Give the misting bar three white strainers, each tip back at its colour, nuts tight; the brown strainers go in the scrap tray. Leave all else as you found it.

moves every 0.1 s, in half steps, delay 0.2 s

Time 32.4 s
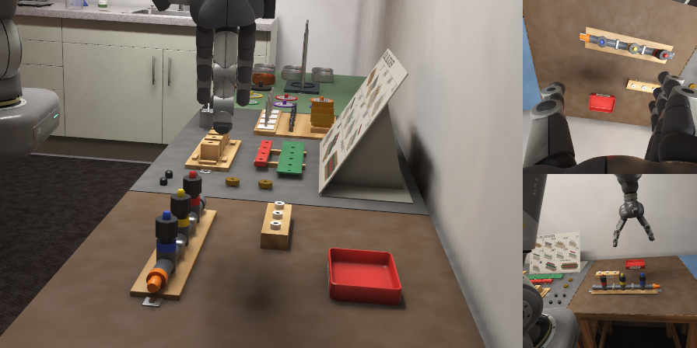C517 R491547482500600500495500600152t500408676i530590678m500590678r470590678e408455531

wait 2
Re502494499
R500502500e503486497
Re503480495
Re505478495
Re505474495
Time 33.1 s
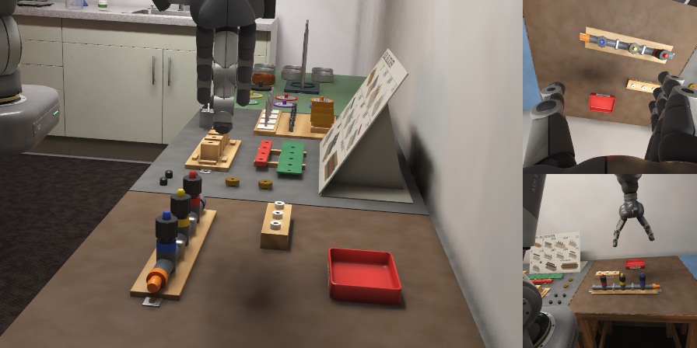C517 R491547482500600500495500600152t500408676i530590678m500590678r470590678e409452530

Re507468494
Re509466494
Re508466492
Re508466492
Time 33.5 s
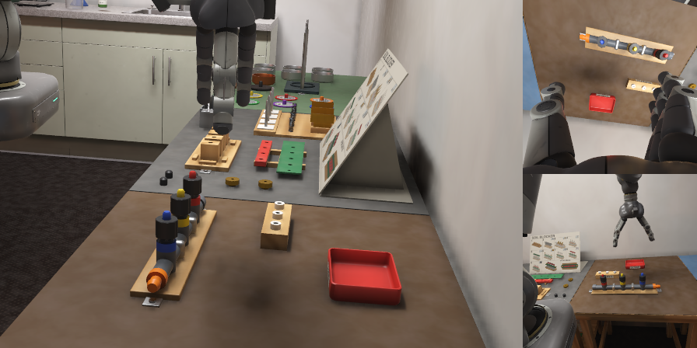C517 R491547482500600500495500600152t500408676i530590678m500590678r470590678e410446529

Re508466492
Re508468492
Re508472492
Re507476494
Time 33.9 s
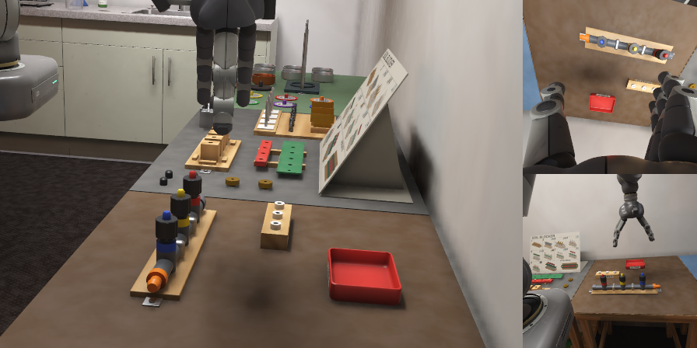C517 R491547482500600500495500600152t500408676i530590678m500590678r470590678e412438527

R500498500e505480495
Re503484497
hold
hold
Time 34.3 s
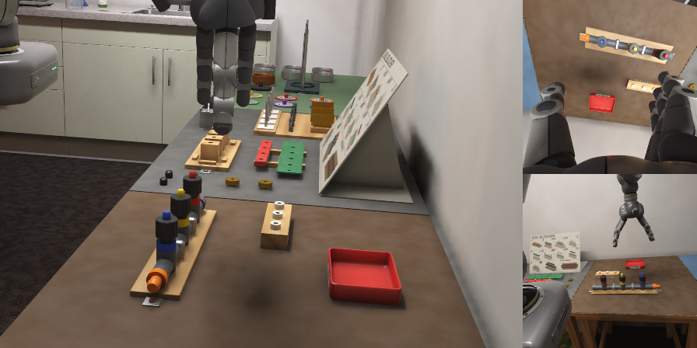C517 R491547482500600500495500600152t500408676i530590678m500590678r470590678e414434525

hold
hold
R498498501500522500500t500502500i500498500m500498500r500498500
R498500499500548500500t500511500i500489500m500489500r500489500
R496502499500574500500t500512500i500488500m500488500r500488500
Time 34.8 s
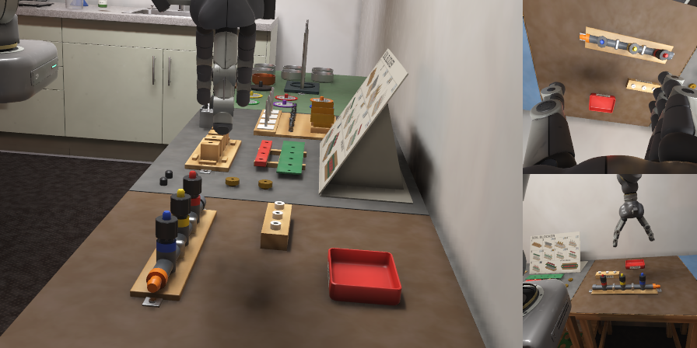C517 R491547482500600500497500600152t500408676i530590678m500590678r470590678e414434526

R496504499500594500500t500510499i500489499m500489499r500489499
R495504497500604500500t500508499i500490499m500490499r500490499
R493504498500606500500t500507500i500489500m500489500r500489500
R493504498500604500500t500506500i500488500m500488500r500488500
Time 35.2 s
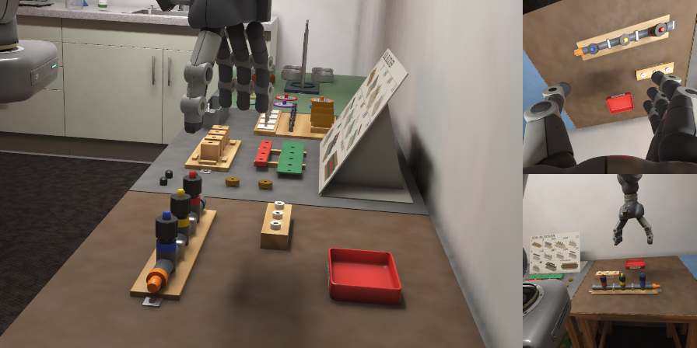C517 R490548482500600500556500583132t500420676i530576678m500576678r470576678e416434529

R491506498500604500500t500507500i500488500m500488500r500488500
R491508496500604500500t500508499i500488500m500488500r500488500
R491508496500604500500t500508499i500488500m500488500r500488500
R491510496500604500500t500509499i500488500m500488500r500488500
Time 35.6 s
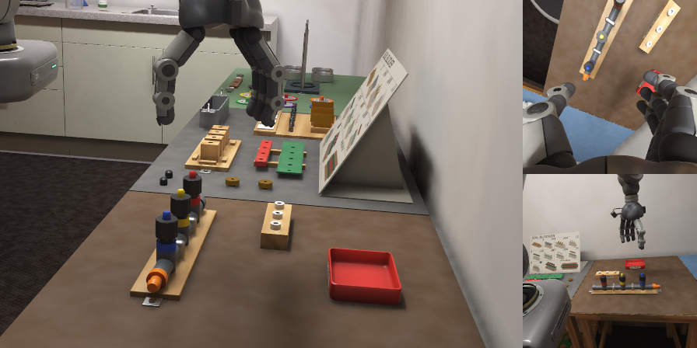C517 R488549481500600500599500516110t500428676i530561678m500561678r470561678e418433532

R488510495500604500500t500510500i500488500m500488500r500488500
R488510495500604500500t500511500i500488500m500488500r500488500
R486512495500604500500t500511500i500488500m500488500r500488500
R486512493500604500500t500511500i500488500m500488500r500488500
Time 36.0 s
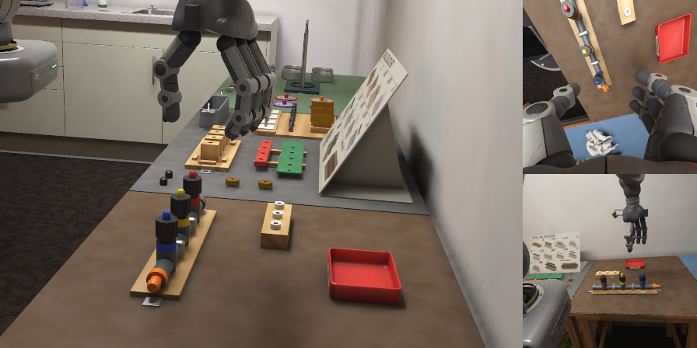C517 R486551480500600500580500440086t500438676i530547678m500547678r470547678e420434536

R486512493500604500500t500511500i500495500m500495500r500495500
R485514491500604500500t500512500i500495500m500495500r500495500
R485516491500604500500t500512500i500496500m500496500r500496500
R483518492500604500500t500512500
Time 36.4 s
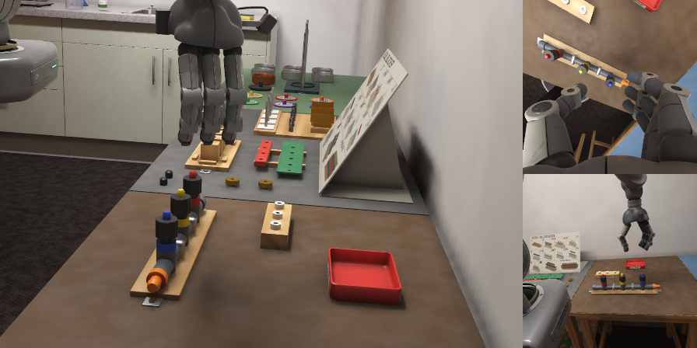C517 R483554479500600500511500401062t500451676i530536678m500536678r470536678e424435539

R483518492500604500500t500503500
R483516492500604500500t500512497i500492498m500492498r500492498
R483516492501604502500t500502500i500499500m500499500r500499500
R485516491499604502500t500513498i500494499m500494499r500494499
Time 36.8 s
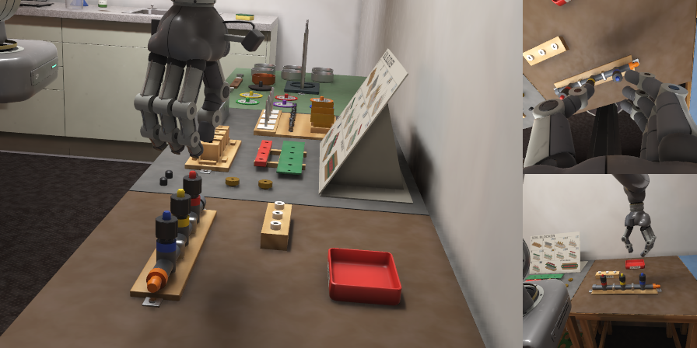C517 R479558477500600501436501423048t500461676i530532678m500532678r470532678e428436542

R487516491498606501500t500500501i500503501m500503501r500504501
R488514493500604500500m500503501
R488512493500604500500i500504501r500504501
R488512493498604501500m500502500
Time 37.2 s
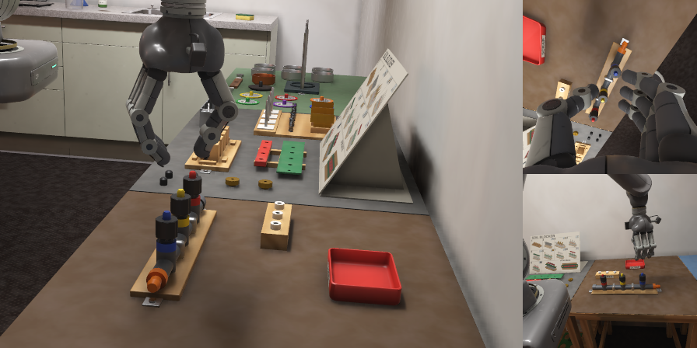C517 R476562475500600500400500494037t500468675i530529678m500529678r470529678e435440547

R488512495498604501500
R490512494500604500500e537526523
R492510494500604500500
R493510496500604500500
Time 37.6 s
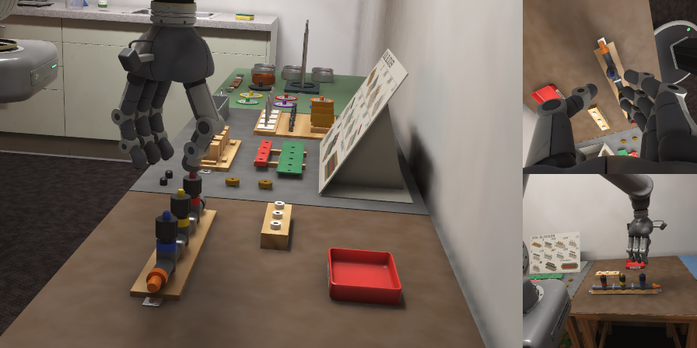C517 R474564473500600500427500568043t500466676i530532678m500532678r470532678e443446553

R494510500500600500500
R496506499500576500500
R495504497500550500500e528534519
R495504497501540502500e543558530
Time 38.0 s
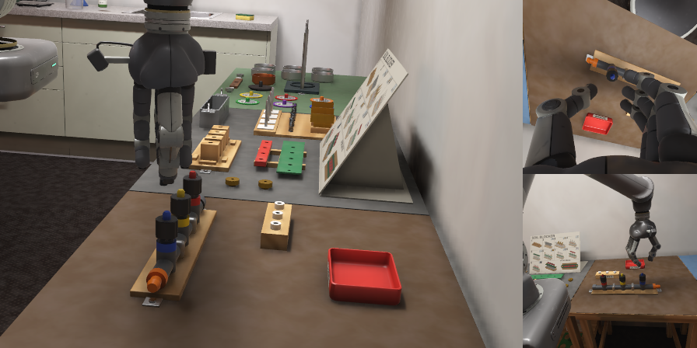C517 R472566473500600500495500600043t500466676i530532678m500532678r470532678e451454559

R498504501501538502500e559588542
R501504502500538500500e561608544
R498504501500536500500e555618535
R498504499500534500500e548626524
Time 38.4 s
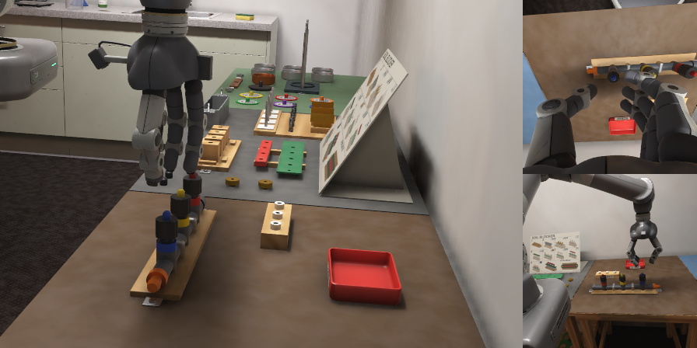C517 R472567472500600500527500596043t500466676i530532678m500532678r470532678e462472567

R499504498500534500500e540630512
R500506500500524500500e526600503
R500510500e512554497
R498508499501502498500e505522495
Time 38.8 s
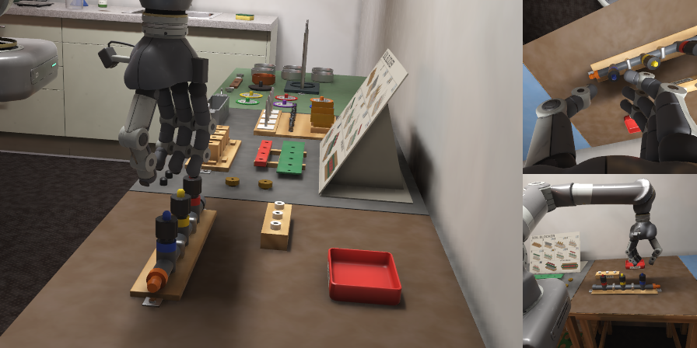C517 R471568472499600499551501586043t500466676i530532678m500532678r470532678e471498571

hold
hold
hold
hold
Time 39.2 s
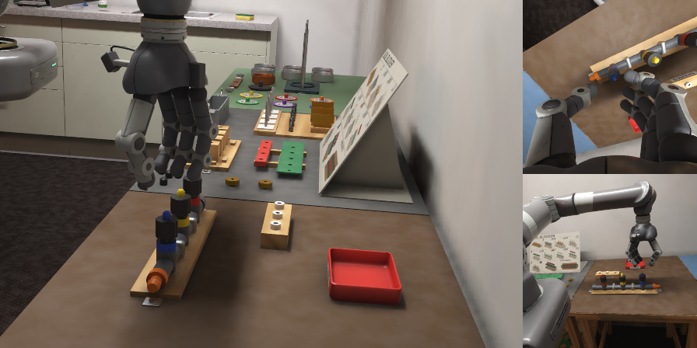C517 R471569472501600500553500585043t500466676i530532678m500532678r470532678e471501571

R503516503e503528505
R505536509500498500500e506560509
R505556511501496502500e506592509
R505566509
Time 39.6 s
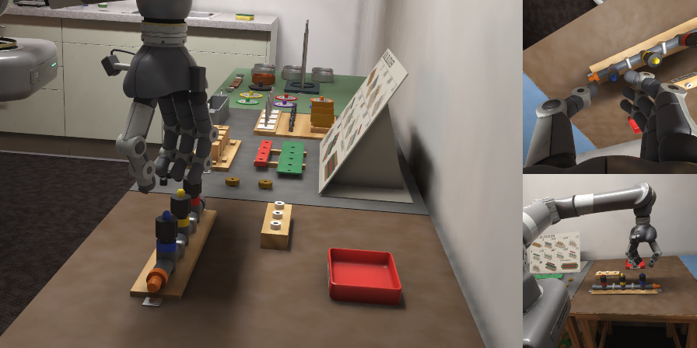C517 R472573473500600500553500585043t500466676i530532678m500532678r470532678e472507572

R503558503e499562504
R501540502499500498500
R500530500
R500522500
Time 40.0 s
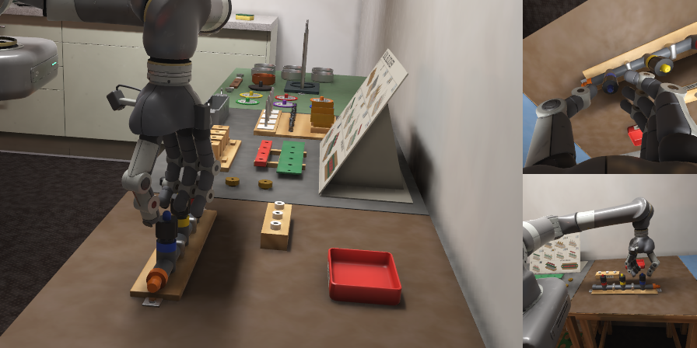C517 R473585474500600500551500586043t500466676i530532678m500532678r470532678e472522573

R500514500
R500508500
hold
hold
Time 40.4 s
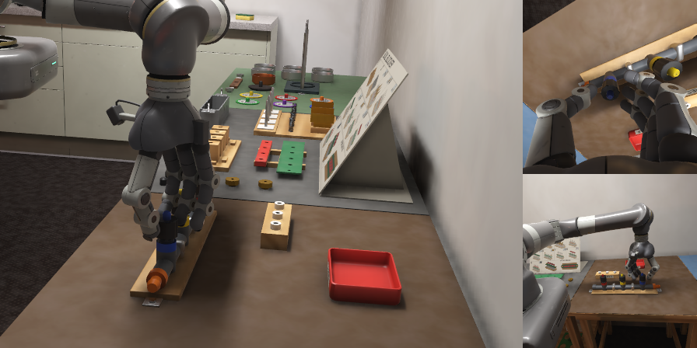C517 R473589474500600500551500586043t500466676i530532678m500532678r470532678e472525573

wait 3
R498500499t500508500i500491500m500492500r500491500
R498500499500498500500t500511500i500488500m500488500r500488500
R498500499t500511500i500487500m500488500r500487500
R498500499500498500500t500510500i500494500m500501500r500494500
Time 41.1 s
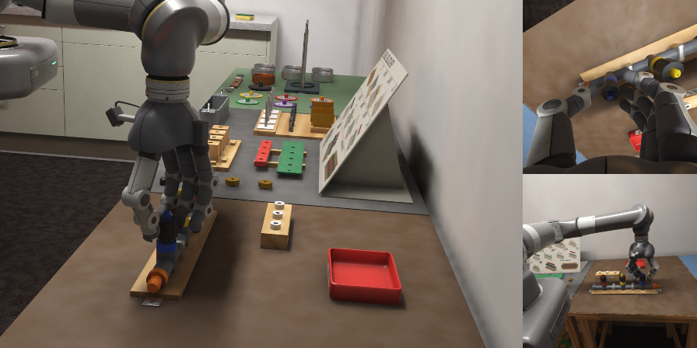C517 R472589474500600500551500586033t500471676i530525678m500527678r470526678e472524573

R497500497500490500500t500501500i500499500m500497499r500499500
R499500498500478500500t500510496i500495498m500490497r500495498
R502500499500454500500t500521490i500489495m500481494r500489495
R502500499500430500500t500529485i500484493m500477492r500484493
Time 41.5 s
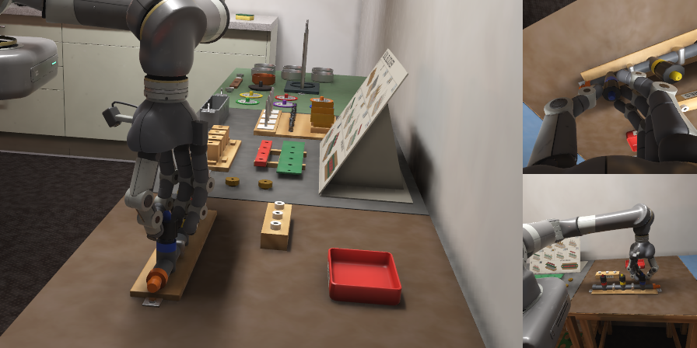C517 R472589474500600500543500590028t500476676i530519678m500527679r470519678e472523572

R502498499500410500500t500528486i500489495r500489495
R503498503498396501500t500527487i500493498m500475492r500493498
R503498505498390501500m500473492e497446503
R502498506498388501500m500473491
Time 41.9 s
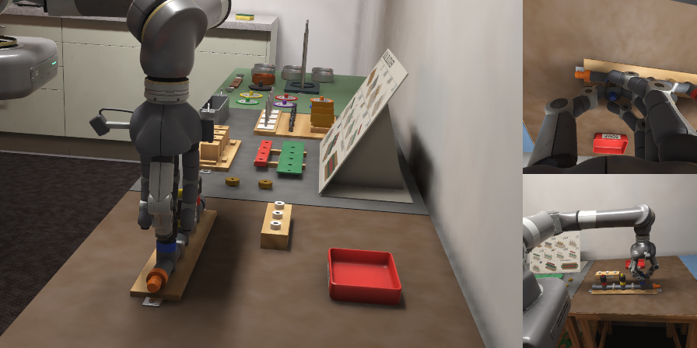C517 R473589473500600500479500598025t500480674i530504672m500528679r470505672e473512572

R502498506498388501500
R500498506500388500500e492442500
R498498509500388500500
R498498507498388501500
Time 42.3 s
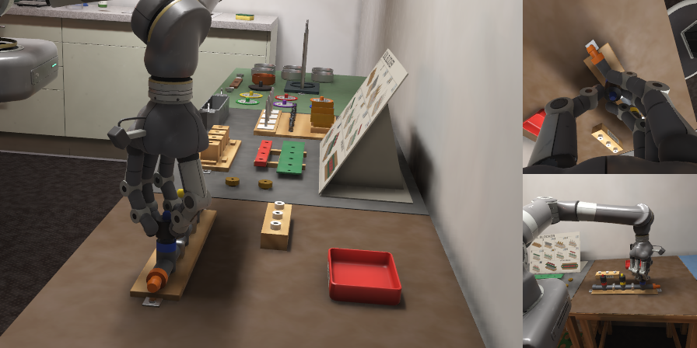C517 R474589474500600501413500549024t500480674i530503672m500528679r470503672e471499570

R496498507499388498500
R495498505499390498500e484442488
R495498505500390500500
R493498506500388500500
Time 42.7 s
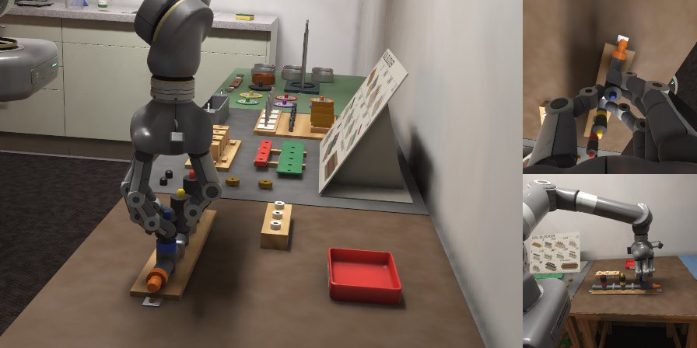C517 R474589475500600500406500466024t500480674i530503672m500528679r470503672e468486567

R493498504499388498500
R492498502501390498500t500524489i500499500m500471491r500499500e474442472
R492498500502388499500
R493498498500388500500
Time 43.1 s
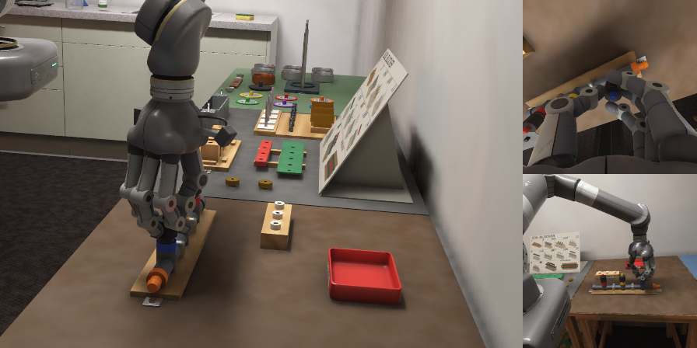C517 R473589476500600500464500407024t500481674i530503672m500529679r470503672e463473562

R493498498500390500500t500523490i500501501m500472491r500501501
R495498497502390499500t500522491e470452456
R497498495502388501500t500520491m500472491
R497500495502388501500t500519492i500502501m500473492r500502501
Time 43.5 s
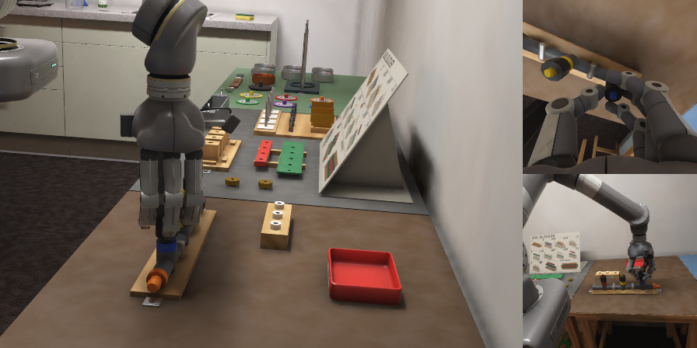C517 R472588476500600499546499411025t500481674i530503673m500529679r470503673e456461555

R498500494502388499500t500517493i500503501m500477493r500503501
R499500496502388499500t500515494i500503501m500478494r500503501e466470457
R501500496500388500500t500515494i500503501m500476493r500503501
R501500496501388502500t500514494
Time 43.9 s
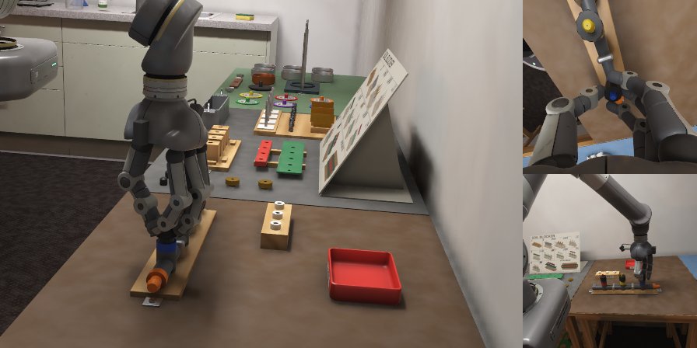C517 R471588475501600500597499477025t500480675i530505674m500529679r470505674e448453544

R503500497501390502500
R503500497500390500500t500515494e473482462
R504500499500390500500
R504500499501388502500
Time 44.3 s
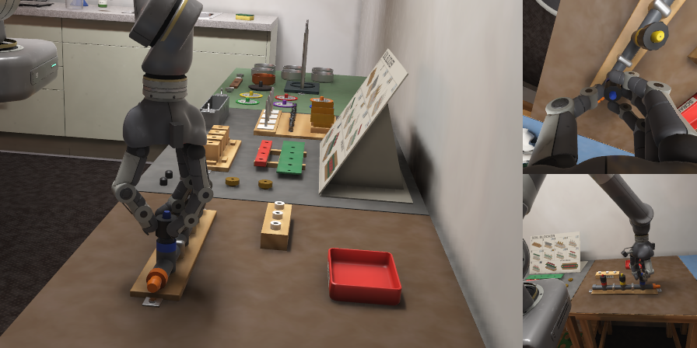C517 R472588474500600500581500559025t500479675i530507674m500528679r470507674e441448535

R504500501501388502500t500517493
R503502503500392500500
R503502503500402500500e461490456
R501502504500420500500e458492451
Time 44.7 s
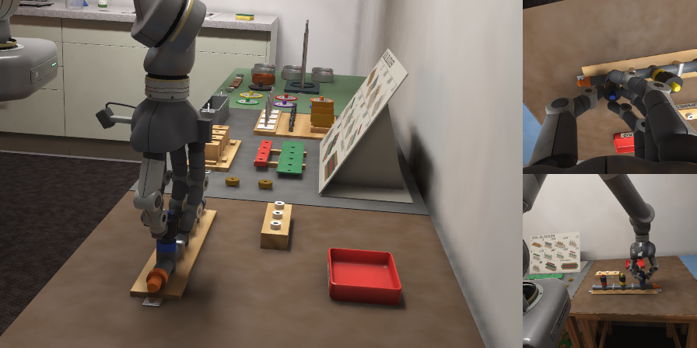C517 R473588473500600500509500600025t500479675i530507674m500527679r470507674e434445527

R501500504500454500500
hold
R499502504500498500500
hold
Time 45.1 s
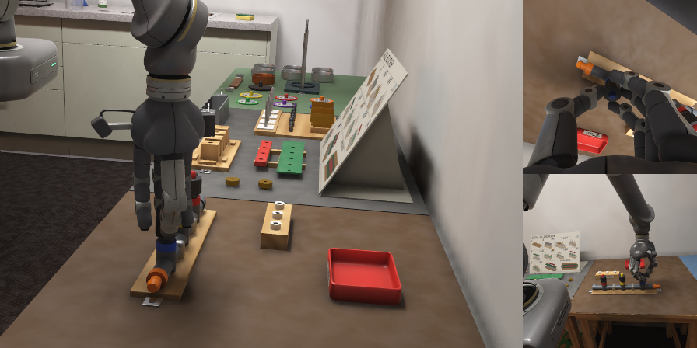C517 R473588473500600500470500596025t500479675i530507674m500527679r470507674e429444520

hold
R499500504500504500500t500512495m500483495e495500495
R498500507500506500500t500504499m500494499e492498492
R498502507500514500500t500499500i500501500m500501500r500501500e495498495
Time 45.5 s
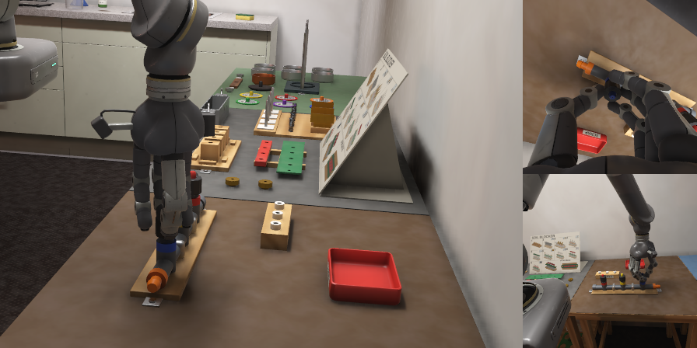C517 R473588473500600500470500595025t500479675i530507674m500527679r470507674e428444520

R498502507500528500500t500499500i500502500m500502500r500502500
R498502507500552500500t500498499i500504500m500504500r500504500
R497502505501576502500t500497499i500505500m500505499r500505500
R495502503502598501500t500490499i500518502m500508499r500518502
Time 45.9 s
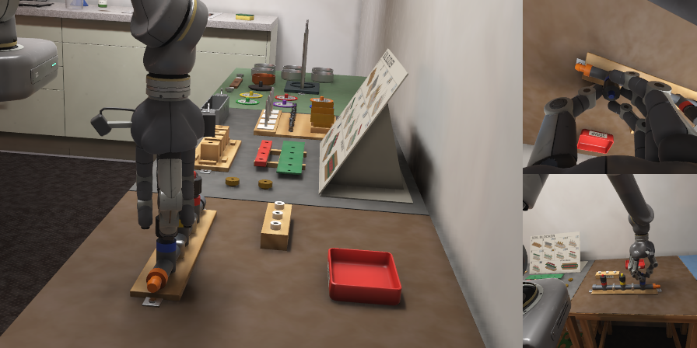C517 R473588474501600499491501600031t500475676i530509674m500529679r470509674e428443520

R497500503500610500500t500489500i500519503m500504499r500518503
R498500501500614500500i500516503m500499499r500516503
R501500502500614500500t500498501
R500500500500614500500t500501500i500504501m500497500r500504501e534512541
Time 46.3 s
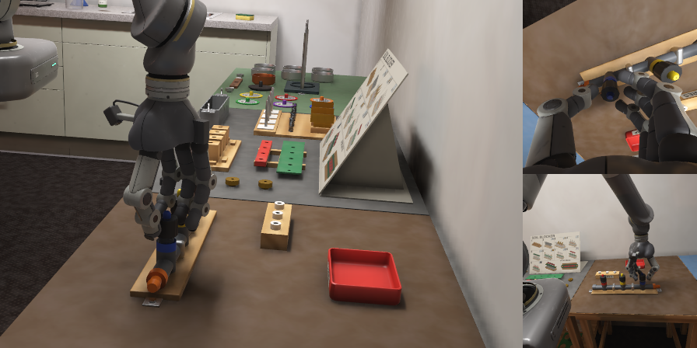C517 R472588475500600500566500575046t500465676i530527677m500535678r470527677e433444526

R498500501500612500500t500502500r500502501
R501500502500612500500
R500500500501614502500i500501500m500499500r500501500
R500500500501614502500
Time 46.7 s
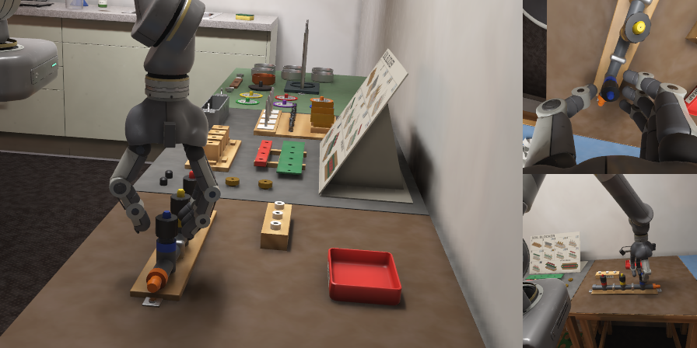C517 R472588475500600500600500498043t500466676i530530678m500532678r470531678e440447535

R501500502500612500500e537524544
R501500502498612501500
R501502502498612501500
R500502500500612500500
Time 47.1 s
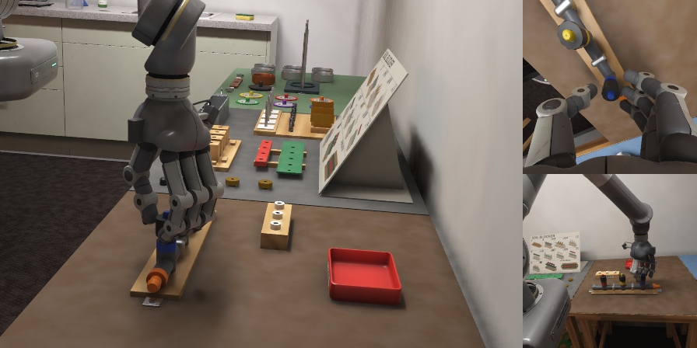C517 R472588475500600500562500422042t500466676i530531678m500532678r470531678e448453544

R500500500500612500500
R502500499500614500500e535544545
R502500499500614500500
R500500500500612500500
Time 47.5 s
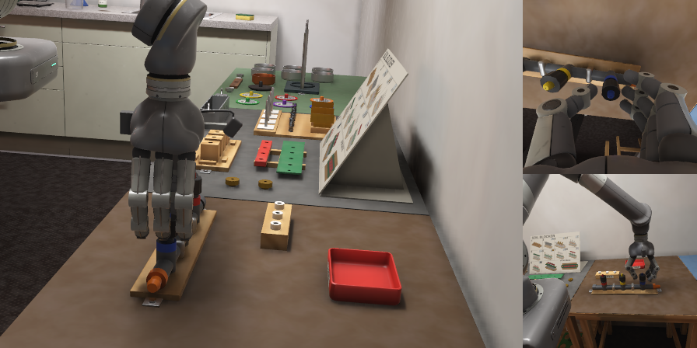C517 R473588475500600500479500402042t500466676i530531678m500532678r470531678e456461553

R499500498500612500500
R500502500500614500500
R502502499500614500500e531560537
R500500500498610501500
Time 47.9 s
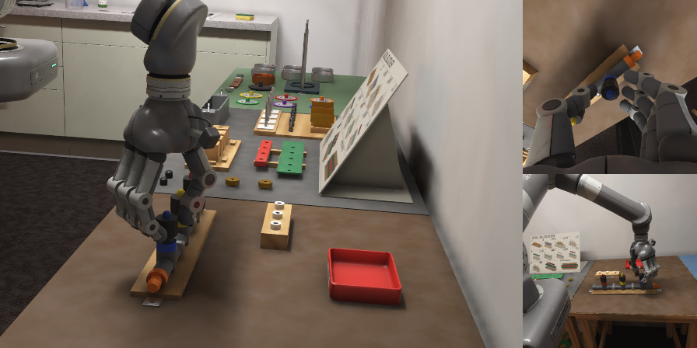C517 R473588475500600500412500453042t500466676i530531678m500531678r470531678e462472561

R500500500500608500500
R498500499500608500500
R499500496500608500500
R500502500500608500500e516562521
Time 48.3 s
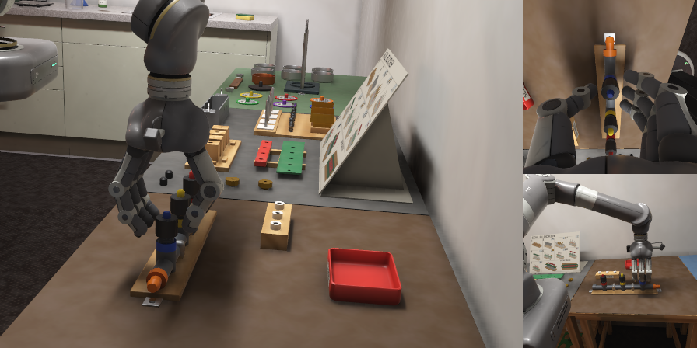C517 R473588475500600500406500535042t500466676i530531678m500531678r470531678e468485567

R500502500500608500500
R498500499500608500500
R500500500500606500500
R498500501500596500500e509568510
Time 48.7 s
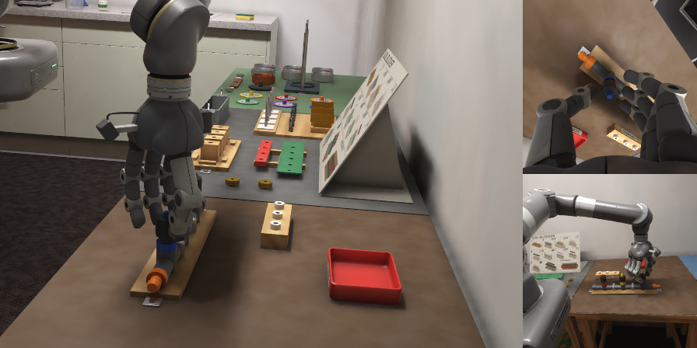C517 R473588474500600500463500593042t500466676i530531678m500531678r470531678e471498571

R498500501500582500500
R499502498500558500500e503544505
R499500498500528500500
hold
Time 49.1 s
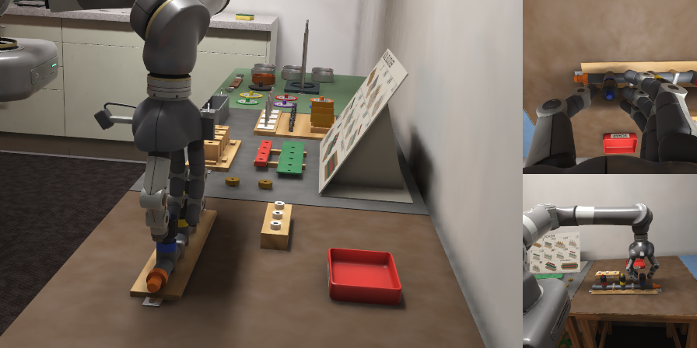C517 R473588474500600499525501597042t500466676i530531678m500531678r470531678e472511573

hold
Rt500503500i500497500m500497500r500497500
R499500498t500512500i500489500m500488500r500489500
R499500496500498500500i500489500m500488500r500488500
R499500496500496500500t500512500i500489500m500489500r500489500
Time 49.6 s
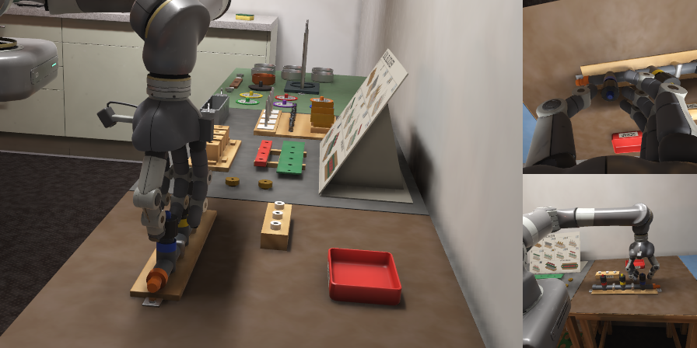C517 R473588474500600500528500596039t500467676i530530678m500530678r470530678e472511573

R499500498500488500500t500504498i500500499m500497498r500500499
R499502498500478500500t500514493i500497497m500490495r500497497
R500502500500456500500t500525487i500491495m500483493r500491495
R502500499500432500500t500526487i500489496m500481493r500489496
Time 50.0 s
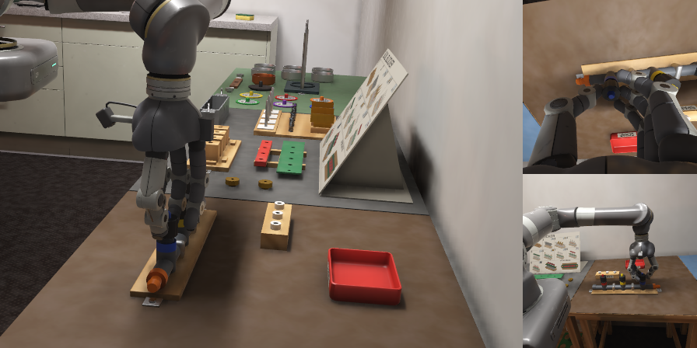C517 R473588474500600500521500598027t500476676i530520677m500526679r470520677e472509572

R502498501500410500500t500527487i500489497m500477493r500489497
R503498503500396500500t500526488m500475492
R502498506500390500500m500474492e490444494
R500498506500390500500i500498500m500473492r500498500
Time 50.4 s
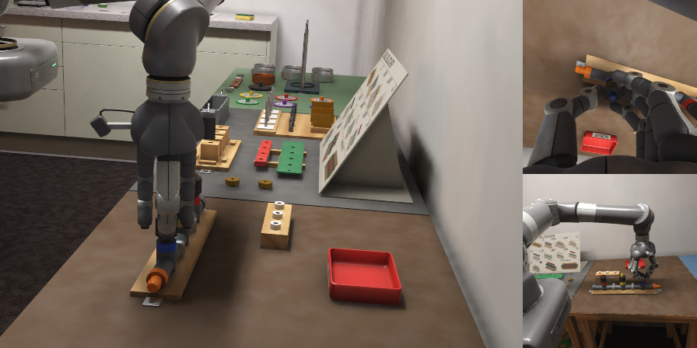C517 R473588473500600500465500594025t500480674i530509673m500528678r470508673e471499570

R500498506498390501500t500526488
R498498507498392499500
R498498507499392498500
R496498507500390500500e481444482
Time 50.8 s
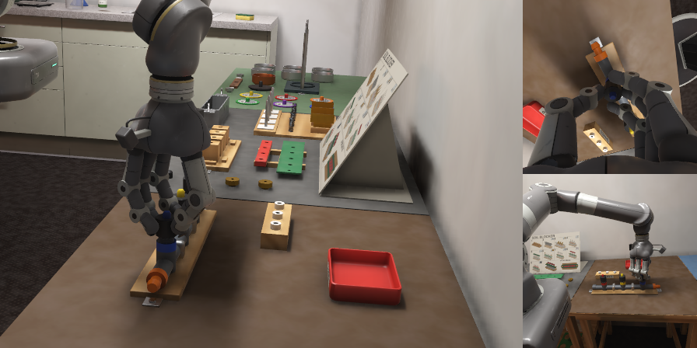C517 R474588474500600500407500537024t500480674i530506672m500528679r470506673e468486567

R495498505500390500500t500526488i500498500m500471491r500498500
R493498506500390500500
R493498504499390498500
R492498502499390498500m500469490e471446468
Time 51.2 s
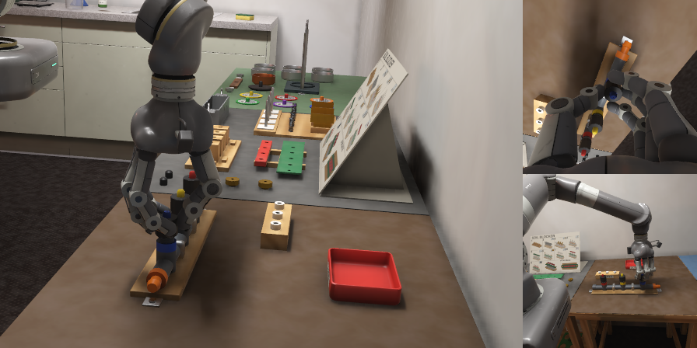C517 R474588475499600500410500456024t500481674i530505672m500529679r470505673e463473562

R492498502500390500500t500524489m500470490
R492500500502392499500t500523489i500501500r500501500
R493500498502392499500t500522491i500501501m500471491
R493498498502392499500t500521491i500502501r500502501
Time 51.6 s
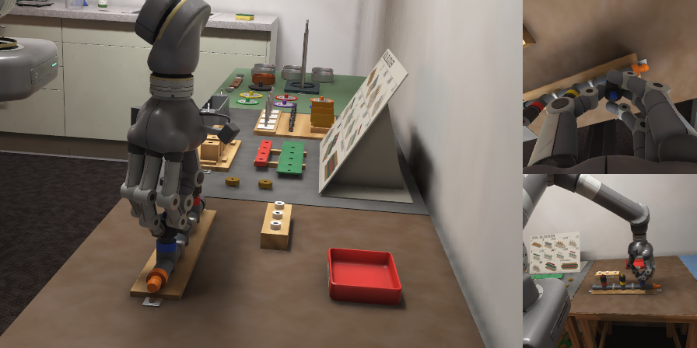C517 R473588476500600499473499404024t500481674i530504672m500529679r470504673e457462555

R495500497500390500500t500521491m500472491e468464457
R497500495500390500500t500520492r500502501
R497500495502392501500t500518492i500502501m500473492
R498500494502392501500m500474492r500502501
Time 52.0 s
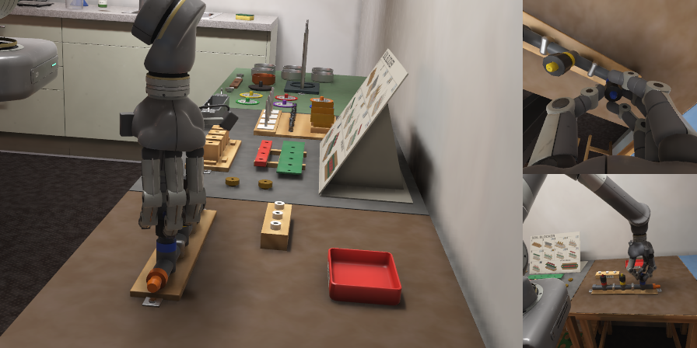C517 R472588476500600499553499415024t500481675i530506673m500529679r470505673e449453546

R501500496500390500500t500517493i500502501
R501500496500390500500t500516493e471484462
R501500498501392502500i500502500r500501500
R503500497501392502500m500475492r500502500
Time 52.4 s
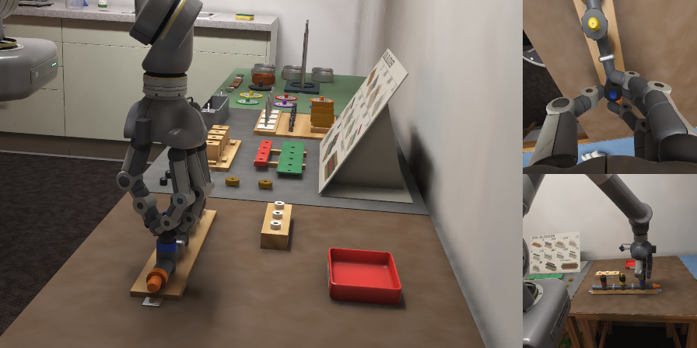C517 R471588475500600499599499483025t500480675i530507674m500528679r470507674e441448537

R503502497502390501500i500501500
R504502499502390499500t500518492r500501500
R504500501500392500500t500520492i500498500m500474492r500498500e475492469
R504500501500392500500t500521491
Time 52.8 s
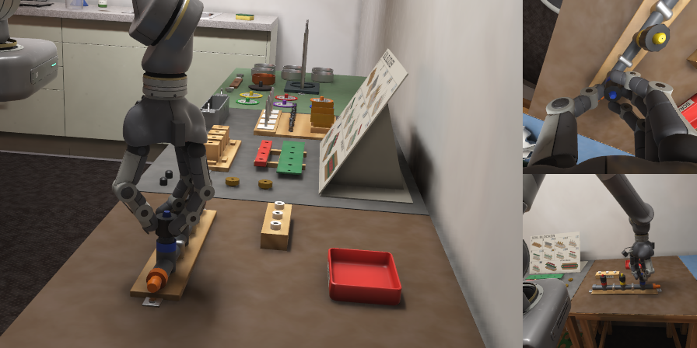C517 R472588474500600500579500562025t500480675i530509674m500528679r470509674e434445528

R505502503500392500500i500498499m500473491r500497499
R503502503500394500500r500499499
R503502505501402502500t500519492m500474492
R502502506501418502500t500518493i500501501m500475492r500501501e466498459
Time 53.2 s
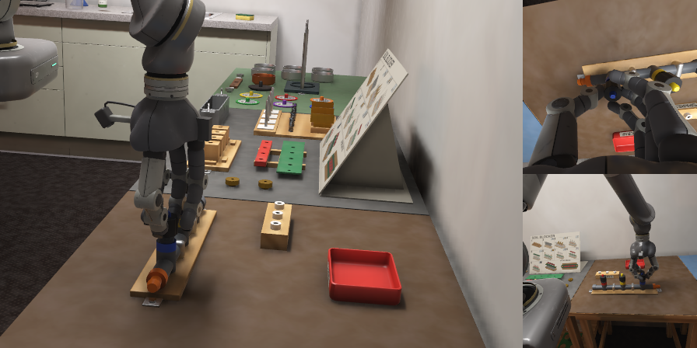C517 R473588473501600500507500600025t500480675i530507674m500528679r470506674e429444521

R500502506500454500500
R499502504499486498500
R499502504500498500500t500517493i500501500r500501500
Rt500516493i500501500m500476492
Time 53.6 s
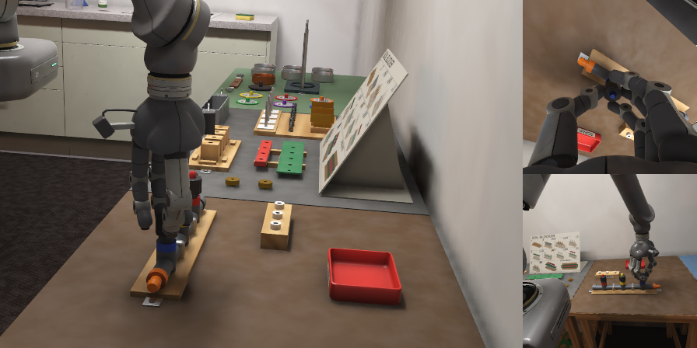C517 R473587473500600500459500591025t500480675i530507674m500528679r470507674e424443515

Rt500515494i500502500m500477493r500502500
Rt500512495m500482495
R497502505500502500500t500504499i500499500m500494499r500500501e495500495
R498502507500506500500t500499500i500499500m500501500r500499500e492500494
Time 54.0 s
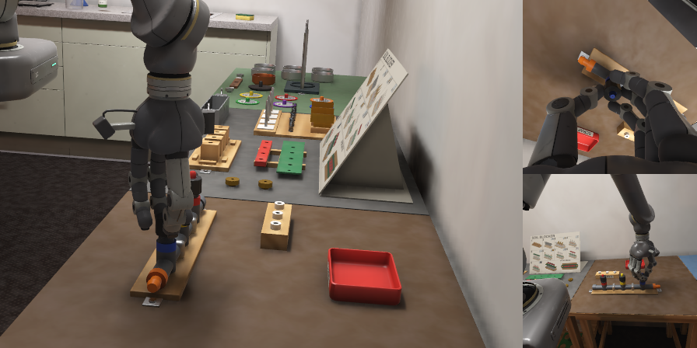C517 R473587473500600500459500591025t500479676i530509674m500528679r470509674e424443515

R498502507500514500500t500498500i500501500m500502500r500501500e495500495
R498502507500528500500t500498500i500504501m500504500r500503500
R497502505501552502500t500497499i500505500m500505500r500505500
R497502503501574502500t500490499i500517502m500509499r500517502
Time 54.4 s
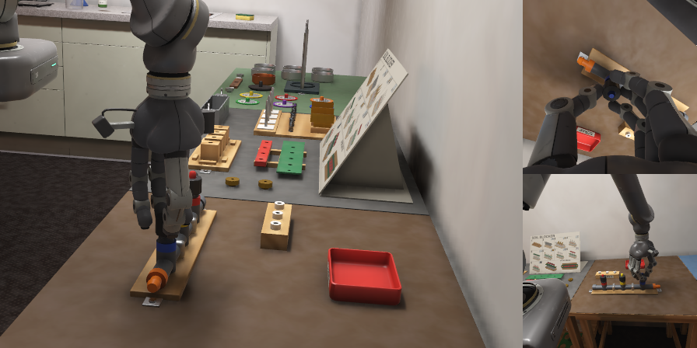C517 R473587474501600500465500594030t500476676i530509674m500529679r470509675e423443515

R497502503500594500500t500490499i500518503m500504499r500518503
R496502501500608500500i500515503m500499499r500515503
R498500501500614500500t500497500m500496499r500508501
R500500500500614500500t500500501i500504501r500504501
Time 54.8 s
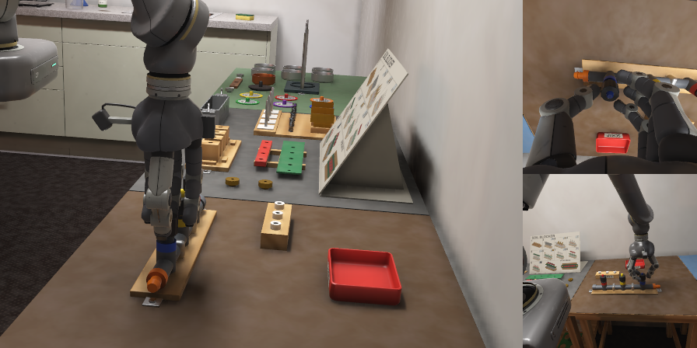C517 R473588474500600500526500597046t500467676i530525677m500536679r470525677e427443520

R501500502500612500500t500501500
R501500502500612500500m500499500
R500500500500614500500t500501500r500501500e533510539
R500500500500614500500
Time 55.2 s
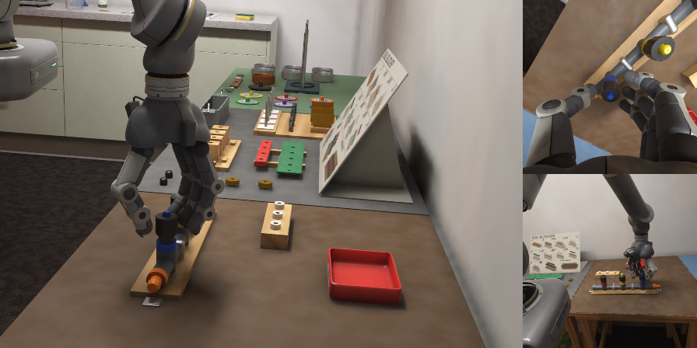C517 R472588475500600500591500542043t500466676i530530678m500532678r470531678e433444527

R501500502500612500500
R499500502501612502500
R500500500501612502500
R502500501500614500500
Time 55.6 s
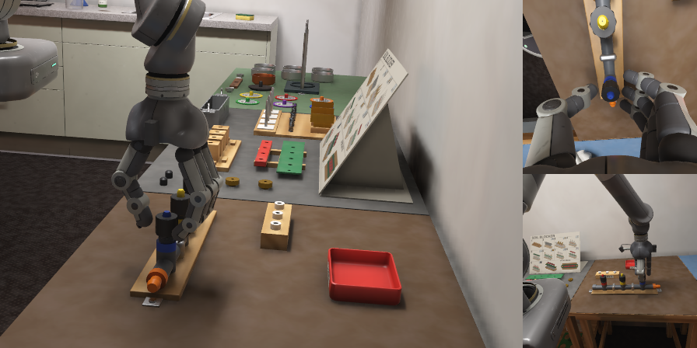C517 R472588475500600500590500457042t500466676i530531678m500532678r470531678e440447535

R501500502500614500500e537524544
R500500500498612501500
R502500499498612501500
R500500500500612500500
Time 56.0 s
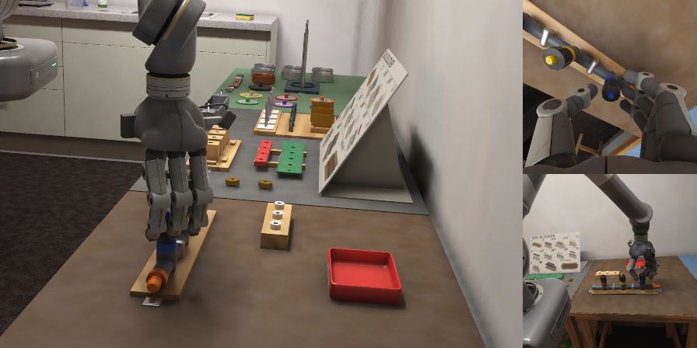C517 R472588475500600500524500403042t500466676i530531678m500532678r470531678e448453544

R498500501500612500500
R500502500500614500500
R502502499500614500500e536550542
R501500498500612500500
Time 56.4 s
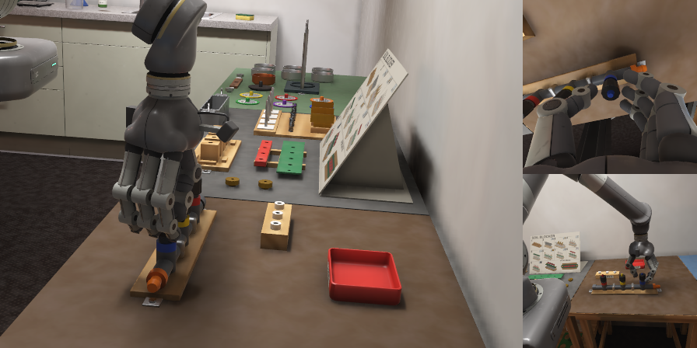C517 R473588475500600500441500419042t500466676i530531678m500532678r470531678e456461553

R499500498500612500500
R500500500500612500500
R500500500500612500500
R499500498500612500500
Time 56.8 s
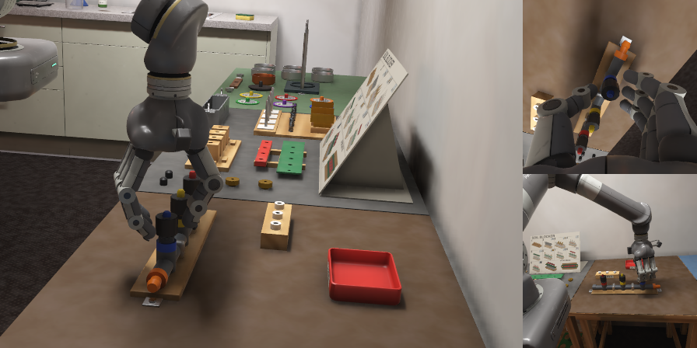C517 R473588475500600500400500494042t500466676i530531678m500532678r470531678e463472561

R498502499500612500500
R498502501500608500500e522566527
R500500500501608502500
R500500500500606500500
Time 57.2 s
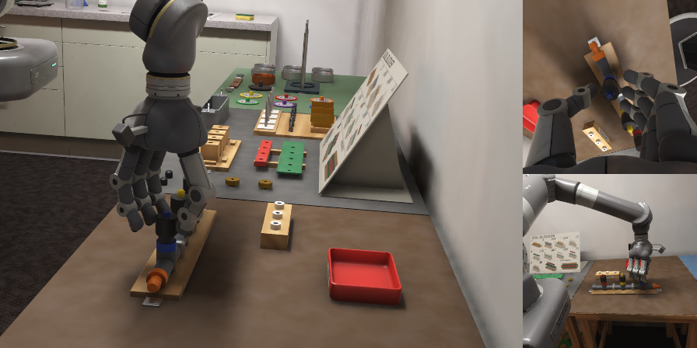C517 R473588475501600500431500572042t500466676i530531678m500532678r470531678e468485568

R498502499500594500500e515566517
R498502499500578500500
R502500499500552500500
R500500500500522500500
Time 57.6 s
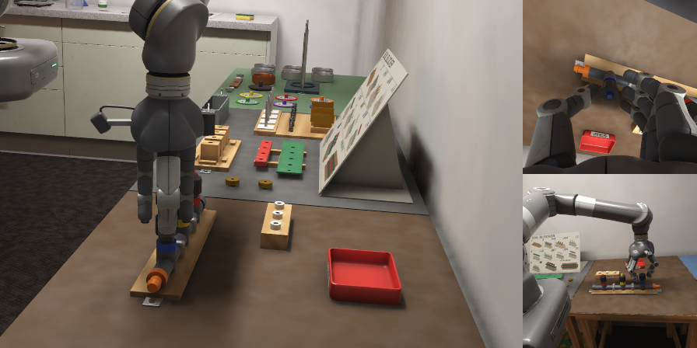C517 R472588474500600500499500600042t500466676i530531678m500532678r470531678e471499571

hold
hold
Rt500501500i500499500r500499500
R498500499t500509500i500490500m500491500r500491500
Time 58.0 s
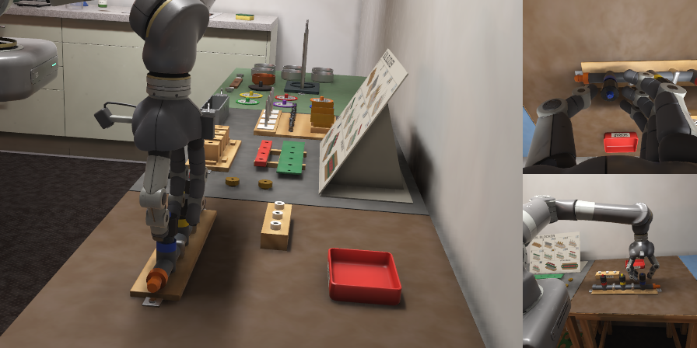C517 R473588474500600500516500599042t500466676i530531678m500532678r470531678e471501572

Rt500503500i500498500m500499500r500498500
R499500496500498500500t500513496i500493498m500493498r500493498
R501500496500496500500t500505500i500495500m500495500r500495500
R501500498500490500500i500496500m500496500r500496500
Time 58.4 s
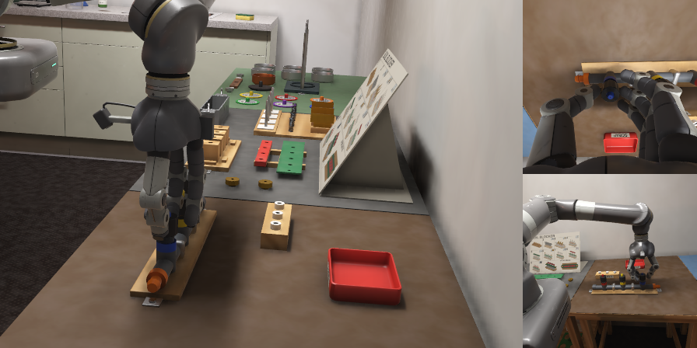C517 R472588474500600500515500599032t500472675i530525678m500528678r470526678e471500571

R500498500500478500500t500496502i500497501m500501501r500497501
R500500500500454500500t500506498i500497499m500496499r500497499
R502500499500430500500t500519493i500491497m500489497r500491497
R502500501500410500500t500530486i500486494m500482494r500486494
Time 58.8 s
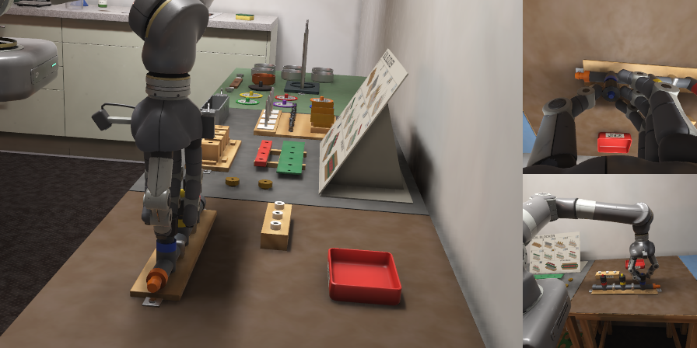C517 R473588474500600500495500600030t500475676i530521678m500527678r470521678e471497570

R502498501500396500500i500488495m500482494e488448487
R502498506500390500500i500491497m500479493r500492497
R500498508500390500500t500522490i500497500m500479494r500498500
R498498507500390500500t500520492i500501502m500480495r500501502
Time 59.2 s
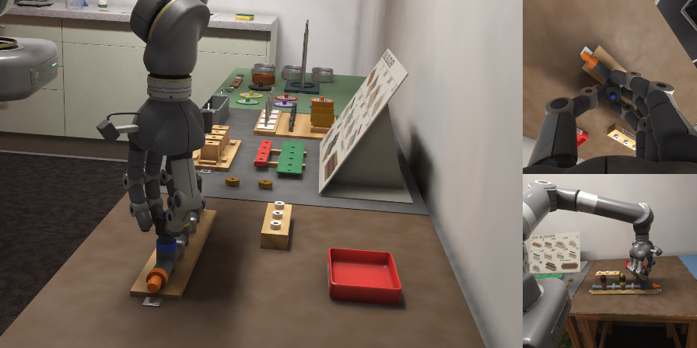C517 R474588473500600500428500569025t500480674i530507672m500528678r470508672e468486567

R498498507500388500500t500517493i500503502m500482495r500503502
R496498507500388500500t500515495i500504502m500485497r500503502
R496498507500390500500t500512496i500505502m500486497r500504502
R495498505500390500500t500509497i500505502m500488497r500504502e471448475
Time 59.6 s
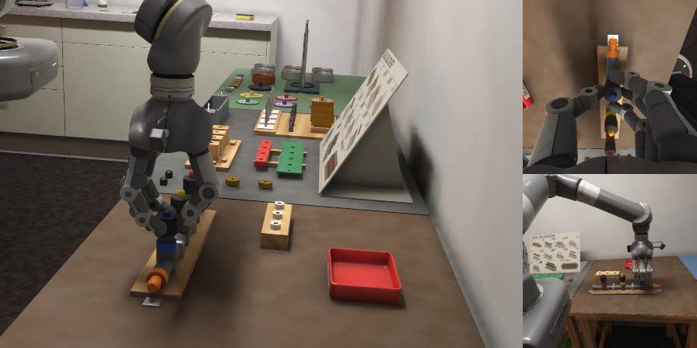C517 R474588474500600500400500491025t500480675i530508674m500528679r470510674e463472561

R493500506500390500500t500507497i500505501m500489497r500505501
R493500504500388500500t500504498i500504501m500490497r500505501
R492500502502388499500t500503499i500504501m500491498r500504501
R492500502502390499500t500505498i500502500m500489497
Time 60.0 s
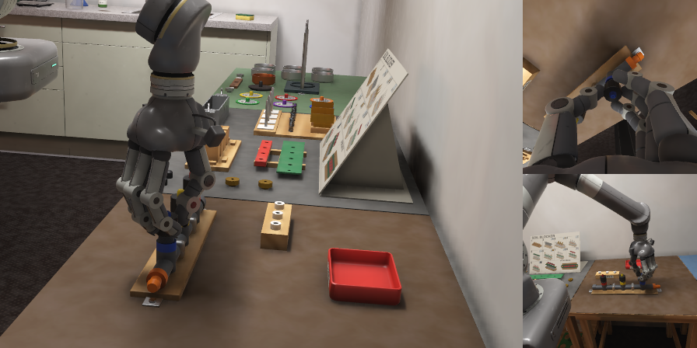C517 R474588475500600500442500419026t500479675i530514676m500528679r470515676e456461554

R494500502500390500500t500510497i500499500m500488497r500499500
R494500502500390500500t500512496i500497499m500487497r500497499e467468463
R494500500500390500500t500513495i500496499m500486496r500496499
R495500497500390500500t500512496m500485496
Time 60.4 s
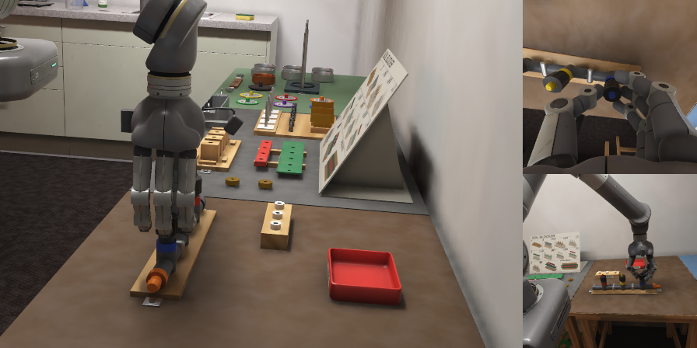C517 R473588476500600500523500403026t500479675i530515676m500528679r470516676e448452545

R495500497501388502500t500510497i500499500m500487497
R497500497501388502500t500508497i500501500m500488497r500501500
R499500496502390499500t500506498i500502501
R499500496502390499500t500504499i500503501m500489498r500503501e472488464
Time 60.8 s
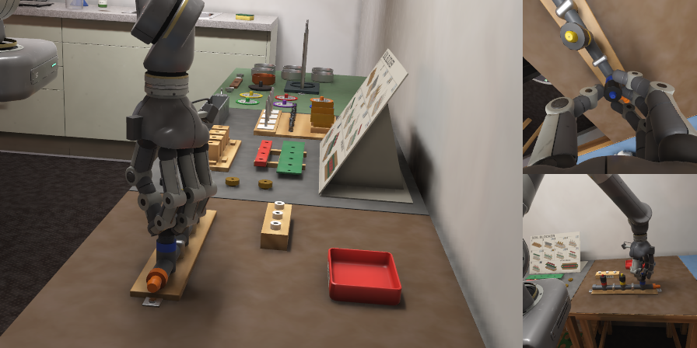C517 R472587475500600499589500454026t500479675i530513676m500529679r470513676e440447536

R501500496500390500500t500504499m500490498
R501500498500390500500t500504499
R501502498500390500500
R501502498500390500500t500504499i500501501m500491498r500501501
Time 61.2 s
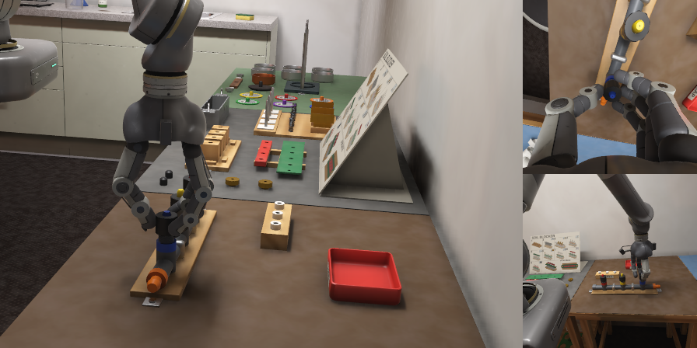C517 R472587474500600500593500536027t500478676i530515677m500528679r470516677e434444528

R502500499500390500500
R502500499500390500500t500503499
R502502499500390500500t500503499i500501500m500492498r500501500
R502502501500390500500t500502499m500493498r500502500e483500474
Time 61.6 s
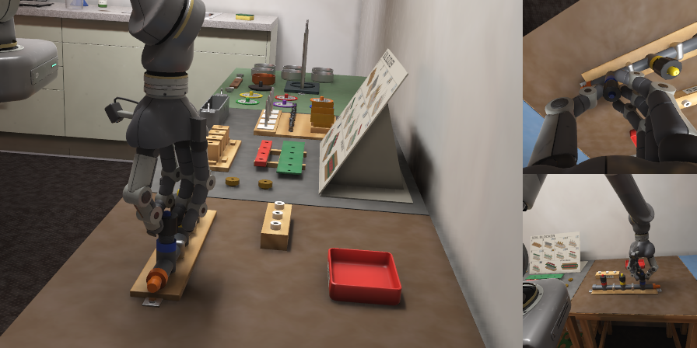C517 R472587474500600500534500594027t500477676i530516677m500528679r470517678e427443520

R502500501500392500500t500502499i500502500
R502502501501402502500e466504457
R502502501500418500500t500506498i500499500m500492498r500499500e456508445
R502500499500454500500t500510497i500497499m500491498r500497499
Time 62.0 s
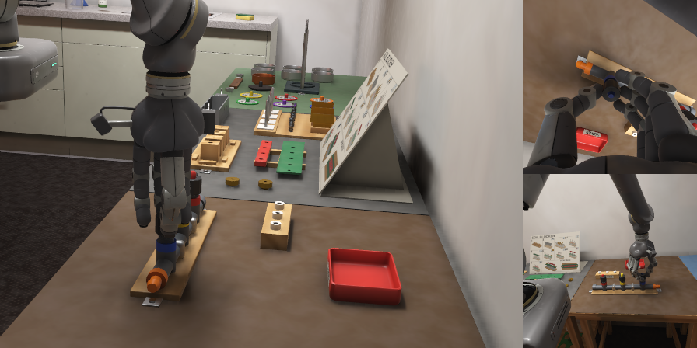C517 R473587474500600500455500589027t500476676i530518677m500527679r470519678e421443513

R501500502500486500500t500513496i500495499m500489497r500495499
hold
Rt500510497i500498499r500498499
Rt500506498i500502500m500491497r500502500
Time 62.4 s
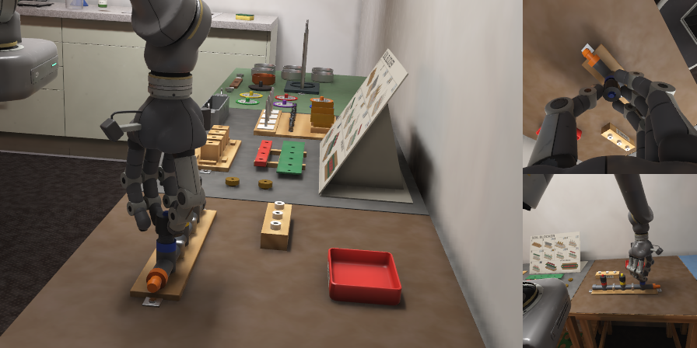C517 R473587474500600500437500577026t500478676i530514677m500527679r470515677e418444509

R501496502t500504499i500503501m500492498e490500494
R499492502t500503499i500504501r500503501e485498491
R498482501i500502501e484494496
R500474500500504500500e482490501
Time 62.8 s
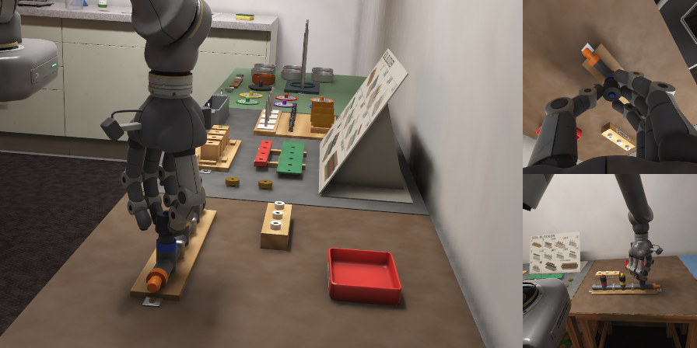C517 R473586474500600500437500578027t500477676i530516677m500527679r470516677e416444508

R500466500500522500500t500505498m500491498e478486504
R498460499500544500500t500506498i500499500e480482511
R493466498500570500500e492482523
R489478497502590499500e503484528
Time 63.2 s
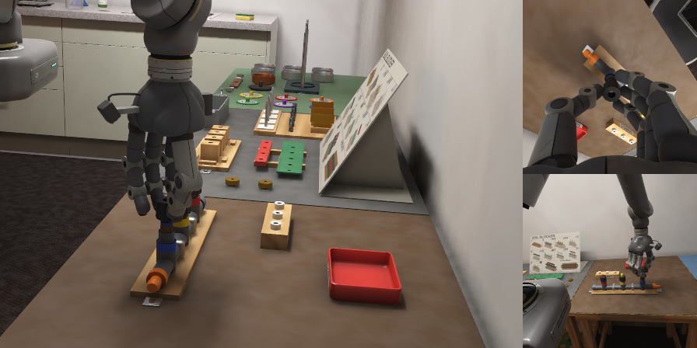C517 R473579474500600500451500587027t500477676i530517677m500527679r470517677e412440509

R482488496502598499500e505486528
R476494494500600500500
R469500492500600500500
R463508491500598500500t500505499m500492498
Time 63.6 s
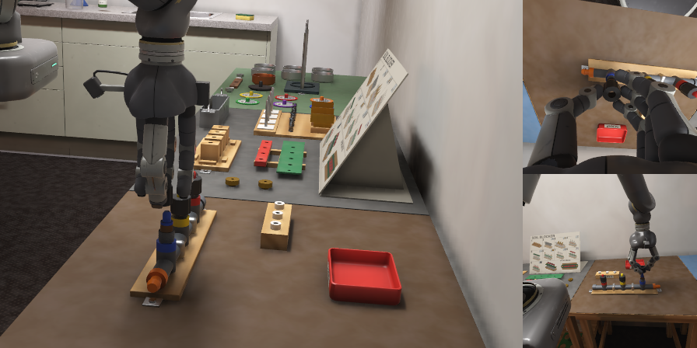C517 R469576473500600500522500598027t500477676i530516677m500527679r470517677e413437516

R458518490501598502500
R456524489501598502500t500504499i500501500
R454532490500598500500
R454540490498600501500t500503499m500493498r500501500
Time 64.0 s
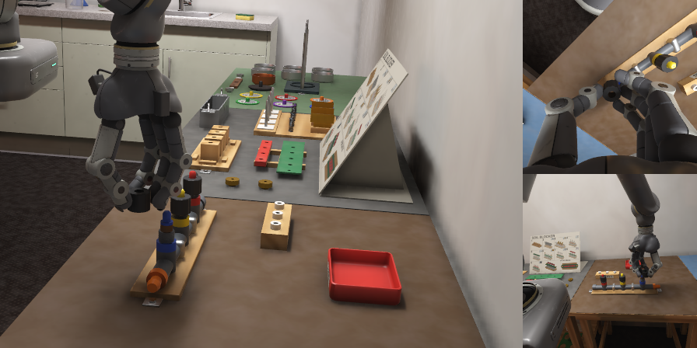C517 R460579471500600500583500555027t500477676i530516677m500527679r470517677e414437518

R459546492500600500500i500501500
R465550495500600500500
R472548495500600500500t500504499m500492498
R481548499500598500500t500505498i500499500m500491498r500499500
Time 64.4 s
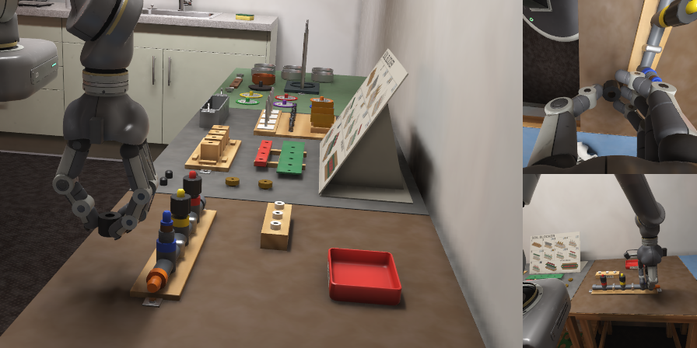C517 R451589469500600500598500481027t500477676i530517677m500527679r470518677e420440517

R487544499500598500500t500506498
R494538500498598501500
R498530501498600501500m500491497
R501526502500596500500m500492498
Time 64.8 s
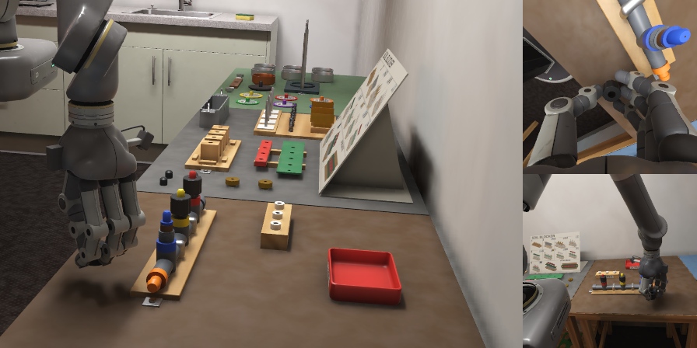C517 R448599468500600500557500418027t500477676i530516677m500527679r470517677e429446517

R502522501500576500500t500505499
R502518499500554500500t500504499
R502514499500528500500r500501500
R500508500500508500500i500501500m500493498
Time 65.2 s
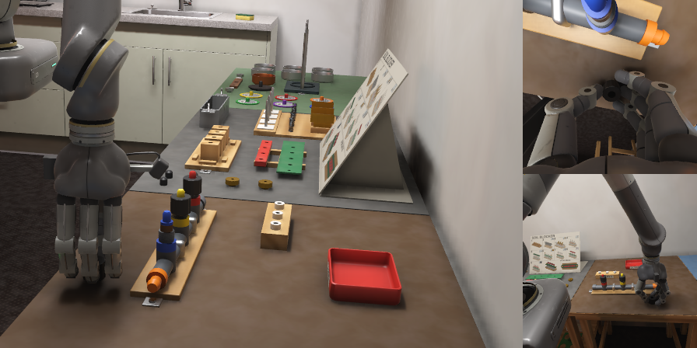C517 R448604469500600500501500400027t500477676i530516677m500527679r470517677e436451519

Rt500503499
hold
Rt500504499
Rt500505498i500499500m500492498
Rt500506498r500499500
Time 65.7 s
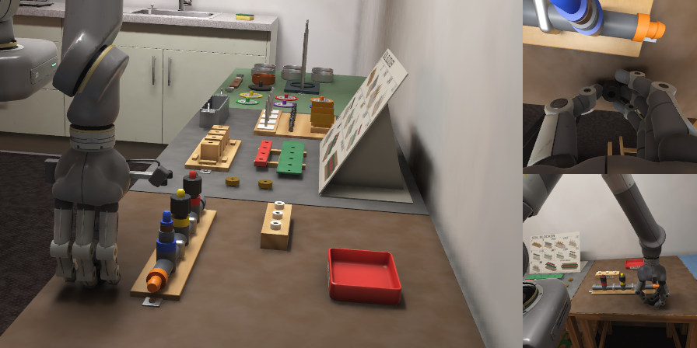C517 R448605469500600500498500400027t500477676i530517677m500527679r470518677e437452519

hold
Rt500505499m500493498
Rt500501500m500498500
Rt500499500i500501500m500501500r500502500
R500502500t500498500i500503500m500502500r500503500
R500500500t500496500i500505500m500503500r500505500
R500494500t500495500i500506500m500504500r500505500
R500486500500504500500t500491499i500513500m500507499r500511500
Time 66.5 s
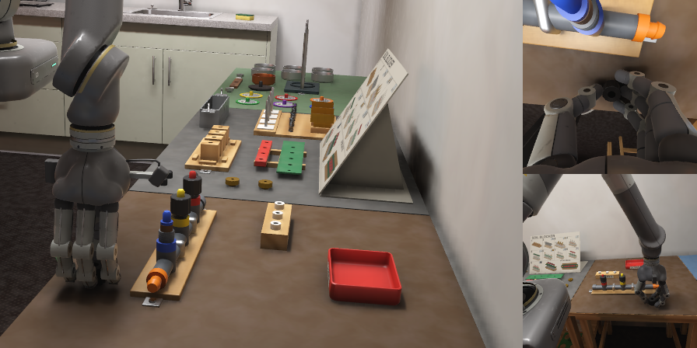C517 R448605469500600500498500400030t500475676i530518677m500529679r470519677e437452519

R501476502500522500500t500492500m500503499r500510501
R501466502500544500500i500508501m500500499
R505462505500570500500
R509464512500590500500t500499500r500502500
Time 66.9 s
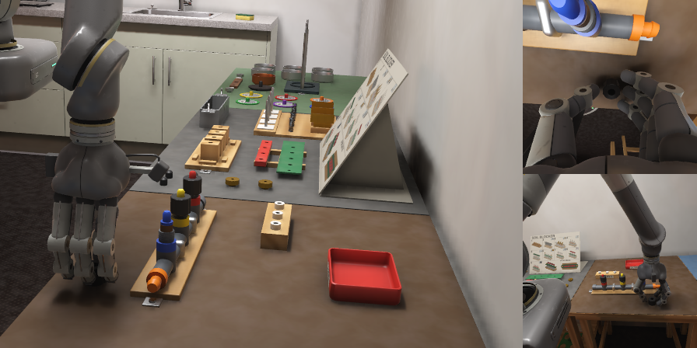C517 R448601469500600500486500401043t500467676i530530677m500534678r470530678e437449523

R520464522500598500500i500501500
R529462532501600502500
R539460544501598502500
R544462550500596500500
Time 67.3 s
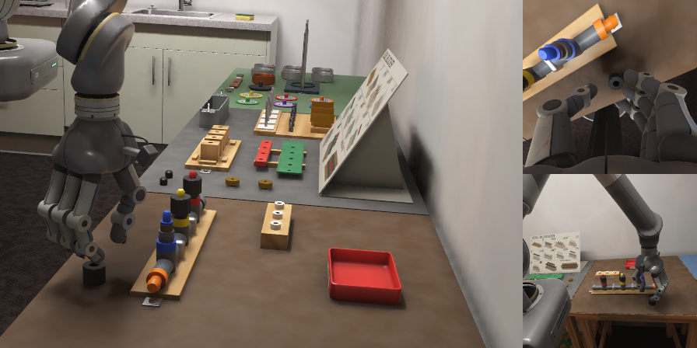C517 R451593472501600500426501433044t500466676i530532678m500533678r470532678e443448538

R548466556500596500500
R548470557501596502500
R548476556501594502500
R545482554500594500500
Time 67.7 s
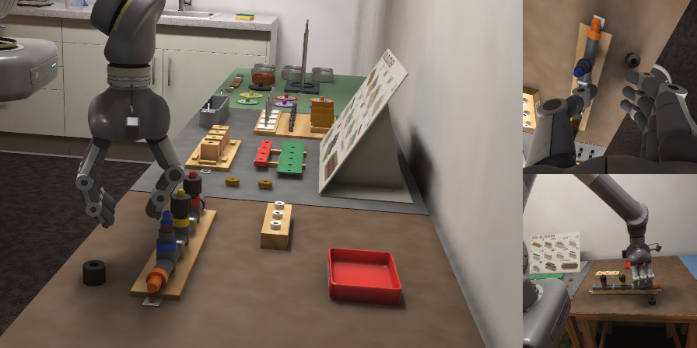C517 R461584484501600500400501501044t500466676i530532678m500533678r470532678e448451559

R541488547500596500500
R536494542500598500500
R527502532500600500500
R518510522502600499500
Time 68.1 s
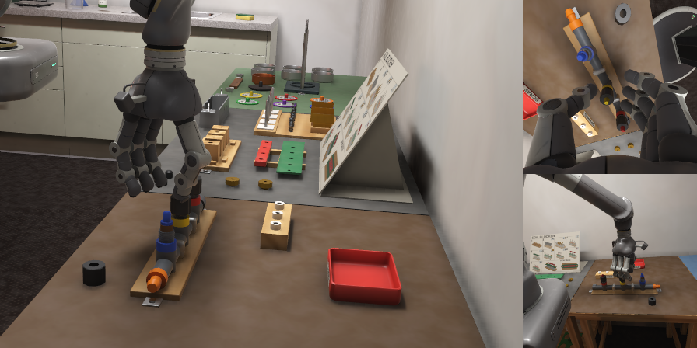C517 R471580495500600500427501568044t500466676i530532678m500533678r470532678e453460579

R509522512502600499500
R503530503500598500500
R500528500500576500500e528578526
R498518501502546499500e526586526
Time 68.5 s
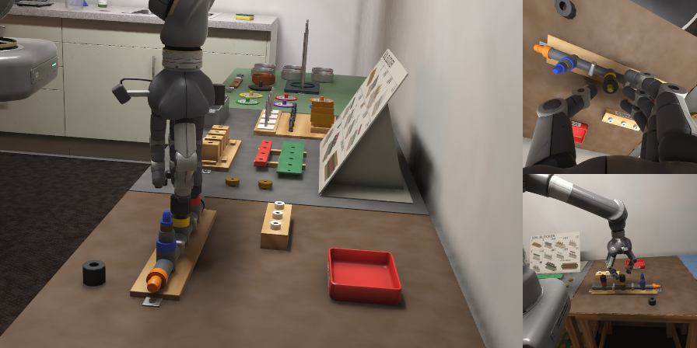C517 R475584499500600500496500600044t500466676i530532678m500533678r470532678e459476589

R498512499500530500500e525608531
R500512500500524500500e520616530
R501512502500514500500e511586518
R499508498e505546509
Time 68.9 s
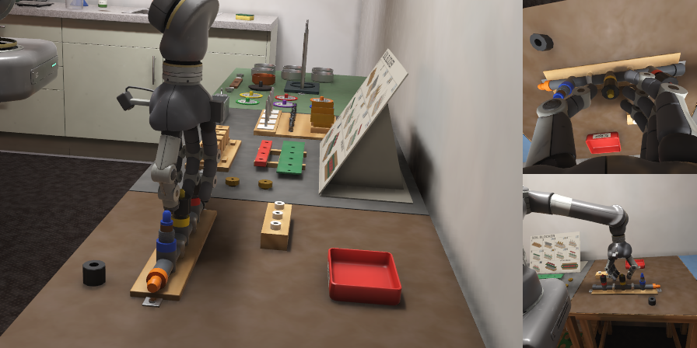C517 R475587499500600500532500595044t500466676i530532678m500533678r470532678e464498595

hold
hold
hold
hold
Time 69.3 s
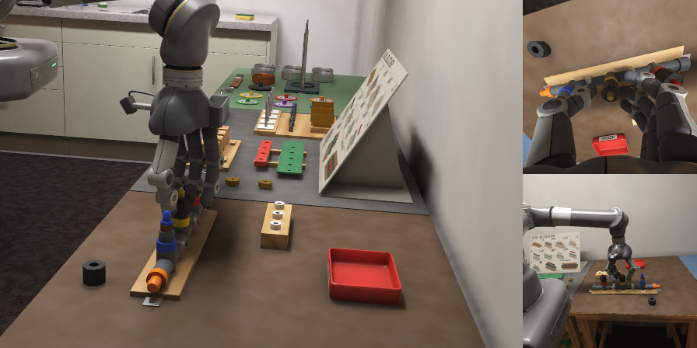C517 R475589499500600500536500593044t500466676i530532678m500533678r470532678e465504596

hold
Rt500509500i500491500m500491500r500492500
Rt500513500i500488500m500488500r500488500
R499500498t500513500i500488500m500488500r500488500
R501498498500496500500t500503499i500499500m500499500r500499500
R501498498500488500500t500510495i500497498m500494497r500498498
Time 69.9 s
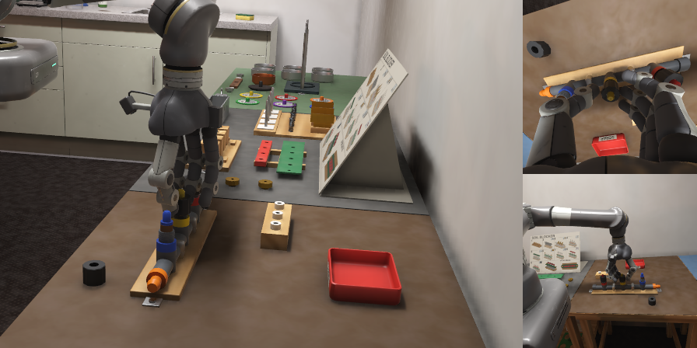C517 R475589499500600500536500593029t500474676i530524678m500526679r470524678e465504596

R499500498500478500500t500521489i500492495m500486494r500493496
R502500499500456500500t500528486i500486495m500481493r500487495
R502498501500432500500i500490496
R503496503500410500500t500526488i500492498m500477493r500492498
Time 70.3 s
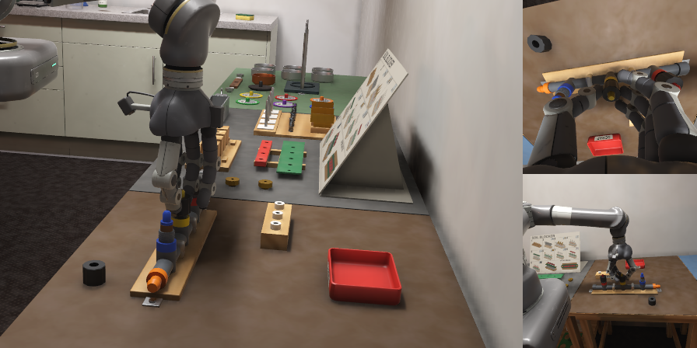C517 R475589499500600500522500597025t500478674i530517675m500527678r470518675e465501595

R503496505500394500500t500526488i500495499m500475492r500495499
R503496505499388498500
R502498506499388498500t500526488i500498500m500474492r500498500
R500498508500388500500m500473491r500498500e485444483
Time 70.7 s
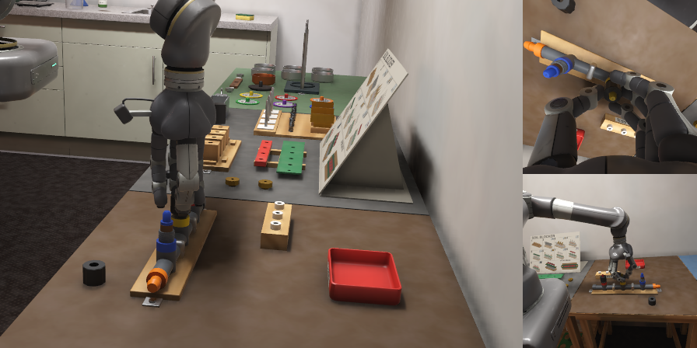C517 R476589498500600500453500588024t500480674i530507672m500528678r470508673e463488591

R500496508498388501500i500499500
R498498507500388500500
R496498507500388500500t500526488i500498500m500471491r500499500
R496498507499388498500
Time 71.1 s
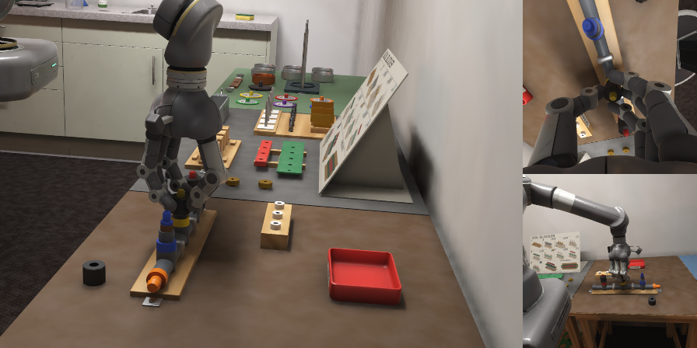C517 R476589499500600500403500523024t500481674i530505672m500528679r470506673e460475585

R493498506499388498500
R493498504500388500500
R492498502500388500500e475448459
R492498502502388499500t500524489i500501500e474450455
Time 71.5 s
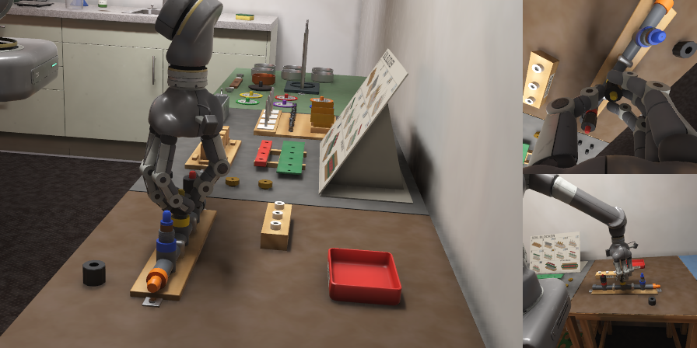C517 R476589500500600500419500441024t500481674i530504672m500529679r470505673e455462578

R492498500502390499500t500522490r500501500
R493498498502390499500t500521491i500502501m500471491
R495498497502388499500r500502501
R495500497502388499500t500521491m500472491
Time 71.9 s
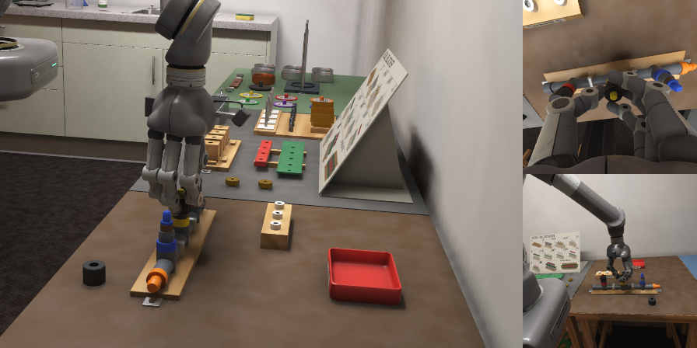C517 R475589501500600500491500400024t500481674i530504672m500529679r470506673e448452568

R497500495502388499500t500520491
R497500495500388500500t500519492i500501501m500473492e473476453
R499500496500388500500i500502500r500501500
R501500496500388500500t500518493m500474492
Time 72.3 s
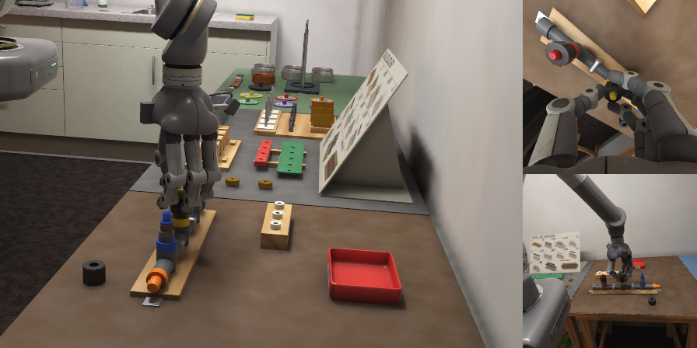C517 R474588500500600500569500428025t500481675i530505673m500528679r470507673e442445557

R501500496502388501500r500502501
R503500495502388501500i500501501m500475492
R503500497500388500500e481490460
R504500499500388500500
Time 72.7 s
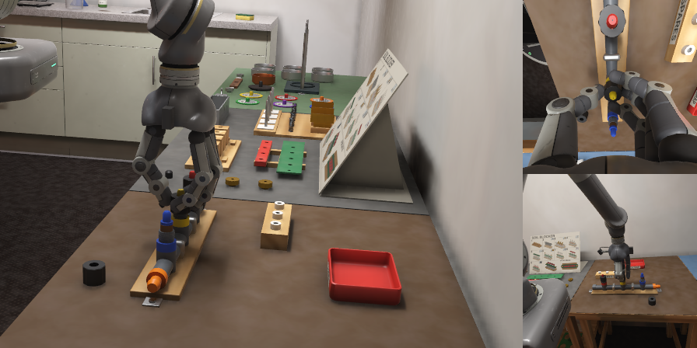C517 R474588499500600500600500505025t500480675i530507673m500528679r470508674e436441546

R504502499501388502500
R504500501501388502500t500517493i500501500m500476492r500501500
R504500501500388500500t500516493
R505502503500388500500
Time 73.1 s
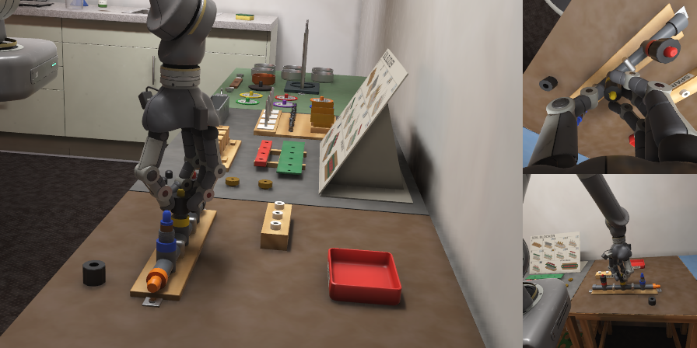C517 R474588498500600500562500578025t500480675i530508674m500528679r470509674e431439538

R505502503500390500500e486500471
R503500505500400500500t500518493
R503500505500418500500i500499500m500475492r500499500
R501502504500452500500t500519492
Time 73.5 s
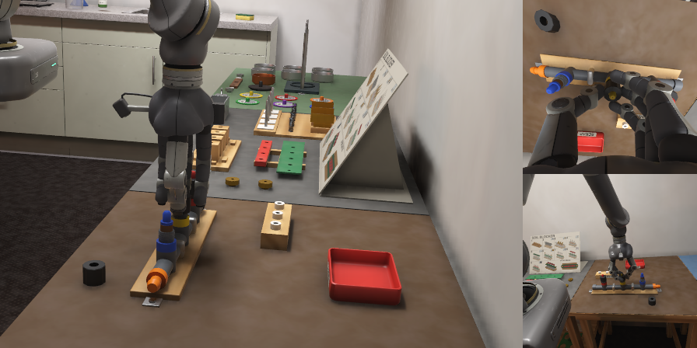C517 R475588498500600500483500599025t500480675i530509674m500528679r470510674e427439531

hold
hold
R500502506t500514495m500481494
R498502507501504502500t500505499m500493499
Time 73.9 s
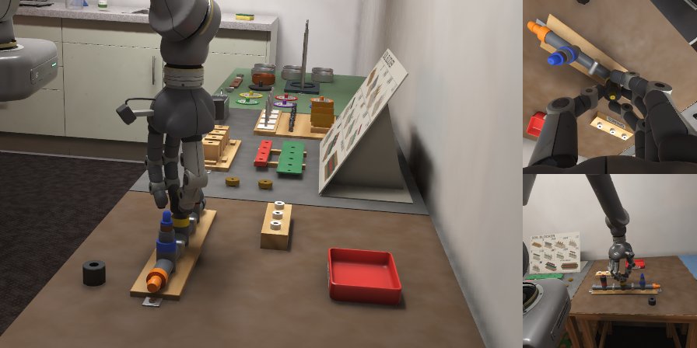C517 R476588498500600500455501589025t500480675i530508674m500528679r470509674e426439529

R498502507501514502500t500499500i500501500m500501500r500501500
R498502509500526500500t500498500i500503500m500502500r500503500
R496502507500550500500t500498499i500504500m500504499r500504500
R495502505500574500500t500497499i500505500m500505500r500505500
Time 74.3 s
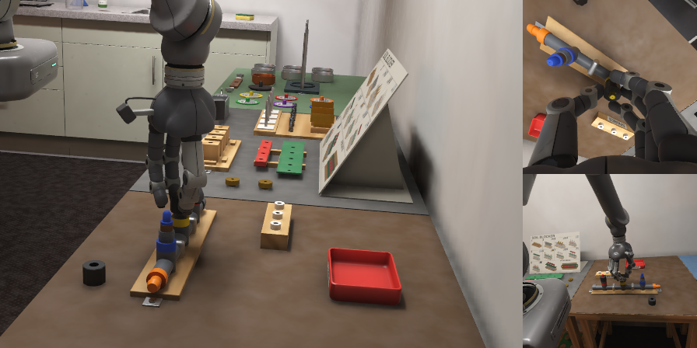C517 R475588499500600500461500592028t500477676i530508674m500529679r470509674e427438530

R497502503500596500500t500491499i500517502m500509499r500516502
R497500503500610500500t500490499i500517503m500504499r500517503e522504537
R499500502500614500500i500515503m500499499r500514503
R500500500500614500500t500497500i500508502m500496500r500508502
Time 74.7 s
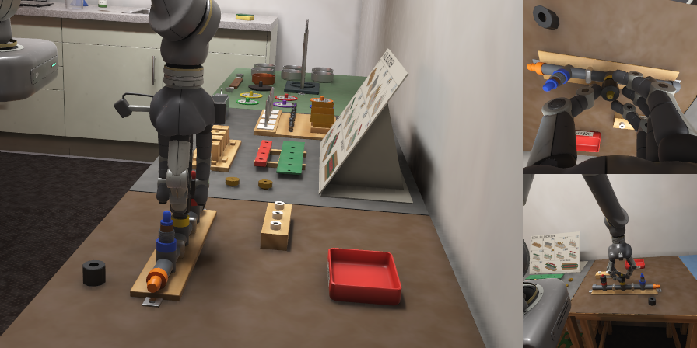C517 R475588499500600500521500598041t500471676i530519675m500535679r470520675e430439536

R499500498500612500500i500504501m500496500e523510539
R500500500500612500500
R501500502500614500500t500501500
R499500502500614500500i500501500
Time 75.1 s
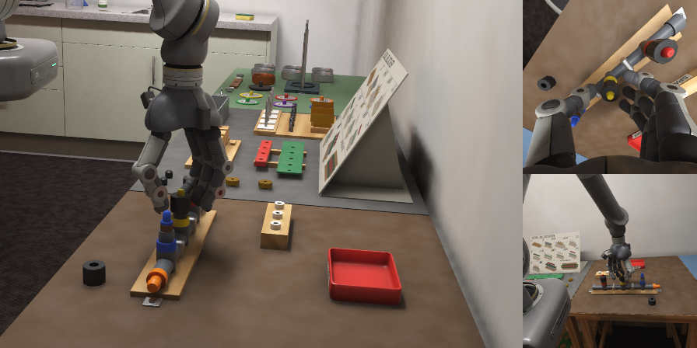C517 R475588499500600500589500546044t500465676i530530678m500532678r470530678e435441545

R500500500500612500500e527516547
R501500502500612500500
R501500502500612500500
R500500500500614500500
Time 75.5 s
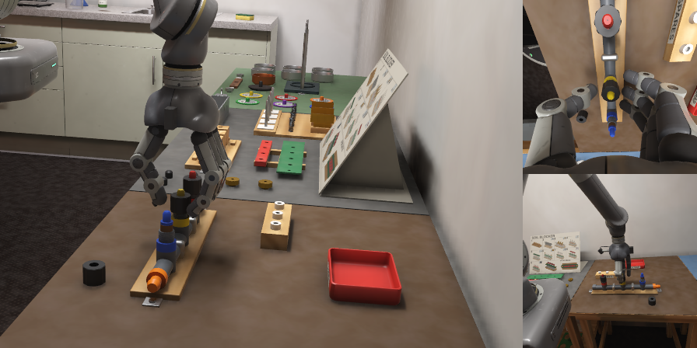C517 R475588500500600500592500461043t500466676i530531678m500532678r470531678e441444554

R500500500500614500500
R501502502500612500500e531536554
R501502502500612500500
R502500499500612500500
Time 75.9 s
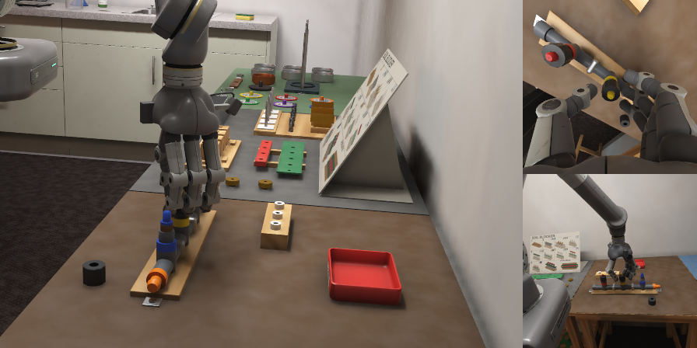C517 R475588500500600500529500404042t500466676i530531678m500532678r470531678e447450565

R501500498500612500500
R500500500500614500500
R500500500500614500500
R500500500500612500500e527560549
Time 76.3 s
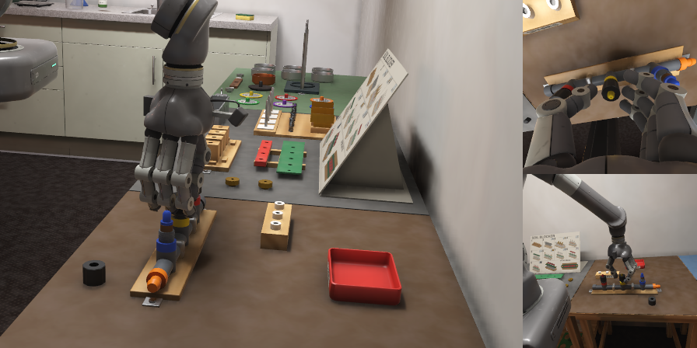C517 R475588500500600500445500416042t500466676i530531678m500532678r470531678e453460576

R501500498500612500500
R502502499501612502500
R500502500501610502500
R498500499500610500500
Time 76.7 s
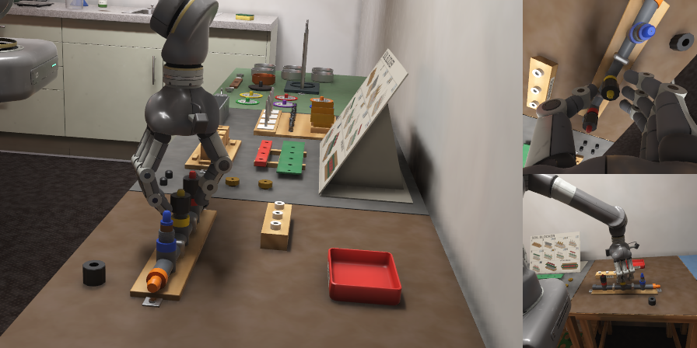C517 R475588500500600500401500488042t500466676i530531678m500532678r470531678e459473585

R498500499500608500500
R499502498500606500500
R500502500500608500500
R498500501500608500500
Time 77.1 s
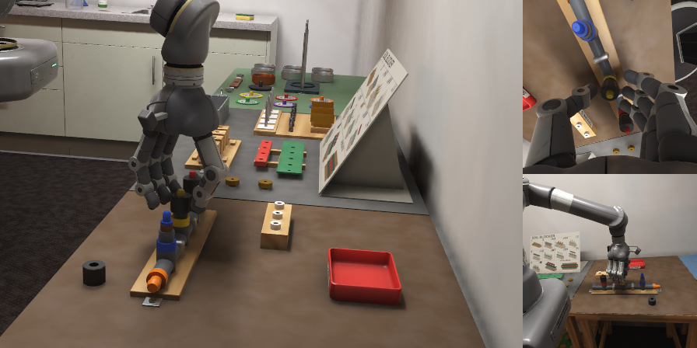C517 R475588499500600500425500567042t500466676i530531678m500532678r470531678e462486591

R498500499500598500500
R499500498500584500500
R500500500500554500500
R500500500500520500500
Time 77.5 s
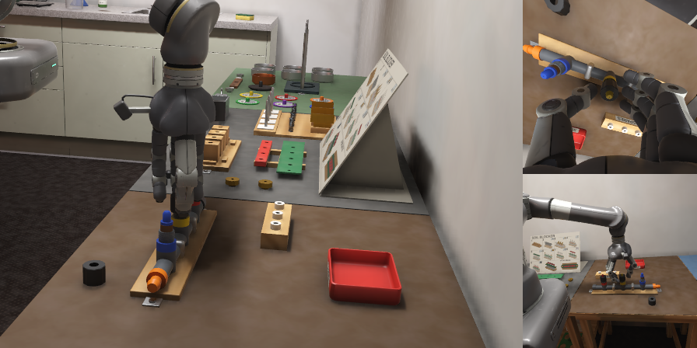C517 R475588499500600500494500600042t500466676i530531678m500532678r470531678e464498595

hold
hold
Rt500501500i500499500m500498500r500499500
R499500498t500509500i500490500m500490500r500490500
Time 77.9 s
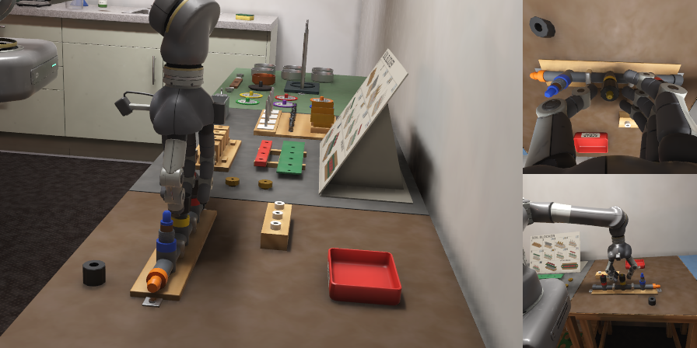C517 R475588499500600500510500599042t500466676i530531678m500532678r470531678e464499596

R499500496t500511500i500488500m500488500r500489500
R499500496500498500500t500511500i500488500m500488500r500488500
R499500498500488500500t500506500i500495500m500500499r500495500
R499500498500476500500t500500499i500501500m500496499r500501500
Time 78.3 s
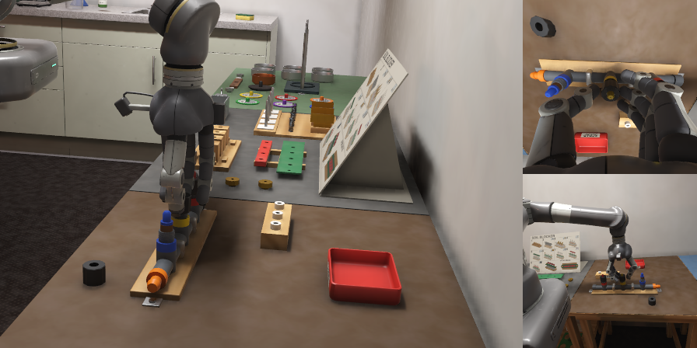C517 R475588499500600500510500600029t500474676i530522678m500526679r470522678e465499595

R501500498500454500500t500511495i500496498m500490496r500496498e498482494
R502500499500432500500t500522490i500489495m500482494r500490495
R502500499500412500500t500530486i500484494m500477492r500485494
R502498501500398500500i500489496
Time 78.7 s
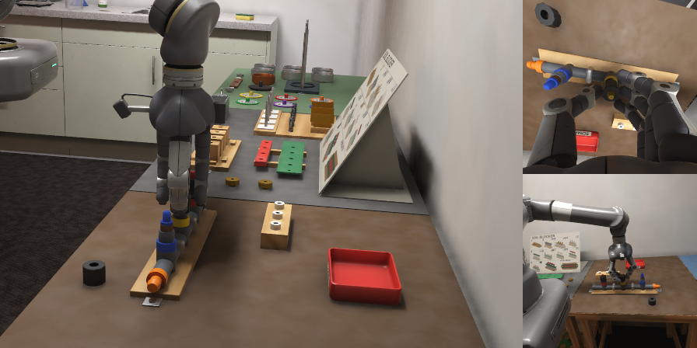C517 R475588499500600500483500598026t500476675i530518677m500526679r470518677e464494593

R501498504500392500500i500494498m500475492r500493498
R500498506500392500500i500497499m500472491
R498498507499392498500t500526488
R498498507499392498500i500498500r500499500e482446480
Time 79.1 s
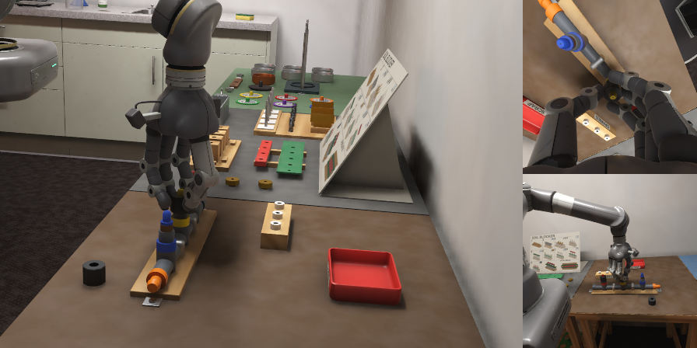C517 R476588499500600501418499558025t500480674i530505672m500528679r470504672e462481588

R497498505498392501500
R495498505498392501500
R495498503499392498500
R494500502501392498500t500523489i500501500
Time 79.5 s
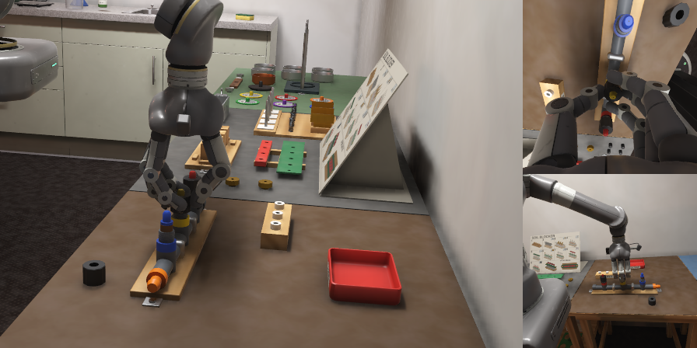C517 R476588500499600500402499478024t500481674i530503672m500529679r470503672e457469583

R494500502502390499500t500522490i500502501m500472491r500501501
R494498502500390500500t500521491r500502501
R494500500500392500500m500473491
R496500499502392499500t500520491i500501500e472458449
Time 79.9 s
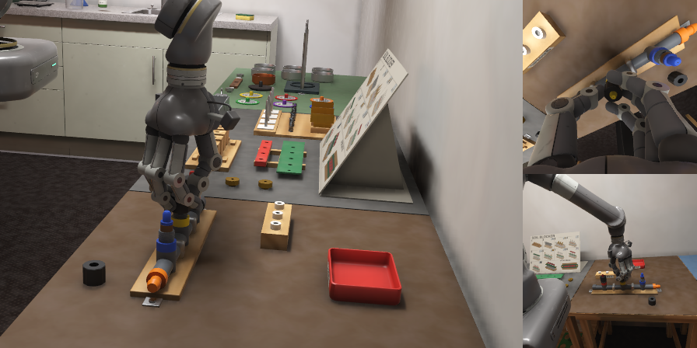C517 R476588501499600500451499413025t500481674i530504672m500528679r470504672e451457574

R495500497502392499500r500501501
R497500497502392499500t500519492i500502501m500474492
R497500497502392499500
R499500496502392499500e477474452
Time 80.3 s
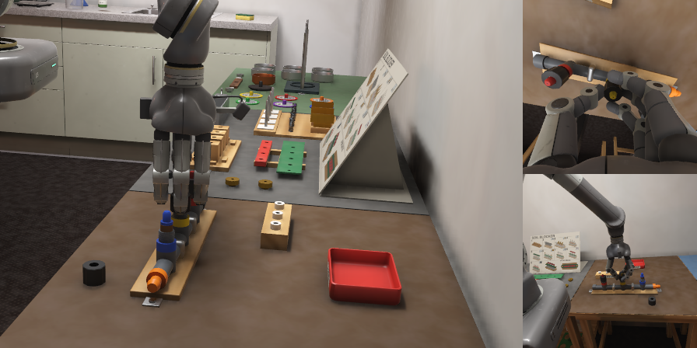C517 R475588501500600499531499405025t500481674i530505673m500528679r470505673e445448563

R499500496502390501500
R501500498501390502500
R501500498500392500500t500518492i500501500m500475492r500501500
R501500498502392499500m500476492
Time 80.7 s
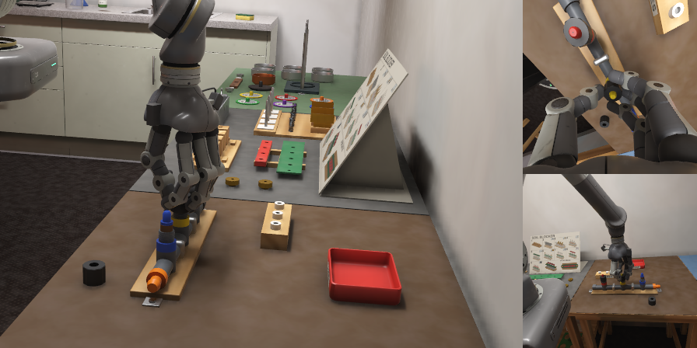C517 R474588500500600500592500460025t500480675i530506674m500528679r470506674e439442552

R503500497501392502500t500517492
R504500499501392502500
R504500501501392502500t500519492m500475492e483496467
R504500501501392502500t500521491i500498500m500474492r500499500
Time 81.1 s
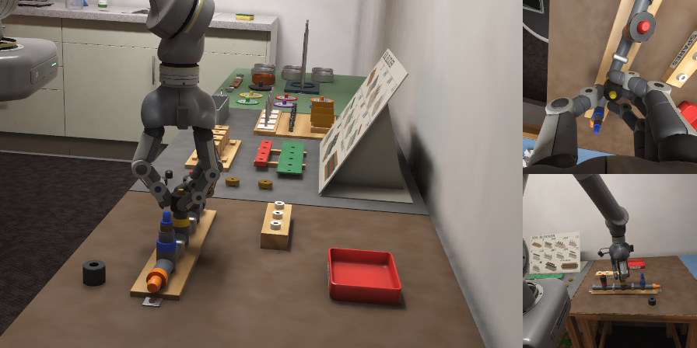C517 R474588499500600499591500541025t500480675i530507674m500528679r470506674e434440542

R504500501500390500500r500498500
R503502503500390500500
R503502503501392502500r500499500
R503502503501394502500t500519492i500501500m500475492r500501500e488500472
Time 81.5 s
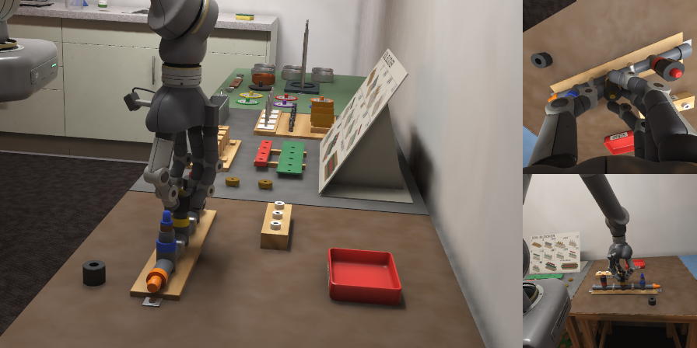C517 R475588498501600500531500595025t500480675i530505674m500528679r470505674e429439535

R502502506500402500500t500518492
R502502506500420500500t500517493i500502500m500476492r500502500e481500468
R499502504500454500500
R499502504500484500500
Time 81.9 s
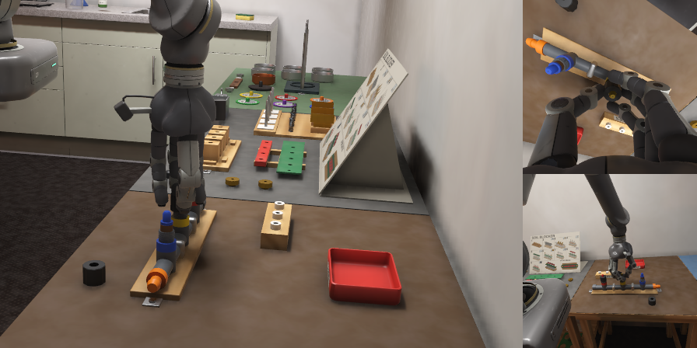C517 R476588498500600500456500590025t500480675i530506674m500528679r470506674e425438528

Rt500519492i500499500m500475492
Rt500520492r500499500
Rt500516494m500480494
R497502505t500505498i500501500m500493498
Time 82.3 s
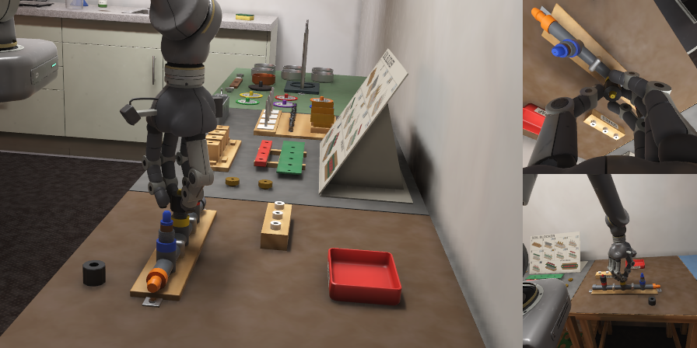C517 R476588498500600500444500583025t500480675i530506674m500528679r470507674e425439527

R497502505500506500500t500499500i500502500m500501500r500501500e496500493
R495502505500514500500t500498500i500503500m500502500r500503500e495500491
R495502505501528502500t500497500i500504500m500503500r500505500
R495502505501552502500t500497500i500505501m500504500r500506501
R497502503500574500500t500490500i500518503m500507499r500518503
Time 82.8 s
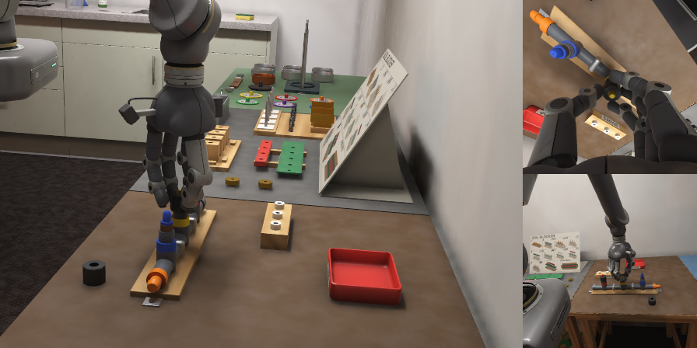C517 R475588499501600500450500586030t500476676i530508674m500529679r470508674e424438526

R496500501500594500500t500489500i500519504m500503499r500518504
R498500501500608500500t500490500i500516503m500499499r500515503
R500500500500614500500t500497500r500509502
R500500500500614500500t500501500i500504501
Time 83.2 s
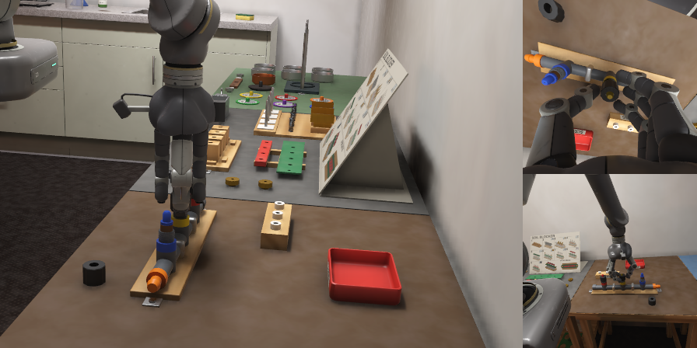C517 R475588499500600500509500600044t500467676i530525677m500534679r470525677e427438532

R498500501500612500500
R498500501500612500500t500502500i500502500
R500500500501614502500
R501500502501614502500e526512545
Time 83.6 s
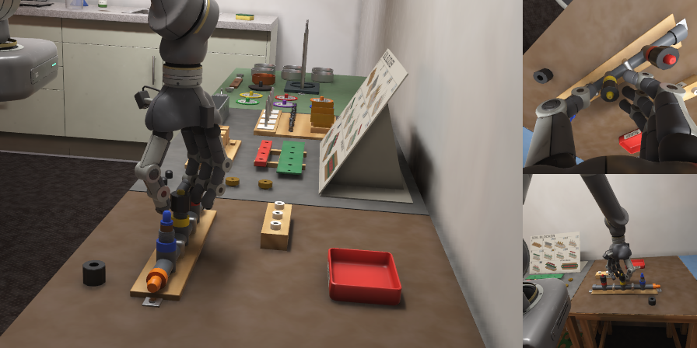C517 R475588499500600500582500557043t500465676i530530678m500532678r470531678e432439539

R501500502500612500500
R501500502498612501500
R500500500500612500500
R500500500500612500500
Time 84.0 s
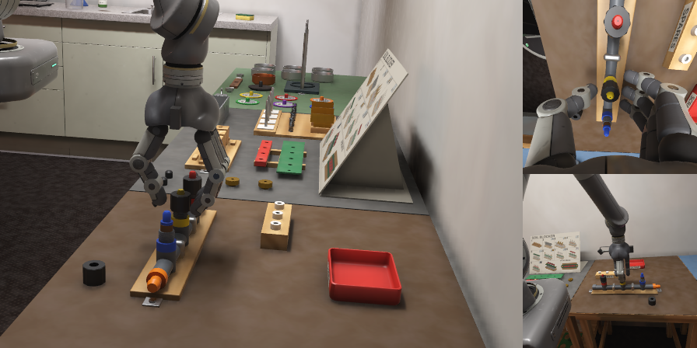C517 R475588500500600500596500472043t500466676i530531678m500532678r470531678e437441548

R500500500500614500500e530522550
R501500502500612500500
R501500502500612500500
R500500500500612500500
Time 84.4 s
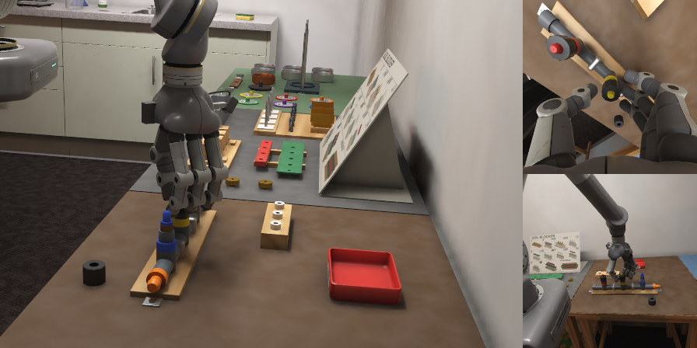C517 R475588500500600500540500408043t500466676i530531678m500532678r470531678e443446558

R502500499498612501500
R502502499498614501500
R500502500500614500500
R500500500500612500500e530550550
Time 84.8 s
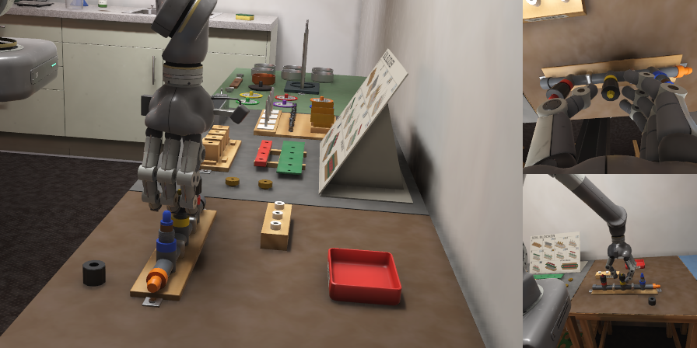C517 R475588500500600500456500410043t500466676i530531678m500532678r470531678e449453569

R502500499500612500500
R502500499500614500500
R499500498500612500500
R498500499500612500500
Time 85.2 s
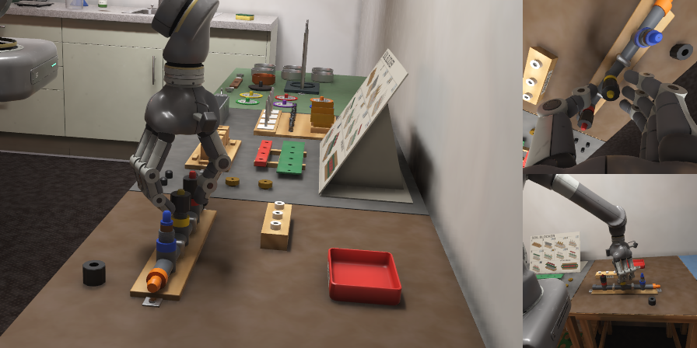C517 R475588500500600500403500477043t500466676i530531678m500532678r470531678e456465580

R498502501500614500500
R499502498500612500500
R499500498500610500500
R498500499500606500500e516568531
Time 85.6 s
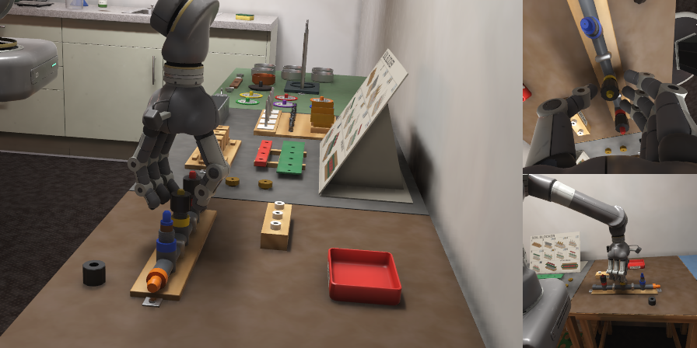C517 R475588500500600500420500560043t500466676i530531678m500532678r470531678e460477588

R498500501500592500500e516574529
R500500500500578500500
R500502500500550500500
hold
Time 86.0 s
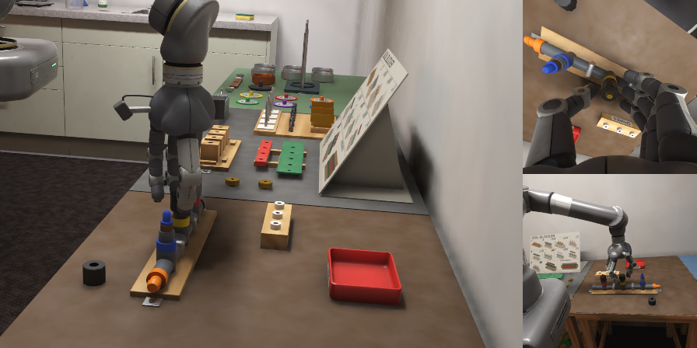C517 R475588499500600500483500599043t500466676i530531678m500532678r470531678e463492594

R500500500500502500500
hold
Rt500502500i500499500m500498500r500498500
R499500498t500510500i500490500m500489500r500490500
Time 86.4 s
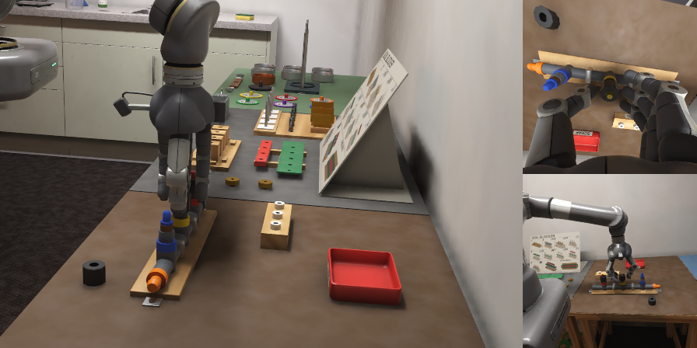C517 R475588499500600500498500600043t500466676i530531678m500532678r470531678e464493595

Rt500505499i500498500m500497499r500497499
R499500496t500501500i500499500m500498500r500499500
R501500496500498500500t500505500i500495500m500499500r500495500
R501500498500490500500t500504500i500495500m500499500r500496500
R500500500500482500500t500505500i500495500m500499500r500495500
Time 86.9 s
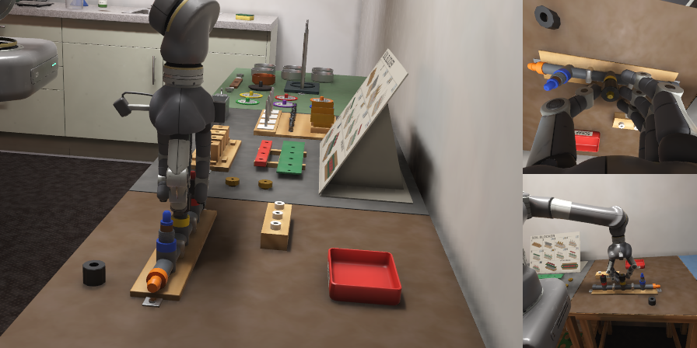C517 R475588499500600500498500600033t500471676i530528678m500527678r470526678e464493594

R500500500500462500500t500504499i500498499m500496499r500498499
R502500499500438500500t500515494i500493497m500490497r500492497
R502498501500416500500t500526488i500487495m500483495r500487495
R502498501500400500500t500529486i500486495m500481494r500486495
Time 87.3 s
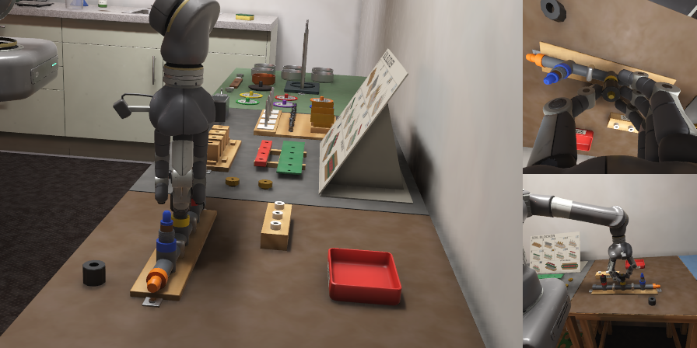C517 R475588499500600500475500597029t500476676i530522677m500527678r470521678e463488592

R501498504500392500500t500527487i500490497m500479493r500490497
R500498506500388500500t500524489i500495499m500477493
R498498507500388500500t500521491i500500501m500479494r500499501
R496498507500390500500t500517493i500503502m500482495r500503502
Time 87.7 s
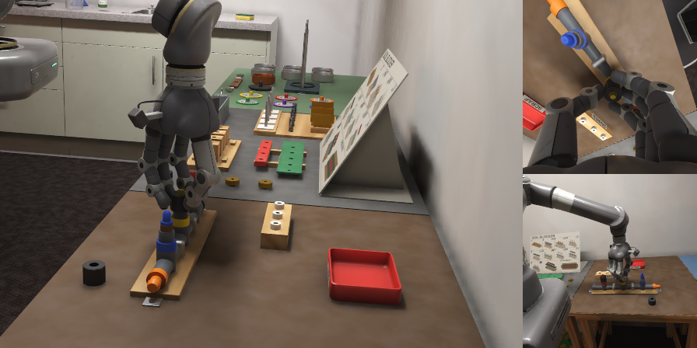C517 R476588499500600500415500552025t500481674i530508673m500529678r470507673e460475586

R495498505500390500500t500513495i500505502m500484496r500505502e477446467
R495498505500390500500t500510496i500505502m500485496r500505502
R495498503500390500500t500508497i500505502m500487497r500505502
R495498503500390500500t500507498i500504502m500488497r500504502
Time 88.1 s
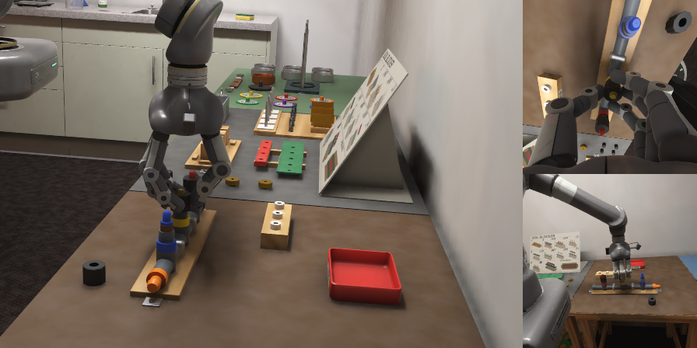C517 R476588500500600500405500470026t500480674i530511674m500529679r470509674e455463578

R494498502499388498500t500506498i500503501m500487497r500503501
R494500502502388499500
R496500501502390499500t500507498m500487497e473464453
R496500499500390500500
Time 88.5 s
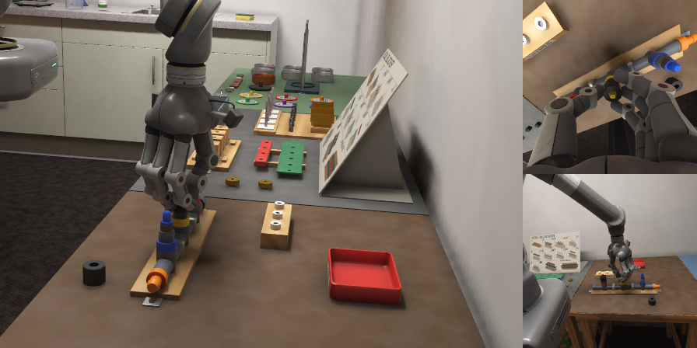C517 R475588500500600500461500408026t500479675i530515676m500528679r470514676e448452568

R496500499500390500500
R496500499500390500500
R498500499500388500500
R498500499501390502500
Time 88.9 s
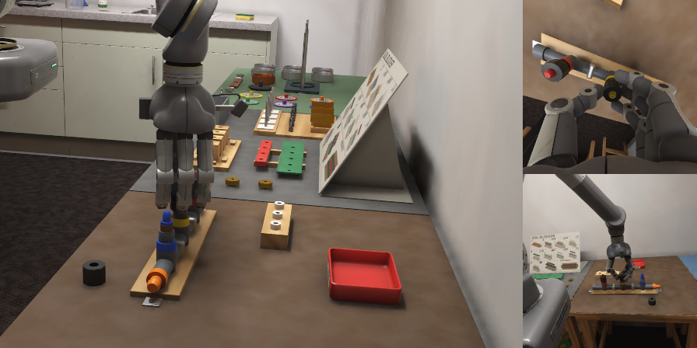C517 R475588500500600500543500410026t500478675i530516676m500528679r470514676e442445558

R499500498502390501500t500506498r500501500
R499500498502390499500i500501500m500489497
R499500498500390500500m500488497e480488464
R499500498500390500500t500507498
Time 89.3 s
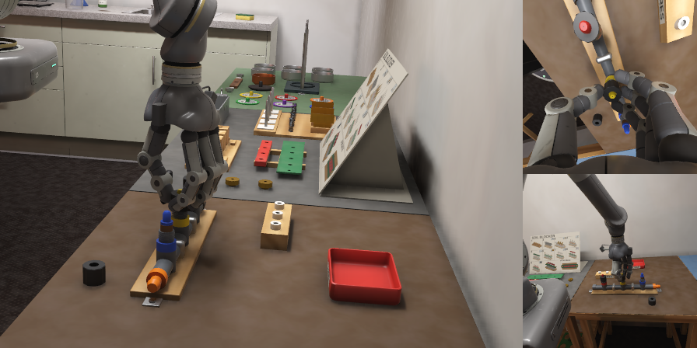C517 R474588500500600500596500474027t500478675i530516676m500528679r470514676e436440547

R501500498500390500500t500508498m500487497r500499500
R501500498500390500500t500508497i500499500
R502500499501390502500m500488497
R504500499501390502500m500489497
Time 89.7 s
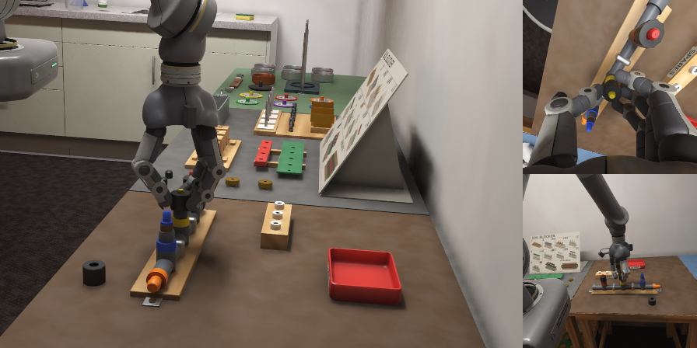C517 R474587499500600500583500556026t500478676i530516676m500528679r470515676e431439539

R502500499502390499500t500506498i500501500r500501500e484498469
R502500501502390499500
R502500501500390500500
R502500501500390500500t500507498m500489497
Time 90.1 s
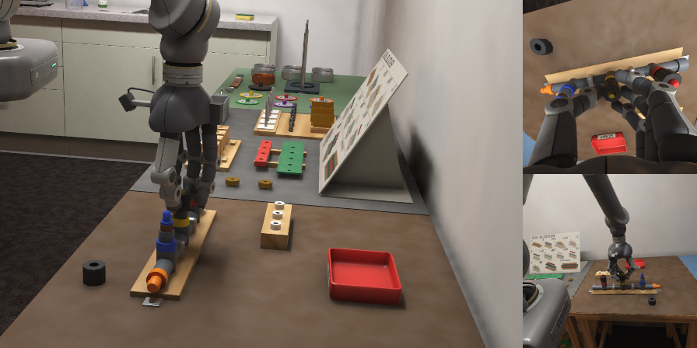C517 R475587499500600500513500599026t500478675i530516676m500527679r470514676e427438531

R502500501500398500500t500509497i500499500m500488497r500499500e476502457
R503502503500412500500e469506444
R501500502500444500500
R500500500502478499500
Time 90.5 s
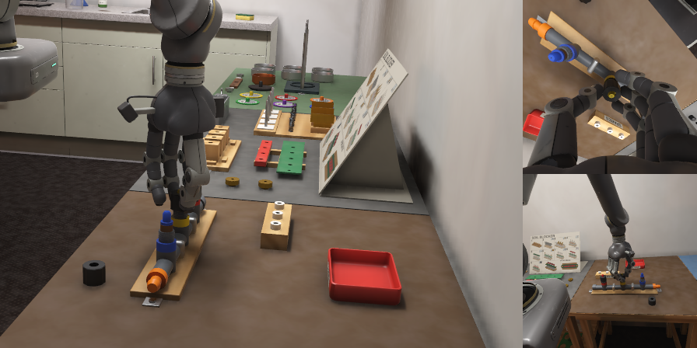C517 R476587499500600500437500578026t500478676i530516676m500527679r470515676e422439522

Rt500508497
Rt500507498m500489497r500501500
Rt500506499i500501501
R499498502e495498495
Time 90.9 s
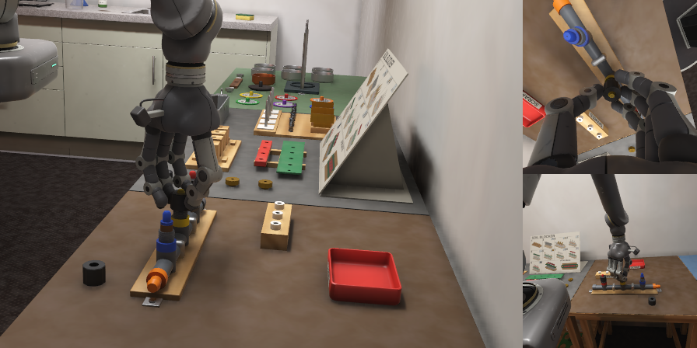C517 R476587499500600500424500565026t500478675i530516676m500527679r470514676e420439520

R498494501t500506498m500490497e490498494
R500486500t500505498i500501500m500491497r500501501e486494495
R500476500500502500500t500504499r500502501e483490498
R500466500500516500500t500503499i500502500m500492498e480484511
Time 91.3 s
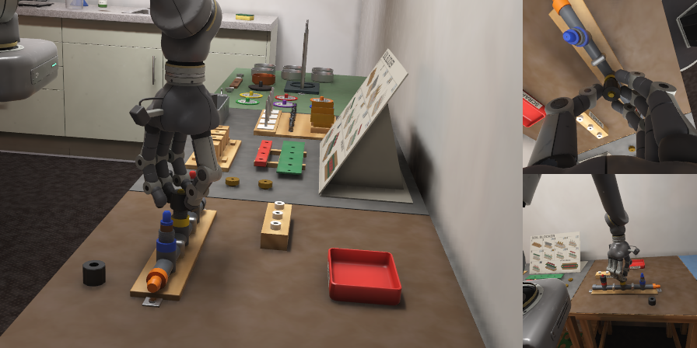C517 R476587499500600500424500565027t500477676i530517677m500527679r470515676e419439519

R499460498500538500500e481480524
R496460499500566500500i500501500m500491498e484478531
R489462499500590500500t500505498
R480466501500602500500t500507498i500499500m500490497r500499500
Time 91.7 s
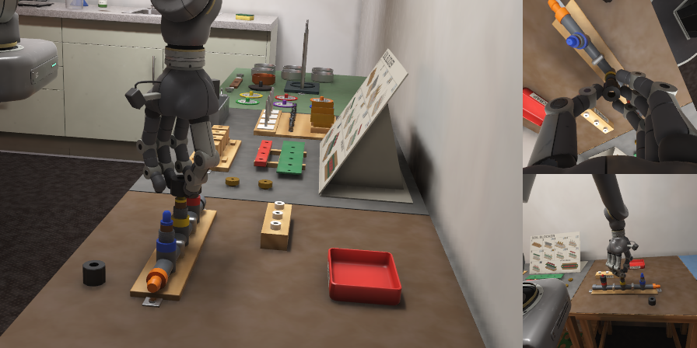C517 R476579499500600500440500580027t500476676i530518677m500527679r470516677e415434523

R473472501500606500500
R466480503501604502500i500498500
R459490503501604502500i500499500m500491497
R455500504500606500500t500505498
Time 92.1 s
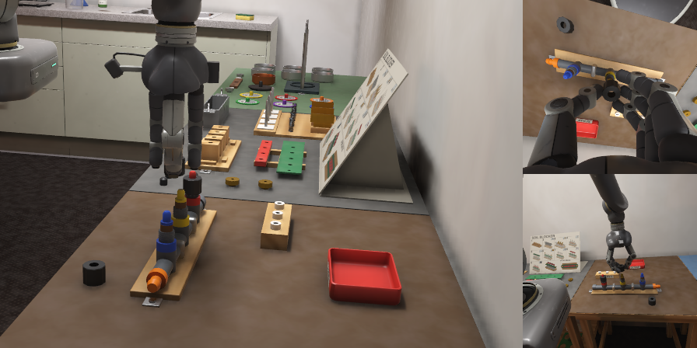C517 R470572499501600500514500599027t500477676i530518677m500527679r470516677e411430532

R454510506500606500500t500504499i500501500r500501500
R456524506501604502500m500492498
R460536505501604502500
R462550506500604500500m500491498
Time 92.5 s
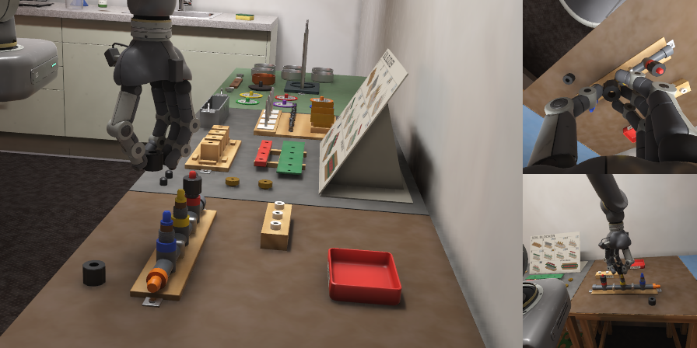C517 R461573500500600500581500558027t500477676i530517677m500527679r470516677e409428537

R467562507500604500500t500505498
R475568507500606500500t500506498
R483570505500604500500
R488564503500604500500
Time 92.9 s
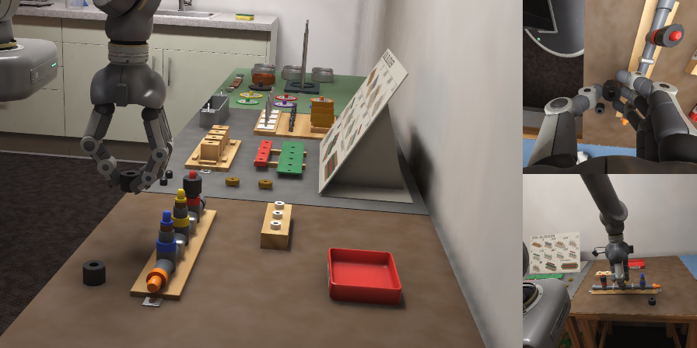C517 R453585501500600500598500481027t500477676i530518677m500527679r470517677e418432536

R495556503498604501500i500499500m500490497
R501546502498604501500
R502536501500604500500
R501528502499588498500
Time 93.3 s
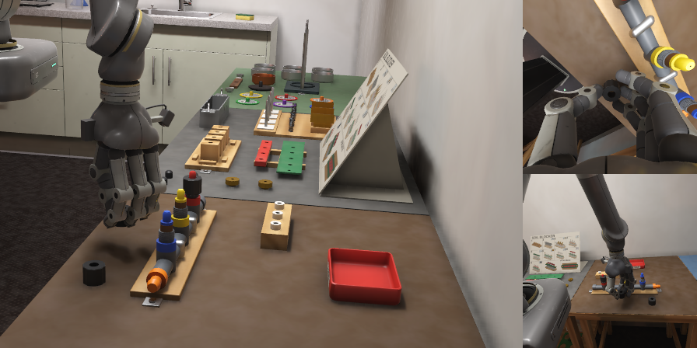C517 R451599502499600500554500416027t500477676i530518677m500527679r470517677e431440535

R500522500499566498500
R501514502500538500500
R501510502500514500500
hold
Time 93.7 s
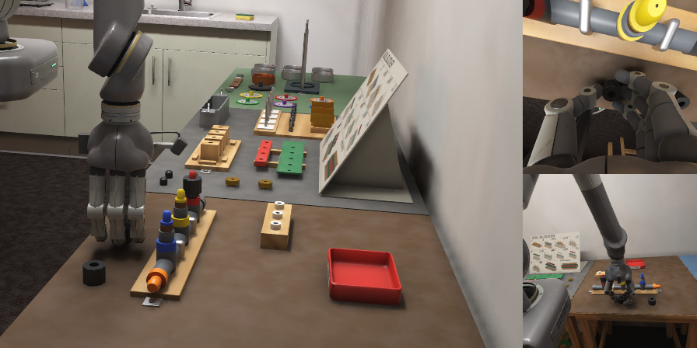C517 R451605502500600500496500400027t500477676i530517677m500527679r470517677e437444535

Rt500505499i500501500m500491498
hold
hold
R500502500500498500500t500503499m500494498
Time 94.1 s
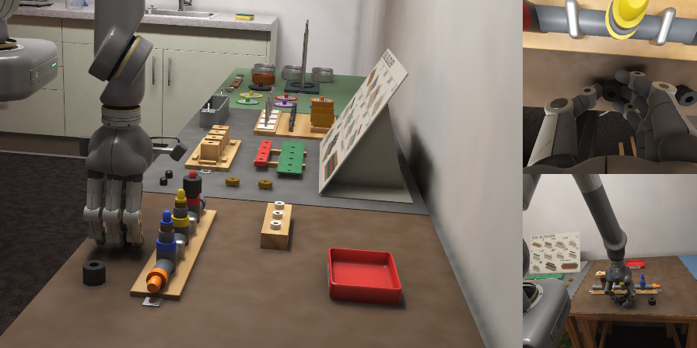C517 R451605502500600500493500400027t500477676i530518677m500527679r470517677e437444535

Rt500501500m500498500
Rt500499500m500501500r500501500
R500500500t500497500i500502500m500502500r500503500
R500494500t500496500i500504500m500503500r500504500
R500486500500504500500t500494499i500507500m500505499r500508500
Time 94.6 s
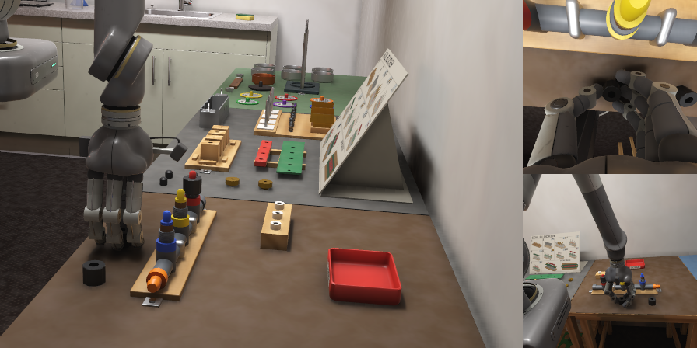C517 R451606502500600500494500400029t500476676i530518677m500528679r470517677e437444535

R500474500500524500500t500491499i500512500m500507499r500512500
R502464499500546500500t500493500i500510501m500503500r500511501
R505458505500572500500m500500499
R511456510500594500500t500498500
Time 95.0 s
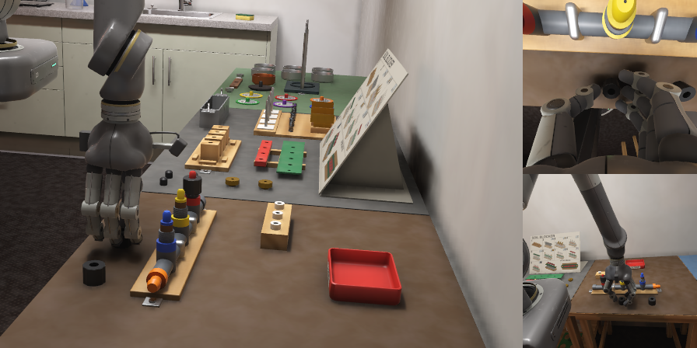C517 R451601502500600500481500402042t500469676i530527677m500534678r470527677e435441541

R524458519501598502500
R531458525501594502500i500501500m500499500r500501500
R540460533499590502500
R546464540498586501500
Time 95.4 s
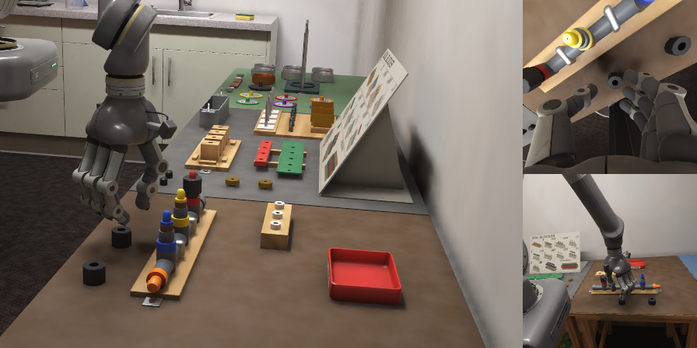C517 R455592505500600501423501436043t500466676i530531678m500533678r470531678e436440558

R551468542500586500500
R553474544500592500500
R553480544501596502500
R550486540500598500500
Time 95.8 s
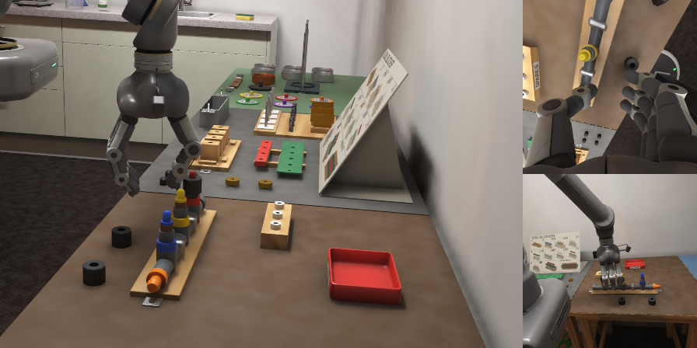C517 R465583514500600500400500500043t500466676i530532678m500532678r470532678e437444578

R542494534500602500500
R530504525500604500500
R521514517500604500500
R511524510500604500500
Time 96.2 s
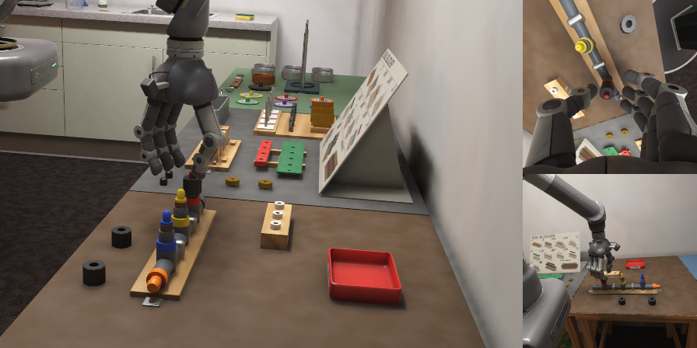C517 R475581522500600500428500570043t500466676i530532678m500532678r470532678e442456597

R501530502500596500500
R498524499500568500500e528584542
R498516499500540500500e524602552
R500512500500528500500e520620553
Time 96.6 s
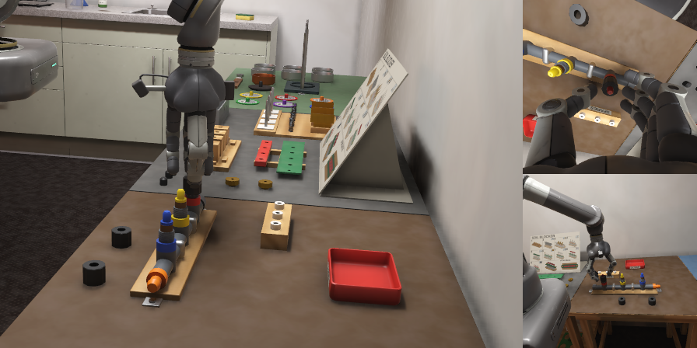C517 R477586524499600500495500600043t500466676i530532678m500532678r470532678e448474608

R500510500501522498500e516612537
R502508499501510498500e510576520
R499508498500502500500e504534507
Re502508499
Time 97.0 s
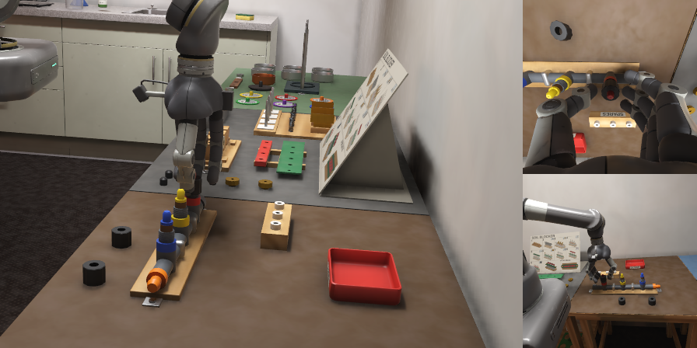C517 R477588524500600500515500599043t500466676i530532678m500532678r470532678e451496617

hold
hold
hold
hold
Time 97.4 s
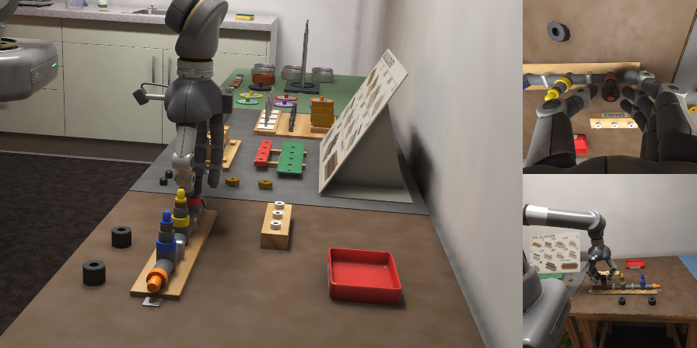C517 R477589524500600500516500599043t500466676i530532678m500532678r470532678e452497617

R500498500t500507500i500493500m500494500r500493500e501510502
R499496498t500512500i500488500m500489500r500488500e502518501
R499498498500498500500t500512500i500488500m500488500r500488500e502518501
R499498498500496500500t500504500i500498500m500501500r500498500e501518504
R499498498500490500500t500505497i500499498m500496498r500499498e501508502
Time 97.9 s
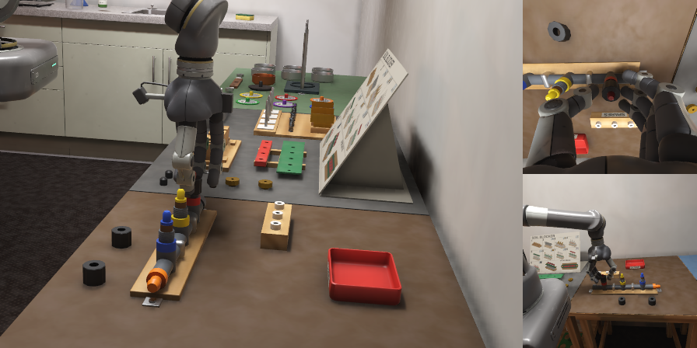C517 R477589524500600500515500599031t500473676i530524678m500527678r470524678e452500617

R499500498500478500500t500517492i500494497m500489496r500494497
R502500499500458500500t500527486i500487494m500482493r500487494
R502498499500442500500t500524489i500489496m500483494r500490496e497458490
R502498501500422500500t500521491i500493498m500481494r500493498e495436483
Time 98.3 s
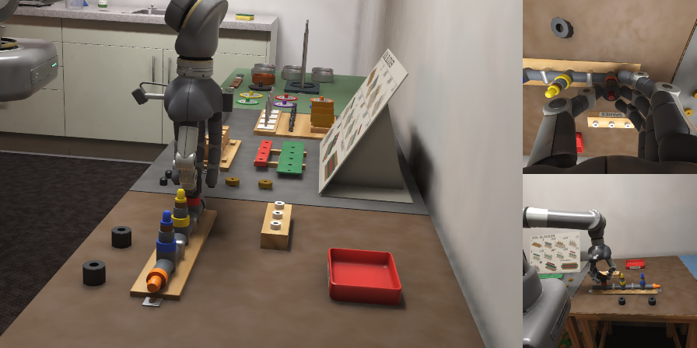C517 R477589523500600500502500600027t500478674i530519676m500528678r470519676e452499617

R503498505500400500500t500521491i500496500m500478494r500496500
R502498506500390500500t500524489i500496500m500476493r500496500
R500498506500388500500i500497499r500497499
R500498506500388500500t500526488i500497499m500474492r500496499
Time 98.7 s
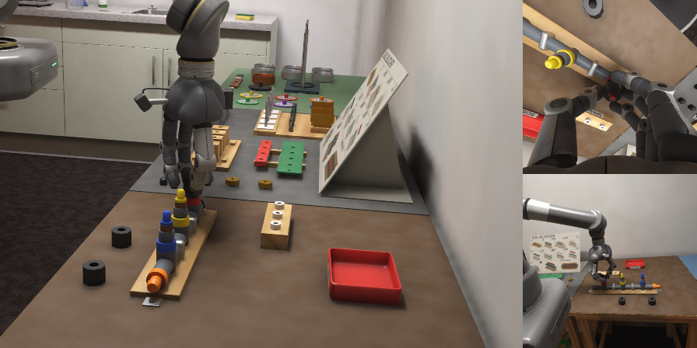C517 R478589523500600500441500580026t500480674i530509673m500529678r470509673e451484611

R498498507499388498500i500497499
R496498507499388498500m500473492
R493498506498390501500
R493498506500388500500
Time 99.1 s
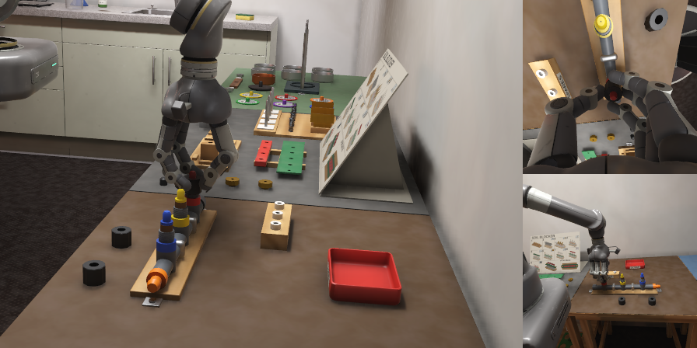C517 R479589524500600501400500508025t500481674i530505672m500529678r470505672e449470604

R493498504500388500500m500472491r500499500
R492498502499390498500e480446456
R492498500500388500500e481450453
R492498500502388499500e481450445
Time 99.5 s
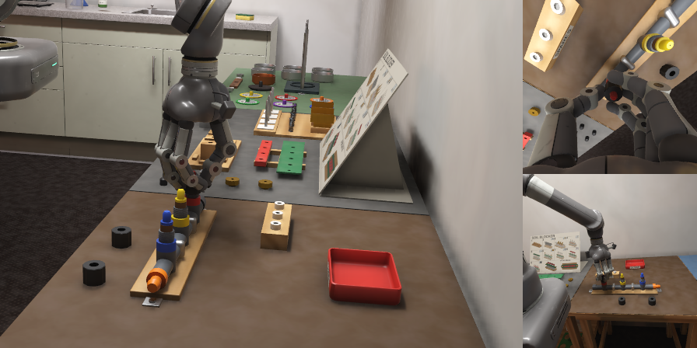C517 R478589525499600500428499430025t500481674i530504672m500529679r470504672e445458596

R491498498502390499500
R493498496502388499500
R495498495502388499500
R495498495502388499500t500525489i500499500m500470490
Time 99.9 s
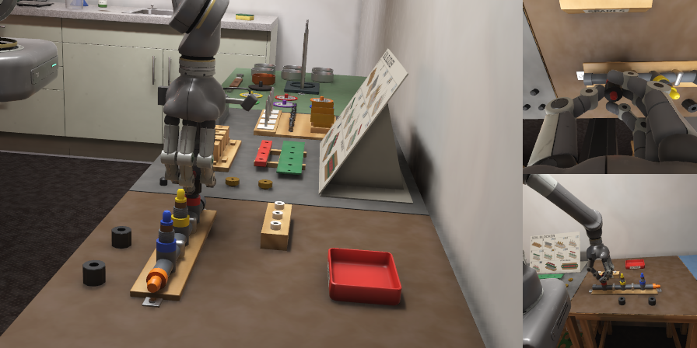C517 R477589526500600500506500400025t500481674i530504672m500530679r470504672e441448584

R497498495500388500500
R498498494500388500500
R500500494502388501500e488480447
R502500493502388501500
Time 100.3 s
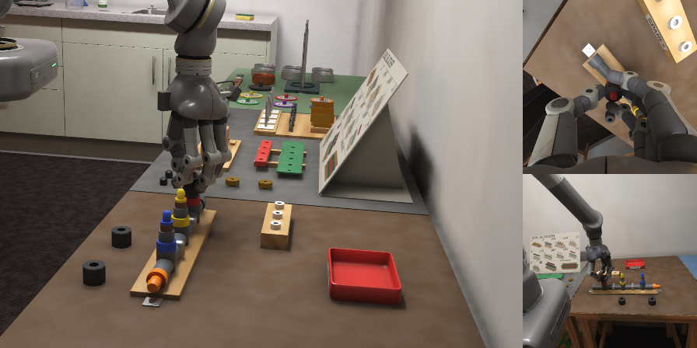C517 R476588525500600499579499439025t500481674i530504672m500530679r470504672e436441571

R503500495500388500500
R505500495500388500500t500524489
R505500497501388502500
R506500498501388502500t500523490i500501501m500471491r500501501e492494463
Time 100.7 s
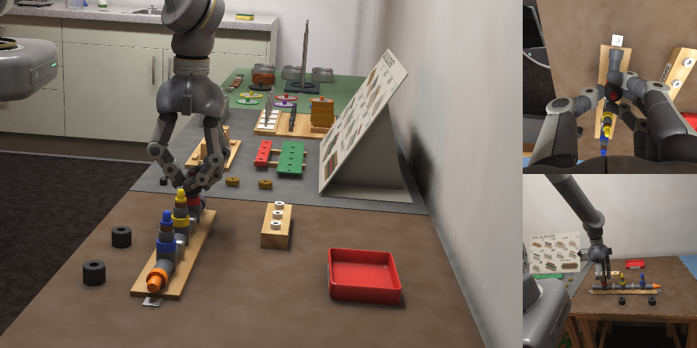C517 R476588524501600499598500520025t500481674i530503672m500530679r470504672e433438560

R506500500500388500500
R507500502500388500500t500522490
R507500502501388502500t500522490i500501500m500472491
R505500505501388502500t500521490i500502500m500473491r500501500
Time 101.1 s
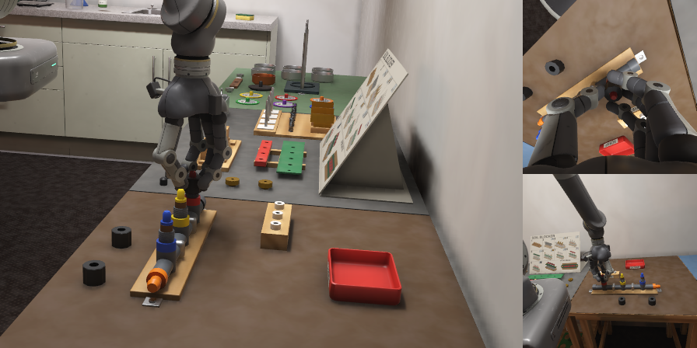C517 R476588523501600500550500587025t500481675i530504673m500529679r470505673e430436551

R503500505500388500500t500520491e492498471
R504500507500398500500i500502501
R502500508500410500500t500521490i500500501
R500500506500440500500t500522490i500499500m500472491
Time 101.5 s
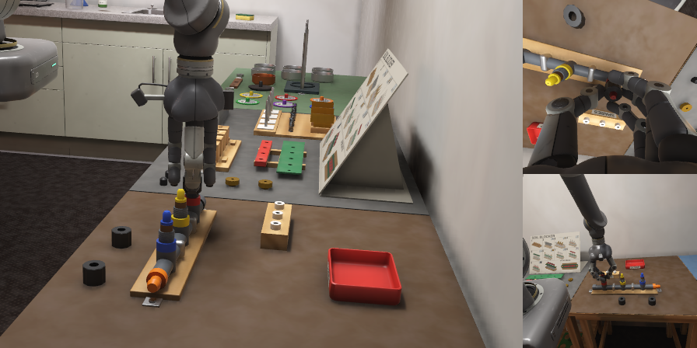C517 R478588523500600500468500595026t500480675i530506673m500529679r470506673e428436544

R498502507500476500500
hold
R497500505
Rt500520492m500477493
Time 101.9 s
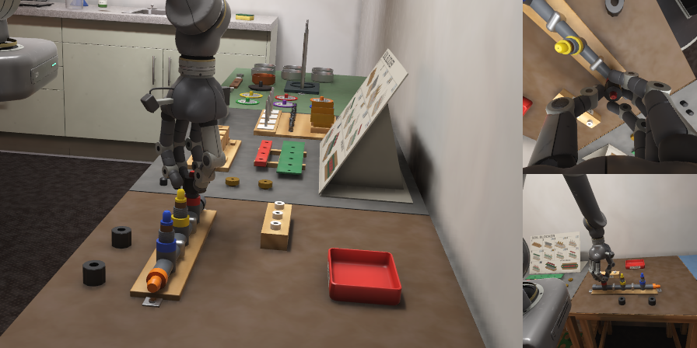C517 R478588523500600500437500578025t500480675i530506673m500529679r470506673e428436541

Rt500509497m500488497
R496502507500502500500t500499500i500501500m500500501
R496502507500510500500t500498500i500502500m500502500r500502500
R496502507500522500500t500498499i500504500m500503499r500504500
R495502505500544500500t500498499i500505500m500504499r500505500
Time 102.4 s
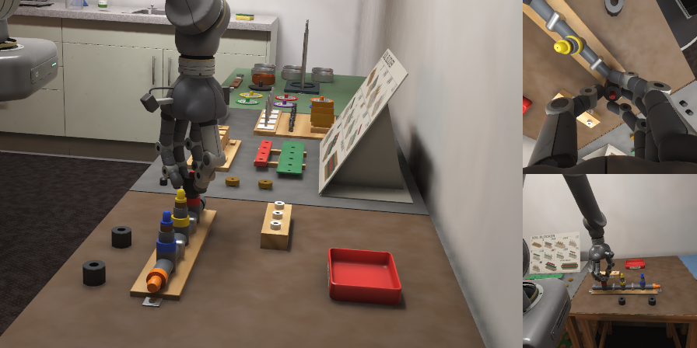C517 R478588523500600500439500579030t500477676i530506673m500530679r470506673e427435541

R495502503500568500500t500492500i500517503m500509500r500517503
R497500503501590502500t500490500i500519504m500505500r500519504
R498500501501604502500t500490500i500517504m500501500r500517504
R500500500500610500500t500495500i500510502m500496499r500510502e513504542
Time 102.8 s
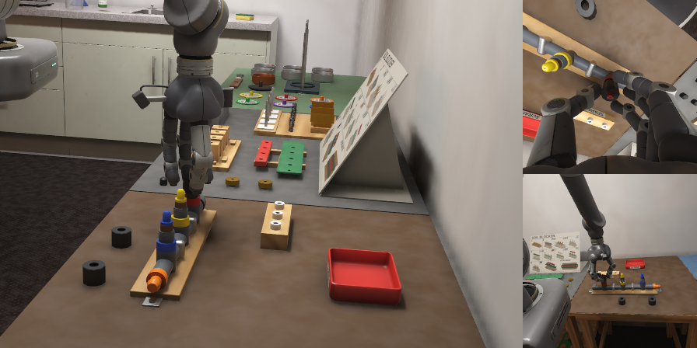C517 R477588524500600500484500599043t500470676i530520675m500537679r470520675e429435546

R500500500500614500500t500499500i500505501m500495499r500505501
R498500501500614500500i500503501r500503501
R498500501498612501500m500498500
R498500501498612501500t500501500
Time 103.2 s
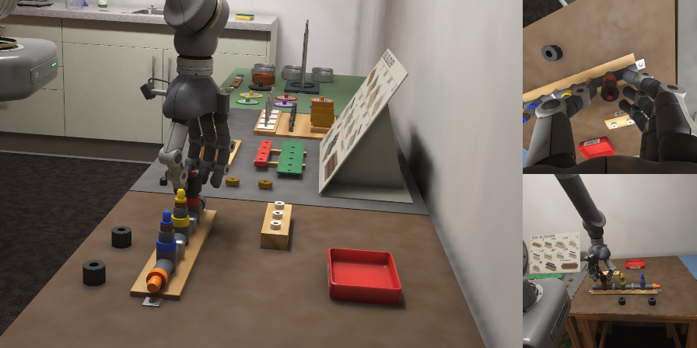C517 R477588524500600500565500576044t500465676i530530678m500533678r470530678e432437554

R501500502500612500500e514512546
R501500502500614500500
R500500500500614500500
R500500500500612500500
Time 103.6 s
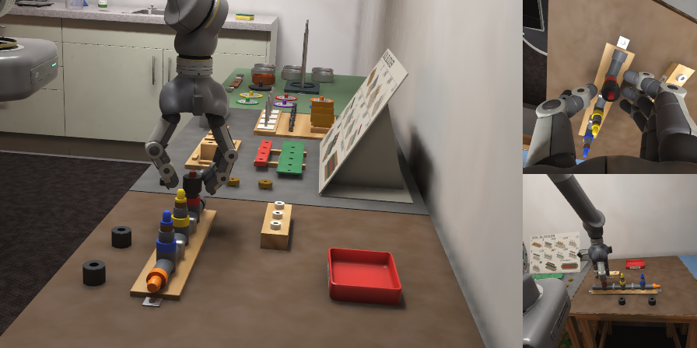C517 R477588524500600500600500498043t500466676i530531678m500532678r470531678e435439564

R500500500500612500500e516522554
R501500502500612500500
R501500502500612500500
R500500500500612500500
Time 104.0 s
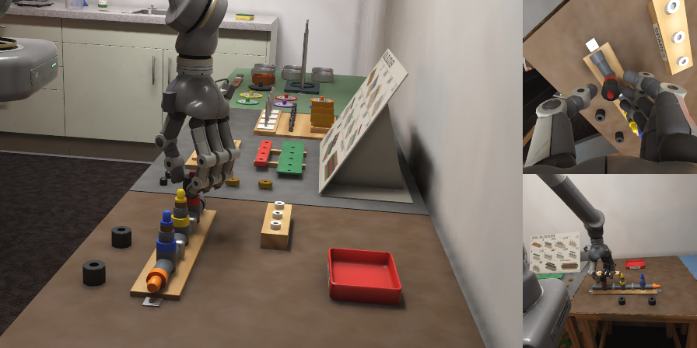C517 R477588525500600500563500422042t500466676i530531678m500532678r470531678e438444576

R500502500498614501500e520540561
R502502499498614501500
R502500499500612500500
R499500498500612500500e517550556
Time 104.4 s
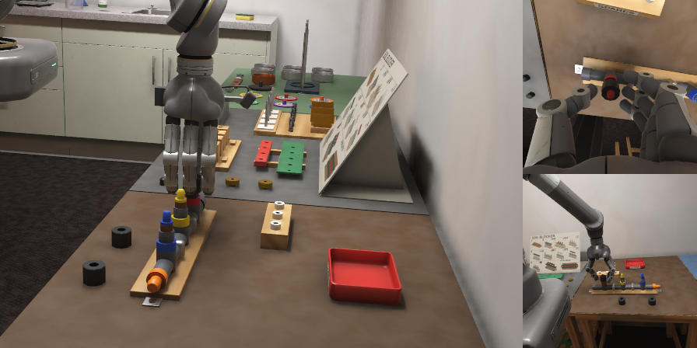C517 R477588525500600500480500402042t500466676i530531678m500532678r470531678e442452588

R500500500500614500500
R502500501500612500500
R501500498500612500500
R499502498500612500500
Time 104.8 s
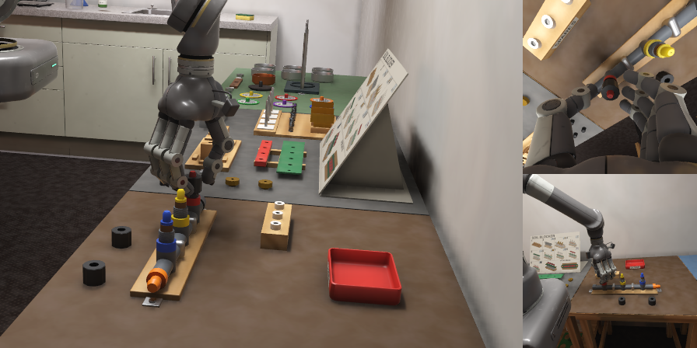C517 R477588525500600500412500452042t500466676i530531678m500532678r470531678e446463600

R500502500500610500500
R500500500500608500500
R499500498500606500500e512566536
R498500499500606500500
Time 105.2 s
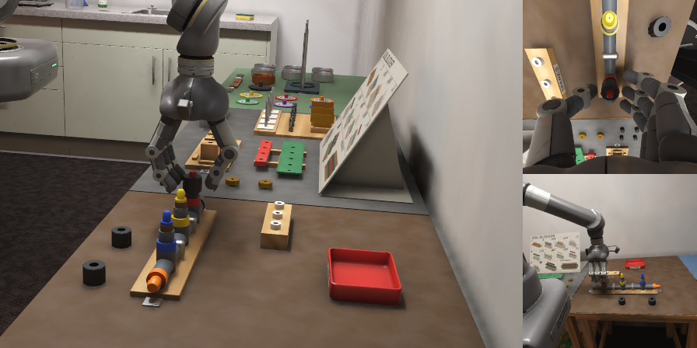C517 R477588524500600500406500535042t500466676i530531678m500532678r470531678e449476609

R499500498500608500500
R499502498500602500500
R498502499500588500500
R498500501500564500500
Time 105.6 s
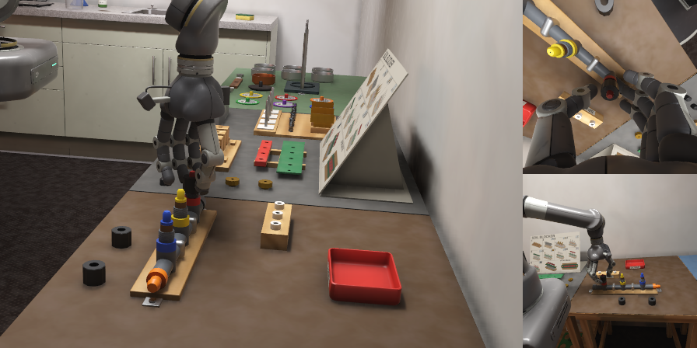C517 R477588524500600500461500592042t500466676i530531678m500532678r470531678e451490615

R500500500500530500500
R499500498500508500500
hold
R500500500
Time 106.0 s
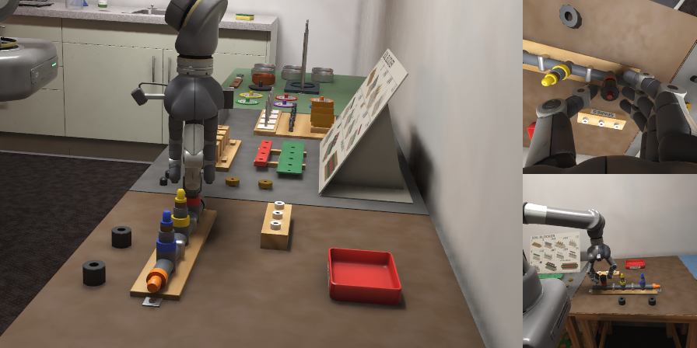C517 R477588524500600500490500600042t500466676i530531678m500532678r470531678e451495617

Rt500507500i500492500m500493500r500492500
R499500498500498500500t500511500i500488500m500488500r500488500
Rt500511500i500488500m500488500r500488500
R501500498500498500500t500510500i500494500m500498500r500494500
R501500496500494500500t500503499i500498499m500496499r500498499
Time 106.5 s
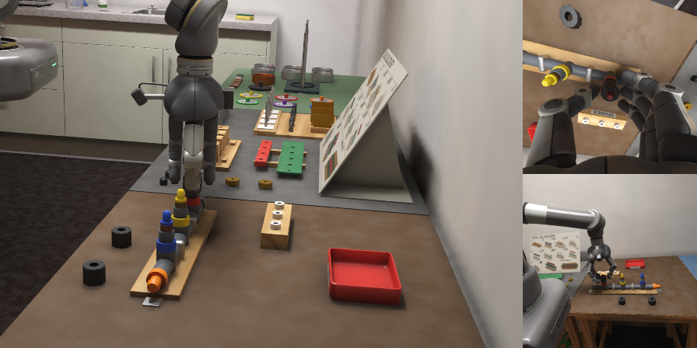C517 R477588524500600500489500599030t500473676i530523678m500526679r470523678e451495617

R501500498500486500500t500514494i500494497m500488496r500493497
R502500499500470500500t500525488i500488495m500480493r500487495
R502500499500444500500t500529485i500486494m500477492r500486494
R502500501500422500500t500529486i500489496m500476492r500489496
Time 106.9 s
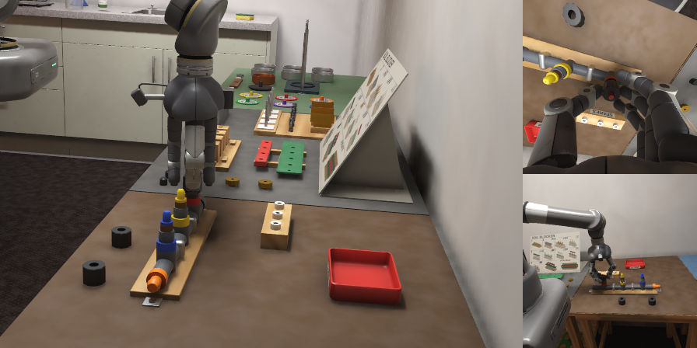C517 R477588524500600500481500598027t500477675i530516676m500527679r470516676e452493615

R501498504500404500500t500527487m500474491
R502498506500394500500m500472491
R500498506498392501500
R498498507498390499500t500526488
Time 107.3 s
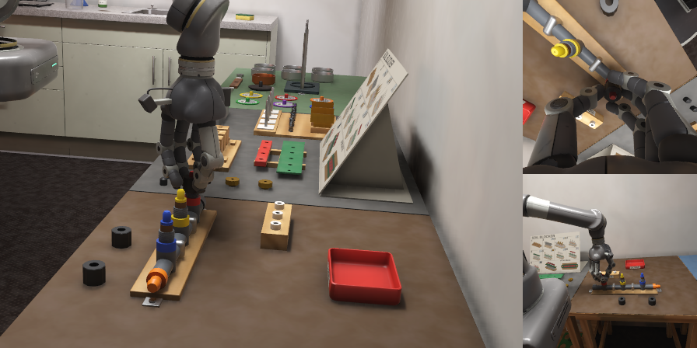C517 R478588523500600501427499568025t500480674i530503672m500528679r470503672e451481610

R498498507499390498500
R495498505500392500500
R495498505500390500500e484446465
R493498504499390498500
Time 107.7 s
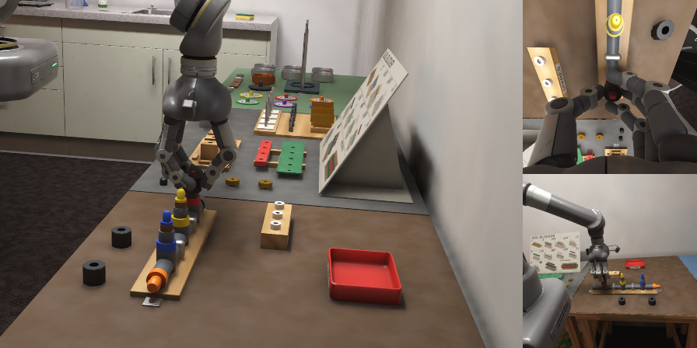C517 R479588524500600500400500491025t500480674i530503672m500528679r470502672e448468603

R492498502499390498500
R492500502500390500500
R492500500502392499500t500524489i500500501r500500501
R494498500502392499500
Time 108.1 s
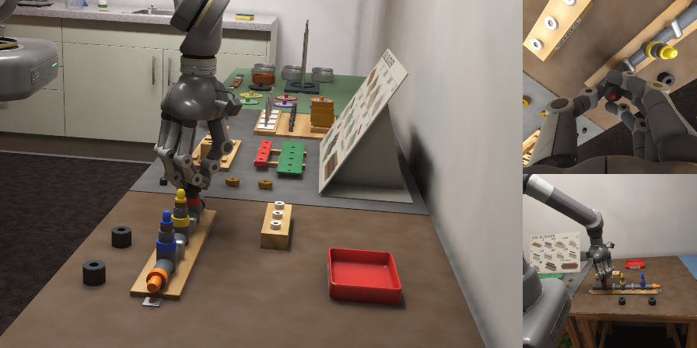C517 R478588525500600499440499420025t500480674i530503672m500529679r470502672e444456594

R493500498502390499500e481458445
R493500498500390500500t500522490m500472491r500501500
R495500497500390500500t500521491i500501501m500473492
R497500495502392501500t500520492i500502501m500474492r500502501
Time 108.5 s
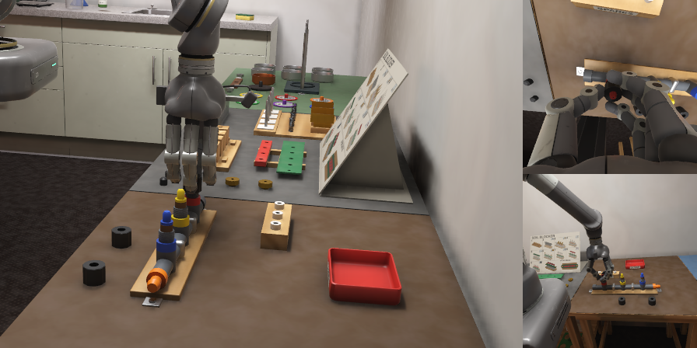C517 R477588526500600500519500402025t500480674i530503672m500529679r470503673e439447583

R497500495502392501500t500519492r500502501
R498500494502390501500
R499500496500390500500t500518492i500501500m500475492e489482451
R501500496500390500500
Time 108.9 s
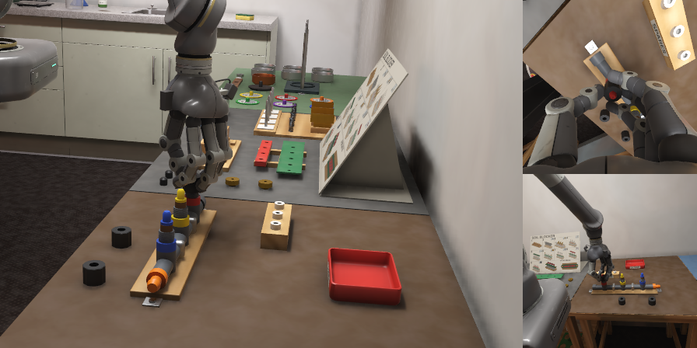C517 R476588525500600500586500448026t500480675i530505673m500529679r470504673e435440569

R501500496501392502500r500501500
R503500495501392502500
R503500497501392502500
R504500499501392502500e490496463
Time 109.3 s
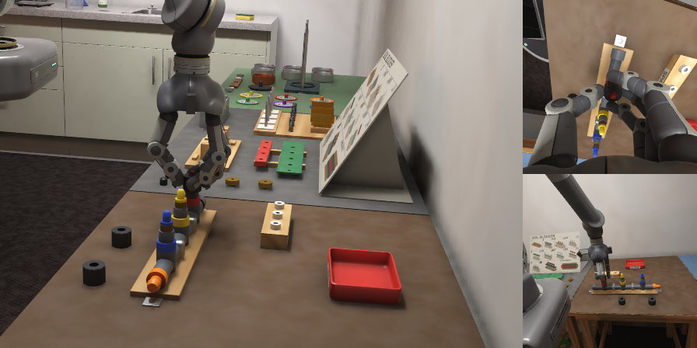C517 R476588524500600500596500529026t500480675i530505673m500529679r470505673e432437559

R504500499500392500500
R504500501500392500500
R505500503501390502500
R505500503501390502500t500520492m500474492e494498470
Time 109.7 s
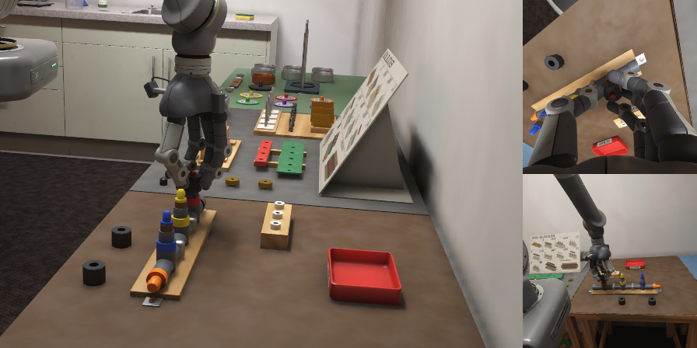C517 R477588523501600500543500590026t500480675i530505673m500528679r470505673e430436550

R503500503500392500500
R502500506500398500500i500499500m500473491r500499500
R502502506500408500500
R502502506500430500500e490500472
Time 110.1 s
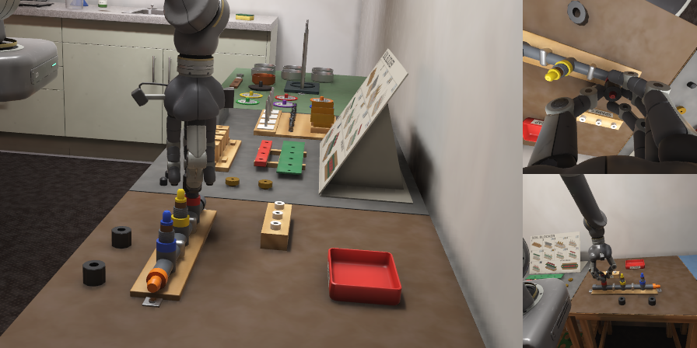C517 R478588523500600500462500592026t500479675i530505673m500528679r470506673e428435543

R499500504498466501500t500519492m500475492
Rt500518493i500501501r500501501
hold
hold
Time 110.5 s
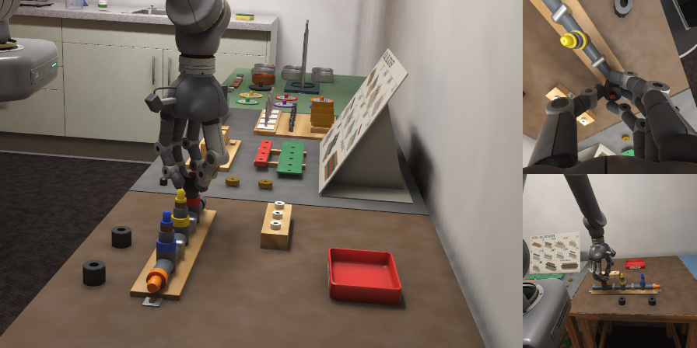C517 R478587523500600500427500569026t500479675i530504673m500528679r470505673e426435540

R497502505t500510497m500486497e498500492
R497502505500506500500t500501500m500499500r500499500e497500488
R495502505500514500500t500499500i500501500m500501500r500501500e496500493
R495502505500528500500t500498500i500503500m500503500r500503500
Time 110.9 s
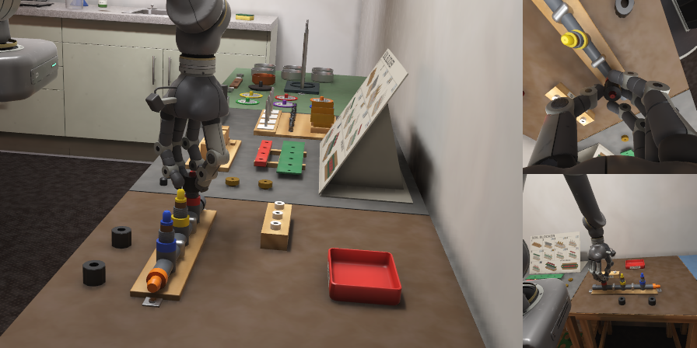C517 R478587523500600500428500569026t500478676i530505674m500528679r470506674e426435538

R495502503500552500500t500498499i500504500m500504500r500504500
R494502502500574500500t500494499i500512501m500507499r500512501
R496502501502594499500t500489499i500520503m500507499r500520503
R498500501502608499500t500489499i500519503m500502499r500519503
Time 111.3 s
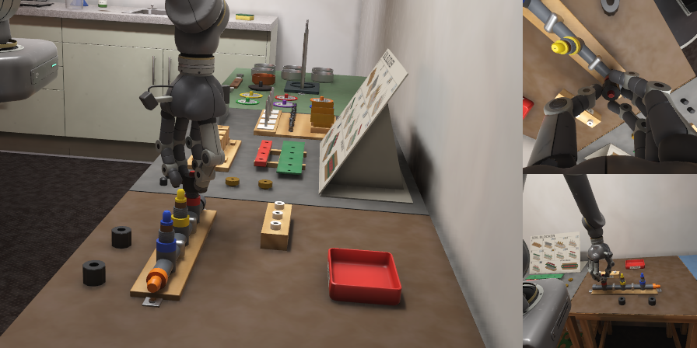C517 R478588524500600500451501587034t500474676i530508674m500531680r470509674e426435540

R498500501501614502500t500494500i500513502m500497499r500513502
R498500501501614502500t500499500i500507501r500507501e516502543
R500500500500614500500t500502501
R501500502498612501500i500502501r500502501
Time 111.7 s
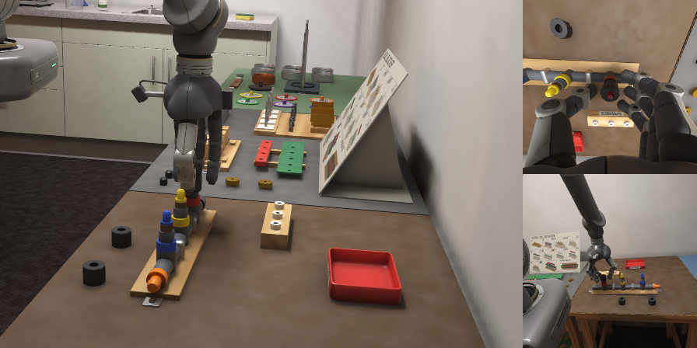C517 R477588524500600500532500595046t500464675i530528677m500534678r470528677e429436548

R498500501498612501500m500499500
R500500500500614500500
R500500500500614500500
R501500502500612500500
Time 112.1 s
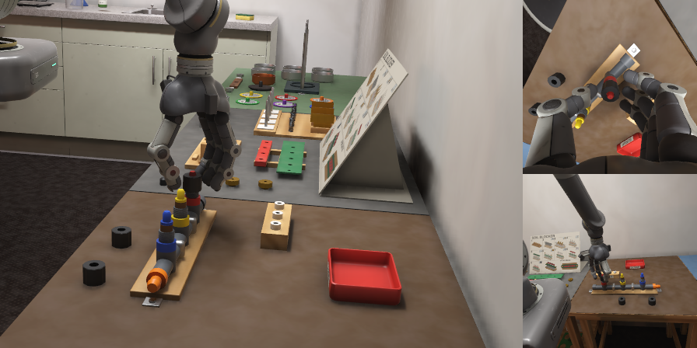C517 R477588524500600500593500536042t500466676i530531678m500532678r470531678e432437556

R499500502500612500500e515514550
R500500500500612500500
R501500502500612500500
R501500502500612500500
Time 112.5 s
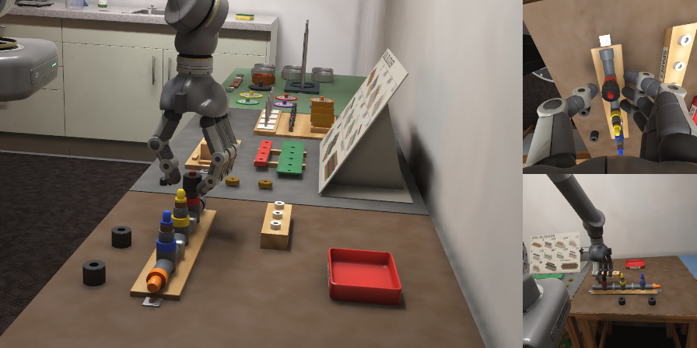C517 R477588524500600500587500451042t500466676i530531678m500532678r470531678e435440567

R500500500500612500500
R500500500498614501500
R502500499498614501500e521536563
R502500499500612500500
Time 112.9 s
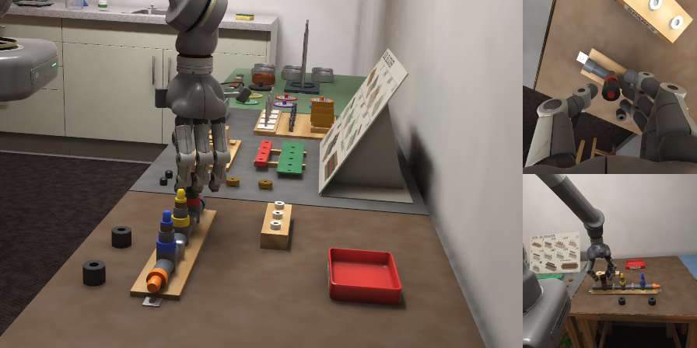C517 R477588525500600500519500402042t500466676i530531678m500532678r470531678e439445578

R502502499500612500500
R500502500500612500500
R500500500500612500500
R500500500500614500500
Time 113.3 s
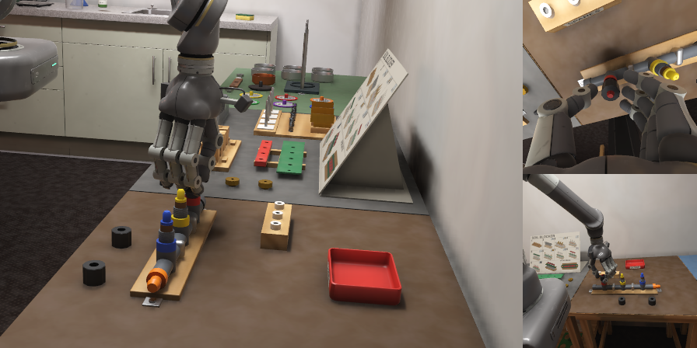C517 R477588525500600500436500423042t500466676i530531678m500532678r470531678e443454591

R499500498500612500500e517560556
R499500498500612500500
R500500500498612501500
R499502498500612500500
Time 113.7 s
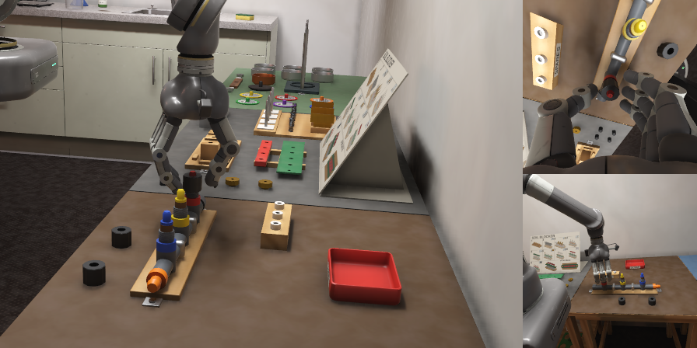C517 R477588524500600500400500499042t500466676i530531678m500532678r470531678e447466602

R499502498500610500500
R499500498500608500500
R500500500500592500500e511568532
R498500501500574500500
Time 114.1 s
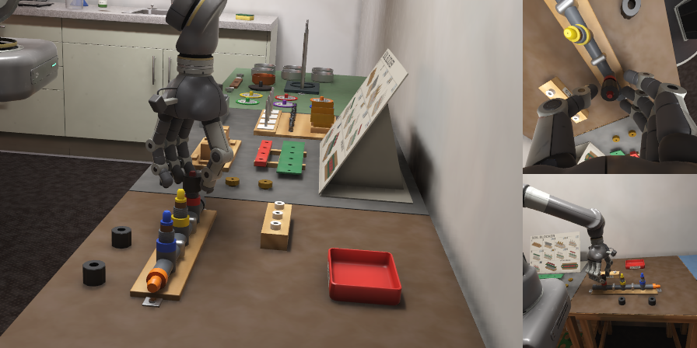C517 R477588524500600500434500575042t500466676i530531678m500532678r470531678e449480611

R500502500500550500500
hold
R499500498
R499498498500500500500
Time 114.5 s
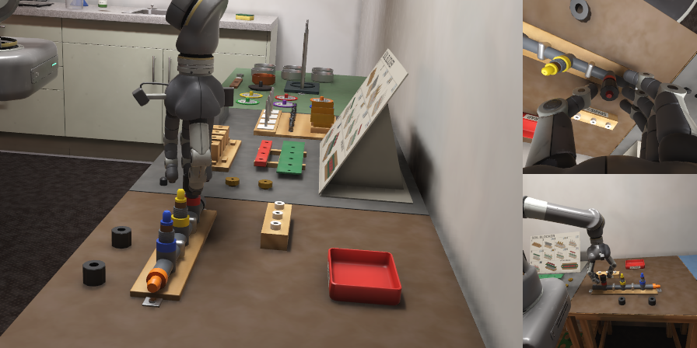C517 R477588524500600500478500597042t500466676i530531678m500532678r470531678e450489615

hold
R500500500t500502500i500499500r500499500
Rt500510500i500490500m500491500r500490500
R499500498t500505499i500498500m500498500r500498500
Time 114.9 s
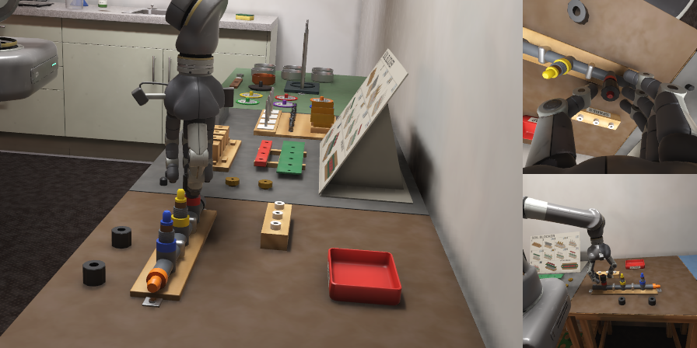C517 R477588524500600500478500598042t500466676i530531678m500532678r470531678e451488615

R499500498500498500500t500515495i500492498m500492498r500492498
R501500498t500506500i500494500m500495500r500494500
R501500498500492500500t500498501i500495500m500501500r500495500
R502500499500484500500t500500501i500501500m500499500r500501500
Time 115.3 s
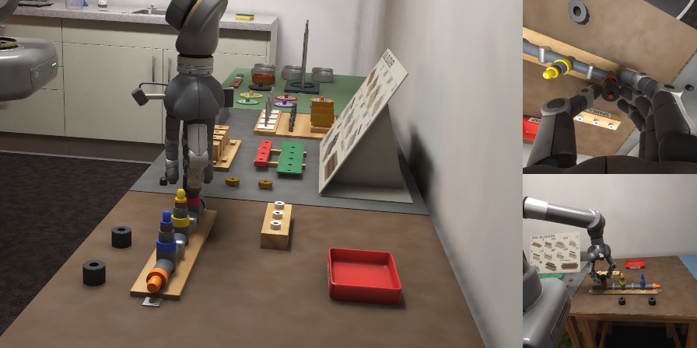C517 R477588524500600500477500597028t500475675i530524677m500527677r470524677e451488614

R502500499500464500500t500513495i500496498m500492498r500496498
R500500500500440500500t500525489i500489496m500486496r500489496
R500500500500418500500t500529486i500486495m500481494r500486495
R501498502500400500500
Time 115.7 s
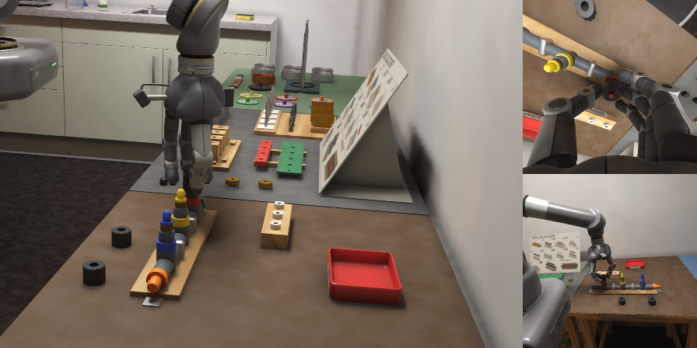C517 R478588524500600500457500590027t500477675i530520677m500528678r470520677e450483612

R499498504500392500500t500526488i500493498m500478493r500493498
R498498507500390500500t500523490i500497500r500497500
R495498505500388500500t500520491i500500501m500478494r500500501
R495498505500388500500t500517493i500503502m500482496r500503502
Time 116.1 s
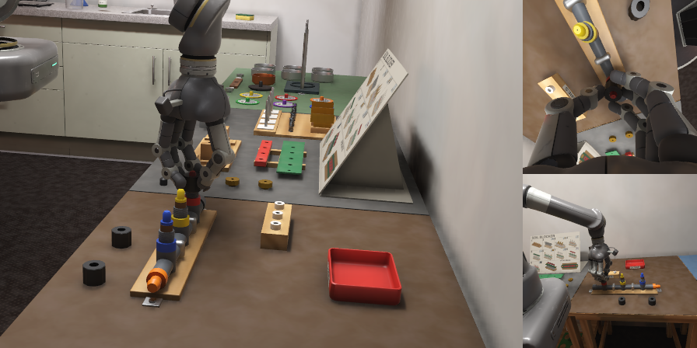C517 R479588524500600500407500536025t500481674i530507673m500529678r470507673e449471605

R493498504498388501500t500514495i500504502m500484496r500504502
R492498502499388498500t500511496i500505502m500485497r500505502
R492500502499390498500t500509497i500505502m500487497r500505502e481450453
R494500502500390500500t500507497i500505501m500488497r500505501e481454453
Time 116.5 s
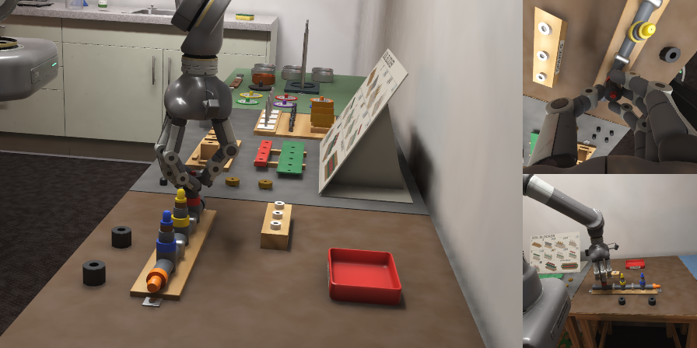C517 R478588525499600500412500452026t500480675i530510675m500529678r470510675e445458595

R494500500500388500500t500506498i500504501m500489498r500504501
R496500499500388500500i500503501m500490498r500503501
R496500499500390500500t500508497i500501500m500487496r500501500
R496500499500390500500t500510496i500499499m500487496r500499499
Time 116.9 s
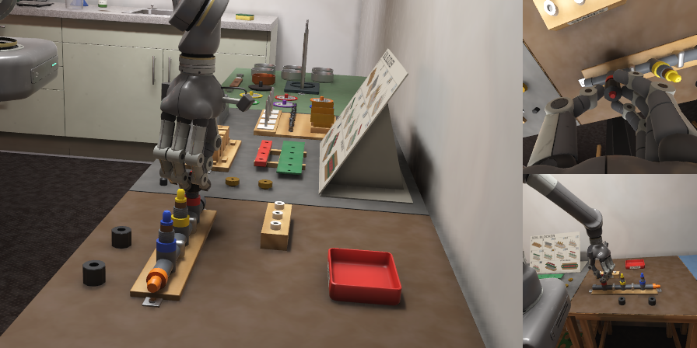C517 R477588525500600500478500402027t500478675i530515676m500528679r470515676e440448584

R496500499500390500500
R497500497502388501500t500512496i500498500m500486496r500498500e485478450
R497500497501388502500t500514496i500498500m500484496r500497500
R499500496500390500500t500515494i500497499m500483495
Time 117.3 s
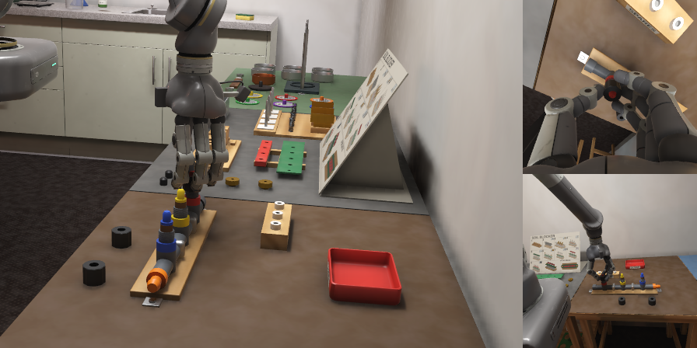C517 R477587525500600500559500420026t500479675i530514675m500528678r470515675e436441571

R499500496502390499500t500514495i500498499
R501500498502390499500t500511496i500499500m500486496r500501500
R501500498500390500500t500508497i500502501m500487497
R503500497500390500500t500507498i500503501m500488497r500503501
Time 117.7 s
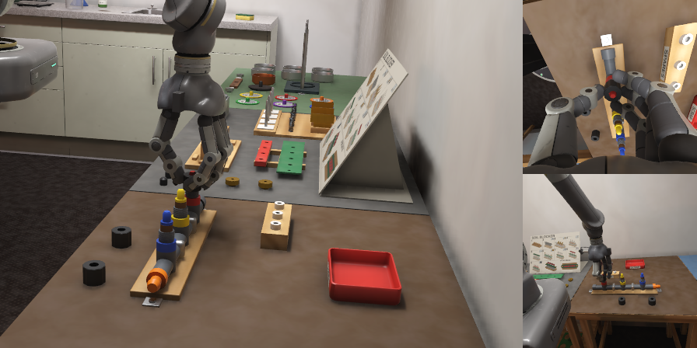C517 R476587524500600500600500492026t500480675i530512675m500529679r470512676e432437560

R504500499501390502500t500505498i500503501r500503501e493496467
R504500499501390502500
R502502499500390500500t500505499i500502501
R502502499500390500500t500506498
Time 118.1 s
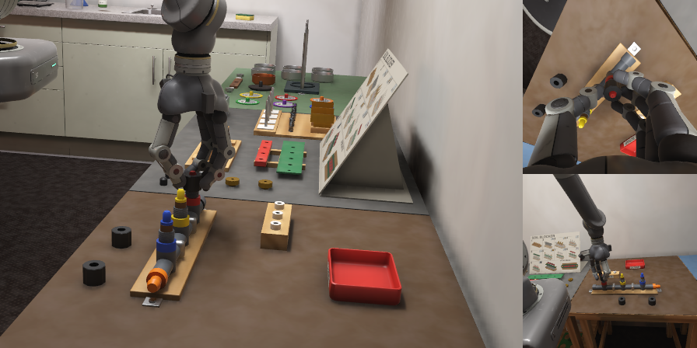C517 R477587524500600500571500570027t500478675i530515676m500528679r470515676e430436552

R502500501500390500500t500508498i500500501m500488497
R502500501500390500500
R502500501500390500500e494500469
R502500501500390500500t500507497m500490497
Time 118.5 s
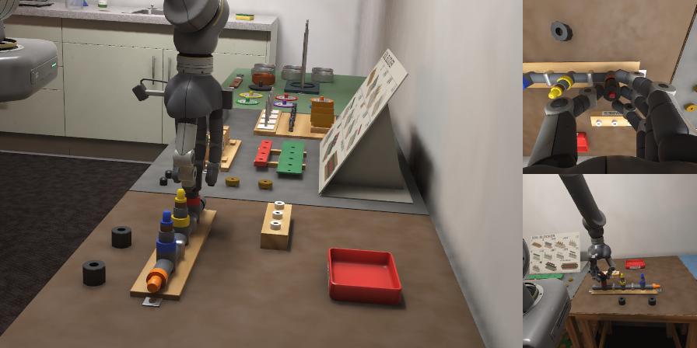C517 R477587523500600500494500600027t500478676i530516677m500527679r470515676e427435543

R501502504500398500500t500506498i500501499m500491497r500501500
R501502502501410502500t500505499i500502500m500491498r500502501e483506444
R501500502501438502500t500504499
R500500500502476499500t500507498i500501500m500490497r500499500
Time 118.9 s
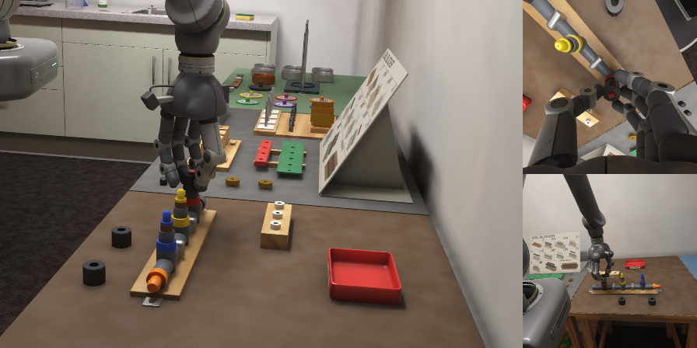C517 R478587524500600499423500564027t500477676i530516677m500527678r470516677e425436535

Rt500508498i500499500m500489497
hold
Rt500507498m500490497r500500499
R500498500t500506498i500501500m500491497r500501500e496500493
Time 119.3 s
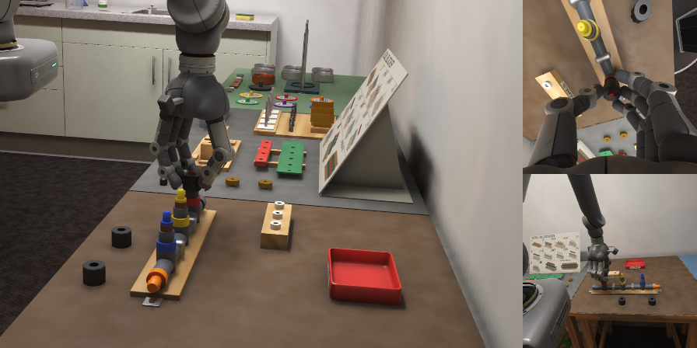C517 R478587524500600500412500548027t500477676i530516677m500527679r470516677e424436532

R500494500t500504499m500491498e493498489
R500488500r500502501e488494493
R498478501e481492497
R499468502500502500500m500490497e474488497
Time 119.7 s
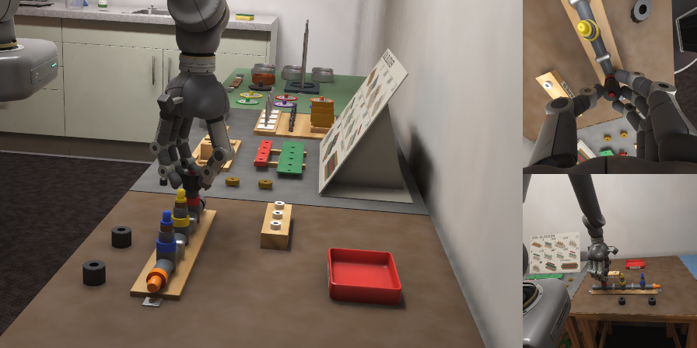C517 R478586524500600500413500549027t500477676i530517677m500528679r470516677e422435531

R500460500500506500500m500491497e468484498
R494462502500510500500e468482504
R483470507500516500500m500492498
R465488516500518500500
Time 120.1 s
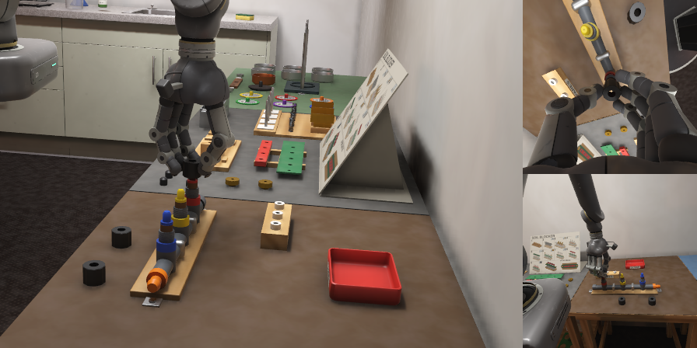C517 R478579524500600500414500552027t500477676i530517677m500527679r470517677e415432531

R446510523500518500500
R435536528501518502500
R428558532501518502500
R437574529500518500500
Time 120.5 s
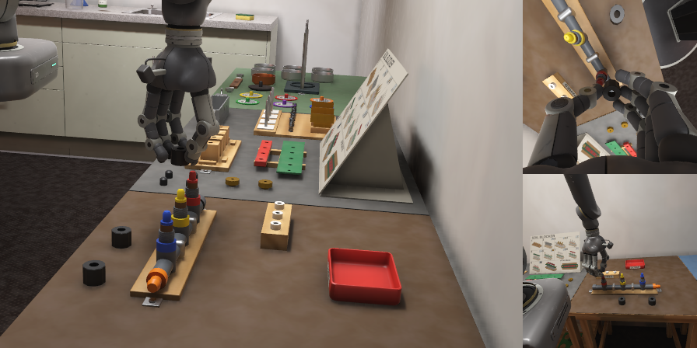C517 R469578528500600500422501563027t500477676i530517677m500527679r470517677e412429535

R450584522500518500500
R469578515500518500500
R485564506500518500500
R492544502500514500500
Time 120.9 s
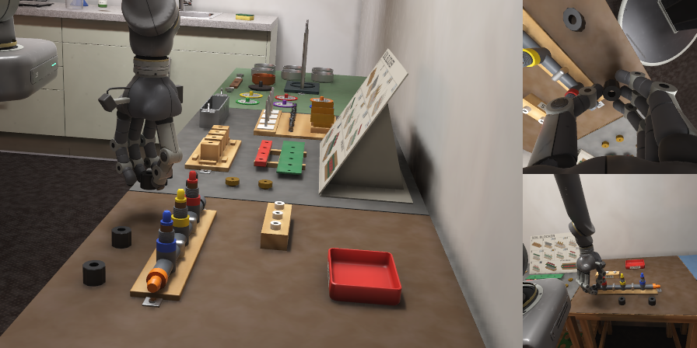C517 R456595534500600500432500573027t500477676i530517677m500527679r470518677e423435535

R498528501500510500500
R500516500500508500500
R500510500
hold
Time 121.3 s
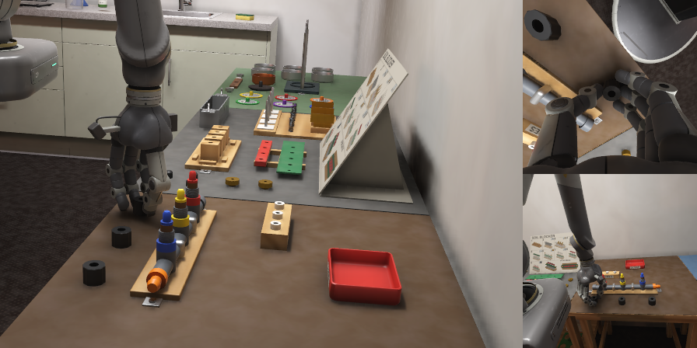C517 R455604534500600500440500580027t500477676i530517677m500527679r470518677e431440535

R500502500
R500502500
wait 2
Rt500503499m500494498
R500500500500498500500t500501500m500498500
Rt500499500i500501500m500501500r500501500
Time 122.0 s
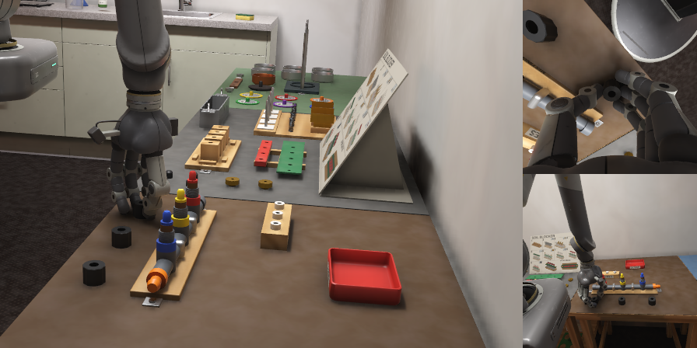C517 R455605534500600500440500580027t500477676i530517677m500527679r470518677e432440536

R500500500500500500500t500497500i500503500m500502500r500503500
R500498500t500496500i500504500m500503500r500504500
R500490500t500494500i500506500m500504500r500506500
R500472500t500491500i500511501m500508500r500511501
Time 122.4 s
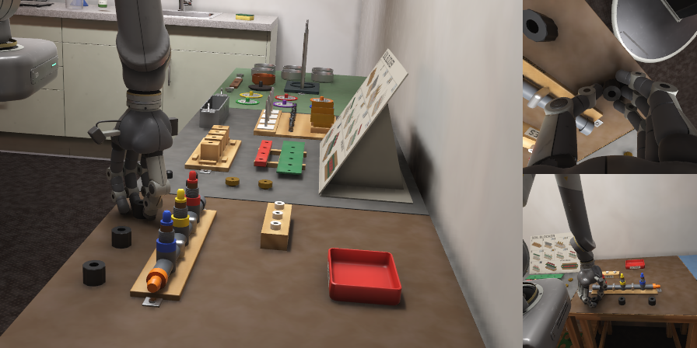C517 R455605534500600500440500580032t500475676i530519677m500530679r470520677e432440536

R500456500i500510501m500504500r500510501
R500446500t500495499i500508500m500499499
R500442500i500504500r500504500
R500454500
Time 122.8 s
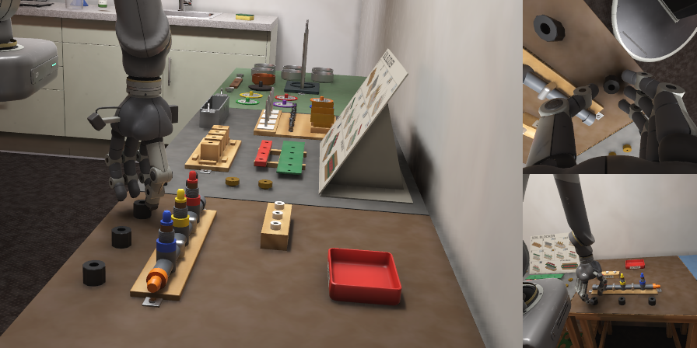C517 R455596534500600500440500580045t500467676i530530678m500535679r470530678e422434536

R500472500
R500490500
hold
R500500500
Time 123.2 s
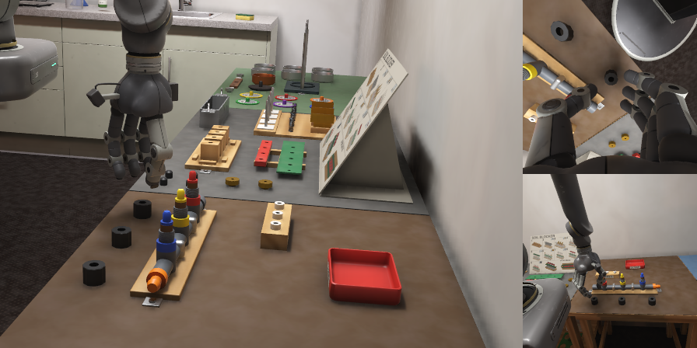C517 R455589534500600500440500580044t500466676i530531678m500532678r470532678e414430537

hold
Ri500501501r500501500
Rt500491503i500515504m500508502r500512503
Rt500472506i500543503m500527505r500538504
Rt500454504i500565494m500545503r500574490
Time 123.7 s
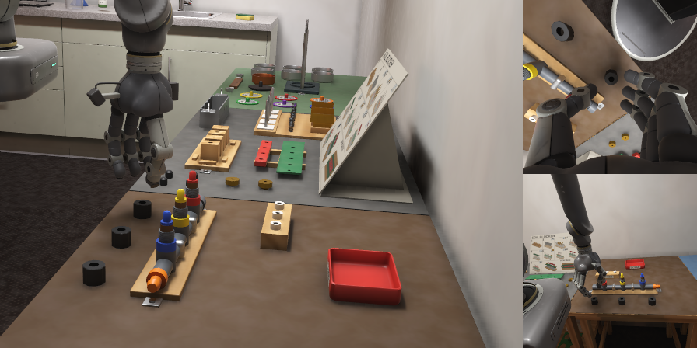C517 R455589534500600500440500580046t500464676i530535679m500534679r470535679e414430537

Rt500451498i500572479m500547498r500568483
Rt500466495i500552476m500533495r500552476
Rt500481494
Ri500511491r500514490
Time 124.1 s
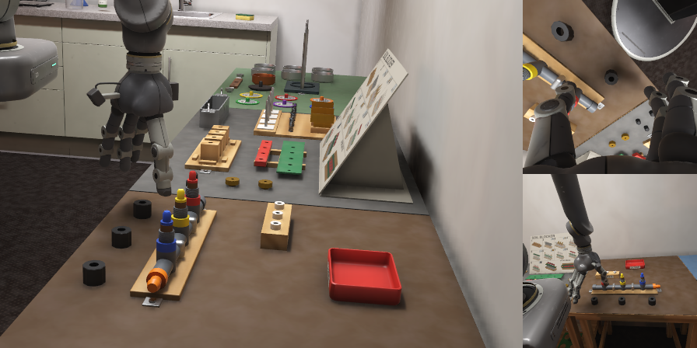C517 R455589534500600500440500580146t500415679i530614666m500585680r470611667e415430537

hold
R500500500500502500500t500502499m500496499
R502498499500506500500t500511499m500488499
R504496499500510500500
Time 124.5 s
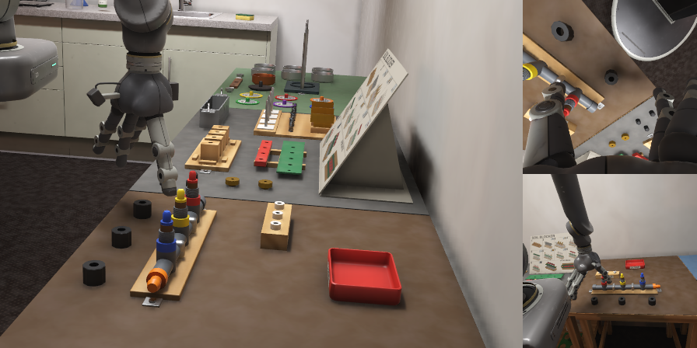C517 R455589534500600500440500580152t500409676i530624657m500589679r470625657e415430537

R506496498500516500500t500510499m500489499
R510494497500522500500t500508500m500488500
R511492495500524500500t500507500m500487500
R513490494500524500500t500507500m500487500
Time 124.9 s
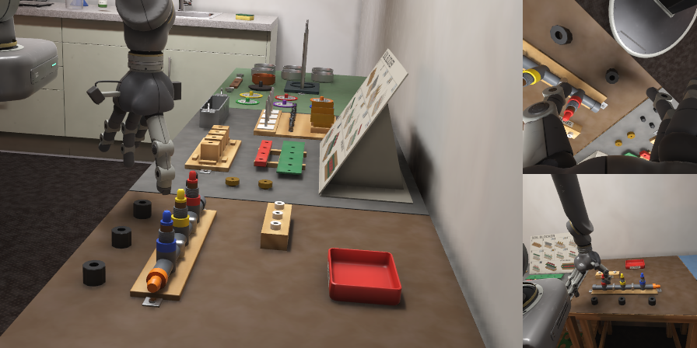C517 R456588534500600500450500587128t500422676i530624657m500573678r470625657e414429537

R513490494500524500500t500507499m500488500
R517488493500524500500t500507499m500487500
R521486492500524500500t500508500m500487500
R520486490500524500500t500509500m500488498
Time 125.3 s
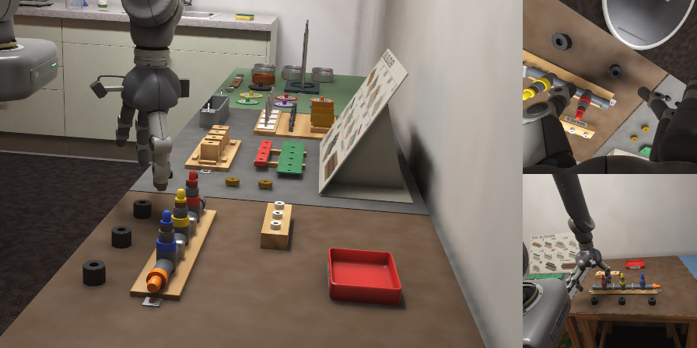C517 R459586532500600500468500595104t500430676i530624657m500558678r470625657e414429539

R522484490500524500500t500510500m500488492
R526482489500524500500t500510500m500487486
R528480488500524500500t500510500m500487485
R528480488500524500500t500510500m500489490
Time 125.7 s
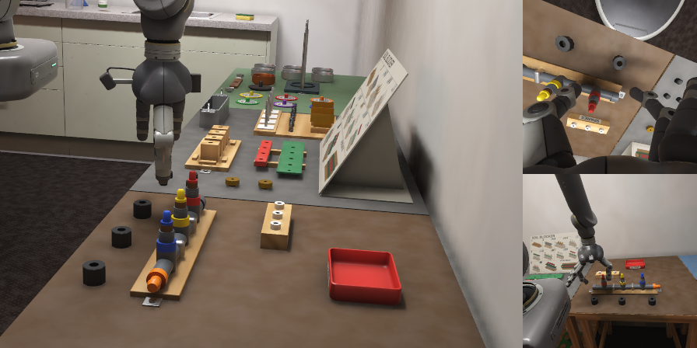C517 R464582530500600500486500599077t500440676i530624657m500540670r470625657e414429539

R528482488500524500500t500510498m500490495
R524486489500524500500t500512491
R522486490498524501500t500512487m500495500
R523488492498524501500t500512484m500495500e507502512
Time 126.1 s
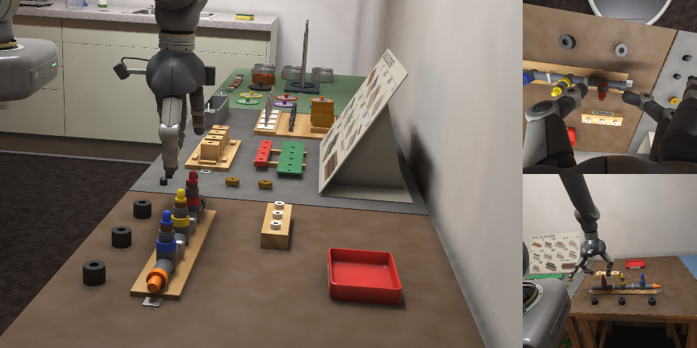C517 R470578528500600501505500600051t500453673i530624657m500527660r470625657e414429540

R521490492500524500500t500511489e507502511
R519492493500524500500t500509494
R514494492500524500500t500507499
R513496494499522498500t500505500
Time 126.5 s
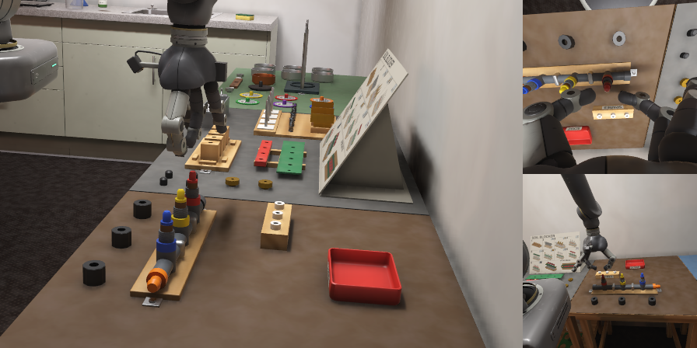C517 R475576526500600500524500597032t500468657i530624657m500523660r470625657e416429542

R510500497500518500500t500506501
R505504497500512500500t500505499i500499501m500496498r500498502
R503508497500506500500t500502500i500500499m500500501r500499500
R502508499t500503499i500498501m500494498r500498502
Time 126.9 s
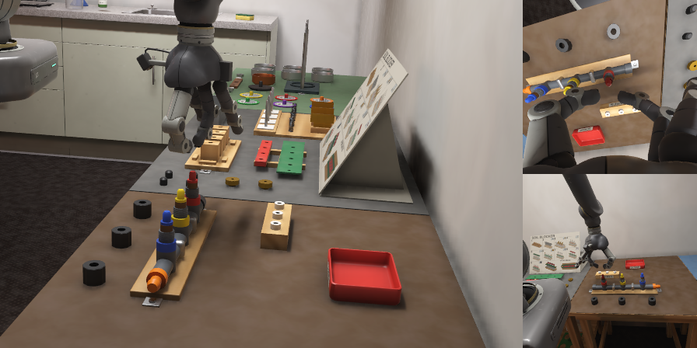C517 R477576525500600500538500593025t500474658i530624657m500522659r470625657e417430542

Rt500501501i500501499m500502501r500501499
Rr500504496
Rr500503497
hold
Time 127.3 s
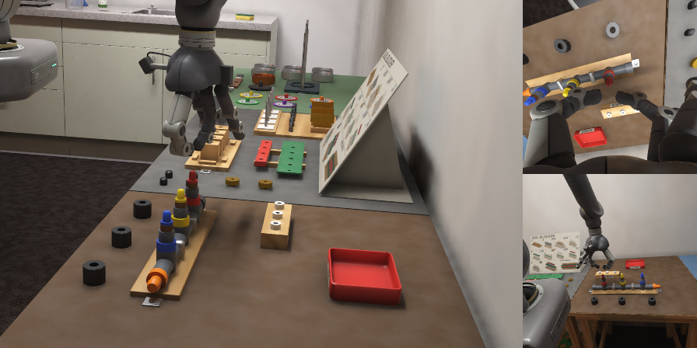C517 R477577525500600500538500592022t500475658i530625657m500521660r470623659e418431542

Rr500503497
Rr500504496
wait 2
R500510500
R500522500
R500534500
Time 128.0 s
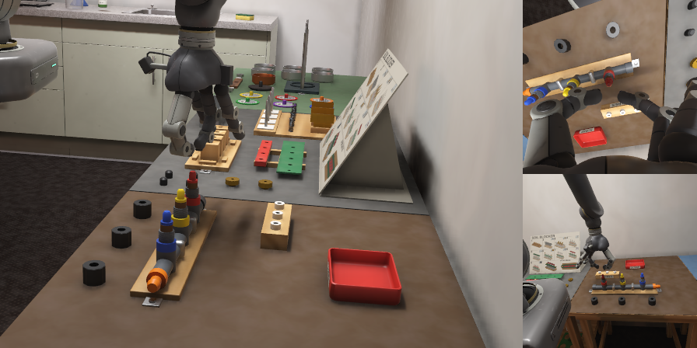C517 R477578525500600500538500592024t500475658i530625657m500522660r470622659e419431542

R500540500
R500538500
R500532500
R500522500
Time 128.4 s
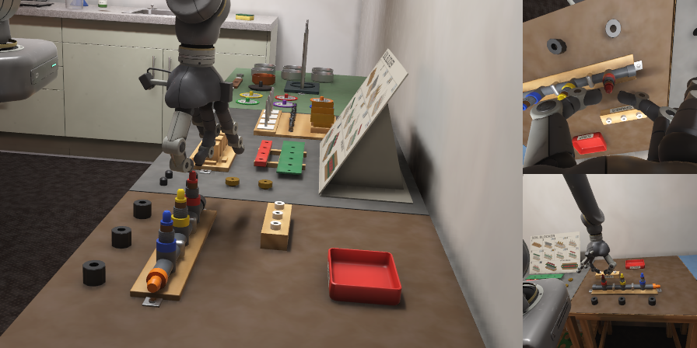C517 R477586525500600500538500592024t500475658i530625657m500522660r470622659e425434539

R499512498
hold
hold
hold
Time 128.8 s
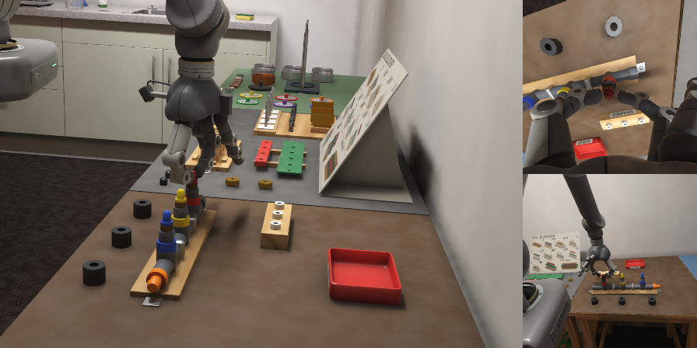C517 R477589524500600500538500592024t500475658i530625657m500522660r470622659e427436539

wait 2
R499500502t500505500m500495500r500503497
hold
R501500502t500505500m500495500
Rt500504500m500495500r500503497
Rt500503500m500495500
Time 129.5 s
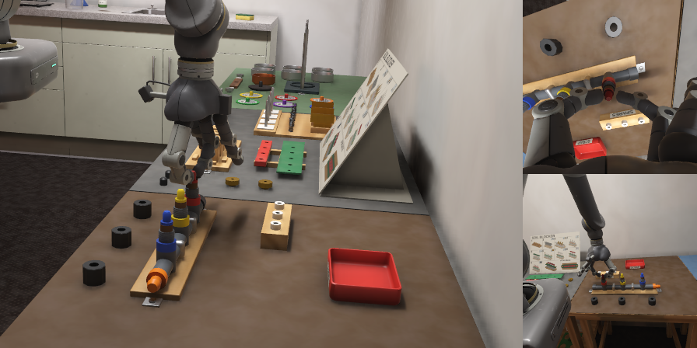C517 R477589525500600500538500592016t500479658i530625657m500519660r470622660e427436539

Rt500503499m500495500
Rt500504499
Rt500501498i500498501m500498498r500503497
Rt500501498i500493506m500496497r500499500
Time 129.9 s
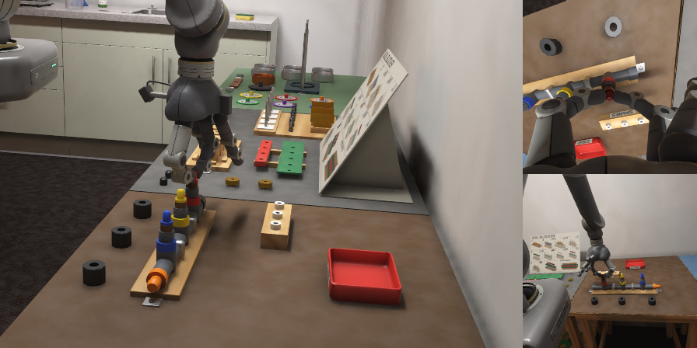C517 R477589525500600500538500592010t500482659i530625657m500515661r470621661e427436539

Ri500493506r500497502
R500498500t500503499i500494505m500495498r500497502
R500494500i500492506r500499501
R500490500i500492506
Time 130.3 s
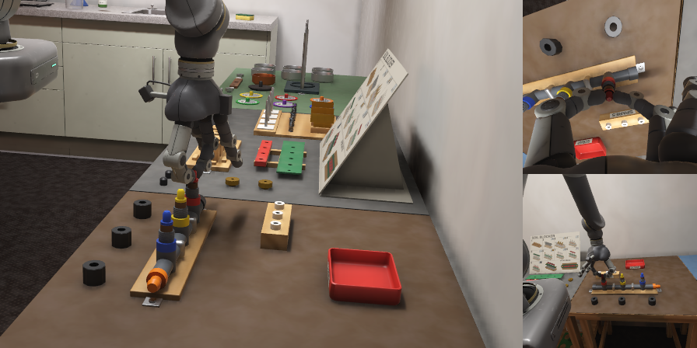C517 R477589525500600500538500592010t500481658i530619662m500515660r470614666e427436539

R496488501i500492505r500502498
R483490507i500493505
R469494515
R447510525i500497502r500496503
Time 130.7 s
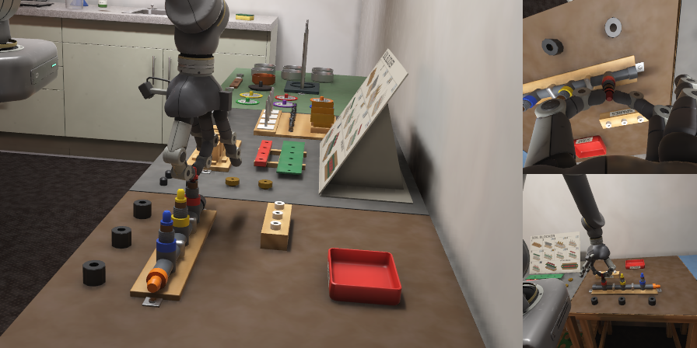C517 R477587525500600500538500592010t500482658i530609668m500515660r470613666e424434540

R430524531r500494504
R428534532
R434538530r500498501
R450536522r500498501
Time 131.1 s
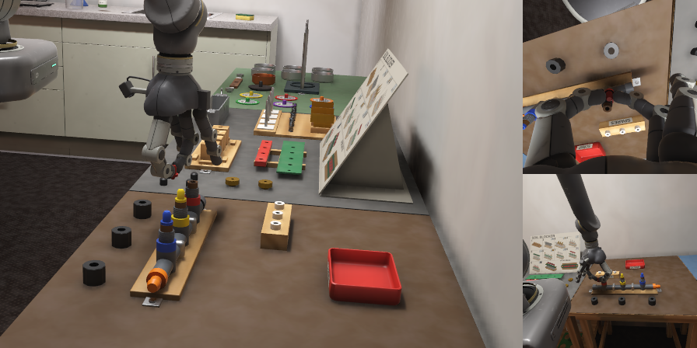C517 R464590531500600500538500592010t500482658i530606671m500515660r470609669e422432542

R468530513
R485520506
R496512501
hold
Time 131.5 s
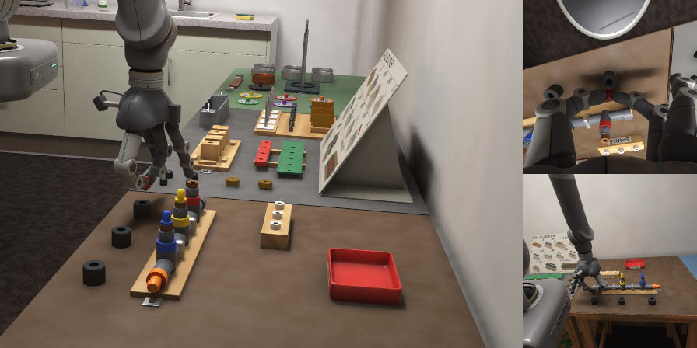C517 R454598535500600500538500592010t500482658i530606671m500515660r470607670e425434542

hold
hold
hold
hold
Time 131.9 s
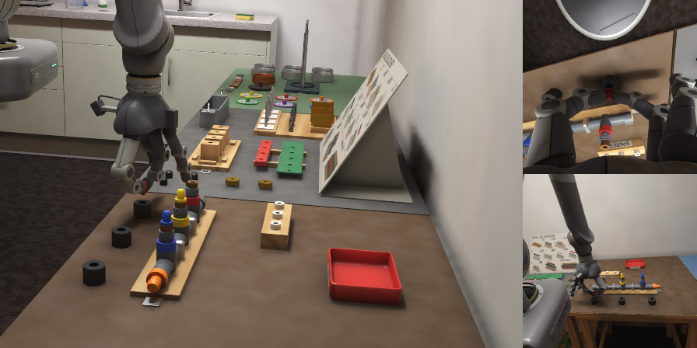C517 R454599535500600500538500592010t500482658i530606671m500515660r470607670e426435541

R498510501
R499520502
R499520502
R500514500
R499510498
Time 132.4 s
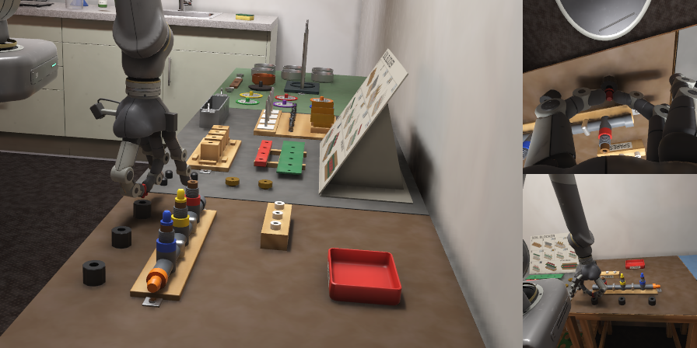C517 R454601535500600500538500592010t500482658i530606671m500515660r470607670e429437541

R499508498
R500506500
R500504500
hold
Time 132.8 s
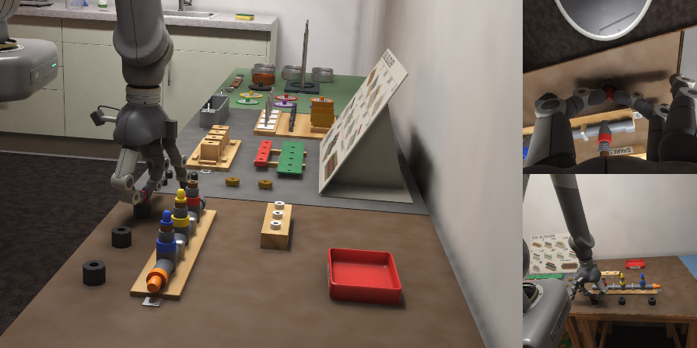C517 R454604535500600500538500592010t500482658i530606671m500515660r470607670e431439540

hold
hold
Rt500501500m500497499
Rt500499500m500499500
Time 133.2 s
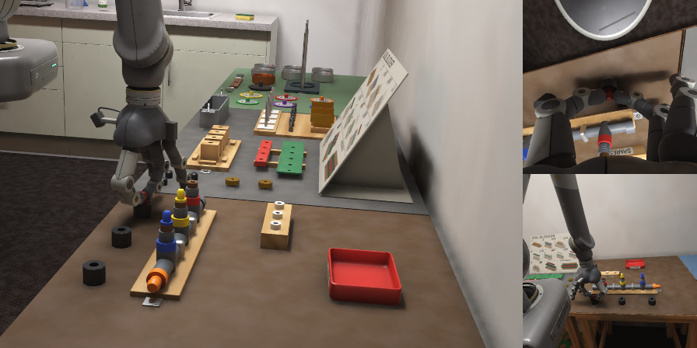C517 R454604535500600500538500592010t500482658i530606671m500515660r470607670e431439540

Rt500498500m500502500
Rt500497500m500503500
R500496500t500496500m500505500
R500490500t500493500i500507496m500509500r500507496
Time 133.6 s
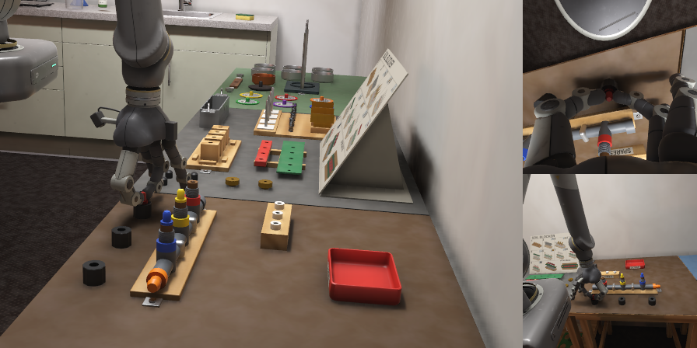C517 R454604535500600500538500592013t500480658i530606671m500516660r470607670e431439540

R500482500i500513491m500507500r500512492
R502474499i500514490r500513490
R513468494i500511491
R528466488i500507494r500507494
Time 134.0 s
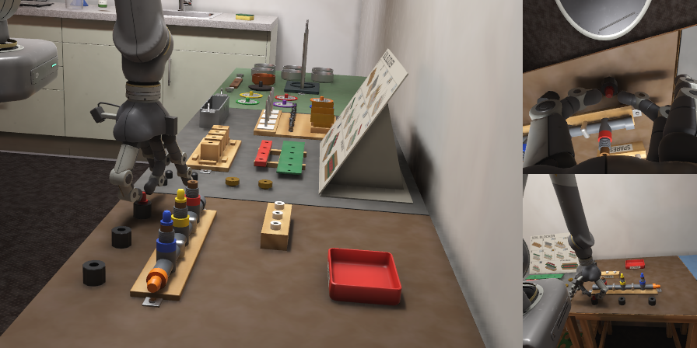C517 R454600535500600500538500592026t500474658i530616664m500524661r470617664e428436541

R548464479i500505496r500505496
R565464470
R572468468t500501500r500501499
R570476469
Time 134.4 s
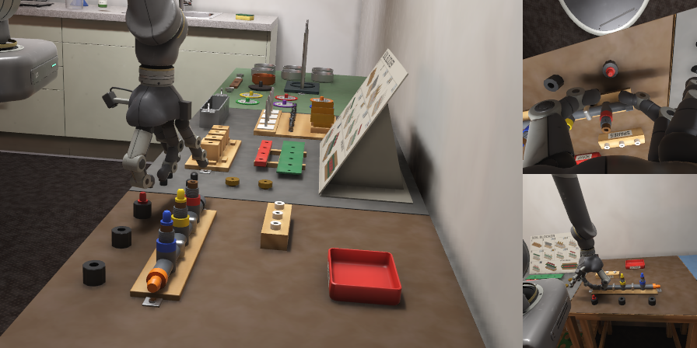C517 R464592531500600500538500592028t500473658i530625657m500524661r470625657e423433540

R555490475
R539502483r500502498
R520512490
R505518497
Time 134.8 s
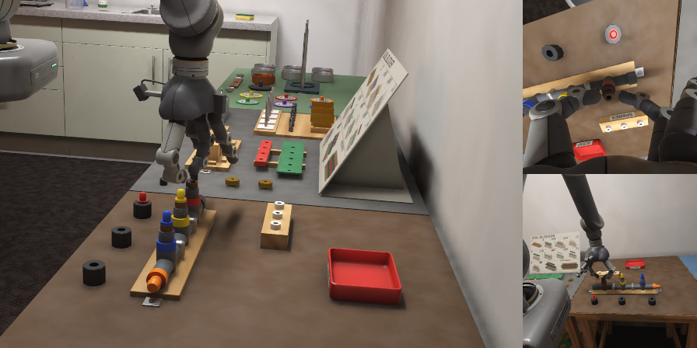C517 R477589525500600500538500592027t500474658i530625657m500524661r470622659e427436538

R502514499
R500508500
R500504500
hold
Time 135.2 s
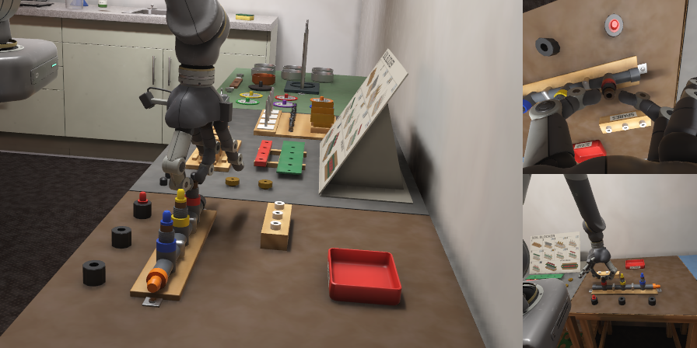C517 R478592525500600500538500592027t500474658i530625657m500524661r470622659e429438537

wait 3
Rt500505500m500494500
R499500502
hold
Rt500504500m500494500
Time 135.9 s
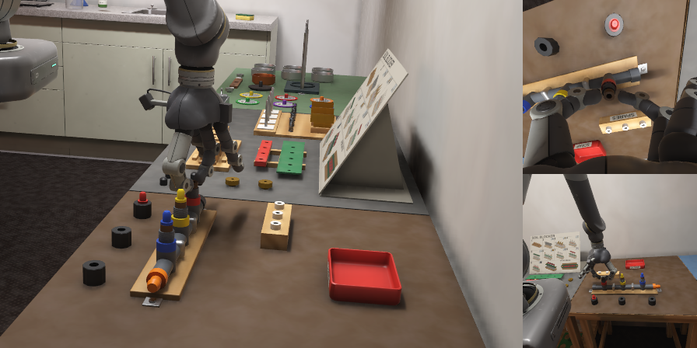C517 R477592525500600500538500592020t500477658i530625657m500520661r470622659e429438537

Rt500498500m500494500
Rm500494499
Rt500501498i500499501m500498498r500502498
Rt500503498i500495504r500498502
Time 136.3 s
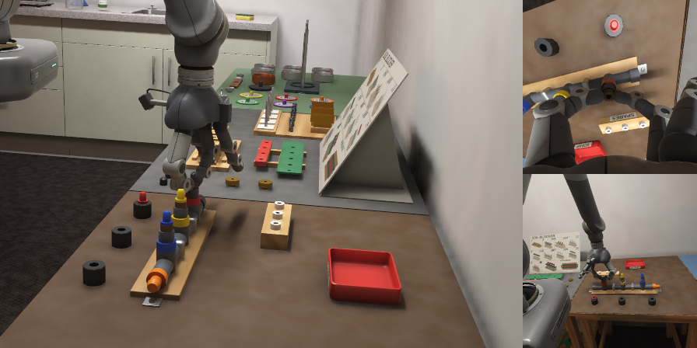C517 R477592525500600500538500592015t500477659i530625657m500515661r470622659e429438537

Rt500505498i500493506m500497498r500496504
R500498500t500504499i500493506r500495504
R500492500i500492506r500496503
R500484500i500495504r500496503
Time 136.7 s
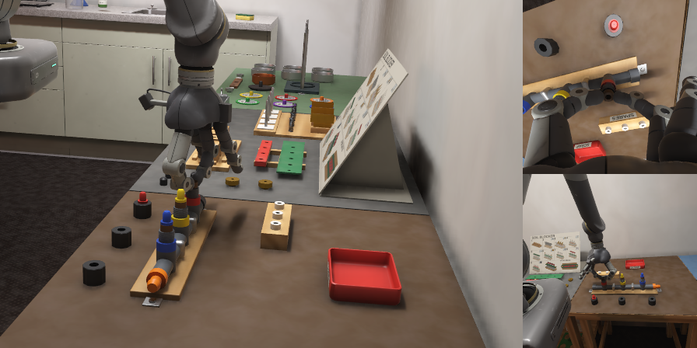C517 R477592525500600500538500592013t500479657i530619662m500515660r470618663e429438537

R500472500r500495503
R504462499i500497502r500495503
R516460490i500499501r500496503
R534468479r500494504e498496501
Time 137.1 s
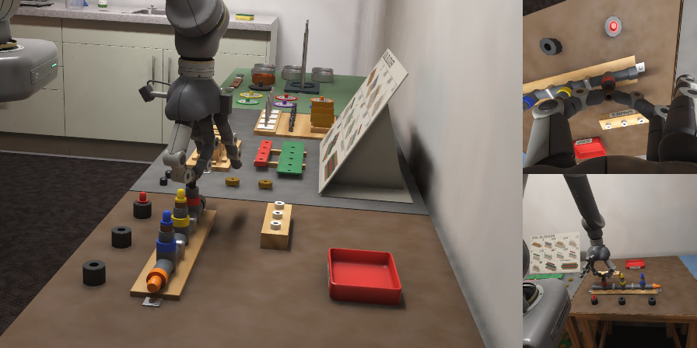C517 R478587525500600500538500592013t500479658i530613667m500515660r470612667e425435538

R562478463502500499500i500499500m500496498r500495503e520514489
R587488448504500499500i500501499r500498501
R605496437i500501499r500498501
R614502432504502499500i500497502
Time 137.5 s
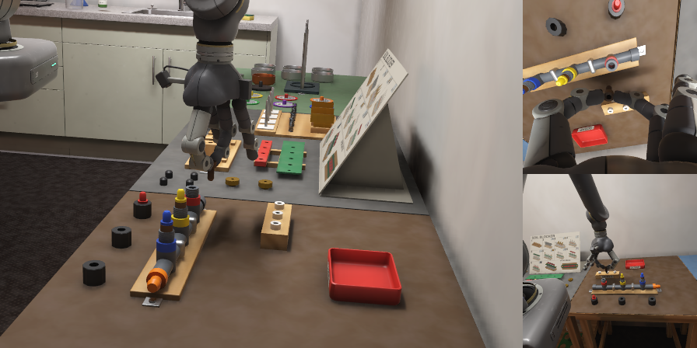C517 R491581517500600501538499592013t500479658i530612667m500515660r470606670e428438536

R616508432503502497500
R614512430
R609516434501500498500
R602520440503500497500
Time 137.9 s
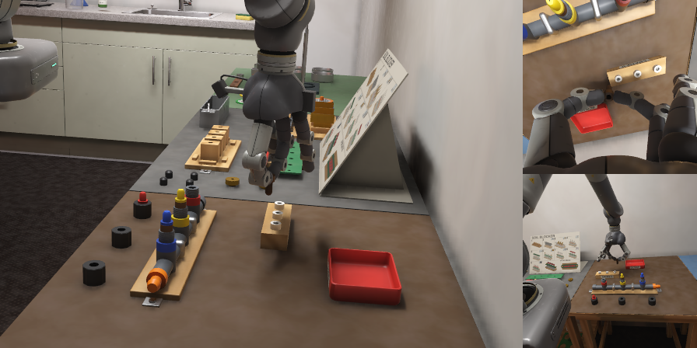C517 R516582502501600504539496592013t500479658i530609669m500515660r470606671e442453526

R593524444
R586528448501500496500
R570532459
R549534473
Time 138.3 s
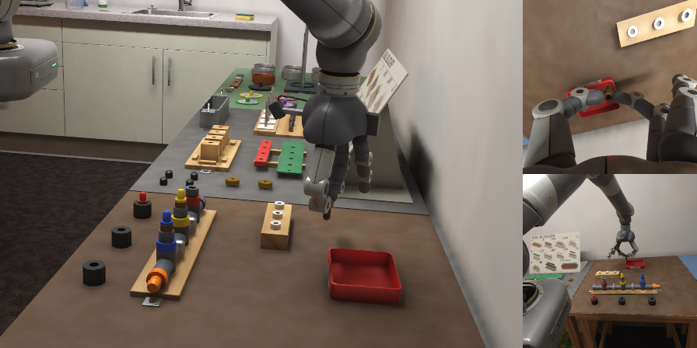C517 R537587489501600506539494592013t500479658i530609669m500515660r470605671e454474519

R527528485
R511518495
R502508499499500498500
hold
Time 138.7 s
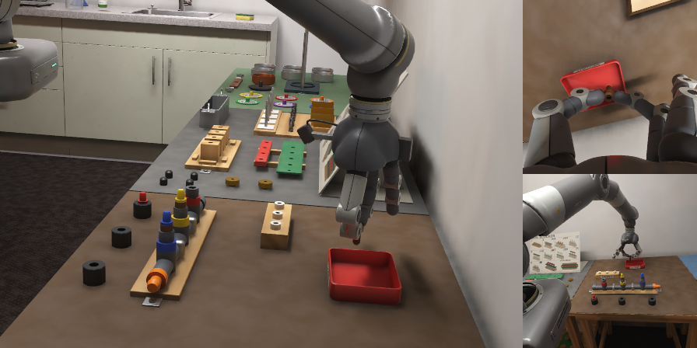C517 R544593485502600506539494592013t500479658i530609669m500515660r470605671e459486517

R500500500499500498500
hold
hold
hold
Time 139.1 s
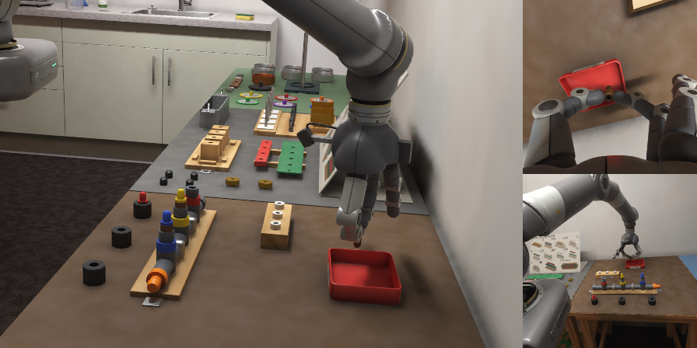C517 R544594485503600506539493592013t500479658i530609669m500515660r470605671e459486517

R504500499
R508502498
R506510498
R502518499
R500526500
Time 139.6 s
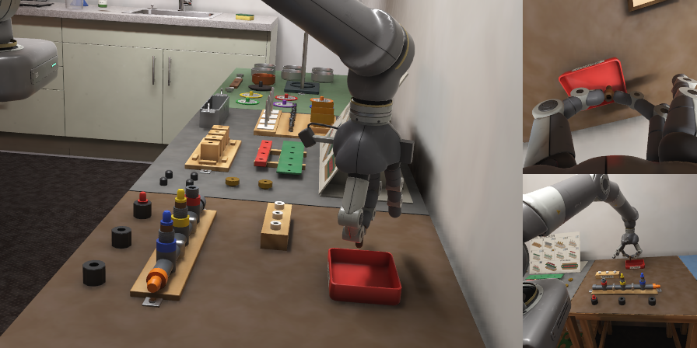C517 R545594485503600506539493592013t500479658i530609669m500515660r470605671e459488517

R500534500
R500536500
R500530500
R498520501
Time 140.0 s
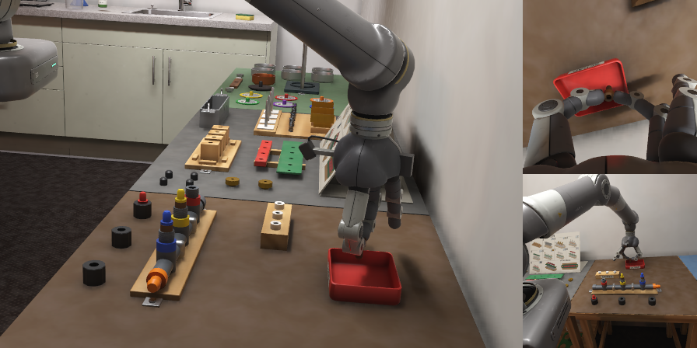C517 R545601485503600506539493592013t500479658i530609669m500515660r470605671e460492516

R500510500
hold
hold
hold
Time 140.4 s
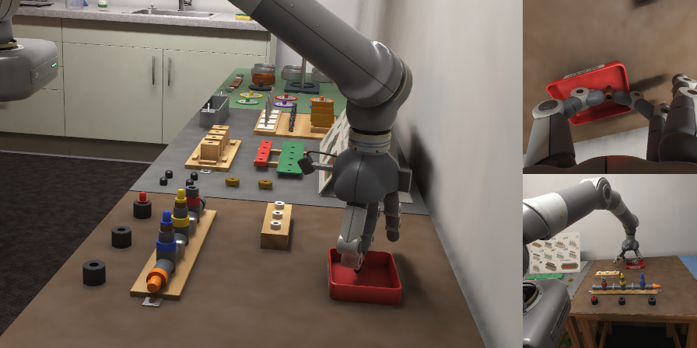C517 R545604485503600506539493592013t500479658i530609669m500515660r470605671e461494516

Rt500501500i500499500m500497499
Rm500499500
Rt500499500i500501500m500501500
Rt500498500m500502500
R500498500t500496500m500503500
R500494500t500495500m500504500
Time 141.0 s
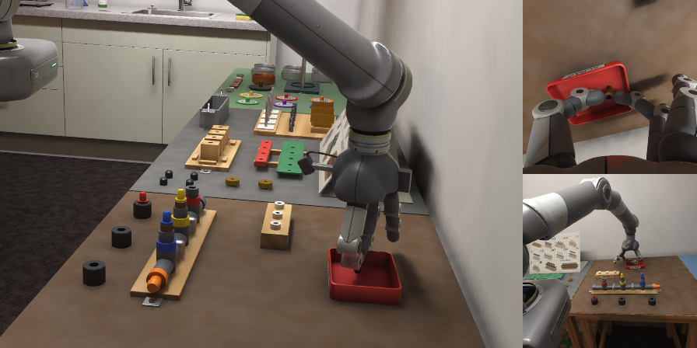C517 R545604485503600506539493592015t500478658i530610669m500516660r470605671e461494516

R500486500t500495500i500505496m500507500r500509494
R499478502500502500500t500498500r500514490
R491470515501512502500i500513490r500515489
R482466532501524502500i500513489r500511492
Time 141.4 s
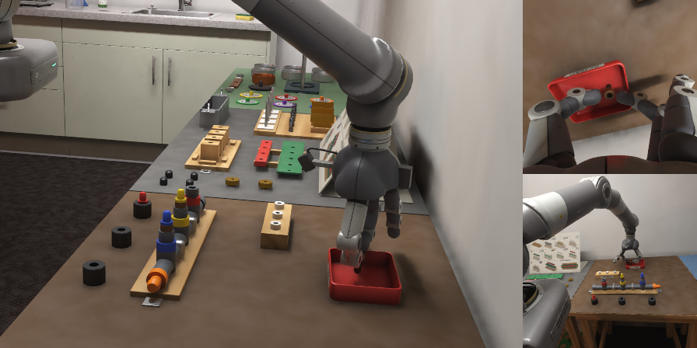C517 R545602485503600506539493592026t500473658i530611668m500523660r470612666e460491516

R468466558499538502500r500507495
R454470583497548505500i500508493
R444476602497552505500i500506495r500501499
R438482610497554505500i500503497
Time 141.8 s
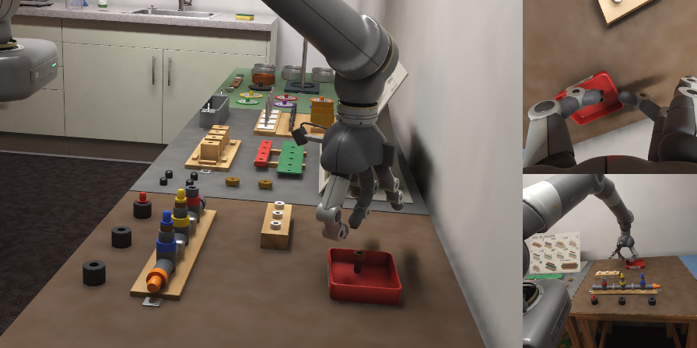C517 R538595497503600504563495578027t500473658i530619662m500524660r470624658e457475524

R432492611497554505500i500503497r500502498
R435500613499554504500e482442588
R442508602499554504500r500503497e487460584
R450516586497552505500e492476570
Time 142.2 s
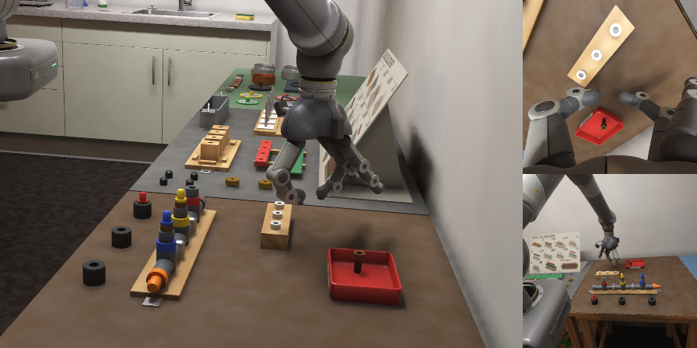C517 R524593521502600502589498546027t500473658i530624658m500524660r470622659e452458542

R465524557499542502500e499494550
R480526534501530502500e506504530
R490520517501514502500e507508512
R497512505e507508502
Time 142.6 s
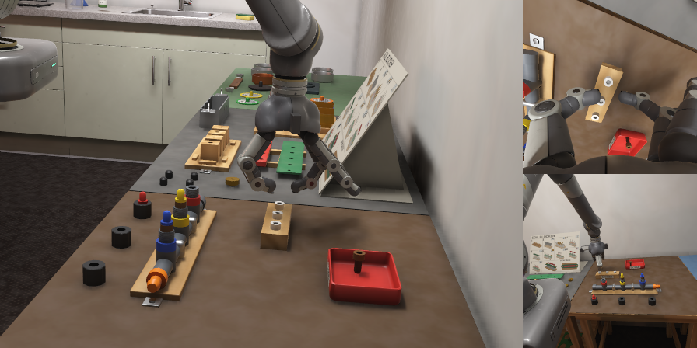C517 R516597535501600500599499514027t500473658i530625657m500524660r470622659e452455554

R500506500e503504497
R501502498500500500500
hold
R500500500
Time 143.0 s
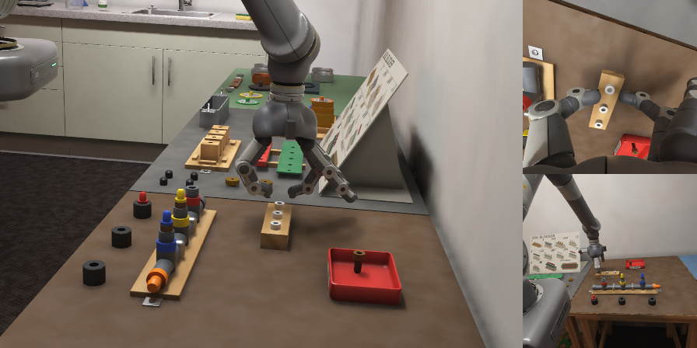C517 R516599536500600500599500513027t500473658i530625657m500524660r470622659e452456554

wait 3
R500508500
R502516501
R502522501
R500520500
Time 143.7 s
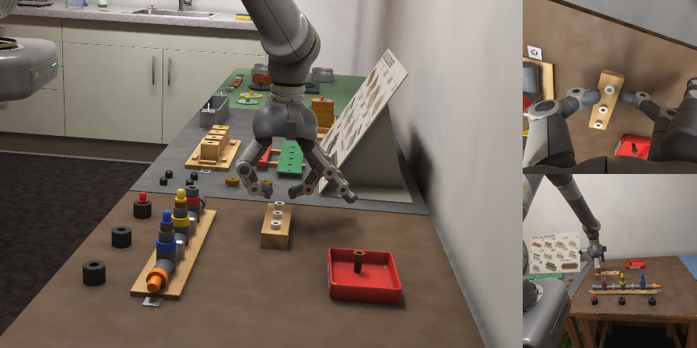C517 R516600536500600500599500513027t500473658i530625657m500524660r470622659e453457554

R498516501
R500510500
hold
hold
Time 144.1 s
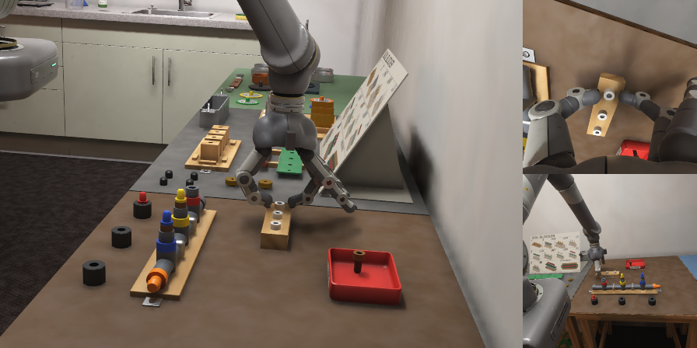C517 R516604536500600500599500513027t500473658i530625657m500524660r470622659e455459554

hold
hold
Rm500501501
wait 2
Rt500505500m500496500r500502498
R501502498
Rm500495500
Rt500503500m500496500
Rt500503500m500496500
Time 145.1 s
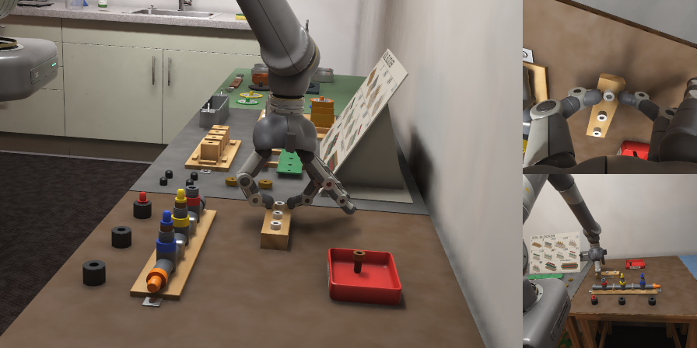C517 R516604536500600500599500513020t500477657i530625657m500520660r470621660e455460554

Rm500496500
Rt500500501m500496500
Rt500500499i500499501m500499500
Rt500501499i500493506m500498498r500499500
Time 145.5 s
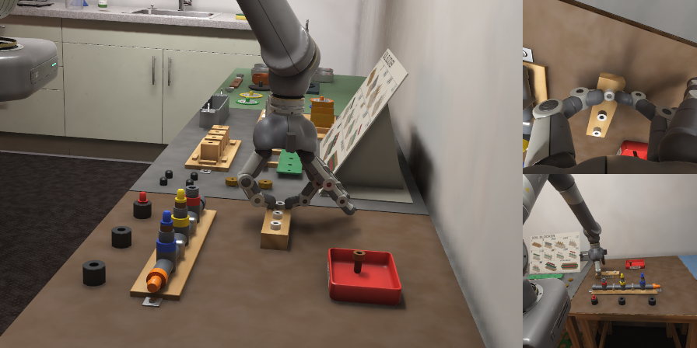C517 R516604536500600500599500513014t500479658i530625657m500517660r470621660e455460554

Rr500497503
R498494501t500503500i500492506m500496499r500496503
R500486500t500502500i500492506r500497502
R500472500i500492506
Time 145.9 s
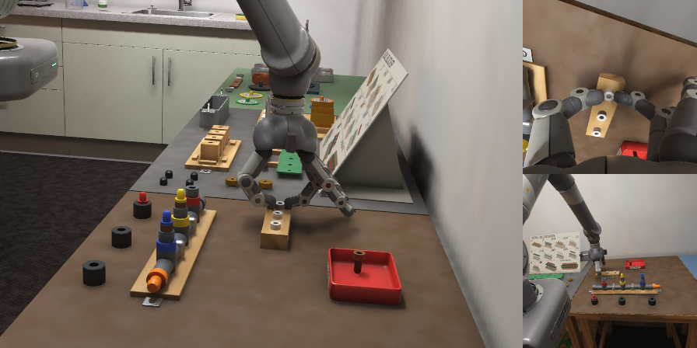C517 R516604536500600500599500513014t500479657i530619662m500516659r470617663e455459554

R498460499500498500500t500503499i500492505r500495504
R484456496500486500500i500494504r500494504
R468458490500472500500i500496503r500496503
R444456484501456502500i500497502r500499500
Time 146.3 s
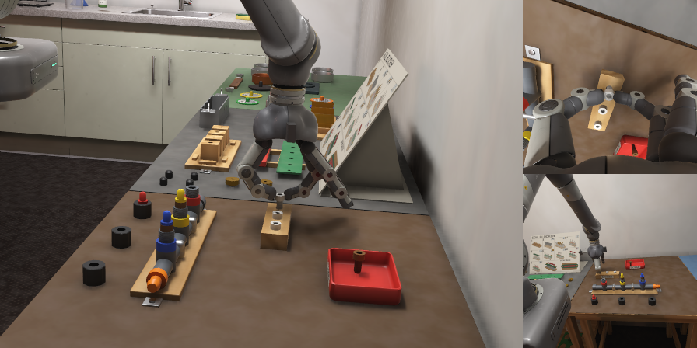C517 R516597536500600500599500515013t500479658i530609669m500516660r470614666e451454554

R422454477501444502500r500499500
R404454472500440500500i500499500
R394458468500440500500r500496502
R401470471501438502500
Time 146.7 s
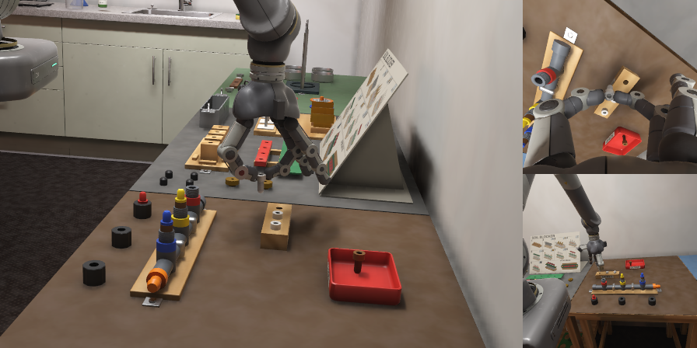C517 R502587532500600500587500549013t500480658i530605671m500516660r470609669e437441547

R415482475501440502500
R440498483499452502500
R460508490499466502500
R482512494501482502500
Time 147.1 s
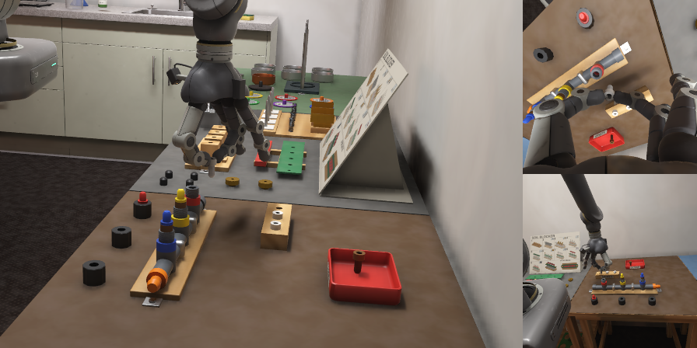C517 R481582526501600500556499583013t500480658i530606671m500516660r470606670e423433542

R495510497501496502500
hold
R500502500
hold
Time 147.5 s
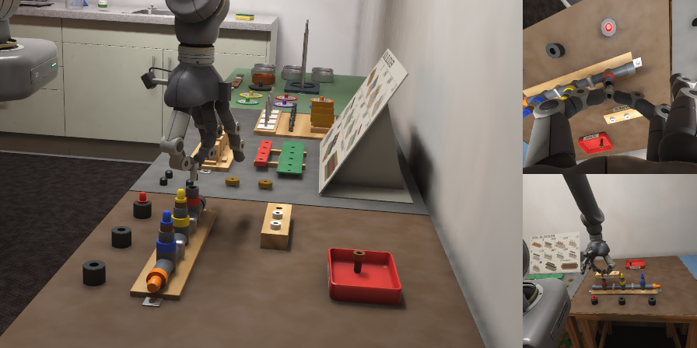C517 R478584525500600500546500589013t500480658i530606671m500516660r470606670e424433540

hold
hold
hold
R499506496
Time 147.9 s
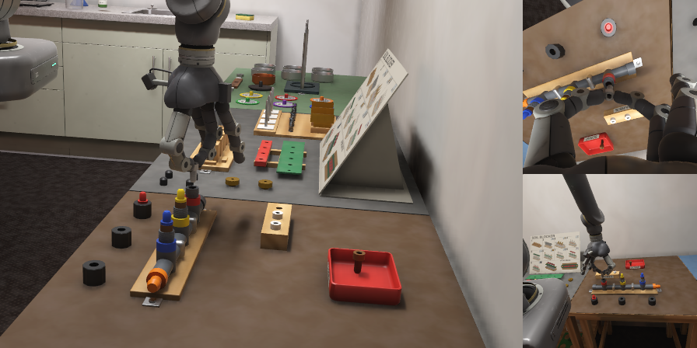C517 R478584525500600500547500589013t500480658i530606671m500516660r470606670e424433540

R498512494
R499514496
R499514498
R498518501
R500522500
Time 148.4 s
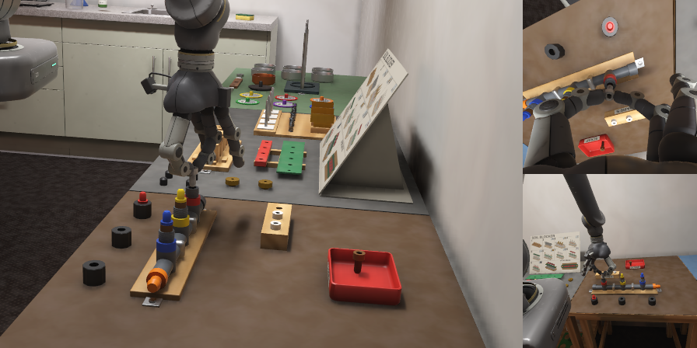C517 R477587524500600500547500589013t500480658i530606671m500516660r470606670e426435539

R500522500
R500518500
R501512502
R500508500
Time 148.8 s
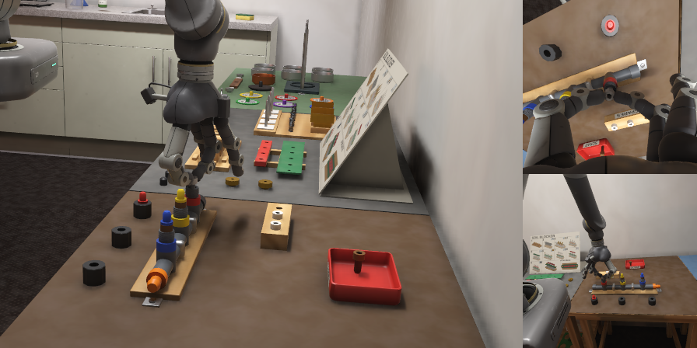C517 R477591524500600500547500588013t500480658i530606671m500516660r470606670e429437538

hold
hold
hold
Rm500497499
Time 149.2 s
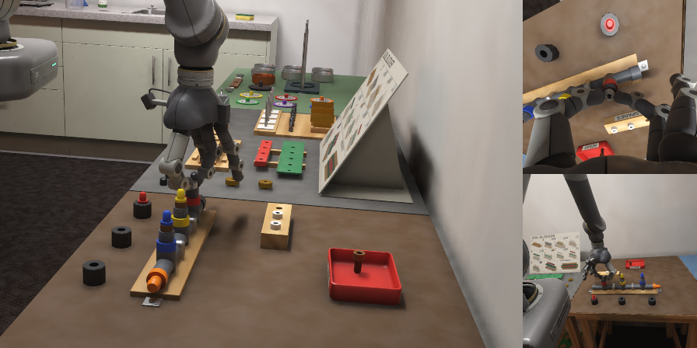C517 R477592524500600500547500588013t500480658i530606671m500516660r470606670e430438538

R500500500500498500500t500501500m500499500
Rt500499500m500501500
R500500500500500500500t500497500m500502500
R500498500500502500500t500496500m500503500
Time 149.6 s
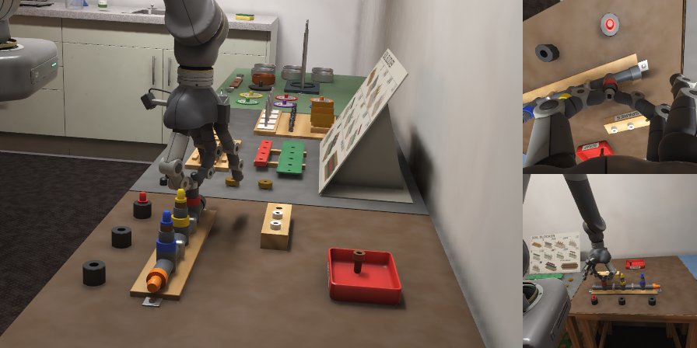C517 R477592524500600500546500589013t500480658i530606671m500516660r470606670e430438538

R500494500t500495500m500504500
R500486500t500497500i500502499m500504500r500502499
R497480503i500510493r500510494
R484482509i500514491m500502500r500513491
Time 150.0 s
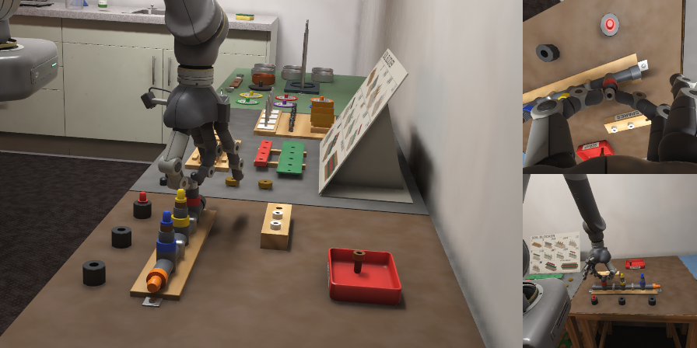C517 R477591524500600500547500588021t500476658i530606671m500520660r470606670e428437538

R467488515i500513491r500513490
R447502527i500509493r500509493
R433514535i500504496r500506495
R427524536i500503497
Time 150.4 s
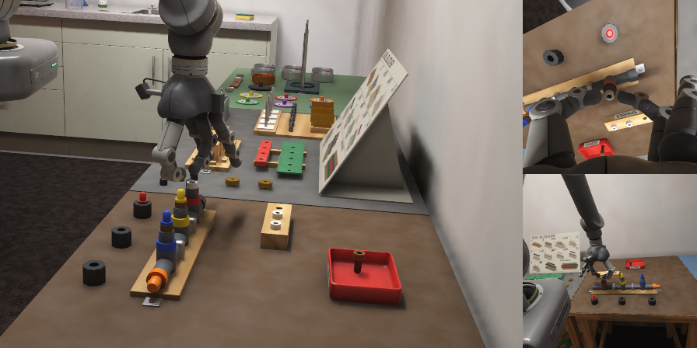C517 R472588527500600500547500588024t500475657i530621661m500522660r470620661e424433541

R432528533i500504496
R450528524r500503497
R469524516
R486518508
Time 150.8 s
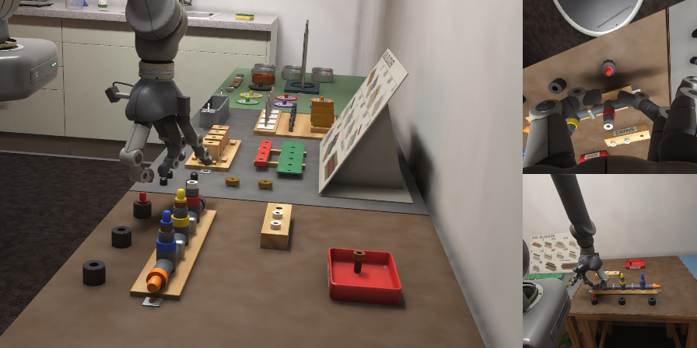C517 R457594534500600500547500588024t500475658i530621661m500522660r470621660e423432543

R496512501
hold
hold
hold
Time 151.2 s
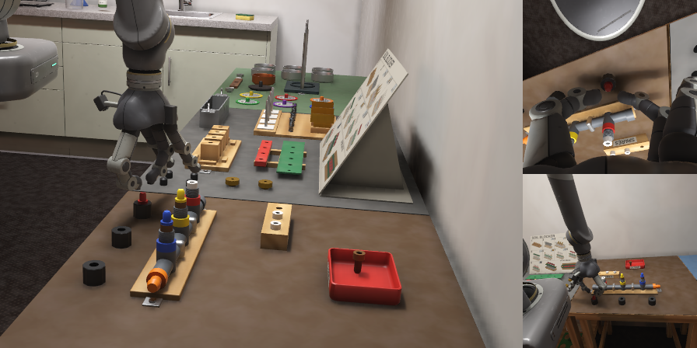C517 R454597536500600500547500589024t500475658i530621660m500522660r470622660e425434543

hold
hold
R500510500
R500520500
R500524500
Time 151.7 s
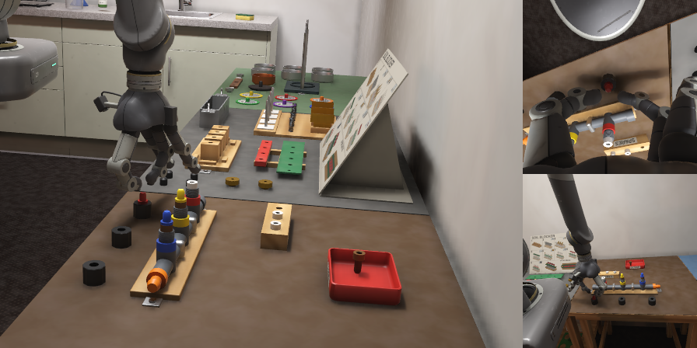C517 R454598536500600500547500588025t500475658i530621660m500522660r470622660e426434542

R499524498
R499518498
R500510500
hold
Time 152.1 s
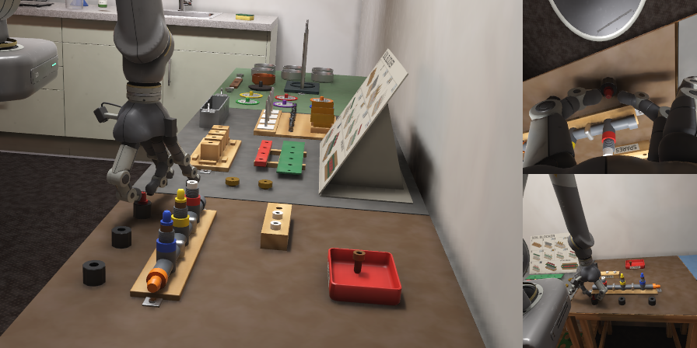C517 R454603535500600500547500588025t500475658i530621660m500522660r470622660e431438541

hold
R500500500
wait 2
Rt500504500i500504496m500495500r500503497
R502500499500498500500t500505500
Rm500495500
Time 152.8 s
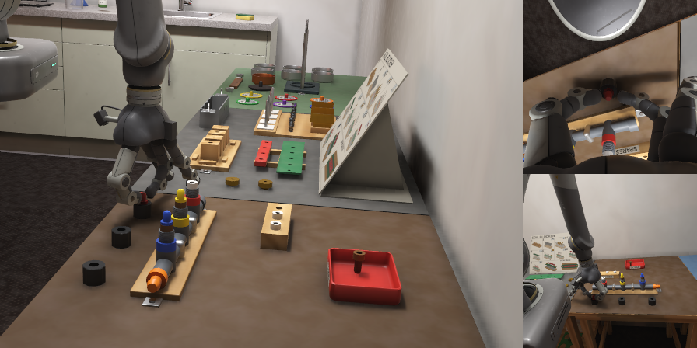C517 R454604535500600500547500588024t500475658i530621660m500522660r470622660e432438541

R500500500500500500500t500504500i500504496m500495500r500503497
R498500501500502500500m500495500
Rt500503500m500495500
Rt500504500
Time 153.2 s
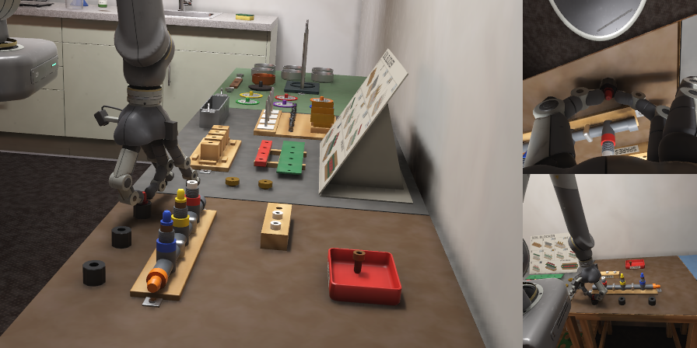C517 R454604535500600500546500589013t500480658i530620661m500516660r470621660e432438541

Rt500500499m500498499
Rt500501498i500502498m500495497r500501499
Ri500499501r500498501
R500498500t500503499i500497502r500496503
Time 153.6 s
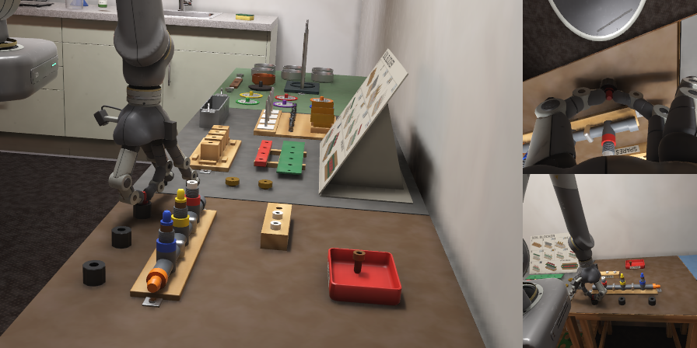C517 R454604535500600500547500588010t500481658i530620661m500514661r470621661e432438541

R500494500i500497502r500497502
R500490500i500497502
R501484498i500494504m500495498r500502499
R511474493500508500500i500493505
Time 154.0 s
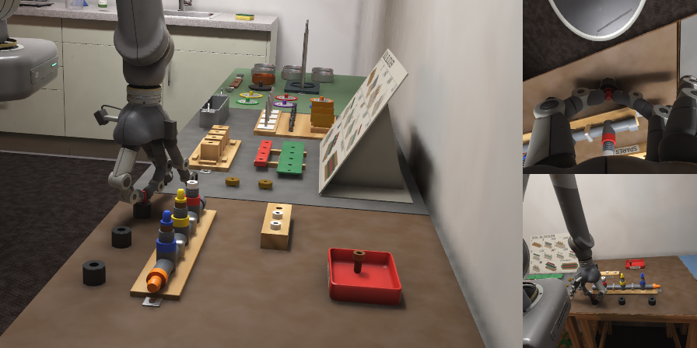C517 R454603535500600500547500588010t500480658i530616664m500514660r470612668e430437541

R526462489500518500500
R548450479500526500500i500495503r500501499
R562442469500534500500
R571444464501538502500r500499501e487490514
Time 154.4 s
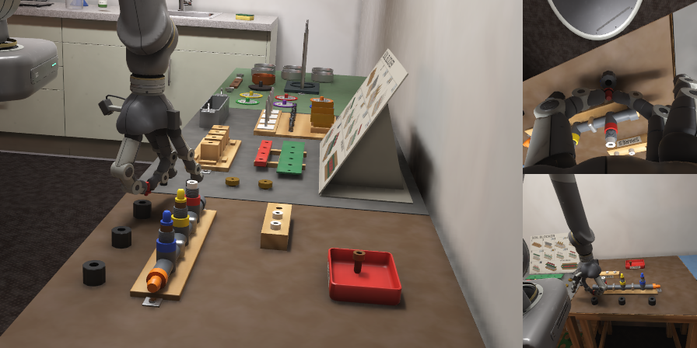C517 R459596534500600500554500584010t500481658i530609669m500514661r470614666e424433543

R572450466501536502500i500498501r500497502e500498515
R557470474500528500500
R540488481500522500500r500499500
R520500490r500499500
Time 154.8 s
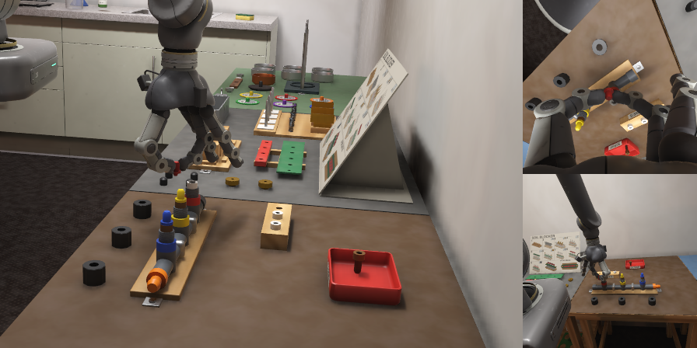C517 R474584526500600500575500566010t500481658i530606671m500514661r470612667e423433545

R506506498499502498500r500498501
R500504500r500495503
hold
hold
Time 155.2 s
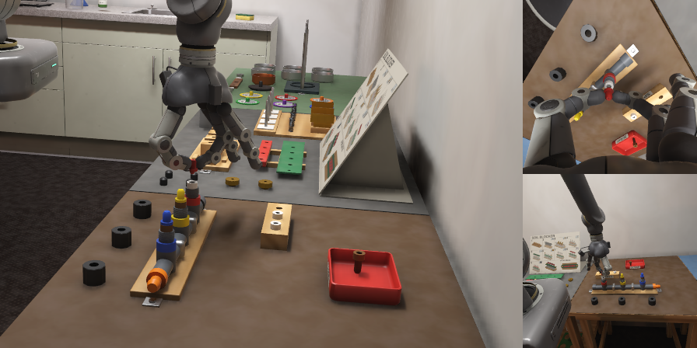C517 R478584524500600500580500561010t500481658i530605671m500514661r470610668e425434544

hold
hold
R502510499
R502520499
R502518499
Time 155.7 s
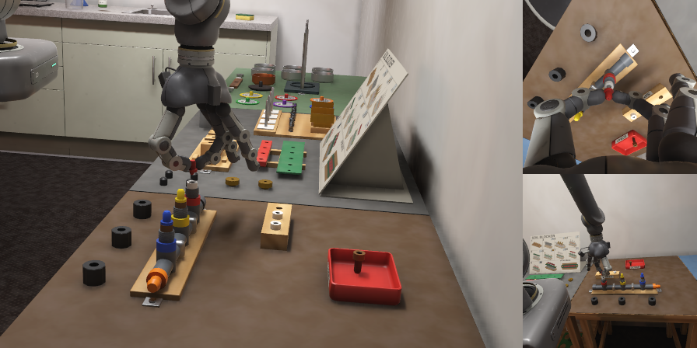C517 R478584524500600500579500561010t500481658i530605671m500514661r470606671e426434544

R500512500
R500510500
R500510500
R500506500
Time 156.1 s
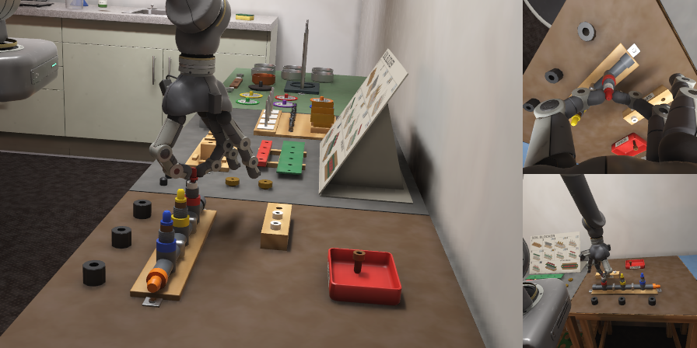C517 R478588524500600500579500561010t500481658i530605671m500514661r470606671e428436543

R498504501
hold
hold
hold
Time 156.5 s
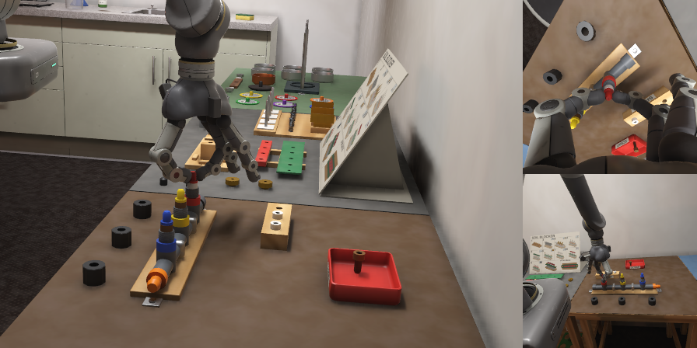C517 R478589524500600500579500561010t500481658i530605671m500514661r470606671e429436543

hold
hold
hold
Rt500502499m500497498
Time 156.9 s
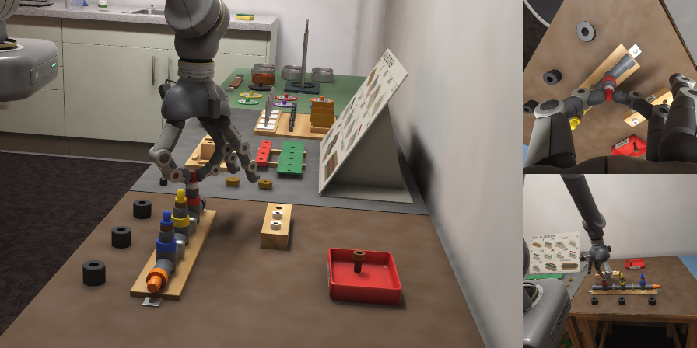C517 R478589524500600500579500561010t500481658i530605671m500514661r470606671e429436543

Rt500501500m500499500
Rt500499500m500501500
Rt500497500m500503500
Rt500496500m500504500
Rt500494500i500502499m500507500r500502499
R500496500t500496500i500511493m500507500r500510493
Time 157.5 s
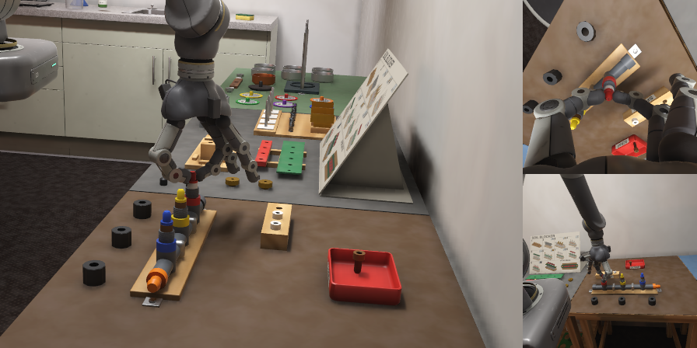C517 R478589524500600500579500561013t500479658i530605671m500515661r470606671e429436543

R500490500t500498500i500514490r500514490
R500480500i500514490r500513490
R499474496i500509492r500509493
R498472476i500506495r500506495
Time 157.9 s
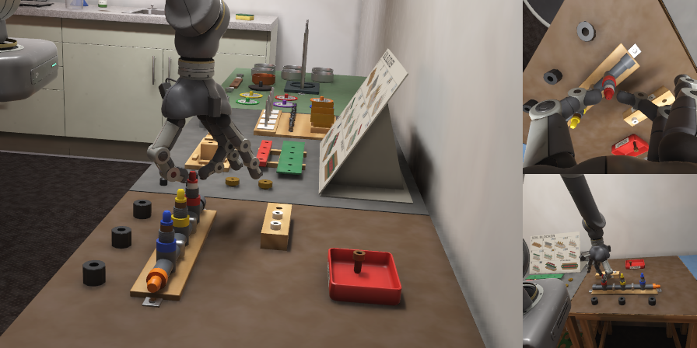C517 R478588524500600500579500561024t500475658i530616664m500522661r470617663e427435544

R495476450
R493486421i500505496
R491496405
R492510415i500502498
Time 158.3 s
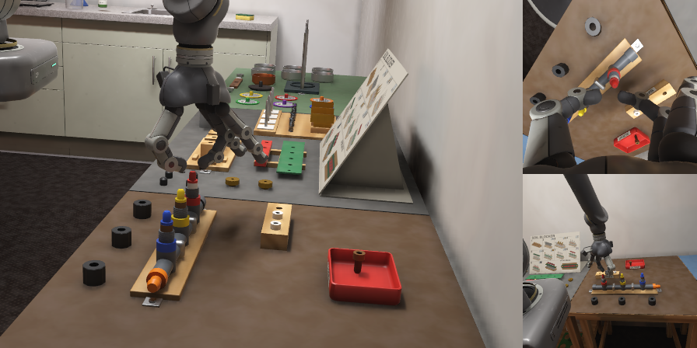C517 R477582517500600500579500561025t500475658i530622660m500523661r470624658e424434540

R494520439
R498526469
R500528492
R500520500
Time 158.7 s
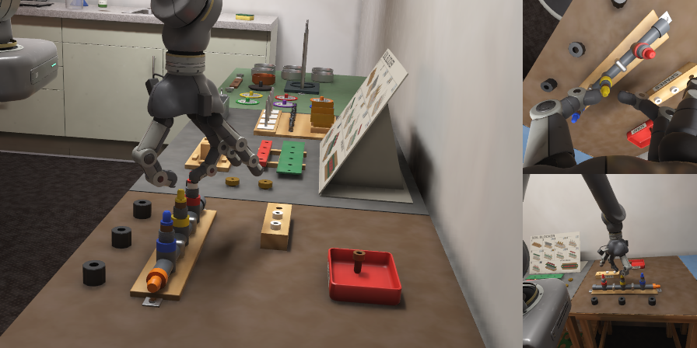C517 R475585500500600500579500561025t500475658i530624657m500523661r470624657e426437532

R500512500
hold
hold
hold
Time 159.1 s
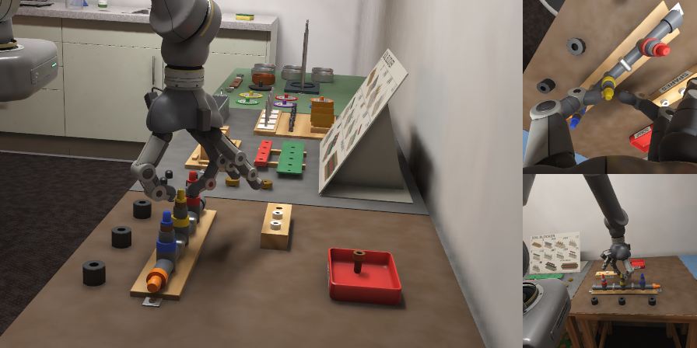C517 R475589500500600500579500561025t500475658i530624657m500523661r470624657e428439531

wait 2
Rt500505500m500494500
hold
Rt500505500m500494500
Rt500504499m500494499
Rt500503500m500495500
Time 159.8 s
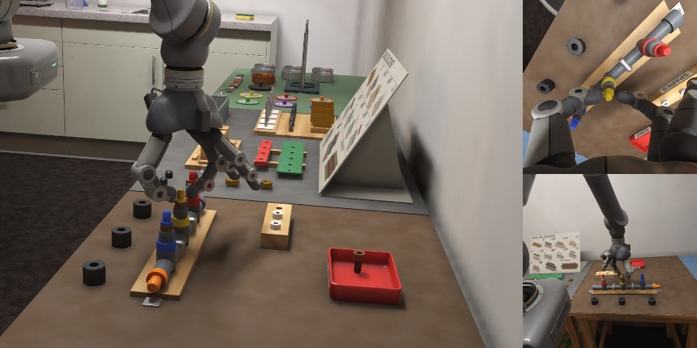C517 R475589500500600500579500561016t500478658i530624657m500518661r470624657e428439531

Rt500503500m500496500
Rt500499500m500499500
Rt500501498i500498502m500496497r500498502
Ri500493506r500493506
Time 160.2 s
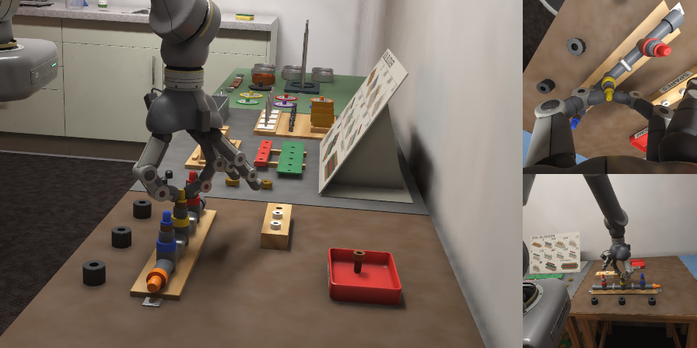C517 R475589500500600500579500561010t500481659i530624657m500514661r470624657e428439531

Rt500503498m500495497
R500498500t500503499i500493506m500495498r500492506
R502494499i500493505r500492506
R500490500r500492506
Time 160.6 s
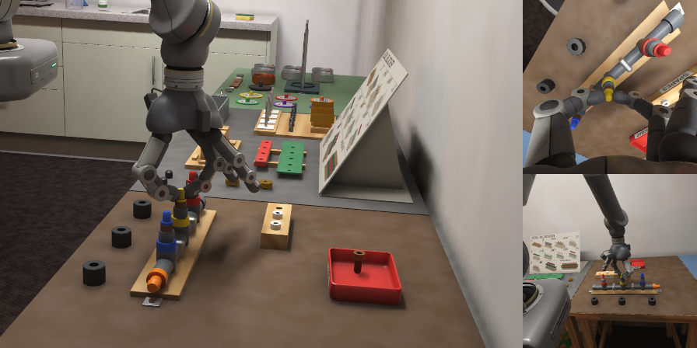C517 R475589500500600500579500561010t500480658i530619662m500513660r470618662e428439531

R498484501i500497502r500492505
R496470501500492500500i500496503
R490456503500482500500i500495503
R472450503501472502500i500496502r500498501
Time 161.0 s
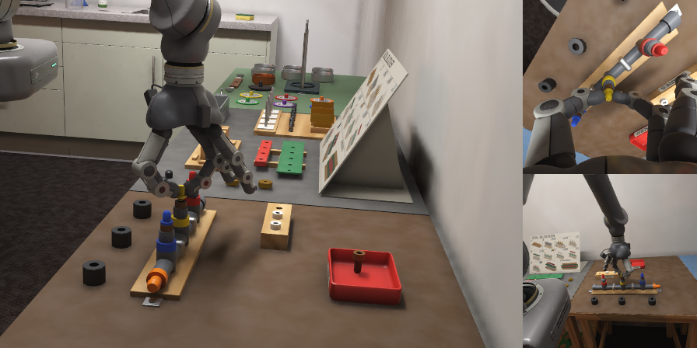C517 R475586500500600500579500561010t500480658i530613667m500513660r470608669e425437532

R454454506501462502500
R441474505500460500500i500497501
R434496507500460500500
R436526507501460502500
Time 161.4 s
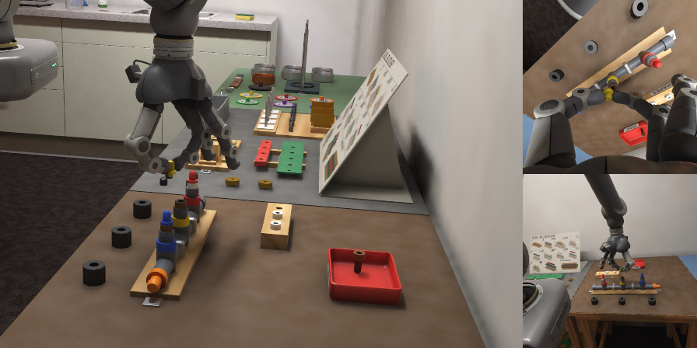C517 R468576501500600500562500579010t500480658i530608669m500513660r470606670e413430535

R442552507501460502500
R455572504500460500500
R470580504500462500500
R482570503500468500500
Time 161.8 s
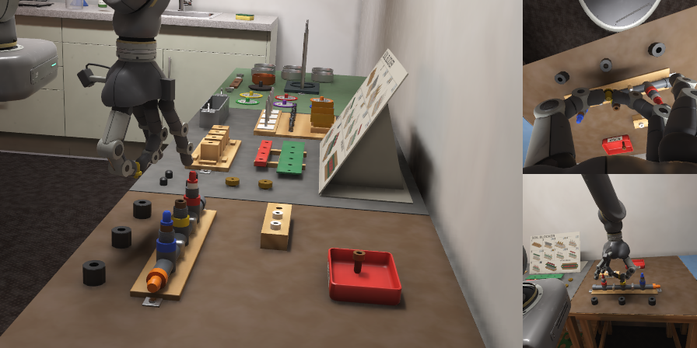C517 R454584502500600500534500594010t500480658i530605671m500513660r470606670e412431530

R492552502500478500500
R498530501500490500500
R500512500
R500504500
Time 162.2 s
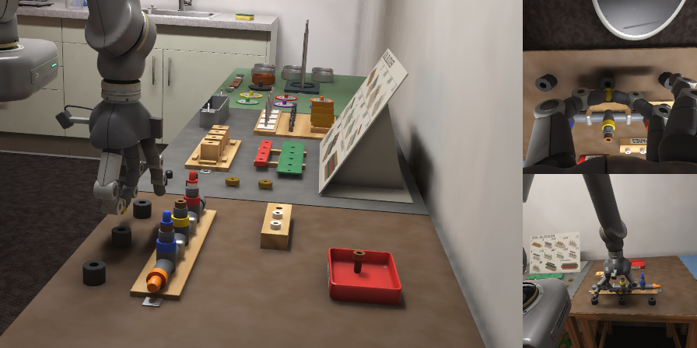C517 R451598503500600500514500599010t500480658i530605671m500513660r470606671e419437522

R500500500500500500500
hold
hold
R500500500
hold
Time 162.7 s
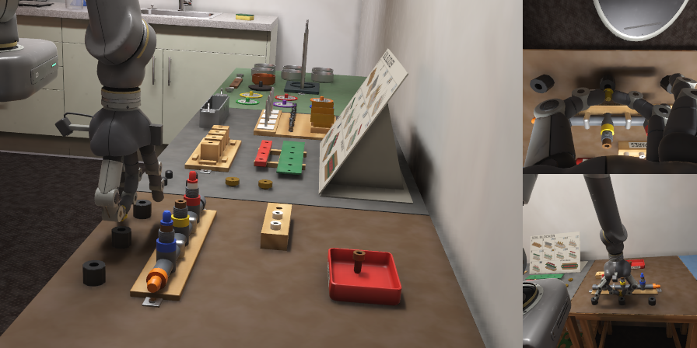C517 R451599503500600500514500599010t500480658i530605671m500513660r470606671e420438522

hold
R499510498
R499520498
R501520498
R500514500
R500510500
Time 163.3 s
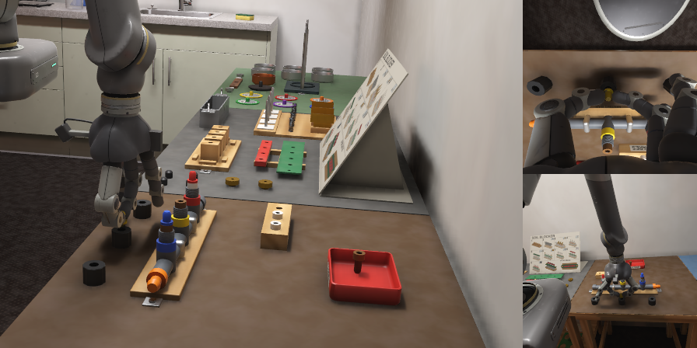C517 R451602502500600500514500599010t500480658i530605671m500513660r470606671e422440520

R500508500
R500506500
R498504501
hold
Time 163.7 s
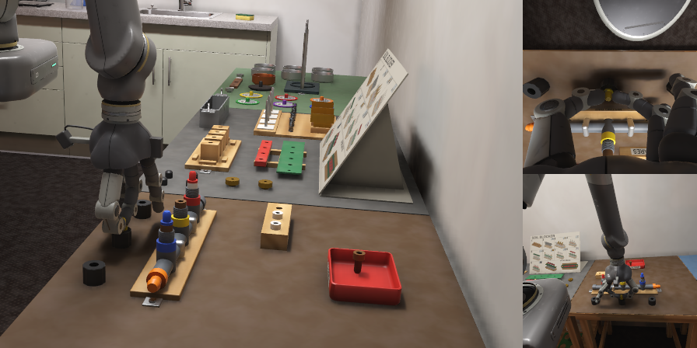C517 R451604502500600500514500599010t500480658i530605671m500513660r470606671e423441519

hold
hold
Rt500502499m500498499
R500502500500498500500t500500501m500499500
Rt500498500m500502500
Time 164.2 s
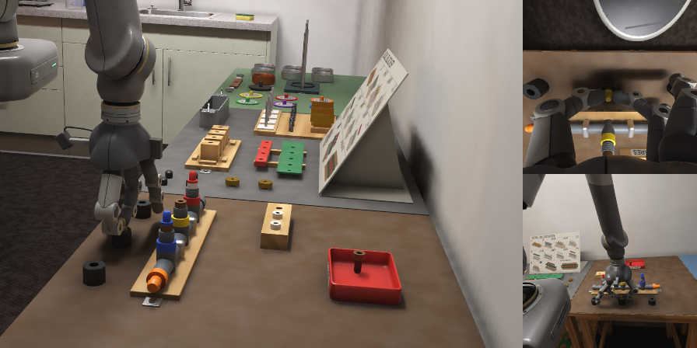C517 R451604502500600500514500599010t500480658i530605671m500513660r470606671e424441519

R500500500500500500500t500497500m500503500
R500496500t500495500m500505500
R500490500t500492500i500506497m500510500r500505497
R500480500t500496500i500511493r500512492
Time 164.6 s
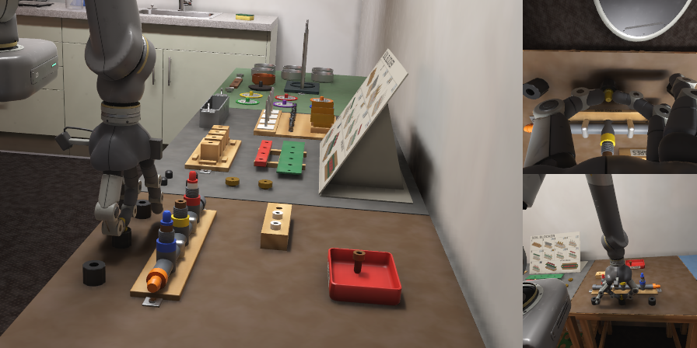C517 R451604502500600500513500599014t500478658i530605671m500515660r470606671e423441519

R500470500500502500500i500515490r500513491
R504454499500510500500i500512491r500512491
R506438500500518500500i500509493r500508494e466464542
R518420499500528500500r500506496
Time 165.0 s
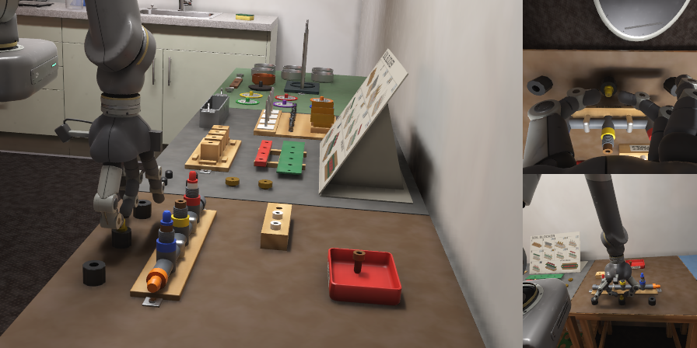C517 R451599502500600500515500599027t500473658i530618663m500524661r470617663e418437522

R534412497500536500500
R550424493500540500500i500501499r500501499
R561446494501542502500i500501499
R564476493501542502500
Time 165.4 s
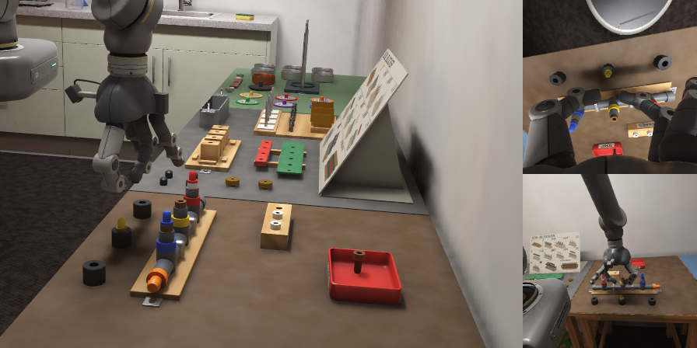C517 R456581502501600500537500593028t500473658i530624658m500525661r470624658e411429534

R562502494500540500500r500502498
R554528494500540500500
R544548494500538500500r500503497
R528558497500530500500
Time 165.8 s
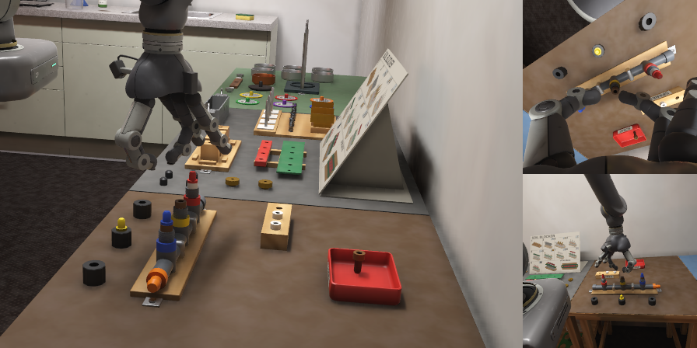C517 R470577500500600500564500576028t500473658i530625657m500525661r470623659e419433534

R512556499499522498500
R502542499499512498500
R500526500
R500516500
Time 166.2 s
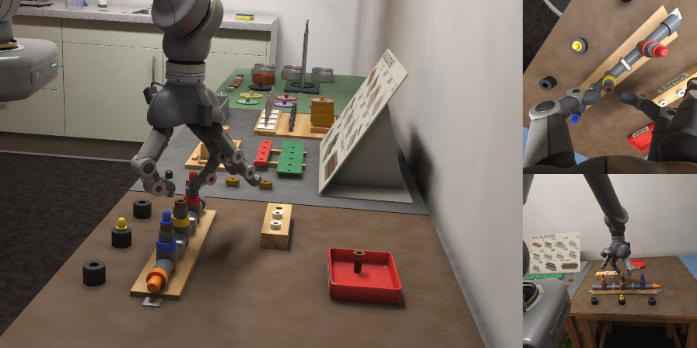C517 R475589500499600500579500561028t500474658i530625657m500525661r470622659e429440531

R500508500
hold
hold
hold
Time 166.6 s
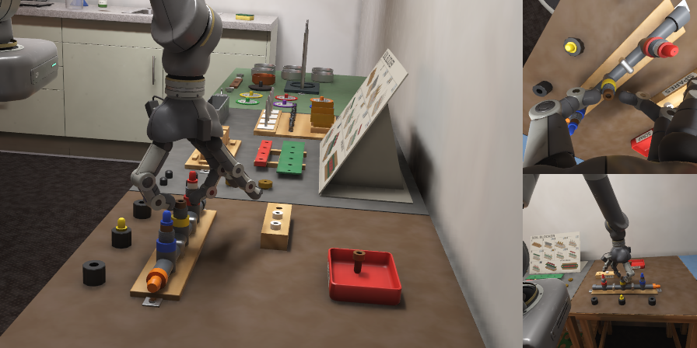C517 R476592500500600500580500561028t500473658i530625657m500525661r470622659e430441530

hold
hold
R498500501t500505500m500494500r500502498
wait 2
Rt500503500m500494500r500503497
Rt500503500m500494500
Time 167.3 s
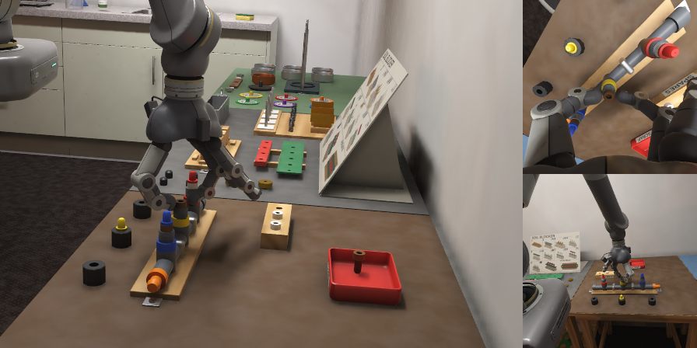C517 R475592500500600500579500561019t500477658i530625657m500520661r470621660e430441530

Rt500503499m500494499
Rt500500498i500499501m500498498r500503497
Rt500501498i500493506m500497497r500499500
Rr500497502
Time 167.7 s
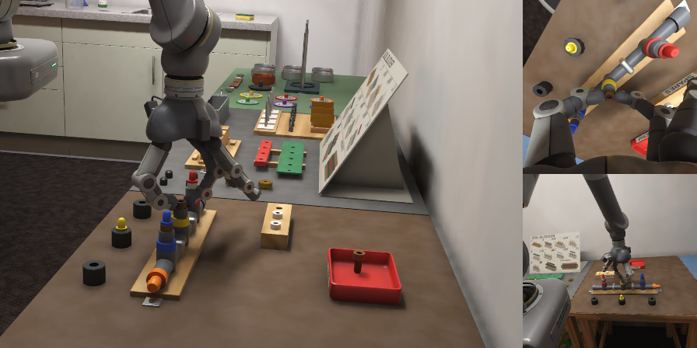C517 R475592500500600500579500561015t500479659i530625657m500516661r470621660e430441530

Rt500503499i500492506m500495498r500497502
R499494498i500492506r500499501
R500486500i500492506
R500472500i500492505r500502498
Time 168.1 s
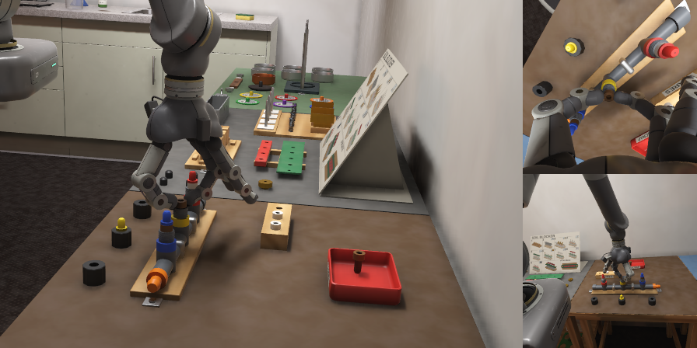C517 R475592500500600500579500561014t500478658i530616664m500516660r470612667e430441530

R502460499r500501499
R515460496500504500500i500496502
R536468488500510500500i500498502r500496502
R565478481500516500500
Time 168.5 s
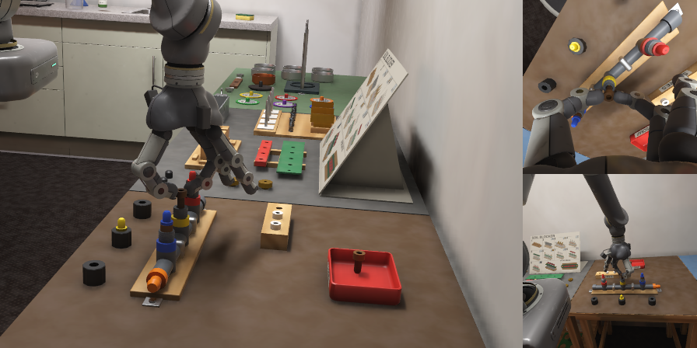C517 R476585499500600500580500560014t500479658i530607669m500516660r470614666e426437532

R590486472500522500500i500498501r500496503
R609496467500524500500i500499500r500495503
R620502462500522500500
R624508461500522500500r500498501
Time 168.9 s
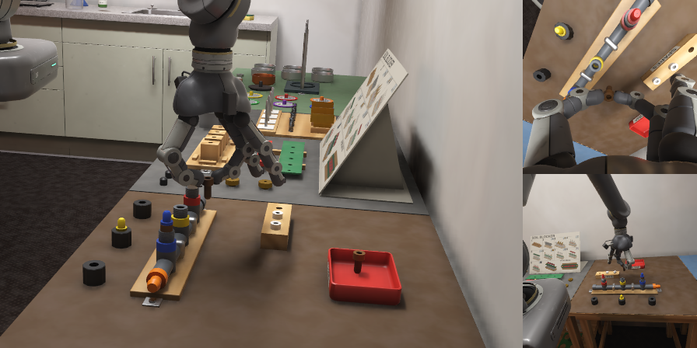C517 R492581494500600500587500549014t500479658i530605671m500516660r470610669e435444532

R623512463499522498500r500499500
R617518465499520498500
R609520465499520498500
R597524468498520499500
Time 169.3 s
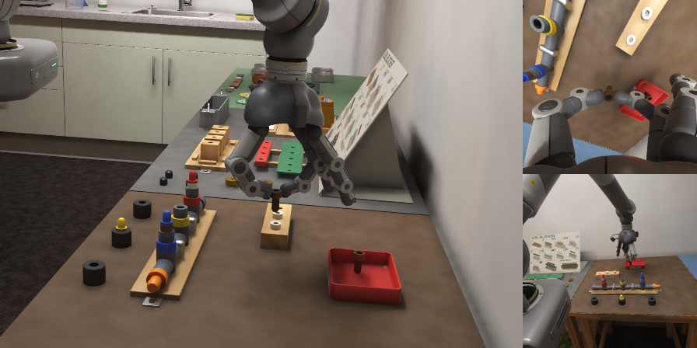C517 R519583486499600501594501533014t500479658i530606671m500516660r470605671e451462528

R586528473498518499500
R571530479499516496500
R550532485499514496500
R526528489499510498500
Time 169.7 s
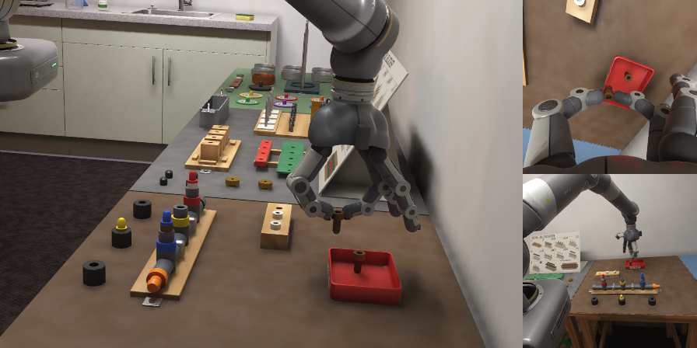C517 R539588479498600500598501519014t500479658i530606671m500516660r470605671e461484524

R511520495499504498500
R503510497
hold
R500500500499500498500
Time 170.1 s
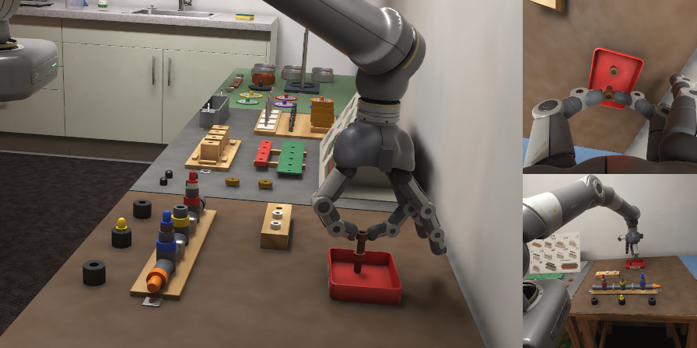C517 R545594478499600500599501513014t500479658i530606671m500516660r470605671e463492523

hold
hold
hold
R499508498
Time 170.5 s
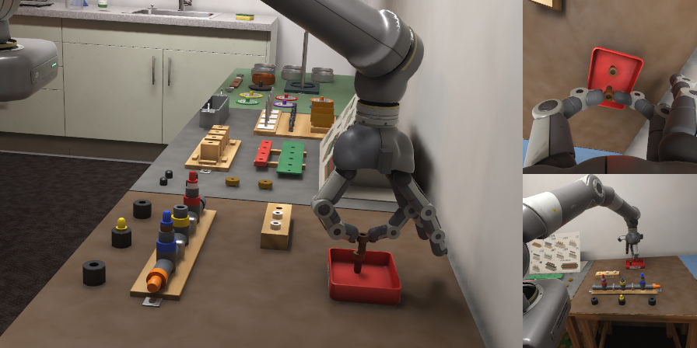C517 R545594478500600500599500513014t500479658i530606671m500516660r470605671e463491523

R499520496
R499530498
R500534500
R500532500
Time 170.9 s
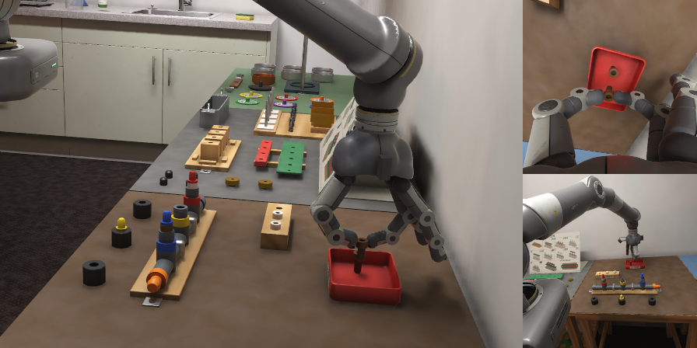C517 R545598477500600500599500513014t500479658i530606671m500516660r470605671e464494522

R500528500
R500520500
R498512501
R500504500
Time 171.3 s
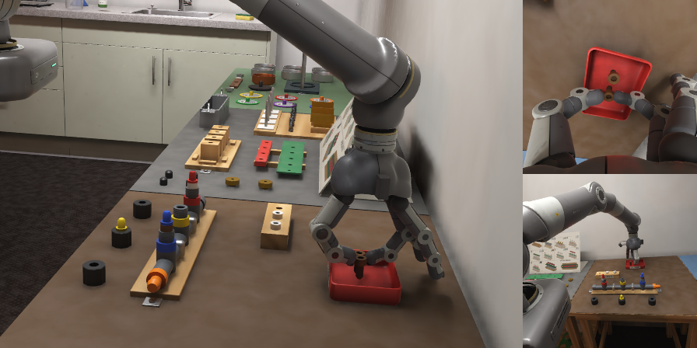C517 R545604477500600500599500513014t500479658i530606671m500516660r470605671e464498521

hold
hold
hold
Rt500501499m500498499
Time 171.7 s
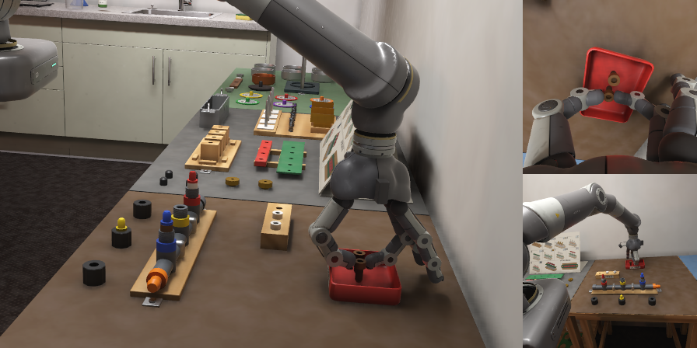C517 R545604477500600500599500513014t500479658i530606671m500516660r470605671e464498521

Rt500500501m500499500
Rt500498500m500502500
Rt500497500m500503500
R500498500t500496500m500504500
R500494500t500495500i500505497m500507500r500506497
R500484500t500497500i500512492r500512493
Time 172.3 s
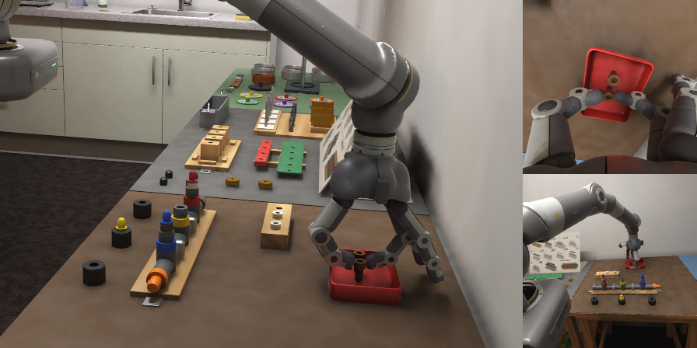C517 R545604477500600500599500513018t500476658i530606671m500518660r470605671e464498521

R499478502t500499500i500514491r500513491
R491472513i500512491r500511491
R482468527i500508494r500508493
R468468550i500505496r500506495
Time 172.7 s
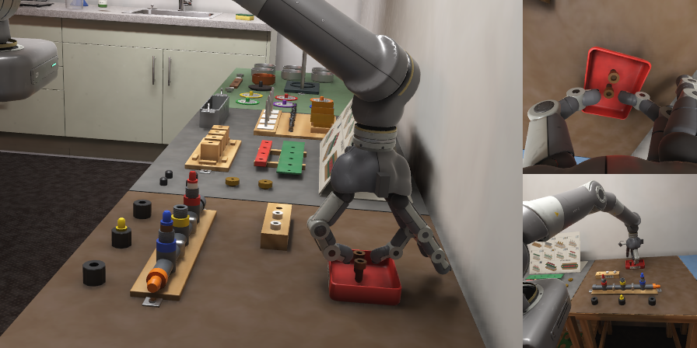C517 R544601478500600500599500513027t500473658i530618663m500524660r470617663e464493522

R455474570
R444478585i500501499e478408558
R438482599
R433490605i500501499
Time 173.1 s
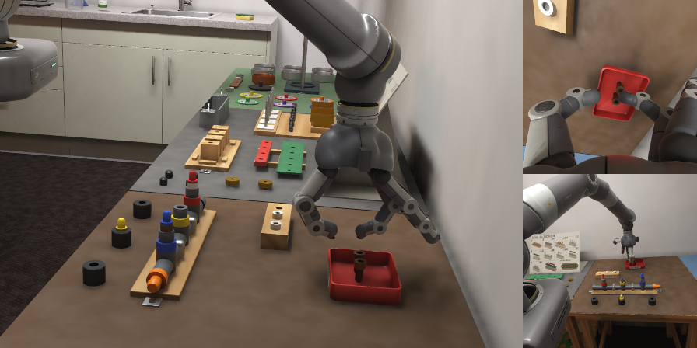C517 R537595490501600500599499513028t500473658i530624658m500524660r470624657e459474532

R432498603i500502498
R437508591
R448516578
R463522555i500503497
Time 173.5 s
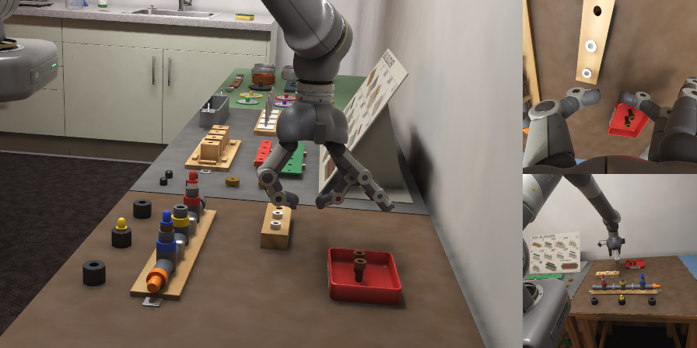C517 R522593513501600499599499513028t500473658i530623659m500524660r470624657e453458544

R478524533
R490520515
R497514505
hold
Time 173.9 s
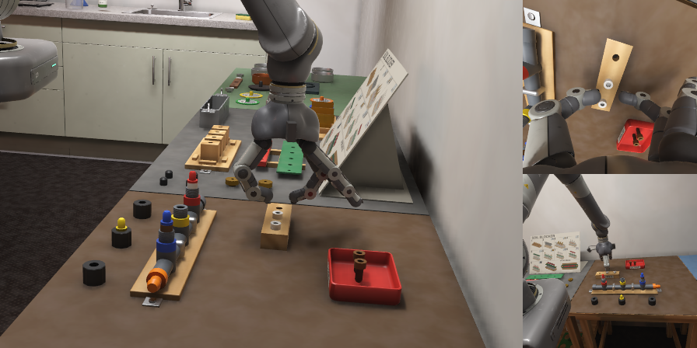C517 R515598523501600500599499513028t500473658i530622659m500524660r470624657e452456548

hold
hold
R500500500
hold
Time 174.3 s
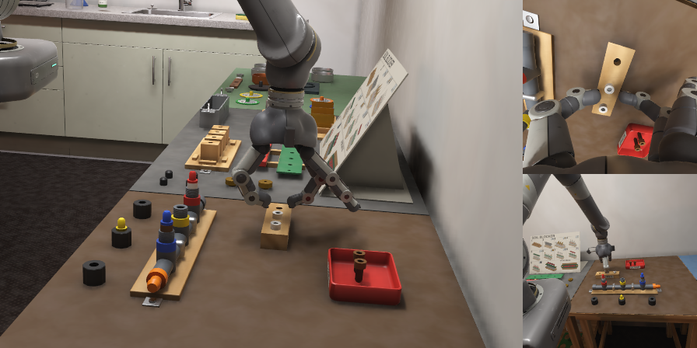C517 R515599523500600500599500513028t500473658i530622659m500524660r470624657e452457548

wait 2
R500508500
R502516501
R502522501
R500520500
R500516500
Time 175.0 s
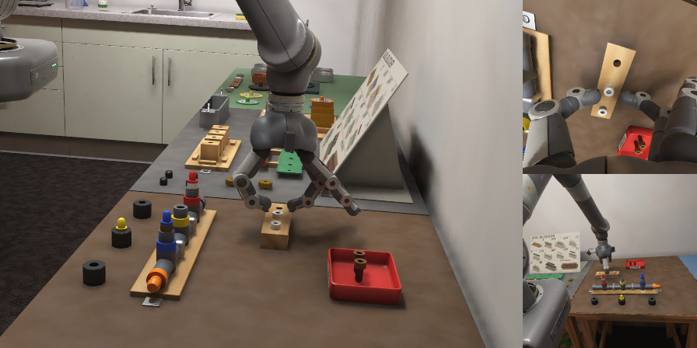C517 R515602524500600500599500513028t500473658i530622659m500524660r470624657e454459548

R500508500
R500504500
hold
hold
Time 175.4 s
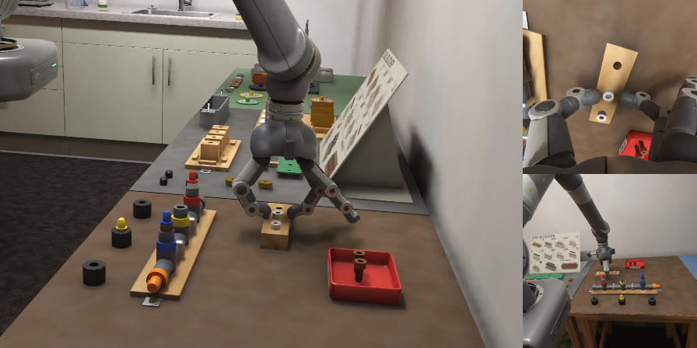C517 R515604524500600500599500513027t500474658i530622659m500524660r470624657e455460547

hold
hold
R499502498t500505500i500502498m500495500
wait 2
Rt500503500m500495500
Rt500503500
Rm500496500
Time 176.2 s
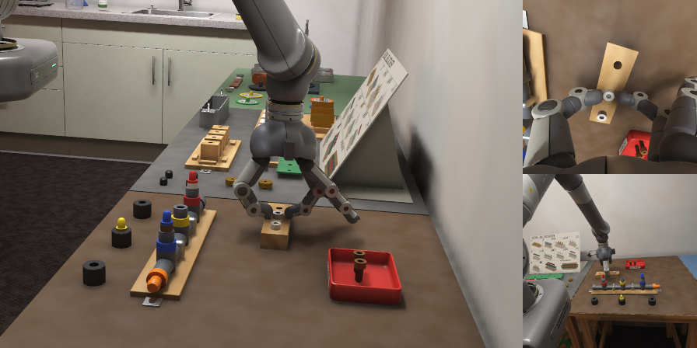C517 R515604523500600500599500513019t500478657i530621660m500520660r470624657e455460547

R500502500t500500501m500499500
Rt500500499i500502498m500498499r500499501
Ri500499501m500497498r500493506
Rt500502499i500496503m500496498
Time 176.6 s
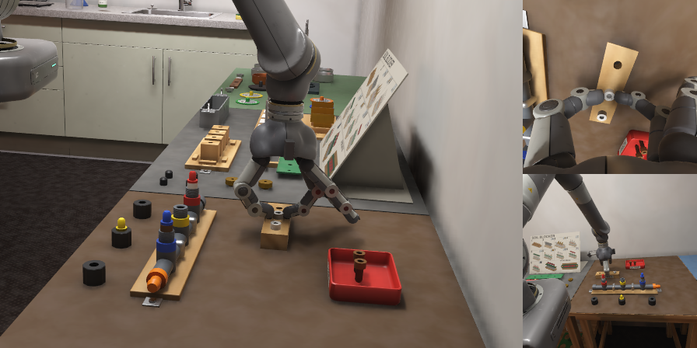C517 R515604523500600500599500513014t500479658i530621660m500517660r470624657e455460547

R500496500i500496503r500492506
R500486500i500496503m500497500r500492506
R500470500i500494504r500492506
R498458499500502500500i500494504m500497499r500492505
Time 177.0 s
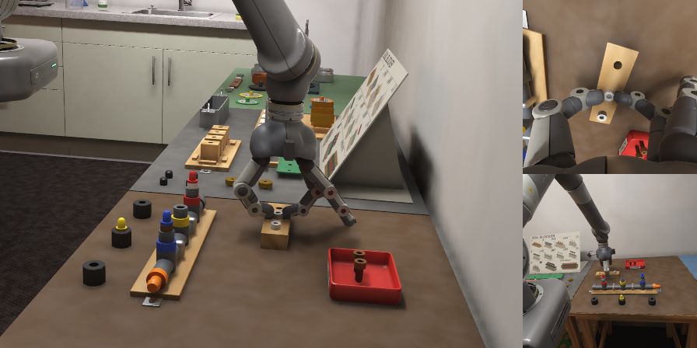C517 R515604523500600500599500513013t500479657i530617664m500516659r470616664e454460547

R483456490500514500500i500494504m500496498
R466456480500530500500i500494504r500496502
R441452464501548502500
R418450447501562502500
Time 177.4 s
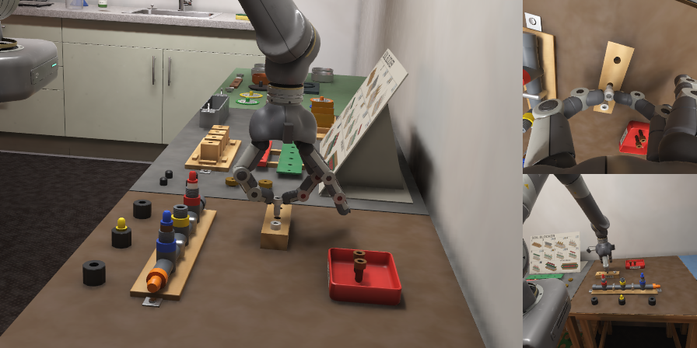C517 R513595522500600500600500505013t500479657i530610668m500516660r470607670e449453549

R401454438500566500500
R394460435500566500500
R399470438501568502500
R413484447501566502500
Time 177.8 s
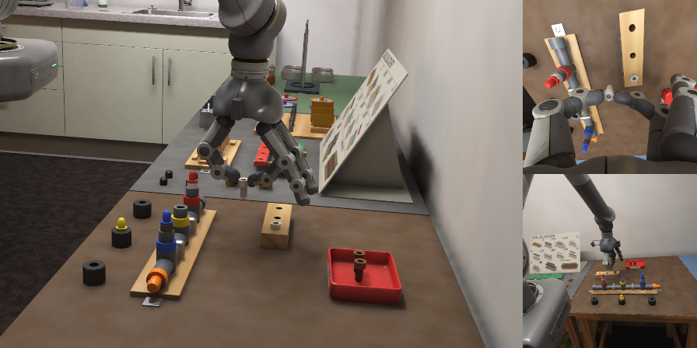C517 R494584510501600500591499459013t500479657i530607670m500515659r470607670e436441548

R438500461501552502500
R460512473501536502500
R482514486499520502500
R495512497
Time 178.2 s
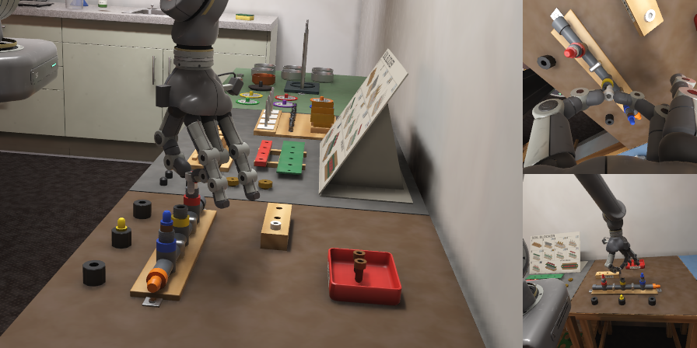C517 R477582500501600500565500424013t500479657i530607670m500515659r470607670e432438546

hold
hold
hold
hold
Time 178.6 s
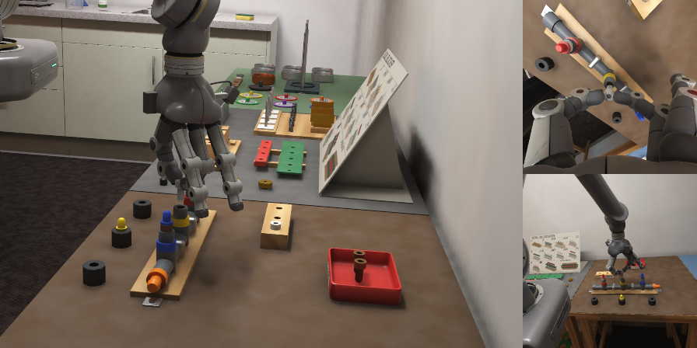C517 R475584499500600500560500420013t500479657i530607670m500515659r470607670e433439546

hold
R498508501
R498514501
R500516500
R501514502
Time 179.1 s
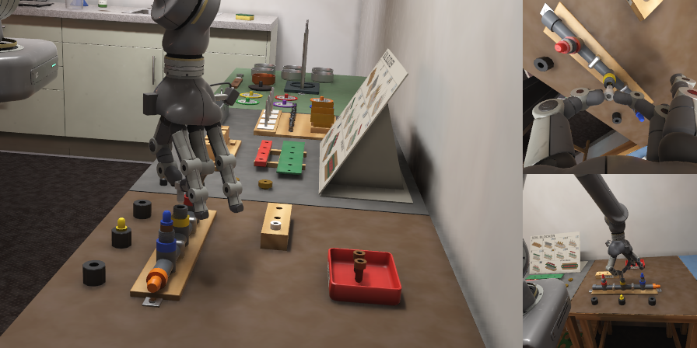C517 R475586499500600500561500420013t500479657i530607670m500515659r470607670e434439546

R500518500
R499522498
R499522498
R500518500
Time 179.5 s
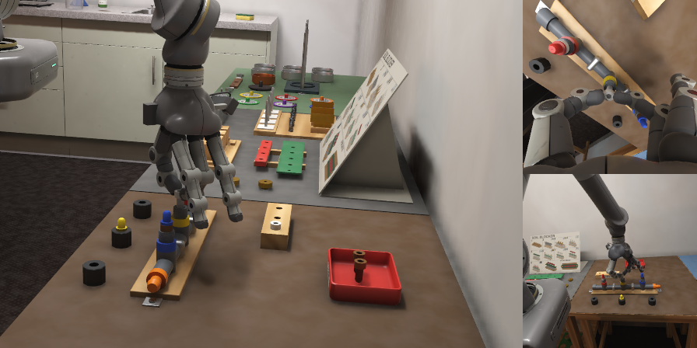C517 R475590499500600500561500421013t500479657i530607670m500515659r470607670e436442544

R500512500e510508499
R500508500e508506500
Re504502499
hold
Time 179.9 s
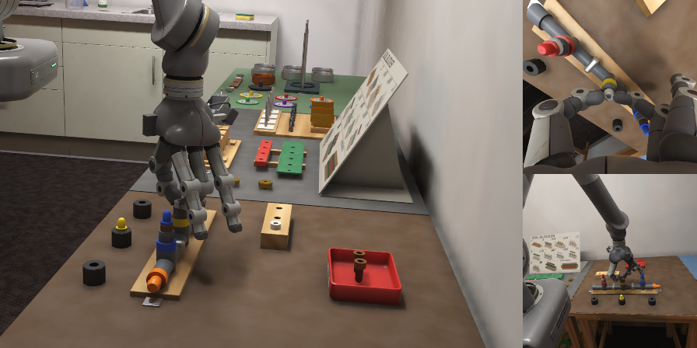C517 R475593499500600500561500420013t500479657i530607670m500515659r470607670e439443544

hold
Ri500499500m500498500r500499501
Rt500501500m500499500r500499500
Rt500499500i500501500m500501500r500500499
Rt500497500m500502500r500501499
R500498500t500496500m500504500
R500494500t500496500i500499500m500504500r500501500
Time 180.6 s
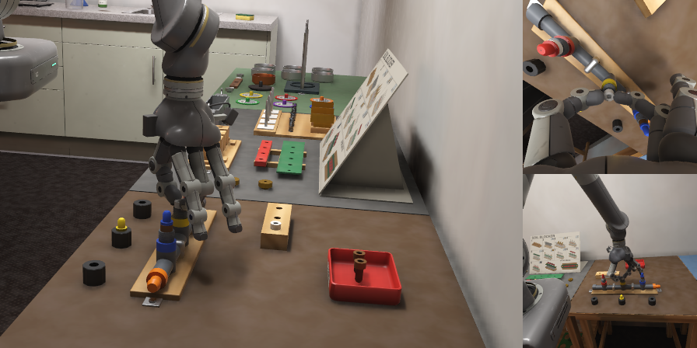C517 R475593499500600500561500420015t500478657i530608670m500516659r470606670e439443544

R500486500i500501499m500504500r500502499
R498476501500502500500t500499500i500510493m500503500r500509494
R496458501502508499500t500500501i500514490m500502501r500511492
R490444501500518500500i500512490m500502501r500513491
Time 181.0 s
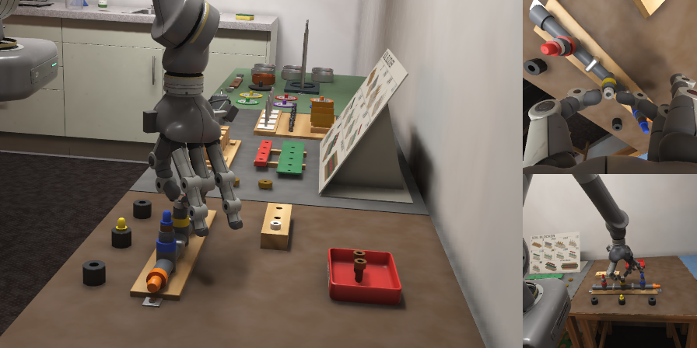C517 R475590499500600500560500420022t500475657i530610669m500521659r470609668e437441545

R474438503500528500500i500508493r500510493
R458440505500536500500i500506495r500506495
R443460505501540502500r500502498
R438488506501542502500r500501499
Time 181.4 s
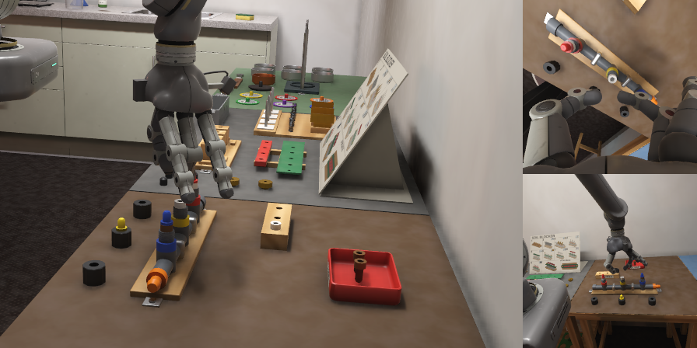C517 R470577500501600500543499410024t500475658i530623658m500522660r470624658e427434550

R438522506501540502500r500503497
R441548505501540502500r500505496
R453572504500540500500
R468584502500538500500r500503497
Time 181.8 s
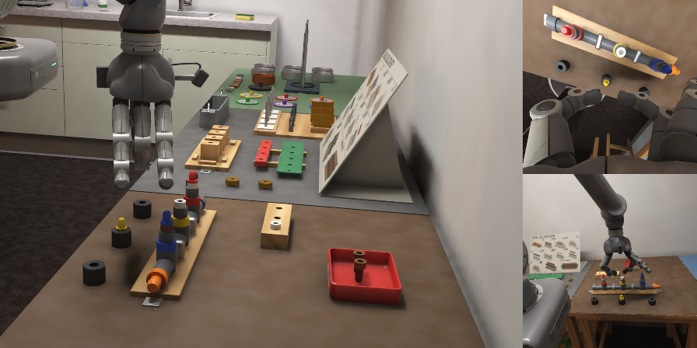C517 R456580501500600500512500401024t500475658i530625657m500522660r470622659e424432551

R482572501500532500500
R492552502500522500500
R496530501500510500500
R500514500
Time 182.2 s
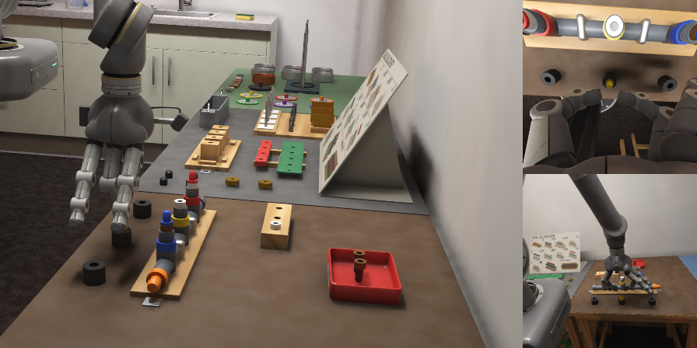C517 R451596502500600500488500401024t500475658i530625657m500522660r470625657e434439545

hold
hold
R501500502
hold
hold
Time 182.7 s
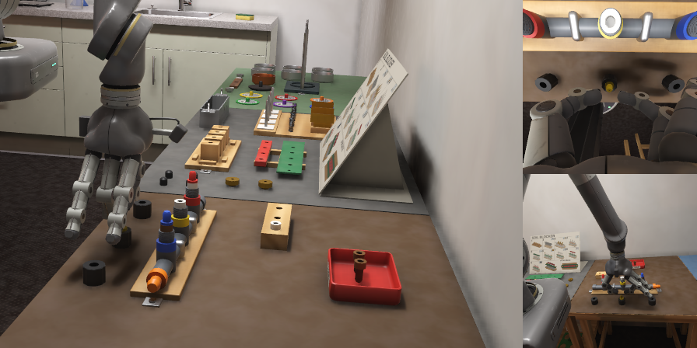C517 R451597502500600500487500401024t500475658i530625657m500522660r470625657e435440543

hold
R499508498
R501518498
R501524498
R500524500
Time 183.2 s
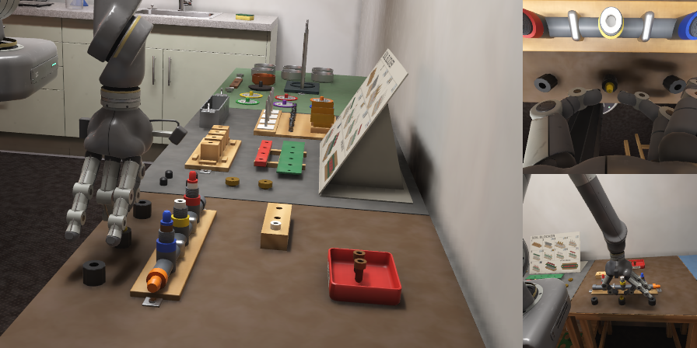C517 R451599501500600500487500401024t500475658i530625657m500522660r470625657e436442542

R498518501
R500510500
hold
hold
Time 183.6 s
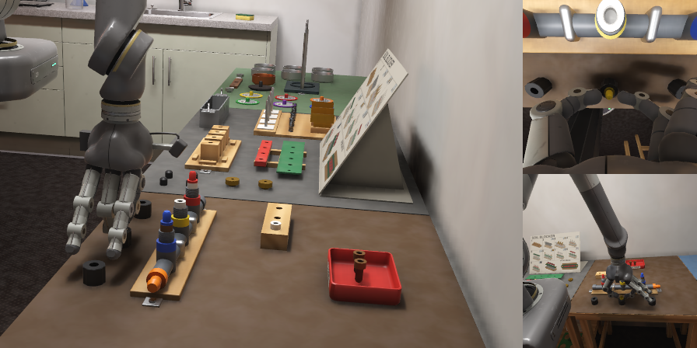C517 R451604501500600500487500401024t500475658i530625657m500522660r470625657e438444539

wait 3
R499500498t500505500m500495500
hold
Rt500505500m500495500
Rt500504500m500495500
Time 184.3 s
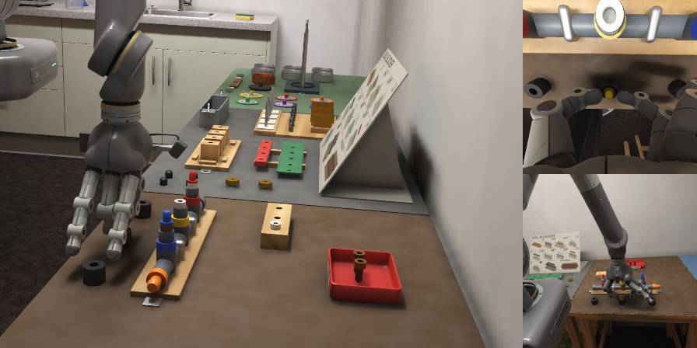C517 R451604501500600500487500401018t500478658i530625657m500519660r470625657e438444539

R500498500t500503500m500495500
Rt500503500m500495500
Rt500504500
Rt500500499m500498499r500499501
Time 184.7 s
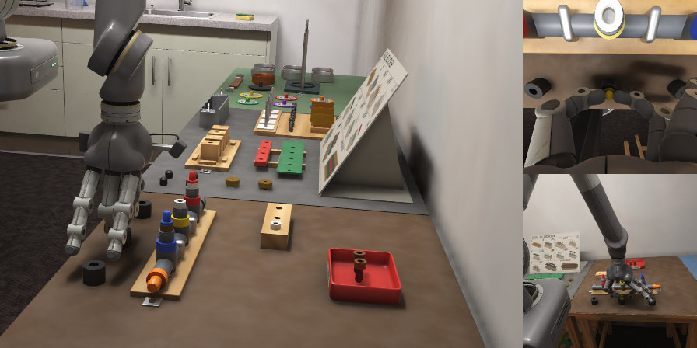C517 R451603501500600500487500401010t500481658i530625657m500515661r470625657e438444539

Rt500501498i500496503m500496497r500493506
Ri500494506
R500498500t500503498i500493506m500495497r500492506
R500496500i500492506m500495498r500492506
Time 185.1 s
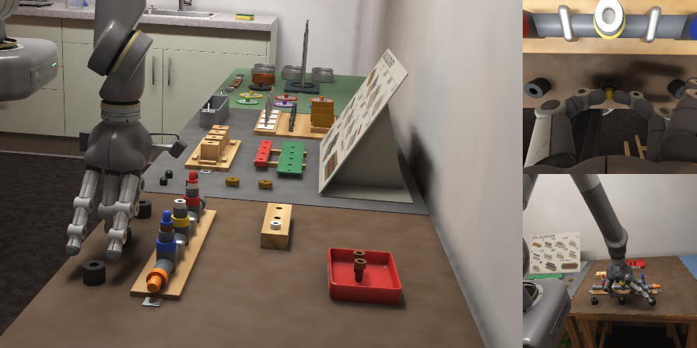C517 R451603501500600500487500401010t500481658i530621660m500514660r470620661e438444539

R500490500i500492506r500492506
R500484500r500492505
R500472500500492500500i500494504r500493504
R502456499500482500500
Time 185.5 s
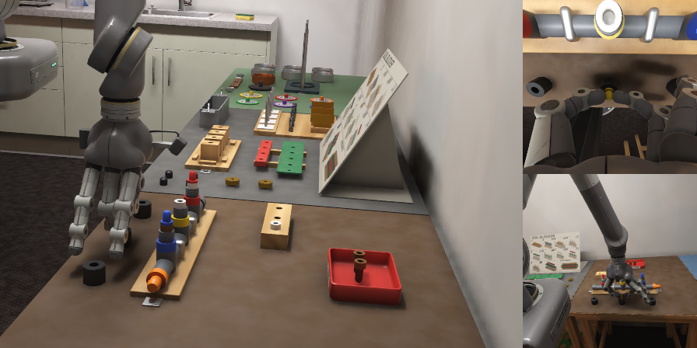C517 R451601501500600500487500401010t500481658i530612667m500514660r470611668e437443540

R508434500500472500500
R514418498500464500500i500497501r500499501
R526420497500460500500
R540430495501458502500i500498501r500499501
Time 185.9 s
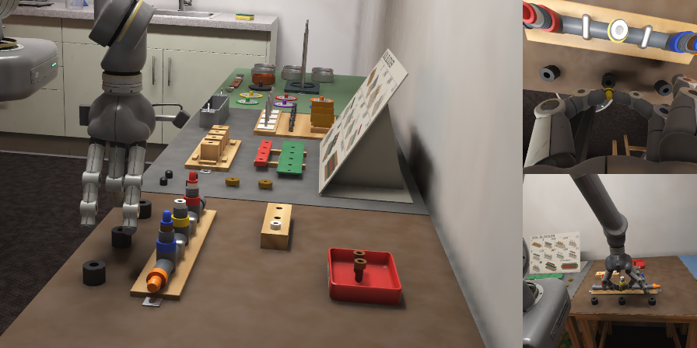C517 R453587501501600500507500400010t500481658i530607670m500514660r470606670e428435547

R554454494501460502500
R561478494501460502500
R565506495500458500500
R567524495500460500500
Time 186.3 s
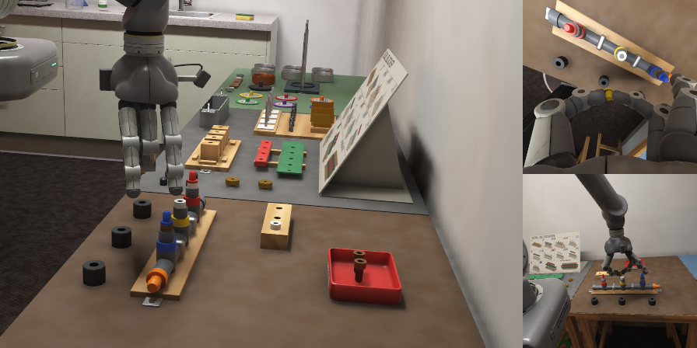C517 R464577500500600500538500408010t500481658i530606671m500514660r470606671e424432550

R552532494500470500500
R532530498499478498500
R514522498499488498500
R502512499
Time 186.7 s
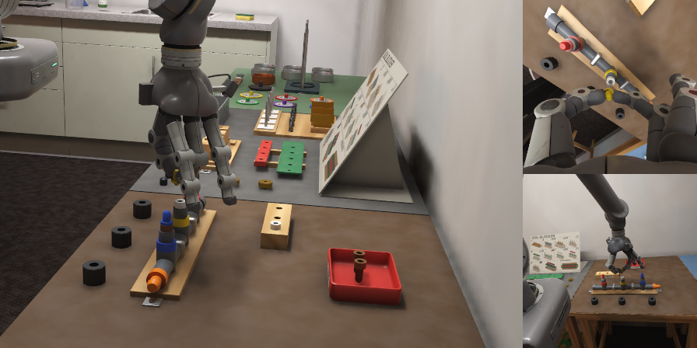C517 R475583499499600500560501420010t500481658i530606671m500514660r470606671e433438546

hold
hold
hold
hold
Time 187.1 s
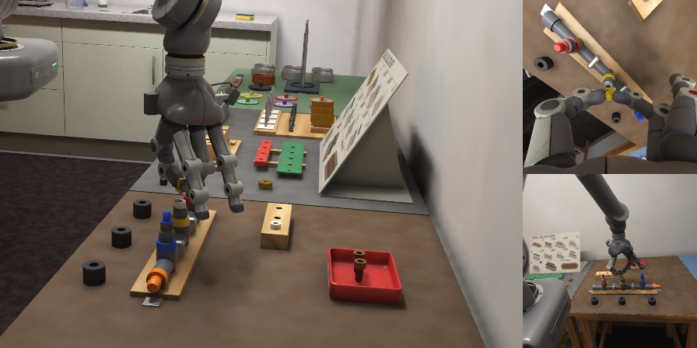C517 R475584499500600500561500421010t500481658i530606671m500514660r470606671e434439546

hold
R500508500
R499516502
R499516502
R498512501
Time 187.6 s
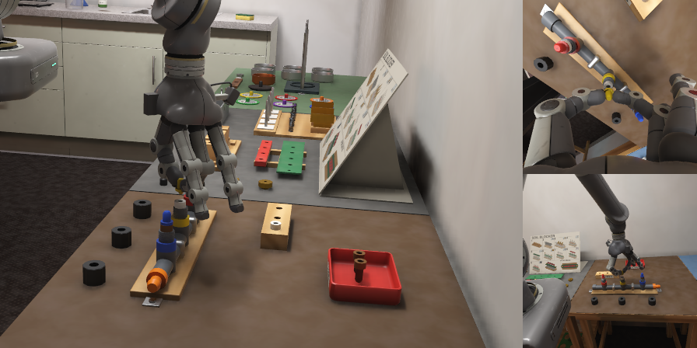C517 R475586499500600500561500420010t500481658i530606671m500514660r470606671e435440545

R499510498
R500510500
R500508500
Re505504505
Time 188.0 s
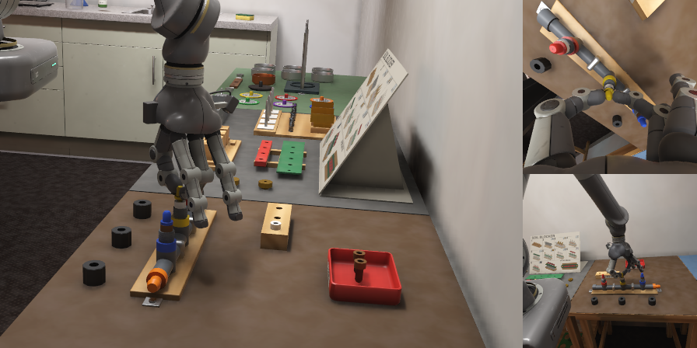C517 R475588499500600500561500421010t500481658i530606671m500514660r470606671e436441544

hold
hold
hold
hold
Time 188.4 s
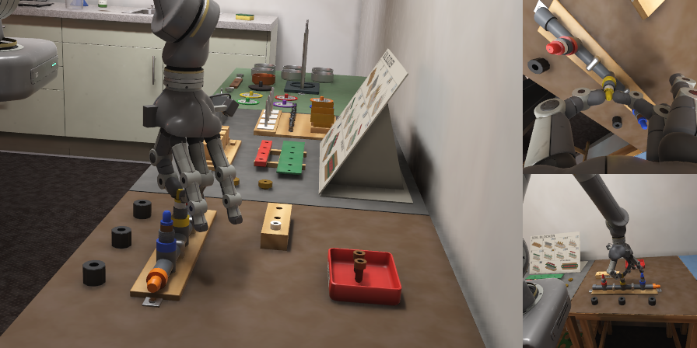C517 R475589499500600500561500420010t500481658i530606671m500514661r470606671e437441545

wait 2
Rt500502500m500496498
Rt500501500m500499500
Rt500499500m500501500
Rt500497500m500503500
Rt500496500m500504500
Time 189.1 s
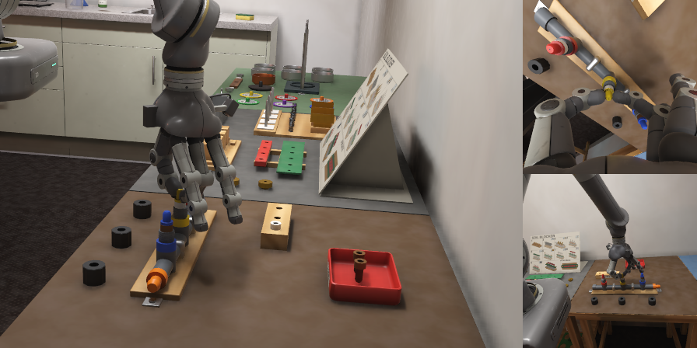C517 R475589499500600500561500420010t500481658i530606671m500514661r470606671e437441545

Rt500494500i500502499m500507500r500502499
R500496500t500496500i500510493m500506500r500510493
R500490500i500514490r500514490
R500482500i500513490r500514490
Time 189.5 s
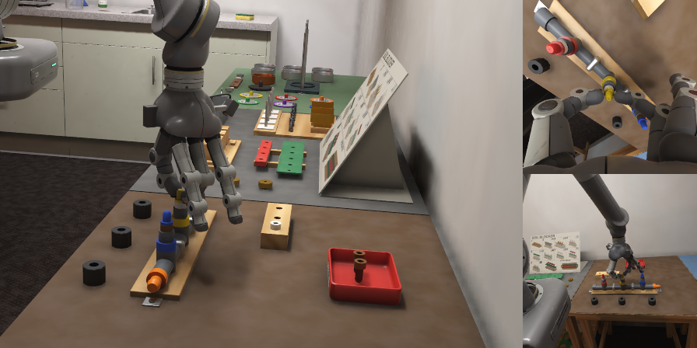C517 R475589499500600500561500420020t500476658i530607670m500519661r470607670e436441545

R499474496i500509493r500510493
R498472476i500506495r500505496
R497476451i500504497r500502498
R493488421r500502498
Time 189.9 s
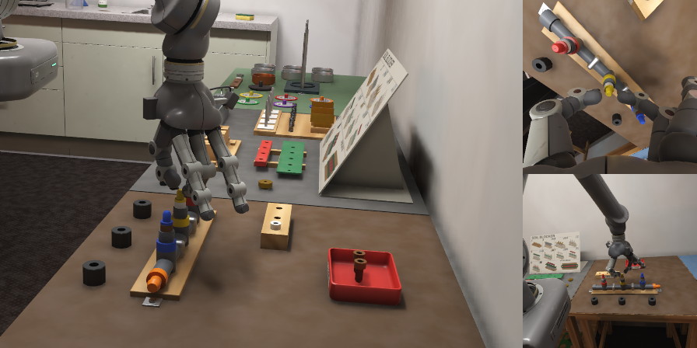C517 R475584498500600500561500421024t500475658i530621659m500522661r470623659e434439546

R493498403r500503497
R493510413r500504496
R496520437
R498526468
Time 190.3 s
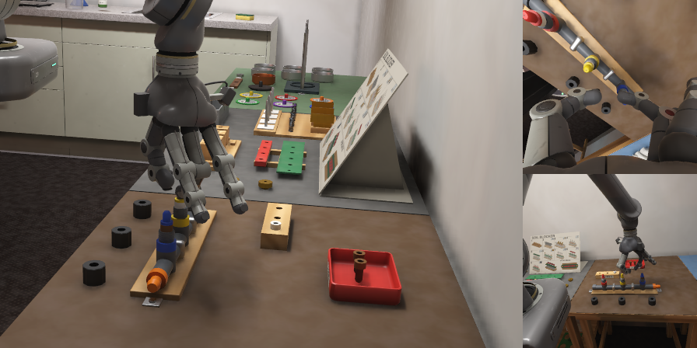C517 R474582480500600500561500420024t500475658i530624657m500522661r470622660e436443536

R499526490
R500522500
R501512502
R499506502
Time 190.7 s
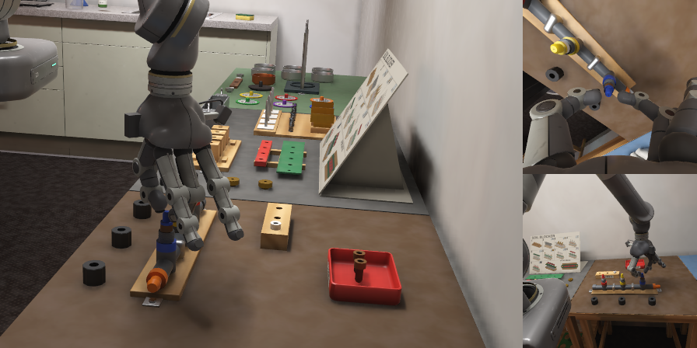C517 R473588474500600500561501421024t500475658i530624657m500522661r470622660e438447531

hold
R500500500
hold
hold
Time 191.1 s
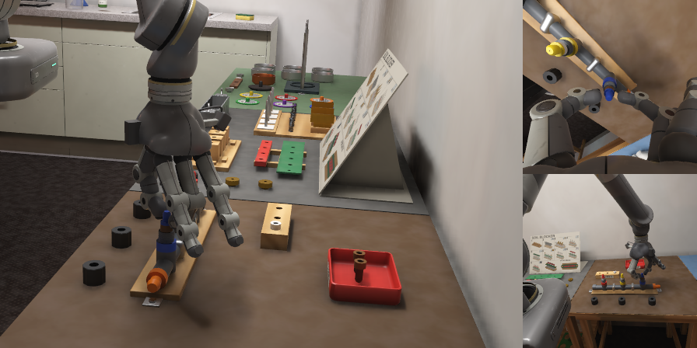C517 R473589474500600500561500420024t500475658i530624657m500522661r470622660e439447531

R499498498t500505500m500495500r500503497
Rm500494500
Rt500505500
Rt500504499m500494499
Rt500503500m500495500
Rt500503500m500496500
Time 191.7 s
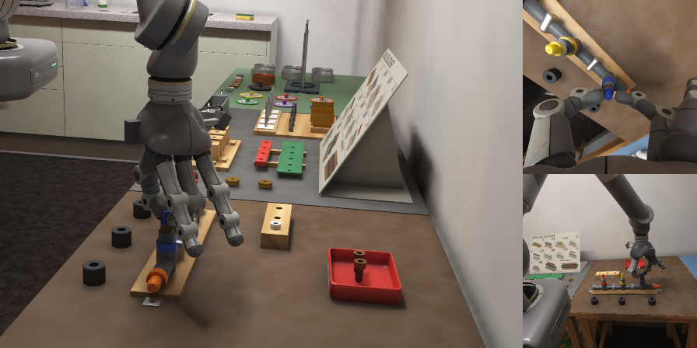C517 R473589474500600500561500420014t500479658i530624657m500517661r470621660e439447531

Rt500499500m500499500
Rt500501498i500498502m500497497r500502498
Ri500493506m500496497r500499501
Rt500503499i500493506m500495498r500497503
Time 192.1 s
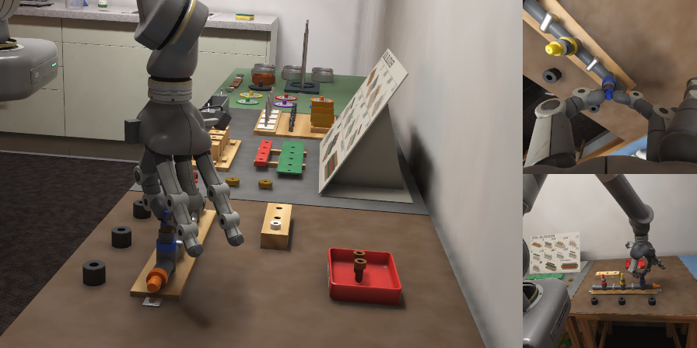C517 R473589474500600500561500420010t500481658i530624657m500514661r470621660e439447531

R500498500t500503499i500492506r500496503
R500494500i500492506r500496503
R500490500i500492506r500497503
R496488499i500492505r500496503
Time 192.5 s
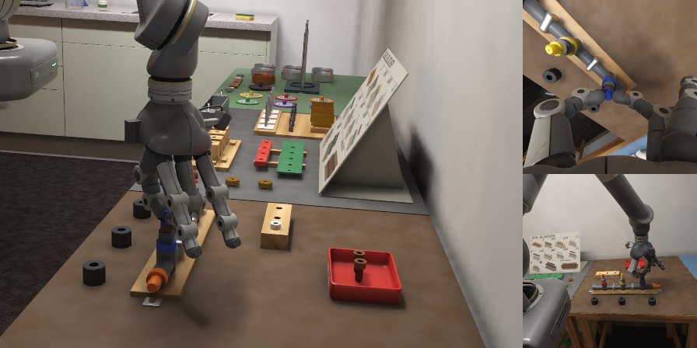C517 R473589474500600500561500420010t500480658i530616664m500513661r470616664e438447531

R482490496500506500500
R464496491500514500500r500499500
R443508486500522500500i500498501
R425524481500528500500
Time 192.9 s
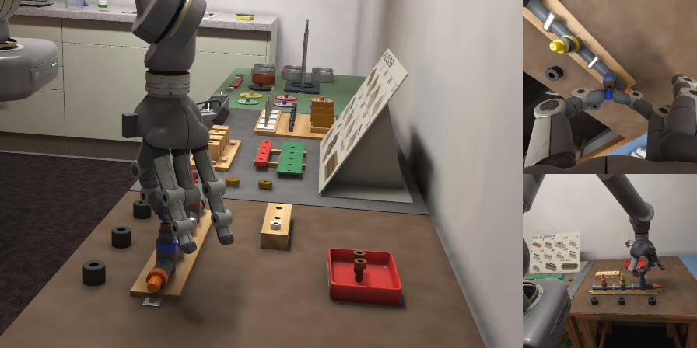C517 R471587474500600500558500419010t500480658i530607670m500513661r470610669e436445531

R420534480500530500500
R427538482500528500500
R445536488500522500500
R465530493500516500500
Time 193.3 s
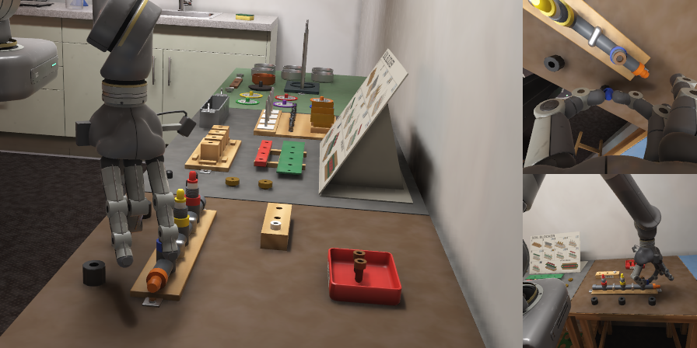C517 R454592469500600500540500408010t500480658i530606670m500513661r470608670e434445525

R484520496500510500500
R496512501
R501506502
hold
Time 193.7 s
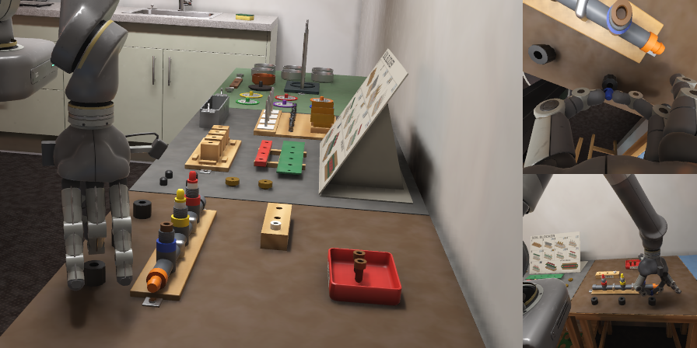C517 R448598468500600500529500404010t500480658i530606670m500513661r470608670e434447522

hold
hold
hold
R501508496
R500516494
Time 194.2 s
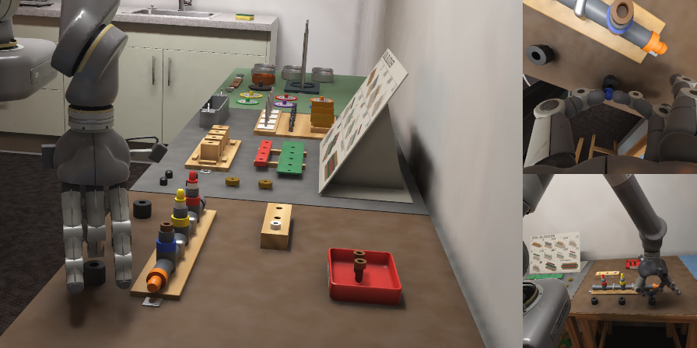C517 R448599468500600500530500404010t500480658i530606670m500513661r470608670e434447522

R501518496
R499514498
R500510500
R500508500
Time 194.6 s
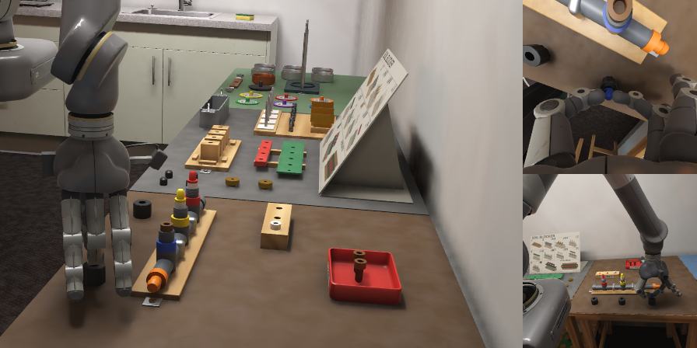C517 R448602467500600500530500404010t500480658i530606670m500513661r470608670e435450519

R500506500
R500504500
hold
hold
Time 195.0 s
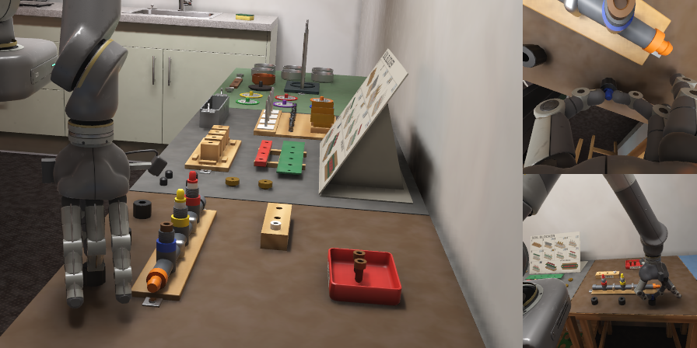C517 R448603467500600500530500405010t500480658i530606670m500513661r470608670e436451518

hold
Rt500501500m500498499r500503498
R500500500500498500500t500500499m500499500r500501500
Rt500498500m500502500
R500500500500500500500t500497500m500503500
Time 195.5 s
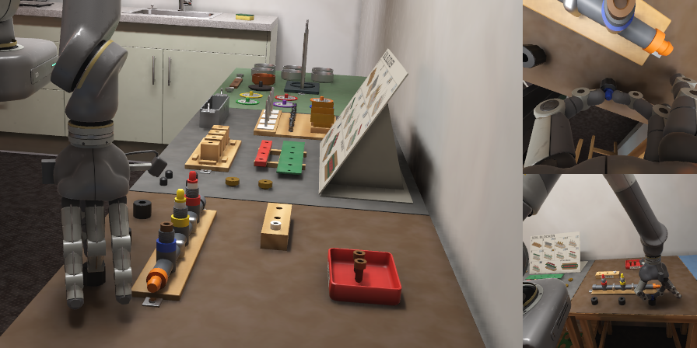C517 R448604467500600500530500405010t500480658i530606670m500513661r470608670e436451518

R500496500500502500500t500495500m500505500r500499501
R500490500t500492500i500506496m500510500r500505496
R501480502t500496500i500512492r500511492
R502472501500498500500i500513491r500511491
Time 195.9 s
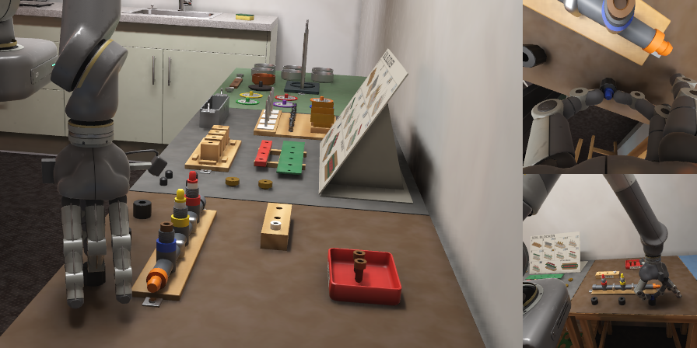C517 R448603467500600500530500404020t500476658i530607670m500519661r470608670e435450519

R511464503500486500500i500511492r500511491
R524460506500474500500i500508494
R549458512500458500500i500505496m500500499r500505496
R572462520501444502500i500503498r500505496
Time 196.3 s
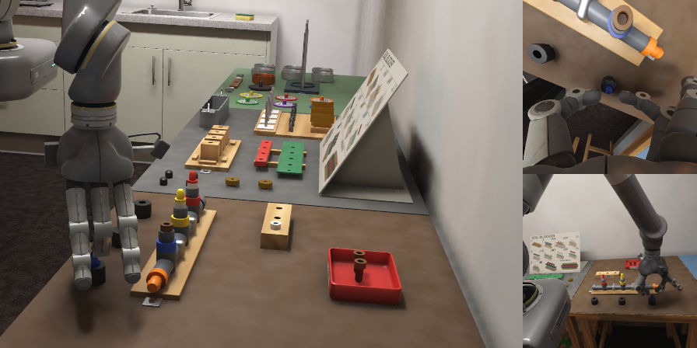C517 R451595468501600500539500408028t500474658i530622660m500525661r470618663e433446523

R580470522501440502500r500505496
R578482523500444500500r500504496
R562494516500454500500i500501499
R545506513500466500500
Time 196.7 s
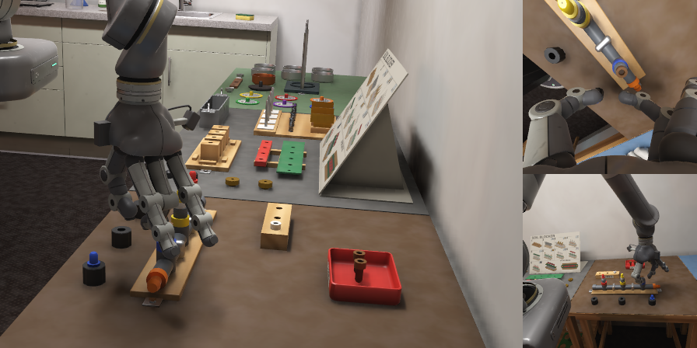C517 R467588472500600500575500433027t500474658i530624658m500524660r470623659e434444528

R522516506500482500500
R507520502
R500514500
R500508500
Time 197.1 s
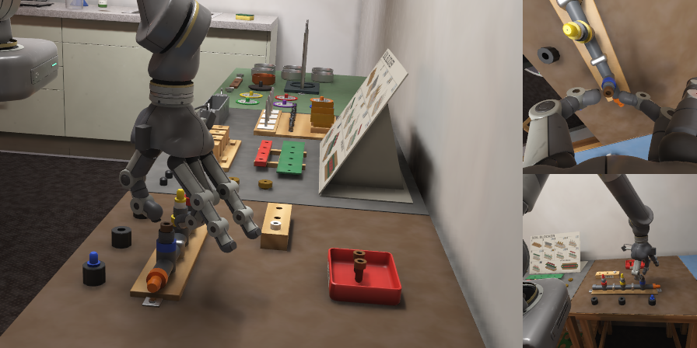C517 R474591474499600500584501447027t500474658i530625657m500524660r470625657e437447527

R500504500
hold
hold
hold
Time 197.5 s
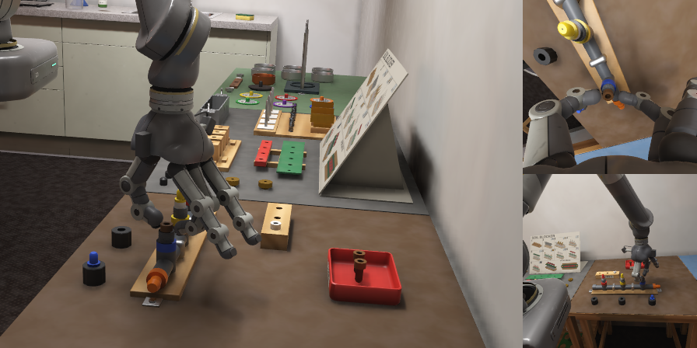C517 R474592474499600500584500446027t500474658i530625657m500524660r470625657e437448526

hold
R498500501t500505500m500495500
hold
R498500501
Rt500503500m500495500
Rt500503500m500495500
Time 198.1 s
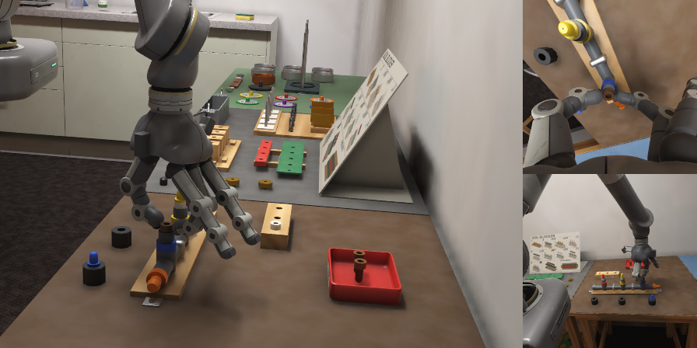C517 R473592474500600500584500446019t500478658i530625657m500520660r470625657e437448526

Rm500495500
Rt500499499m500499500
Rt500501498i500498502m500498498r500498502
Ri500494505m500497498r500493506
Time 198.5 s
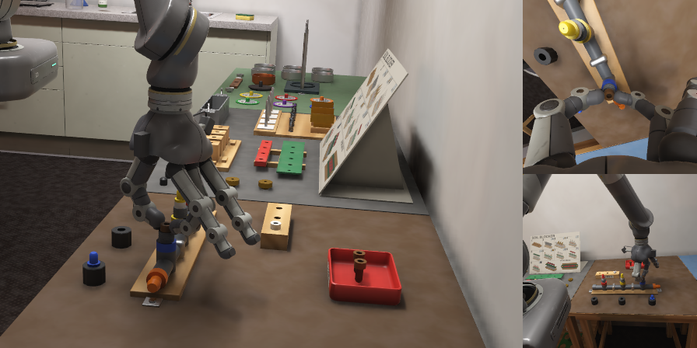C517 R473592474500600500584500446014t500479658i530625657m500516660r470625657e437447526

Rt500503499i500493506m500496498r500493506
R500494500i500493506m500497499r500492506
R500484500i500493506r500492506e496494509
R500470500i500495504r500492506e491486515
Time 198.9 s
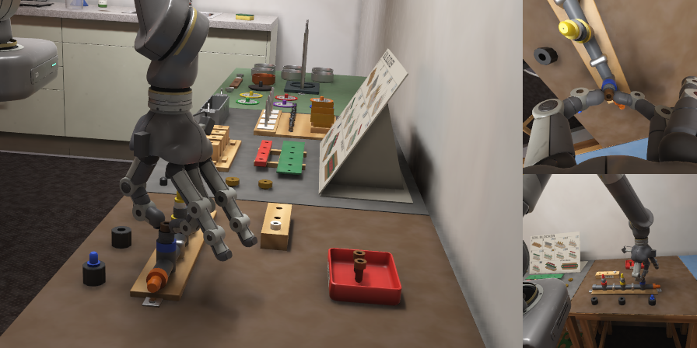C517 R473592474500600500584500446013t500479657i530618663m500516659r470618663e437447526

R502462501i500498502m500497499r500492505e486482516
R516462498500496500500r500494504e491486513
R534468497500490500500e501498510
R565478497500484500500m500496499r500497502e518512504
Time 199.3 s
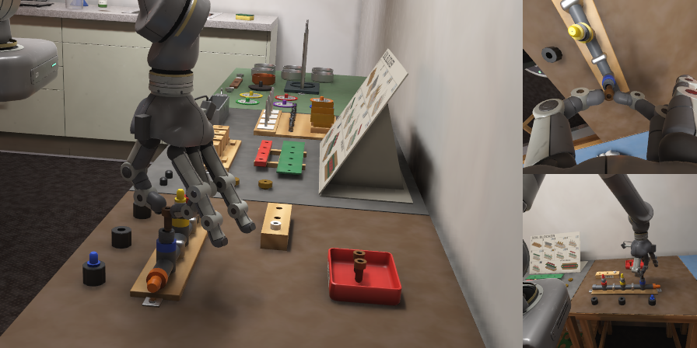C517 R475584474500600500585500447013t500480658i530613667m500516660r470608669e434444530

R590486497500480500500e532530498
R611494495500478500500e546544494
R623502494500478500500
R627508493500478500500
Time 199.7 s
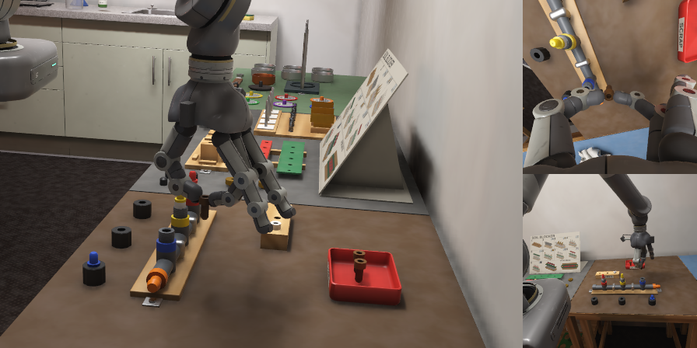C517 R493581473500600500592500460013t500479658i530612668m500515660r470606671e441450530

R627514493499476498500
R618518493499478498500
R611520495499480498500
R600524496499480498500
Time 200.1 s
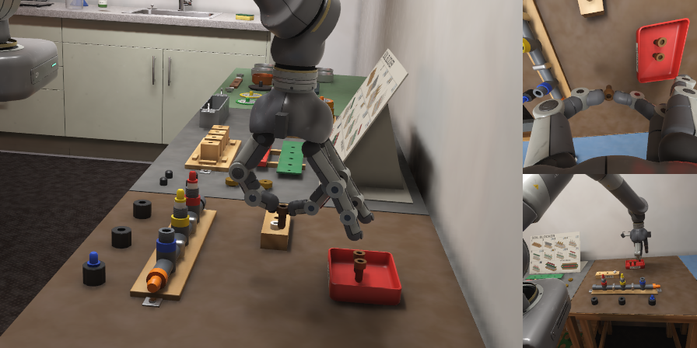C517 R521583472499600500597501476013t500479658i530612668m500515660r470605671e454467526

R586526496499482496500
R569528494499484496500
R548530495499486498500
R530530496499490498500
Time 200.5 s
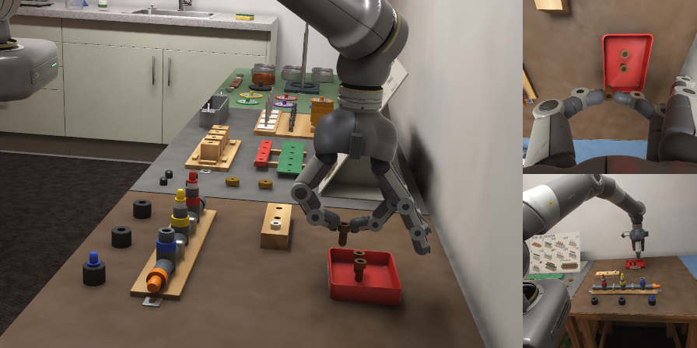C517 R540589471499600500600501490013t500479658i530612668m500515660r470605671e462488521

R514520496499494498500
R502508499
R500502500
hold
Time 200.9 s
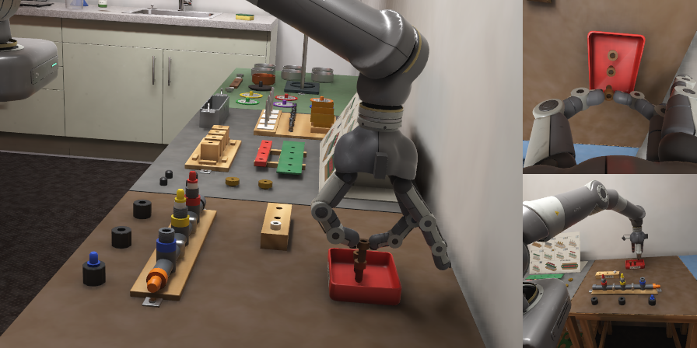C517 R544593470499600500600501496013t500479658i530612668m500515660r470605671e463497519

hold
hold
hold
R501508498
R505520495
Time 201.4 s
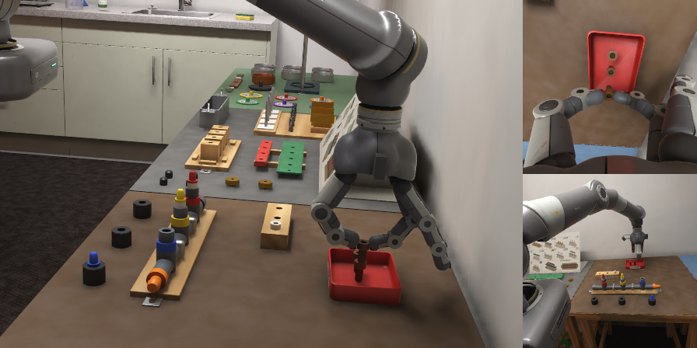C517 R544594470500600500600500496013t500479658i530612668m500515660r470605671e463496519

R503530495
R501534498
R500532500
R500528500
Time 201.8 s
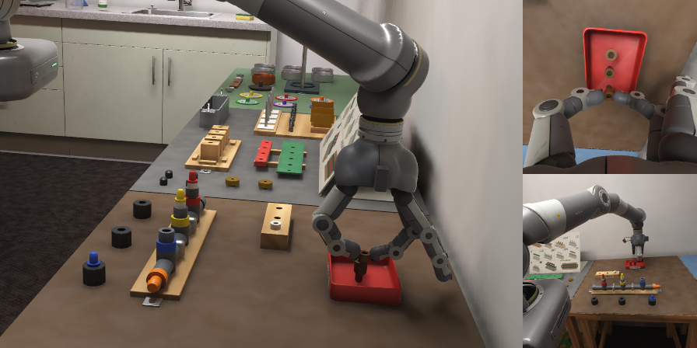C517 R545600469499600500600501496013t500479658i530612668m500515660r470605671e464502518

R500520500499500498500
R500510500
R500502500
hold
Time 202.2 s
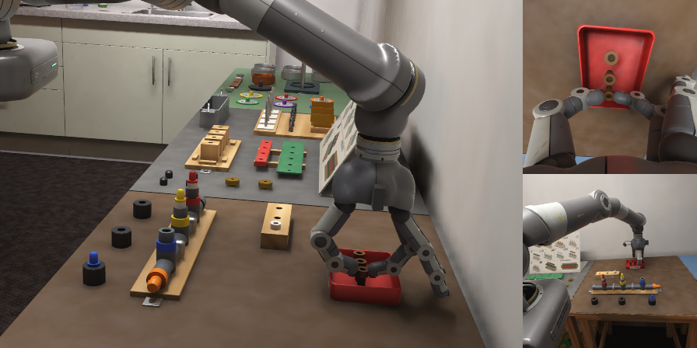C517 R545604470500600500600500495013t500479658i530612668m500515660r470605671e464504518

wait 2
Rt500501500i500501499m500498499
Rt500500499i500501500m500499500
Rt500498500i500501500m500502500
Rt500497500m500503500
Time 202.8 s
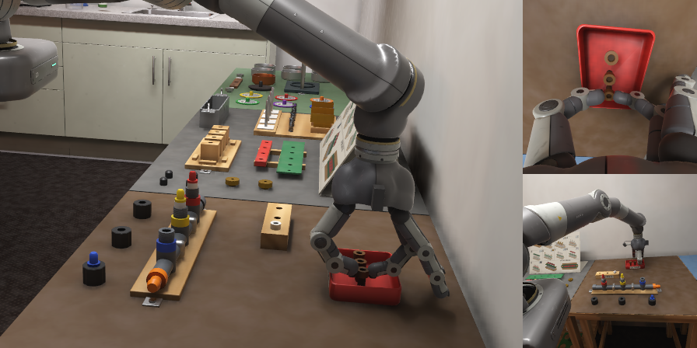C517 R545604469500600500600500495013t500479658i530611668m500516660r470605671e464504518

R500498500t500496500m500504500
R500492500t500494500i500503498m500507500r500505497
R500484500t500497500i500507494r500512492
R499480502r500515490
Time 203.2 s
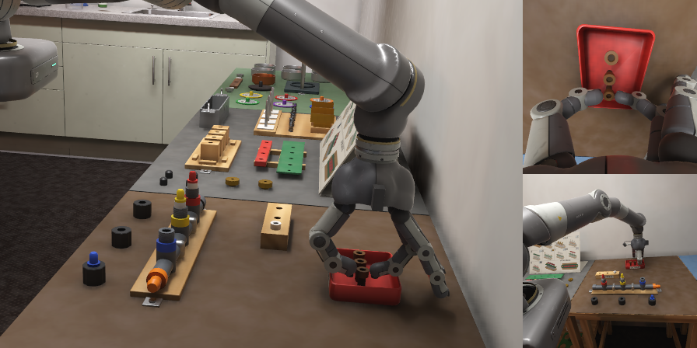C517 R545604469500600500600500495022t500475658i530612667m500520660r470606671e464504518

R490474511i500508493r500512490
R483470523i500507494r500508493
R470470543i500506495e498420540
R460476558r500503497
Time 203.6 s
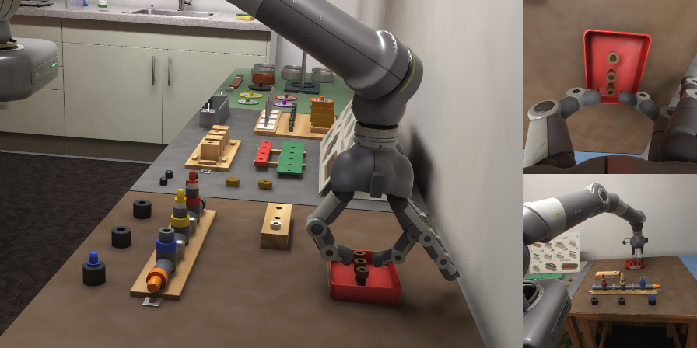C517 R543598472501600500600499496027t500474658i530621660m500524660r470621660e463495520

R448480570r500502499
R440484578
R434490586
R431496591
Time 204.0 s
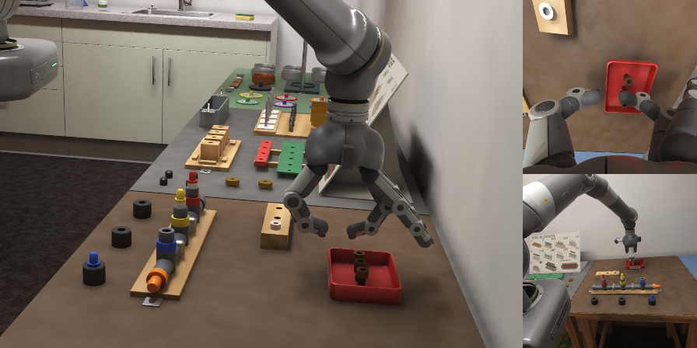C517 R532594487501600499600499495027t500474658i530625657m500524660r470625656e459473532

R434504588
R442510576
R455518557
R472524536
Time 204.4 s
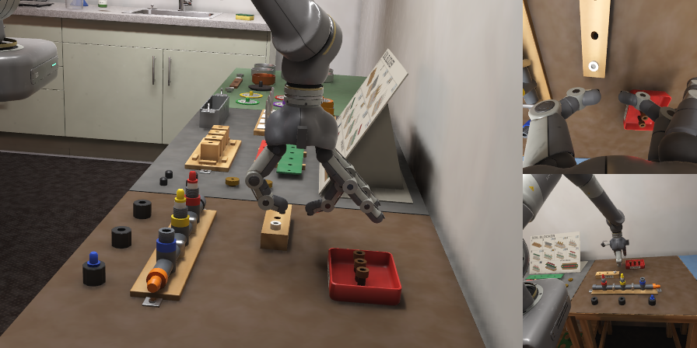C517 R518594506501600499600499495027t500474658i530625657m500524660r470624658e453459542

R487522520
R496516507
R498508501
hold
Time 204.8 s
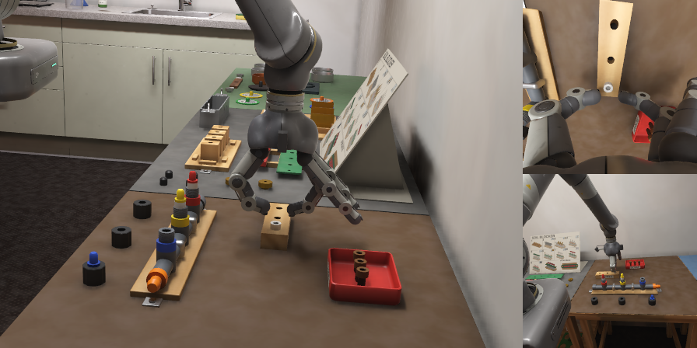C517 R514598511501600499600499495027t500474658i530625657m500524660r470624658e453459544

R500500500
hold
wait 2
R500508500
R498516501
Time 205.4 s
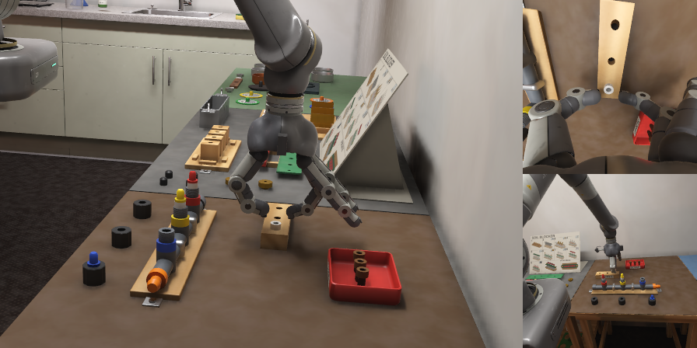C517 R514599511500600500600500495027t500474658i530625657m500524660r470624658e453459544

R500522500
R500520500
R500516500
R500510500
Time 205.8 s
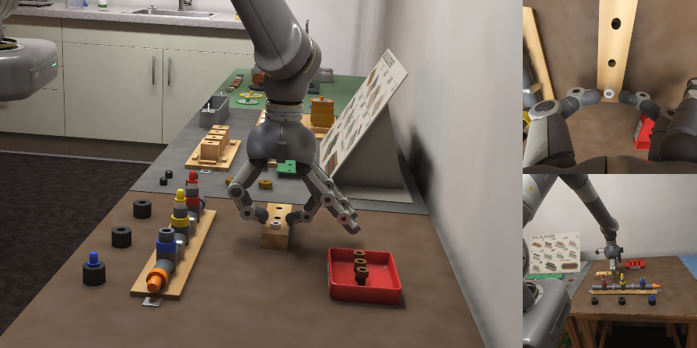C517 R514603511500600500600500496027t500474658i530625657m500524660r470624658e455461544

hold
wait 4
Rt500505500m500496500
R499502498
Rm500496500
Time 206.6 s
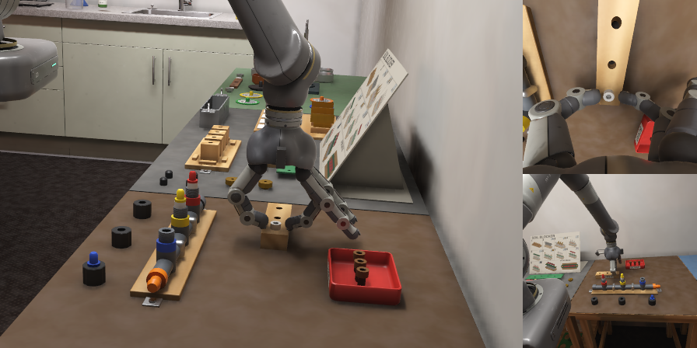C517 R514604511500600500600500495027t500474658i530625657m500524660r470624658e455462543

Rt500503500m500496500
Rt500503501m500496501
Rm500496501
Rt500499500m500500501
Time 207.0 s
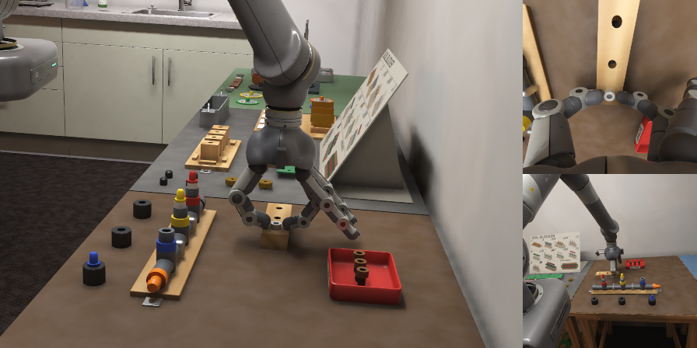C517 R514604511500600500600500495017t500478657i530625657m500519660r470624658e455462543

Rt500500499i500498502m500498498r500499500
Ri500493506m500497498r500496504
Rt500502499m500496498r500494505
R500494500i500492506r500495504
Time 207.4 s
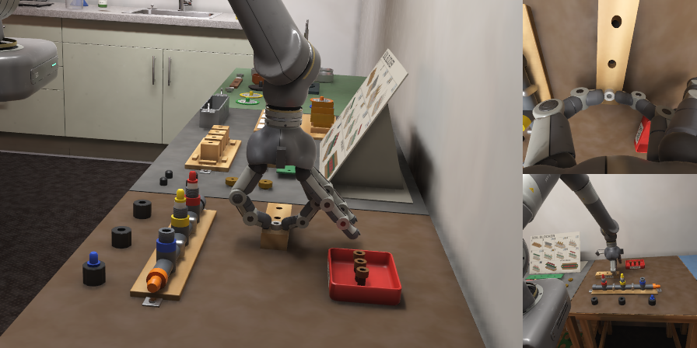C517 R514604511500600500600500496015t500479657i530624658m500517660r470622660e455462543

R500486500i500492506m500497499r500496503
R500472500i500492506r500495503
R498460499500502500500i500492505r500495503
R490452492500508500500i500495503r500495504
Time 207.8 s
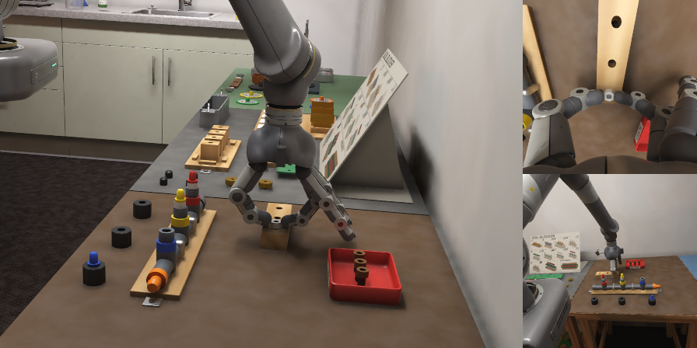C517 R514602511500600500600500495014t500479657i530614666m500516659r470616664e454460544

R478448481501518502500i500497502m500497499r500493504
R456448460501528502500i500497501r500495503e469464502
R434450439500536500500r500499500e463460493
R420456426500540500500t500503499i500498501r500498501
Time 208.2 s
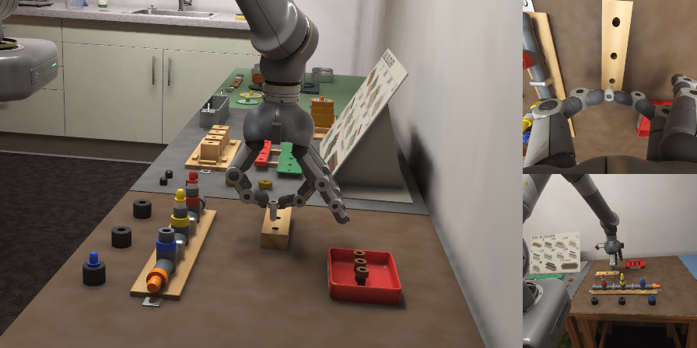C517 R511591508500600500599500486014t500479657i530608670m500516659r470608670e448453545

R412462420501542502500
R410472418501542502500
R410480420500540500500
R419490429500540500500
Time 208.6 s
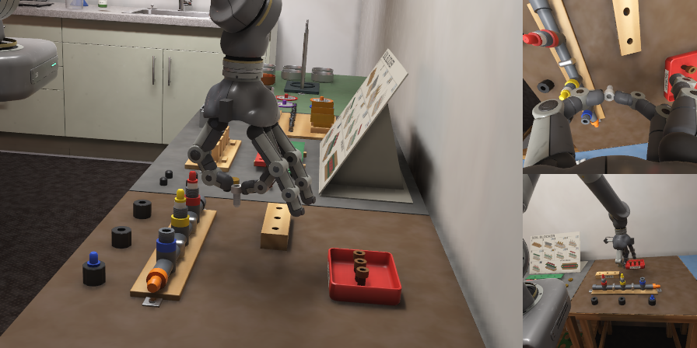C517 R492582491500600500590500456014t500479657i530605671m500516659r470606671e439444540

R434500437501538502500
R453512457501530502500
R472520474500522500500
R486518487498512501500
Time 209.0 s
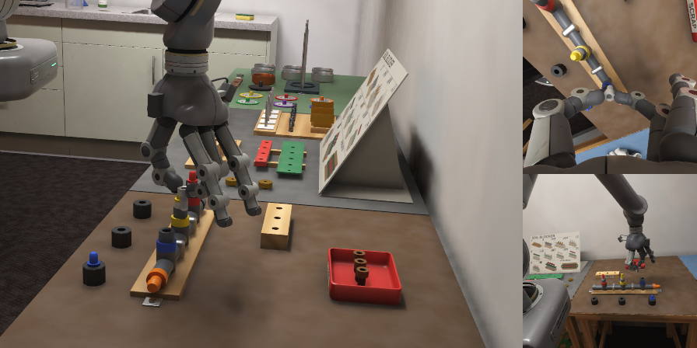C517 R476581476500600500573500431014t500479657i530605671m500517659r470605671e435443534

R495510497
R501504502
hold
hold
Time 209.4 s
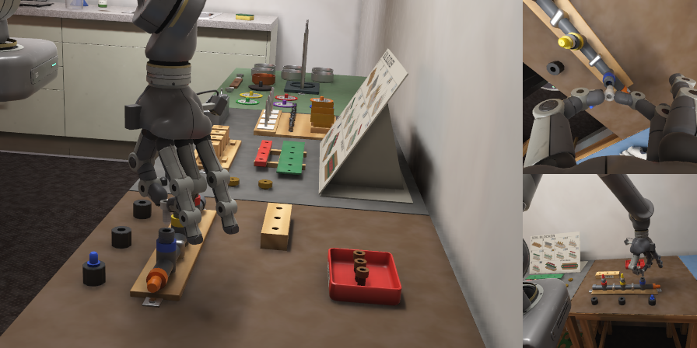C517 R473584474500600500567500426014t500480657i530605671m500517659r470605671e436444533

hold
hold
R499508502
R499514502
R499516502
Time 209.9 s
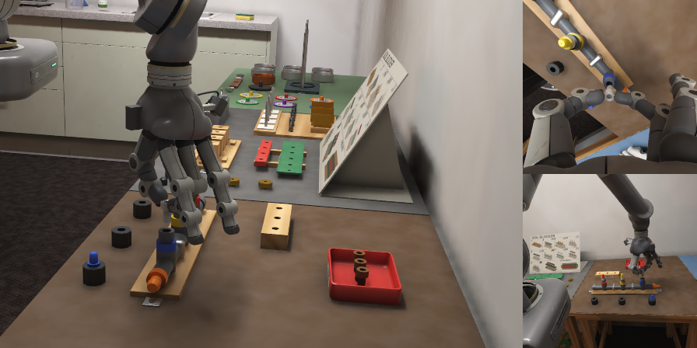C517 R473585474500600500567500426014t500480657i530605671m500517659r470605671e437445533

R500514500
R500518500
R500522500
R500522500
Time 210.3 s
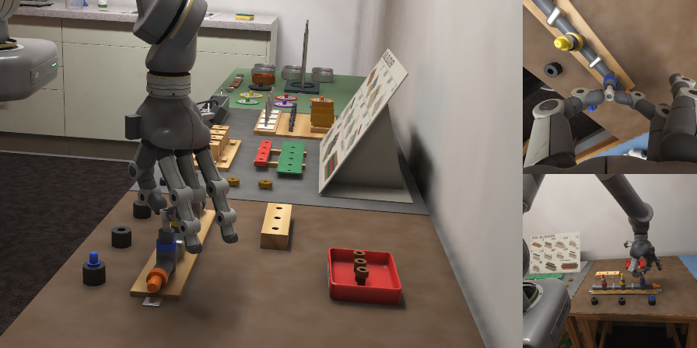C517 R473588474500600500567500426014t500480657i530605671m500517659r470605671e438446532

R500518500
R499512498
R500508500
hold
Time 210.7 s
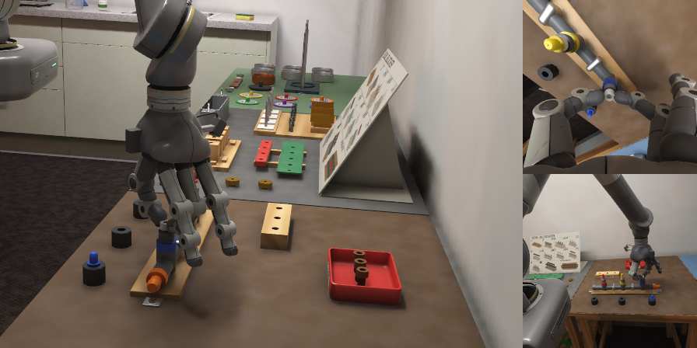C517 R473592474500600500567500426014t500480657i530605671m500517659r470605671e440449530

hold
R500502500
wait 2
Rt500501500
Rm500499500
Rt500499500m500501500
Rt500498500m500502500
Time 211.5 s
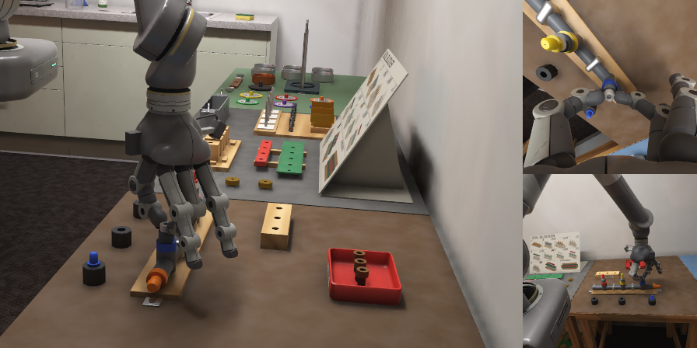C517 R473593474500600500567500426014t500480657i530605671m500517659r470605671e440449530

R500498500t500496500m500504500
R501494502
R501484502i500502499m500503500r500502499
R496480499500502500500i500511493r500511493
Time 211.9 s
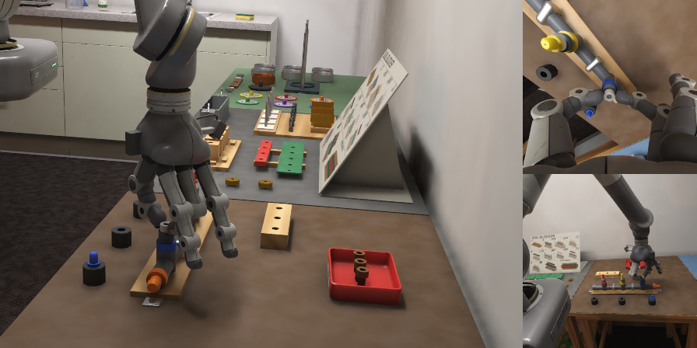C517 R473592474500600500567500426020t500477657i530605671m500520659r470605671e440448530

R482482494500508500500i500514490m500502500r500514490
R464488489500516500500i500514490r500514490
R443500482502526499500t500500501i500510493r500510492
R426514478502534499500i500506495
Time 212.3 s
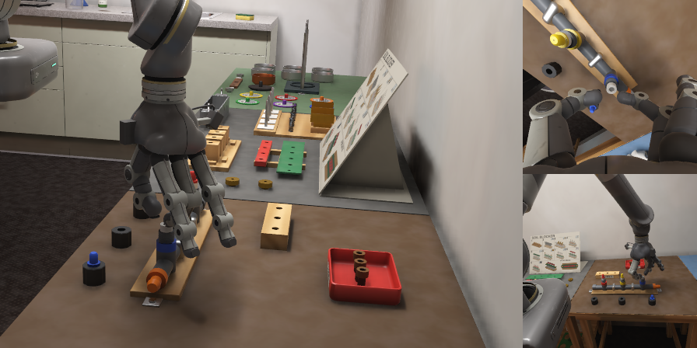C517 R469589473500600499563500422023t500476657i530618662m500522660r470618662e437446531

R423524475500538500500r500502498
R428528478500536500500i500502498r500504497
R446528485501530502500i500503497
R466524490501522502500r500502498
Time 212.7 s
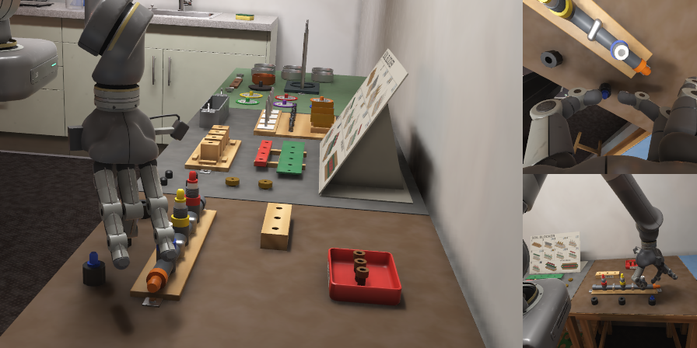C517 R453593468501600500539500408024t500476658i530622659m500523660r470622659e434446526

R484518496r500501499
R496512499498502501500
Ri500504496
hold
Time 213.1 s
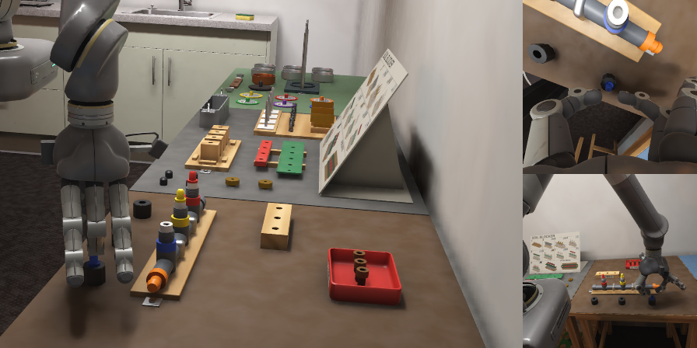C517 R448597467500600500530500404024t500476658i530622659m500523660r470625657e435448523

hold
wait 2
R501508502
R501518502
R501524502
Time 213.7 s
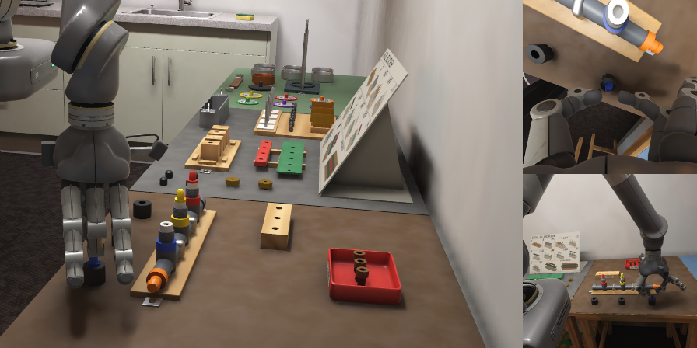C517 R448598467500600500530500405024t500476658i530622659m500523660r470625657e435448523

R500524500e512516491
R500518500e511512493
R500510500e505508495
R500504500
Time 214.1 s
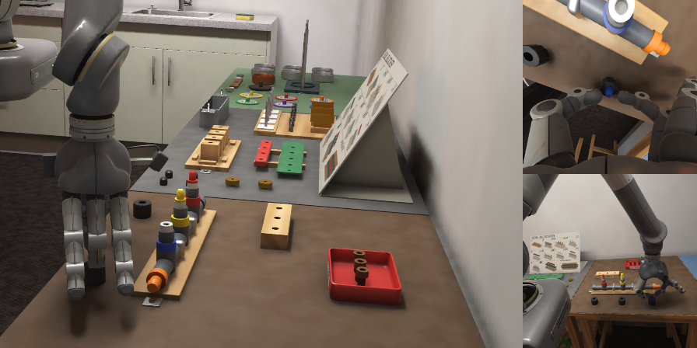C517 R448603467500600500530500405024t500476658i530622659m500523660r470625657e438451521

hold
hold
R500500500
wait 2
Rt500505500i500502498m500496501
hold
Rm500495500
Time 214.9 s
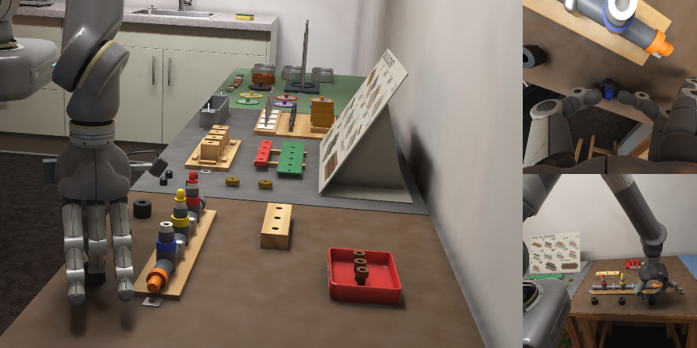C517 R448604467500600500530500405024t500476658i530622659m500522660r470625657e438452520

Rt500503500i500503497m500495500
Rt500503500m500495500
Rt500503500m500495500
Rt500504500
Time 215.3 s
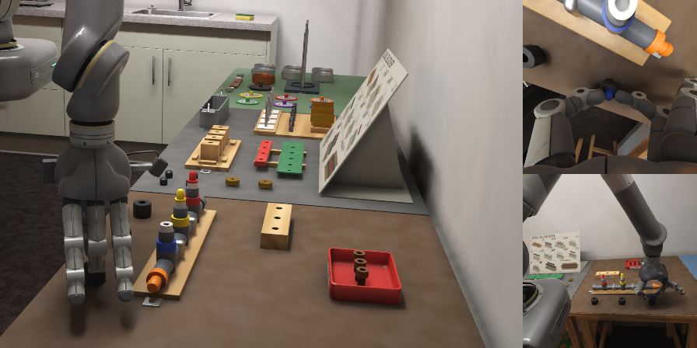C517 R448604467500600500530500405013t500480658i530621660m500517660r470625657e438452520

R499500498t500500499m500499499
Rt500501498i500502498m500495497r500496504
R500500500i500498501r500493506
R500498500t500502499i500497503r500493506
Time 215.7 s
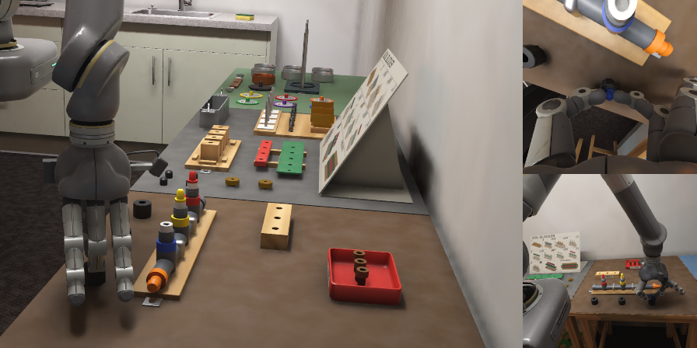C517 R448603467500600500530500405010t500482658i530620661m500515661r470625657e438452520

R500494500i500497502r500493505
R500490500i500499501r500493505
R502484501i500498501r500493505
R512474505i500496502r500492505
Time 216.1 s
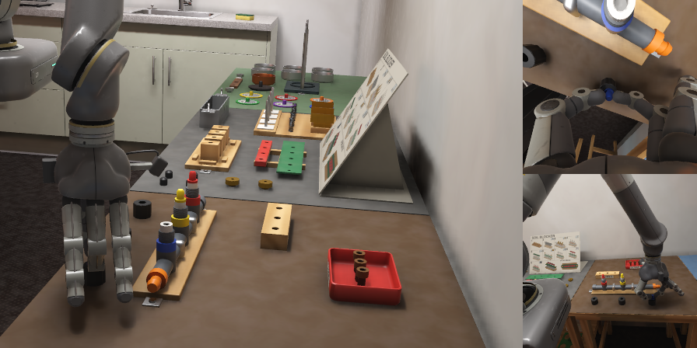C517 R448603467500600500530500405010t500481658i530615665m500514660r470616664e437451521

R527462507
R551450513i500495503r500495503
R569442519i500494504
R576442521
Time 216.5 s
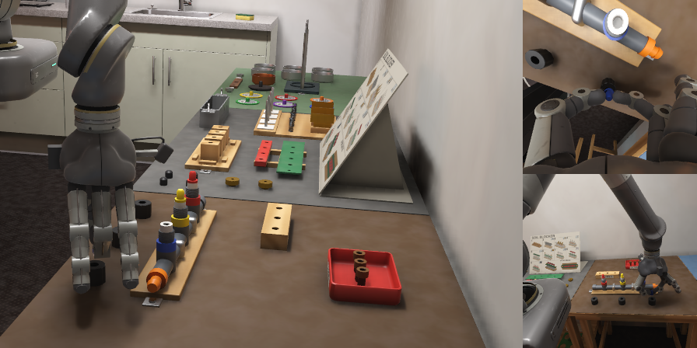C517 R453596468500600500530500404010t500481658i530611667m500514660r470608669e437447528

R576450521
R562470516
R542488511
R522502505
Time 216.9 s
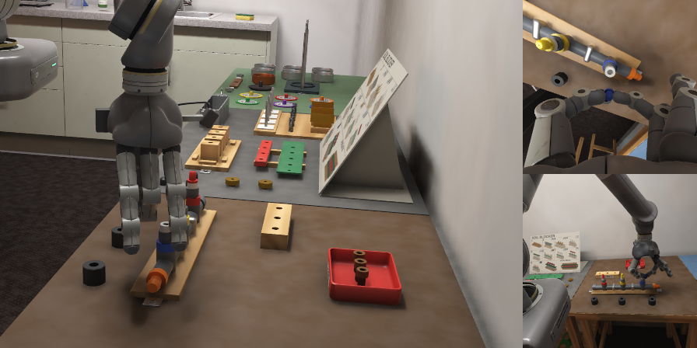C517 R469584473500600500530500405010t500481658i530606671m500514660r470606671e439446537

R507506502
R500506500
hold
hold
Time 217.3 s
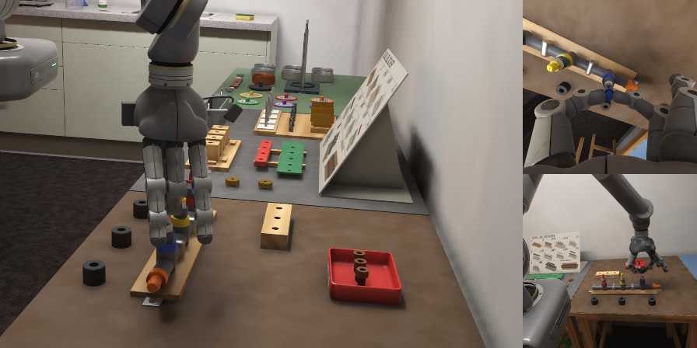C517 R473584474499600500530500405010t500481658i530605671m500514660r470606671e441447537

hold
hold
R498508501
R498516501
R499516502
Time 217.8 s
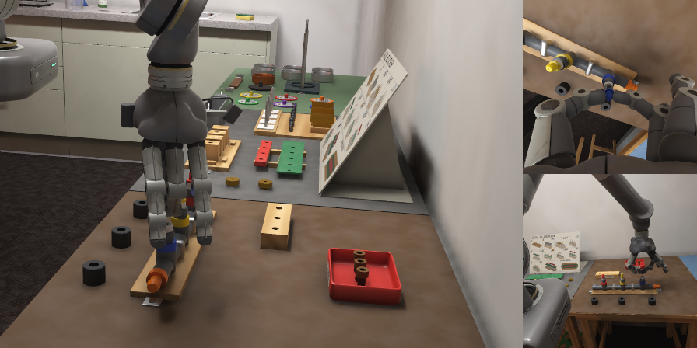C517 R473585474500600500530500405010t500481658i530605671m500514660r470606671e441447537

R501512502
R500510500
R500510500
R500508500
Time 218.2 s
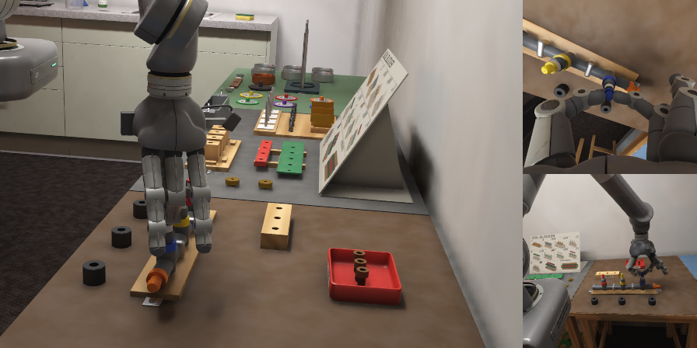C517 R473588474500600500530500405010t500481658i530605671m500514660r470606671e442448536

R498504501
hold
hold
hold
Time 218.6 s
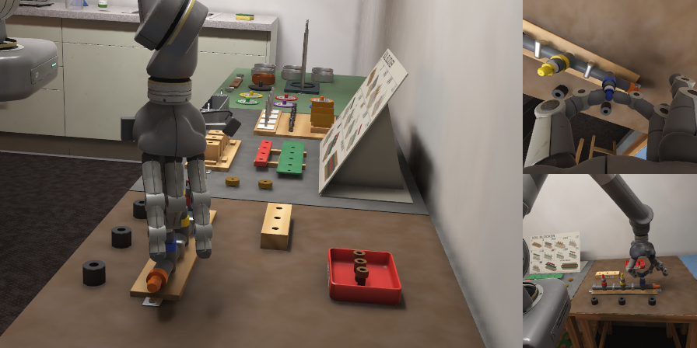C517 R473589474500600500530500405010t500481658i530605671m500514660r470606671e442449536

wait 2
Rt500502499m500497499
Rt500501500m500499500
Rt500499500m500501500
Rt500497500m500503500
Rt500495500m500504500
Rt500494500i500502499m500507500r500502499
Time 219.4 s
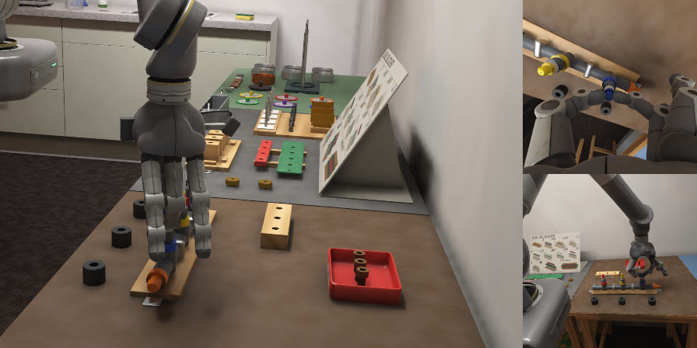C517 R473589474500600500530500405011t500481658i530605671m500515660r470606671e442449536

R500496500t500494500i500511493m500507500r500510493
R500488500t500496500i500514490m500506500r500514490
R500468500t500498500i500513490r500514490
R500452500i500509492r500510493
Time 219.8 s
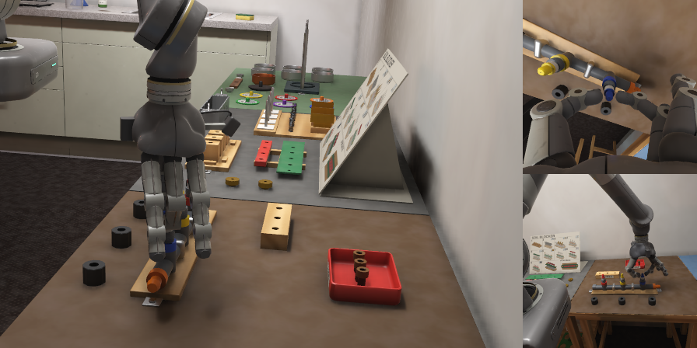C517 R473589474500600500530500405024t500475658i530612667m500522660r470611667e442448536

R501450502i500506495r500505496
R500458500i500504497r500502498
R500474500r500502498
hold
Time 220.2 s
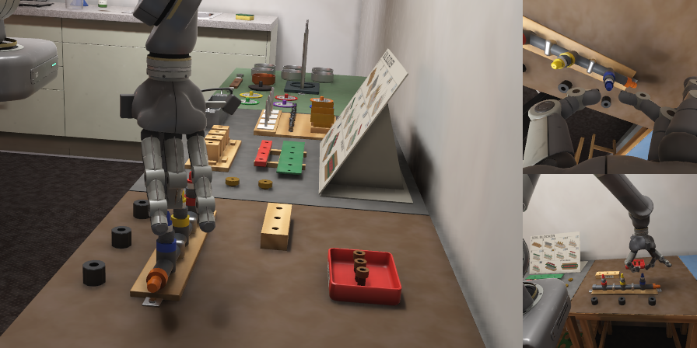C517 R473579474500600500530500405028t500473658i530623658m500524660r470623659e437443539

Rr500503497
hold
hold
Rt500493508i500495504m500508507r500499501
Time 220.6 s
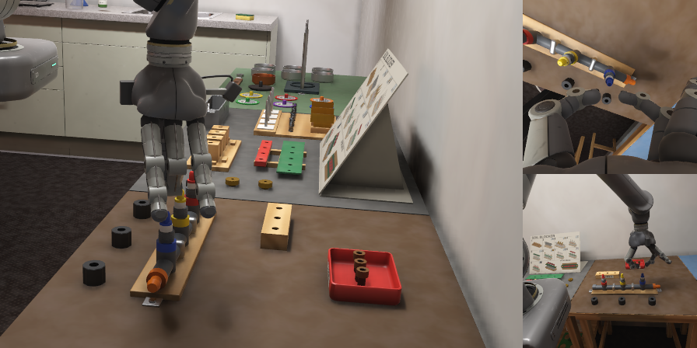C517 R473577474500600500530500405028t500473658i530625657m500524660r470622659e437443540

Rt500475518i500486511m500528518r500490508
Rt500452519i500475516m500551518r500478514
Rt500446511i500474516m500555509r500472516
Ri500479511r500478511
Rt500478497
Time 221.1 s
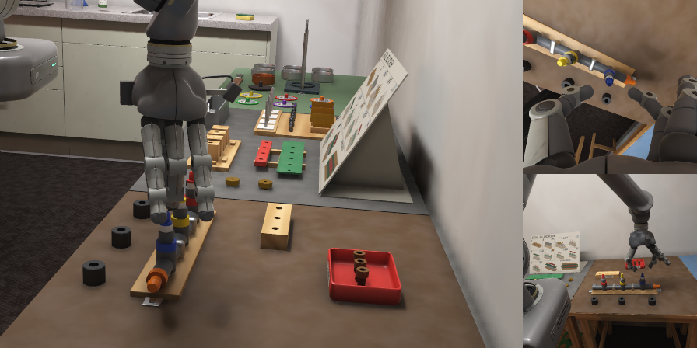C517 R473577474500600500530500405098t500442678i530606671m500563680r470607670e437443540

Rt500489497m500506499r500496502
hold
R500498500t500501499i500495500m500496500r500495500
R500492500t500511500i500488500m500488500r500488500
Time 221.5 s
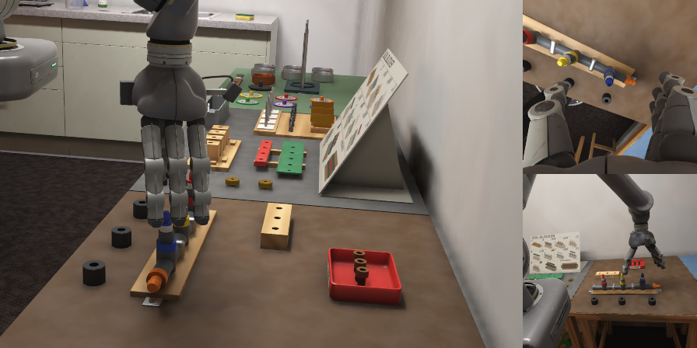C517 R473577474500600500530500405152t500410677i530591678m500590678r470591678e437443540

R500484500500498500500r500489500
R500470500500484500500t500510499i500490499m500490499r500489499
R498460499500468500500t500507499i500490499m500490499r500489499
R493448498500450500500t500506500i500489500m500489500r500489500
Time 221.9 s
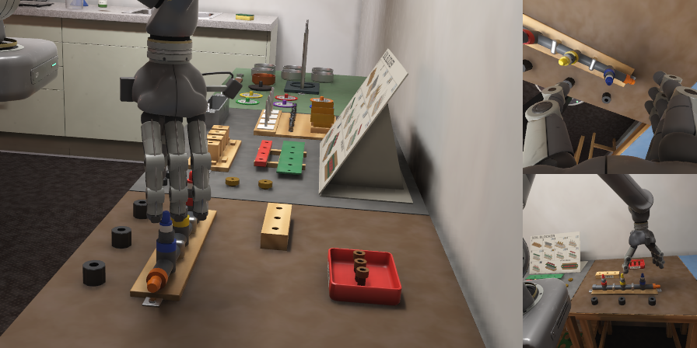C517 R473574474500600500532500405137t500419677i530579679m500579679r470579679e435441540

R487440497502436499500t500506500i500488500m500488500r500488500
R482442494500432500500t500507500i500488500m500488500r500487500
R478450494501430502500t500508499i500488500m500488500r500488500
R474466495501430502500t500508499i500488500m500488500r500488500
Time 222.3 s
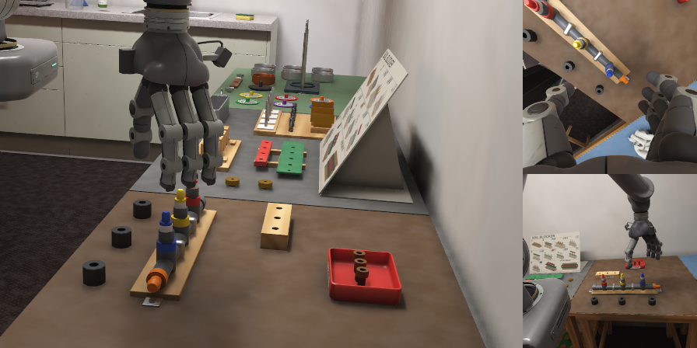C517 R471562473501600500568499426115t500426677i530565678m500565678r470565678e424434540

R469480494500430500500t500509499i500488500m500488500r500488500
R464496491500430500500t500509500i500488500m500488500r500488500
R464508489501430502500t500511500i500488500m500488500r500488500
R462526489501430502500t500511500i500488500m500488500r500488500
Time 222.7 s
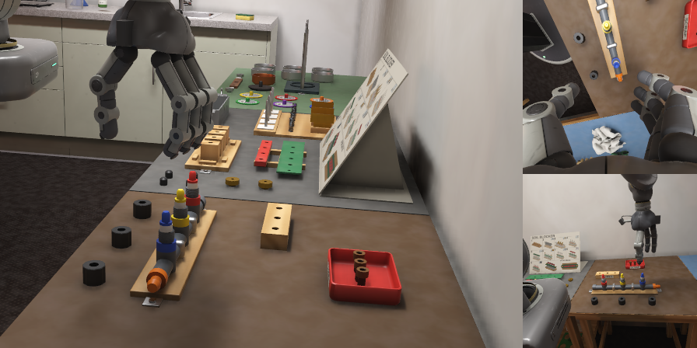C517 R464556472501600499596499472092t500436676i530551678m500550678r470550678e415430537

R460542490500430500500t500511500i500488500m500488500r500488500
R458558490500430500500t500511500i500495500m500495500r500495500
R463570491500430500500t500512500i500495500m500495500r500495500
R469578492500430500500t500512500i500496500m500496500
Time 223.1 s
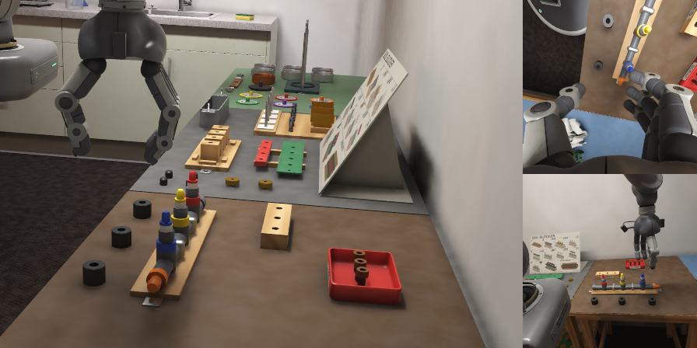C517 R456563470500600500596500526066t500447676i530537678m500536678r470536678e413431532

R476580494500430500500t500512500
R482578496500430500500t500503500r500498500
R487572497500430500500t500512497i500492498m500493498r500492498e514530453
R491562498500430500500t500502500i500499500m500499500r500499500
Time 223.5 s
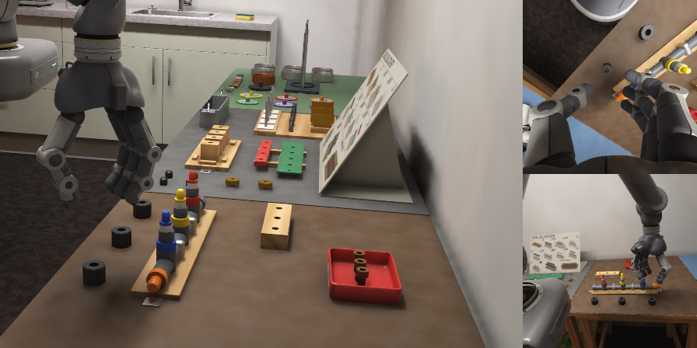C517 R449580468500600500569500573049t500460676i530533678m500532678r470533678e416436520

R496552499499430498500t500512498i500495499m500495499r500495499
R498540499499430498500t500500501i500504501m500503501r500504501
R500528500498432499500
R500516500498444501500t500497501
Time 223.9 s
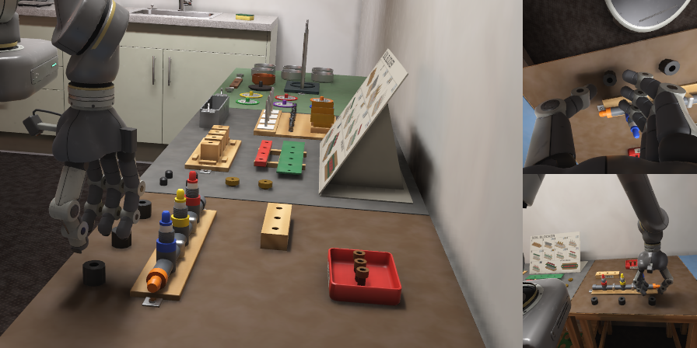C517 R448593468500600500521500598037t500468675i530528677m500528677r470528677e416442510

R500510500500462500500m500502500
R500504500500480500500
R500502500500494500500
hold
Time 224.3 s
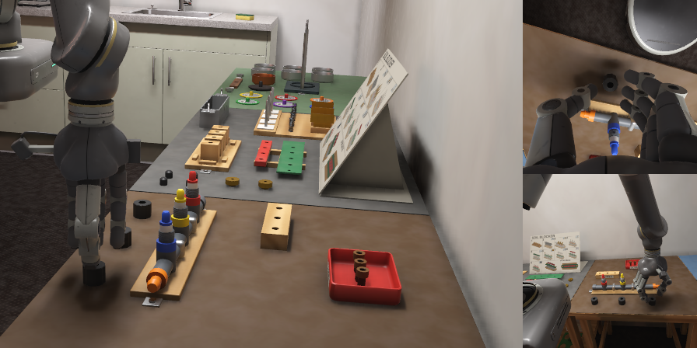C517 R448597468500600500484500599042t500466676i530532678m500532678r470532678e415443507

hold
hold
R500510500
R501522502
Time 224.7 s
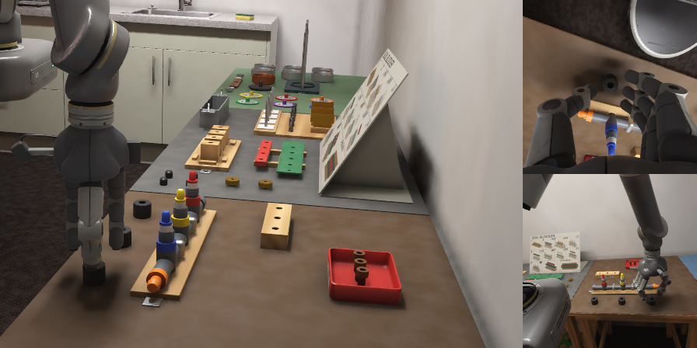C517 R448597468500600500482500598043t500466676i530532678m500532678r470532678e415444507

R501530502
R500530500
R500524500
R500514500
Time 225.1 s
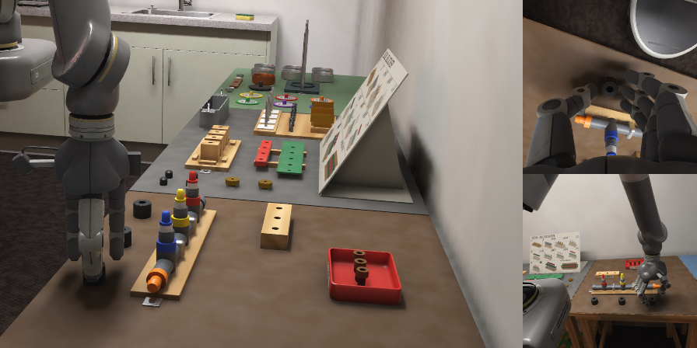C517 R448603468500600500483500598043t500466676i530532678m500532678r470532678e417447504

hold
R500500500
hold
hold
hold
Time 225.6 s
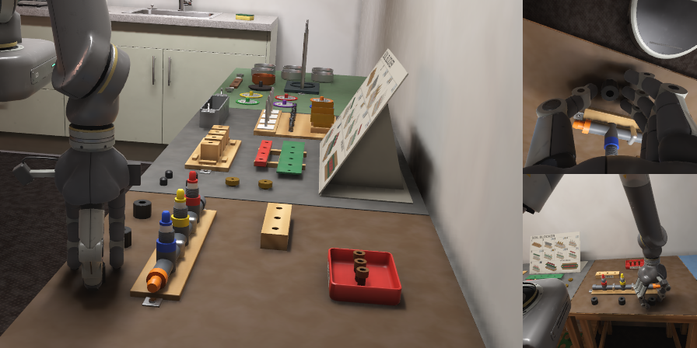C517 R448605468500600500483500598043t500466676i530532678m500532678r470532678e418448503

Rt500508500i500492500m500492500r500492500
Rt500501500i500499500m500499500r500499500
R499500498t500504499i500498499m500498499r500498499
Rt500505500i500495500m500495500r500495500
Rt500504500i500495500m500496500r500496500
Rt500504501m500496501r500496501
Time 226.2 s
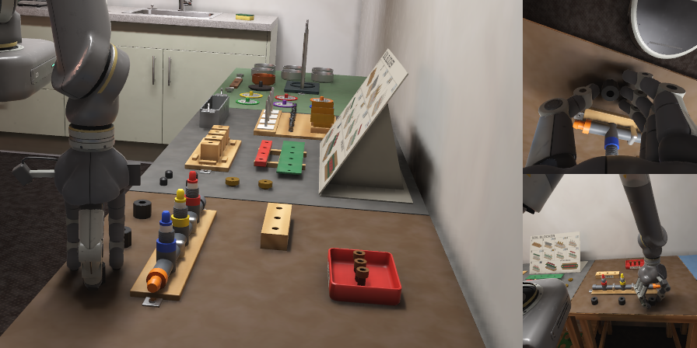C517 R448605468500600500483500598034t500471675i530528678m500528678r470528678e418448503

Rt500499500i500495500m500501500r500495500
Rr500495500
Rt500503499i500499500m500498499r500500499
R501496502t500507498i500499499m500495499r500499499
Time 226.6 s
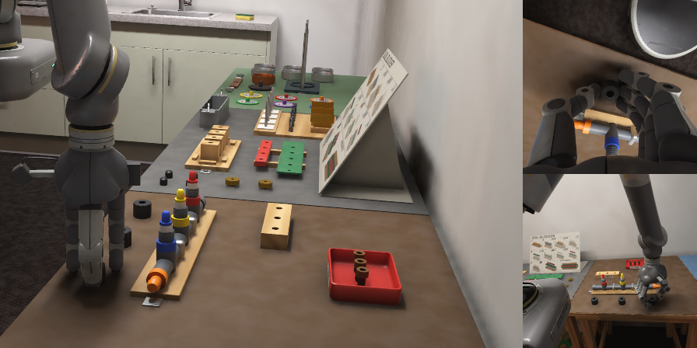C517 R448605468500600500483500598031t500472676i530522678m500527678r470522678e418448503

R501490502500494500500t500509498i500499499m500494499r500499499
R500484500500488500500e481492497
R502474499500482500500i500499500m500493499e470486496
R507460502500478500500i500499500m500492498r500499500e463478502
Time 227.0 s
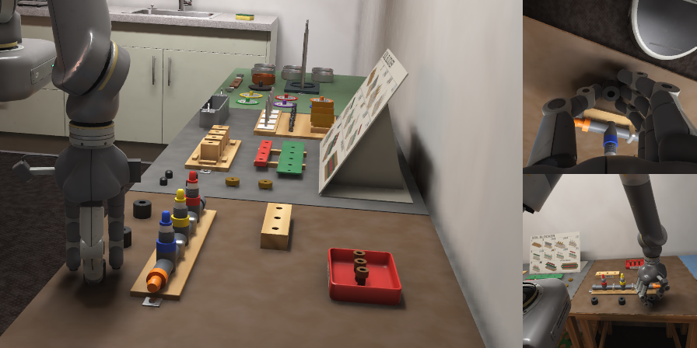C517 R448603468500600500478500598028t500476675i530521677m500527678r470521677e416447503

R520442507500476500500m500491498e464472512
R536430509502474499500i500499500r500499500e466470519
R555422512502474499500r500499500e473474524
R571420516500474500500e488480526
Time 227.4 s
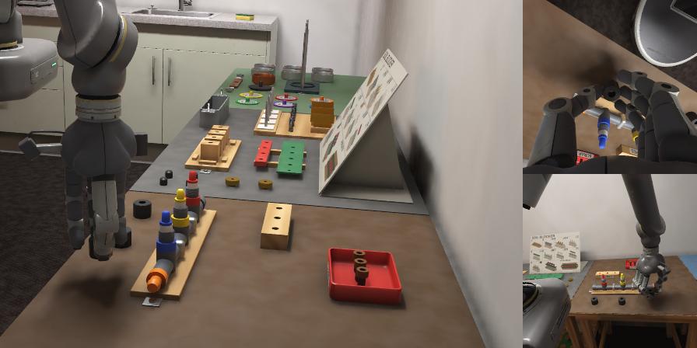C517 R453591469500600500460500592027t500476675i530520677m500527679r470520677e408441505

R574434520500474500500e503488518
R571452518500476500500e504500501
R555474512500480500500e506508490
R537492507502486499500
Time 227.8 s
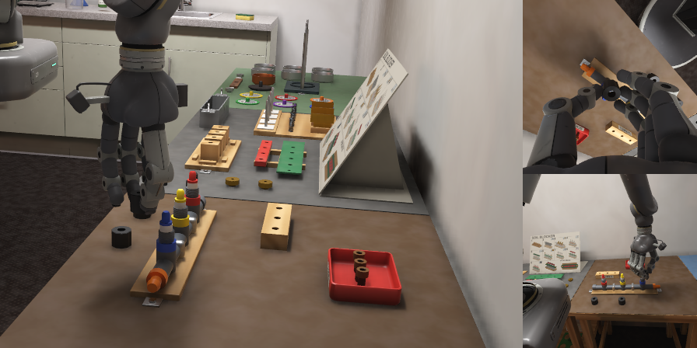C517 R468576473500600499443501582027t500476675i530520677m500527679r470520677e407438509

R520504505502492499500
R507508502
hold
hold
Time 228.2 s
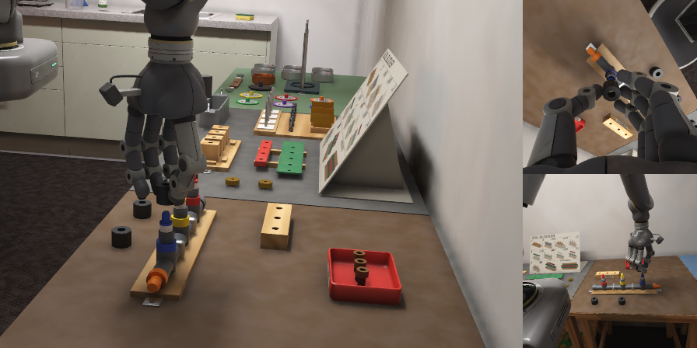C517 R473576474500600500437500578027t500476675i530520677m500527679r470520677e409440507

hold
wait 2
R498512499501500502500
R498524499503500503500i500499500m500490497
R500532500
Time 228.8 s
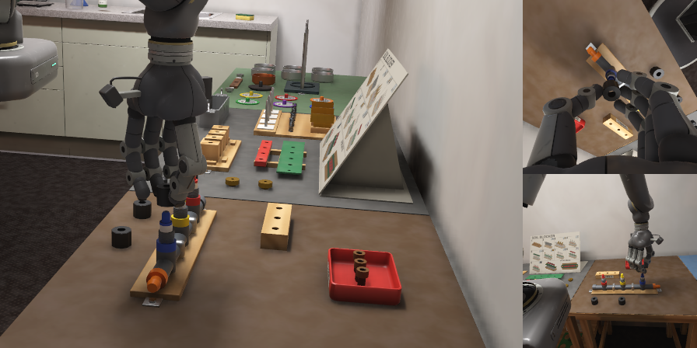C517 R473576474500600500438500578027t500476675i530520677m500527679r470520677e409441507

R500532500
R498528501
R500518500
R500510500
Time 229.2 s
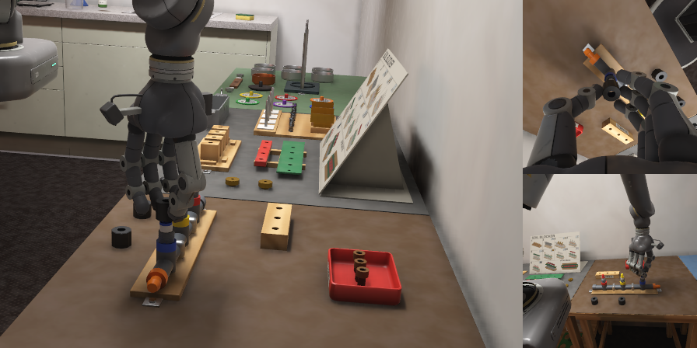C517 R473583474499600502438498578027t500476675i530519677m500527679r470519677e412444504

R501506502
hold
hold
hold
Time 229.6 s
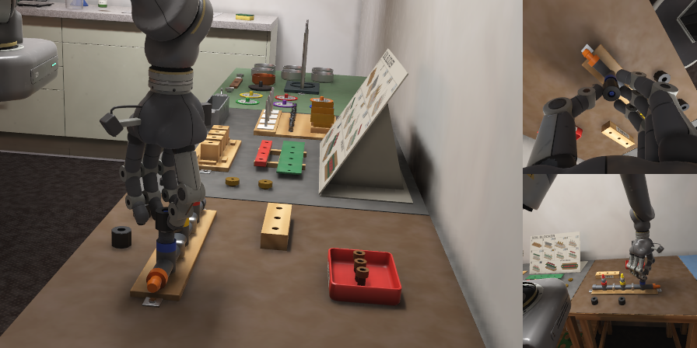C517 R473585474499600502437498578027t500476675i530519677m500527679r470519677e413445503

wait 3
R498502501
R498506501
R500508500
R502508499
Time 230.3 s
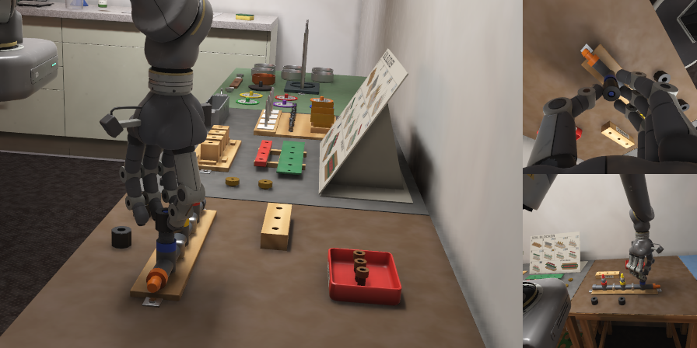C517 R473586474499600502438498578027t500476675i530519677m500527679r470519677e413445503

hold
hold
hold
hold
R498500501498516499500t500512496i500496499m500487496r500495499
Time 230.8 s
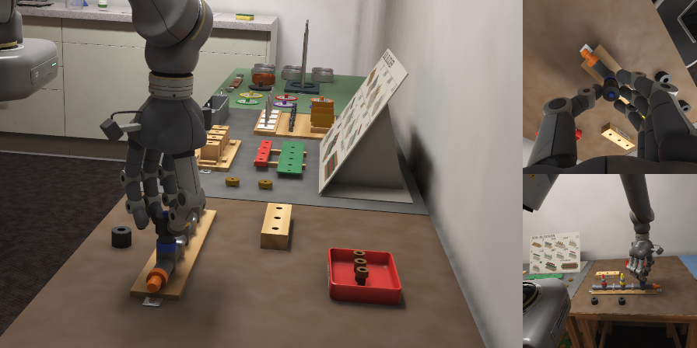C517 R473587474499600502438498578027t500476675i530519677m500526678r470519677e413446502

R498502501495534497500t500522492i500491497m500481494r500490497
R498500499498558499500t500527489i500489496m500478493r500488496
R496500501500582500500t500525490m500479493r500492497
R496502501500600500500t500521491i500497499m500479493r500497499
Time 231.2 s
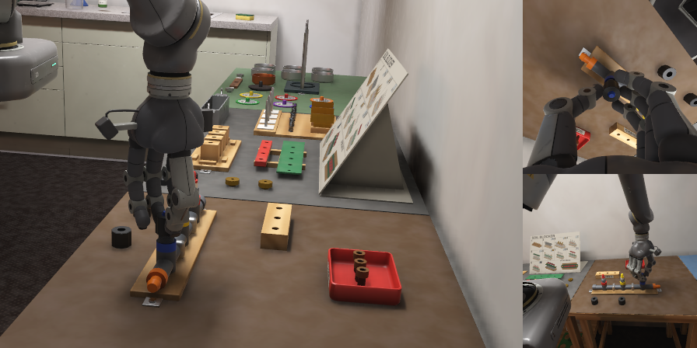C517 R473587473500600500460500591025t500478675i530511675m500527678r470511675e414445505

R495500503498612501500t500516494i500502501m500481494r500502501
R495500505498616501500t500511496i500505502m500483495r500504502
R495500505500616500500t500508497i500506502m500484496r500506502
R497500505500614500500t500506498i500505502m500486497r500505502
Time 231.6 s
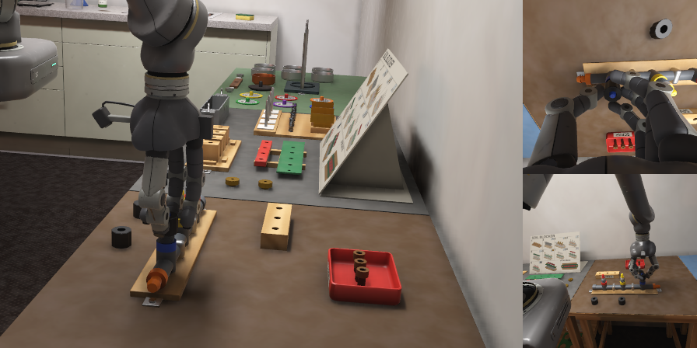C517 R472587473500600500539500592026t500479675i530510674m500528678r470510674e419443511

R497502505498614501500t500505499i500504502m500487497r500504502
R497502503498614501500m500485496r500503501
R497502503501614502500t500506498
R497502503501614502500t500506498i500501500m500487497
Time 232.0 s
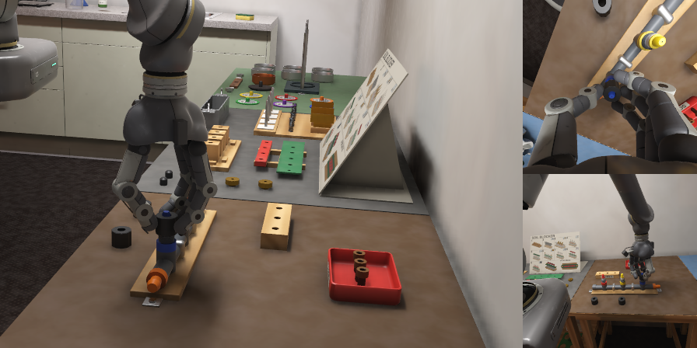C517 R472587474501600500596500528027t500477676i530515677m500527679r470515677e425442518

R499502502500614500500t500504498i500501500m500488497r500501500
R499502502500616500500t500504499
R499502502500614500500i500501500
R499502502501614502500t500506498i500499500m500485496
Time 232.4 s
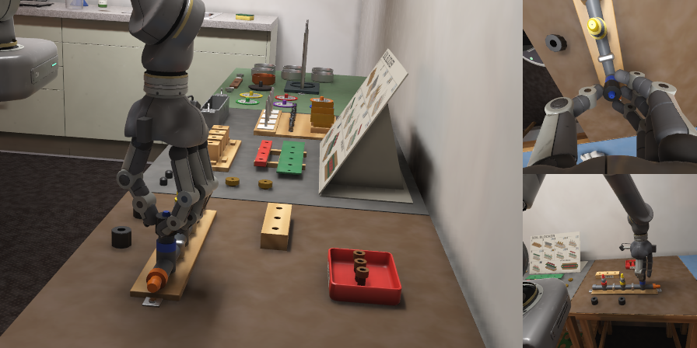C517 R472587475501600500582500443027t500477676i530516677m500528679r470516677e431443525

R499502502501614502500t500507498r500499500
R501502502500614500500
R501502502500614500500m500487496
R500502500500616500500t500506498i500501500
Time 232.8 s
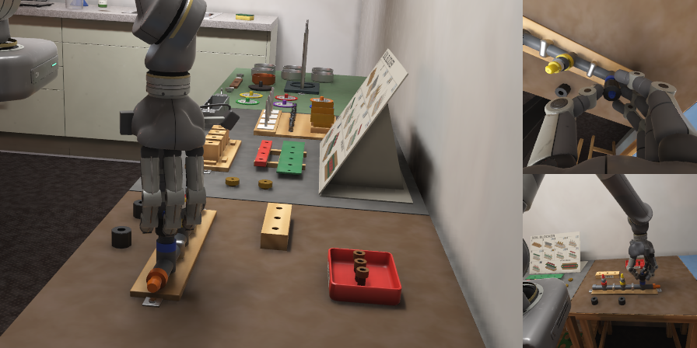C517 R473587475500600500509500400027t500477676i530516677m500527679r470516677e438446533

R500502500501616502500m500488497r500501500e540528543
R500502500501614502500t500505498
R500502500500614500500m500487496
R498502499500614500500t500507498
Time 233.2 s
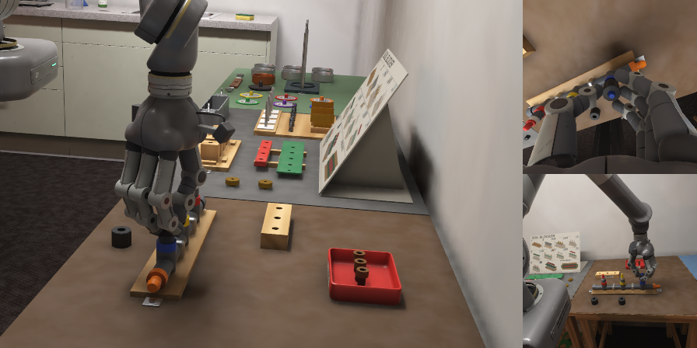C517 R473587475500600500429500430027t500477676i530516677m500527679r470516677e446451542

R498502499500614500500t500509497i500499500m500486496r500499500
R498502499500614500500t500511496i500498499m500486496r500498499
R498502499500614500500t500512496
R498502499500614500500
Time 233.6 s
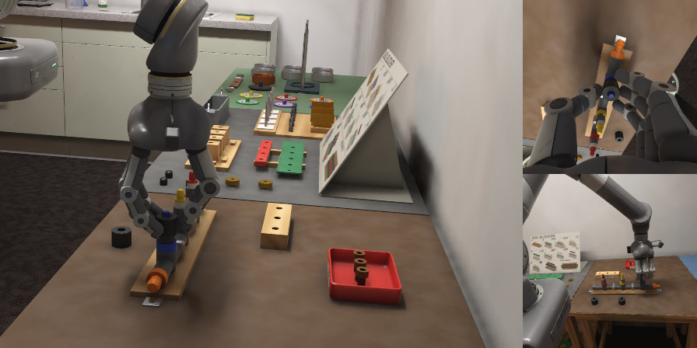C517 R473587474500600500401500511027t500476676i530516677m500526678r470516676e454459551

R498502499500614500500r500499500
R496500499500614500500
R496500499500612500500
R496502499500600500500
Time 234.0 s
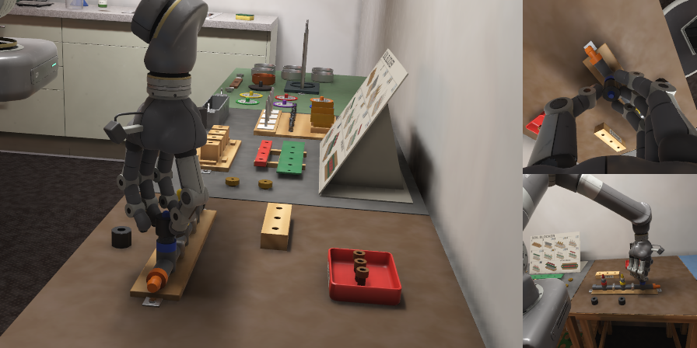C517 R473587474500600500445500584026t500476676i530515676m500526678r470515676e461470559

R496500499500582500500
R498500499500548500500t500510497
hold
Rt500509497m500487496r500501500
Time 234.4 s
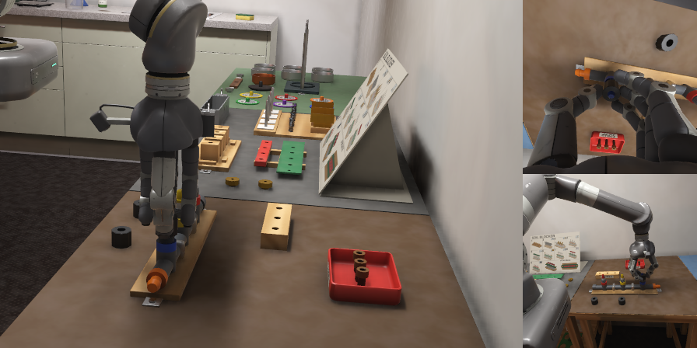C517 R473588474500600500502500600026t500477676i530515676m500526679r470514676e466479564

Rt500508497i500501500
Rt500506498m500491497
R498500501t500502499i500501500m500497499
R499500502500496500500t500499500m500501500
R499500504500486500500t500498500i500502500m500502500r500502500
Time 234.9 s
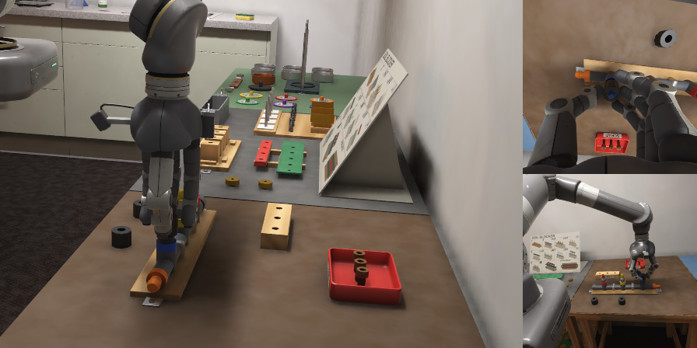C517 R472588474500600500502500600027t500476676i530516676m500527679r470515676e466478564

R499500504500474500500t500497500i500503500m500503500r500503500
R501500504500450500500t500496500i500505500m500504500r500505500
R501500502500426500500t500491499i500512501m500506499r500512501
R500500500500408500500t500491500i500512502m500503500r500512502
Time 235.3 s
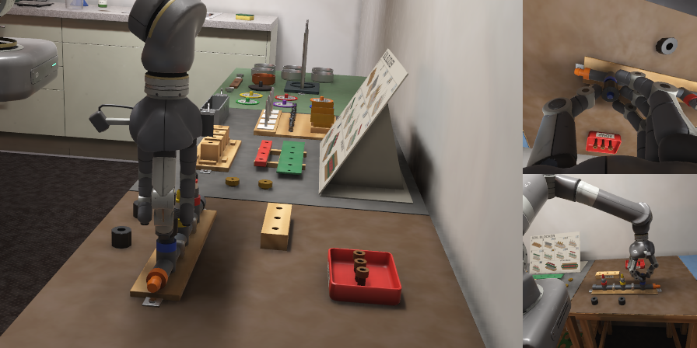C517 R472588474500600500480500598034t500472676i530518676m500530679r470518676e464475563

R500500500500396500500t500495500m500500499r500510502
R502498499500390500500t500499500i500505501m500498500
R502498499500388500500
R500500500500388500500
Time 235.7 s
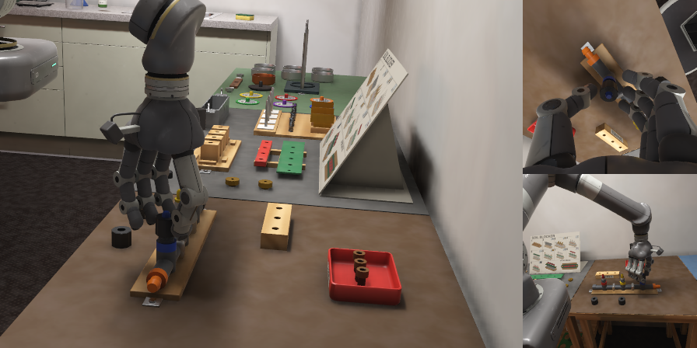C517 R472588475500600500417500556043t500466676i530530678m500532678r470530678e458464556

R501500502500388500500r500501500
R501500502500390500500
R498498501500390500500
R498498501500388500500
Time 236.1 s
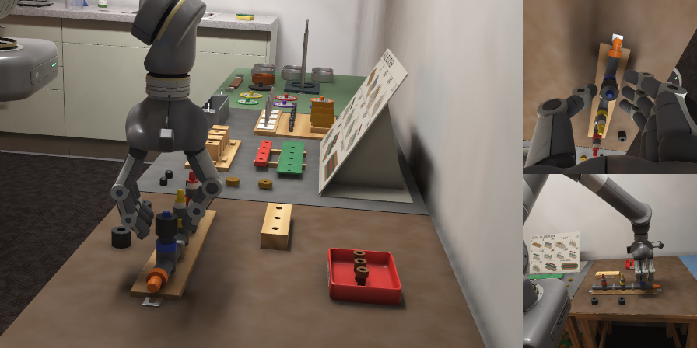C517 R473588475500600500404500473042t500466676i530531678m500531678r470531678e451455547

R498500501500388500500
R500500500500390500500
R500500500500390500500
R500498500500390500500
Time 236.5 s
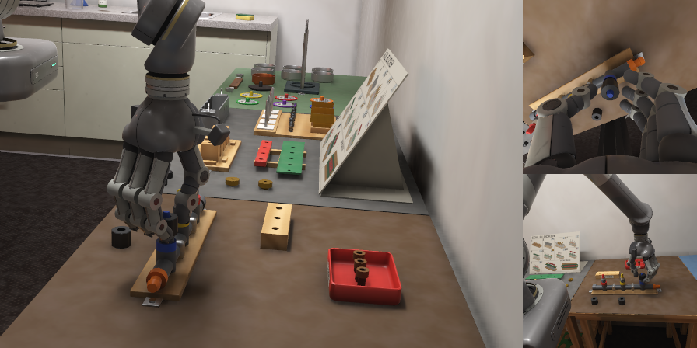C517 R472588475500600500458500409042t500466676i530531678m500531678r470531678e443449539

R498500501500388500500
R498500501500388500500
R498500501500390500500
R500498500501390502500
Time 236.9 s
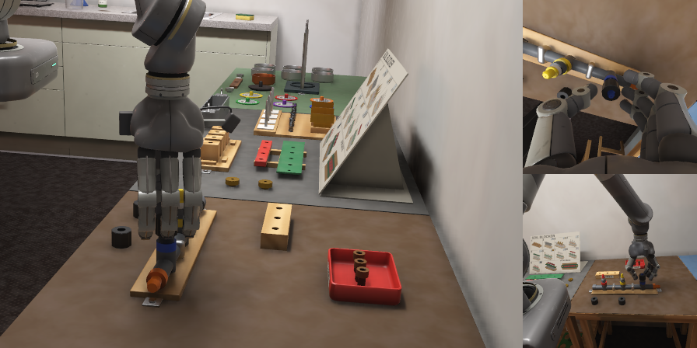C517 R472588475500600499542499409042t500466676i530531678m500531678r470531678e436445530

R500500500502388501500
R499500498502388499500
R498500499500390500500
R498500501500390500500
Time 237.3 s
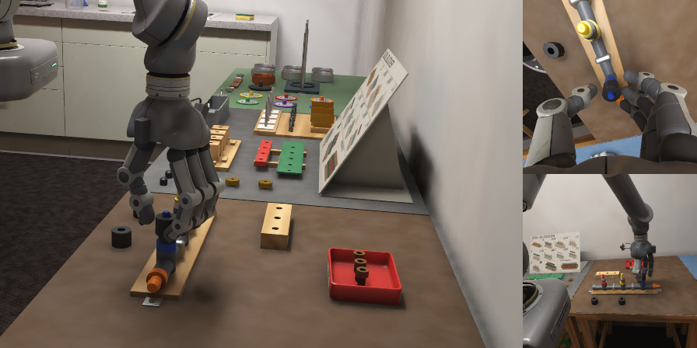C517 R472588475500600500596500473042t500466676i530531678m500531678r470531678e429443523

R502500499500388500500
R501500498500390500500
R499500498500390500500
R500500500500388500500
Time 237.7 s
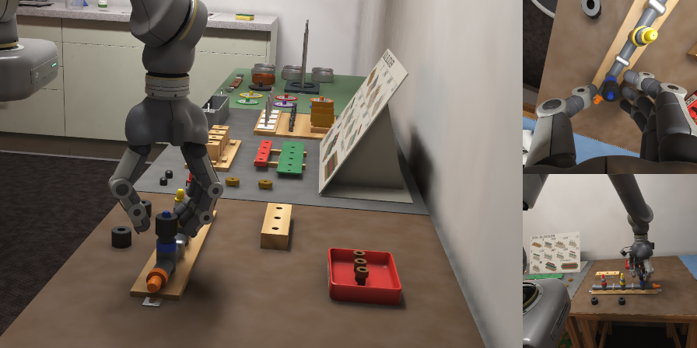C517 R472588474500600500583500555042t500466676i530531678m500531678r470531678e424443516

R500500500502390499500
R500500500502404499500
R500500500500424500500
R501500502500456500500
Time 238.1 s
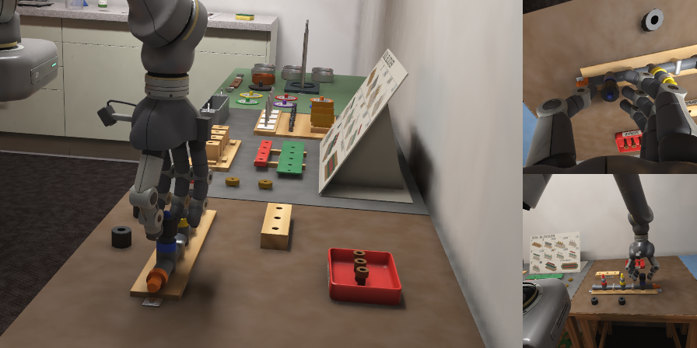C517 R472588474500600500517500599042t500466676i530531678m500531678r470531678e418444509

hold
hold
hold
R499500498t500509500i500492500m500492500r500492500
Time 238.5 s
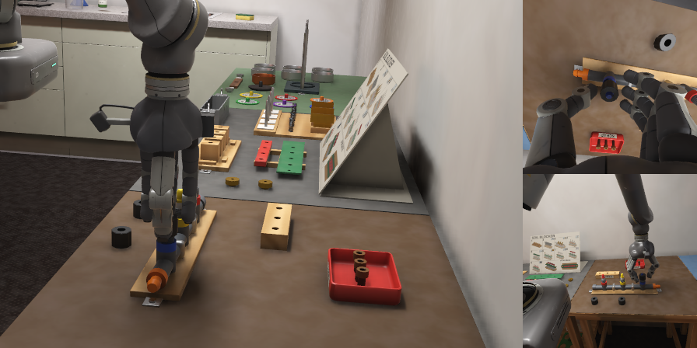C517 R472588474500600500497500600042t500466676i530531678m500531678r470531678e416444507

Rt500512500i500488500m500488500r500488500
R499500496500502500500t500512500i500488500m500488500r500488500
R501500496500504500500t500503499i500500499m500499500r500499500
R499500498500510500500t500512495i500498498m500493497r500497498
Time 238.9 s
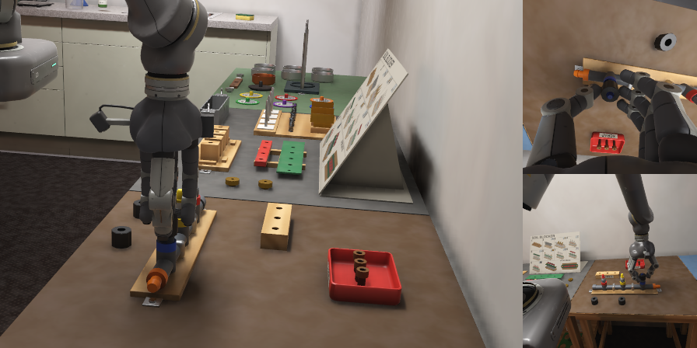C517 R472588474500600500498500600028t500474676i530521678m500525679r470521678e416444507

R499500498498522501500t500523489i500492496m500485494r500492496
R500500500498546501500t500528486i500487495m500481492r500487494
R499498502500570500500t500525488m500479492r500490496
R499498504500588500500t500526488i500492498m500474492r500492498
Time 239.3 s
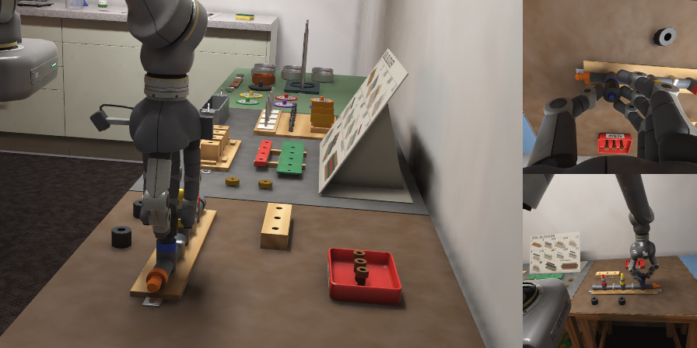C517 R472588473500600500517500598025t500479674i530514674m500528678r470514675e418444509

R500498506500602500500m500473491
R500498506498608501500m500472491
R502498506498608501500i500498500m500471491r500498500
R502498506498608501500i500498500m500470491r500498500
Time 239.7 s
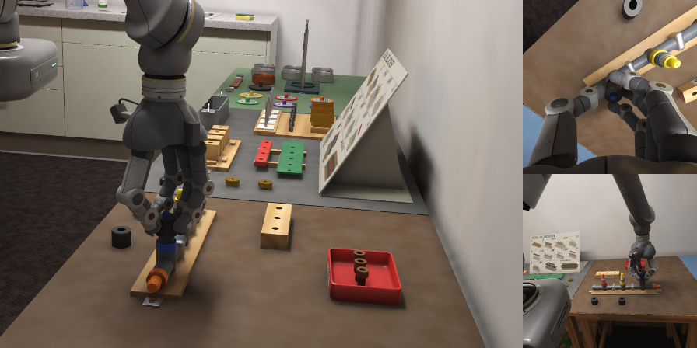C517 R471588474500600500579500561025t500481674i530507672m500529679r470506673e422443514

R503498503500608500500
R503498503500610500500e534502541
R502498501499610502500t500525489i500499500m500469490
R504498501499608502500
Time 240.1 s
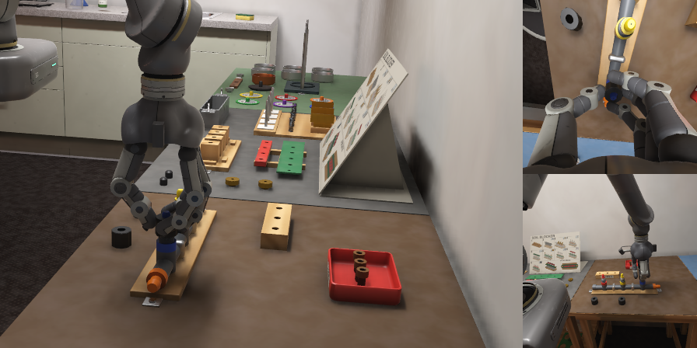C517 R471588475501600501598499482025t500481674i530505672m500529679r470505673e428443521

R504498499501608502500
R501498498501610502500
R501498498501610502500t500523490
R501498496501608502500t500521491i500501501m500470491r500501501
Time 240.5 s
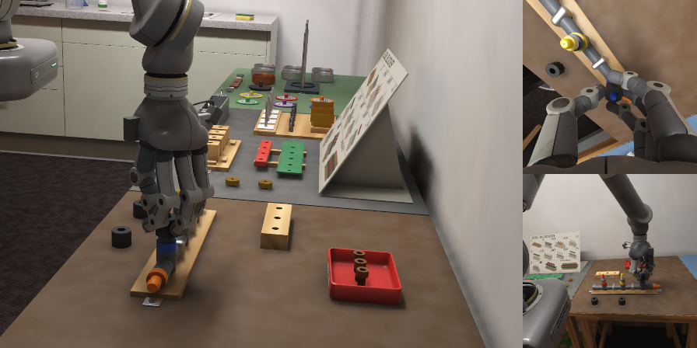C517 R472588476500600500553500415025t500482675i530504672m500530679r470505673e435444530

R499498496501608502500t500519492i500502501m500471491r500502501
R499500496500610500500t500518492i500503501m500474492r500502501
R497500497500610500500t500516493i500503501m500477493r500503501
R495500497501610502500t500515494i500503501r500503501
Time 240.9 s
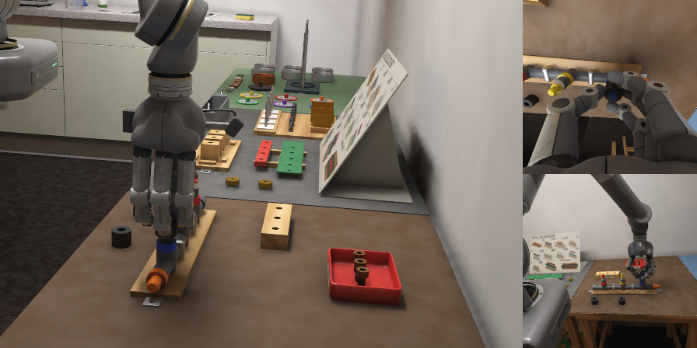C517 R474588476501600500474500404025t500481675i530506673m500529679r470506673e442448537

R495500497501610502500t500514494i500503501m500475492r500503501
R493500498501608502500t500515494
R494500500500608500500
R494500500500610500500t500518492i500499500r500499500
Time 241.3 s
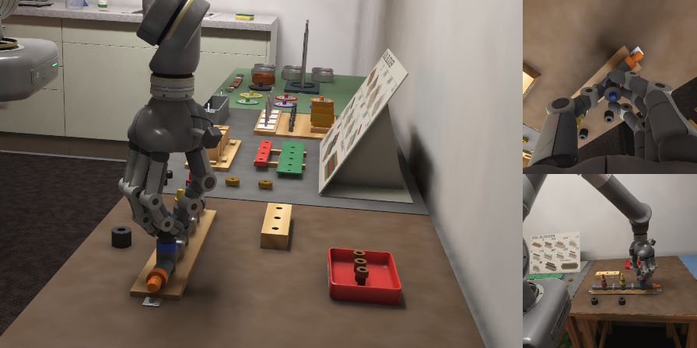C517 R474588475500600500411500454025t500479676i530509674m500527679r470509674e450454545

R494500500502610499500t500519492m500476492
R494500502502608499500
R494500502500608500500
R494500502501610502500
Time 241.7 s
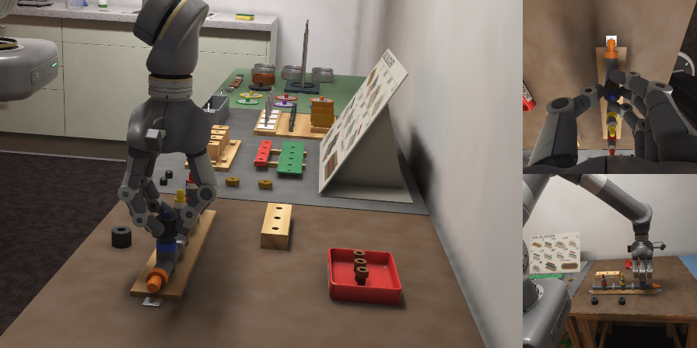C517 R474588474501600500406500535025t500479676i530508674m500527679r470508674e457462553

R495500503501610502500
R495500503500608500500
R495500503500606500500t500518493i500501500r500501500
R497500503500598500500
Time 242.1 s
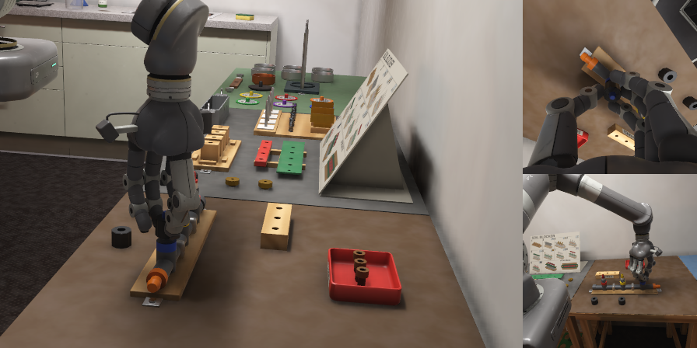C517 R473588473500600500463500593025t500479676i530508674m500527679r470508674e463473561

R499500502500582500500
R499500502500548500500
R501500502500516500500
hold
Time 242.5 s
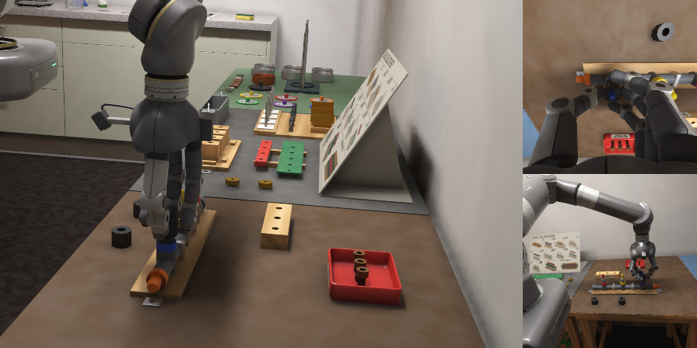C517 R472588473500600500520500598025t500479676i530509674m500527679r470509674e467482565

hold
R501500504t500509497m500488497
R501500504500496500500t500501500m500499500
R502500506500486500500t500499500i500502500m500502500r500502500
R502500506500472500500t500498499i500503500m500503499r500503500
R501500504500448500500t500497499i500505500m500504499r500505500
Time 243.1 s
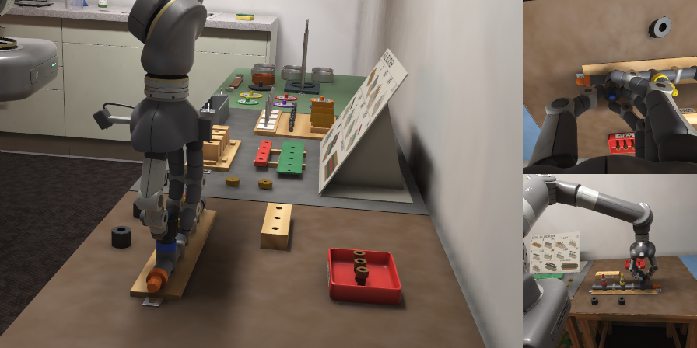C517 R472588474500600500520500598028t500477676i530509674m500528680r470509674e467482565

R501500504500426500500t500494500i500512502m500507500r500512502
R501500502500404500500t500490500i500516503m500506500r500517503
R501500502500392500500t500490499i500515503m500501499r500515503
R502500499500388500500t500494499i500510502m500498499r500510502
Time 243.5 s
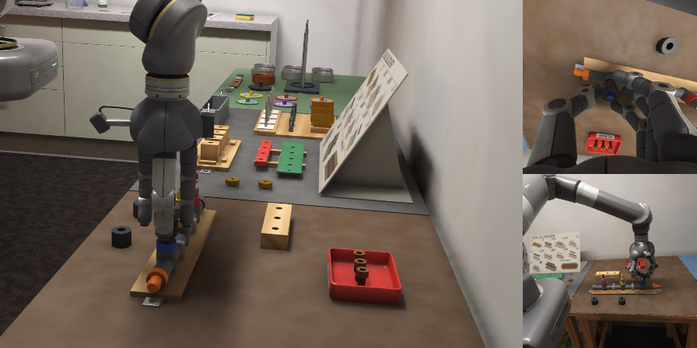C517 R472588474500600500475500597038t500471676i530517675m500533679r470517675e463474562

R500500500500386500500t500499499r500505501
R500498500500386500500t500502500i500503501m500498500
R500498500500388500500r500502500
R501500502500386500500
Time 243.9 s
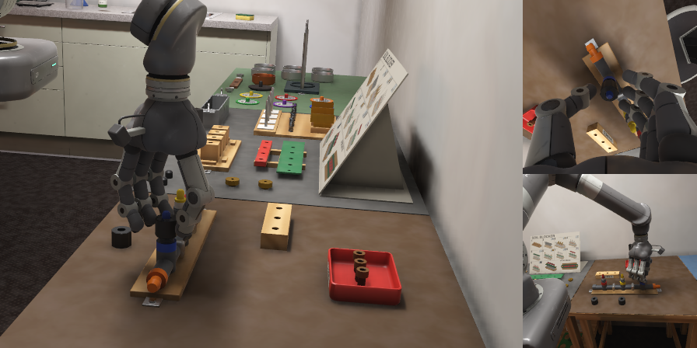C517 R473588475500600500410500543045t500465675i530530678m500533678r470530678e457462554

R501500502500386500500
R498498501500388500500
R498498501500388500500
R498500501500388500500
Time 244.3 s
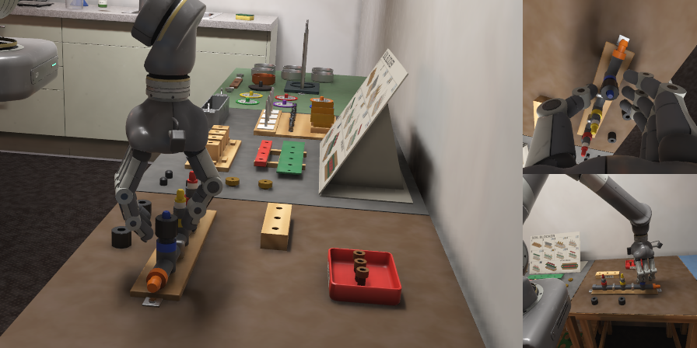C517 R473588475500600500409500458042t500466676i530531678m500532678r470531678e449453545

R500500500500388500500
R500500500500386500500
R498500501500386500500
R498500501501388502500
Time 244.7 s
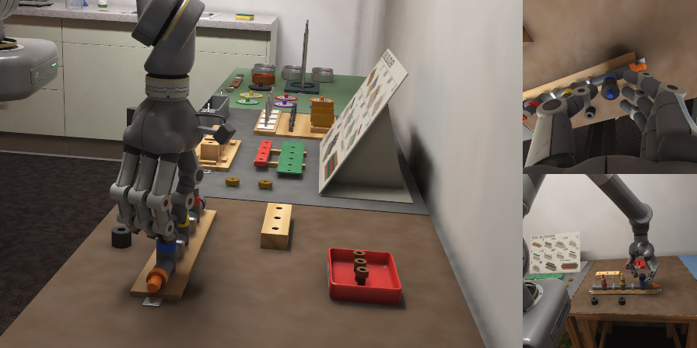C517 R472588475500600500474500403042t500467676i530531678m500532678r470531678e441448536

R500498500501388502500
R500500500502388499500
R498500501502388499500
R498500499500388500500
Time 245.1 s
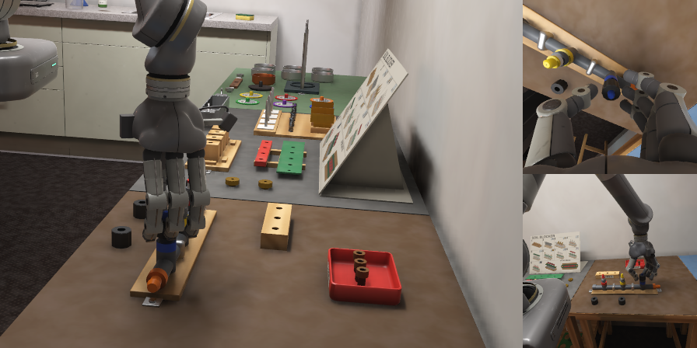C517 R472588475500600500558500419042t500467676i530531678m500532678r470531678e434445528

R500500500500388500500
R500498500500386500500
R499498498500386500500
R499500498500388500500
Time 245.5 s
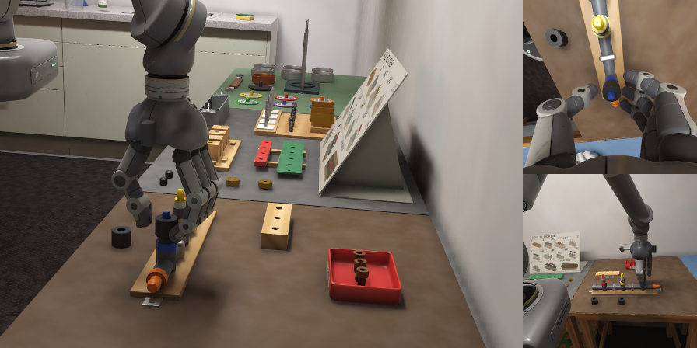C517 R472588475500600500600500492042t500467676i530531678m500532678r470531678e428443521

R500502500502388499500
R500500500502388499500
R499500498500388500500
R502500499500388500500
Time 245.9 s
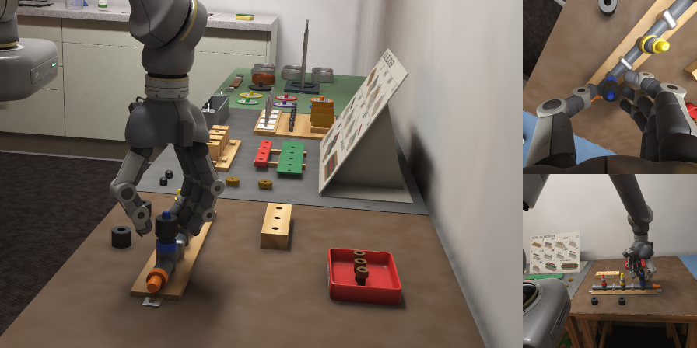C517 R472588475500600500570500572042t500467676i530531678m500532678r470531678e421443513

R502500501500390500500
R500500500500402500500
R500500500500422500500
R500500500500456500500
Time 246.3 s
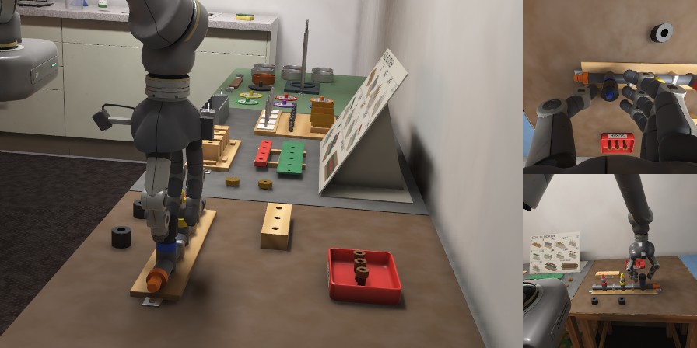C517 R472588474500600500492500600042t500467676i530531678m500532678r470531678e416444507

hold
hold
hold
Rt500504500i500495500m500496500r500496500
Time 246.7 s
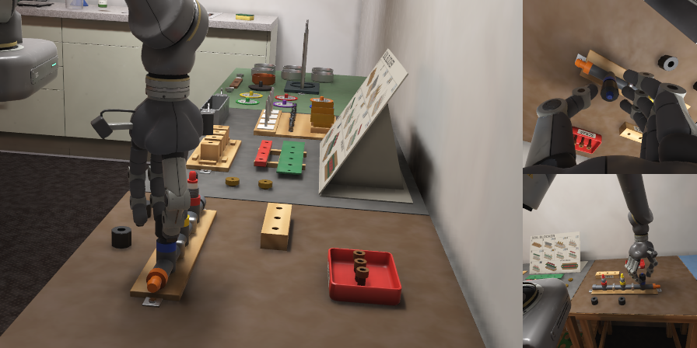C517 R472588474500600500465500594042t500467676i530531678m500532678r470531678e415445505

R501500498t500511500i500487500m500488500r500489500
Rt500511500m500488500r500489500
R501500498500504500500t500511500i500494500m500489500r500489500
R499500498500512500500t500499500i500496499m500500499r500495500
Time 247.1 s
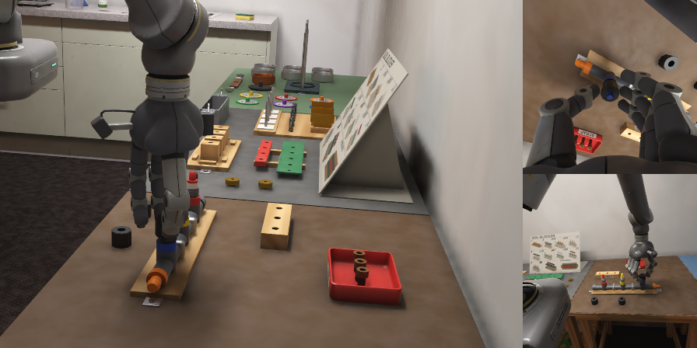C517 R473588474500600500465500594028t500474676i530521678m500525679r470523678e415445505

R499500498500522500500t500505498i500497499m500494498r500499499
R499502498500544500500t500518493i500490497m500486495r500494497
R498500501500568500500t500529487i500485494m500480493r500488495
R498500501500588500500t500531485i500485494m500477492r500487495
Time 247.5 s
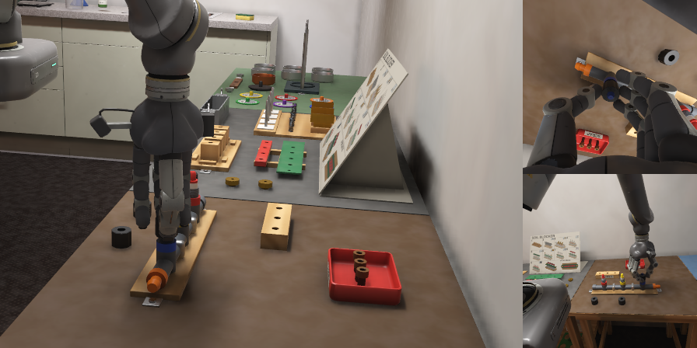C517 R472588474500600500484500599027t500476676i530516677m500526679r470517677e416445506

R497500503500602500500m500475491r500490496
R497498505498608501500t500528487m500472491
R500498506498608501500t500526488i500498500r500498500
R500498506498608501500
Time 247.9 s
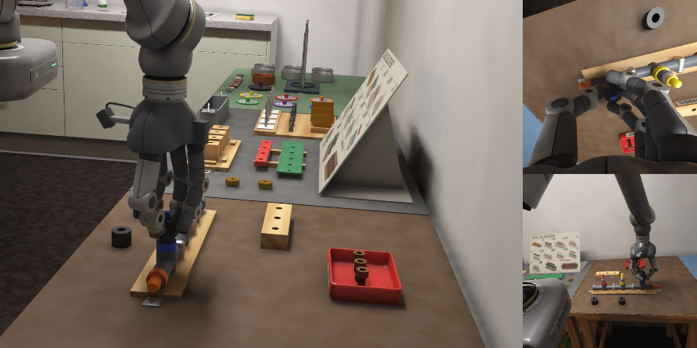C517 R472588473500600500556500583025t500481674i530502672m500529679r470504672e420444511

R502498506500608500500t500524489i500501501r500501501
R501498504501608502500t500521490i500502501m500473492r500502501
R503498503499608502500t500519491i500503501m500476493r500503501
R503498503499608502500t500517493i500503502m500477494r500503502e534504543
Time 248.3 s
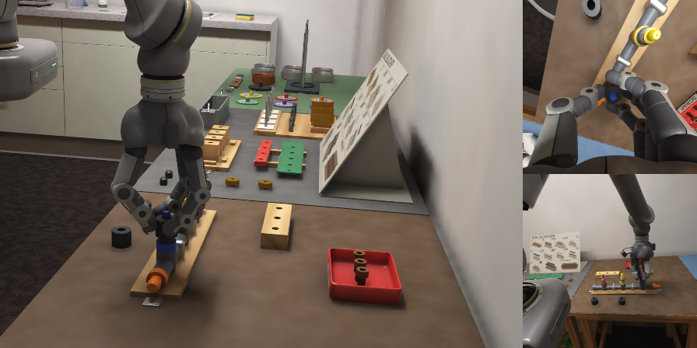C517 R471588475501600501599499515025t500481675i530502672m500529679r470505673e426443518

R502498501498608501500t500516493i500503501m500475492r500503501
R502500499499608502500i500502501r500502501
R502500499501608502500t500515494i500502501m500476493
R502498499501608502500r500501501
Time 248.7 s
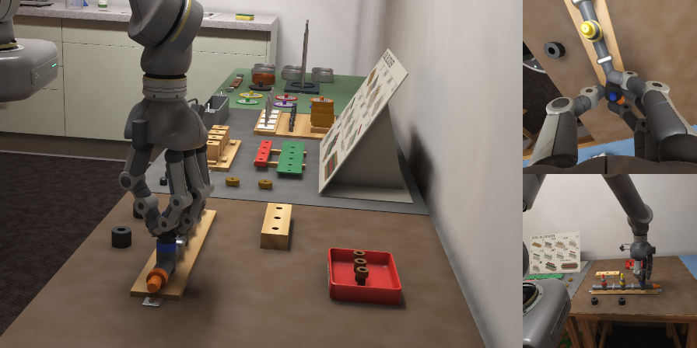C517 R472588476500600500578500437025t500480675i530505674m500529679r470508674e432444526

R499500498501608502500
R499500498500608500500m500475493
R498500499500608500500m500476493
R497500497501608502500t500515494m500477493
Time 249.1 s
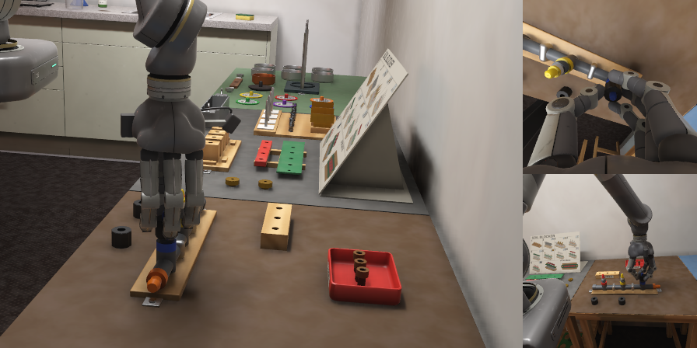C517 R473588476501600500506500400025t500480675i530506674m500528680r470509675e439446534

R497500497501608502500t500514494m500480494r500501500
R496500499501608502500t500513495i500501501m500479494
R494500500500608500500i500502501
R494500500500610500500
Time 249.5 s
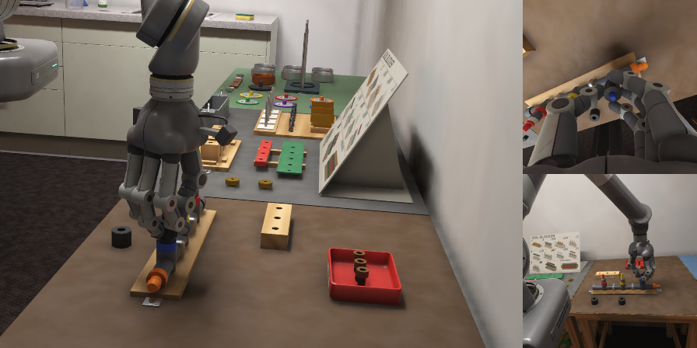C517 R474588475500600500431500428026t500479676i530506675m500528680r470509675e447451542

R494500500502610499500r500501500
R494500500502608499500
R494500502500608500500
R496500501501608502500
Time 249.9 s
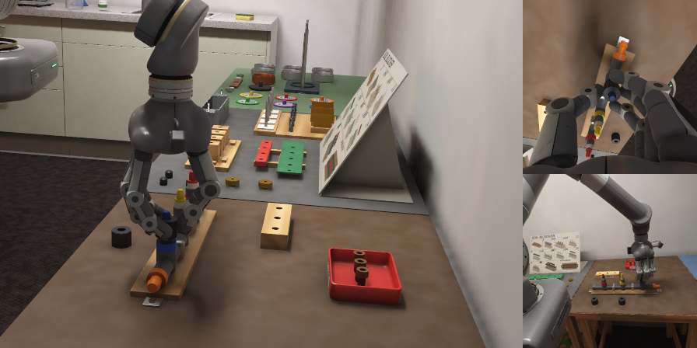C517 R474588474501600500400501503026t500478676i530508675m500526680r470510675e454458550

R496500501502608501500
R496500501500608500500
R496500501500608500500
R497500503500602500500
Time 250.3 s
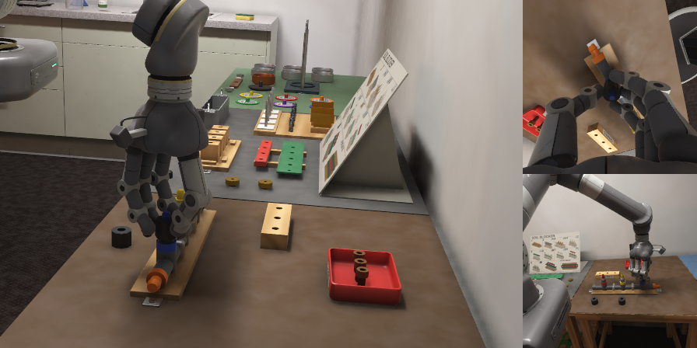C517 R473588473500600500435500576026t500478676i530508675m500527680r470511675e461469558

R499500502499596498500
R501500504499588498500
R496502501500576500500
R496502501502560499500e520558522
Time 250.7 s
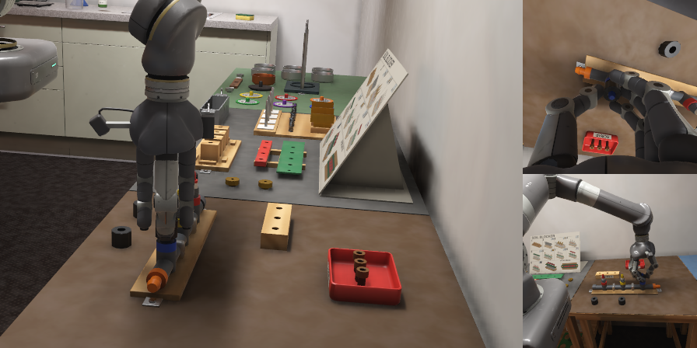C517 R472588474500600499502501600025t500478676i530508675m500527680r470511675e466479564

R501500502500544500500e520564522
R504500501500524500500
hold
hold
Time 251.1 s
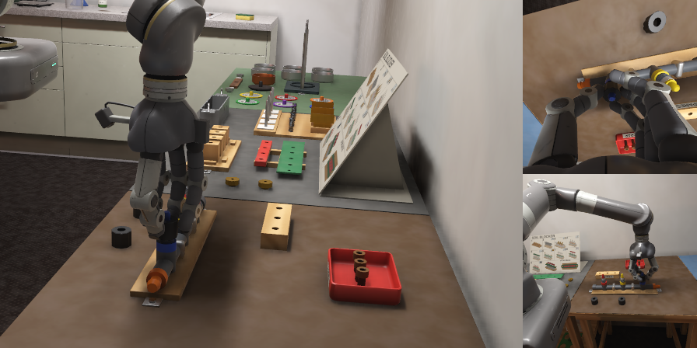C517 R472588474500600500535500594025t500479676i530508675m500527680r470511675e469489568

Rt500510497m500485496e503514505
R502500501500498500500t500503499m500495499e505522509
R503500503500488500500t500499500i500501500m500501500r500501500e505522509
R503502503500472500500t500498500i500502500m500502500r500502500
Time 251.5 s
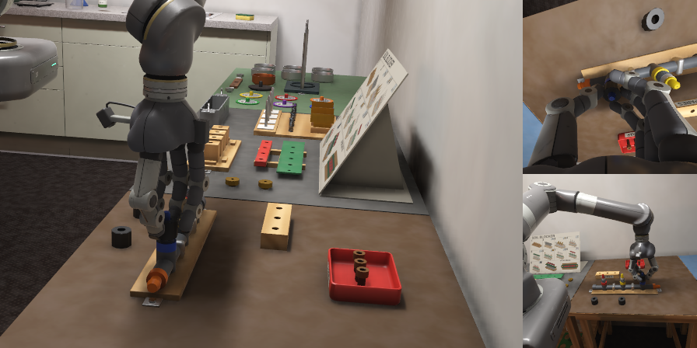C517 R472588474500600500535500594026t500478676i530508675m500527680r470511675e470492569

R503502503500448500500t500498499i500504500m500504499r500504500
R502500501500428500500t500497499i500505500m500505499r500505500
R501500502500414500500t500490499i500519502m500508499r500515502
R501500502500408500500t500489499i500519502m500504499r500515502
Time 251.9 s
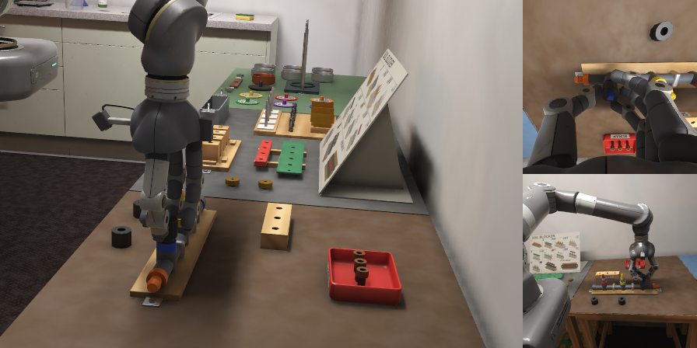C517 R472588474500600500501500600034t500473676i530511675m500531679r470514675e469488568

R500500500500412500500t500493500i500515502m500499499r500513502
R500500500500424500500t500498500i500507501
R500500500500456500500t500501500r500504501e487466483
R501500502500486500500i500502500
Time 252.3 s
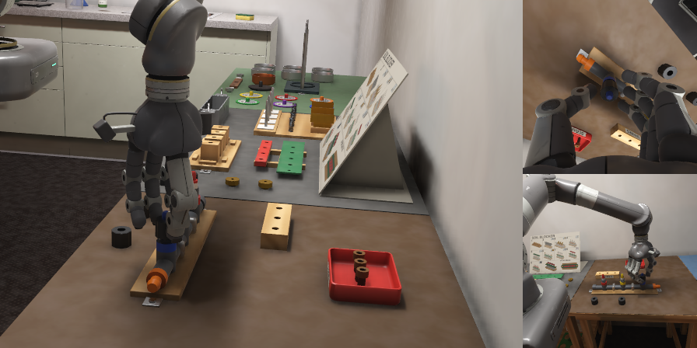C517 R472589474500600500439500580045t500465676i530529678m500533678r470529677e465478564

R500498500t500501500m500499500
Ri500501500
hold
hold
Rt500508500i500492500m500491500r500492500
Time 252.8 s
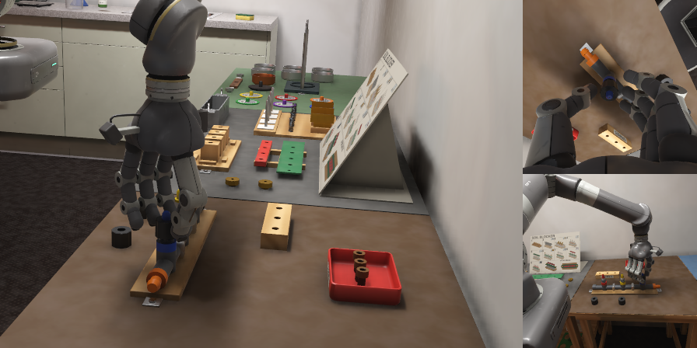C517 R473588474500600500435500576043t500466676i530531678m500532678r470531678e465476563

R501500498500502500500t500511500i500489500m500488500r500489500
Rt500511500i500489500m500488500r500488500
R501500498500504500500t500510500i500495500m500499500r500495500
R501500498500510500500t500499500i500495500r500496500
R499502498500522500500t500506497i500498499m500492497r500498499
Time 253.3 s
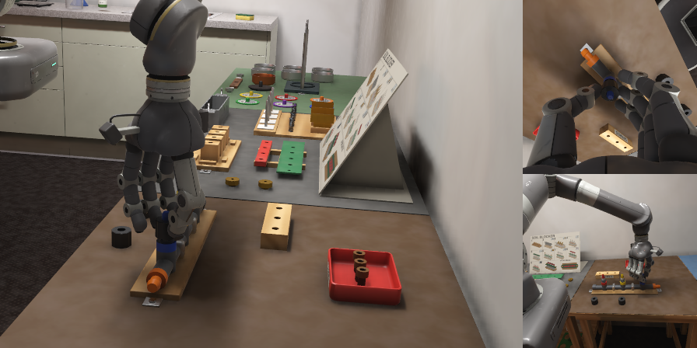C517 R473588474500600500436500577027t500475676i530520678m500525679r470520678e465476563

R498502501500546500500t500517493i500492497m500484495r500492497
R498500501500566500500t500529487i500487495m500479493r500487495
R498500501500574500500t500531486i500487495m500477493r500487495
R501500502500574500500t500529486m500475492r500490497
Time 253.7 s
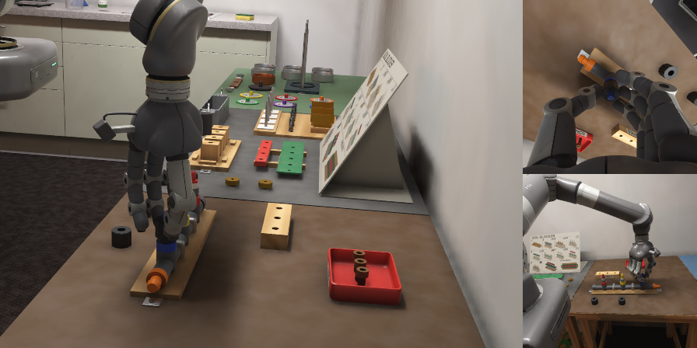C517 R472588473500600500464500593025t500478675i530513675m500526679r470512675e467481565

R503500505499570498500i500495498m500471490r500494498
R503502505499566498500t500526487m500469489r500497499
R503502505499558498500t500525489i500499501m500473492r500501501
R507502504499544498500t500522490i500501501m500471490r500502501e509540516
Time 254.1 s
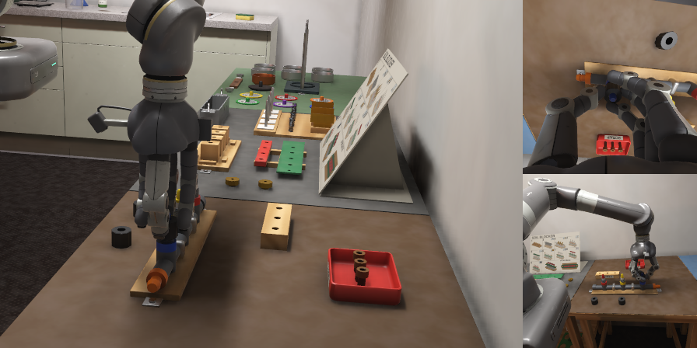C517 R471588473499600500516500599023t500481674i530504672m500528680r470504673e469489567

R507502504499526498500t500520491i500502501
Rt500518492i500503501m500476492
Rt500516493m500477493r500501500
Rt500515494i500502501m500475492
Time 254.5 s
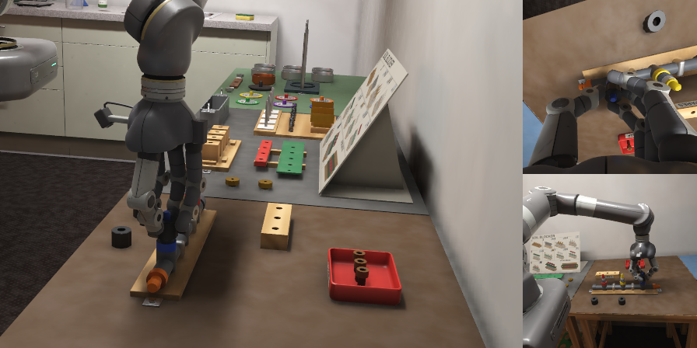C517 R471588474500600500536500593023t500482674i530505673m500528680r470506674e470494569

Rt500511496m500480494
R509502502500500500500t500504498i500499500m500493498
Rt500500499i500500499m500501500
R507502502t500499500i500502500m500502500r500502501e502514508
R505500503t500498500i500504500m500503500r500504501e504522507
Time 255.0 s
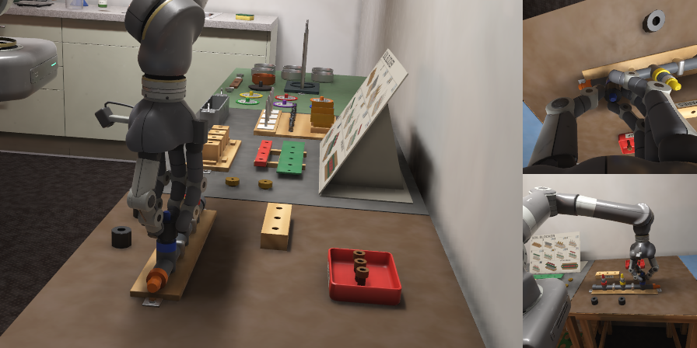C517 R471588474499600500536500593026t500480674i530506674m500529680r470507674e470494569

R504494501t500497500i500505501m500504500r500505501e503518505
R504486501499496498500t500487501i500519503m500508499r500519503e501510504
R502474501500478500500t500485501i500520504m500503499r500520503
R499464502500456500500t500489500i500517503m500499498r500517502e486440495
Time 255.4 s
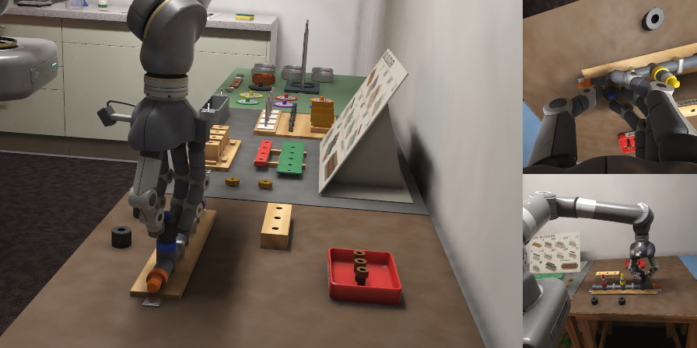C517 R472587474500600500535500594036t500475675i530514675m500534680r470514675e471498571

R497464503500428500500t500496500r500509501e478416489
R492472508500408500500i500505501
R488478518500400500500r500502501
R481484528500400500500m500499500
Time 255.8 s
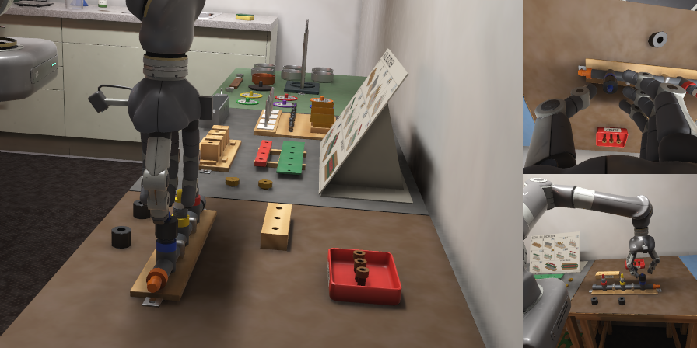C517 R471580475500600500485500599045t500465675i530530678m500533678r470531677e467482569

R471490539501400502500
R465498547501398502500
R459508554500398500500
R456516559500400500500
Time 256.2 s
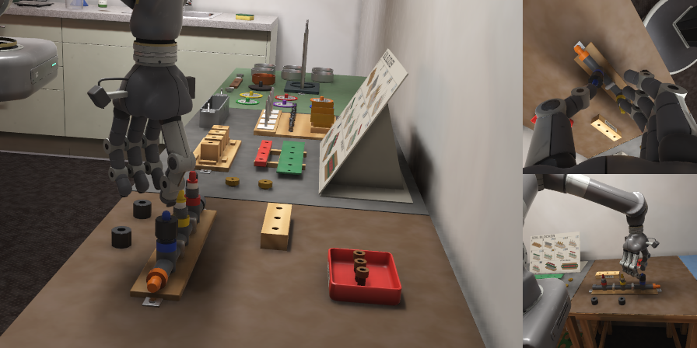C517 R465578483500600500419500559044t500465675i530532678m500533678r470532678e458465571

R455524557500400500500
R459532554501398502500
R464540545501400502500
R472542534500400500500
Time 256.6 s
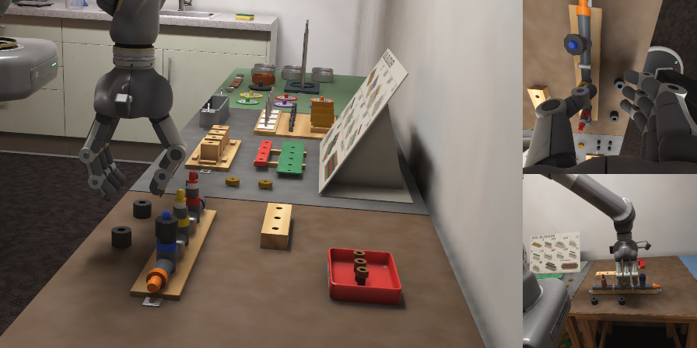C517 R456583496500600500401500485044t500465675i530532678m500532678r470532678e447450571

R481542524500400500500
R488538516500398500500
R494532508500398500500
R497524503500404500500
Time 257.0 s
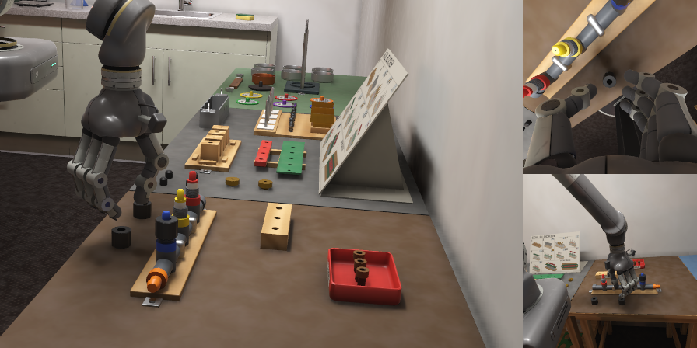C517 R451593502500600500441500420044t500465675i530532678m500532678r470532678e441444560

R499516502500422500500
R500508500500444500500
R500504500500470500500
hold
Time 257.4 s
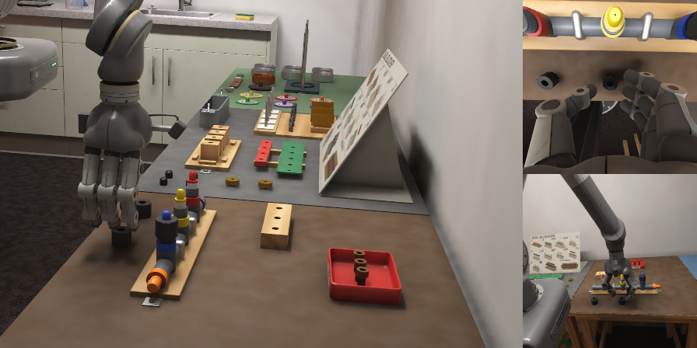C517 R451597502500600500497500400044t500465675i530532678m500532678r470532678e439442551

hold
hold
hold
R502512499
R502524499
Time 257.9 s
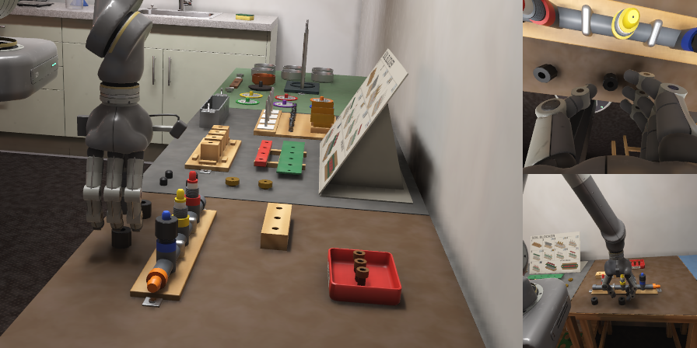C517 R451597502500600500501500400044t500465675i530532678m500532678r470532678e438442550

R502532499
R500532500
R498524501
R498514501
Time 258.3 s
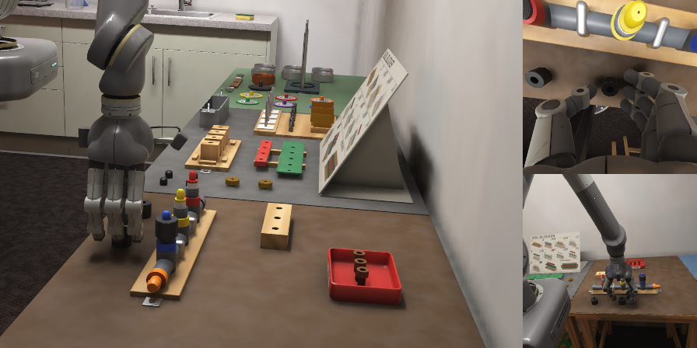C517 R451603502500600500501500400044t500465675i530532678m500532678r470532678e442446546

R500506500
hold
hold
hold
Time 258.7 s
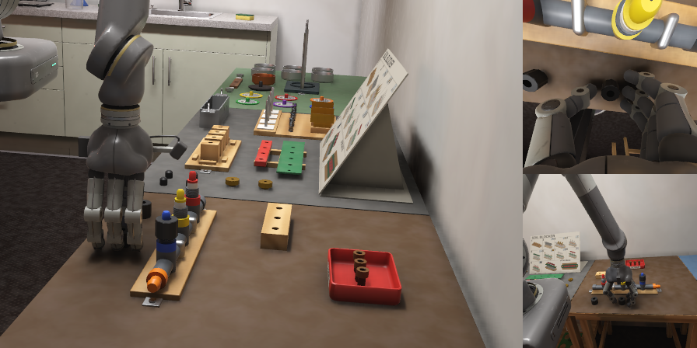C517 R451605502500600500501500400044t500465675i530532678m500532678r470532678e443447544

hold
R500500500500498500500t500508500i500492500m500491500r500491500
Rt500511500i500488500m500488500r500488500
R502500499t500511501i500490500r500494500
Rt500504501r500495500
Rt500500499i500500499m500498499r500499499
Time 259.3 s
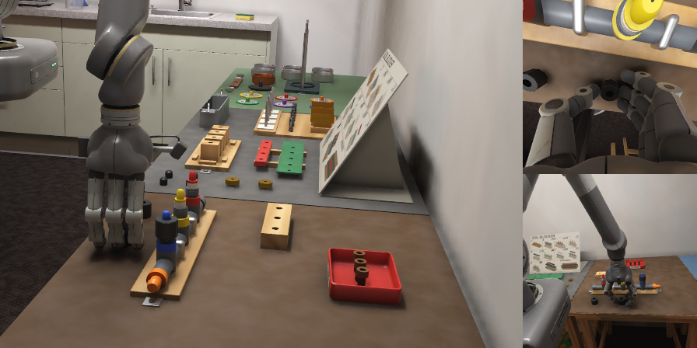C517 R451605502500600500502500400028t500473676i530522678m500524679r470523678e443447544

Rt500503498i500500499m500496498r500498499
Rt500506497i500499499m500495498r500497499
hold
R500498500t500507498i500498499m500494498r500497499
R500494500500498500500t500506499i500498500
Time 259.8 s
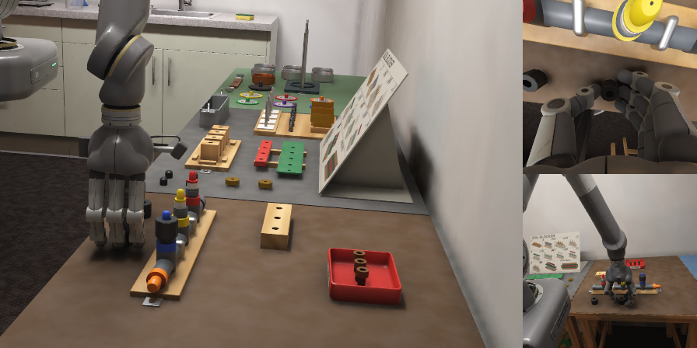C517 R451605502500600500502500400028t500474675i530521677m500524678r470520677e443447544

R498490501500480500500m500493498
R498486501500454500500m500492498
R498478499500428500500i500499500r500499500
R498466499501408502500i500499500m500491498
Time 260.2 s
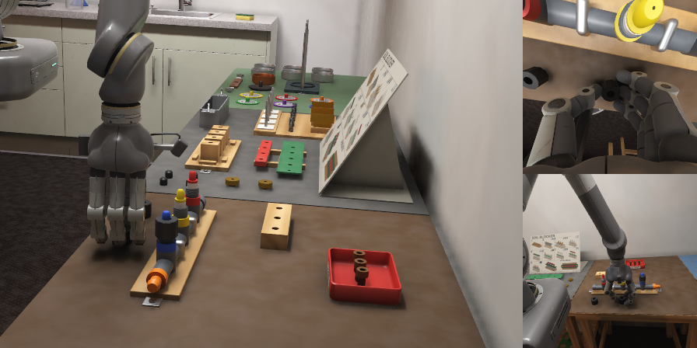C517 R451604502500600500513500401027t500475675i530519677m500525678r470518677e440445543

R499448498501398502500
R504432499502398499500
R510416497502398499500e429452521
R517406495501398502500e426454526
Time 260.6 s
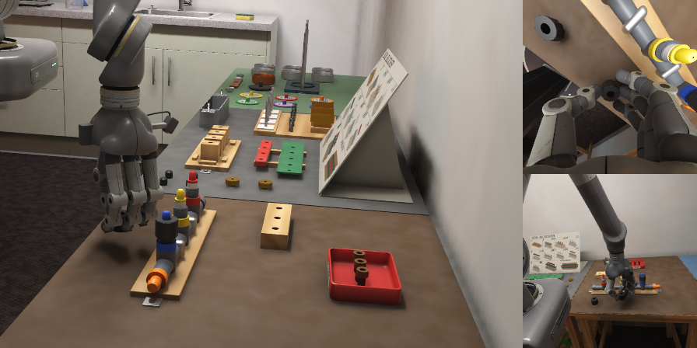C517 R451594502500600500575500434027t500475675i530518677m500525679r470517677e428436543

R526402497501398502500e424460518
R532404496501398502500
R540412494500396500500
R546422494500398500500
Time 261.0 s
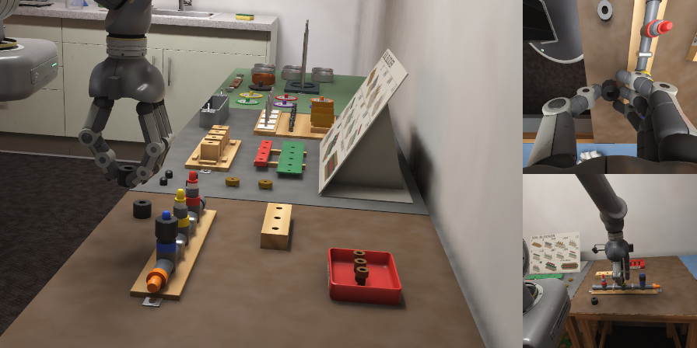C517 R455573501500600500600500507027t500475675i530518677m500525679r470517677e411427547

R548442495501398502500
R548464495501398502500
R545488496500398500500
R539508498500398500500
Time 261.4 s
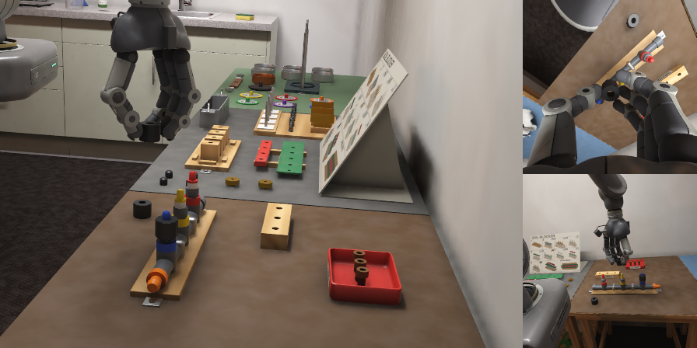C517 R465558499500600500564500576027t500475675i530518677m500525679r470517677e407425546

R533530499500396500500
R529548501500398500500
R521560501502398499500
R513562501502402499500
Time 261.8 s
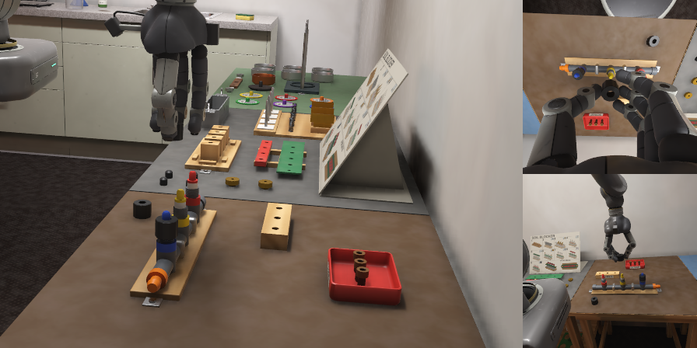C517 R473561499500600500491500600027t500475675i530518677m500525679r470517677e413428541

R506546500499428498500e511516458
R502528501499454498500e490510449
R500518500499466498500e481508445
R500516500499480498500e485508459
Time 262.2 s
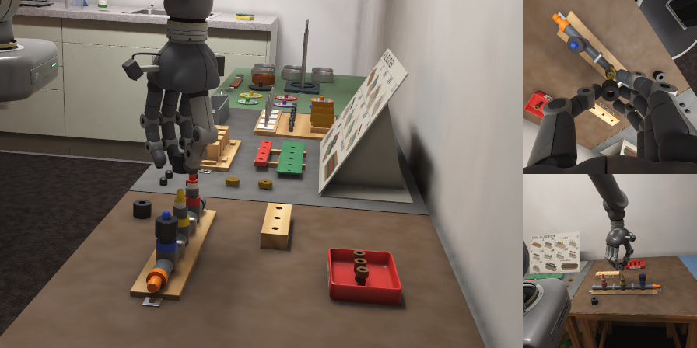C517 R476573499499600500434499575027t500475675i530518677m500525679r470517677e416432531

R500512500e494506477
hold
R500500500500500500500
R500500500
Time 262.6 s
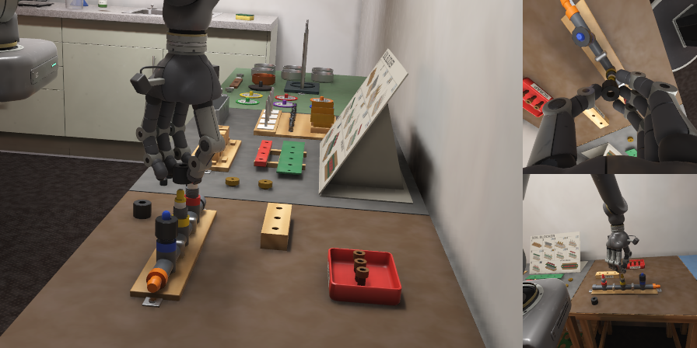C517 R476576499500600500425500566027t500475675i530518677m500525679r470517677e415434525

hold
hold
R496512501e501506487
R496526499e502512475
R496532499e504516470
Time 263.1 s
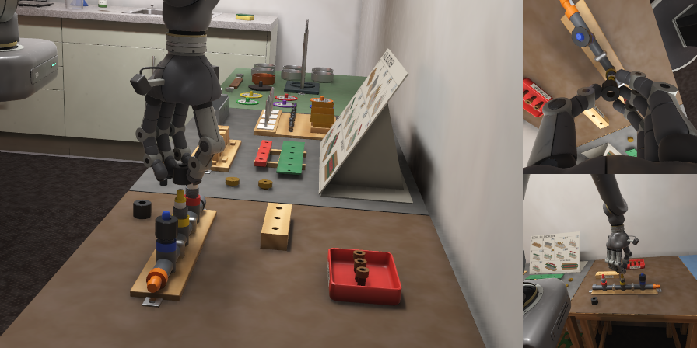C517 R476577499500600500425500566027t500475675i530518677m500525679r470517677e415434524

R498532501e507518471
R500526500e508516475
R500518500e506512482
R500510500e501506487
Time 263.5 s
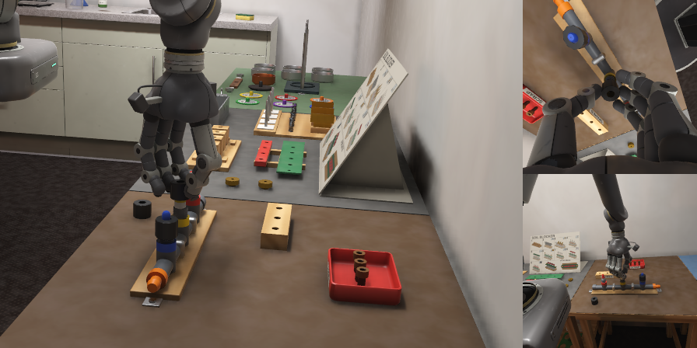C517 R475584499500600500425500566027t500475675i530518677m500525679r470517677e416438518

R501506502e497504490
hold
hold
hold
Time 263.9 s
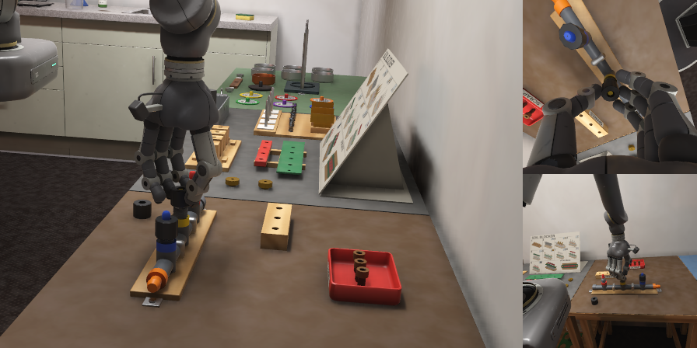C517 R475586499500600500425500566027t500475675i530518677m500525679r470517677e416439515

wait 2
R499502498
R499504498
R500506500
R500508500
R500506500
R500506500
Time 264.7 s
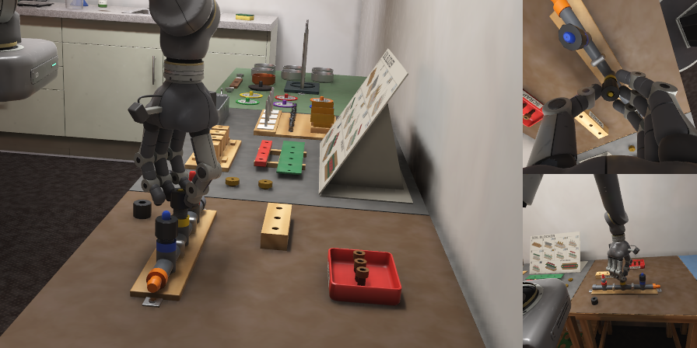C517 R475587499500600500425500566027t500475675i530518677m500525679r470517677e417439515

hold
hold
hold
R499500502
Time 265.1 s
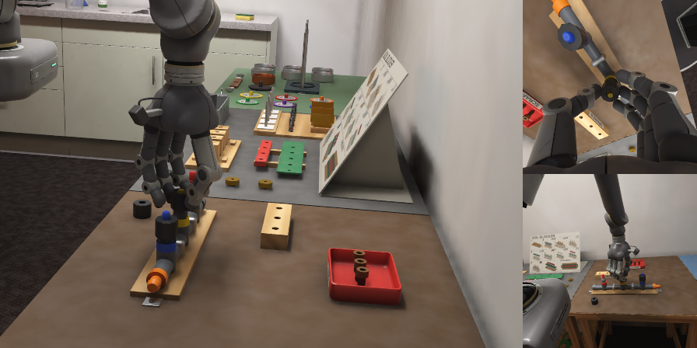C517 R475587499500600500425500566027t500475676i530518677m500525678r470517677e417440515

R499498502
hold
R498500501
R498502501
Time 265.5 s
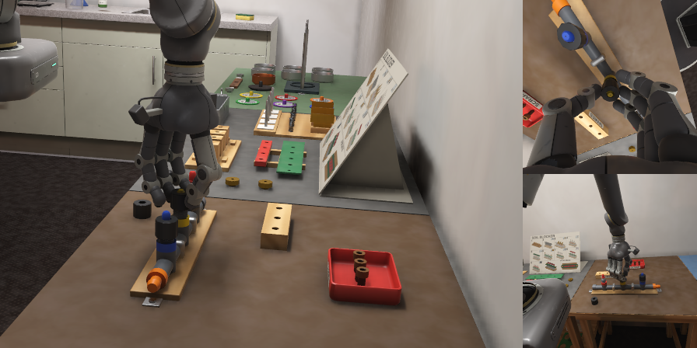C517 R475587499500600500425500566027t500475675i530518677m500525679r470517677e417440515

R500504500
R500504500
R500504500
hold
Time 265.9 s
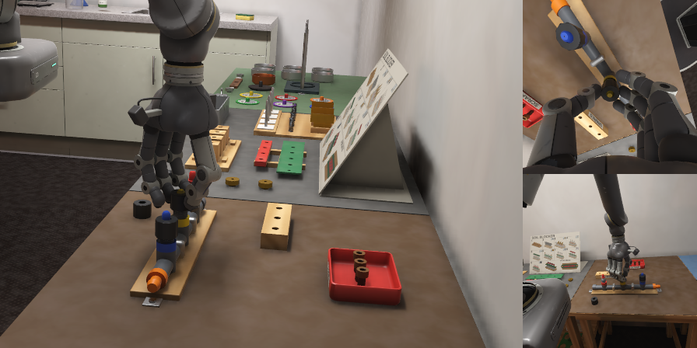C517 R475588499500600500425500566027t500475676i530518677m500525679r470517677e417440515

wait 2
R499502498500516500500t500512496i500496499m500487496r500496499
R499502498500534500500t500520492i500491497m500483494r500491497
R501502496500560500500t500523491i500490497m500481494r500490497
R499502496500582500500t500521492
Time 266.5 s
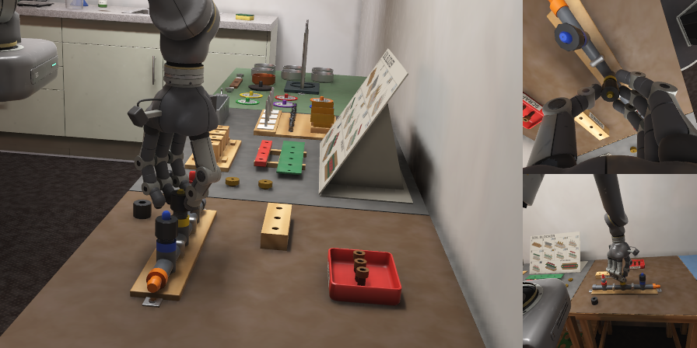C517 R475588499500600500431500572026t500476675i530516677m500525679r470516676e418440516

R497500497500600500500t500517494i500498500r500498500
R496502499500610500500t500513495i500501500m500482495r500501501
R496502501500614500500t500509497i500504501m500484496r500504502
R496502501498614501500t500505499i500505502m500486497r500505502
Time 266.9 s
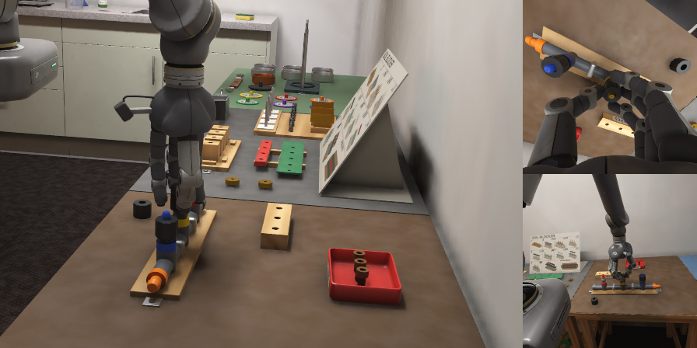C517 R475588498500600500490500599025t500479675i530508674m500527679r470508674e421439521

R496502501498614501500t500503499i500505502m500487497r500505502
R496502501498614501500t500502499i500505502m500488497r500504501
R497502503500614500500t500501499m500489497r500504501
R497502503500614500500t500501500i500503501
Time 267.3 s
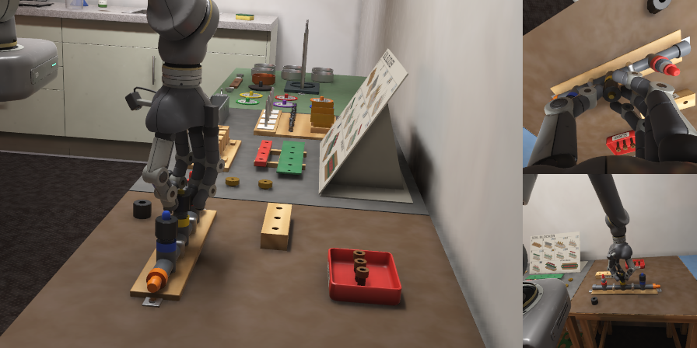C517 R474588499500600500570500571026t500477675i530513676m500527679r470513676e425438528

R497502503499614502500t500503499i500501500m500486496r500501500
R497502503499614502500t500507498i500498499m500485496r500498499e526506545
R499502502500614500500t500509497i500497499m500484495r500497499
R499502502500614500500
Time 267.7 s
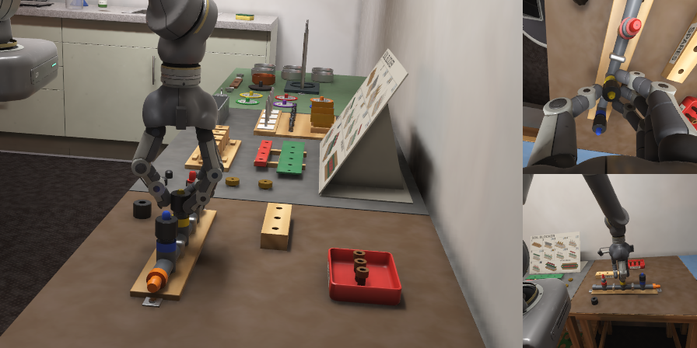C517 R474588499500600500600500491027t500476675i530516677m500526679r470515677e430439537

R499502502501616502500t500509497
R499502504501614502500m500485496
R501502502500614500500t500508498m500487496
R501502502500614500500t500507498
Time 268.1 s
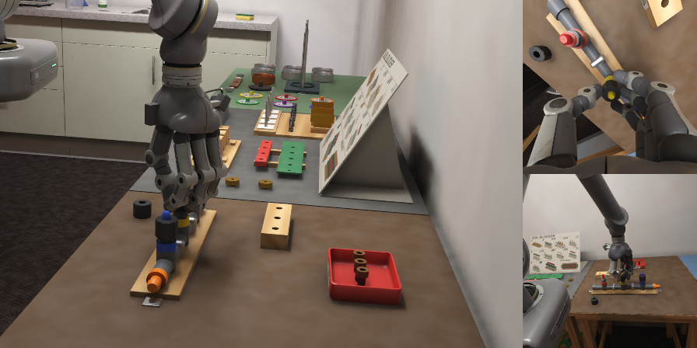C517 R475588500500600500556500417026t500477675i530514676m500526679r470513676e435440545

R501502502501614502500t500506498i500501500r500501500
R502502501501614502500e533524553
R502502501500614500500m500488497r500501501
R502502499498614501500m500486496
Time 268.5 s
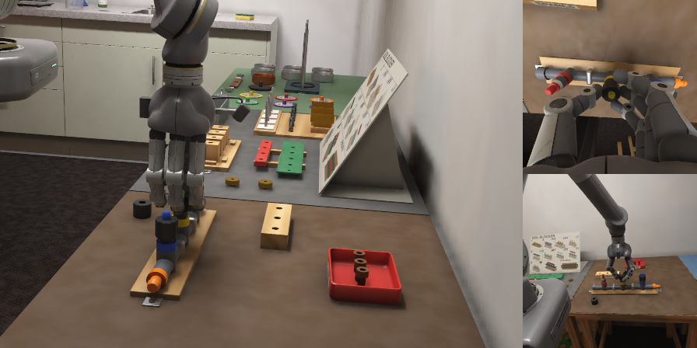C517 R475588500500600500472500404026t500476676i530514676m500526679r470513676e441444555

R502502499500614500500t500507498
R501502498500614500500
R501502498500614500500m500487496
R501502498500614500500
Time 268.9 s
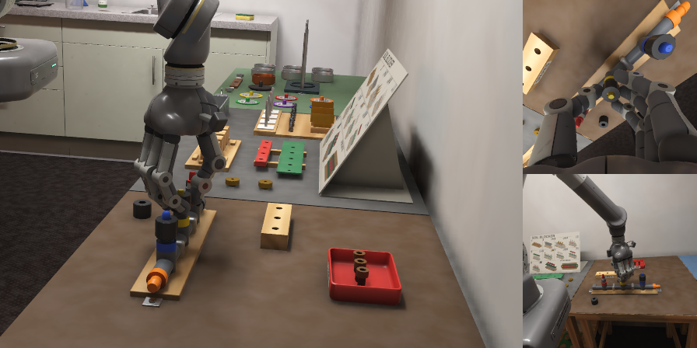C517 R475588499500600500408500461026t500476676i530515676m500525679r470514677e448451566

R501502496500614500500
R499502496500614500500t500506499m500488497
R499500496500614500500t500505499
R499500496500612500500i500501501m500488497r500501500
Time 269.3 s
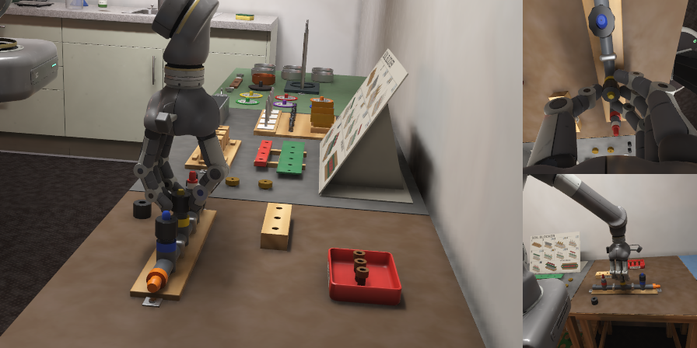C517 R476588499500600500411500546026t500477676i530515676m500526679r470514677e454461576

R497502497500600500500t500503499m500489497
R497502497500582500500t500502499i500502501r500502500
R499502498500548500500t500501499i500502500m500490497
R499502498r500502500
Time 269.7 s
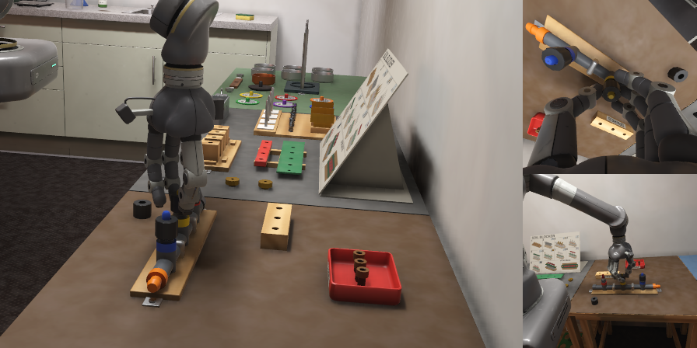C517 R475588499500600500471500596027t500476676i530516677m500526679r470515677e459472584

Rt500502499r500501500
Rt500506499i500499500m500487497r500499500
Rt500506498i500498499m500489497
Rt500502499i500499500m500496499r500499500
R500500500501496502500t500498500i500502500m500501500r500502500
R498500501501486502500t500497500i500504500m500502500r500503500
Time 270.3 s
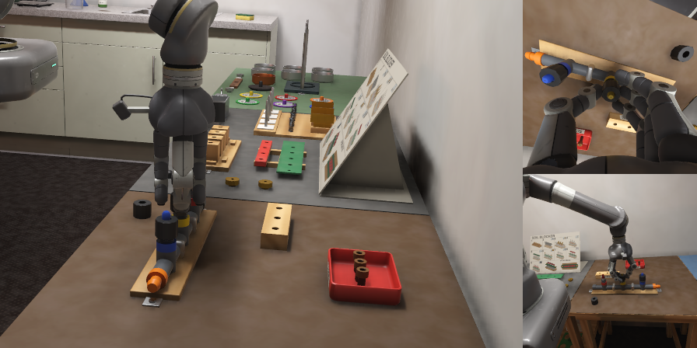C517 R475588499501600500485500599027t500476676i530516677m500526679r470515677e459474585

R499502502500472500500t500496500i500505500m500503500r500505500
R499502502500448500500t500495500i500505500m500504500r500505500
R500500500500426500500t500492500i500511501m500505499r500512501
R499500498500408500500i500510501m500503499r500511501
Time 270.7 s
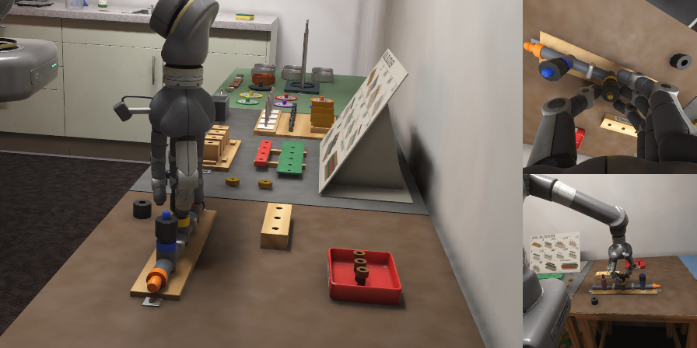C517 R475588499500600500463500593034t500472676i530521677m500530679r470520677e458470583

R500500500500394500500t500496500m500501499
R501498502500388500500t500499500
R501498502500388500500m500499500r500502500
R501500502500390500500i500501500
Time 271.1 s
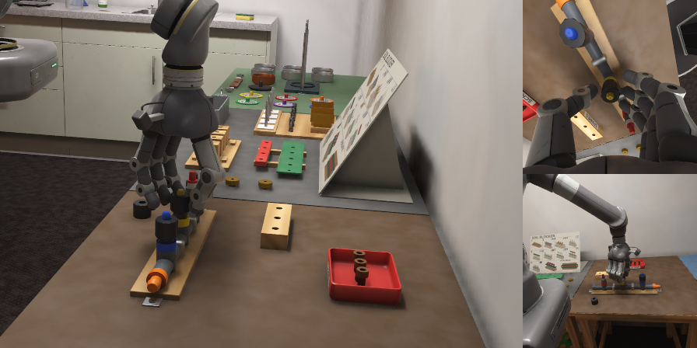C517 R475588499500600500408500540042t500466676i530530678m500532678r470530678e453459575

R500500500500388500500
R498500501500388500500
R499500502500390500500
R499498502500390500500
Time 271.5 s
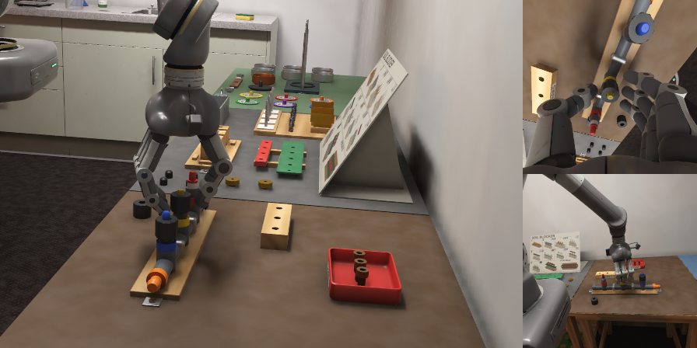C517 R475588499500600500410500456042t500466676i530531678m500531678r470531678e447450564

R500498500500388500500
R500500500502390499500
R500500500502390499500
R498500499500388500500
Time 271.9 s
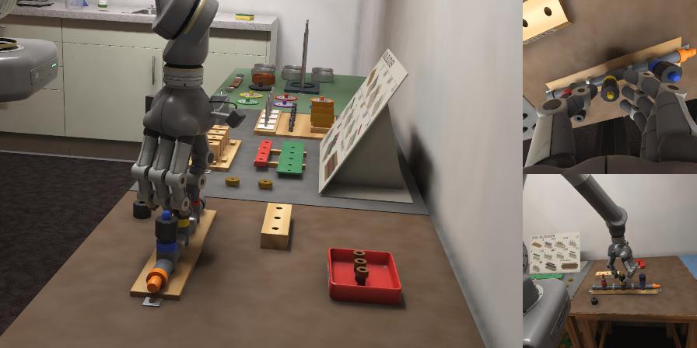C517 R475588500500600500475500403042t500466676i530531678m500531678r470531678e441444554

R498500501500388500500
R498500501500390500500
R499498498500390500500
R499500498500388500500
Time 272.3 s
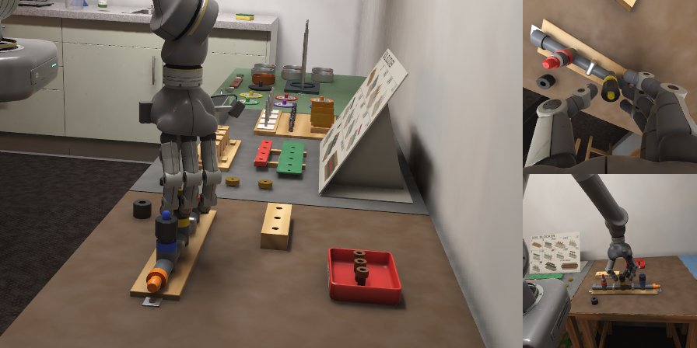C517 R475588499500600500557500418042t500466676i530531678m500531678r470531678e435440544

R500500500500388500500
R500500500501390502500
R500500500501390502500
R499500498502390499500
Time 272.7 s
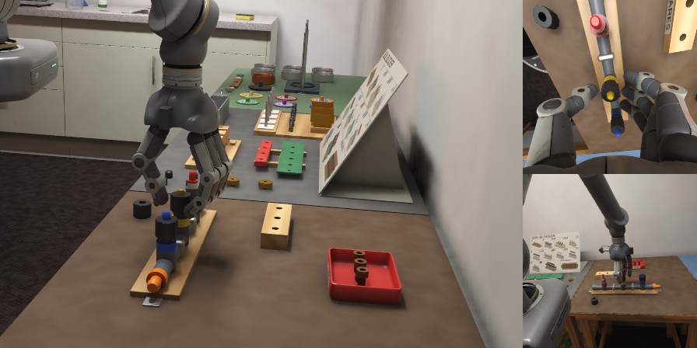C517 R475588499500600500600500490042t500466676i530531678m500531678r470531678e430439536

R499500498502388499500
R499498498500388500500
R502500499500390500500
R500500500500390500500
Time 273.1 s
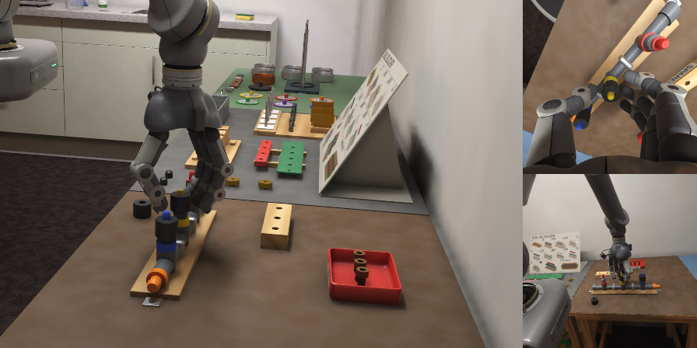C517 R475588499500600500572500570042t500466676i530531678m500531678r470531678e425439528

R500500500500392500500
R500500500500404500500
R502500499500422500500
R502500501500456500500
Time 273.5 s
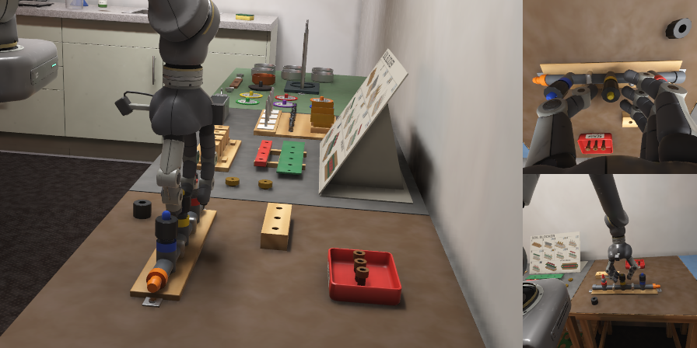C517 R475588499500600500499500600042t500466676i530531678m500531678r470531678e421439521

R501500502500486500500
hold
hold
R499500498t500504500i500497500m500495500r500496500
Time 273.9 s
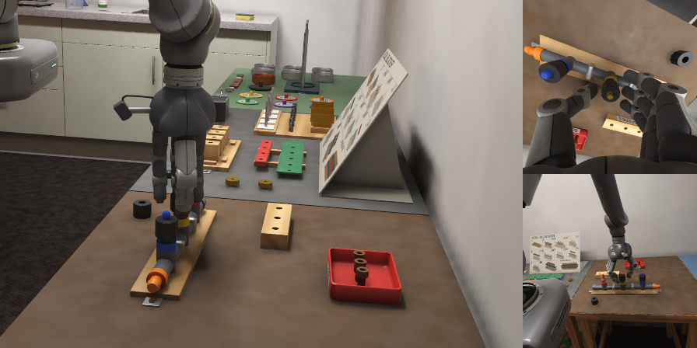C517 R475588499500600499479501598042t500466676i530531678m500531678r470531678e420439519

R499500498502502499500t500512500i500489500m500488500r500488500
R499500498t500512500i500489500m500487500
R501500496500504500500t500511500i500489500m500498500r500490500
R501500496498512501500t500505497i500500499m500495497r500500499
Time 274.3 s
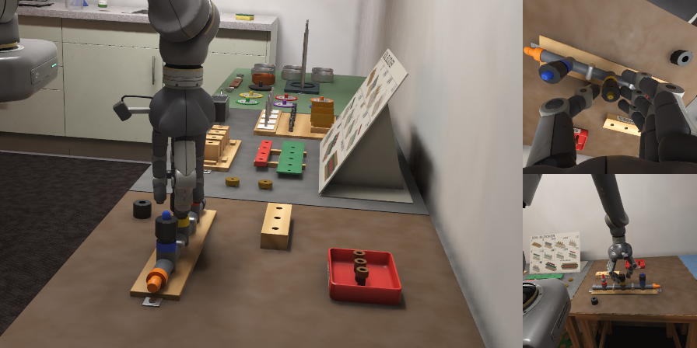C517 R475588499500600500480500598028t500474676i530523678m500525679r470523678e420439519

R499502498500522500500t500515492i500496497m500487495r500496497
R498500501500544500500t500525486i500491495m500479492r500490495
R498498499500570500500
R496498501500590500500t500526488i500490497m500475492r500490497e519494534
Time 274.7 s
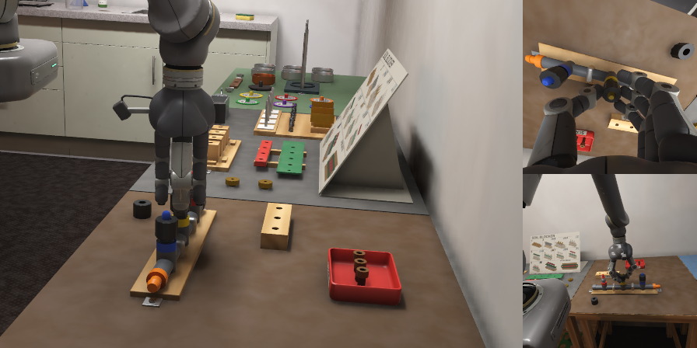C517 R475589498500600500499500600025t500479674i530517675m500527678r470516675e421439520

R497498503498602501500m500474492
R499498504498606501500m500472491
R499498504498608501500t500525489i500498500m500471491r500498500
R499498504498608501500
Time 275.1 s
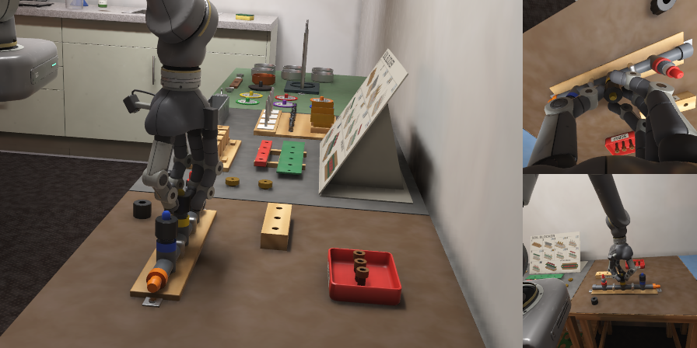C517 R474589498500600501568499574024t500481673i530507672m500528679r470507672e425439527

R502498506498608501500i500499500r500498500
R503498503498608501500t500525488i500498500m500469490
R505498503501608502500
R505498503501608502500
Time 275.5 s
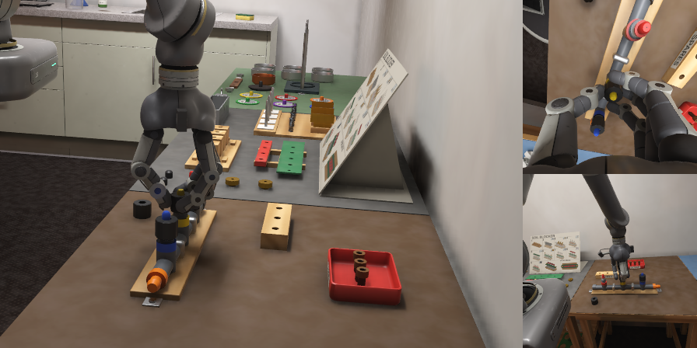C517 R474589499500600500600500500024t500481674i530506672m500529679r470505672e429438535

R504498501498608501500
R504498501498608501500
R506498498501608502500
R505498497501608502500t500524489i500501500
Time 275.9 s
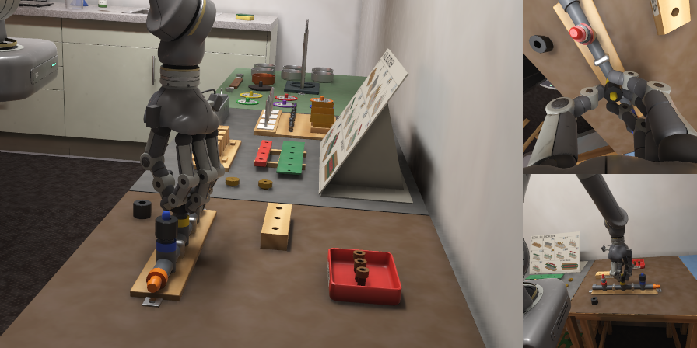C517 R474589500501600500567500426024t500481674i530505672m500529679r470505672e434440543

R505498497500608500500
R503498497500608500500
R503500495500610500500
R503500495501610502500t500523489m500471490r500501500
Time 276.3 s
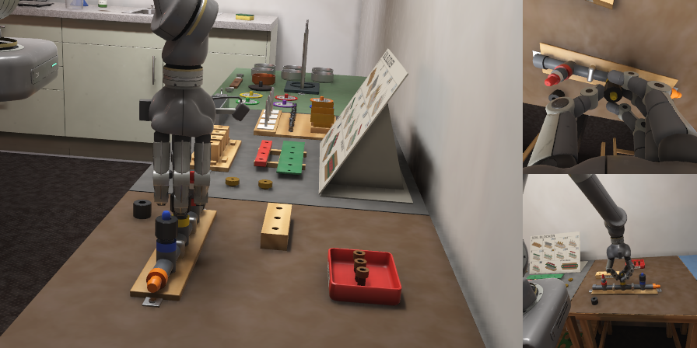C517 R475589501500600500491500400024t500481675i530505672m500528679r470505672e439443552

R500498494501608502500i500501501m500471491
R500498494500608500500t500523490r500501501
R498500494500608500500
R497500495500608500500
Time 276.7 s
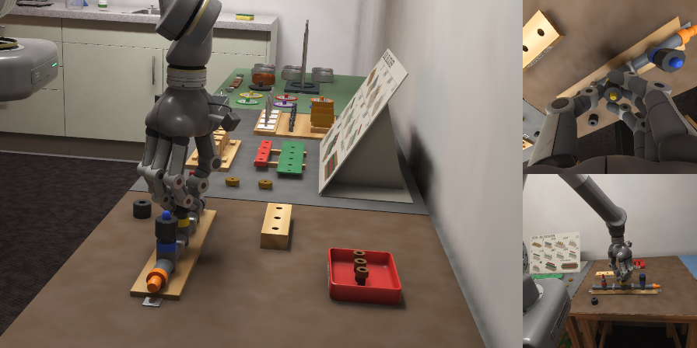C517 R476589500500600500420500440024t500481675i530506673m500528679r470505673e446448562

R497500495500608500500
R497500495500608500500t500521491i500501500m500472491r500501500
R495500497499608498500t500520491m500473491
R495500497499608498500t500519492i500502501r500502501
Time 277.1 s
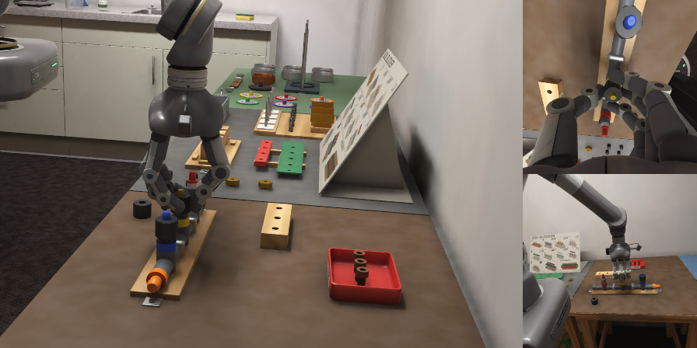C517 R476589499499600500402499518025t500480675i530507673m500528680r470506673e452457571

R495500497500610500500t500518493m500474492
R494500500500608500500
R494500500500606500500i500501500
R496500501500598500500t500518493i500501500m500475492r500501500
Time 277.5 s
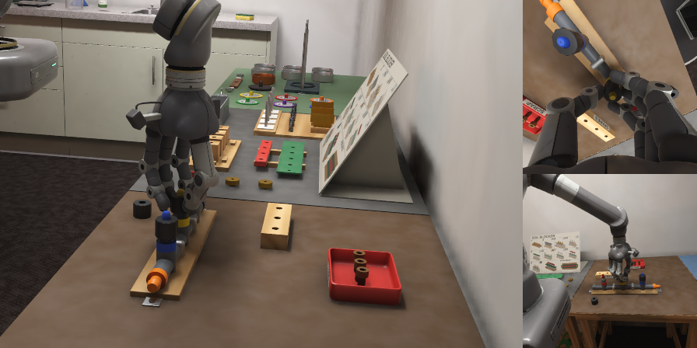C517 R476589498500600500447500585025t500480675i530508674m500528680r470508674e457468580

R496500501500580500500t500517493i500502500r500502500
R498500501500546500500t500516493m500476492
R500500500500516500500
Rt500517493
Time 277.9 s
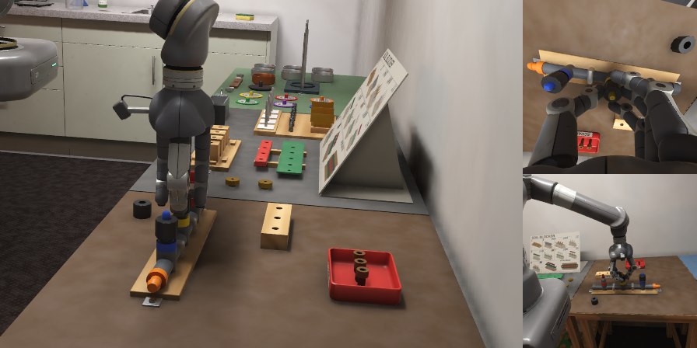C517 R475589498500600500503500600025t500480676i530510674m500528680r470509674e461476586

R501500502t500519492i500499500m500474491r500499500
Rt500515494m500480494
R501500502498498501500t500505498m500493498
R501500504498496501500t500499500i500501500m500501500r500501500
R500500506500486500500t500498500i500503500m500502500r500503500
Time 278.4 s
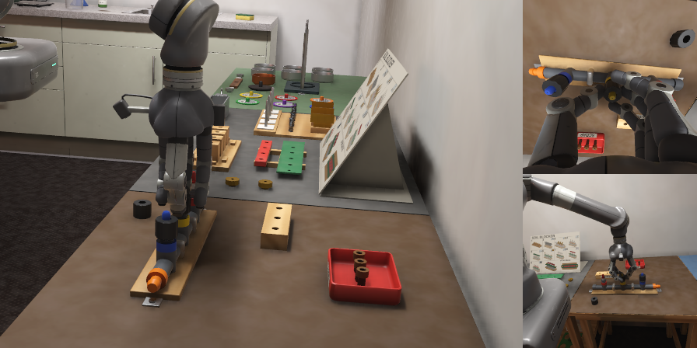C517 R475589498500600500504500600026t500479676i530509674m500528680r470509674e461477586

R499500504500472500500t500497500i500505500m500503500r500505500
R501500504500450500500t500497500i500506501m500505500r500506501
R503500503500426500500t500490499i500515502m500507499r500516502
R502500501500406500500t500490499i500515503m500503499r500516503
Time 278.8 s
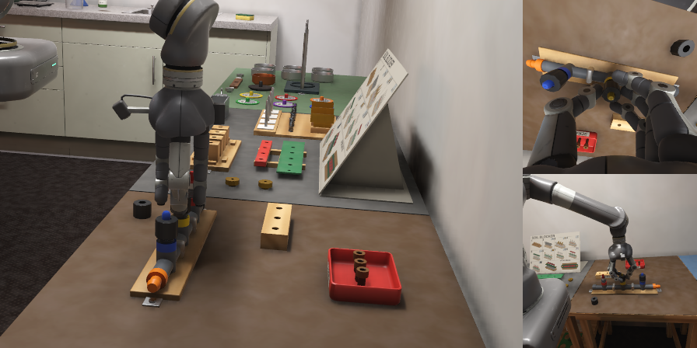C517 R475589499500600500482500598034t500474676i530514674m500531680r470513674e459473585

R499500498500392500500i500513503m500499499r500513503
R500500500500388500500t500497500i500507502m500497499r500507502
R500498500500386500500i500504501r500504501
R501498502500386500500t500501500
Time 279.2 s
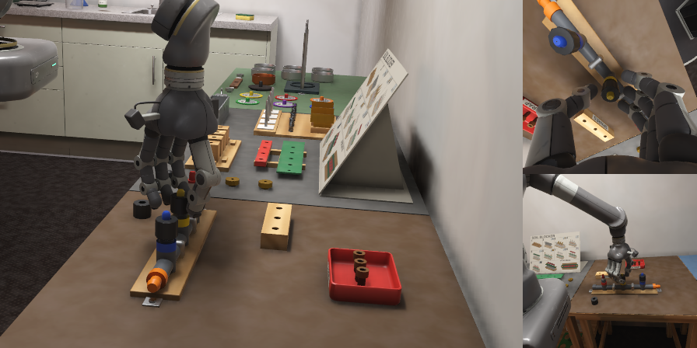C517 R475589499500600500417500556045t500465675i530529678m500533679r470529678e455462577

R500500500500388500500m500499500
R498500501500388500500
R501498502500386500500
R501498502500388500500
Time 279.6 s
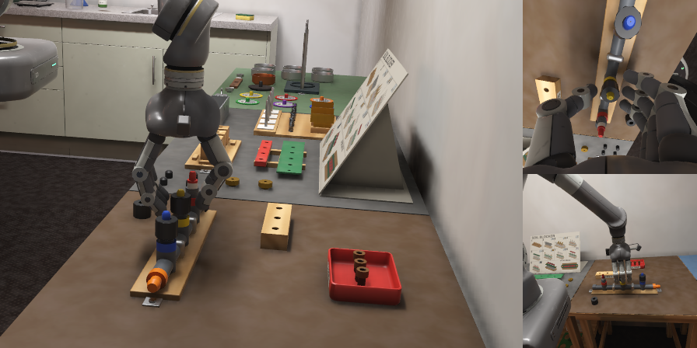C517 R475589499500600500404500472043t500466675i530531678m500532678r470531678e449452566

R500500500502388499500
R498500501502388499500
R498498501500386500500
R498498501500388500500
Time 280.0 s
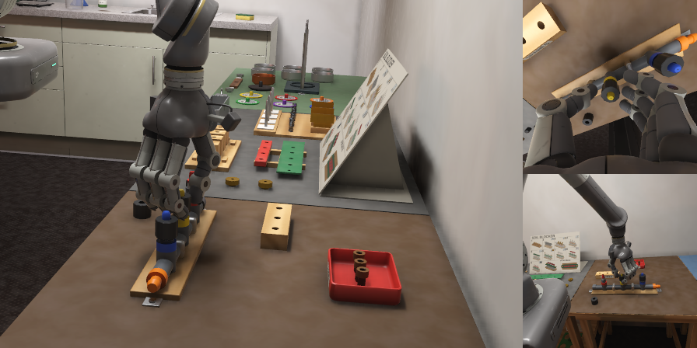C517 R475589499500600500460500408042t500466675i530531678m500532678r470531678e442445555

R498500501500388500500
R499500498500386500500
R499500498500388500500
R500500500500388500500
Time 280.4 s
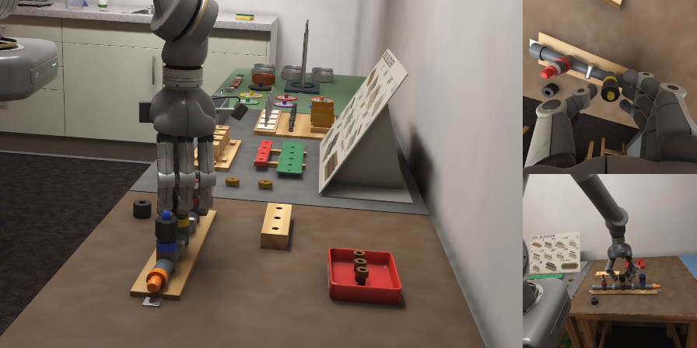C517 R475589499500600500545500411042t500466675i530531678m500532678r470531678e436441546

R498500501501388502500
R498500501501388502500
R500500500500388500500
R499500498502386499500
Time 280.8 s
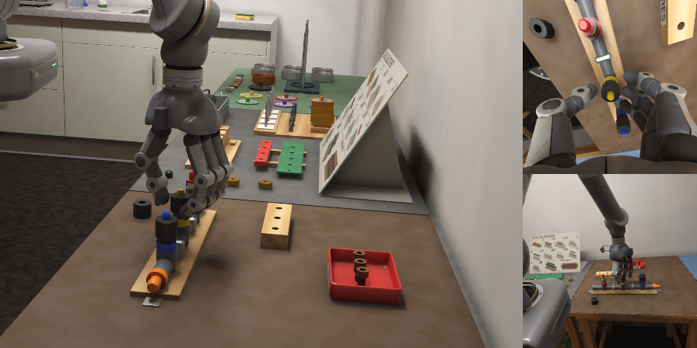C517 R475589499500600500597500477042t500466675i530531678m500532678r470531678e431439537

R499500498502386499500
R499500498500388500500
R500500500500388500500
R502498501500388500500
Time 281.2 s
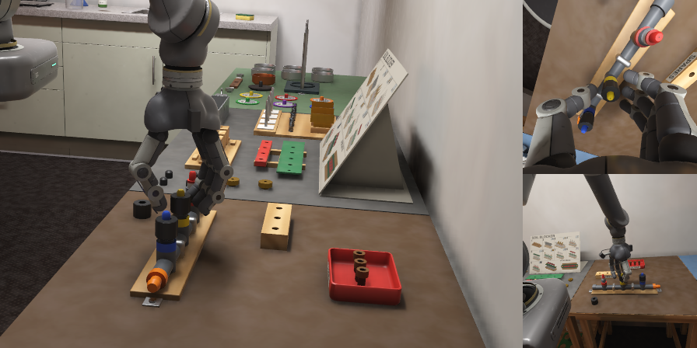C517 R475589499500600500580500561042t500466675i530531678m500532678r470531678e426439529

R502500499500386500500
R500500500500388500500e484504471
R500500500500390500500
R500500500500402500500
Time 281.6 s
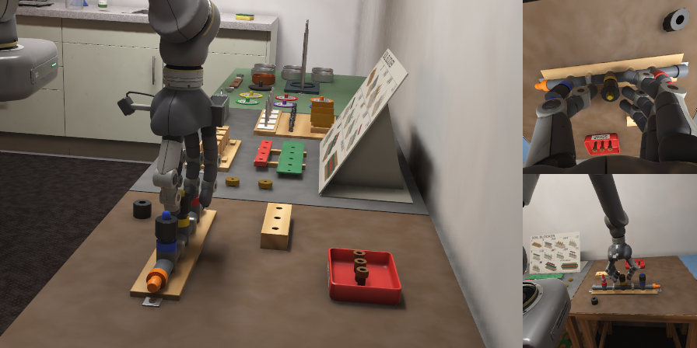C517 R475589499500600500505500600042t500466675i530531678m500532678r470531678e422439522

R500500500500422500500
R502500499500456500500
hold
hold
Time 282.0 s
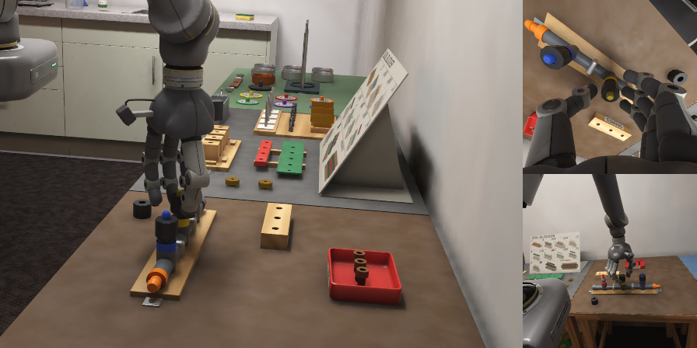C517 R475589499500600500449500586042t500466675i530531678m500532678r470531678e419440517

hold
Rt500508500i500492500m500491500r500492500
R499500498t500511500i500488500m500488500r500488500
R501500498t500511500i500488500m500487500r500488500
R501500498500504500500t500510500i500495500m500500499r500495500
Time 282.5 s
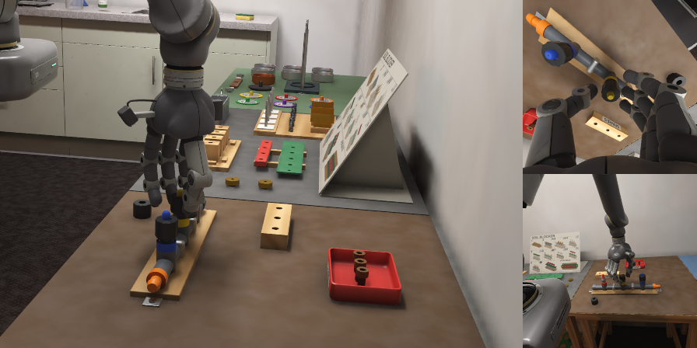C517 R475589499500600500449500586035t500469676i530527678m500528678r470527678e419440517

R501500496500512500500t500499500i500500499m500496499r500500499
R501500498500522500500t500510496i500496498m500489496r500496498
R500500500500546500500t500521491i500489496m500481494r500489496
R499500498500568500500t500530485i500485494m500477492r500484494
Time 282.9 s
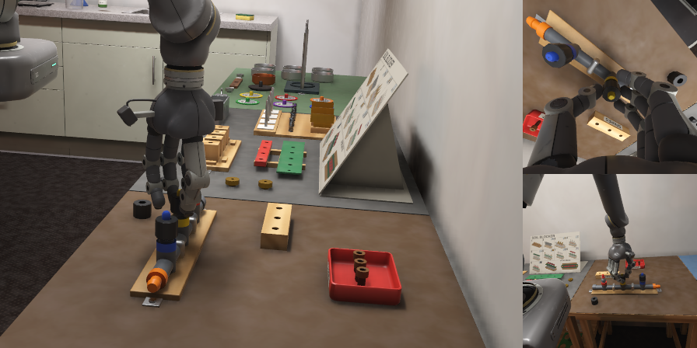C517 R475589499500600500454500589028t500476676i530520677m500527679r470520678e420440517

R498500499500588500500t500527487m500476492
R497500503500602500500t500527487i500492498m500473491r500492498
R497498505498608501500m500471491
R497498505498608501500
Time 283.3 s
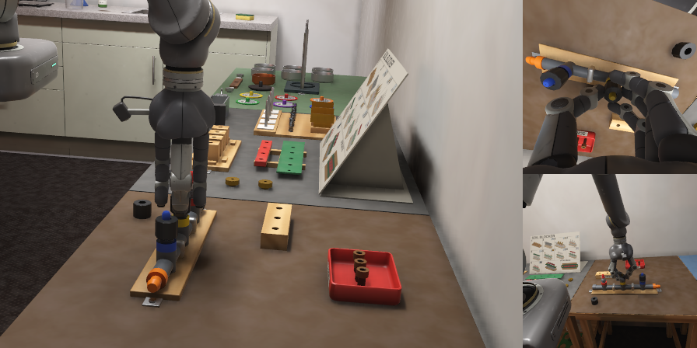C517 R475589498500600501510499600024t500481674i530505672m500529679r470505672e423439522

R500498506498608501500t500525488m500470490
R502498506498608501500t500523489m500471491
R502498506498608501500t500521491i500501501r500501501e524500543
R503498505498608501500t500520491i500502501m500473492r500502501
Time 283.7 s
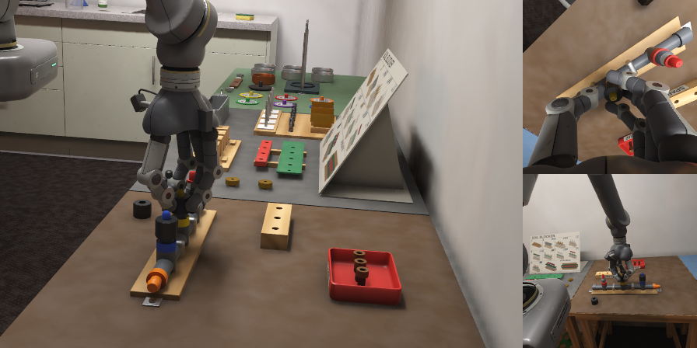C517 R474589498500600500580500560024t500481674i530503672m500529679r470502672e426439529

R503500503498608501500t500519492i500503501m500474492r500503501
R503500503500608500500t500518492i500503501m500475493
R505500503500608500500t500517493m500476493r500503501
R504500501501608502500i500502501
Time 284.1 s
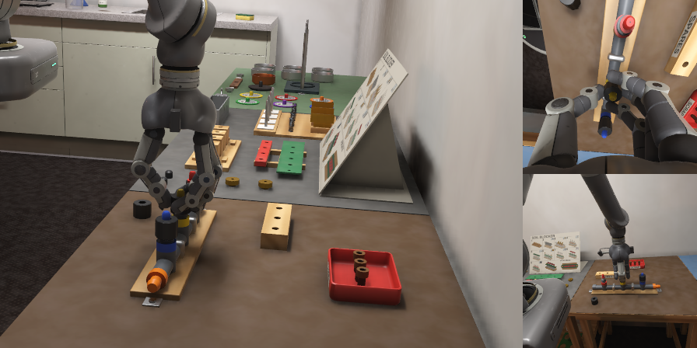C517 R474589500500600500598500481025t500480675i530505673m500528679r470504673e431439537

R504500501501608502500t500517493m500477493
R504500501499608502500
R504500499498608501500
R504500499500608500500t500516493
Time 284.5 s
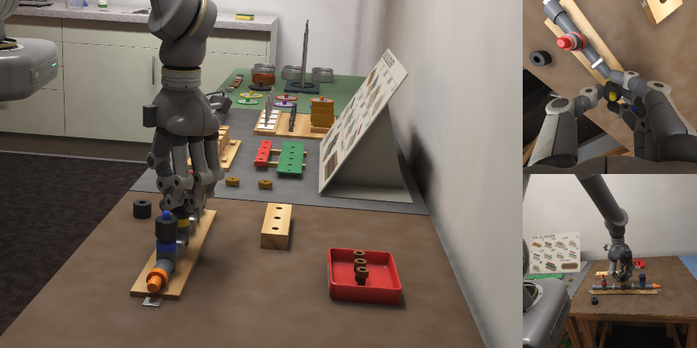C517 R474589500500600500553500415025t500480675i530507674m500528680r470507674e436441546

R503500497500608500500i500501500e529522546
R503500497500608500500
R501500498500608500500m500478493
R501500496500608500500
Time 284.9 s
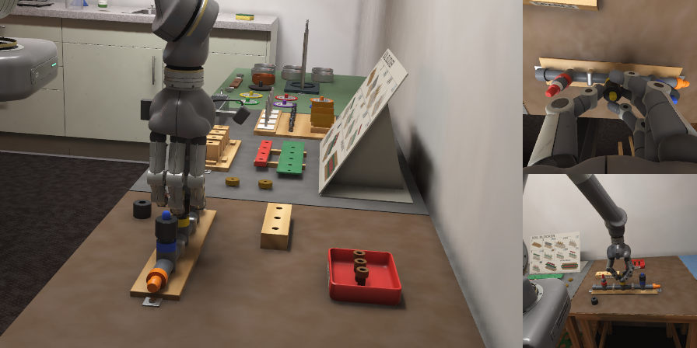C517 R475589500500600500473500404025t500479675i530507674m500527680r470507674e442445556

R501500496500608500500t500518493i500499500m500477493
R499500496500608500500
R499500496500608500500
R499500496500608500500
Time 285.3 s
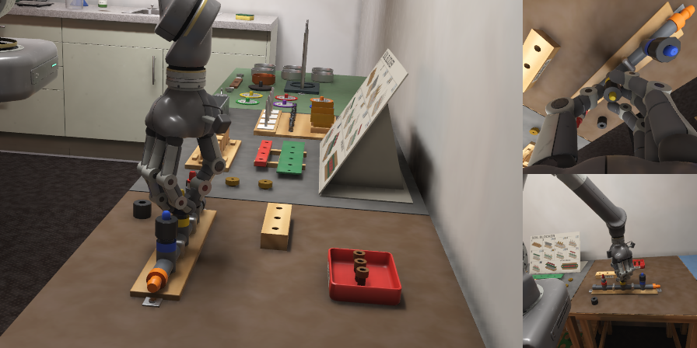C517 R476589500500600500410500456025t500479675i530507674m500527680r470507674e448452566

R497500497500606500500
R497500497500606500500t500516493
R495500497499608498500
R496500499499608498500t500515494i500501501m500478493r500501501
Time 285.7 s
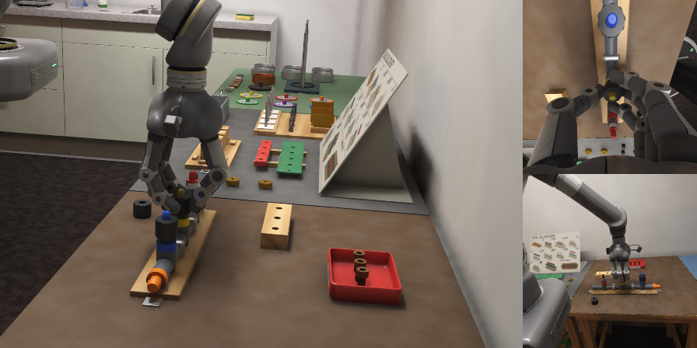C517 R476589499500600500407500536025t500480675i530507674m500528680r470507674e454461575

R496500499500602500500
R496500501500596500500
R496500501500586500500t500514494i500501500r500501500
R496500501500574500500t500514495m500479494
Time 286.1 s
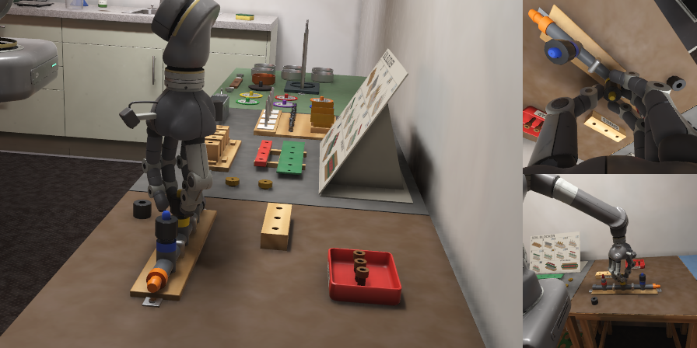C517 R475589498500600500461500592025t500479675i530508675m500528680r470508675e459472583

R492500500500560500500e512542522
R490500501500546500500e514552527
R496500501500526500500e510540520
hold
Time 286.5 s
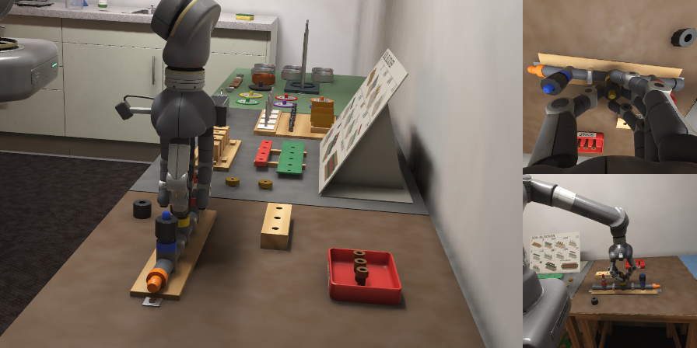C517 R475589498500600500512500599025t500479676i530508675m500527680r470508675e462482589

hold
Rt500510496m500484495e501508504
Rt500503499m500494499e504518507
Rt500499500i500501500m500501500r500501500e505522509
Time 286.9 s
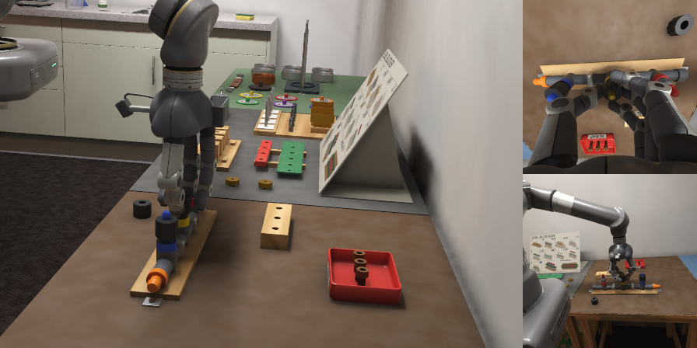C517 R475589498500600500519500598026t500479676i530508675m500528680r470508675e463485590

R498500501t500498500i500502500m500502500r500502500
R498496501t500497500i500504500m500503500r500504500e501508504
R500486500500496500500t500496499i500505500m500504499r500505500e497498505
R500472500500476500500t500488500i500518502m500509499r500518502e491472498
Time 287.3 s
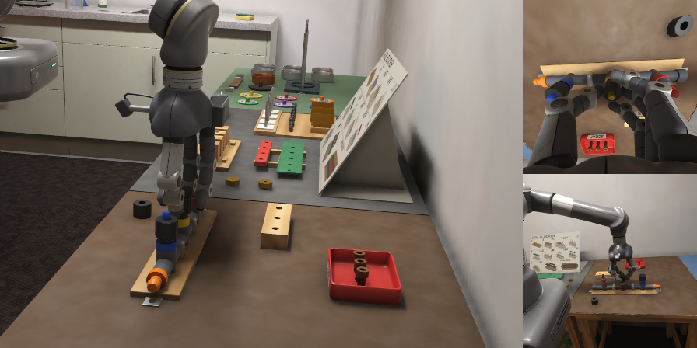C517 R475589498500600500519500598030t500476676i530510675m500530680r470509675e463488591

R500462500500452500500t500490500i500518503m500504499r500518503e480434487
R497462505500426500500t500493500i500515502m500500498r500515502e469414484
R491468515500404500500i500508501m500497499r500508501
R484474531500394500500r500504501
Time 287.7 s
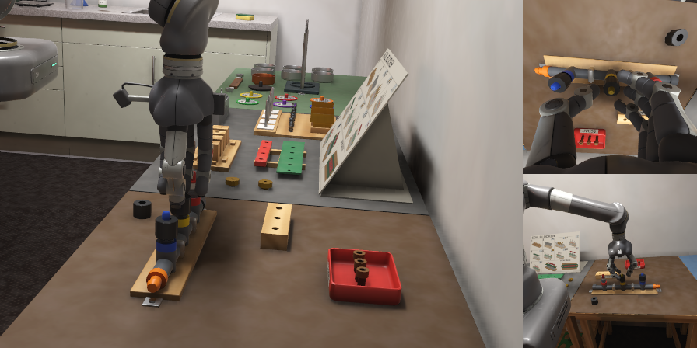C517 R475582499500600500492500600046t500467676i530526677m500536679r470526677e459476589

R473480547500392500500
R464492566500390500500m500499500
R458502575498392501500i500501501r500501500
R454514583499392502500
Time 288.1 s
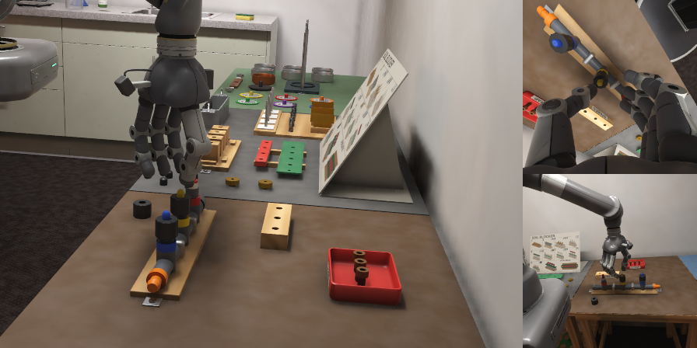C517 R470577507501600500422500563044t500466676i530531678m500533678r470531678e446457590

R454524583501392502500i500501500
R458536575502392501500
R463546564500394500500
R471550547500396500500
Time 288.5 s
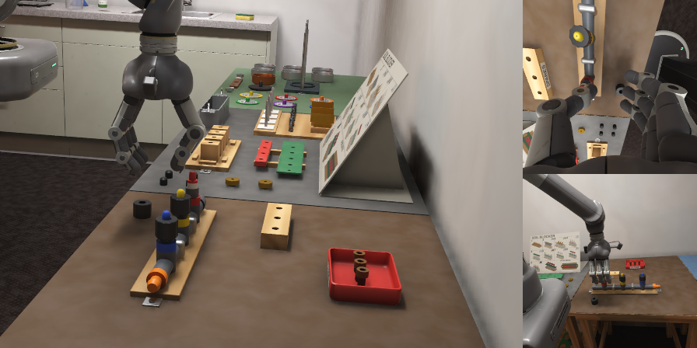C517 R460582525500600500401500484044t500466676i530532678m500533678r470532678e431443589

R480548532501396502500
R488540518501396502500
R496532507502396499500
R499522502502412499500
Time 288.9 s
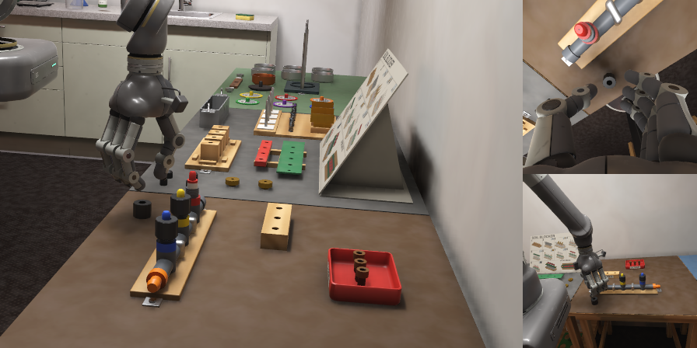C517 R455592534500600499444499417044t500466676i530532678m500533678r470532678e431439578

R498512501500436500500
R500504500500466500500
hold
R500500500
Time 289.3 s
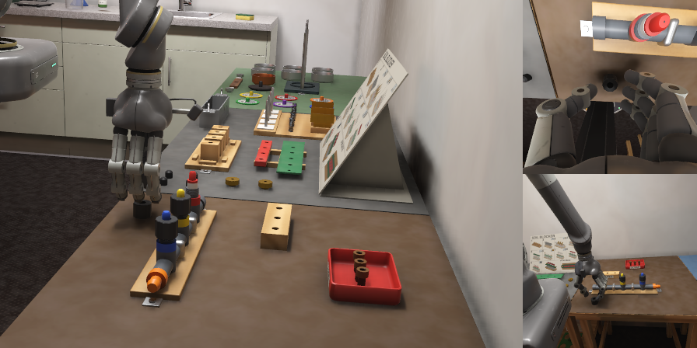C517 R454597535500600500500500400044t500466676i530532678m500533678r470532678e432438570

hold
R500500500500500500500
hold
hold
hold
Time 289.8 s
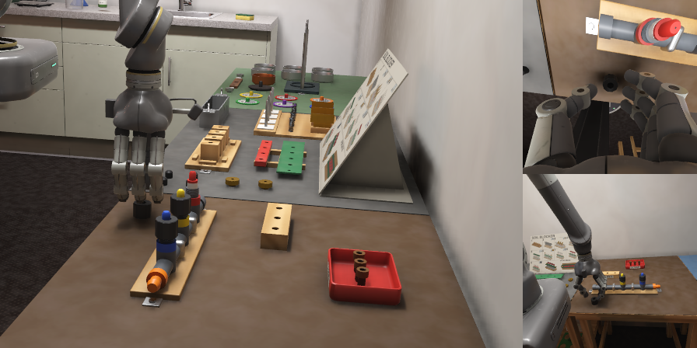C517 R454597535500600500502500400044t500466676i530532678m500533678r470532678e432438570

R498512501
R498526499
R498532499
R500532500
R500524500
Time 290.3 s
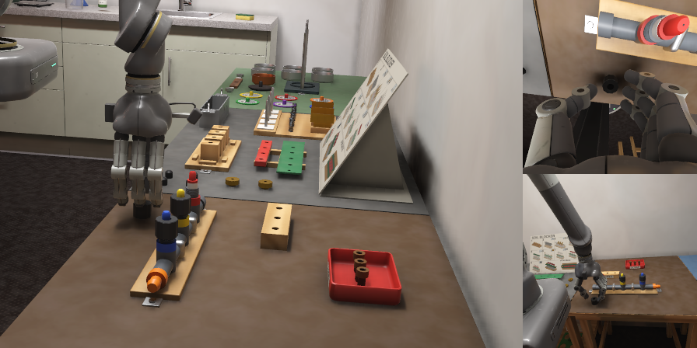C517 R454601535500600500502500400044t500466676i530532678m500533678r470532678e436440567

R500514500
hold
hold
R500500500
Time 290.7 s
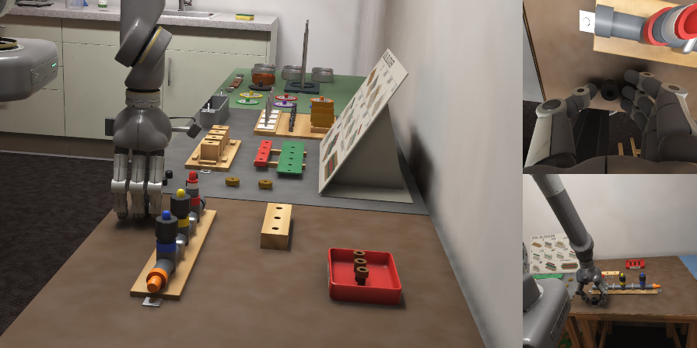C517 R454605535500600500502500400044t500466676i530532678m500533678r470532678e439443564

hold
hold
hold
Rt500508500i500492500m500491500r500492500
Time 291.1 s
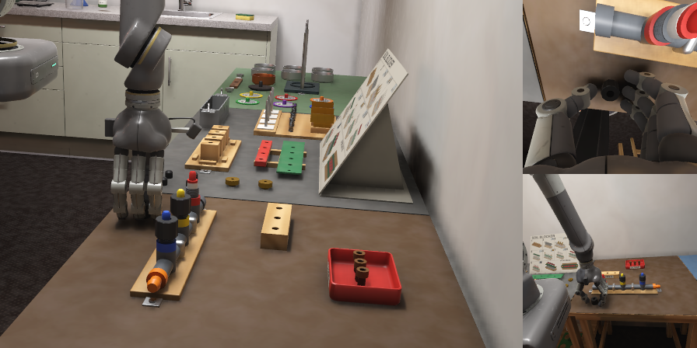C517 R454605535500600500502500400044t500466676i530532678m500533678r470532678e439443563

Rt500512500i500488500m500488500r500488500
Rt500505500i500497500m500497500r500497500
Rt500504499i500499499m500498499r500498499
Rt500505498i500499499m500497498r500499499
Rt500506498m500495498r500497499
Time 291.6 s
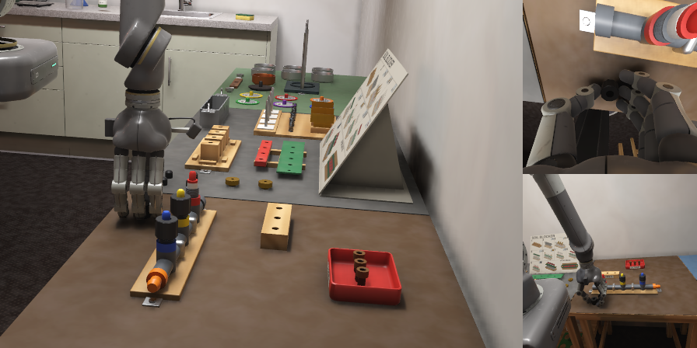C517 R454605535500600500502500400030t500473676i530525678m500526678r470525678e439443564

Rm500495499
Rt500505499i500498500m500494499r500498500
R500498500i500498500
R500496500r500498500
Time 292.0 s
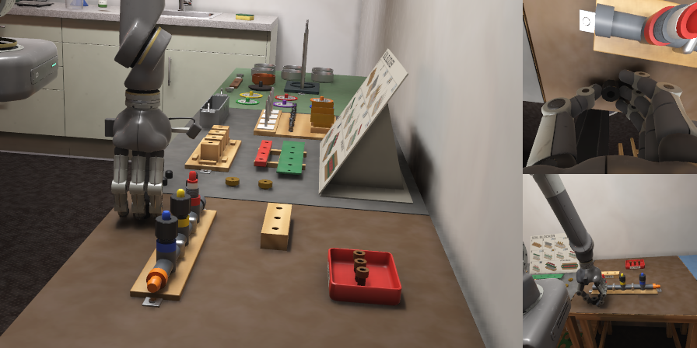C517 R454605535500600500502500400028t500475675i530523677m500526678r470522677e439443563

R500492500t500505499i500498500m500492498
R500486500500496500500
R500480500500476500500r500499500
R499474498500452500500
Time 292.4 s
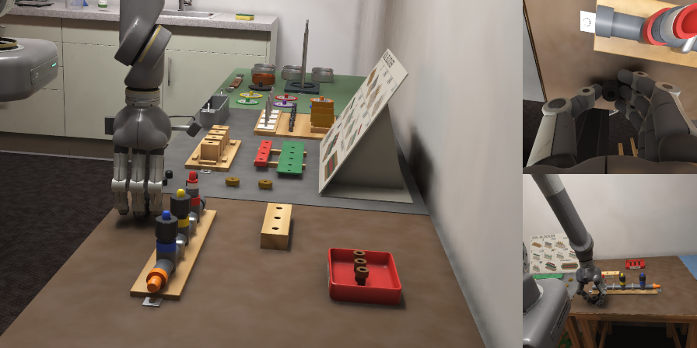C517 R454603535500600500503500400028t500475675i530521677m500526678r470521677e438441565

R499466498500424500500
R499458498500402500500
R501446498501394502500
R507438494501394502500
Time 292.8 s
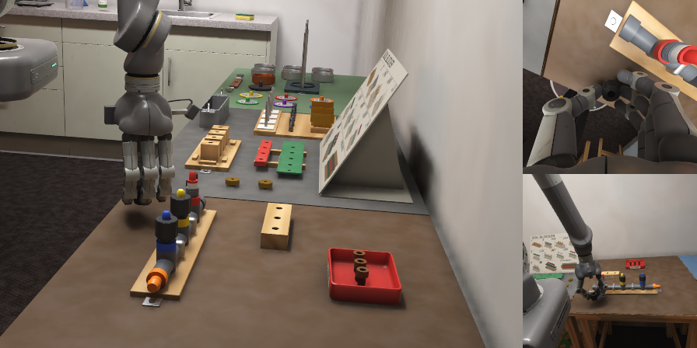C517 R454596535501600500555499417028t500475675i530521677m500526678r470520677e429435563

R512430491501392502500
R517426487500392500500
R527426485500392500500
R533432483501392502500
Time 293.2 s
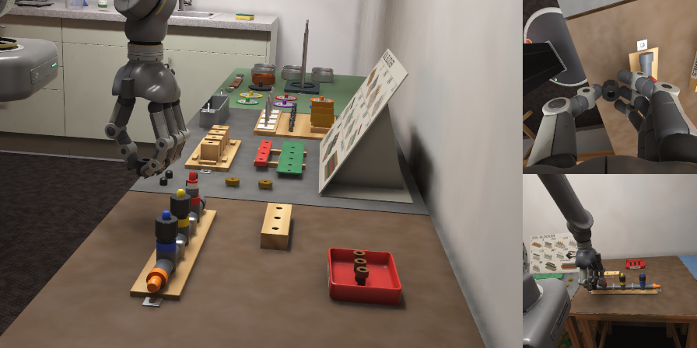C517 R456581533501600500599499485028t500475675i530521677m500526678r470520677e413427559

R539444481499396502500
R539454483498402501500
R539466483500404500500
R537480484501404502500
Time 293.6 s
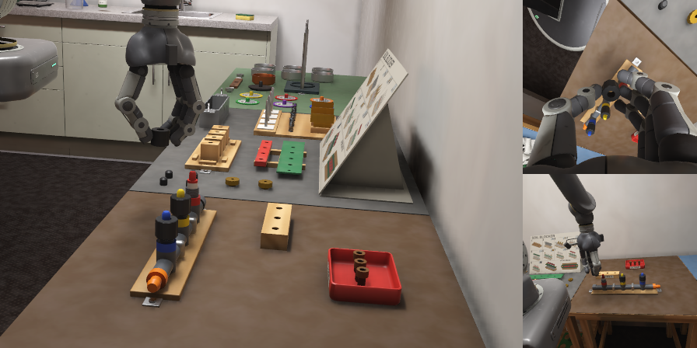C517 R464567529500600500580500561028t500475675i530521677m500526678r470520677e405424556

R536492486501406502500
R532500489500406500500
R528506488499406498500e525508491
R526516489499404498500
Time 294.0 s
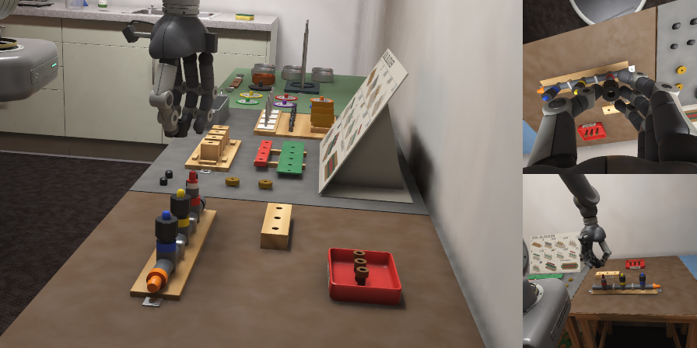C517 R472565526499600500518500598028t500475675i530521677m500526678r470520677e408425553

R525524493500402500500
R517532495500400500500
R514534496500402500500
R506528500500426500500
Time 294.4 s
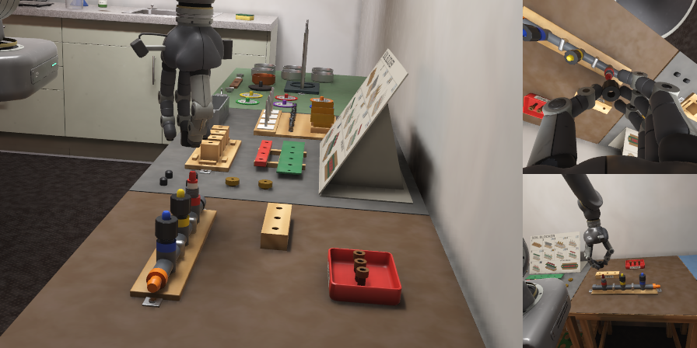C517 R477570524500600500446500584028t500475675i530521677m500526678r470520677e415428549

R502518501502452499500e500508463
R500512500502466499500e489506445
R499510498499476498500e491506451
R500510500499488498500e497504472
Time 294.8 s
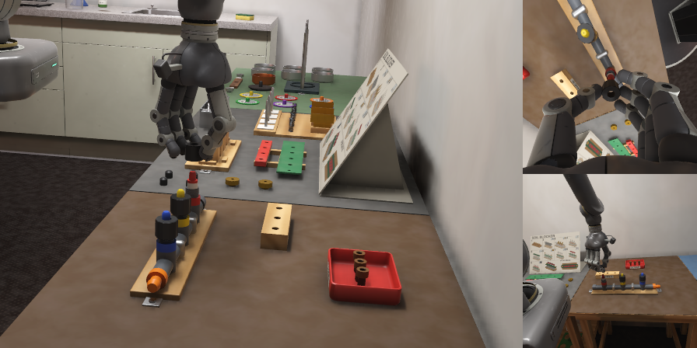C517 R478575524499600500415499553028t500475675i530521677m500526678r470520677e417430540

R501508502e501504487
hold
hold
hold
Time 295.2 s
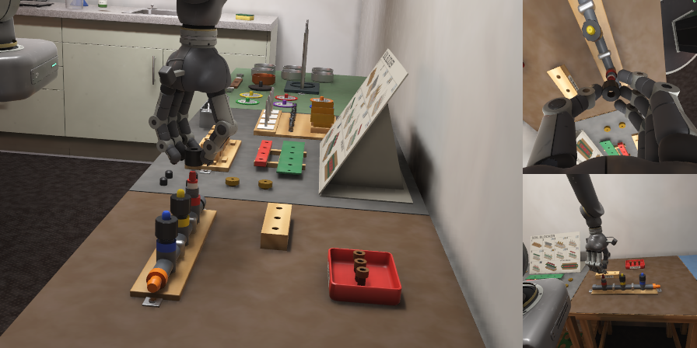C517 R478576524500600500412500548028t500475675i530521677m500526678r470520677e416431536

hold
hold
R498512501e505504488
R496524501e511510478
R498532499e516516473
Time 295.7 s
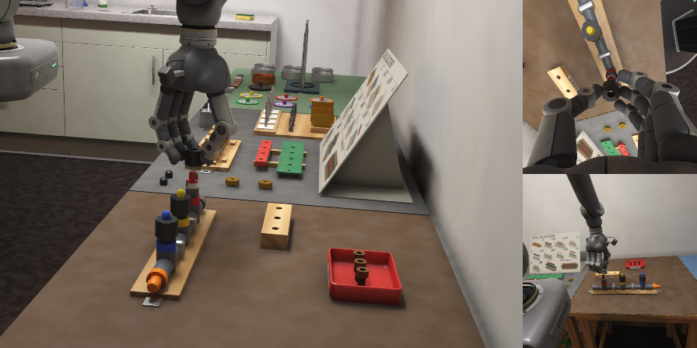C517 R478577524500600500412500548028t500475675i530521677m500526678r470520677e417431535

R500532500e518518473
R500526500e515514477
R500518500e510510483
R500510500e503508489
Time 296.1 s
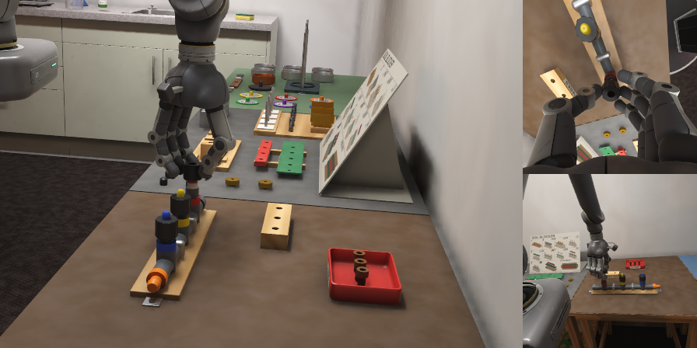C517 R478584524500600500412500548028t500475675i530521677m500526678r470520677e420434530

R500506500e500506492
Re500502494
hold
hold
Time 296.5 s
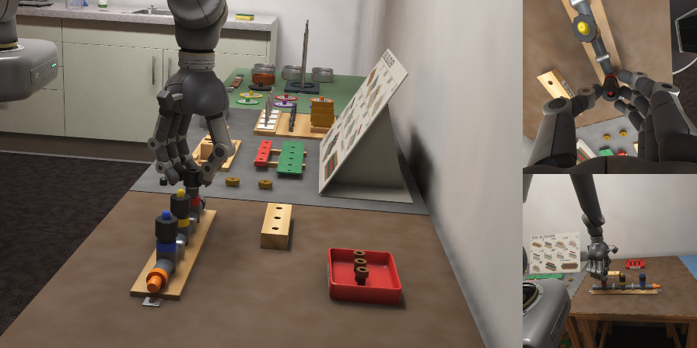C517 R478586524500600500412500548028t500475675i530521677m500526678r470520677e421436528

Ri500499500m500491498r500499500
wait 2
R500502500
R498504501
R498506501
R500508500
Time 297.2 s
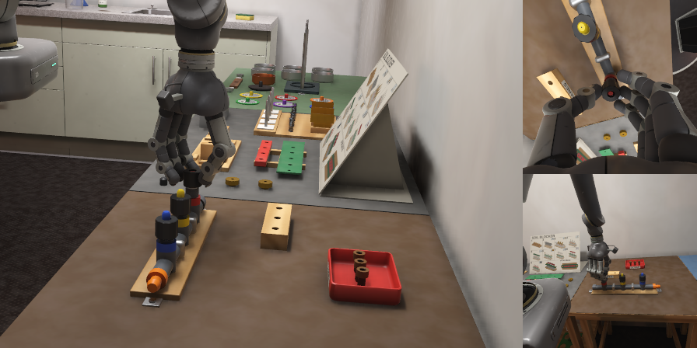C517 R478586524500600500412500548027t500475675i530520677m500526678r470519677e421436527

R500506500
R500504500
R500502500
hold
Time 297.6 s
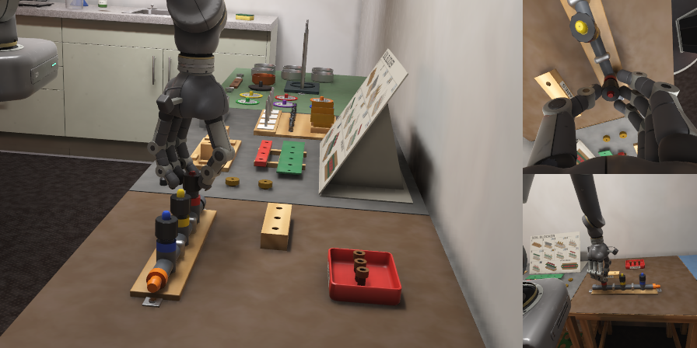C517 R478587524500600500412500548028t500475675i530520677m500526678r470519677e422436527

hold
R500500500500516500500t500514496i500496499m500487497r500496499
R499502498500536500500t500524490i500490497m500481494r500490497
R499502498500560500500t500530486i500487495m500478492r500488495
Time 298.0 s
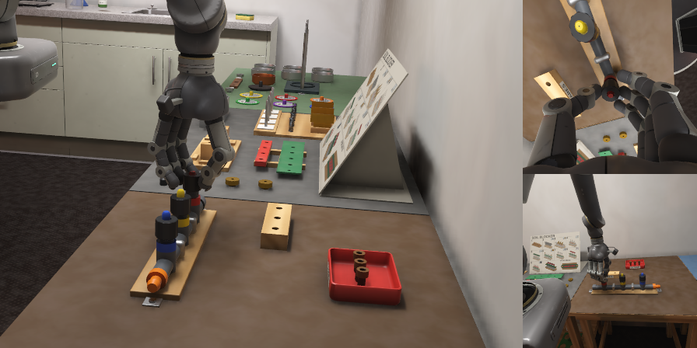C517 R478587524500600500415500552027t500475675i530519677m500525678r470519677e422436528

R499500498500582500500t500526489i500492497r500492497
R496500499500598500500t500523491i500497499m500477493
R494500502500610500500t500518493i500502501m500480494r500501501
R494500502498614501500t500514495i500504502m500482495r500503502
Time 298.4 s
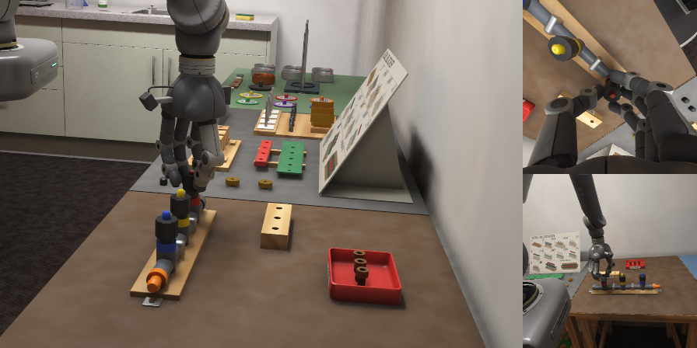C517 R478588523500600501458499591025t500479675i530508673m500528679r470508673e424436532

R495500503498616501500t500512496i500505502m500483496r500505502
R495500503498616501500t500509497i500505502m500484496r500505502
R495502503498614501500t500508498i500504502m500486497r500505502
R497502503500614500500t500506498
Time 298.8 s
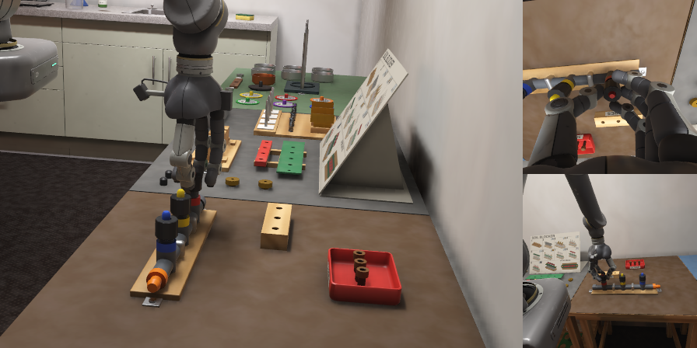C517 R477587523500600500544500590026t500478675i530513675m500528679r470512675e426435539

R497502503500616500500i500503501m500487497r500503501
R497502505500614500500t500505498m500488497e515504548
R497502505501614502500t500504498i500502500r500502500
R499502504501614502500
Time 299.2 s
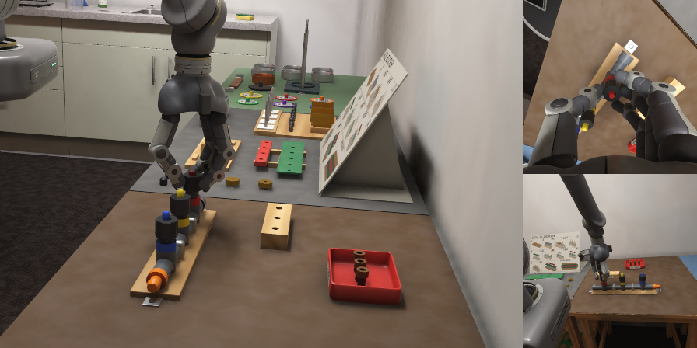C517 R476587524501600500597499523027t500477676i530516677m500527679r470516676e428435548

R499502504499614502500t500506498m500485496
R499502504498614501500t500511496i500498499m500484495r500498499
R499502504500614500500t500514495i500496499m500482495r500496499
R501502504500614500500r500496499
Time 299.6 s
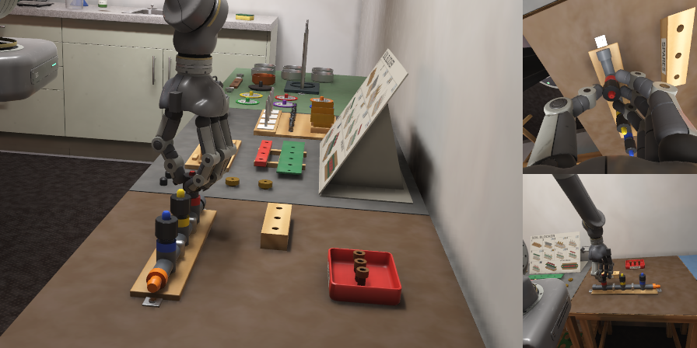C517 R477588525500600500580500440027t500477676i530517676m500527679r470517676e432437558

R501502502501616502500t500514495m500481494
R502500501500614500500t500513496m500483495
R502502501500614500500t500511496m500484495r500500501
R502502499500614500500t500509497i500501501m500485496r500501501
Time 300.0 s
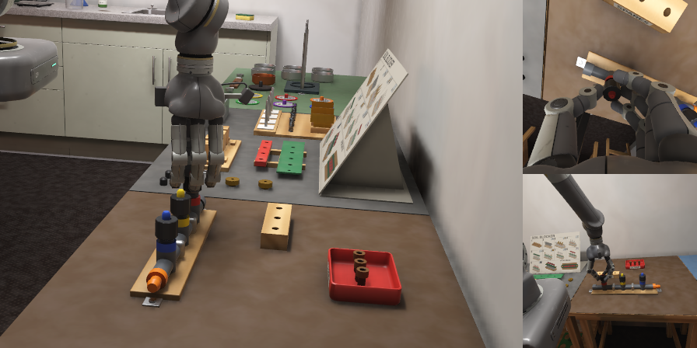C517 R477588525500600500504500400026t500478675i530513676m500527679r470513675e435440567

R502500499500614500500t500507498i500502501m500486497r500502501
R501502498500614500500t500506498i500503501m500487497r500502501
R501502498500614500500t500505499r500503501
R501502498500614500500t500504499i500503501m500489497
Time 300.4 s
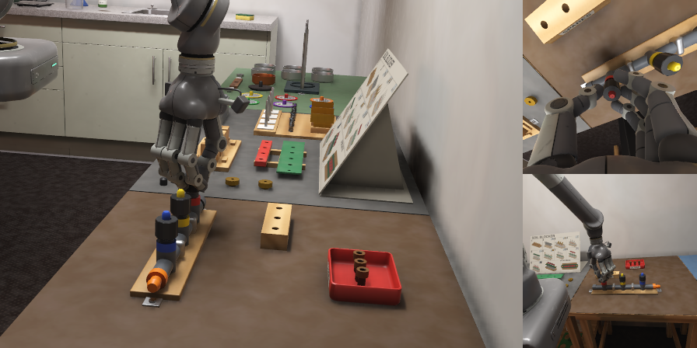C517 R478588525500600500425500434027t500477676i530515676m500527679r470515676e439445579

R501502498500614500500t500504499r500503500
R501502498500614500500
R499502496500614500500t500504499i500501500
R499502496500614500500t500505498m500488496
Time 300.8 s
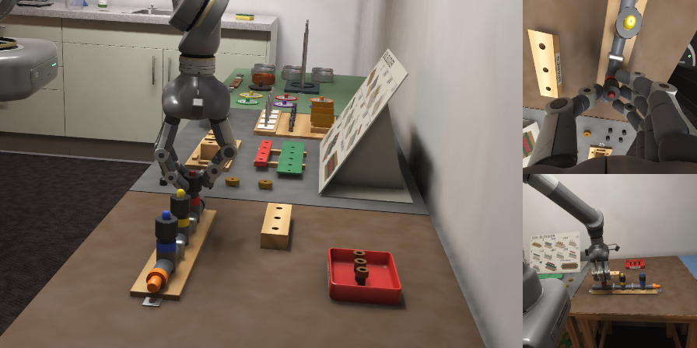C517 R478588524500600500401500516027t500476676i530517677m500527679r470517677e444454591

R499502496500612500500t500506498m500487496r500499500
R499502496500600500500t500507498i500499500m500486496
R498502499500580500500t500509497i500498499m500485496r500497499
R499500498500546500500
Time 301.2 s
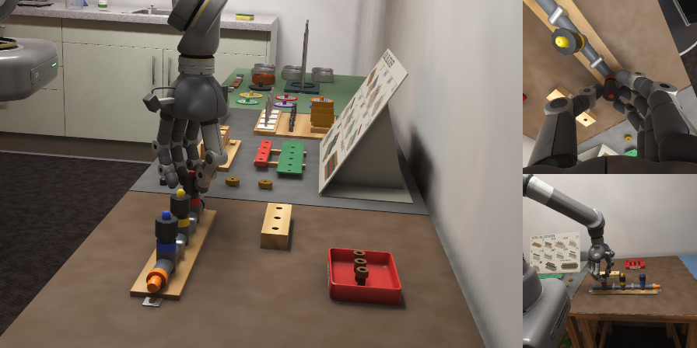C517 R478588524500600500446500584027t500476676i530518677m500526679r470517677e447466602

R499500498500516500500
Rm500486496
hold
Rt500506498m500489497
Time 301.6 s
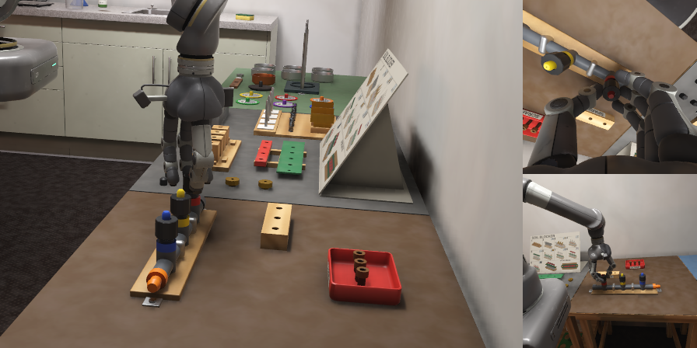C517 R477588524500600500465500593027t500477676i530516676m500527679r470515676e448469604

R500500500500498500500t500502499m500496499
R499500502500496500500t500499500i500501500m500501500r500501500
R499502502500486500500t500498500i500503500m500502500r500503500
R499502502500474500500t500497500i500504500m500503500r500504500
R499500502500450500500t500496500i500505500m500505500r500505500
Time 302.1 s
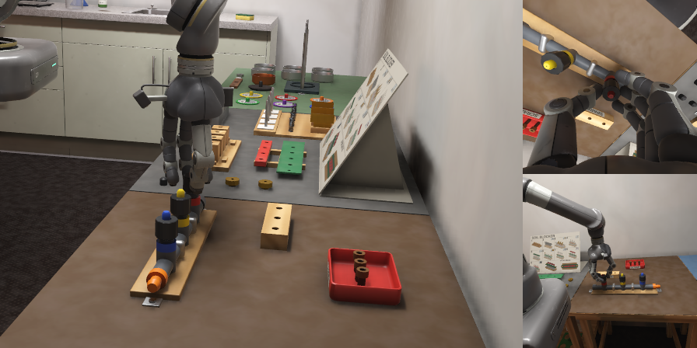C517 R477588524500600500460500592030t500475676i530517676m500528679r470516676e448468604

R501500502500426500500t500491499i500510501m500506499r500511501
R500500500500408500500t500493499i500510501m500502499r500511501
R500500500500394500500i500508501r500509501
R500498500500390500500t500499500i500505501r500505501
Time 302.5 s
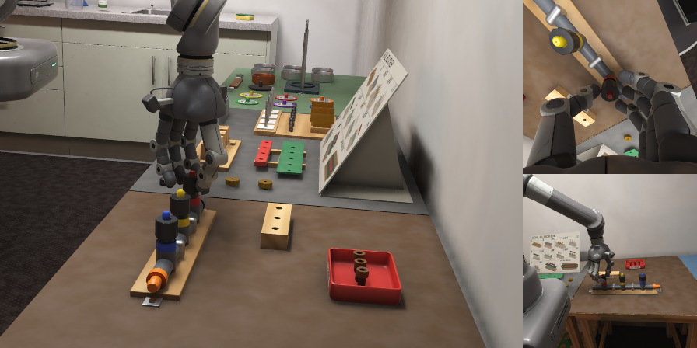C517 R477588524500600500419500559042t500468676i530526677m500533679r470526677e446461597

R501498502500390500500m500499500
R501500502500388500500
R500500500500388500500
R498498501500388500500
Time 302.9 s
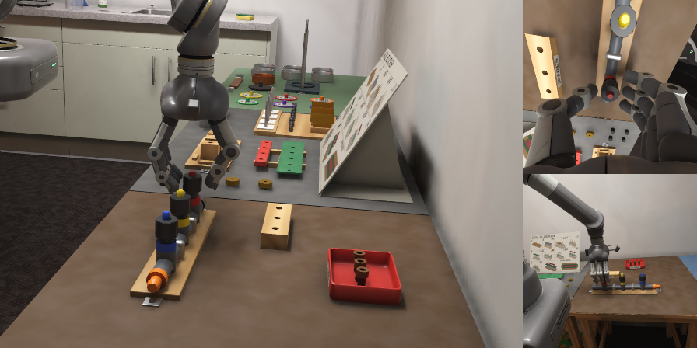C517 R477588525500600500403500477042t500467676i530531678m500532678r470531678e442450586

R498498501500390500500
R498500501500390500500
R500500500500388500500
R500500500500388500500
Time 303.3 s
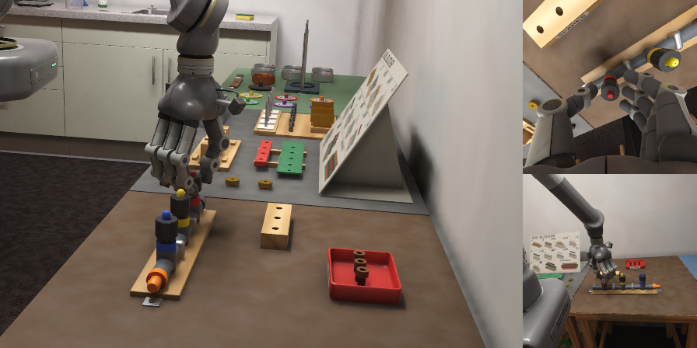C517 R477588525500600500454500411042t500467676i530531678m500532678r470531678e438443574

R498500501502390499500
R498500501502390499500
R499500498500390500500
R498500499500390500500
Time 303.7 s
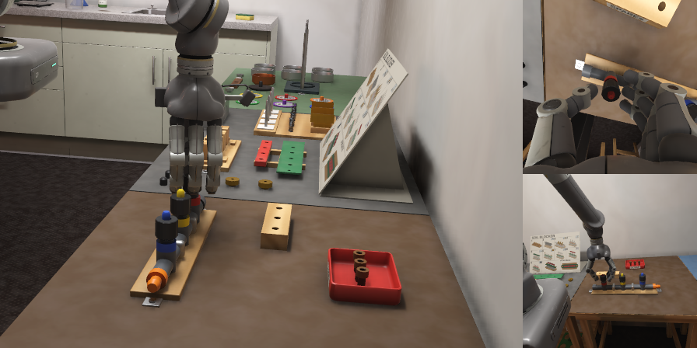C517 R477588525500600500538500408042t500467676i530531678m500532678r470531678e434438563

R500498500500388500500
R499498498500388500500
R499500498500390500500
R500500500501390502500
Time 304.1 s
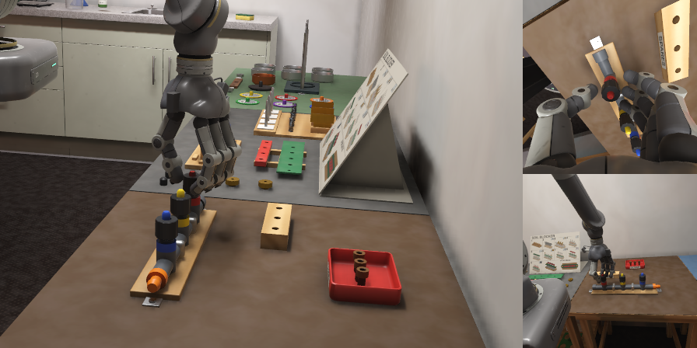C517 R477588524500600500595500469042t500467676i530531678m500532678r470531678e431436553

R500500500501388502500
R500500500500388500500
R499500498500390500500
R499500498500390500500e490500470
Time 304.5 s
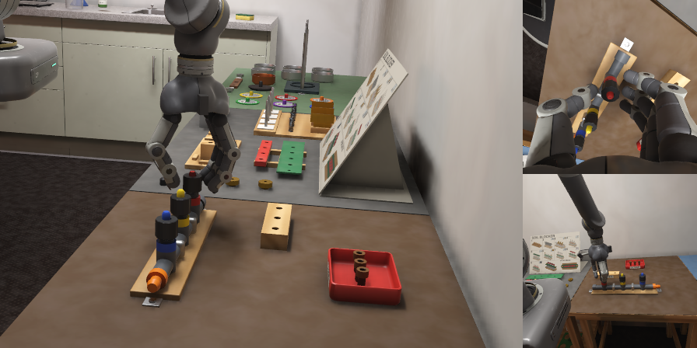C517 R477588524500600500585500552042t500467676i530531678m500532678r470531678e428435545

R502500499502390499500
R501500502500390500500
R500500500500390500500
R500500500500402500500
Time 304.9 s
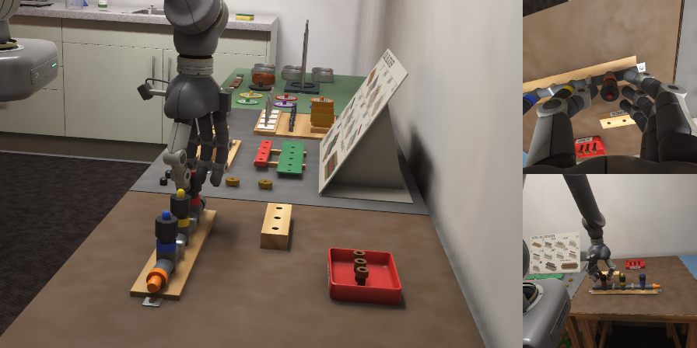C517 R477588524500600500516500599042t500467676i530531678m500532678r470531678e426435538

R502500499500424500500
R500500500500458500500
R500500500500486500500
hold
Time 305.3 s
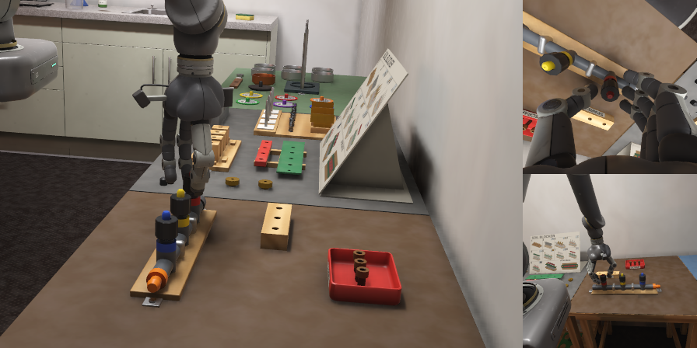C517 R477588524500600500460500592042t500467676i530531678m500532678r470531678e424436532

hold
Rt500504500i500496500m500495499r500497500
R501500498500502500500t500511500i500488500m500487499r500489500
Rt500511500m500488500r500489500
R501500498500504500500t500508500i500494500m500494500r500493500
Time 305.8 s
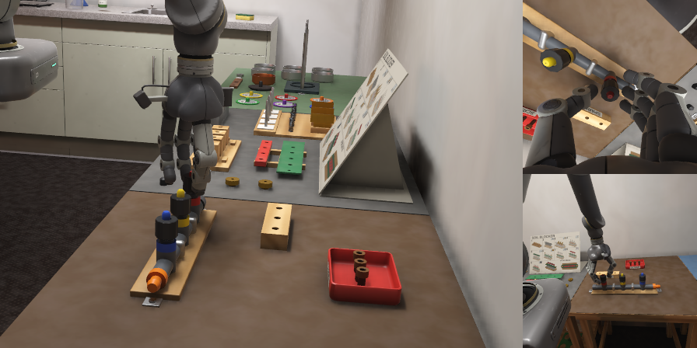C517 R477588524500600500459500591038t500468676i530529678m500529678r470529678e424436532

R501500496500512500500t500505498i500500499m500497498r500501499
R499500498500522500500t500516492i500496497m500490495r500496497
R499500498500546500500t500526486i500489495m500482493r500490495
R498500501500570500500r500489496
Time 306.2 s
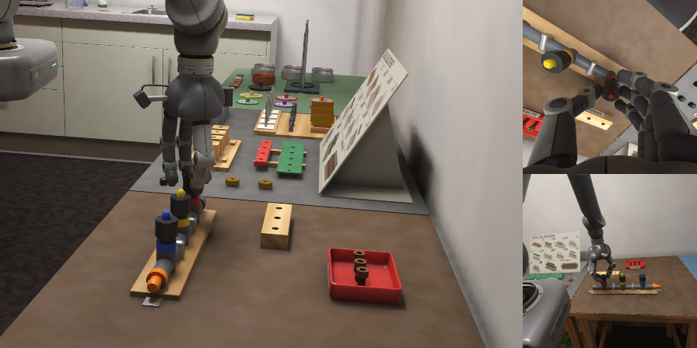C517 R477588524500600500465500594028t500476676i530521677m500527678r470522677e424436533

R497498503500588500500t500523490i500491498m500478494r500491498
R497498503500600500500t500524489i500494499m500476493r500494499e511496541
R497498505498606501500
R498498507498608501500t500525489i500497499m500473492r500497499
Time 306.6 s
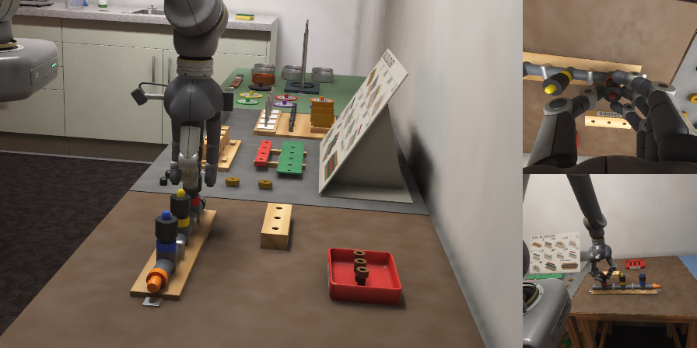C517 R477588523500600501522499598025t500480673i530510673m500528678r470510673e426436538

R500498506498608501500
R500498506498608501500i500498500r500498500
R502498506498608501500t500525488i500498500m500471491r500498500
R503498505500608500500
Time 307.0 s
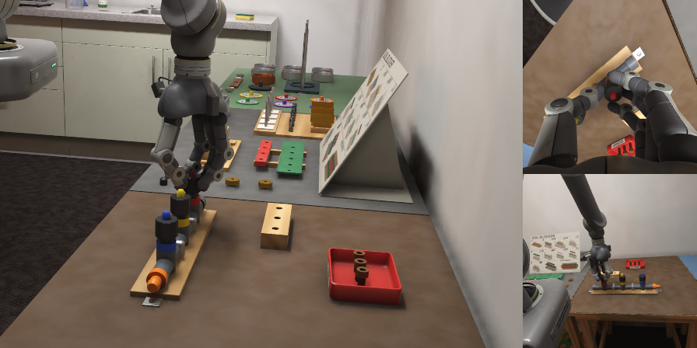C517 R476588524500600500587500550025t500481674i530506672m500529679r470507672e428435546

R503500505500608500500
R505500505501608502500
R505498503501608502500
R505498503499608502500
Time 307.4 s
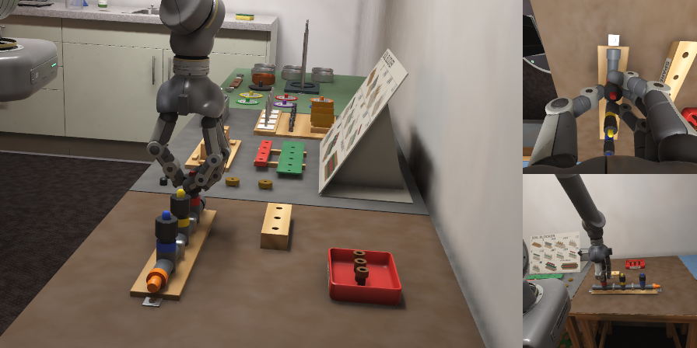C517 R476588525501600500595500470025t500481674i530505672m500529679r470505672e431436554

R506500500498608501500t500526488i500499500m500470490r500499500
R506500498500608500500
R506498498502608499500
R503500497501608502500e520520551
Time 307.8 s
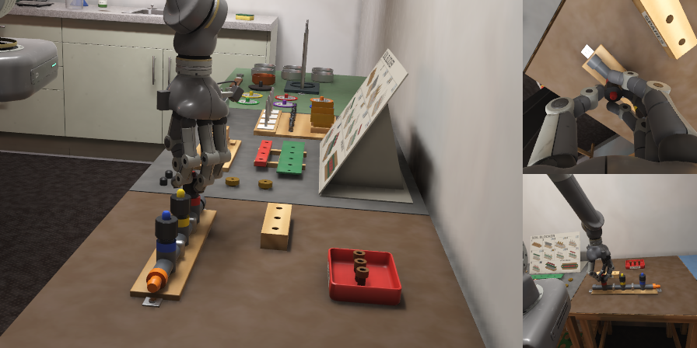C517 R477588526500600499542499409025t500481674i530504672m500529679r470505672e434438564

R503500495501608502500t500524489
R503500495500610500500t500523489i500501500r500501500
R500500494500610500500t500522490m500471491r500502501
R498500494500608500500
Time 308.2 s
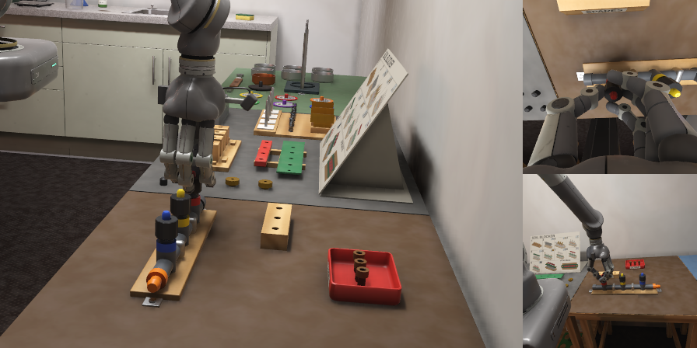C517 R478588526500600500462500408025t500481674i530504672m500529679r470504672e438443575

R498500494500608500500t500521491i500502501m500472491
R497500495500610500500
R497500495500608500500
R495500497499608498500m500473491r500501500
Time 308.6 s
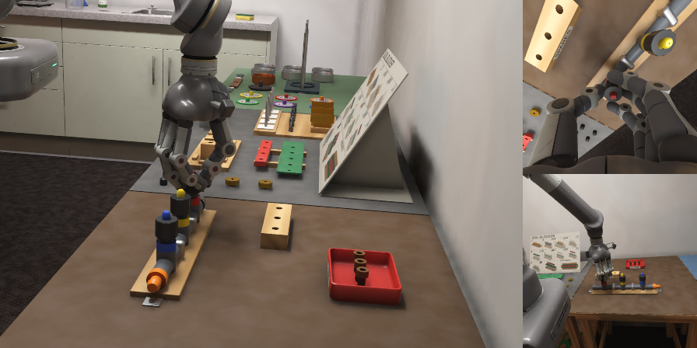C517 R479588525500600500406500467025t500480675i530505673m500528679r470506673e442451586

R495500497499608498500t500520491
R495500497500608500500
R494500500500608500500m500474492r500501501
R494500500500608500500i500501501
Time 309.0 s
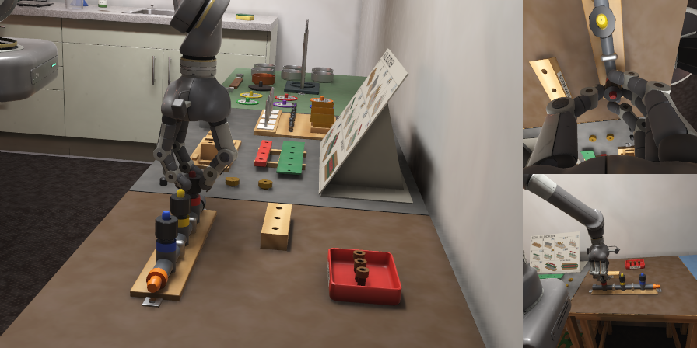C517 R478588524500600500412500547025t500480675i530506673m500528679r470507673e446461597

R494500502500598500500t500520492
R496500501500582500500t500519492i500501500
R497500503500548500500
hold
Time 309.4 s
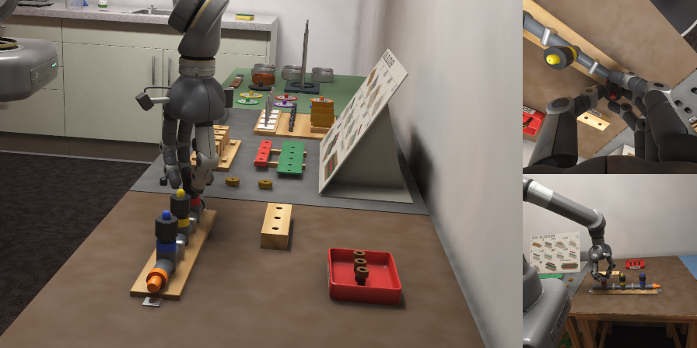C517 R478588523500600500469500595025t500480675i530507674m500528679r470508674e449472605

Rt500518492i500501500m500475492r500501500
Rt500518493
Rt500513495m500481495
R499500504t500505498m500493498
R499500504500496500500t500499500m500501500
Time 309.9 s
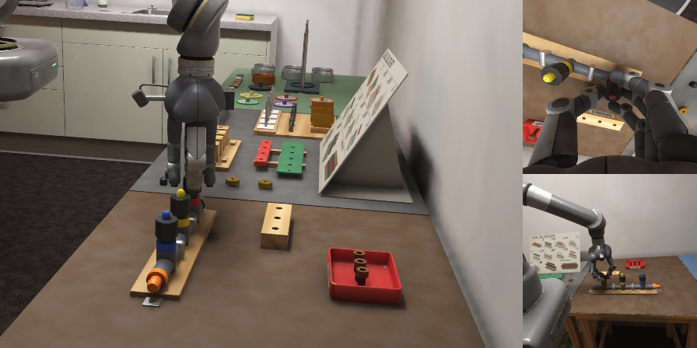C517 R477588523500600500483500598025t500479676i530508674m500528679r470508674e449473606

R500500506500486500500t500498500i500502500m500502500r500502500
R500500506500472500500t500498499i500503500m500504500r500503500
R499500504500450500500t500497499i500505500m500505500r500505500
R499502502500426500500t500491499i500517502m500508499r500517502
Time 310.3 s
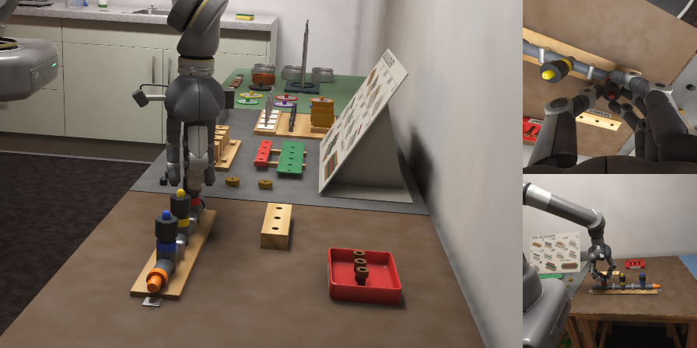C517 R477588524500600500472500596031t500475676i530509674m500530679r470510674e448471605

R501500502500406500500t500490500i500518504m500504499r500518503
R501500502500392500500t500491500i500516503m500499499r500515503
R500500500500386500500t500497500i500509502m500496499r500508502
R498500501500386500500m500496500
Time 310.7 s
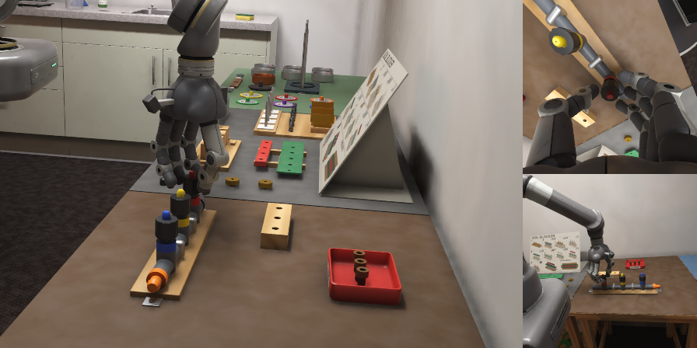C517 R478588524500600500418500557046t500466676i530526677m500535678r470527677e446461598

R500498500500388500500t500501500r500502501
R500498500500388500500m500499500
R500500500500386500500
R499500502501386502500
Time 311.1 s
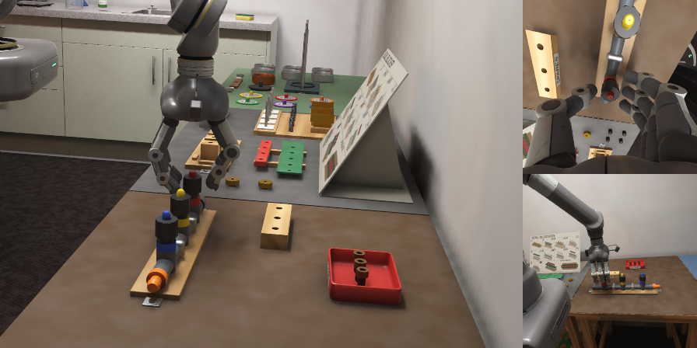C517 R477588524500600500404500473043t500466676i530530677m500532678r470531678e442450586

R499498502500388500500i500501501
R500498500500388500500
R498500499500388500500
R498500501500388500500
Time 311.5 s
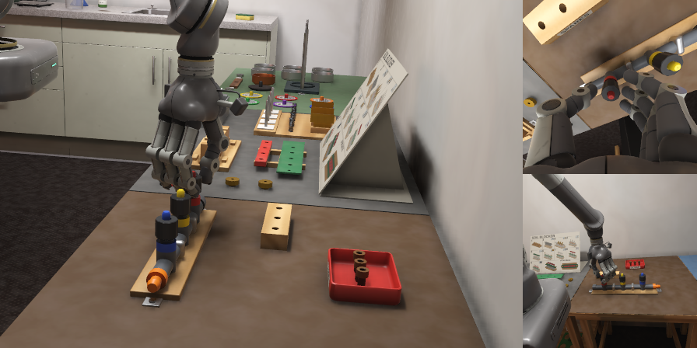C517 R477588525500600500460500409042t500466676i530531678m500531678r470531678e438443574

R498500501501388502500
R498500501501386502500
R500500500502386499500
R499498498502388499500
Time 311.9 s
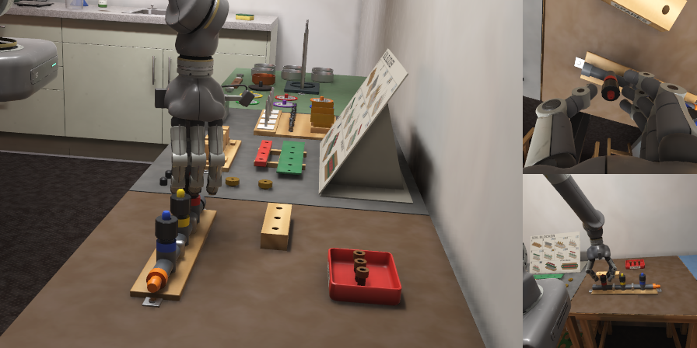C517 R477588525500600499545500411042t500466676i530531678m500531678r470531678e434439563

R498500499500388500500
R500500500500388500500
R500500500501388502500
R499500498500388500500
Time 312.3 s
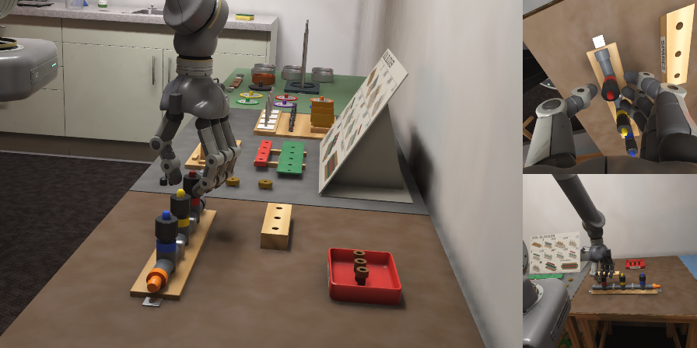C517 R477588525500600500597500477042t500466676i530531678m500531678r470531678e431436553

R499500498500388500500
R500500500500386500500
R500500500500386500500
R499500498501388502500e492500469
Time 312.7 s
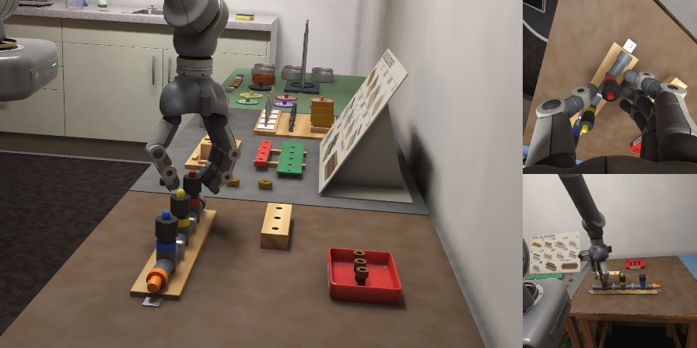C517 R477588524500600500580500560042t500466676i530531678m500531678r470531678e428436544

R500500500501388502500
R502500501500388500500
R502500499502388499500
R500500500502390499500
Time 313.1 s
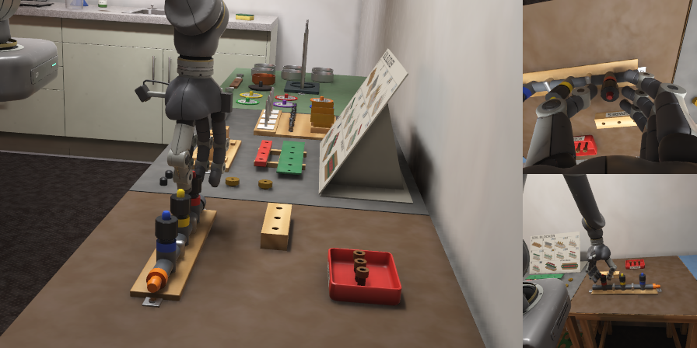C517 R477588524500600499505501600042t500466676i530531678m500531678r470531678e426436537

R502500499500402500500
R500500500500422500500
R500500500500456500500
hold
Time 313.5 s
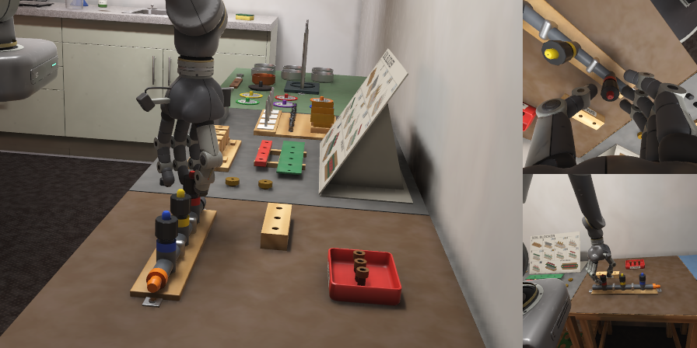C517 R477588524500600500436500577042t500466676i530531678m500531678r470531678e423437529

hold
Rt500503500i500495500m500496500r500495500
R502500499t500511500i500487500m500488500r500488500
R503500497t500511500i500487500m500488500r500488500
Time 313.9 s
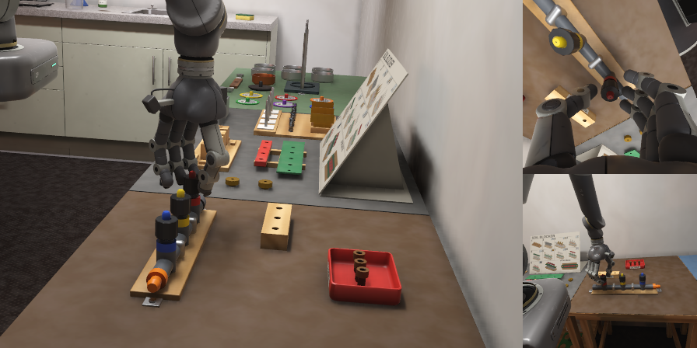C517 R477588524500600500432500573041t500466676i530531678m500531678r470530678e423437529

R501500498500504500500t500511501i500494500m500489500r500494500
R501498498500512500500t500504500i500495499m500501499r500495499
R501500498500522500500t500505498m500494498
R499502498500546500500t500517492i500490496m500486495r500491496
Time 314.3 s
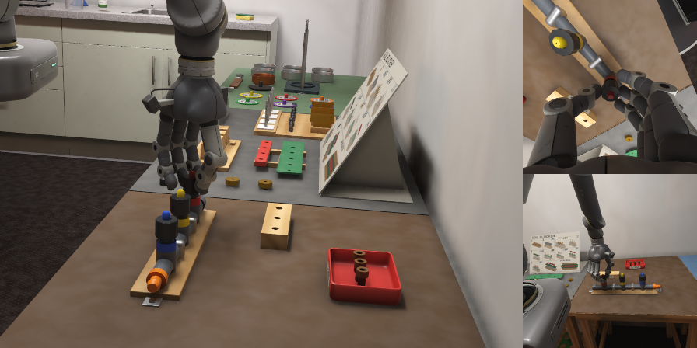C517 R478588524500600500435500576028t500475677i530519678m500526680r470520678e423437529

R498500499500570500500t500527487i500486494m500479493r500486495
R498500499500588500500t500528486i500486494m500477492r500487495e509494535
R496498501500602500500t500528486i500490496m500475491r500490496
R495498503498608501500t500526487i500495499m500473491
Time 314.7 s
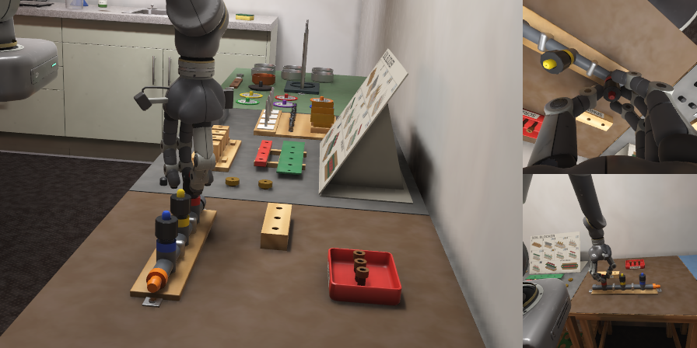C517 R478589523500600501478499598025t500480674i530506673m500528679r470507673e425436533

R495498505498608501500t500526487m500472491r500497499
R497498505498608501500t500526488
R497498505498608501500t500525488r500500501
R500498506498606501500t500523489m500473491r500501501
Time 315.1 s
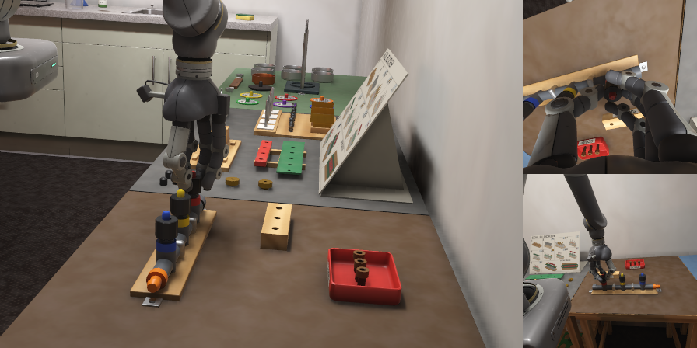C517 R477589523500600501558500582024t500480674i530501672m500528679r470502671e427436541

R500498506498608501500t500522490i500501501r500502501
R502498506498608501500t500520491i500502501m500474492r500502501
R502498506500608500500t500519492i500503501m500475492r500502501
R503498505501608502500t500519492r500502501
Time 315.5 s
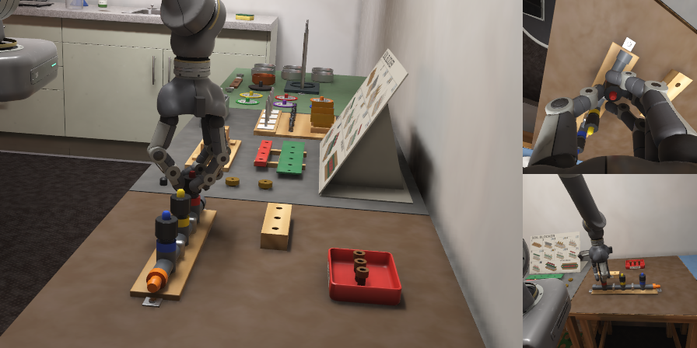C517 R476589524500600500599500513025t500480675i530502673m500528679r470503672e430436549

R503498503501608502500t500518492i500502501m500476493r500502501
R503498503498608501500
R503498503500608500500t500518493m500477493e518512551
R504498501500608500500t500517493
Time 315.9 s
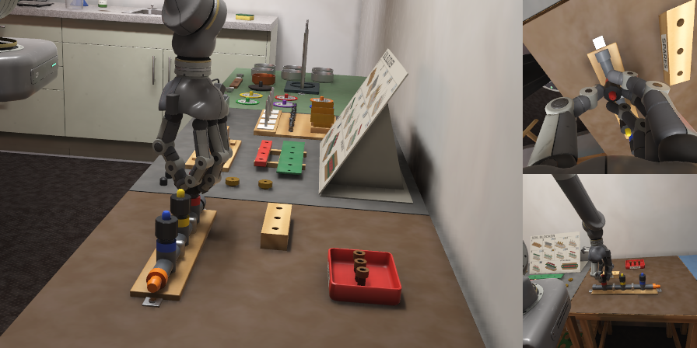C517 R476589525500600500576500435025t500480675i530505674m500528679r470505673e432437557

R504498501501608502500t500518493m500476493
R504500499501606502500
R504500499500606500500t500517493m500477493
R502498499500608500500
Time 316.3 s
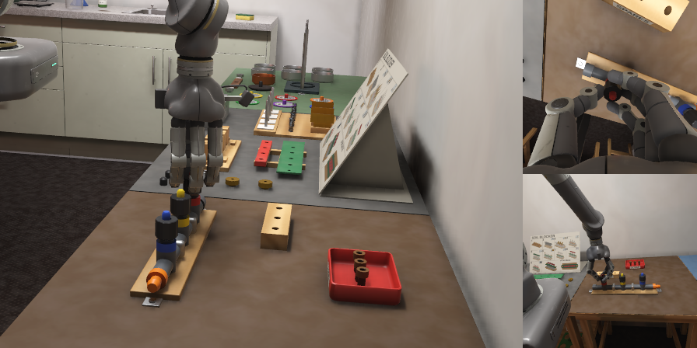C517 R477589525500600500503500400025t500479675i530505674m500527679r470505674e436441568

R501500498500608500500t500516494i500501501m500478493r500501501
R501500498500606500500t500515494r500502501
R501498498500606500500i500501501
R501500496500608500500t500514495i500501501m500479494
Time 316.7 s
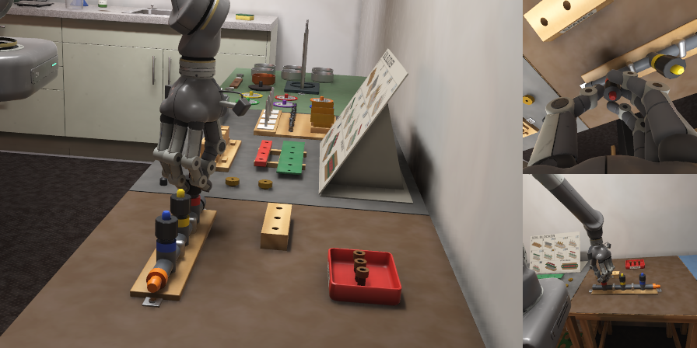C517 R478589525500600500429500430025t500479675i530505674m500527679r470506674e440446579

R499500496500608500500t500513495r500501501
R499498496500606500500i500501500m500480494r500501501
R499500496499608498500t500513495i500501500r500501501
R497500497499608498500t500512495i500502500m500483495r500501500
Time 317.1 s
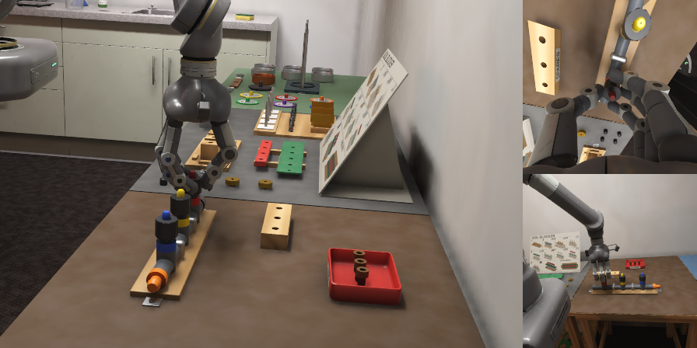C517 R478589524499600500400499505025t500479676i530506675m500527680r470508675e444455591

R498500499500606500500t500511496r500501500
R498500499500602500500t500511496m500482494
R498500499500596500500t500512495m500481494
R493500496500586500500t500514495i500499500m500480494r500499500
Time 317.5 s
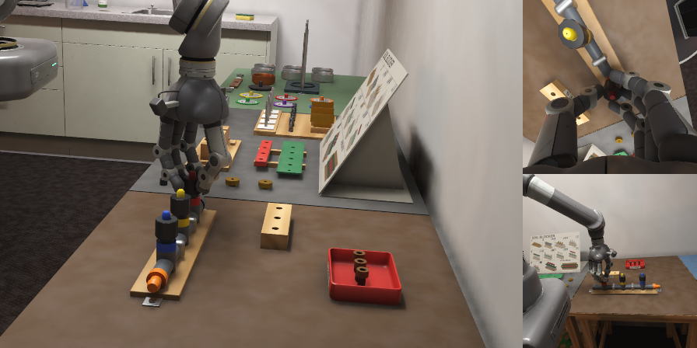C517 R478589524500600500435500576026t500478676i530508675m500527680r470509675e448466601

R493500498500576500500t500515494
R498500501500560500500t500516494i500498500m500479494
R496500501500544500500t500515494e506536521
R494500500500524500500m500480494
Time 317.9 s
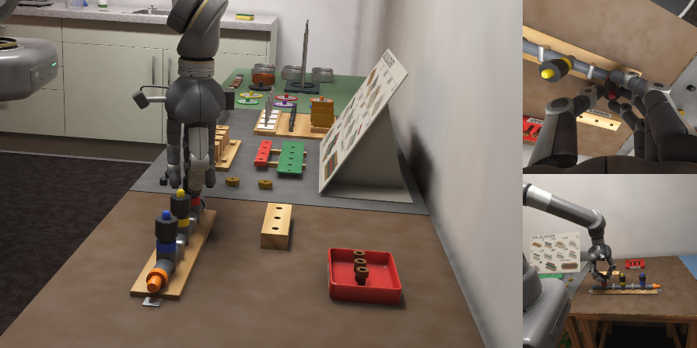C517 R478589523500600500487500599025t500478676i530507675m500527680r470508675e450475607

R494500502500508500500t500513495i500501500m500482494
Rt500512496m500482495r500501500
R496500501t500511496i500502500m500482494
Rt500508497i500501500m500486496
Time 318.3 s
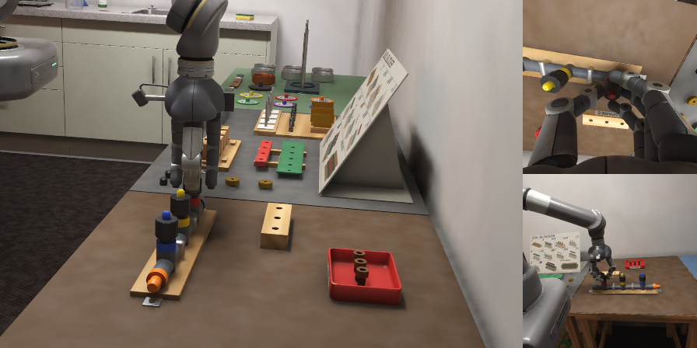C517 R478589523501600500498500600025t500478676i530507675m500527680r470508675e450478609

Rt500503499i500499500m500495499e500512508
Rt500499500i500499500m500501500
Rt500498500i500502500m500502500r500502500e503520510
Rt500497500i500504500m500503500r500503500e503524512
R500498500t500496499i500505500m500504499r500505500
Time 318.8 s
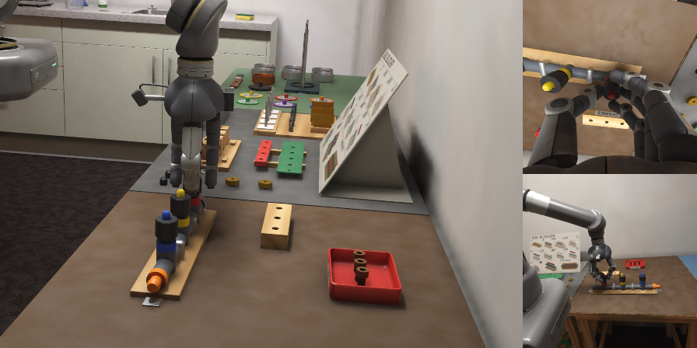C517 R477589524500600500498500600028t500476676i530507675m500528680r470509675e450481610

R500494500t500488500i500519502m500509499r500519502
R500486500t500481500i500524503m500516499r500527503e497500505
R500478500t500475500i500532502m500521499r500530502e496506509
R500472500t500473500i500533501m500524499r500529501e495508512
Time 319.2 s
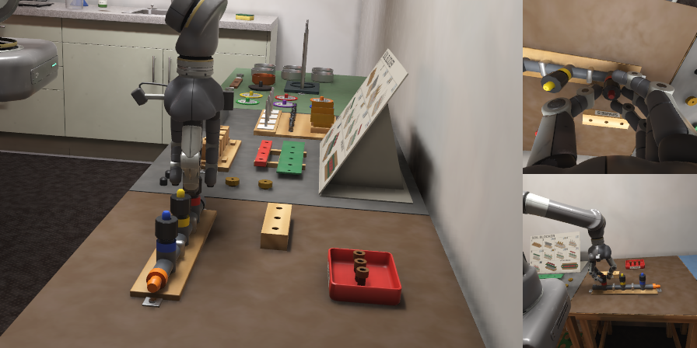C517 R477588523500600500498500600042t500469676i530519676m500535679r470520677e450482612

R498464499t500472500i500532500m500526499r500530500e492500510
R495452495i500523500m500517500r500523500e494502508
R489440490m500507499e491492506
R478426481e494484500
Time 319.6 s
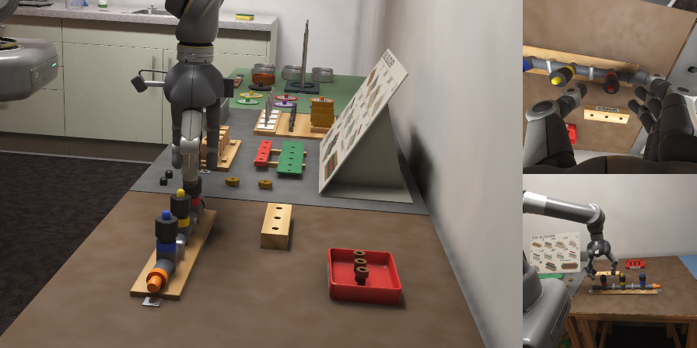C517 R477580523500600500498500600101t500439676i530558679m500564679r470557679e449483614

R468418473e495476491
R468428471
R470442473
R475462478
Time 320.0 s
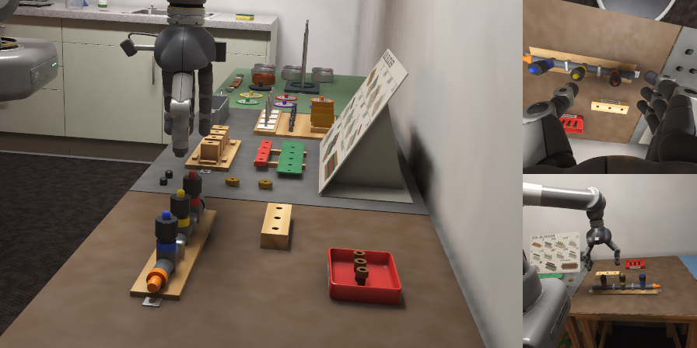C517 R472564519501600500498500600111t500432676i530566678m500566678r470566678e447478613

R482480486
R492490492
hold
R500500500
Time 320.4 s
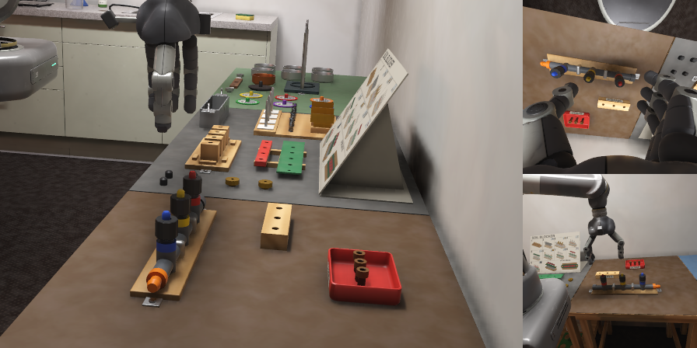C517 R467556515501600500498500600112t500431676i530566678m500566678r470566678e446472610

hold
hold
hold
hold
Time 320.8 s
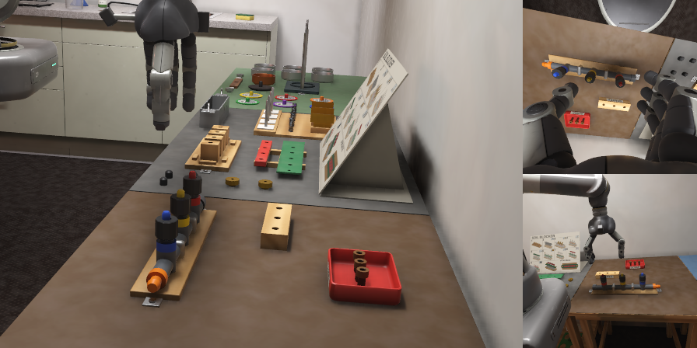C517 R467556515500600500498500600112t500431676i530566678m500566678r470566678e446473610

hold
hold
hold
hold
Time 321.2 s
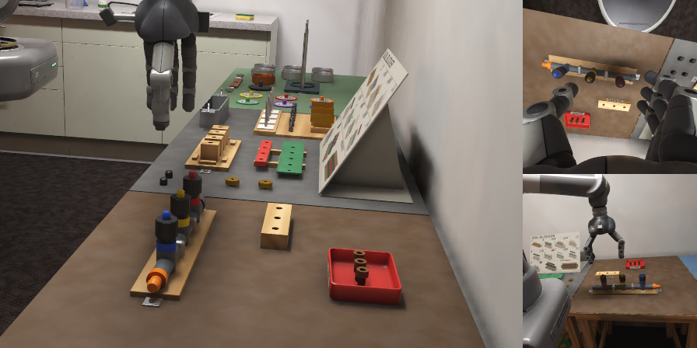C517 R467556515500600500498500600112t500431676i530566678m500566678r470566678e446473610

hold
hold
hold
hold
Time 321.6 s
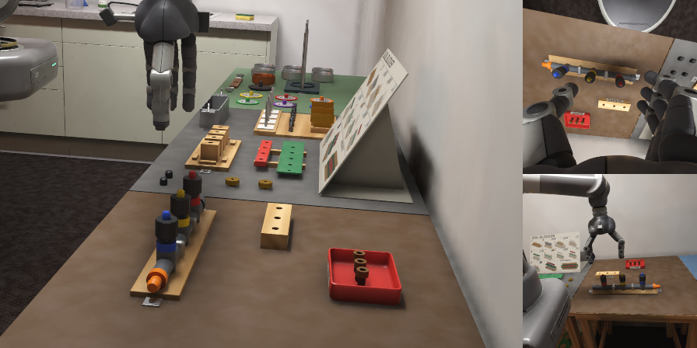C517 R467556515500600500498500600112t500431676i530566678m500566678r470566678e446473610

done
